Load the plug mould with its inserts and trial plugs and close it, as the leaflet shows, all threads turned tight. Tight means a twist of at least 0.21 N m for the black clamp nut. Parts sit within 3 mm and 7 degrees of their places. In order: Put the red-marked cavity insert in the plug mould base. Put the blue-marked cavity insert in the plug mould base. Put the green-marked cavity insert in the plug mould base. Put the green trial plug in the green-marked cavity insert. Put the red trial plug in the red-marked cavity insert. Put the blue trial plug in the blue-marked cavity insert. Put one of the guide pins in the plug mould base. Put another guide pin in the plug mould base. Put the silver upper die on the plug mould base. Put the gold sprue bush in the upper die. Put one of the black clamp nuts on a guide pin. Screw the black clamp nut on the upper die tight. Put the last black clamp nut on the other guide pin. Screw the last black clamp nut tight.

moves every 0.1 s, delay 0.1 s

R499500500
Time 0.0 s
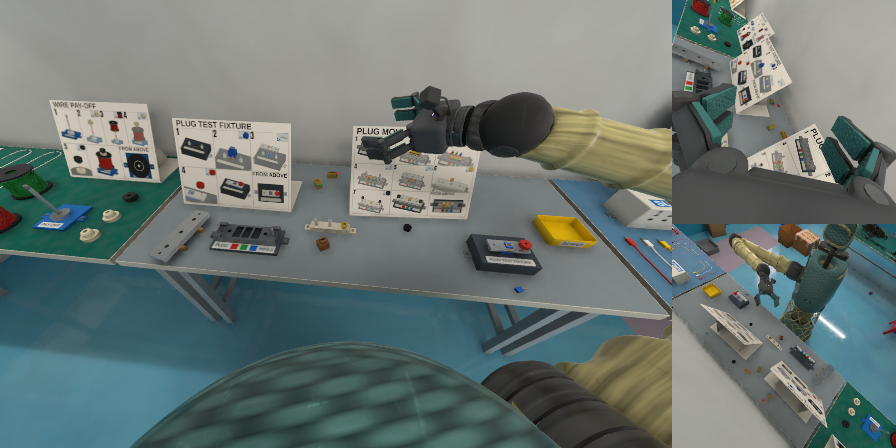C547 R526553371429528564555467576112e677558290

R499498500
R500495500e500495500
R500490499e500492500
R499486499e500485500
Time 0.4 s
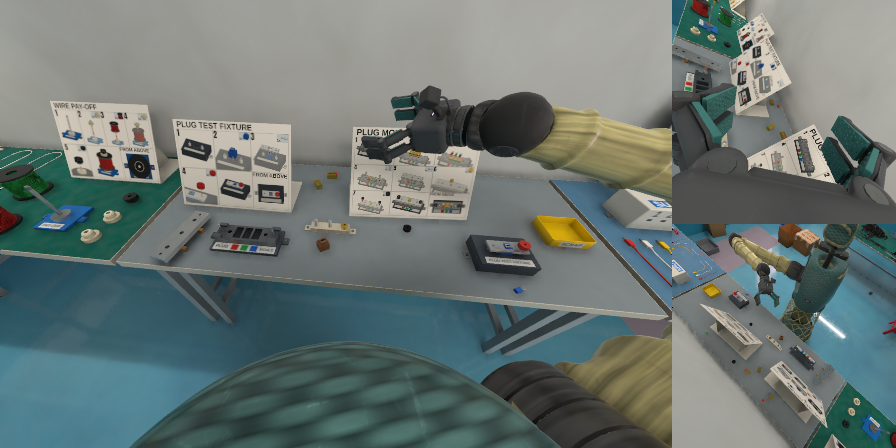C547 R526553371429528564555467576112e677559290

R499482500e500481500
R499477500e500477500
R499474499e500476500
R499470500e499474501
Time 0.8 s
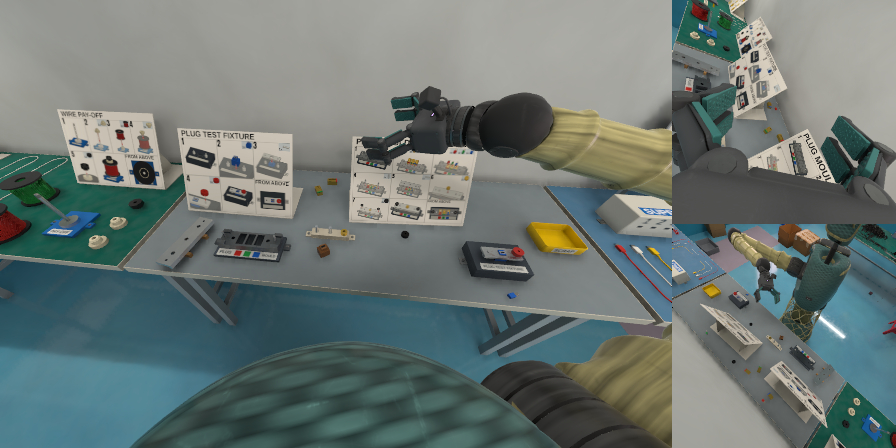C547 R526552371429528564555467576112e677560290

R499474500e500476500
R500478500e500478499
R500479499e500479499
R499480499e500480500
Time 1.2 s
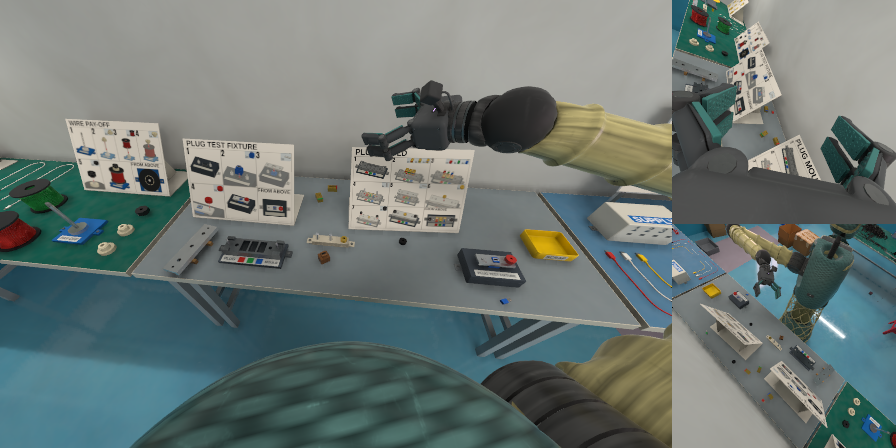C547 R526551371429528564555467576112e676559290

R499481500e500481501
R499480500e500480500
R500480500e500480500
R499479499e500479500
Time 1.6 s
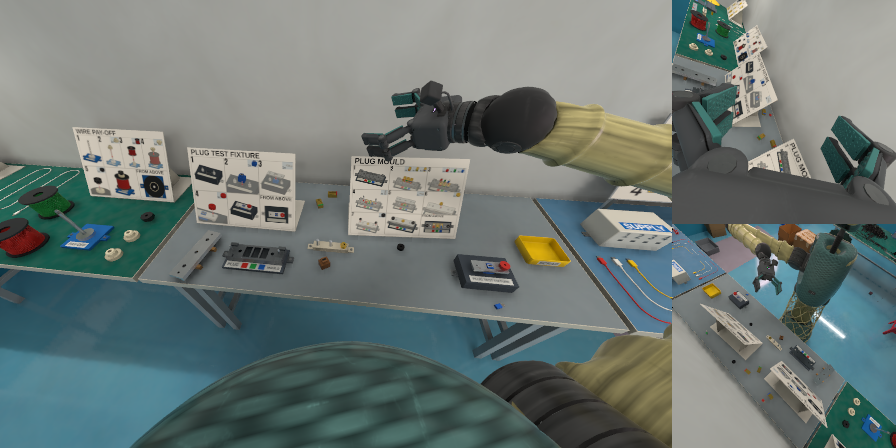C547 R526551371429528564555467576112e676558290

R499478500e500478500
R499479500e500479500
R499479500e500480500
R500482499e500482500
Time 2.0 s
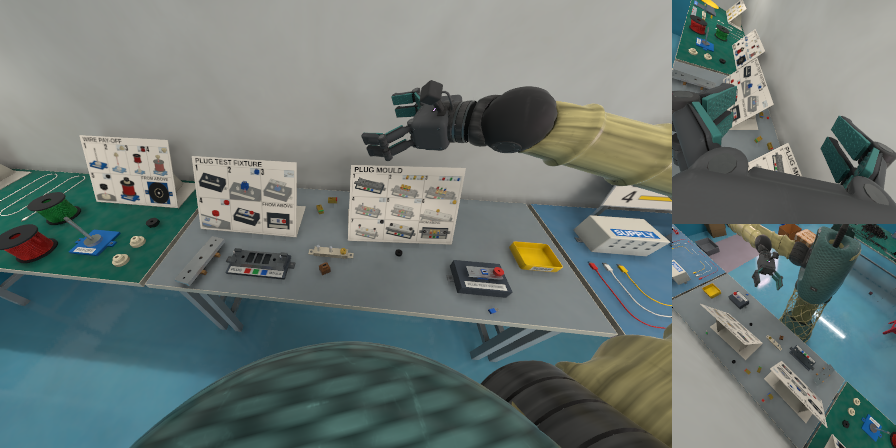C547 R526551372429528564555467576112e676557290

R500480500e500481500
R499479500e500479500
R499481500e500481500
R499483499e500482500
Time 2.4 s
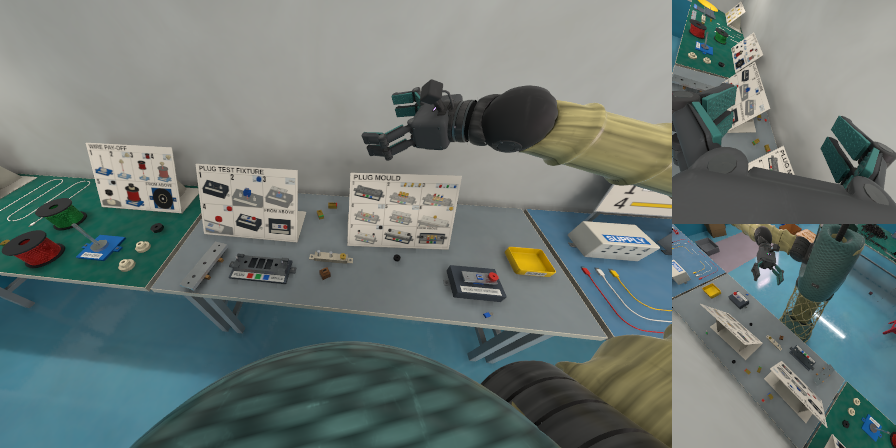C547 R526551372429528564555467576112e677557290

R499481499e500480500
R499479500e500480500
R499482500e500483500
R499484500e500484500
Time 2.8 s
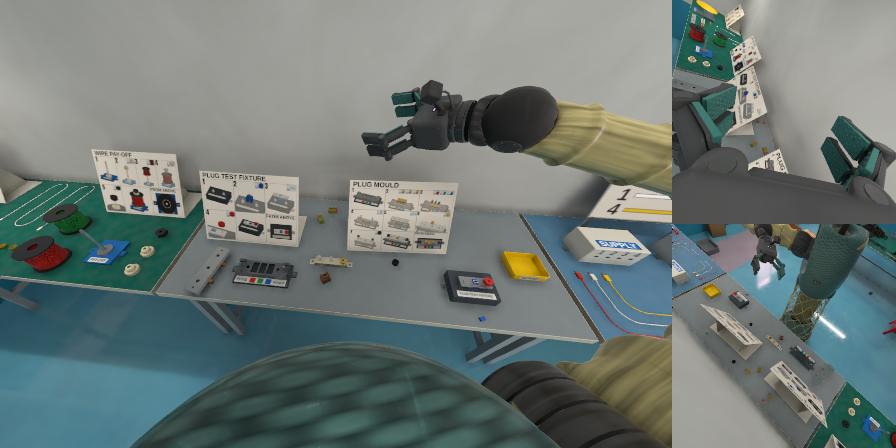C547 R526551372429528564555467576112e676557290

R500484500e500484500
R500486500e501484500
R499491499e501487499
hold
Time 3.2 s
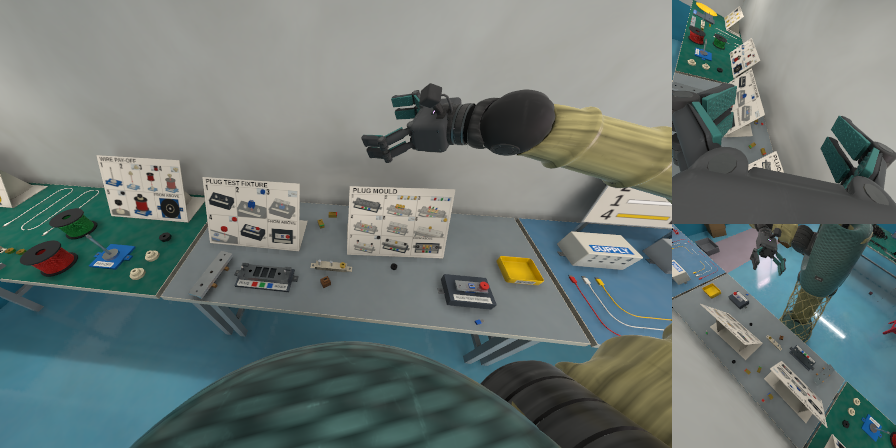C547 R526553371429528564555467576112e677558290

hold
hold
hold
hold
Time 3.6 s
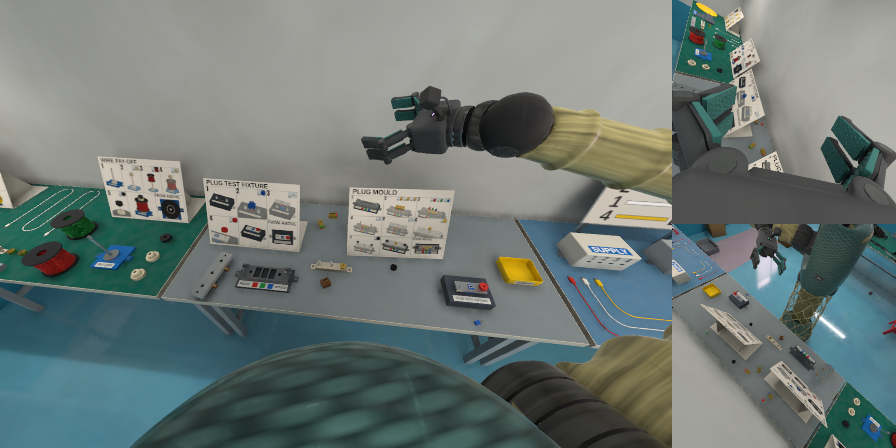C547 R526553371429528564555467576112e677558290

hold
R499499500 B500500507
B500500520
R498500501 B500500535
B500500549
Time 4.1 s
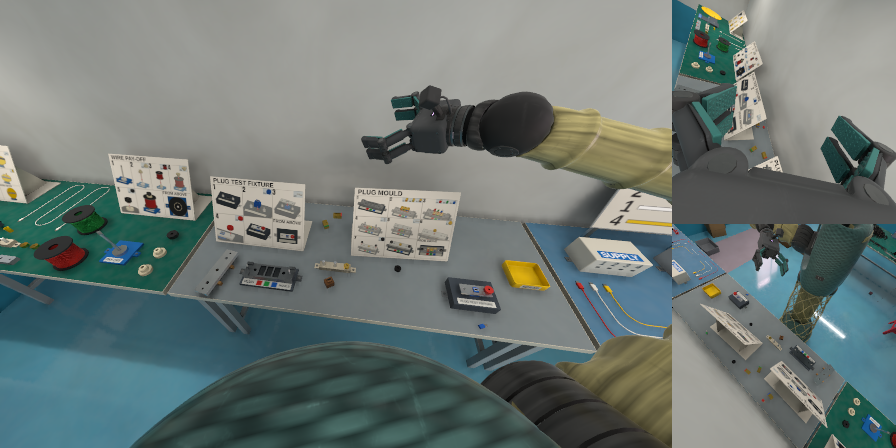C547 R526553372428528564555467576112e676558290

R497500501 B500500560
B500500566
R498499499 B500500570
R498499499 B500500572
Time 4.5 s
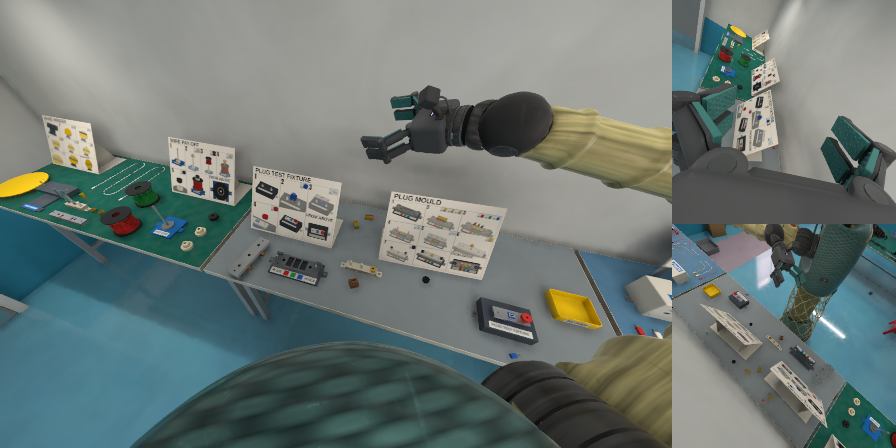C547 R526553371429528564555467576112e678558285

B500500568
B500500562
B500500552
B500500539
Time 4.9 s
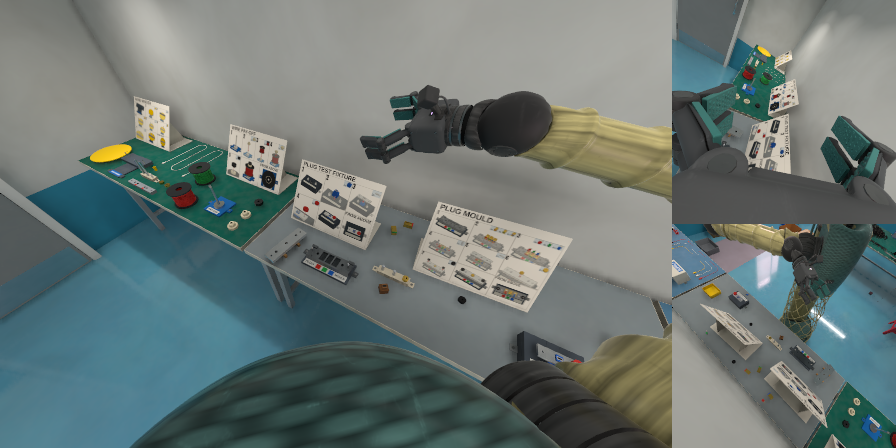C547 R526553372429528564555467576112e677557287

R501499499 B500500525
R502499499
hold
R501500498
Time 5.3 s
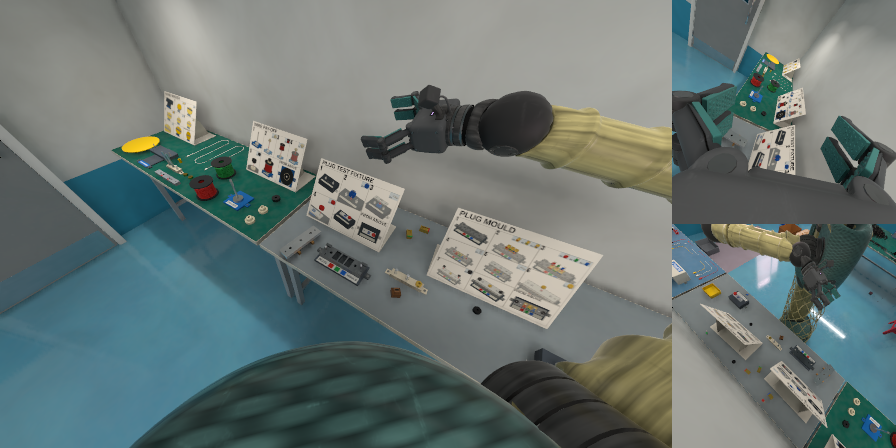C547 R526553372429528564555467576112e676558290

hold
hold
hold
hold
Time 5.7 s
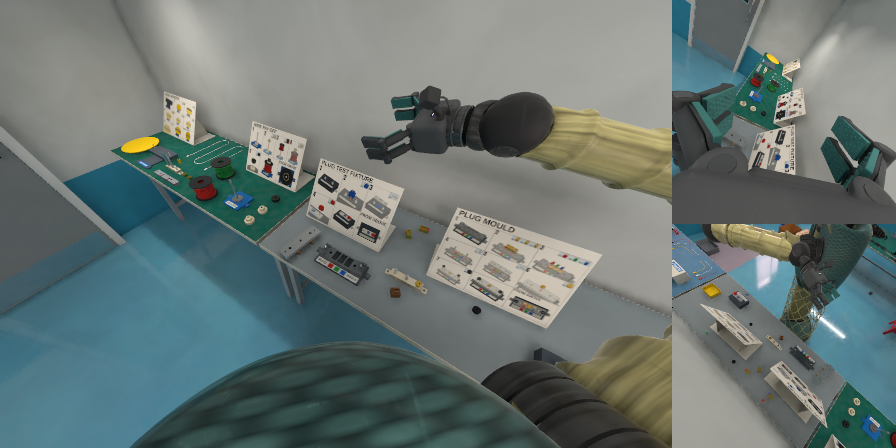C547 R526553371429528564555467576112e677558290

R501501501
R508505507497500497500
R517511515494501494494
R528519525491501490500
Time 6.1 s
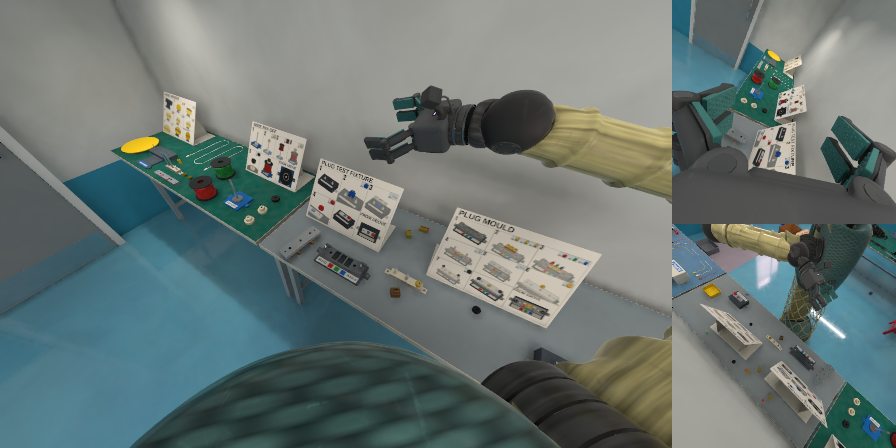C547 R530555375430534563555468578112e677559289

R537525532488501487491
R541527535487502486500
R542528536487502485496
R542528536486502485500
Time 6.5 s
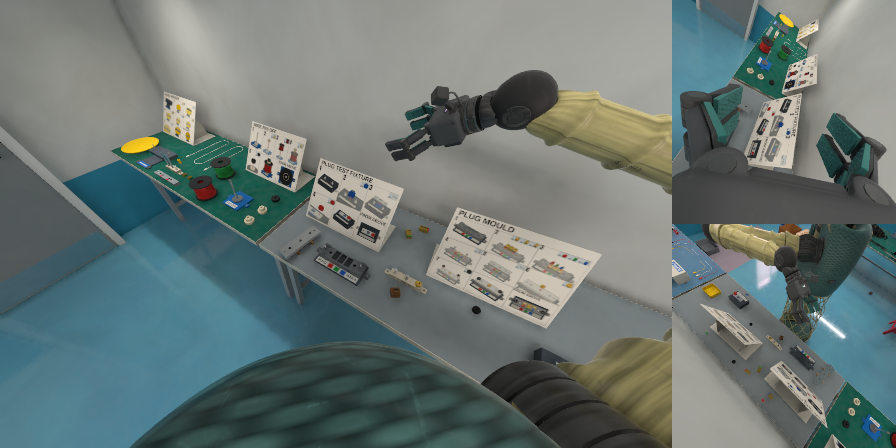C547 R550568391442561554549473583099e677560289

R541527536486502485497
R542527536486503485500
R542527536486503485496
R542527536486503485500
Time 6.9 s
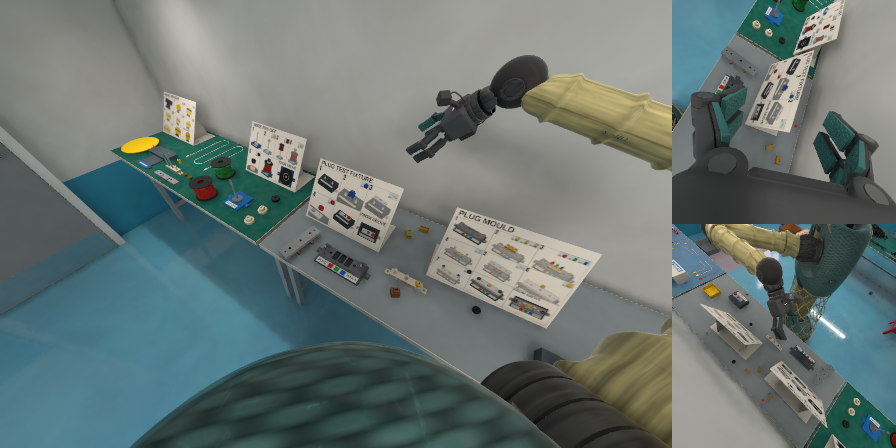C547 R566579405456579542547481586091e674553295

R542527536486502485497
R542526535486502485500
R542527535486503485496
R542526536487503486500e477483533
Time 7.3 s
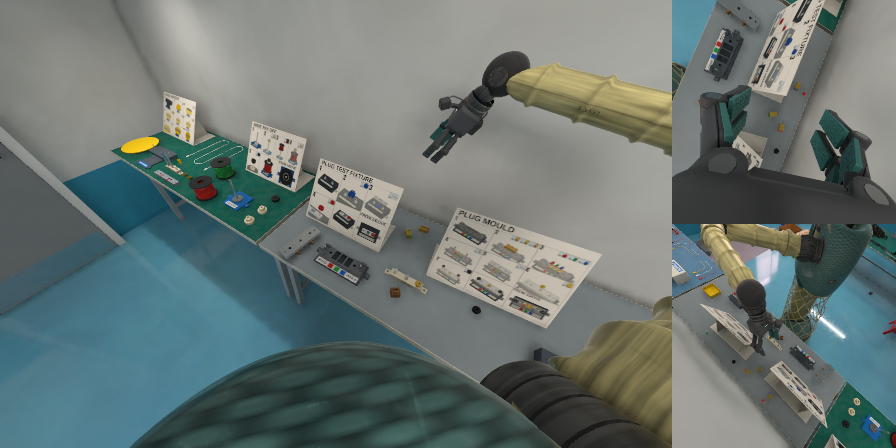C547 R585591420474593524546490588083e666544306

R541526535487502486500
R537524532488502487500
R531519527490502488497
R521512519493502491500
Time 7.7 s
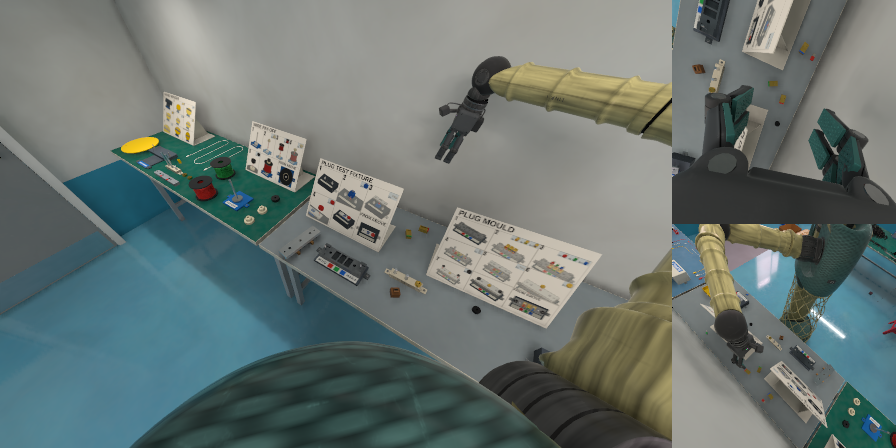C547 R602602434492600505547500588080e656539320

R512507511496501494500
R506503505
hold
hold
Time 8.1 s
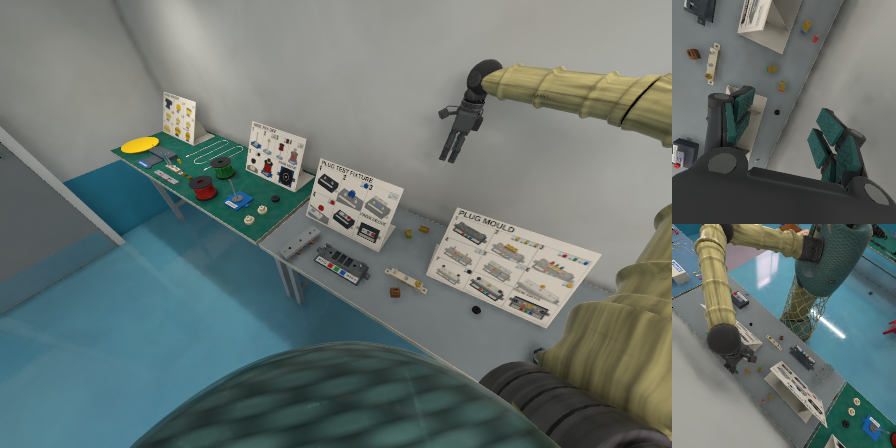C547 R605603437495600502548500588080e652538324

hold
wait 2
R498498499
hold
hold
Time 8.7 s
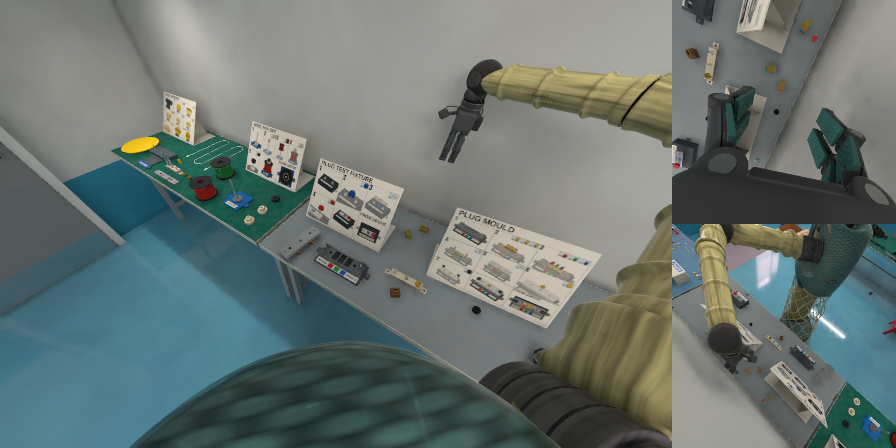C547 R605603437495600503548500588080e652537324

hold
hold
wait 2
R499512500500500500497
R499526500500500501494
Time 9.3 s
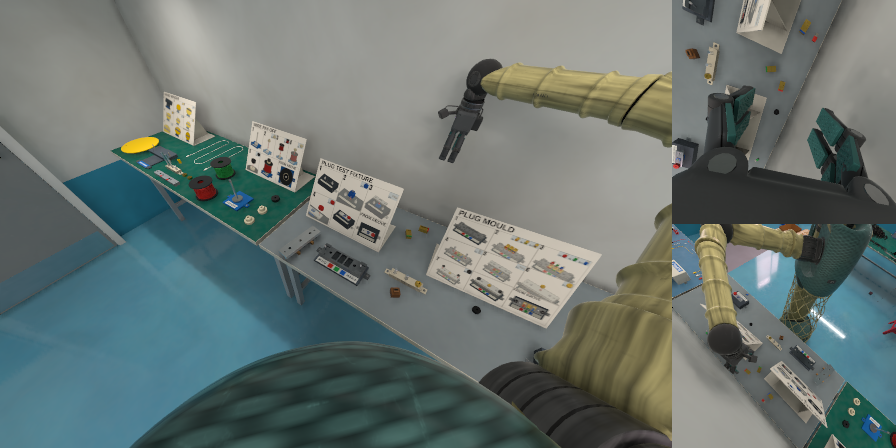C547 R605606437495600503548500588075e653538324

R499542500501500502500
R499554500502500503497
R500560500502500503500
R500561500502500503496
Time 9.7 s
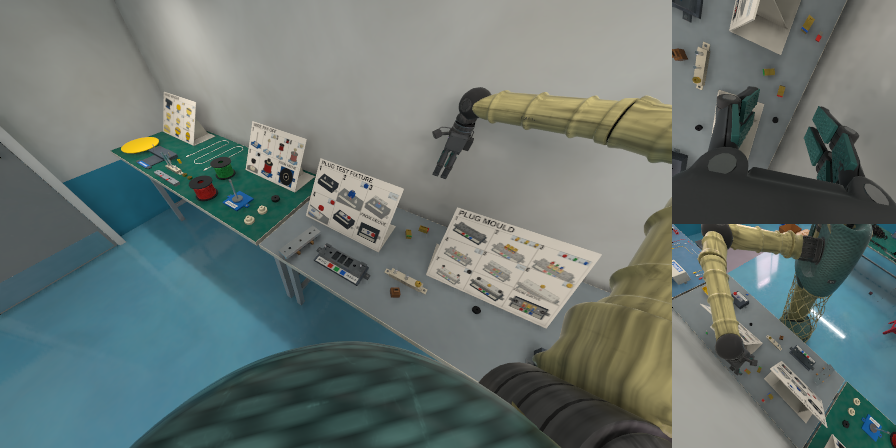C547 R604630437491600504548500588068e654545326

R499560500502500503500
R499560500502500503497
R500559500502500503500
R500560500502500503496
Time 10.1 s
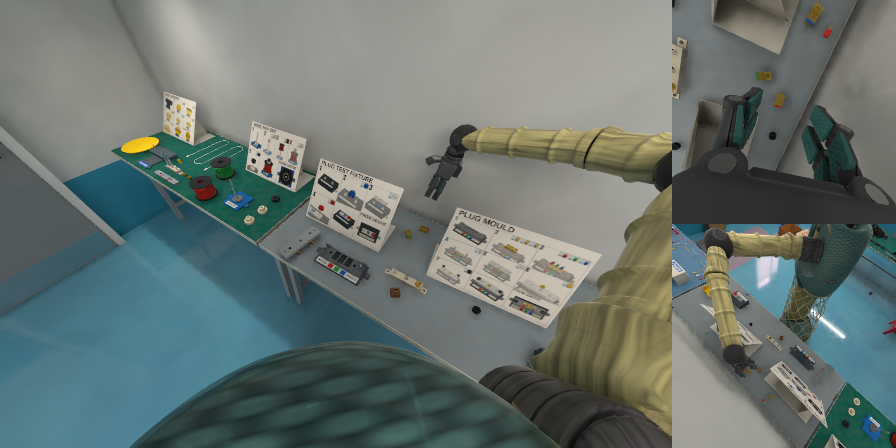C547 R604653437488599506548501588064e654554329

R499561500503500503500
R499559500503500503500
R500553499502500503500
R500544500502500502497
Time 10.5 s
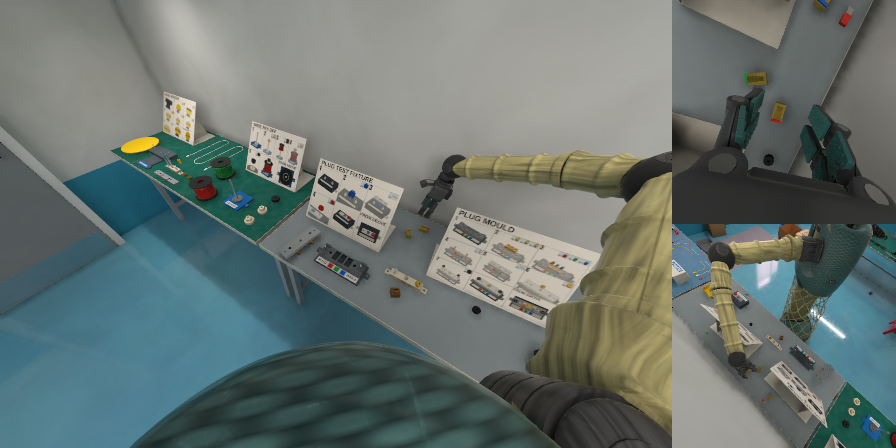C547 R604680437483598509548500588057e652564333

R499530500
R499517500501500501500
R499506500
hold
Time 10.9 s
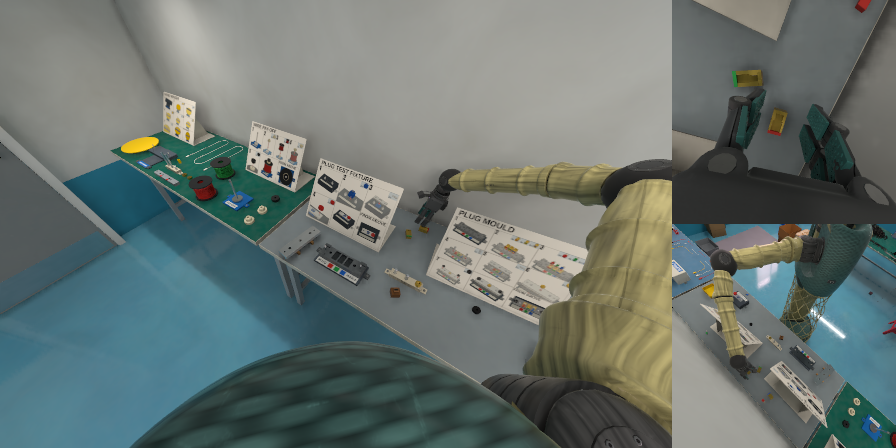C547 R604687438482598510548500588057e650568336

R499499500
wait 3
R500499499
hold
hold
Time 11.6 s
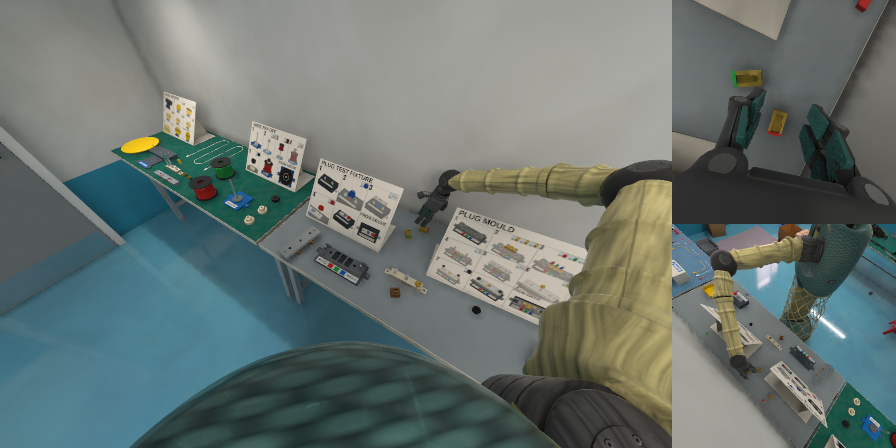C547 R604687438482598510548500588057e650568335

hold
R499509499500501500484
R499518499500501500479
R500522499
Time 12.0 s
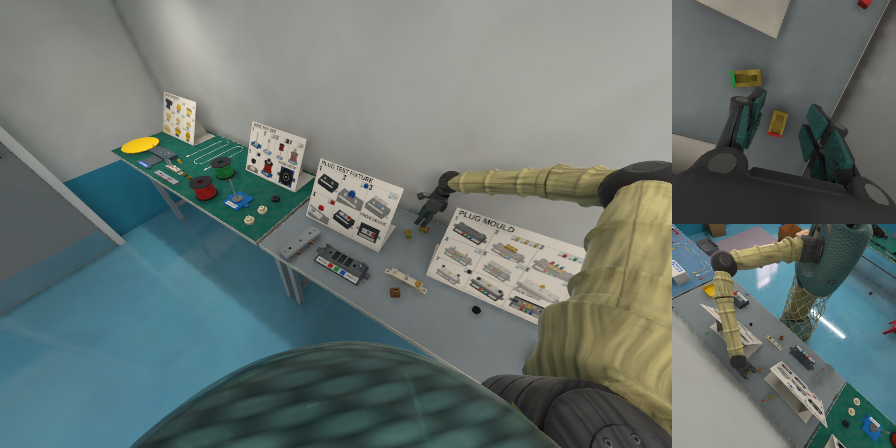C547 R604693437482598510548500588035e649570337

R500519500
R500513499
R499507499
R499503500
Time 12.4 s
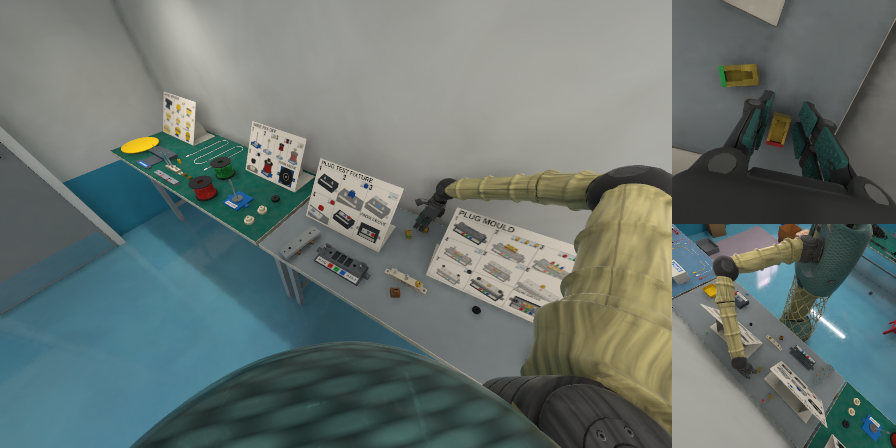C547 R604698437482598510548500587036e648573338

hold
hold
R499499499500500500484
hold
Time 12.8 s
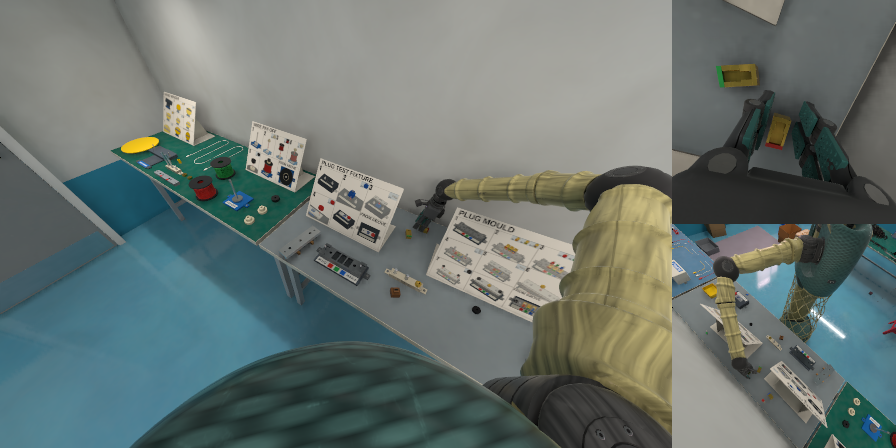C547 R604698437482598510548500588035e648573338

hold
hold
R500499500500500500493
hold
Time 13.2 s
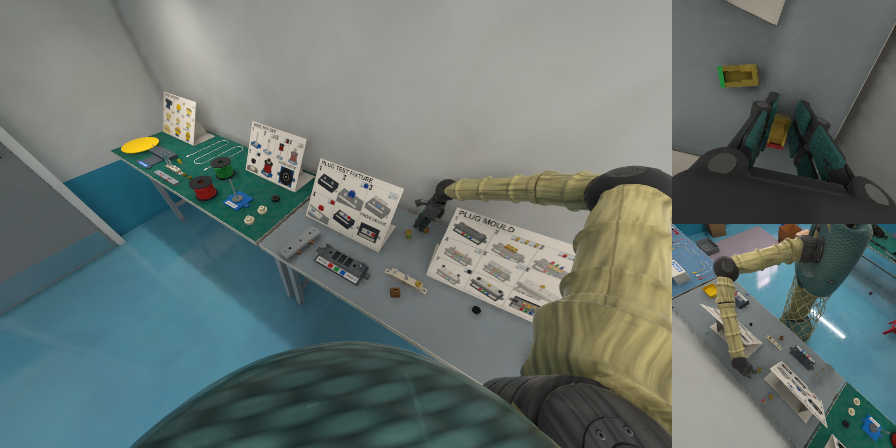C547 R604698437482598510548500588024e648573338

hold
hold
R499490498
R497479496500502500500
R491468486500508500500
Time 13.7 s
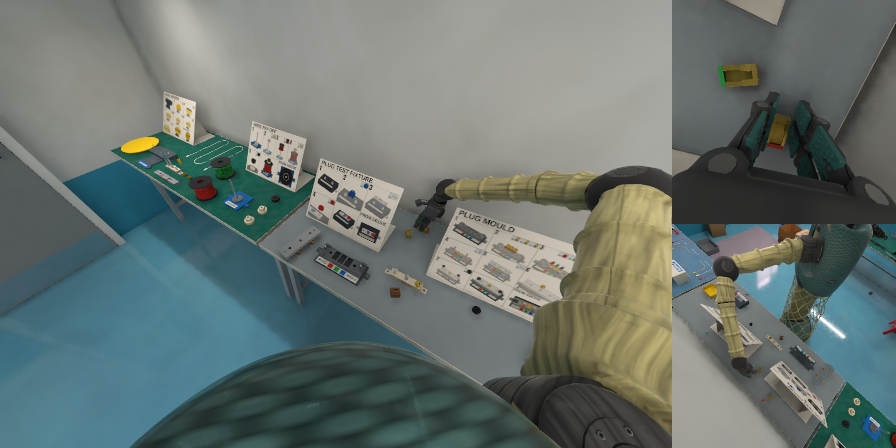C547 R604696437482598510549500587024e649571336

R484462475500514500500
R478459466500518500500
R473459462500520500500
R467465461499521500500
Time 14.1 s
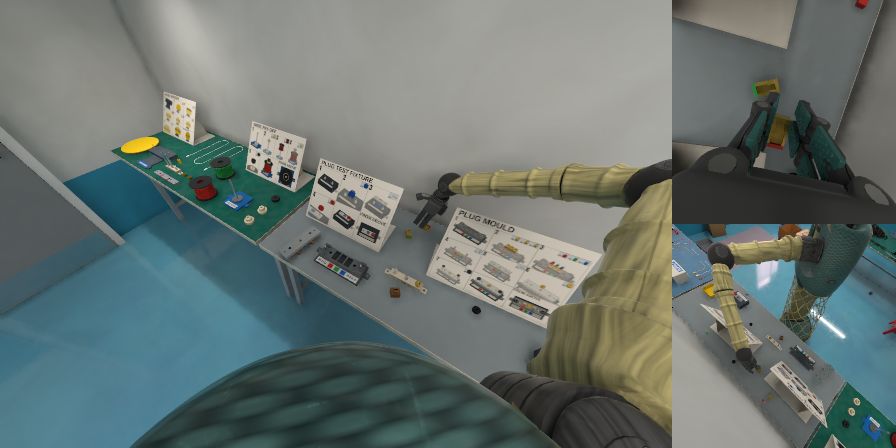C547 R597680426484598515567500575024e657560326

R463472461499522500500e508487486
R457481462499522500500
R451487464499522500500
R445494470499522500500
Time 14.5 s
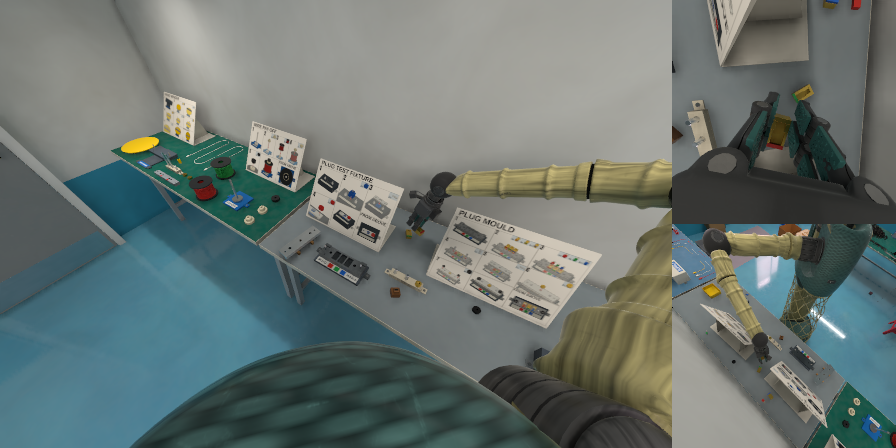C547 R577669408490598519589500546024e658554324

R442500476499521500500
R440505481500521500500e464491538
R440506486500521500500e457495542
R440508491500522500500e452498544
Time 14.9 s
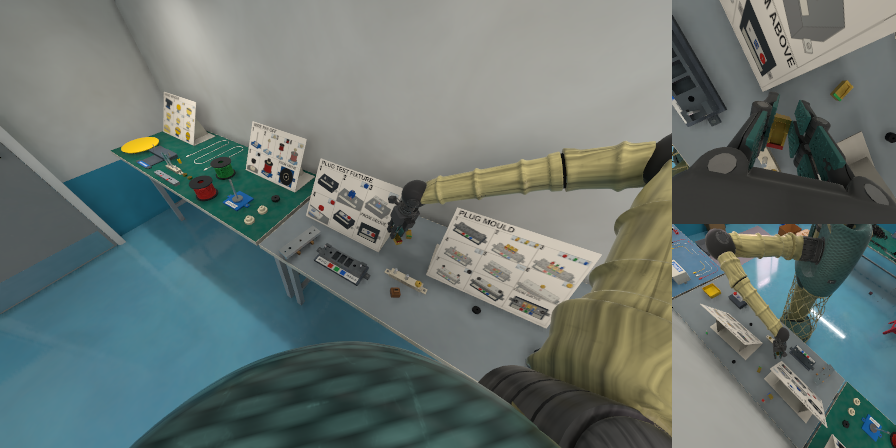C547 R556670400496598521598500519024e643549339

R439510494500524500500
R439513496500525501500
R440515497500526501500
R444515497500527500500
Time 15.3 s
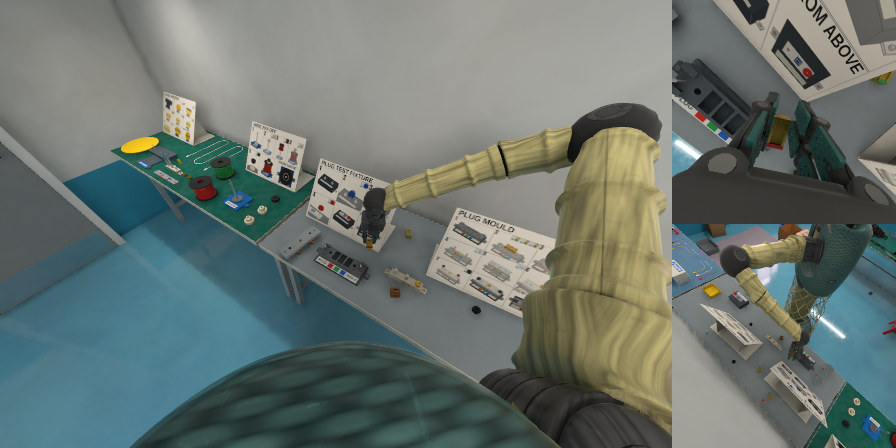C547 R529675398504598520599500483024e618551358

R449514497501525500500
R458513498501521501500
R469512498500517501500
R481511498500511501500
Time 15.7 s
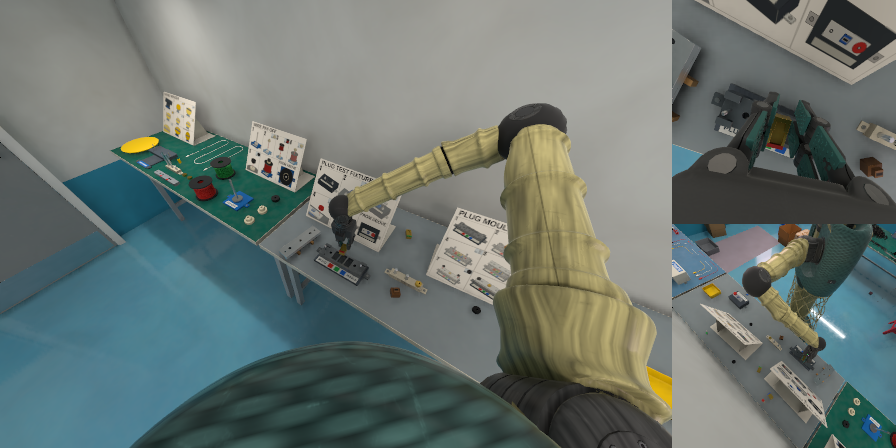C547 R509682397510598518587500451024e598557369

R491510499500505500500
R497506499
R499501500
hold
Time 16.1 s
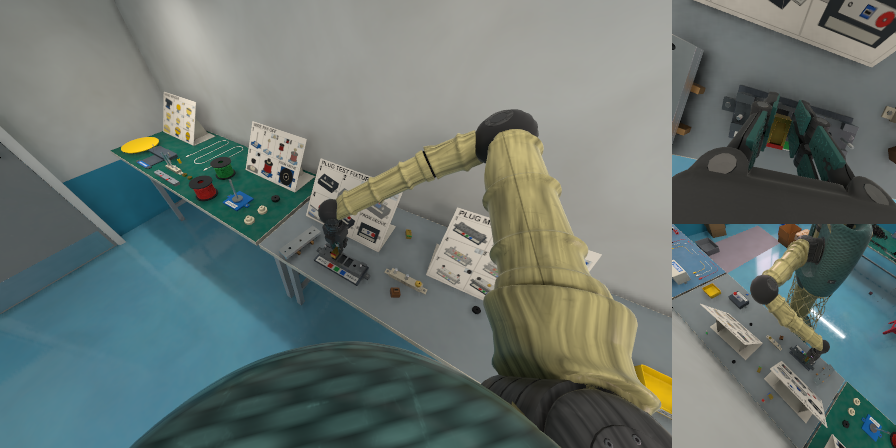C547 R505686397512598517583500444024e594559370

hold
hold
hold
R501499500
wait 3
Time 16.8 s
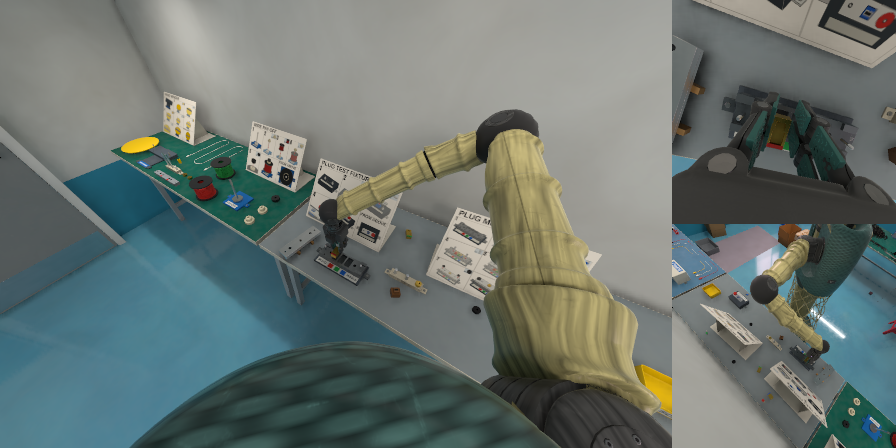C547 R506686397512598517583500444024e595559370

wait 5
R500503502499501501500
R501506503
R501508502499500501500
R500507500
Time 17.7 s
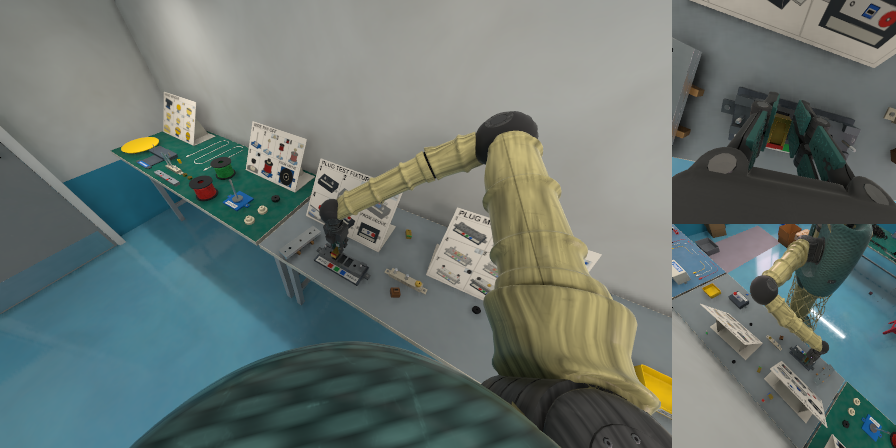C547 R506687398511598516583500444024e595561370

R499507499
R499506499
R500505500
R500504500e502505500
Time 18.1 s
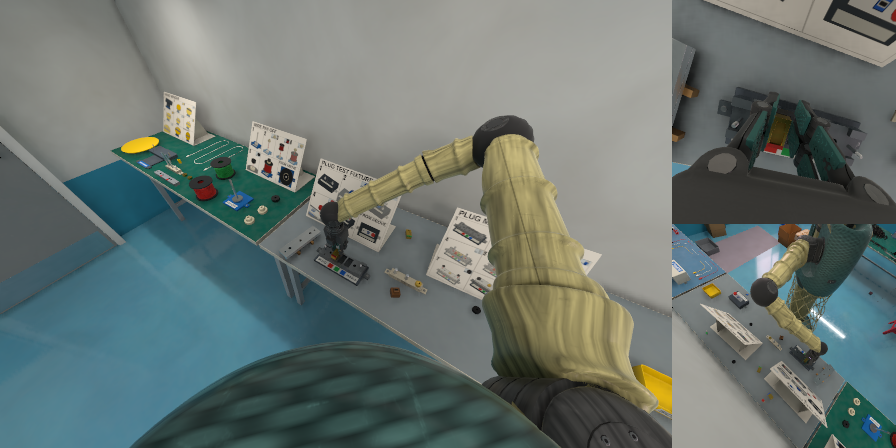C547 R506691398511598516583500444024e594562371

hold
hold
hold
R500501500
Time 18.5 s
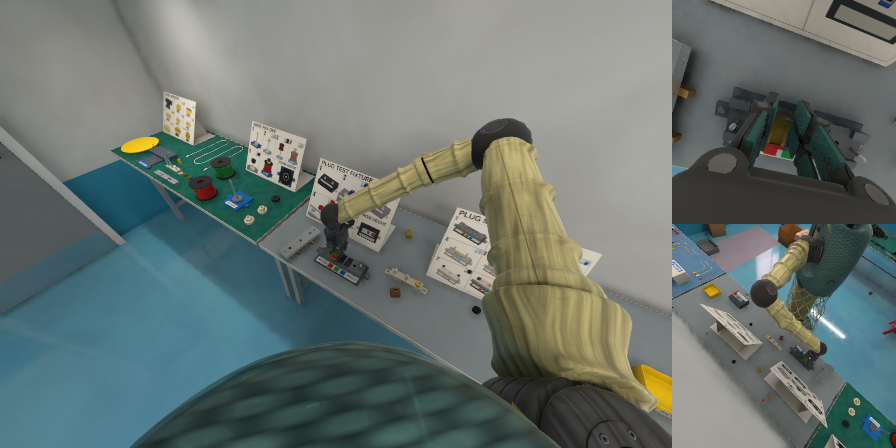C547 R506692398510598516583500444024e595564371

R500503500
R500504500
R500504500
hold
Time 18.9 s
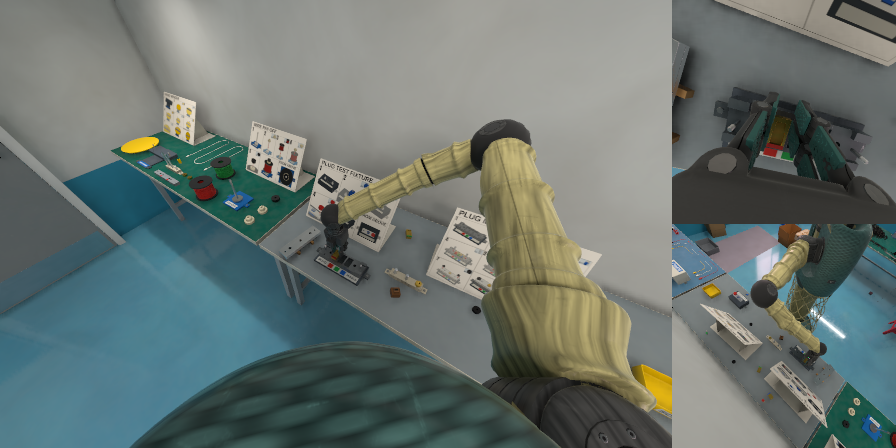C547 R506693398510598516583500444024e594565371

hold
R500501500500500500510
R500501500500500500508
hold
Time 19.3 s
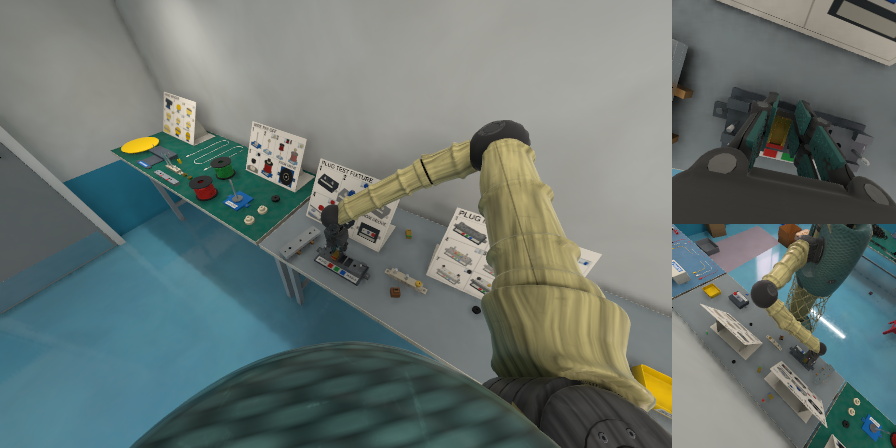C547 R506693398510598516583500444034e594565371

hold
hold
hold
R501491500
R507483499501498499500
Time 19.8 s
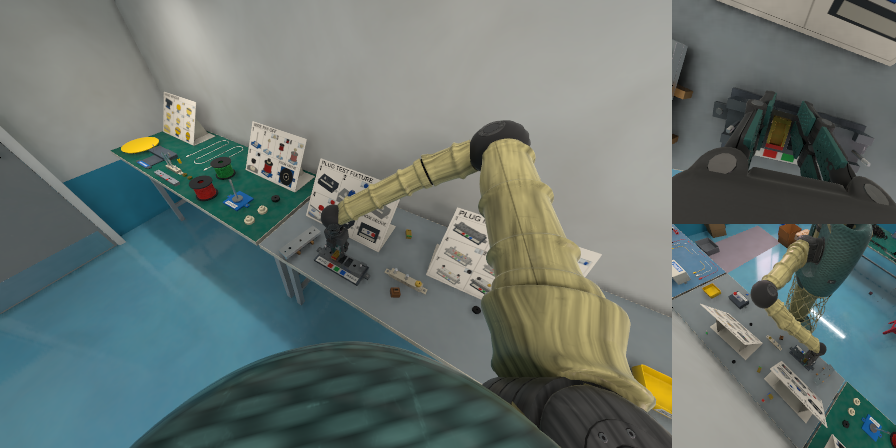C547 R506693398510598516583500444032e595564371

R524479496505493497500
R542480494508489495500
R554480494510486494500
R559480495511485494503
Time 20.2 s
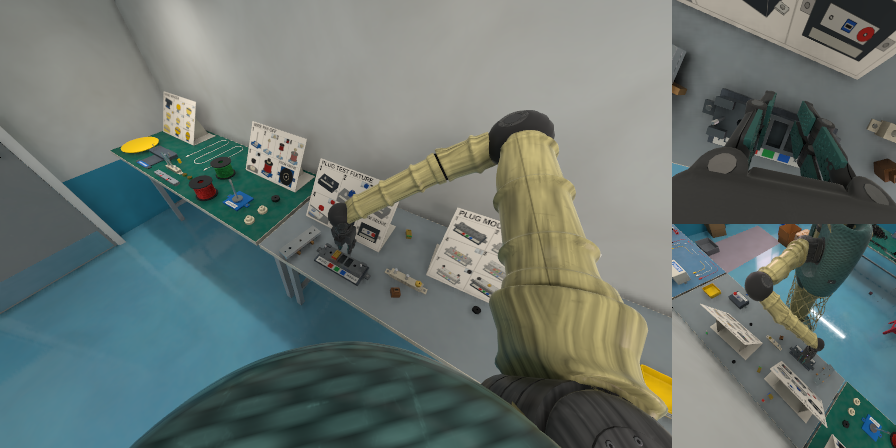C547 R519685396513596526589500454032e608554364

R560481496511485495500
R560482499511485496503
R560483502510484497500e565495454
R560484505509484498506
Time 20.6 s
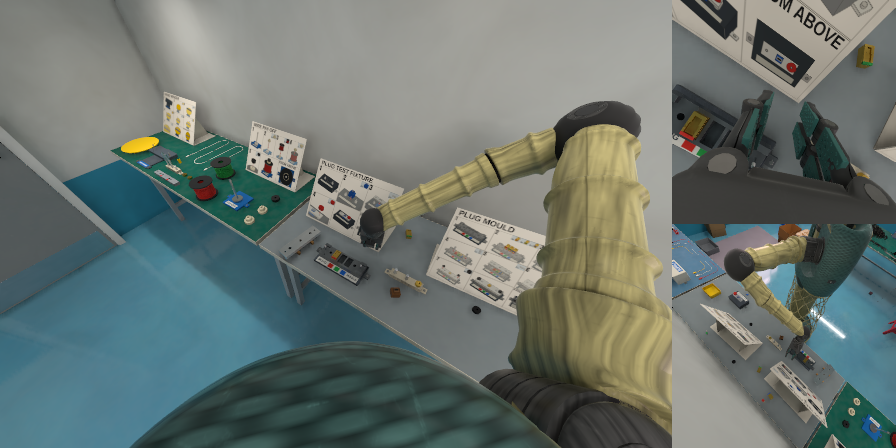C547 R548675395509588546598501480038e634549347

R559485511509485498500
R557485517508484499505
R552486526506484499500
R548488534505485500505
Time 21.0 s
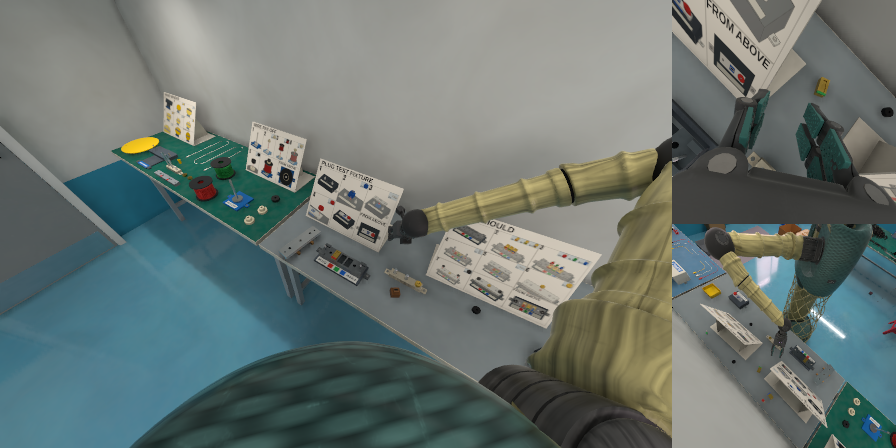C547 R573669403498582557600500504050e658551322

R539490544504485500500
R531492552503485500500
R519495558503486500500
R509499561504486500500
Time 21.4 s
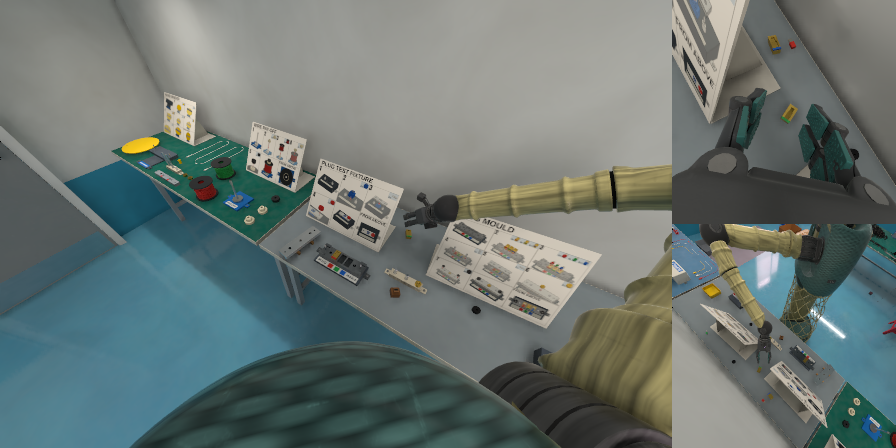C547 R587666424484579559597500526055e658545320

R497505560504486501500
R487510558504485502500
R476516554504485502500
R467521549504485502500
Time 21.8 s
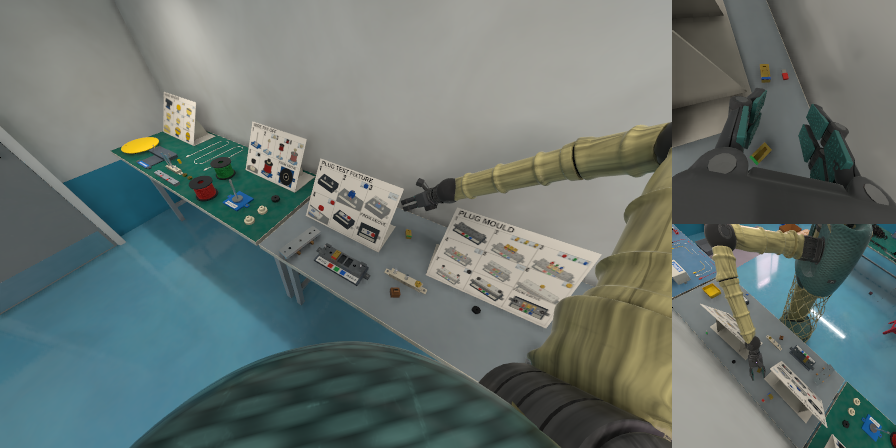C547 R583670450468575558588500547055e638541341

R461524540504485502500
R458525532505486502500
R459524525504488503500
R463522519503490503500
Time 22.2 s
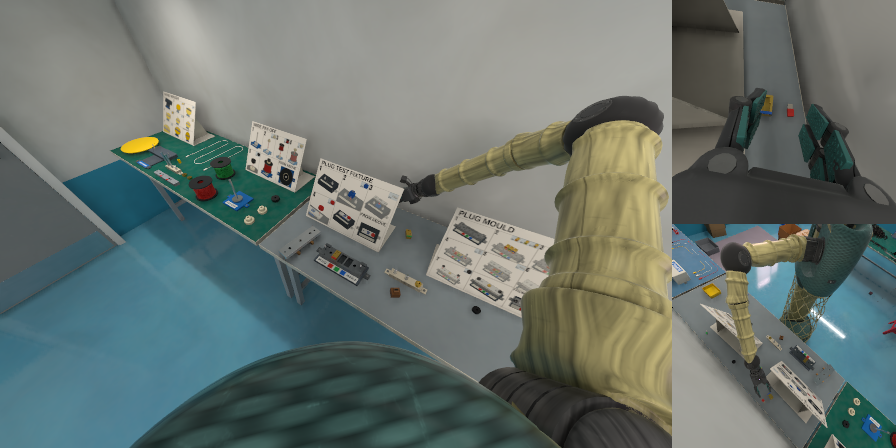C547 R569679464456571555577500563055e622552356

R471517512502493502500
R481511506502496501500
R491505502501498501500
hold
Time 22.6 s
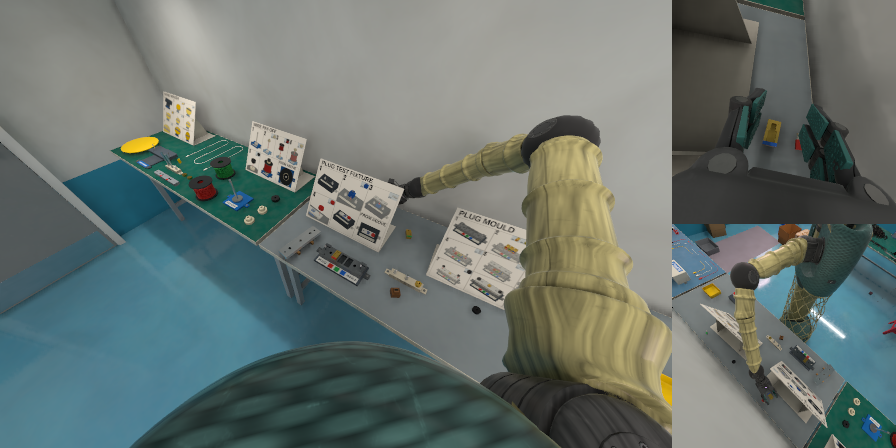C547 R559685469449568552571499571055e617559361

hold
hold
hold
hold
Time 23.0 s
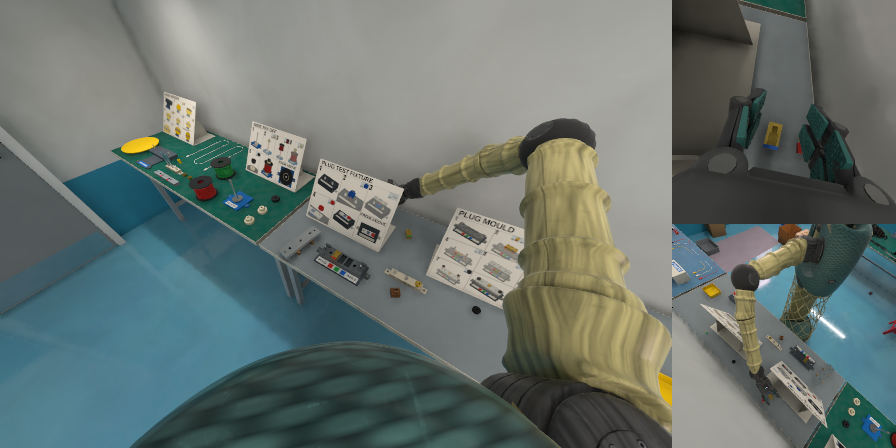C547 R559685469448568552571500571055e617560361

hold
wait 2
R500509498500499500485
R500519497500499500481
R500523498
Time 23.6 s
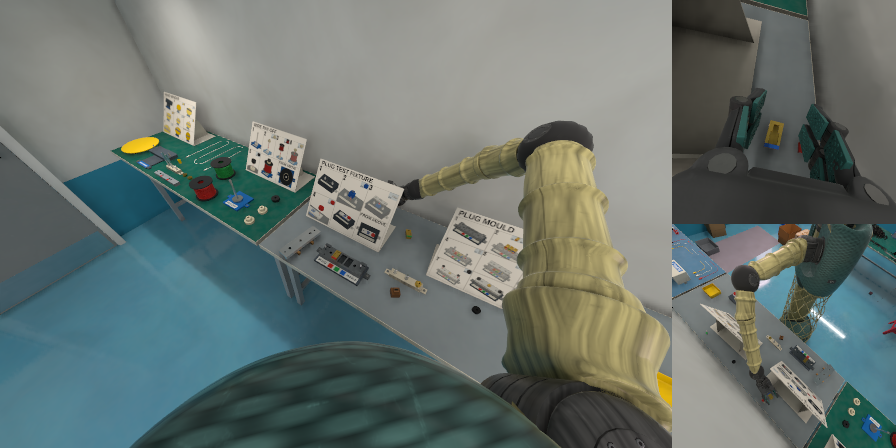C547 R559691469448568551570500571036e617563361

R500520498
R500514499
R500507499
R499503499
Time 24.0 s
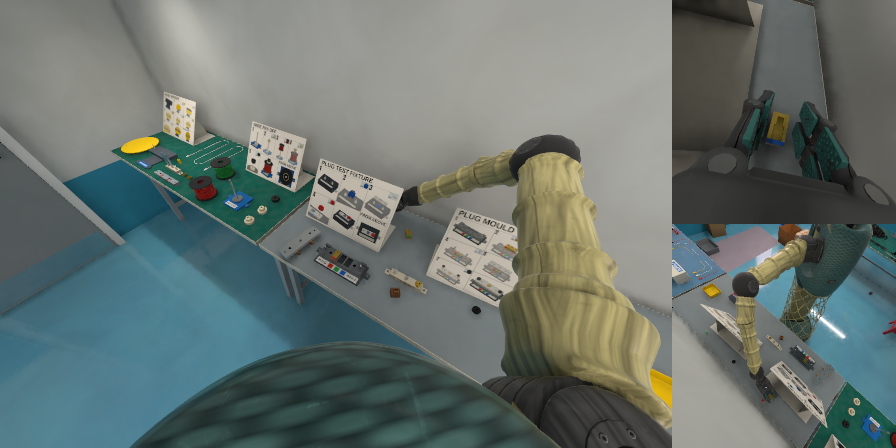C547 R559696469448568551570500571036e617569362

hold
hold
R499499500500500500483
hold
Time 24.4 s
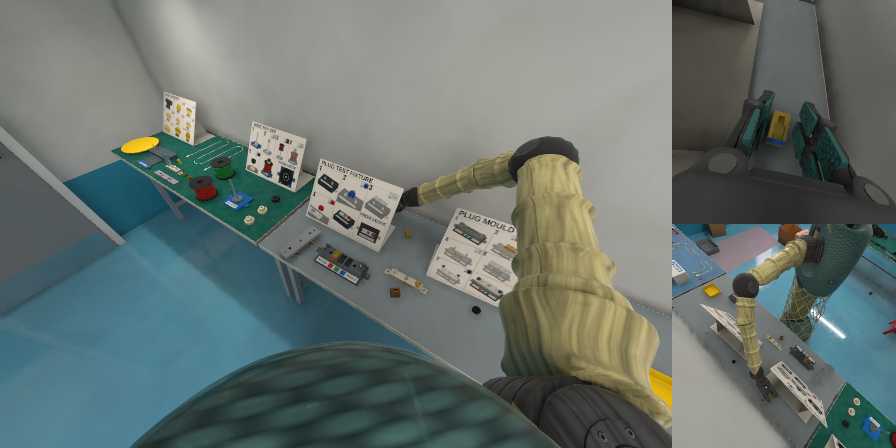C547 R559697469448568551570500571032e617569362

hold
hold
hold
R500499499500500500493
R500499499500500500504
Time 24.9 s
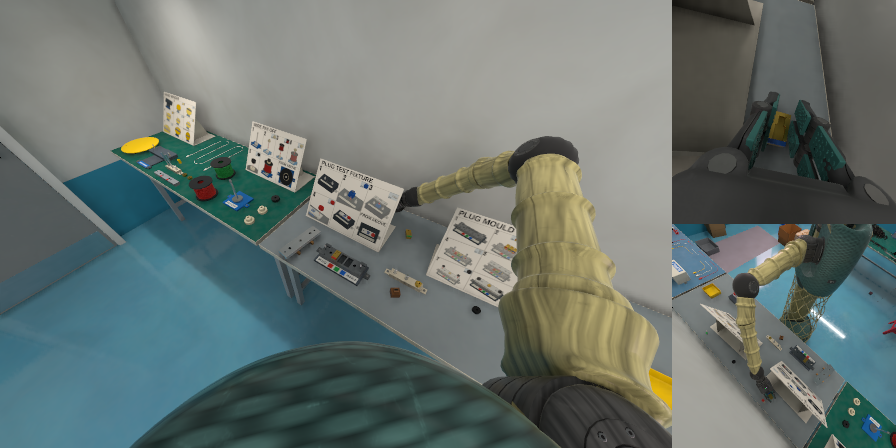C547 R559697469448568551570500571024e617569362

hold
hold
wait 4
R498499499
hold
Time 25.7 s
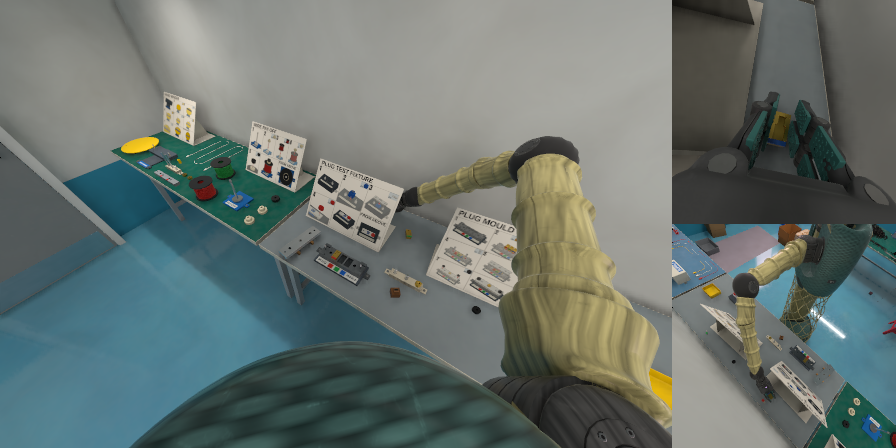C547 R559697468448568551570500571024e617569362

hold
R500499500
hold
R500497500
R501489499
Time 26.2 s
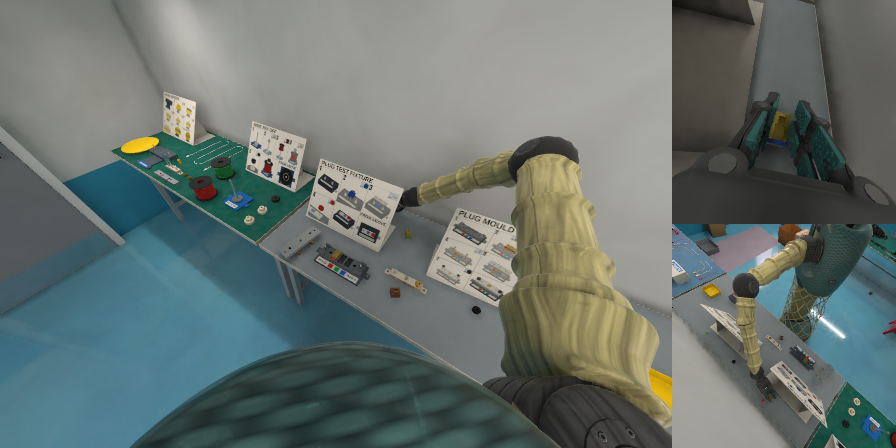C547 R559696468448568551570500571024e617569362

R504479497500501500500
R515469490500505500500
R527461484500508500500
R535456478500510500500
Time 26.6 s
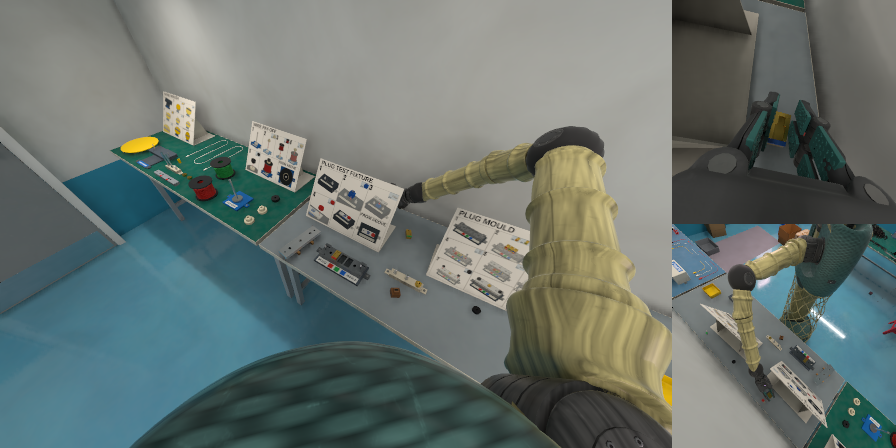C547 R566684465451568555575500566024e626559355

R537456474500512500500
R535457468500514500500
R531460462500515500500e555490445
R526465455500515500500e552498443
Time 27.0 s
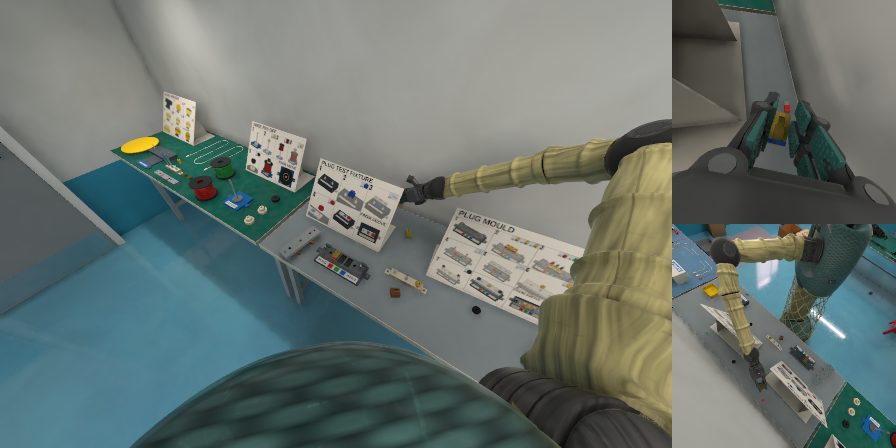C547 R581666451464568564587499550024e649551334

R519471450500516501500
R509478444500517501500
R500486440500518500500
R488492440500519500500
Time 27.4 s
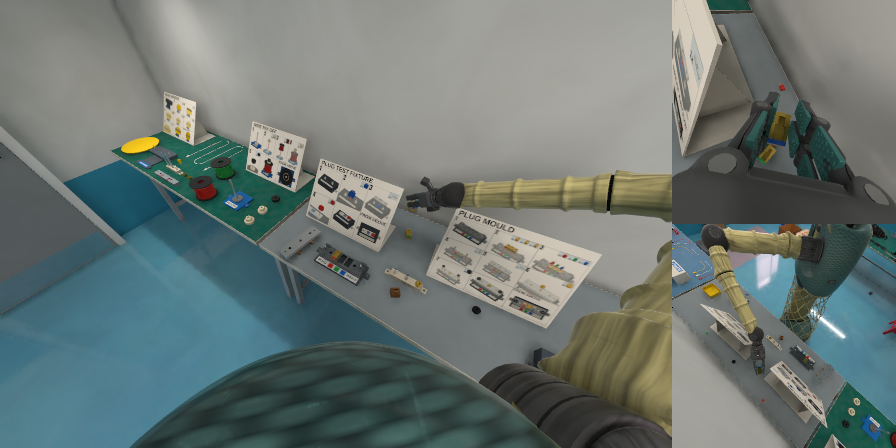C547 R585656425483568571597500523024e668560309

R476497442500519500500
R463500450500520500500
R453503457500520500500
R448506466500518499500
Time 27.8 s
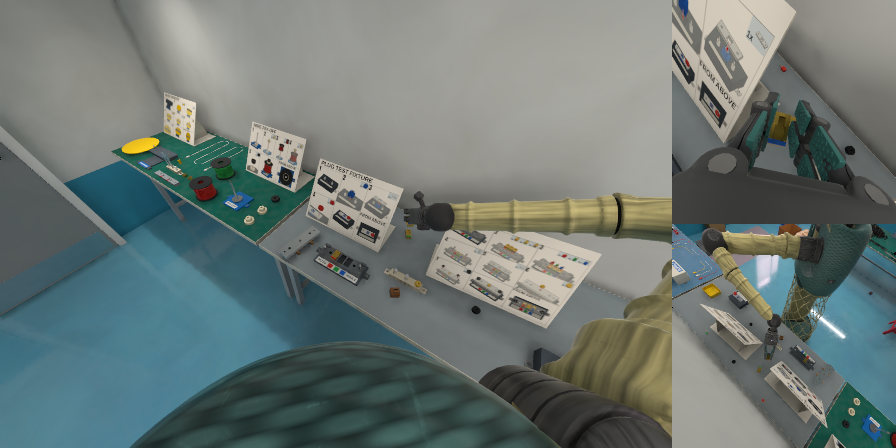C547 R569657404504568573600500495024e665563314

R447509473500516499500
R447511478499515500500
R448514481499515501500
R448518483500514500500
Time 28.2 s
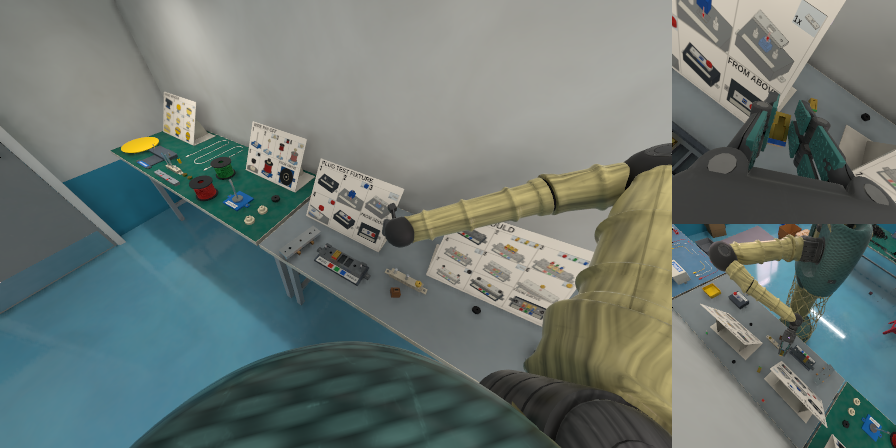C547 R550661396518568571597500475024e642560343

R447522484500514500500
R446526483500514500500
R447531482500513500500
R454533482500512500500
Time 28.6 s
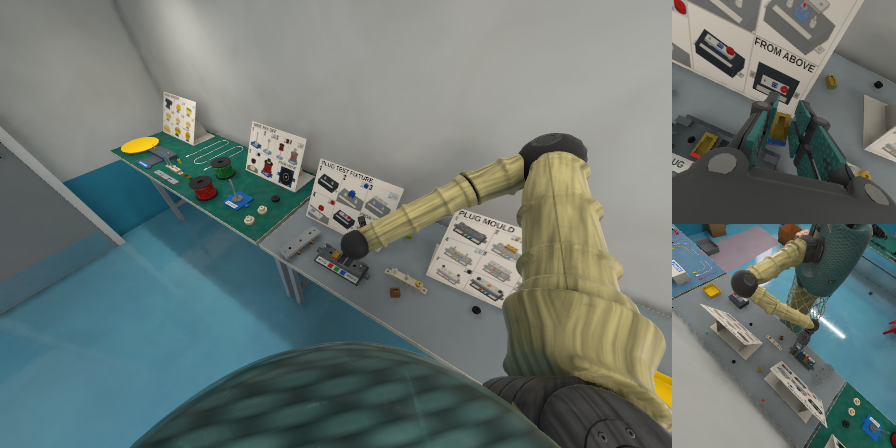C547 R528672389533568565589500455024e611571365

R464532485500510500500
R474528489500507500500
R485522492500504501500
R493514496
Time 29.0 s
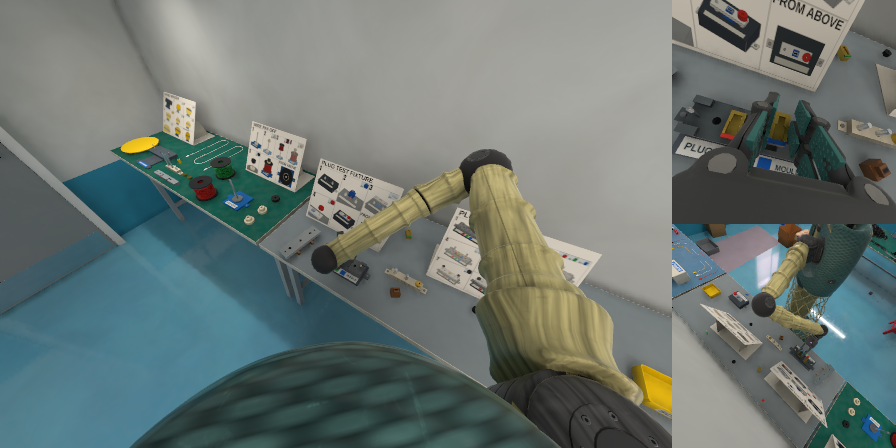C547 R516685384540568561583500445024e593584372

R498506499
R499501500500500500500
hold
R500499499
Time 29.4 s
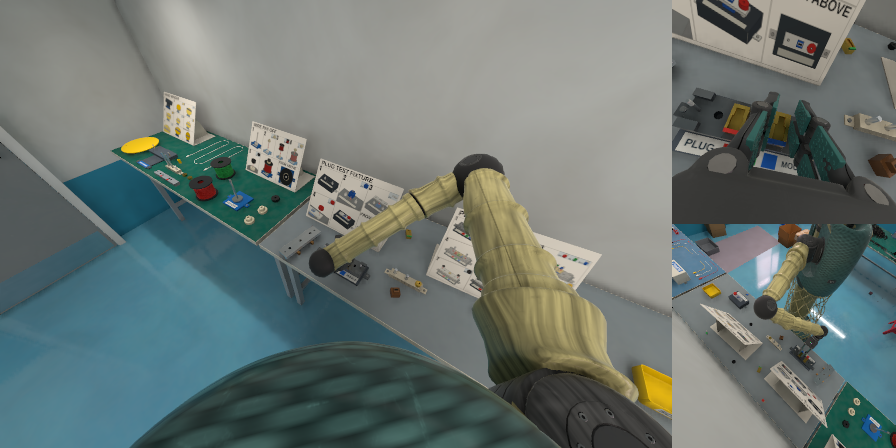C547 R515686384540568561583500445024e592585372

hold
hold
R500500500
R500500500
hold
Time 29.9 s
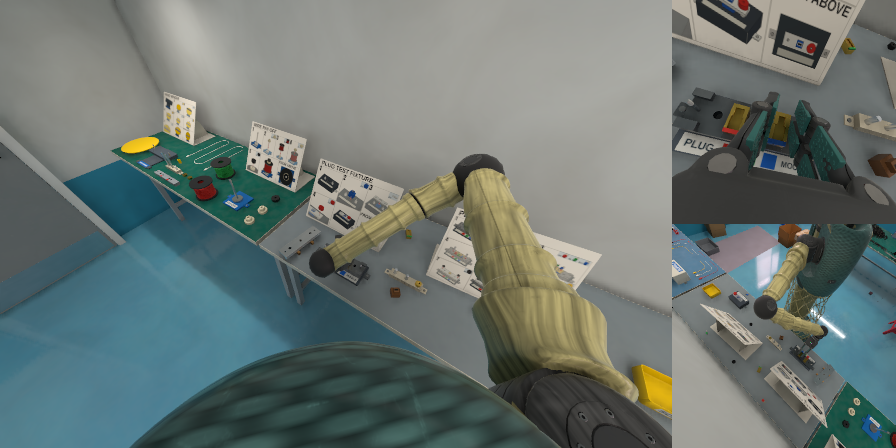C547 R515687384540568561583500445024e593585372

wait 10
R500501500500501500500
R500503500
R500504500
R500503500
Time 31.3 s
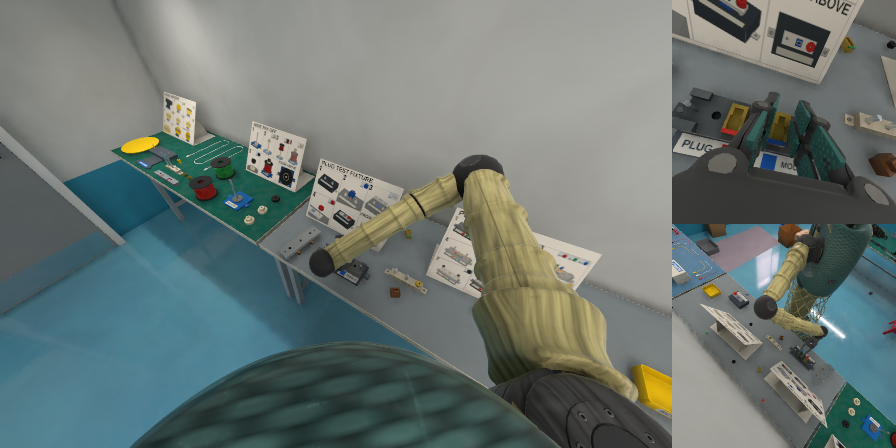C547 R516688384541568561583500444024e592586372

R500503500
R499503500
R499502500
R499501500
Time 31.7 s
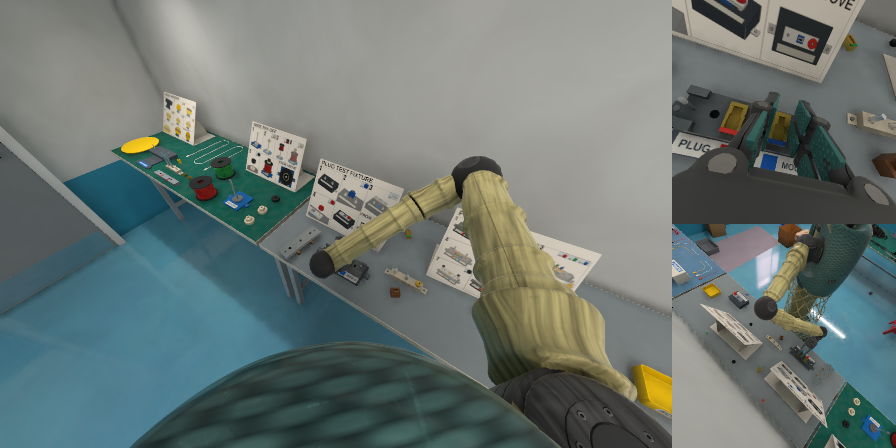C547 R516689384541568561583500444024e592587372

hold
hold
R500500500
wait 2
R499501499
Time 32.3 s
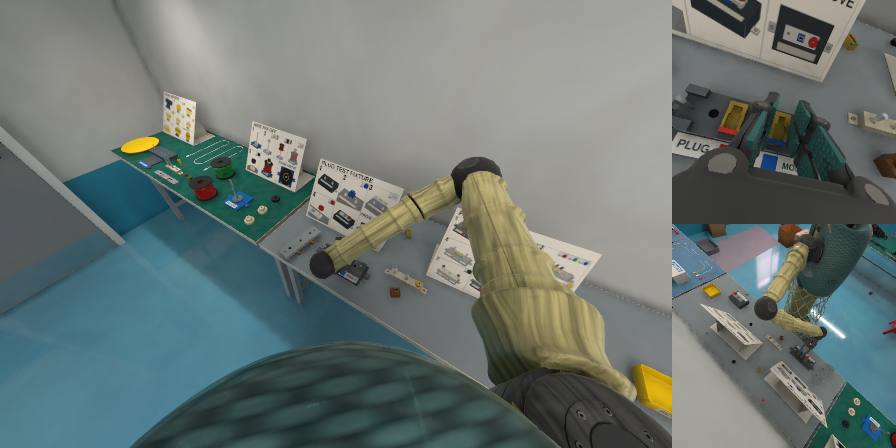C547 R516690385541568561583500444024e592587372

R499503499
R499505500
R499504500
hold
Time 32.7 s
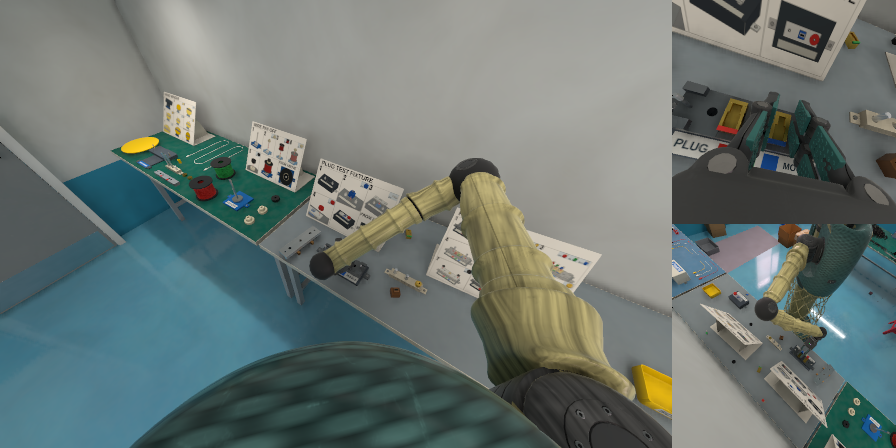C547 R516691384541568561583500444024e591588372

hold
R500500500500500500510
R500500500500500500508
hold
hold
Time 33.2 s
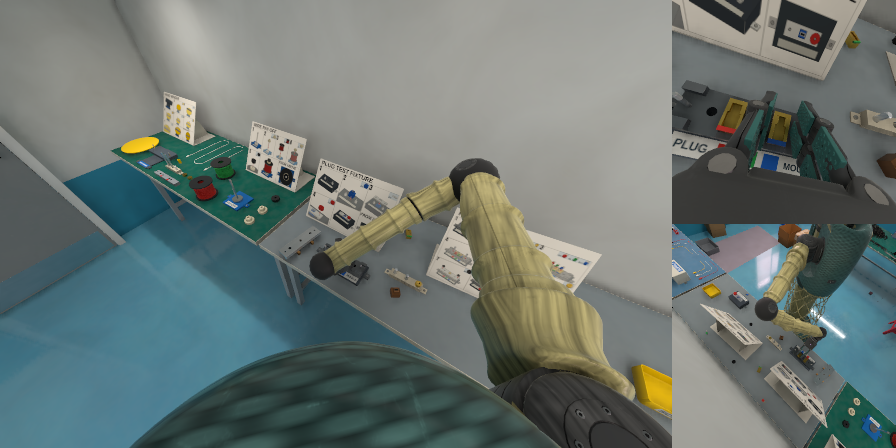C547 R516691385541568560583500444032e591588372

R500500499
hold
hold
R502492500500499500500
R506484502499496500500
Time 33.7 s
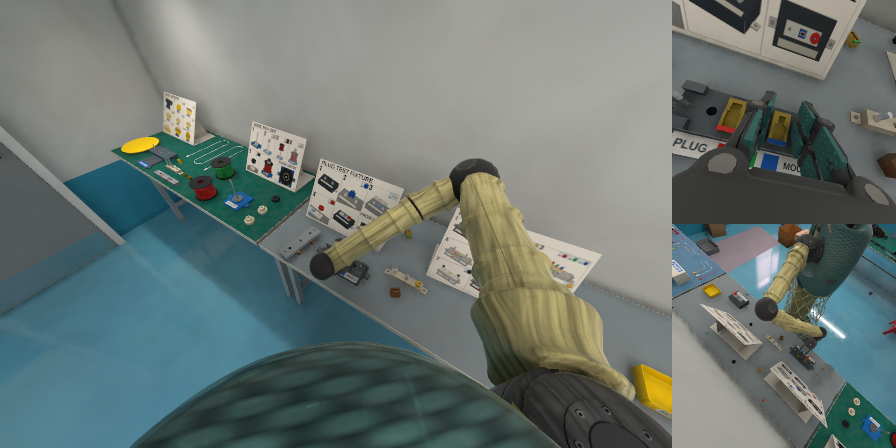C547 R516690384541568561583500445032e592588372

R521483508498488501500
R537486513496479502500
R546487515495474502500
R546487514494473502517
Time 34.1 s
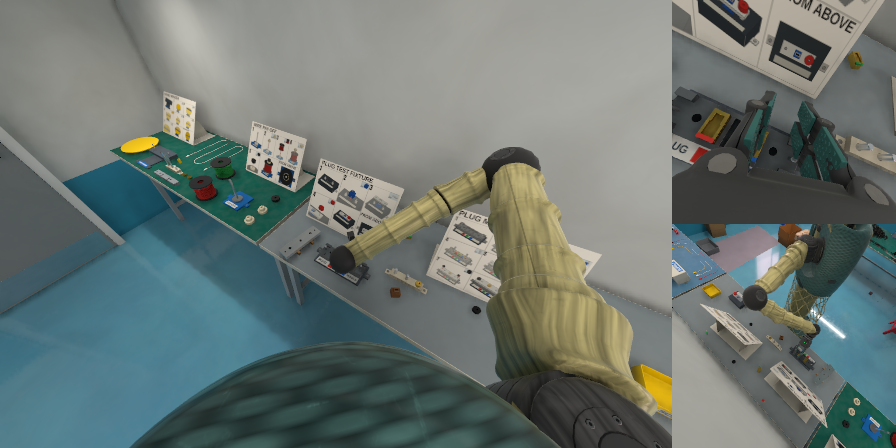C547 R529684389522572566595499469032e615574363

R545488514493473502500
R545487515493473501500
R543487514493474500520
R538488514493477500500e542472454
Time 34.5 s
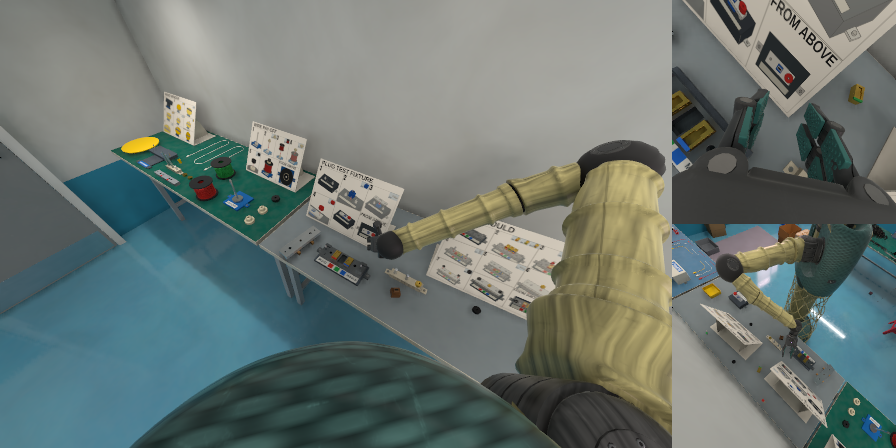C547 R551678396492579560599500513069e645561340

R533490514493480499500e531476462
R530490514493481498507e522480469
R528491513493480497500e514476477
R526492514494480497500e495461493
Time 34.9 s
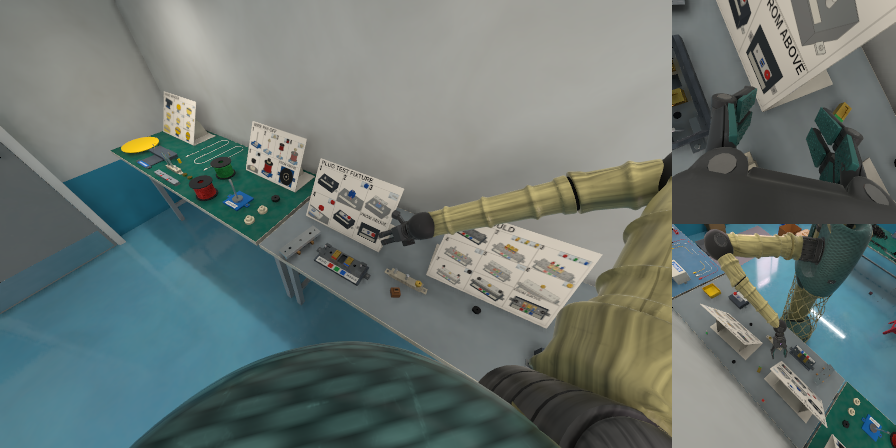C547 R563675401480585549592500538076e656551326

R524493514494481497500e474445509
R517495512495486497500e466447516
R510496509497491497500e466459517
R506499505498493498500e464466519
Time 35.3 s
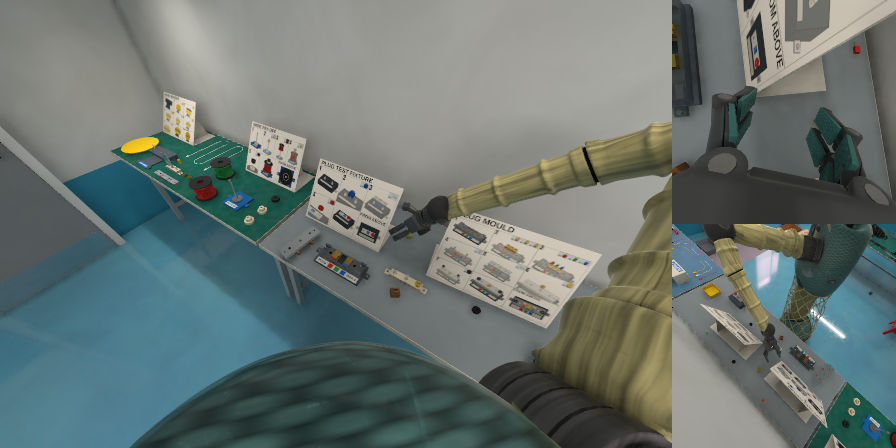C547 R571672406472588538581500559076e645531330

R506499505498493498500e458465521
R507501505498493498500e449465524
R507501506499493498500e438463528
R506498506499493498500e433467527
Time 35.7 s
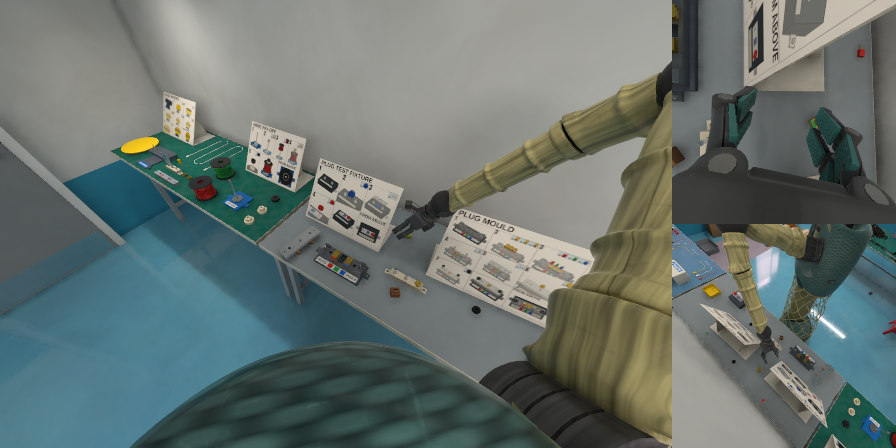C547 R574673408470589534575500566076e623516340

R506497506499493498500e438476524
R508500507498491497500e442485522
R513505514497484496500e441497525
R517510521496477495500e446510528
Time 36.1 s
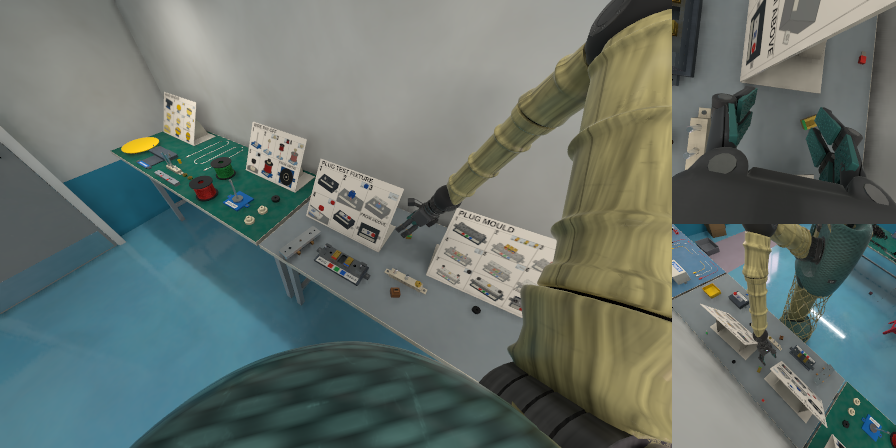C547 R579674414468592524560500580076e598510351

R516516523496473495500e458522528
R513521523498473496500e471531526
R509523520499477498500
R506521517500482499500
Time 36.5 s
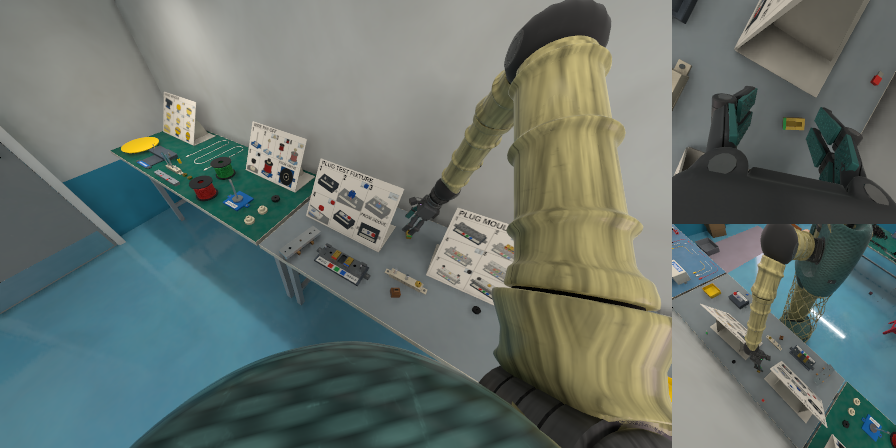C547 R584683423466594508526501597076e584522362

R503515512501487499500
R501508508501492499500
R500503504
R500501500500499500500
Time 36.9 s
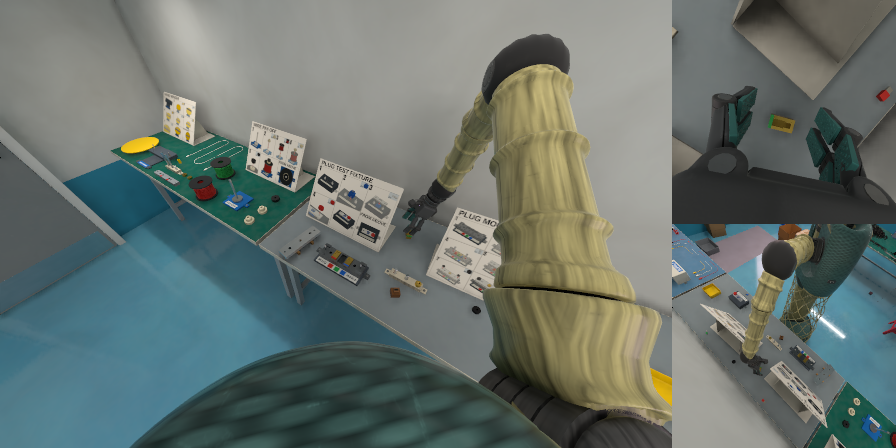C547 R585686426466594505516500599076e583529365

R500500499
hold
hold
hold
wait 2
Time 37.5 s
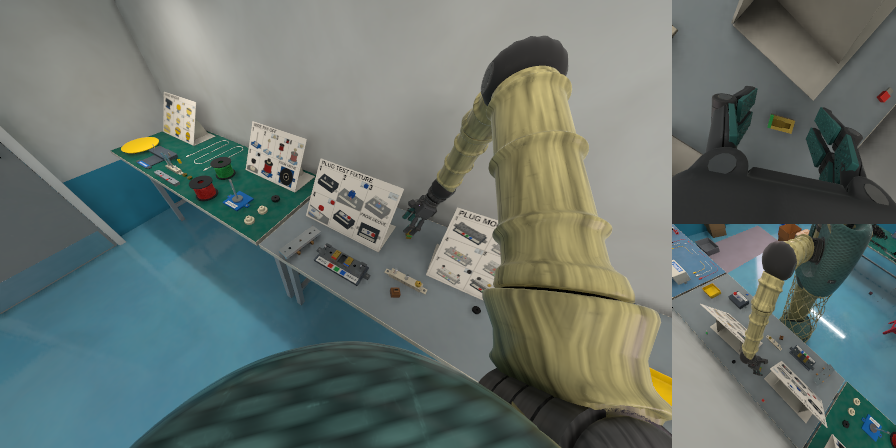C547 R585687426466594505516500599076e583529365

R499509502500500500485
R499519504500500500480
R499524504
R500521503
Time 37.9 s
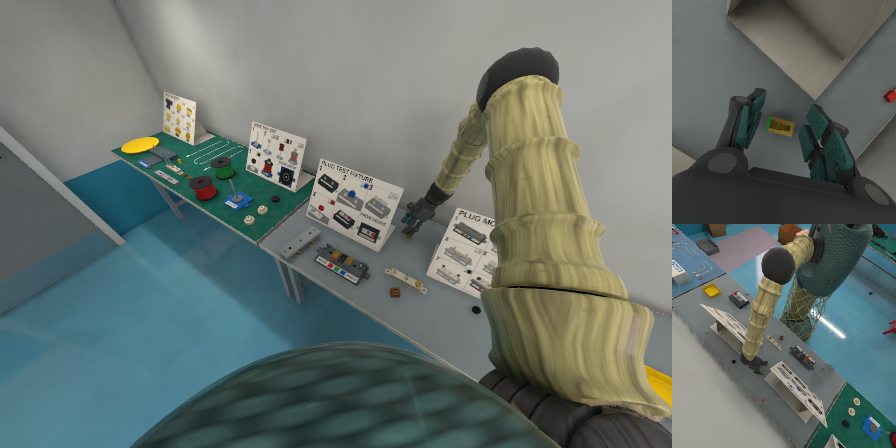C547 R585693427466594505516501599056e584535367

R500514500
R500508499
R499503500
hold
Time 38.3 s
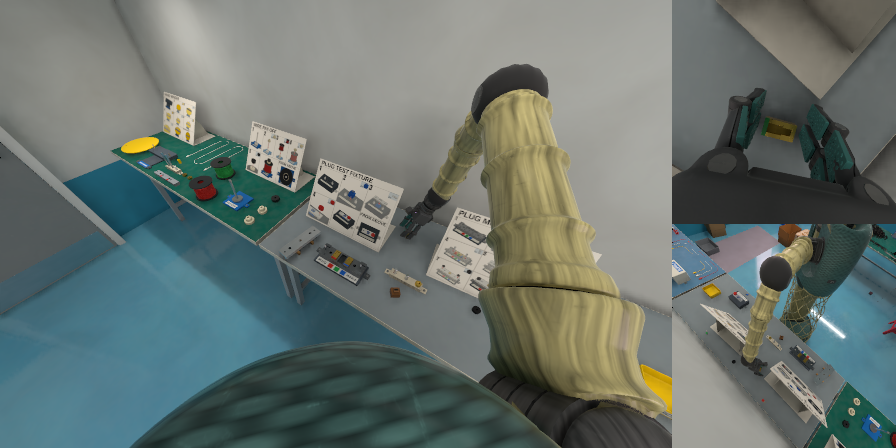C547 R585698427466594505516500599056e584539369

hold
R500499499501500500483
hold
hold
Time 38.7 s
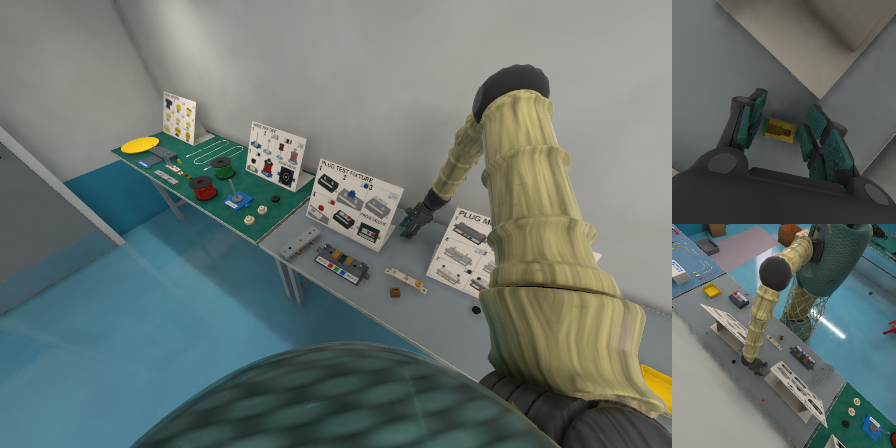C547 R585698427466594506516500599044e585539368

hold
hold
R499499500500500499493
R499499500500500499504
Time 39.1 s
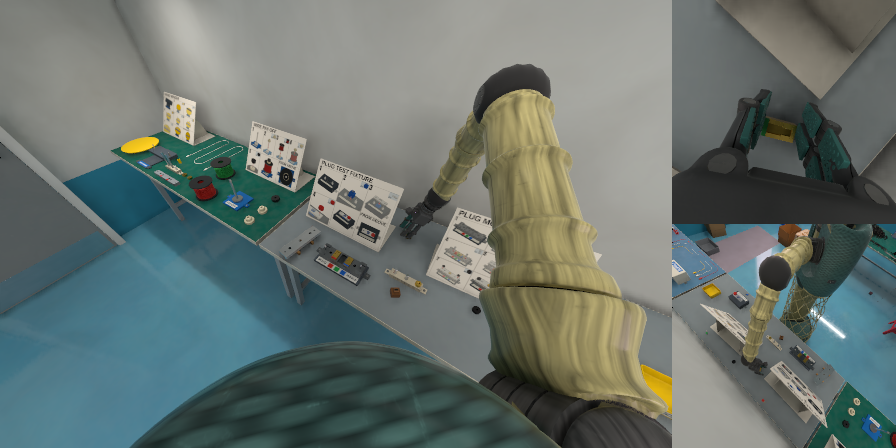C547 R585698427466594506516500599044e585539368

hold
hold
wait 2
R500490499
R499479496
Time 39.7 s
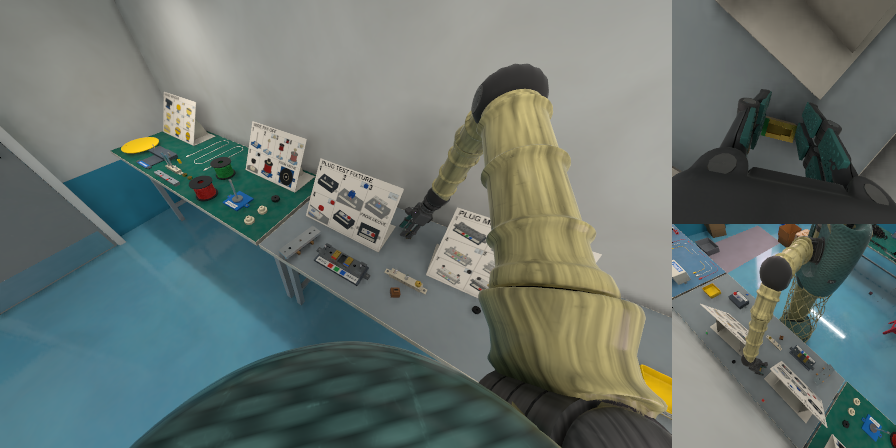C547 R585698427467594506516500599044e584538368

R496468486
R493460474
R489456466499501500500
R484456461499503500500
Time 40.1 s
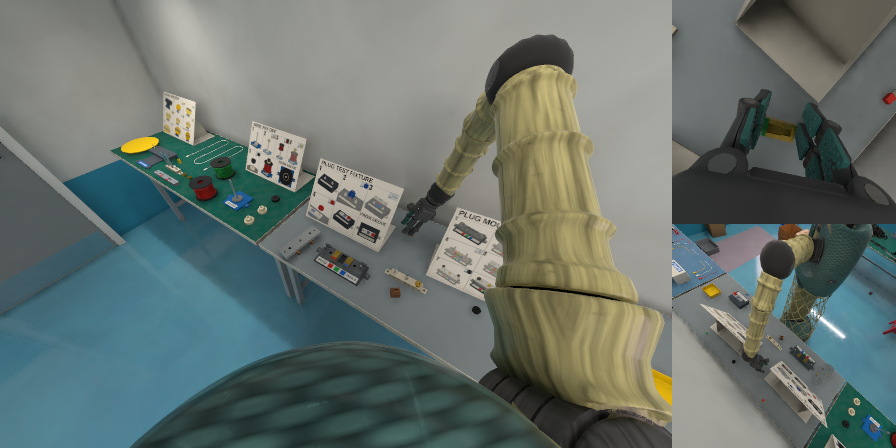C547 R582681418467594507517499599044e585520361

R477460459499504500500
R471466458499504500500
R463476459499506501500
R455485462499507501500
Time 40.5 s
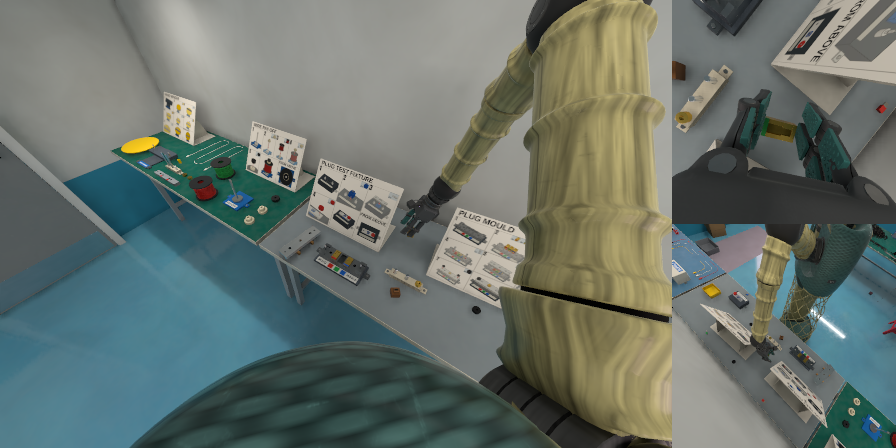C547 R572668403467594508522499597044e584501350

R448494469499507500500
R444500477500508500500
R441506485500509500500
R441511491500509501500
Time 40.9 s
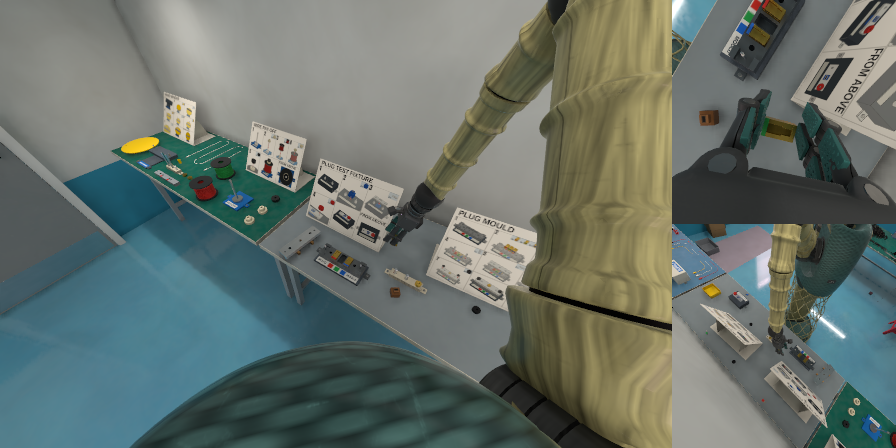C547 R547666390469594513536499593044e582498348

R441518496500509501500
R443523498500509501500
R445526500500509501500
R448526502500509501500
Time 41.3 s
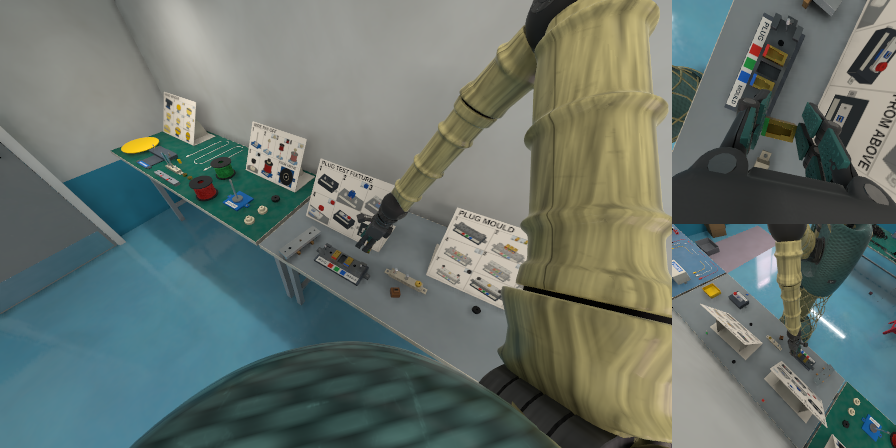C547 R525674389470594516546500589044e585513357

R456524503500508501500
R465521503500506501500
R478518502
R490514502501501501500
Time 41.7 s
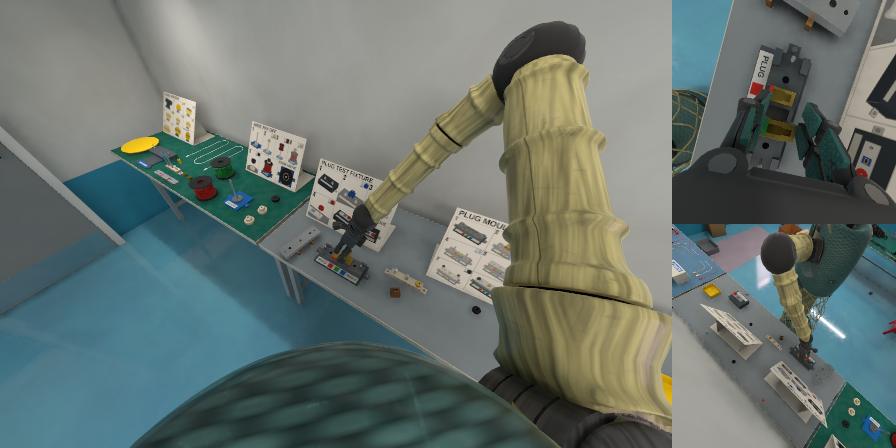C547 R507685390472594519555500583044e584529365

R498507501
hold
hold
hold
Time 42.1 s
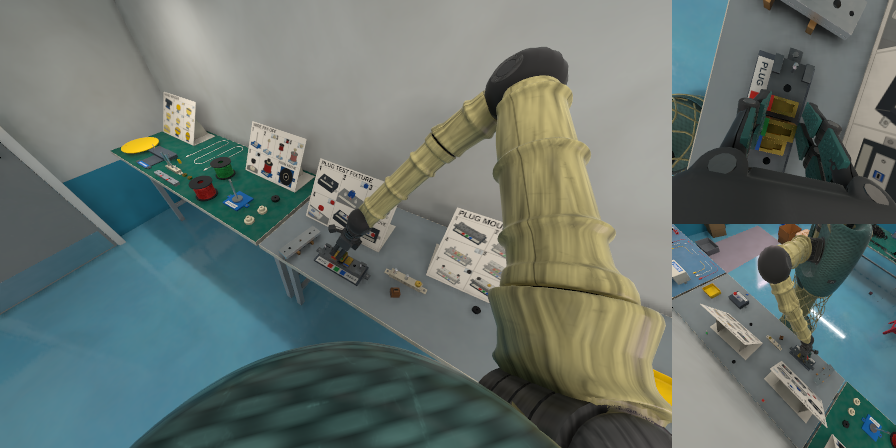C547 R506687391471594519556500583044e587533366

hold
hold
hold
hold
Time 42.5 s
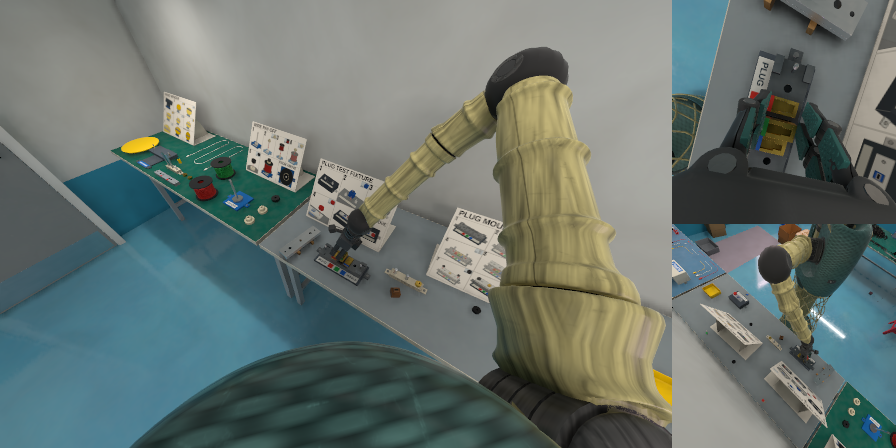C547 R506687391471594519556500583044e587533366

hold
R499501499500501499500
R498503499
R499504499
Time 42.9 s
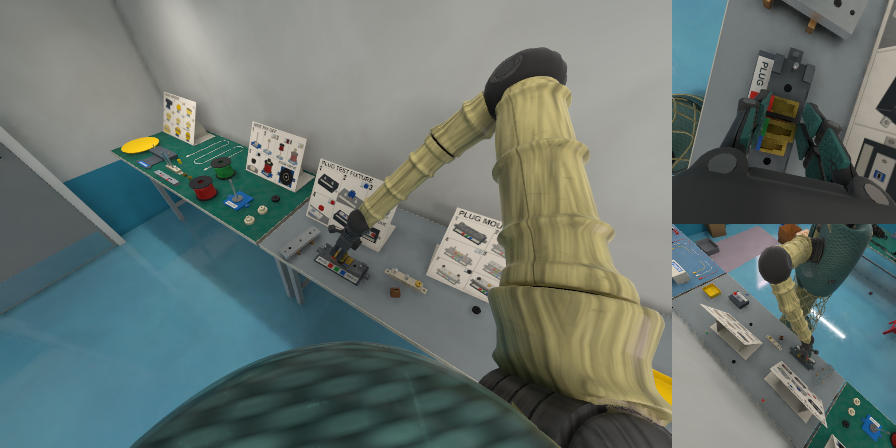C547 R506688391472594520556500583044e586533366

R500504499
R500503500
R500502500
R500502500
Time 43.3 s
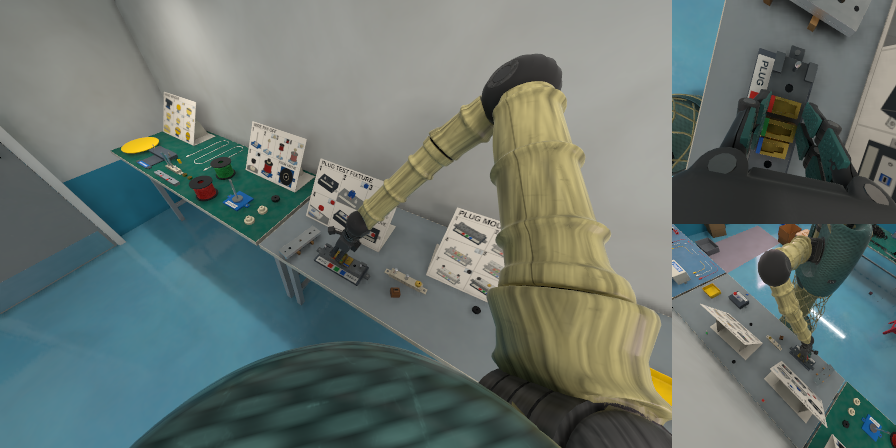C547 R505690390472594520556500583044e586535367

R500502499
hold
hold
hold
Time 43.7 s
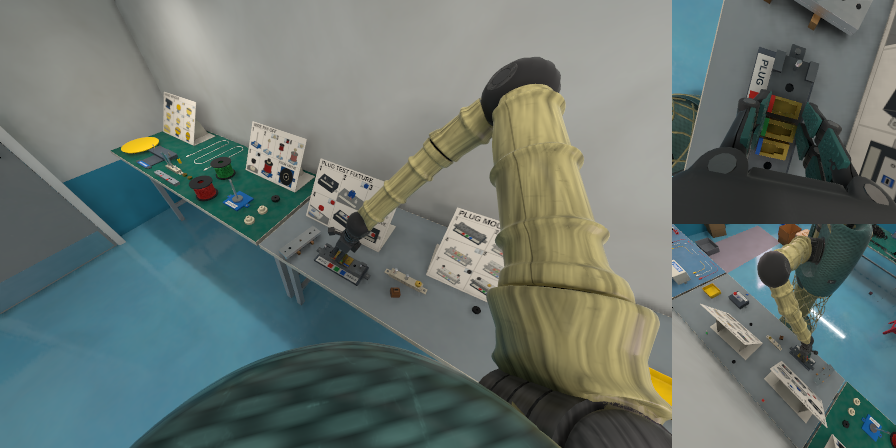C547 R506690390472594520556500583044e587536367

R500501500
R500503500
R500504500
R500504500
hold
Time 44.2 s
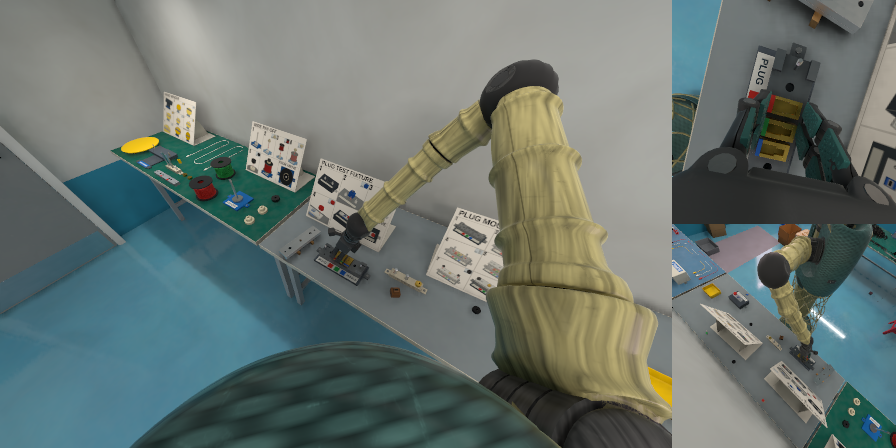C547 R506692390472594519556500583044e587538368

hold
hold
R499500500500500499510
R499500500500500500508
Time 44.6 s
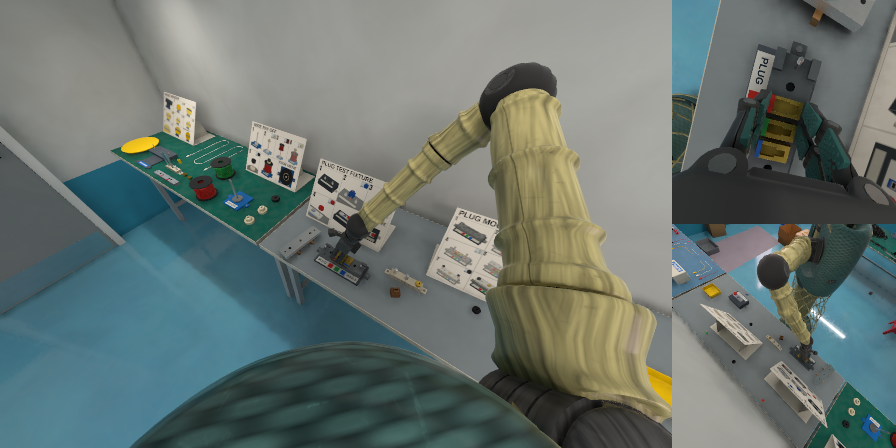C547 R506692390472594519556500583044e587538368

hold
hold
hold
hold
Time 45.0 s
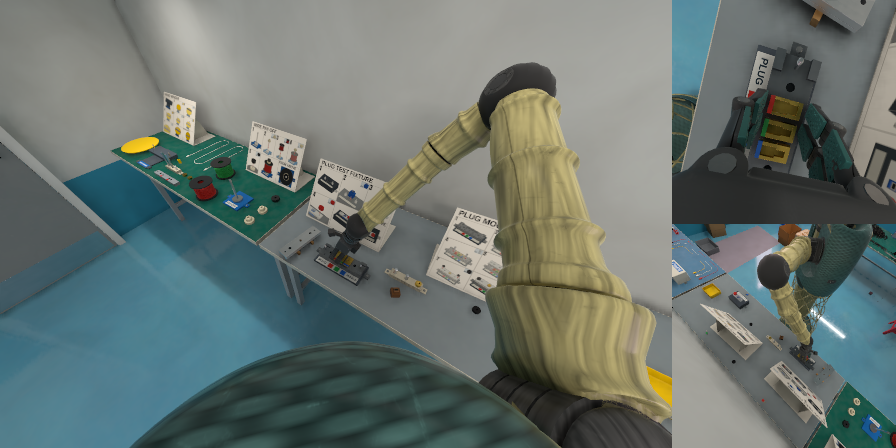C547 R505693391472594519556500583052e587538368

R502490500500500499500
R507480501
R521473503498503497500
R534472506496505495500
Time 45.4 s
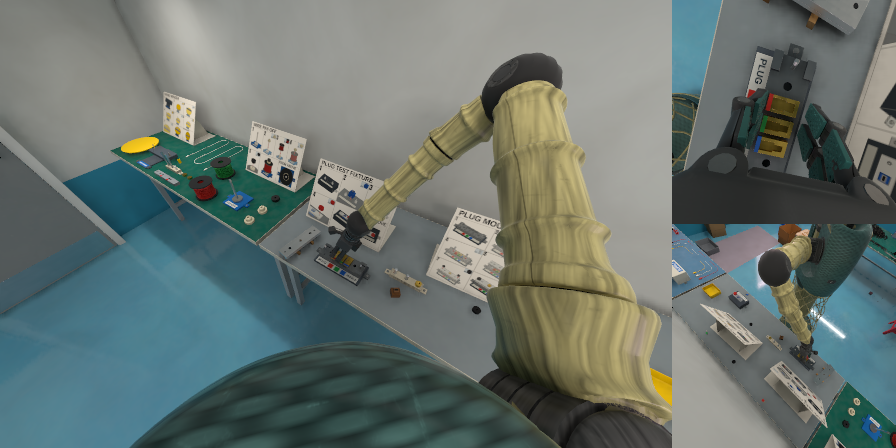C547 R508687391473594519557500582052e585528365

R530477507497504495500
R520485505498503496500e460464488
R515490502498502497500e462474491
R514491502498502498500e462477491
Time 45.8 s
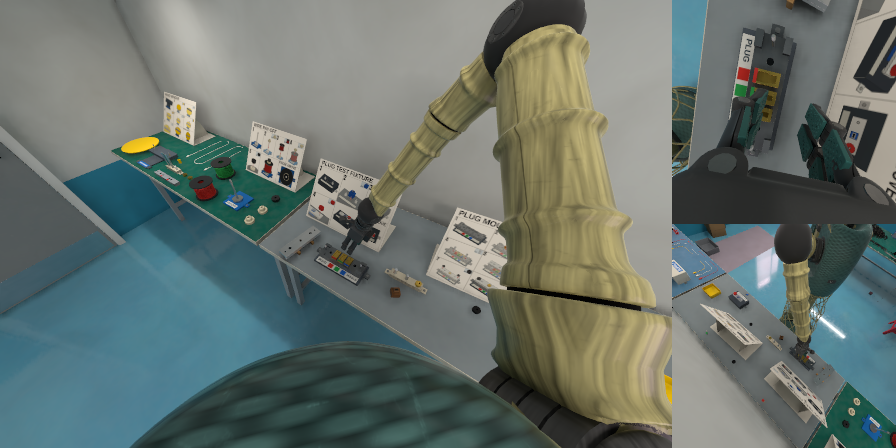C547 R520679393479596517561500579052e570511359

R514491503499502498500e483485493
R513491503499502497500e524498495
R514491502498502497500e543503496
R524486504497504497500e545498491
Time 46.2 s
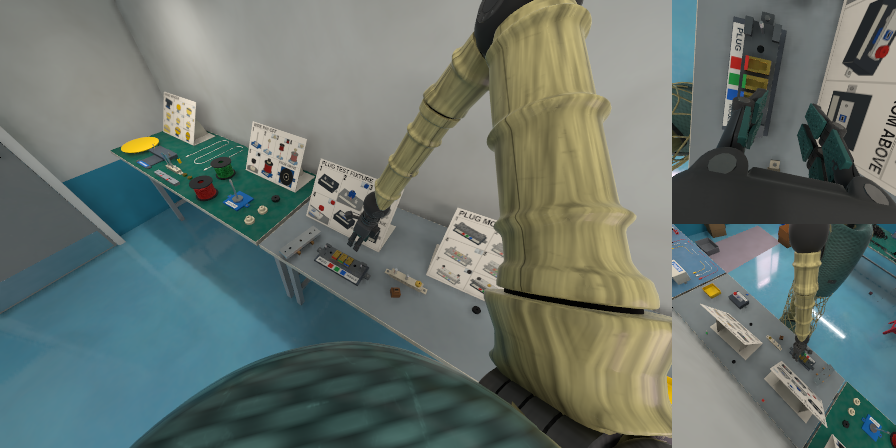C547 R526674394483597515564499577052e575508357

R538476508496506496500e556495483
R548469510495508495500e567496477
R554468512494510495500e564497474
R556470515494511495500e553498475
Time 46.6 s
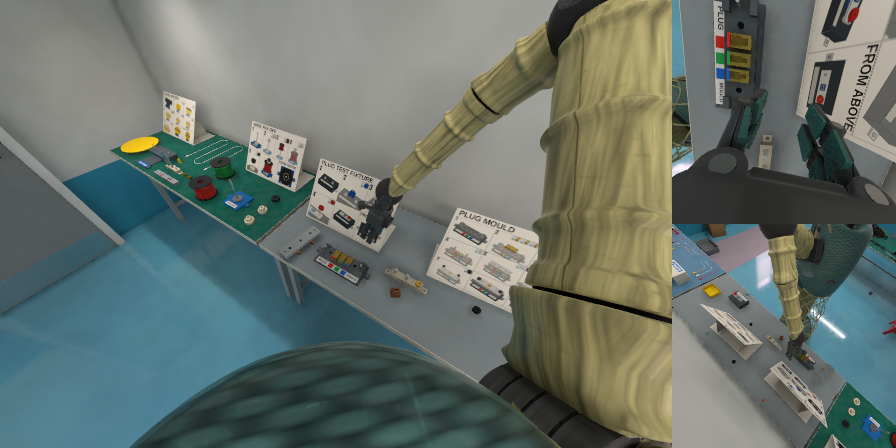C547 R543664398490599510571500570052e600506347

R555473518495511495500
R554474520495511495497
R555476521496511496500
R557479524497510497500
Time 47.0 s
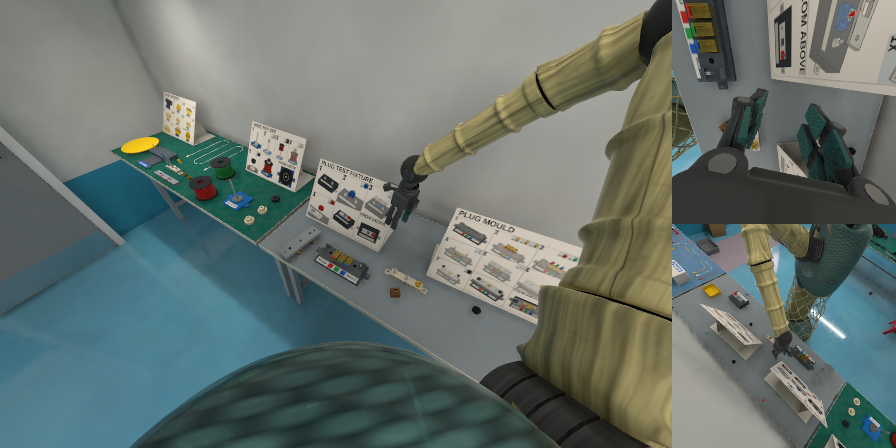C547 R567652405497600503581500558049e619507337

R558483526497509497500e523507488
R558486527498508497500e520508490
R558488526499507498500e521511491
R560491522500505499496e523514490
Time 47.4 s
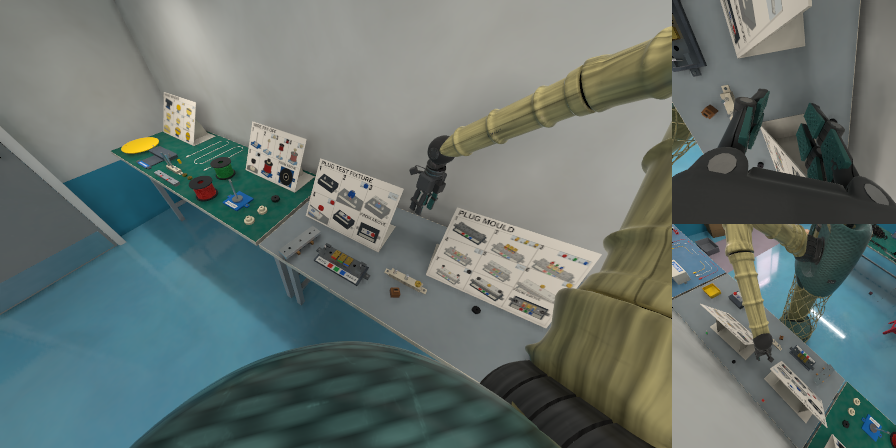C547 R595645417500600499589501546049e630511331

R562495517501504499500
R563500511
R563503503502501500500
R562507493503501500500e532516476
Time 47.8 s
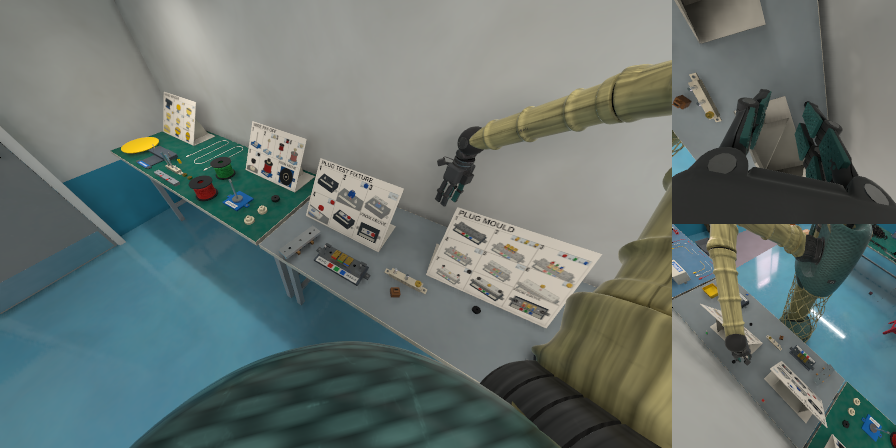C547 R622644422499600500590501543045e643519324

R560512483503501500500e531515473
R557516477502501500500e532516470
R553520472502501500500e531518469
R551523470502500500500e529518468
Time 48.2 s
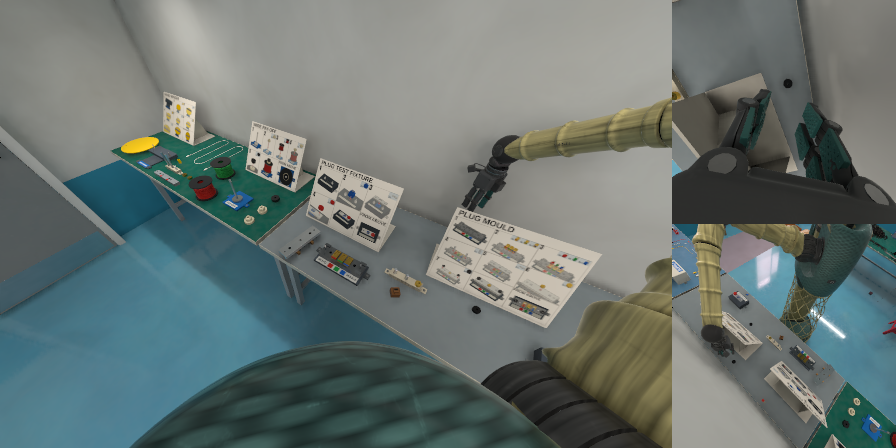C547 R647651413498600504591500541045e657526311

R549525468501500500500e526519470
R548526468e523519472
R547528468500501499500e520520475
R545528470e517520478
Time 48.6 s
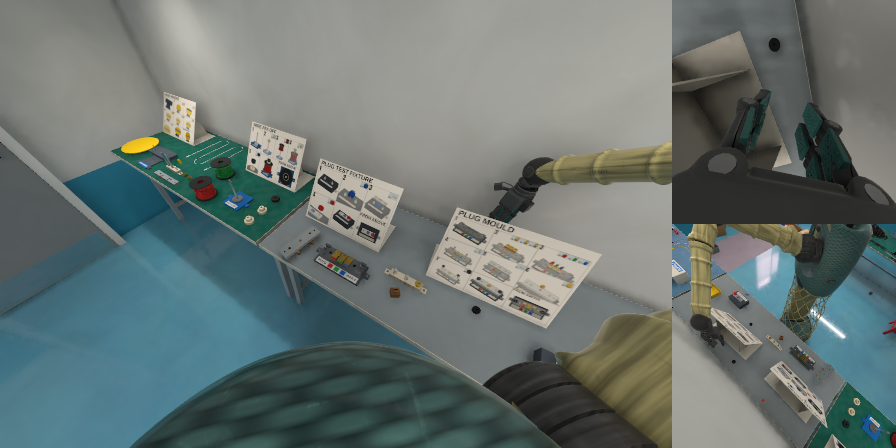C547 R668663399497600505591500541045e666535298

R544528471499501499500e514520483
R542527473e506511495
R536524477e504512501
R532521482498500498500
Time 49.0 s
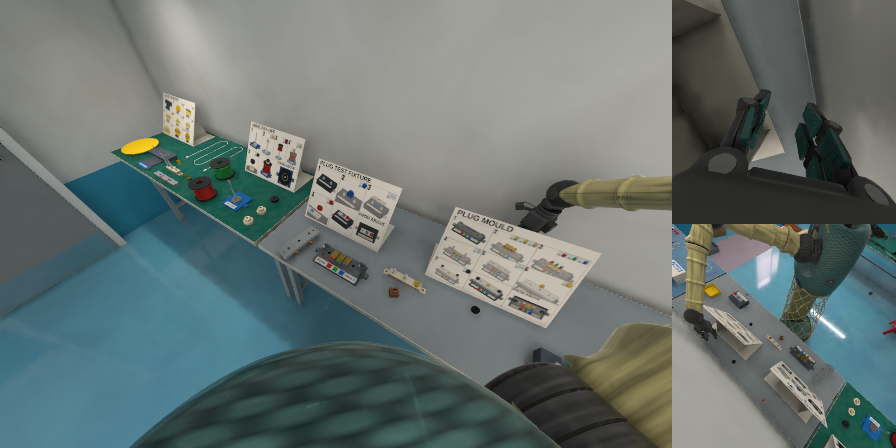C547 R682675389497600505592501540045e666540293

R529520483498500498500
R529520482498500498500
R528519483498500498500
R523516485
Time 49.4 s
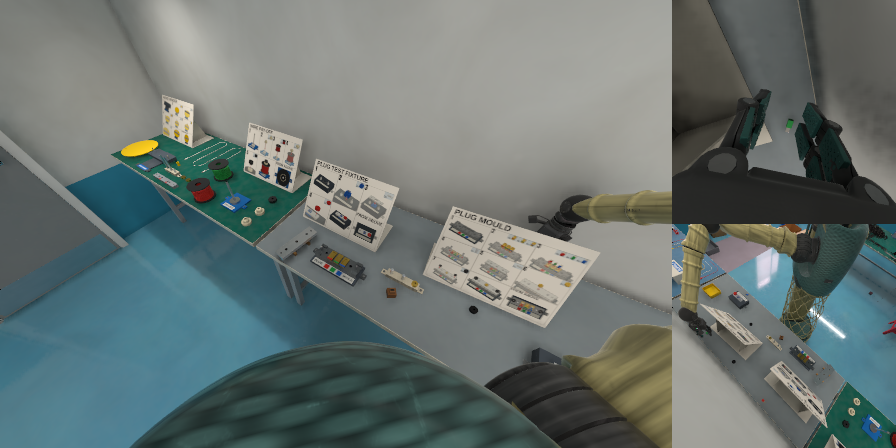C547 R693686380498600502592501540045e664546290

R514510490499500498500
R504503495
hold
hold
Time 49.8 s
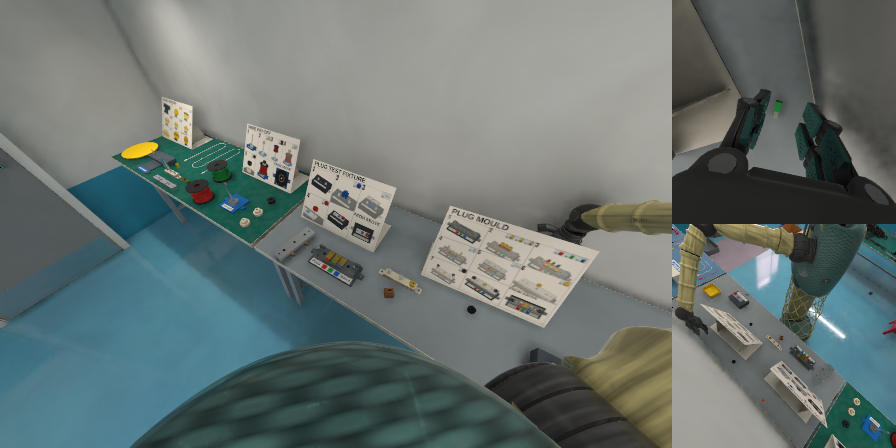C547 R697692375499600500592501539045e659547288

hold
hold
hold
hold
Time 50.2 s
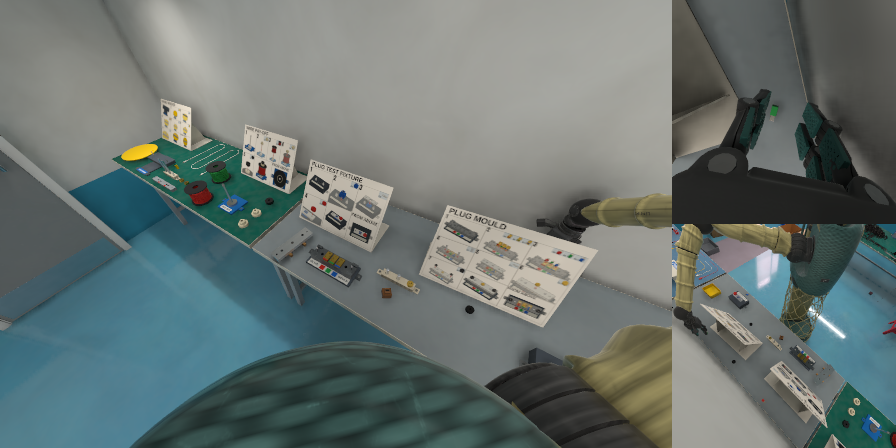C547 R691688379498600504592500539045e654542288

hold
hold
hold
hold
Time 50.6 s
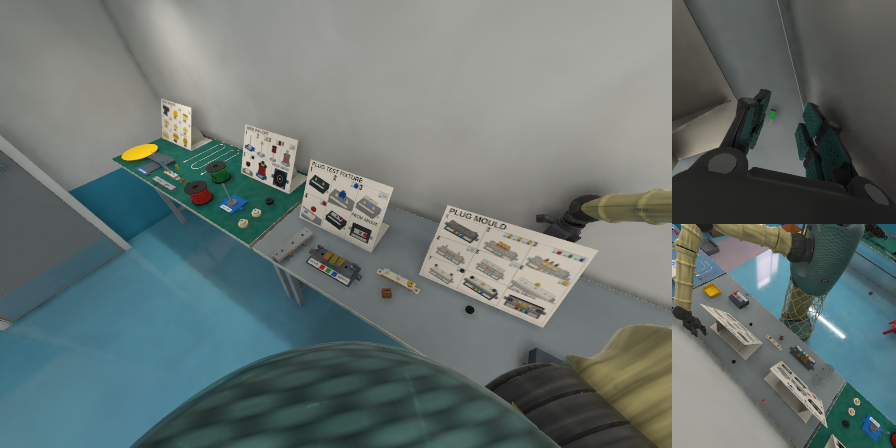C547 R692686381499600505592499539045e655541288

R499498489500501500500
hold
hold
R490509496
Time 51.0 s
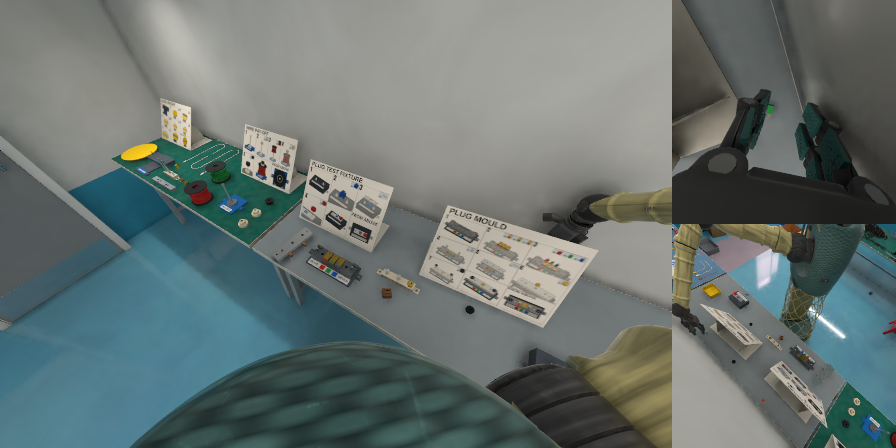C547 R694684379498600507593499536045e655539287

hold
hold
hold
hold
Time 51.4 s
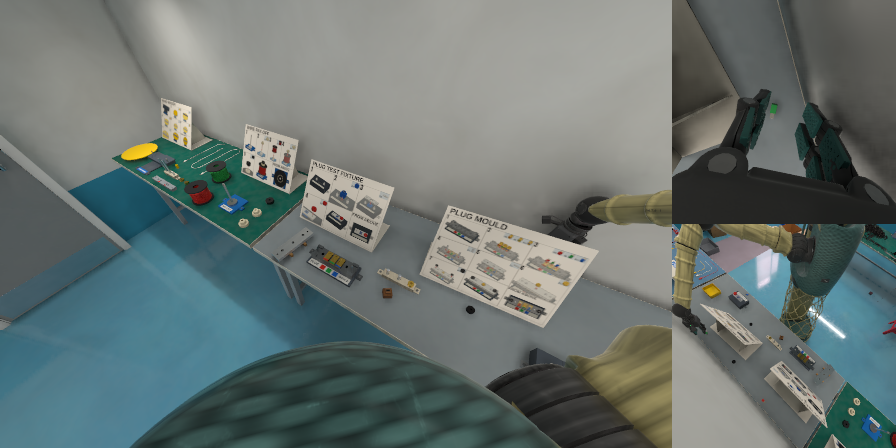C547 R694685378498600506593500536045e656539286

hold
hold
R492507500498497499496e515561501
R490511498497496499493e514562505
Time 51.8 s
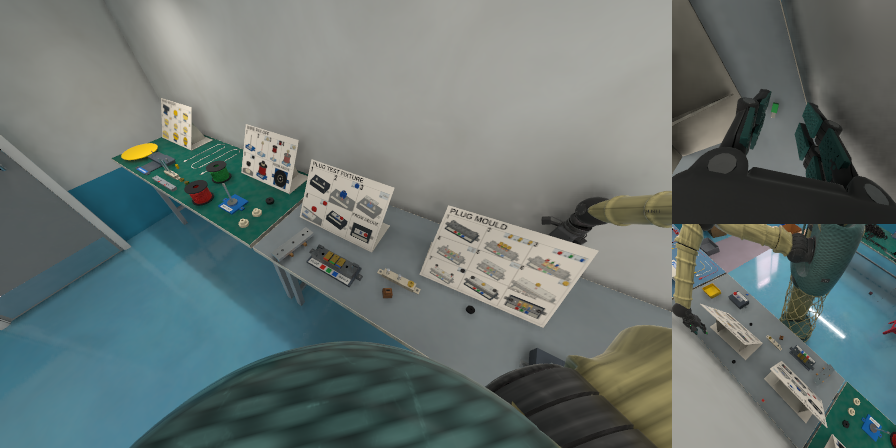C547 R694685378498600506593500537045e656540287

R489515496497496498500
R490517493496496498500
R491517492496496498500
R493516490496496498500
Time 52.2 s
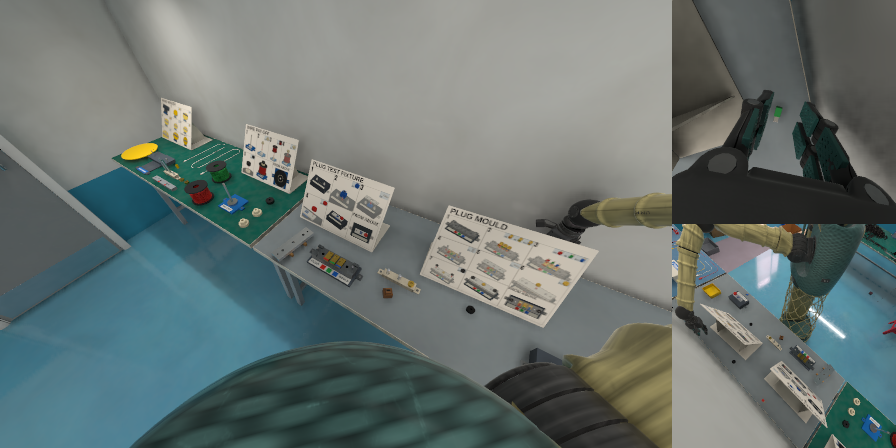C547 R692689378499600503591500540038e656542290

R495514488
R497511488496498499497
R498509488
hold
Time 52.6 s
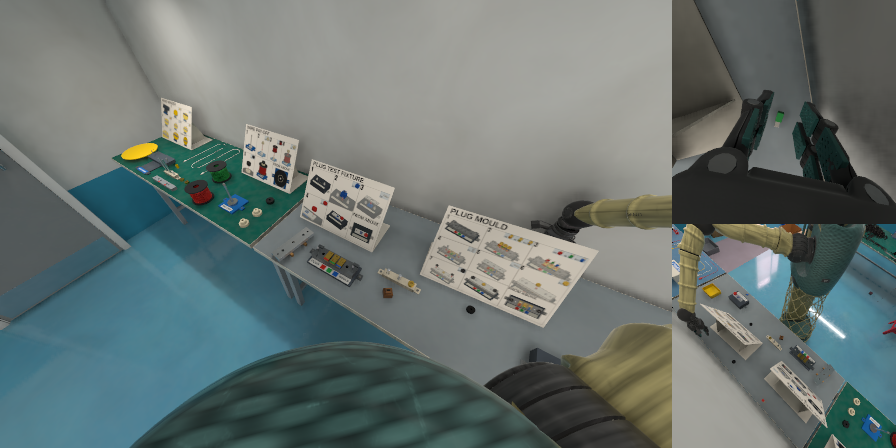C547 R691691379499600502591500543035e657544290

hold
hold
R500513482496499498500
R502515478495500498500
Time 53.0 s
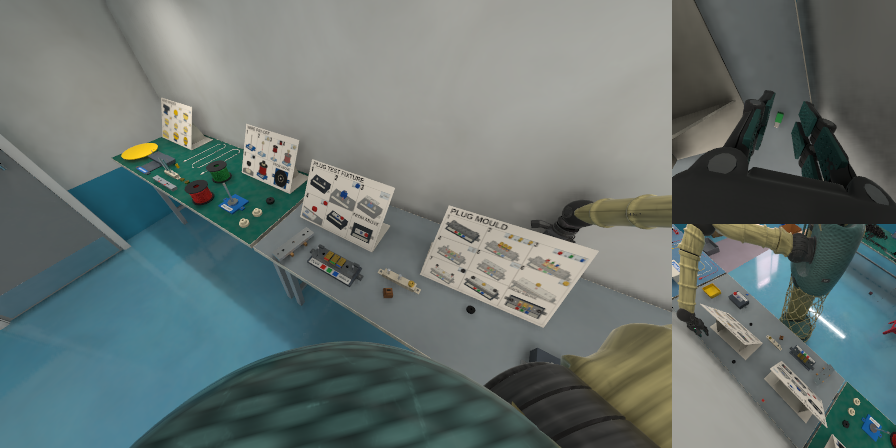C547 R692691378500600501591500542035e657544290

R502515477495500498500
R502514479
R500512484497499498500
hold
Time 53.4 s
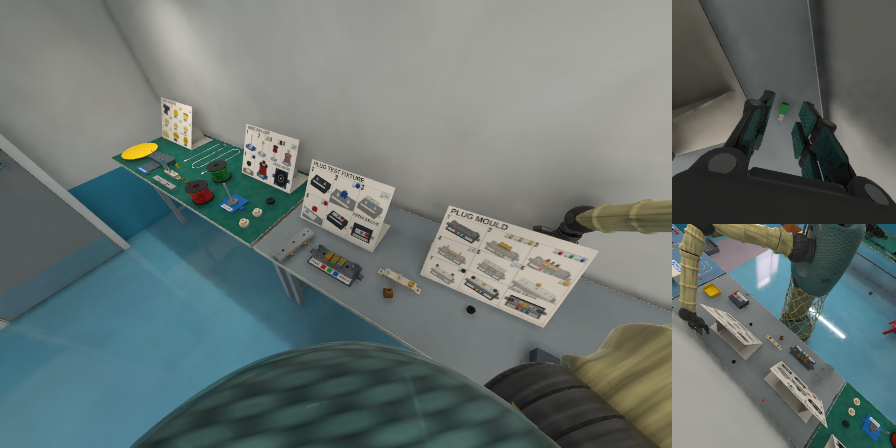C547 R694694373501600499591500541035e657544290

hold
hold
R494512496498499499494
R493519498498499500493e516569495
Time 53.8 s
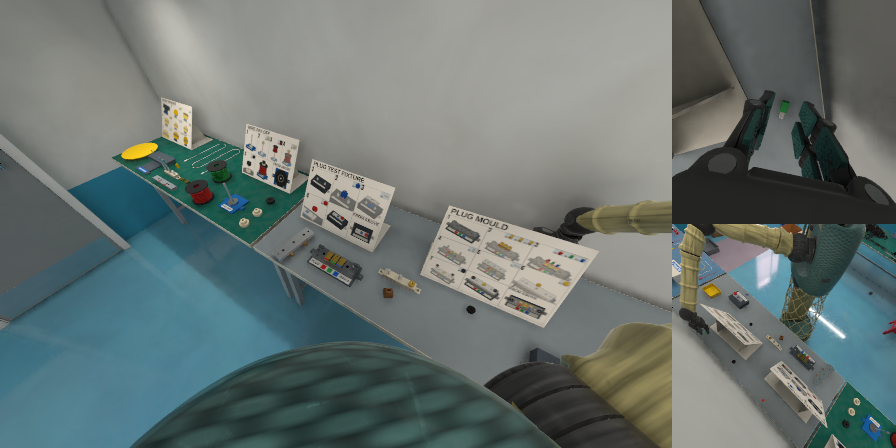C547 R693695375501600500591499541035e658546291

R496524494e515570495
R500527482e513564495
R503529471e511559497
R505522470
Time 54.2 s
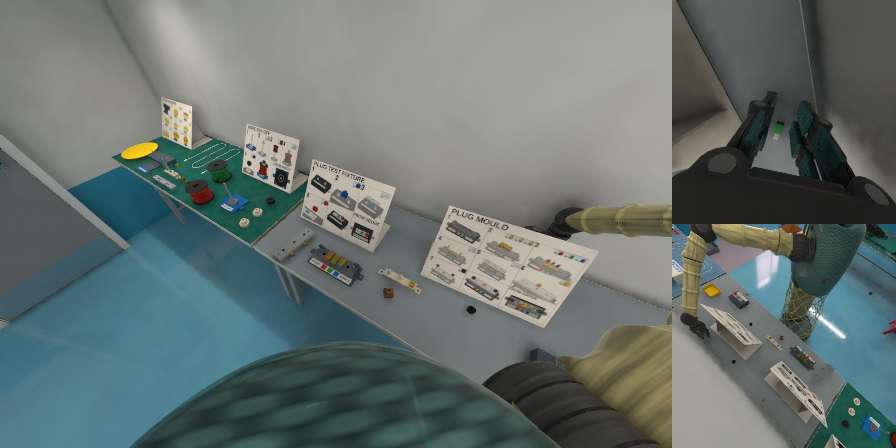C547 R692702378499600500591501542028e660554292

R505512474496500498500
R504505477
R504504477
R504504477
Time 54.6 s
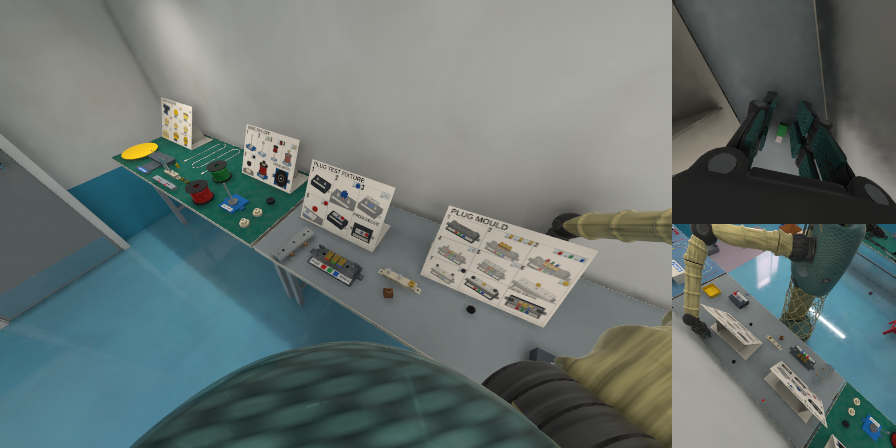C547 R692704377500600500591500542028e660556292

R505505476
R506505475496500498496
R507505473495500498500
R509505472
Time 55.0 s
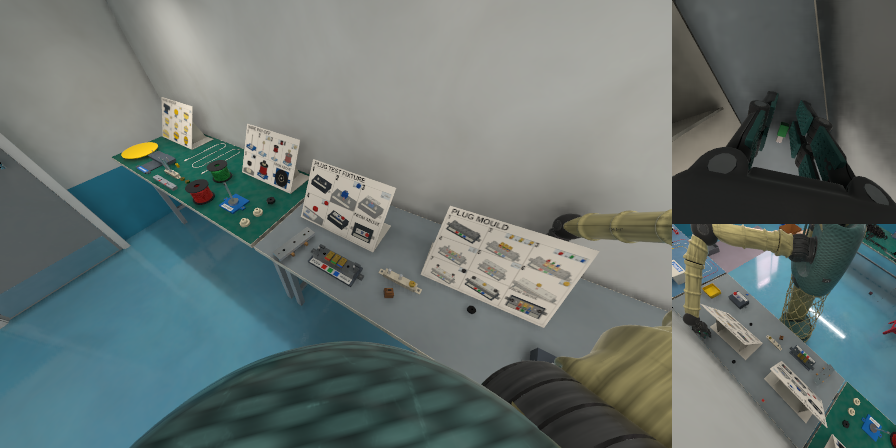C547 R694704376500600499591501542024e661556292

R508505473
R505506475
R503508474
R503509473
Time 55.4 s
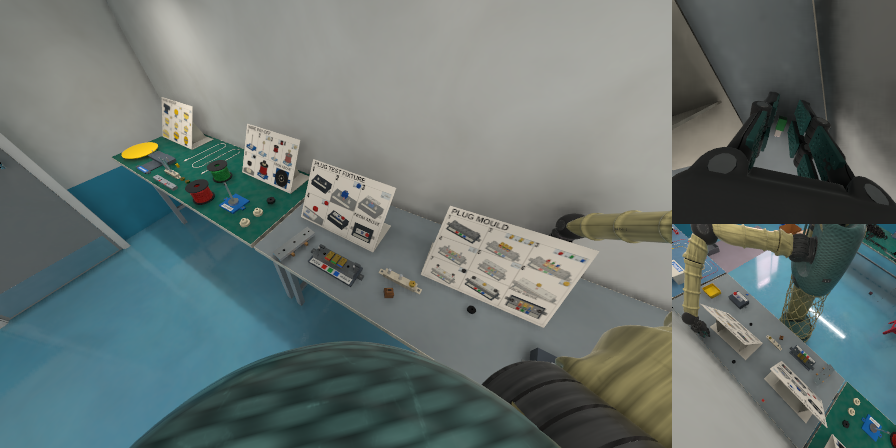C547 R694703376499600500591500541024e661555291

R504509473
hold
R503511471
R503511471
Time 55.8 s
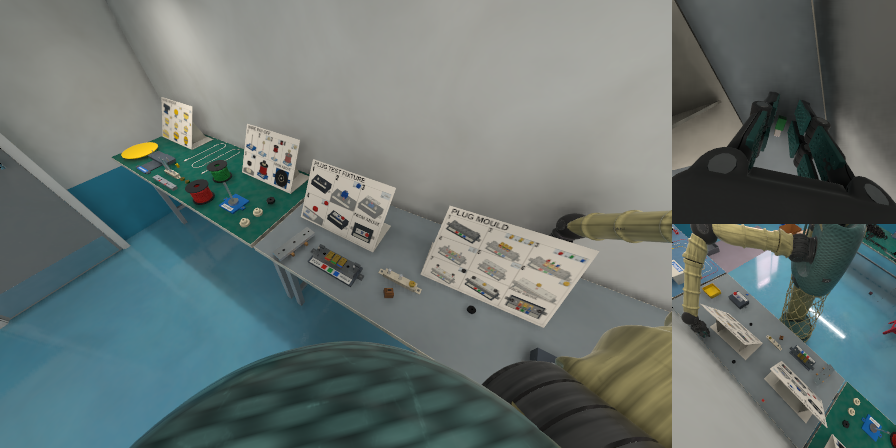C547 R694703376499600500591500541024e661554291

R504511471
R504511470494499498497
R504512469
R505513469494500497500
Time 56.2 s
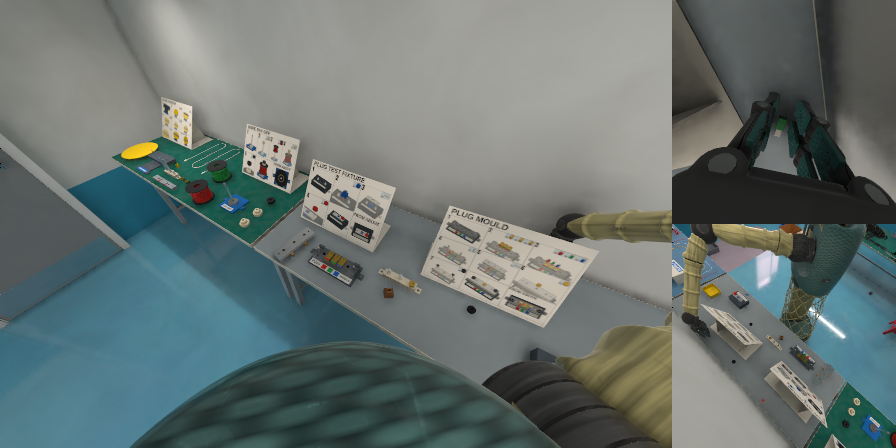C547 R694703376499600500591501542021e660555292

R505512469
hold
hold
R505510470495500498488
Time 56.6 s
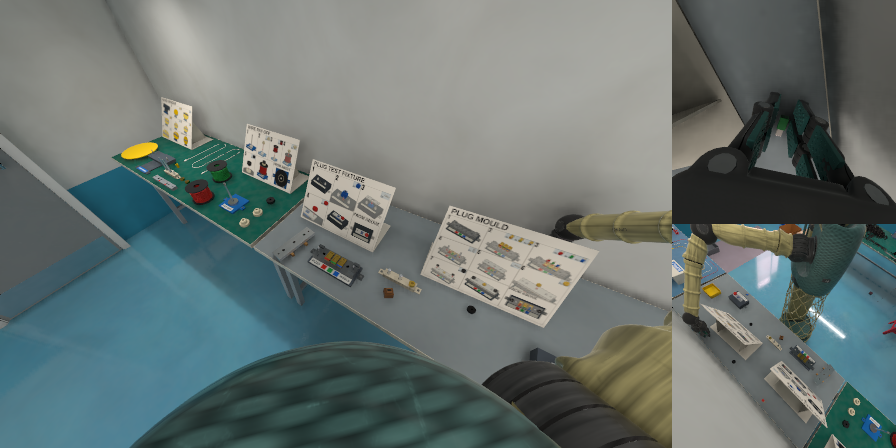C547 R694703375500600499591500542021e660554292

hold
R505511469
R505512468494499498496
R505513468
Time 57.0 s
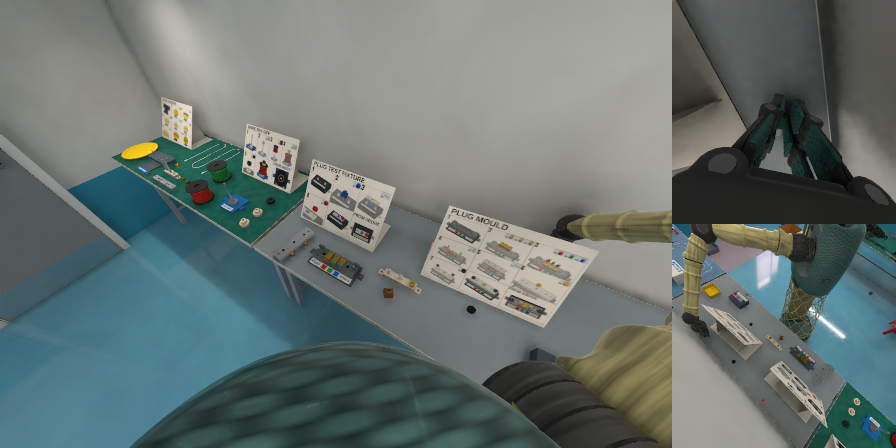C547 R694703375500600500591501542011e660554292

hold
R506512467494500497500
R506513467
hold
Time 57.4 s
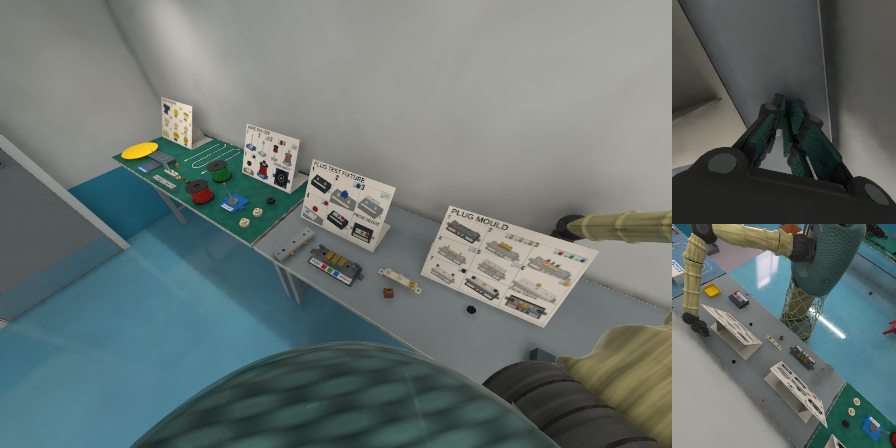C547 R694703375500600499591500542011e660554292

R505513468494500498500
hold
R505512469
R502504476496499499500e511542487
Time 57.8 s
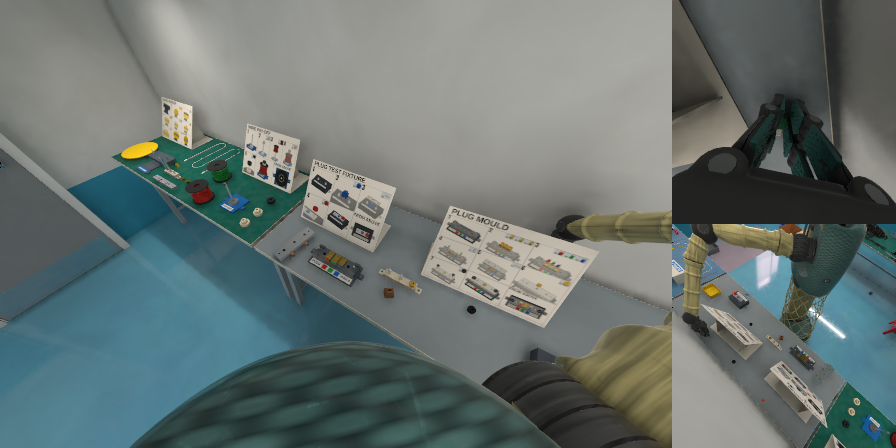C547 R695703374500600499591501542011e661554292

R497492486498499499500e511536486
R492484492499499499500e508526489
R490486488
R488483491497498499500
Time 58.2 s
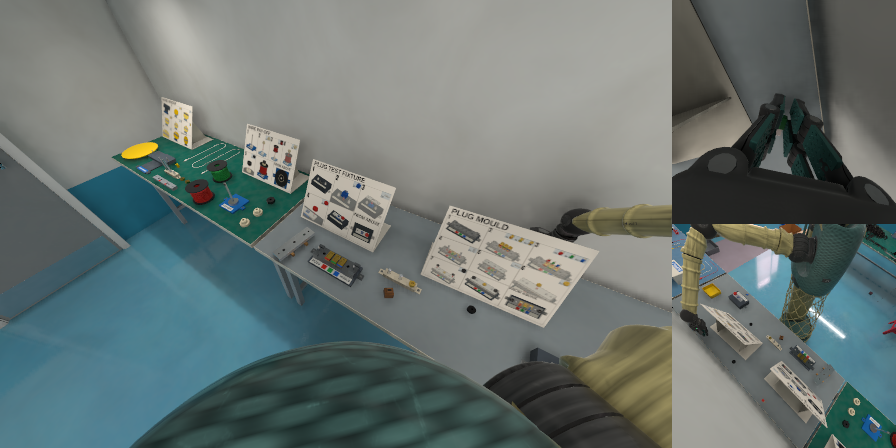C547 R693695375500600500591500542011e659546290

R484478499
R480472508e505520501
R478470512e501514508
R477472513500498500500e502516508
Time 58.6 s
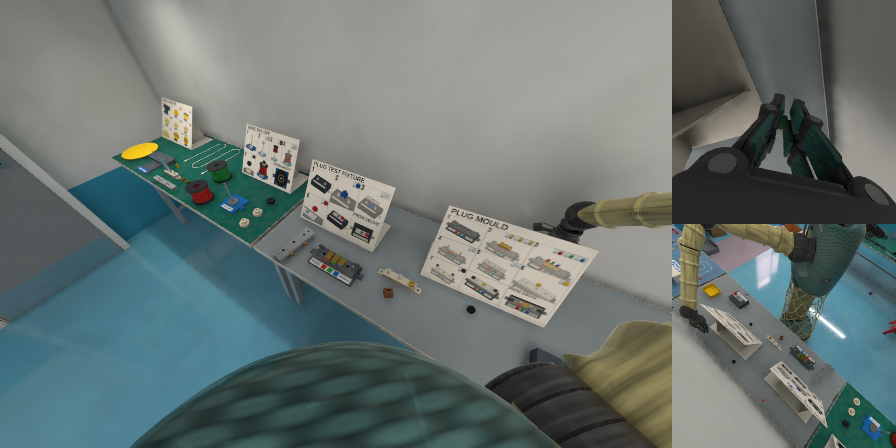C547 R687683374501600499591500542011e654534292

R477472514501497500500e506520503
R476471514
R476470515500498500500
R476471516
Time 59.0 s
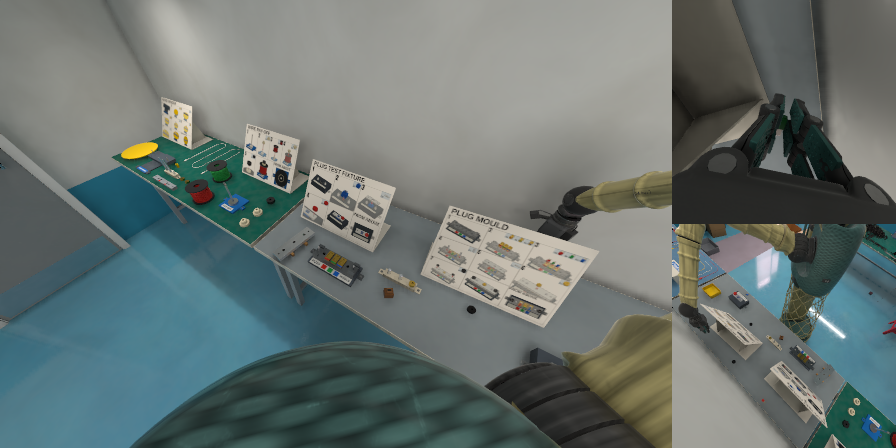C547 R680672379501600499590500545011e649523294

R476472517500498500500
R476473515500498500500
R476473515500498500500
R475474515500497501500e508519505
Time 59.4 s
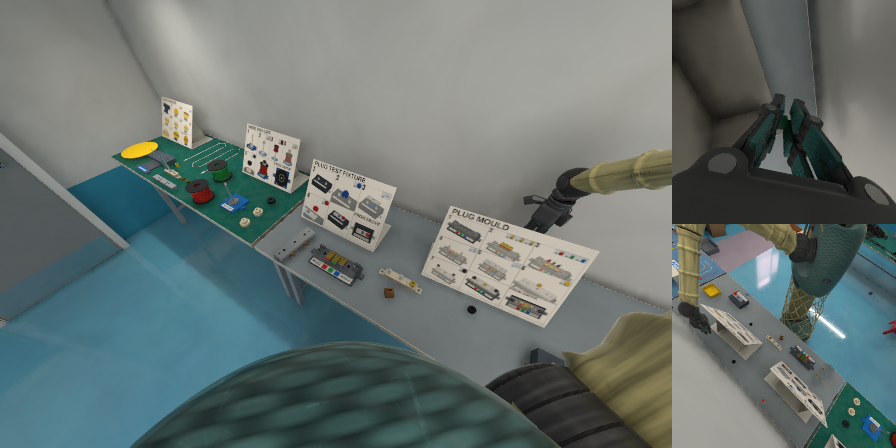C547 R672660385501600499588499547011e646516295

R475474516500497501500e508519506
R473474517500496500500
R471474518500495500500
R469475519500494500500
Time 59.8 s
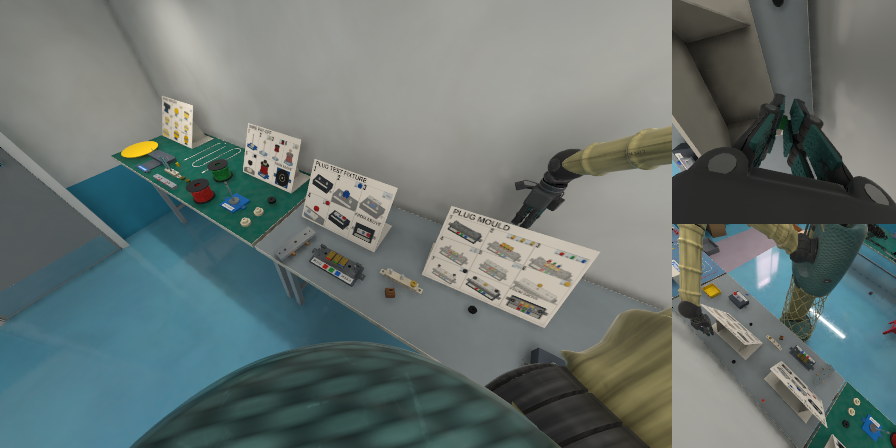C547 R663648392501600499586500552011e644511297

R468475519500493501500
R469476519500493501500e503512509
R470477518500493501500
R468477518500492500500
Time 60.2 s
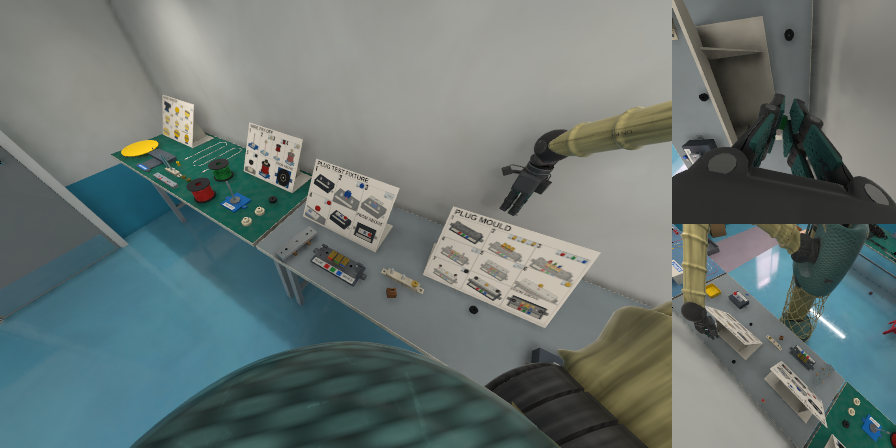C547 R652636400501600499580500560011e643507301

R466480515500491500500
R460483513500488501500
R455486510500484501500e497503508
R451490507500481501500e494499509
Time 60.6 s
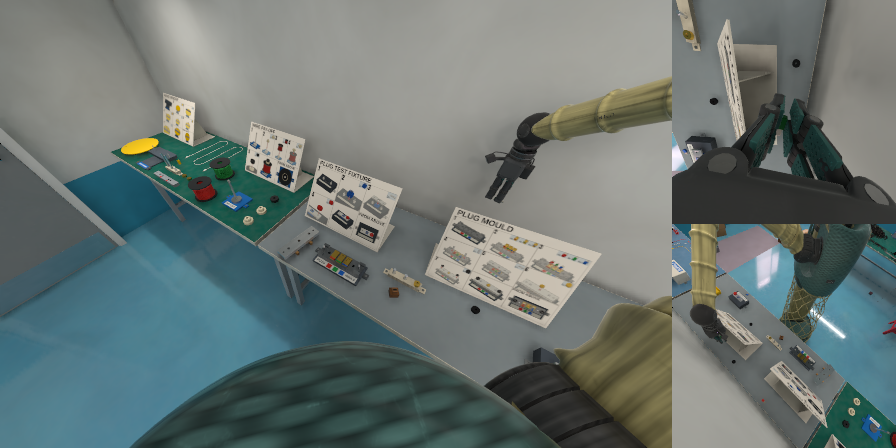C547 R636626407502600500564499576011e645504306

R449493504500480501500e496501508
R449495502499480502500e499504506
R449496501499479502500
R444500498500478501500
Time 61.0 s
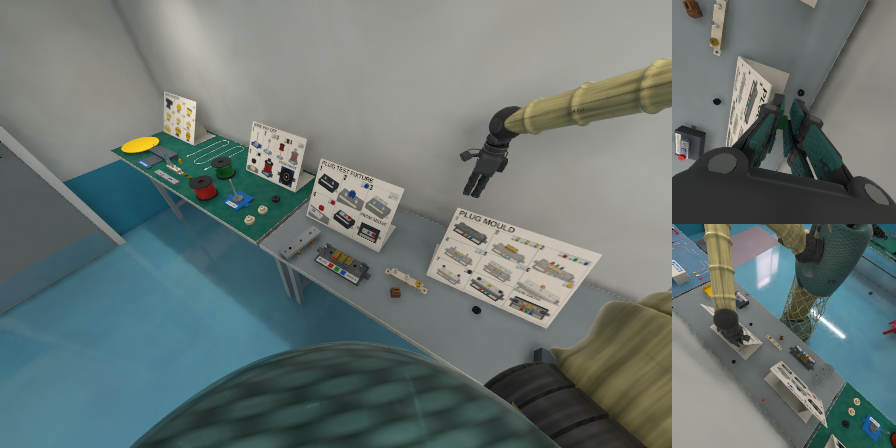C547 R613624409501600499537501593011e642504310

R439503494500478500500e486496514
R437510489500477500500e485498517
R437515487500477501500e486501519
R439519486500477501500e485504521
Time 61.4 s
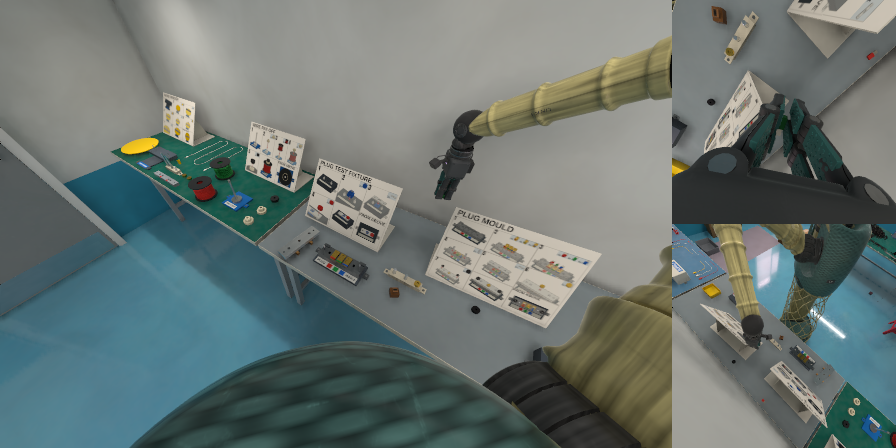C547 R590628405501600499508501600011e634502317

R442520486500477501500e483505522
R445522486500477501500e480505524
R447523486500478501500e477505526
R447525486500479501500e474506528
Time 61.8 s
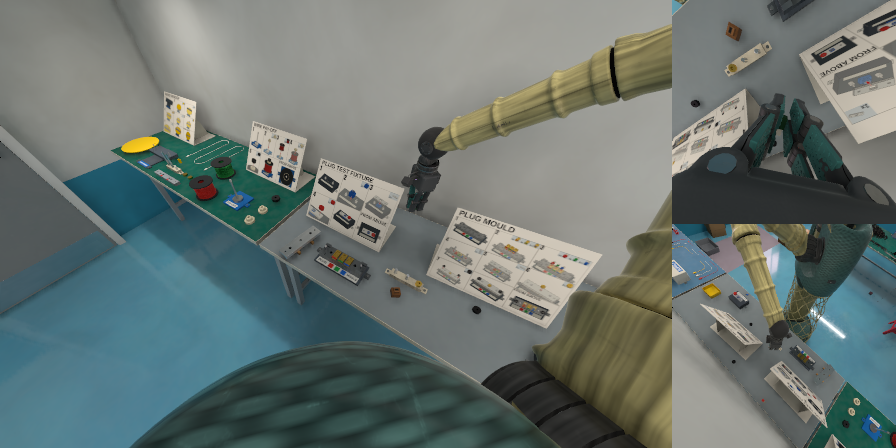C547 R563639399501600500470501595011e625503329

R447527486500481501500e471508529
R450530486500483501500e469510530
R454533487500484501500e466512531
R456534487500485501500e463514531
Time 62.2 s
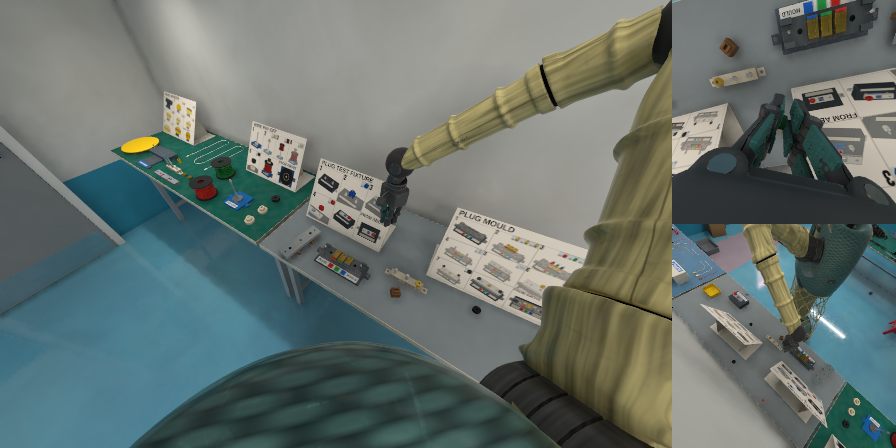C547 R545650394501600499449501586011e611507342

R456535487500485501500e461515530
R455534486500485501500e459517529
R455534486500485501500e458518528
R459534488500486501500
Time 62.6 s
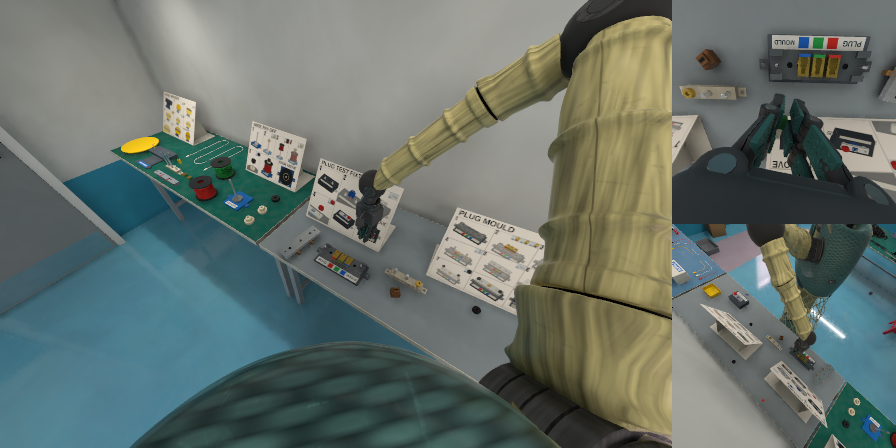C547 R526665388501600499431501572011e593514356

R465534490500488500500
R471535492500490500500
R476536493500492501500
R480534494501494501500e470522515
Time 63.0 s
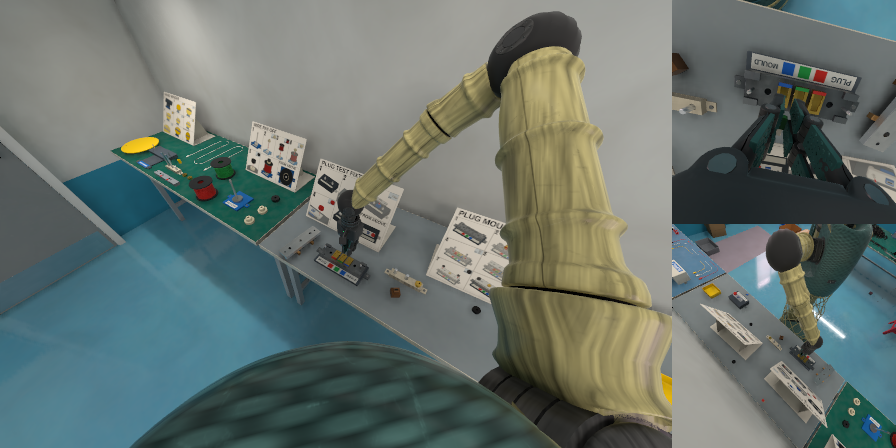C547 R513681385501600499420502561011e578525365

R485531495501495501500e471519512
R491523497500497500500
R496516498500498500500
R499508499
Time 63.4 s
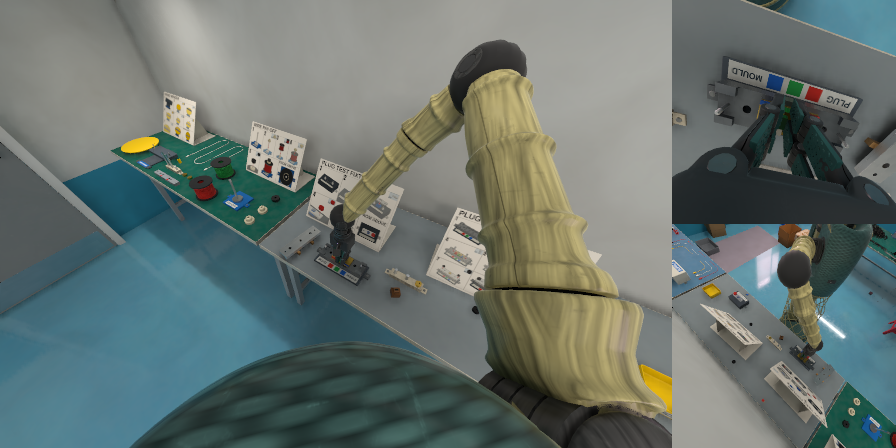C547 R508692383501600499417501556011e569532369

hold
hold
hold
hold
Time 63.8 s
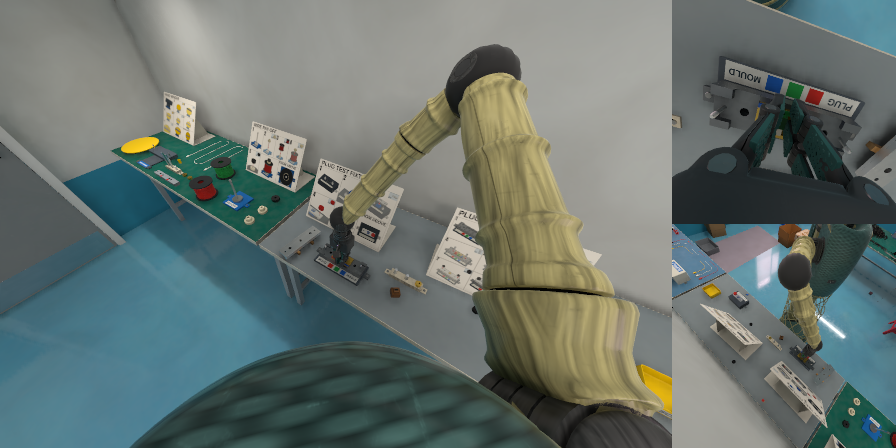C547 R508692383500600499417501556011e569532369

hold
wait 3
R499497500
R498496501
R497496503
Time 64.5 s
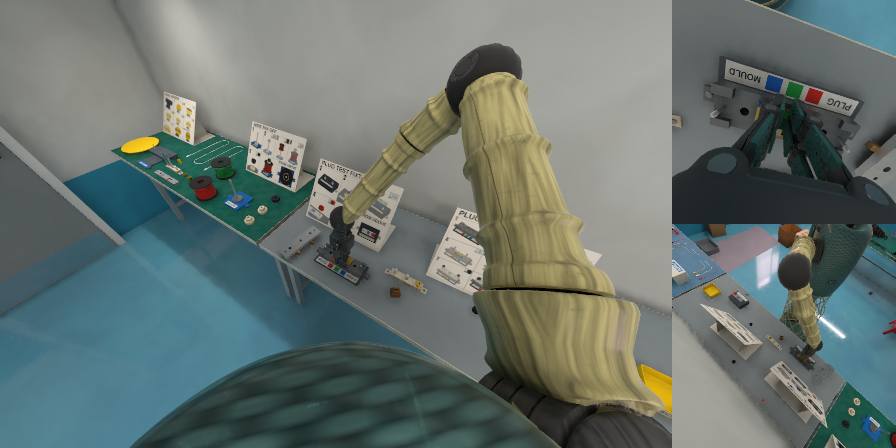C547 R508691384501600499417501556011e569532369

R496498504500501501500
hold
hold
hold
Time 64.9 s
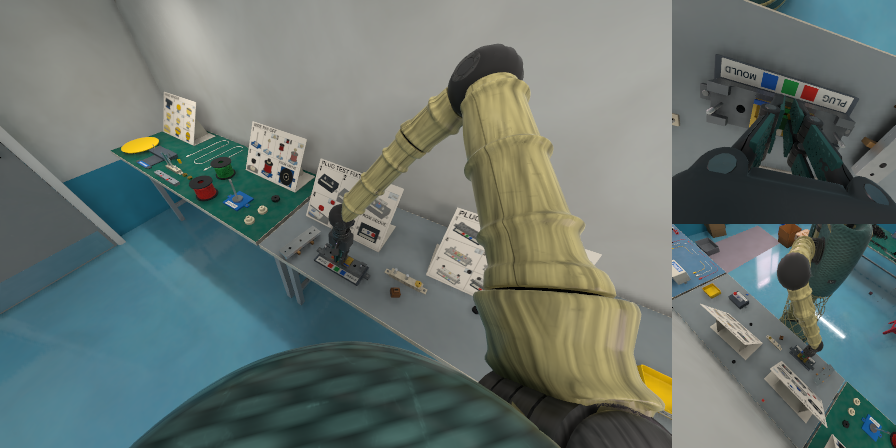C547 R507691385500600499418500557011e570532369

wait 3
R499501500
R499502500501499500500
R499503500
R500503500
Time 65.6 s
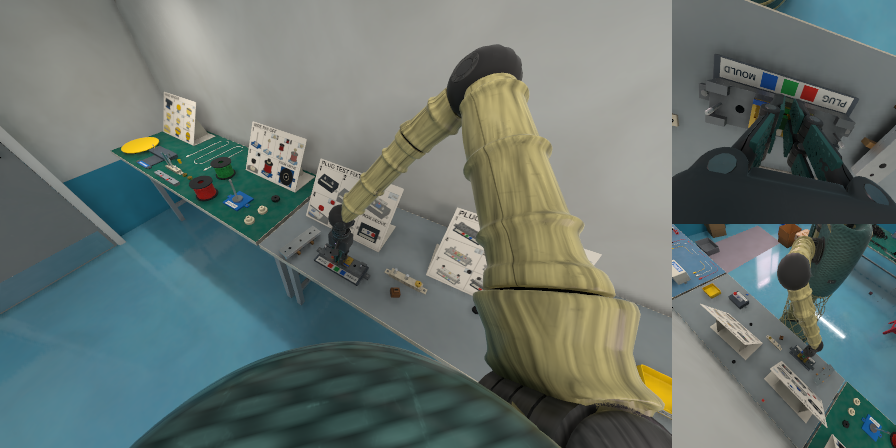C547 R507692385500600500417500556011e569532369

R500503500
R500502500
hold
R500502500
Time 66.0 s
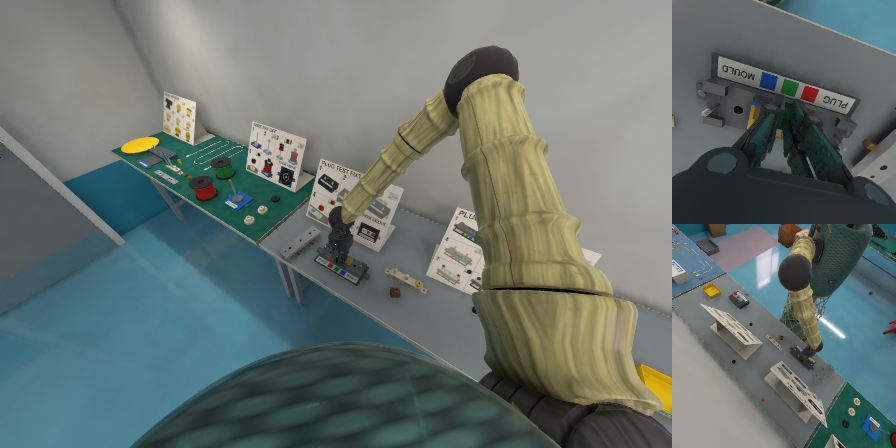C547 R507692385500600500417499556011e568533370

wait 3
R500501500
hold
R501501500
hold
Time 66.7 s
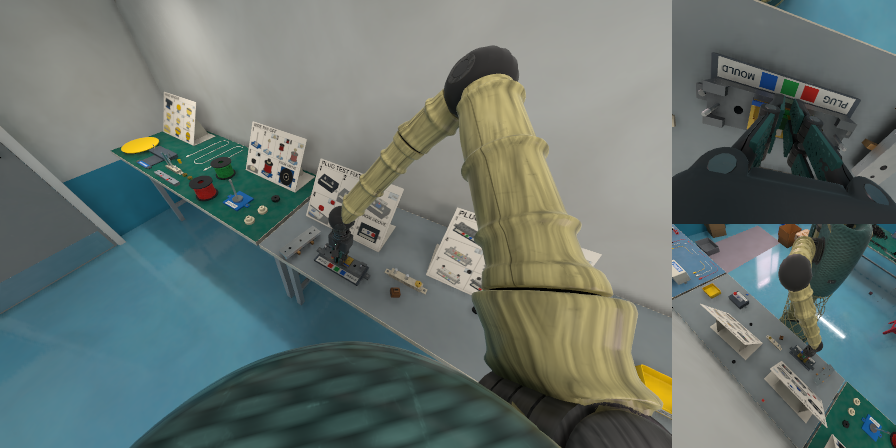C547 R507692385500600500417499556011e569533370

hold
R500501500
R499501500
hold
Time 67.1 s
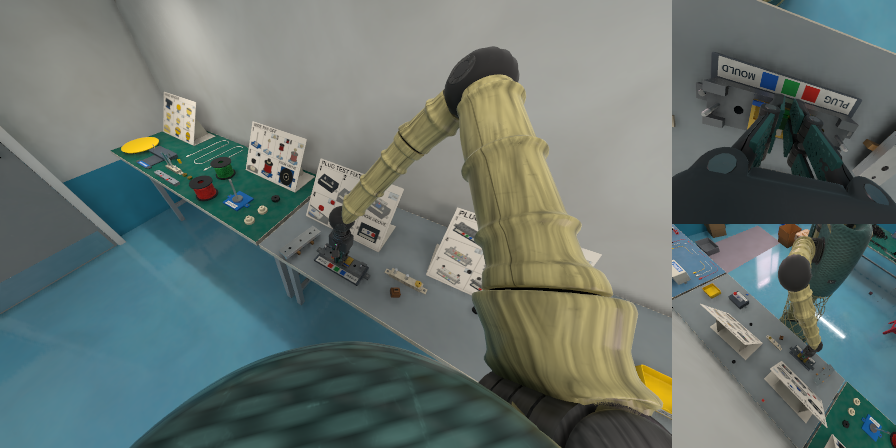C547 R507693385500600500417500556011e569533370

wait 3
R500501499
hold
hold
R500501500500500500510
R500501500500500500507
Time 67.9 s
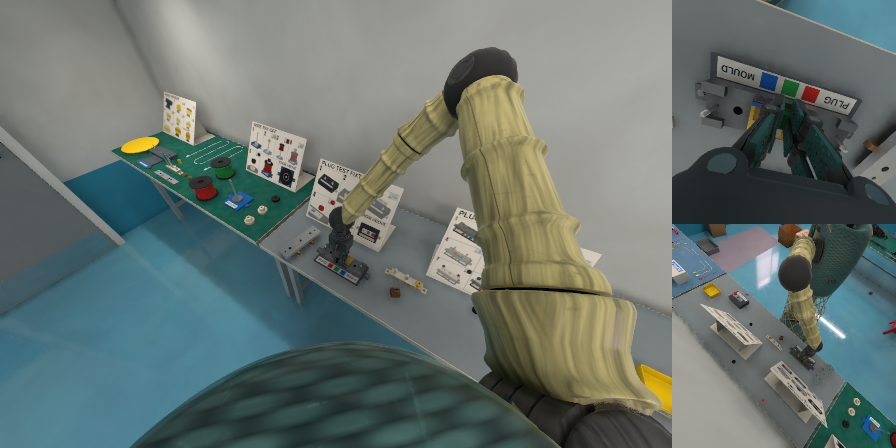C547 R507693385500600500417499556011e568533370

hold
hold
hold
hold
R501493499499502500500
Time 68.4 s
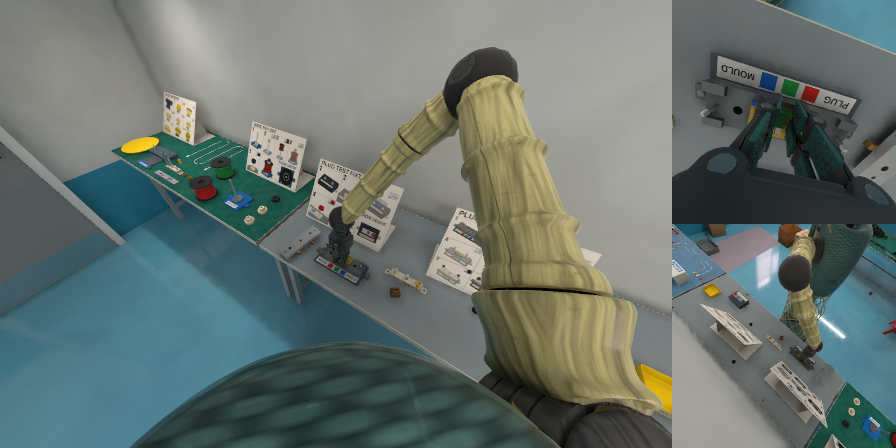C547 R507693385499600500417499556018e568533370

R504484499499506500500
R510477499498514502500
R516474498497522503500
R521472498496527504500e537482485
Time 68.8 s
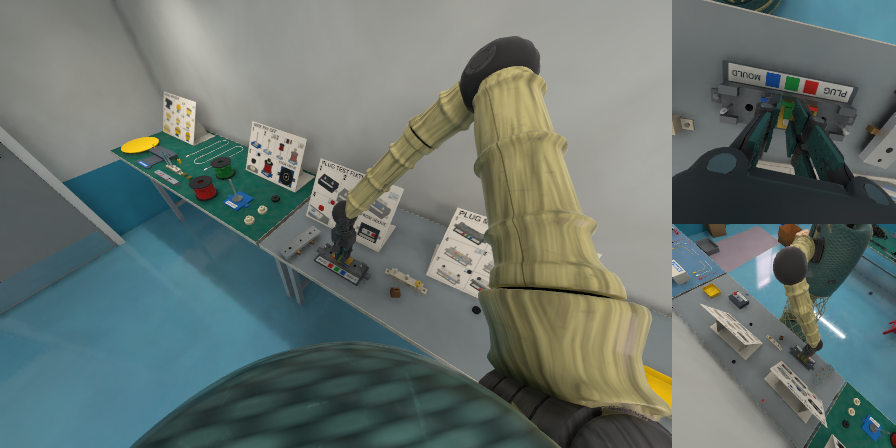C547 R512683384496600497434499575018e578528366

R523471498496530505500e540480482
R524473498496531506500e541481480
R524475499497531506500
R525478499498531506500
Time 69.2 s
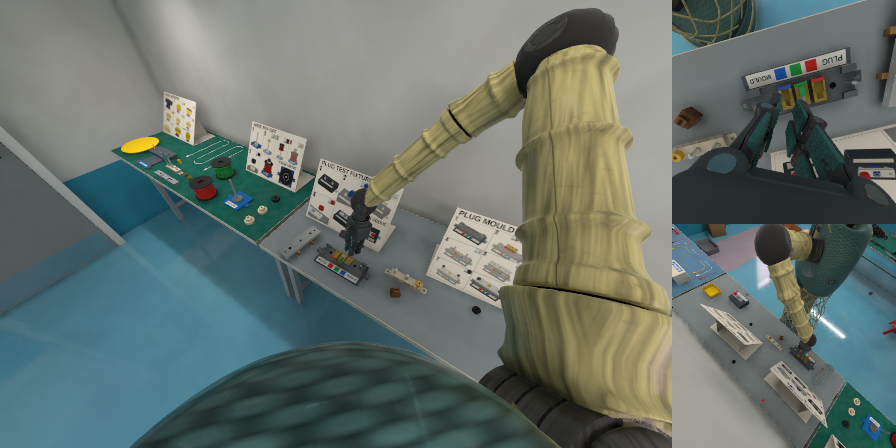C547 R521672384487599496469499595018e594519357

R525481499499531507503
R526485501499531507500e524480478
R527488501500530507505
R529492503501530507500
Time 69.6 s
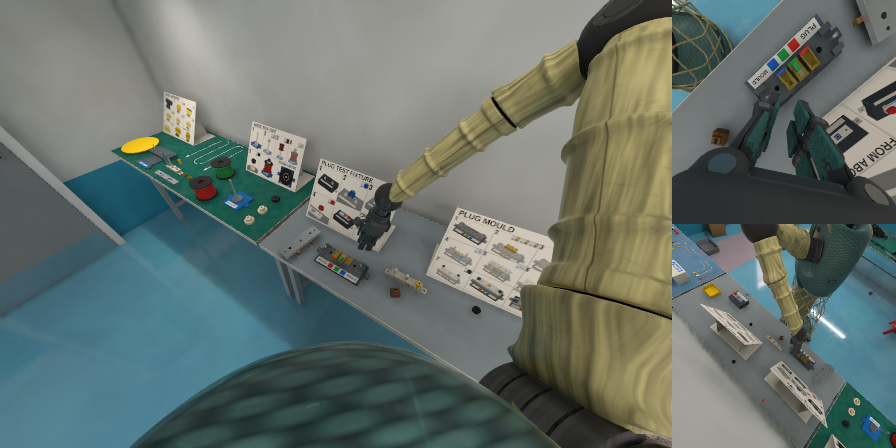C547 R534665384474596506521500598023e605510348

R530496504502530507504
R531500506503530507500
R532504508504531507504e439472503
R534507512505530506500e437483510
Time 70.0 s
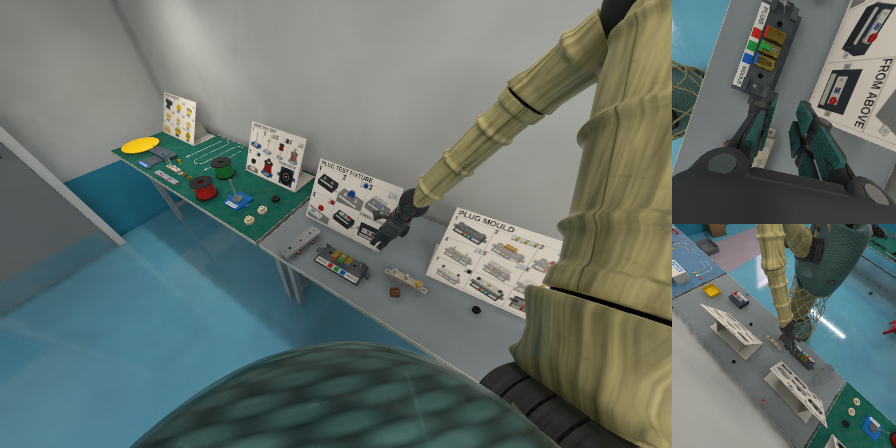C547 R546665386470593521558501581032e592499345

R537509516507530505506e451497513
R541512520508530505500e466508516
R545514524509530505505e478516518
R544514531510529504500e486521518
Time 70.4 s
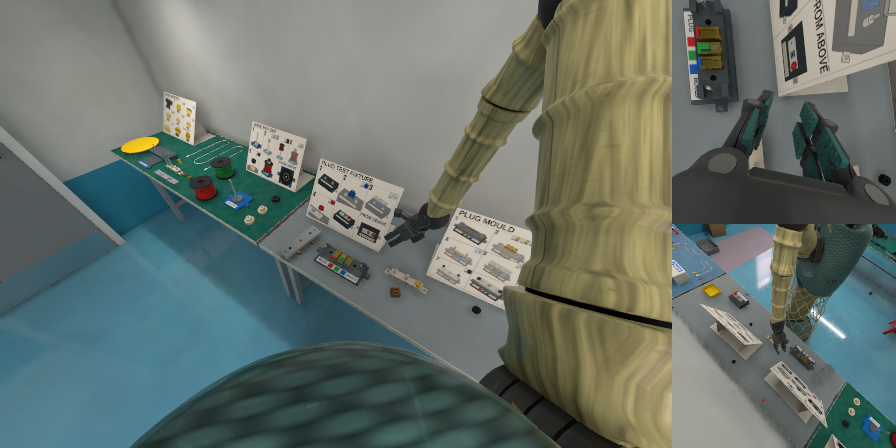C547 R564670394476587543588501548043e579501351

R543513537510528503504e489524518
R541512543509526502500e484524519
R537510548508521501500e475524520
R528509553507515500500
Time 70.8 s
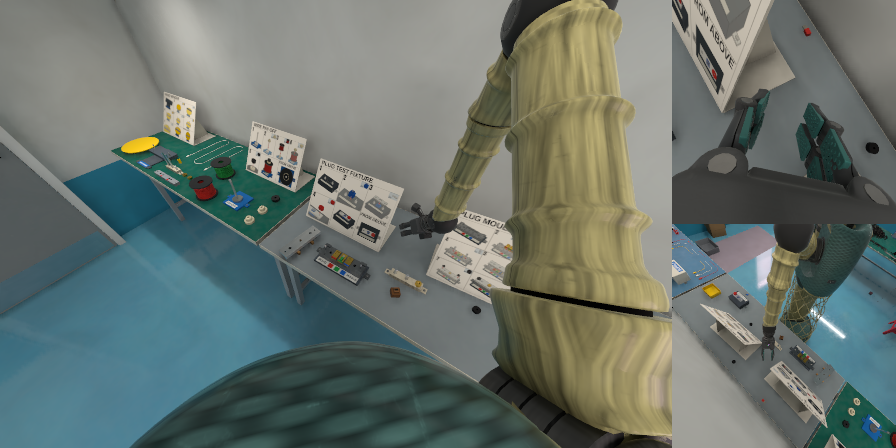C547 R582675413492580560599501512048e574511359

R520509556506509499500e483526517
R510509559505501500500e489528516
R500511560505493500500e505529513
R489512559504486500500
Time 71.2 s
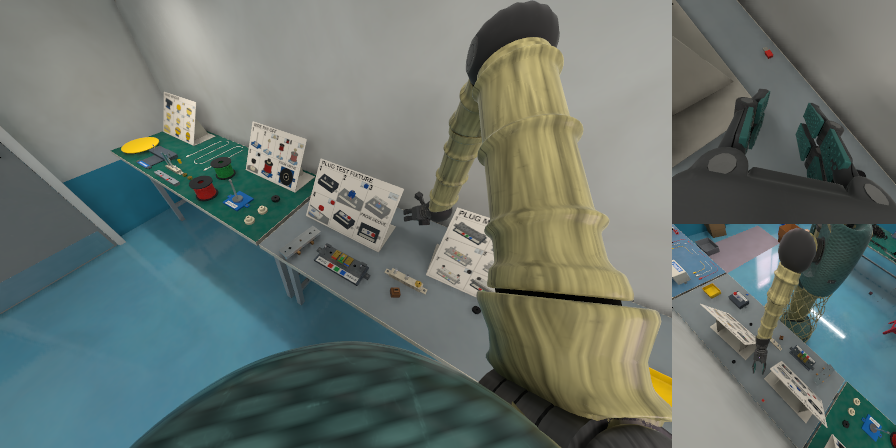C547 R588678438493574566600501509048e573522365

R482512556503480500500
R479510547503478500500
R478508539503479500500e542531501
R477507534503479501500e518531506
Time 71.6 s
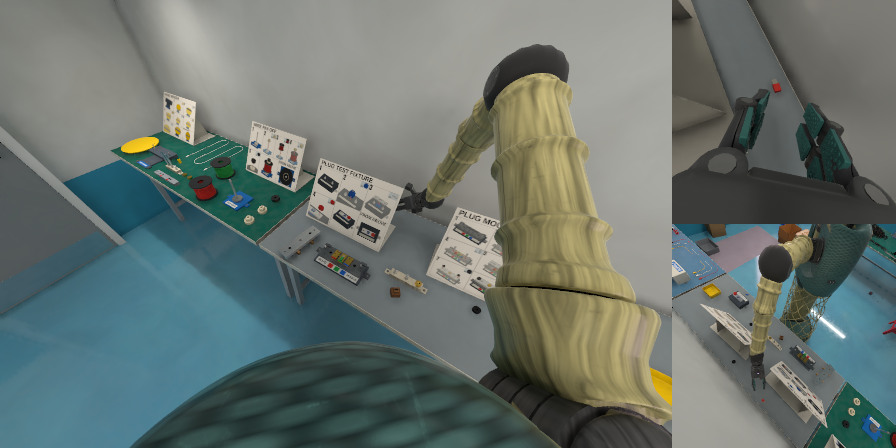C547 R579683461471571564591500541048e589535366

R475507533503477501500e490532513
R473508530503477501500e480532514
R475507525502480501500e480530512
R482505519501485501500
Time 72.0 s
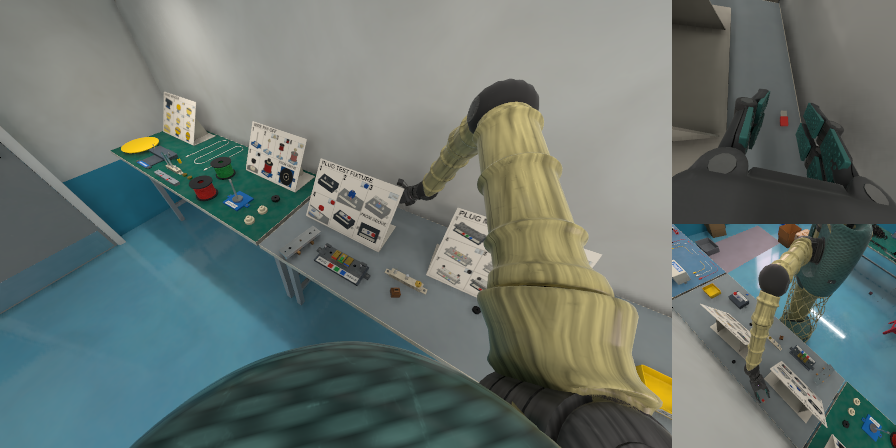C547 R570686471453569555576500565048e584548371

R489503513501490501500
R493502507501494500500
R496500503
hold
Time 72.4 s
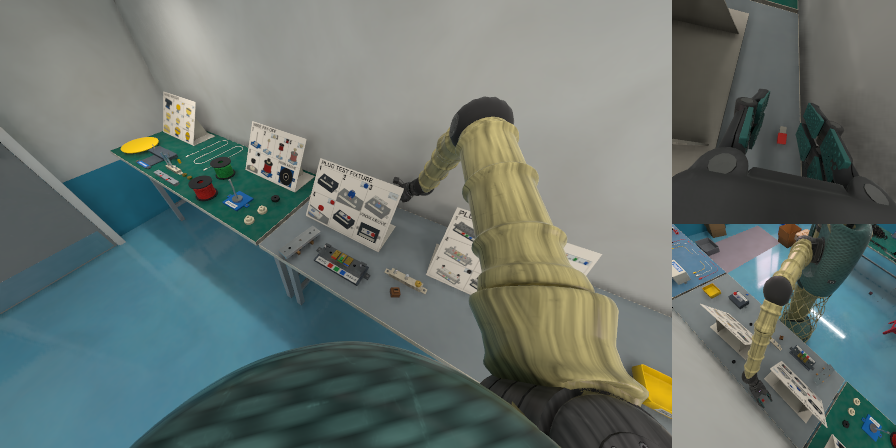C547 R567687475447569550569500572048e580554373

hold
hold
hold
hold
hold
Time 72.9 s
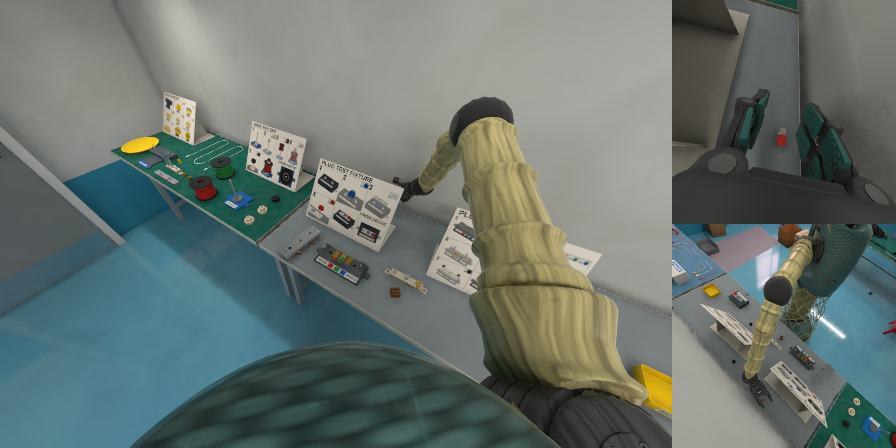C547 R567687476447568551569500572048e580554373

hold
hold
R504509502500500500481
R508518504500500500474
R508523504
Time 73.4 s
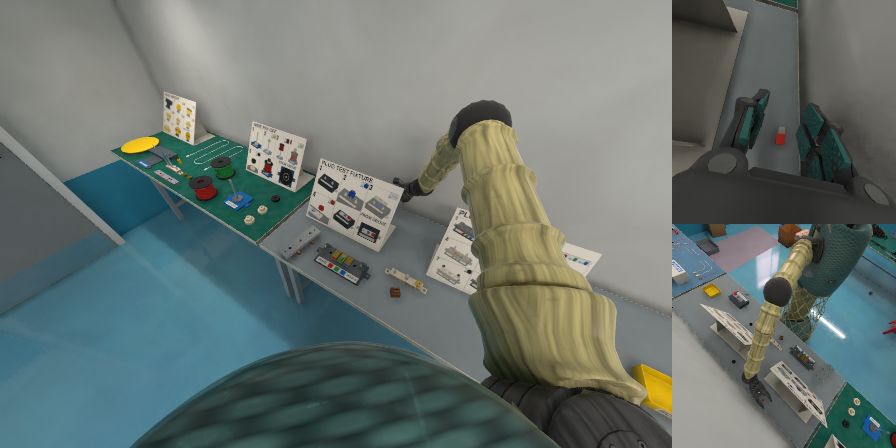C547 R569692477447568550569500572023e581558374

R505521504
R502516501
R500509499
hold
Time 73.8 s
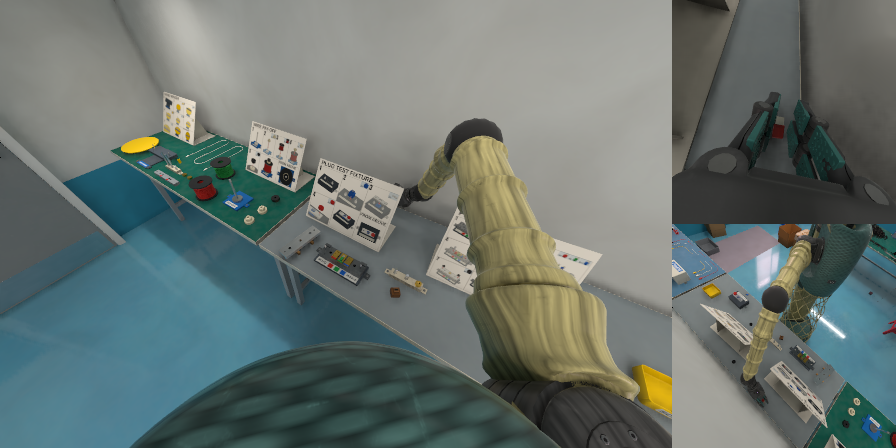C547 R570698477447568550569500572021e582565374

hold
hold
R500500500500500500489
hold
hold
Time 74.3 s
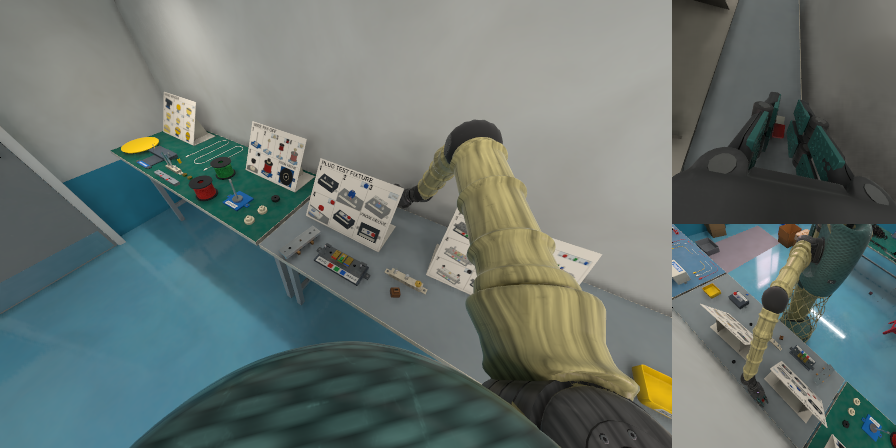C547 R570698477447568551569500572015e582566374

hold
hold
R499499499500500500495
R499499499500500500504
hold
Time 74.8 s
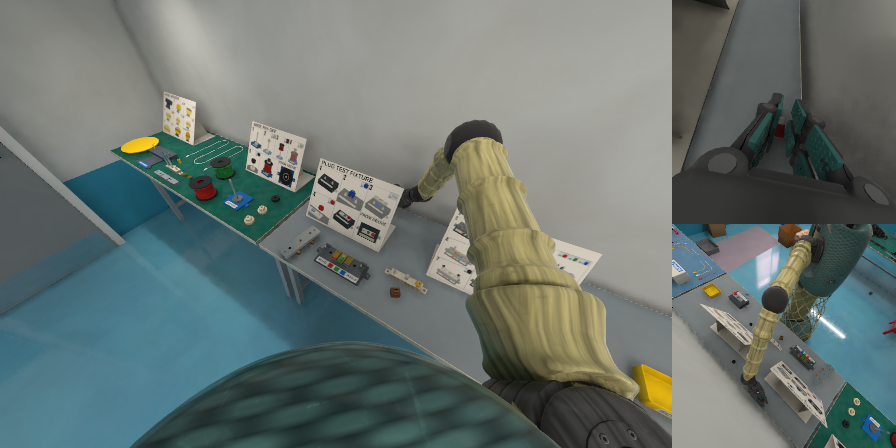C547 R570698477447568551569500572015e582566374

hold
R500500500
Re512500497
Re523501495
Re526502494
Re525502493
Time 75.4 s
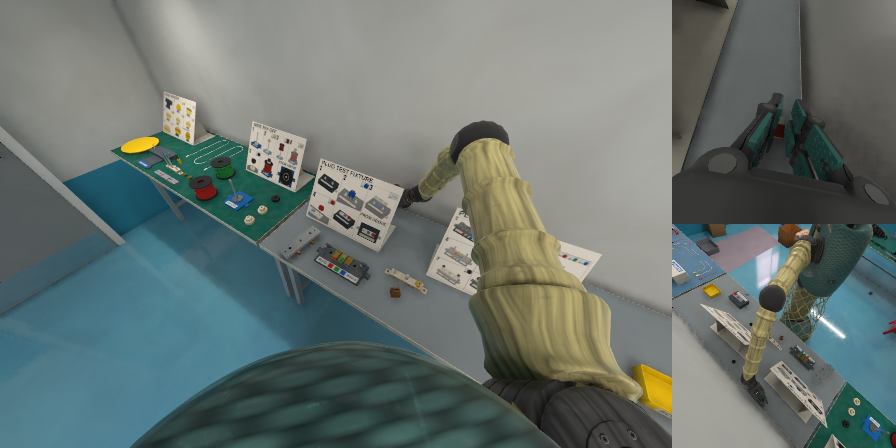C547 R570698478447568551569500572015e589566373

R500498499e521501494
R501490498500501500500
R505480495499504499500
R514471485495510496500
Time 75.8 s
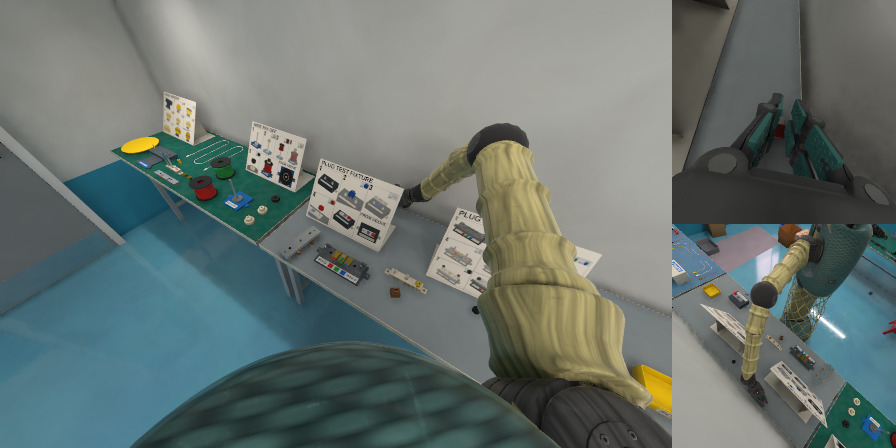C547 R571695476449569552571500570015e596562370

R524467475492516493500
R530463468489521492500
R531461463487524492500
R528460461487526493500e461431487
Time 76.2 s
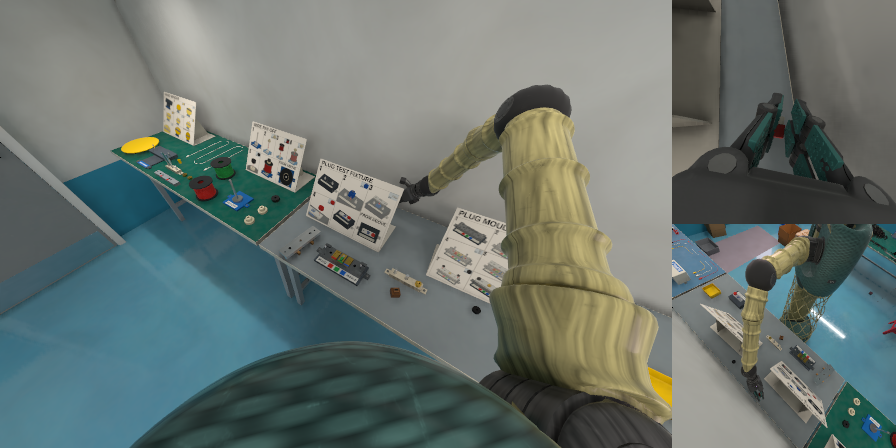C547 R581682466468579553586501551015e597535364

R523459459487527494500e442435489
R516459458489528496500e430441489
R510461457490528497500e427449488
R503463454492529498500e427455484
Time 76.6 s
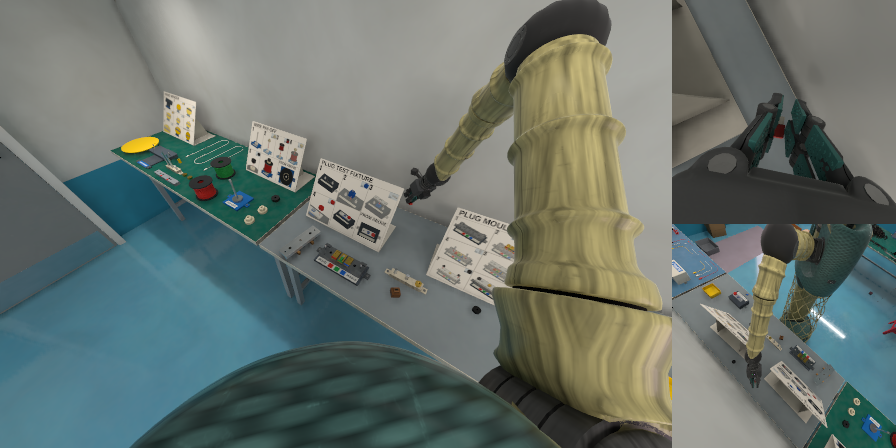C547 R590663446496589545600501508015e576510358

R495465451494529500500e425460480
R485469450496528500500e423466478
R476474450497527500500e423472477
R468482452499524499500e434478477
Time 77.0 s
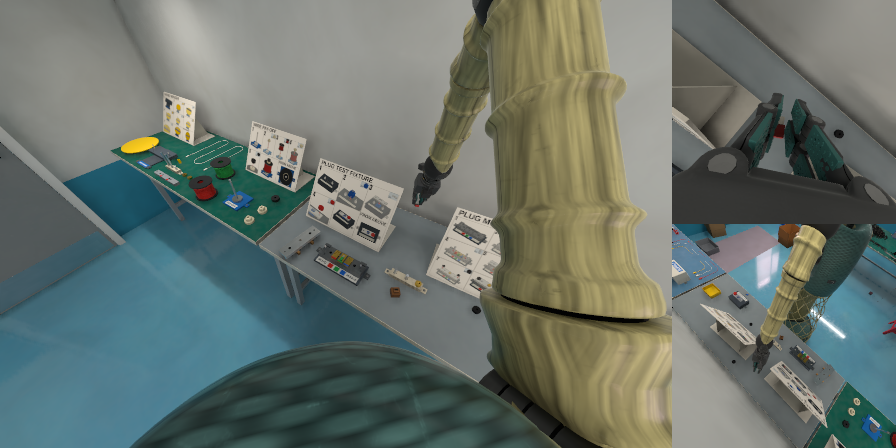C547 R584649425512592538595501468015e550493348

R462489455500521499500e442483477
R457496458501517499500e463485479
R454502461501514499500e493486485
R451509463501511499500e502491492
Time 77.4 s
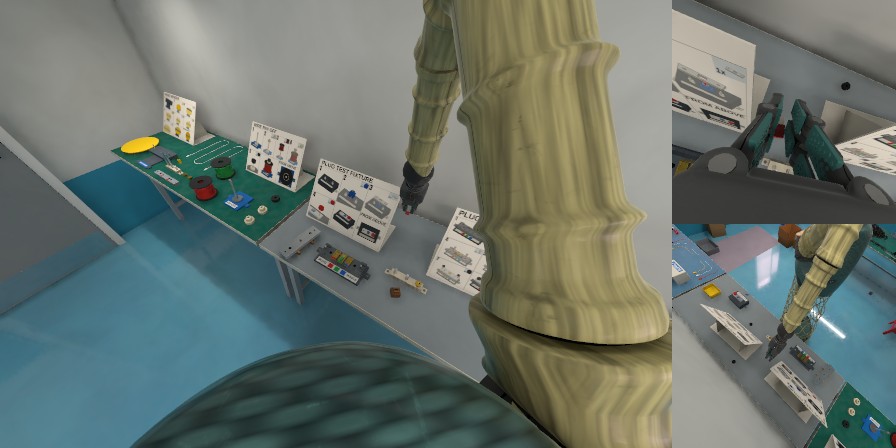C547 R569646409523591535584500446015e539485339

R449513467501508499500e490500498
R447519473502505499500e481508504
R445523477502502499500e475515509
R447528484503499498500e476522514
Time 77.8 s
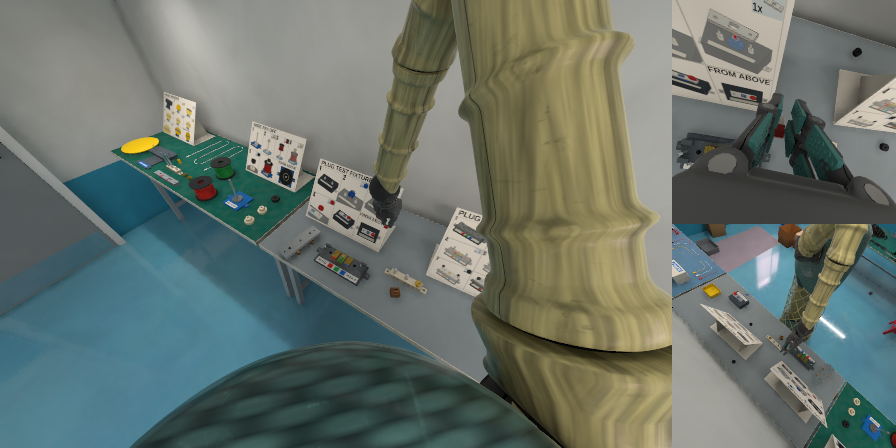C547 R547653396528589535578500437015e532487340

R449533489504497497500e490531524
R450536495507496496500e502540534
R451536499510496494500e500549537
R451536501512496493500e483554532
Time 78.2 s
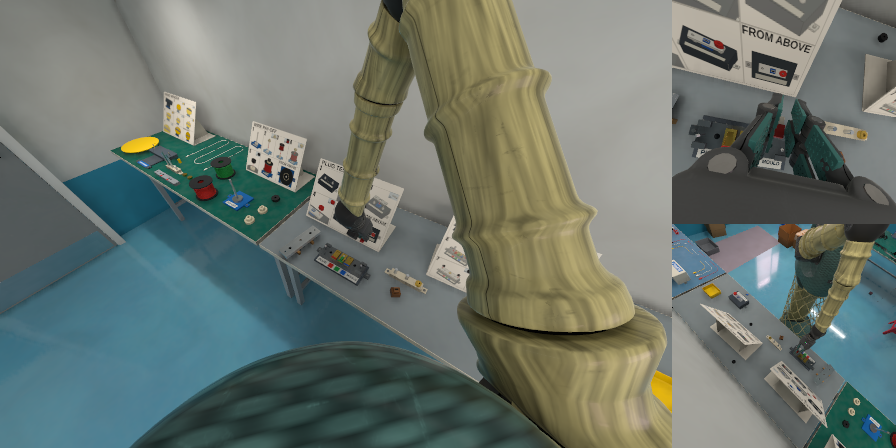C547 R522669392533583545581500441015e527504352

R452535500513496492500e475559528
R459530500511497493500e476554522
R470526500509498494500e486548519
R482520501506499496500e493537514
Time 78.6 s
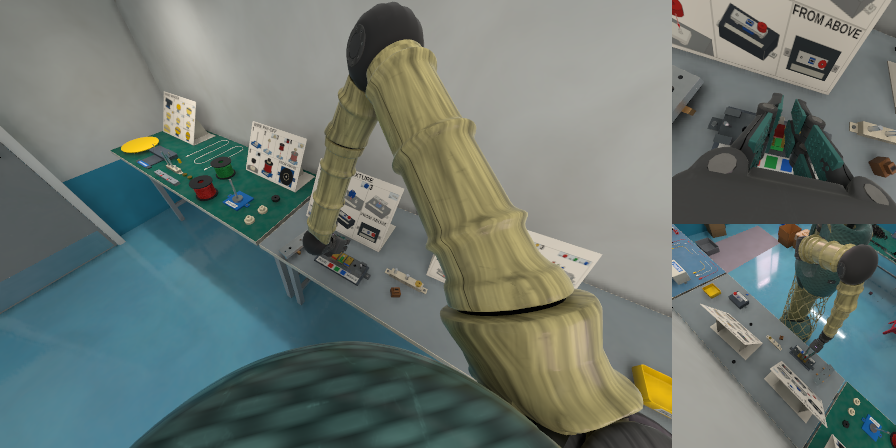C547 R505682392540571558583500444015e519527362

R492515501504499498500e502527511
R496508500e505514507
Re504505503
hold
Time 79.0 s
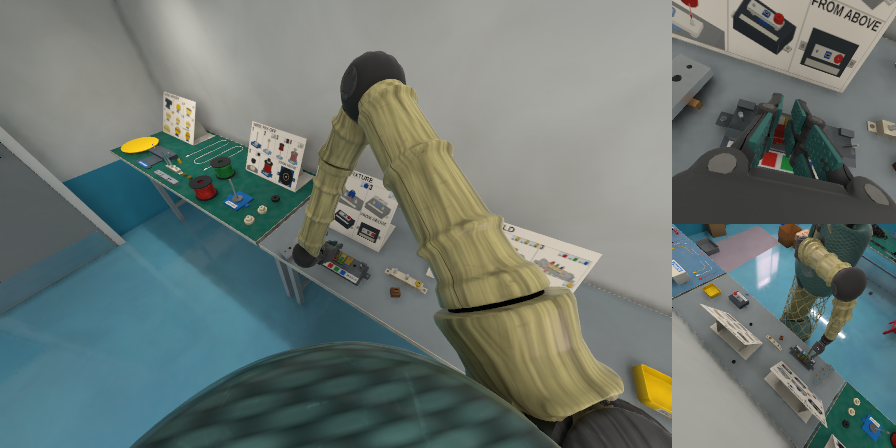C547 R502686392541568561583500445015e519534365

hold
R500500500
hold
R500500500
R501500500
hold
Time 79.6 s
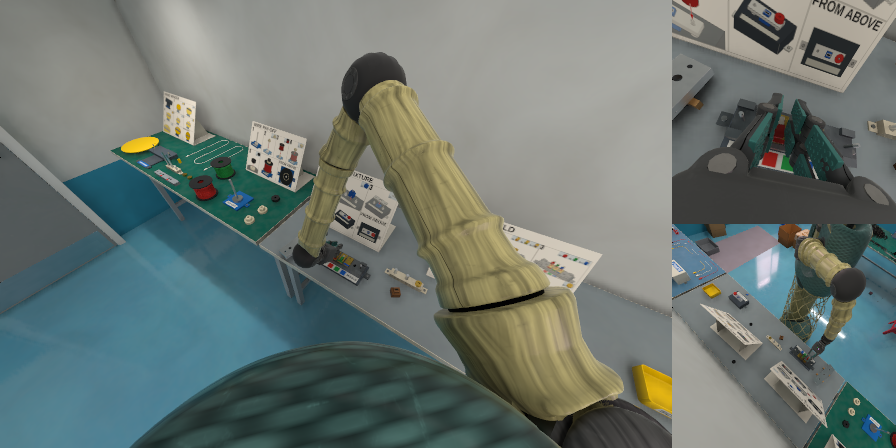C547 R502686392541568561583500445015e519534366

hold
R500500500
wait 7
R500501500499503501500
R501502501498505501500
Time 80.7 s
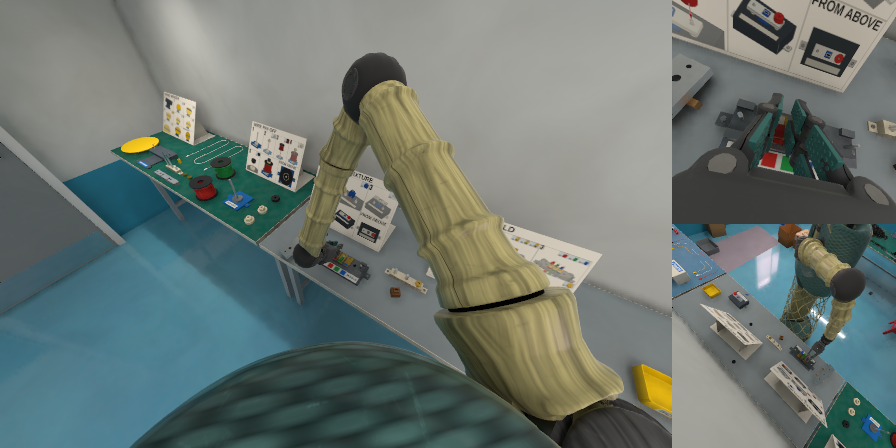C547 R502686392541568561583500444015e520534366

R501502501498505501500
R501501500499503501500
R500501500499502501500
R500502500
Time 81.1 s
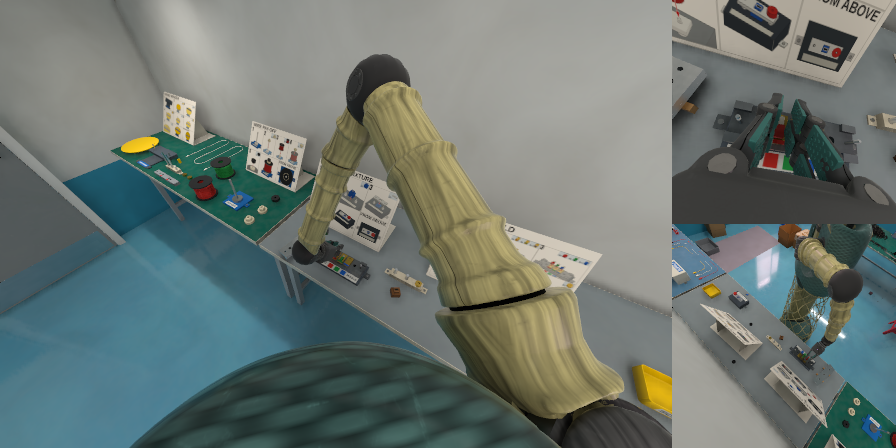C547 R503687392543570557579500439015e522535367

R500502500500500500500
R500503500
R500503499
R500503499
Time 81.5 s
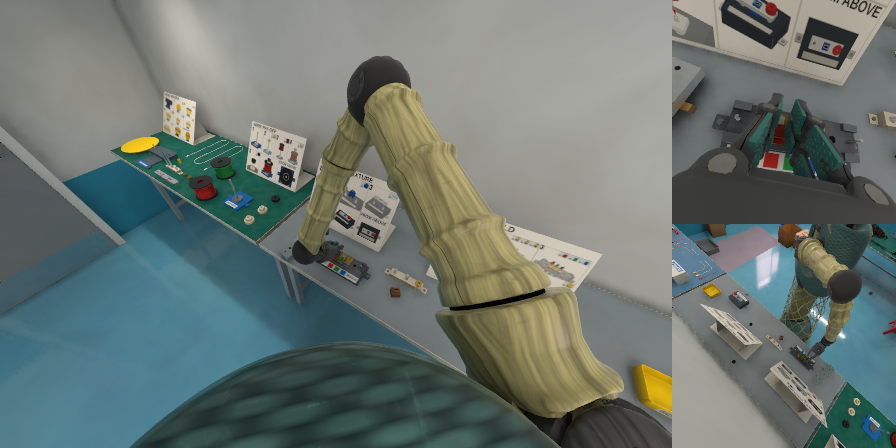C547 R503688393543570556579500439015e522536367

R500502500
hold
R500501500
hold
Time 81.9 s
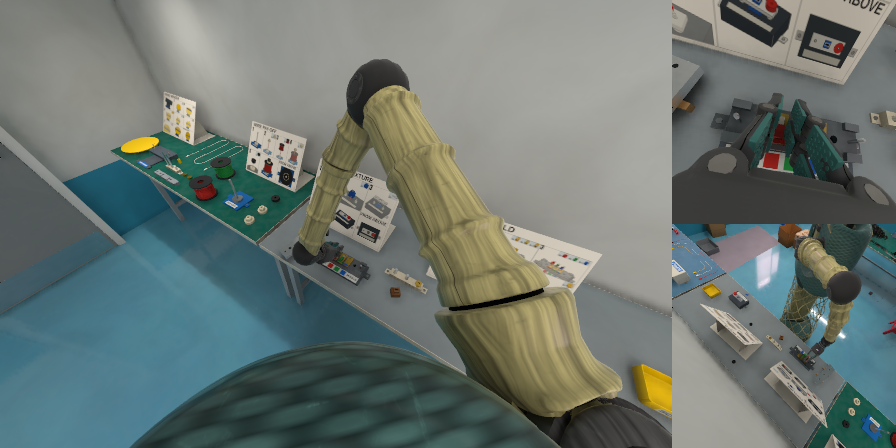C547 R503689393543570556579500439015e522537367

hold
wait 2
R499501500
hold
hold
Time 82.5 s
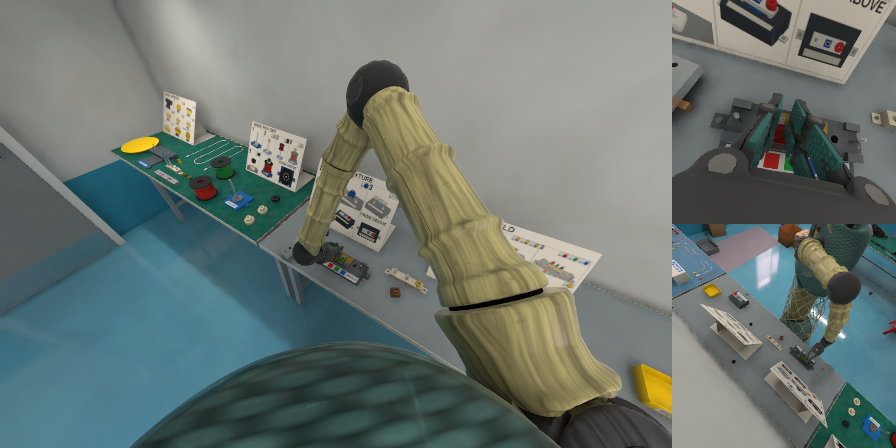C547 R503689393543570556579500439015e522537367

R500500500500500500510
R500500500500500500507
hold
R500500499
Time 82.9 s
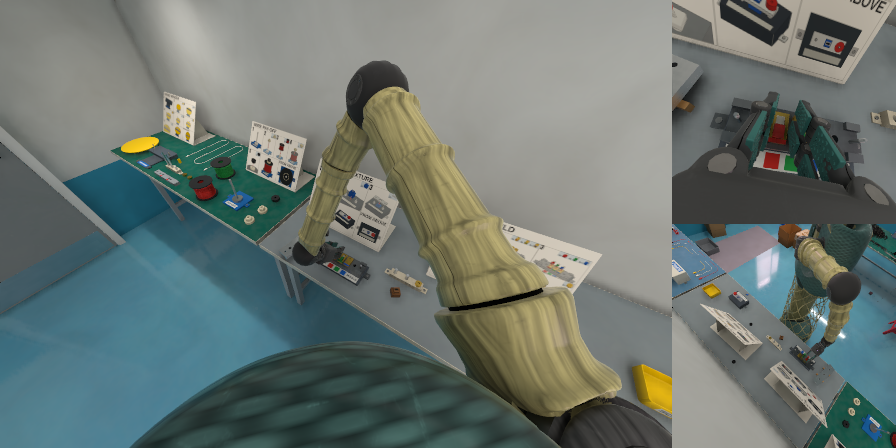C547 R503690393543570556579500439022e522537367

hold
hold
hold
R500490500
R500478500
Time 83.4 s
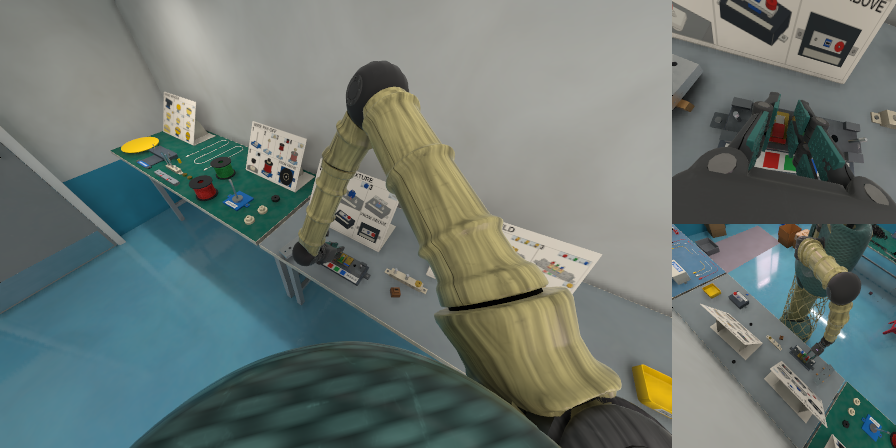C547 R503688392543570556579500439022e522536367

R500461500e508464489
R500447500e512452483
R500439500e516447479
R501439499
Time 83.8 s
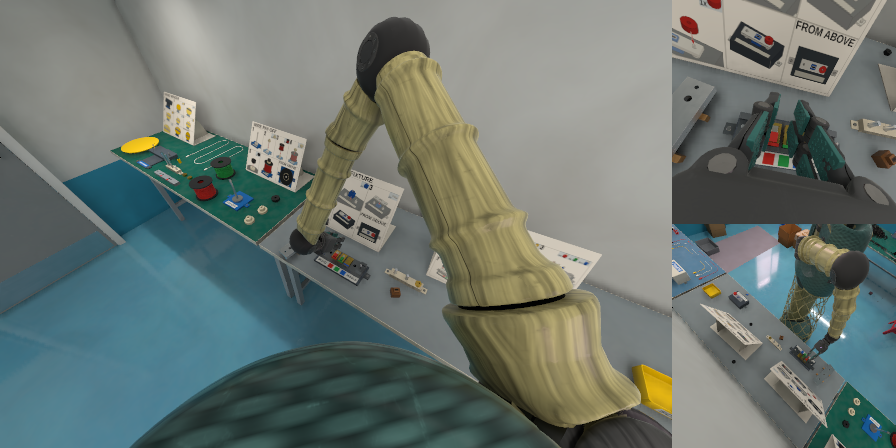C547 R503667392543570556579500439022e527517360

R504440500500501500500
R510443500499502500500
R529462497497505502500
R548485495496508503500
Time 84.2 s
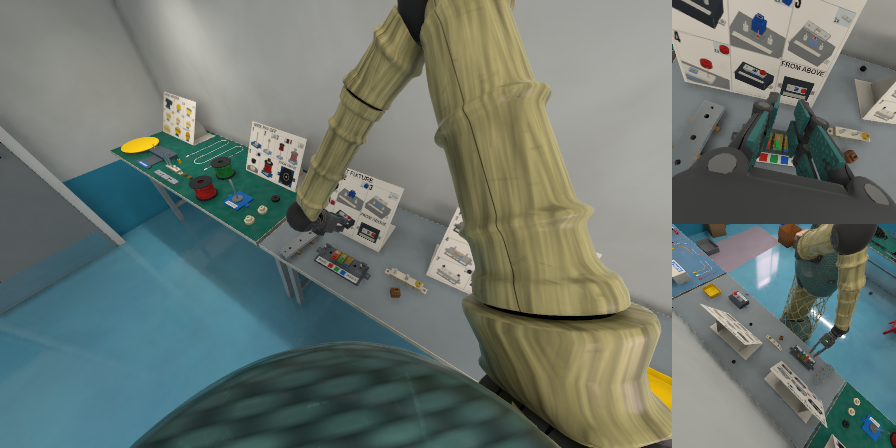C547 R512644392544573552576501435022e542499352

R559502495495510504500
R562510495495510504500e552499500
R561513493495510504500e552502500
R560512492496510505500e553503498
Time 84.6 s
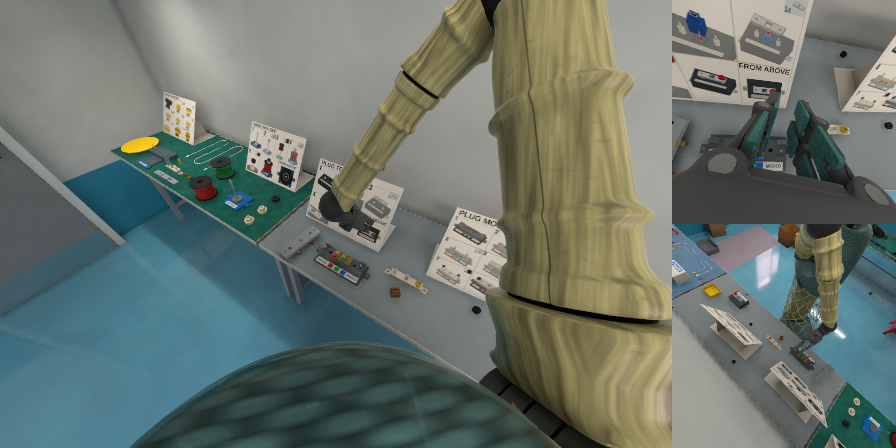C547 R538648388546579540566500425022e564497350

R560512492496510505500e556504495
R560513494496510505500e556506492
R560513494496510505500
R559512493496510505500
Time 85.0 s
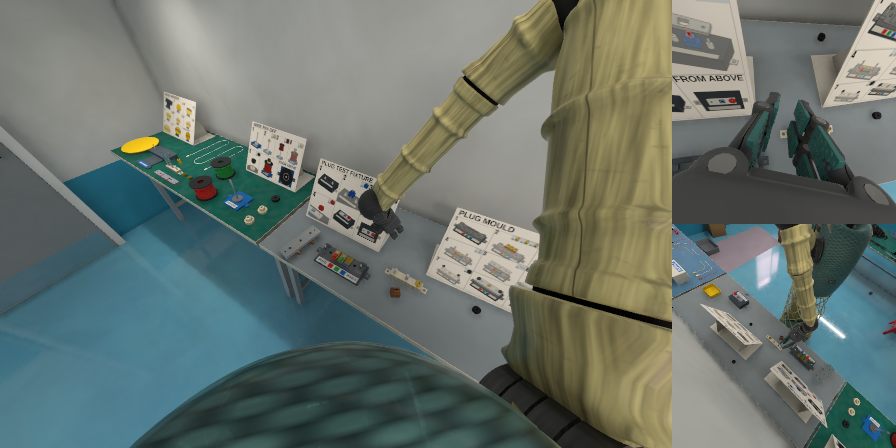C547 R561653386544584530556501417022e589500347

R559511492496510505500
R560512491497510505500
R558513487497510505500
R556512482497510506500
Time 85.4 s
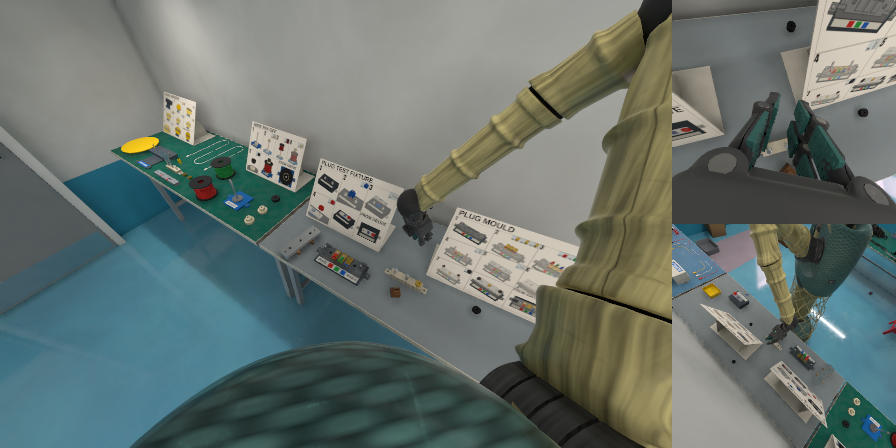C547 R586659382540589519542500409022e614504338

R553512474497510506500
R549511467498510505503e545506468
R545511460498510505500e541505465
R539511455498509505500e538504463
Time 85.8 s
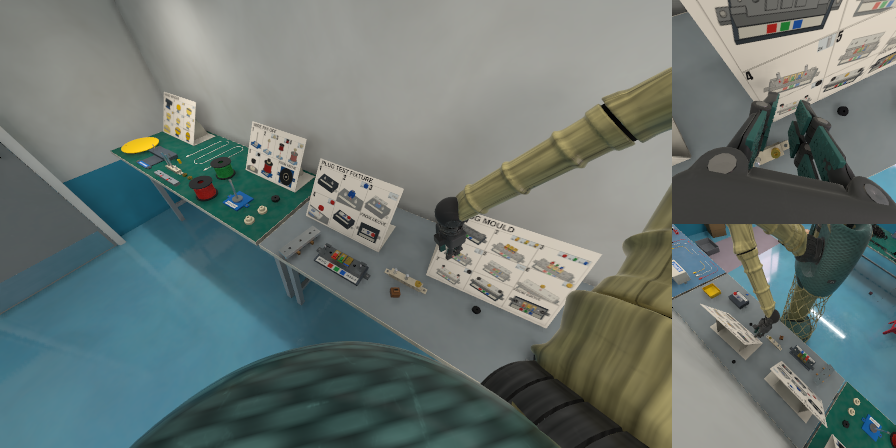C547 R610665365533594510527501404025e635507323

R534510449498508505503e534503462
R529509446499508504505e529500462
R526508445499508504500
R525508444498508504500
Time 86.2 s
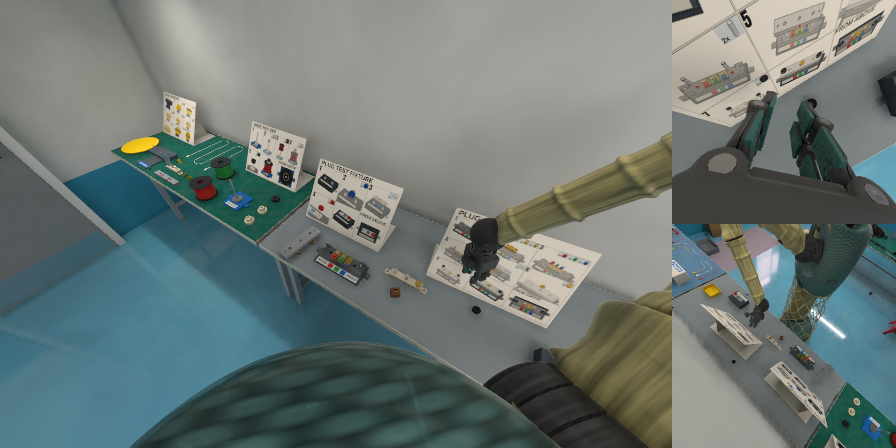C547 R621669345527596506517501401030e649507305

R525508445499507504500
R525509445499507504504e507491475
R525508444499508504500e503489479
R525507445499508504500e502490480
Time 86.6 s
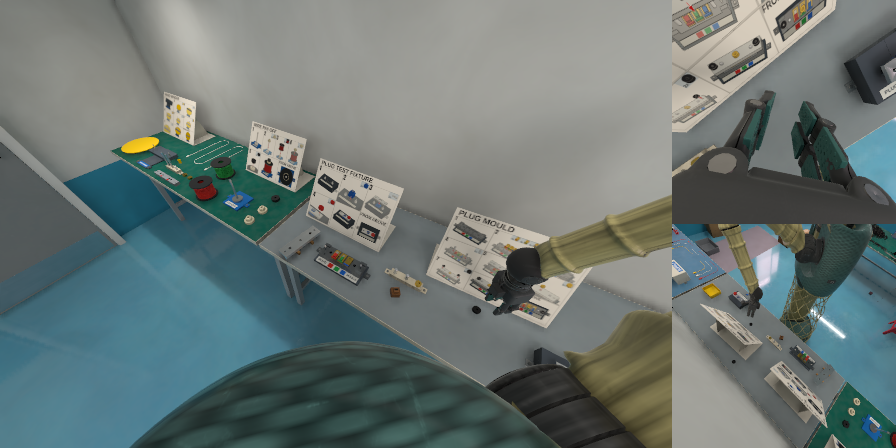C547 R633674318519598502504501400034e654504292

R525508444499507504500e505493477
R526508444499507504505e503494482
R526508445499507504500e499495491
R521506457498506504500e497496499
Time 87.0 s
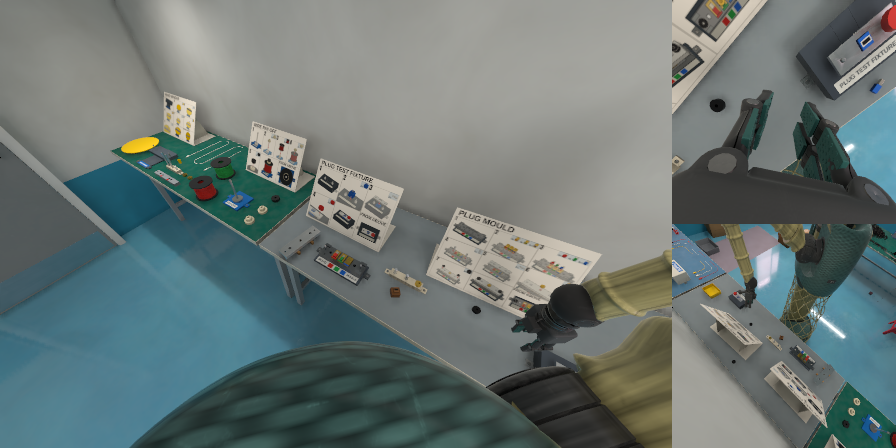C547 R643677297513599500495501400039e655502283

R510502479
R503500495
hold
hold
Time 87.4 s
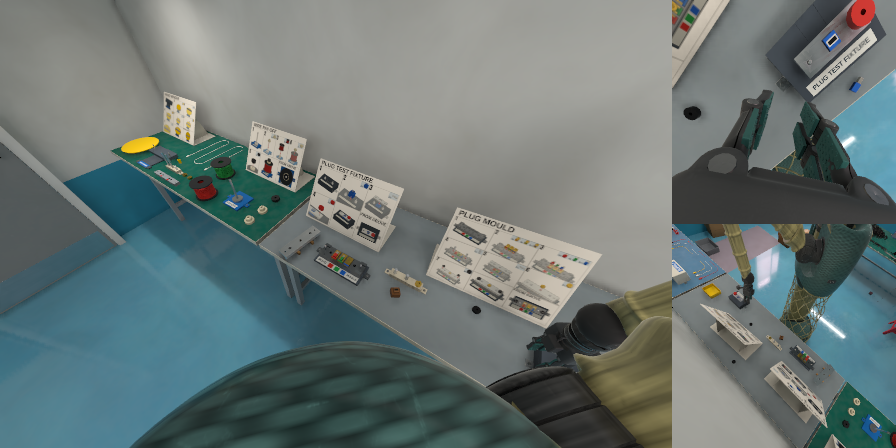C547 R646678291511599498492499400039e655502283

hold
hold
R499499501
R499498501
hold
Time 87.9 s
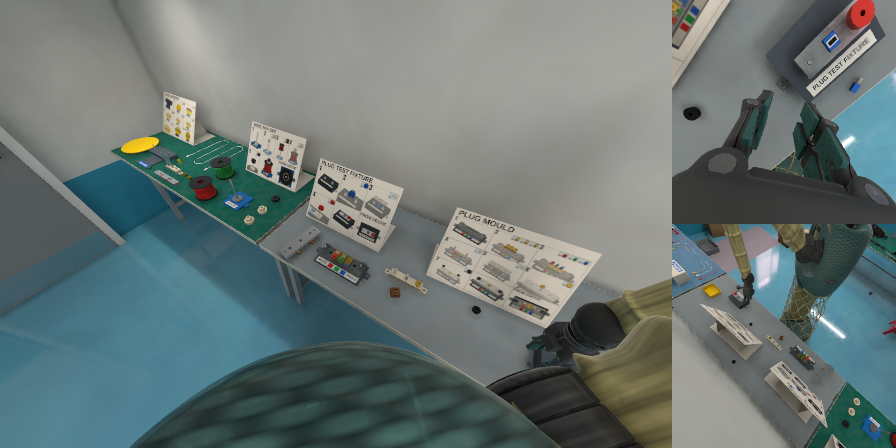C547 R646678292511599498493499400039e655501283

hold
hold
R499500500
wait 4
R500499499500496501507
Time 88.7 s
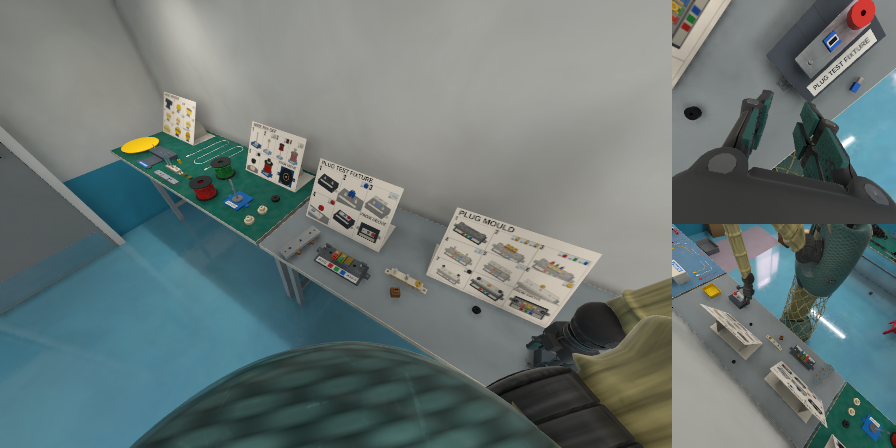C547 R646678292511599498493499400039e655501284

R500498500500491502500
R501497500500483503500
R502496499499476505500
R503495499499472506500
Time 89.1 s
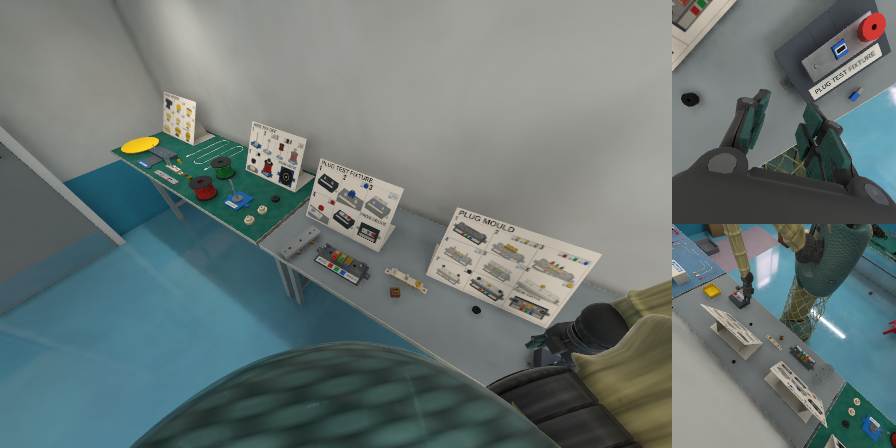C547 R646677292507600500517499401046e653499285

R503495500498470506500
R503495498497469506500
R503496496497469506500
R505497493498469504500
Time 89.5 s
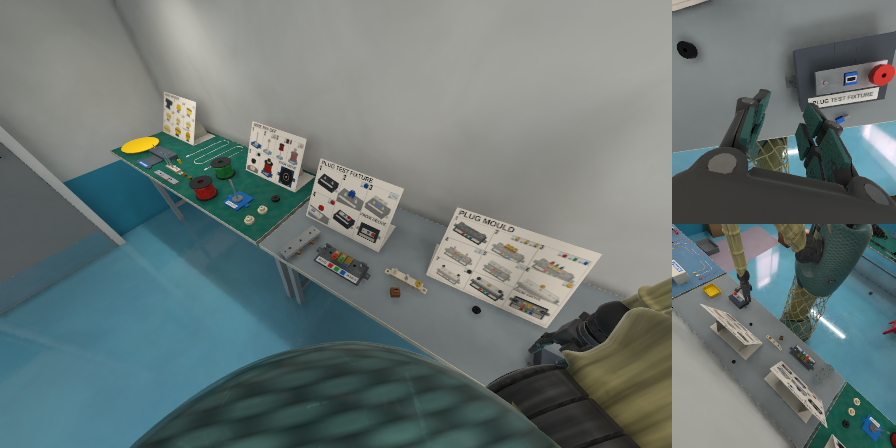C547 R648675291498600498559499419046e648497291

R506498487498470502500
R507499483499470501500
R507500482499469501500
R507501481499469500500
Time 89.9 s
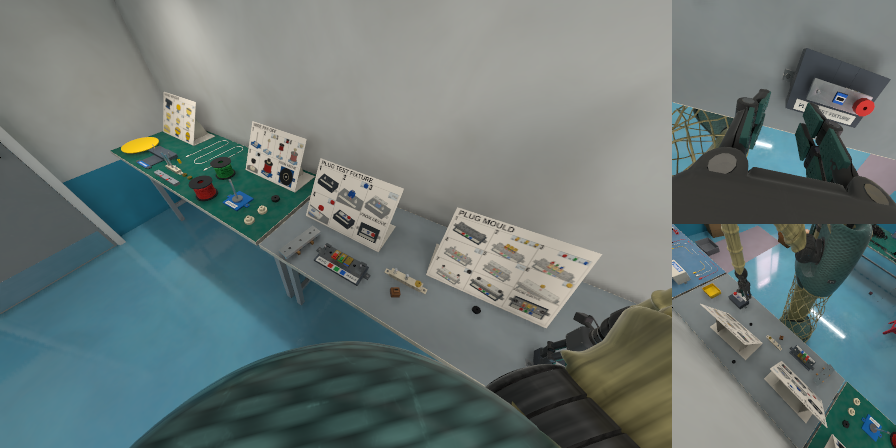C547 R651675283498600494592500460046e648497291

R507501481499469500500
R508500480499469500500
R508500480499469500500
R507501481499469500500
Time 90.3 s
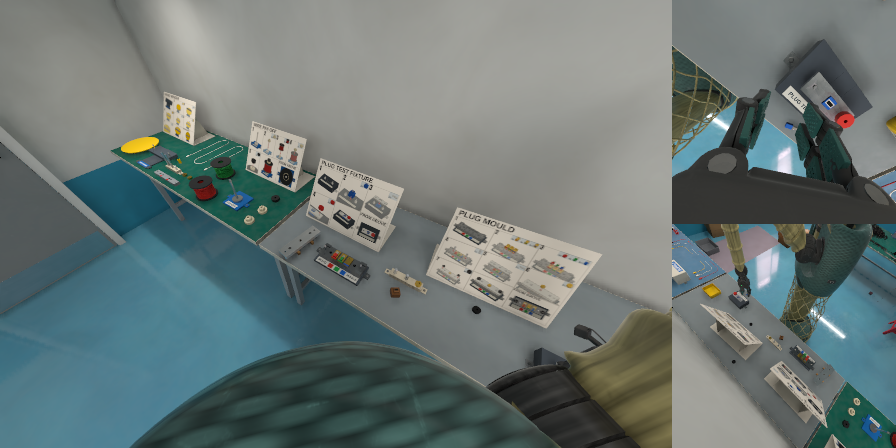C547 R655675275500600493600500507046e650497287

R506504482500469500500
R504508483500469500500e508509499
R502511483501469500500e510513502
R502513484501469501500
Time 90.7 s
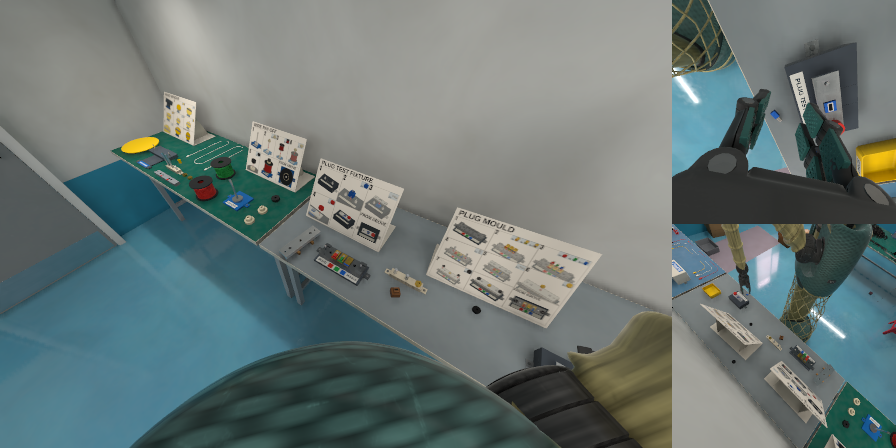C547 R657679267503600495586500552046e654501285

R501514485501469501500e511518504
R501514485501469501500e508521517
R501514485501469501500e505524528
R501513487501472502500e501526535
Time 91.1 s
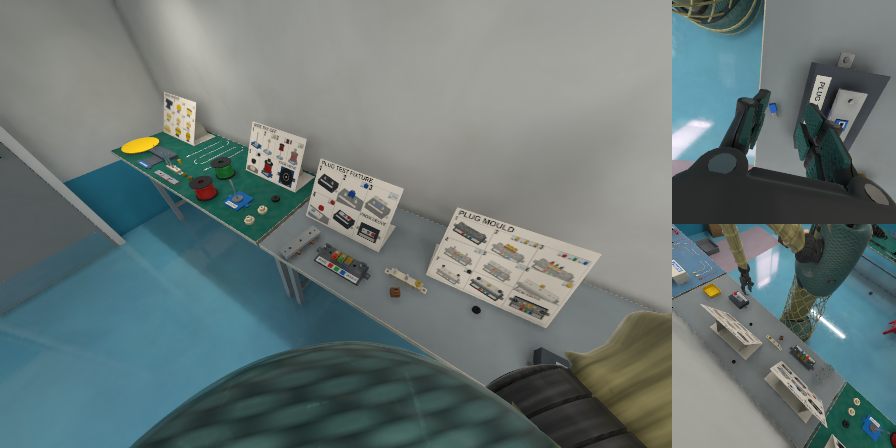C547 R657685262503600498557500582046e658510291

R500512488500475502500e499527536
R500509490500479501500e500522526
R500507492500484501500e502516514
R499505494500489501500e503510505
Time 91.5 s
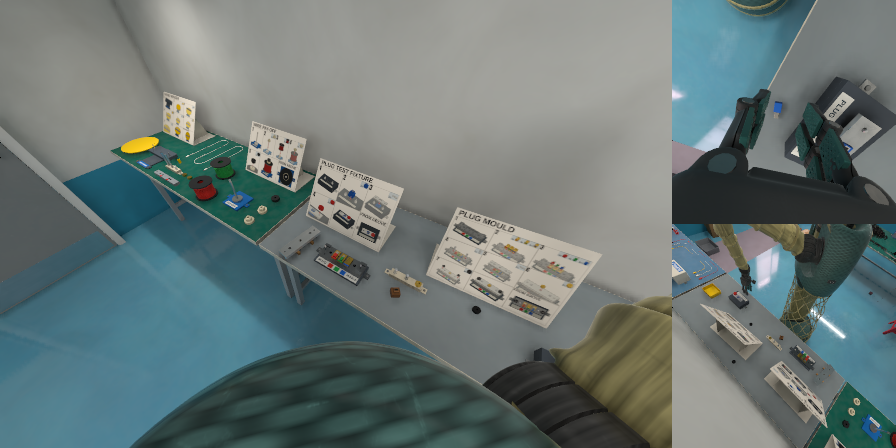C547 R658690257500600499527501596046e658520302

R500502496501493500500
hold
hold
R499500500
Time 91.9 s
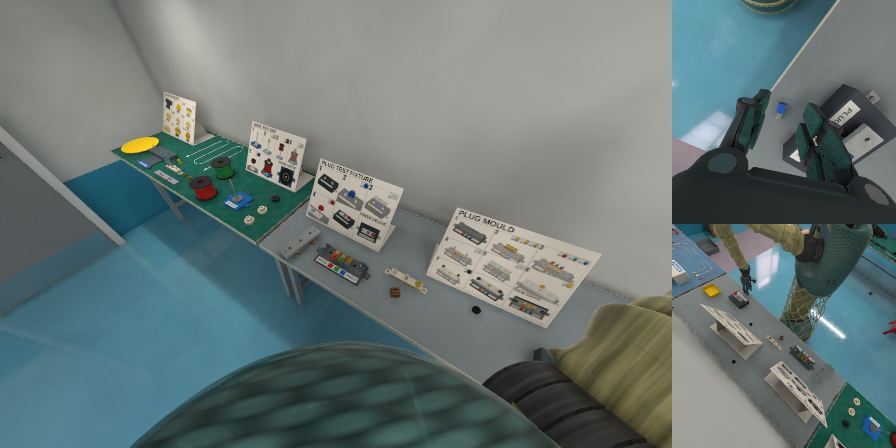C547 R658690256500600500523500597046e659521302

R499500500
hold
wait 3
R500509499500500500483
R500520499500500500478
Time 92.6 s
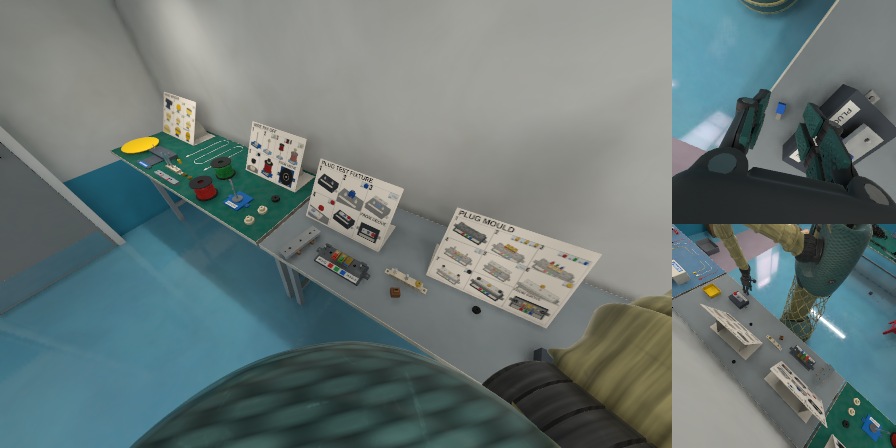C547 R658691256500600500523500597046e660523303

R499524499
R500521499499499500500
R499514499
R498508499500500500500
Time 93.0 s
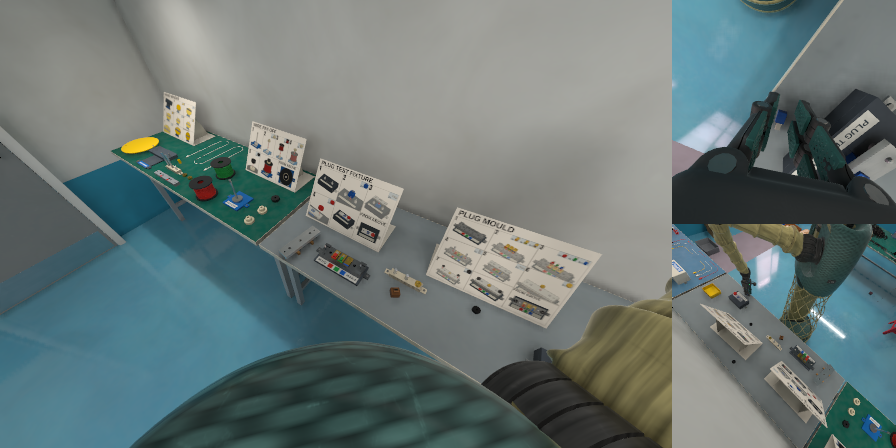C547 R657700256500600499522501598024e663532303

hold
hold
hold
R498499500500500500486
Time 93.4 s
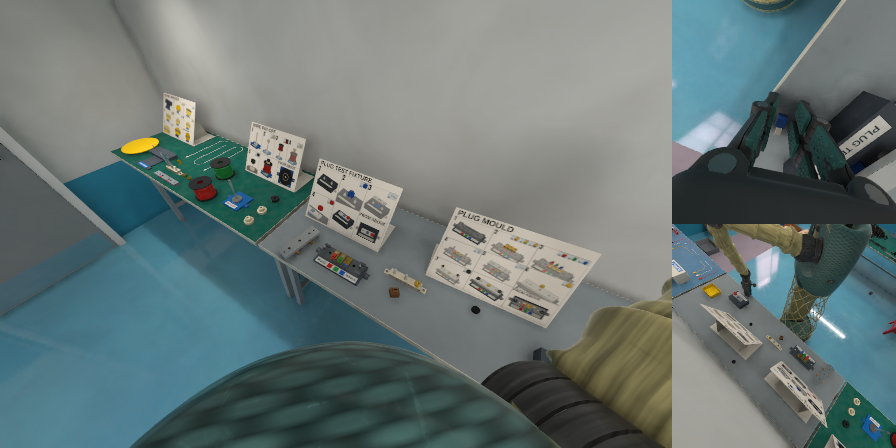C547 R656702256500600499522501597024e663533303

hold
hold
hold
hold
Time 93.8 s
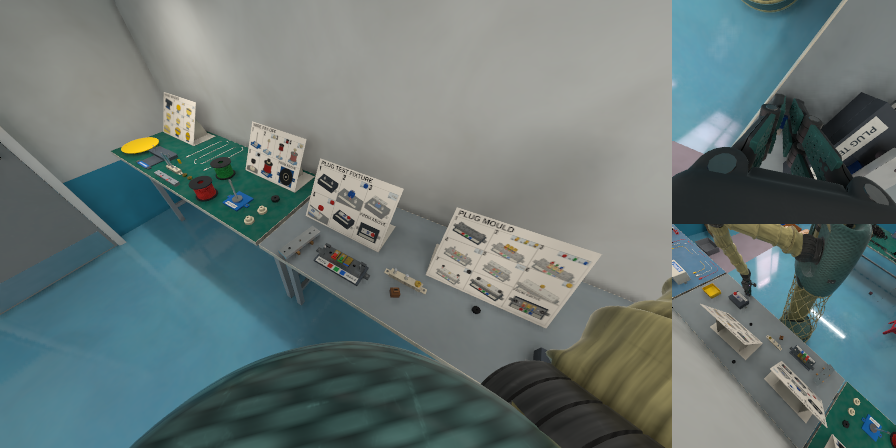C547 R658701256500600499522501597010e665533303

hold
hold
hold
R500494500500500500514
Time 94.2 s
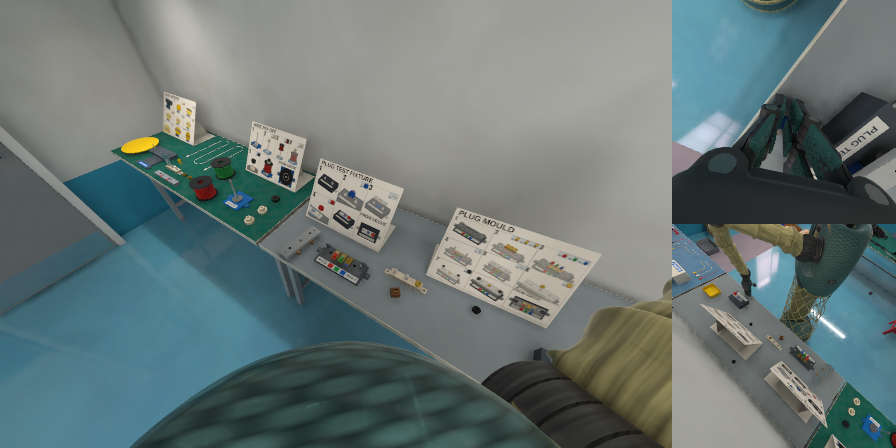C547 R658701256500600499522501597009e664533302

R500487500500500500527
R500480500
R498478500500500500518
R499480500
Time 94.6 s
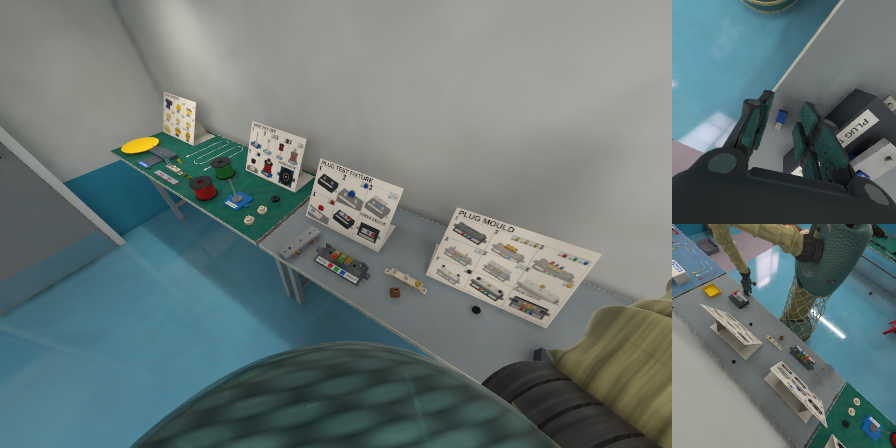C547 R657695256500600499522501597040e660525302

R498486500
R499492499
hold
hold
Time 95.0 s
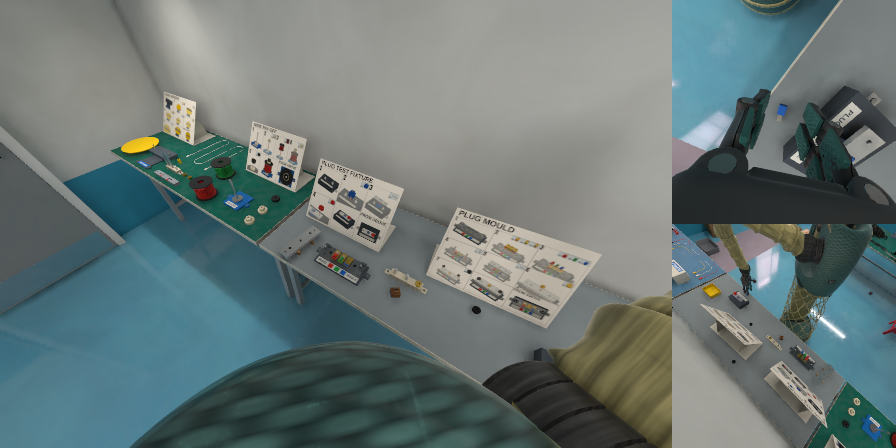C547 R658690256500600499522501597046e659521302

hold
hold
hold
hold
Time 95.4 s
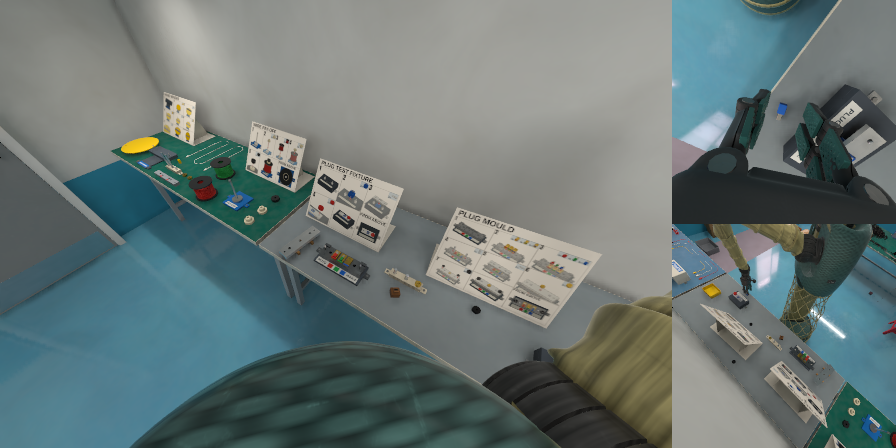C547 R657691256499600499522501597046e659521302

hold
R500510500500500500484
R500521500501500500478
R500525500
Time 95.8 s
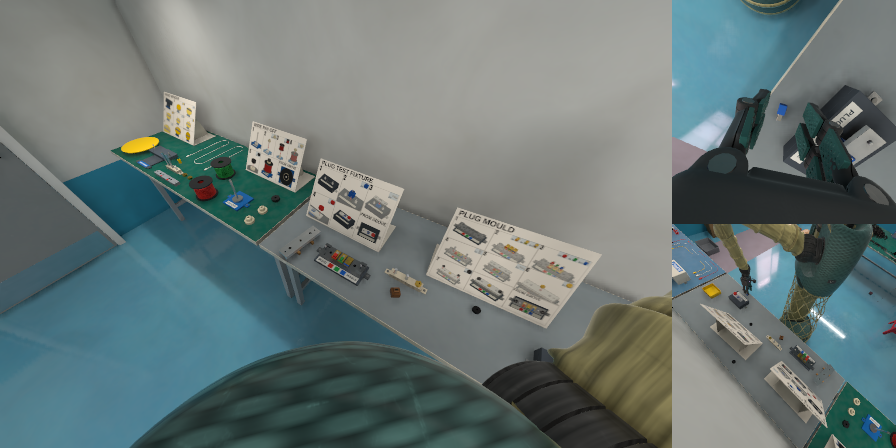C547 R658695256499600500522500597027e662526302

R500522499
R499515500500500499500
R498508500
R498502500
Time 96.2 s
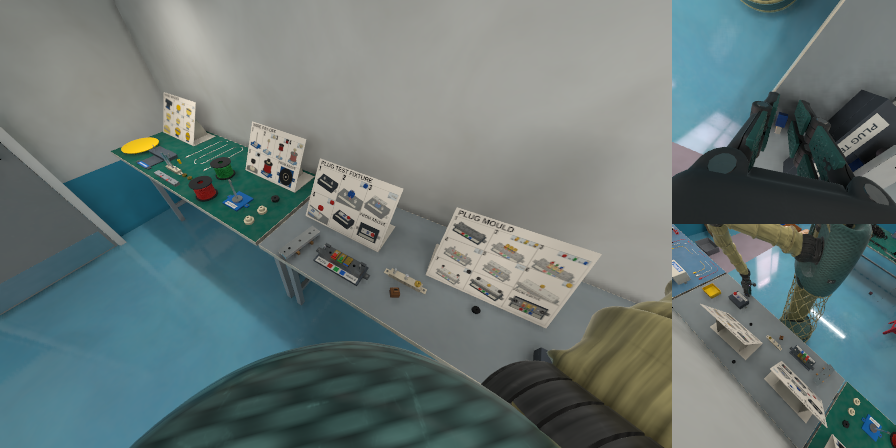C547 R657702256500600500522500597024e663533302

R497500499
hold
hold
hold
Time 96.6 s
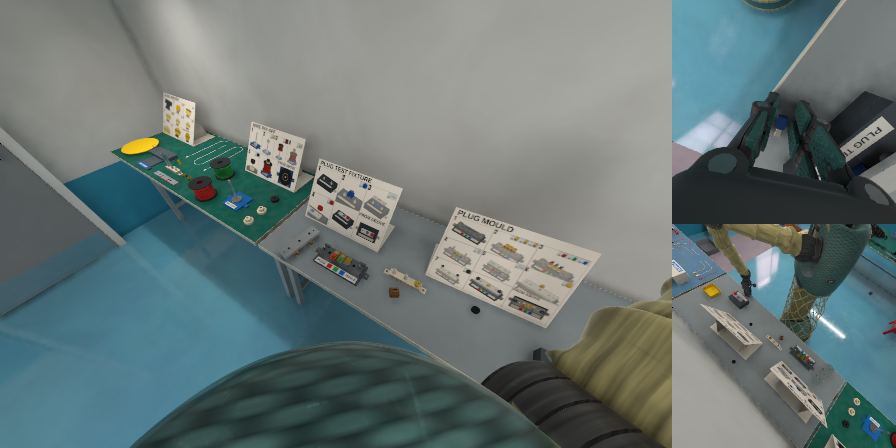C547 R656703255500600500522500597024e663534302

hold
hold
hold
hold
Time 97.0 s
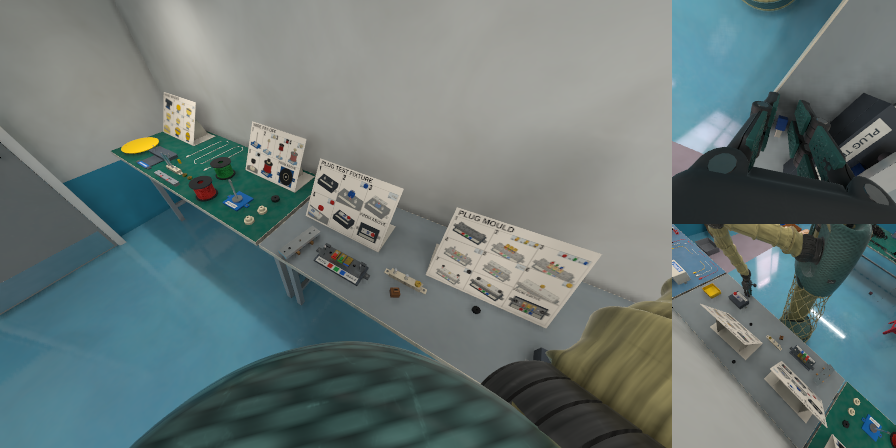C547 R657702256500600500522500597024e665534302

hold
R500501500500500500496
R499501500
R498500499500500500486
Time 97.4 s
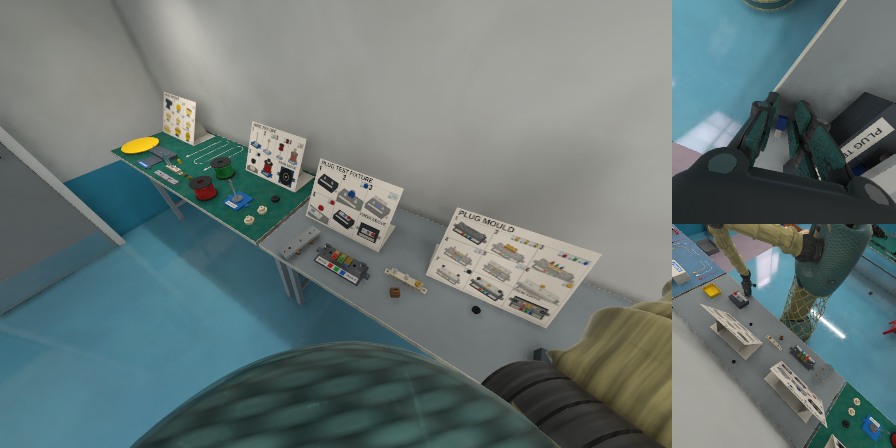C547 R657703256500600500522500597020e664534302

hold
R499499500500500500495
R499499500
hold
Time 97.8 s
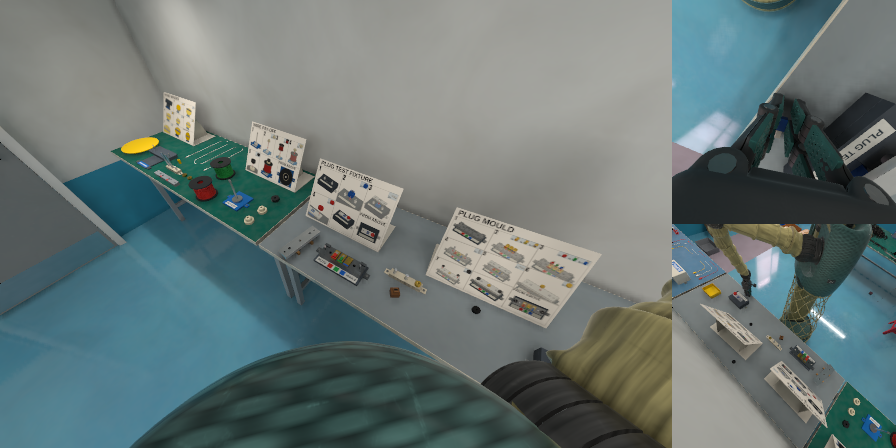C547 R657703256500600500522500597013e665534302

hold
hold
hold
hold
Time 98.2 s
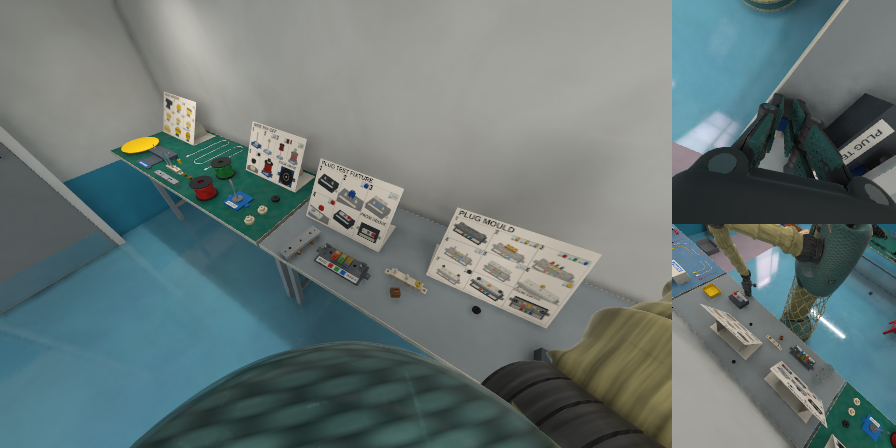C547 R658703256500600500522500597013e665534302

R499491501
R496480504500499500500
R489470516500497500500
R481466529500496500500
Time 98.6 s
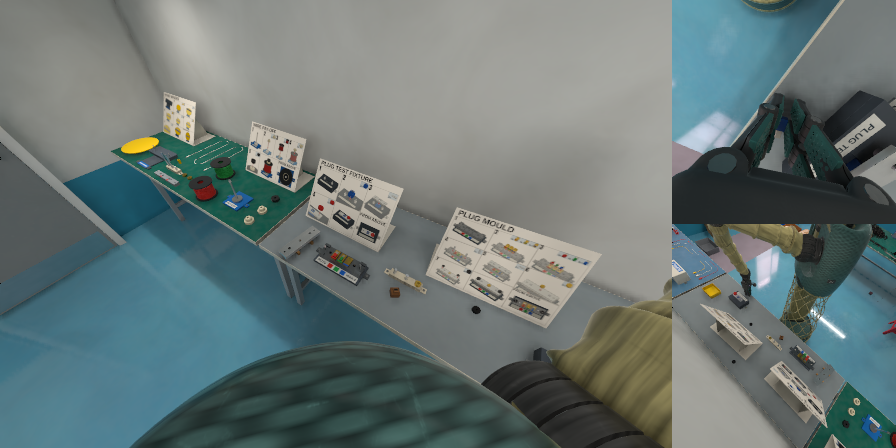C547 R655696259500600500520500598013e659527305

R477469542500494500500
R475475551500492500500
R476481556500491500500
R478486559500491500500
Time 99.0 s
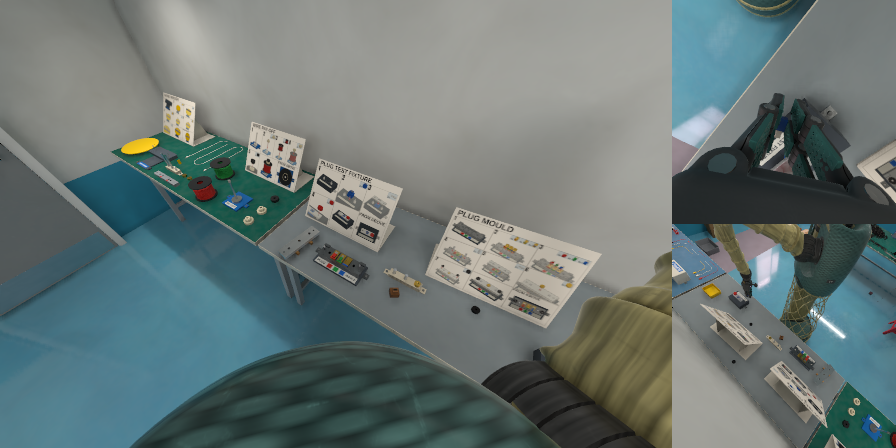C547 R645685279500600499509501600013e643512316

R478489559500491500500e470481518
R478490559501490501500e470483517
R475492557501490501500e467485519
R469494555501489501500e464488521
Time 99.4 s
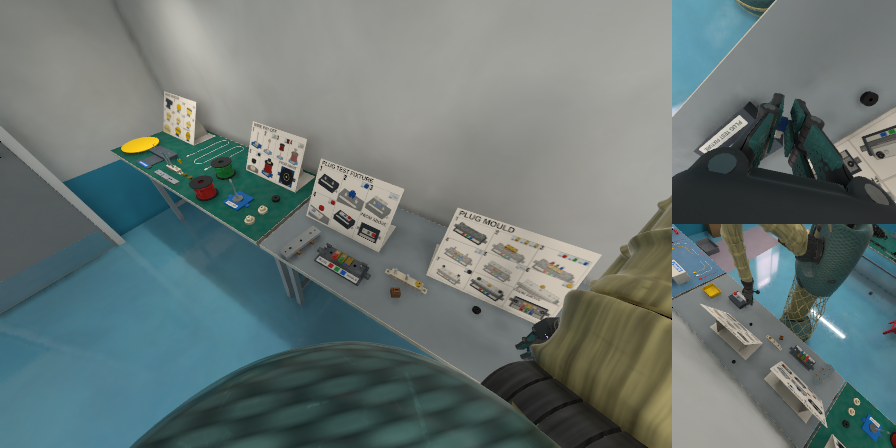C547 R639680302500600499497501600013e630504326

R460494550501489500500e458492527
R453494545501489500500e454494529
R450495541501489501500e452496528
R450496540500488501500e453496524
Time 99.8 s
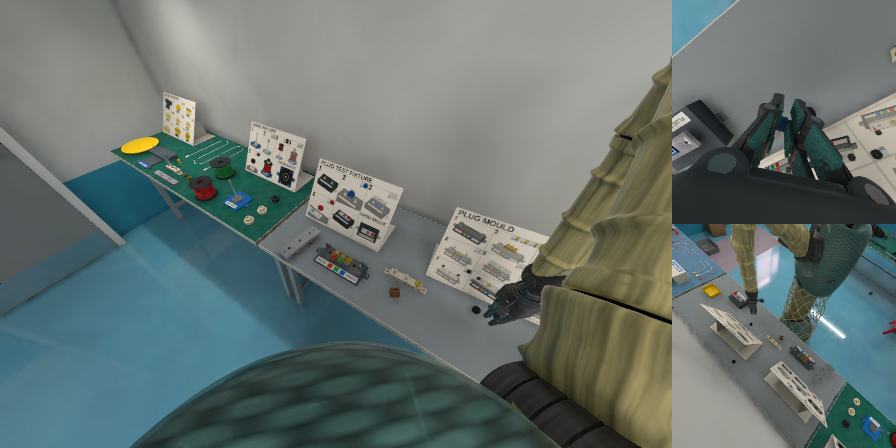C547 R621678323501600499480501598013e608501339

R451498541500488501500e456496519
R451498540501488501500e459496514
R449498538501488501500e460496511
R447497536501488501500
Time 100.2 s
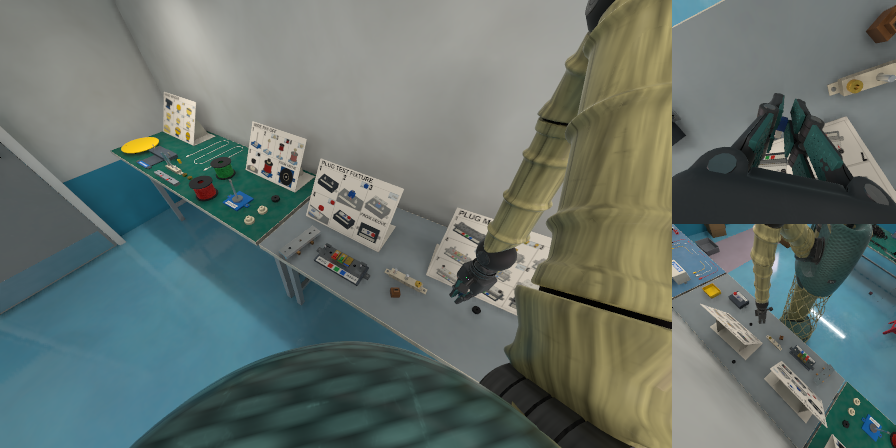C547 R600677340500600499463501593013e587499347

R444497532500488501500
R443498528500488501500
R441498525501488500500
R440498524501488501500
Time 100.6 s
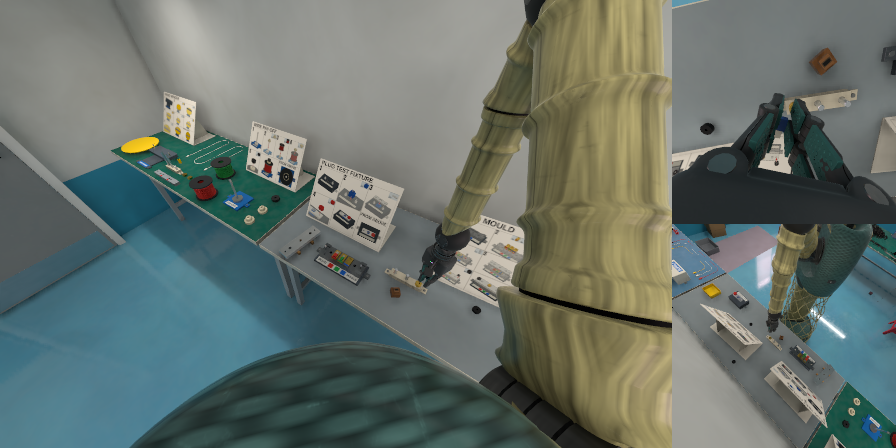C547 R576676354500600499447501585013e567498351

R440498522500488501500
R440499522500488501500
R441500522500488501500
R441500523500488501500
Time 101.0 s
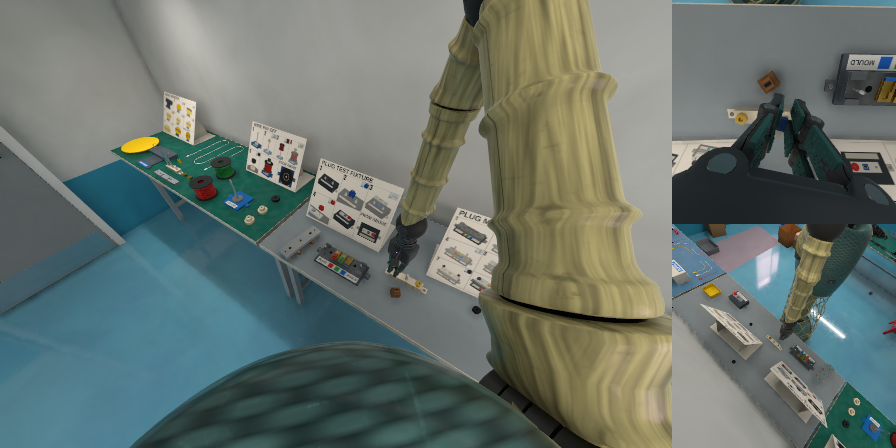C547 R550676364501600499432501574013e550499352

R445503522501489501500e476508504
R451508520501491501500e478513507
R456515519500493501500e478518510
R460521519500494500500e478524512
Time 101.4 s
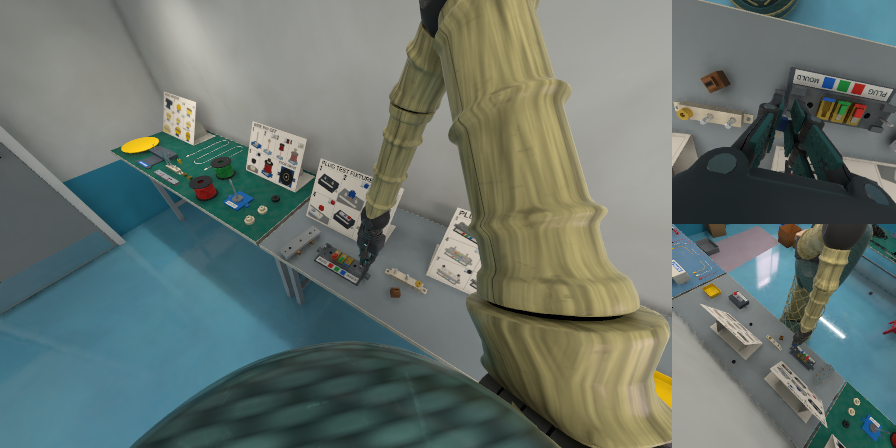C547 R527678373500600500422500562013e540504355

R467523516500495500500e481525513
R475521512501497501500e483522511
R486518507501498501500
R494515503
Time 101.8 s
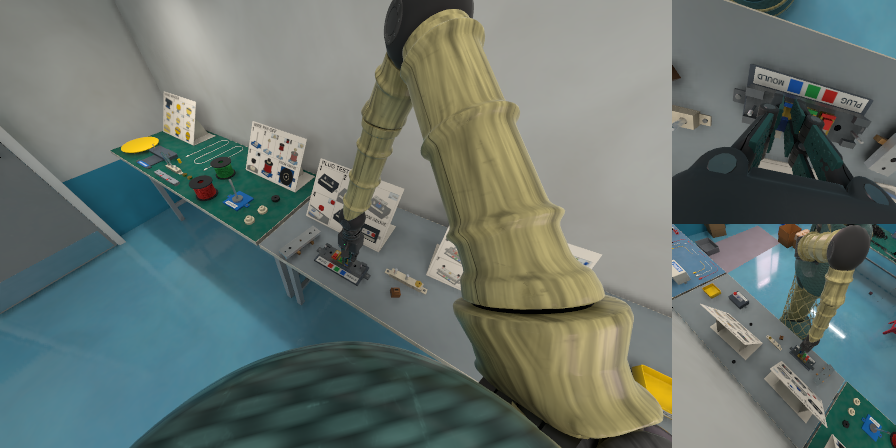C547 R514688379500600499418501557013e533514360

R498508501
hold
R500499500
hold
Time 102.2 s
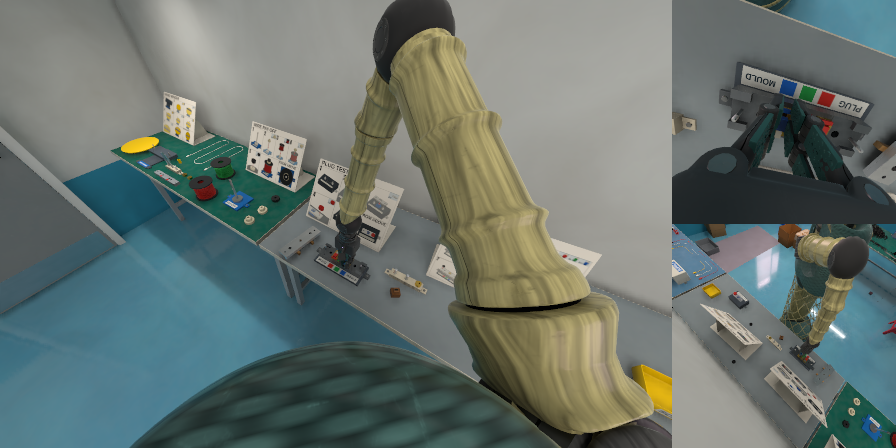C547 R513691380500600500418500557013e531516361

hold
hold
hold
R501500500
hold
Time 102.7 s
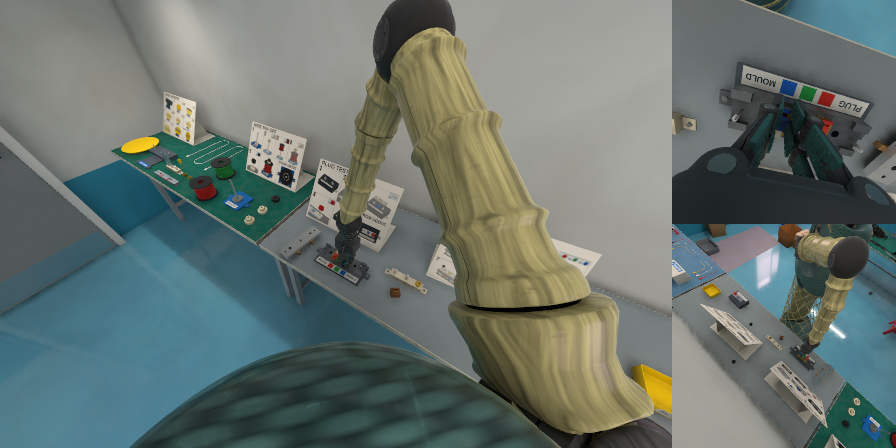C547 R513691380500600500418500557013e531516361

hold
hold
hold
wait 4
R500501499499500501500
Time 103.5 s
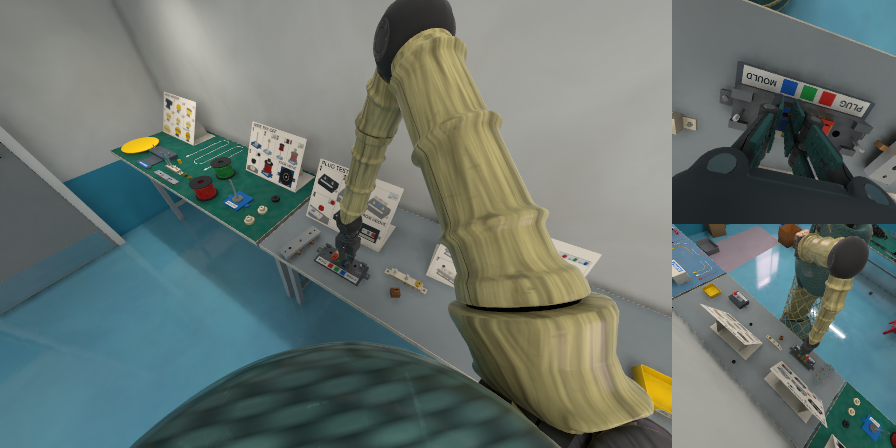C547 R513691380500600500418500557013e531516361

R499502499499500502500
R500503499
R500503500
R499503500
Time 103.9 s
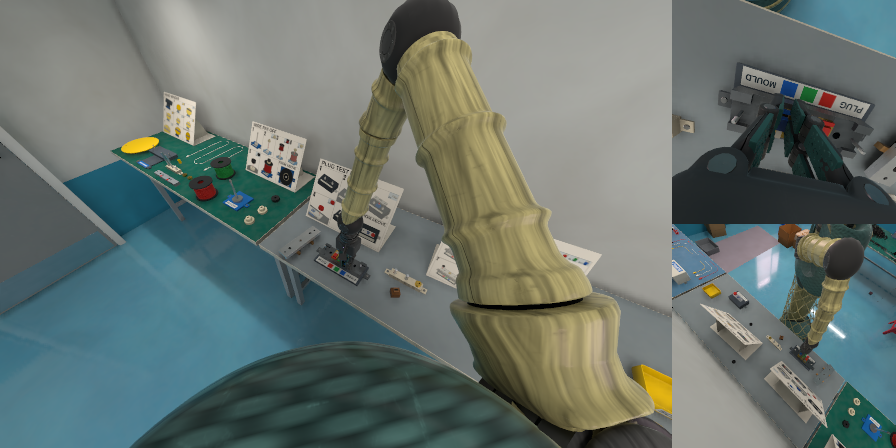C547 R513692380498600499418499557013e534517362

R499503499
R500502499
R500501500
hold
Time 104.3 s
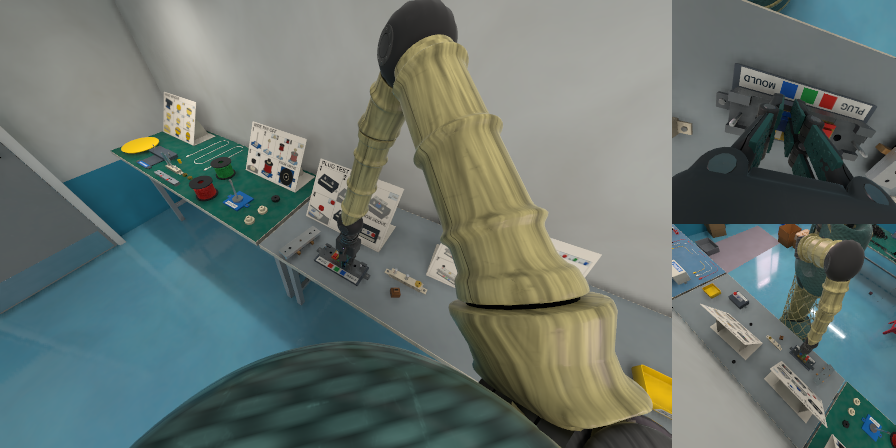C547 R513693380498600499418499557013e533518362

hold
R500500499499500500510
R500500499499500500507
hold
hold
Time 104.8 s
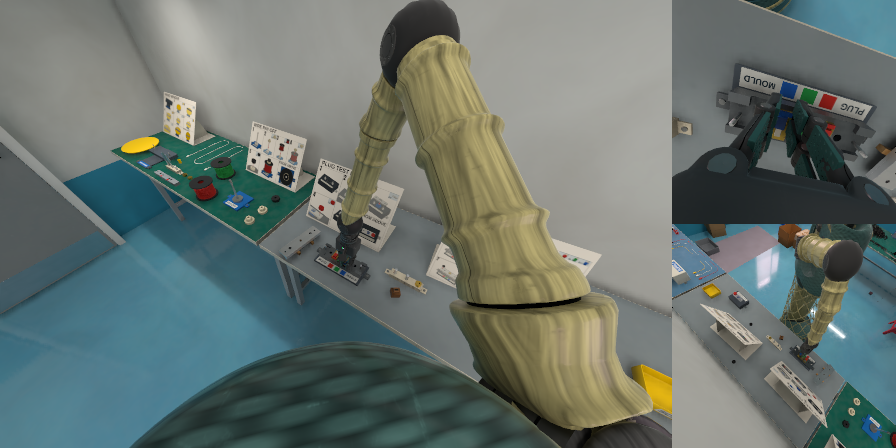C547 R513693380498600498418500557020e534518362

R500501500
hold
hold
R500490500
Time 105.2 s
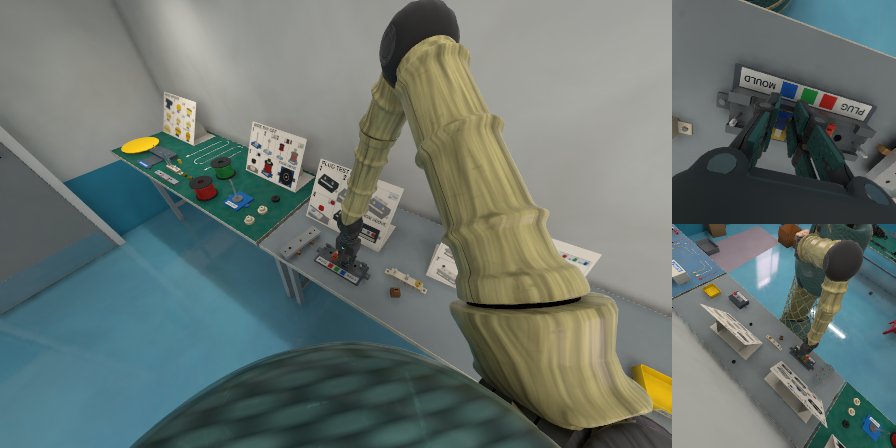C547 R513693380498600498418500557020e534518363

R501480500500501500500
R507476499498507502500
R513479497496514503504
R521487497494521505500
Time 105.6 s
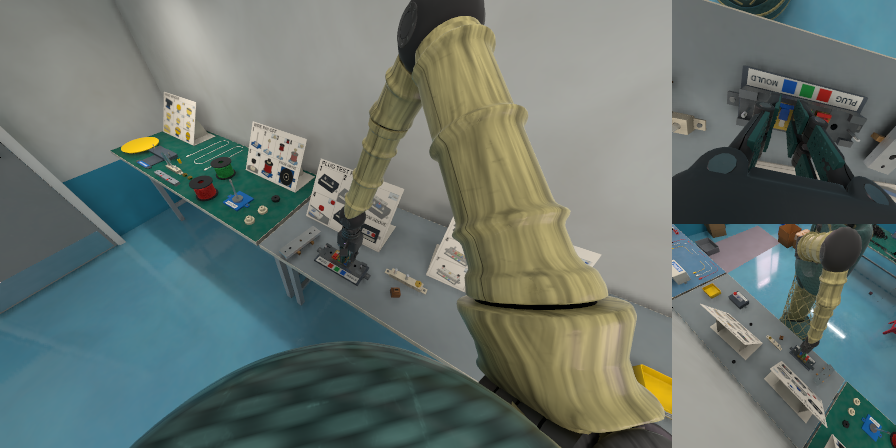C547 R516684379496600496424500565024e545512360

R526494497494527507503
R528497496494530509500
R528496495494530510503e576508496
R528496495495530510500e577509492
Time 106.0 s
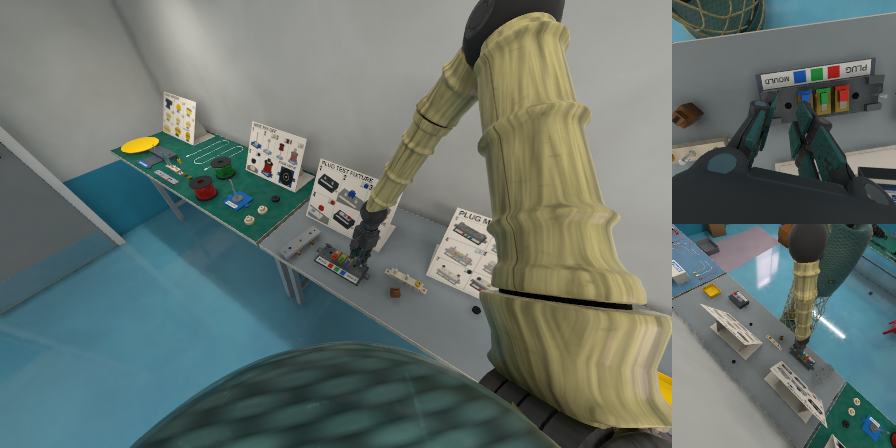C547 R527682377481598492458499591030e574513359

R529496496497530510503
R528496497498530511500
R527496497499530511503
R528496496500530511500
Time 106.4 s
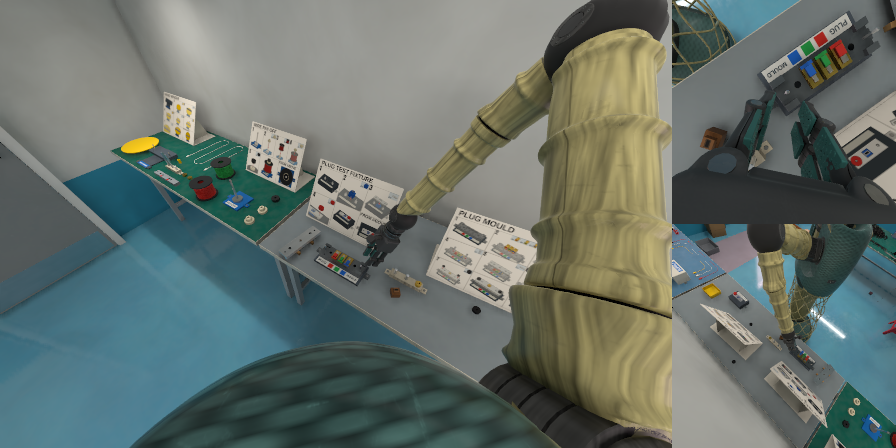C547 R539680376463593502503499600036e604517352

R528496496501530510503
R529496496503531510500
R527496497504530510503
R526496497505528509500
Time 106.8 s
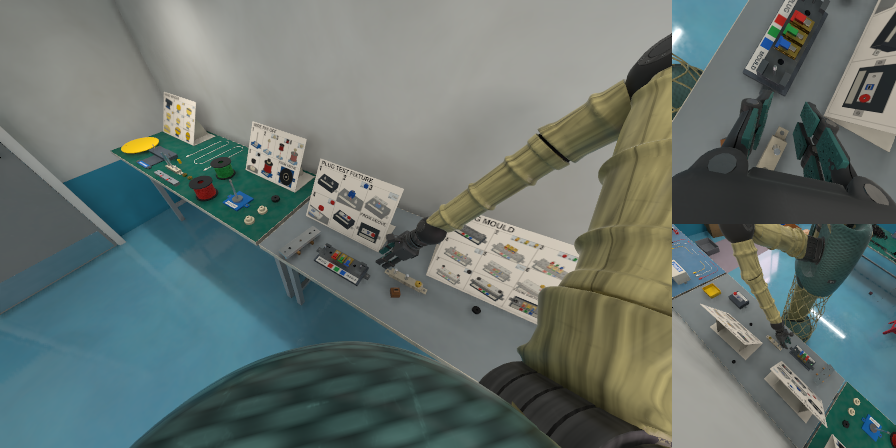C547 R552678375455586524547500588043e631523339

R524497497505525507500e542517471
R519500498505520505500
R514503499504516504500
R509508499502510502500
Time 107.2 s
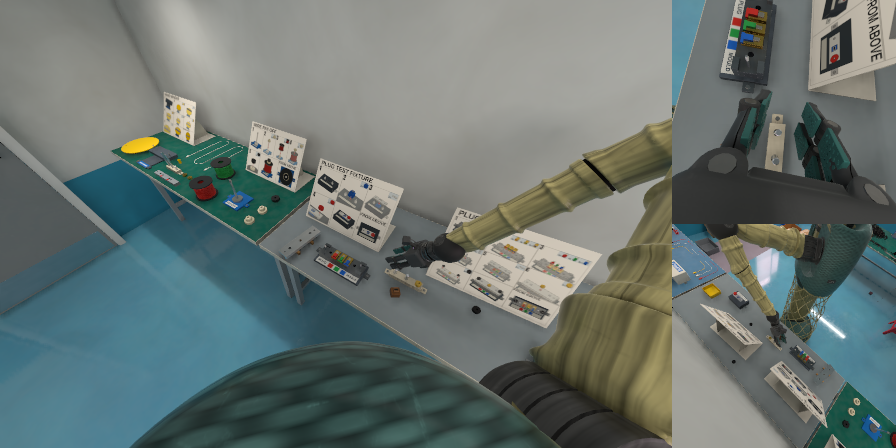C547 R561678374458580544572500569042e647531328

R505511499501505501500
R501508500
hold
hold
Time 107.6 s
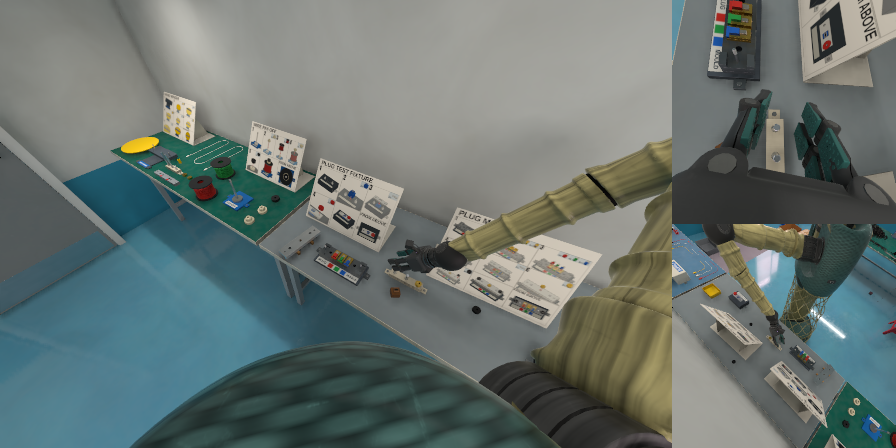C547 R562681373459579546575500566043e649536327

hold
hold
hold
R499499500
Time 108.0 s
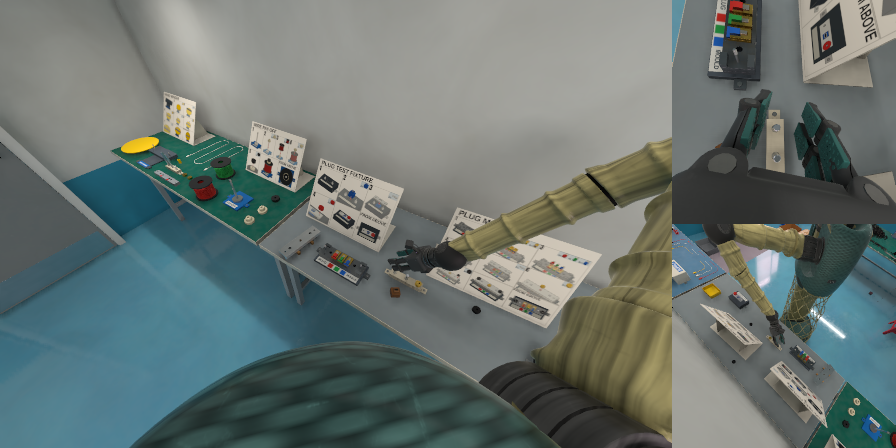C547 R562681374459579546575500566042e649536327

R498499500
hold
hold
hold
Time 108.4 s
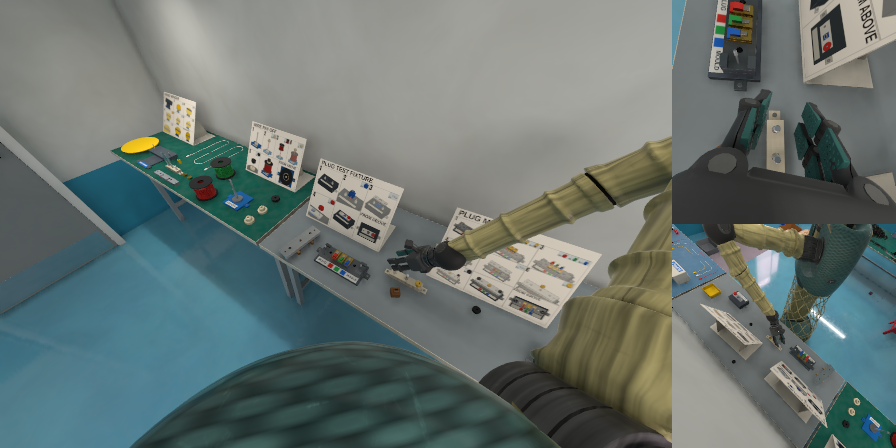C547 R561681374459579546575500566043e649536328

hold
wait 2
R498510501500500500484
R498520502500500500482
R499523502
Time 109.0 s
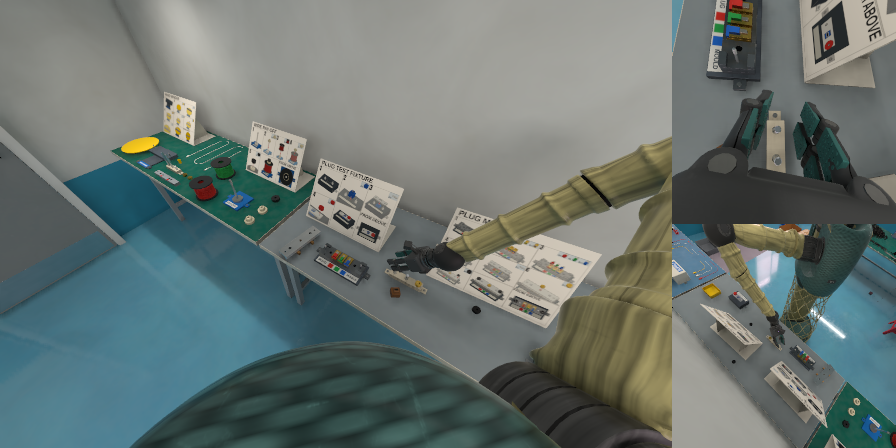C547 R561685374459579546575500566024e649540330

R499520501e500519508
R499514500e499514506
R499508499e500509503
R499503499
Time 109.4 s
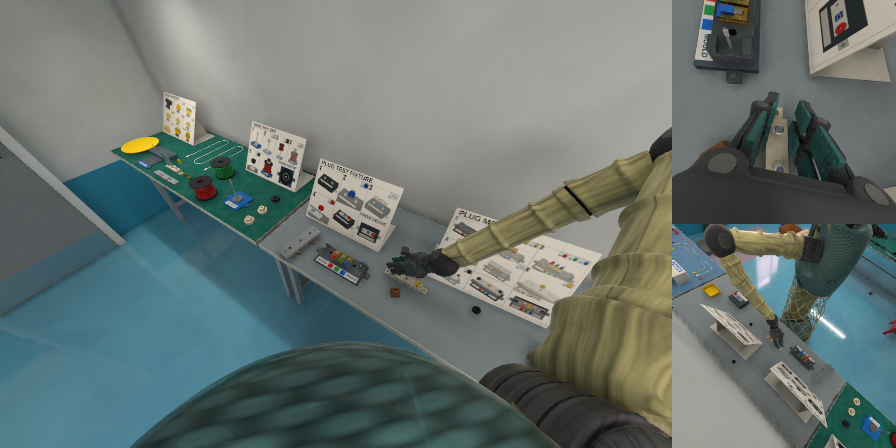C547 R561692374459579546575500566024e649546332

R500501500
hold
R500500499500500500484
hold
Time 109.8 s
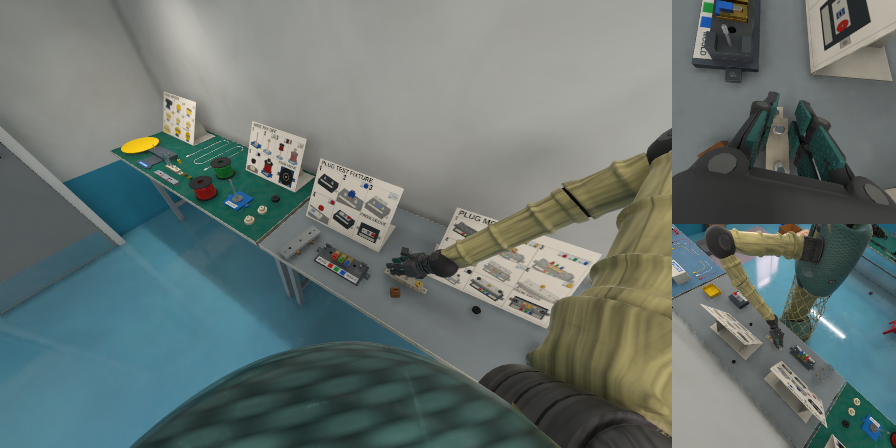C547 R561693374459579546575500566023e649547332

hold
R499499500
hold
R499499500500500500497
R500500500500500500497
R500500500500500500497
R500500499500500500497
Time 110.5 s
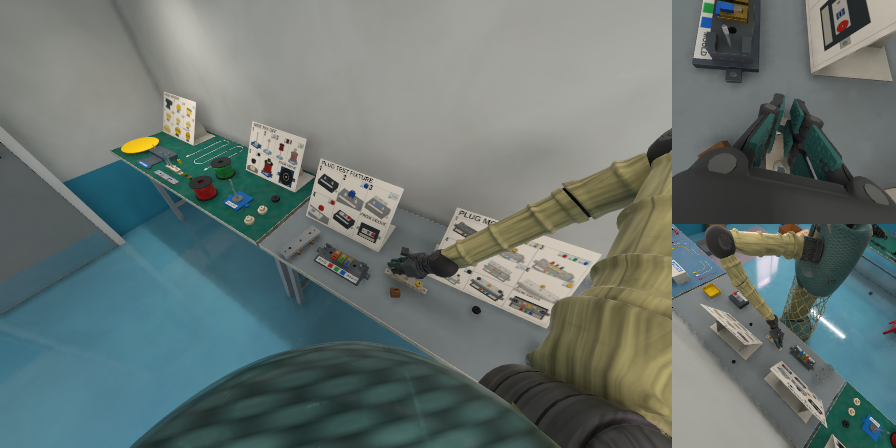C547 R561693374459579546575501566011e649547332

R499499499500500500497
R499499500500500500497
R499499500500500500497
R500499499500500500497
R500499499500500500497
R499499500500500500497
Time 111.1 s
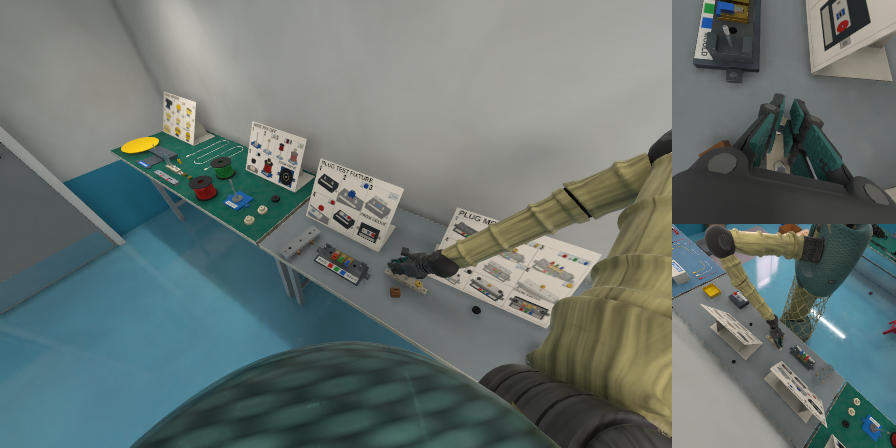C547 R561692374459579546575501566011e649547332

R499499500500500499497
R499500500500500499497
R499495500500500500497
R500487500500500500504
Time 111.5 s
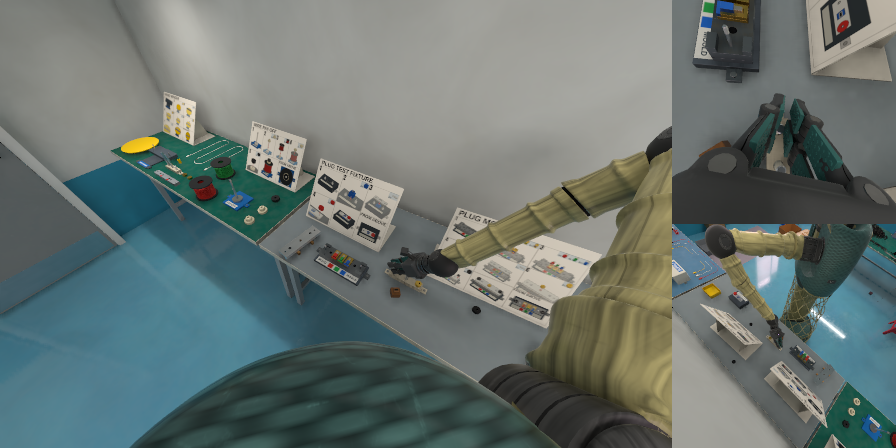C547 R561691374459579546575500566011e649546332

R500476500
R499468500
R491466502500499500500e490466495
R478471507500498500500e477471509
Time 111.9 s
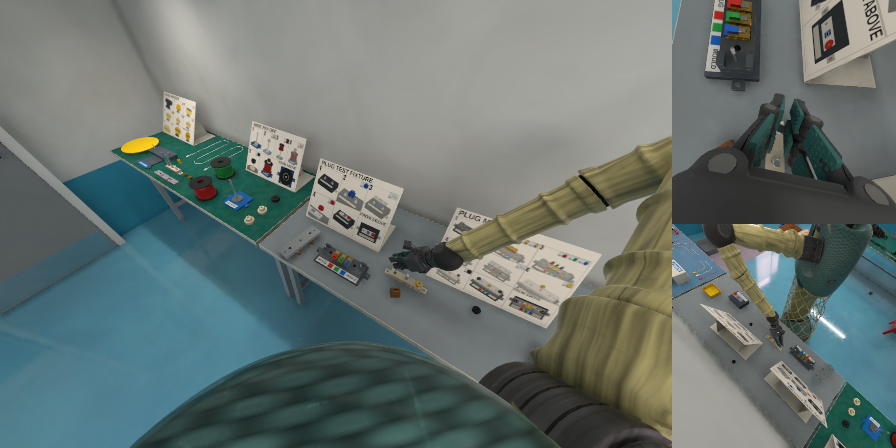C547 R560679375459579546575500566011e647534329

R463481513500496500500e467480523
R451492517500494500500e459491534
R444498519500494500500e453497539
R442499519501494500500e452500537
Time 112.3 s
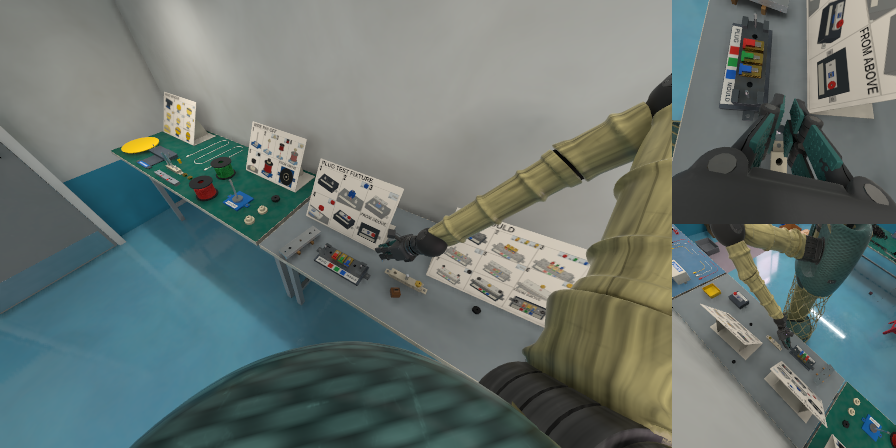C547 R541675381456579543570500571011e629528343

R443499519501493501500e452501533
R444499518500493501500e452501529
R444499518500494500500
R444500519500494500500
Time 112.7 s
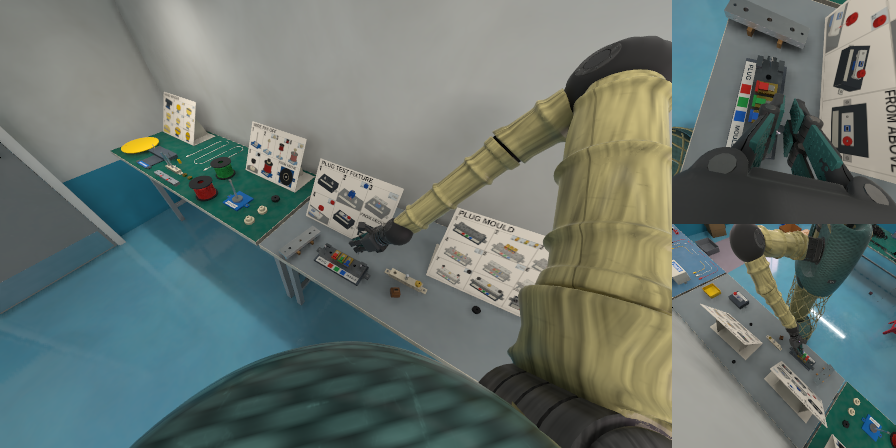C547 R516675390452579538563500578011e607527356

R451501517501494501500
R460503513501495501500
R471508510500496501500
R479515507500497500500
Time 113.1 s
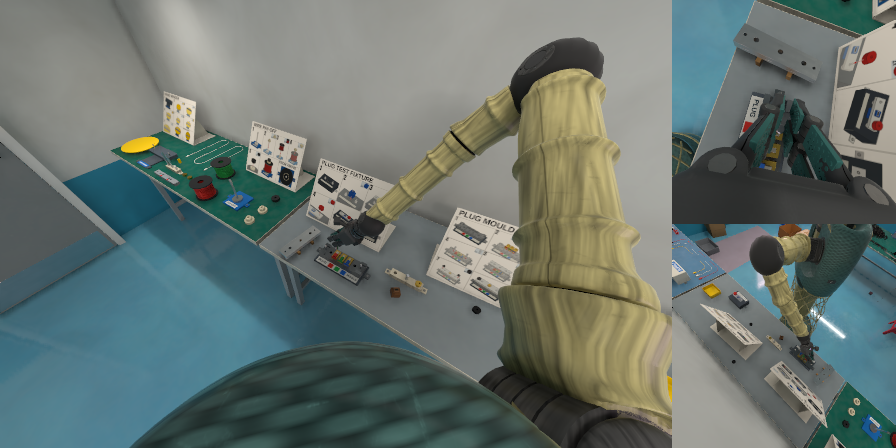C547 R497677397449579534556500583011e592531364

R487517505e486516510
R494516502e493514507
R499511500e499511504
hold
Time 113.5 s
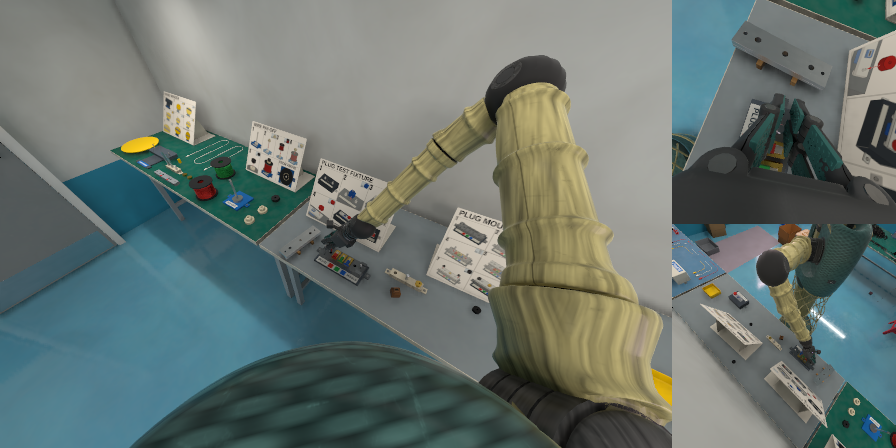C547 R495683397449579534556500583011e588536367

hold
hold
hold
hold
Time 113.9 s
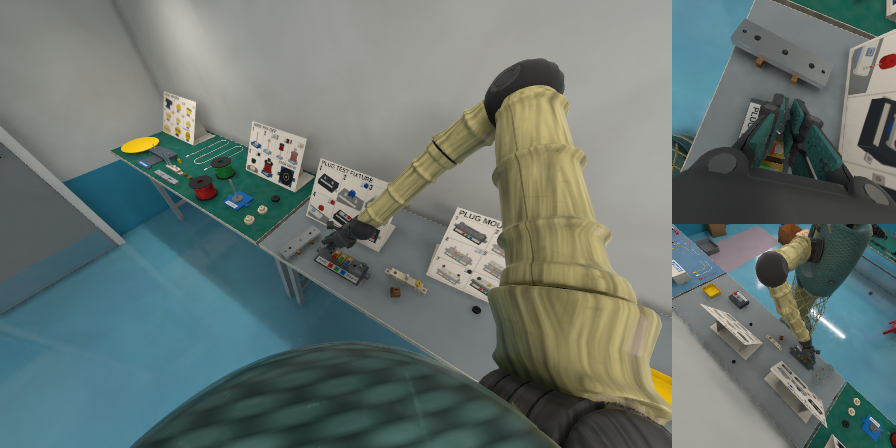C547 R495683397449579534556500583011e589537367

hold
R500500500
hold
hold
hold
hold
hold
R500500499
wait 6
R499501501
R499503501
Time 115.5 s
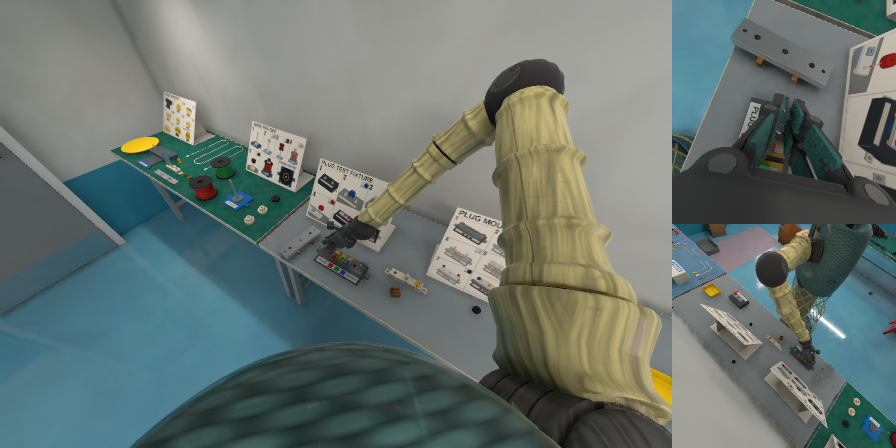C547 R495683397449579534556500583011e589537367

R499504501
R499504500
R500504500
R500503500
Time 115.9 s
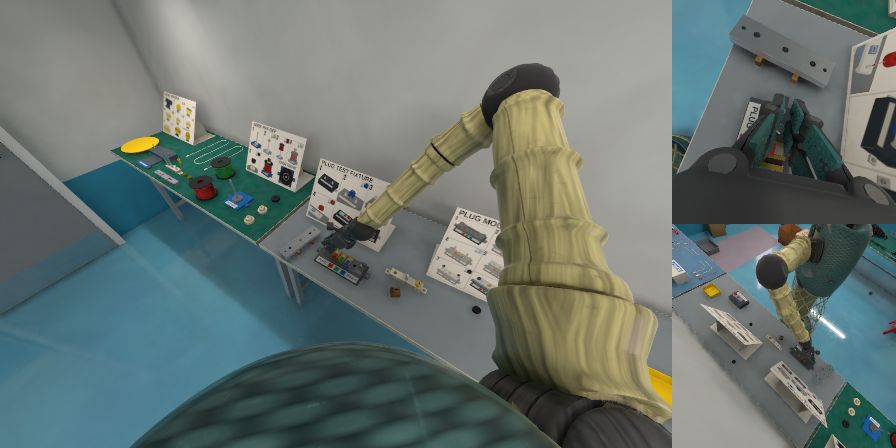C547 R495686398449579534556500583011e589539368

R500503500
R500503499
hold
hold
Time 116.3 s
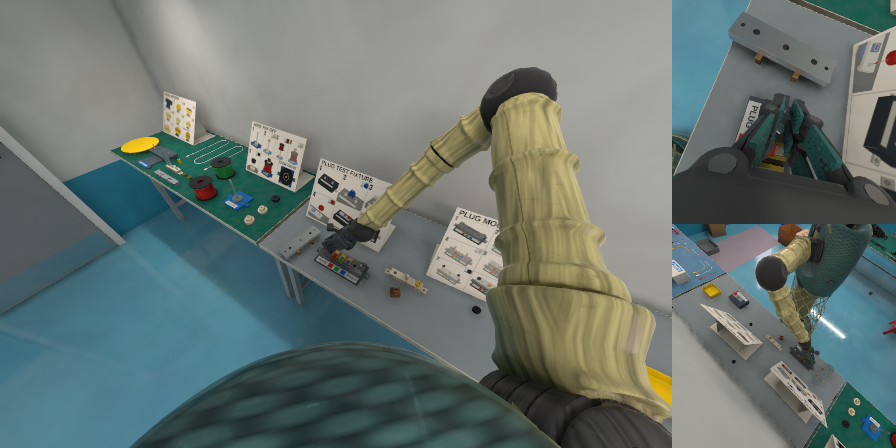C547 R495687398449579534556500583011e589540368

hold
R499503500
R500507500
hold
R500501500
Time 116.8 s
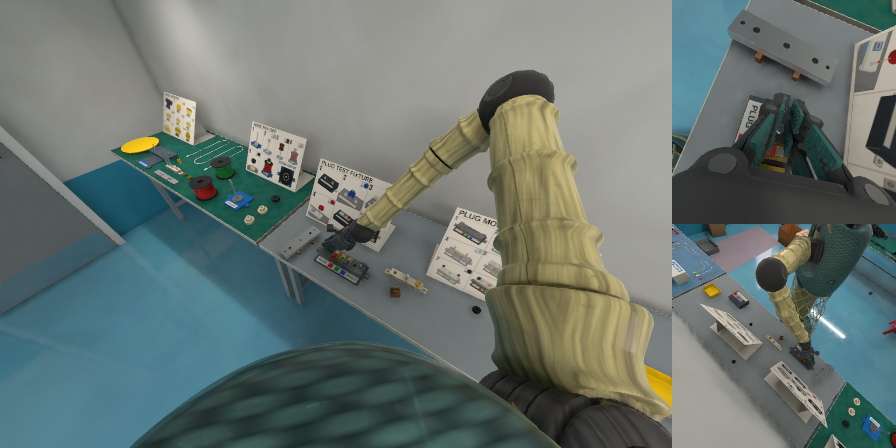C547 R495688398449579534556500583011e589542368

hold
hold
R499500500500500500510
R500500500500500500507
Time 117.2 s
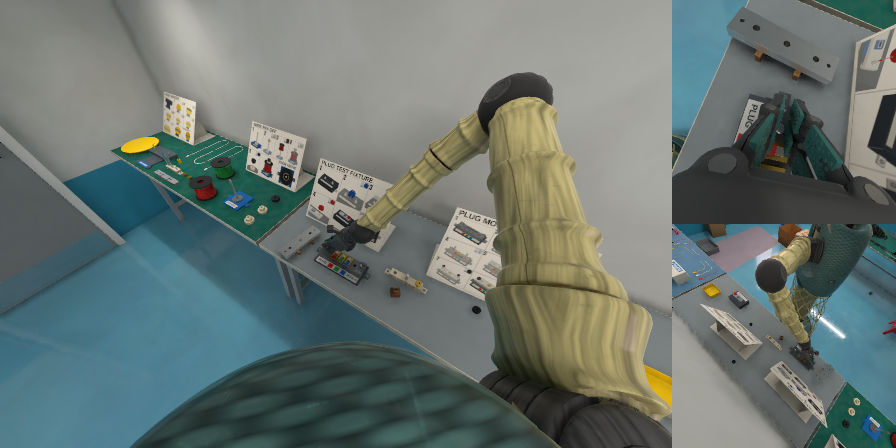C547 R495688398449579534556500583011e589542369

hold
hold
hold
hold
R499490499
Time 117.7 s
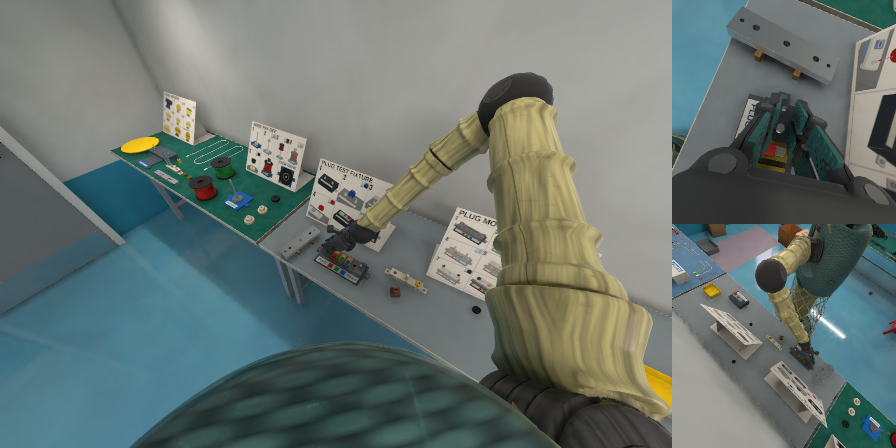C547 R495689398449579534556500583018e589542368

R502481498
R513479494500502500503
R528483490500506500507e519481488
R543490484500509500500
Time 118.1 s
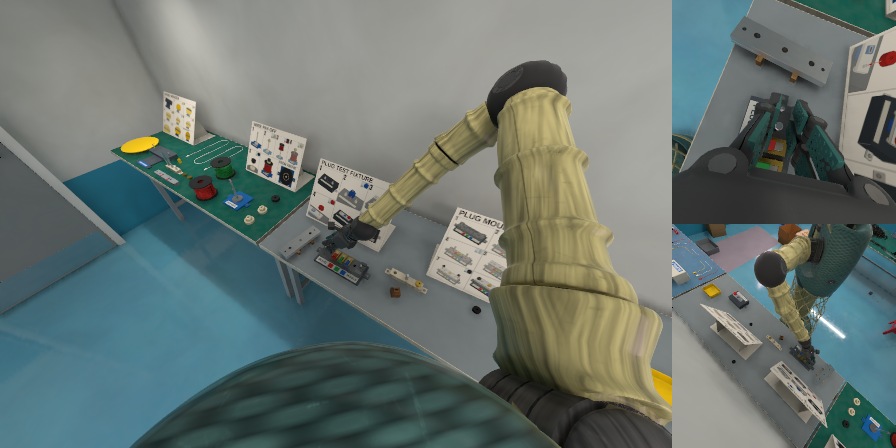C547 R499682396450579536558500582024e594534365

R554495480500511500504
R559497478499511499500
R560497477499511499504e548495474
R559497478500512500500e548497472
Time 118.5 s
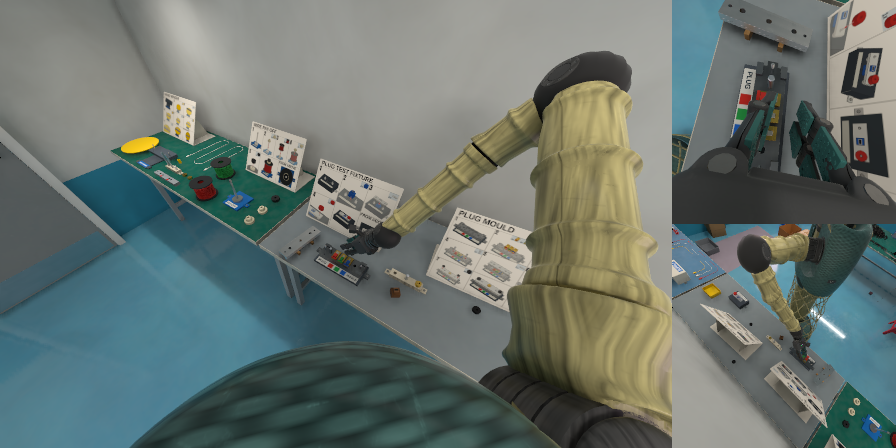C547 R525679386457579543571500570033e614532355

R559498478500512500504e549498469
R558497478499512499500e547497466
R559498478499512499504e546497462
R555498479500511499500
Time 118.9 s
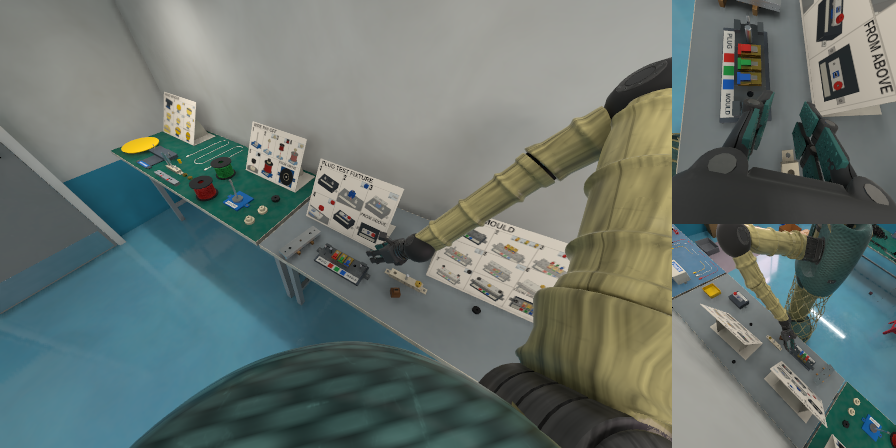C547 R547678377464579549581501558041e636531339

R550498481500510499500
R541501485499508499500
R531505488499506499500
R519509493500504499500e511506491
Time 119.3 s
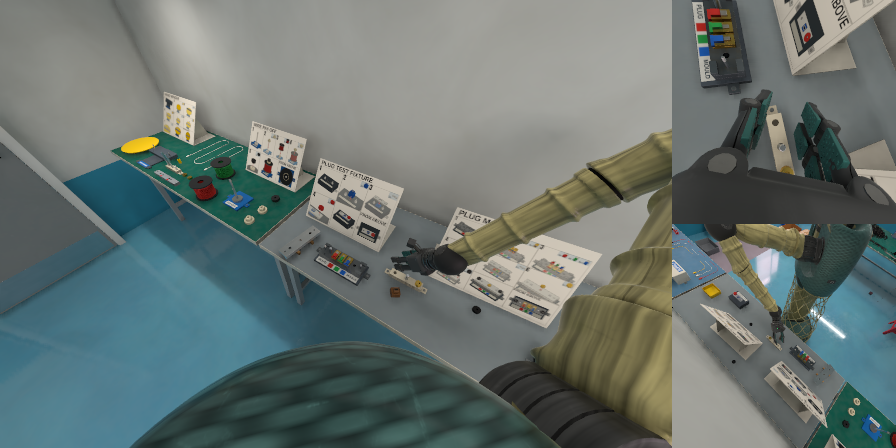C547 R569678369472580553589501546042e650532325

R510511497500503499503
R504508499
hold
hold
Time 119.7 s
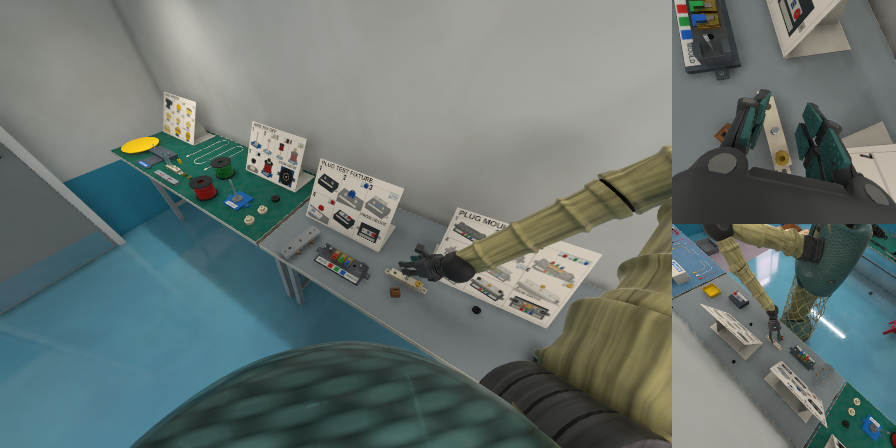C547 R572681368474580554590500544045e651535324

hold
hold
hold
hold
hold
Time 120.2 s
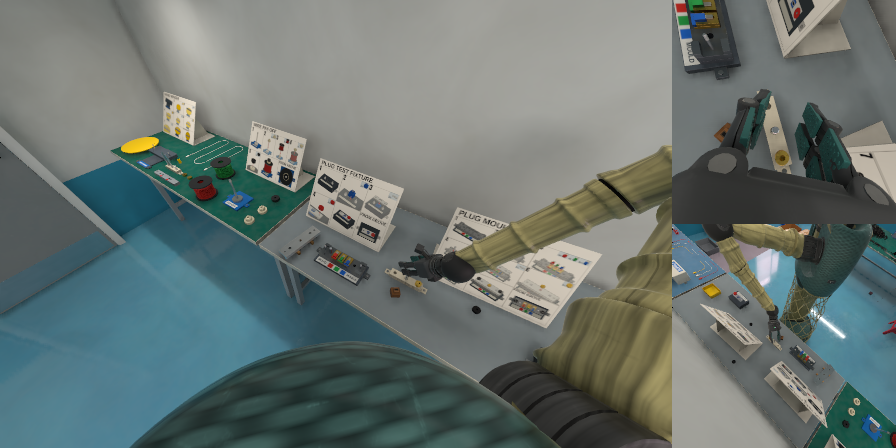C547 R571681368474580554590500544045e651534325

R499499500
hold
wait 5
R499510499500500500481
R498520499500500500479
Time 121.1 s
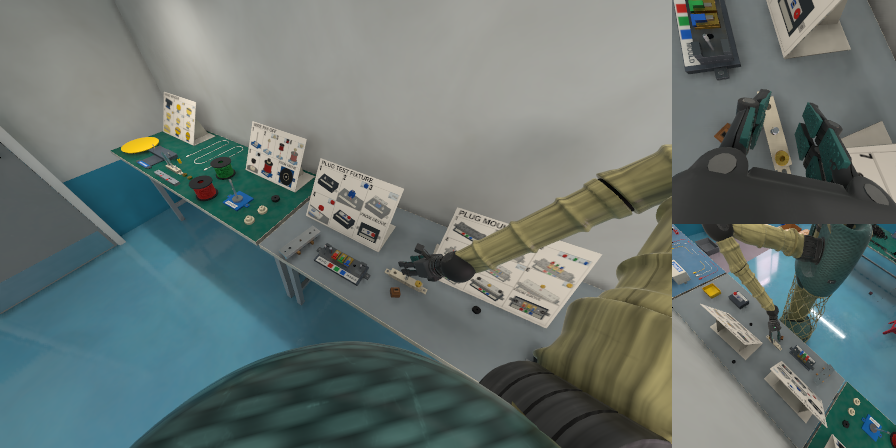C547 R571681368474580554590500544045e651536325

R499523499
R500520500
R500514500
R499508499
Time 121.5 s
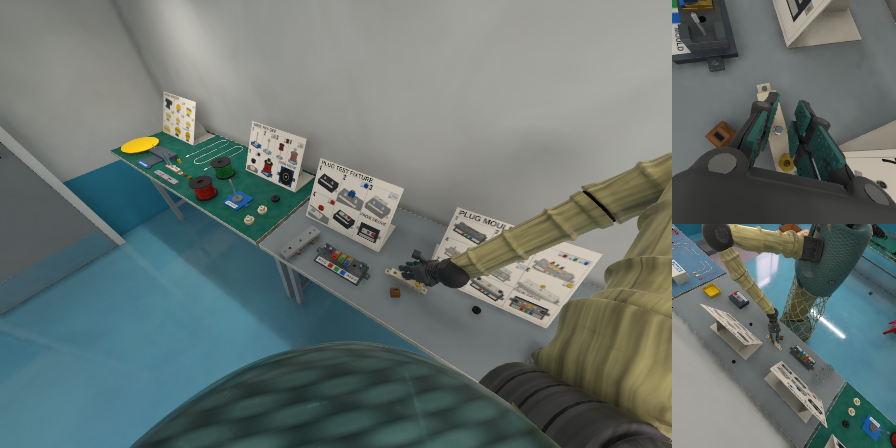C547 R571691368474580554590500544024e652545328

R499504499
hold
hold
R500499500500500500485
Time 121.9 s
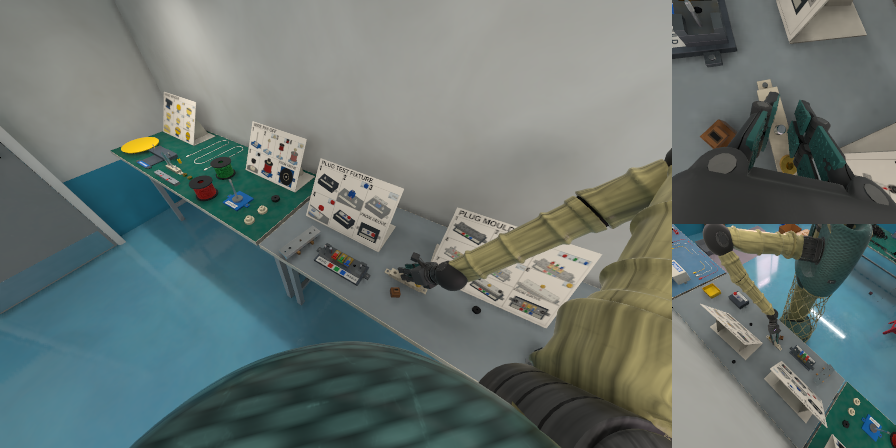C547 R571693368474580554590500544024e653547328

hold
hold
hold
hold
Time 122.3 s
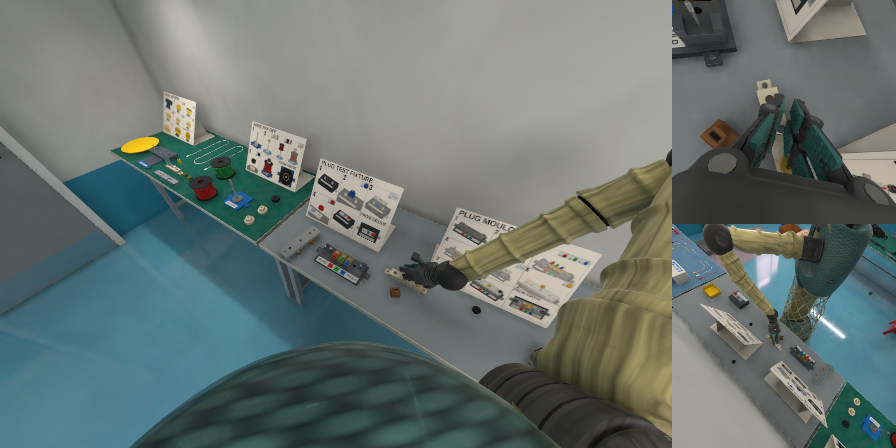C547 R571693368474580554590500544011e653547328

R499500500500500500497
R499500500500500500497
R499500500500500500497
R499500500500500500497
R500498500500500500497
R500491500500500500497e499490498
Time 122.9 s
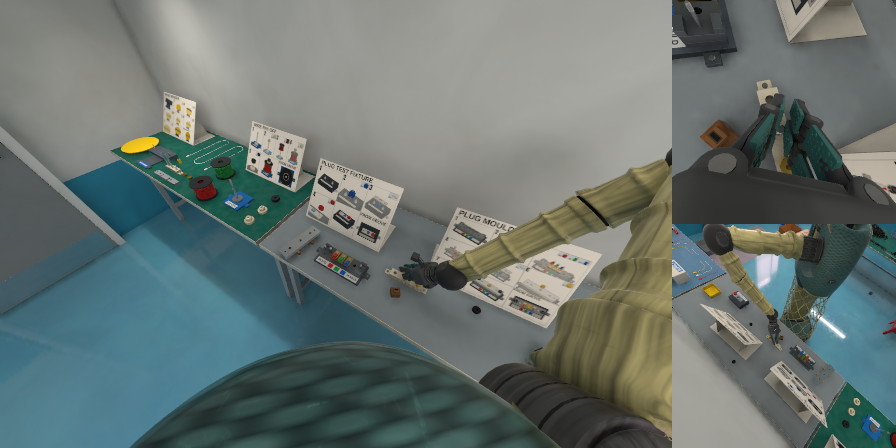C547 R571692368474580554590500544011e653546328

R499481500500500500497e498481495
R499471499500500500497e495471492
R495464500500500500497
R483466504500500500497
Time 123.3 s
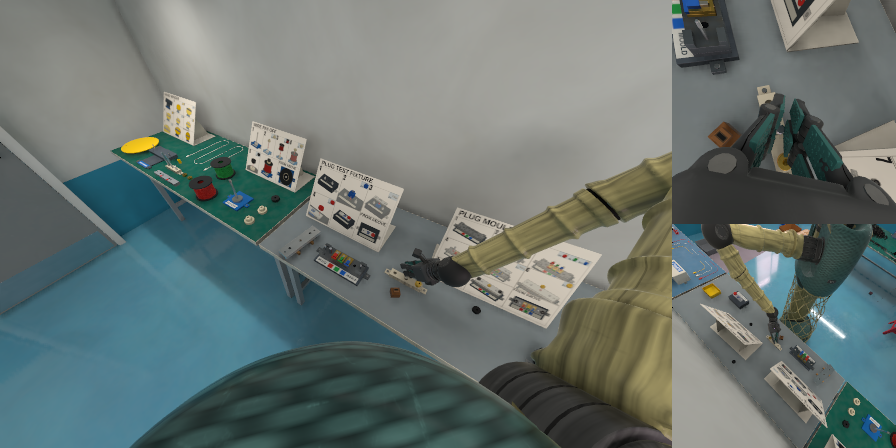C547 R571681368473580554590500544011e651535325

R467473509
R453483514e457483536
R444491515e449491544
R440494515e446496544
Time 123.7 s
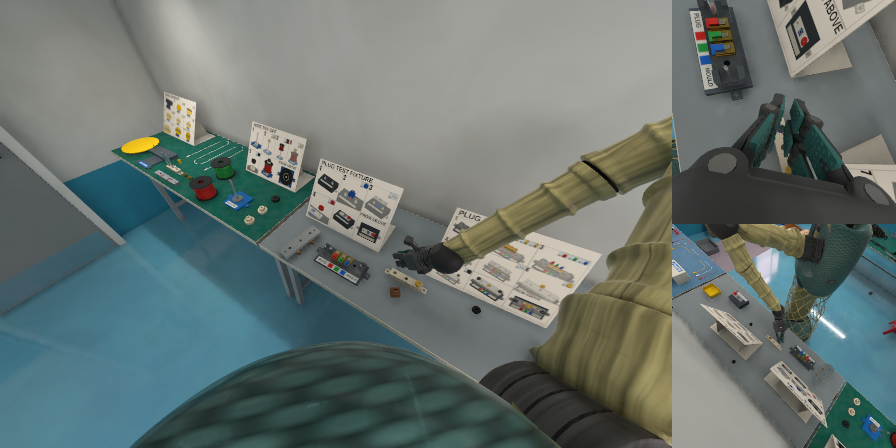C547 R556673373474580554590500544011e633526338

R441494514e446497539
R446495513501499500497e449497532
R451497512501499500497e454499526
R461504510500500501497e463506522
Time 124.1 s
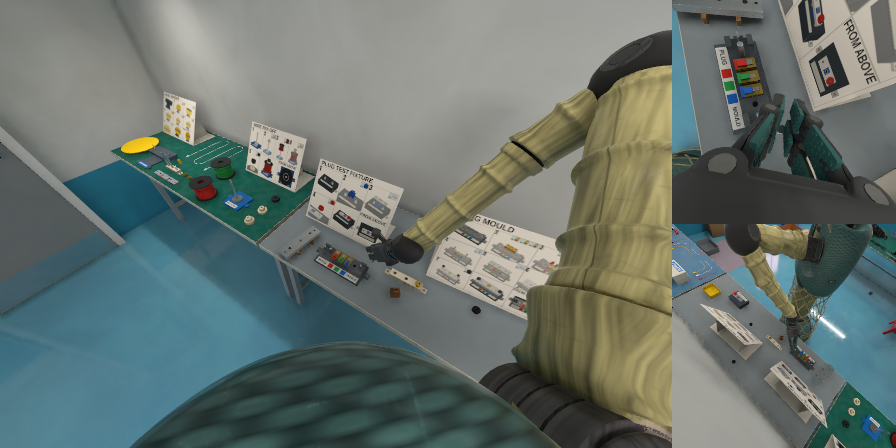C547 R532671379474580554590499544011e610525354

R473512507500500501500e473513519
R484520504
R491524502
R496521501
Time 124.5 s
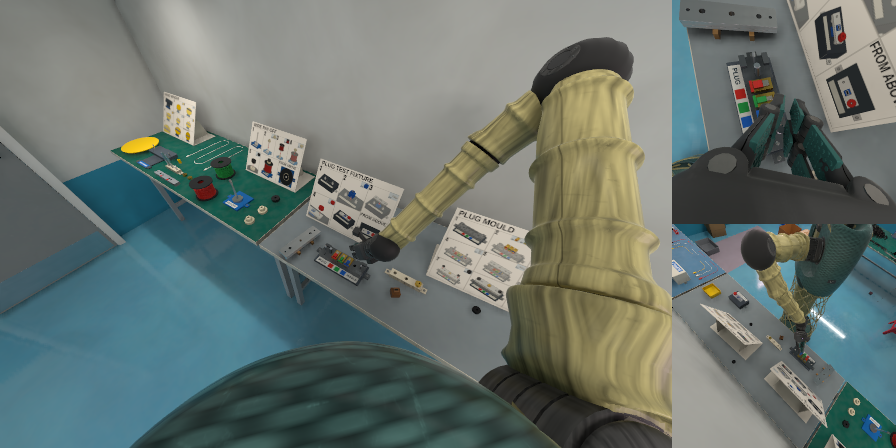C547 R521678382474580554590500544011e601533361

R499515500
R500507500
hold
R500499499500500500497
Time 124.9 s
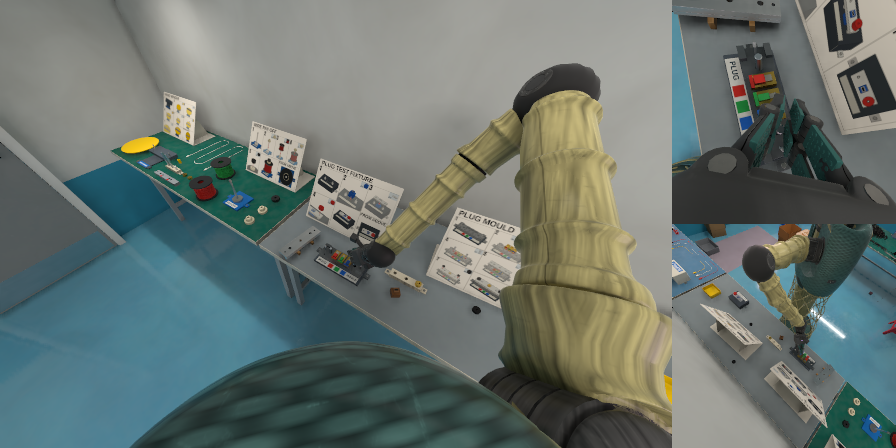C547 R520684382473580554590500544011e602538363

R500500499
R500500500
hold
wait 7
R500501499
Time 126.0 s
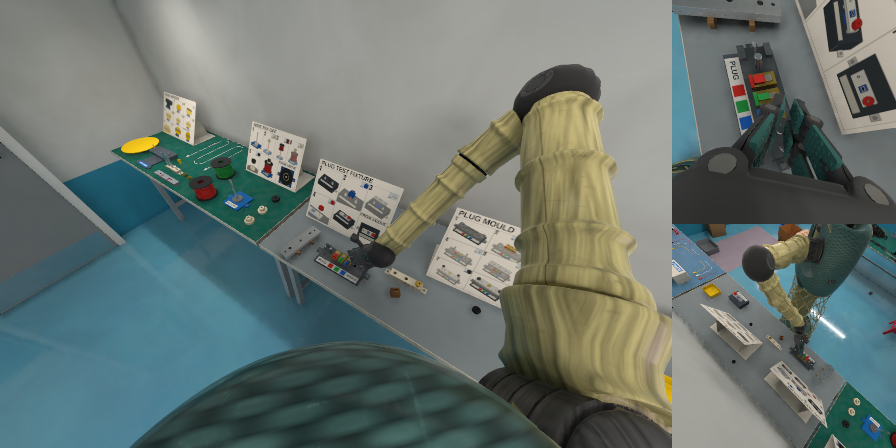C547 R520684382473580554590500544011e602538363

R500503499500500500497
R500505500
R500505500
R500504499
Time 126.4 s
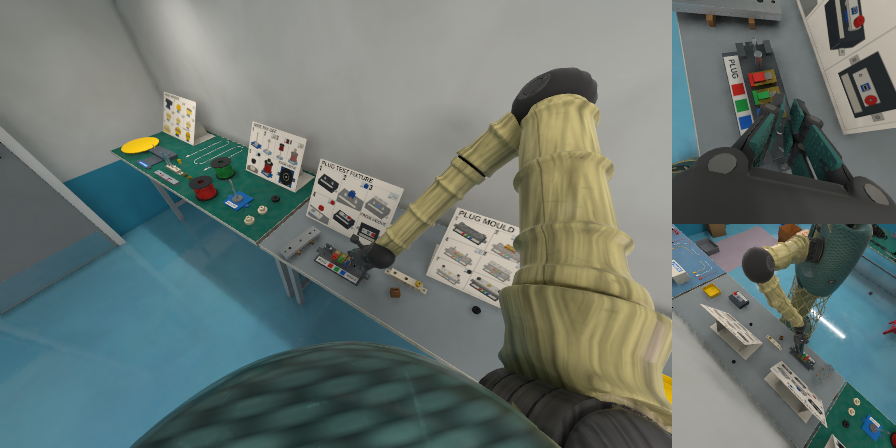C547 R520686382473580554590500544011e602540363

R500504499500500500497
R500503499500500500497
R500503500
hold
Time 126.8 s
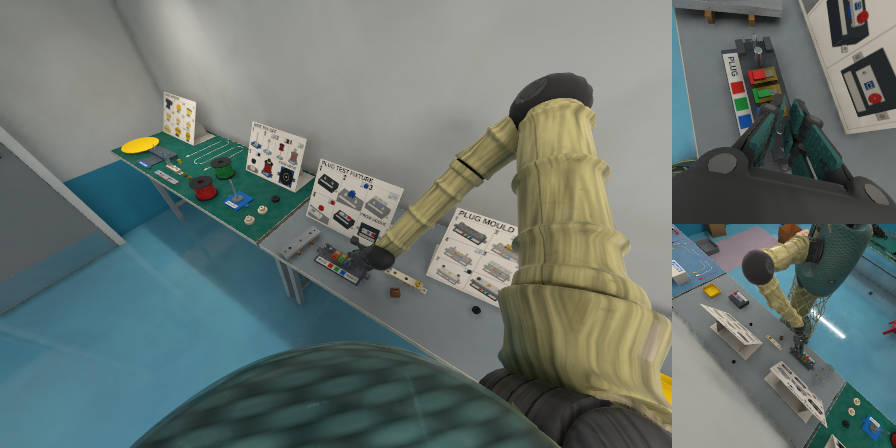C547 R520687382473580554590500544011e602542364

hold
hold
R499503500e496502502
R499506500e495504503
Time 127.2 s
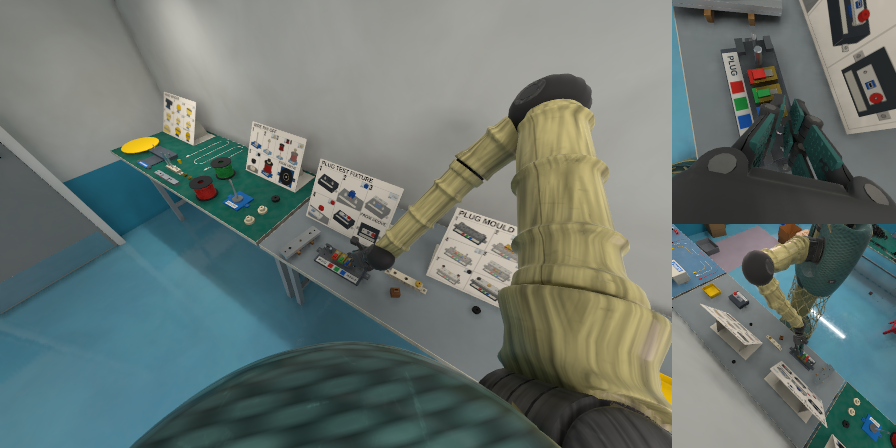C547 R520687382473580554590500544011e601542364

R500505500
hold
hold
hold
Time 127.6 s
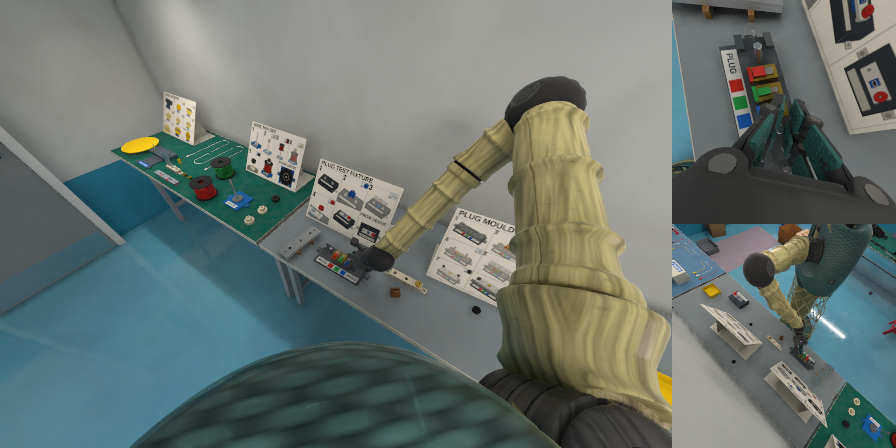C547 R520689382473580554590500544011e601543365

R499500500500500500510
R499500500500500500507
hold
hold
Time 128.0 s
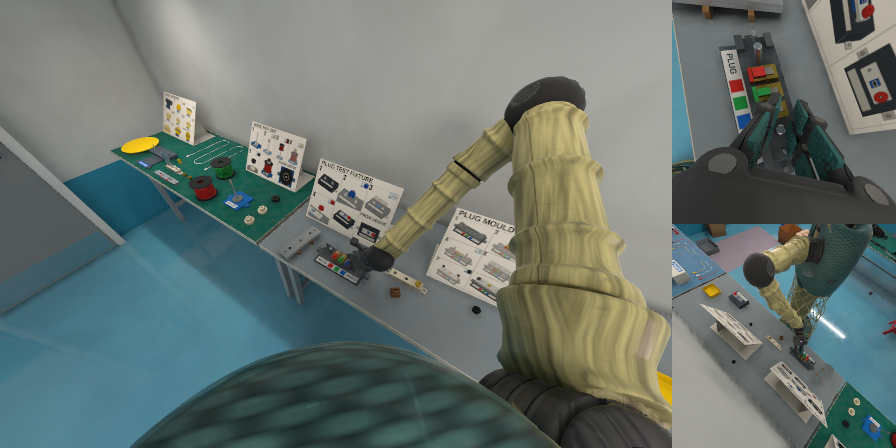C547 R520689382473580554590500544018e601543365

hold
hold
R500491499
R499483500500501500504
R492480504500505500500
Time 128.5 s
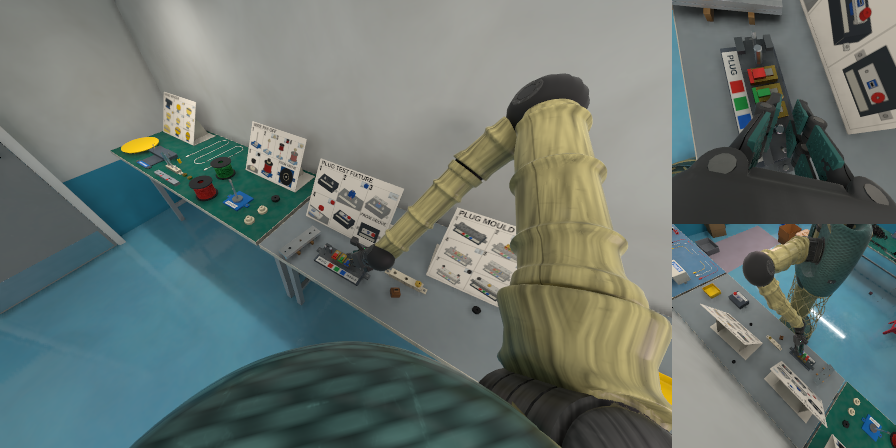C547 R520684382474580554590501543022e601540363

R482484510500510500515
R468491519501518500500e451494514
R457497525501525500515
R451499527501528499500
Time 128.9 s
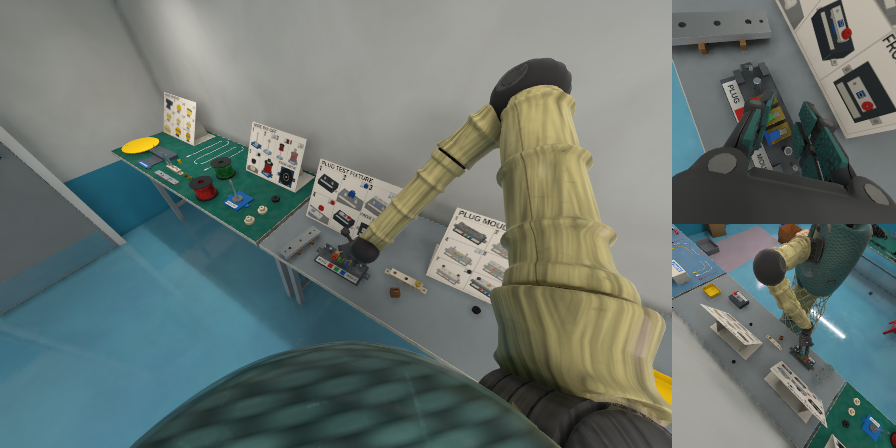C547 R508681389487579559598501520047e583537368

R449500527500530499514
R449500526501530500500
R449500527501530500513e435516507
R451500526501529500500
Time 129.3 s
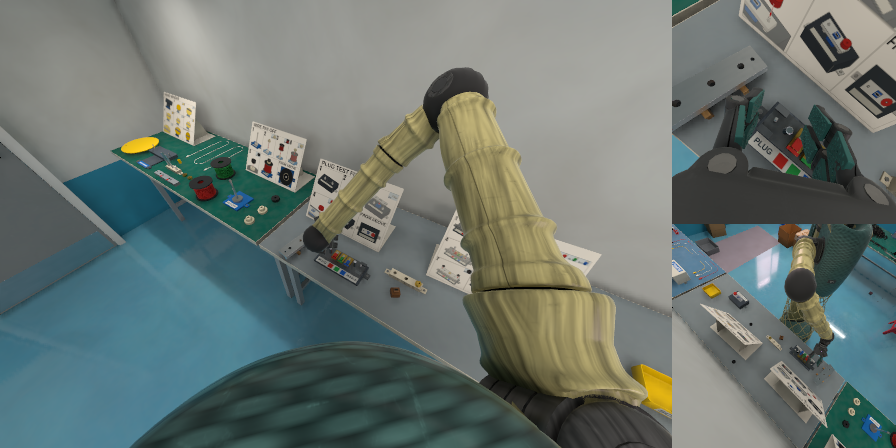C547 R484681403518579558595500470073e554543373

R451499525501528500511
R457500522501524500500
R465501519501520500505
R473505515500517500500
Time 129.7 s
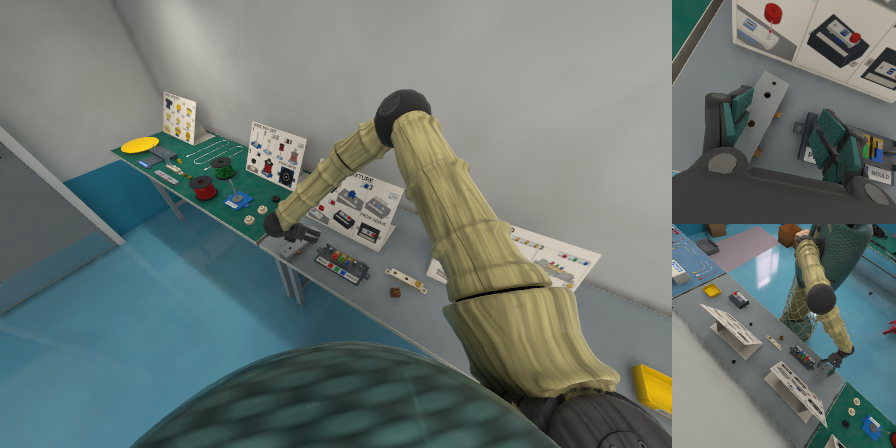C547 R469681411536579550581500441088e534553374

R479509511500513500500
R488512506501507500500
R495511502
R500506501
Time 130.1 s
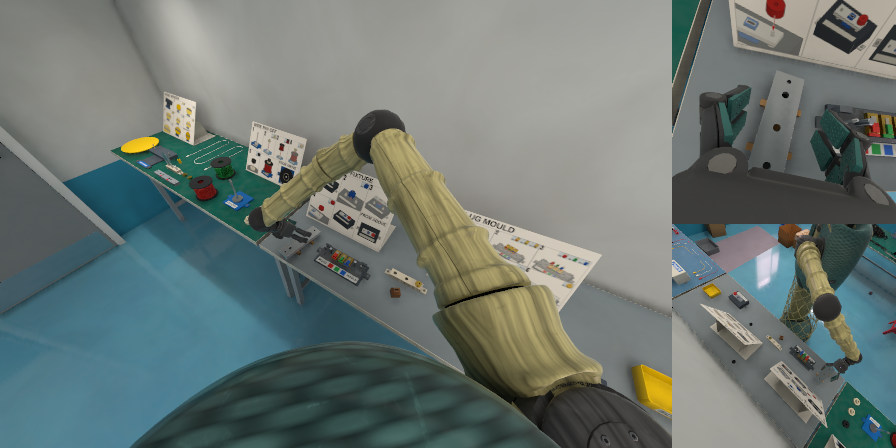C547 R463686414543579545573499431088e527561374

hold
R500500500
hold
hold
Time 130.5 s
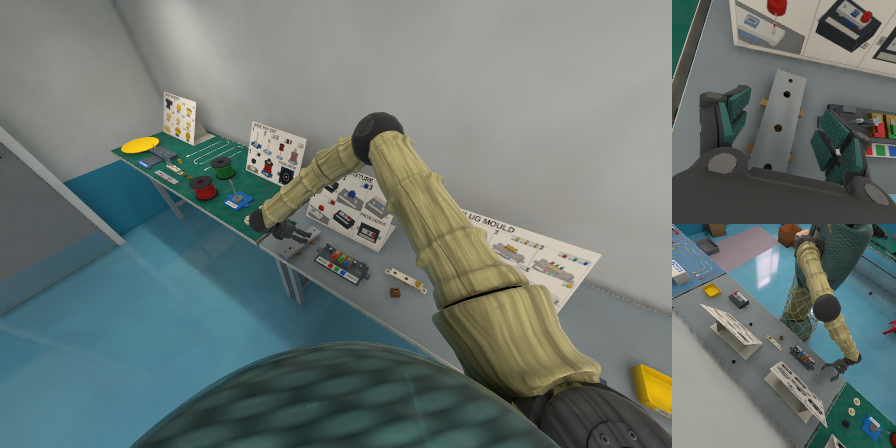C547 R462687415542579545573500432088e526561374

hold
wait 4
R501500500
hold
hold
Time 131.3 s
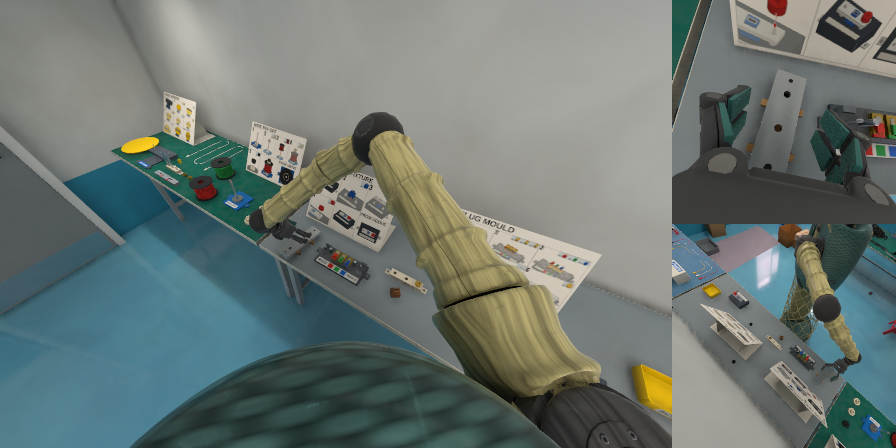C547 R463687415542579545573500432088e526561374

hold
R502509500500501500480
R503519501
R502524501
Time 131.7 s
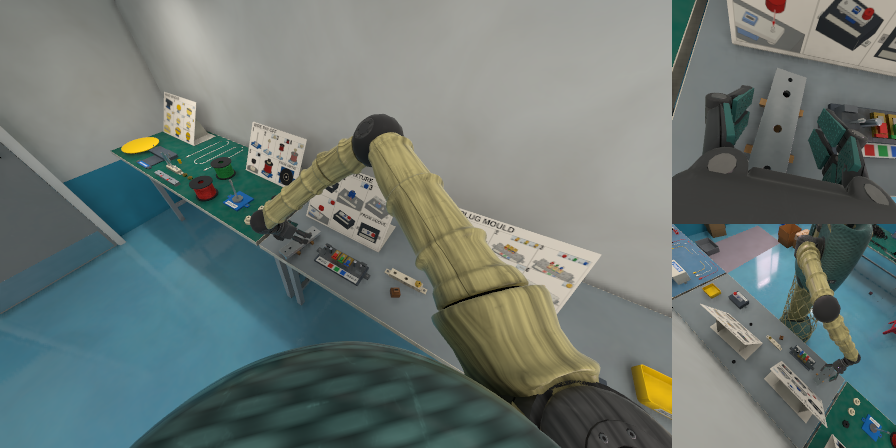C547 R464692415543579544572500431068e526564374

R500521501
R499515499
R499509499
R500504500
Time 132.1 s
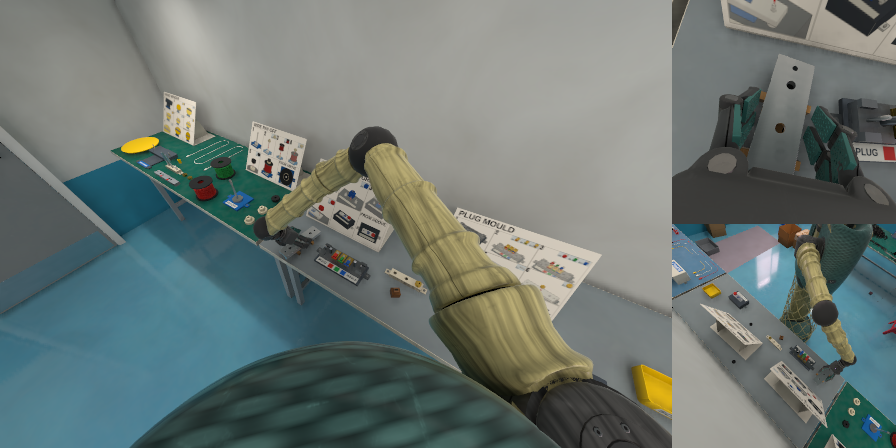C547 R463698415543579545572500431068e524570374

hold
hold
R500499499500501500476
hold
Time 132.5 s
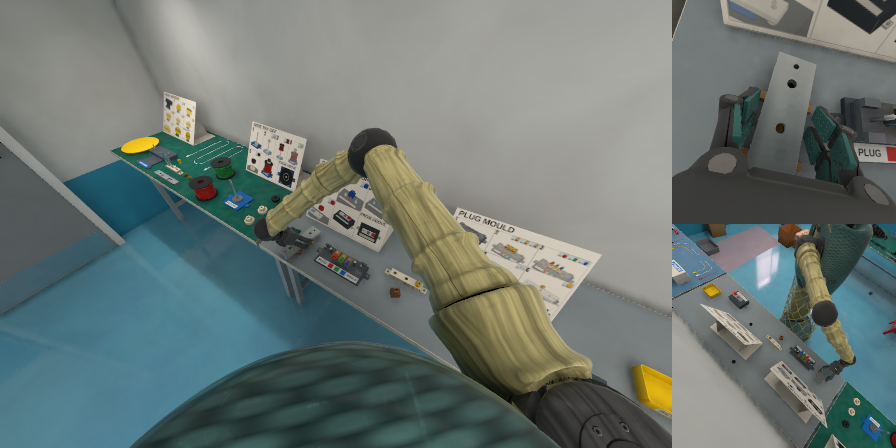C547 R464698415543579544572500431064e524570374

hold
hold
hold
hold
R500491500
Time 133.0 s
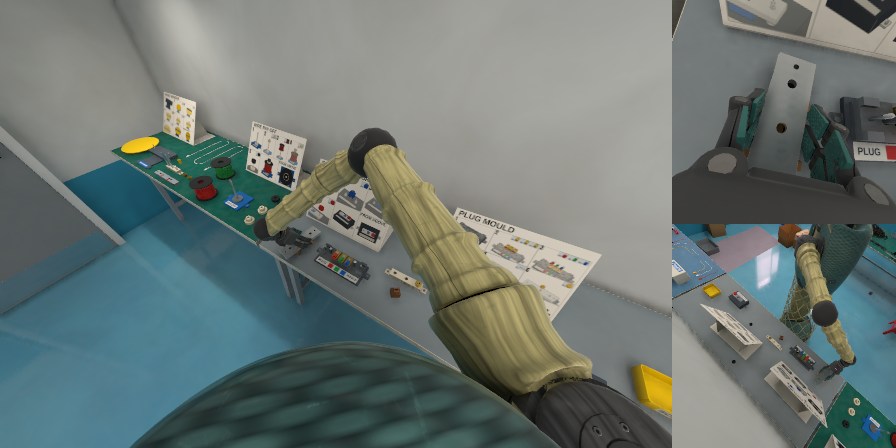C547 R464698415543579544572500430056e524570374

R500480500500499500500
R501464500500498500500
R503454498500496500500
R510463497500489500500
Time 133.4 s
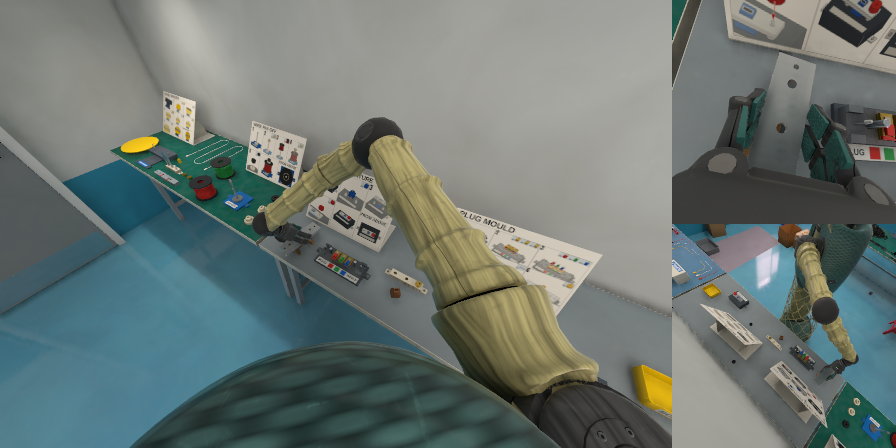C547 R465684415540579547576500435056e528560374

R519479497500481500500
R526491496500474500500
R530493495500470500500
R531495493500469500500
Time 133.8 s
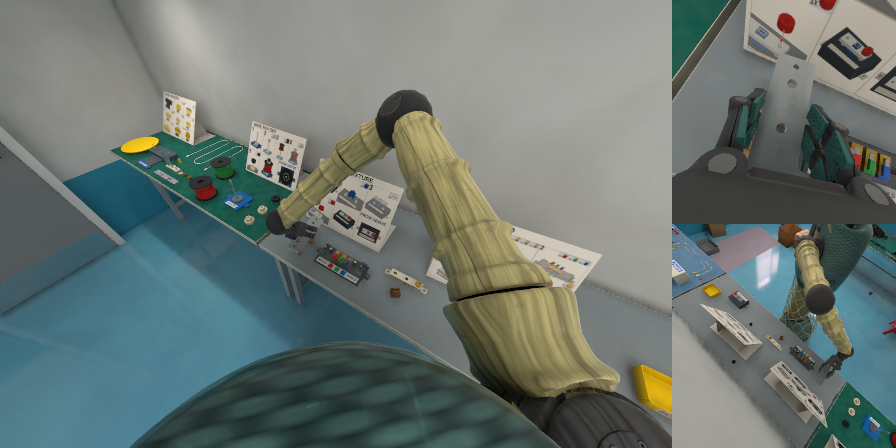C547 R476681413518579559596500470056e543548374

R531495493499469500500e546477496
R531496493499469499500e548481495
R531496493500468499500e553485494
R532496493500468500500e556489492
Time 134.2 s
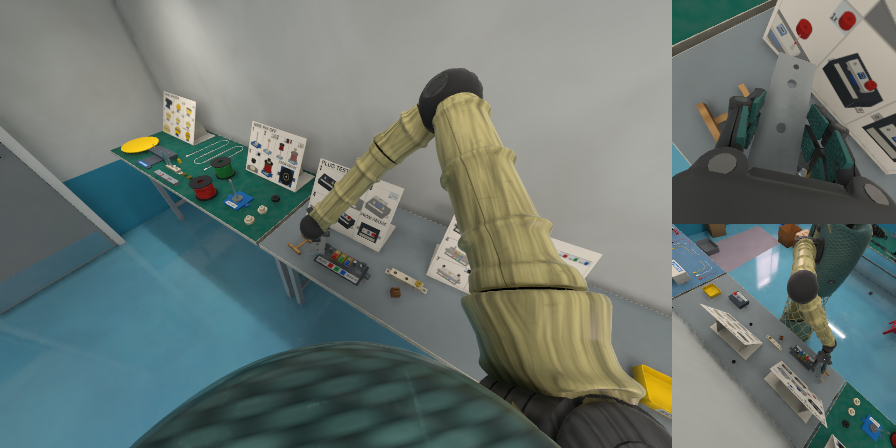C547 R487681410492579561599500512056e565540372

R532496492499469500500e558491489
R531495492499469500500e558494486
R531495493500469500500e554494484
R529496493500471500500e549498484
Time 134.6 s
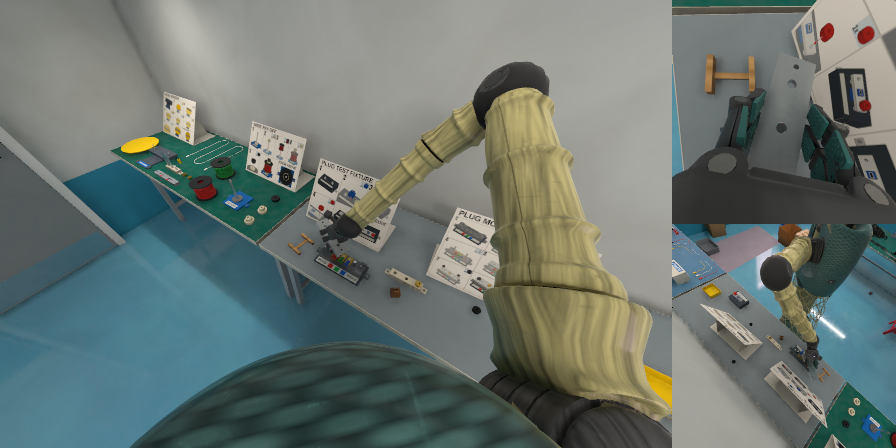C547 R500680407465579551582501557056e590537366

R527496494500474499500
R522499495500479499500
R517502497501484500500
R510506498501490500500
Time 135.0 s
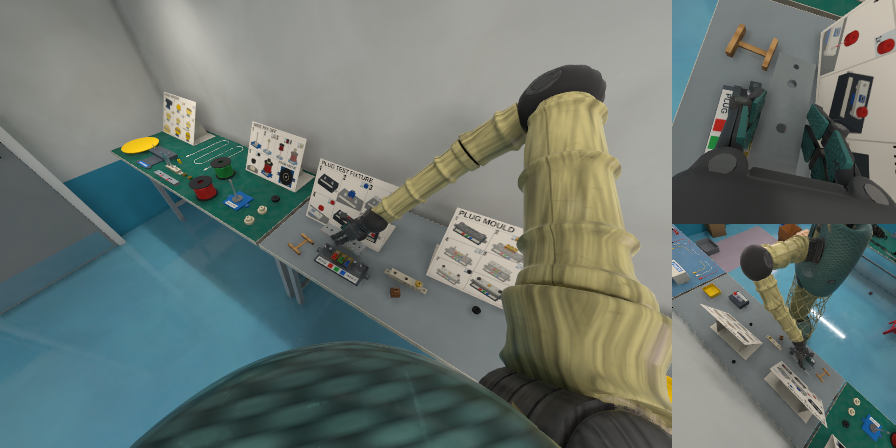C547 R509681405450579536559500580056e606539361

R505508499500495500500
R502505499
hold
hold
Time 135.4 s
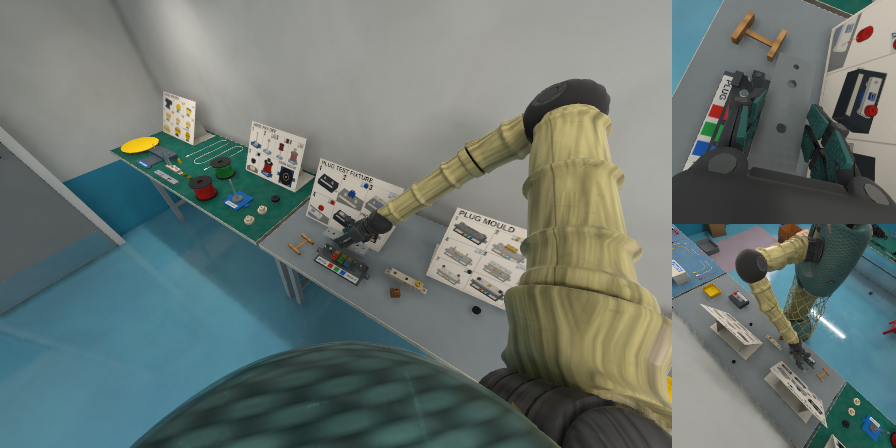C547 R511684405449579534556500583056e609543361

hold
hold
hold
R499496499
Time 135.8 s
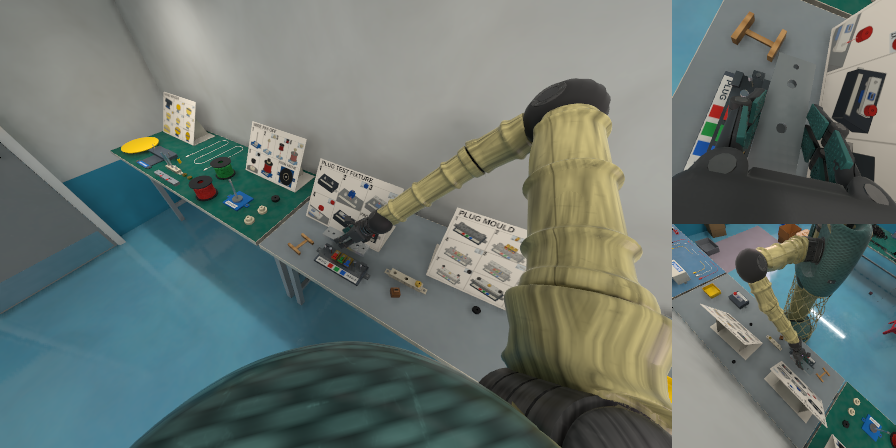C547 R511684405449579534556500583056e609543361

hold
hold
hold
hold
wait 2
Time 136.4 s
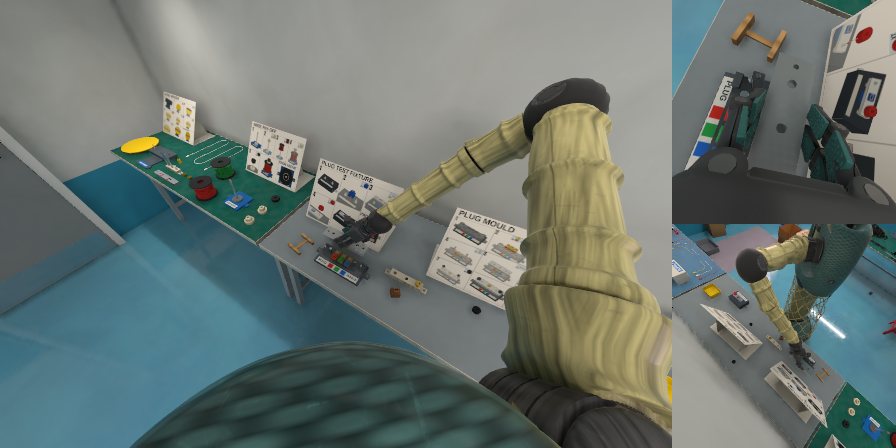C547 R511684405449579534556500583056e608543361

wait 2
R499497490
R497497482
R495498474
R494498471
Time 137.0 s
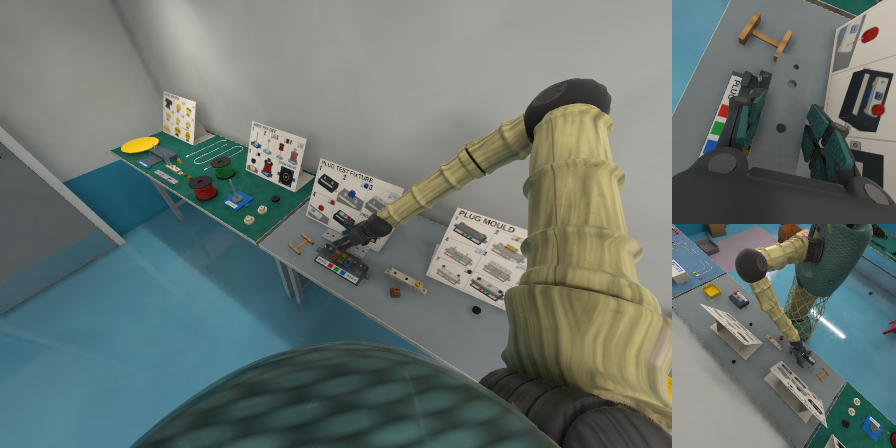C547 R509684398449579534556500583056e609543361

R495499474
R497499480e500503500
R498501486e501504500
R499502492e501506500
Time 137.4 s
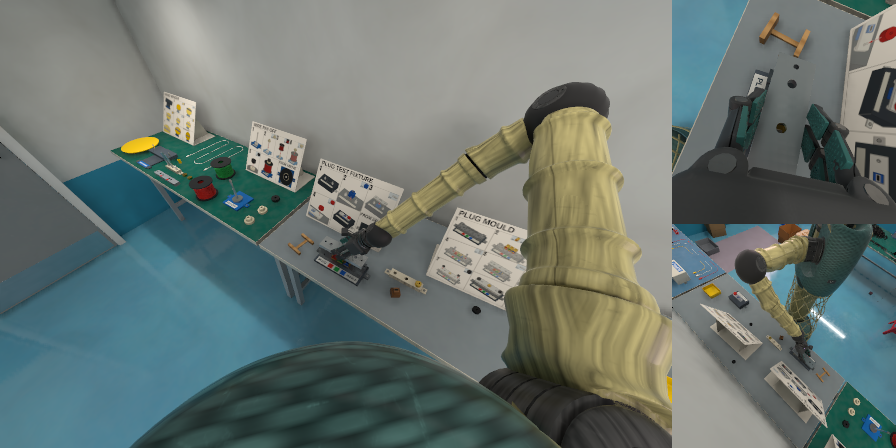C547 R508686389449579534556500583056e610545361

R500501496e499504500
R500498498e498500500
Re498499500
hold
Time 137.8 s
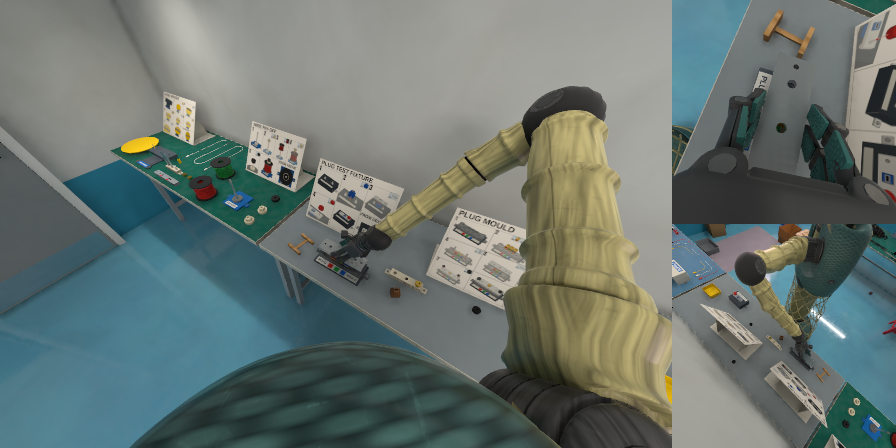C547 R507687389449579534556500583056e610546361

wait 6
R500497499
R500498499
R500499499
R500500499501500500500
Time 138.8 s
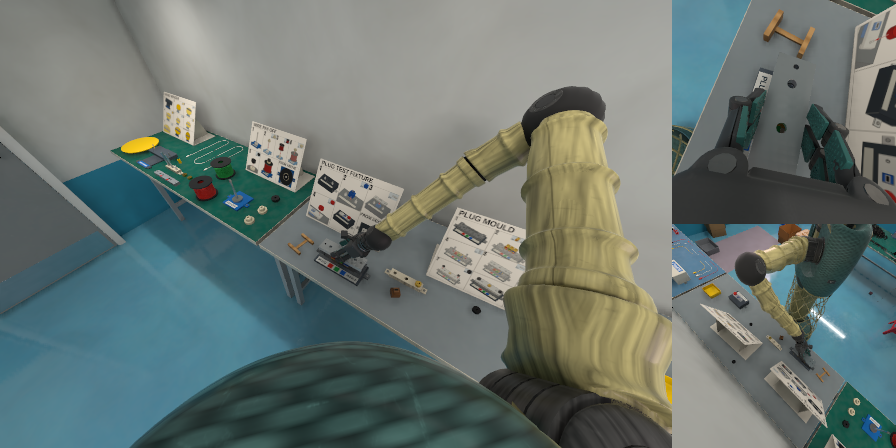C547 R507687389449579534556500583056e610546362

R500500499
hold
R500499499
hold
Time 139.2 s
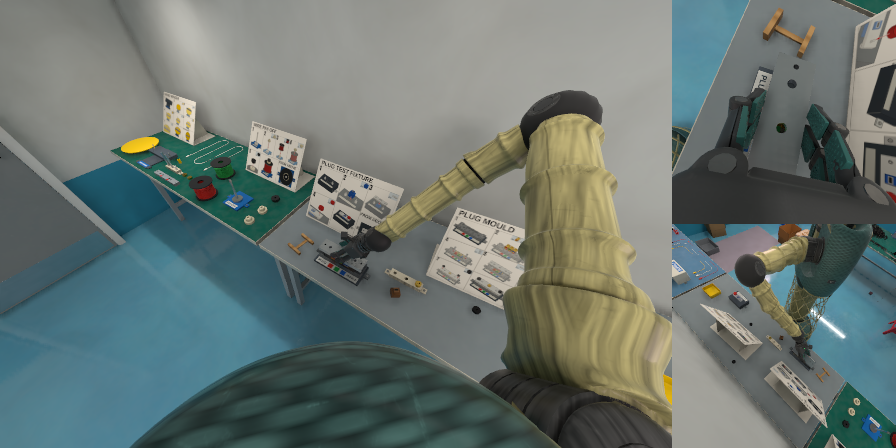C547 R507688389449578535556500583056e610548362

hold
hold
R501500498e498503500
R501504498e498506501
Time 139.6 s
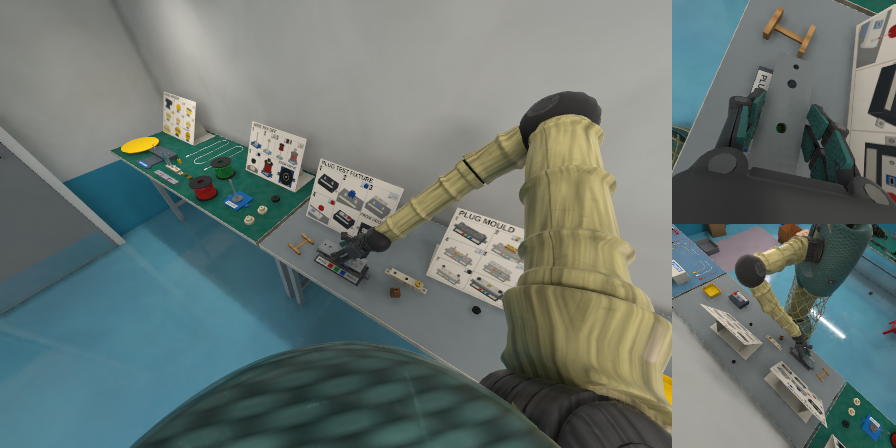C547 R507689389449578535556500583056e610548362

R500505499e500506501
R500503500e499504501
Re499502500
hold
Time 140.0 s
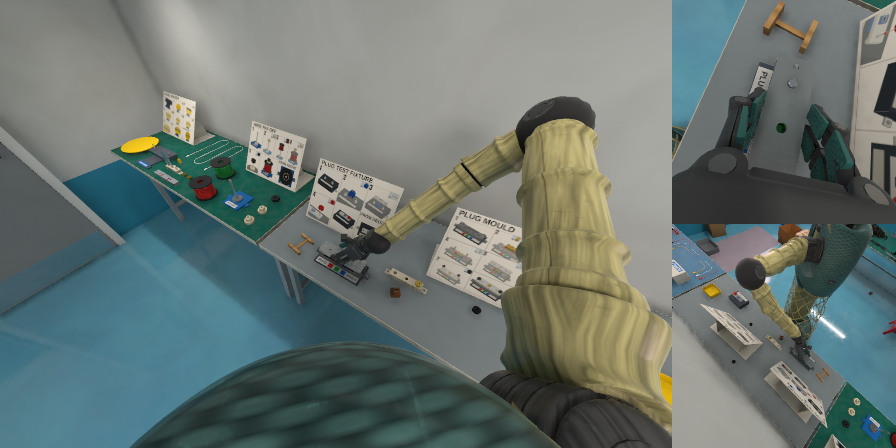C547 R507691389449578535556500583056e610551362

hold
hold
R500500499500500500512
hold
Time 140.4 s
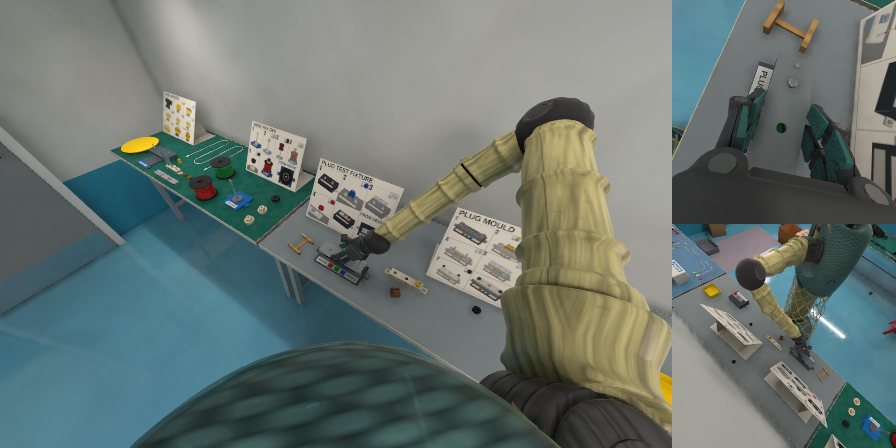C547 R507691389448578535556500583057e610551363

hold
hold
hold
hold
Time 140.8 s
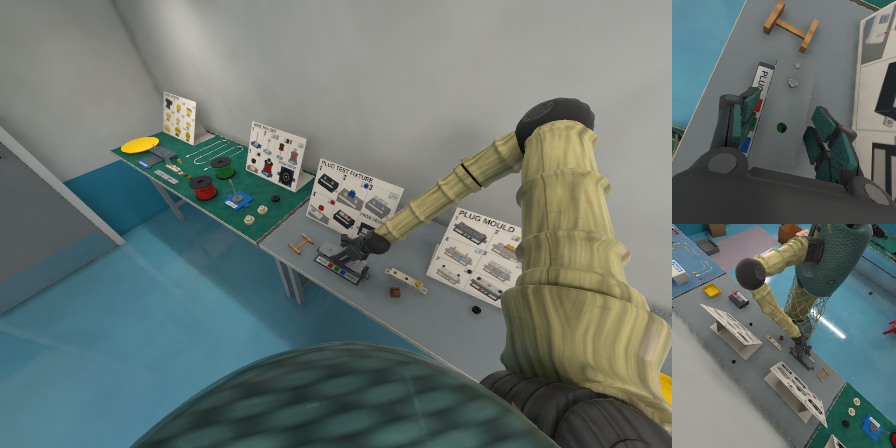C547 R507691389449578535556500583068e610551363

hold
hold
R500490500
R501480500
R507475497500502500500e505474491
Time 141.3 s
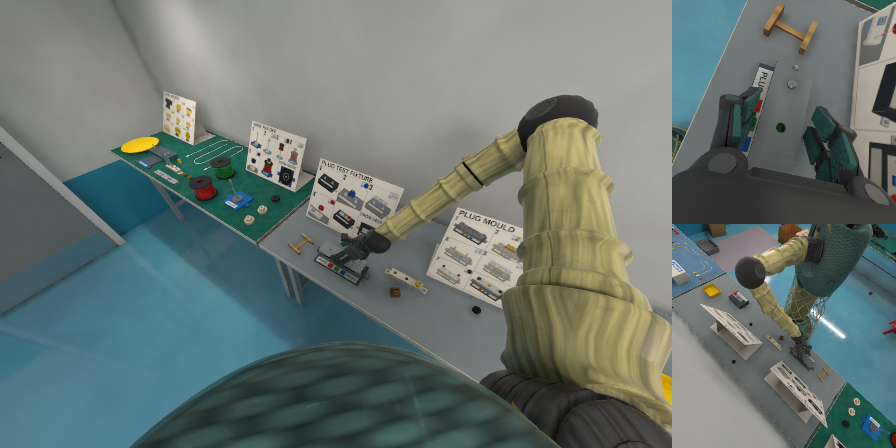C547 R508687389449578535556500583068e610547361

R517477492500504500497e513476487
R534484487500507500500
R550493482500509500500
R558498479500511500500
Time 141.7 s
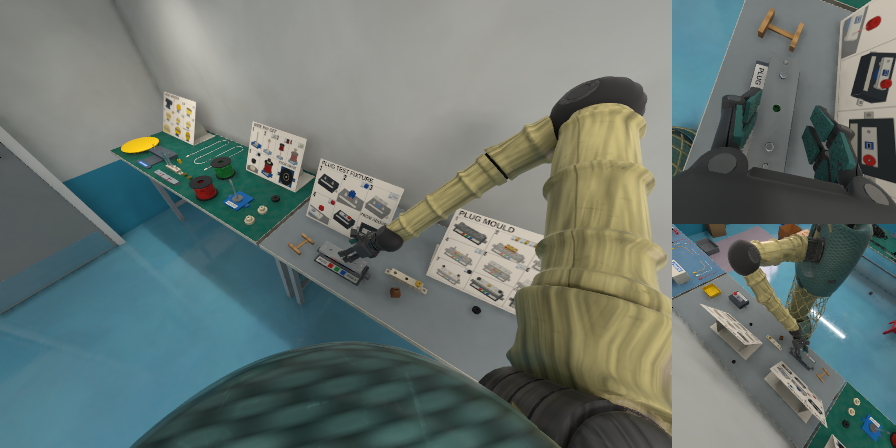C547 R525680382453578541565500576065e623541352

R559498478500512500496e551501463
R559498477499512499500
R559498477499512499500
R559498478500512499500
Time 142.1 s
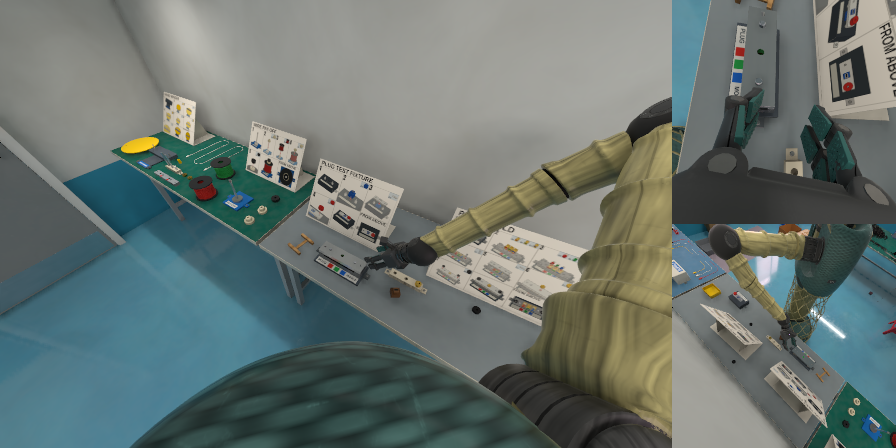C547 R551680373461578548578500563061e646542334

R559499479500512499496
R555499480500512499500e534494453
R550499481500511499500e518484466
R541501485500509499500e511486475
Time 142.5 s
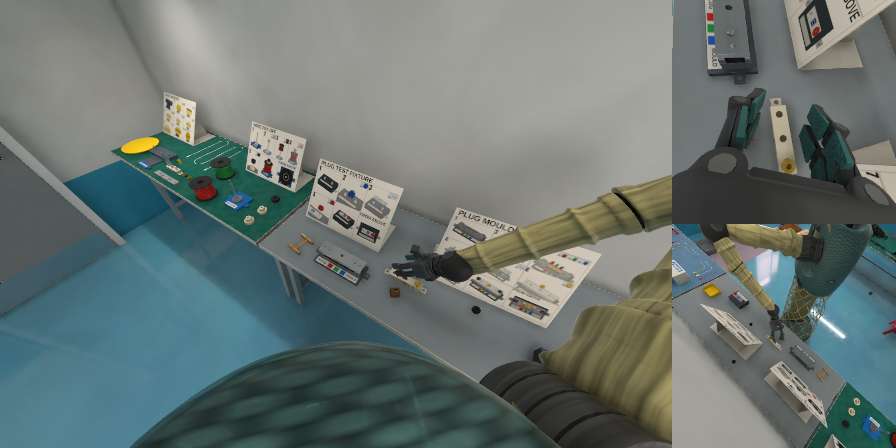C547 R573679364469578554587500550057e661540313

R532505488499507499500e510495479
R521509492499505499500e508504487
R513511496500503499500e506508495
R506508499
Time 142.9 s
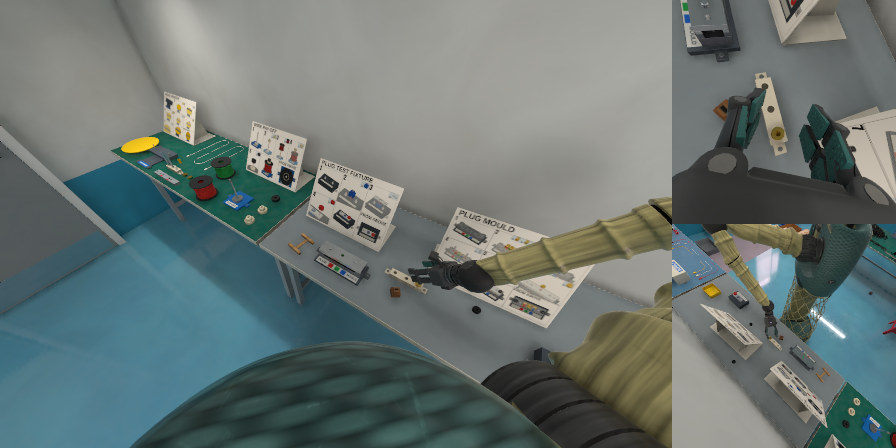C547 R581682361472579555590500544057e665541306

hold
hold
R499499500
hold
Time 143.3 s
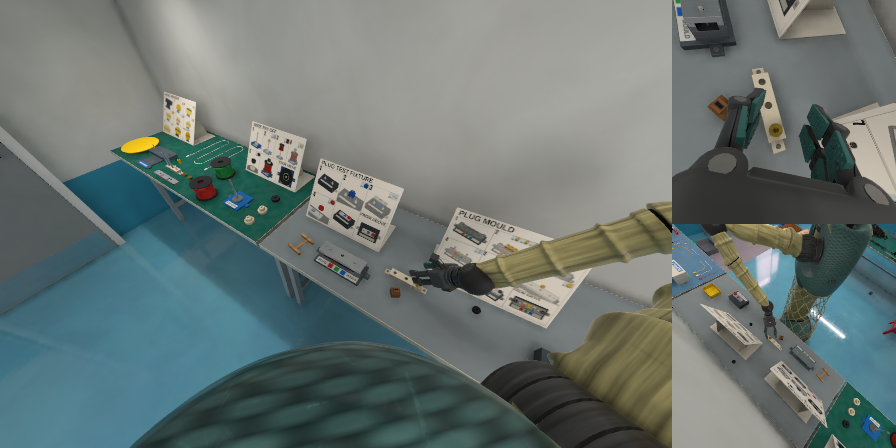C547 R581683361473579555590500544057e666542306

hold
hold
hold
R499509500500500500484
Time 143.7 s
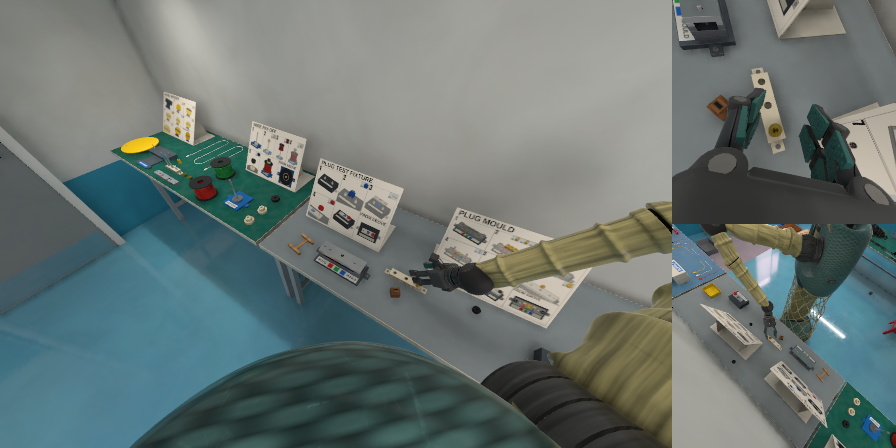C547 R581683361473579555590500544057e666542306

R499520500500500500479
R500524500
R500520500
R499514500
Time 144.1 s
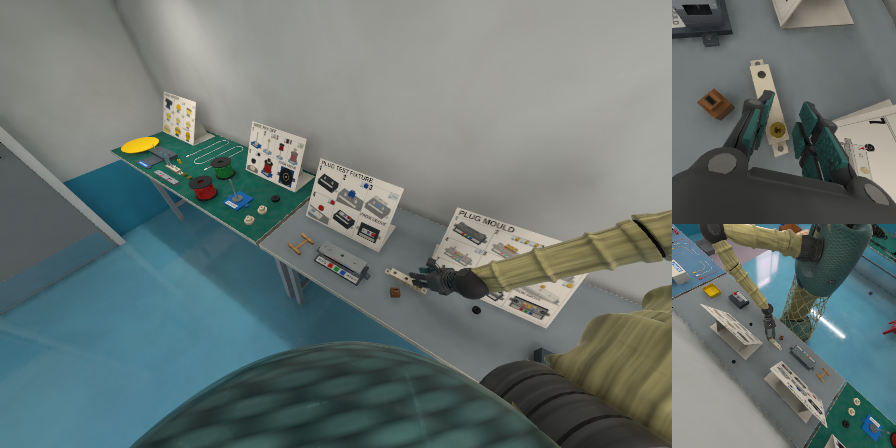C547 R581693361473579555590500544036e668552307

R498508499
R499503499
hold
hold
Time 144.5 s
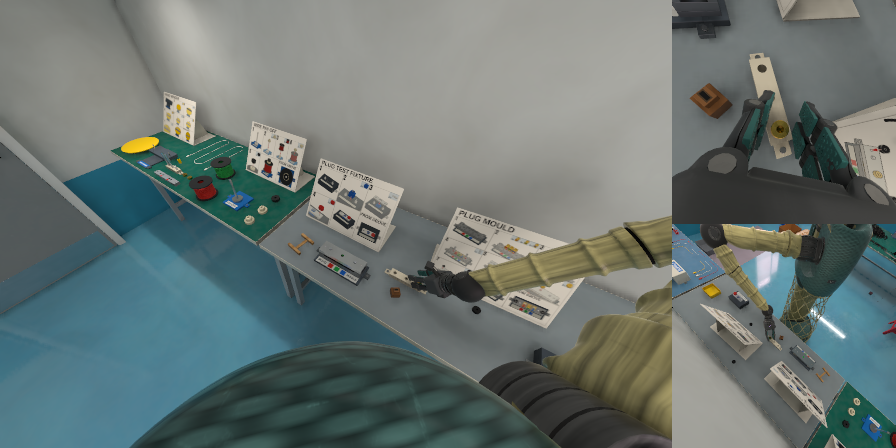C547 R581695361473579555590500544036e669555307

R500500500500500500483
hold
R499499500
hold
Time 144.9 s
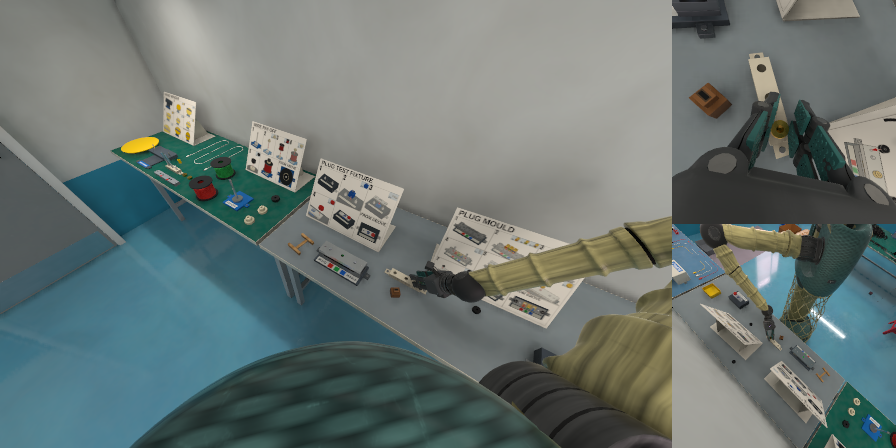C547 R581694361473579555590500544023e669555307

hold
R499500500500500500495
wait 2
R500499500
hold
R500498499
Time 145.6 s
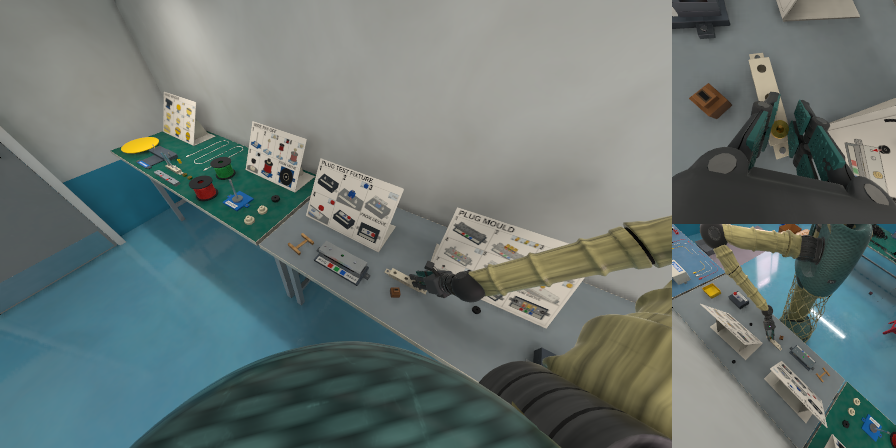C547 R581694362473579555590500544023e669555307

R499490499
R499480500e494477501
R495468502e489463504
R488463503
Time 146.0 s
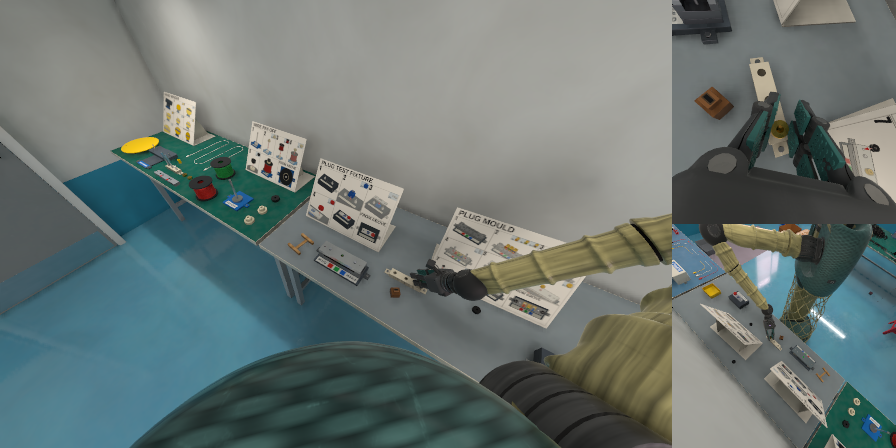C547 R580687362472579555590500544023e666546307

R473470509
R457482514e471489539
R449493516e466499549
R448497517e464503549
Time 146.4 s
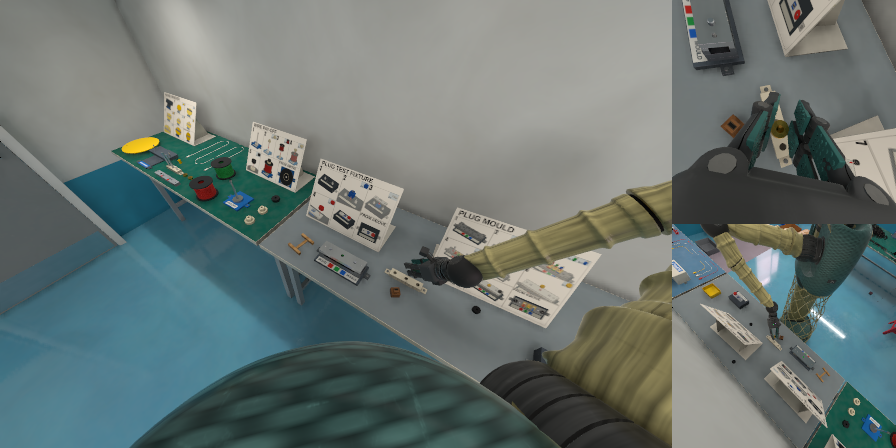C547 R565678367473579555590500544023e654538322

R446497517e458503550
R443496517e450501551
R440496518e445500549
R438497519e442499545
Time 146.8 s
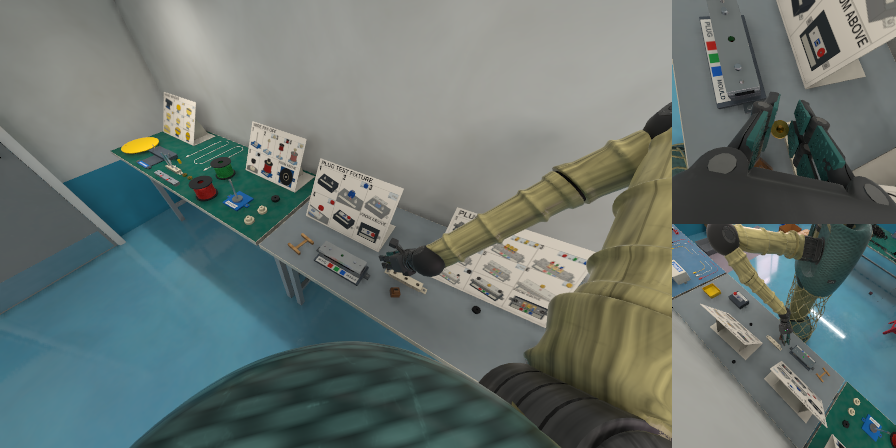C547 R544677374473579555590500544023e633539345

R441497519e443499538
R446497517e446498532
R454498514e455500524
R465502511e465503518
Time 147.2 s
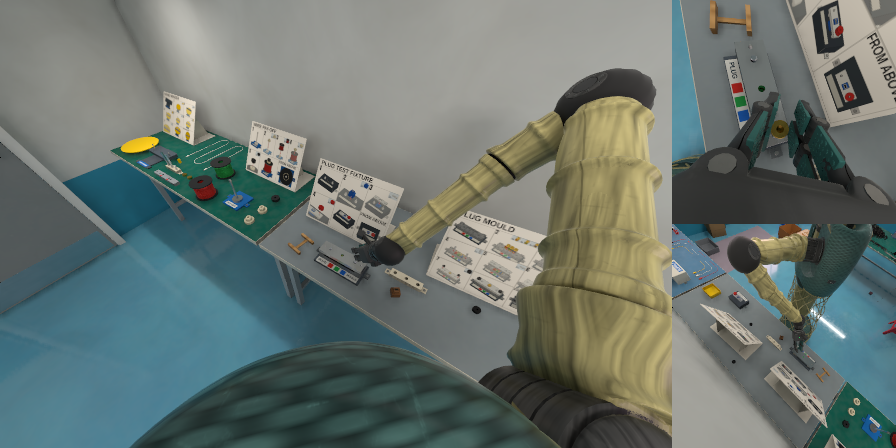C547 R520676381473579555590500544023e609538359

R477507508e476507513
R487510504e487510509
R495508502e494508505
R499503500
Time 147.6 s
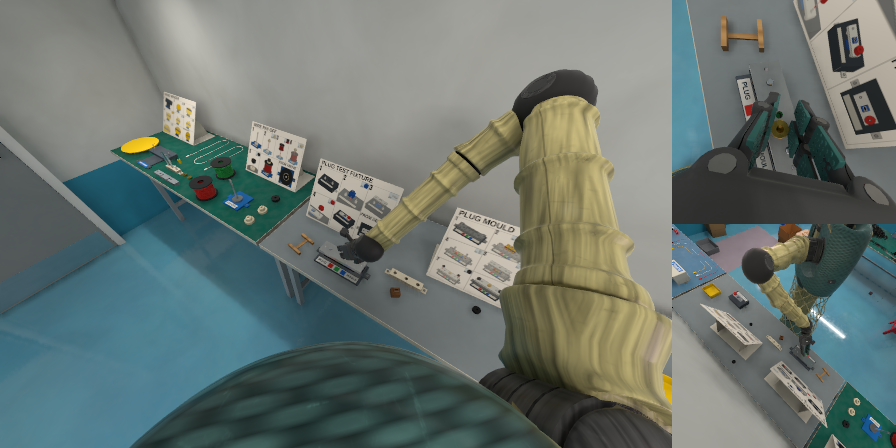C547 R511679384473579555590500544023e602541364

hold
hold
hold
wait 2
R500500500
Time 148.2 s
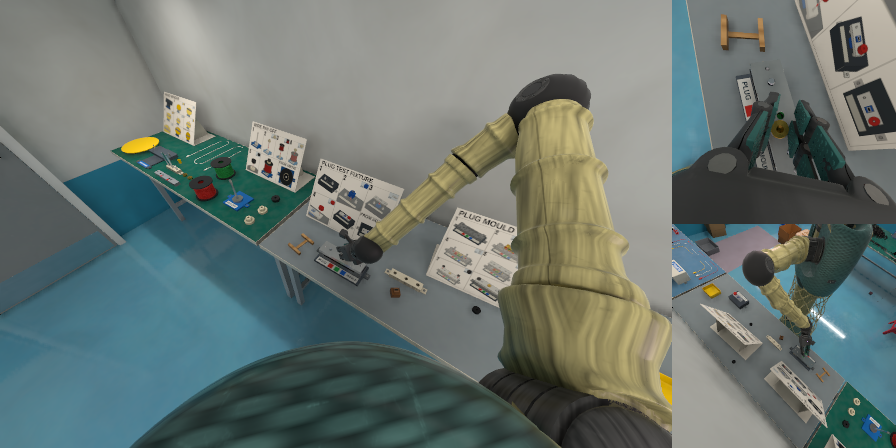C547 R511680384473579555590500544023e602542364

hold
hold
R500500500
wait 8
R496501506
R493503512501500500500
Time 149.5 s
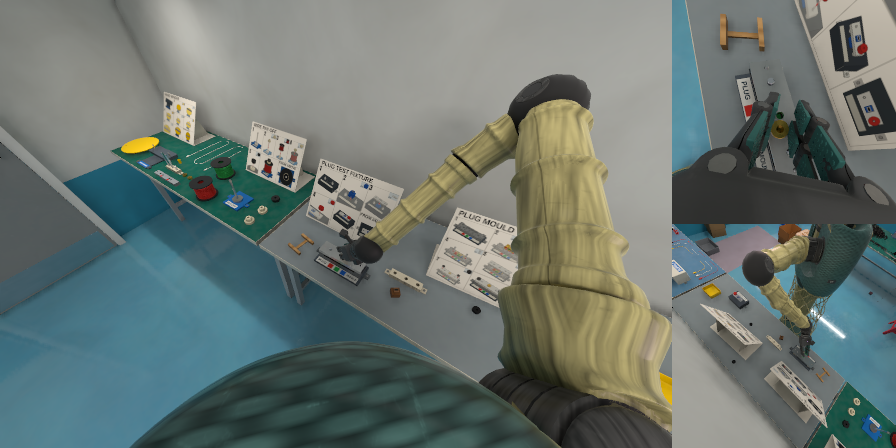C547 R510680386473579555590500544023e601542364

R492504513501500499500
R494503509
R497502505
R499502501
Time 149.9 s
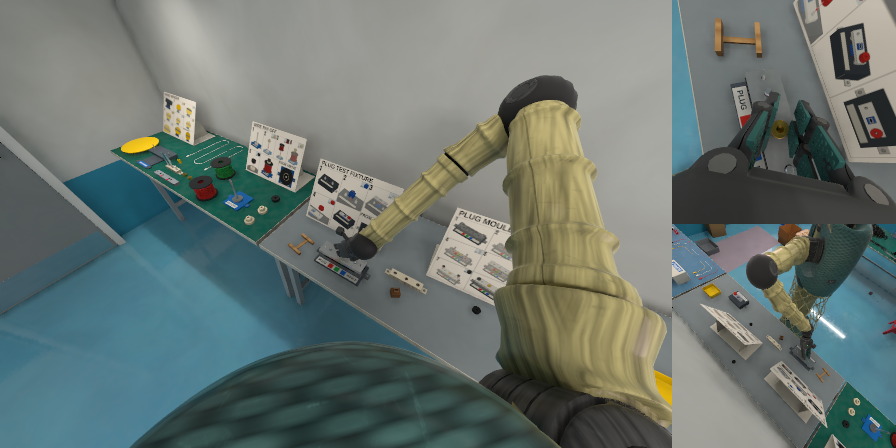C547 R508682390474579556590499544023e598543366

R500502500
R500502500
R500503500
R500503499
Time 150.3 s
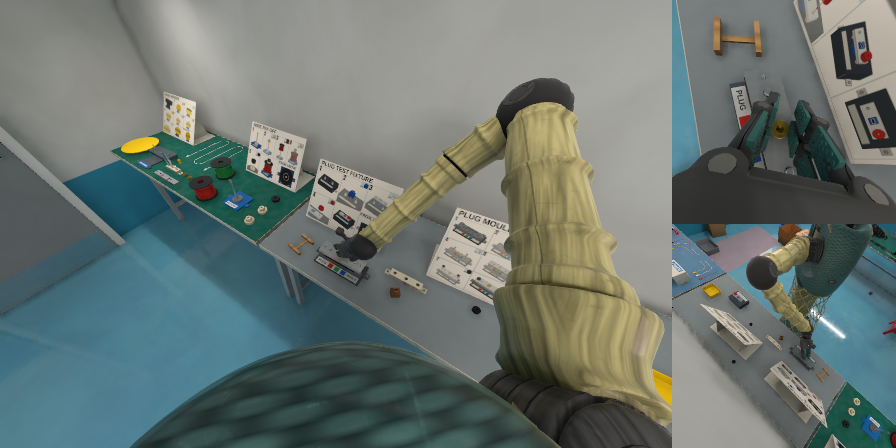C547 R508683390473579556590499544023e598544366

R500502500
R500502500
hold
hold
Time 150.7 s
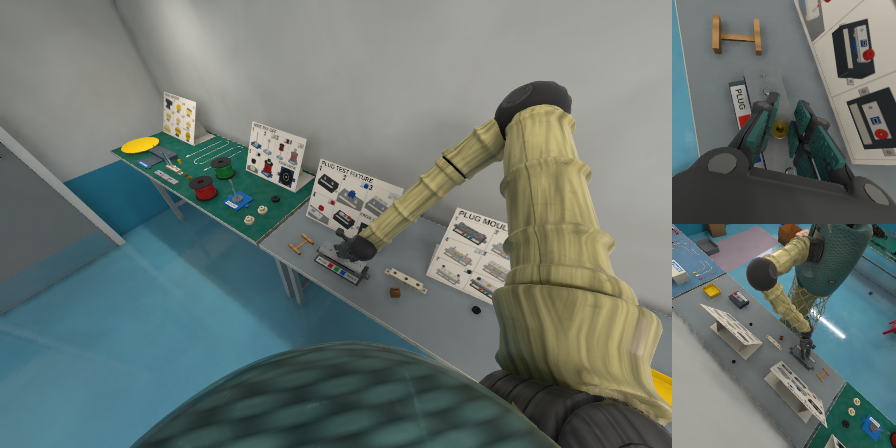C547 R508684390473579556590499544023e598545366

hold
R499502500
R499504500
R500503500
hold
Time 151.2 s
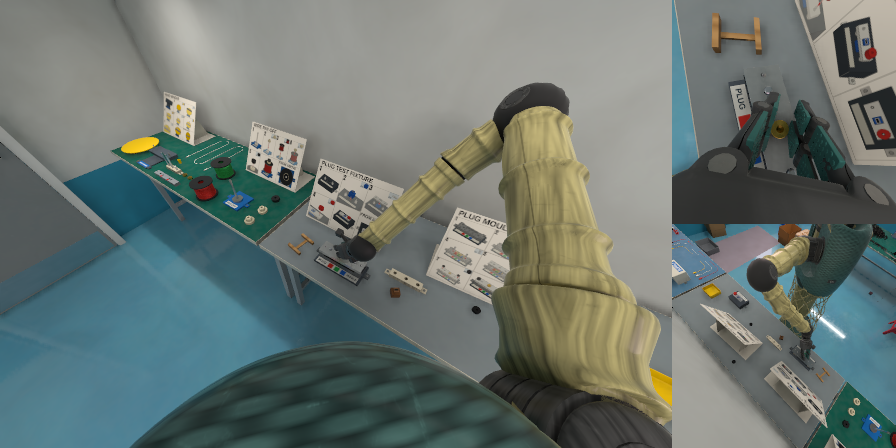C547 R508685390474579556590499544023e598546367

hold
hold
R499500499500500500513
hold
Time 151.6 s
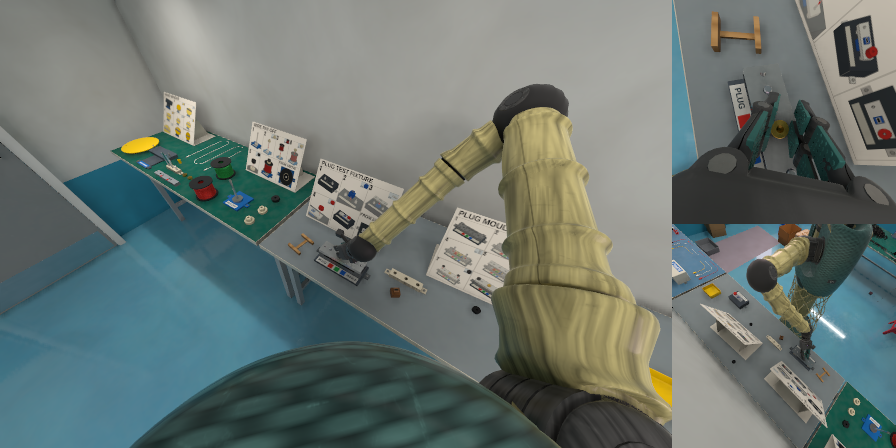C547 R508685390473579556590499544023e598546367

hold
hold
hold
hold
R501490500
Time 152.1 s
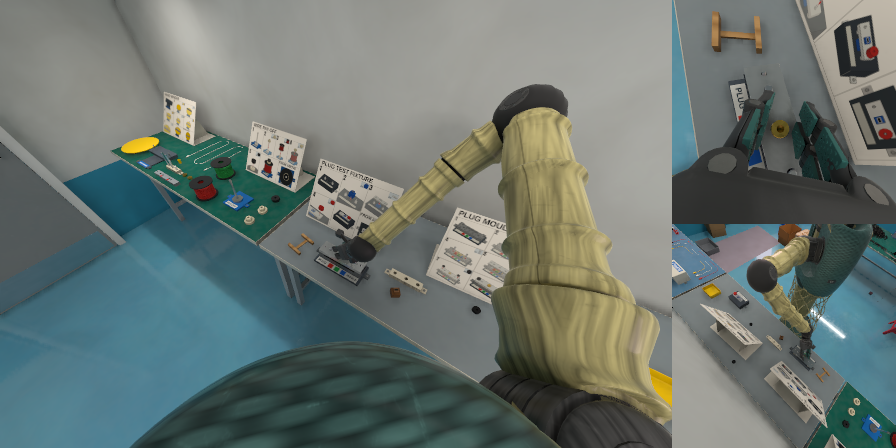C547 R508685390473579556590499544036e598546367

R504481500499499499500
R520479500495495497500e508462485
R538481499491492495500e512449477
R550482500488489493500e506440472
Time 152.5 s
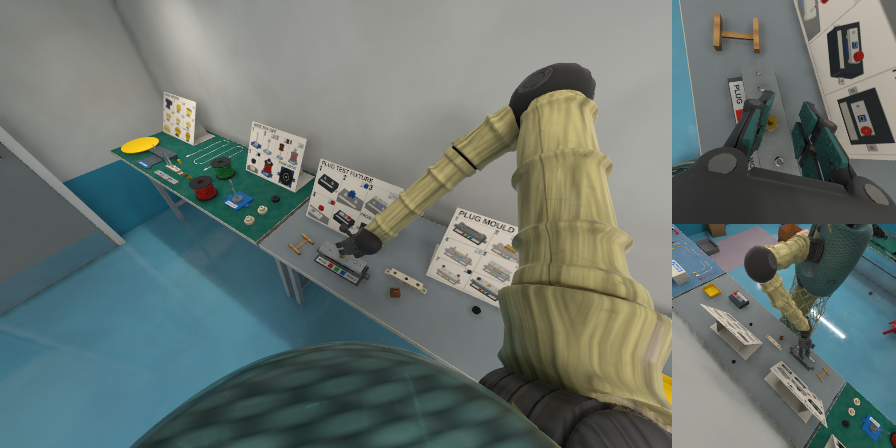C547 R519677389473584546586499552036e602532361

R556484501487487491500e488434473
R558484504487487490500e467434477
R560485505487486489504e451440481
R561487508488485488500
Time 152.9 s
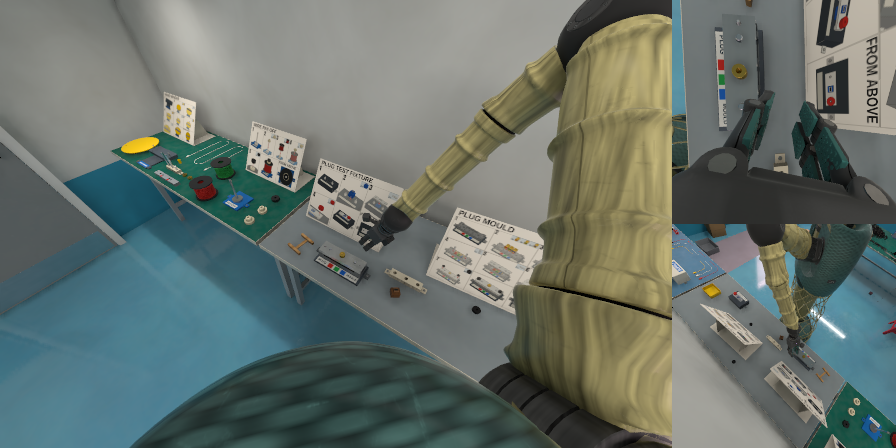C547 R545670391478594525573499569039e593506350

R563491512489484488510
R562497518491482489500
R560503522492481489506
R557508528494480490500
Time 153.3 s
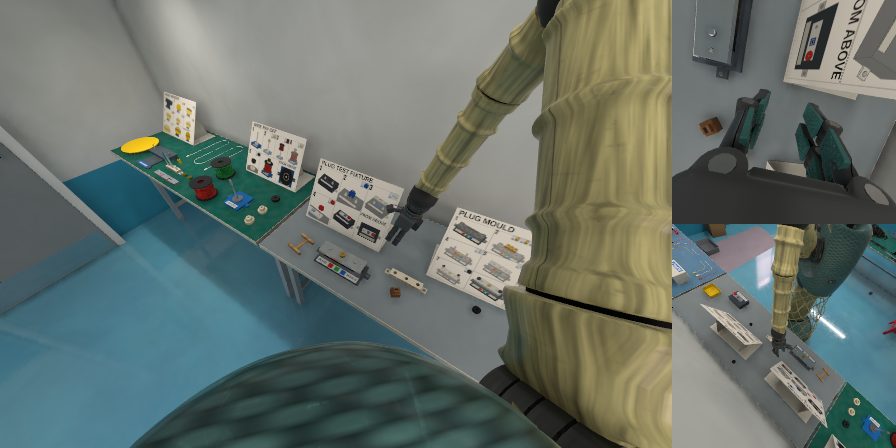C547 R567669397486599510555499584053e577500350

R553511533496479491505e494522517
R550514536497478492500e504527518
R549514539498478493500
R548516538499478495500
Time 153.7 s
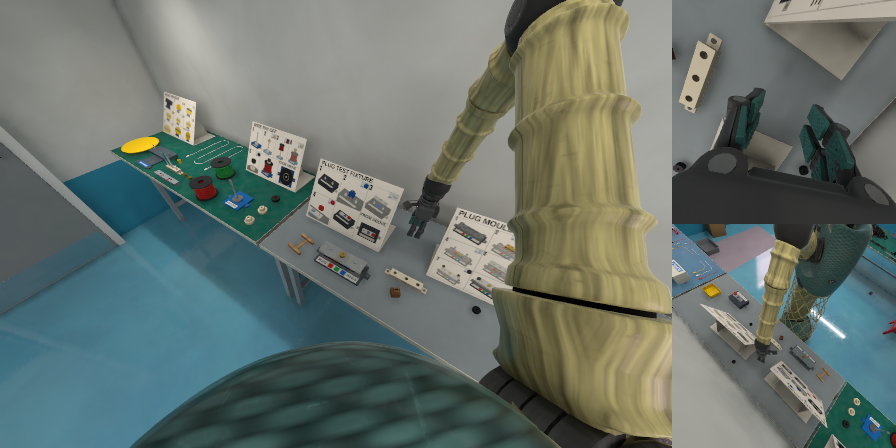C547 R589675412495600502525500597058e579511357

R549517535499478496500
R553518526500477497500
R557518517501476497500
R558517507501477498500
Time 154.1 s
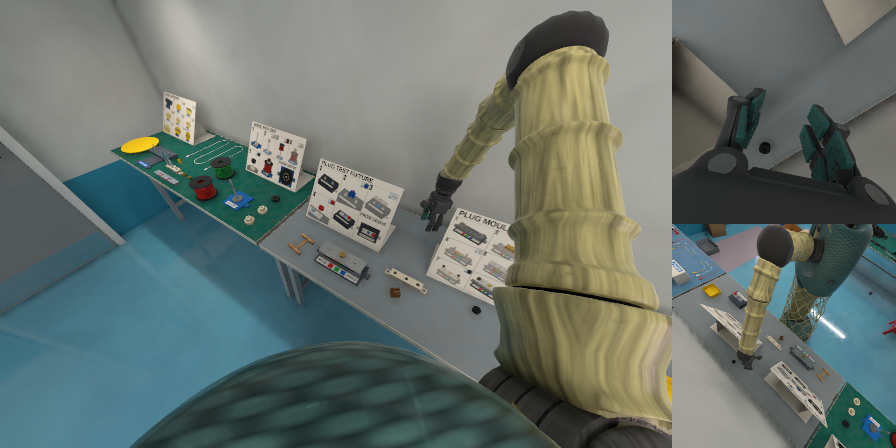C547 R615684424499600500486500599058e593525361

R557515499501478499500
R552513494501480500500
R545510492501483500500e541516487
R532507493500488499500e529511489
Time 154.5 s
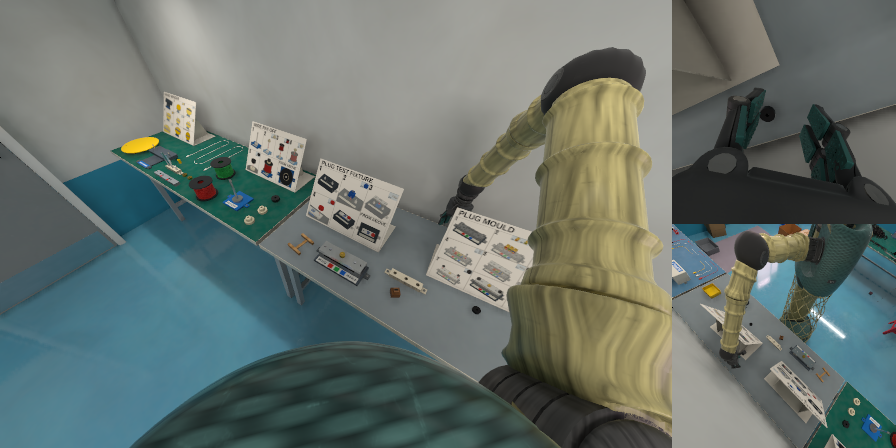C547 R637689422499600500459500591058e612533356

R518504495500493499500e516507494
R507501498
hold
hold
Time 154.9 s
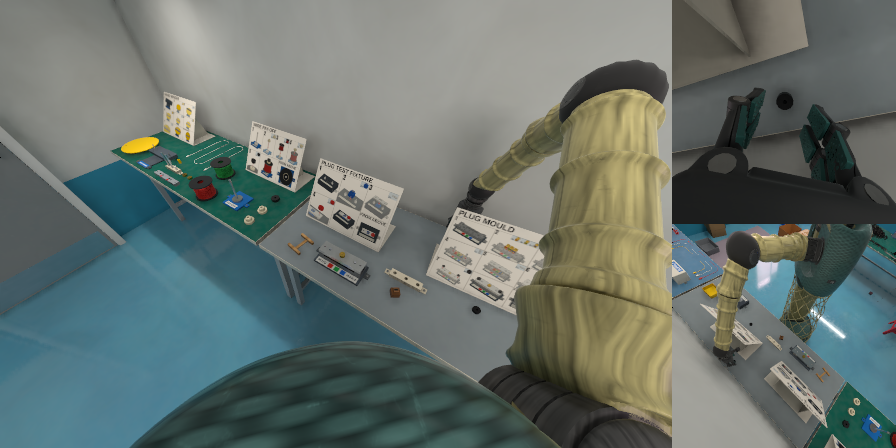C547 R640690421500600500456500590058e617535354

hold
hold
hold
R499499499
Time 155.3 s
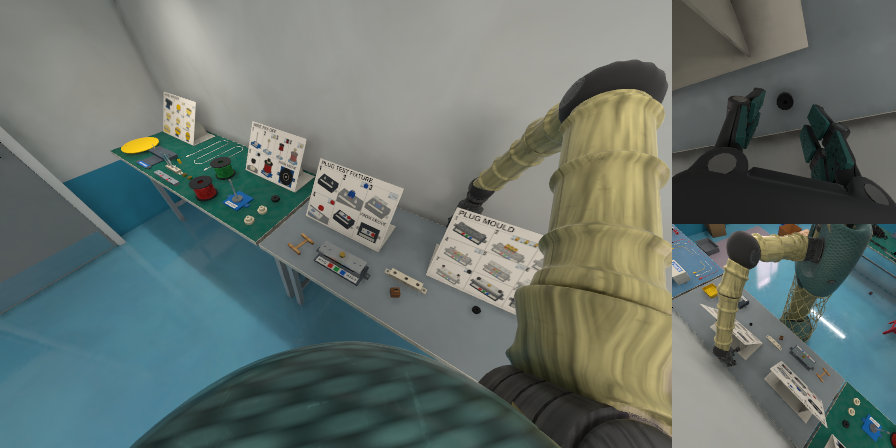C547 R640690421500600500456500590058e617535354

hold
hold
hold
hold
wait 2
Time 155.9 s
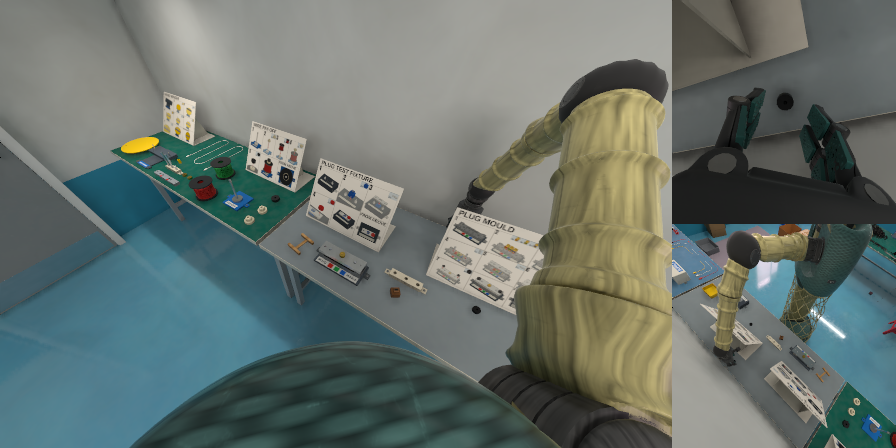C547 R640690421500600500456500590058e617535354

R498509500500500500486
R497519500500500500481
R498523499
R499521500
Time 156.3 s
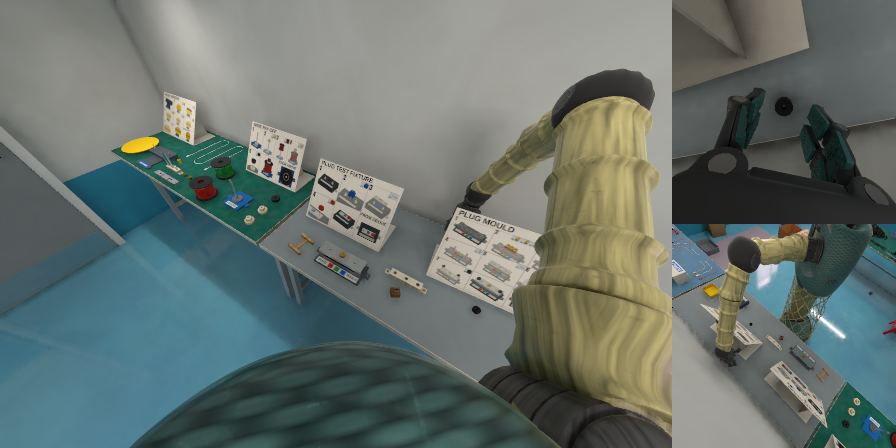C547 R639696421500600500456500590058e616540356

R499514500
R499508499
hold
hold
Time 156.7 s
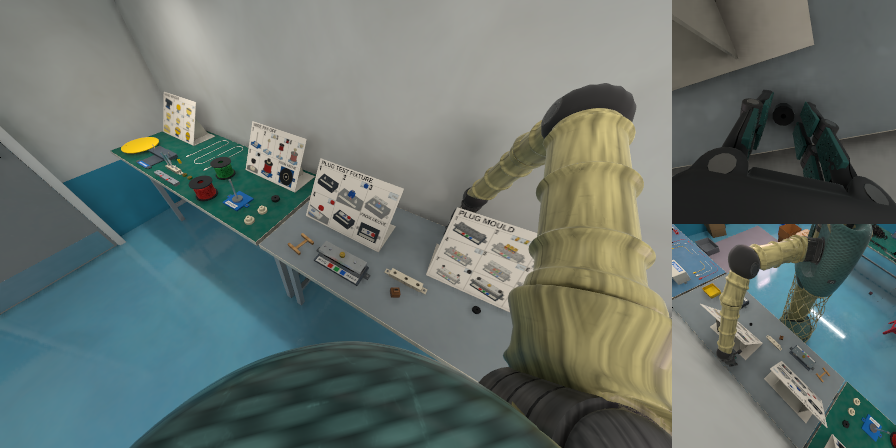C547 R639701421500600500456500590039e617544357

R500499500500501500483
hold
R499500499
hold
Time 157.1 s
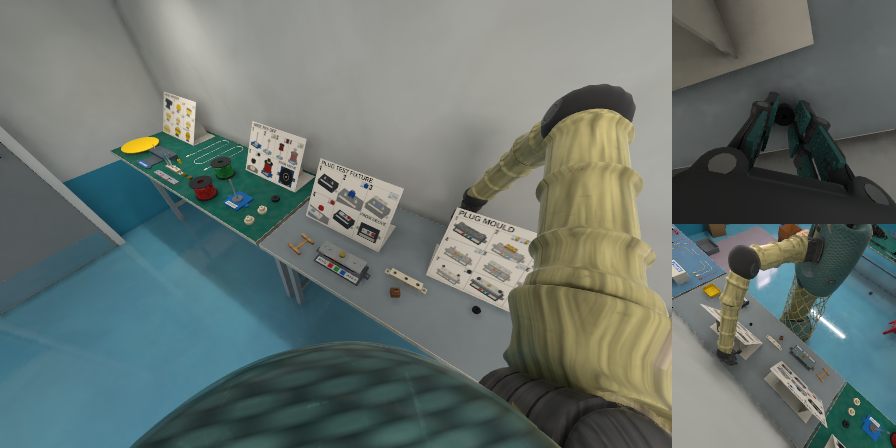C547 R639701421500600500457500590024e616544357

hold
hold
R497491501500498500500
R493483502500496500500
R478479508500488500500
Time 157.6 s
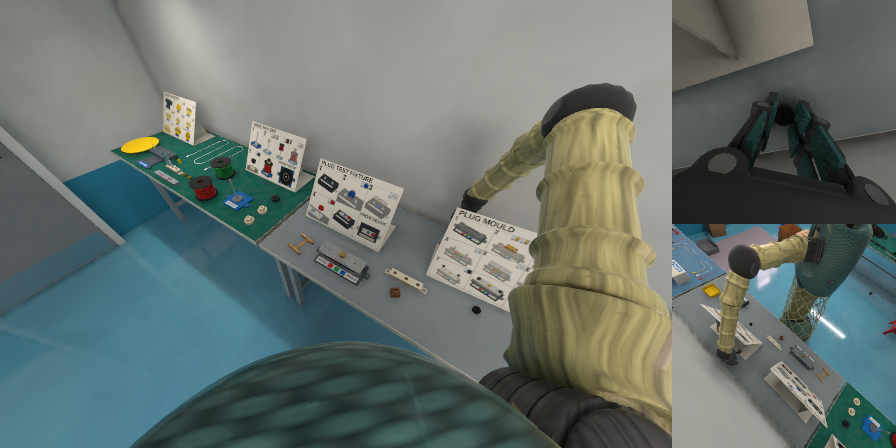C547 R638698421500600500454500589024e616541357

R462479513500480500500
R450478517500474499500
R446479515500470499500e481483503
R446479509500469500500e485482500
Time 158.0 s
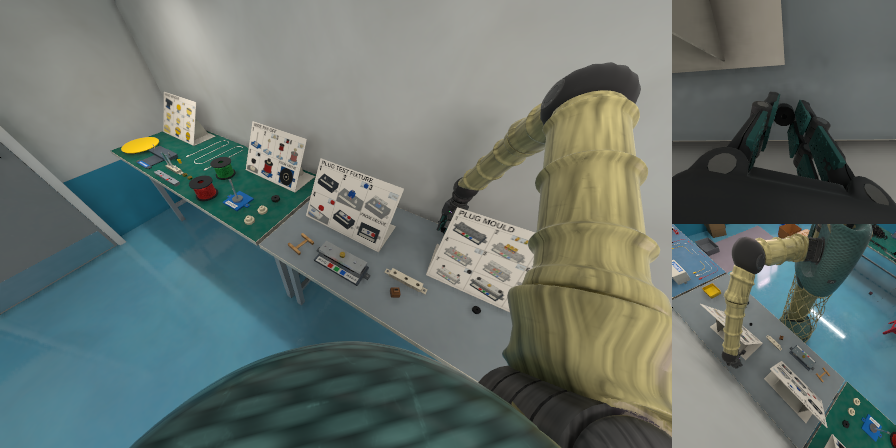C547 R619689428501600500425500566024e608533358

R449479501500469501500
R452480492500468500500
R455482482500469500500
R457482472499469500500
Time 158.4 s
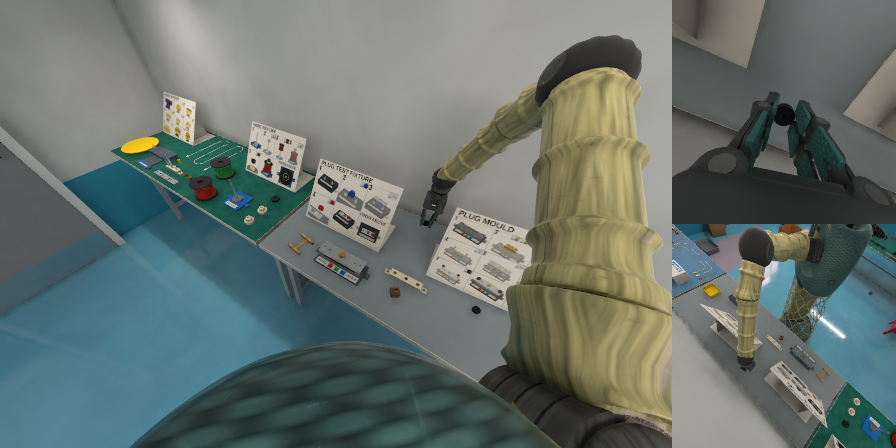C547 R598681425500600501403500525024e602524357

R459482465499469500500
R459483461500469500500e494473487
R457484460499469501500e493475488
R455486463499469501500e487477491
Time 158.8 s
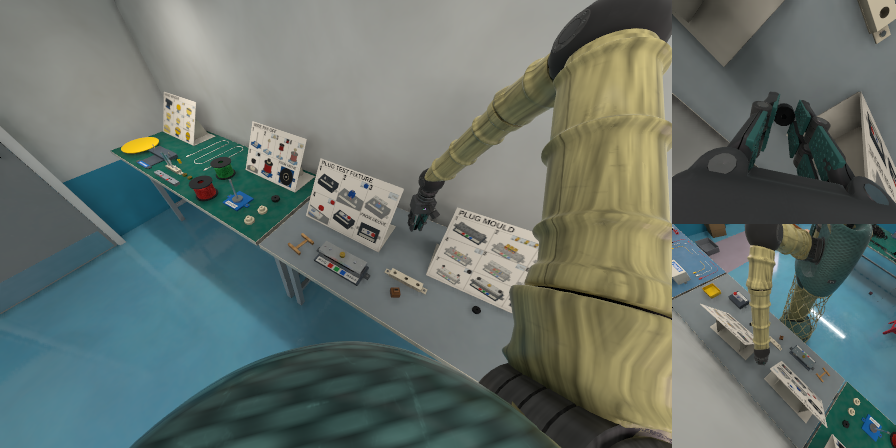C547 R582674411500600501401501483024e597511352

R453488467499469500500e483481494
R449490472499468500500
R447492477499468500500
R444496483500469500500
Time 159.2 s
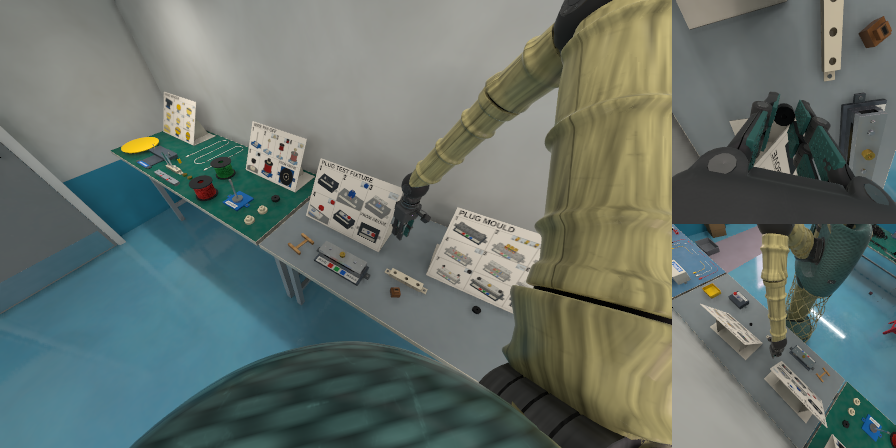C547 R562669398500600500420500440024e587504351

R443500488500469500500
R441503492499469500500e478508511
R440504496499469500500
R441507500499469501500
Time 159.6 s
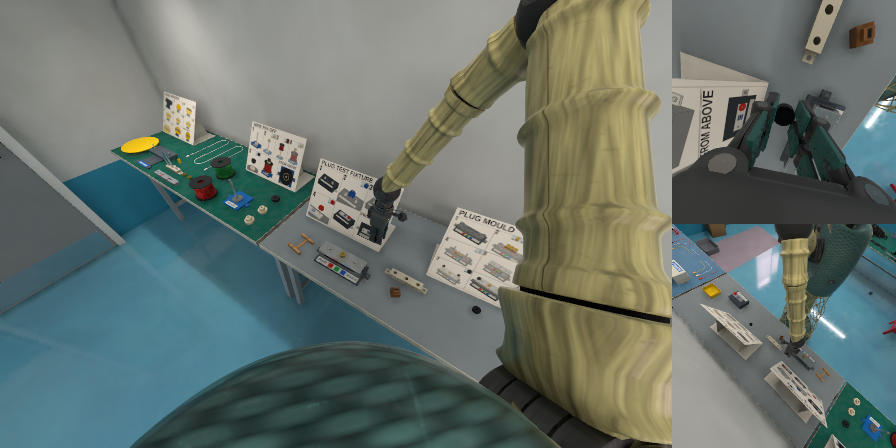C547 R533670393501600500462501407024e574506355

R440509502500469501500
R440511504500469501500
R441511506500470501500
R446512507500472501500e480528516
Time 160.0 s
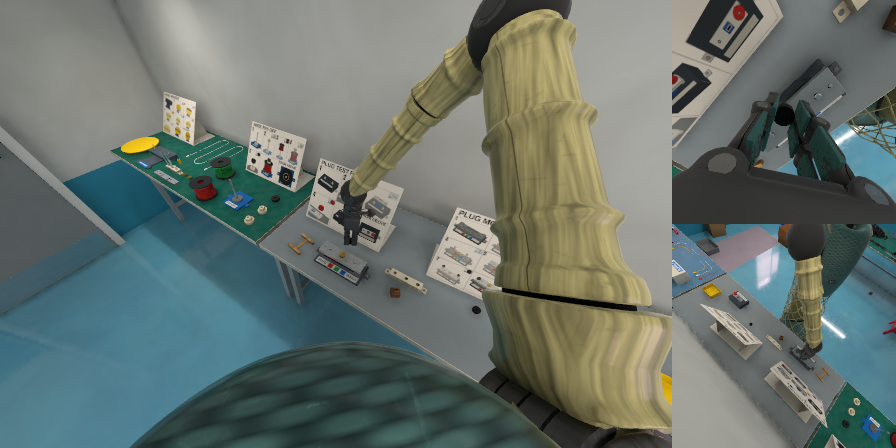C547 R511674395500600500503500400024e563515362

R451512507500475500500e481527514
R461511507500479500500
R470510505500484501500
R481510503501490501500
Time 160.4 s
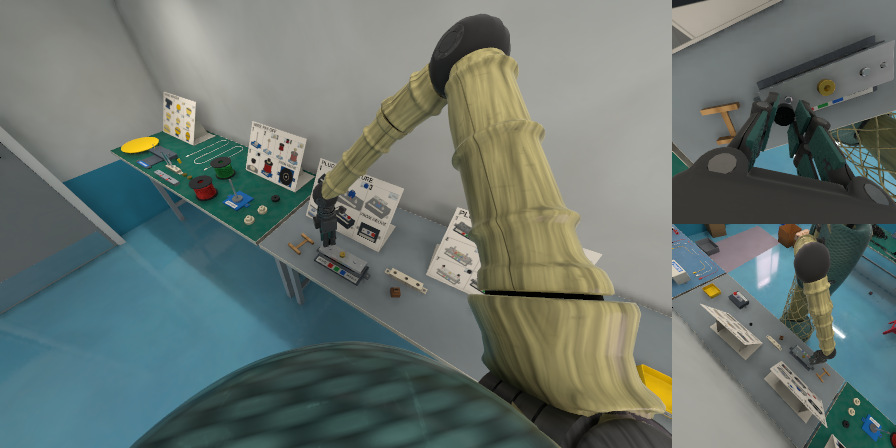C547 R491679398501600499538499407024e555526367

R491511501501495501500
R497506501
hold
R500500500500500500500
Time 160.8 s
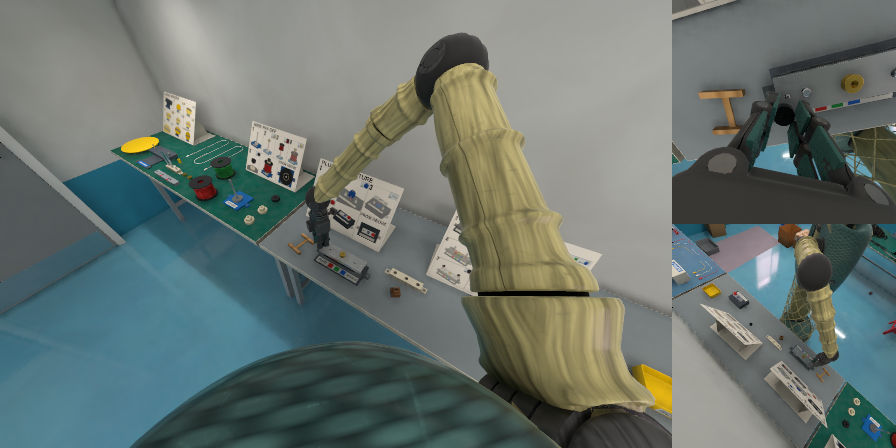C547 R487682399500600500544500410024e553528369

hold
hold
hold
hold
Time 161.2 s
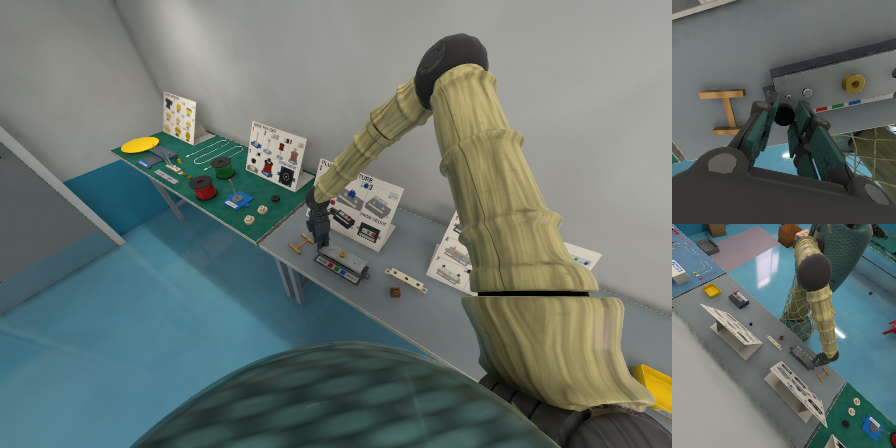C547 R487682399500600500544500410024e553529369

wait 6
R505501502
R509503504
R510504504
R508503503
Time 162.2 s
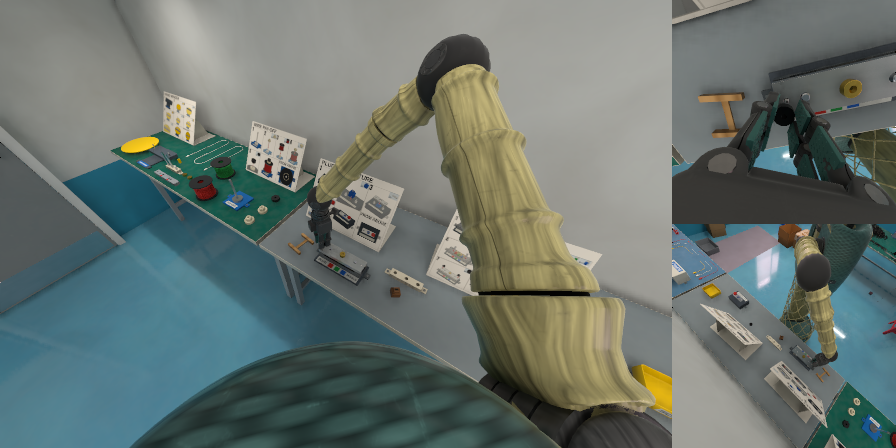C547 R490683400500600500544500410024e555529369

hold
R500501500
R500502500
R500503500
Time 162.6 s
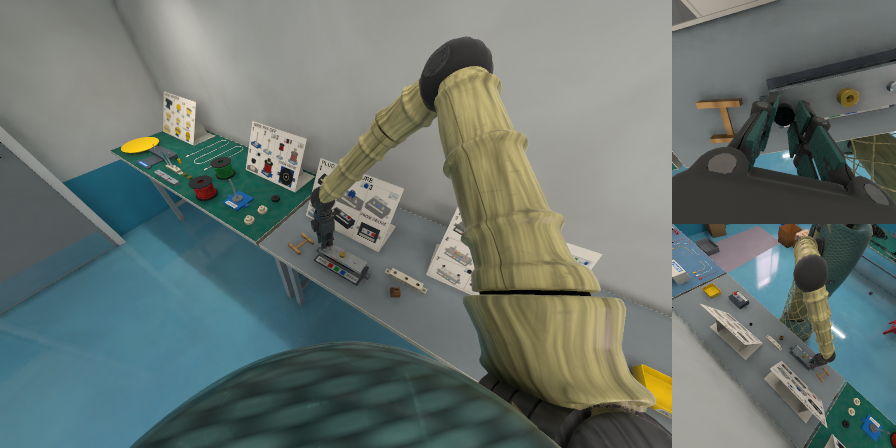C547 R491684400500600500544500410024e556530369

R500502500
R500502499
R500502499
R499502500
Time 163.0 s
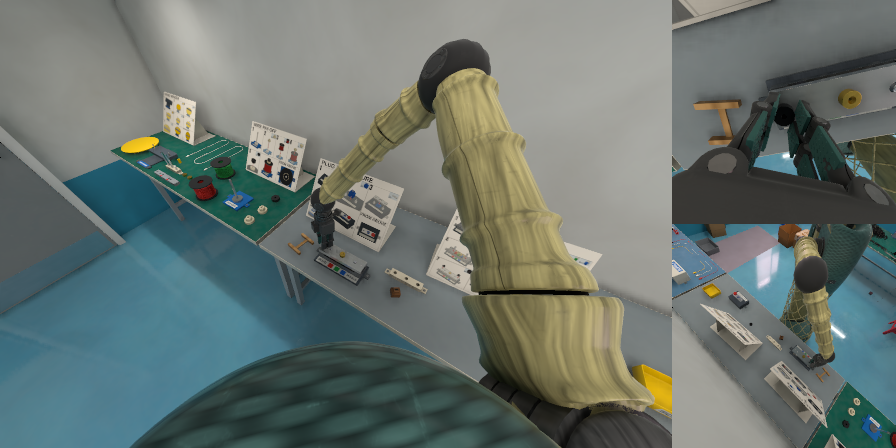C547 R491685400500600500544500410024e555531370

hold
hold
R500501500500523500500e490495498
R500501499500545500500
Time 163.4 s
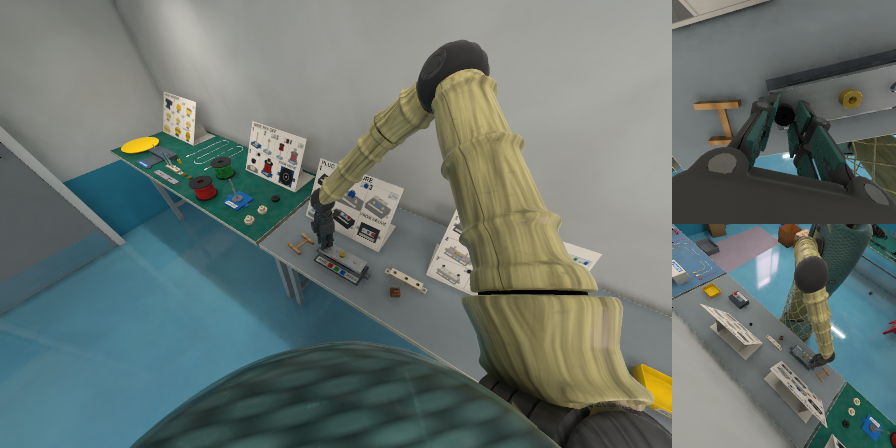C547 R491685400500600500532500405024e553530369

R500501499500554500500
R499501499500555500500
R499501499500554500500e467488491
R499501499500554500500
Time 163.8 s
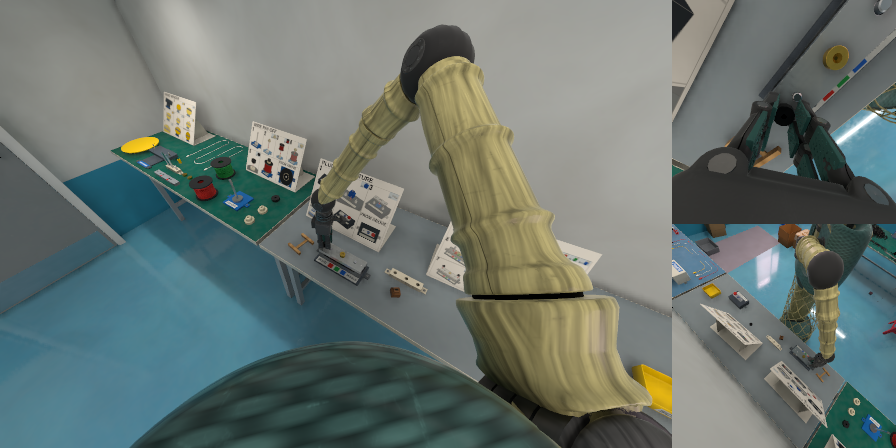C547 R491686400499600500454500411024e540524366

R499501499500555499500
R499500499500555499500
R499500499500554500500
R499500499500554500500e473495491
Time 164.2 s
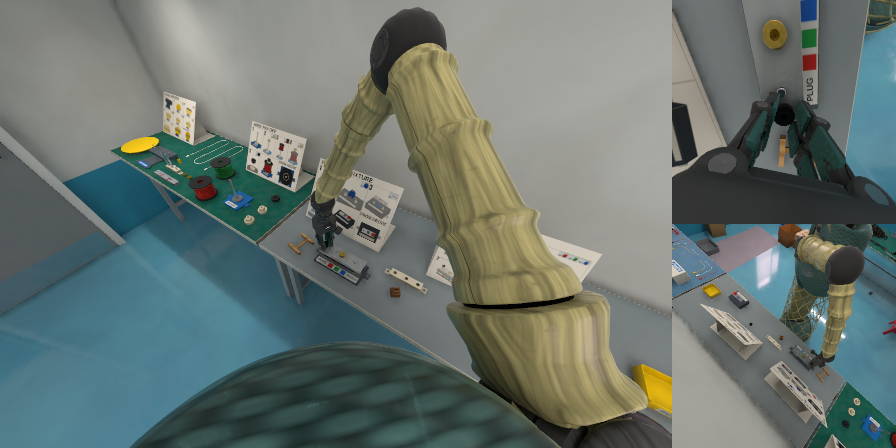C547 R491686400500600500404500474024e526520361

R499500500500554500500
R499500500500554500500
R499500500500555500500
R499500500500554500500
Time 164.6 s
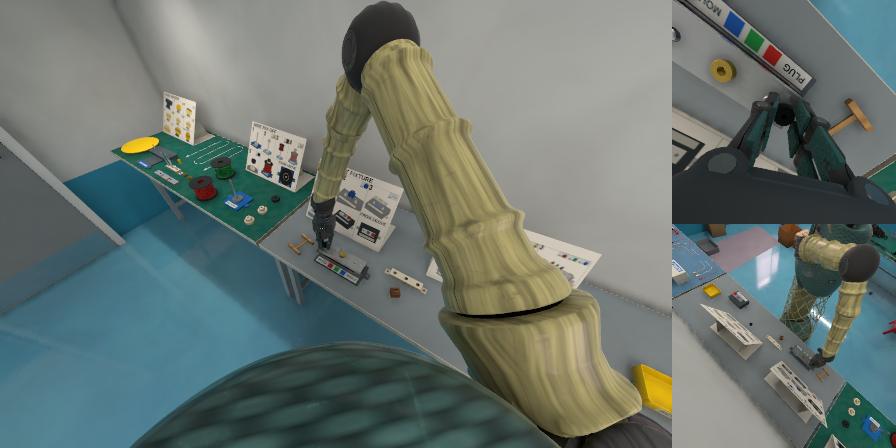C547 R491686400500600500410500544024e515519357

R498500500500554500500
R498500500500554500500
R498500500500555500500
R499499500500554500500e475502488
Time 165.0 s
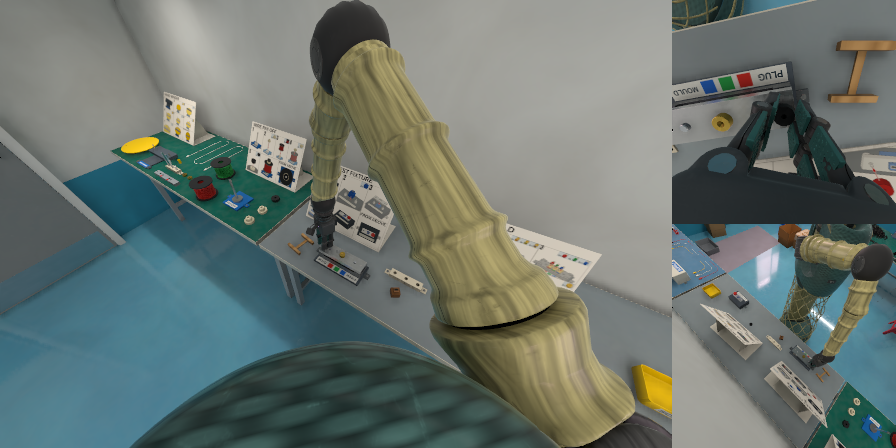C547 R491686400500600500481500598024e503519352

R499499500501553500500
R499499500501553500500
R498499501500551500500e481504491
R498499501500548500500e492502496
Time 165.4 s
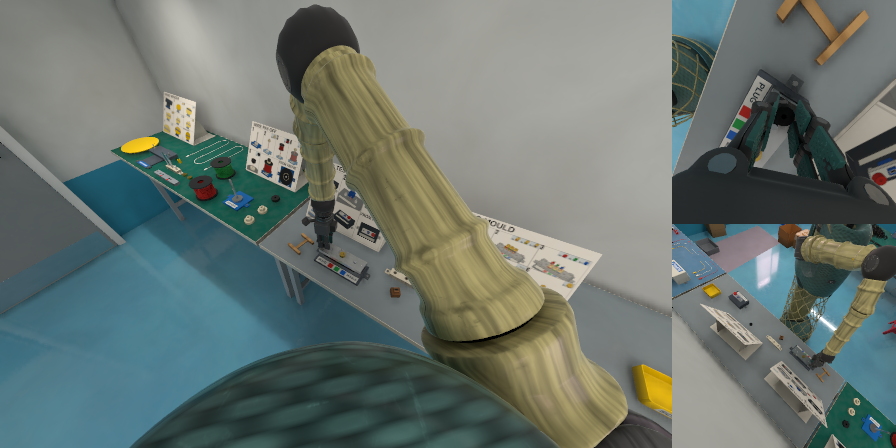C547 R491686400500600500549500587024e493520348

R499499501500533500500e498500499
R499499501500513500500
R499499501501503500500
hold
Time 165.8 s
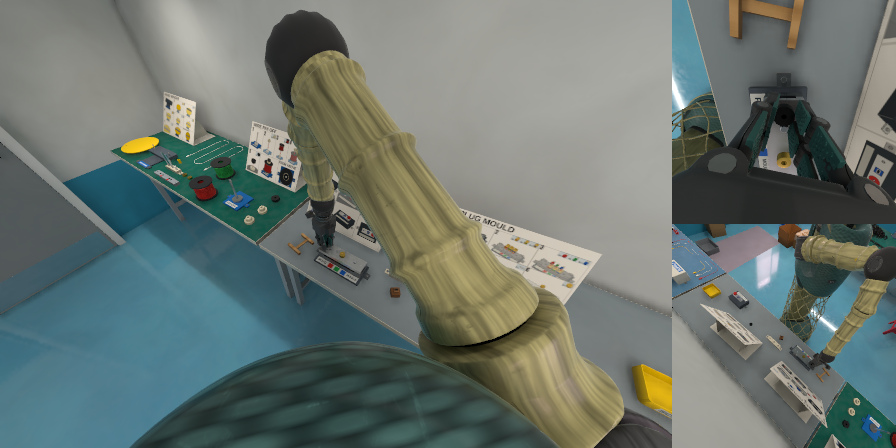C547 R491686400500600500579500561024e492521347

hold
R498499501500499500512
hold
hold
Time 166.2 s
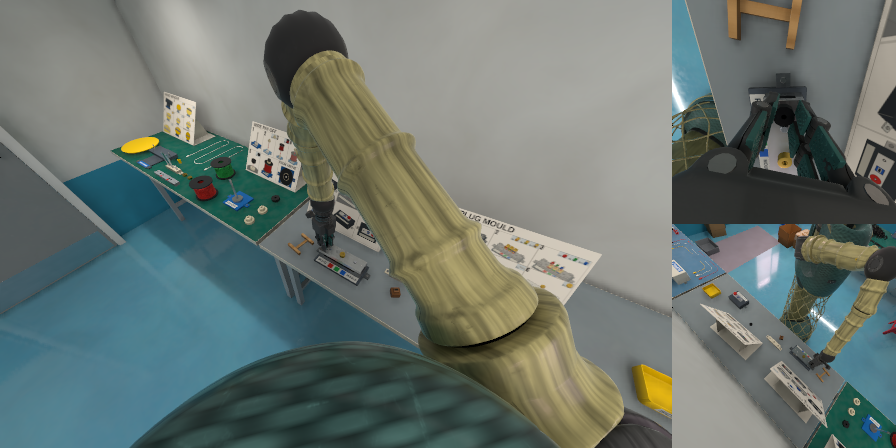C547 R491686400500600500579500561036e492521347

R501500499
R501500499500498500500
R500500500500483500500
R500500500500462500500
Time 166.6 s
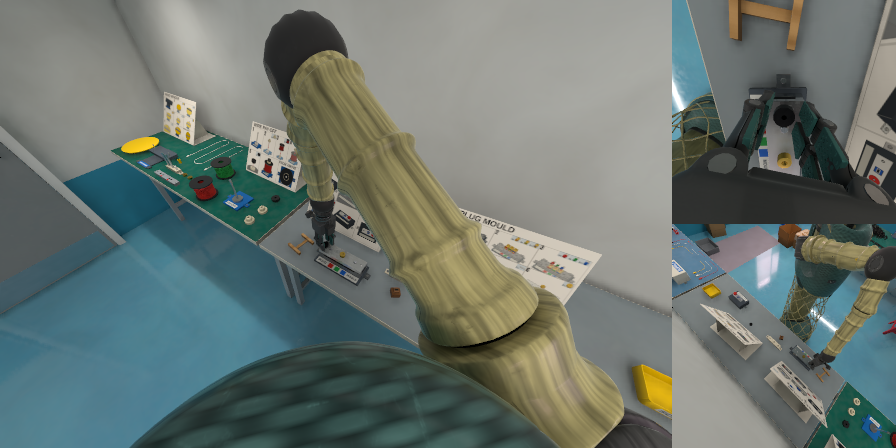C547 R491686400500600500572500569036e493520348

R500500500500449500500
R501500500500446500500
R500500499500445500500e530497514
R500500499500445500500
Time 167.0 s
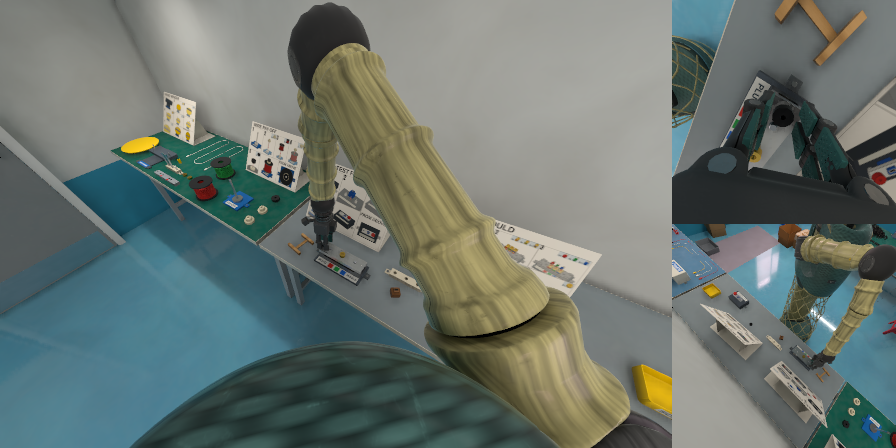C547 R491686400500600501501499600036e505519353

R500500500499446500500
R500500500499447499500
R500500499500446500500
R500500499500445500500e530502511
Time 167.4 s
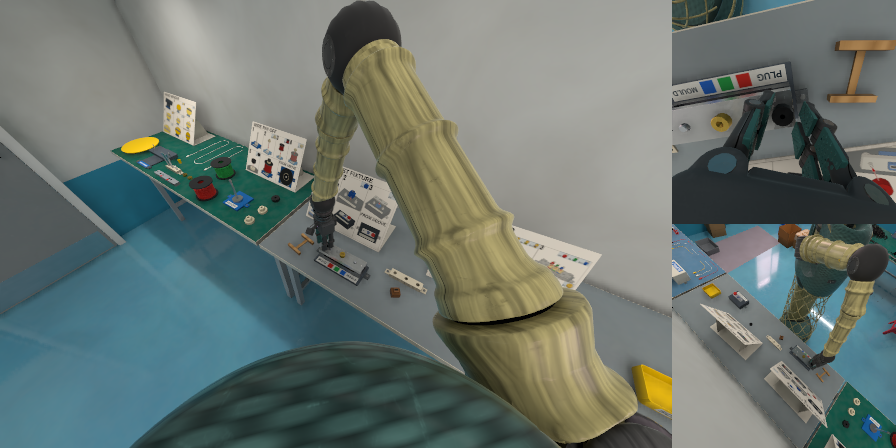C547 R491686400500600500435500576036e515519358

R500500500500445500500
R500500500500446500500
R500499500500446500500
R500499499500446500500
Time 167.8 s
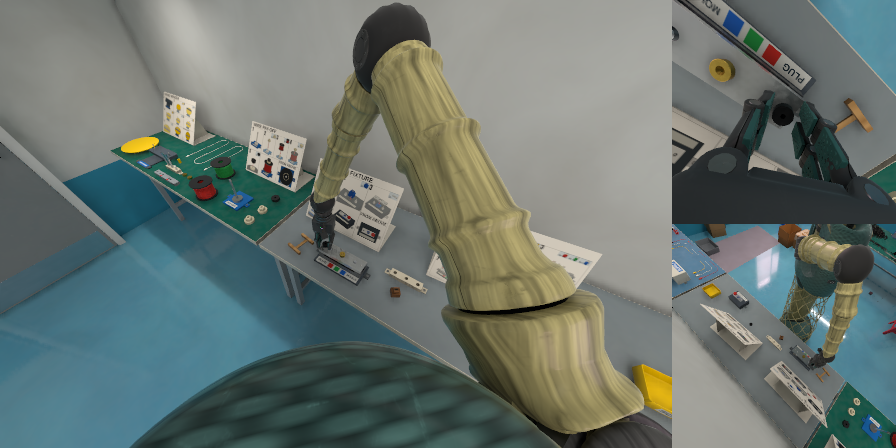C547 R491686400500600500400500493036e528520362

R500500499500446500500e534509512
R501501499500446500500
R501501500500446500500
R500500500500446500500
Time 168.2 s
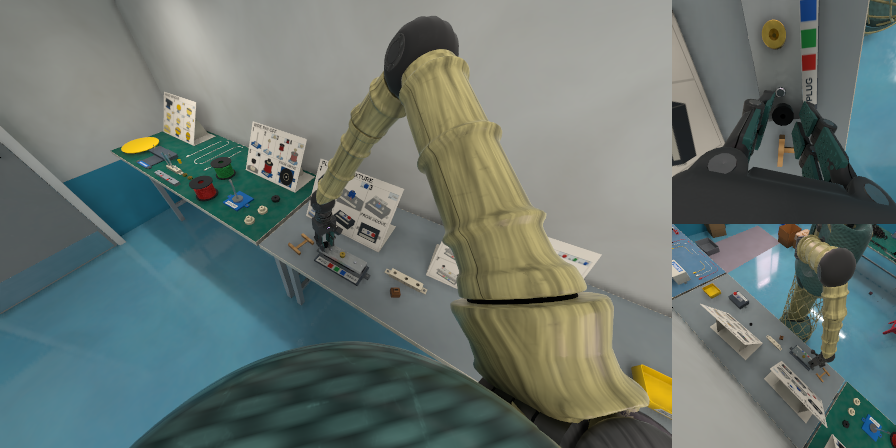C547 R491686400500600500429500429036e542525367

R499499500500446500500e534516509
R499499500500446500500
R500500499500446500500
R500501499500445500500e528518506
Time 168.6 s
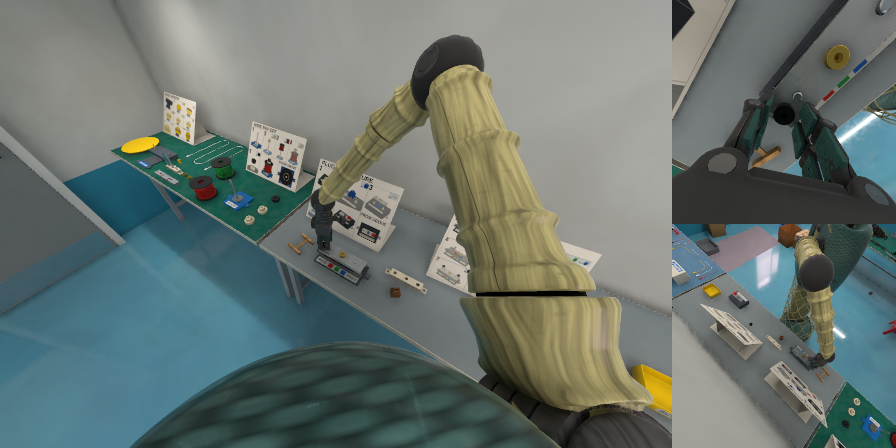C547 R491686400500600500503500400036e555532370

R500500499500445500500
R500500499500446500500e524516504
R500500500500447500500
R500501500500447500500e519515503
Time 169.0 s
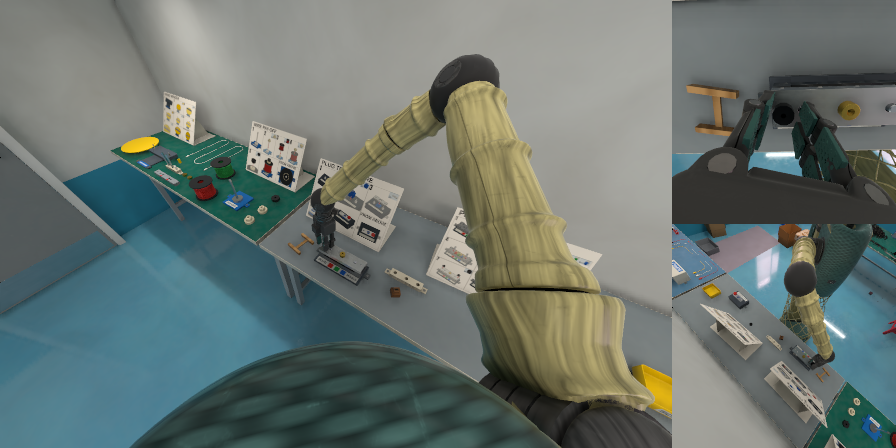C547 R491686400500600500575500434036e566538372

R500500500500447500500
R500500499500448500500e515513502
R500500499500460500500
R500500500500481500500
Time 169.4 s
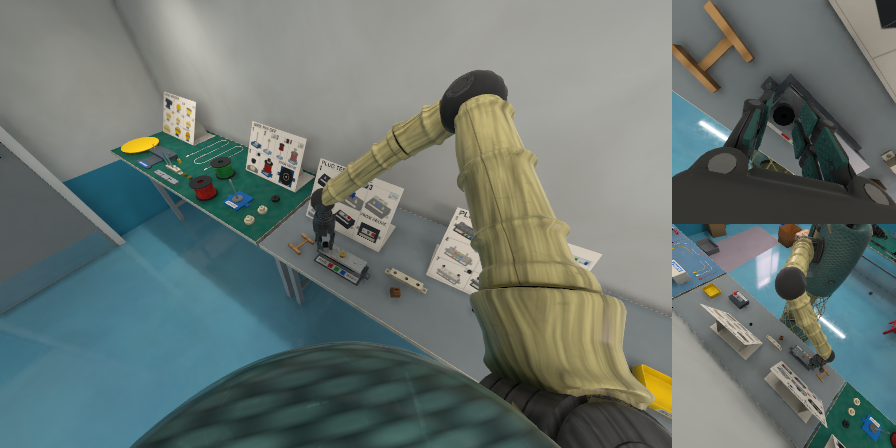C547 R491686400500600500599500510036e572544372

R499499500
hold
R499500499500500500486
R500500500
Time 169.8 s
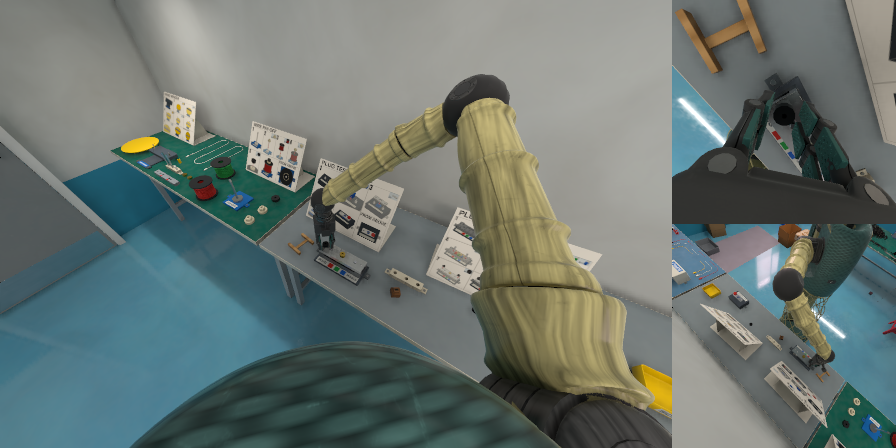C547 R491686400500600500599500515035e572544373

R500500500
hold
R500500499500512500500e499499500
R500500499500533500497
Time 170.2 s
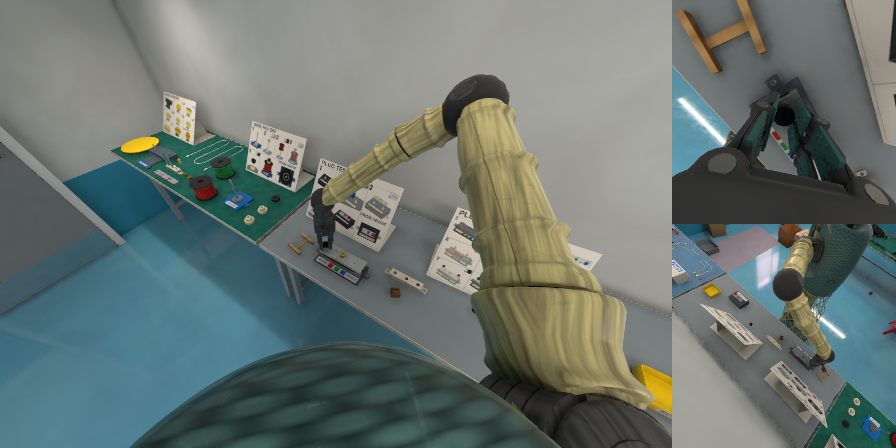C547 R491686400500600500599500513024e572544372

R500500499500548500500e488488498
R500500499500553500500
R500499499500553500500e484488498
R500499499500554500500
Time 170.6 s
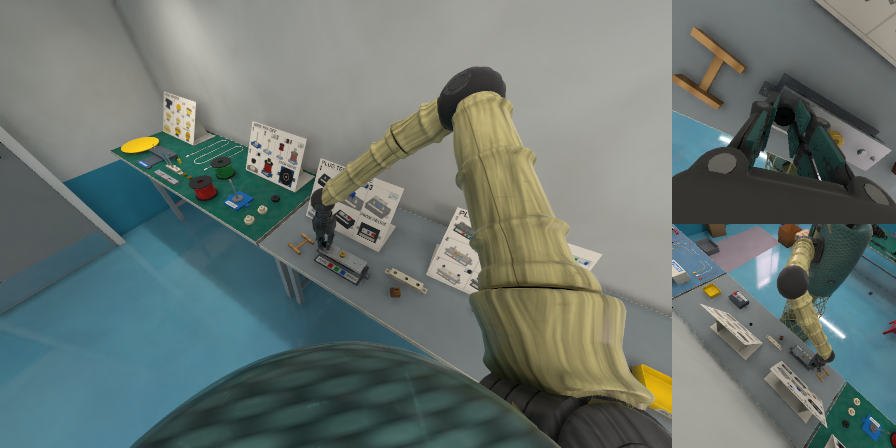C547 R491686400500600500579500438024e566538372

R500499499500553500500
R500499499500552500500e478486496
R500499499500553500500
R500499499499553500500
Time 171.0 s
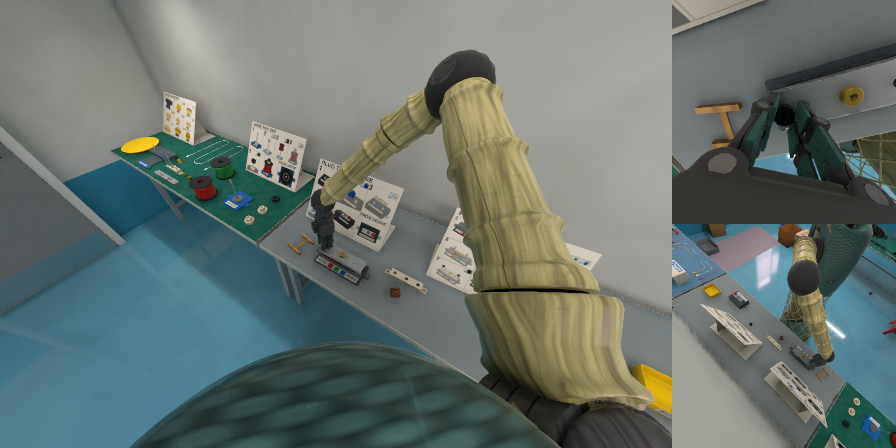C547 R491686400499600501510501401024e557532370

R500499499499553499500e472485494
R500499499500553499500
R500499499500553499500
R500499499500552500500e469487491
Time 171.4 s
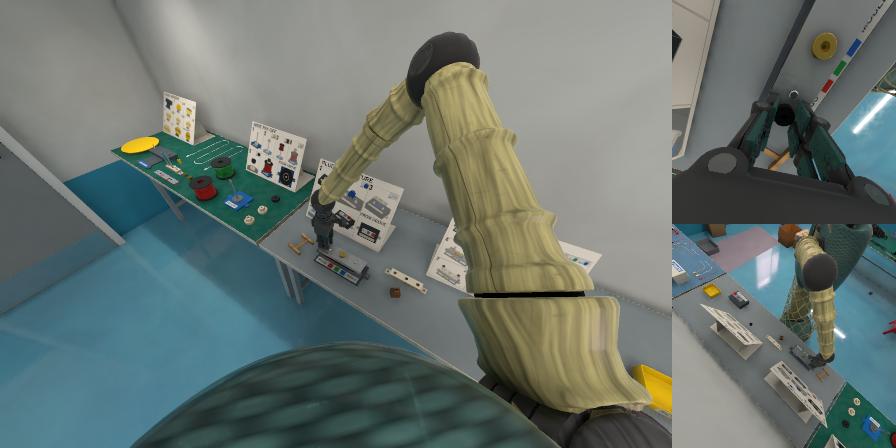C547 R491686400500600500436500423024e543526367

R500499499500552500500
R500499499500553500500
R499499499500553499500e469492490
R499499499500553499500
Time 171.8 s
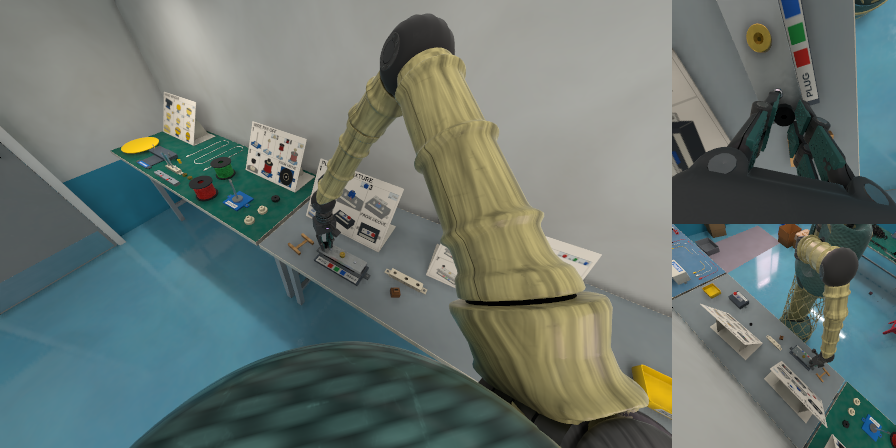C547 R491686400500600500400500491024e531521363

R500499499500553500500
R500499500500553500500
R500498500500552500500
R499498500500552500500
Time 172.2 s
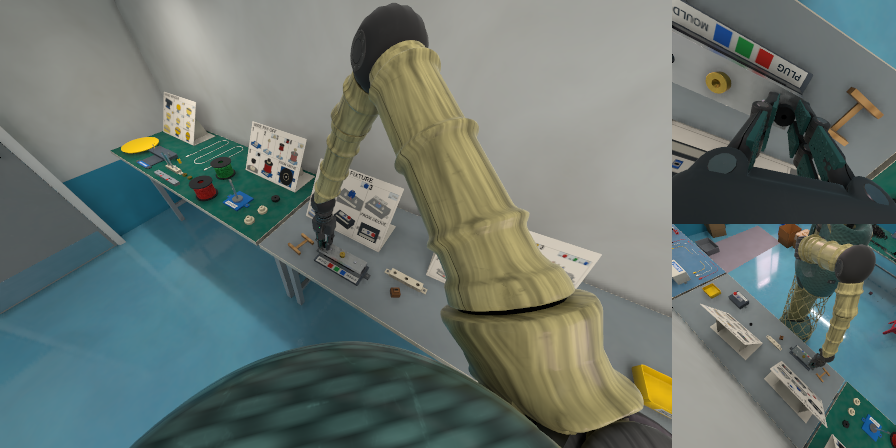C547 R492686400500600500424500565024e519519359

R499498500500553500500
R499498500500552500500e476499490
R500498500500552500500
R500498500500552500500
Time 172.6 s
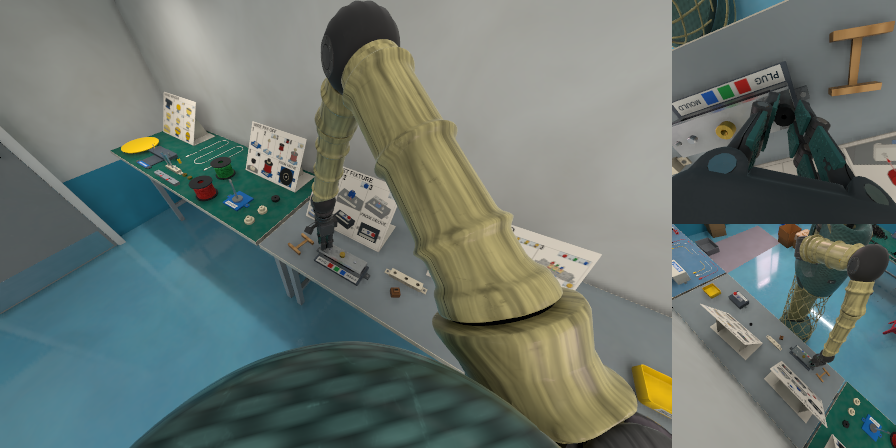C547 R491686400499600500494500600024e508519355

R500498500500552499500
R499498500500552499500e473502487
R499498500501551500500
R499498500501548500500
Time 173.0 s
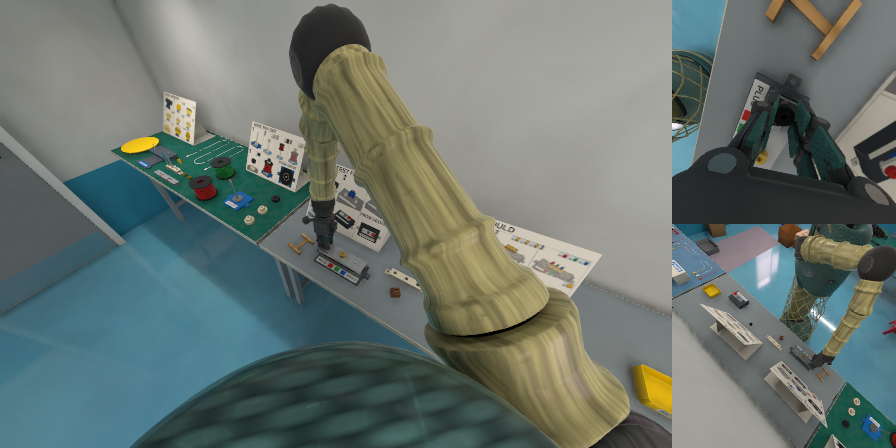C547 R491686400500600500566500575024e497520350

R499498500500540500500e481503490
R499498500500523500500
hold
hold
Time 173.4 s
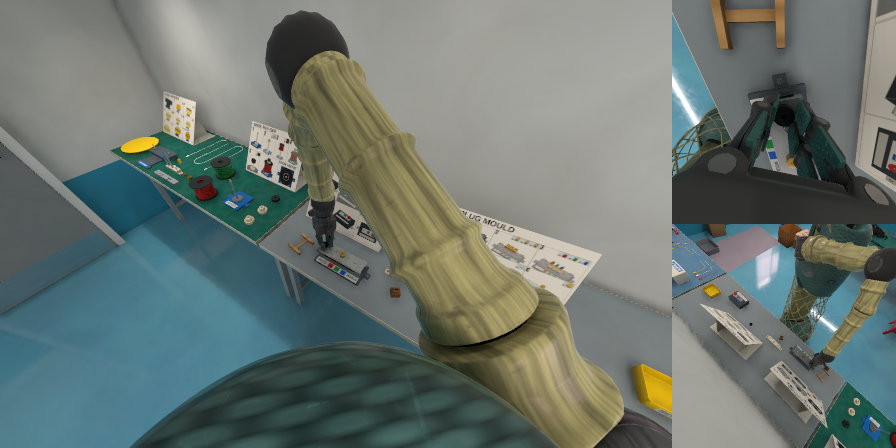C547 R491686400500600500590500545023e492521347

R499498500500499500512
hold
R500499499
hold
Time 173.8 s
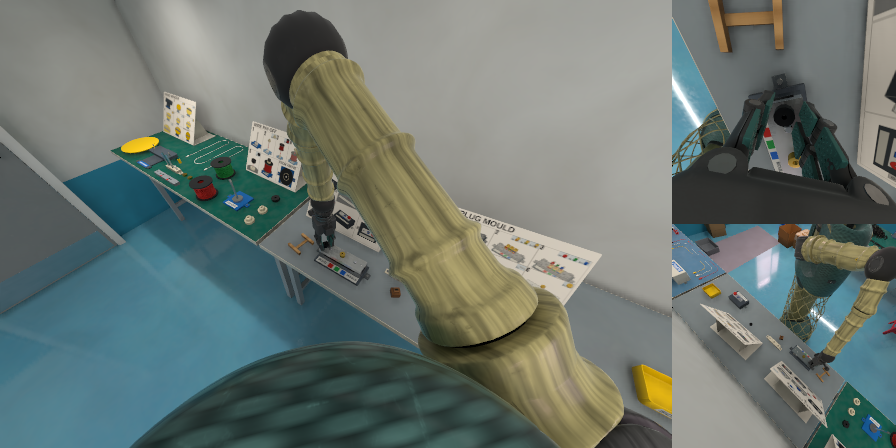C547 R491686400500600500589500545036e492521347

R501500500500499500500
R500500500500483500500
R500500499500461499500e520496510
R500500499500449500500
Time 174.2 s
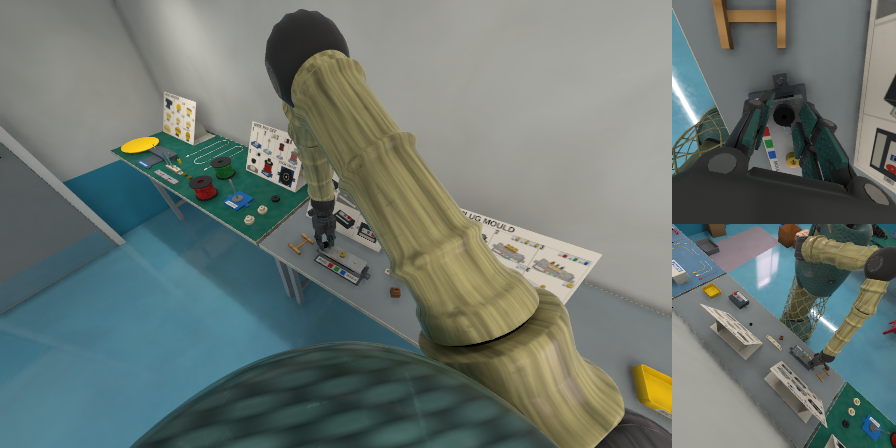C547 R491686400500600500580500560036e496520349

R500500500500446500500
R500500500500445500500
R500500500500446500500
R500500500500446500500
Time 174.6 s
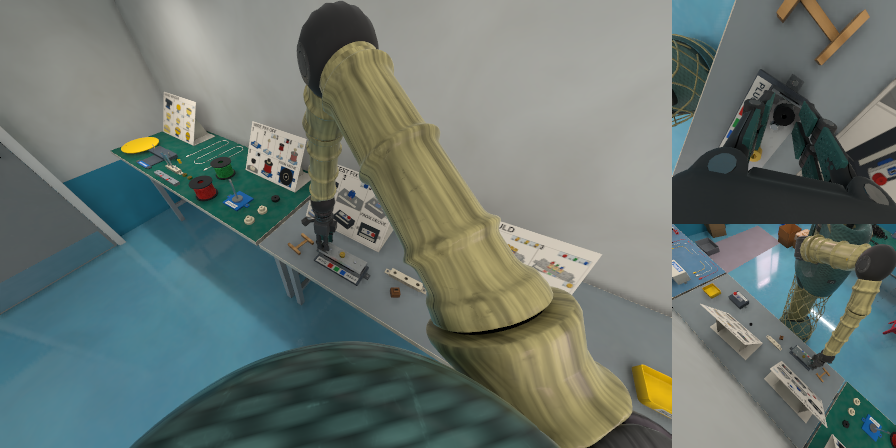C547 R491686400500600500501500600036e507519354

R500500499500446500500
R500500499500445500500e529501512
R500500500500445500500
R500500500500446500500
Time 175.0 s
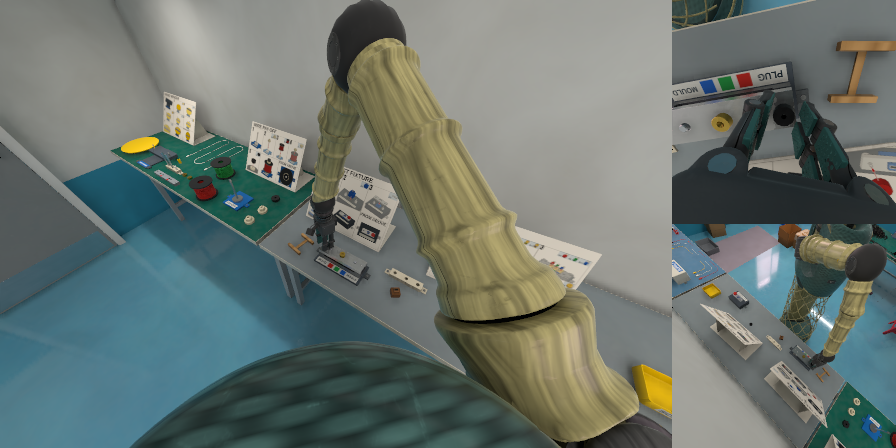C547 R491686400500600500434500575036e519519359

R500500500500446500500
R500500500500446499500e531506511
R500499500500446499500
R500500500500446500500
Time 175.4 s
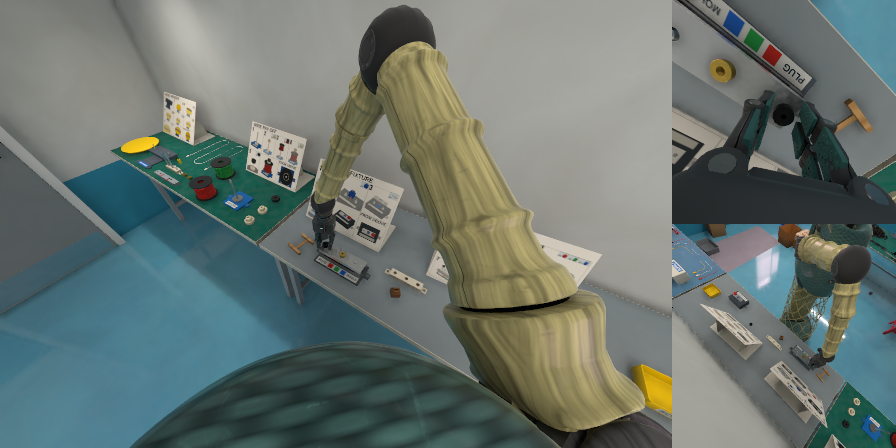C547 R491686400500600500400500503036e532521363

R500500499499446500500
R500500499499446500500
R500500500500446500500
R500501500500446500500e532515509
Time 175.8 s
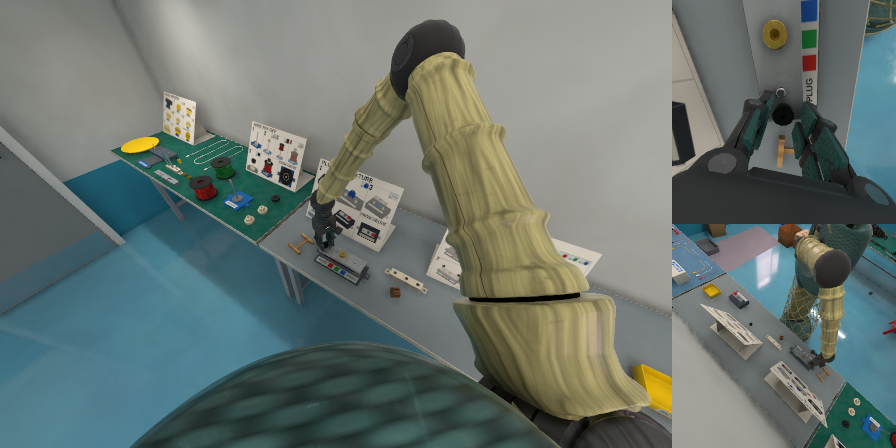C547 R491686400500600500437500422036e545526367

R500500499500446500500
R500500500500445500500e532516507
R500500499500445500500
R500500500500446500500
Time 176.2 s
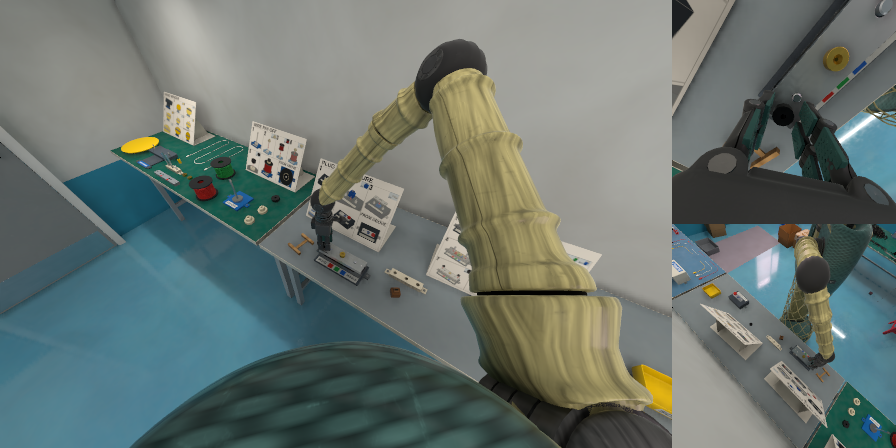C547 R491686400500600500505500400036e558533370

R499500499500446500500e524518505
R499500500500447500500
R501500500500447500500
R500500500500448500500e518514502
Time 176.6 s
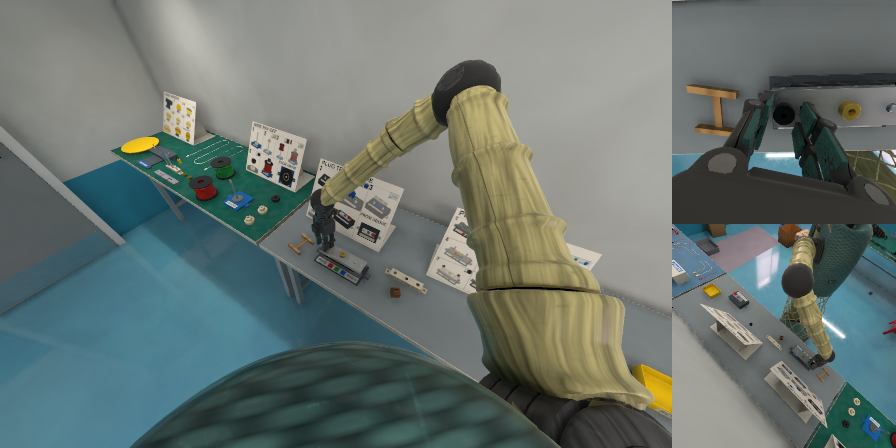C547 R491686400500600500582500442036e567540372

R499500499499448500500
R500501499499460500500
R500500500500481500500
hold
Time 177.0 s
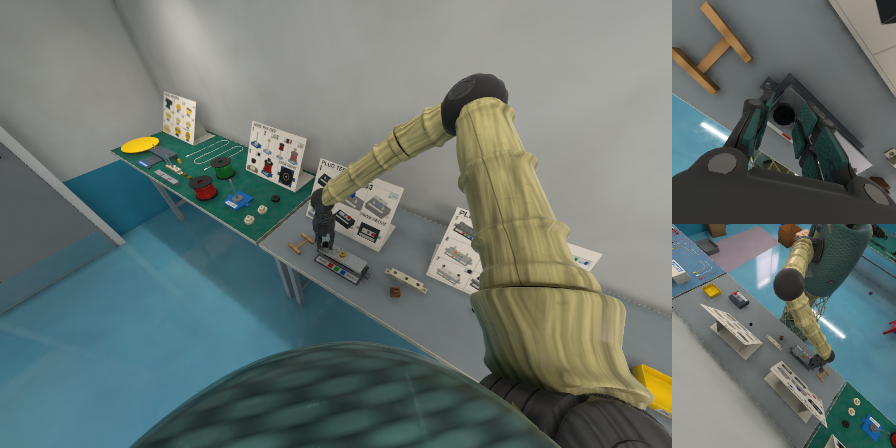C547 R491686400500600500600500493036e572544372

hold
R500499500500500500486
hold
hold
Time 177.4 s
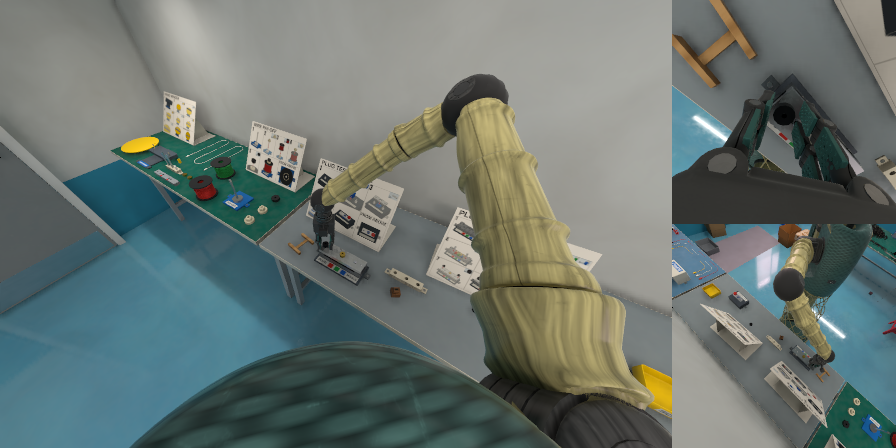C547 R491686400500600500600500495025e572544372

hold
R500500499500512500500
R500500499500533500495e495493499
R500500499500547500500
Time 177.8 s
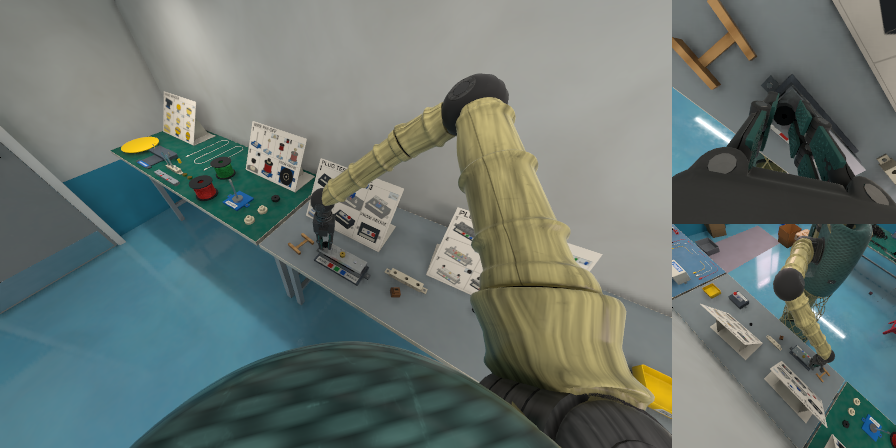C547 R491686400500600500598500481025e570542372

R500500500500552500500e486488498
R500500500500552500500
R500500499500552500500e482486497
R500500499500552500500
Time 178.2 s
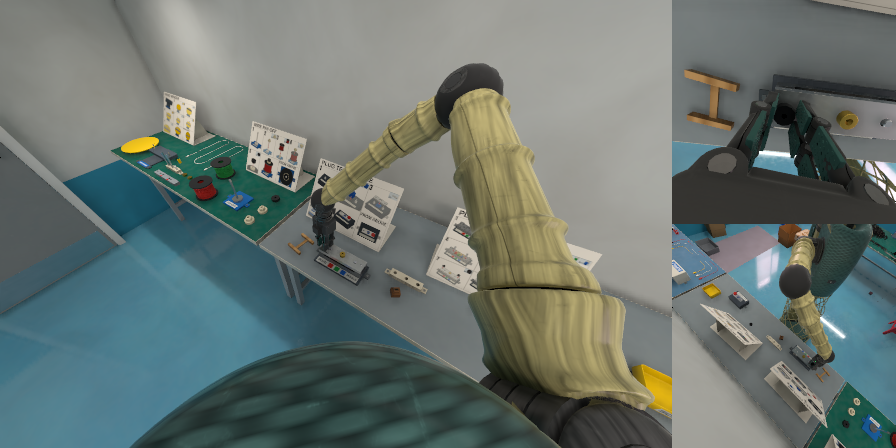C547 R491686400499600500558500419025e564537371

R500500499500552499500e478485496
R501500499500552499500
R501500499500552499500
R501500499500552500500e472485494
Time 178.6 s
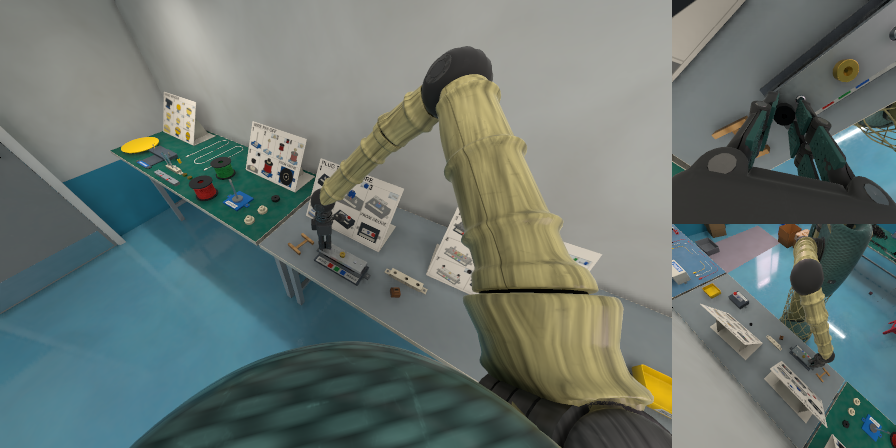C547 R491686400499600500474500403025e553530369

R500499499500552500500
R500499499500552499500
R500499499499552499500e468487491
R500499499500552499500
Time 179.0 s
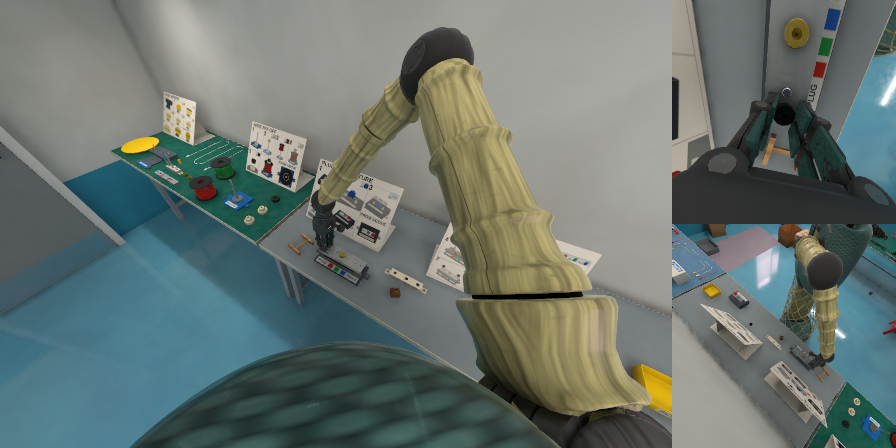C547 R491687400500600500419500441025e541525366

R500499498500552500500e469490490
R500499499500552500500
R500499499500552500500
R499499499500551500500
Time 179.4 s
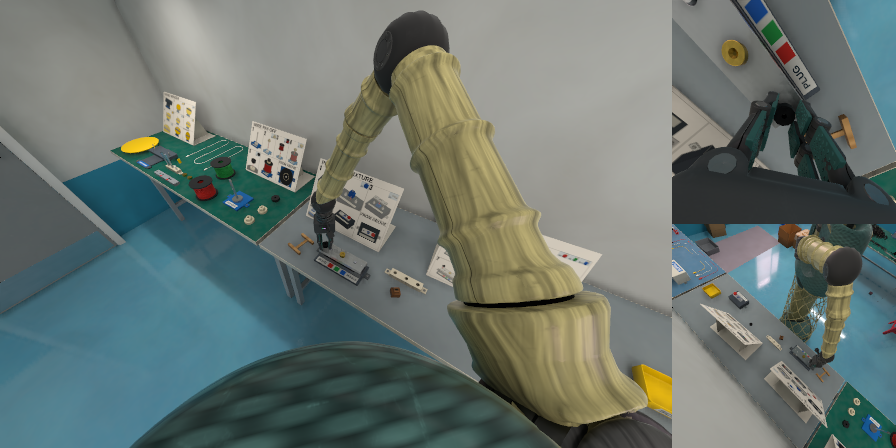C547 R491686400499600500401499516025e527520362

R499499499500551499500e473495490
R499499499500552500500
R499499499500552500500
R499499499500552500500
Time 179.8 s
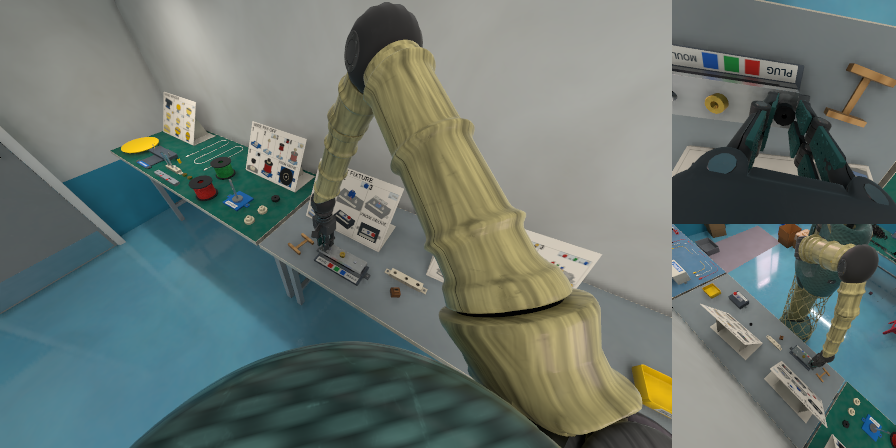C547 R491686400500600500441500581025e516519358

R499499499500552500500
R499499500500552500500
R499499500500551500500
R499499500500551500500e477501490
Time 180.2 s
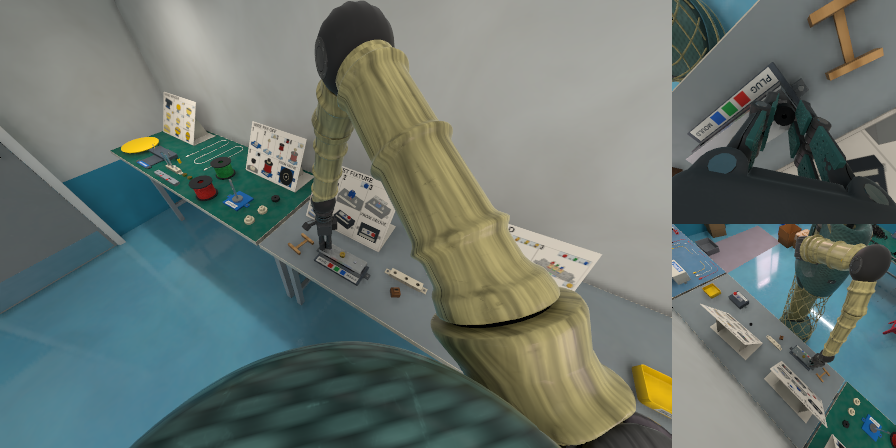C547 R492687400500600500515500599025e505519353

R499499500500551500500
R499499500500551500500
R499498500501552500500
R499498500501540500500e480503489
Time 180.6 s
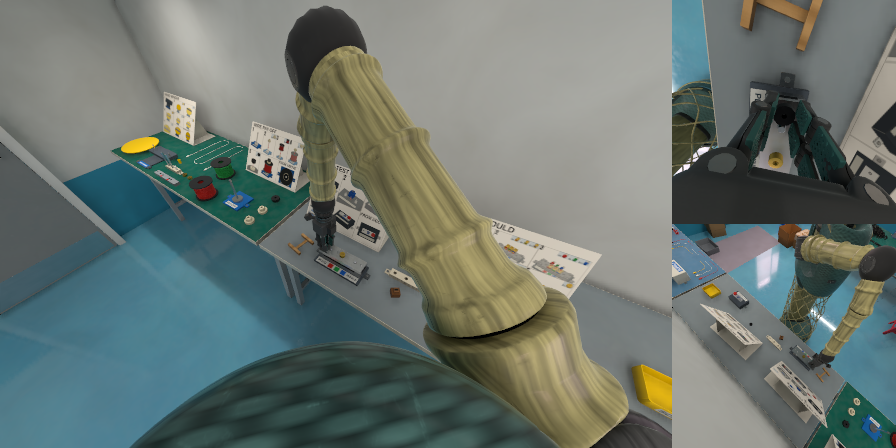C547 R491687400500600499581501559025e494521349

R499498500501519500500
hold
hold
R499498501500499500510
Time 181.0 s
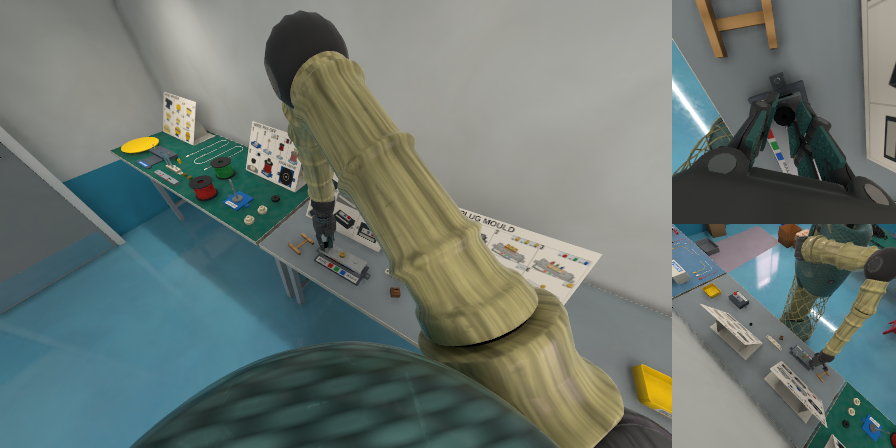C547 R491687400500600500594500535025e492521347

hold
R500499500
hold
R500500499500496500500
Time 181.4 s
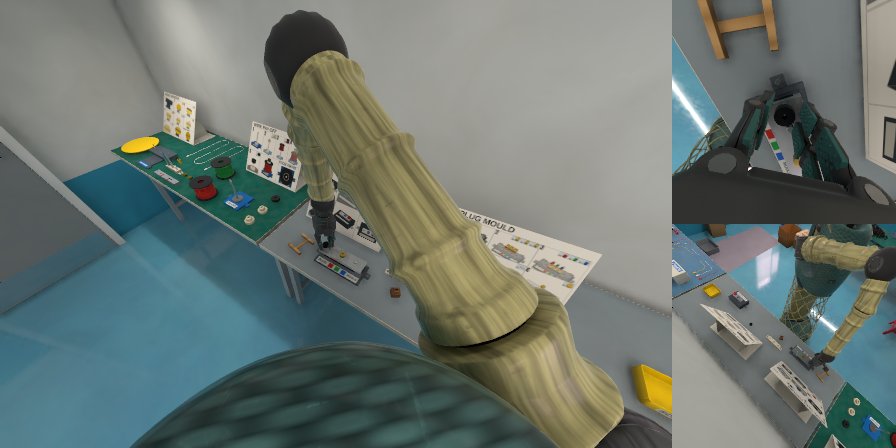C547 R491686400500600500593500536035e492521347

R500500499500477499500
R500500500500456499500
R500500500500447500500
R501500500500445500500e531496515
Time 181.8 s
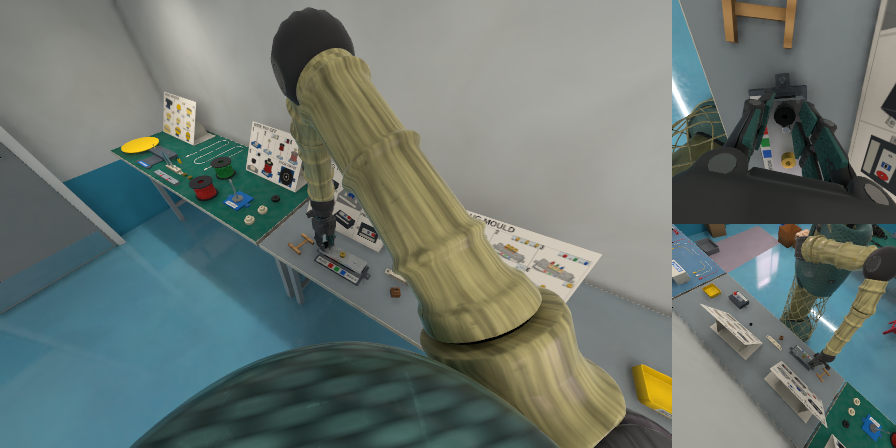C547 R491686400500600500562500579035e499519350

R500500500500445500500
R500500500499446500500
R500500499499446500500
R500500499500445500500
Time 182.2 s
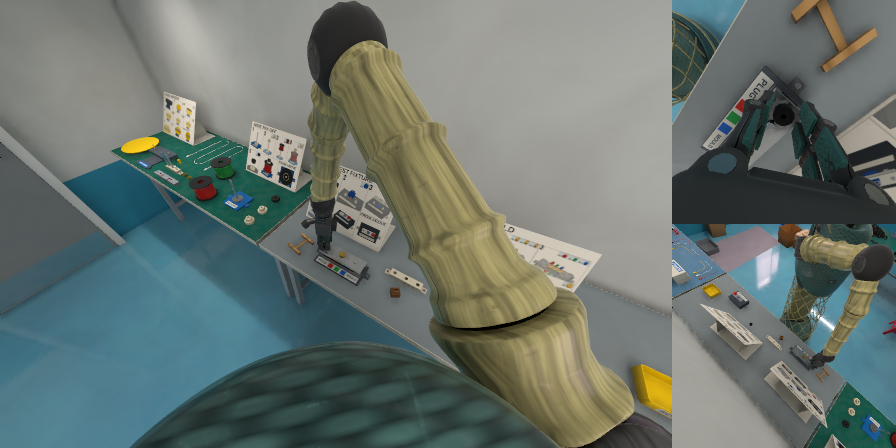C547 R491686400500600500494500600035e511519356

R500500499500446500500
R500500500500447500500e528503511
R500500500500446500500
R500500500500446500500
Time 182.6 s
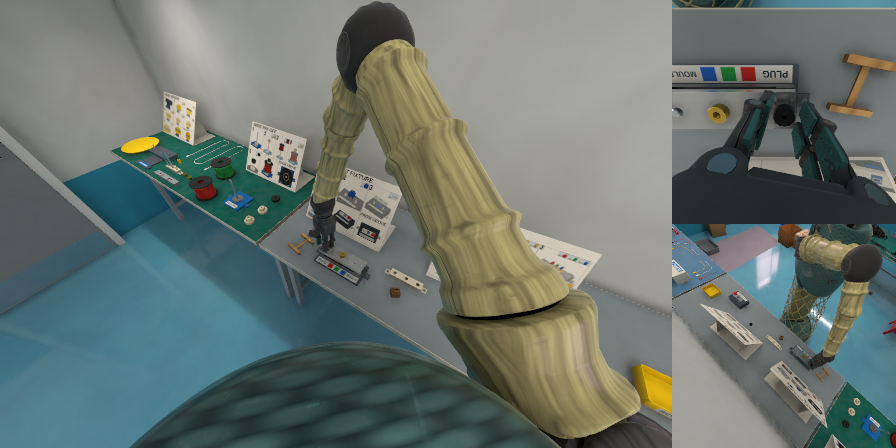C547 R491686400500600500417500555035e522520360

R500499500500446500500e531506511
R500499499500446500500
R500500499500446500500
R500501499500446499500e533512511
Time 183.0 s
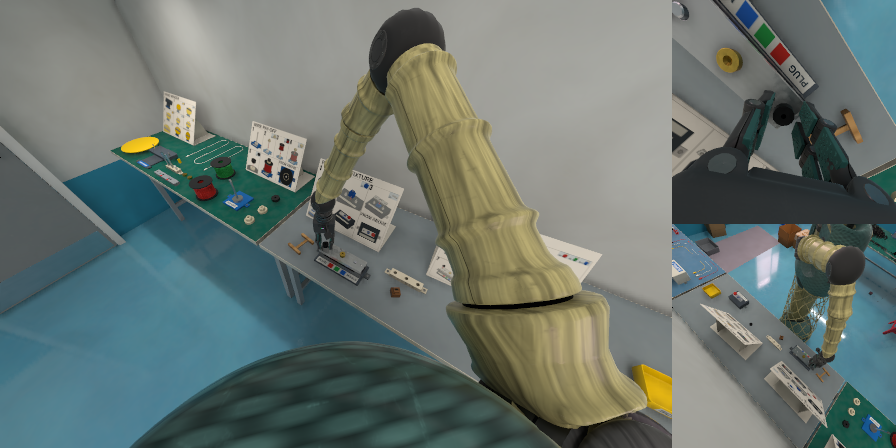C547 R491686400500600500401500486035e535522364

R500500500500446500500
R500500500500445500500
R500500500500446500500
R499500500500446500500
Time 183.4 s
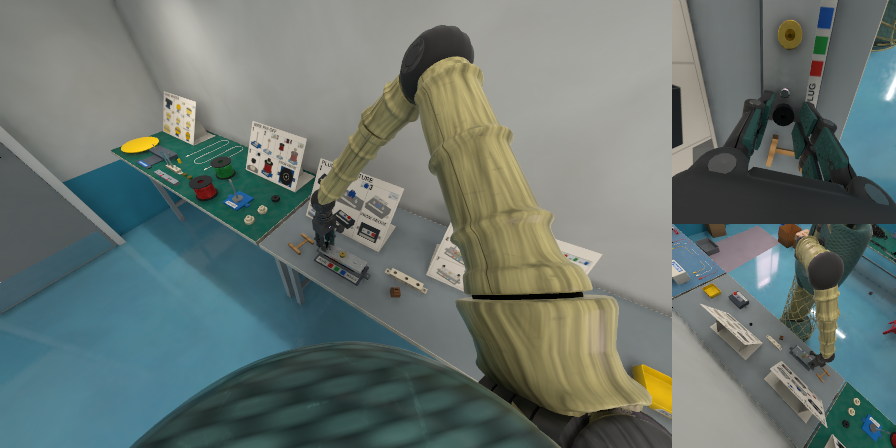C547 R491686400500600500443500418035e549528368

R500500500500446500500e531516507
R500501499500445500500
R500500499500445500500e527516505
R500500499500446500500
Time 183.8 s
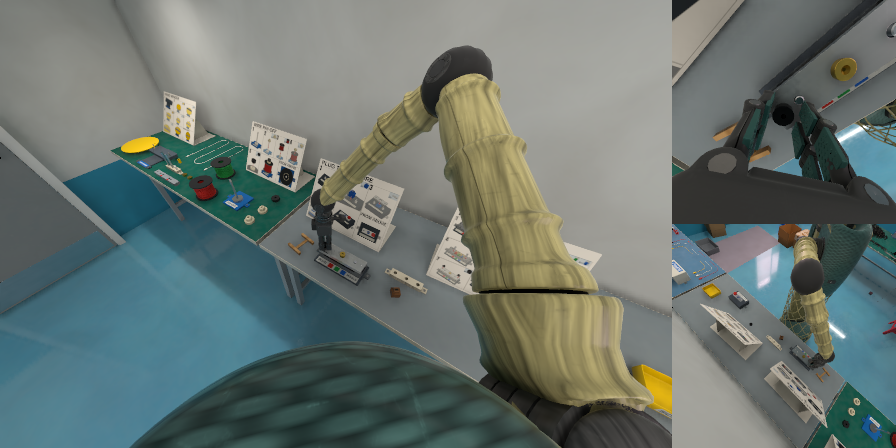C547 R491686400500600500521500402035e561536371

R500500500500447500500e520517504
R500500499500448500500
R500500500500449500500e517513502
R499500499500450500500
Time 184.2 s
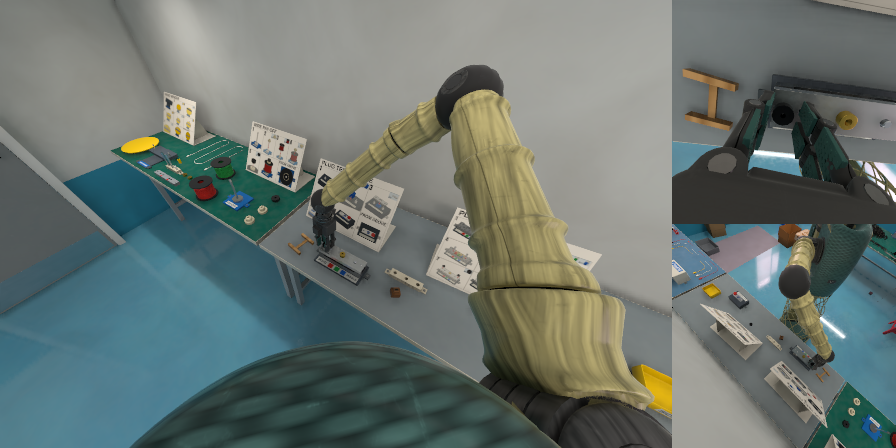C547 R491686400500600500589500455035e570542372

R500500499500466500500
R500499500500485500500
R499500500
R499500500500500500487
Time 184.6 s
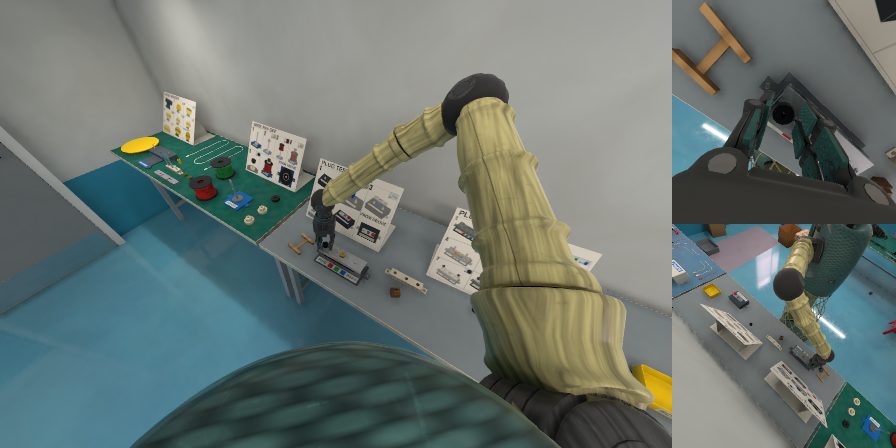C547 R491686400500600500599500485035e572543372

R500500500500501500500
hold
R500500499500500500496
hold
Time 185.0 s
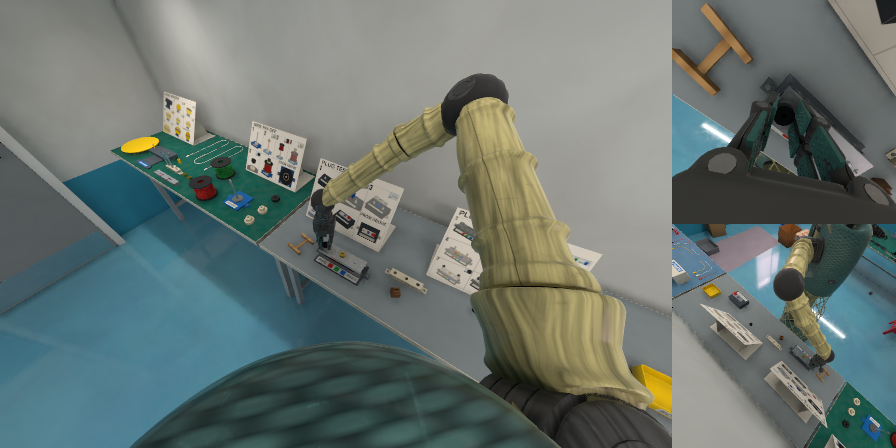C547 R491686400500600500599500485024e572543372

hold
R500500498500502500500e503501500
R500500498500518500500e498499500
R500500498499538500500
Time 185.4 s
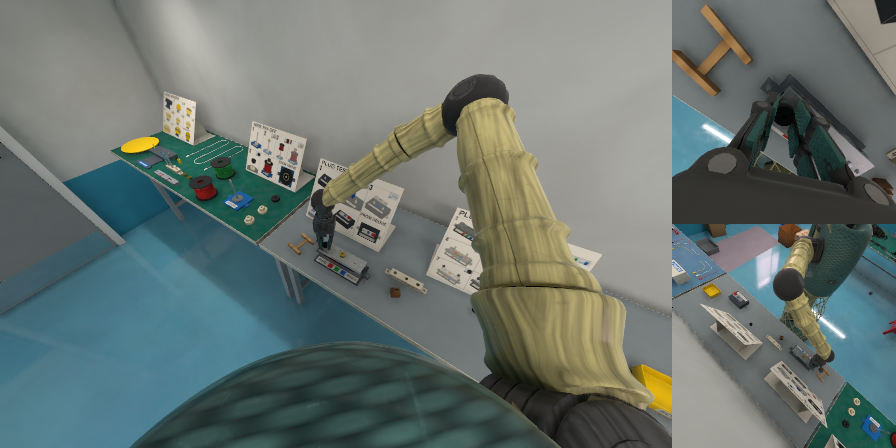C547 R491686400500600501597501475023e571543372

R500500499499550500500e487488498
R500500498500553500500
R500500498500553499500e482485497
R500499498499555499500
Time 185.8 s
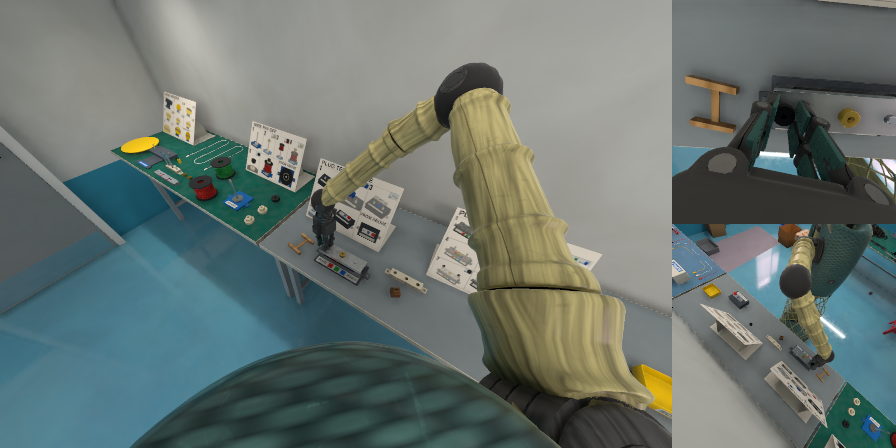C547 R491686400500600501552501415023e564538372

R500499498499555500500e480485496
R500499498500555500500
R500499498500555500500e474484495
R500499498500555499500
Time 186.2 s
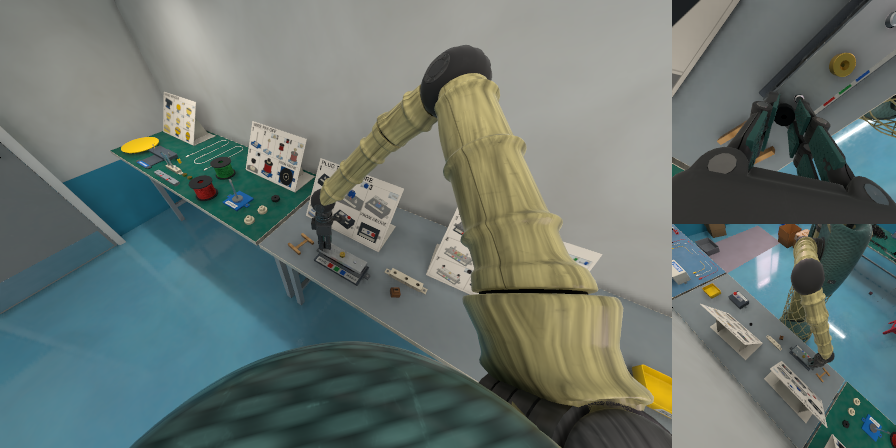C547 R491687400499600500474500404023e555531370

R500499498500555499500
R500499498500555500500e469487492
R500499498500555500500
R500499499499555500500
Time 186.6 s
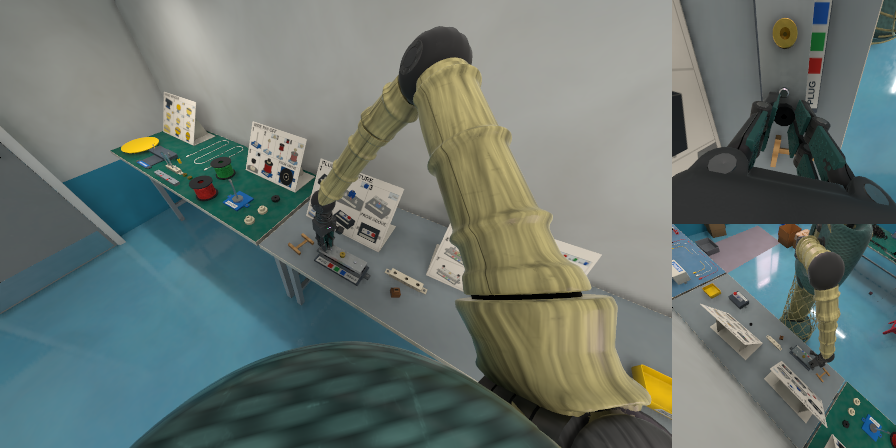C547 R491687400499600501411500454023e541525366

R500499499499555500500
R500499499500556500500
R500499499500555499500e467492489
R500499499500555499500
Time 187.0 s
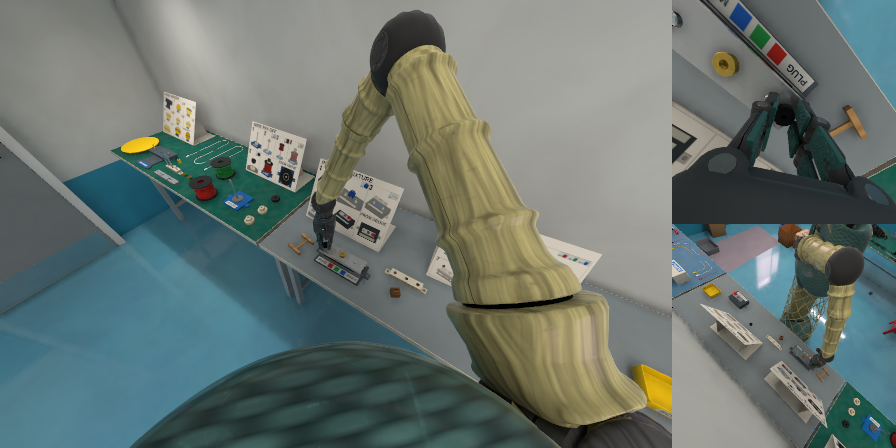C547 R492687400500600500410500543023e528521362

R500499499500555500500
R500499499500555500500
R500499499500555500500
R500499499500555500500e474498489
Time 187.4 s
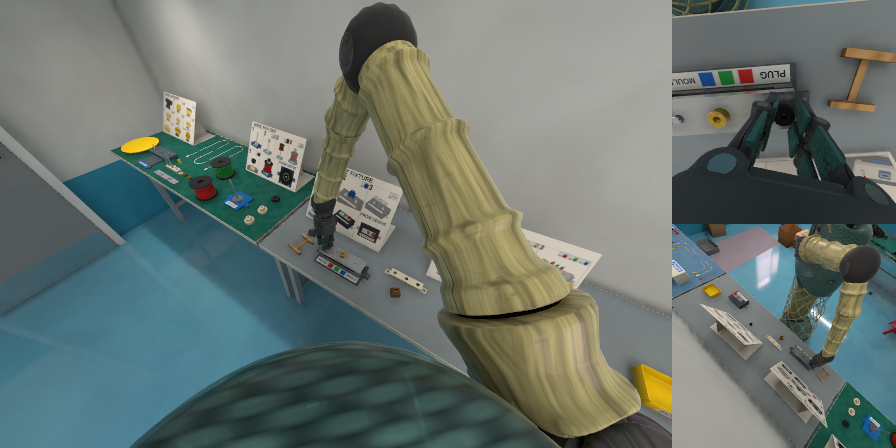C547 R491687400499600500462500592023e515519358

R500498499500554500500
R500498499500554500500
R500498499500554499500e473500488
R500498499500554499500
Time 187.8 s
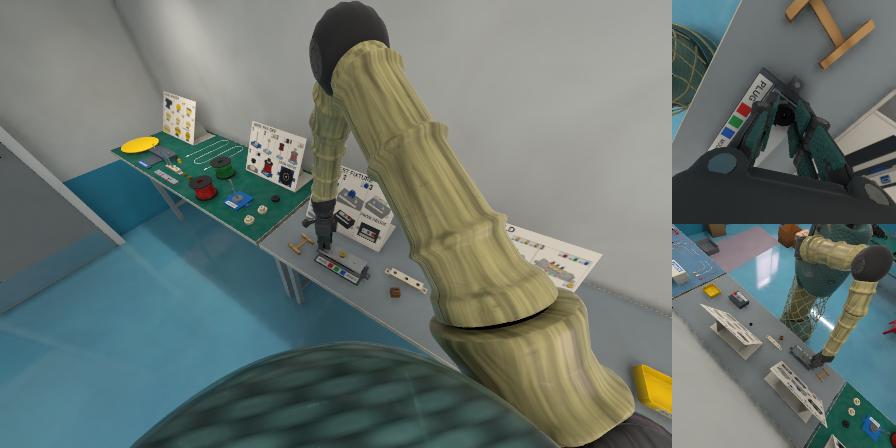C547 R492687400500600500541500591023e505519353

R500498499500555500500
R500498499500554500500
R500498499500540500500
R499498499500518500500
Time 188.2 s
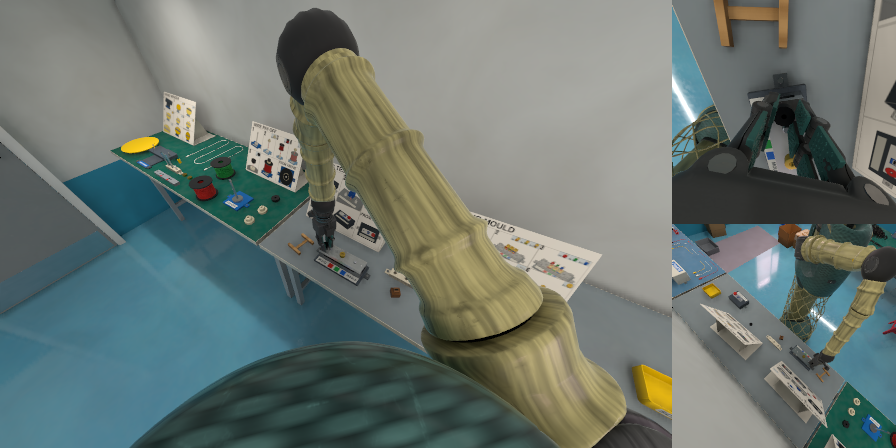C547 R492687400500600500592500539023e494521348

hold
hold
R500498499500499500512
hold
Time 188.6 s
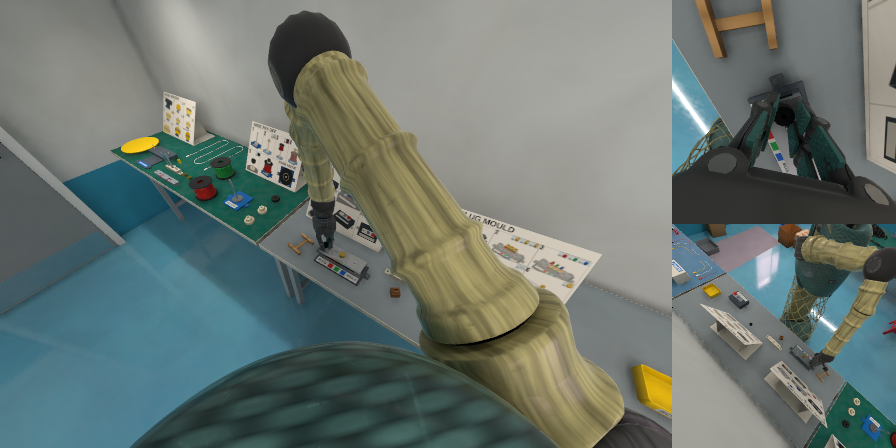C547 R491687400500600500594500535031e494521348

hold
R500500500
R500501500500495499500
R500500500500476499500
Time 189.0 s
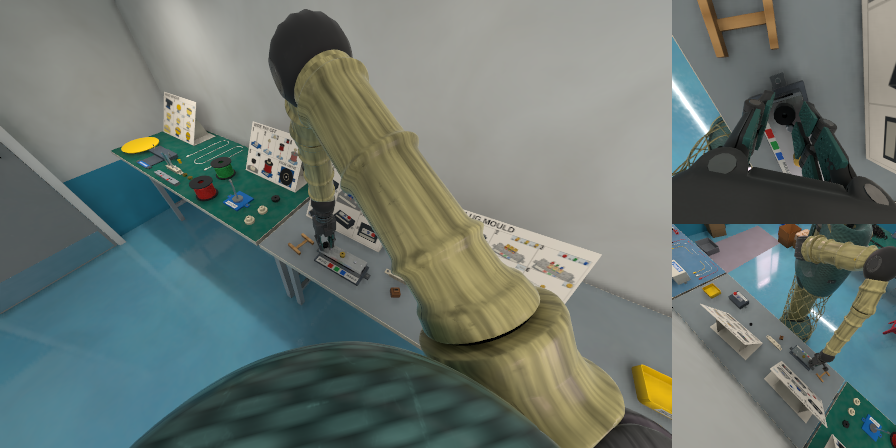C547 R491687400500600500592500538036e493521348

R500500500500457500500
R500500500500449500500e529496514
R501500500500448500500
R500499500500449500500
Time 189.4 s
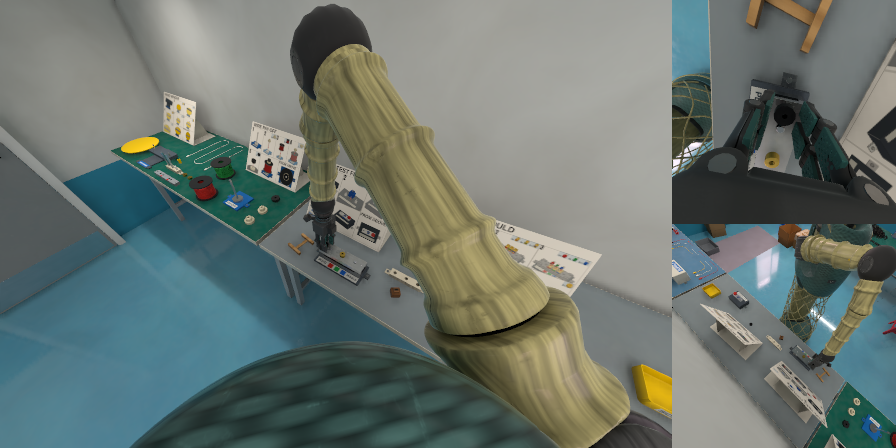C547 R491687400500600500545500589036e503519353

R499499499500448500500
R499500499499448500500
R501500500499449500500
R501500500500449500500e526502511
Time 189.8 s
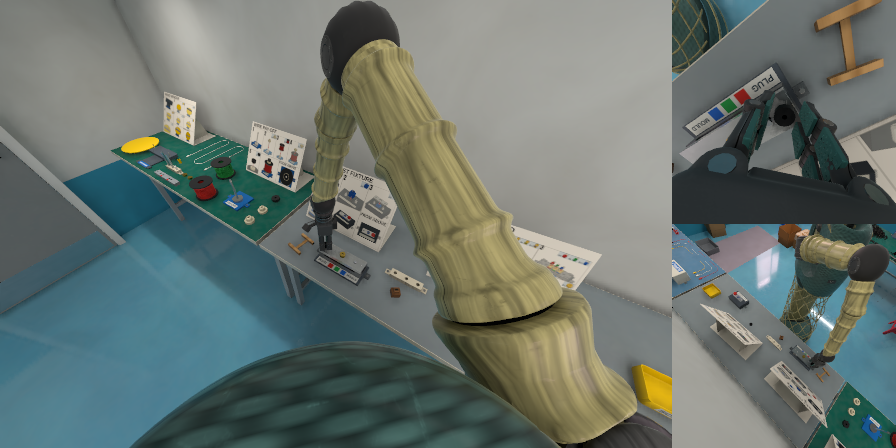C547 R491687400500600500469500595036e514519357

R500500500500448500500
R500500499500448500500
R500500500500448500500e527504510
R500500500500449500500
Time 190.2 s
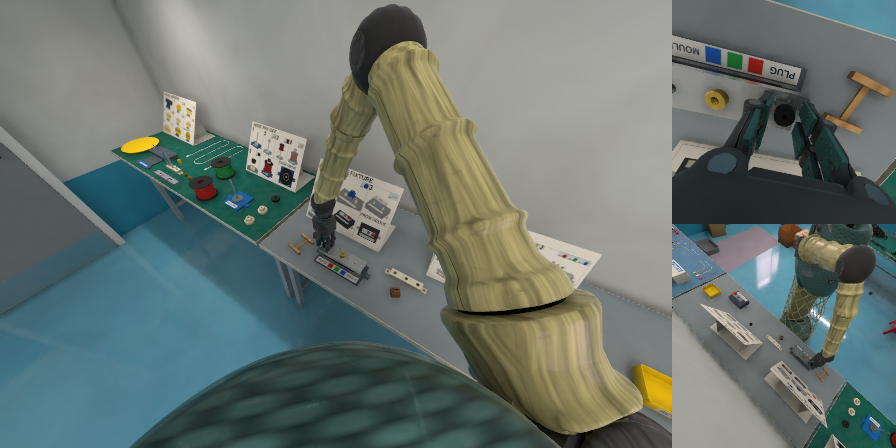C547 R491687400500600500411500545036e525520361

R500500500500449500500e530507510
R500500499500449500500
R500500499500449500500e532510510
R499500500500448500500
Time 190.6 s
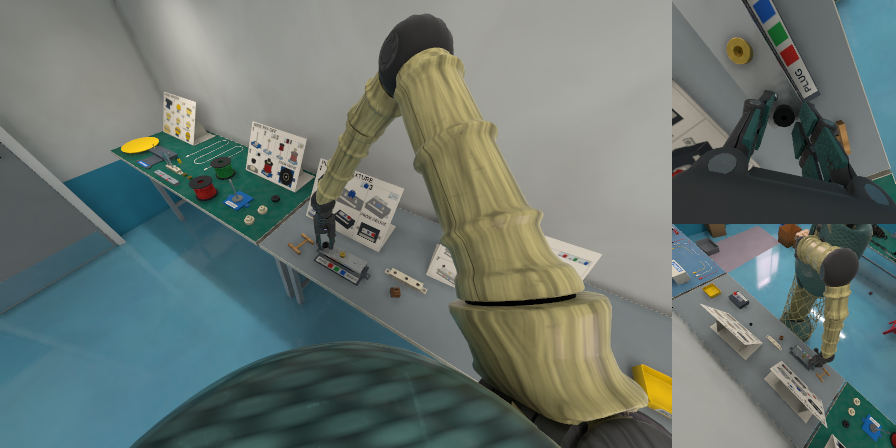C547 R491687400500600500405500469036e538524366

R500500500500448500500
R500500500500448500500e533515509
R500500500500449500500
R500500499500448500500
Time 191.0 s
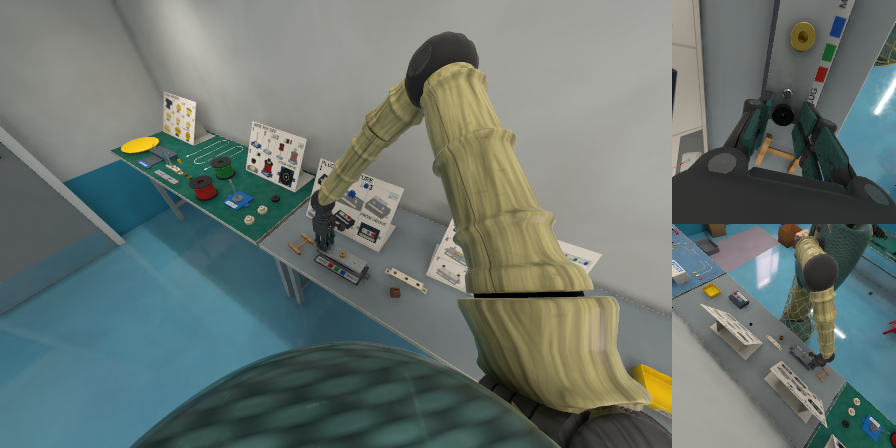C547 R491687400500600500463500407036e552530369

R500500499500448500500e528517506
R500500500500448500500
R500501500500453500500
R500500500500472500500
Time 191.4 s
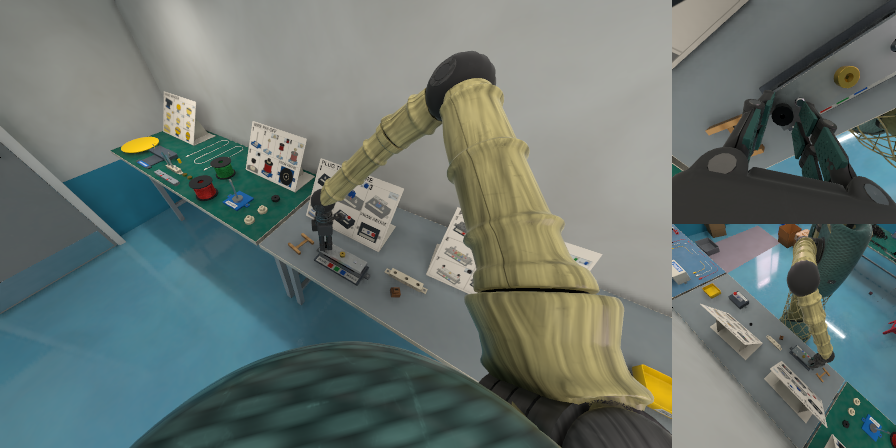C547 R491686400500600500533500406036e562536371

R499499499500491500500
hold
R500500500500500500487
hold
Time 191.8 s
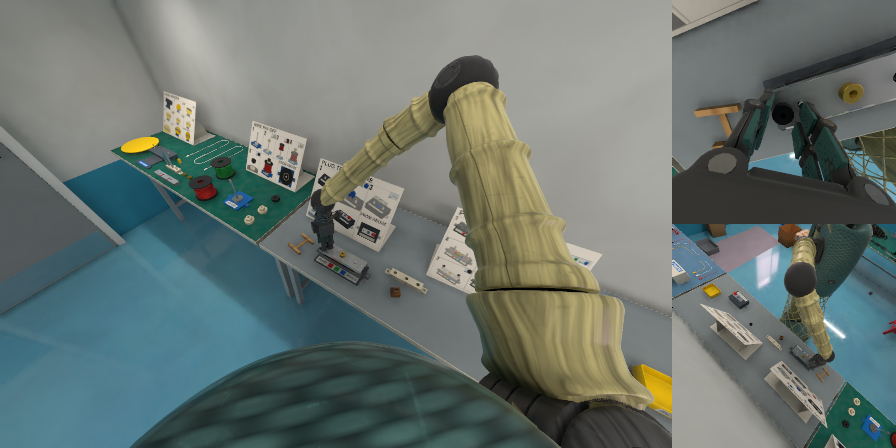C547 R491686400500600500536500407036e563536371

hold
hold
R500500498500500500497
hold
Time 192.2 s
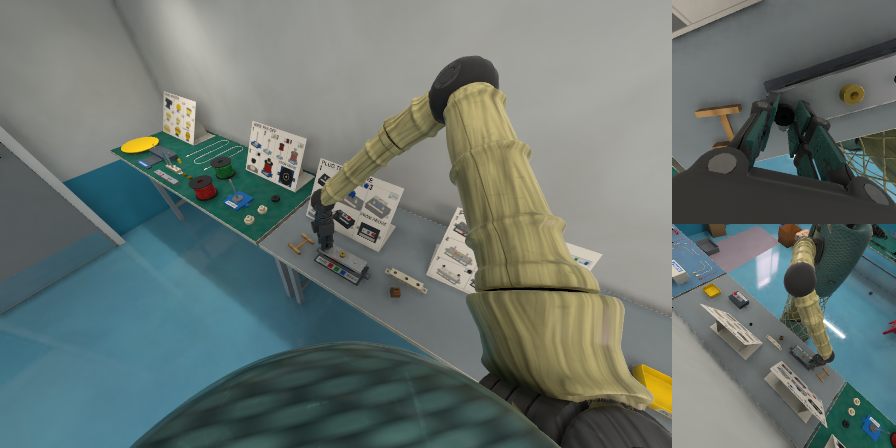C547 R491686400500600500536500407024e563536371

R500500498500505500500e501500500
R500500498500524500500e493496499
R500500498500542500500
R500500498500550500500
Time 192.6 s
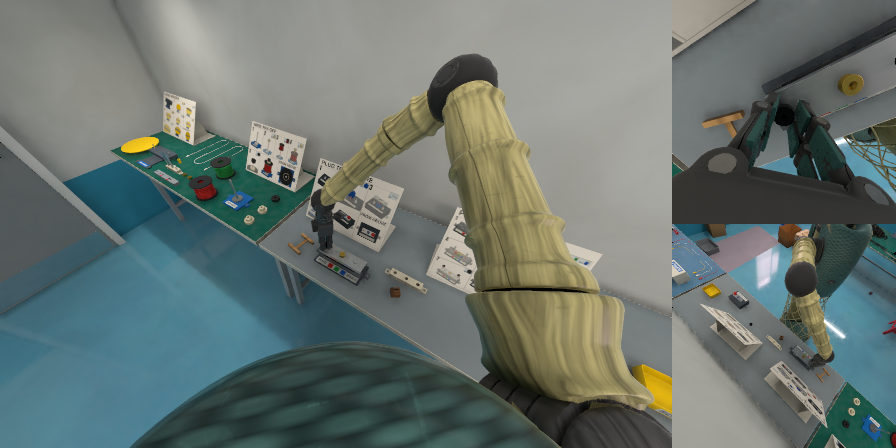C547 R491686400500600501495501400023e559534371

R500500498499551500500e476486495
R500500498499551500500
R500500499500551500500e472486494
R500500499500552499500
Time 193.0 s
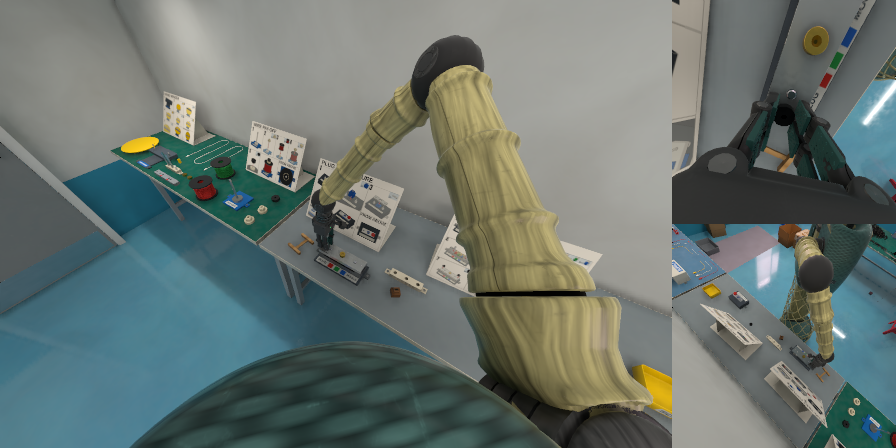C547 R491687400499600500435500424023e549528368

R500499499499552499500
R500499499500551500500
R500499499500551500500e468489490
R500499499500552499500
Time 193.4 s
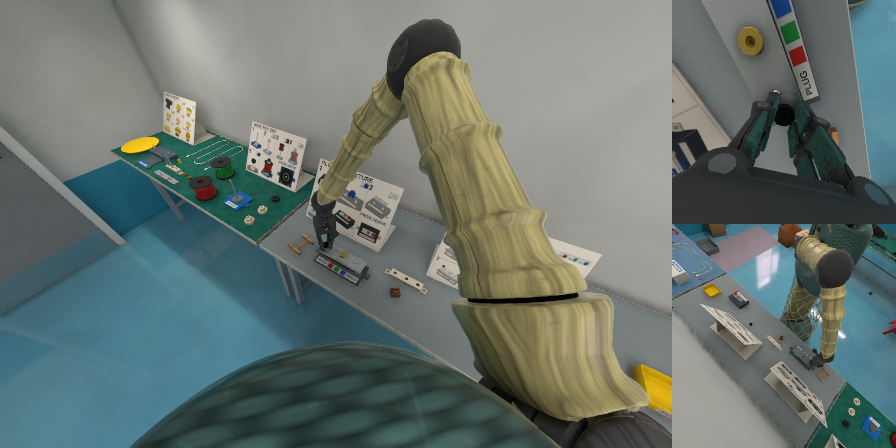C547 R491687400499600500400499490023e535523365

R500499499500552499500e471492490
R500499499500551500500
R500499499500551500500
R500499499500551500500
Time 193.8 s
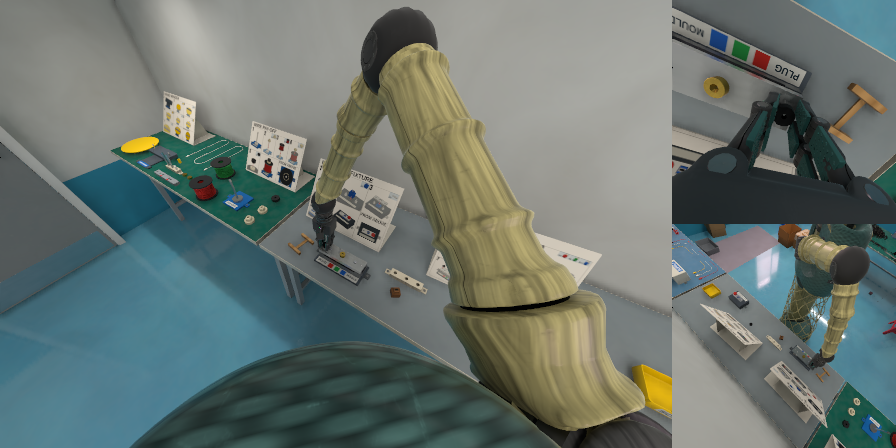C547 R491687400499600500428499570023e523520361

R500499499500550499500
R500499499500550499500
R500499499500551500500
R500499499500551500500e479499491
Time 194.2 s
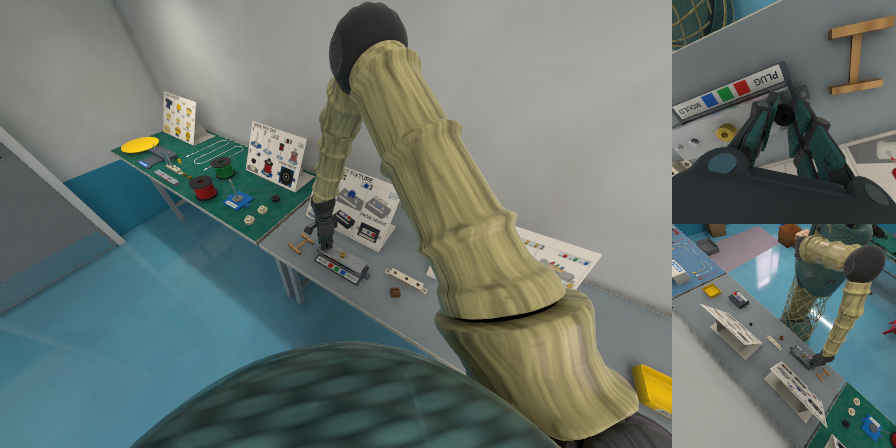C547 R491687400500600500496500600025e512519356

R500499499500549500500
R500499499500541500500
R500499499500531500505
R500499499500518500500
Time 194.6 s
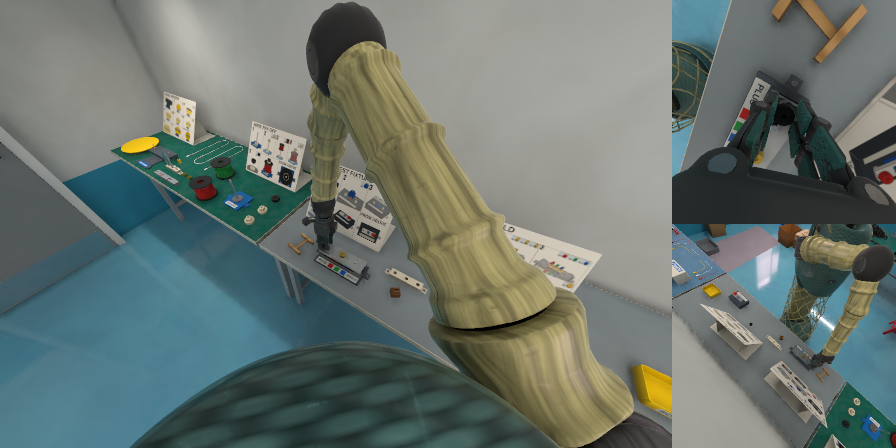C547 R492687400500600500547500588026e505519353

hold
hold
hold
hold
R500499499500513500500
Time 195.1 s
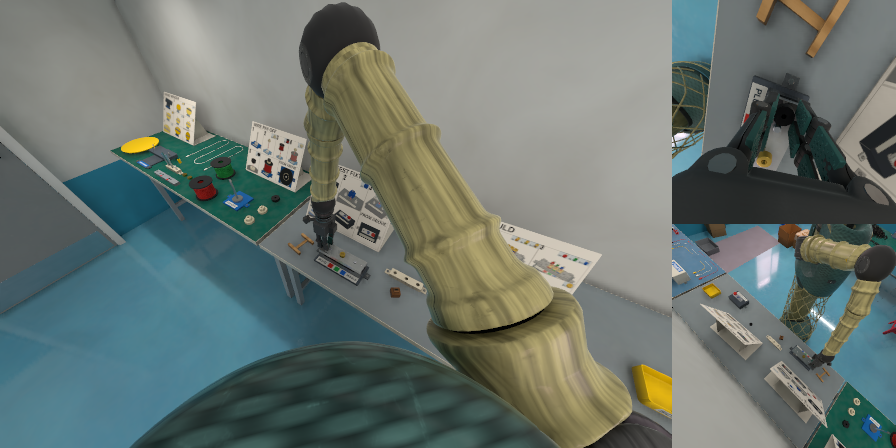C547 R491687400500600501550500586025e504519353

R500499499500524500500
R499499499500518500500
hold
hold
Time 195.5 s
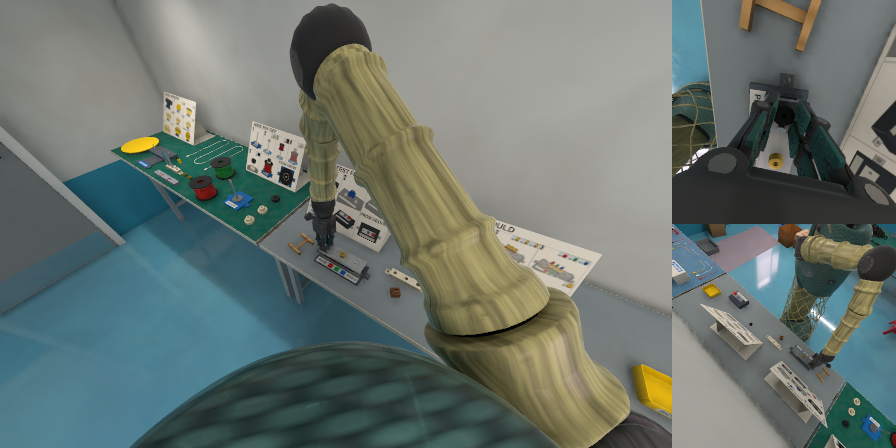C547 R492687400500600501570500572024e500519351

R500499499499513500492
R500499499499524500500
R500500499500518500500
hold
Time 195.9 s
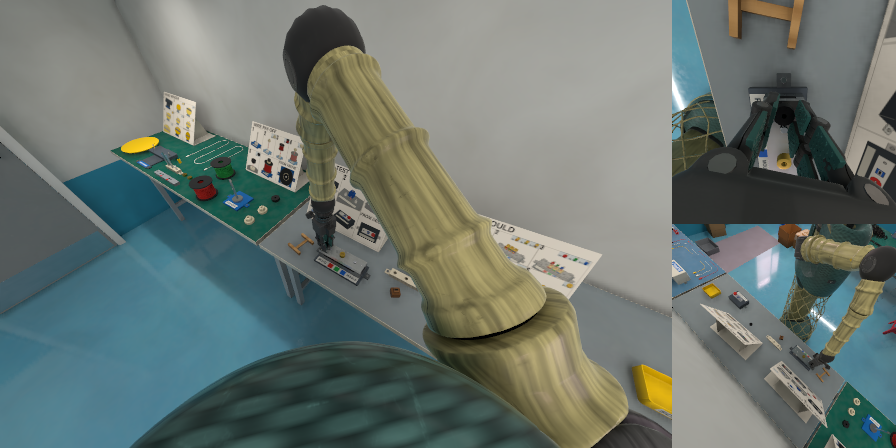C547 R492687400500600500583500556023e497520350

R500500499500502500504
hold
hold
hold
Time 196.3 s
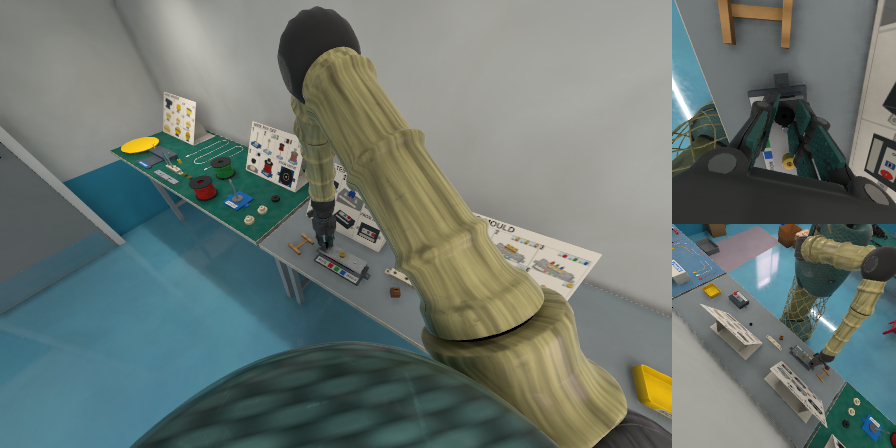C547 R492687400500600500584500554023e497520349

R500500499500501500514
hold
hold
hold
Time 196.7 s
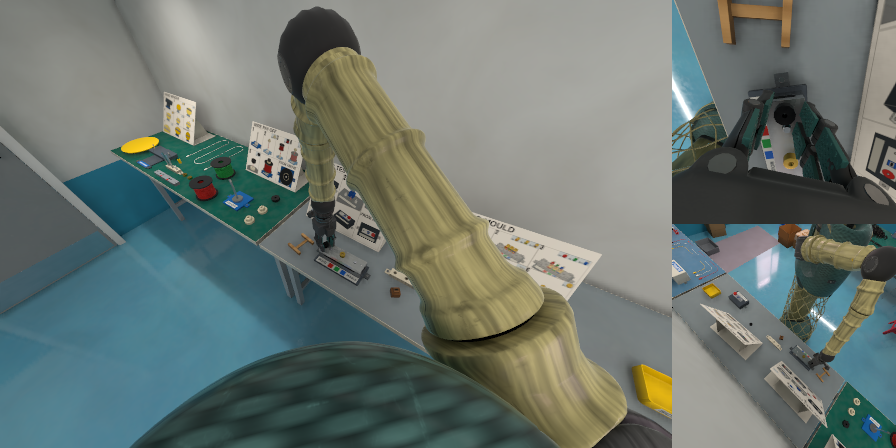C547 R491687400500600500585500553037e496520349

hold
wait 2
R501490499500499500500
R505481497500497500503e508483495
R522483490500490500503e523480501
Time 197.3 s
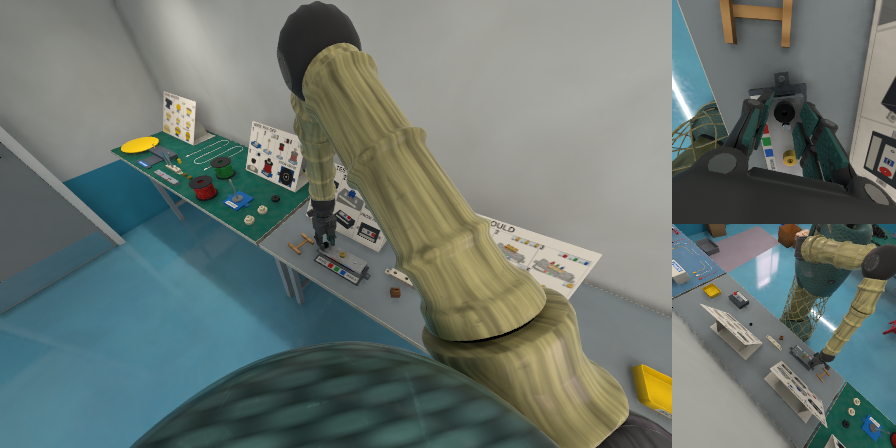C547 R493683399500600500584500555040e498516348

R539493482500482500500e538483509
R551500478500476500500e549485514
R557501475499474500503e554487514
R558501473499473499500e555489512
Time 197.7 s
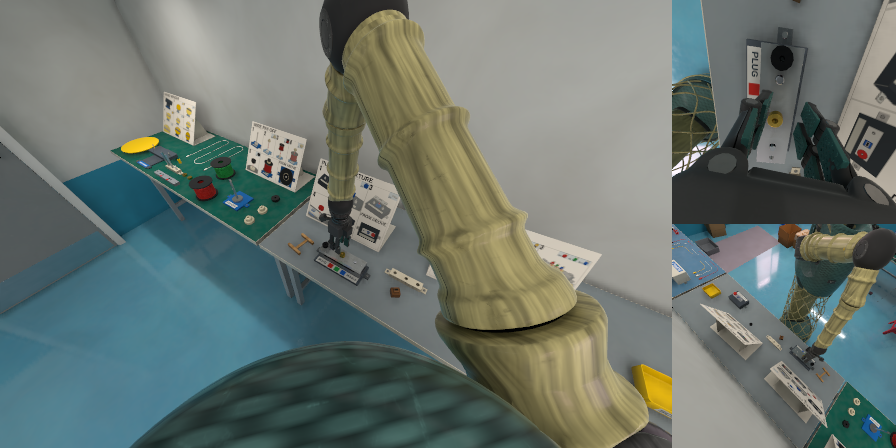C547 R512681390500600500562500579043e518509353

R557501473500473499500e553491510
R558501473500473500500
R558501473499473500503
R559501473499473499500
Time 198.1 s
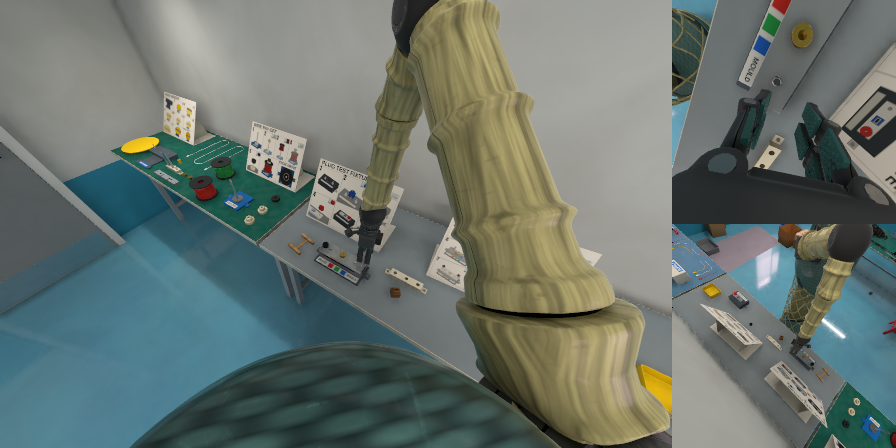C547 R538682378499600500525500597046e542506356

R557501473500473499500
R557501474500474499500
R557501474500474499504
R558501473499473499500
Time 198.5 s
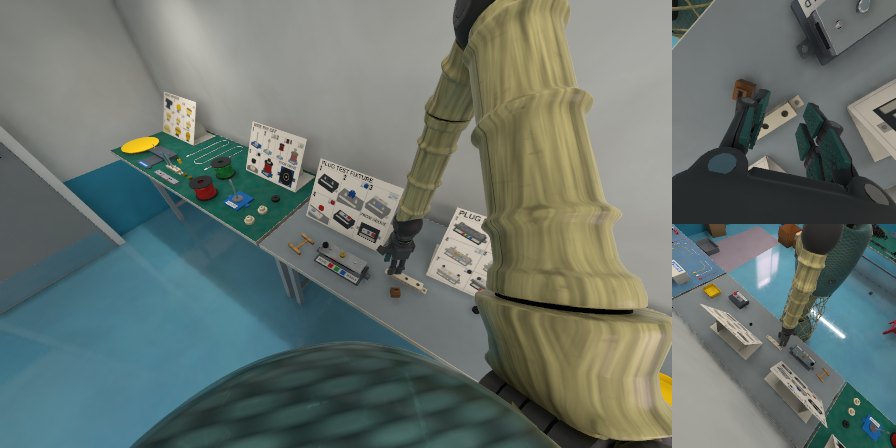C547 R566683365499600501479499598050e563505356

R558501473499473499500
R558501474500473499500
R558501474500473499504
R557500473500473499500
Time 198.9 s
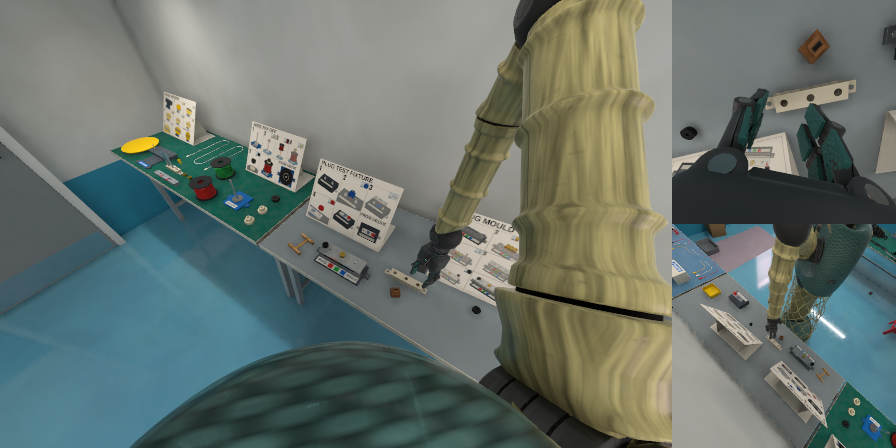C547 R588683355499600500446499584055e584505353

R558501473500474499500e539502489
R558501473500474499500e538502487
R556500475500474499504e539502485
R550500477499477499500e536502485
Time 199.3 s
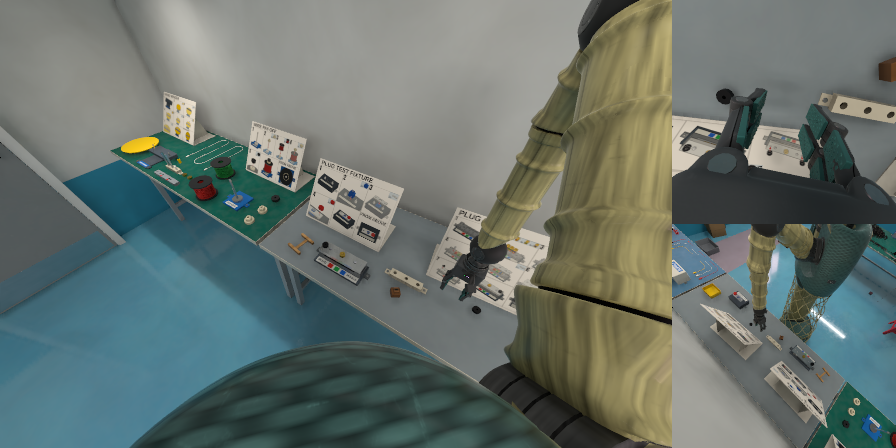C547 R615684342499600501415499553058e603506346

R544501480499480498500e531503486
R535505484500484498500e521507493
R526509489500488499500e511511501
R515512494500493499500
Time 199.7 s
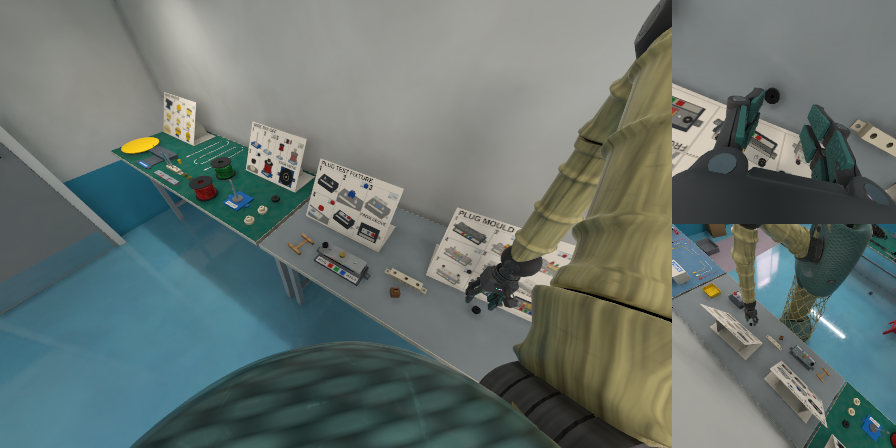C547 R628686336499600500406499533058e615509341

R506512498500497499500
R501507500
R500502499
R500499499500500500500
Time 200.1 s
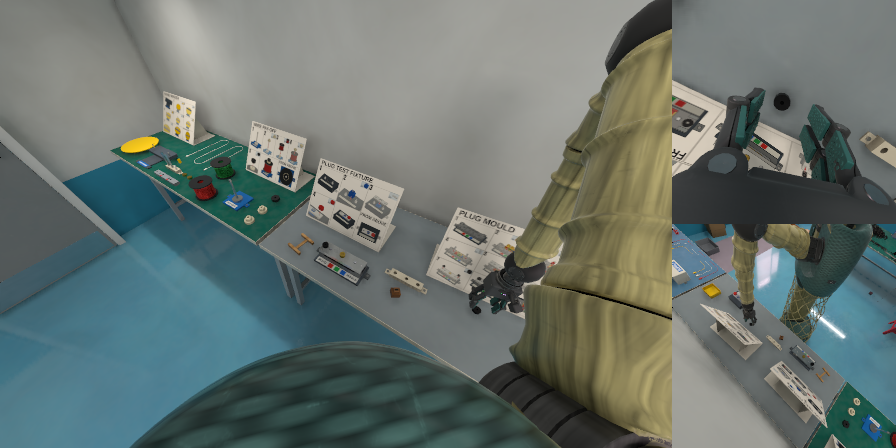C547 R630690335500600500405500531058e612513346

hold
hold
hold
hold
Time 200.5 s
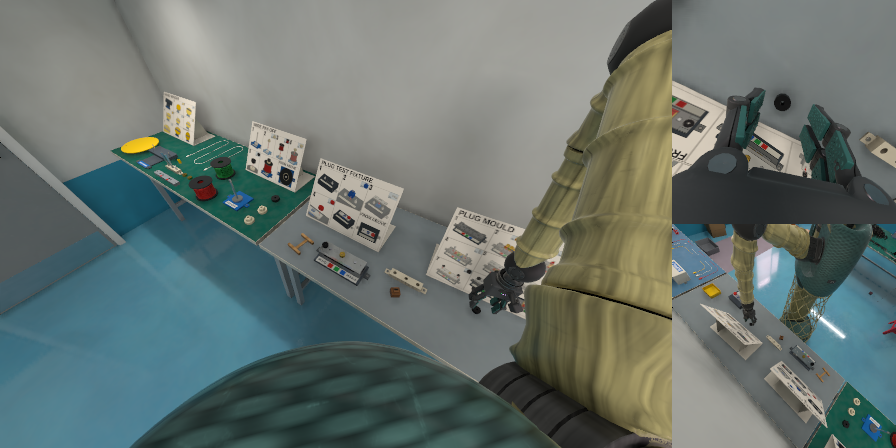C547 R630689335500600500405500531058e613513345

hold
hold
R499500501
hold
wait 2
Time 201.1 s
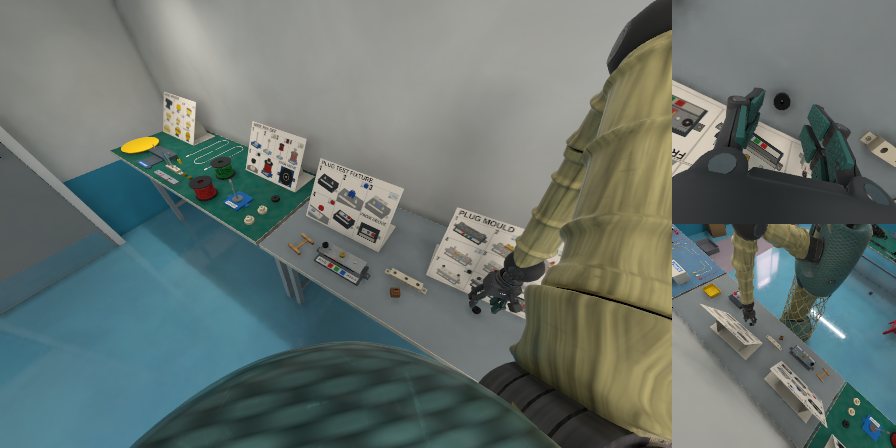C547 R629690335500600500405500531058e613513345

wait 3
R501509499500500500485
R502519498500500500480
R501523499
R500521500
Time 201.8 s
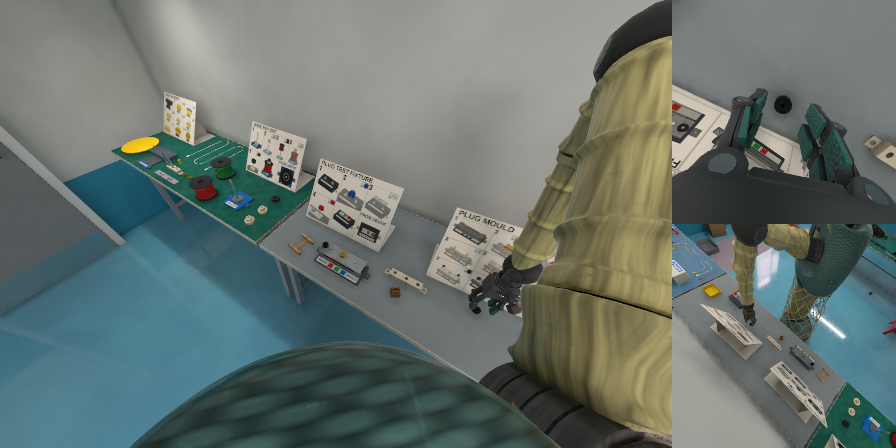C547 R630696335500600500405500531038e611521351

R500515499
R500508499
R499503499
hold
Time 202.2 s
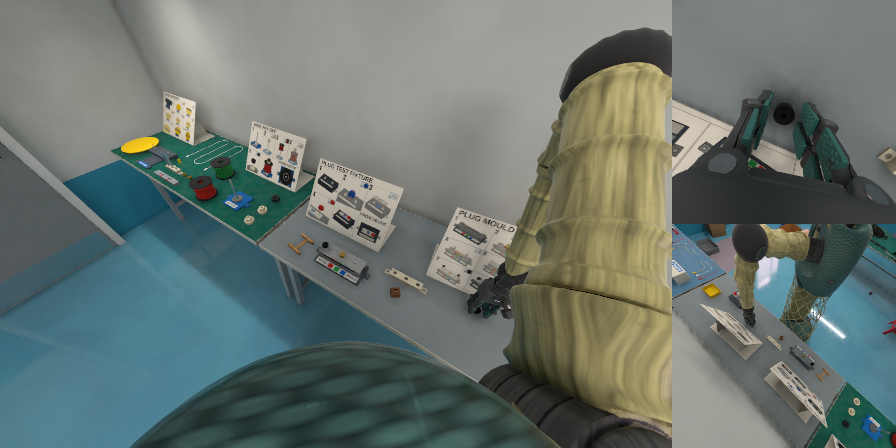C547 R630701335500600500405500531038e610526354

hold
R500499500500500500484
hold
hold
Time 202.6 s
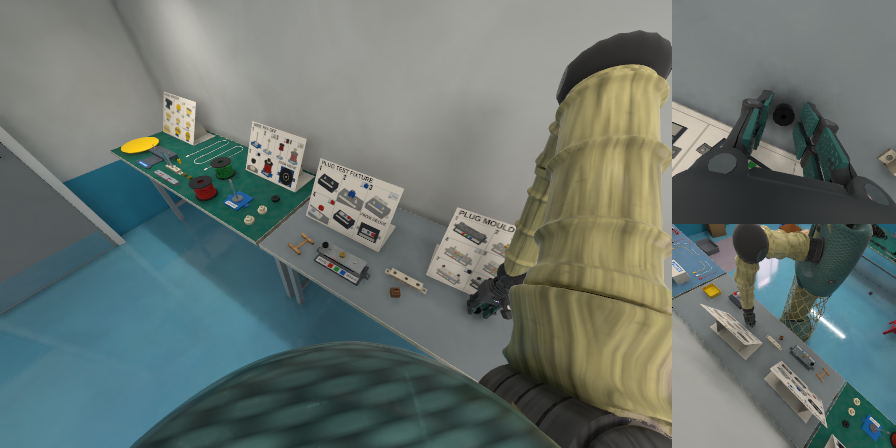C547 R630701335500600500405500531030e610526354

hold
R499500500500500500496
hold
hold
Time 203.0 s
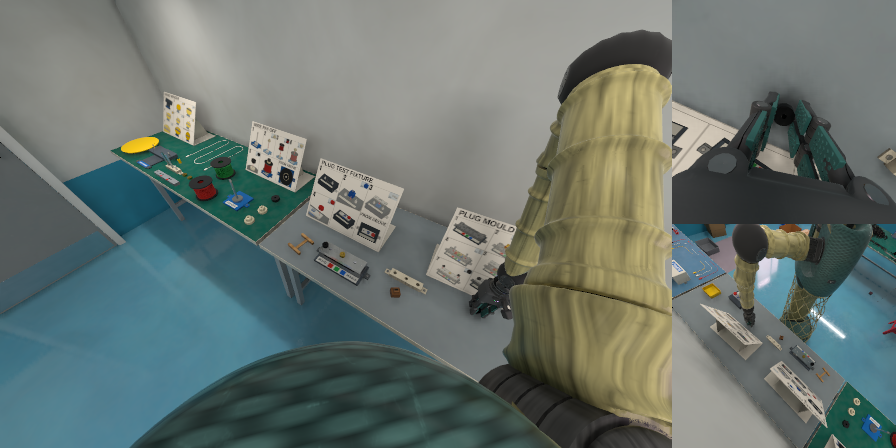C547 R630701335500600500405500531024e610526354

hold
R500489500
R499477500
R497465500
R493460501500498500500e503457472
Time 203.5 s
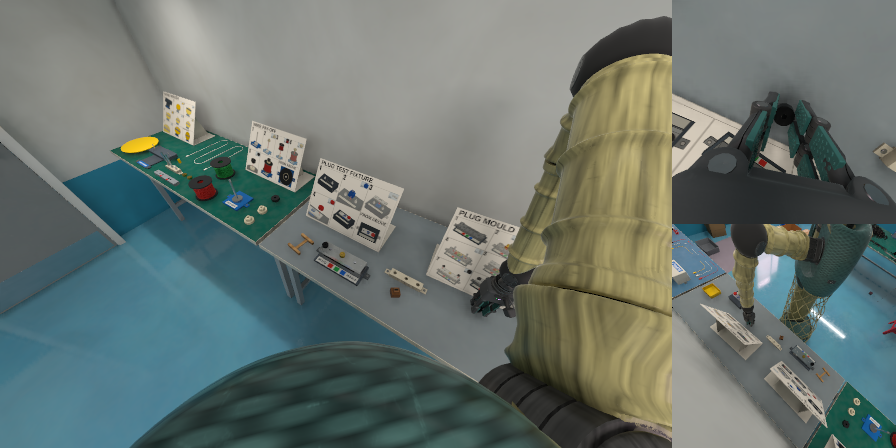C547 R630694335500600500405500531024e613516347

R478466507500493500500e482465487
R463477515500487499500
R449488521499483499500
R441495524499480500500
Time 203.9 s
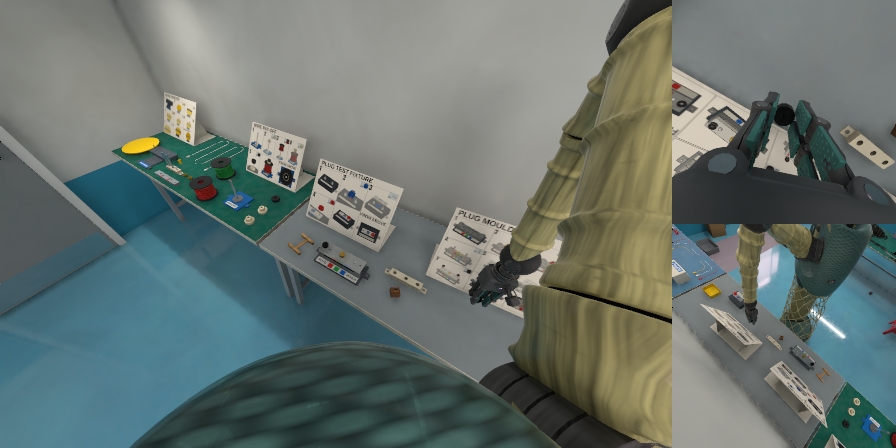C547 R619682340501600500402500517024e596505349

R439498524500479501500
R440498523500479501500e438499514
R439498523500479501500e441498509
R439498524500480501500e452496503
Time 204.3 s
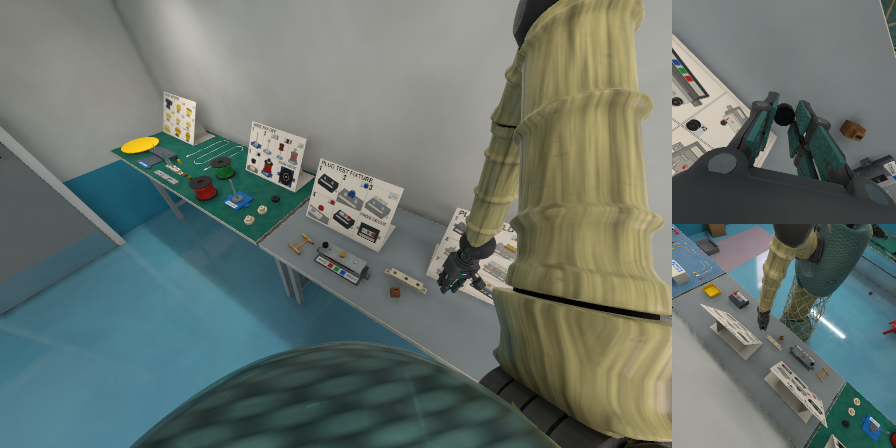C547 R590681351501600500402501482024e568505355

R439497524500479501500e464494499
R440497523500479501500e478493496
R440498524501479501500e498494496
R440498524501479501500e525498497
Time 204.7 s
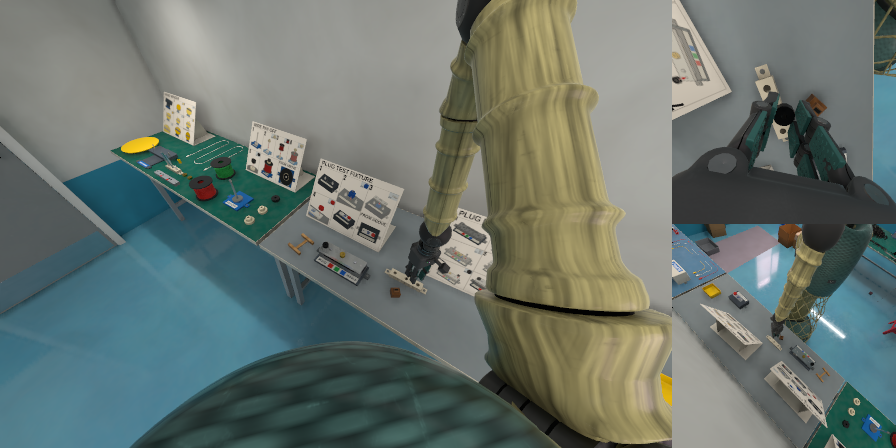C547 R567680361501600500410500456024e557502355

R440498524500480501500e538504501
R443498525500480501500e534511505
R445498522500481501500e518514507
R449498520500483501500
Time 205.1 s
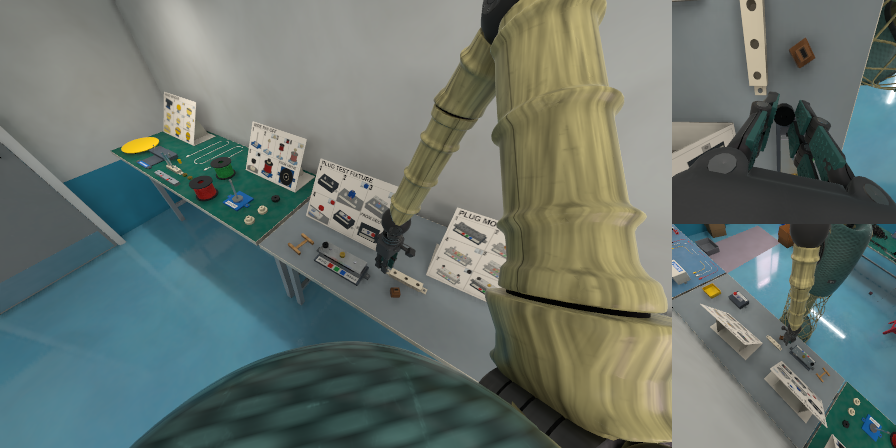C547 R541679371501600500428500431024e568506356

R458501516500486501500
R470505512500489501500
R482509508501493501500
R490511504
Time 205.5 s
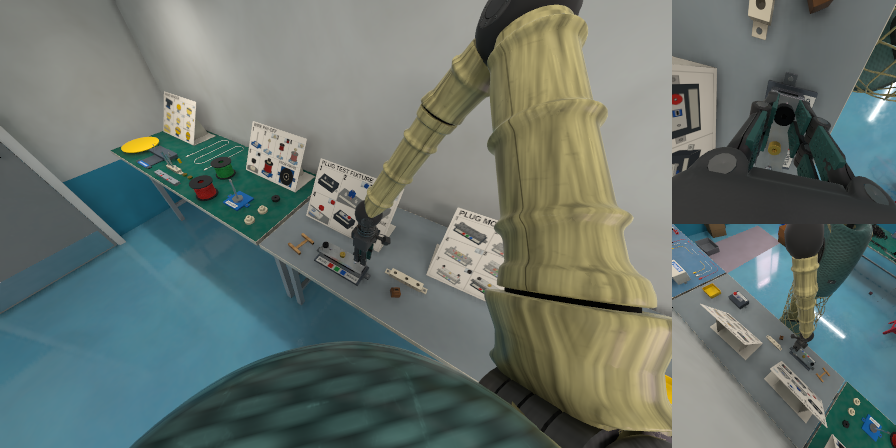C547 R526680377500600499443500418024e567512360

R495507501500499500500
hold
hold
hold
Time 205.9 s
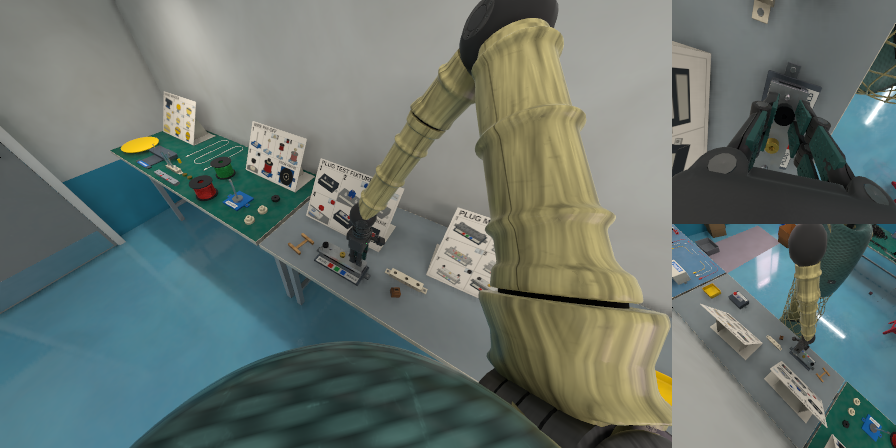C547 R524683378500600500444500417024e565513361

hold
hold
hold
hold
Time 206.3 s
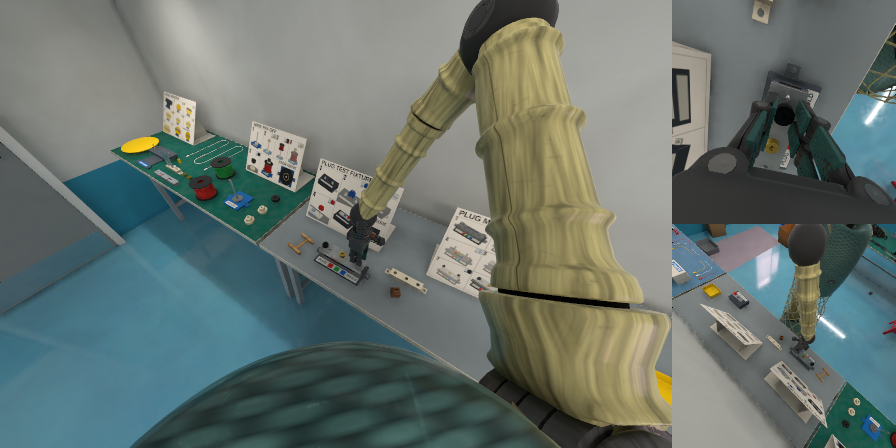C547 R524683378500600500444500417024e565513361

hold
hold
hold
R504501497
R508502495
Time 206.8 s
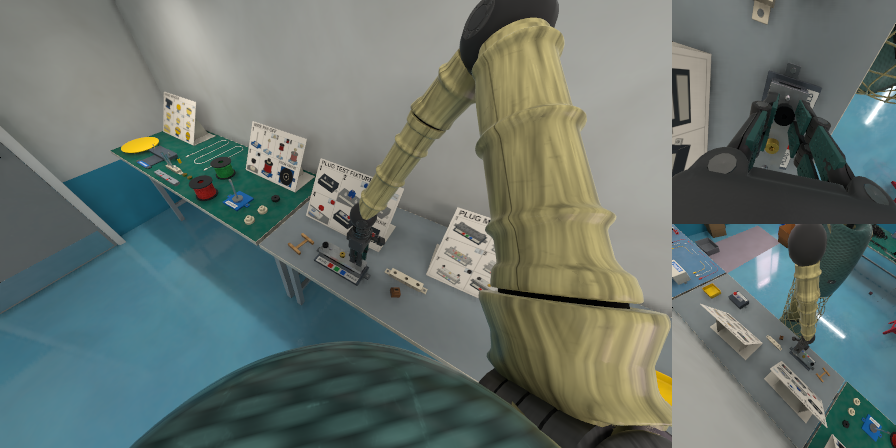C547 R525683377500600500444500417024e565513361

R508502494e499499500
R506502495e499499500
Re498500500
R500502499
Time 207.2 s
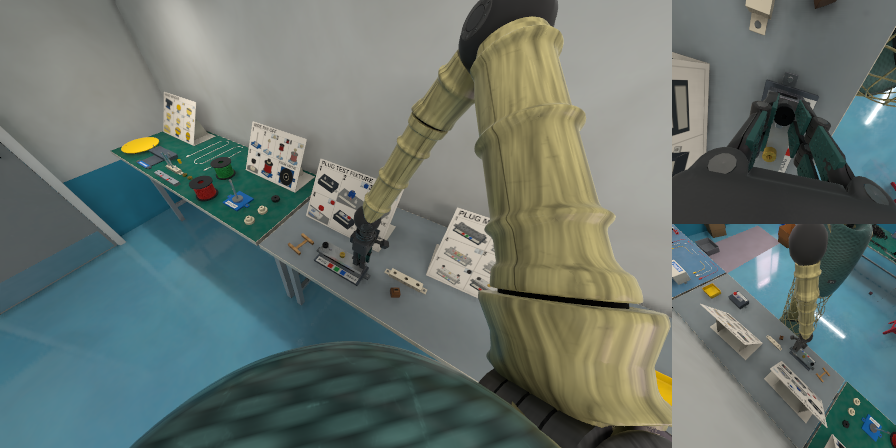C547 R527684376500600500444500417024e564513361

R500502500
R500502500
R500502500
R500502500
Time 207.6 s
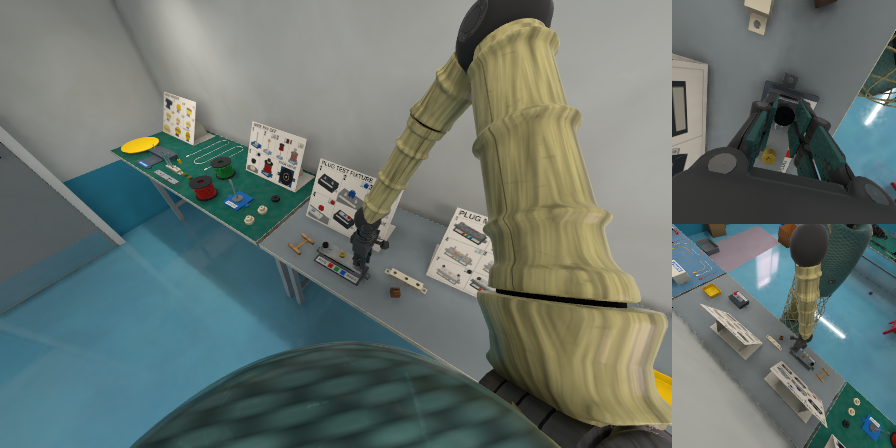C547 R527685376500600500444500417024e563514361

R500502500
R500502500
hold
hold
R500501500500522500500e484497499
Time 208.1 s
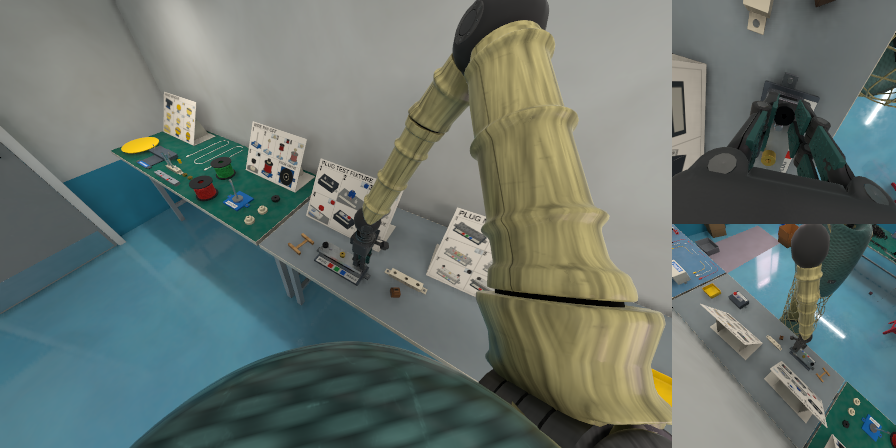C547 R527686376500600500444500417024e563514362

R500501500500545500500e467493497
R500501500500554499500e460492495
R499501500500555499500e461494495
R500501500501556500500e466495495
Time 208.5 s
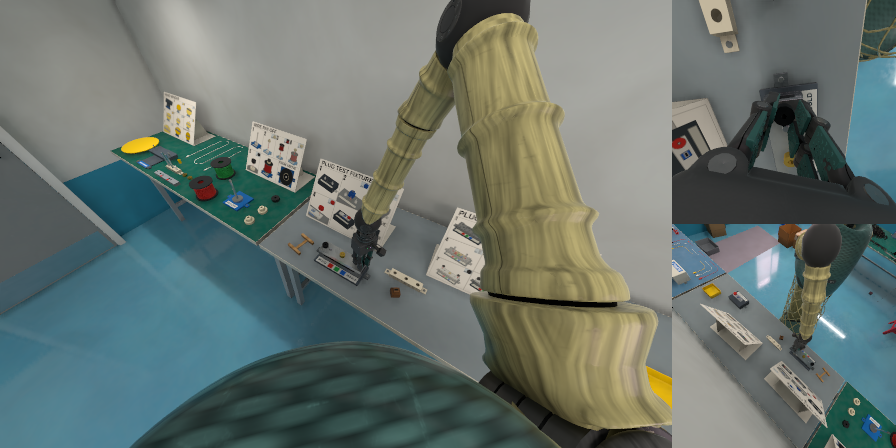C547 R527686376500600499403500476024e550511360

R500500500501556500500
R500500500500555500500
R499500500500555500500
R499500500500554500500
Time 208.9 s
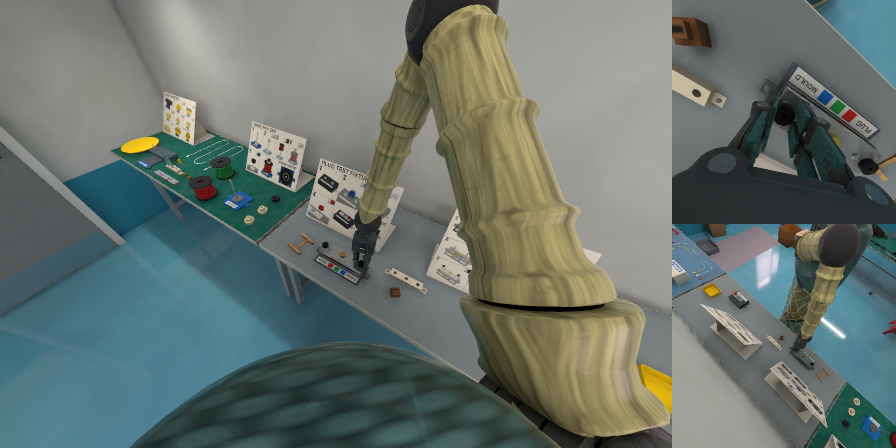C547 R527686376500600500417500555024e539510358

R499500500500554500500
R499500501500554500500
R499500501500554500500
R499500501500554500500
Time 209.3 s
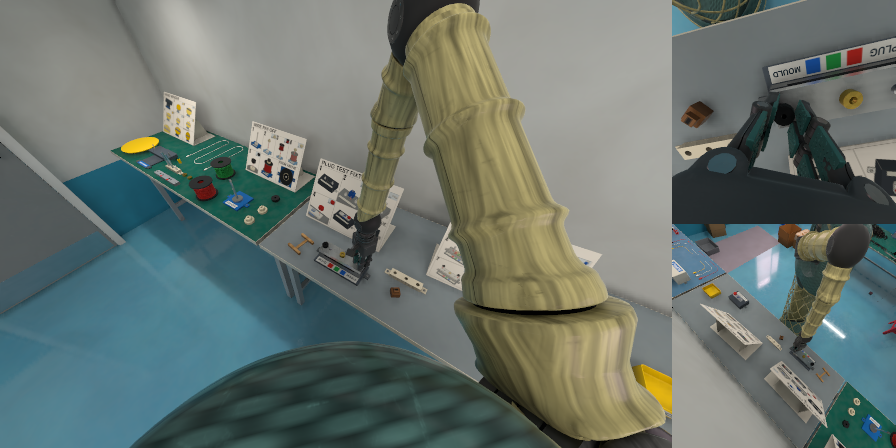C547 R527686376500600500484500599024e534510357

R499500501500554500500
R499500501500554500500
R500500501501554500500
R500500501501554500500
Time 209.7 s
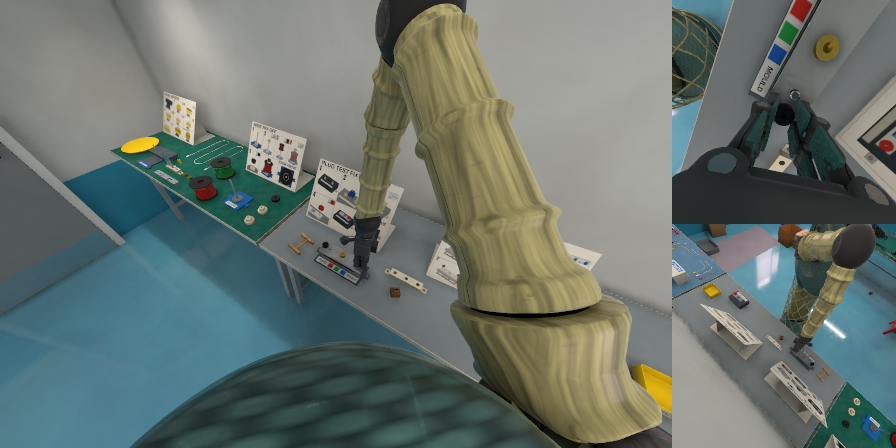C547 R527686376500600500561500579024e529510357

R500500501501551500500e495500499
R500500501500532500500
hold
hold
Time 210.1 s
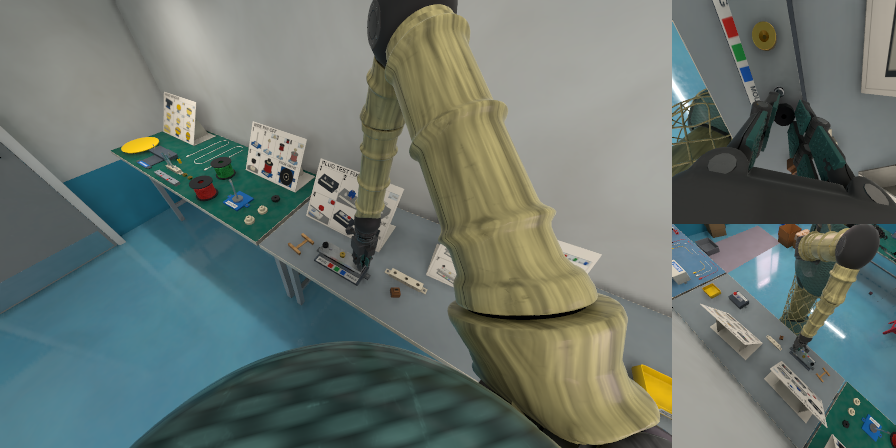C547 R527686376500600499591500541024e528510356

R499500501501499500512
hold
hold
hold
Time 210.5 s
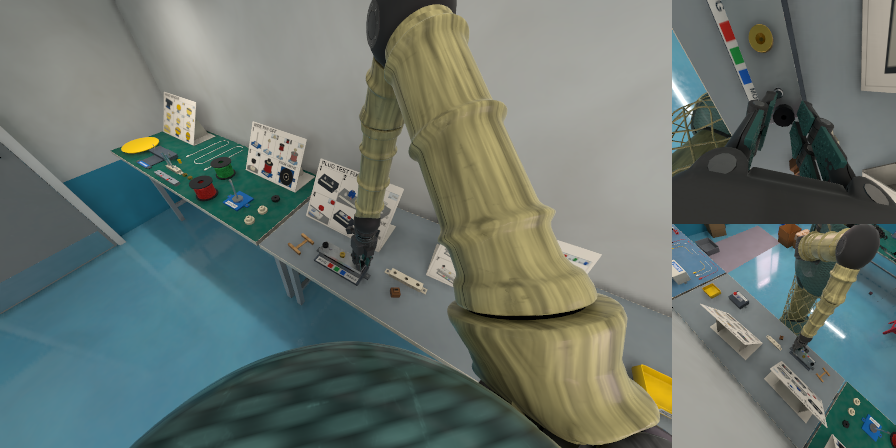C547 R527686376500600500591500541036e528510356

R500500500500496500500
R500500499500477500500
R500500499500456500500
R500499500500447500500
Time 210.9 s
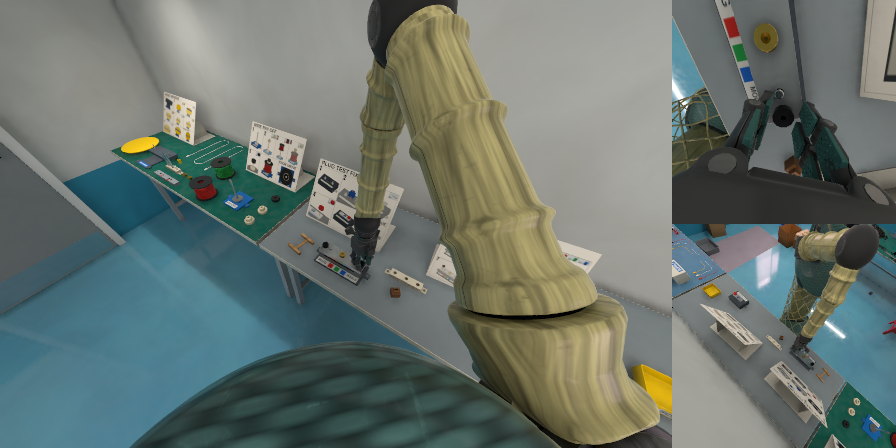C547 R527686376500600500573500568036e530510357

R500499500500445500500
R500500500500446500500
R500500500500446499500
R500500500500446499500
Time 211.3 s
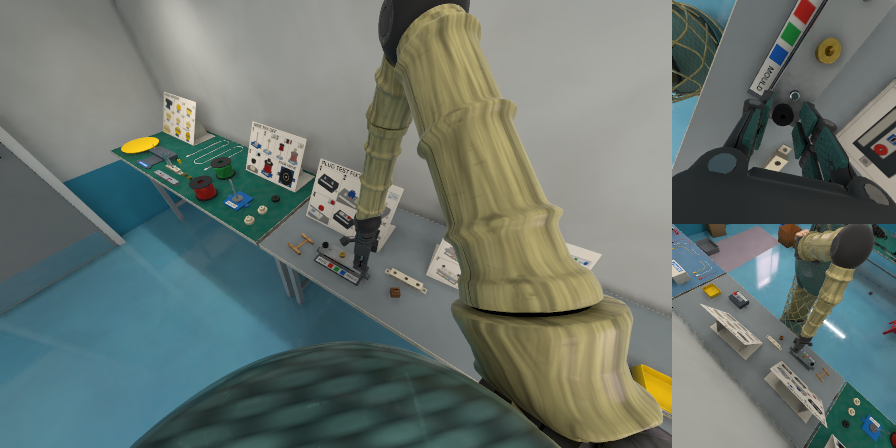C547 R527686376500600500510500600036e533510357

R500500499499445500500
R500500499499446500500
R500500500500446500500e513500502
R499500500500446500500
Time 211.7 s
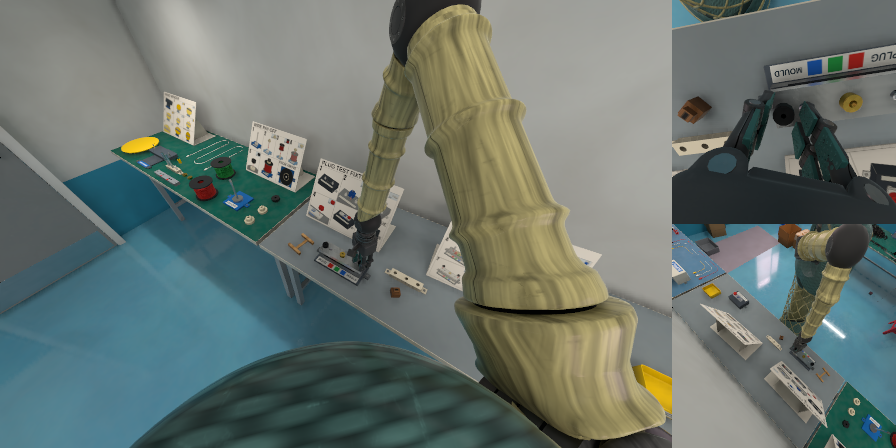C547 R527686376500600500426500567036e538510358

R499499499500446500500
R500499499500446500500e519501504
R500500500500446500500e524503505
R500500500500446500500e528505505
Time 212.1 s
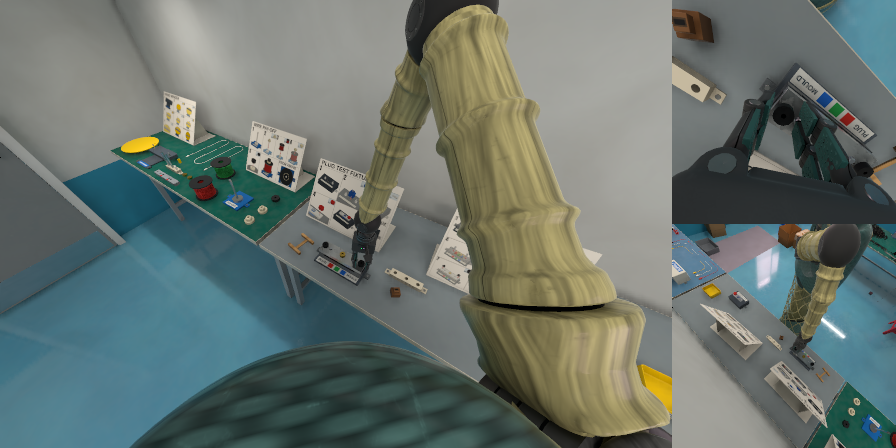C547 R527686376500600500400500502036e546511360

R500500500500446500500e533507505
R500500499500445500500e538508505
R500500499500446500500e539511505
R501500500500446500500
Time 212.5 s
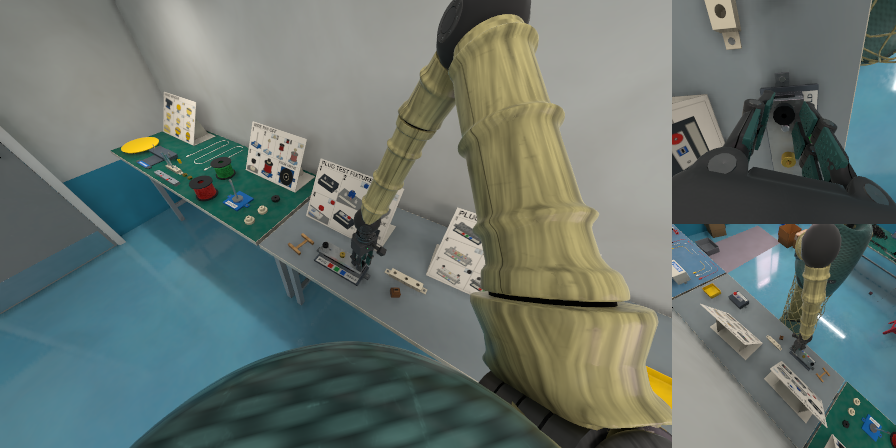C547 R527686376500600500431500428036e562514362

R500500500500446500500e533511503
R499500500500447500500
R499500499500447500500e523509501
R500500500500448500500
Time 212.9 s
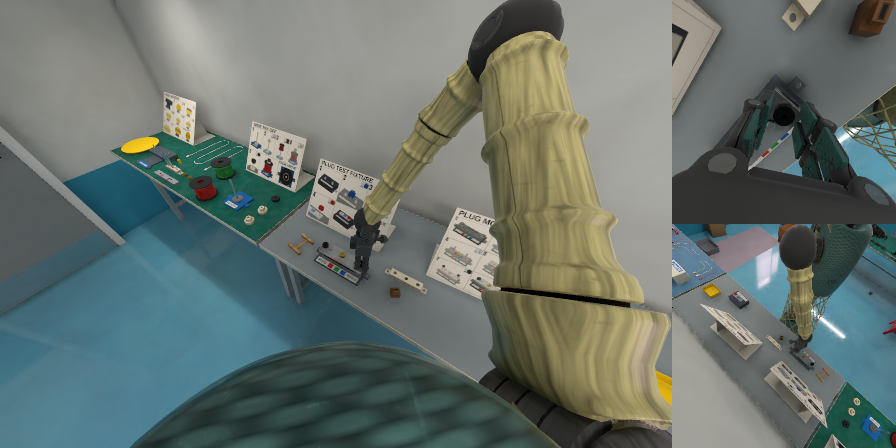C547 R527686376500600500515500401036e574519363

R500500500500449500500e517508501
R500499500500448500500
R500499499500448500500e513506500
R499500499500448500500
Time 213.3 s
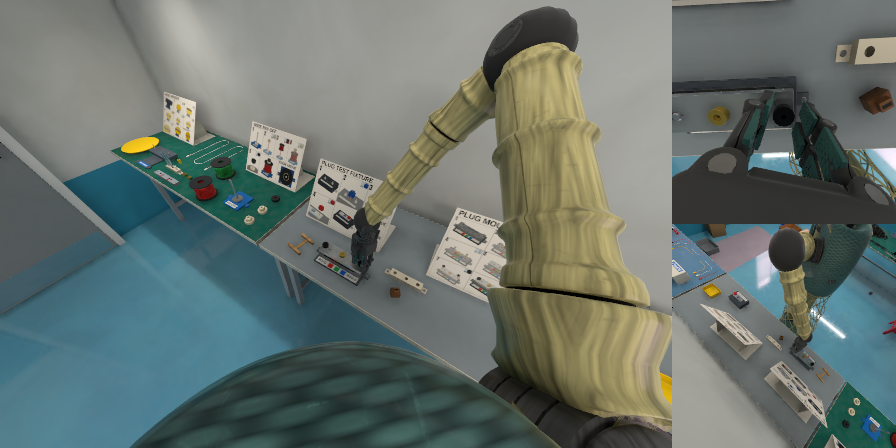C547 R527686376500600500574500432036e580521363

R500500499500448500500e510506500
R500500500500462500500
R500500500500483500500
hold
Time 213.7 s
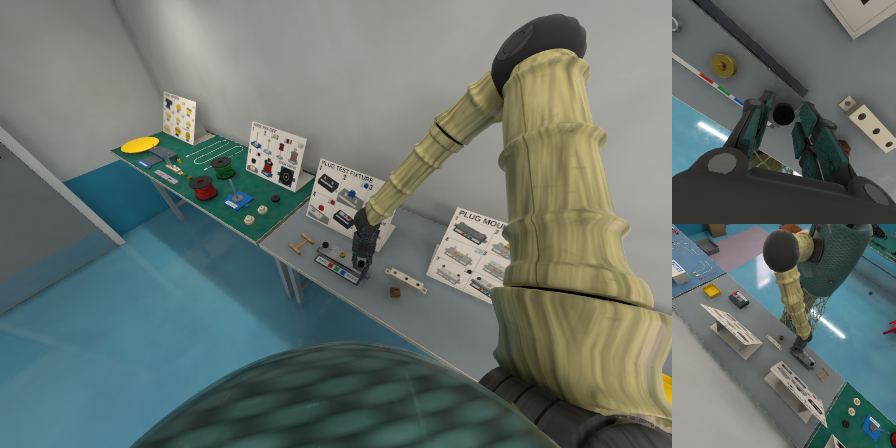C547 R527686376500600500599500489036e583523363

R499500500500500500486
hold
hold
hold
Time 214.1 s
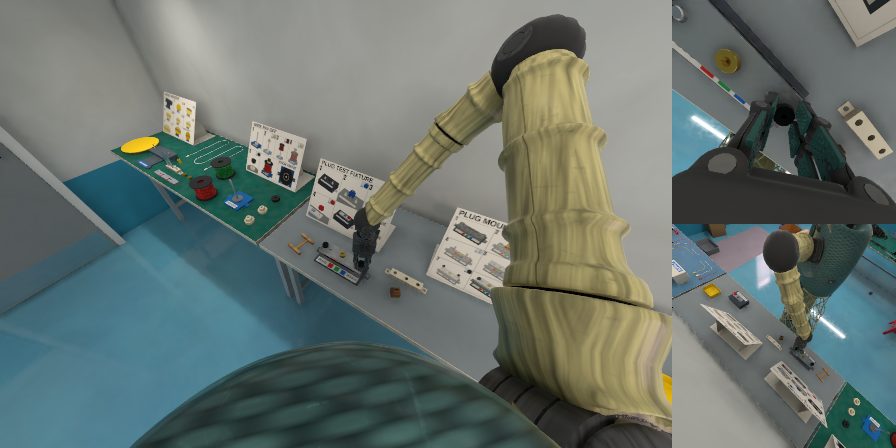C547 R527686376500600500600500490025e583523363

hold
R500500500500513500494
R500500500500534500500e496498500
R500500500500547500500
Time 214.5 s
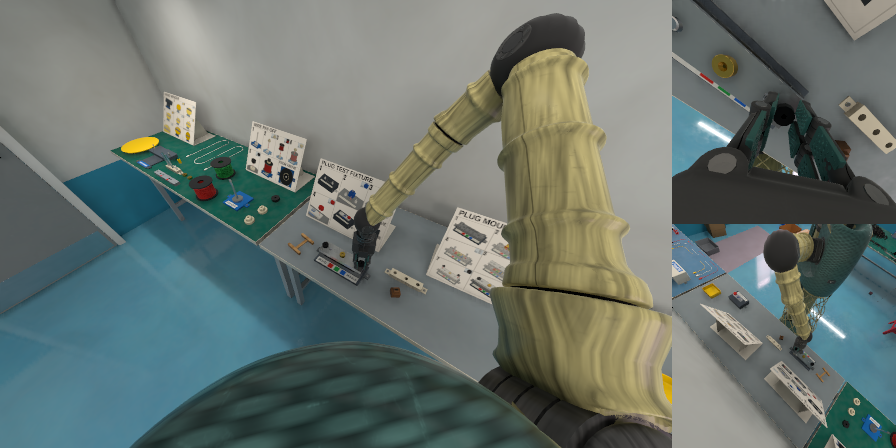C547 R527686376500600500591500458025e582522363

R500500500500550500500e492495500
R500500500500550500500
R500500500500552500500e488495500
R500499500500553500500
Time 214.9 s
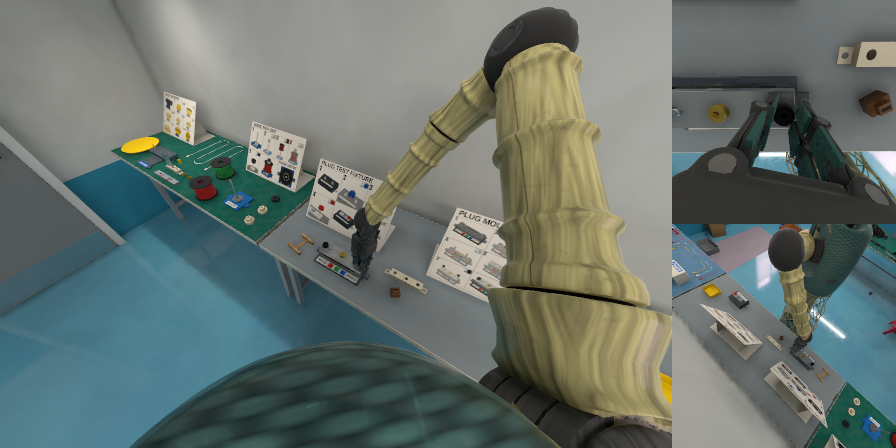C547 R527686376500600500546500411025e578520363

R500499500500553500500e483492499
R500499500500553500500e481491498
R500499500500553499500e478491498
R500499500500554499500e473490498
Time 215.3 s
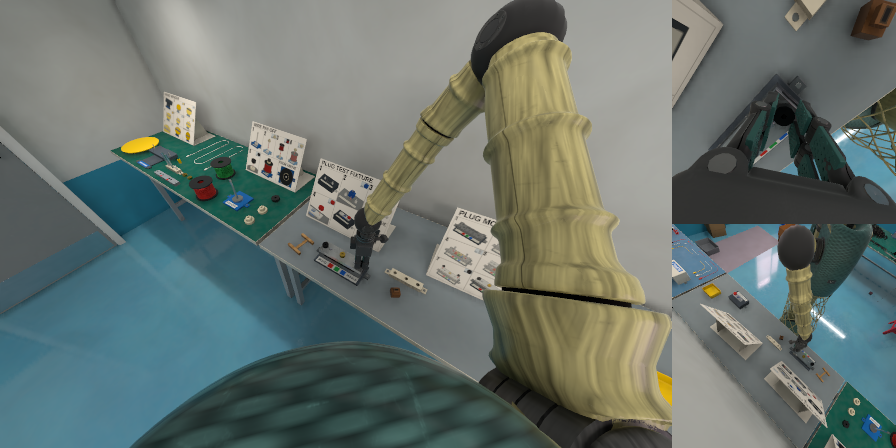C547 R527686376500600500459500409025e569517362

R500499500500553500500e469489497
R500499500500553500500e465489496
R500499499500553499500e464490495
R500499500500553499500
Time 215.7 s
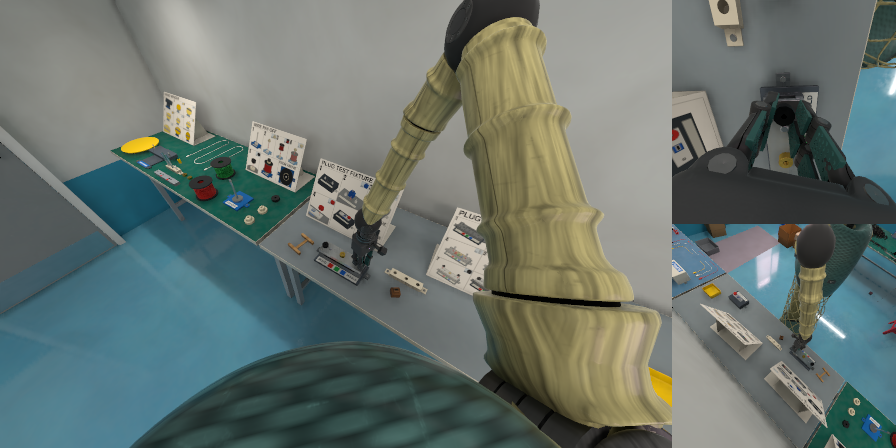C547 R527686376500600500406499466025e555512361

R500499500500552499500
R500499500500552499500
R500499500500552500500e477496496
R500499500500552500500
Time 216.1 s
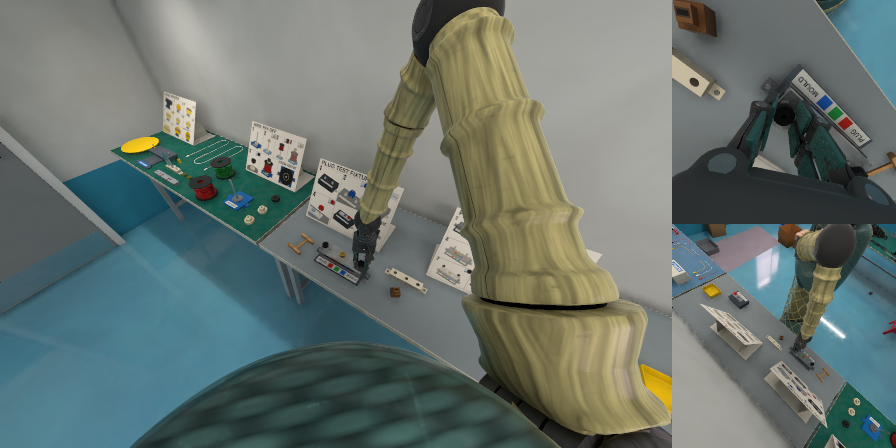C547 R527686376499600500406500534025e543510359

R500499500500553499500
R500499500500553499500
R500499500500552500500
R500499500500552500500
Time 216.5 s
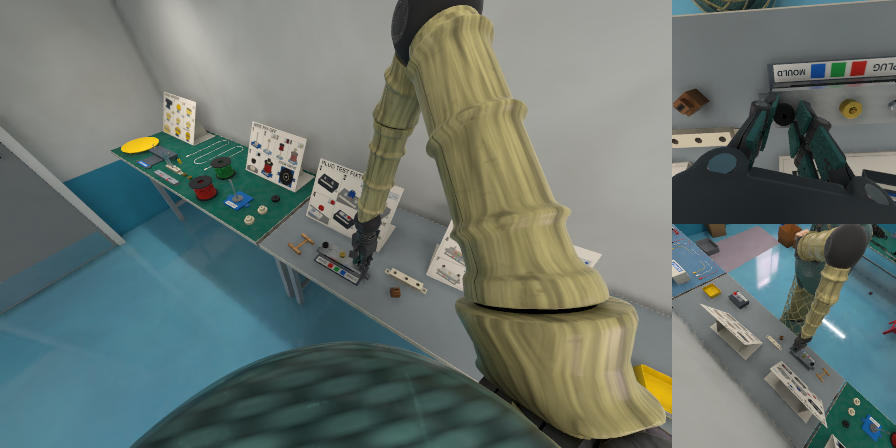C547 R527686376500600500459500591025e536510358

R500499500500552500500e491499498
R500499500501553500500
R499499500500553500500
R500499500500552500500
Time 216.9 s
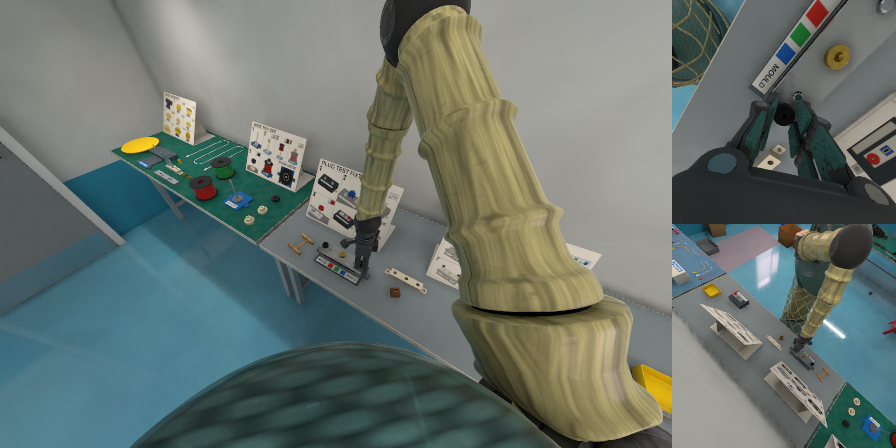C547 R527686376500600500537500593025e532510357

R500499500501552500500e493499498
R500499500501552500500
R500499500500552500500
R500499501500543500500
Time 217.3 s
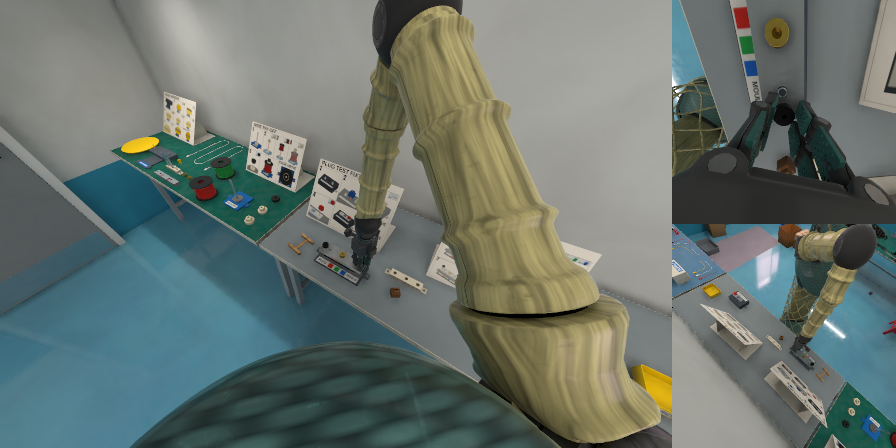C547 R527686376500600500592500540025e529510357

R500499501500522500500
hold
R500499501501500500500
hold
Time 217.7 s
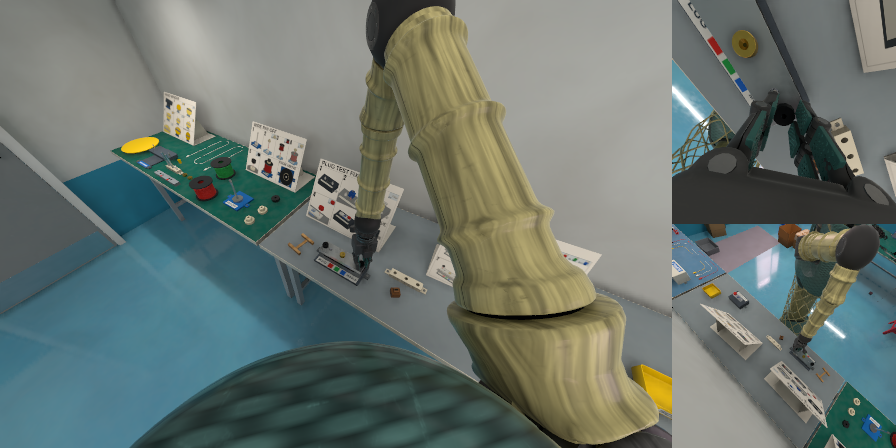C547 R527686376500600500598500520025e527510356

hold
R500499501500499500510
hold
hold
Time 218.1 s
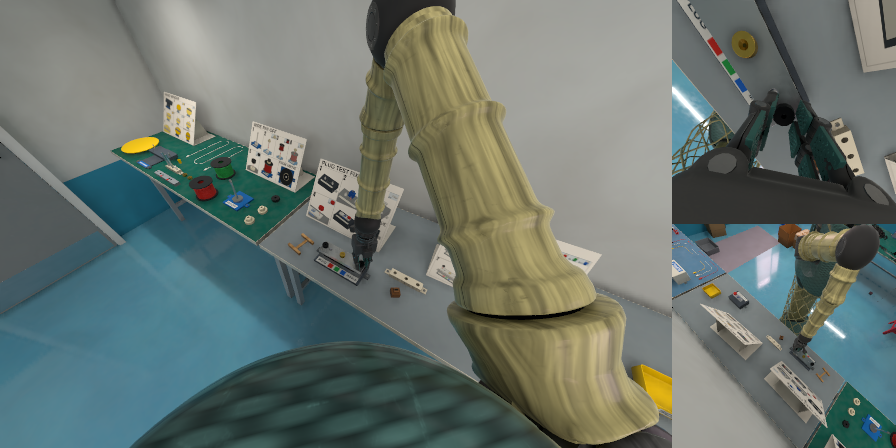C547 R527686376500600500598500520035e528510356

hold
R500500499500489500500
R500500499500468500500
R500500499500451500500
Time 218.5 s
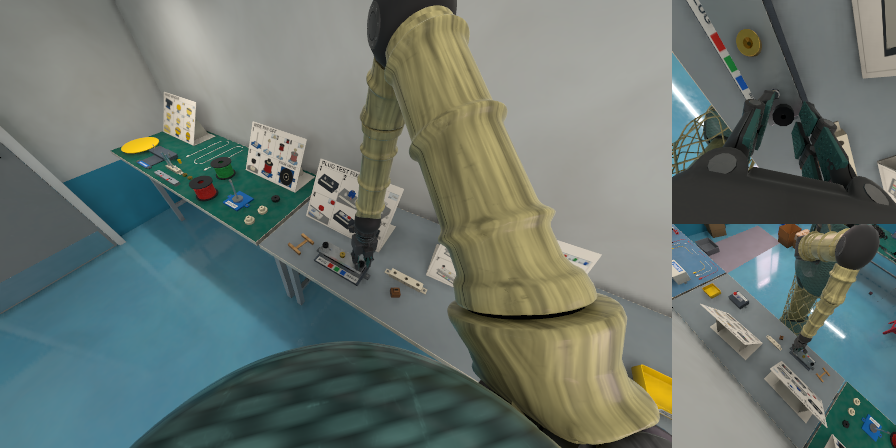C547 R527686376500600500591500541035e529510357

R500500500500446500500
R499499500500445500500
R499499500500446500500
R499500499500446499500e510500502
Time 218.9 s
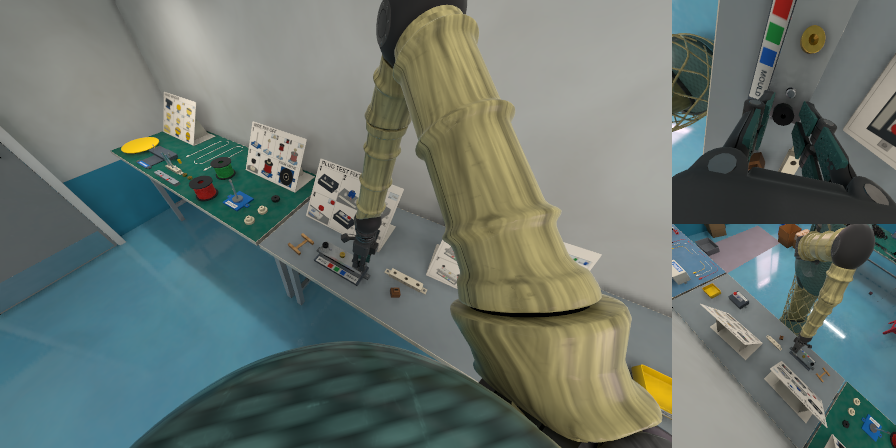C547 R527686376500600500523500597035e532510357

R500500499500446500500
R500500500500442500500
R500500500500443500500
R499500500500446500500
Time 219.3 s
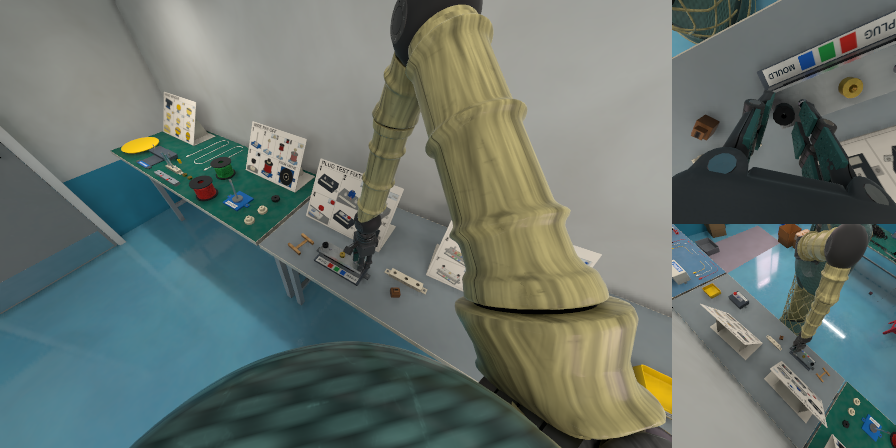C547 R527686376500600500443500582035e538510358

R500499500500446500500
R501500500500446500500
R500500499500447500500
R499500499500446500500
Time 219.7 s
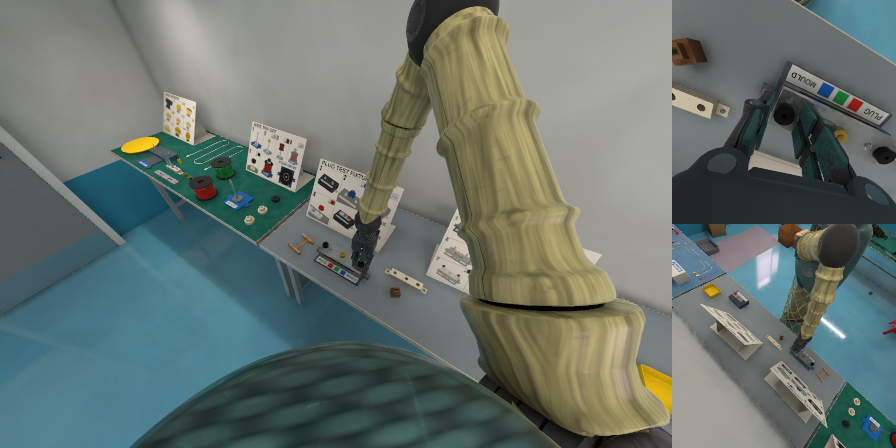C547 R527686376500600500403500525035e544511360

R500500500500446499500
R500500500500446500500e532506505
R500500500500446500500e539509505
R500500500500446500500
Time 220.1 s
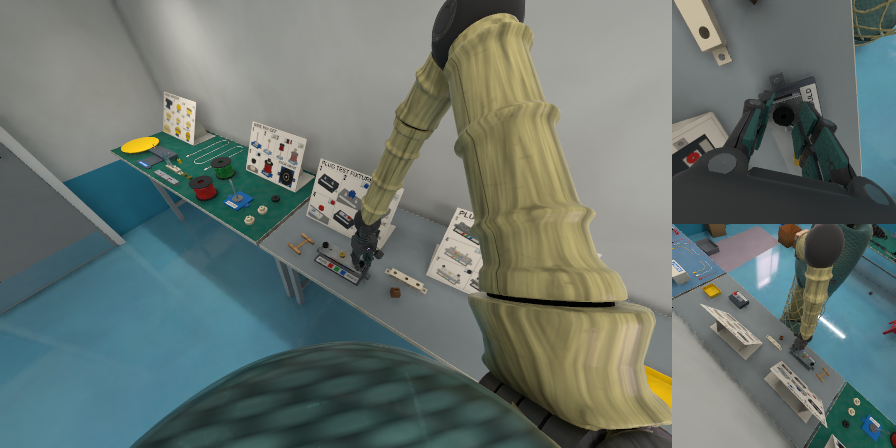C547 R527686376500600500416500446035e558513361

R500500500500445500500
R500499500500446500500e533510503
R499500499500448500500
R500500499500448500500e523508501
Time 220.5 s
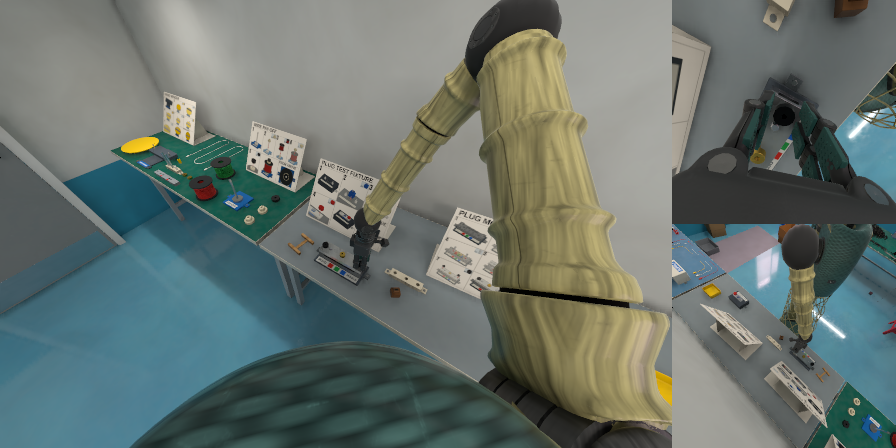C547 R527686376500600500481500402035e572518363

R500500500500448500500
R500500500500448500500e518508501
R499500500500448500500
R500500500500448500500e513506500
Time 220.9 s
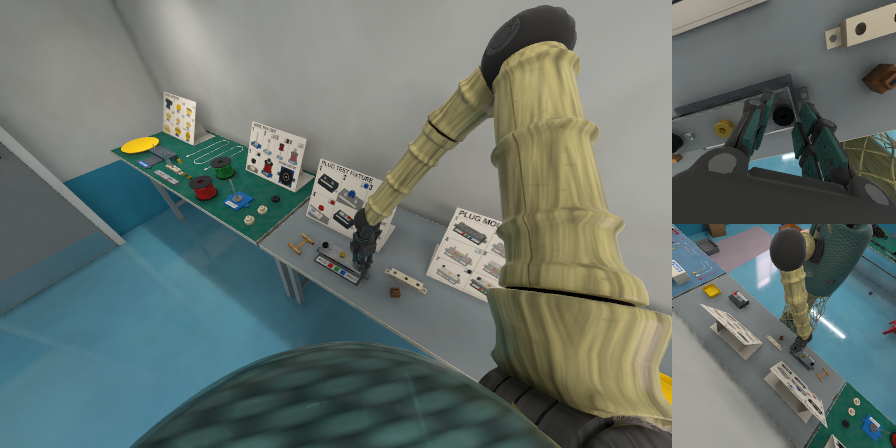C547 R527686376500600500556500417035e579521363

R499500500500448500500
R500500499500452500500e510505500
R500499499500470500500
R500500499500489500500
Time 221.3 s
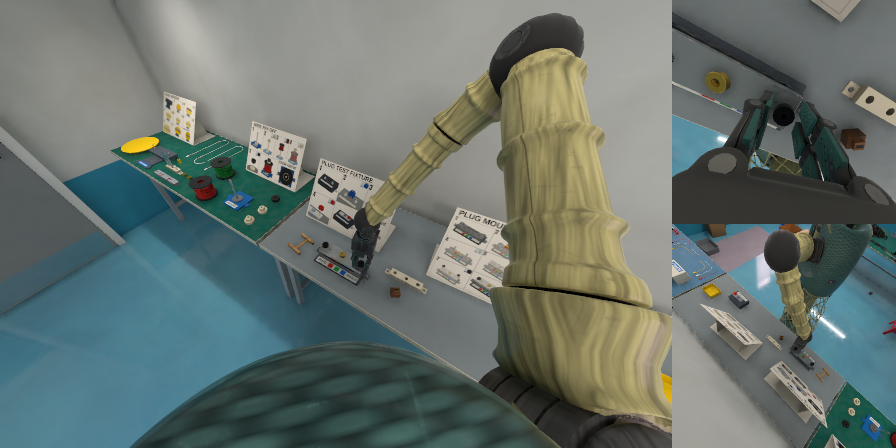C547 R527686376500600500595500468035e583523363

R499500500
R499500500500500500487
hold
hold
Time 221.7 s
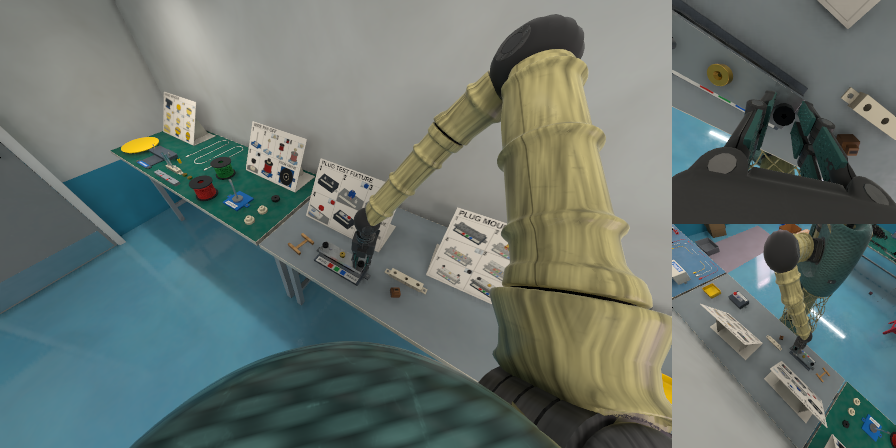C547 R527686376500600500595500469024e583523363

R500499500500500500497
hold
hold
R500499500500504500500
R500499500500522500500
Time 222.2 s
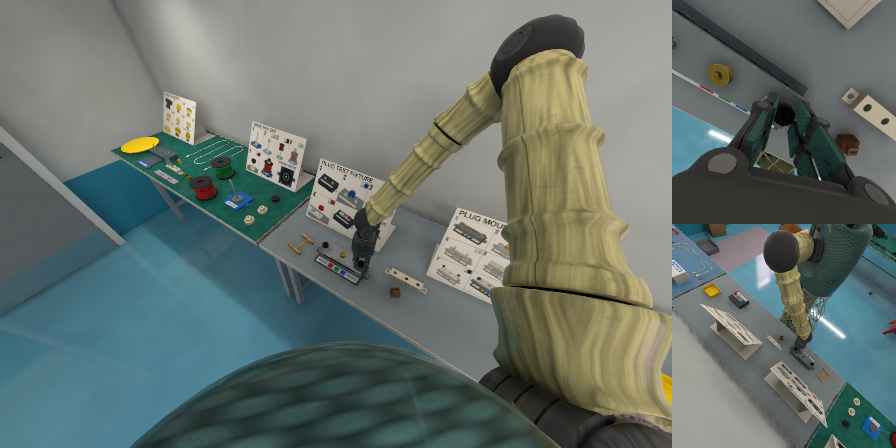C547 R527686376500600500595500467024e583523363

R500499500500541500500e494496500
R500499500500550500500
R500499500500552500500e490495499
R500499500500553500500e489494499
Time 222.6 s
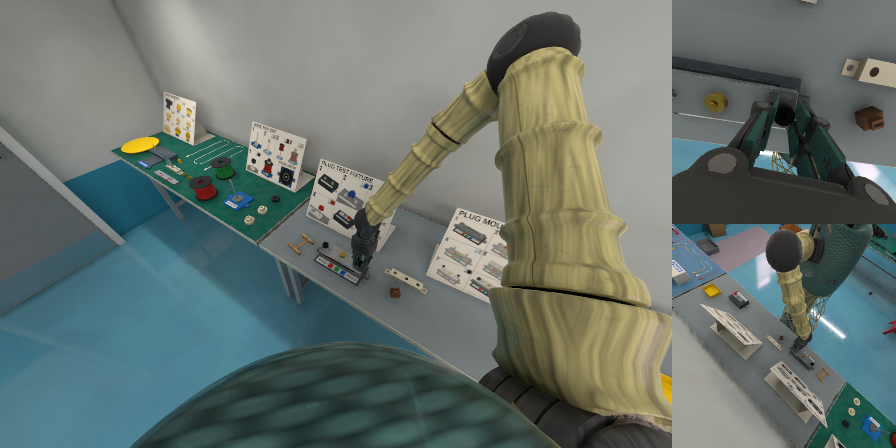C547 R527686376500600500561500421024e579521363

R500499500500552500500e486493499
R500499500500552499500e483492499
R500499500500552499500
R500499499500552500500e479492499
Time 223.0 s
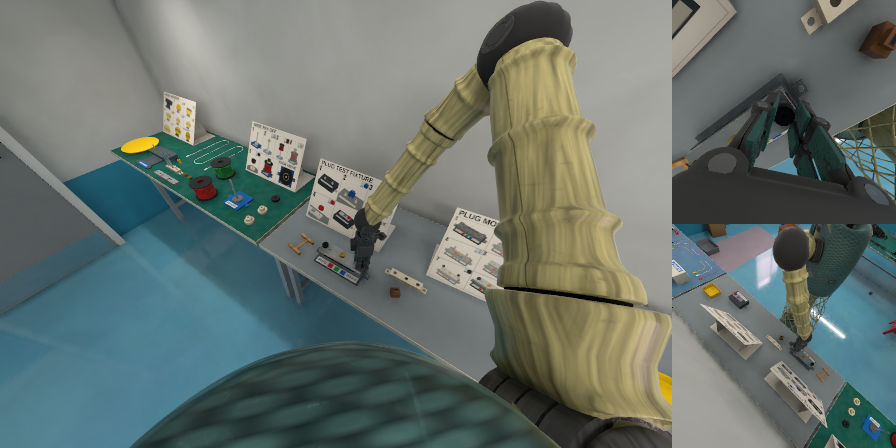C547 R527686376500600500487500401024e572518363

R500499499500552500500
R500499499500551500500e472490497
R500499499500551499500
R500499500500552499500
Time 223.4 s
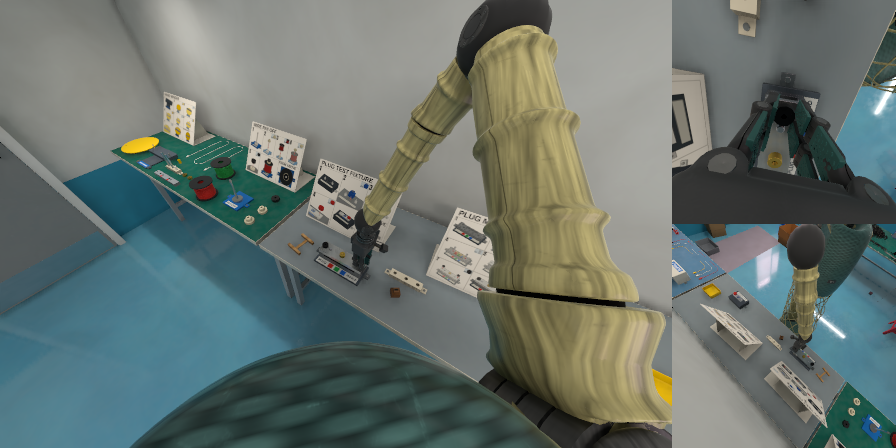C547 R527686376499600500421500438024e560514362

R500499500500552500500e466492496
R500499500500551500500
R500499500500551499500
R500499500500552499500
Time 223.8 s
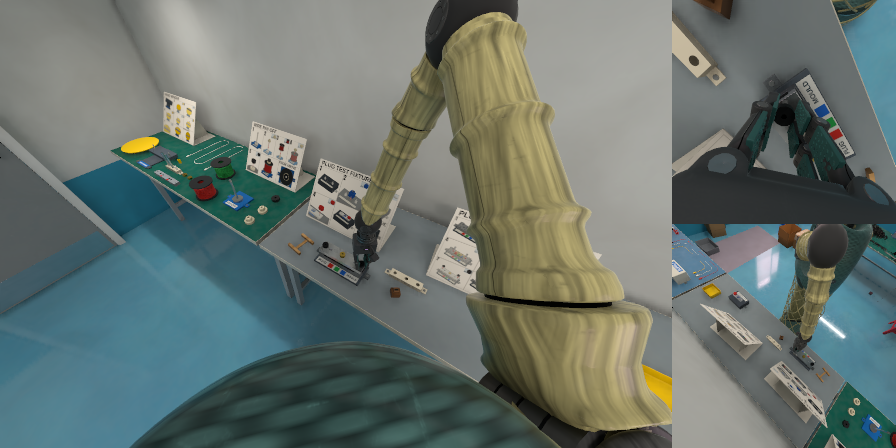C547 R527687376500600500402500521024e545511360

R500499500500552500500
R500499500500551500500
R500499500500551500500
R500499500500551500500
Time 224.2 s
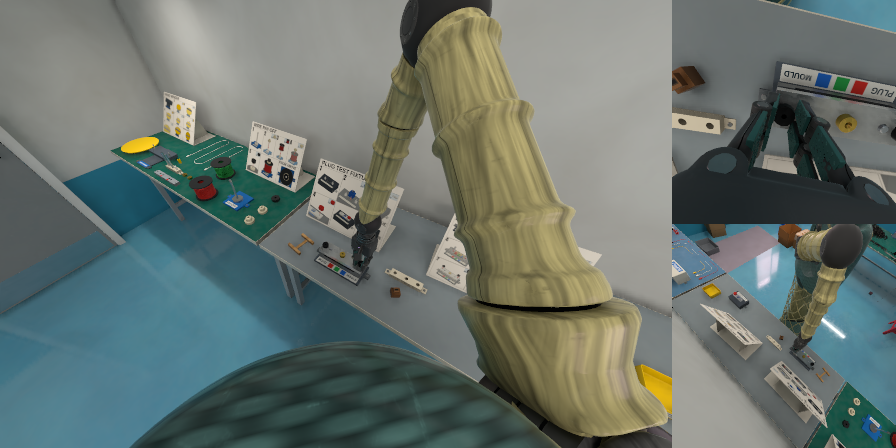C547 R527687376500600500438500578024e538510359

R500499500500551500500
R500499500500552500500
R500499500500552500500
R500499500500551499500e491499497
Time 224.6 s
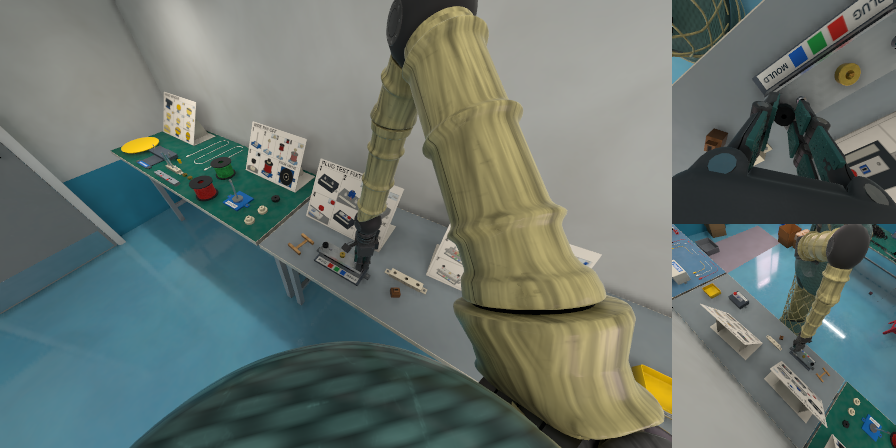C547 R527687376499600500521500598023e533510358

R500499500500551499500
R500499500500551500500
R500499500501552500500
R500499500501551500500
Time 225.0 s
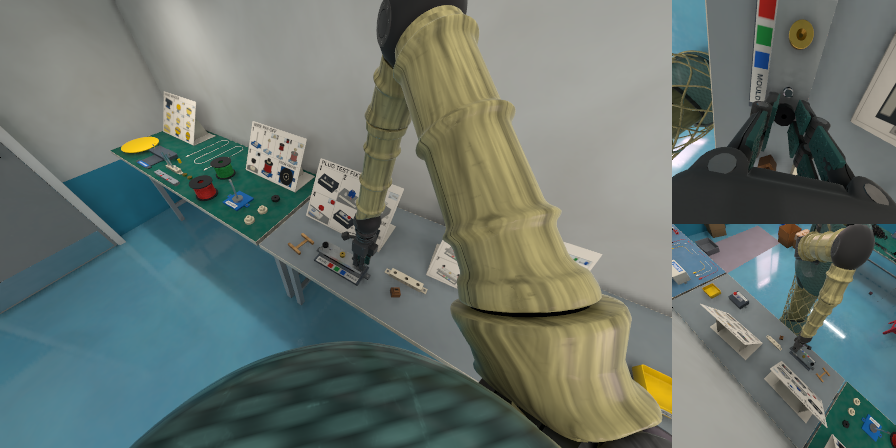C547 R527686376500600500583500555024e530510357

R500499500500548500500
R500499500500529500500
R500499500500510500500
hold
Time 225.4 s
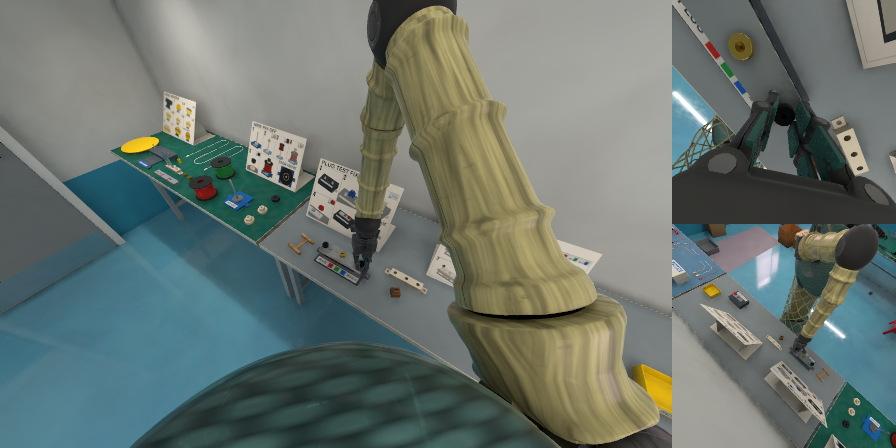C547 R527686376500600500599500512024e528510356

hold
R500499500501499500512
hold
hold
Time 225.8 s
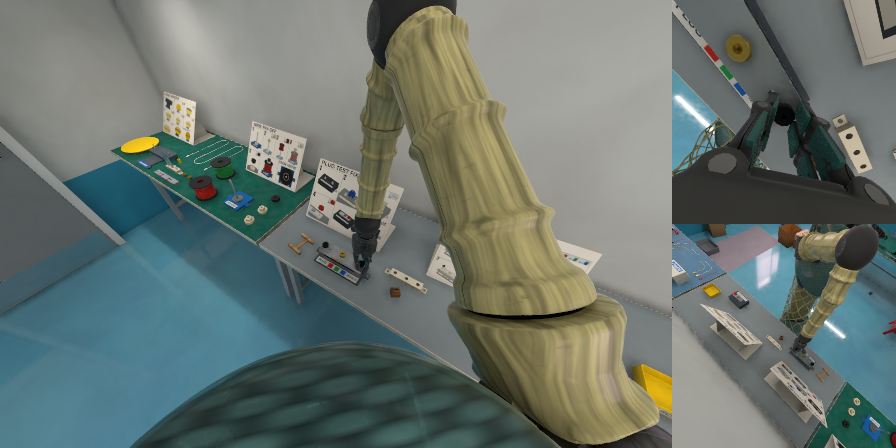C547 R527686376500600500599500512036e528510356

hold
R500500500500488500500
R500500500500466500500
R500500500500451499500
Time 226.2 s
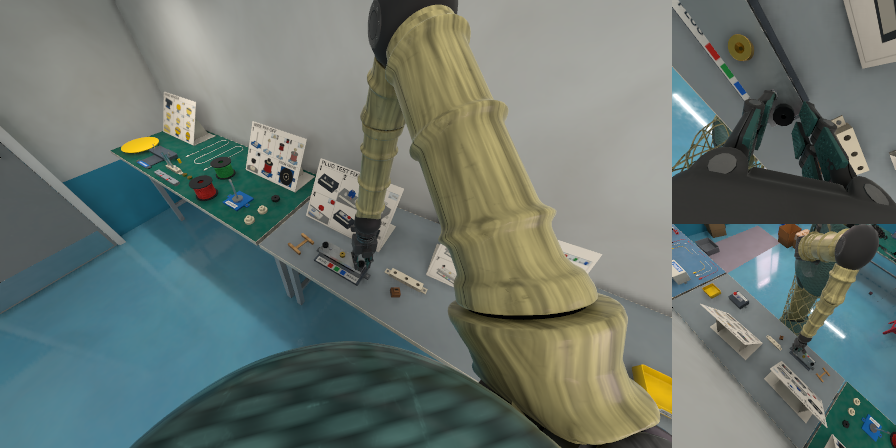C547 R527686376500600500597500526036e529510357

R499500500500446499500
R499499499499446500500
R499499499499446500500
R500500500500445500500e512500503
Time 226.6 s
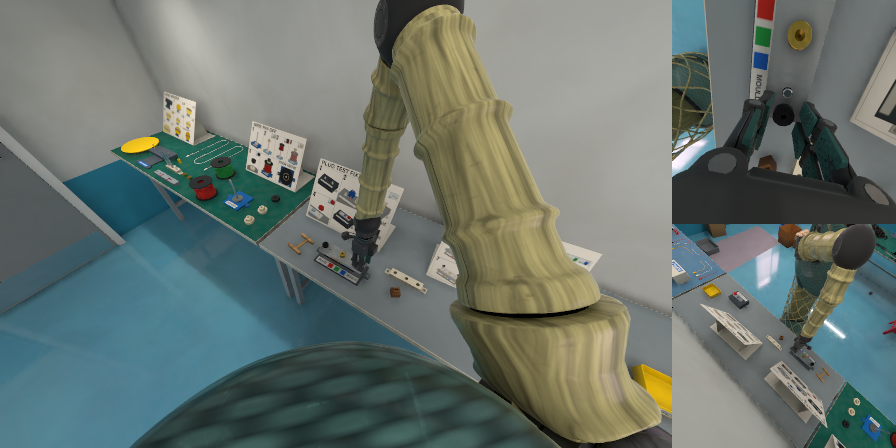C547 R527686376500600500548500588036e532510357

R500500500500445500500
R500500500500446500500
R500500500500446500500
R500500500500447500500
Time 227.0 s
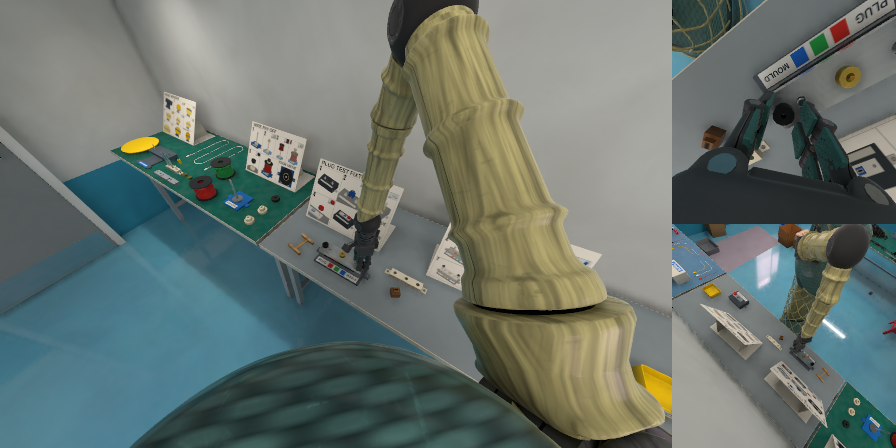C547 R527686376500600500458500591036e537510358

R500500500500446500500e514501503
R500500499500446500500e517501503
R500500499500446499500e522502504
R499500499500446499500
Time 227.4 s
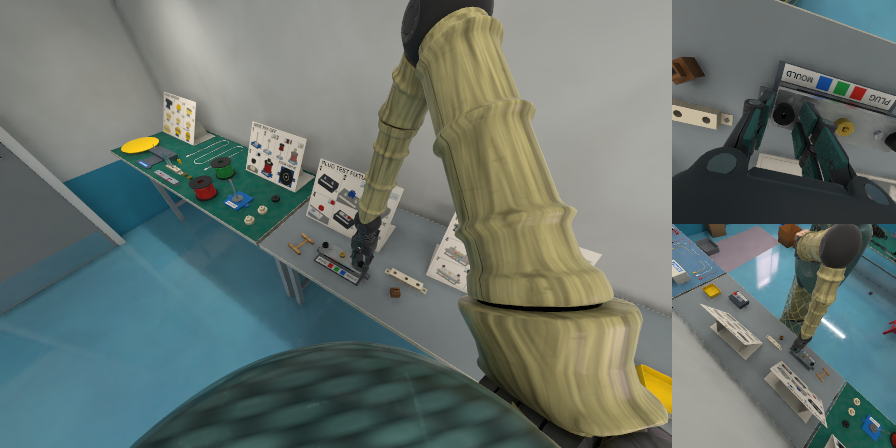C547 R527686376500600500408500540036e545511360

R500499500500446500500
R500500500500446500500
R500500500500446500500
R499500500500446500500e542511505
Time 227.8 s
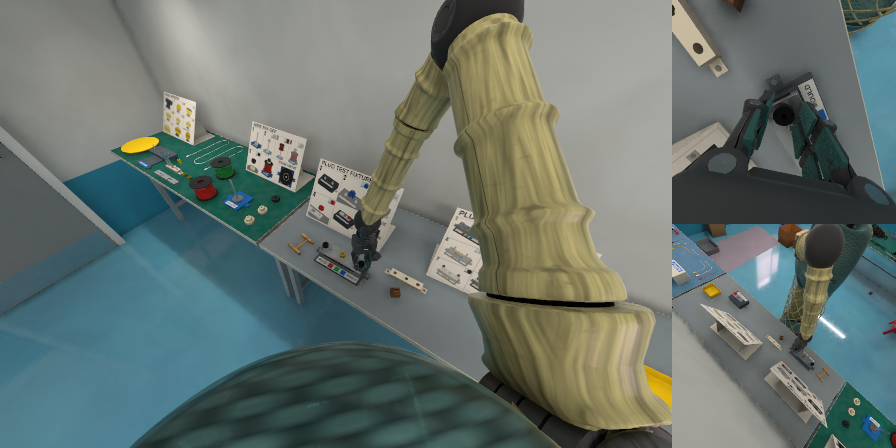C547 R527686376500600500413500452036e558514362

R500499500500446500500
R501500500500446500500
R500500499500447500500e526509501
R498500499500448500500
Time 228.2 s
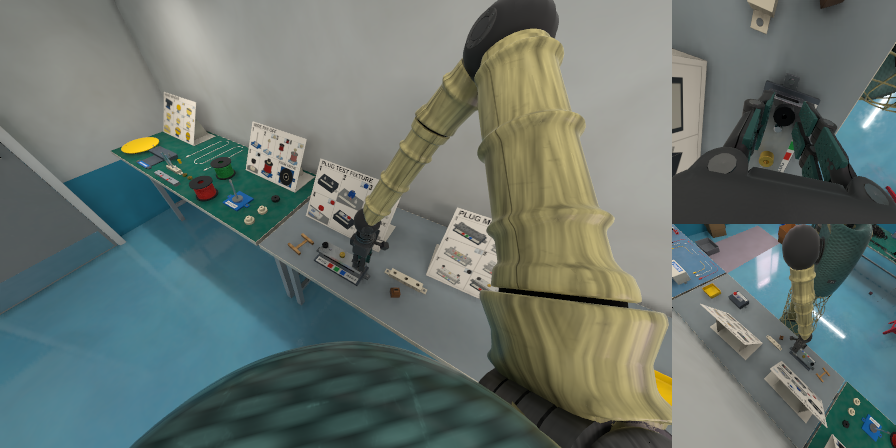C547 R527686376500600500466500406036e572518363

R500500500500449500500e519509501
R500500500500449500500
R500500500500449500500e514507501
R499500500500448500500
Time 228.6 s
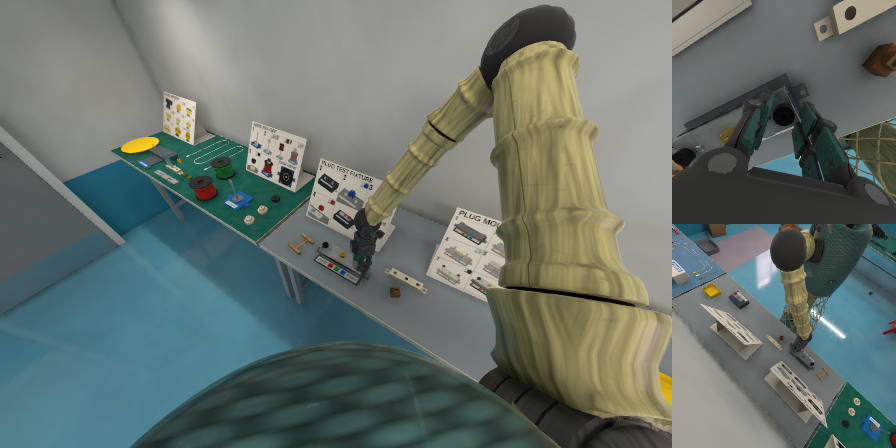C547 R527686376500600500541500409036e579521363

R499500500500447500500e511506500
R500500499500453499500
R501499499500472500500
R499499500
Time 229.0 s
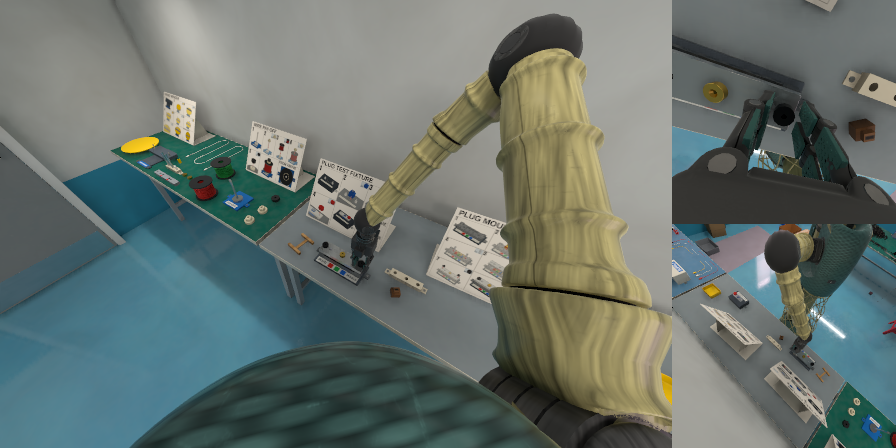C547 R527686376500600500592500460036e582522363

R499500500500499500500
R500500500500500500486
hold
hold
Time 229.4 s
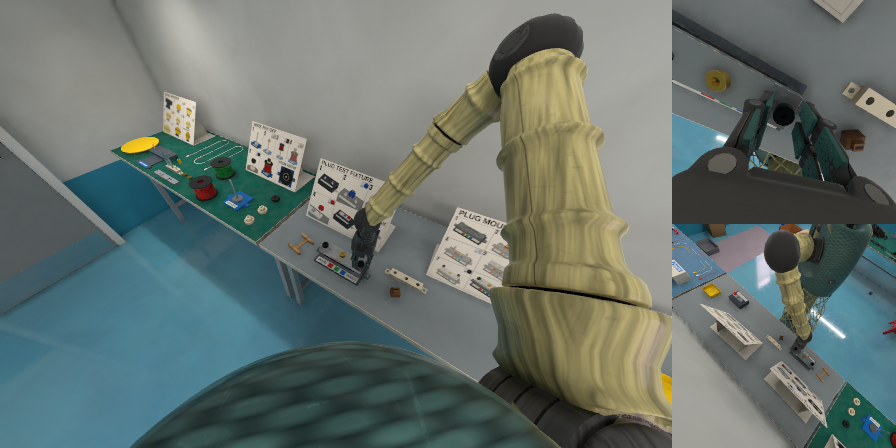C547 R527686376500600500592500462028e583523363

hold
R500500499500505499500e501501501
R500500499500524500497
R500500499500543500500
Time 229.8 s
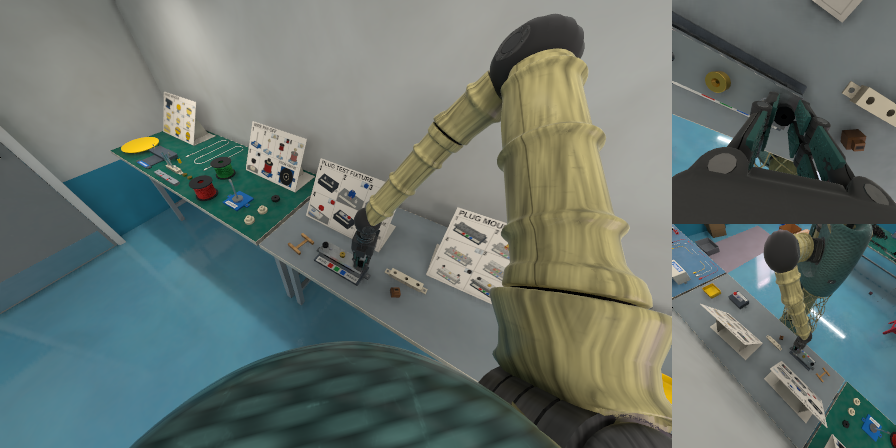C547 R527687376500600500586500448024e582523363

R500500499500551500500e491496500
R500500499500552500500
R500500499500553500500
R500500500499552500500e487494499
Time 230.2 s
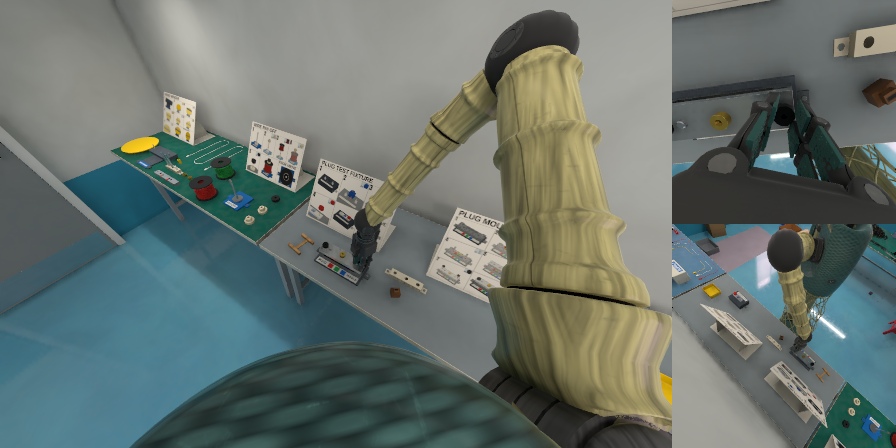C547 R527687376500600501525501403024e577520363

R500500500499552500500e487495499
R500500499500552500500e483493499
R500500499500553499500
R500499500500554499500e475491498
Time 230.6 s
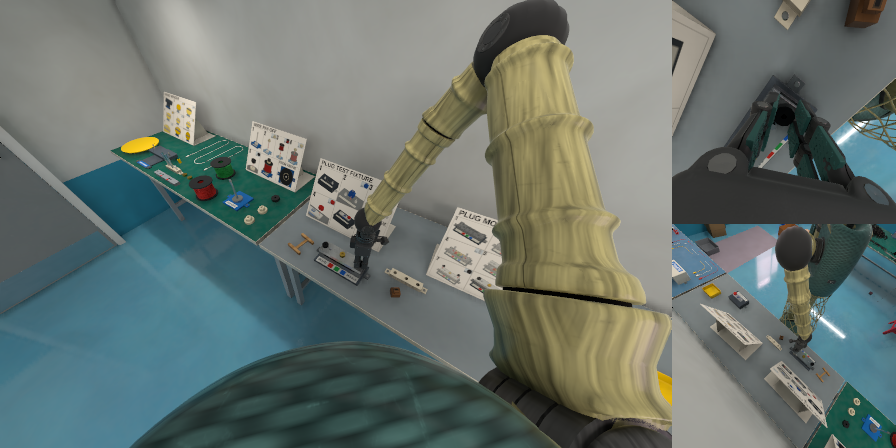C547 R527686376499600500458500409024e570517363

R500499500500555500500
R500499500500555500500
R500499500500555499500e462490496
R500499500500555499500
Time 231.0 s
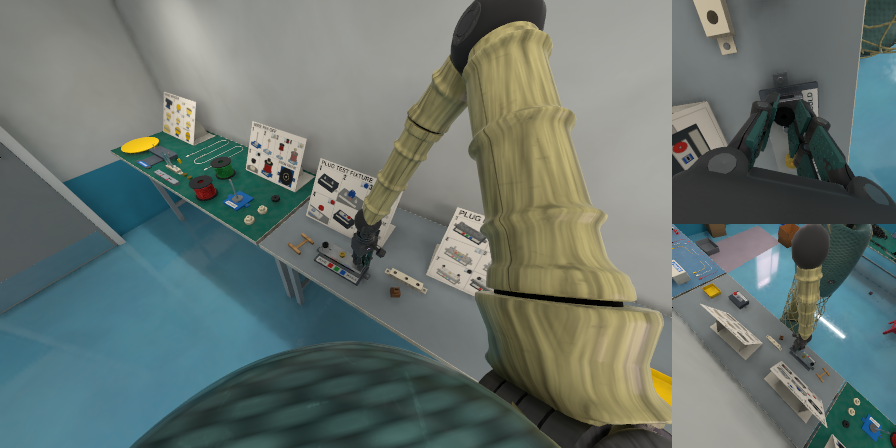C547 R527686376499600500405499469024e556513361

R500499500500555500500
R500499500500554500500
R500499500500555499500
R500499500500554499500e477497496
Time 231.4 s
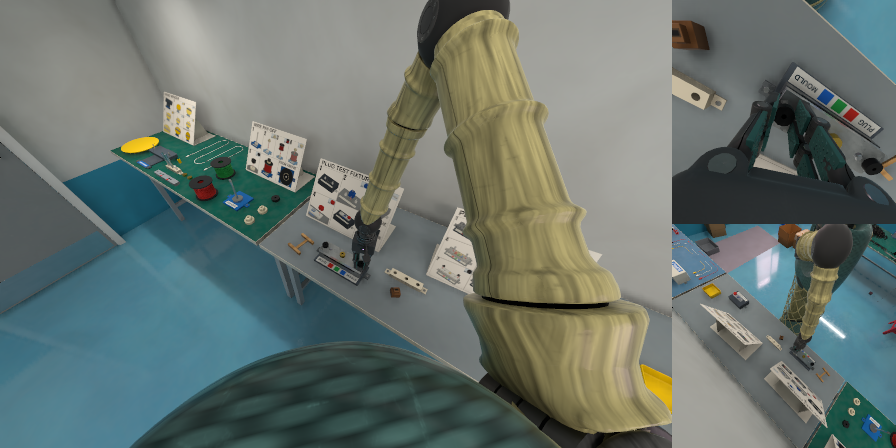C547 R527686376499600500413500549024e543511359

R500499500500554500500
R500499500500554500500
R500499500500555499500
R500499500500555499500
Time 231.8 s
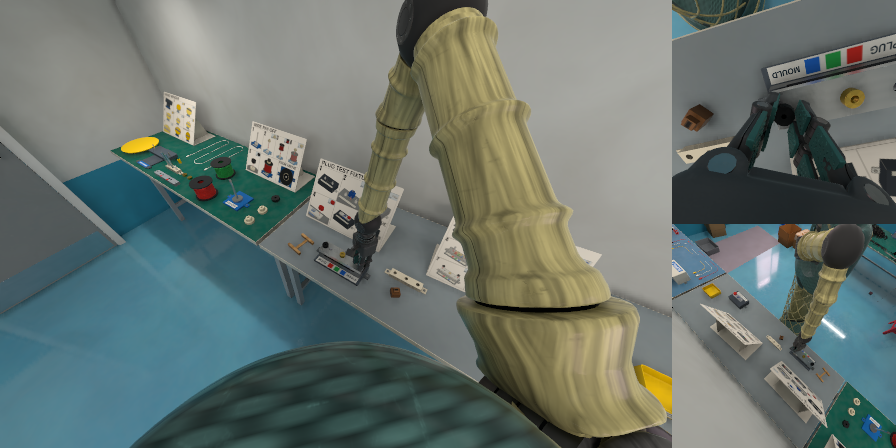C547 R527687376499600500477500597024e536510358

R500499500501554500500
R500499500501554500500
R500499500500554500500
R500499500500554500500e494500498
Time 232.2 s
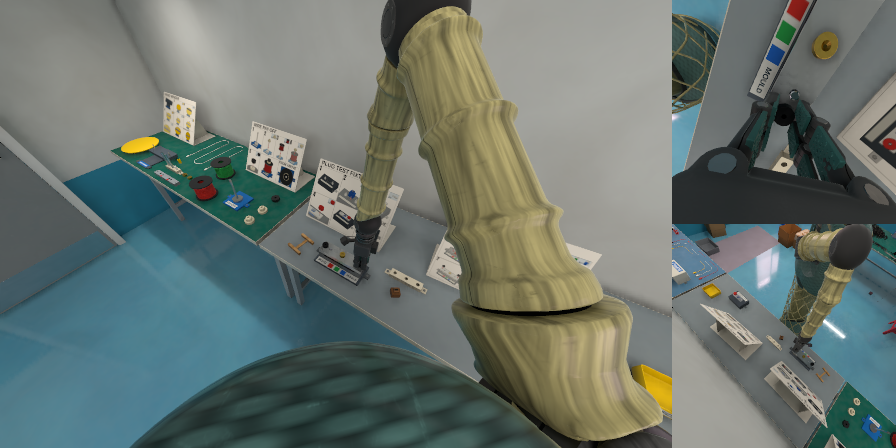C547 R527687376500600500556500583024e531510357

R500499500500554500500
R500499500500553500500
R500499500500538500500
R500499500500516500500
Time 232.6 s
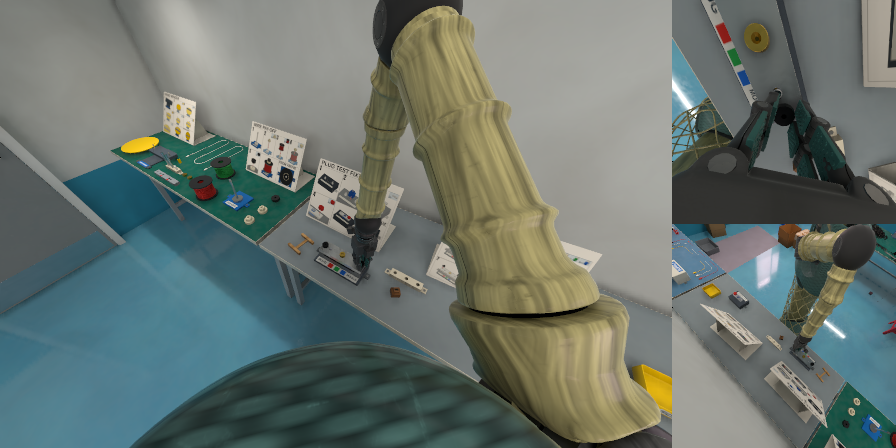C547 R527687376500600500598500519024e529510357

hold
hold
R500499500500500499512
hold
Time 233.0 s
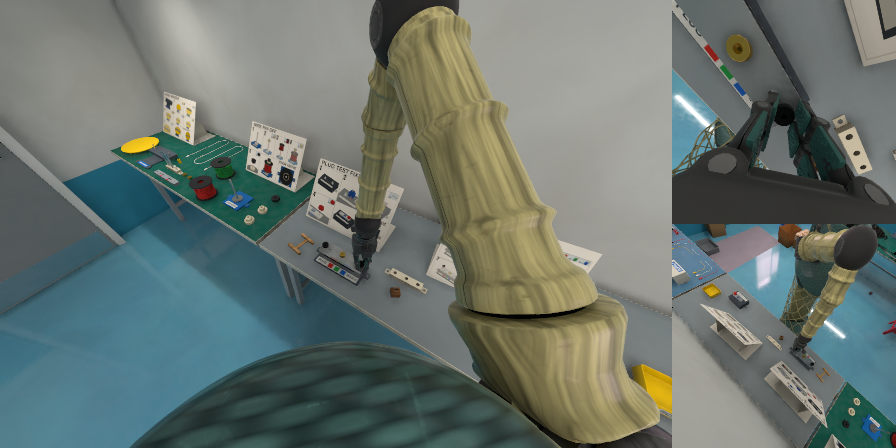C547 R527687376500600500599500512025e528510356

hold
hold
R500500500500493500500
R500500500500473500500
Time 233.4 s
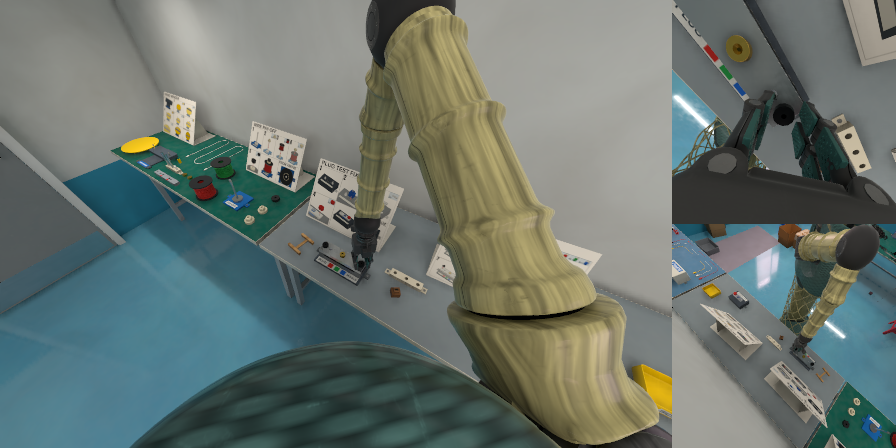C547 R527686376500600500599500516036e528510356

R500500500500454500500
R500500499500446500500
R499500499500445500500
R499500500500446500500e513500503
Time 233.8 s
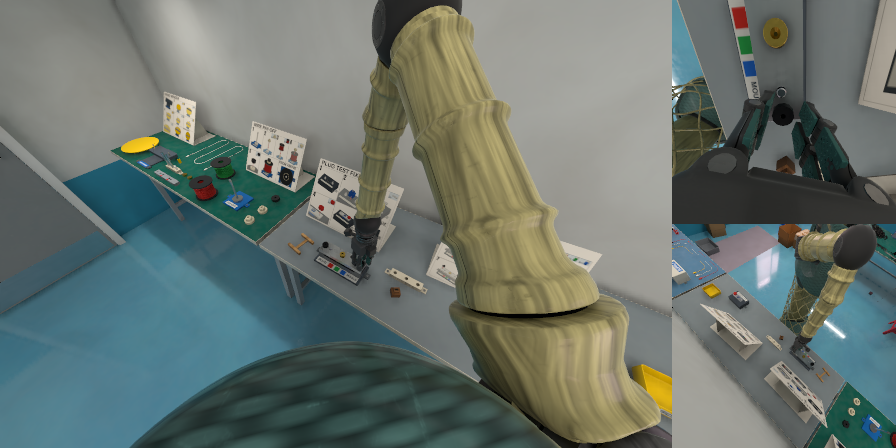C547 R527686376500600500561500579036e531510357

R499500500500446500500
R500500500500444500500
R501500500500445500500
R500499500500446500500
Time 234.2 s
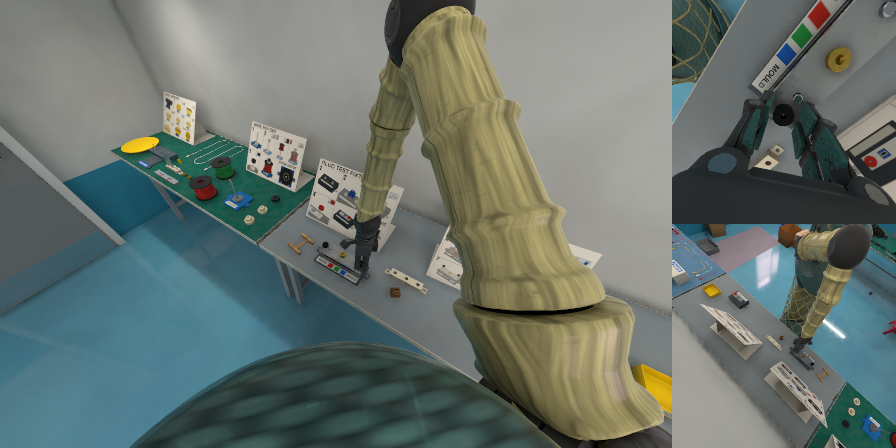C547 R527687376500600500493500600036e536510358

R499499499500446499500
R500500499500446499500
R500500500499446500500e523503505
R500500500499446500500e530503506
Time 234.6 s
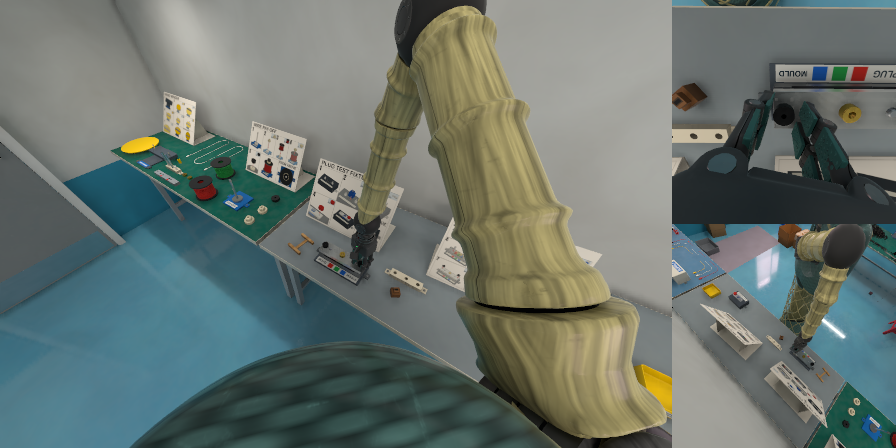C547 R528686376500600500416500555036e543511359

R500500500500446500500e531504505
R500500500500447500500
R499500500500446500500
R500500500500446500500e538509505
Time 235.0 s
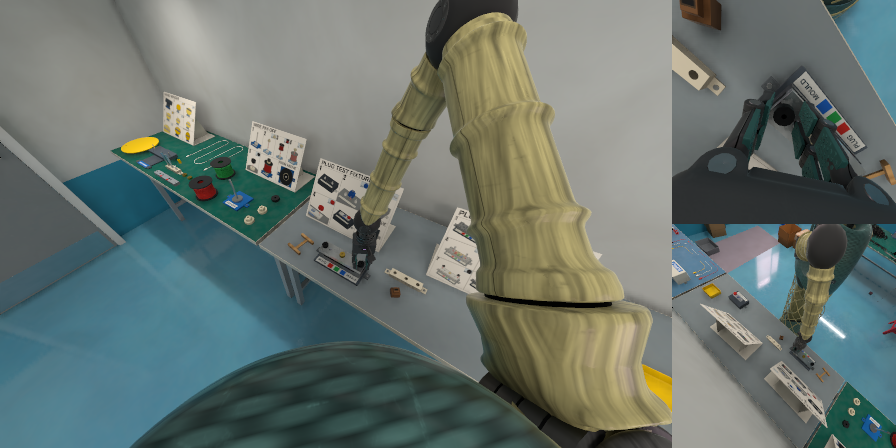C547 R527686376500600500401500486036e557513362

R501500499500446500500
R500500500500447500500e533510503
R499500499500448500500
R500500500500449500500e524509501
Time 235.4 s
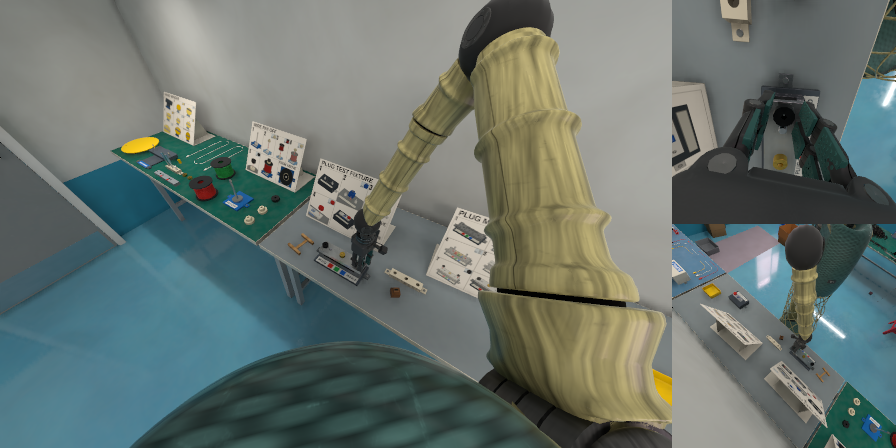C547 R527687376500600500450500413036e571518363

R500499500500449500500
R500499500500448500500e517506500
R500500500500448500500
R500500499500448500500e513507501
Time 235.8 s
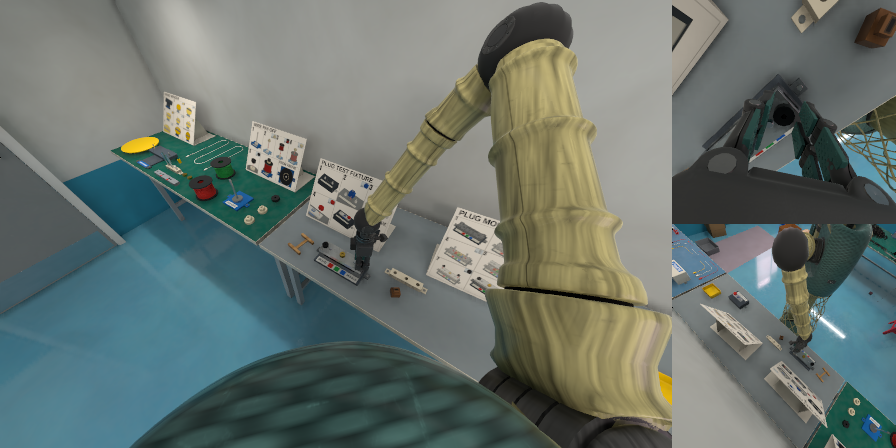C547 R527686376500600500515500401036e578521363

R499500499500448500500
R499500500500448500500e510505500
R500500500500448500500
R500500500500463500500e508504500
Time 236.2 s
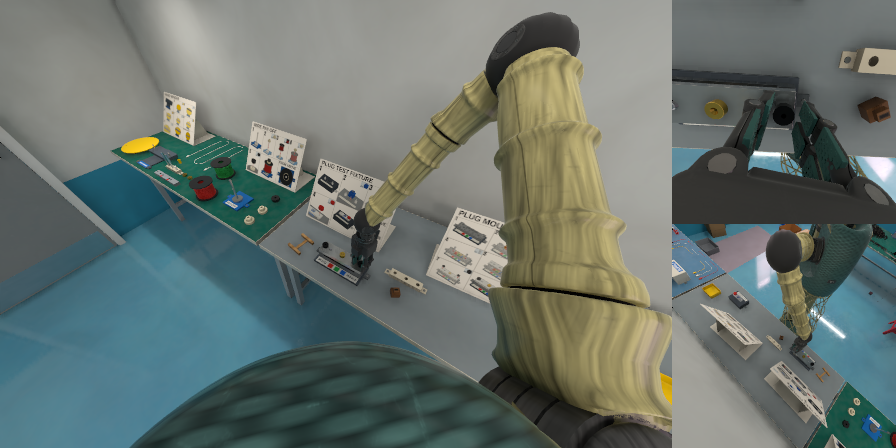C547 R527686376500600500586500449036e582523363

R499500500500485500500
R499500500500497500500
R500499500500500500486
hold
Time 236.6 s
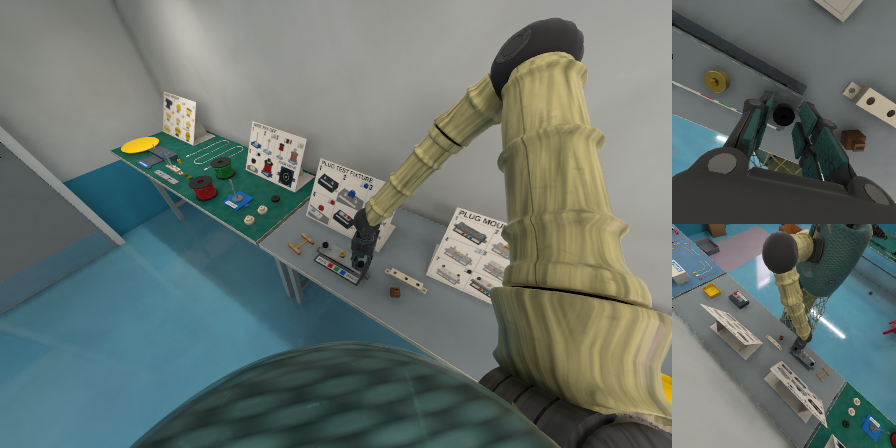C547 R527687376500600500592500461036e584524363

hold
hold
hold
R500500499500515500494
R500500499500536500500e493497500
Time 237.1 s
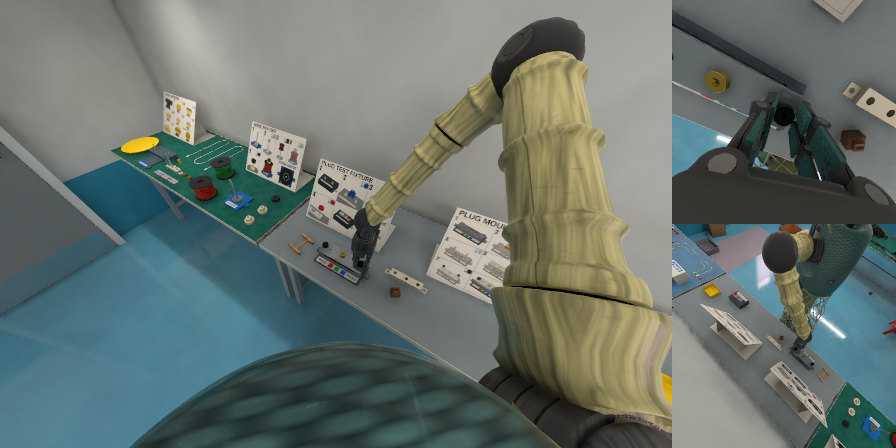C547 R527686376500600500591500459025e583523363

R500500499500548500500e492496500
R500500499500551500500
R500500499500551500500e490495500
R500500499500551499507
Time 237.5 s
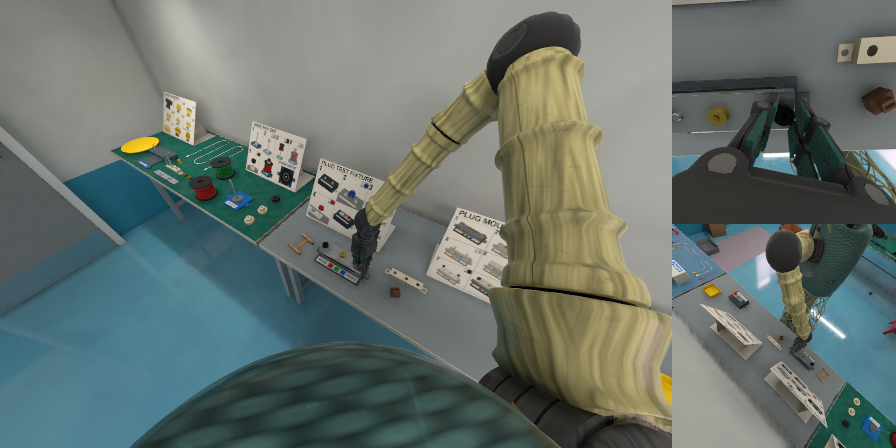C547 R527687376499600500543501410024e579521363

R500500500499551500500e488495500
R500500500500552500500e487495500
R500500499500552500500
R500500499500551500500
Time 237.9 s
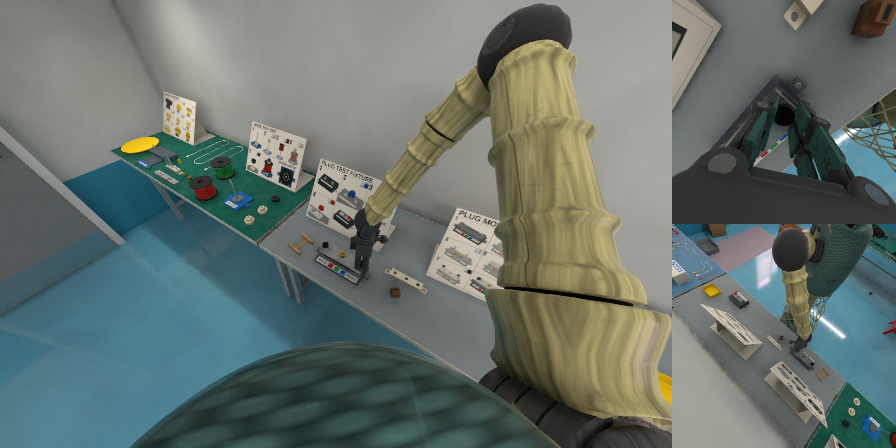C547 R527687376500600500468500405024e573519363

R500500500500551500500e477492498
R500499500500551499500
R500499500500551499500
R500499500500552500500e468491497
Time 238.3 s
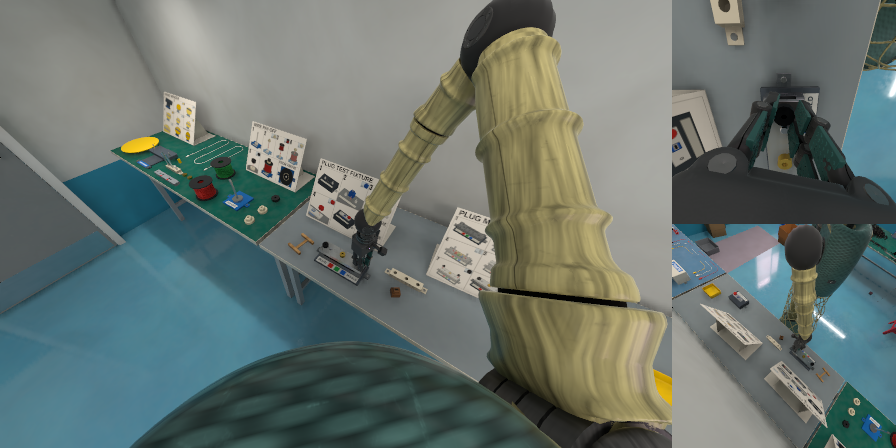C547 R527686376500600500411500454024e561514362

R500499500500551500500
R500499500500551500500
R500499500500551500500
R500499500500550499500
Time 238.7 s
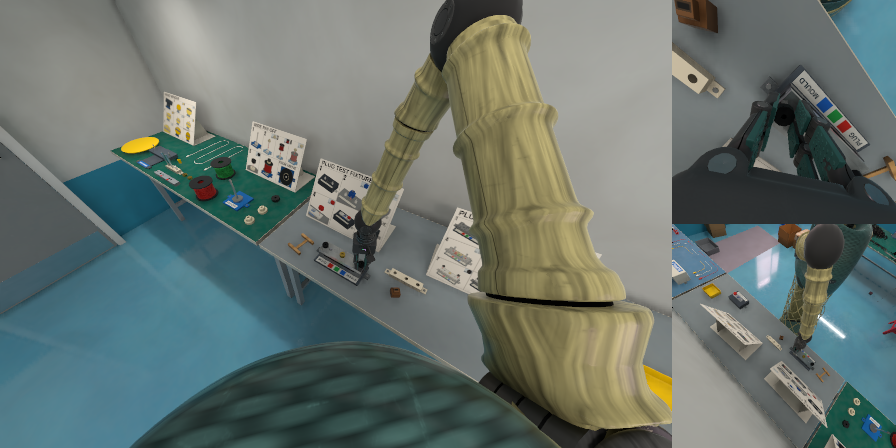C547 R527687376499600500404499530024e548512360

R500499500500551499500
R500499500500551500500
R500499500500551500500
R500499500500551500500e487499497
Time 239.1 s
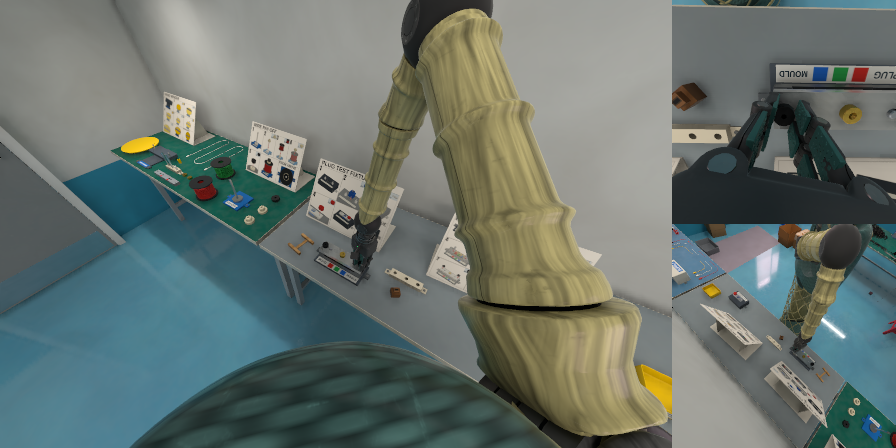C547 R527687376500600500452500588024e539511359

R500499500500551500500
R500499500500550500500
R500499500500544500500
R500499500500535500500
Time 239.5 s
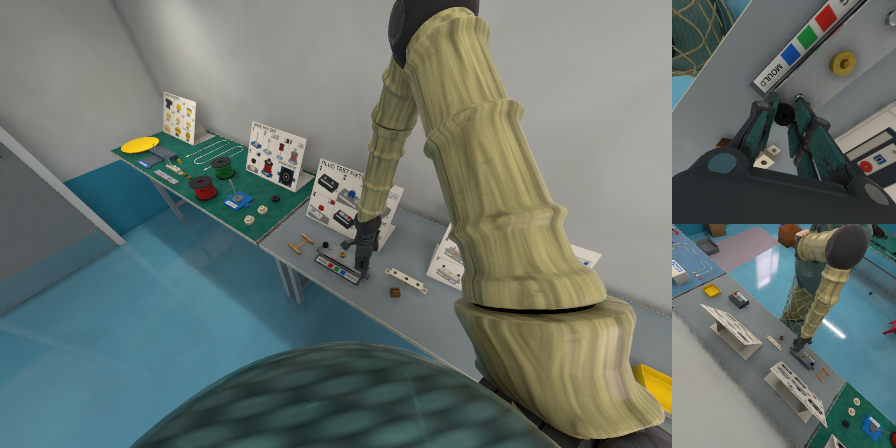C547 R527687376499600500525500597024e535510358

R500499500500522499500
R500500500500509499500
hold
hold
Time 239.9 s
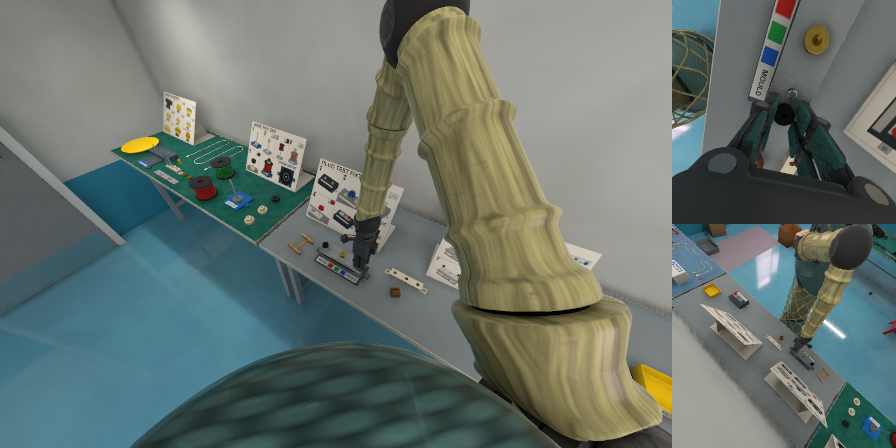C547 R527687376500600499549500587024e533510358

hold
R500500500501514500490
R500500500501525500500
R500500500500519500500
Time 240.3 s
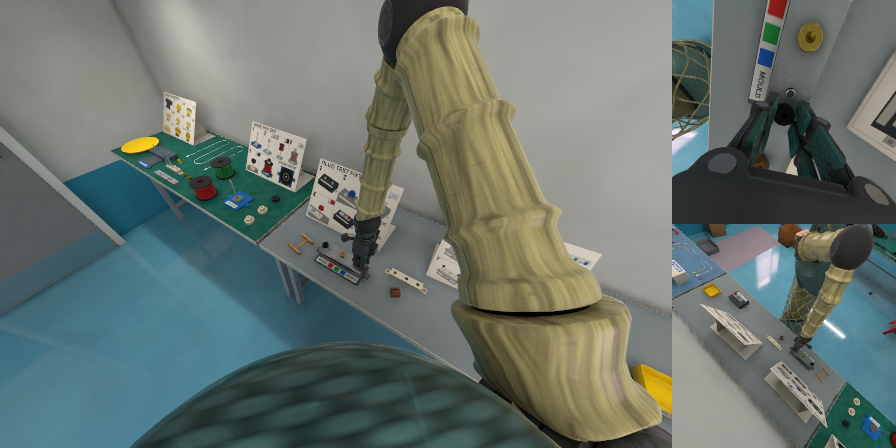C547 R527687376500600500564500577024e532510357

R500500500500508500500
hold
hold
hold
hold
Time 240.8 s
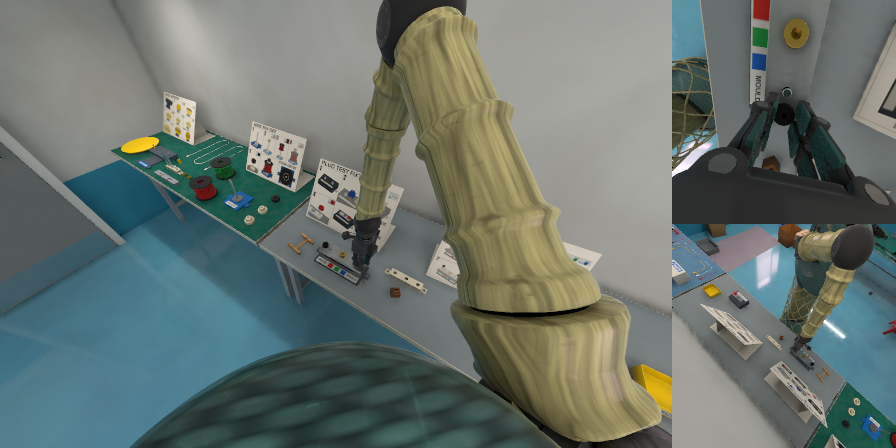C547 R527687376500600500568500573024e531510357

R500500500500501500514
hold
hold
hold
hold
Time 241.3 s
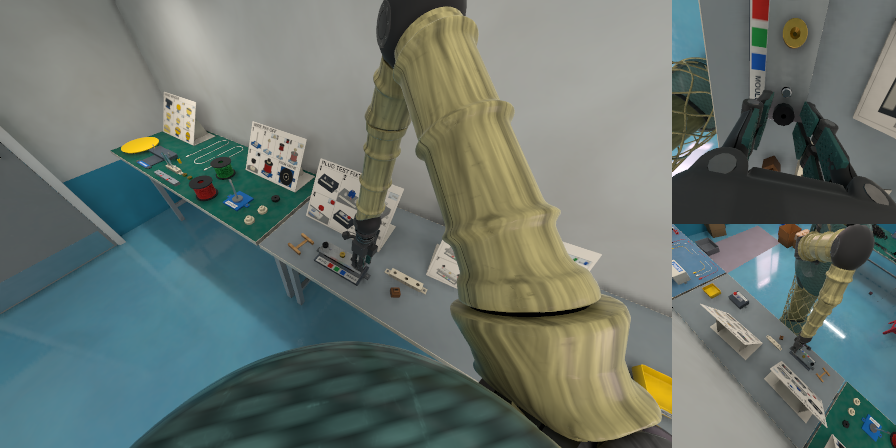C547 R527687376500600500569500572038e531510357

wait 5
R500500500500500500481
hold
hold
hold
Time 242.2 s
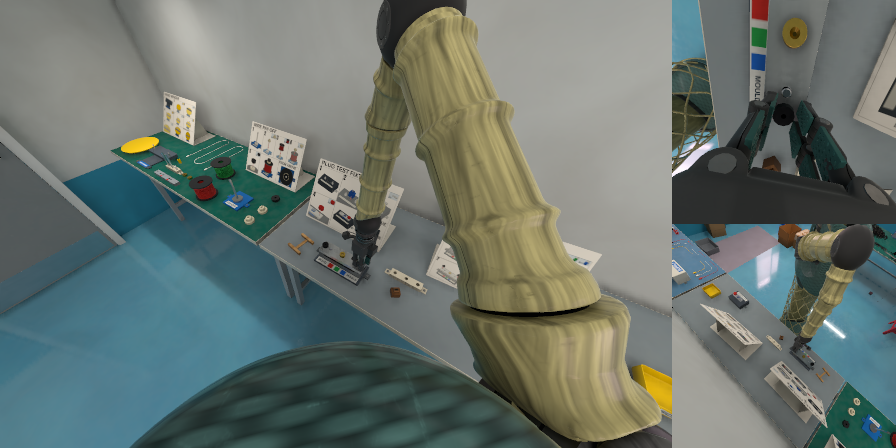C547 R527687376500600500569500572024e531510357

R500500500500511500500
R500500500500529500500
R500500500500532500490
R500500500500519500500
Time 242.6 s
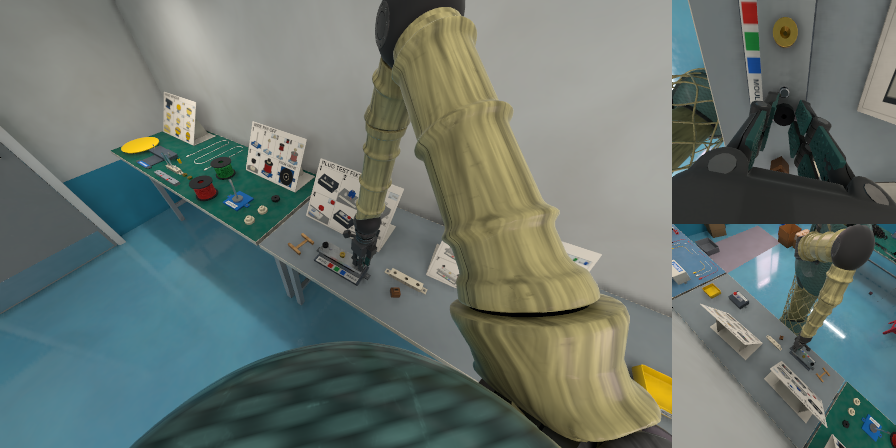C547 R527687376500600500587500550025e530511357

hold
hold
hold
hold
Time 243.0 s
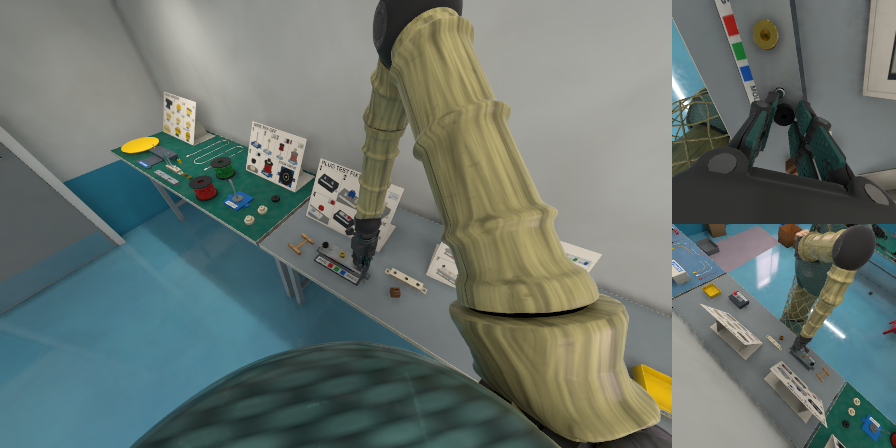C547 R527687376500600500589500546025e530511357

R500499500501502500512
hold
hold
R500500500
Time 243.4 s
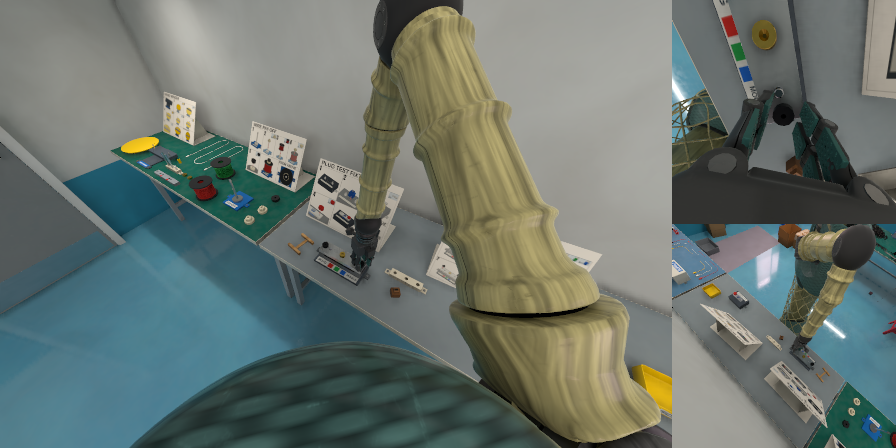C547 R527687376500600500589500545037e530510357

R500495500
R500485500
R500473497500500500505
R501463492e493467476
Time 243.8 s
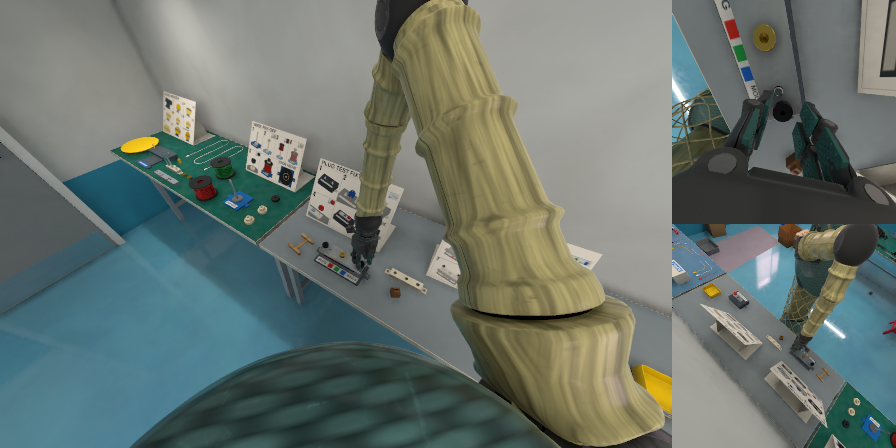C547 R527679375500600500590500544042e530505353

R503459483500500500537e493463470
R506458472e500460467
R508462466499500499540e505462467
R508465467499500500526e506465468
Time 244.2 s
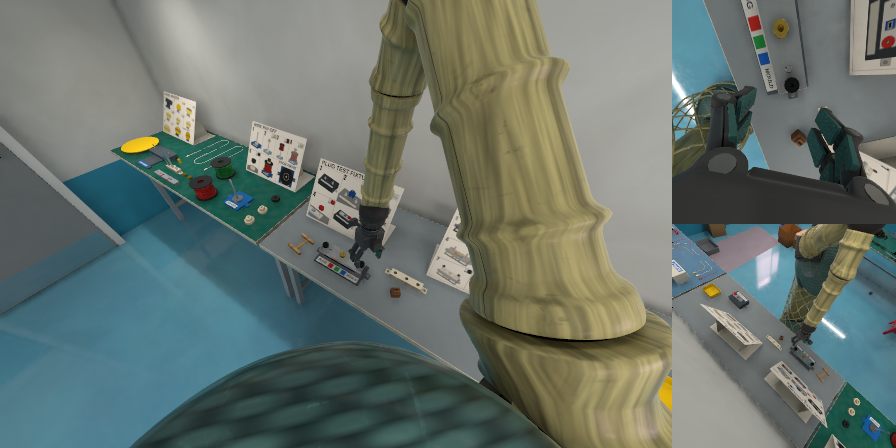C547 R530661363500600501589500545101e530488340

R506472473499500500520e505473473
R504482482
R502491490
hold
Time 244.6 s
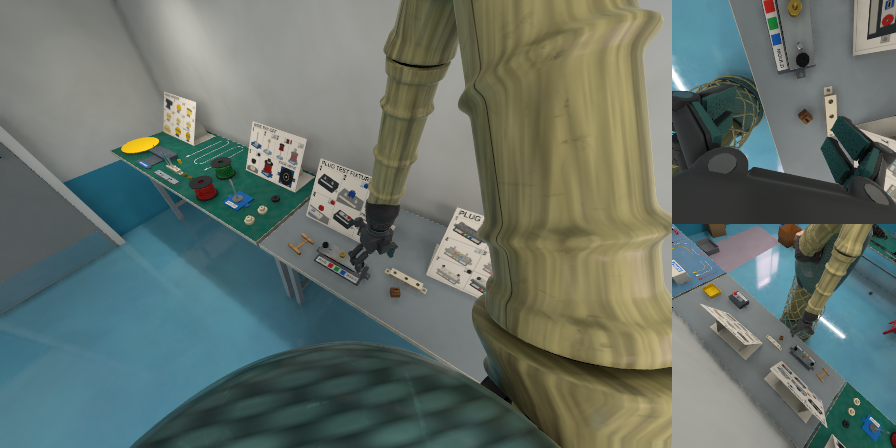C547 R532654356500600500590500545112e532479331

hold
hold
hold
hold
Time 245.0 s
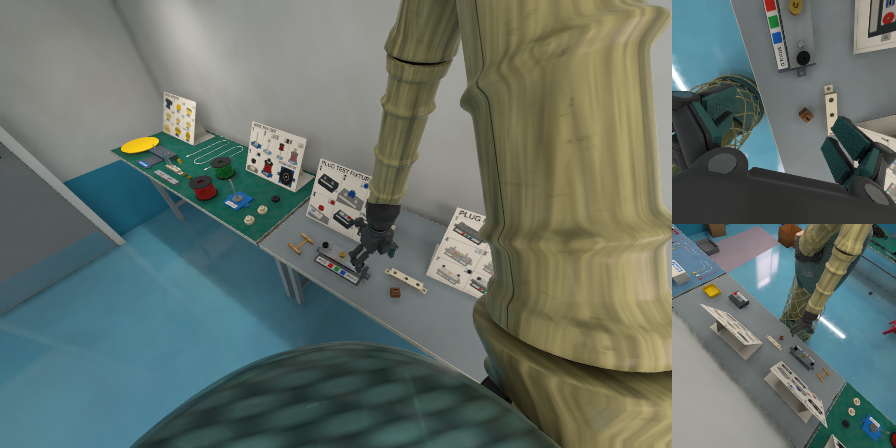C547 R532654356500600500590500545112e532479331

hold
hold
hold
hold
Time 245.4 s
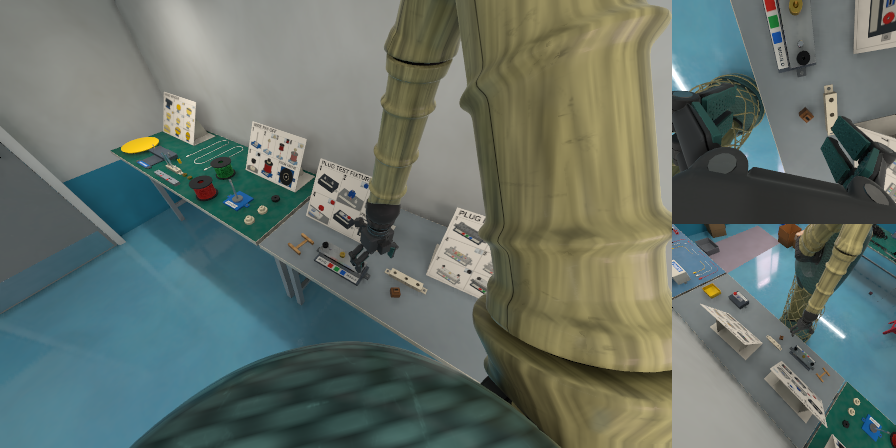C547 R532654356500600500590500545112e531479331

hold
hold
hold
hold
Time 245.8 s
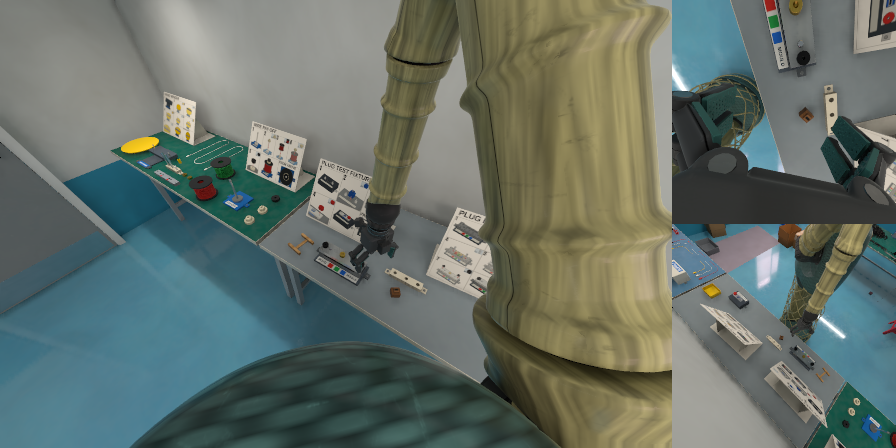C547 R532654356500600500590500545112e532479331

done
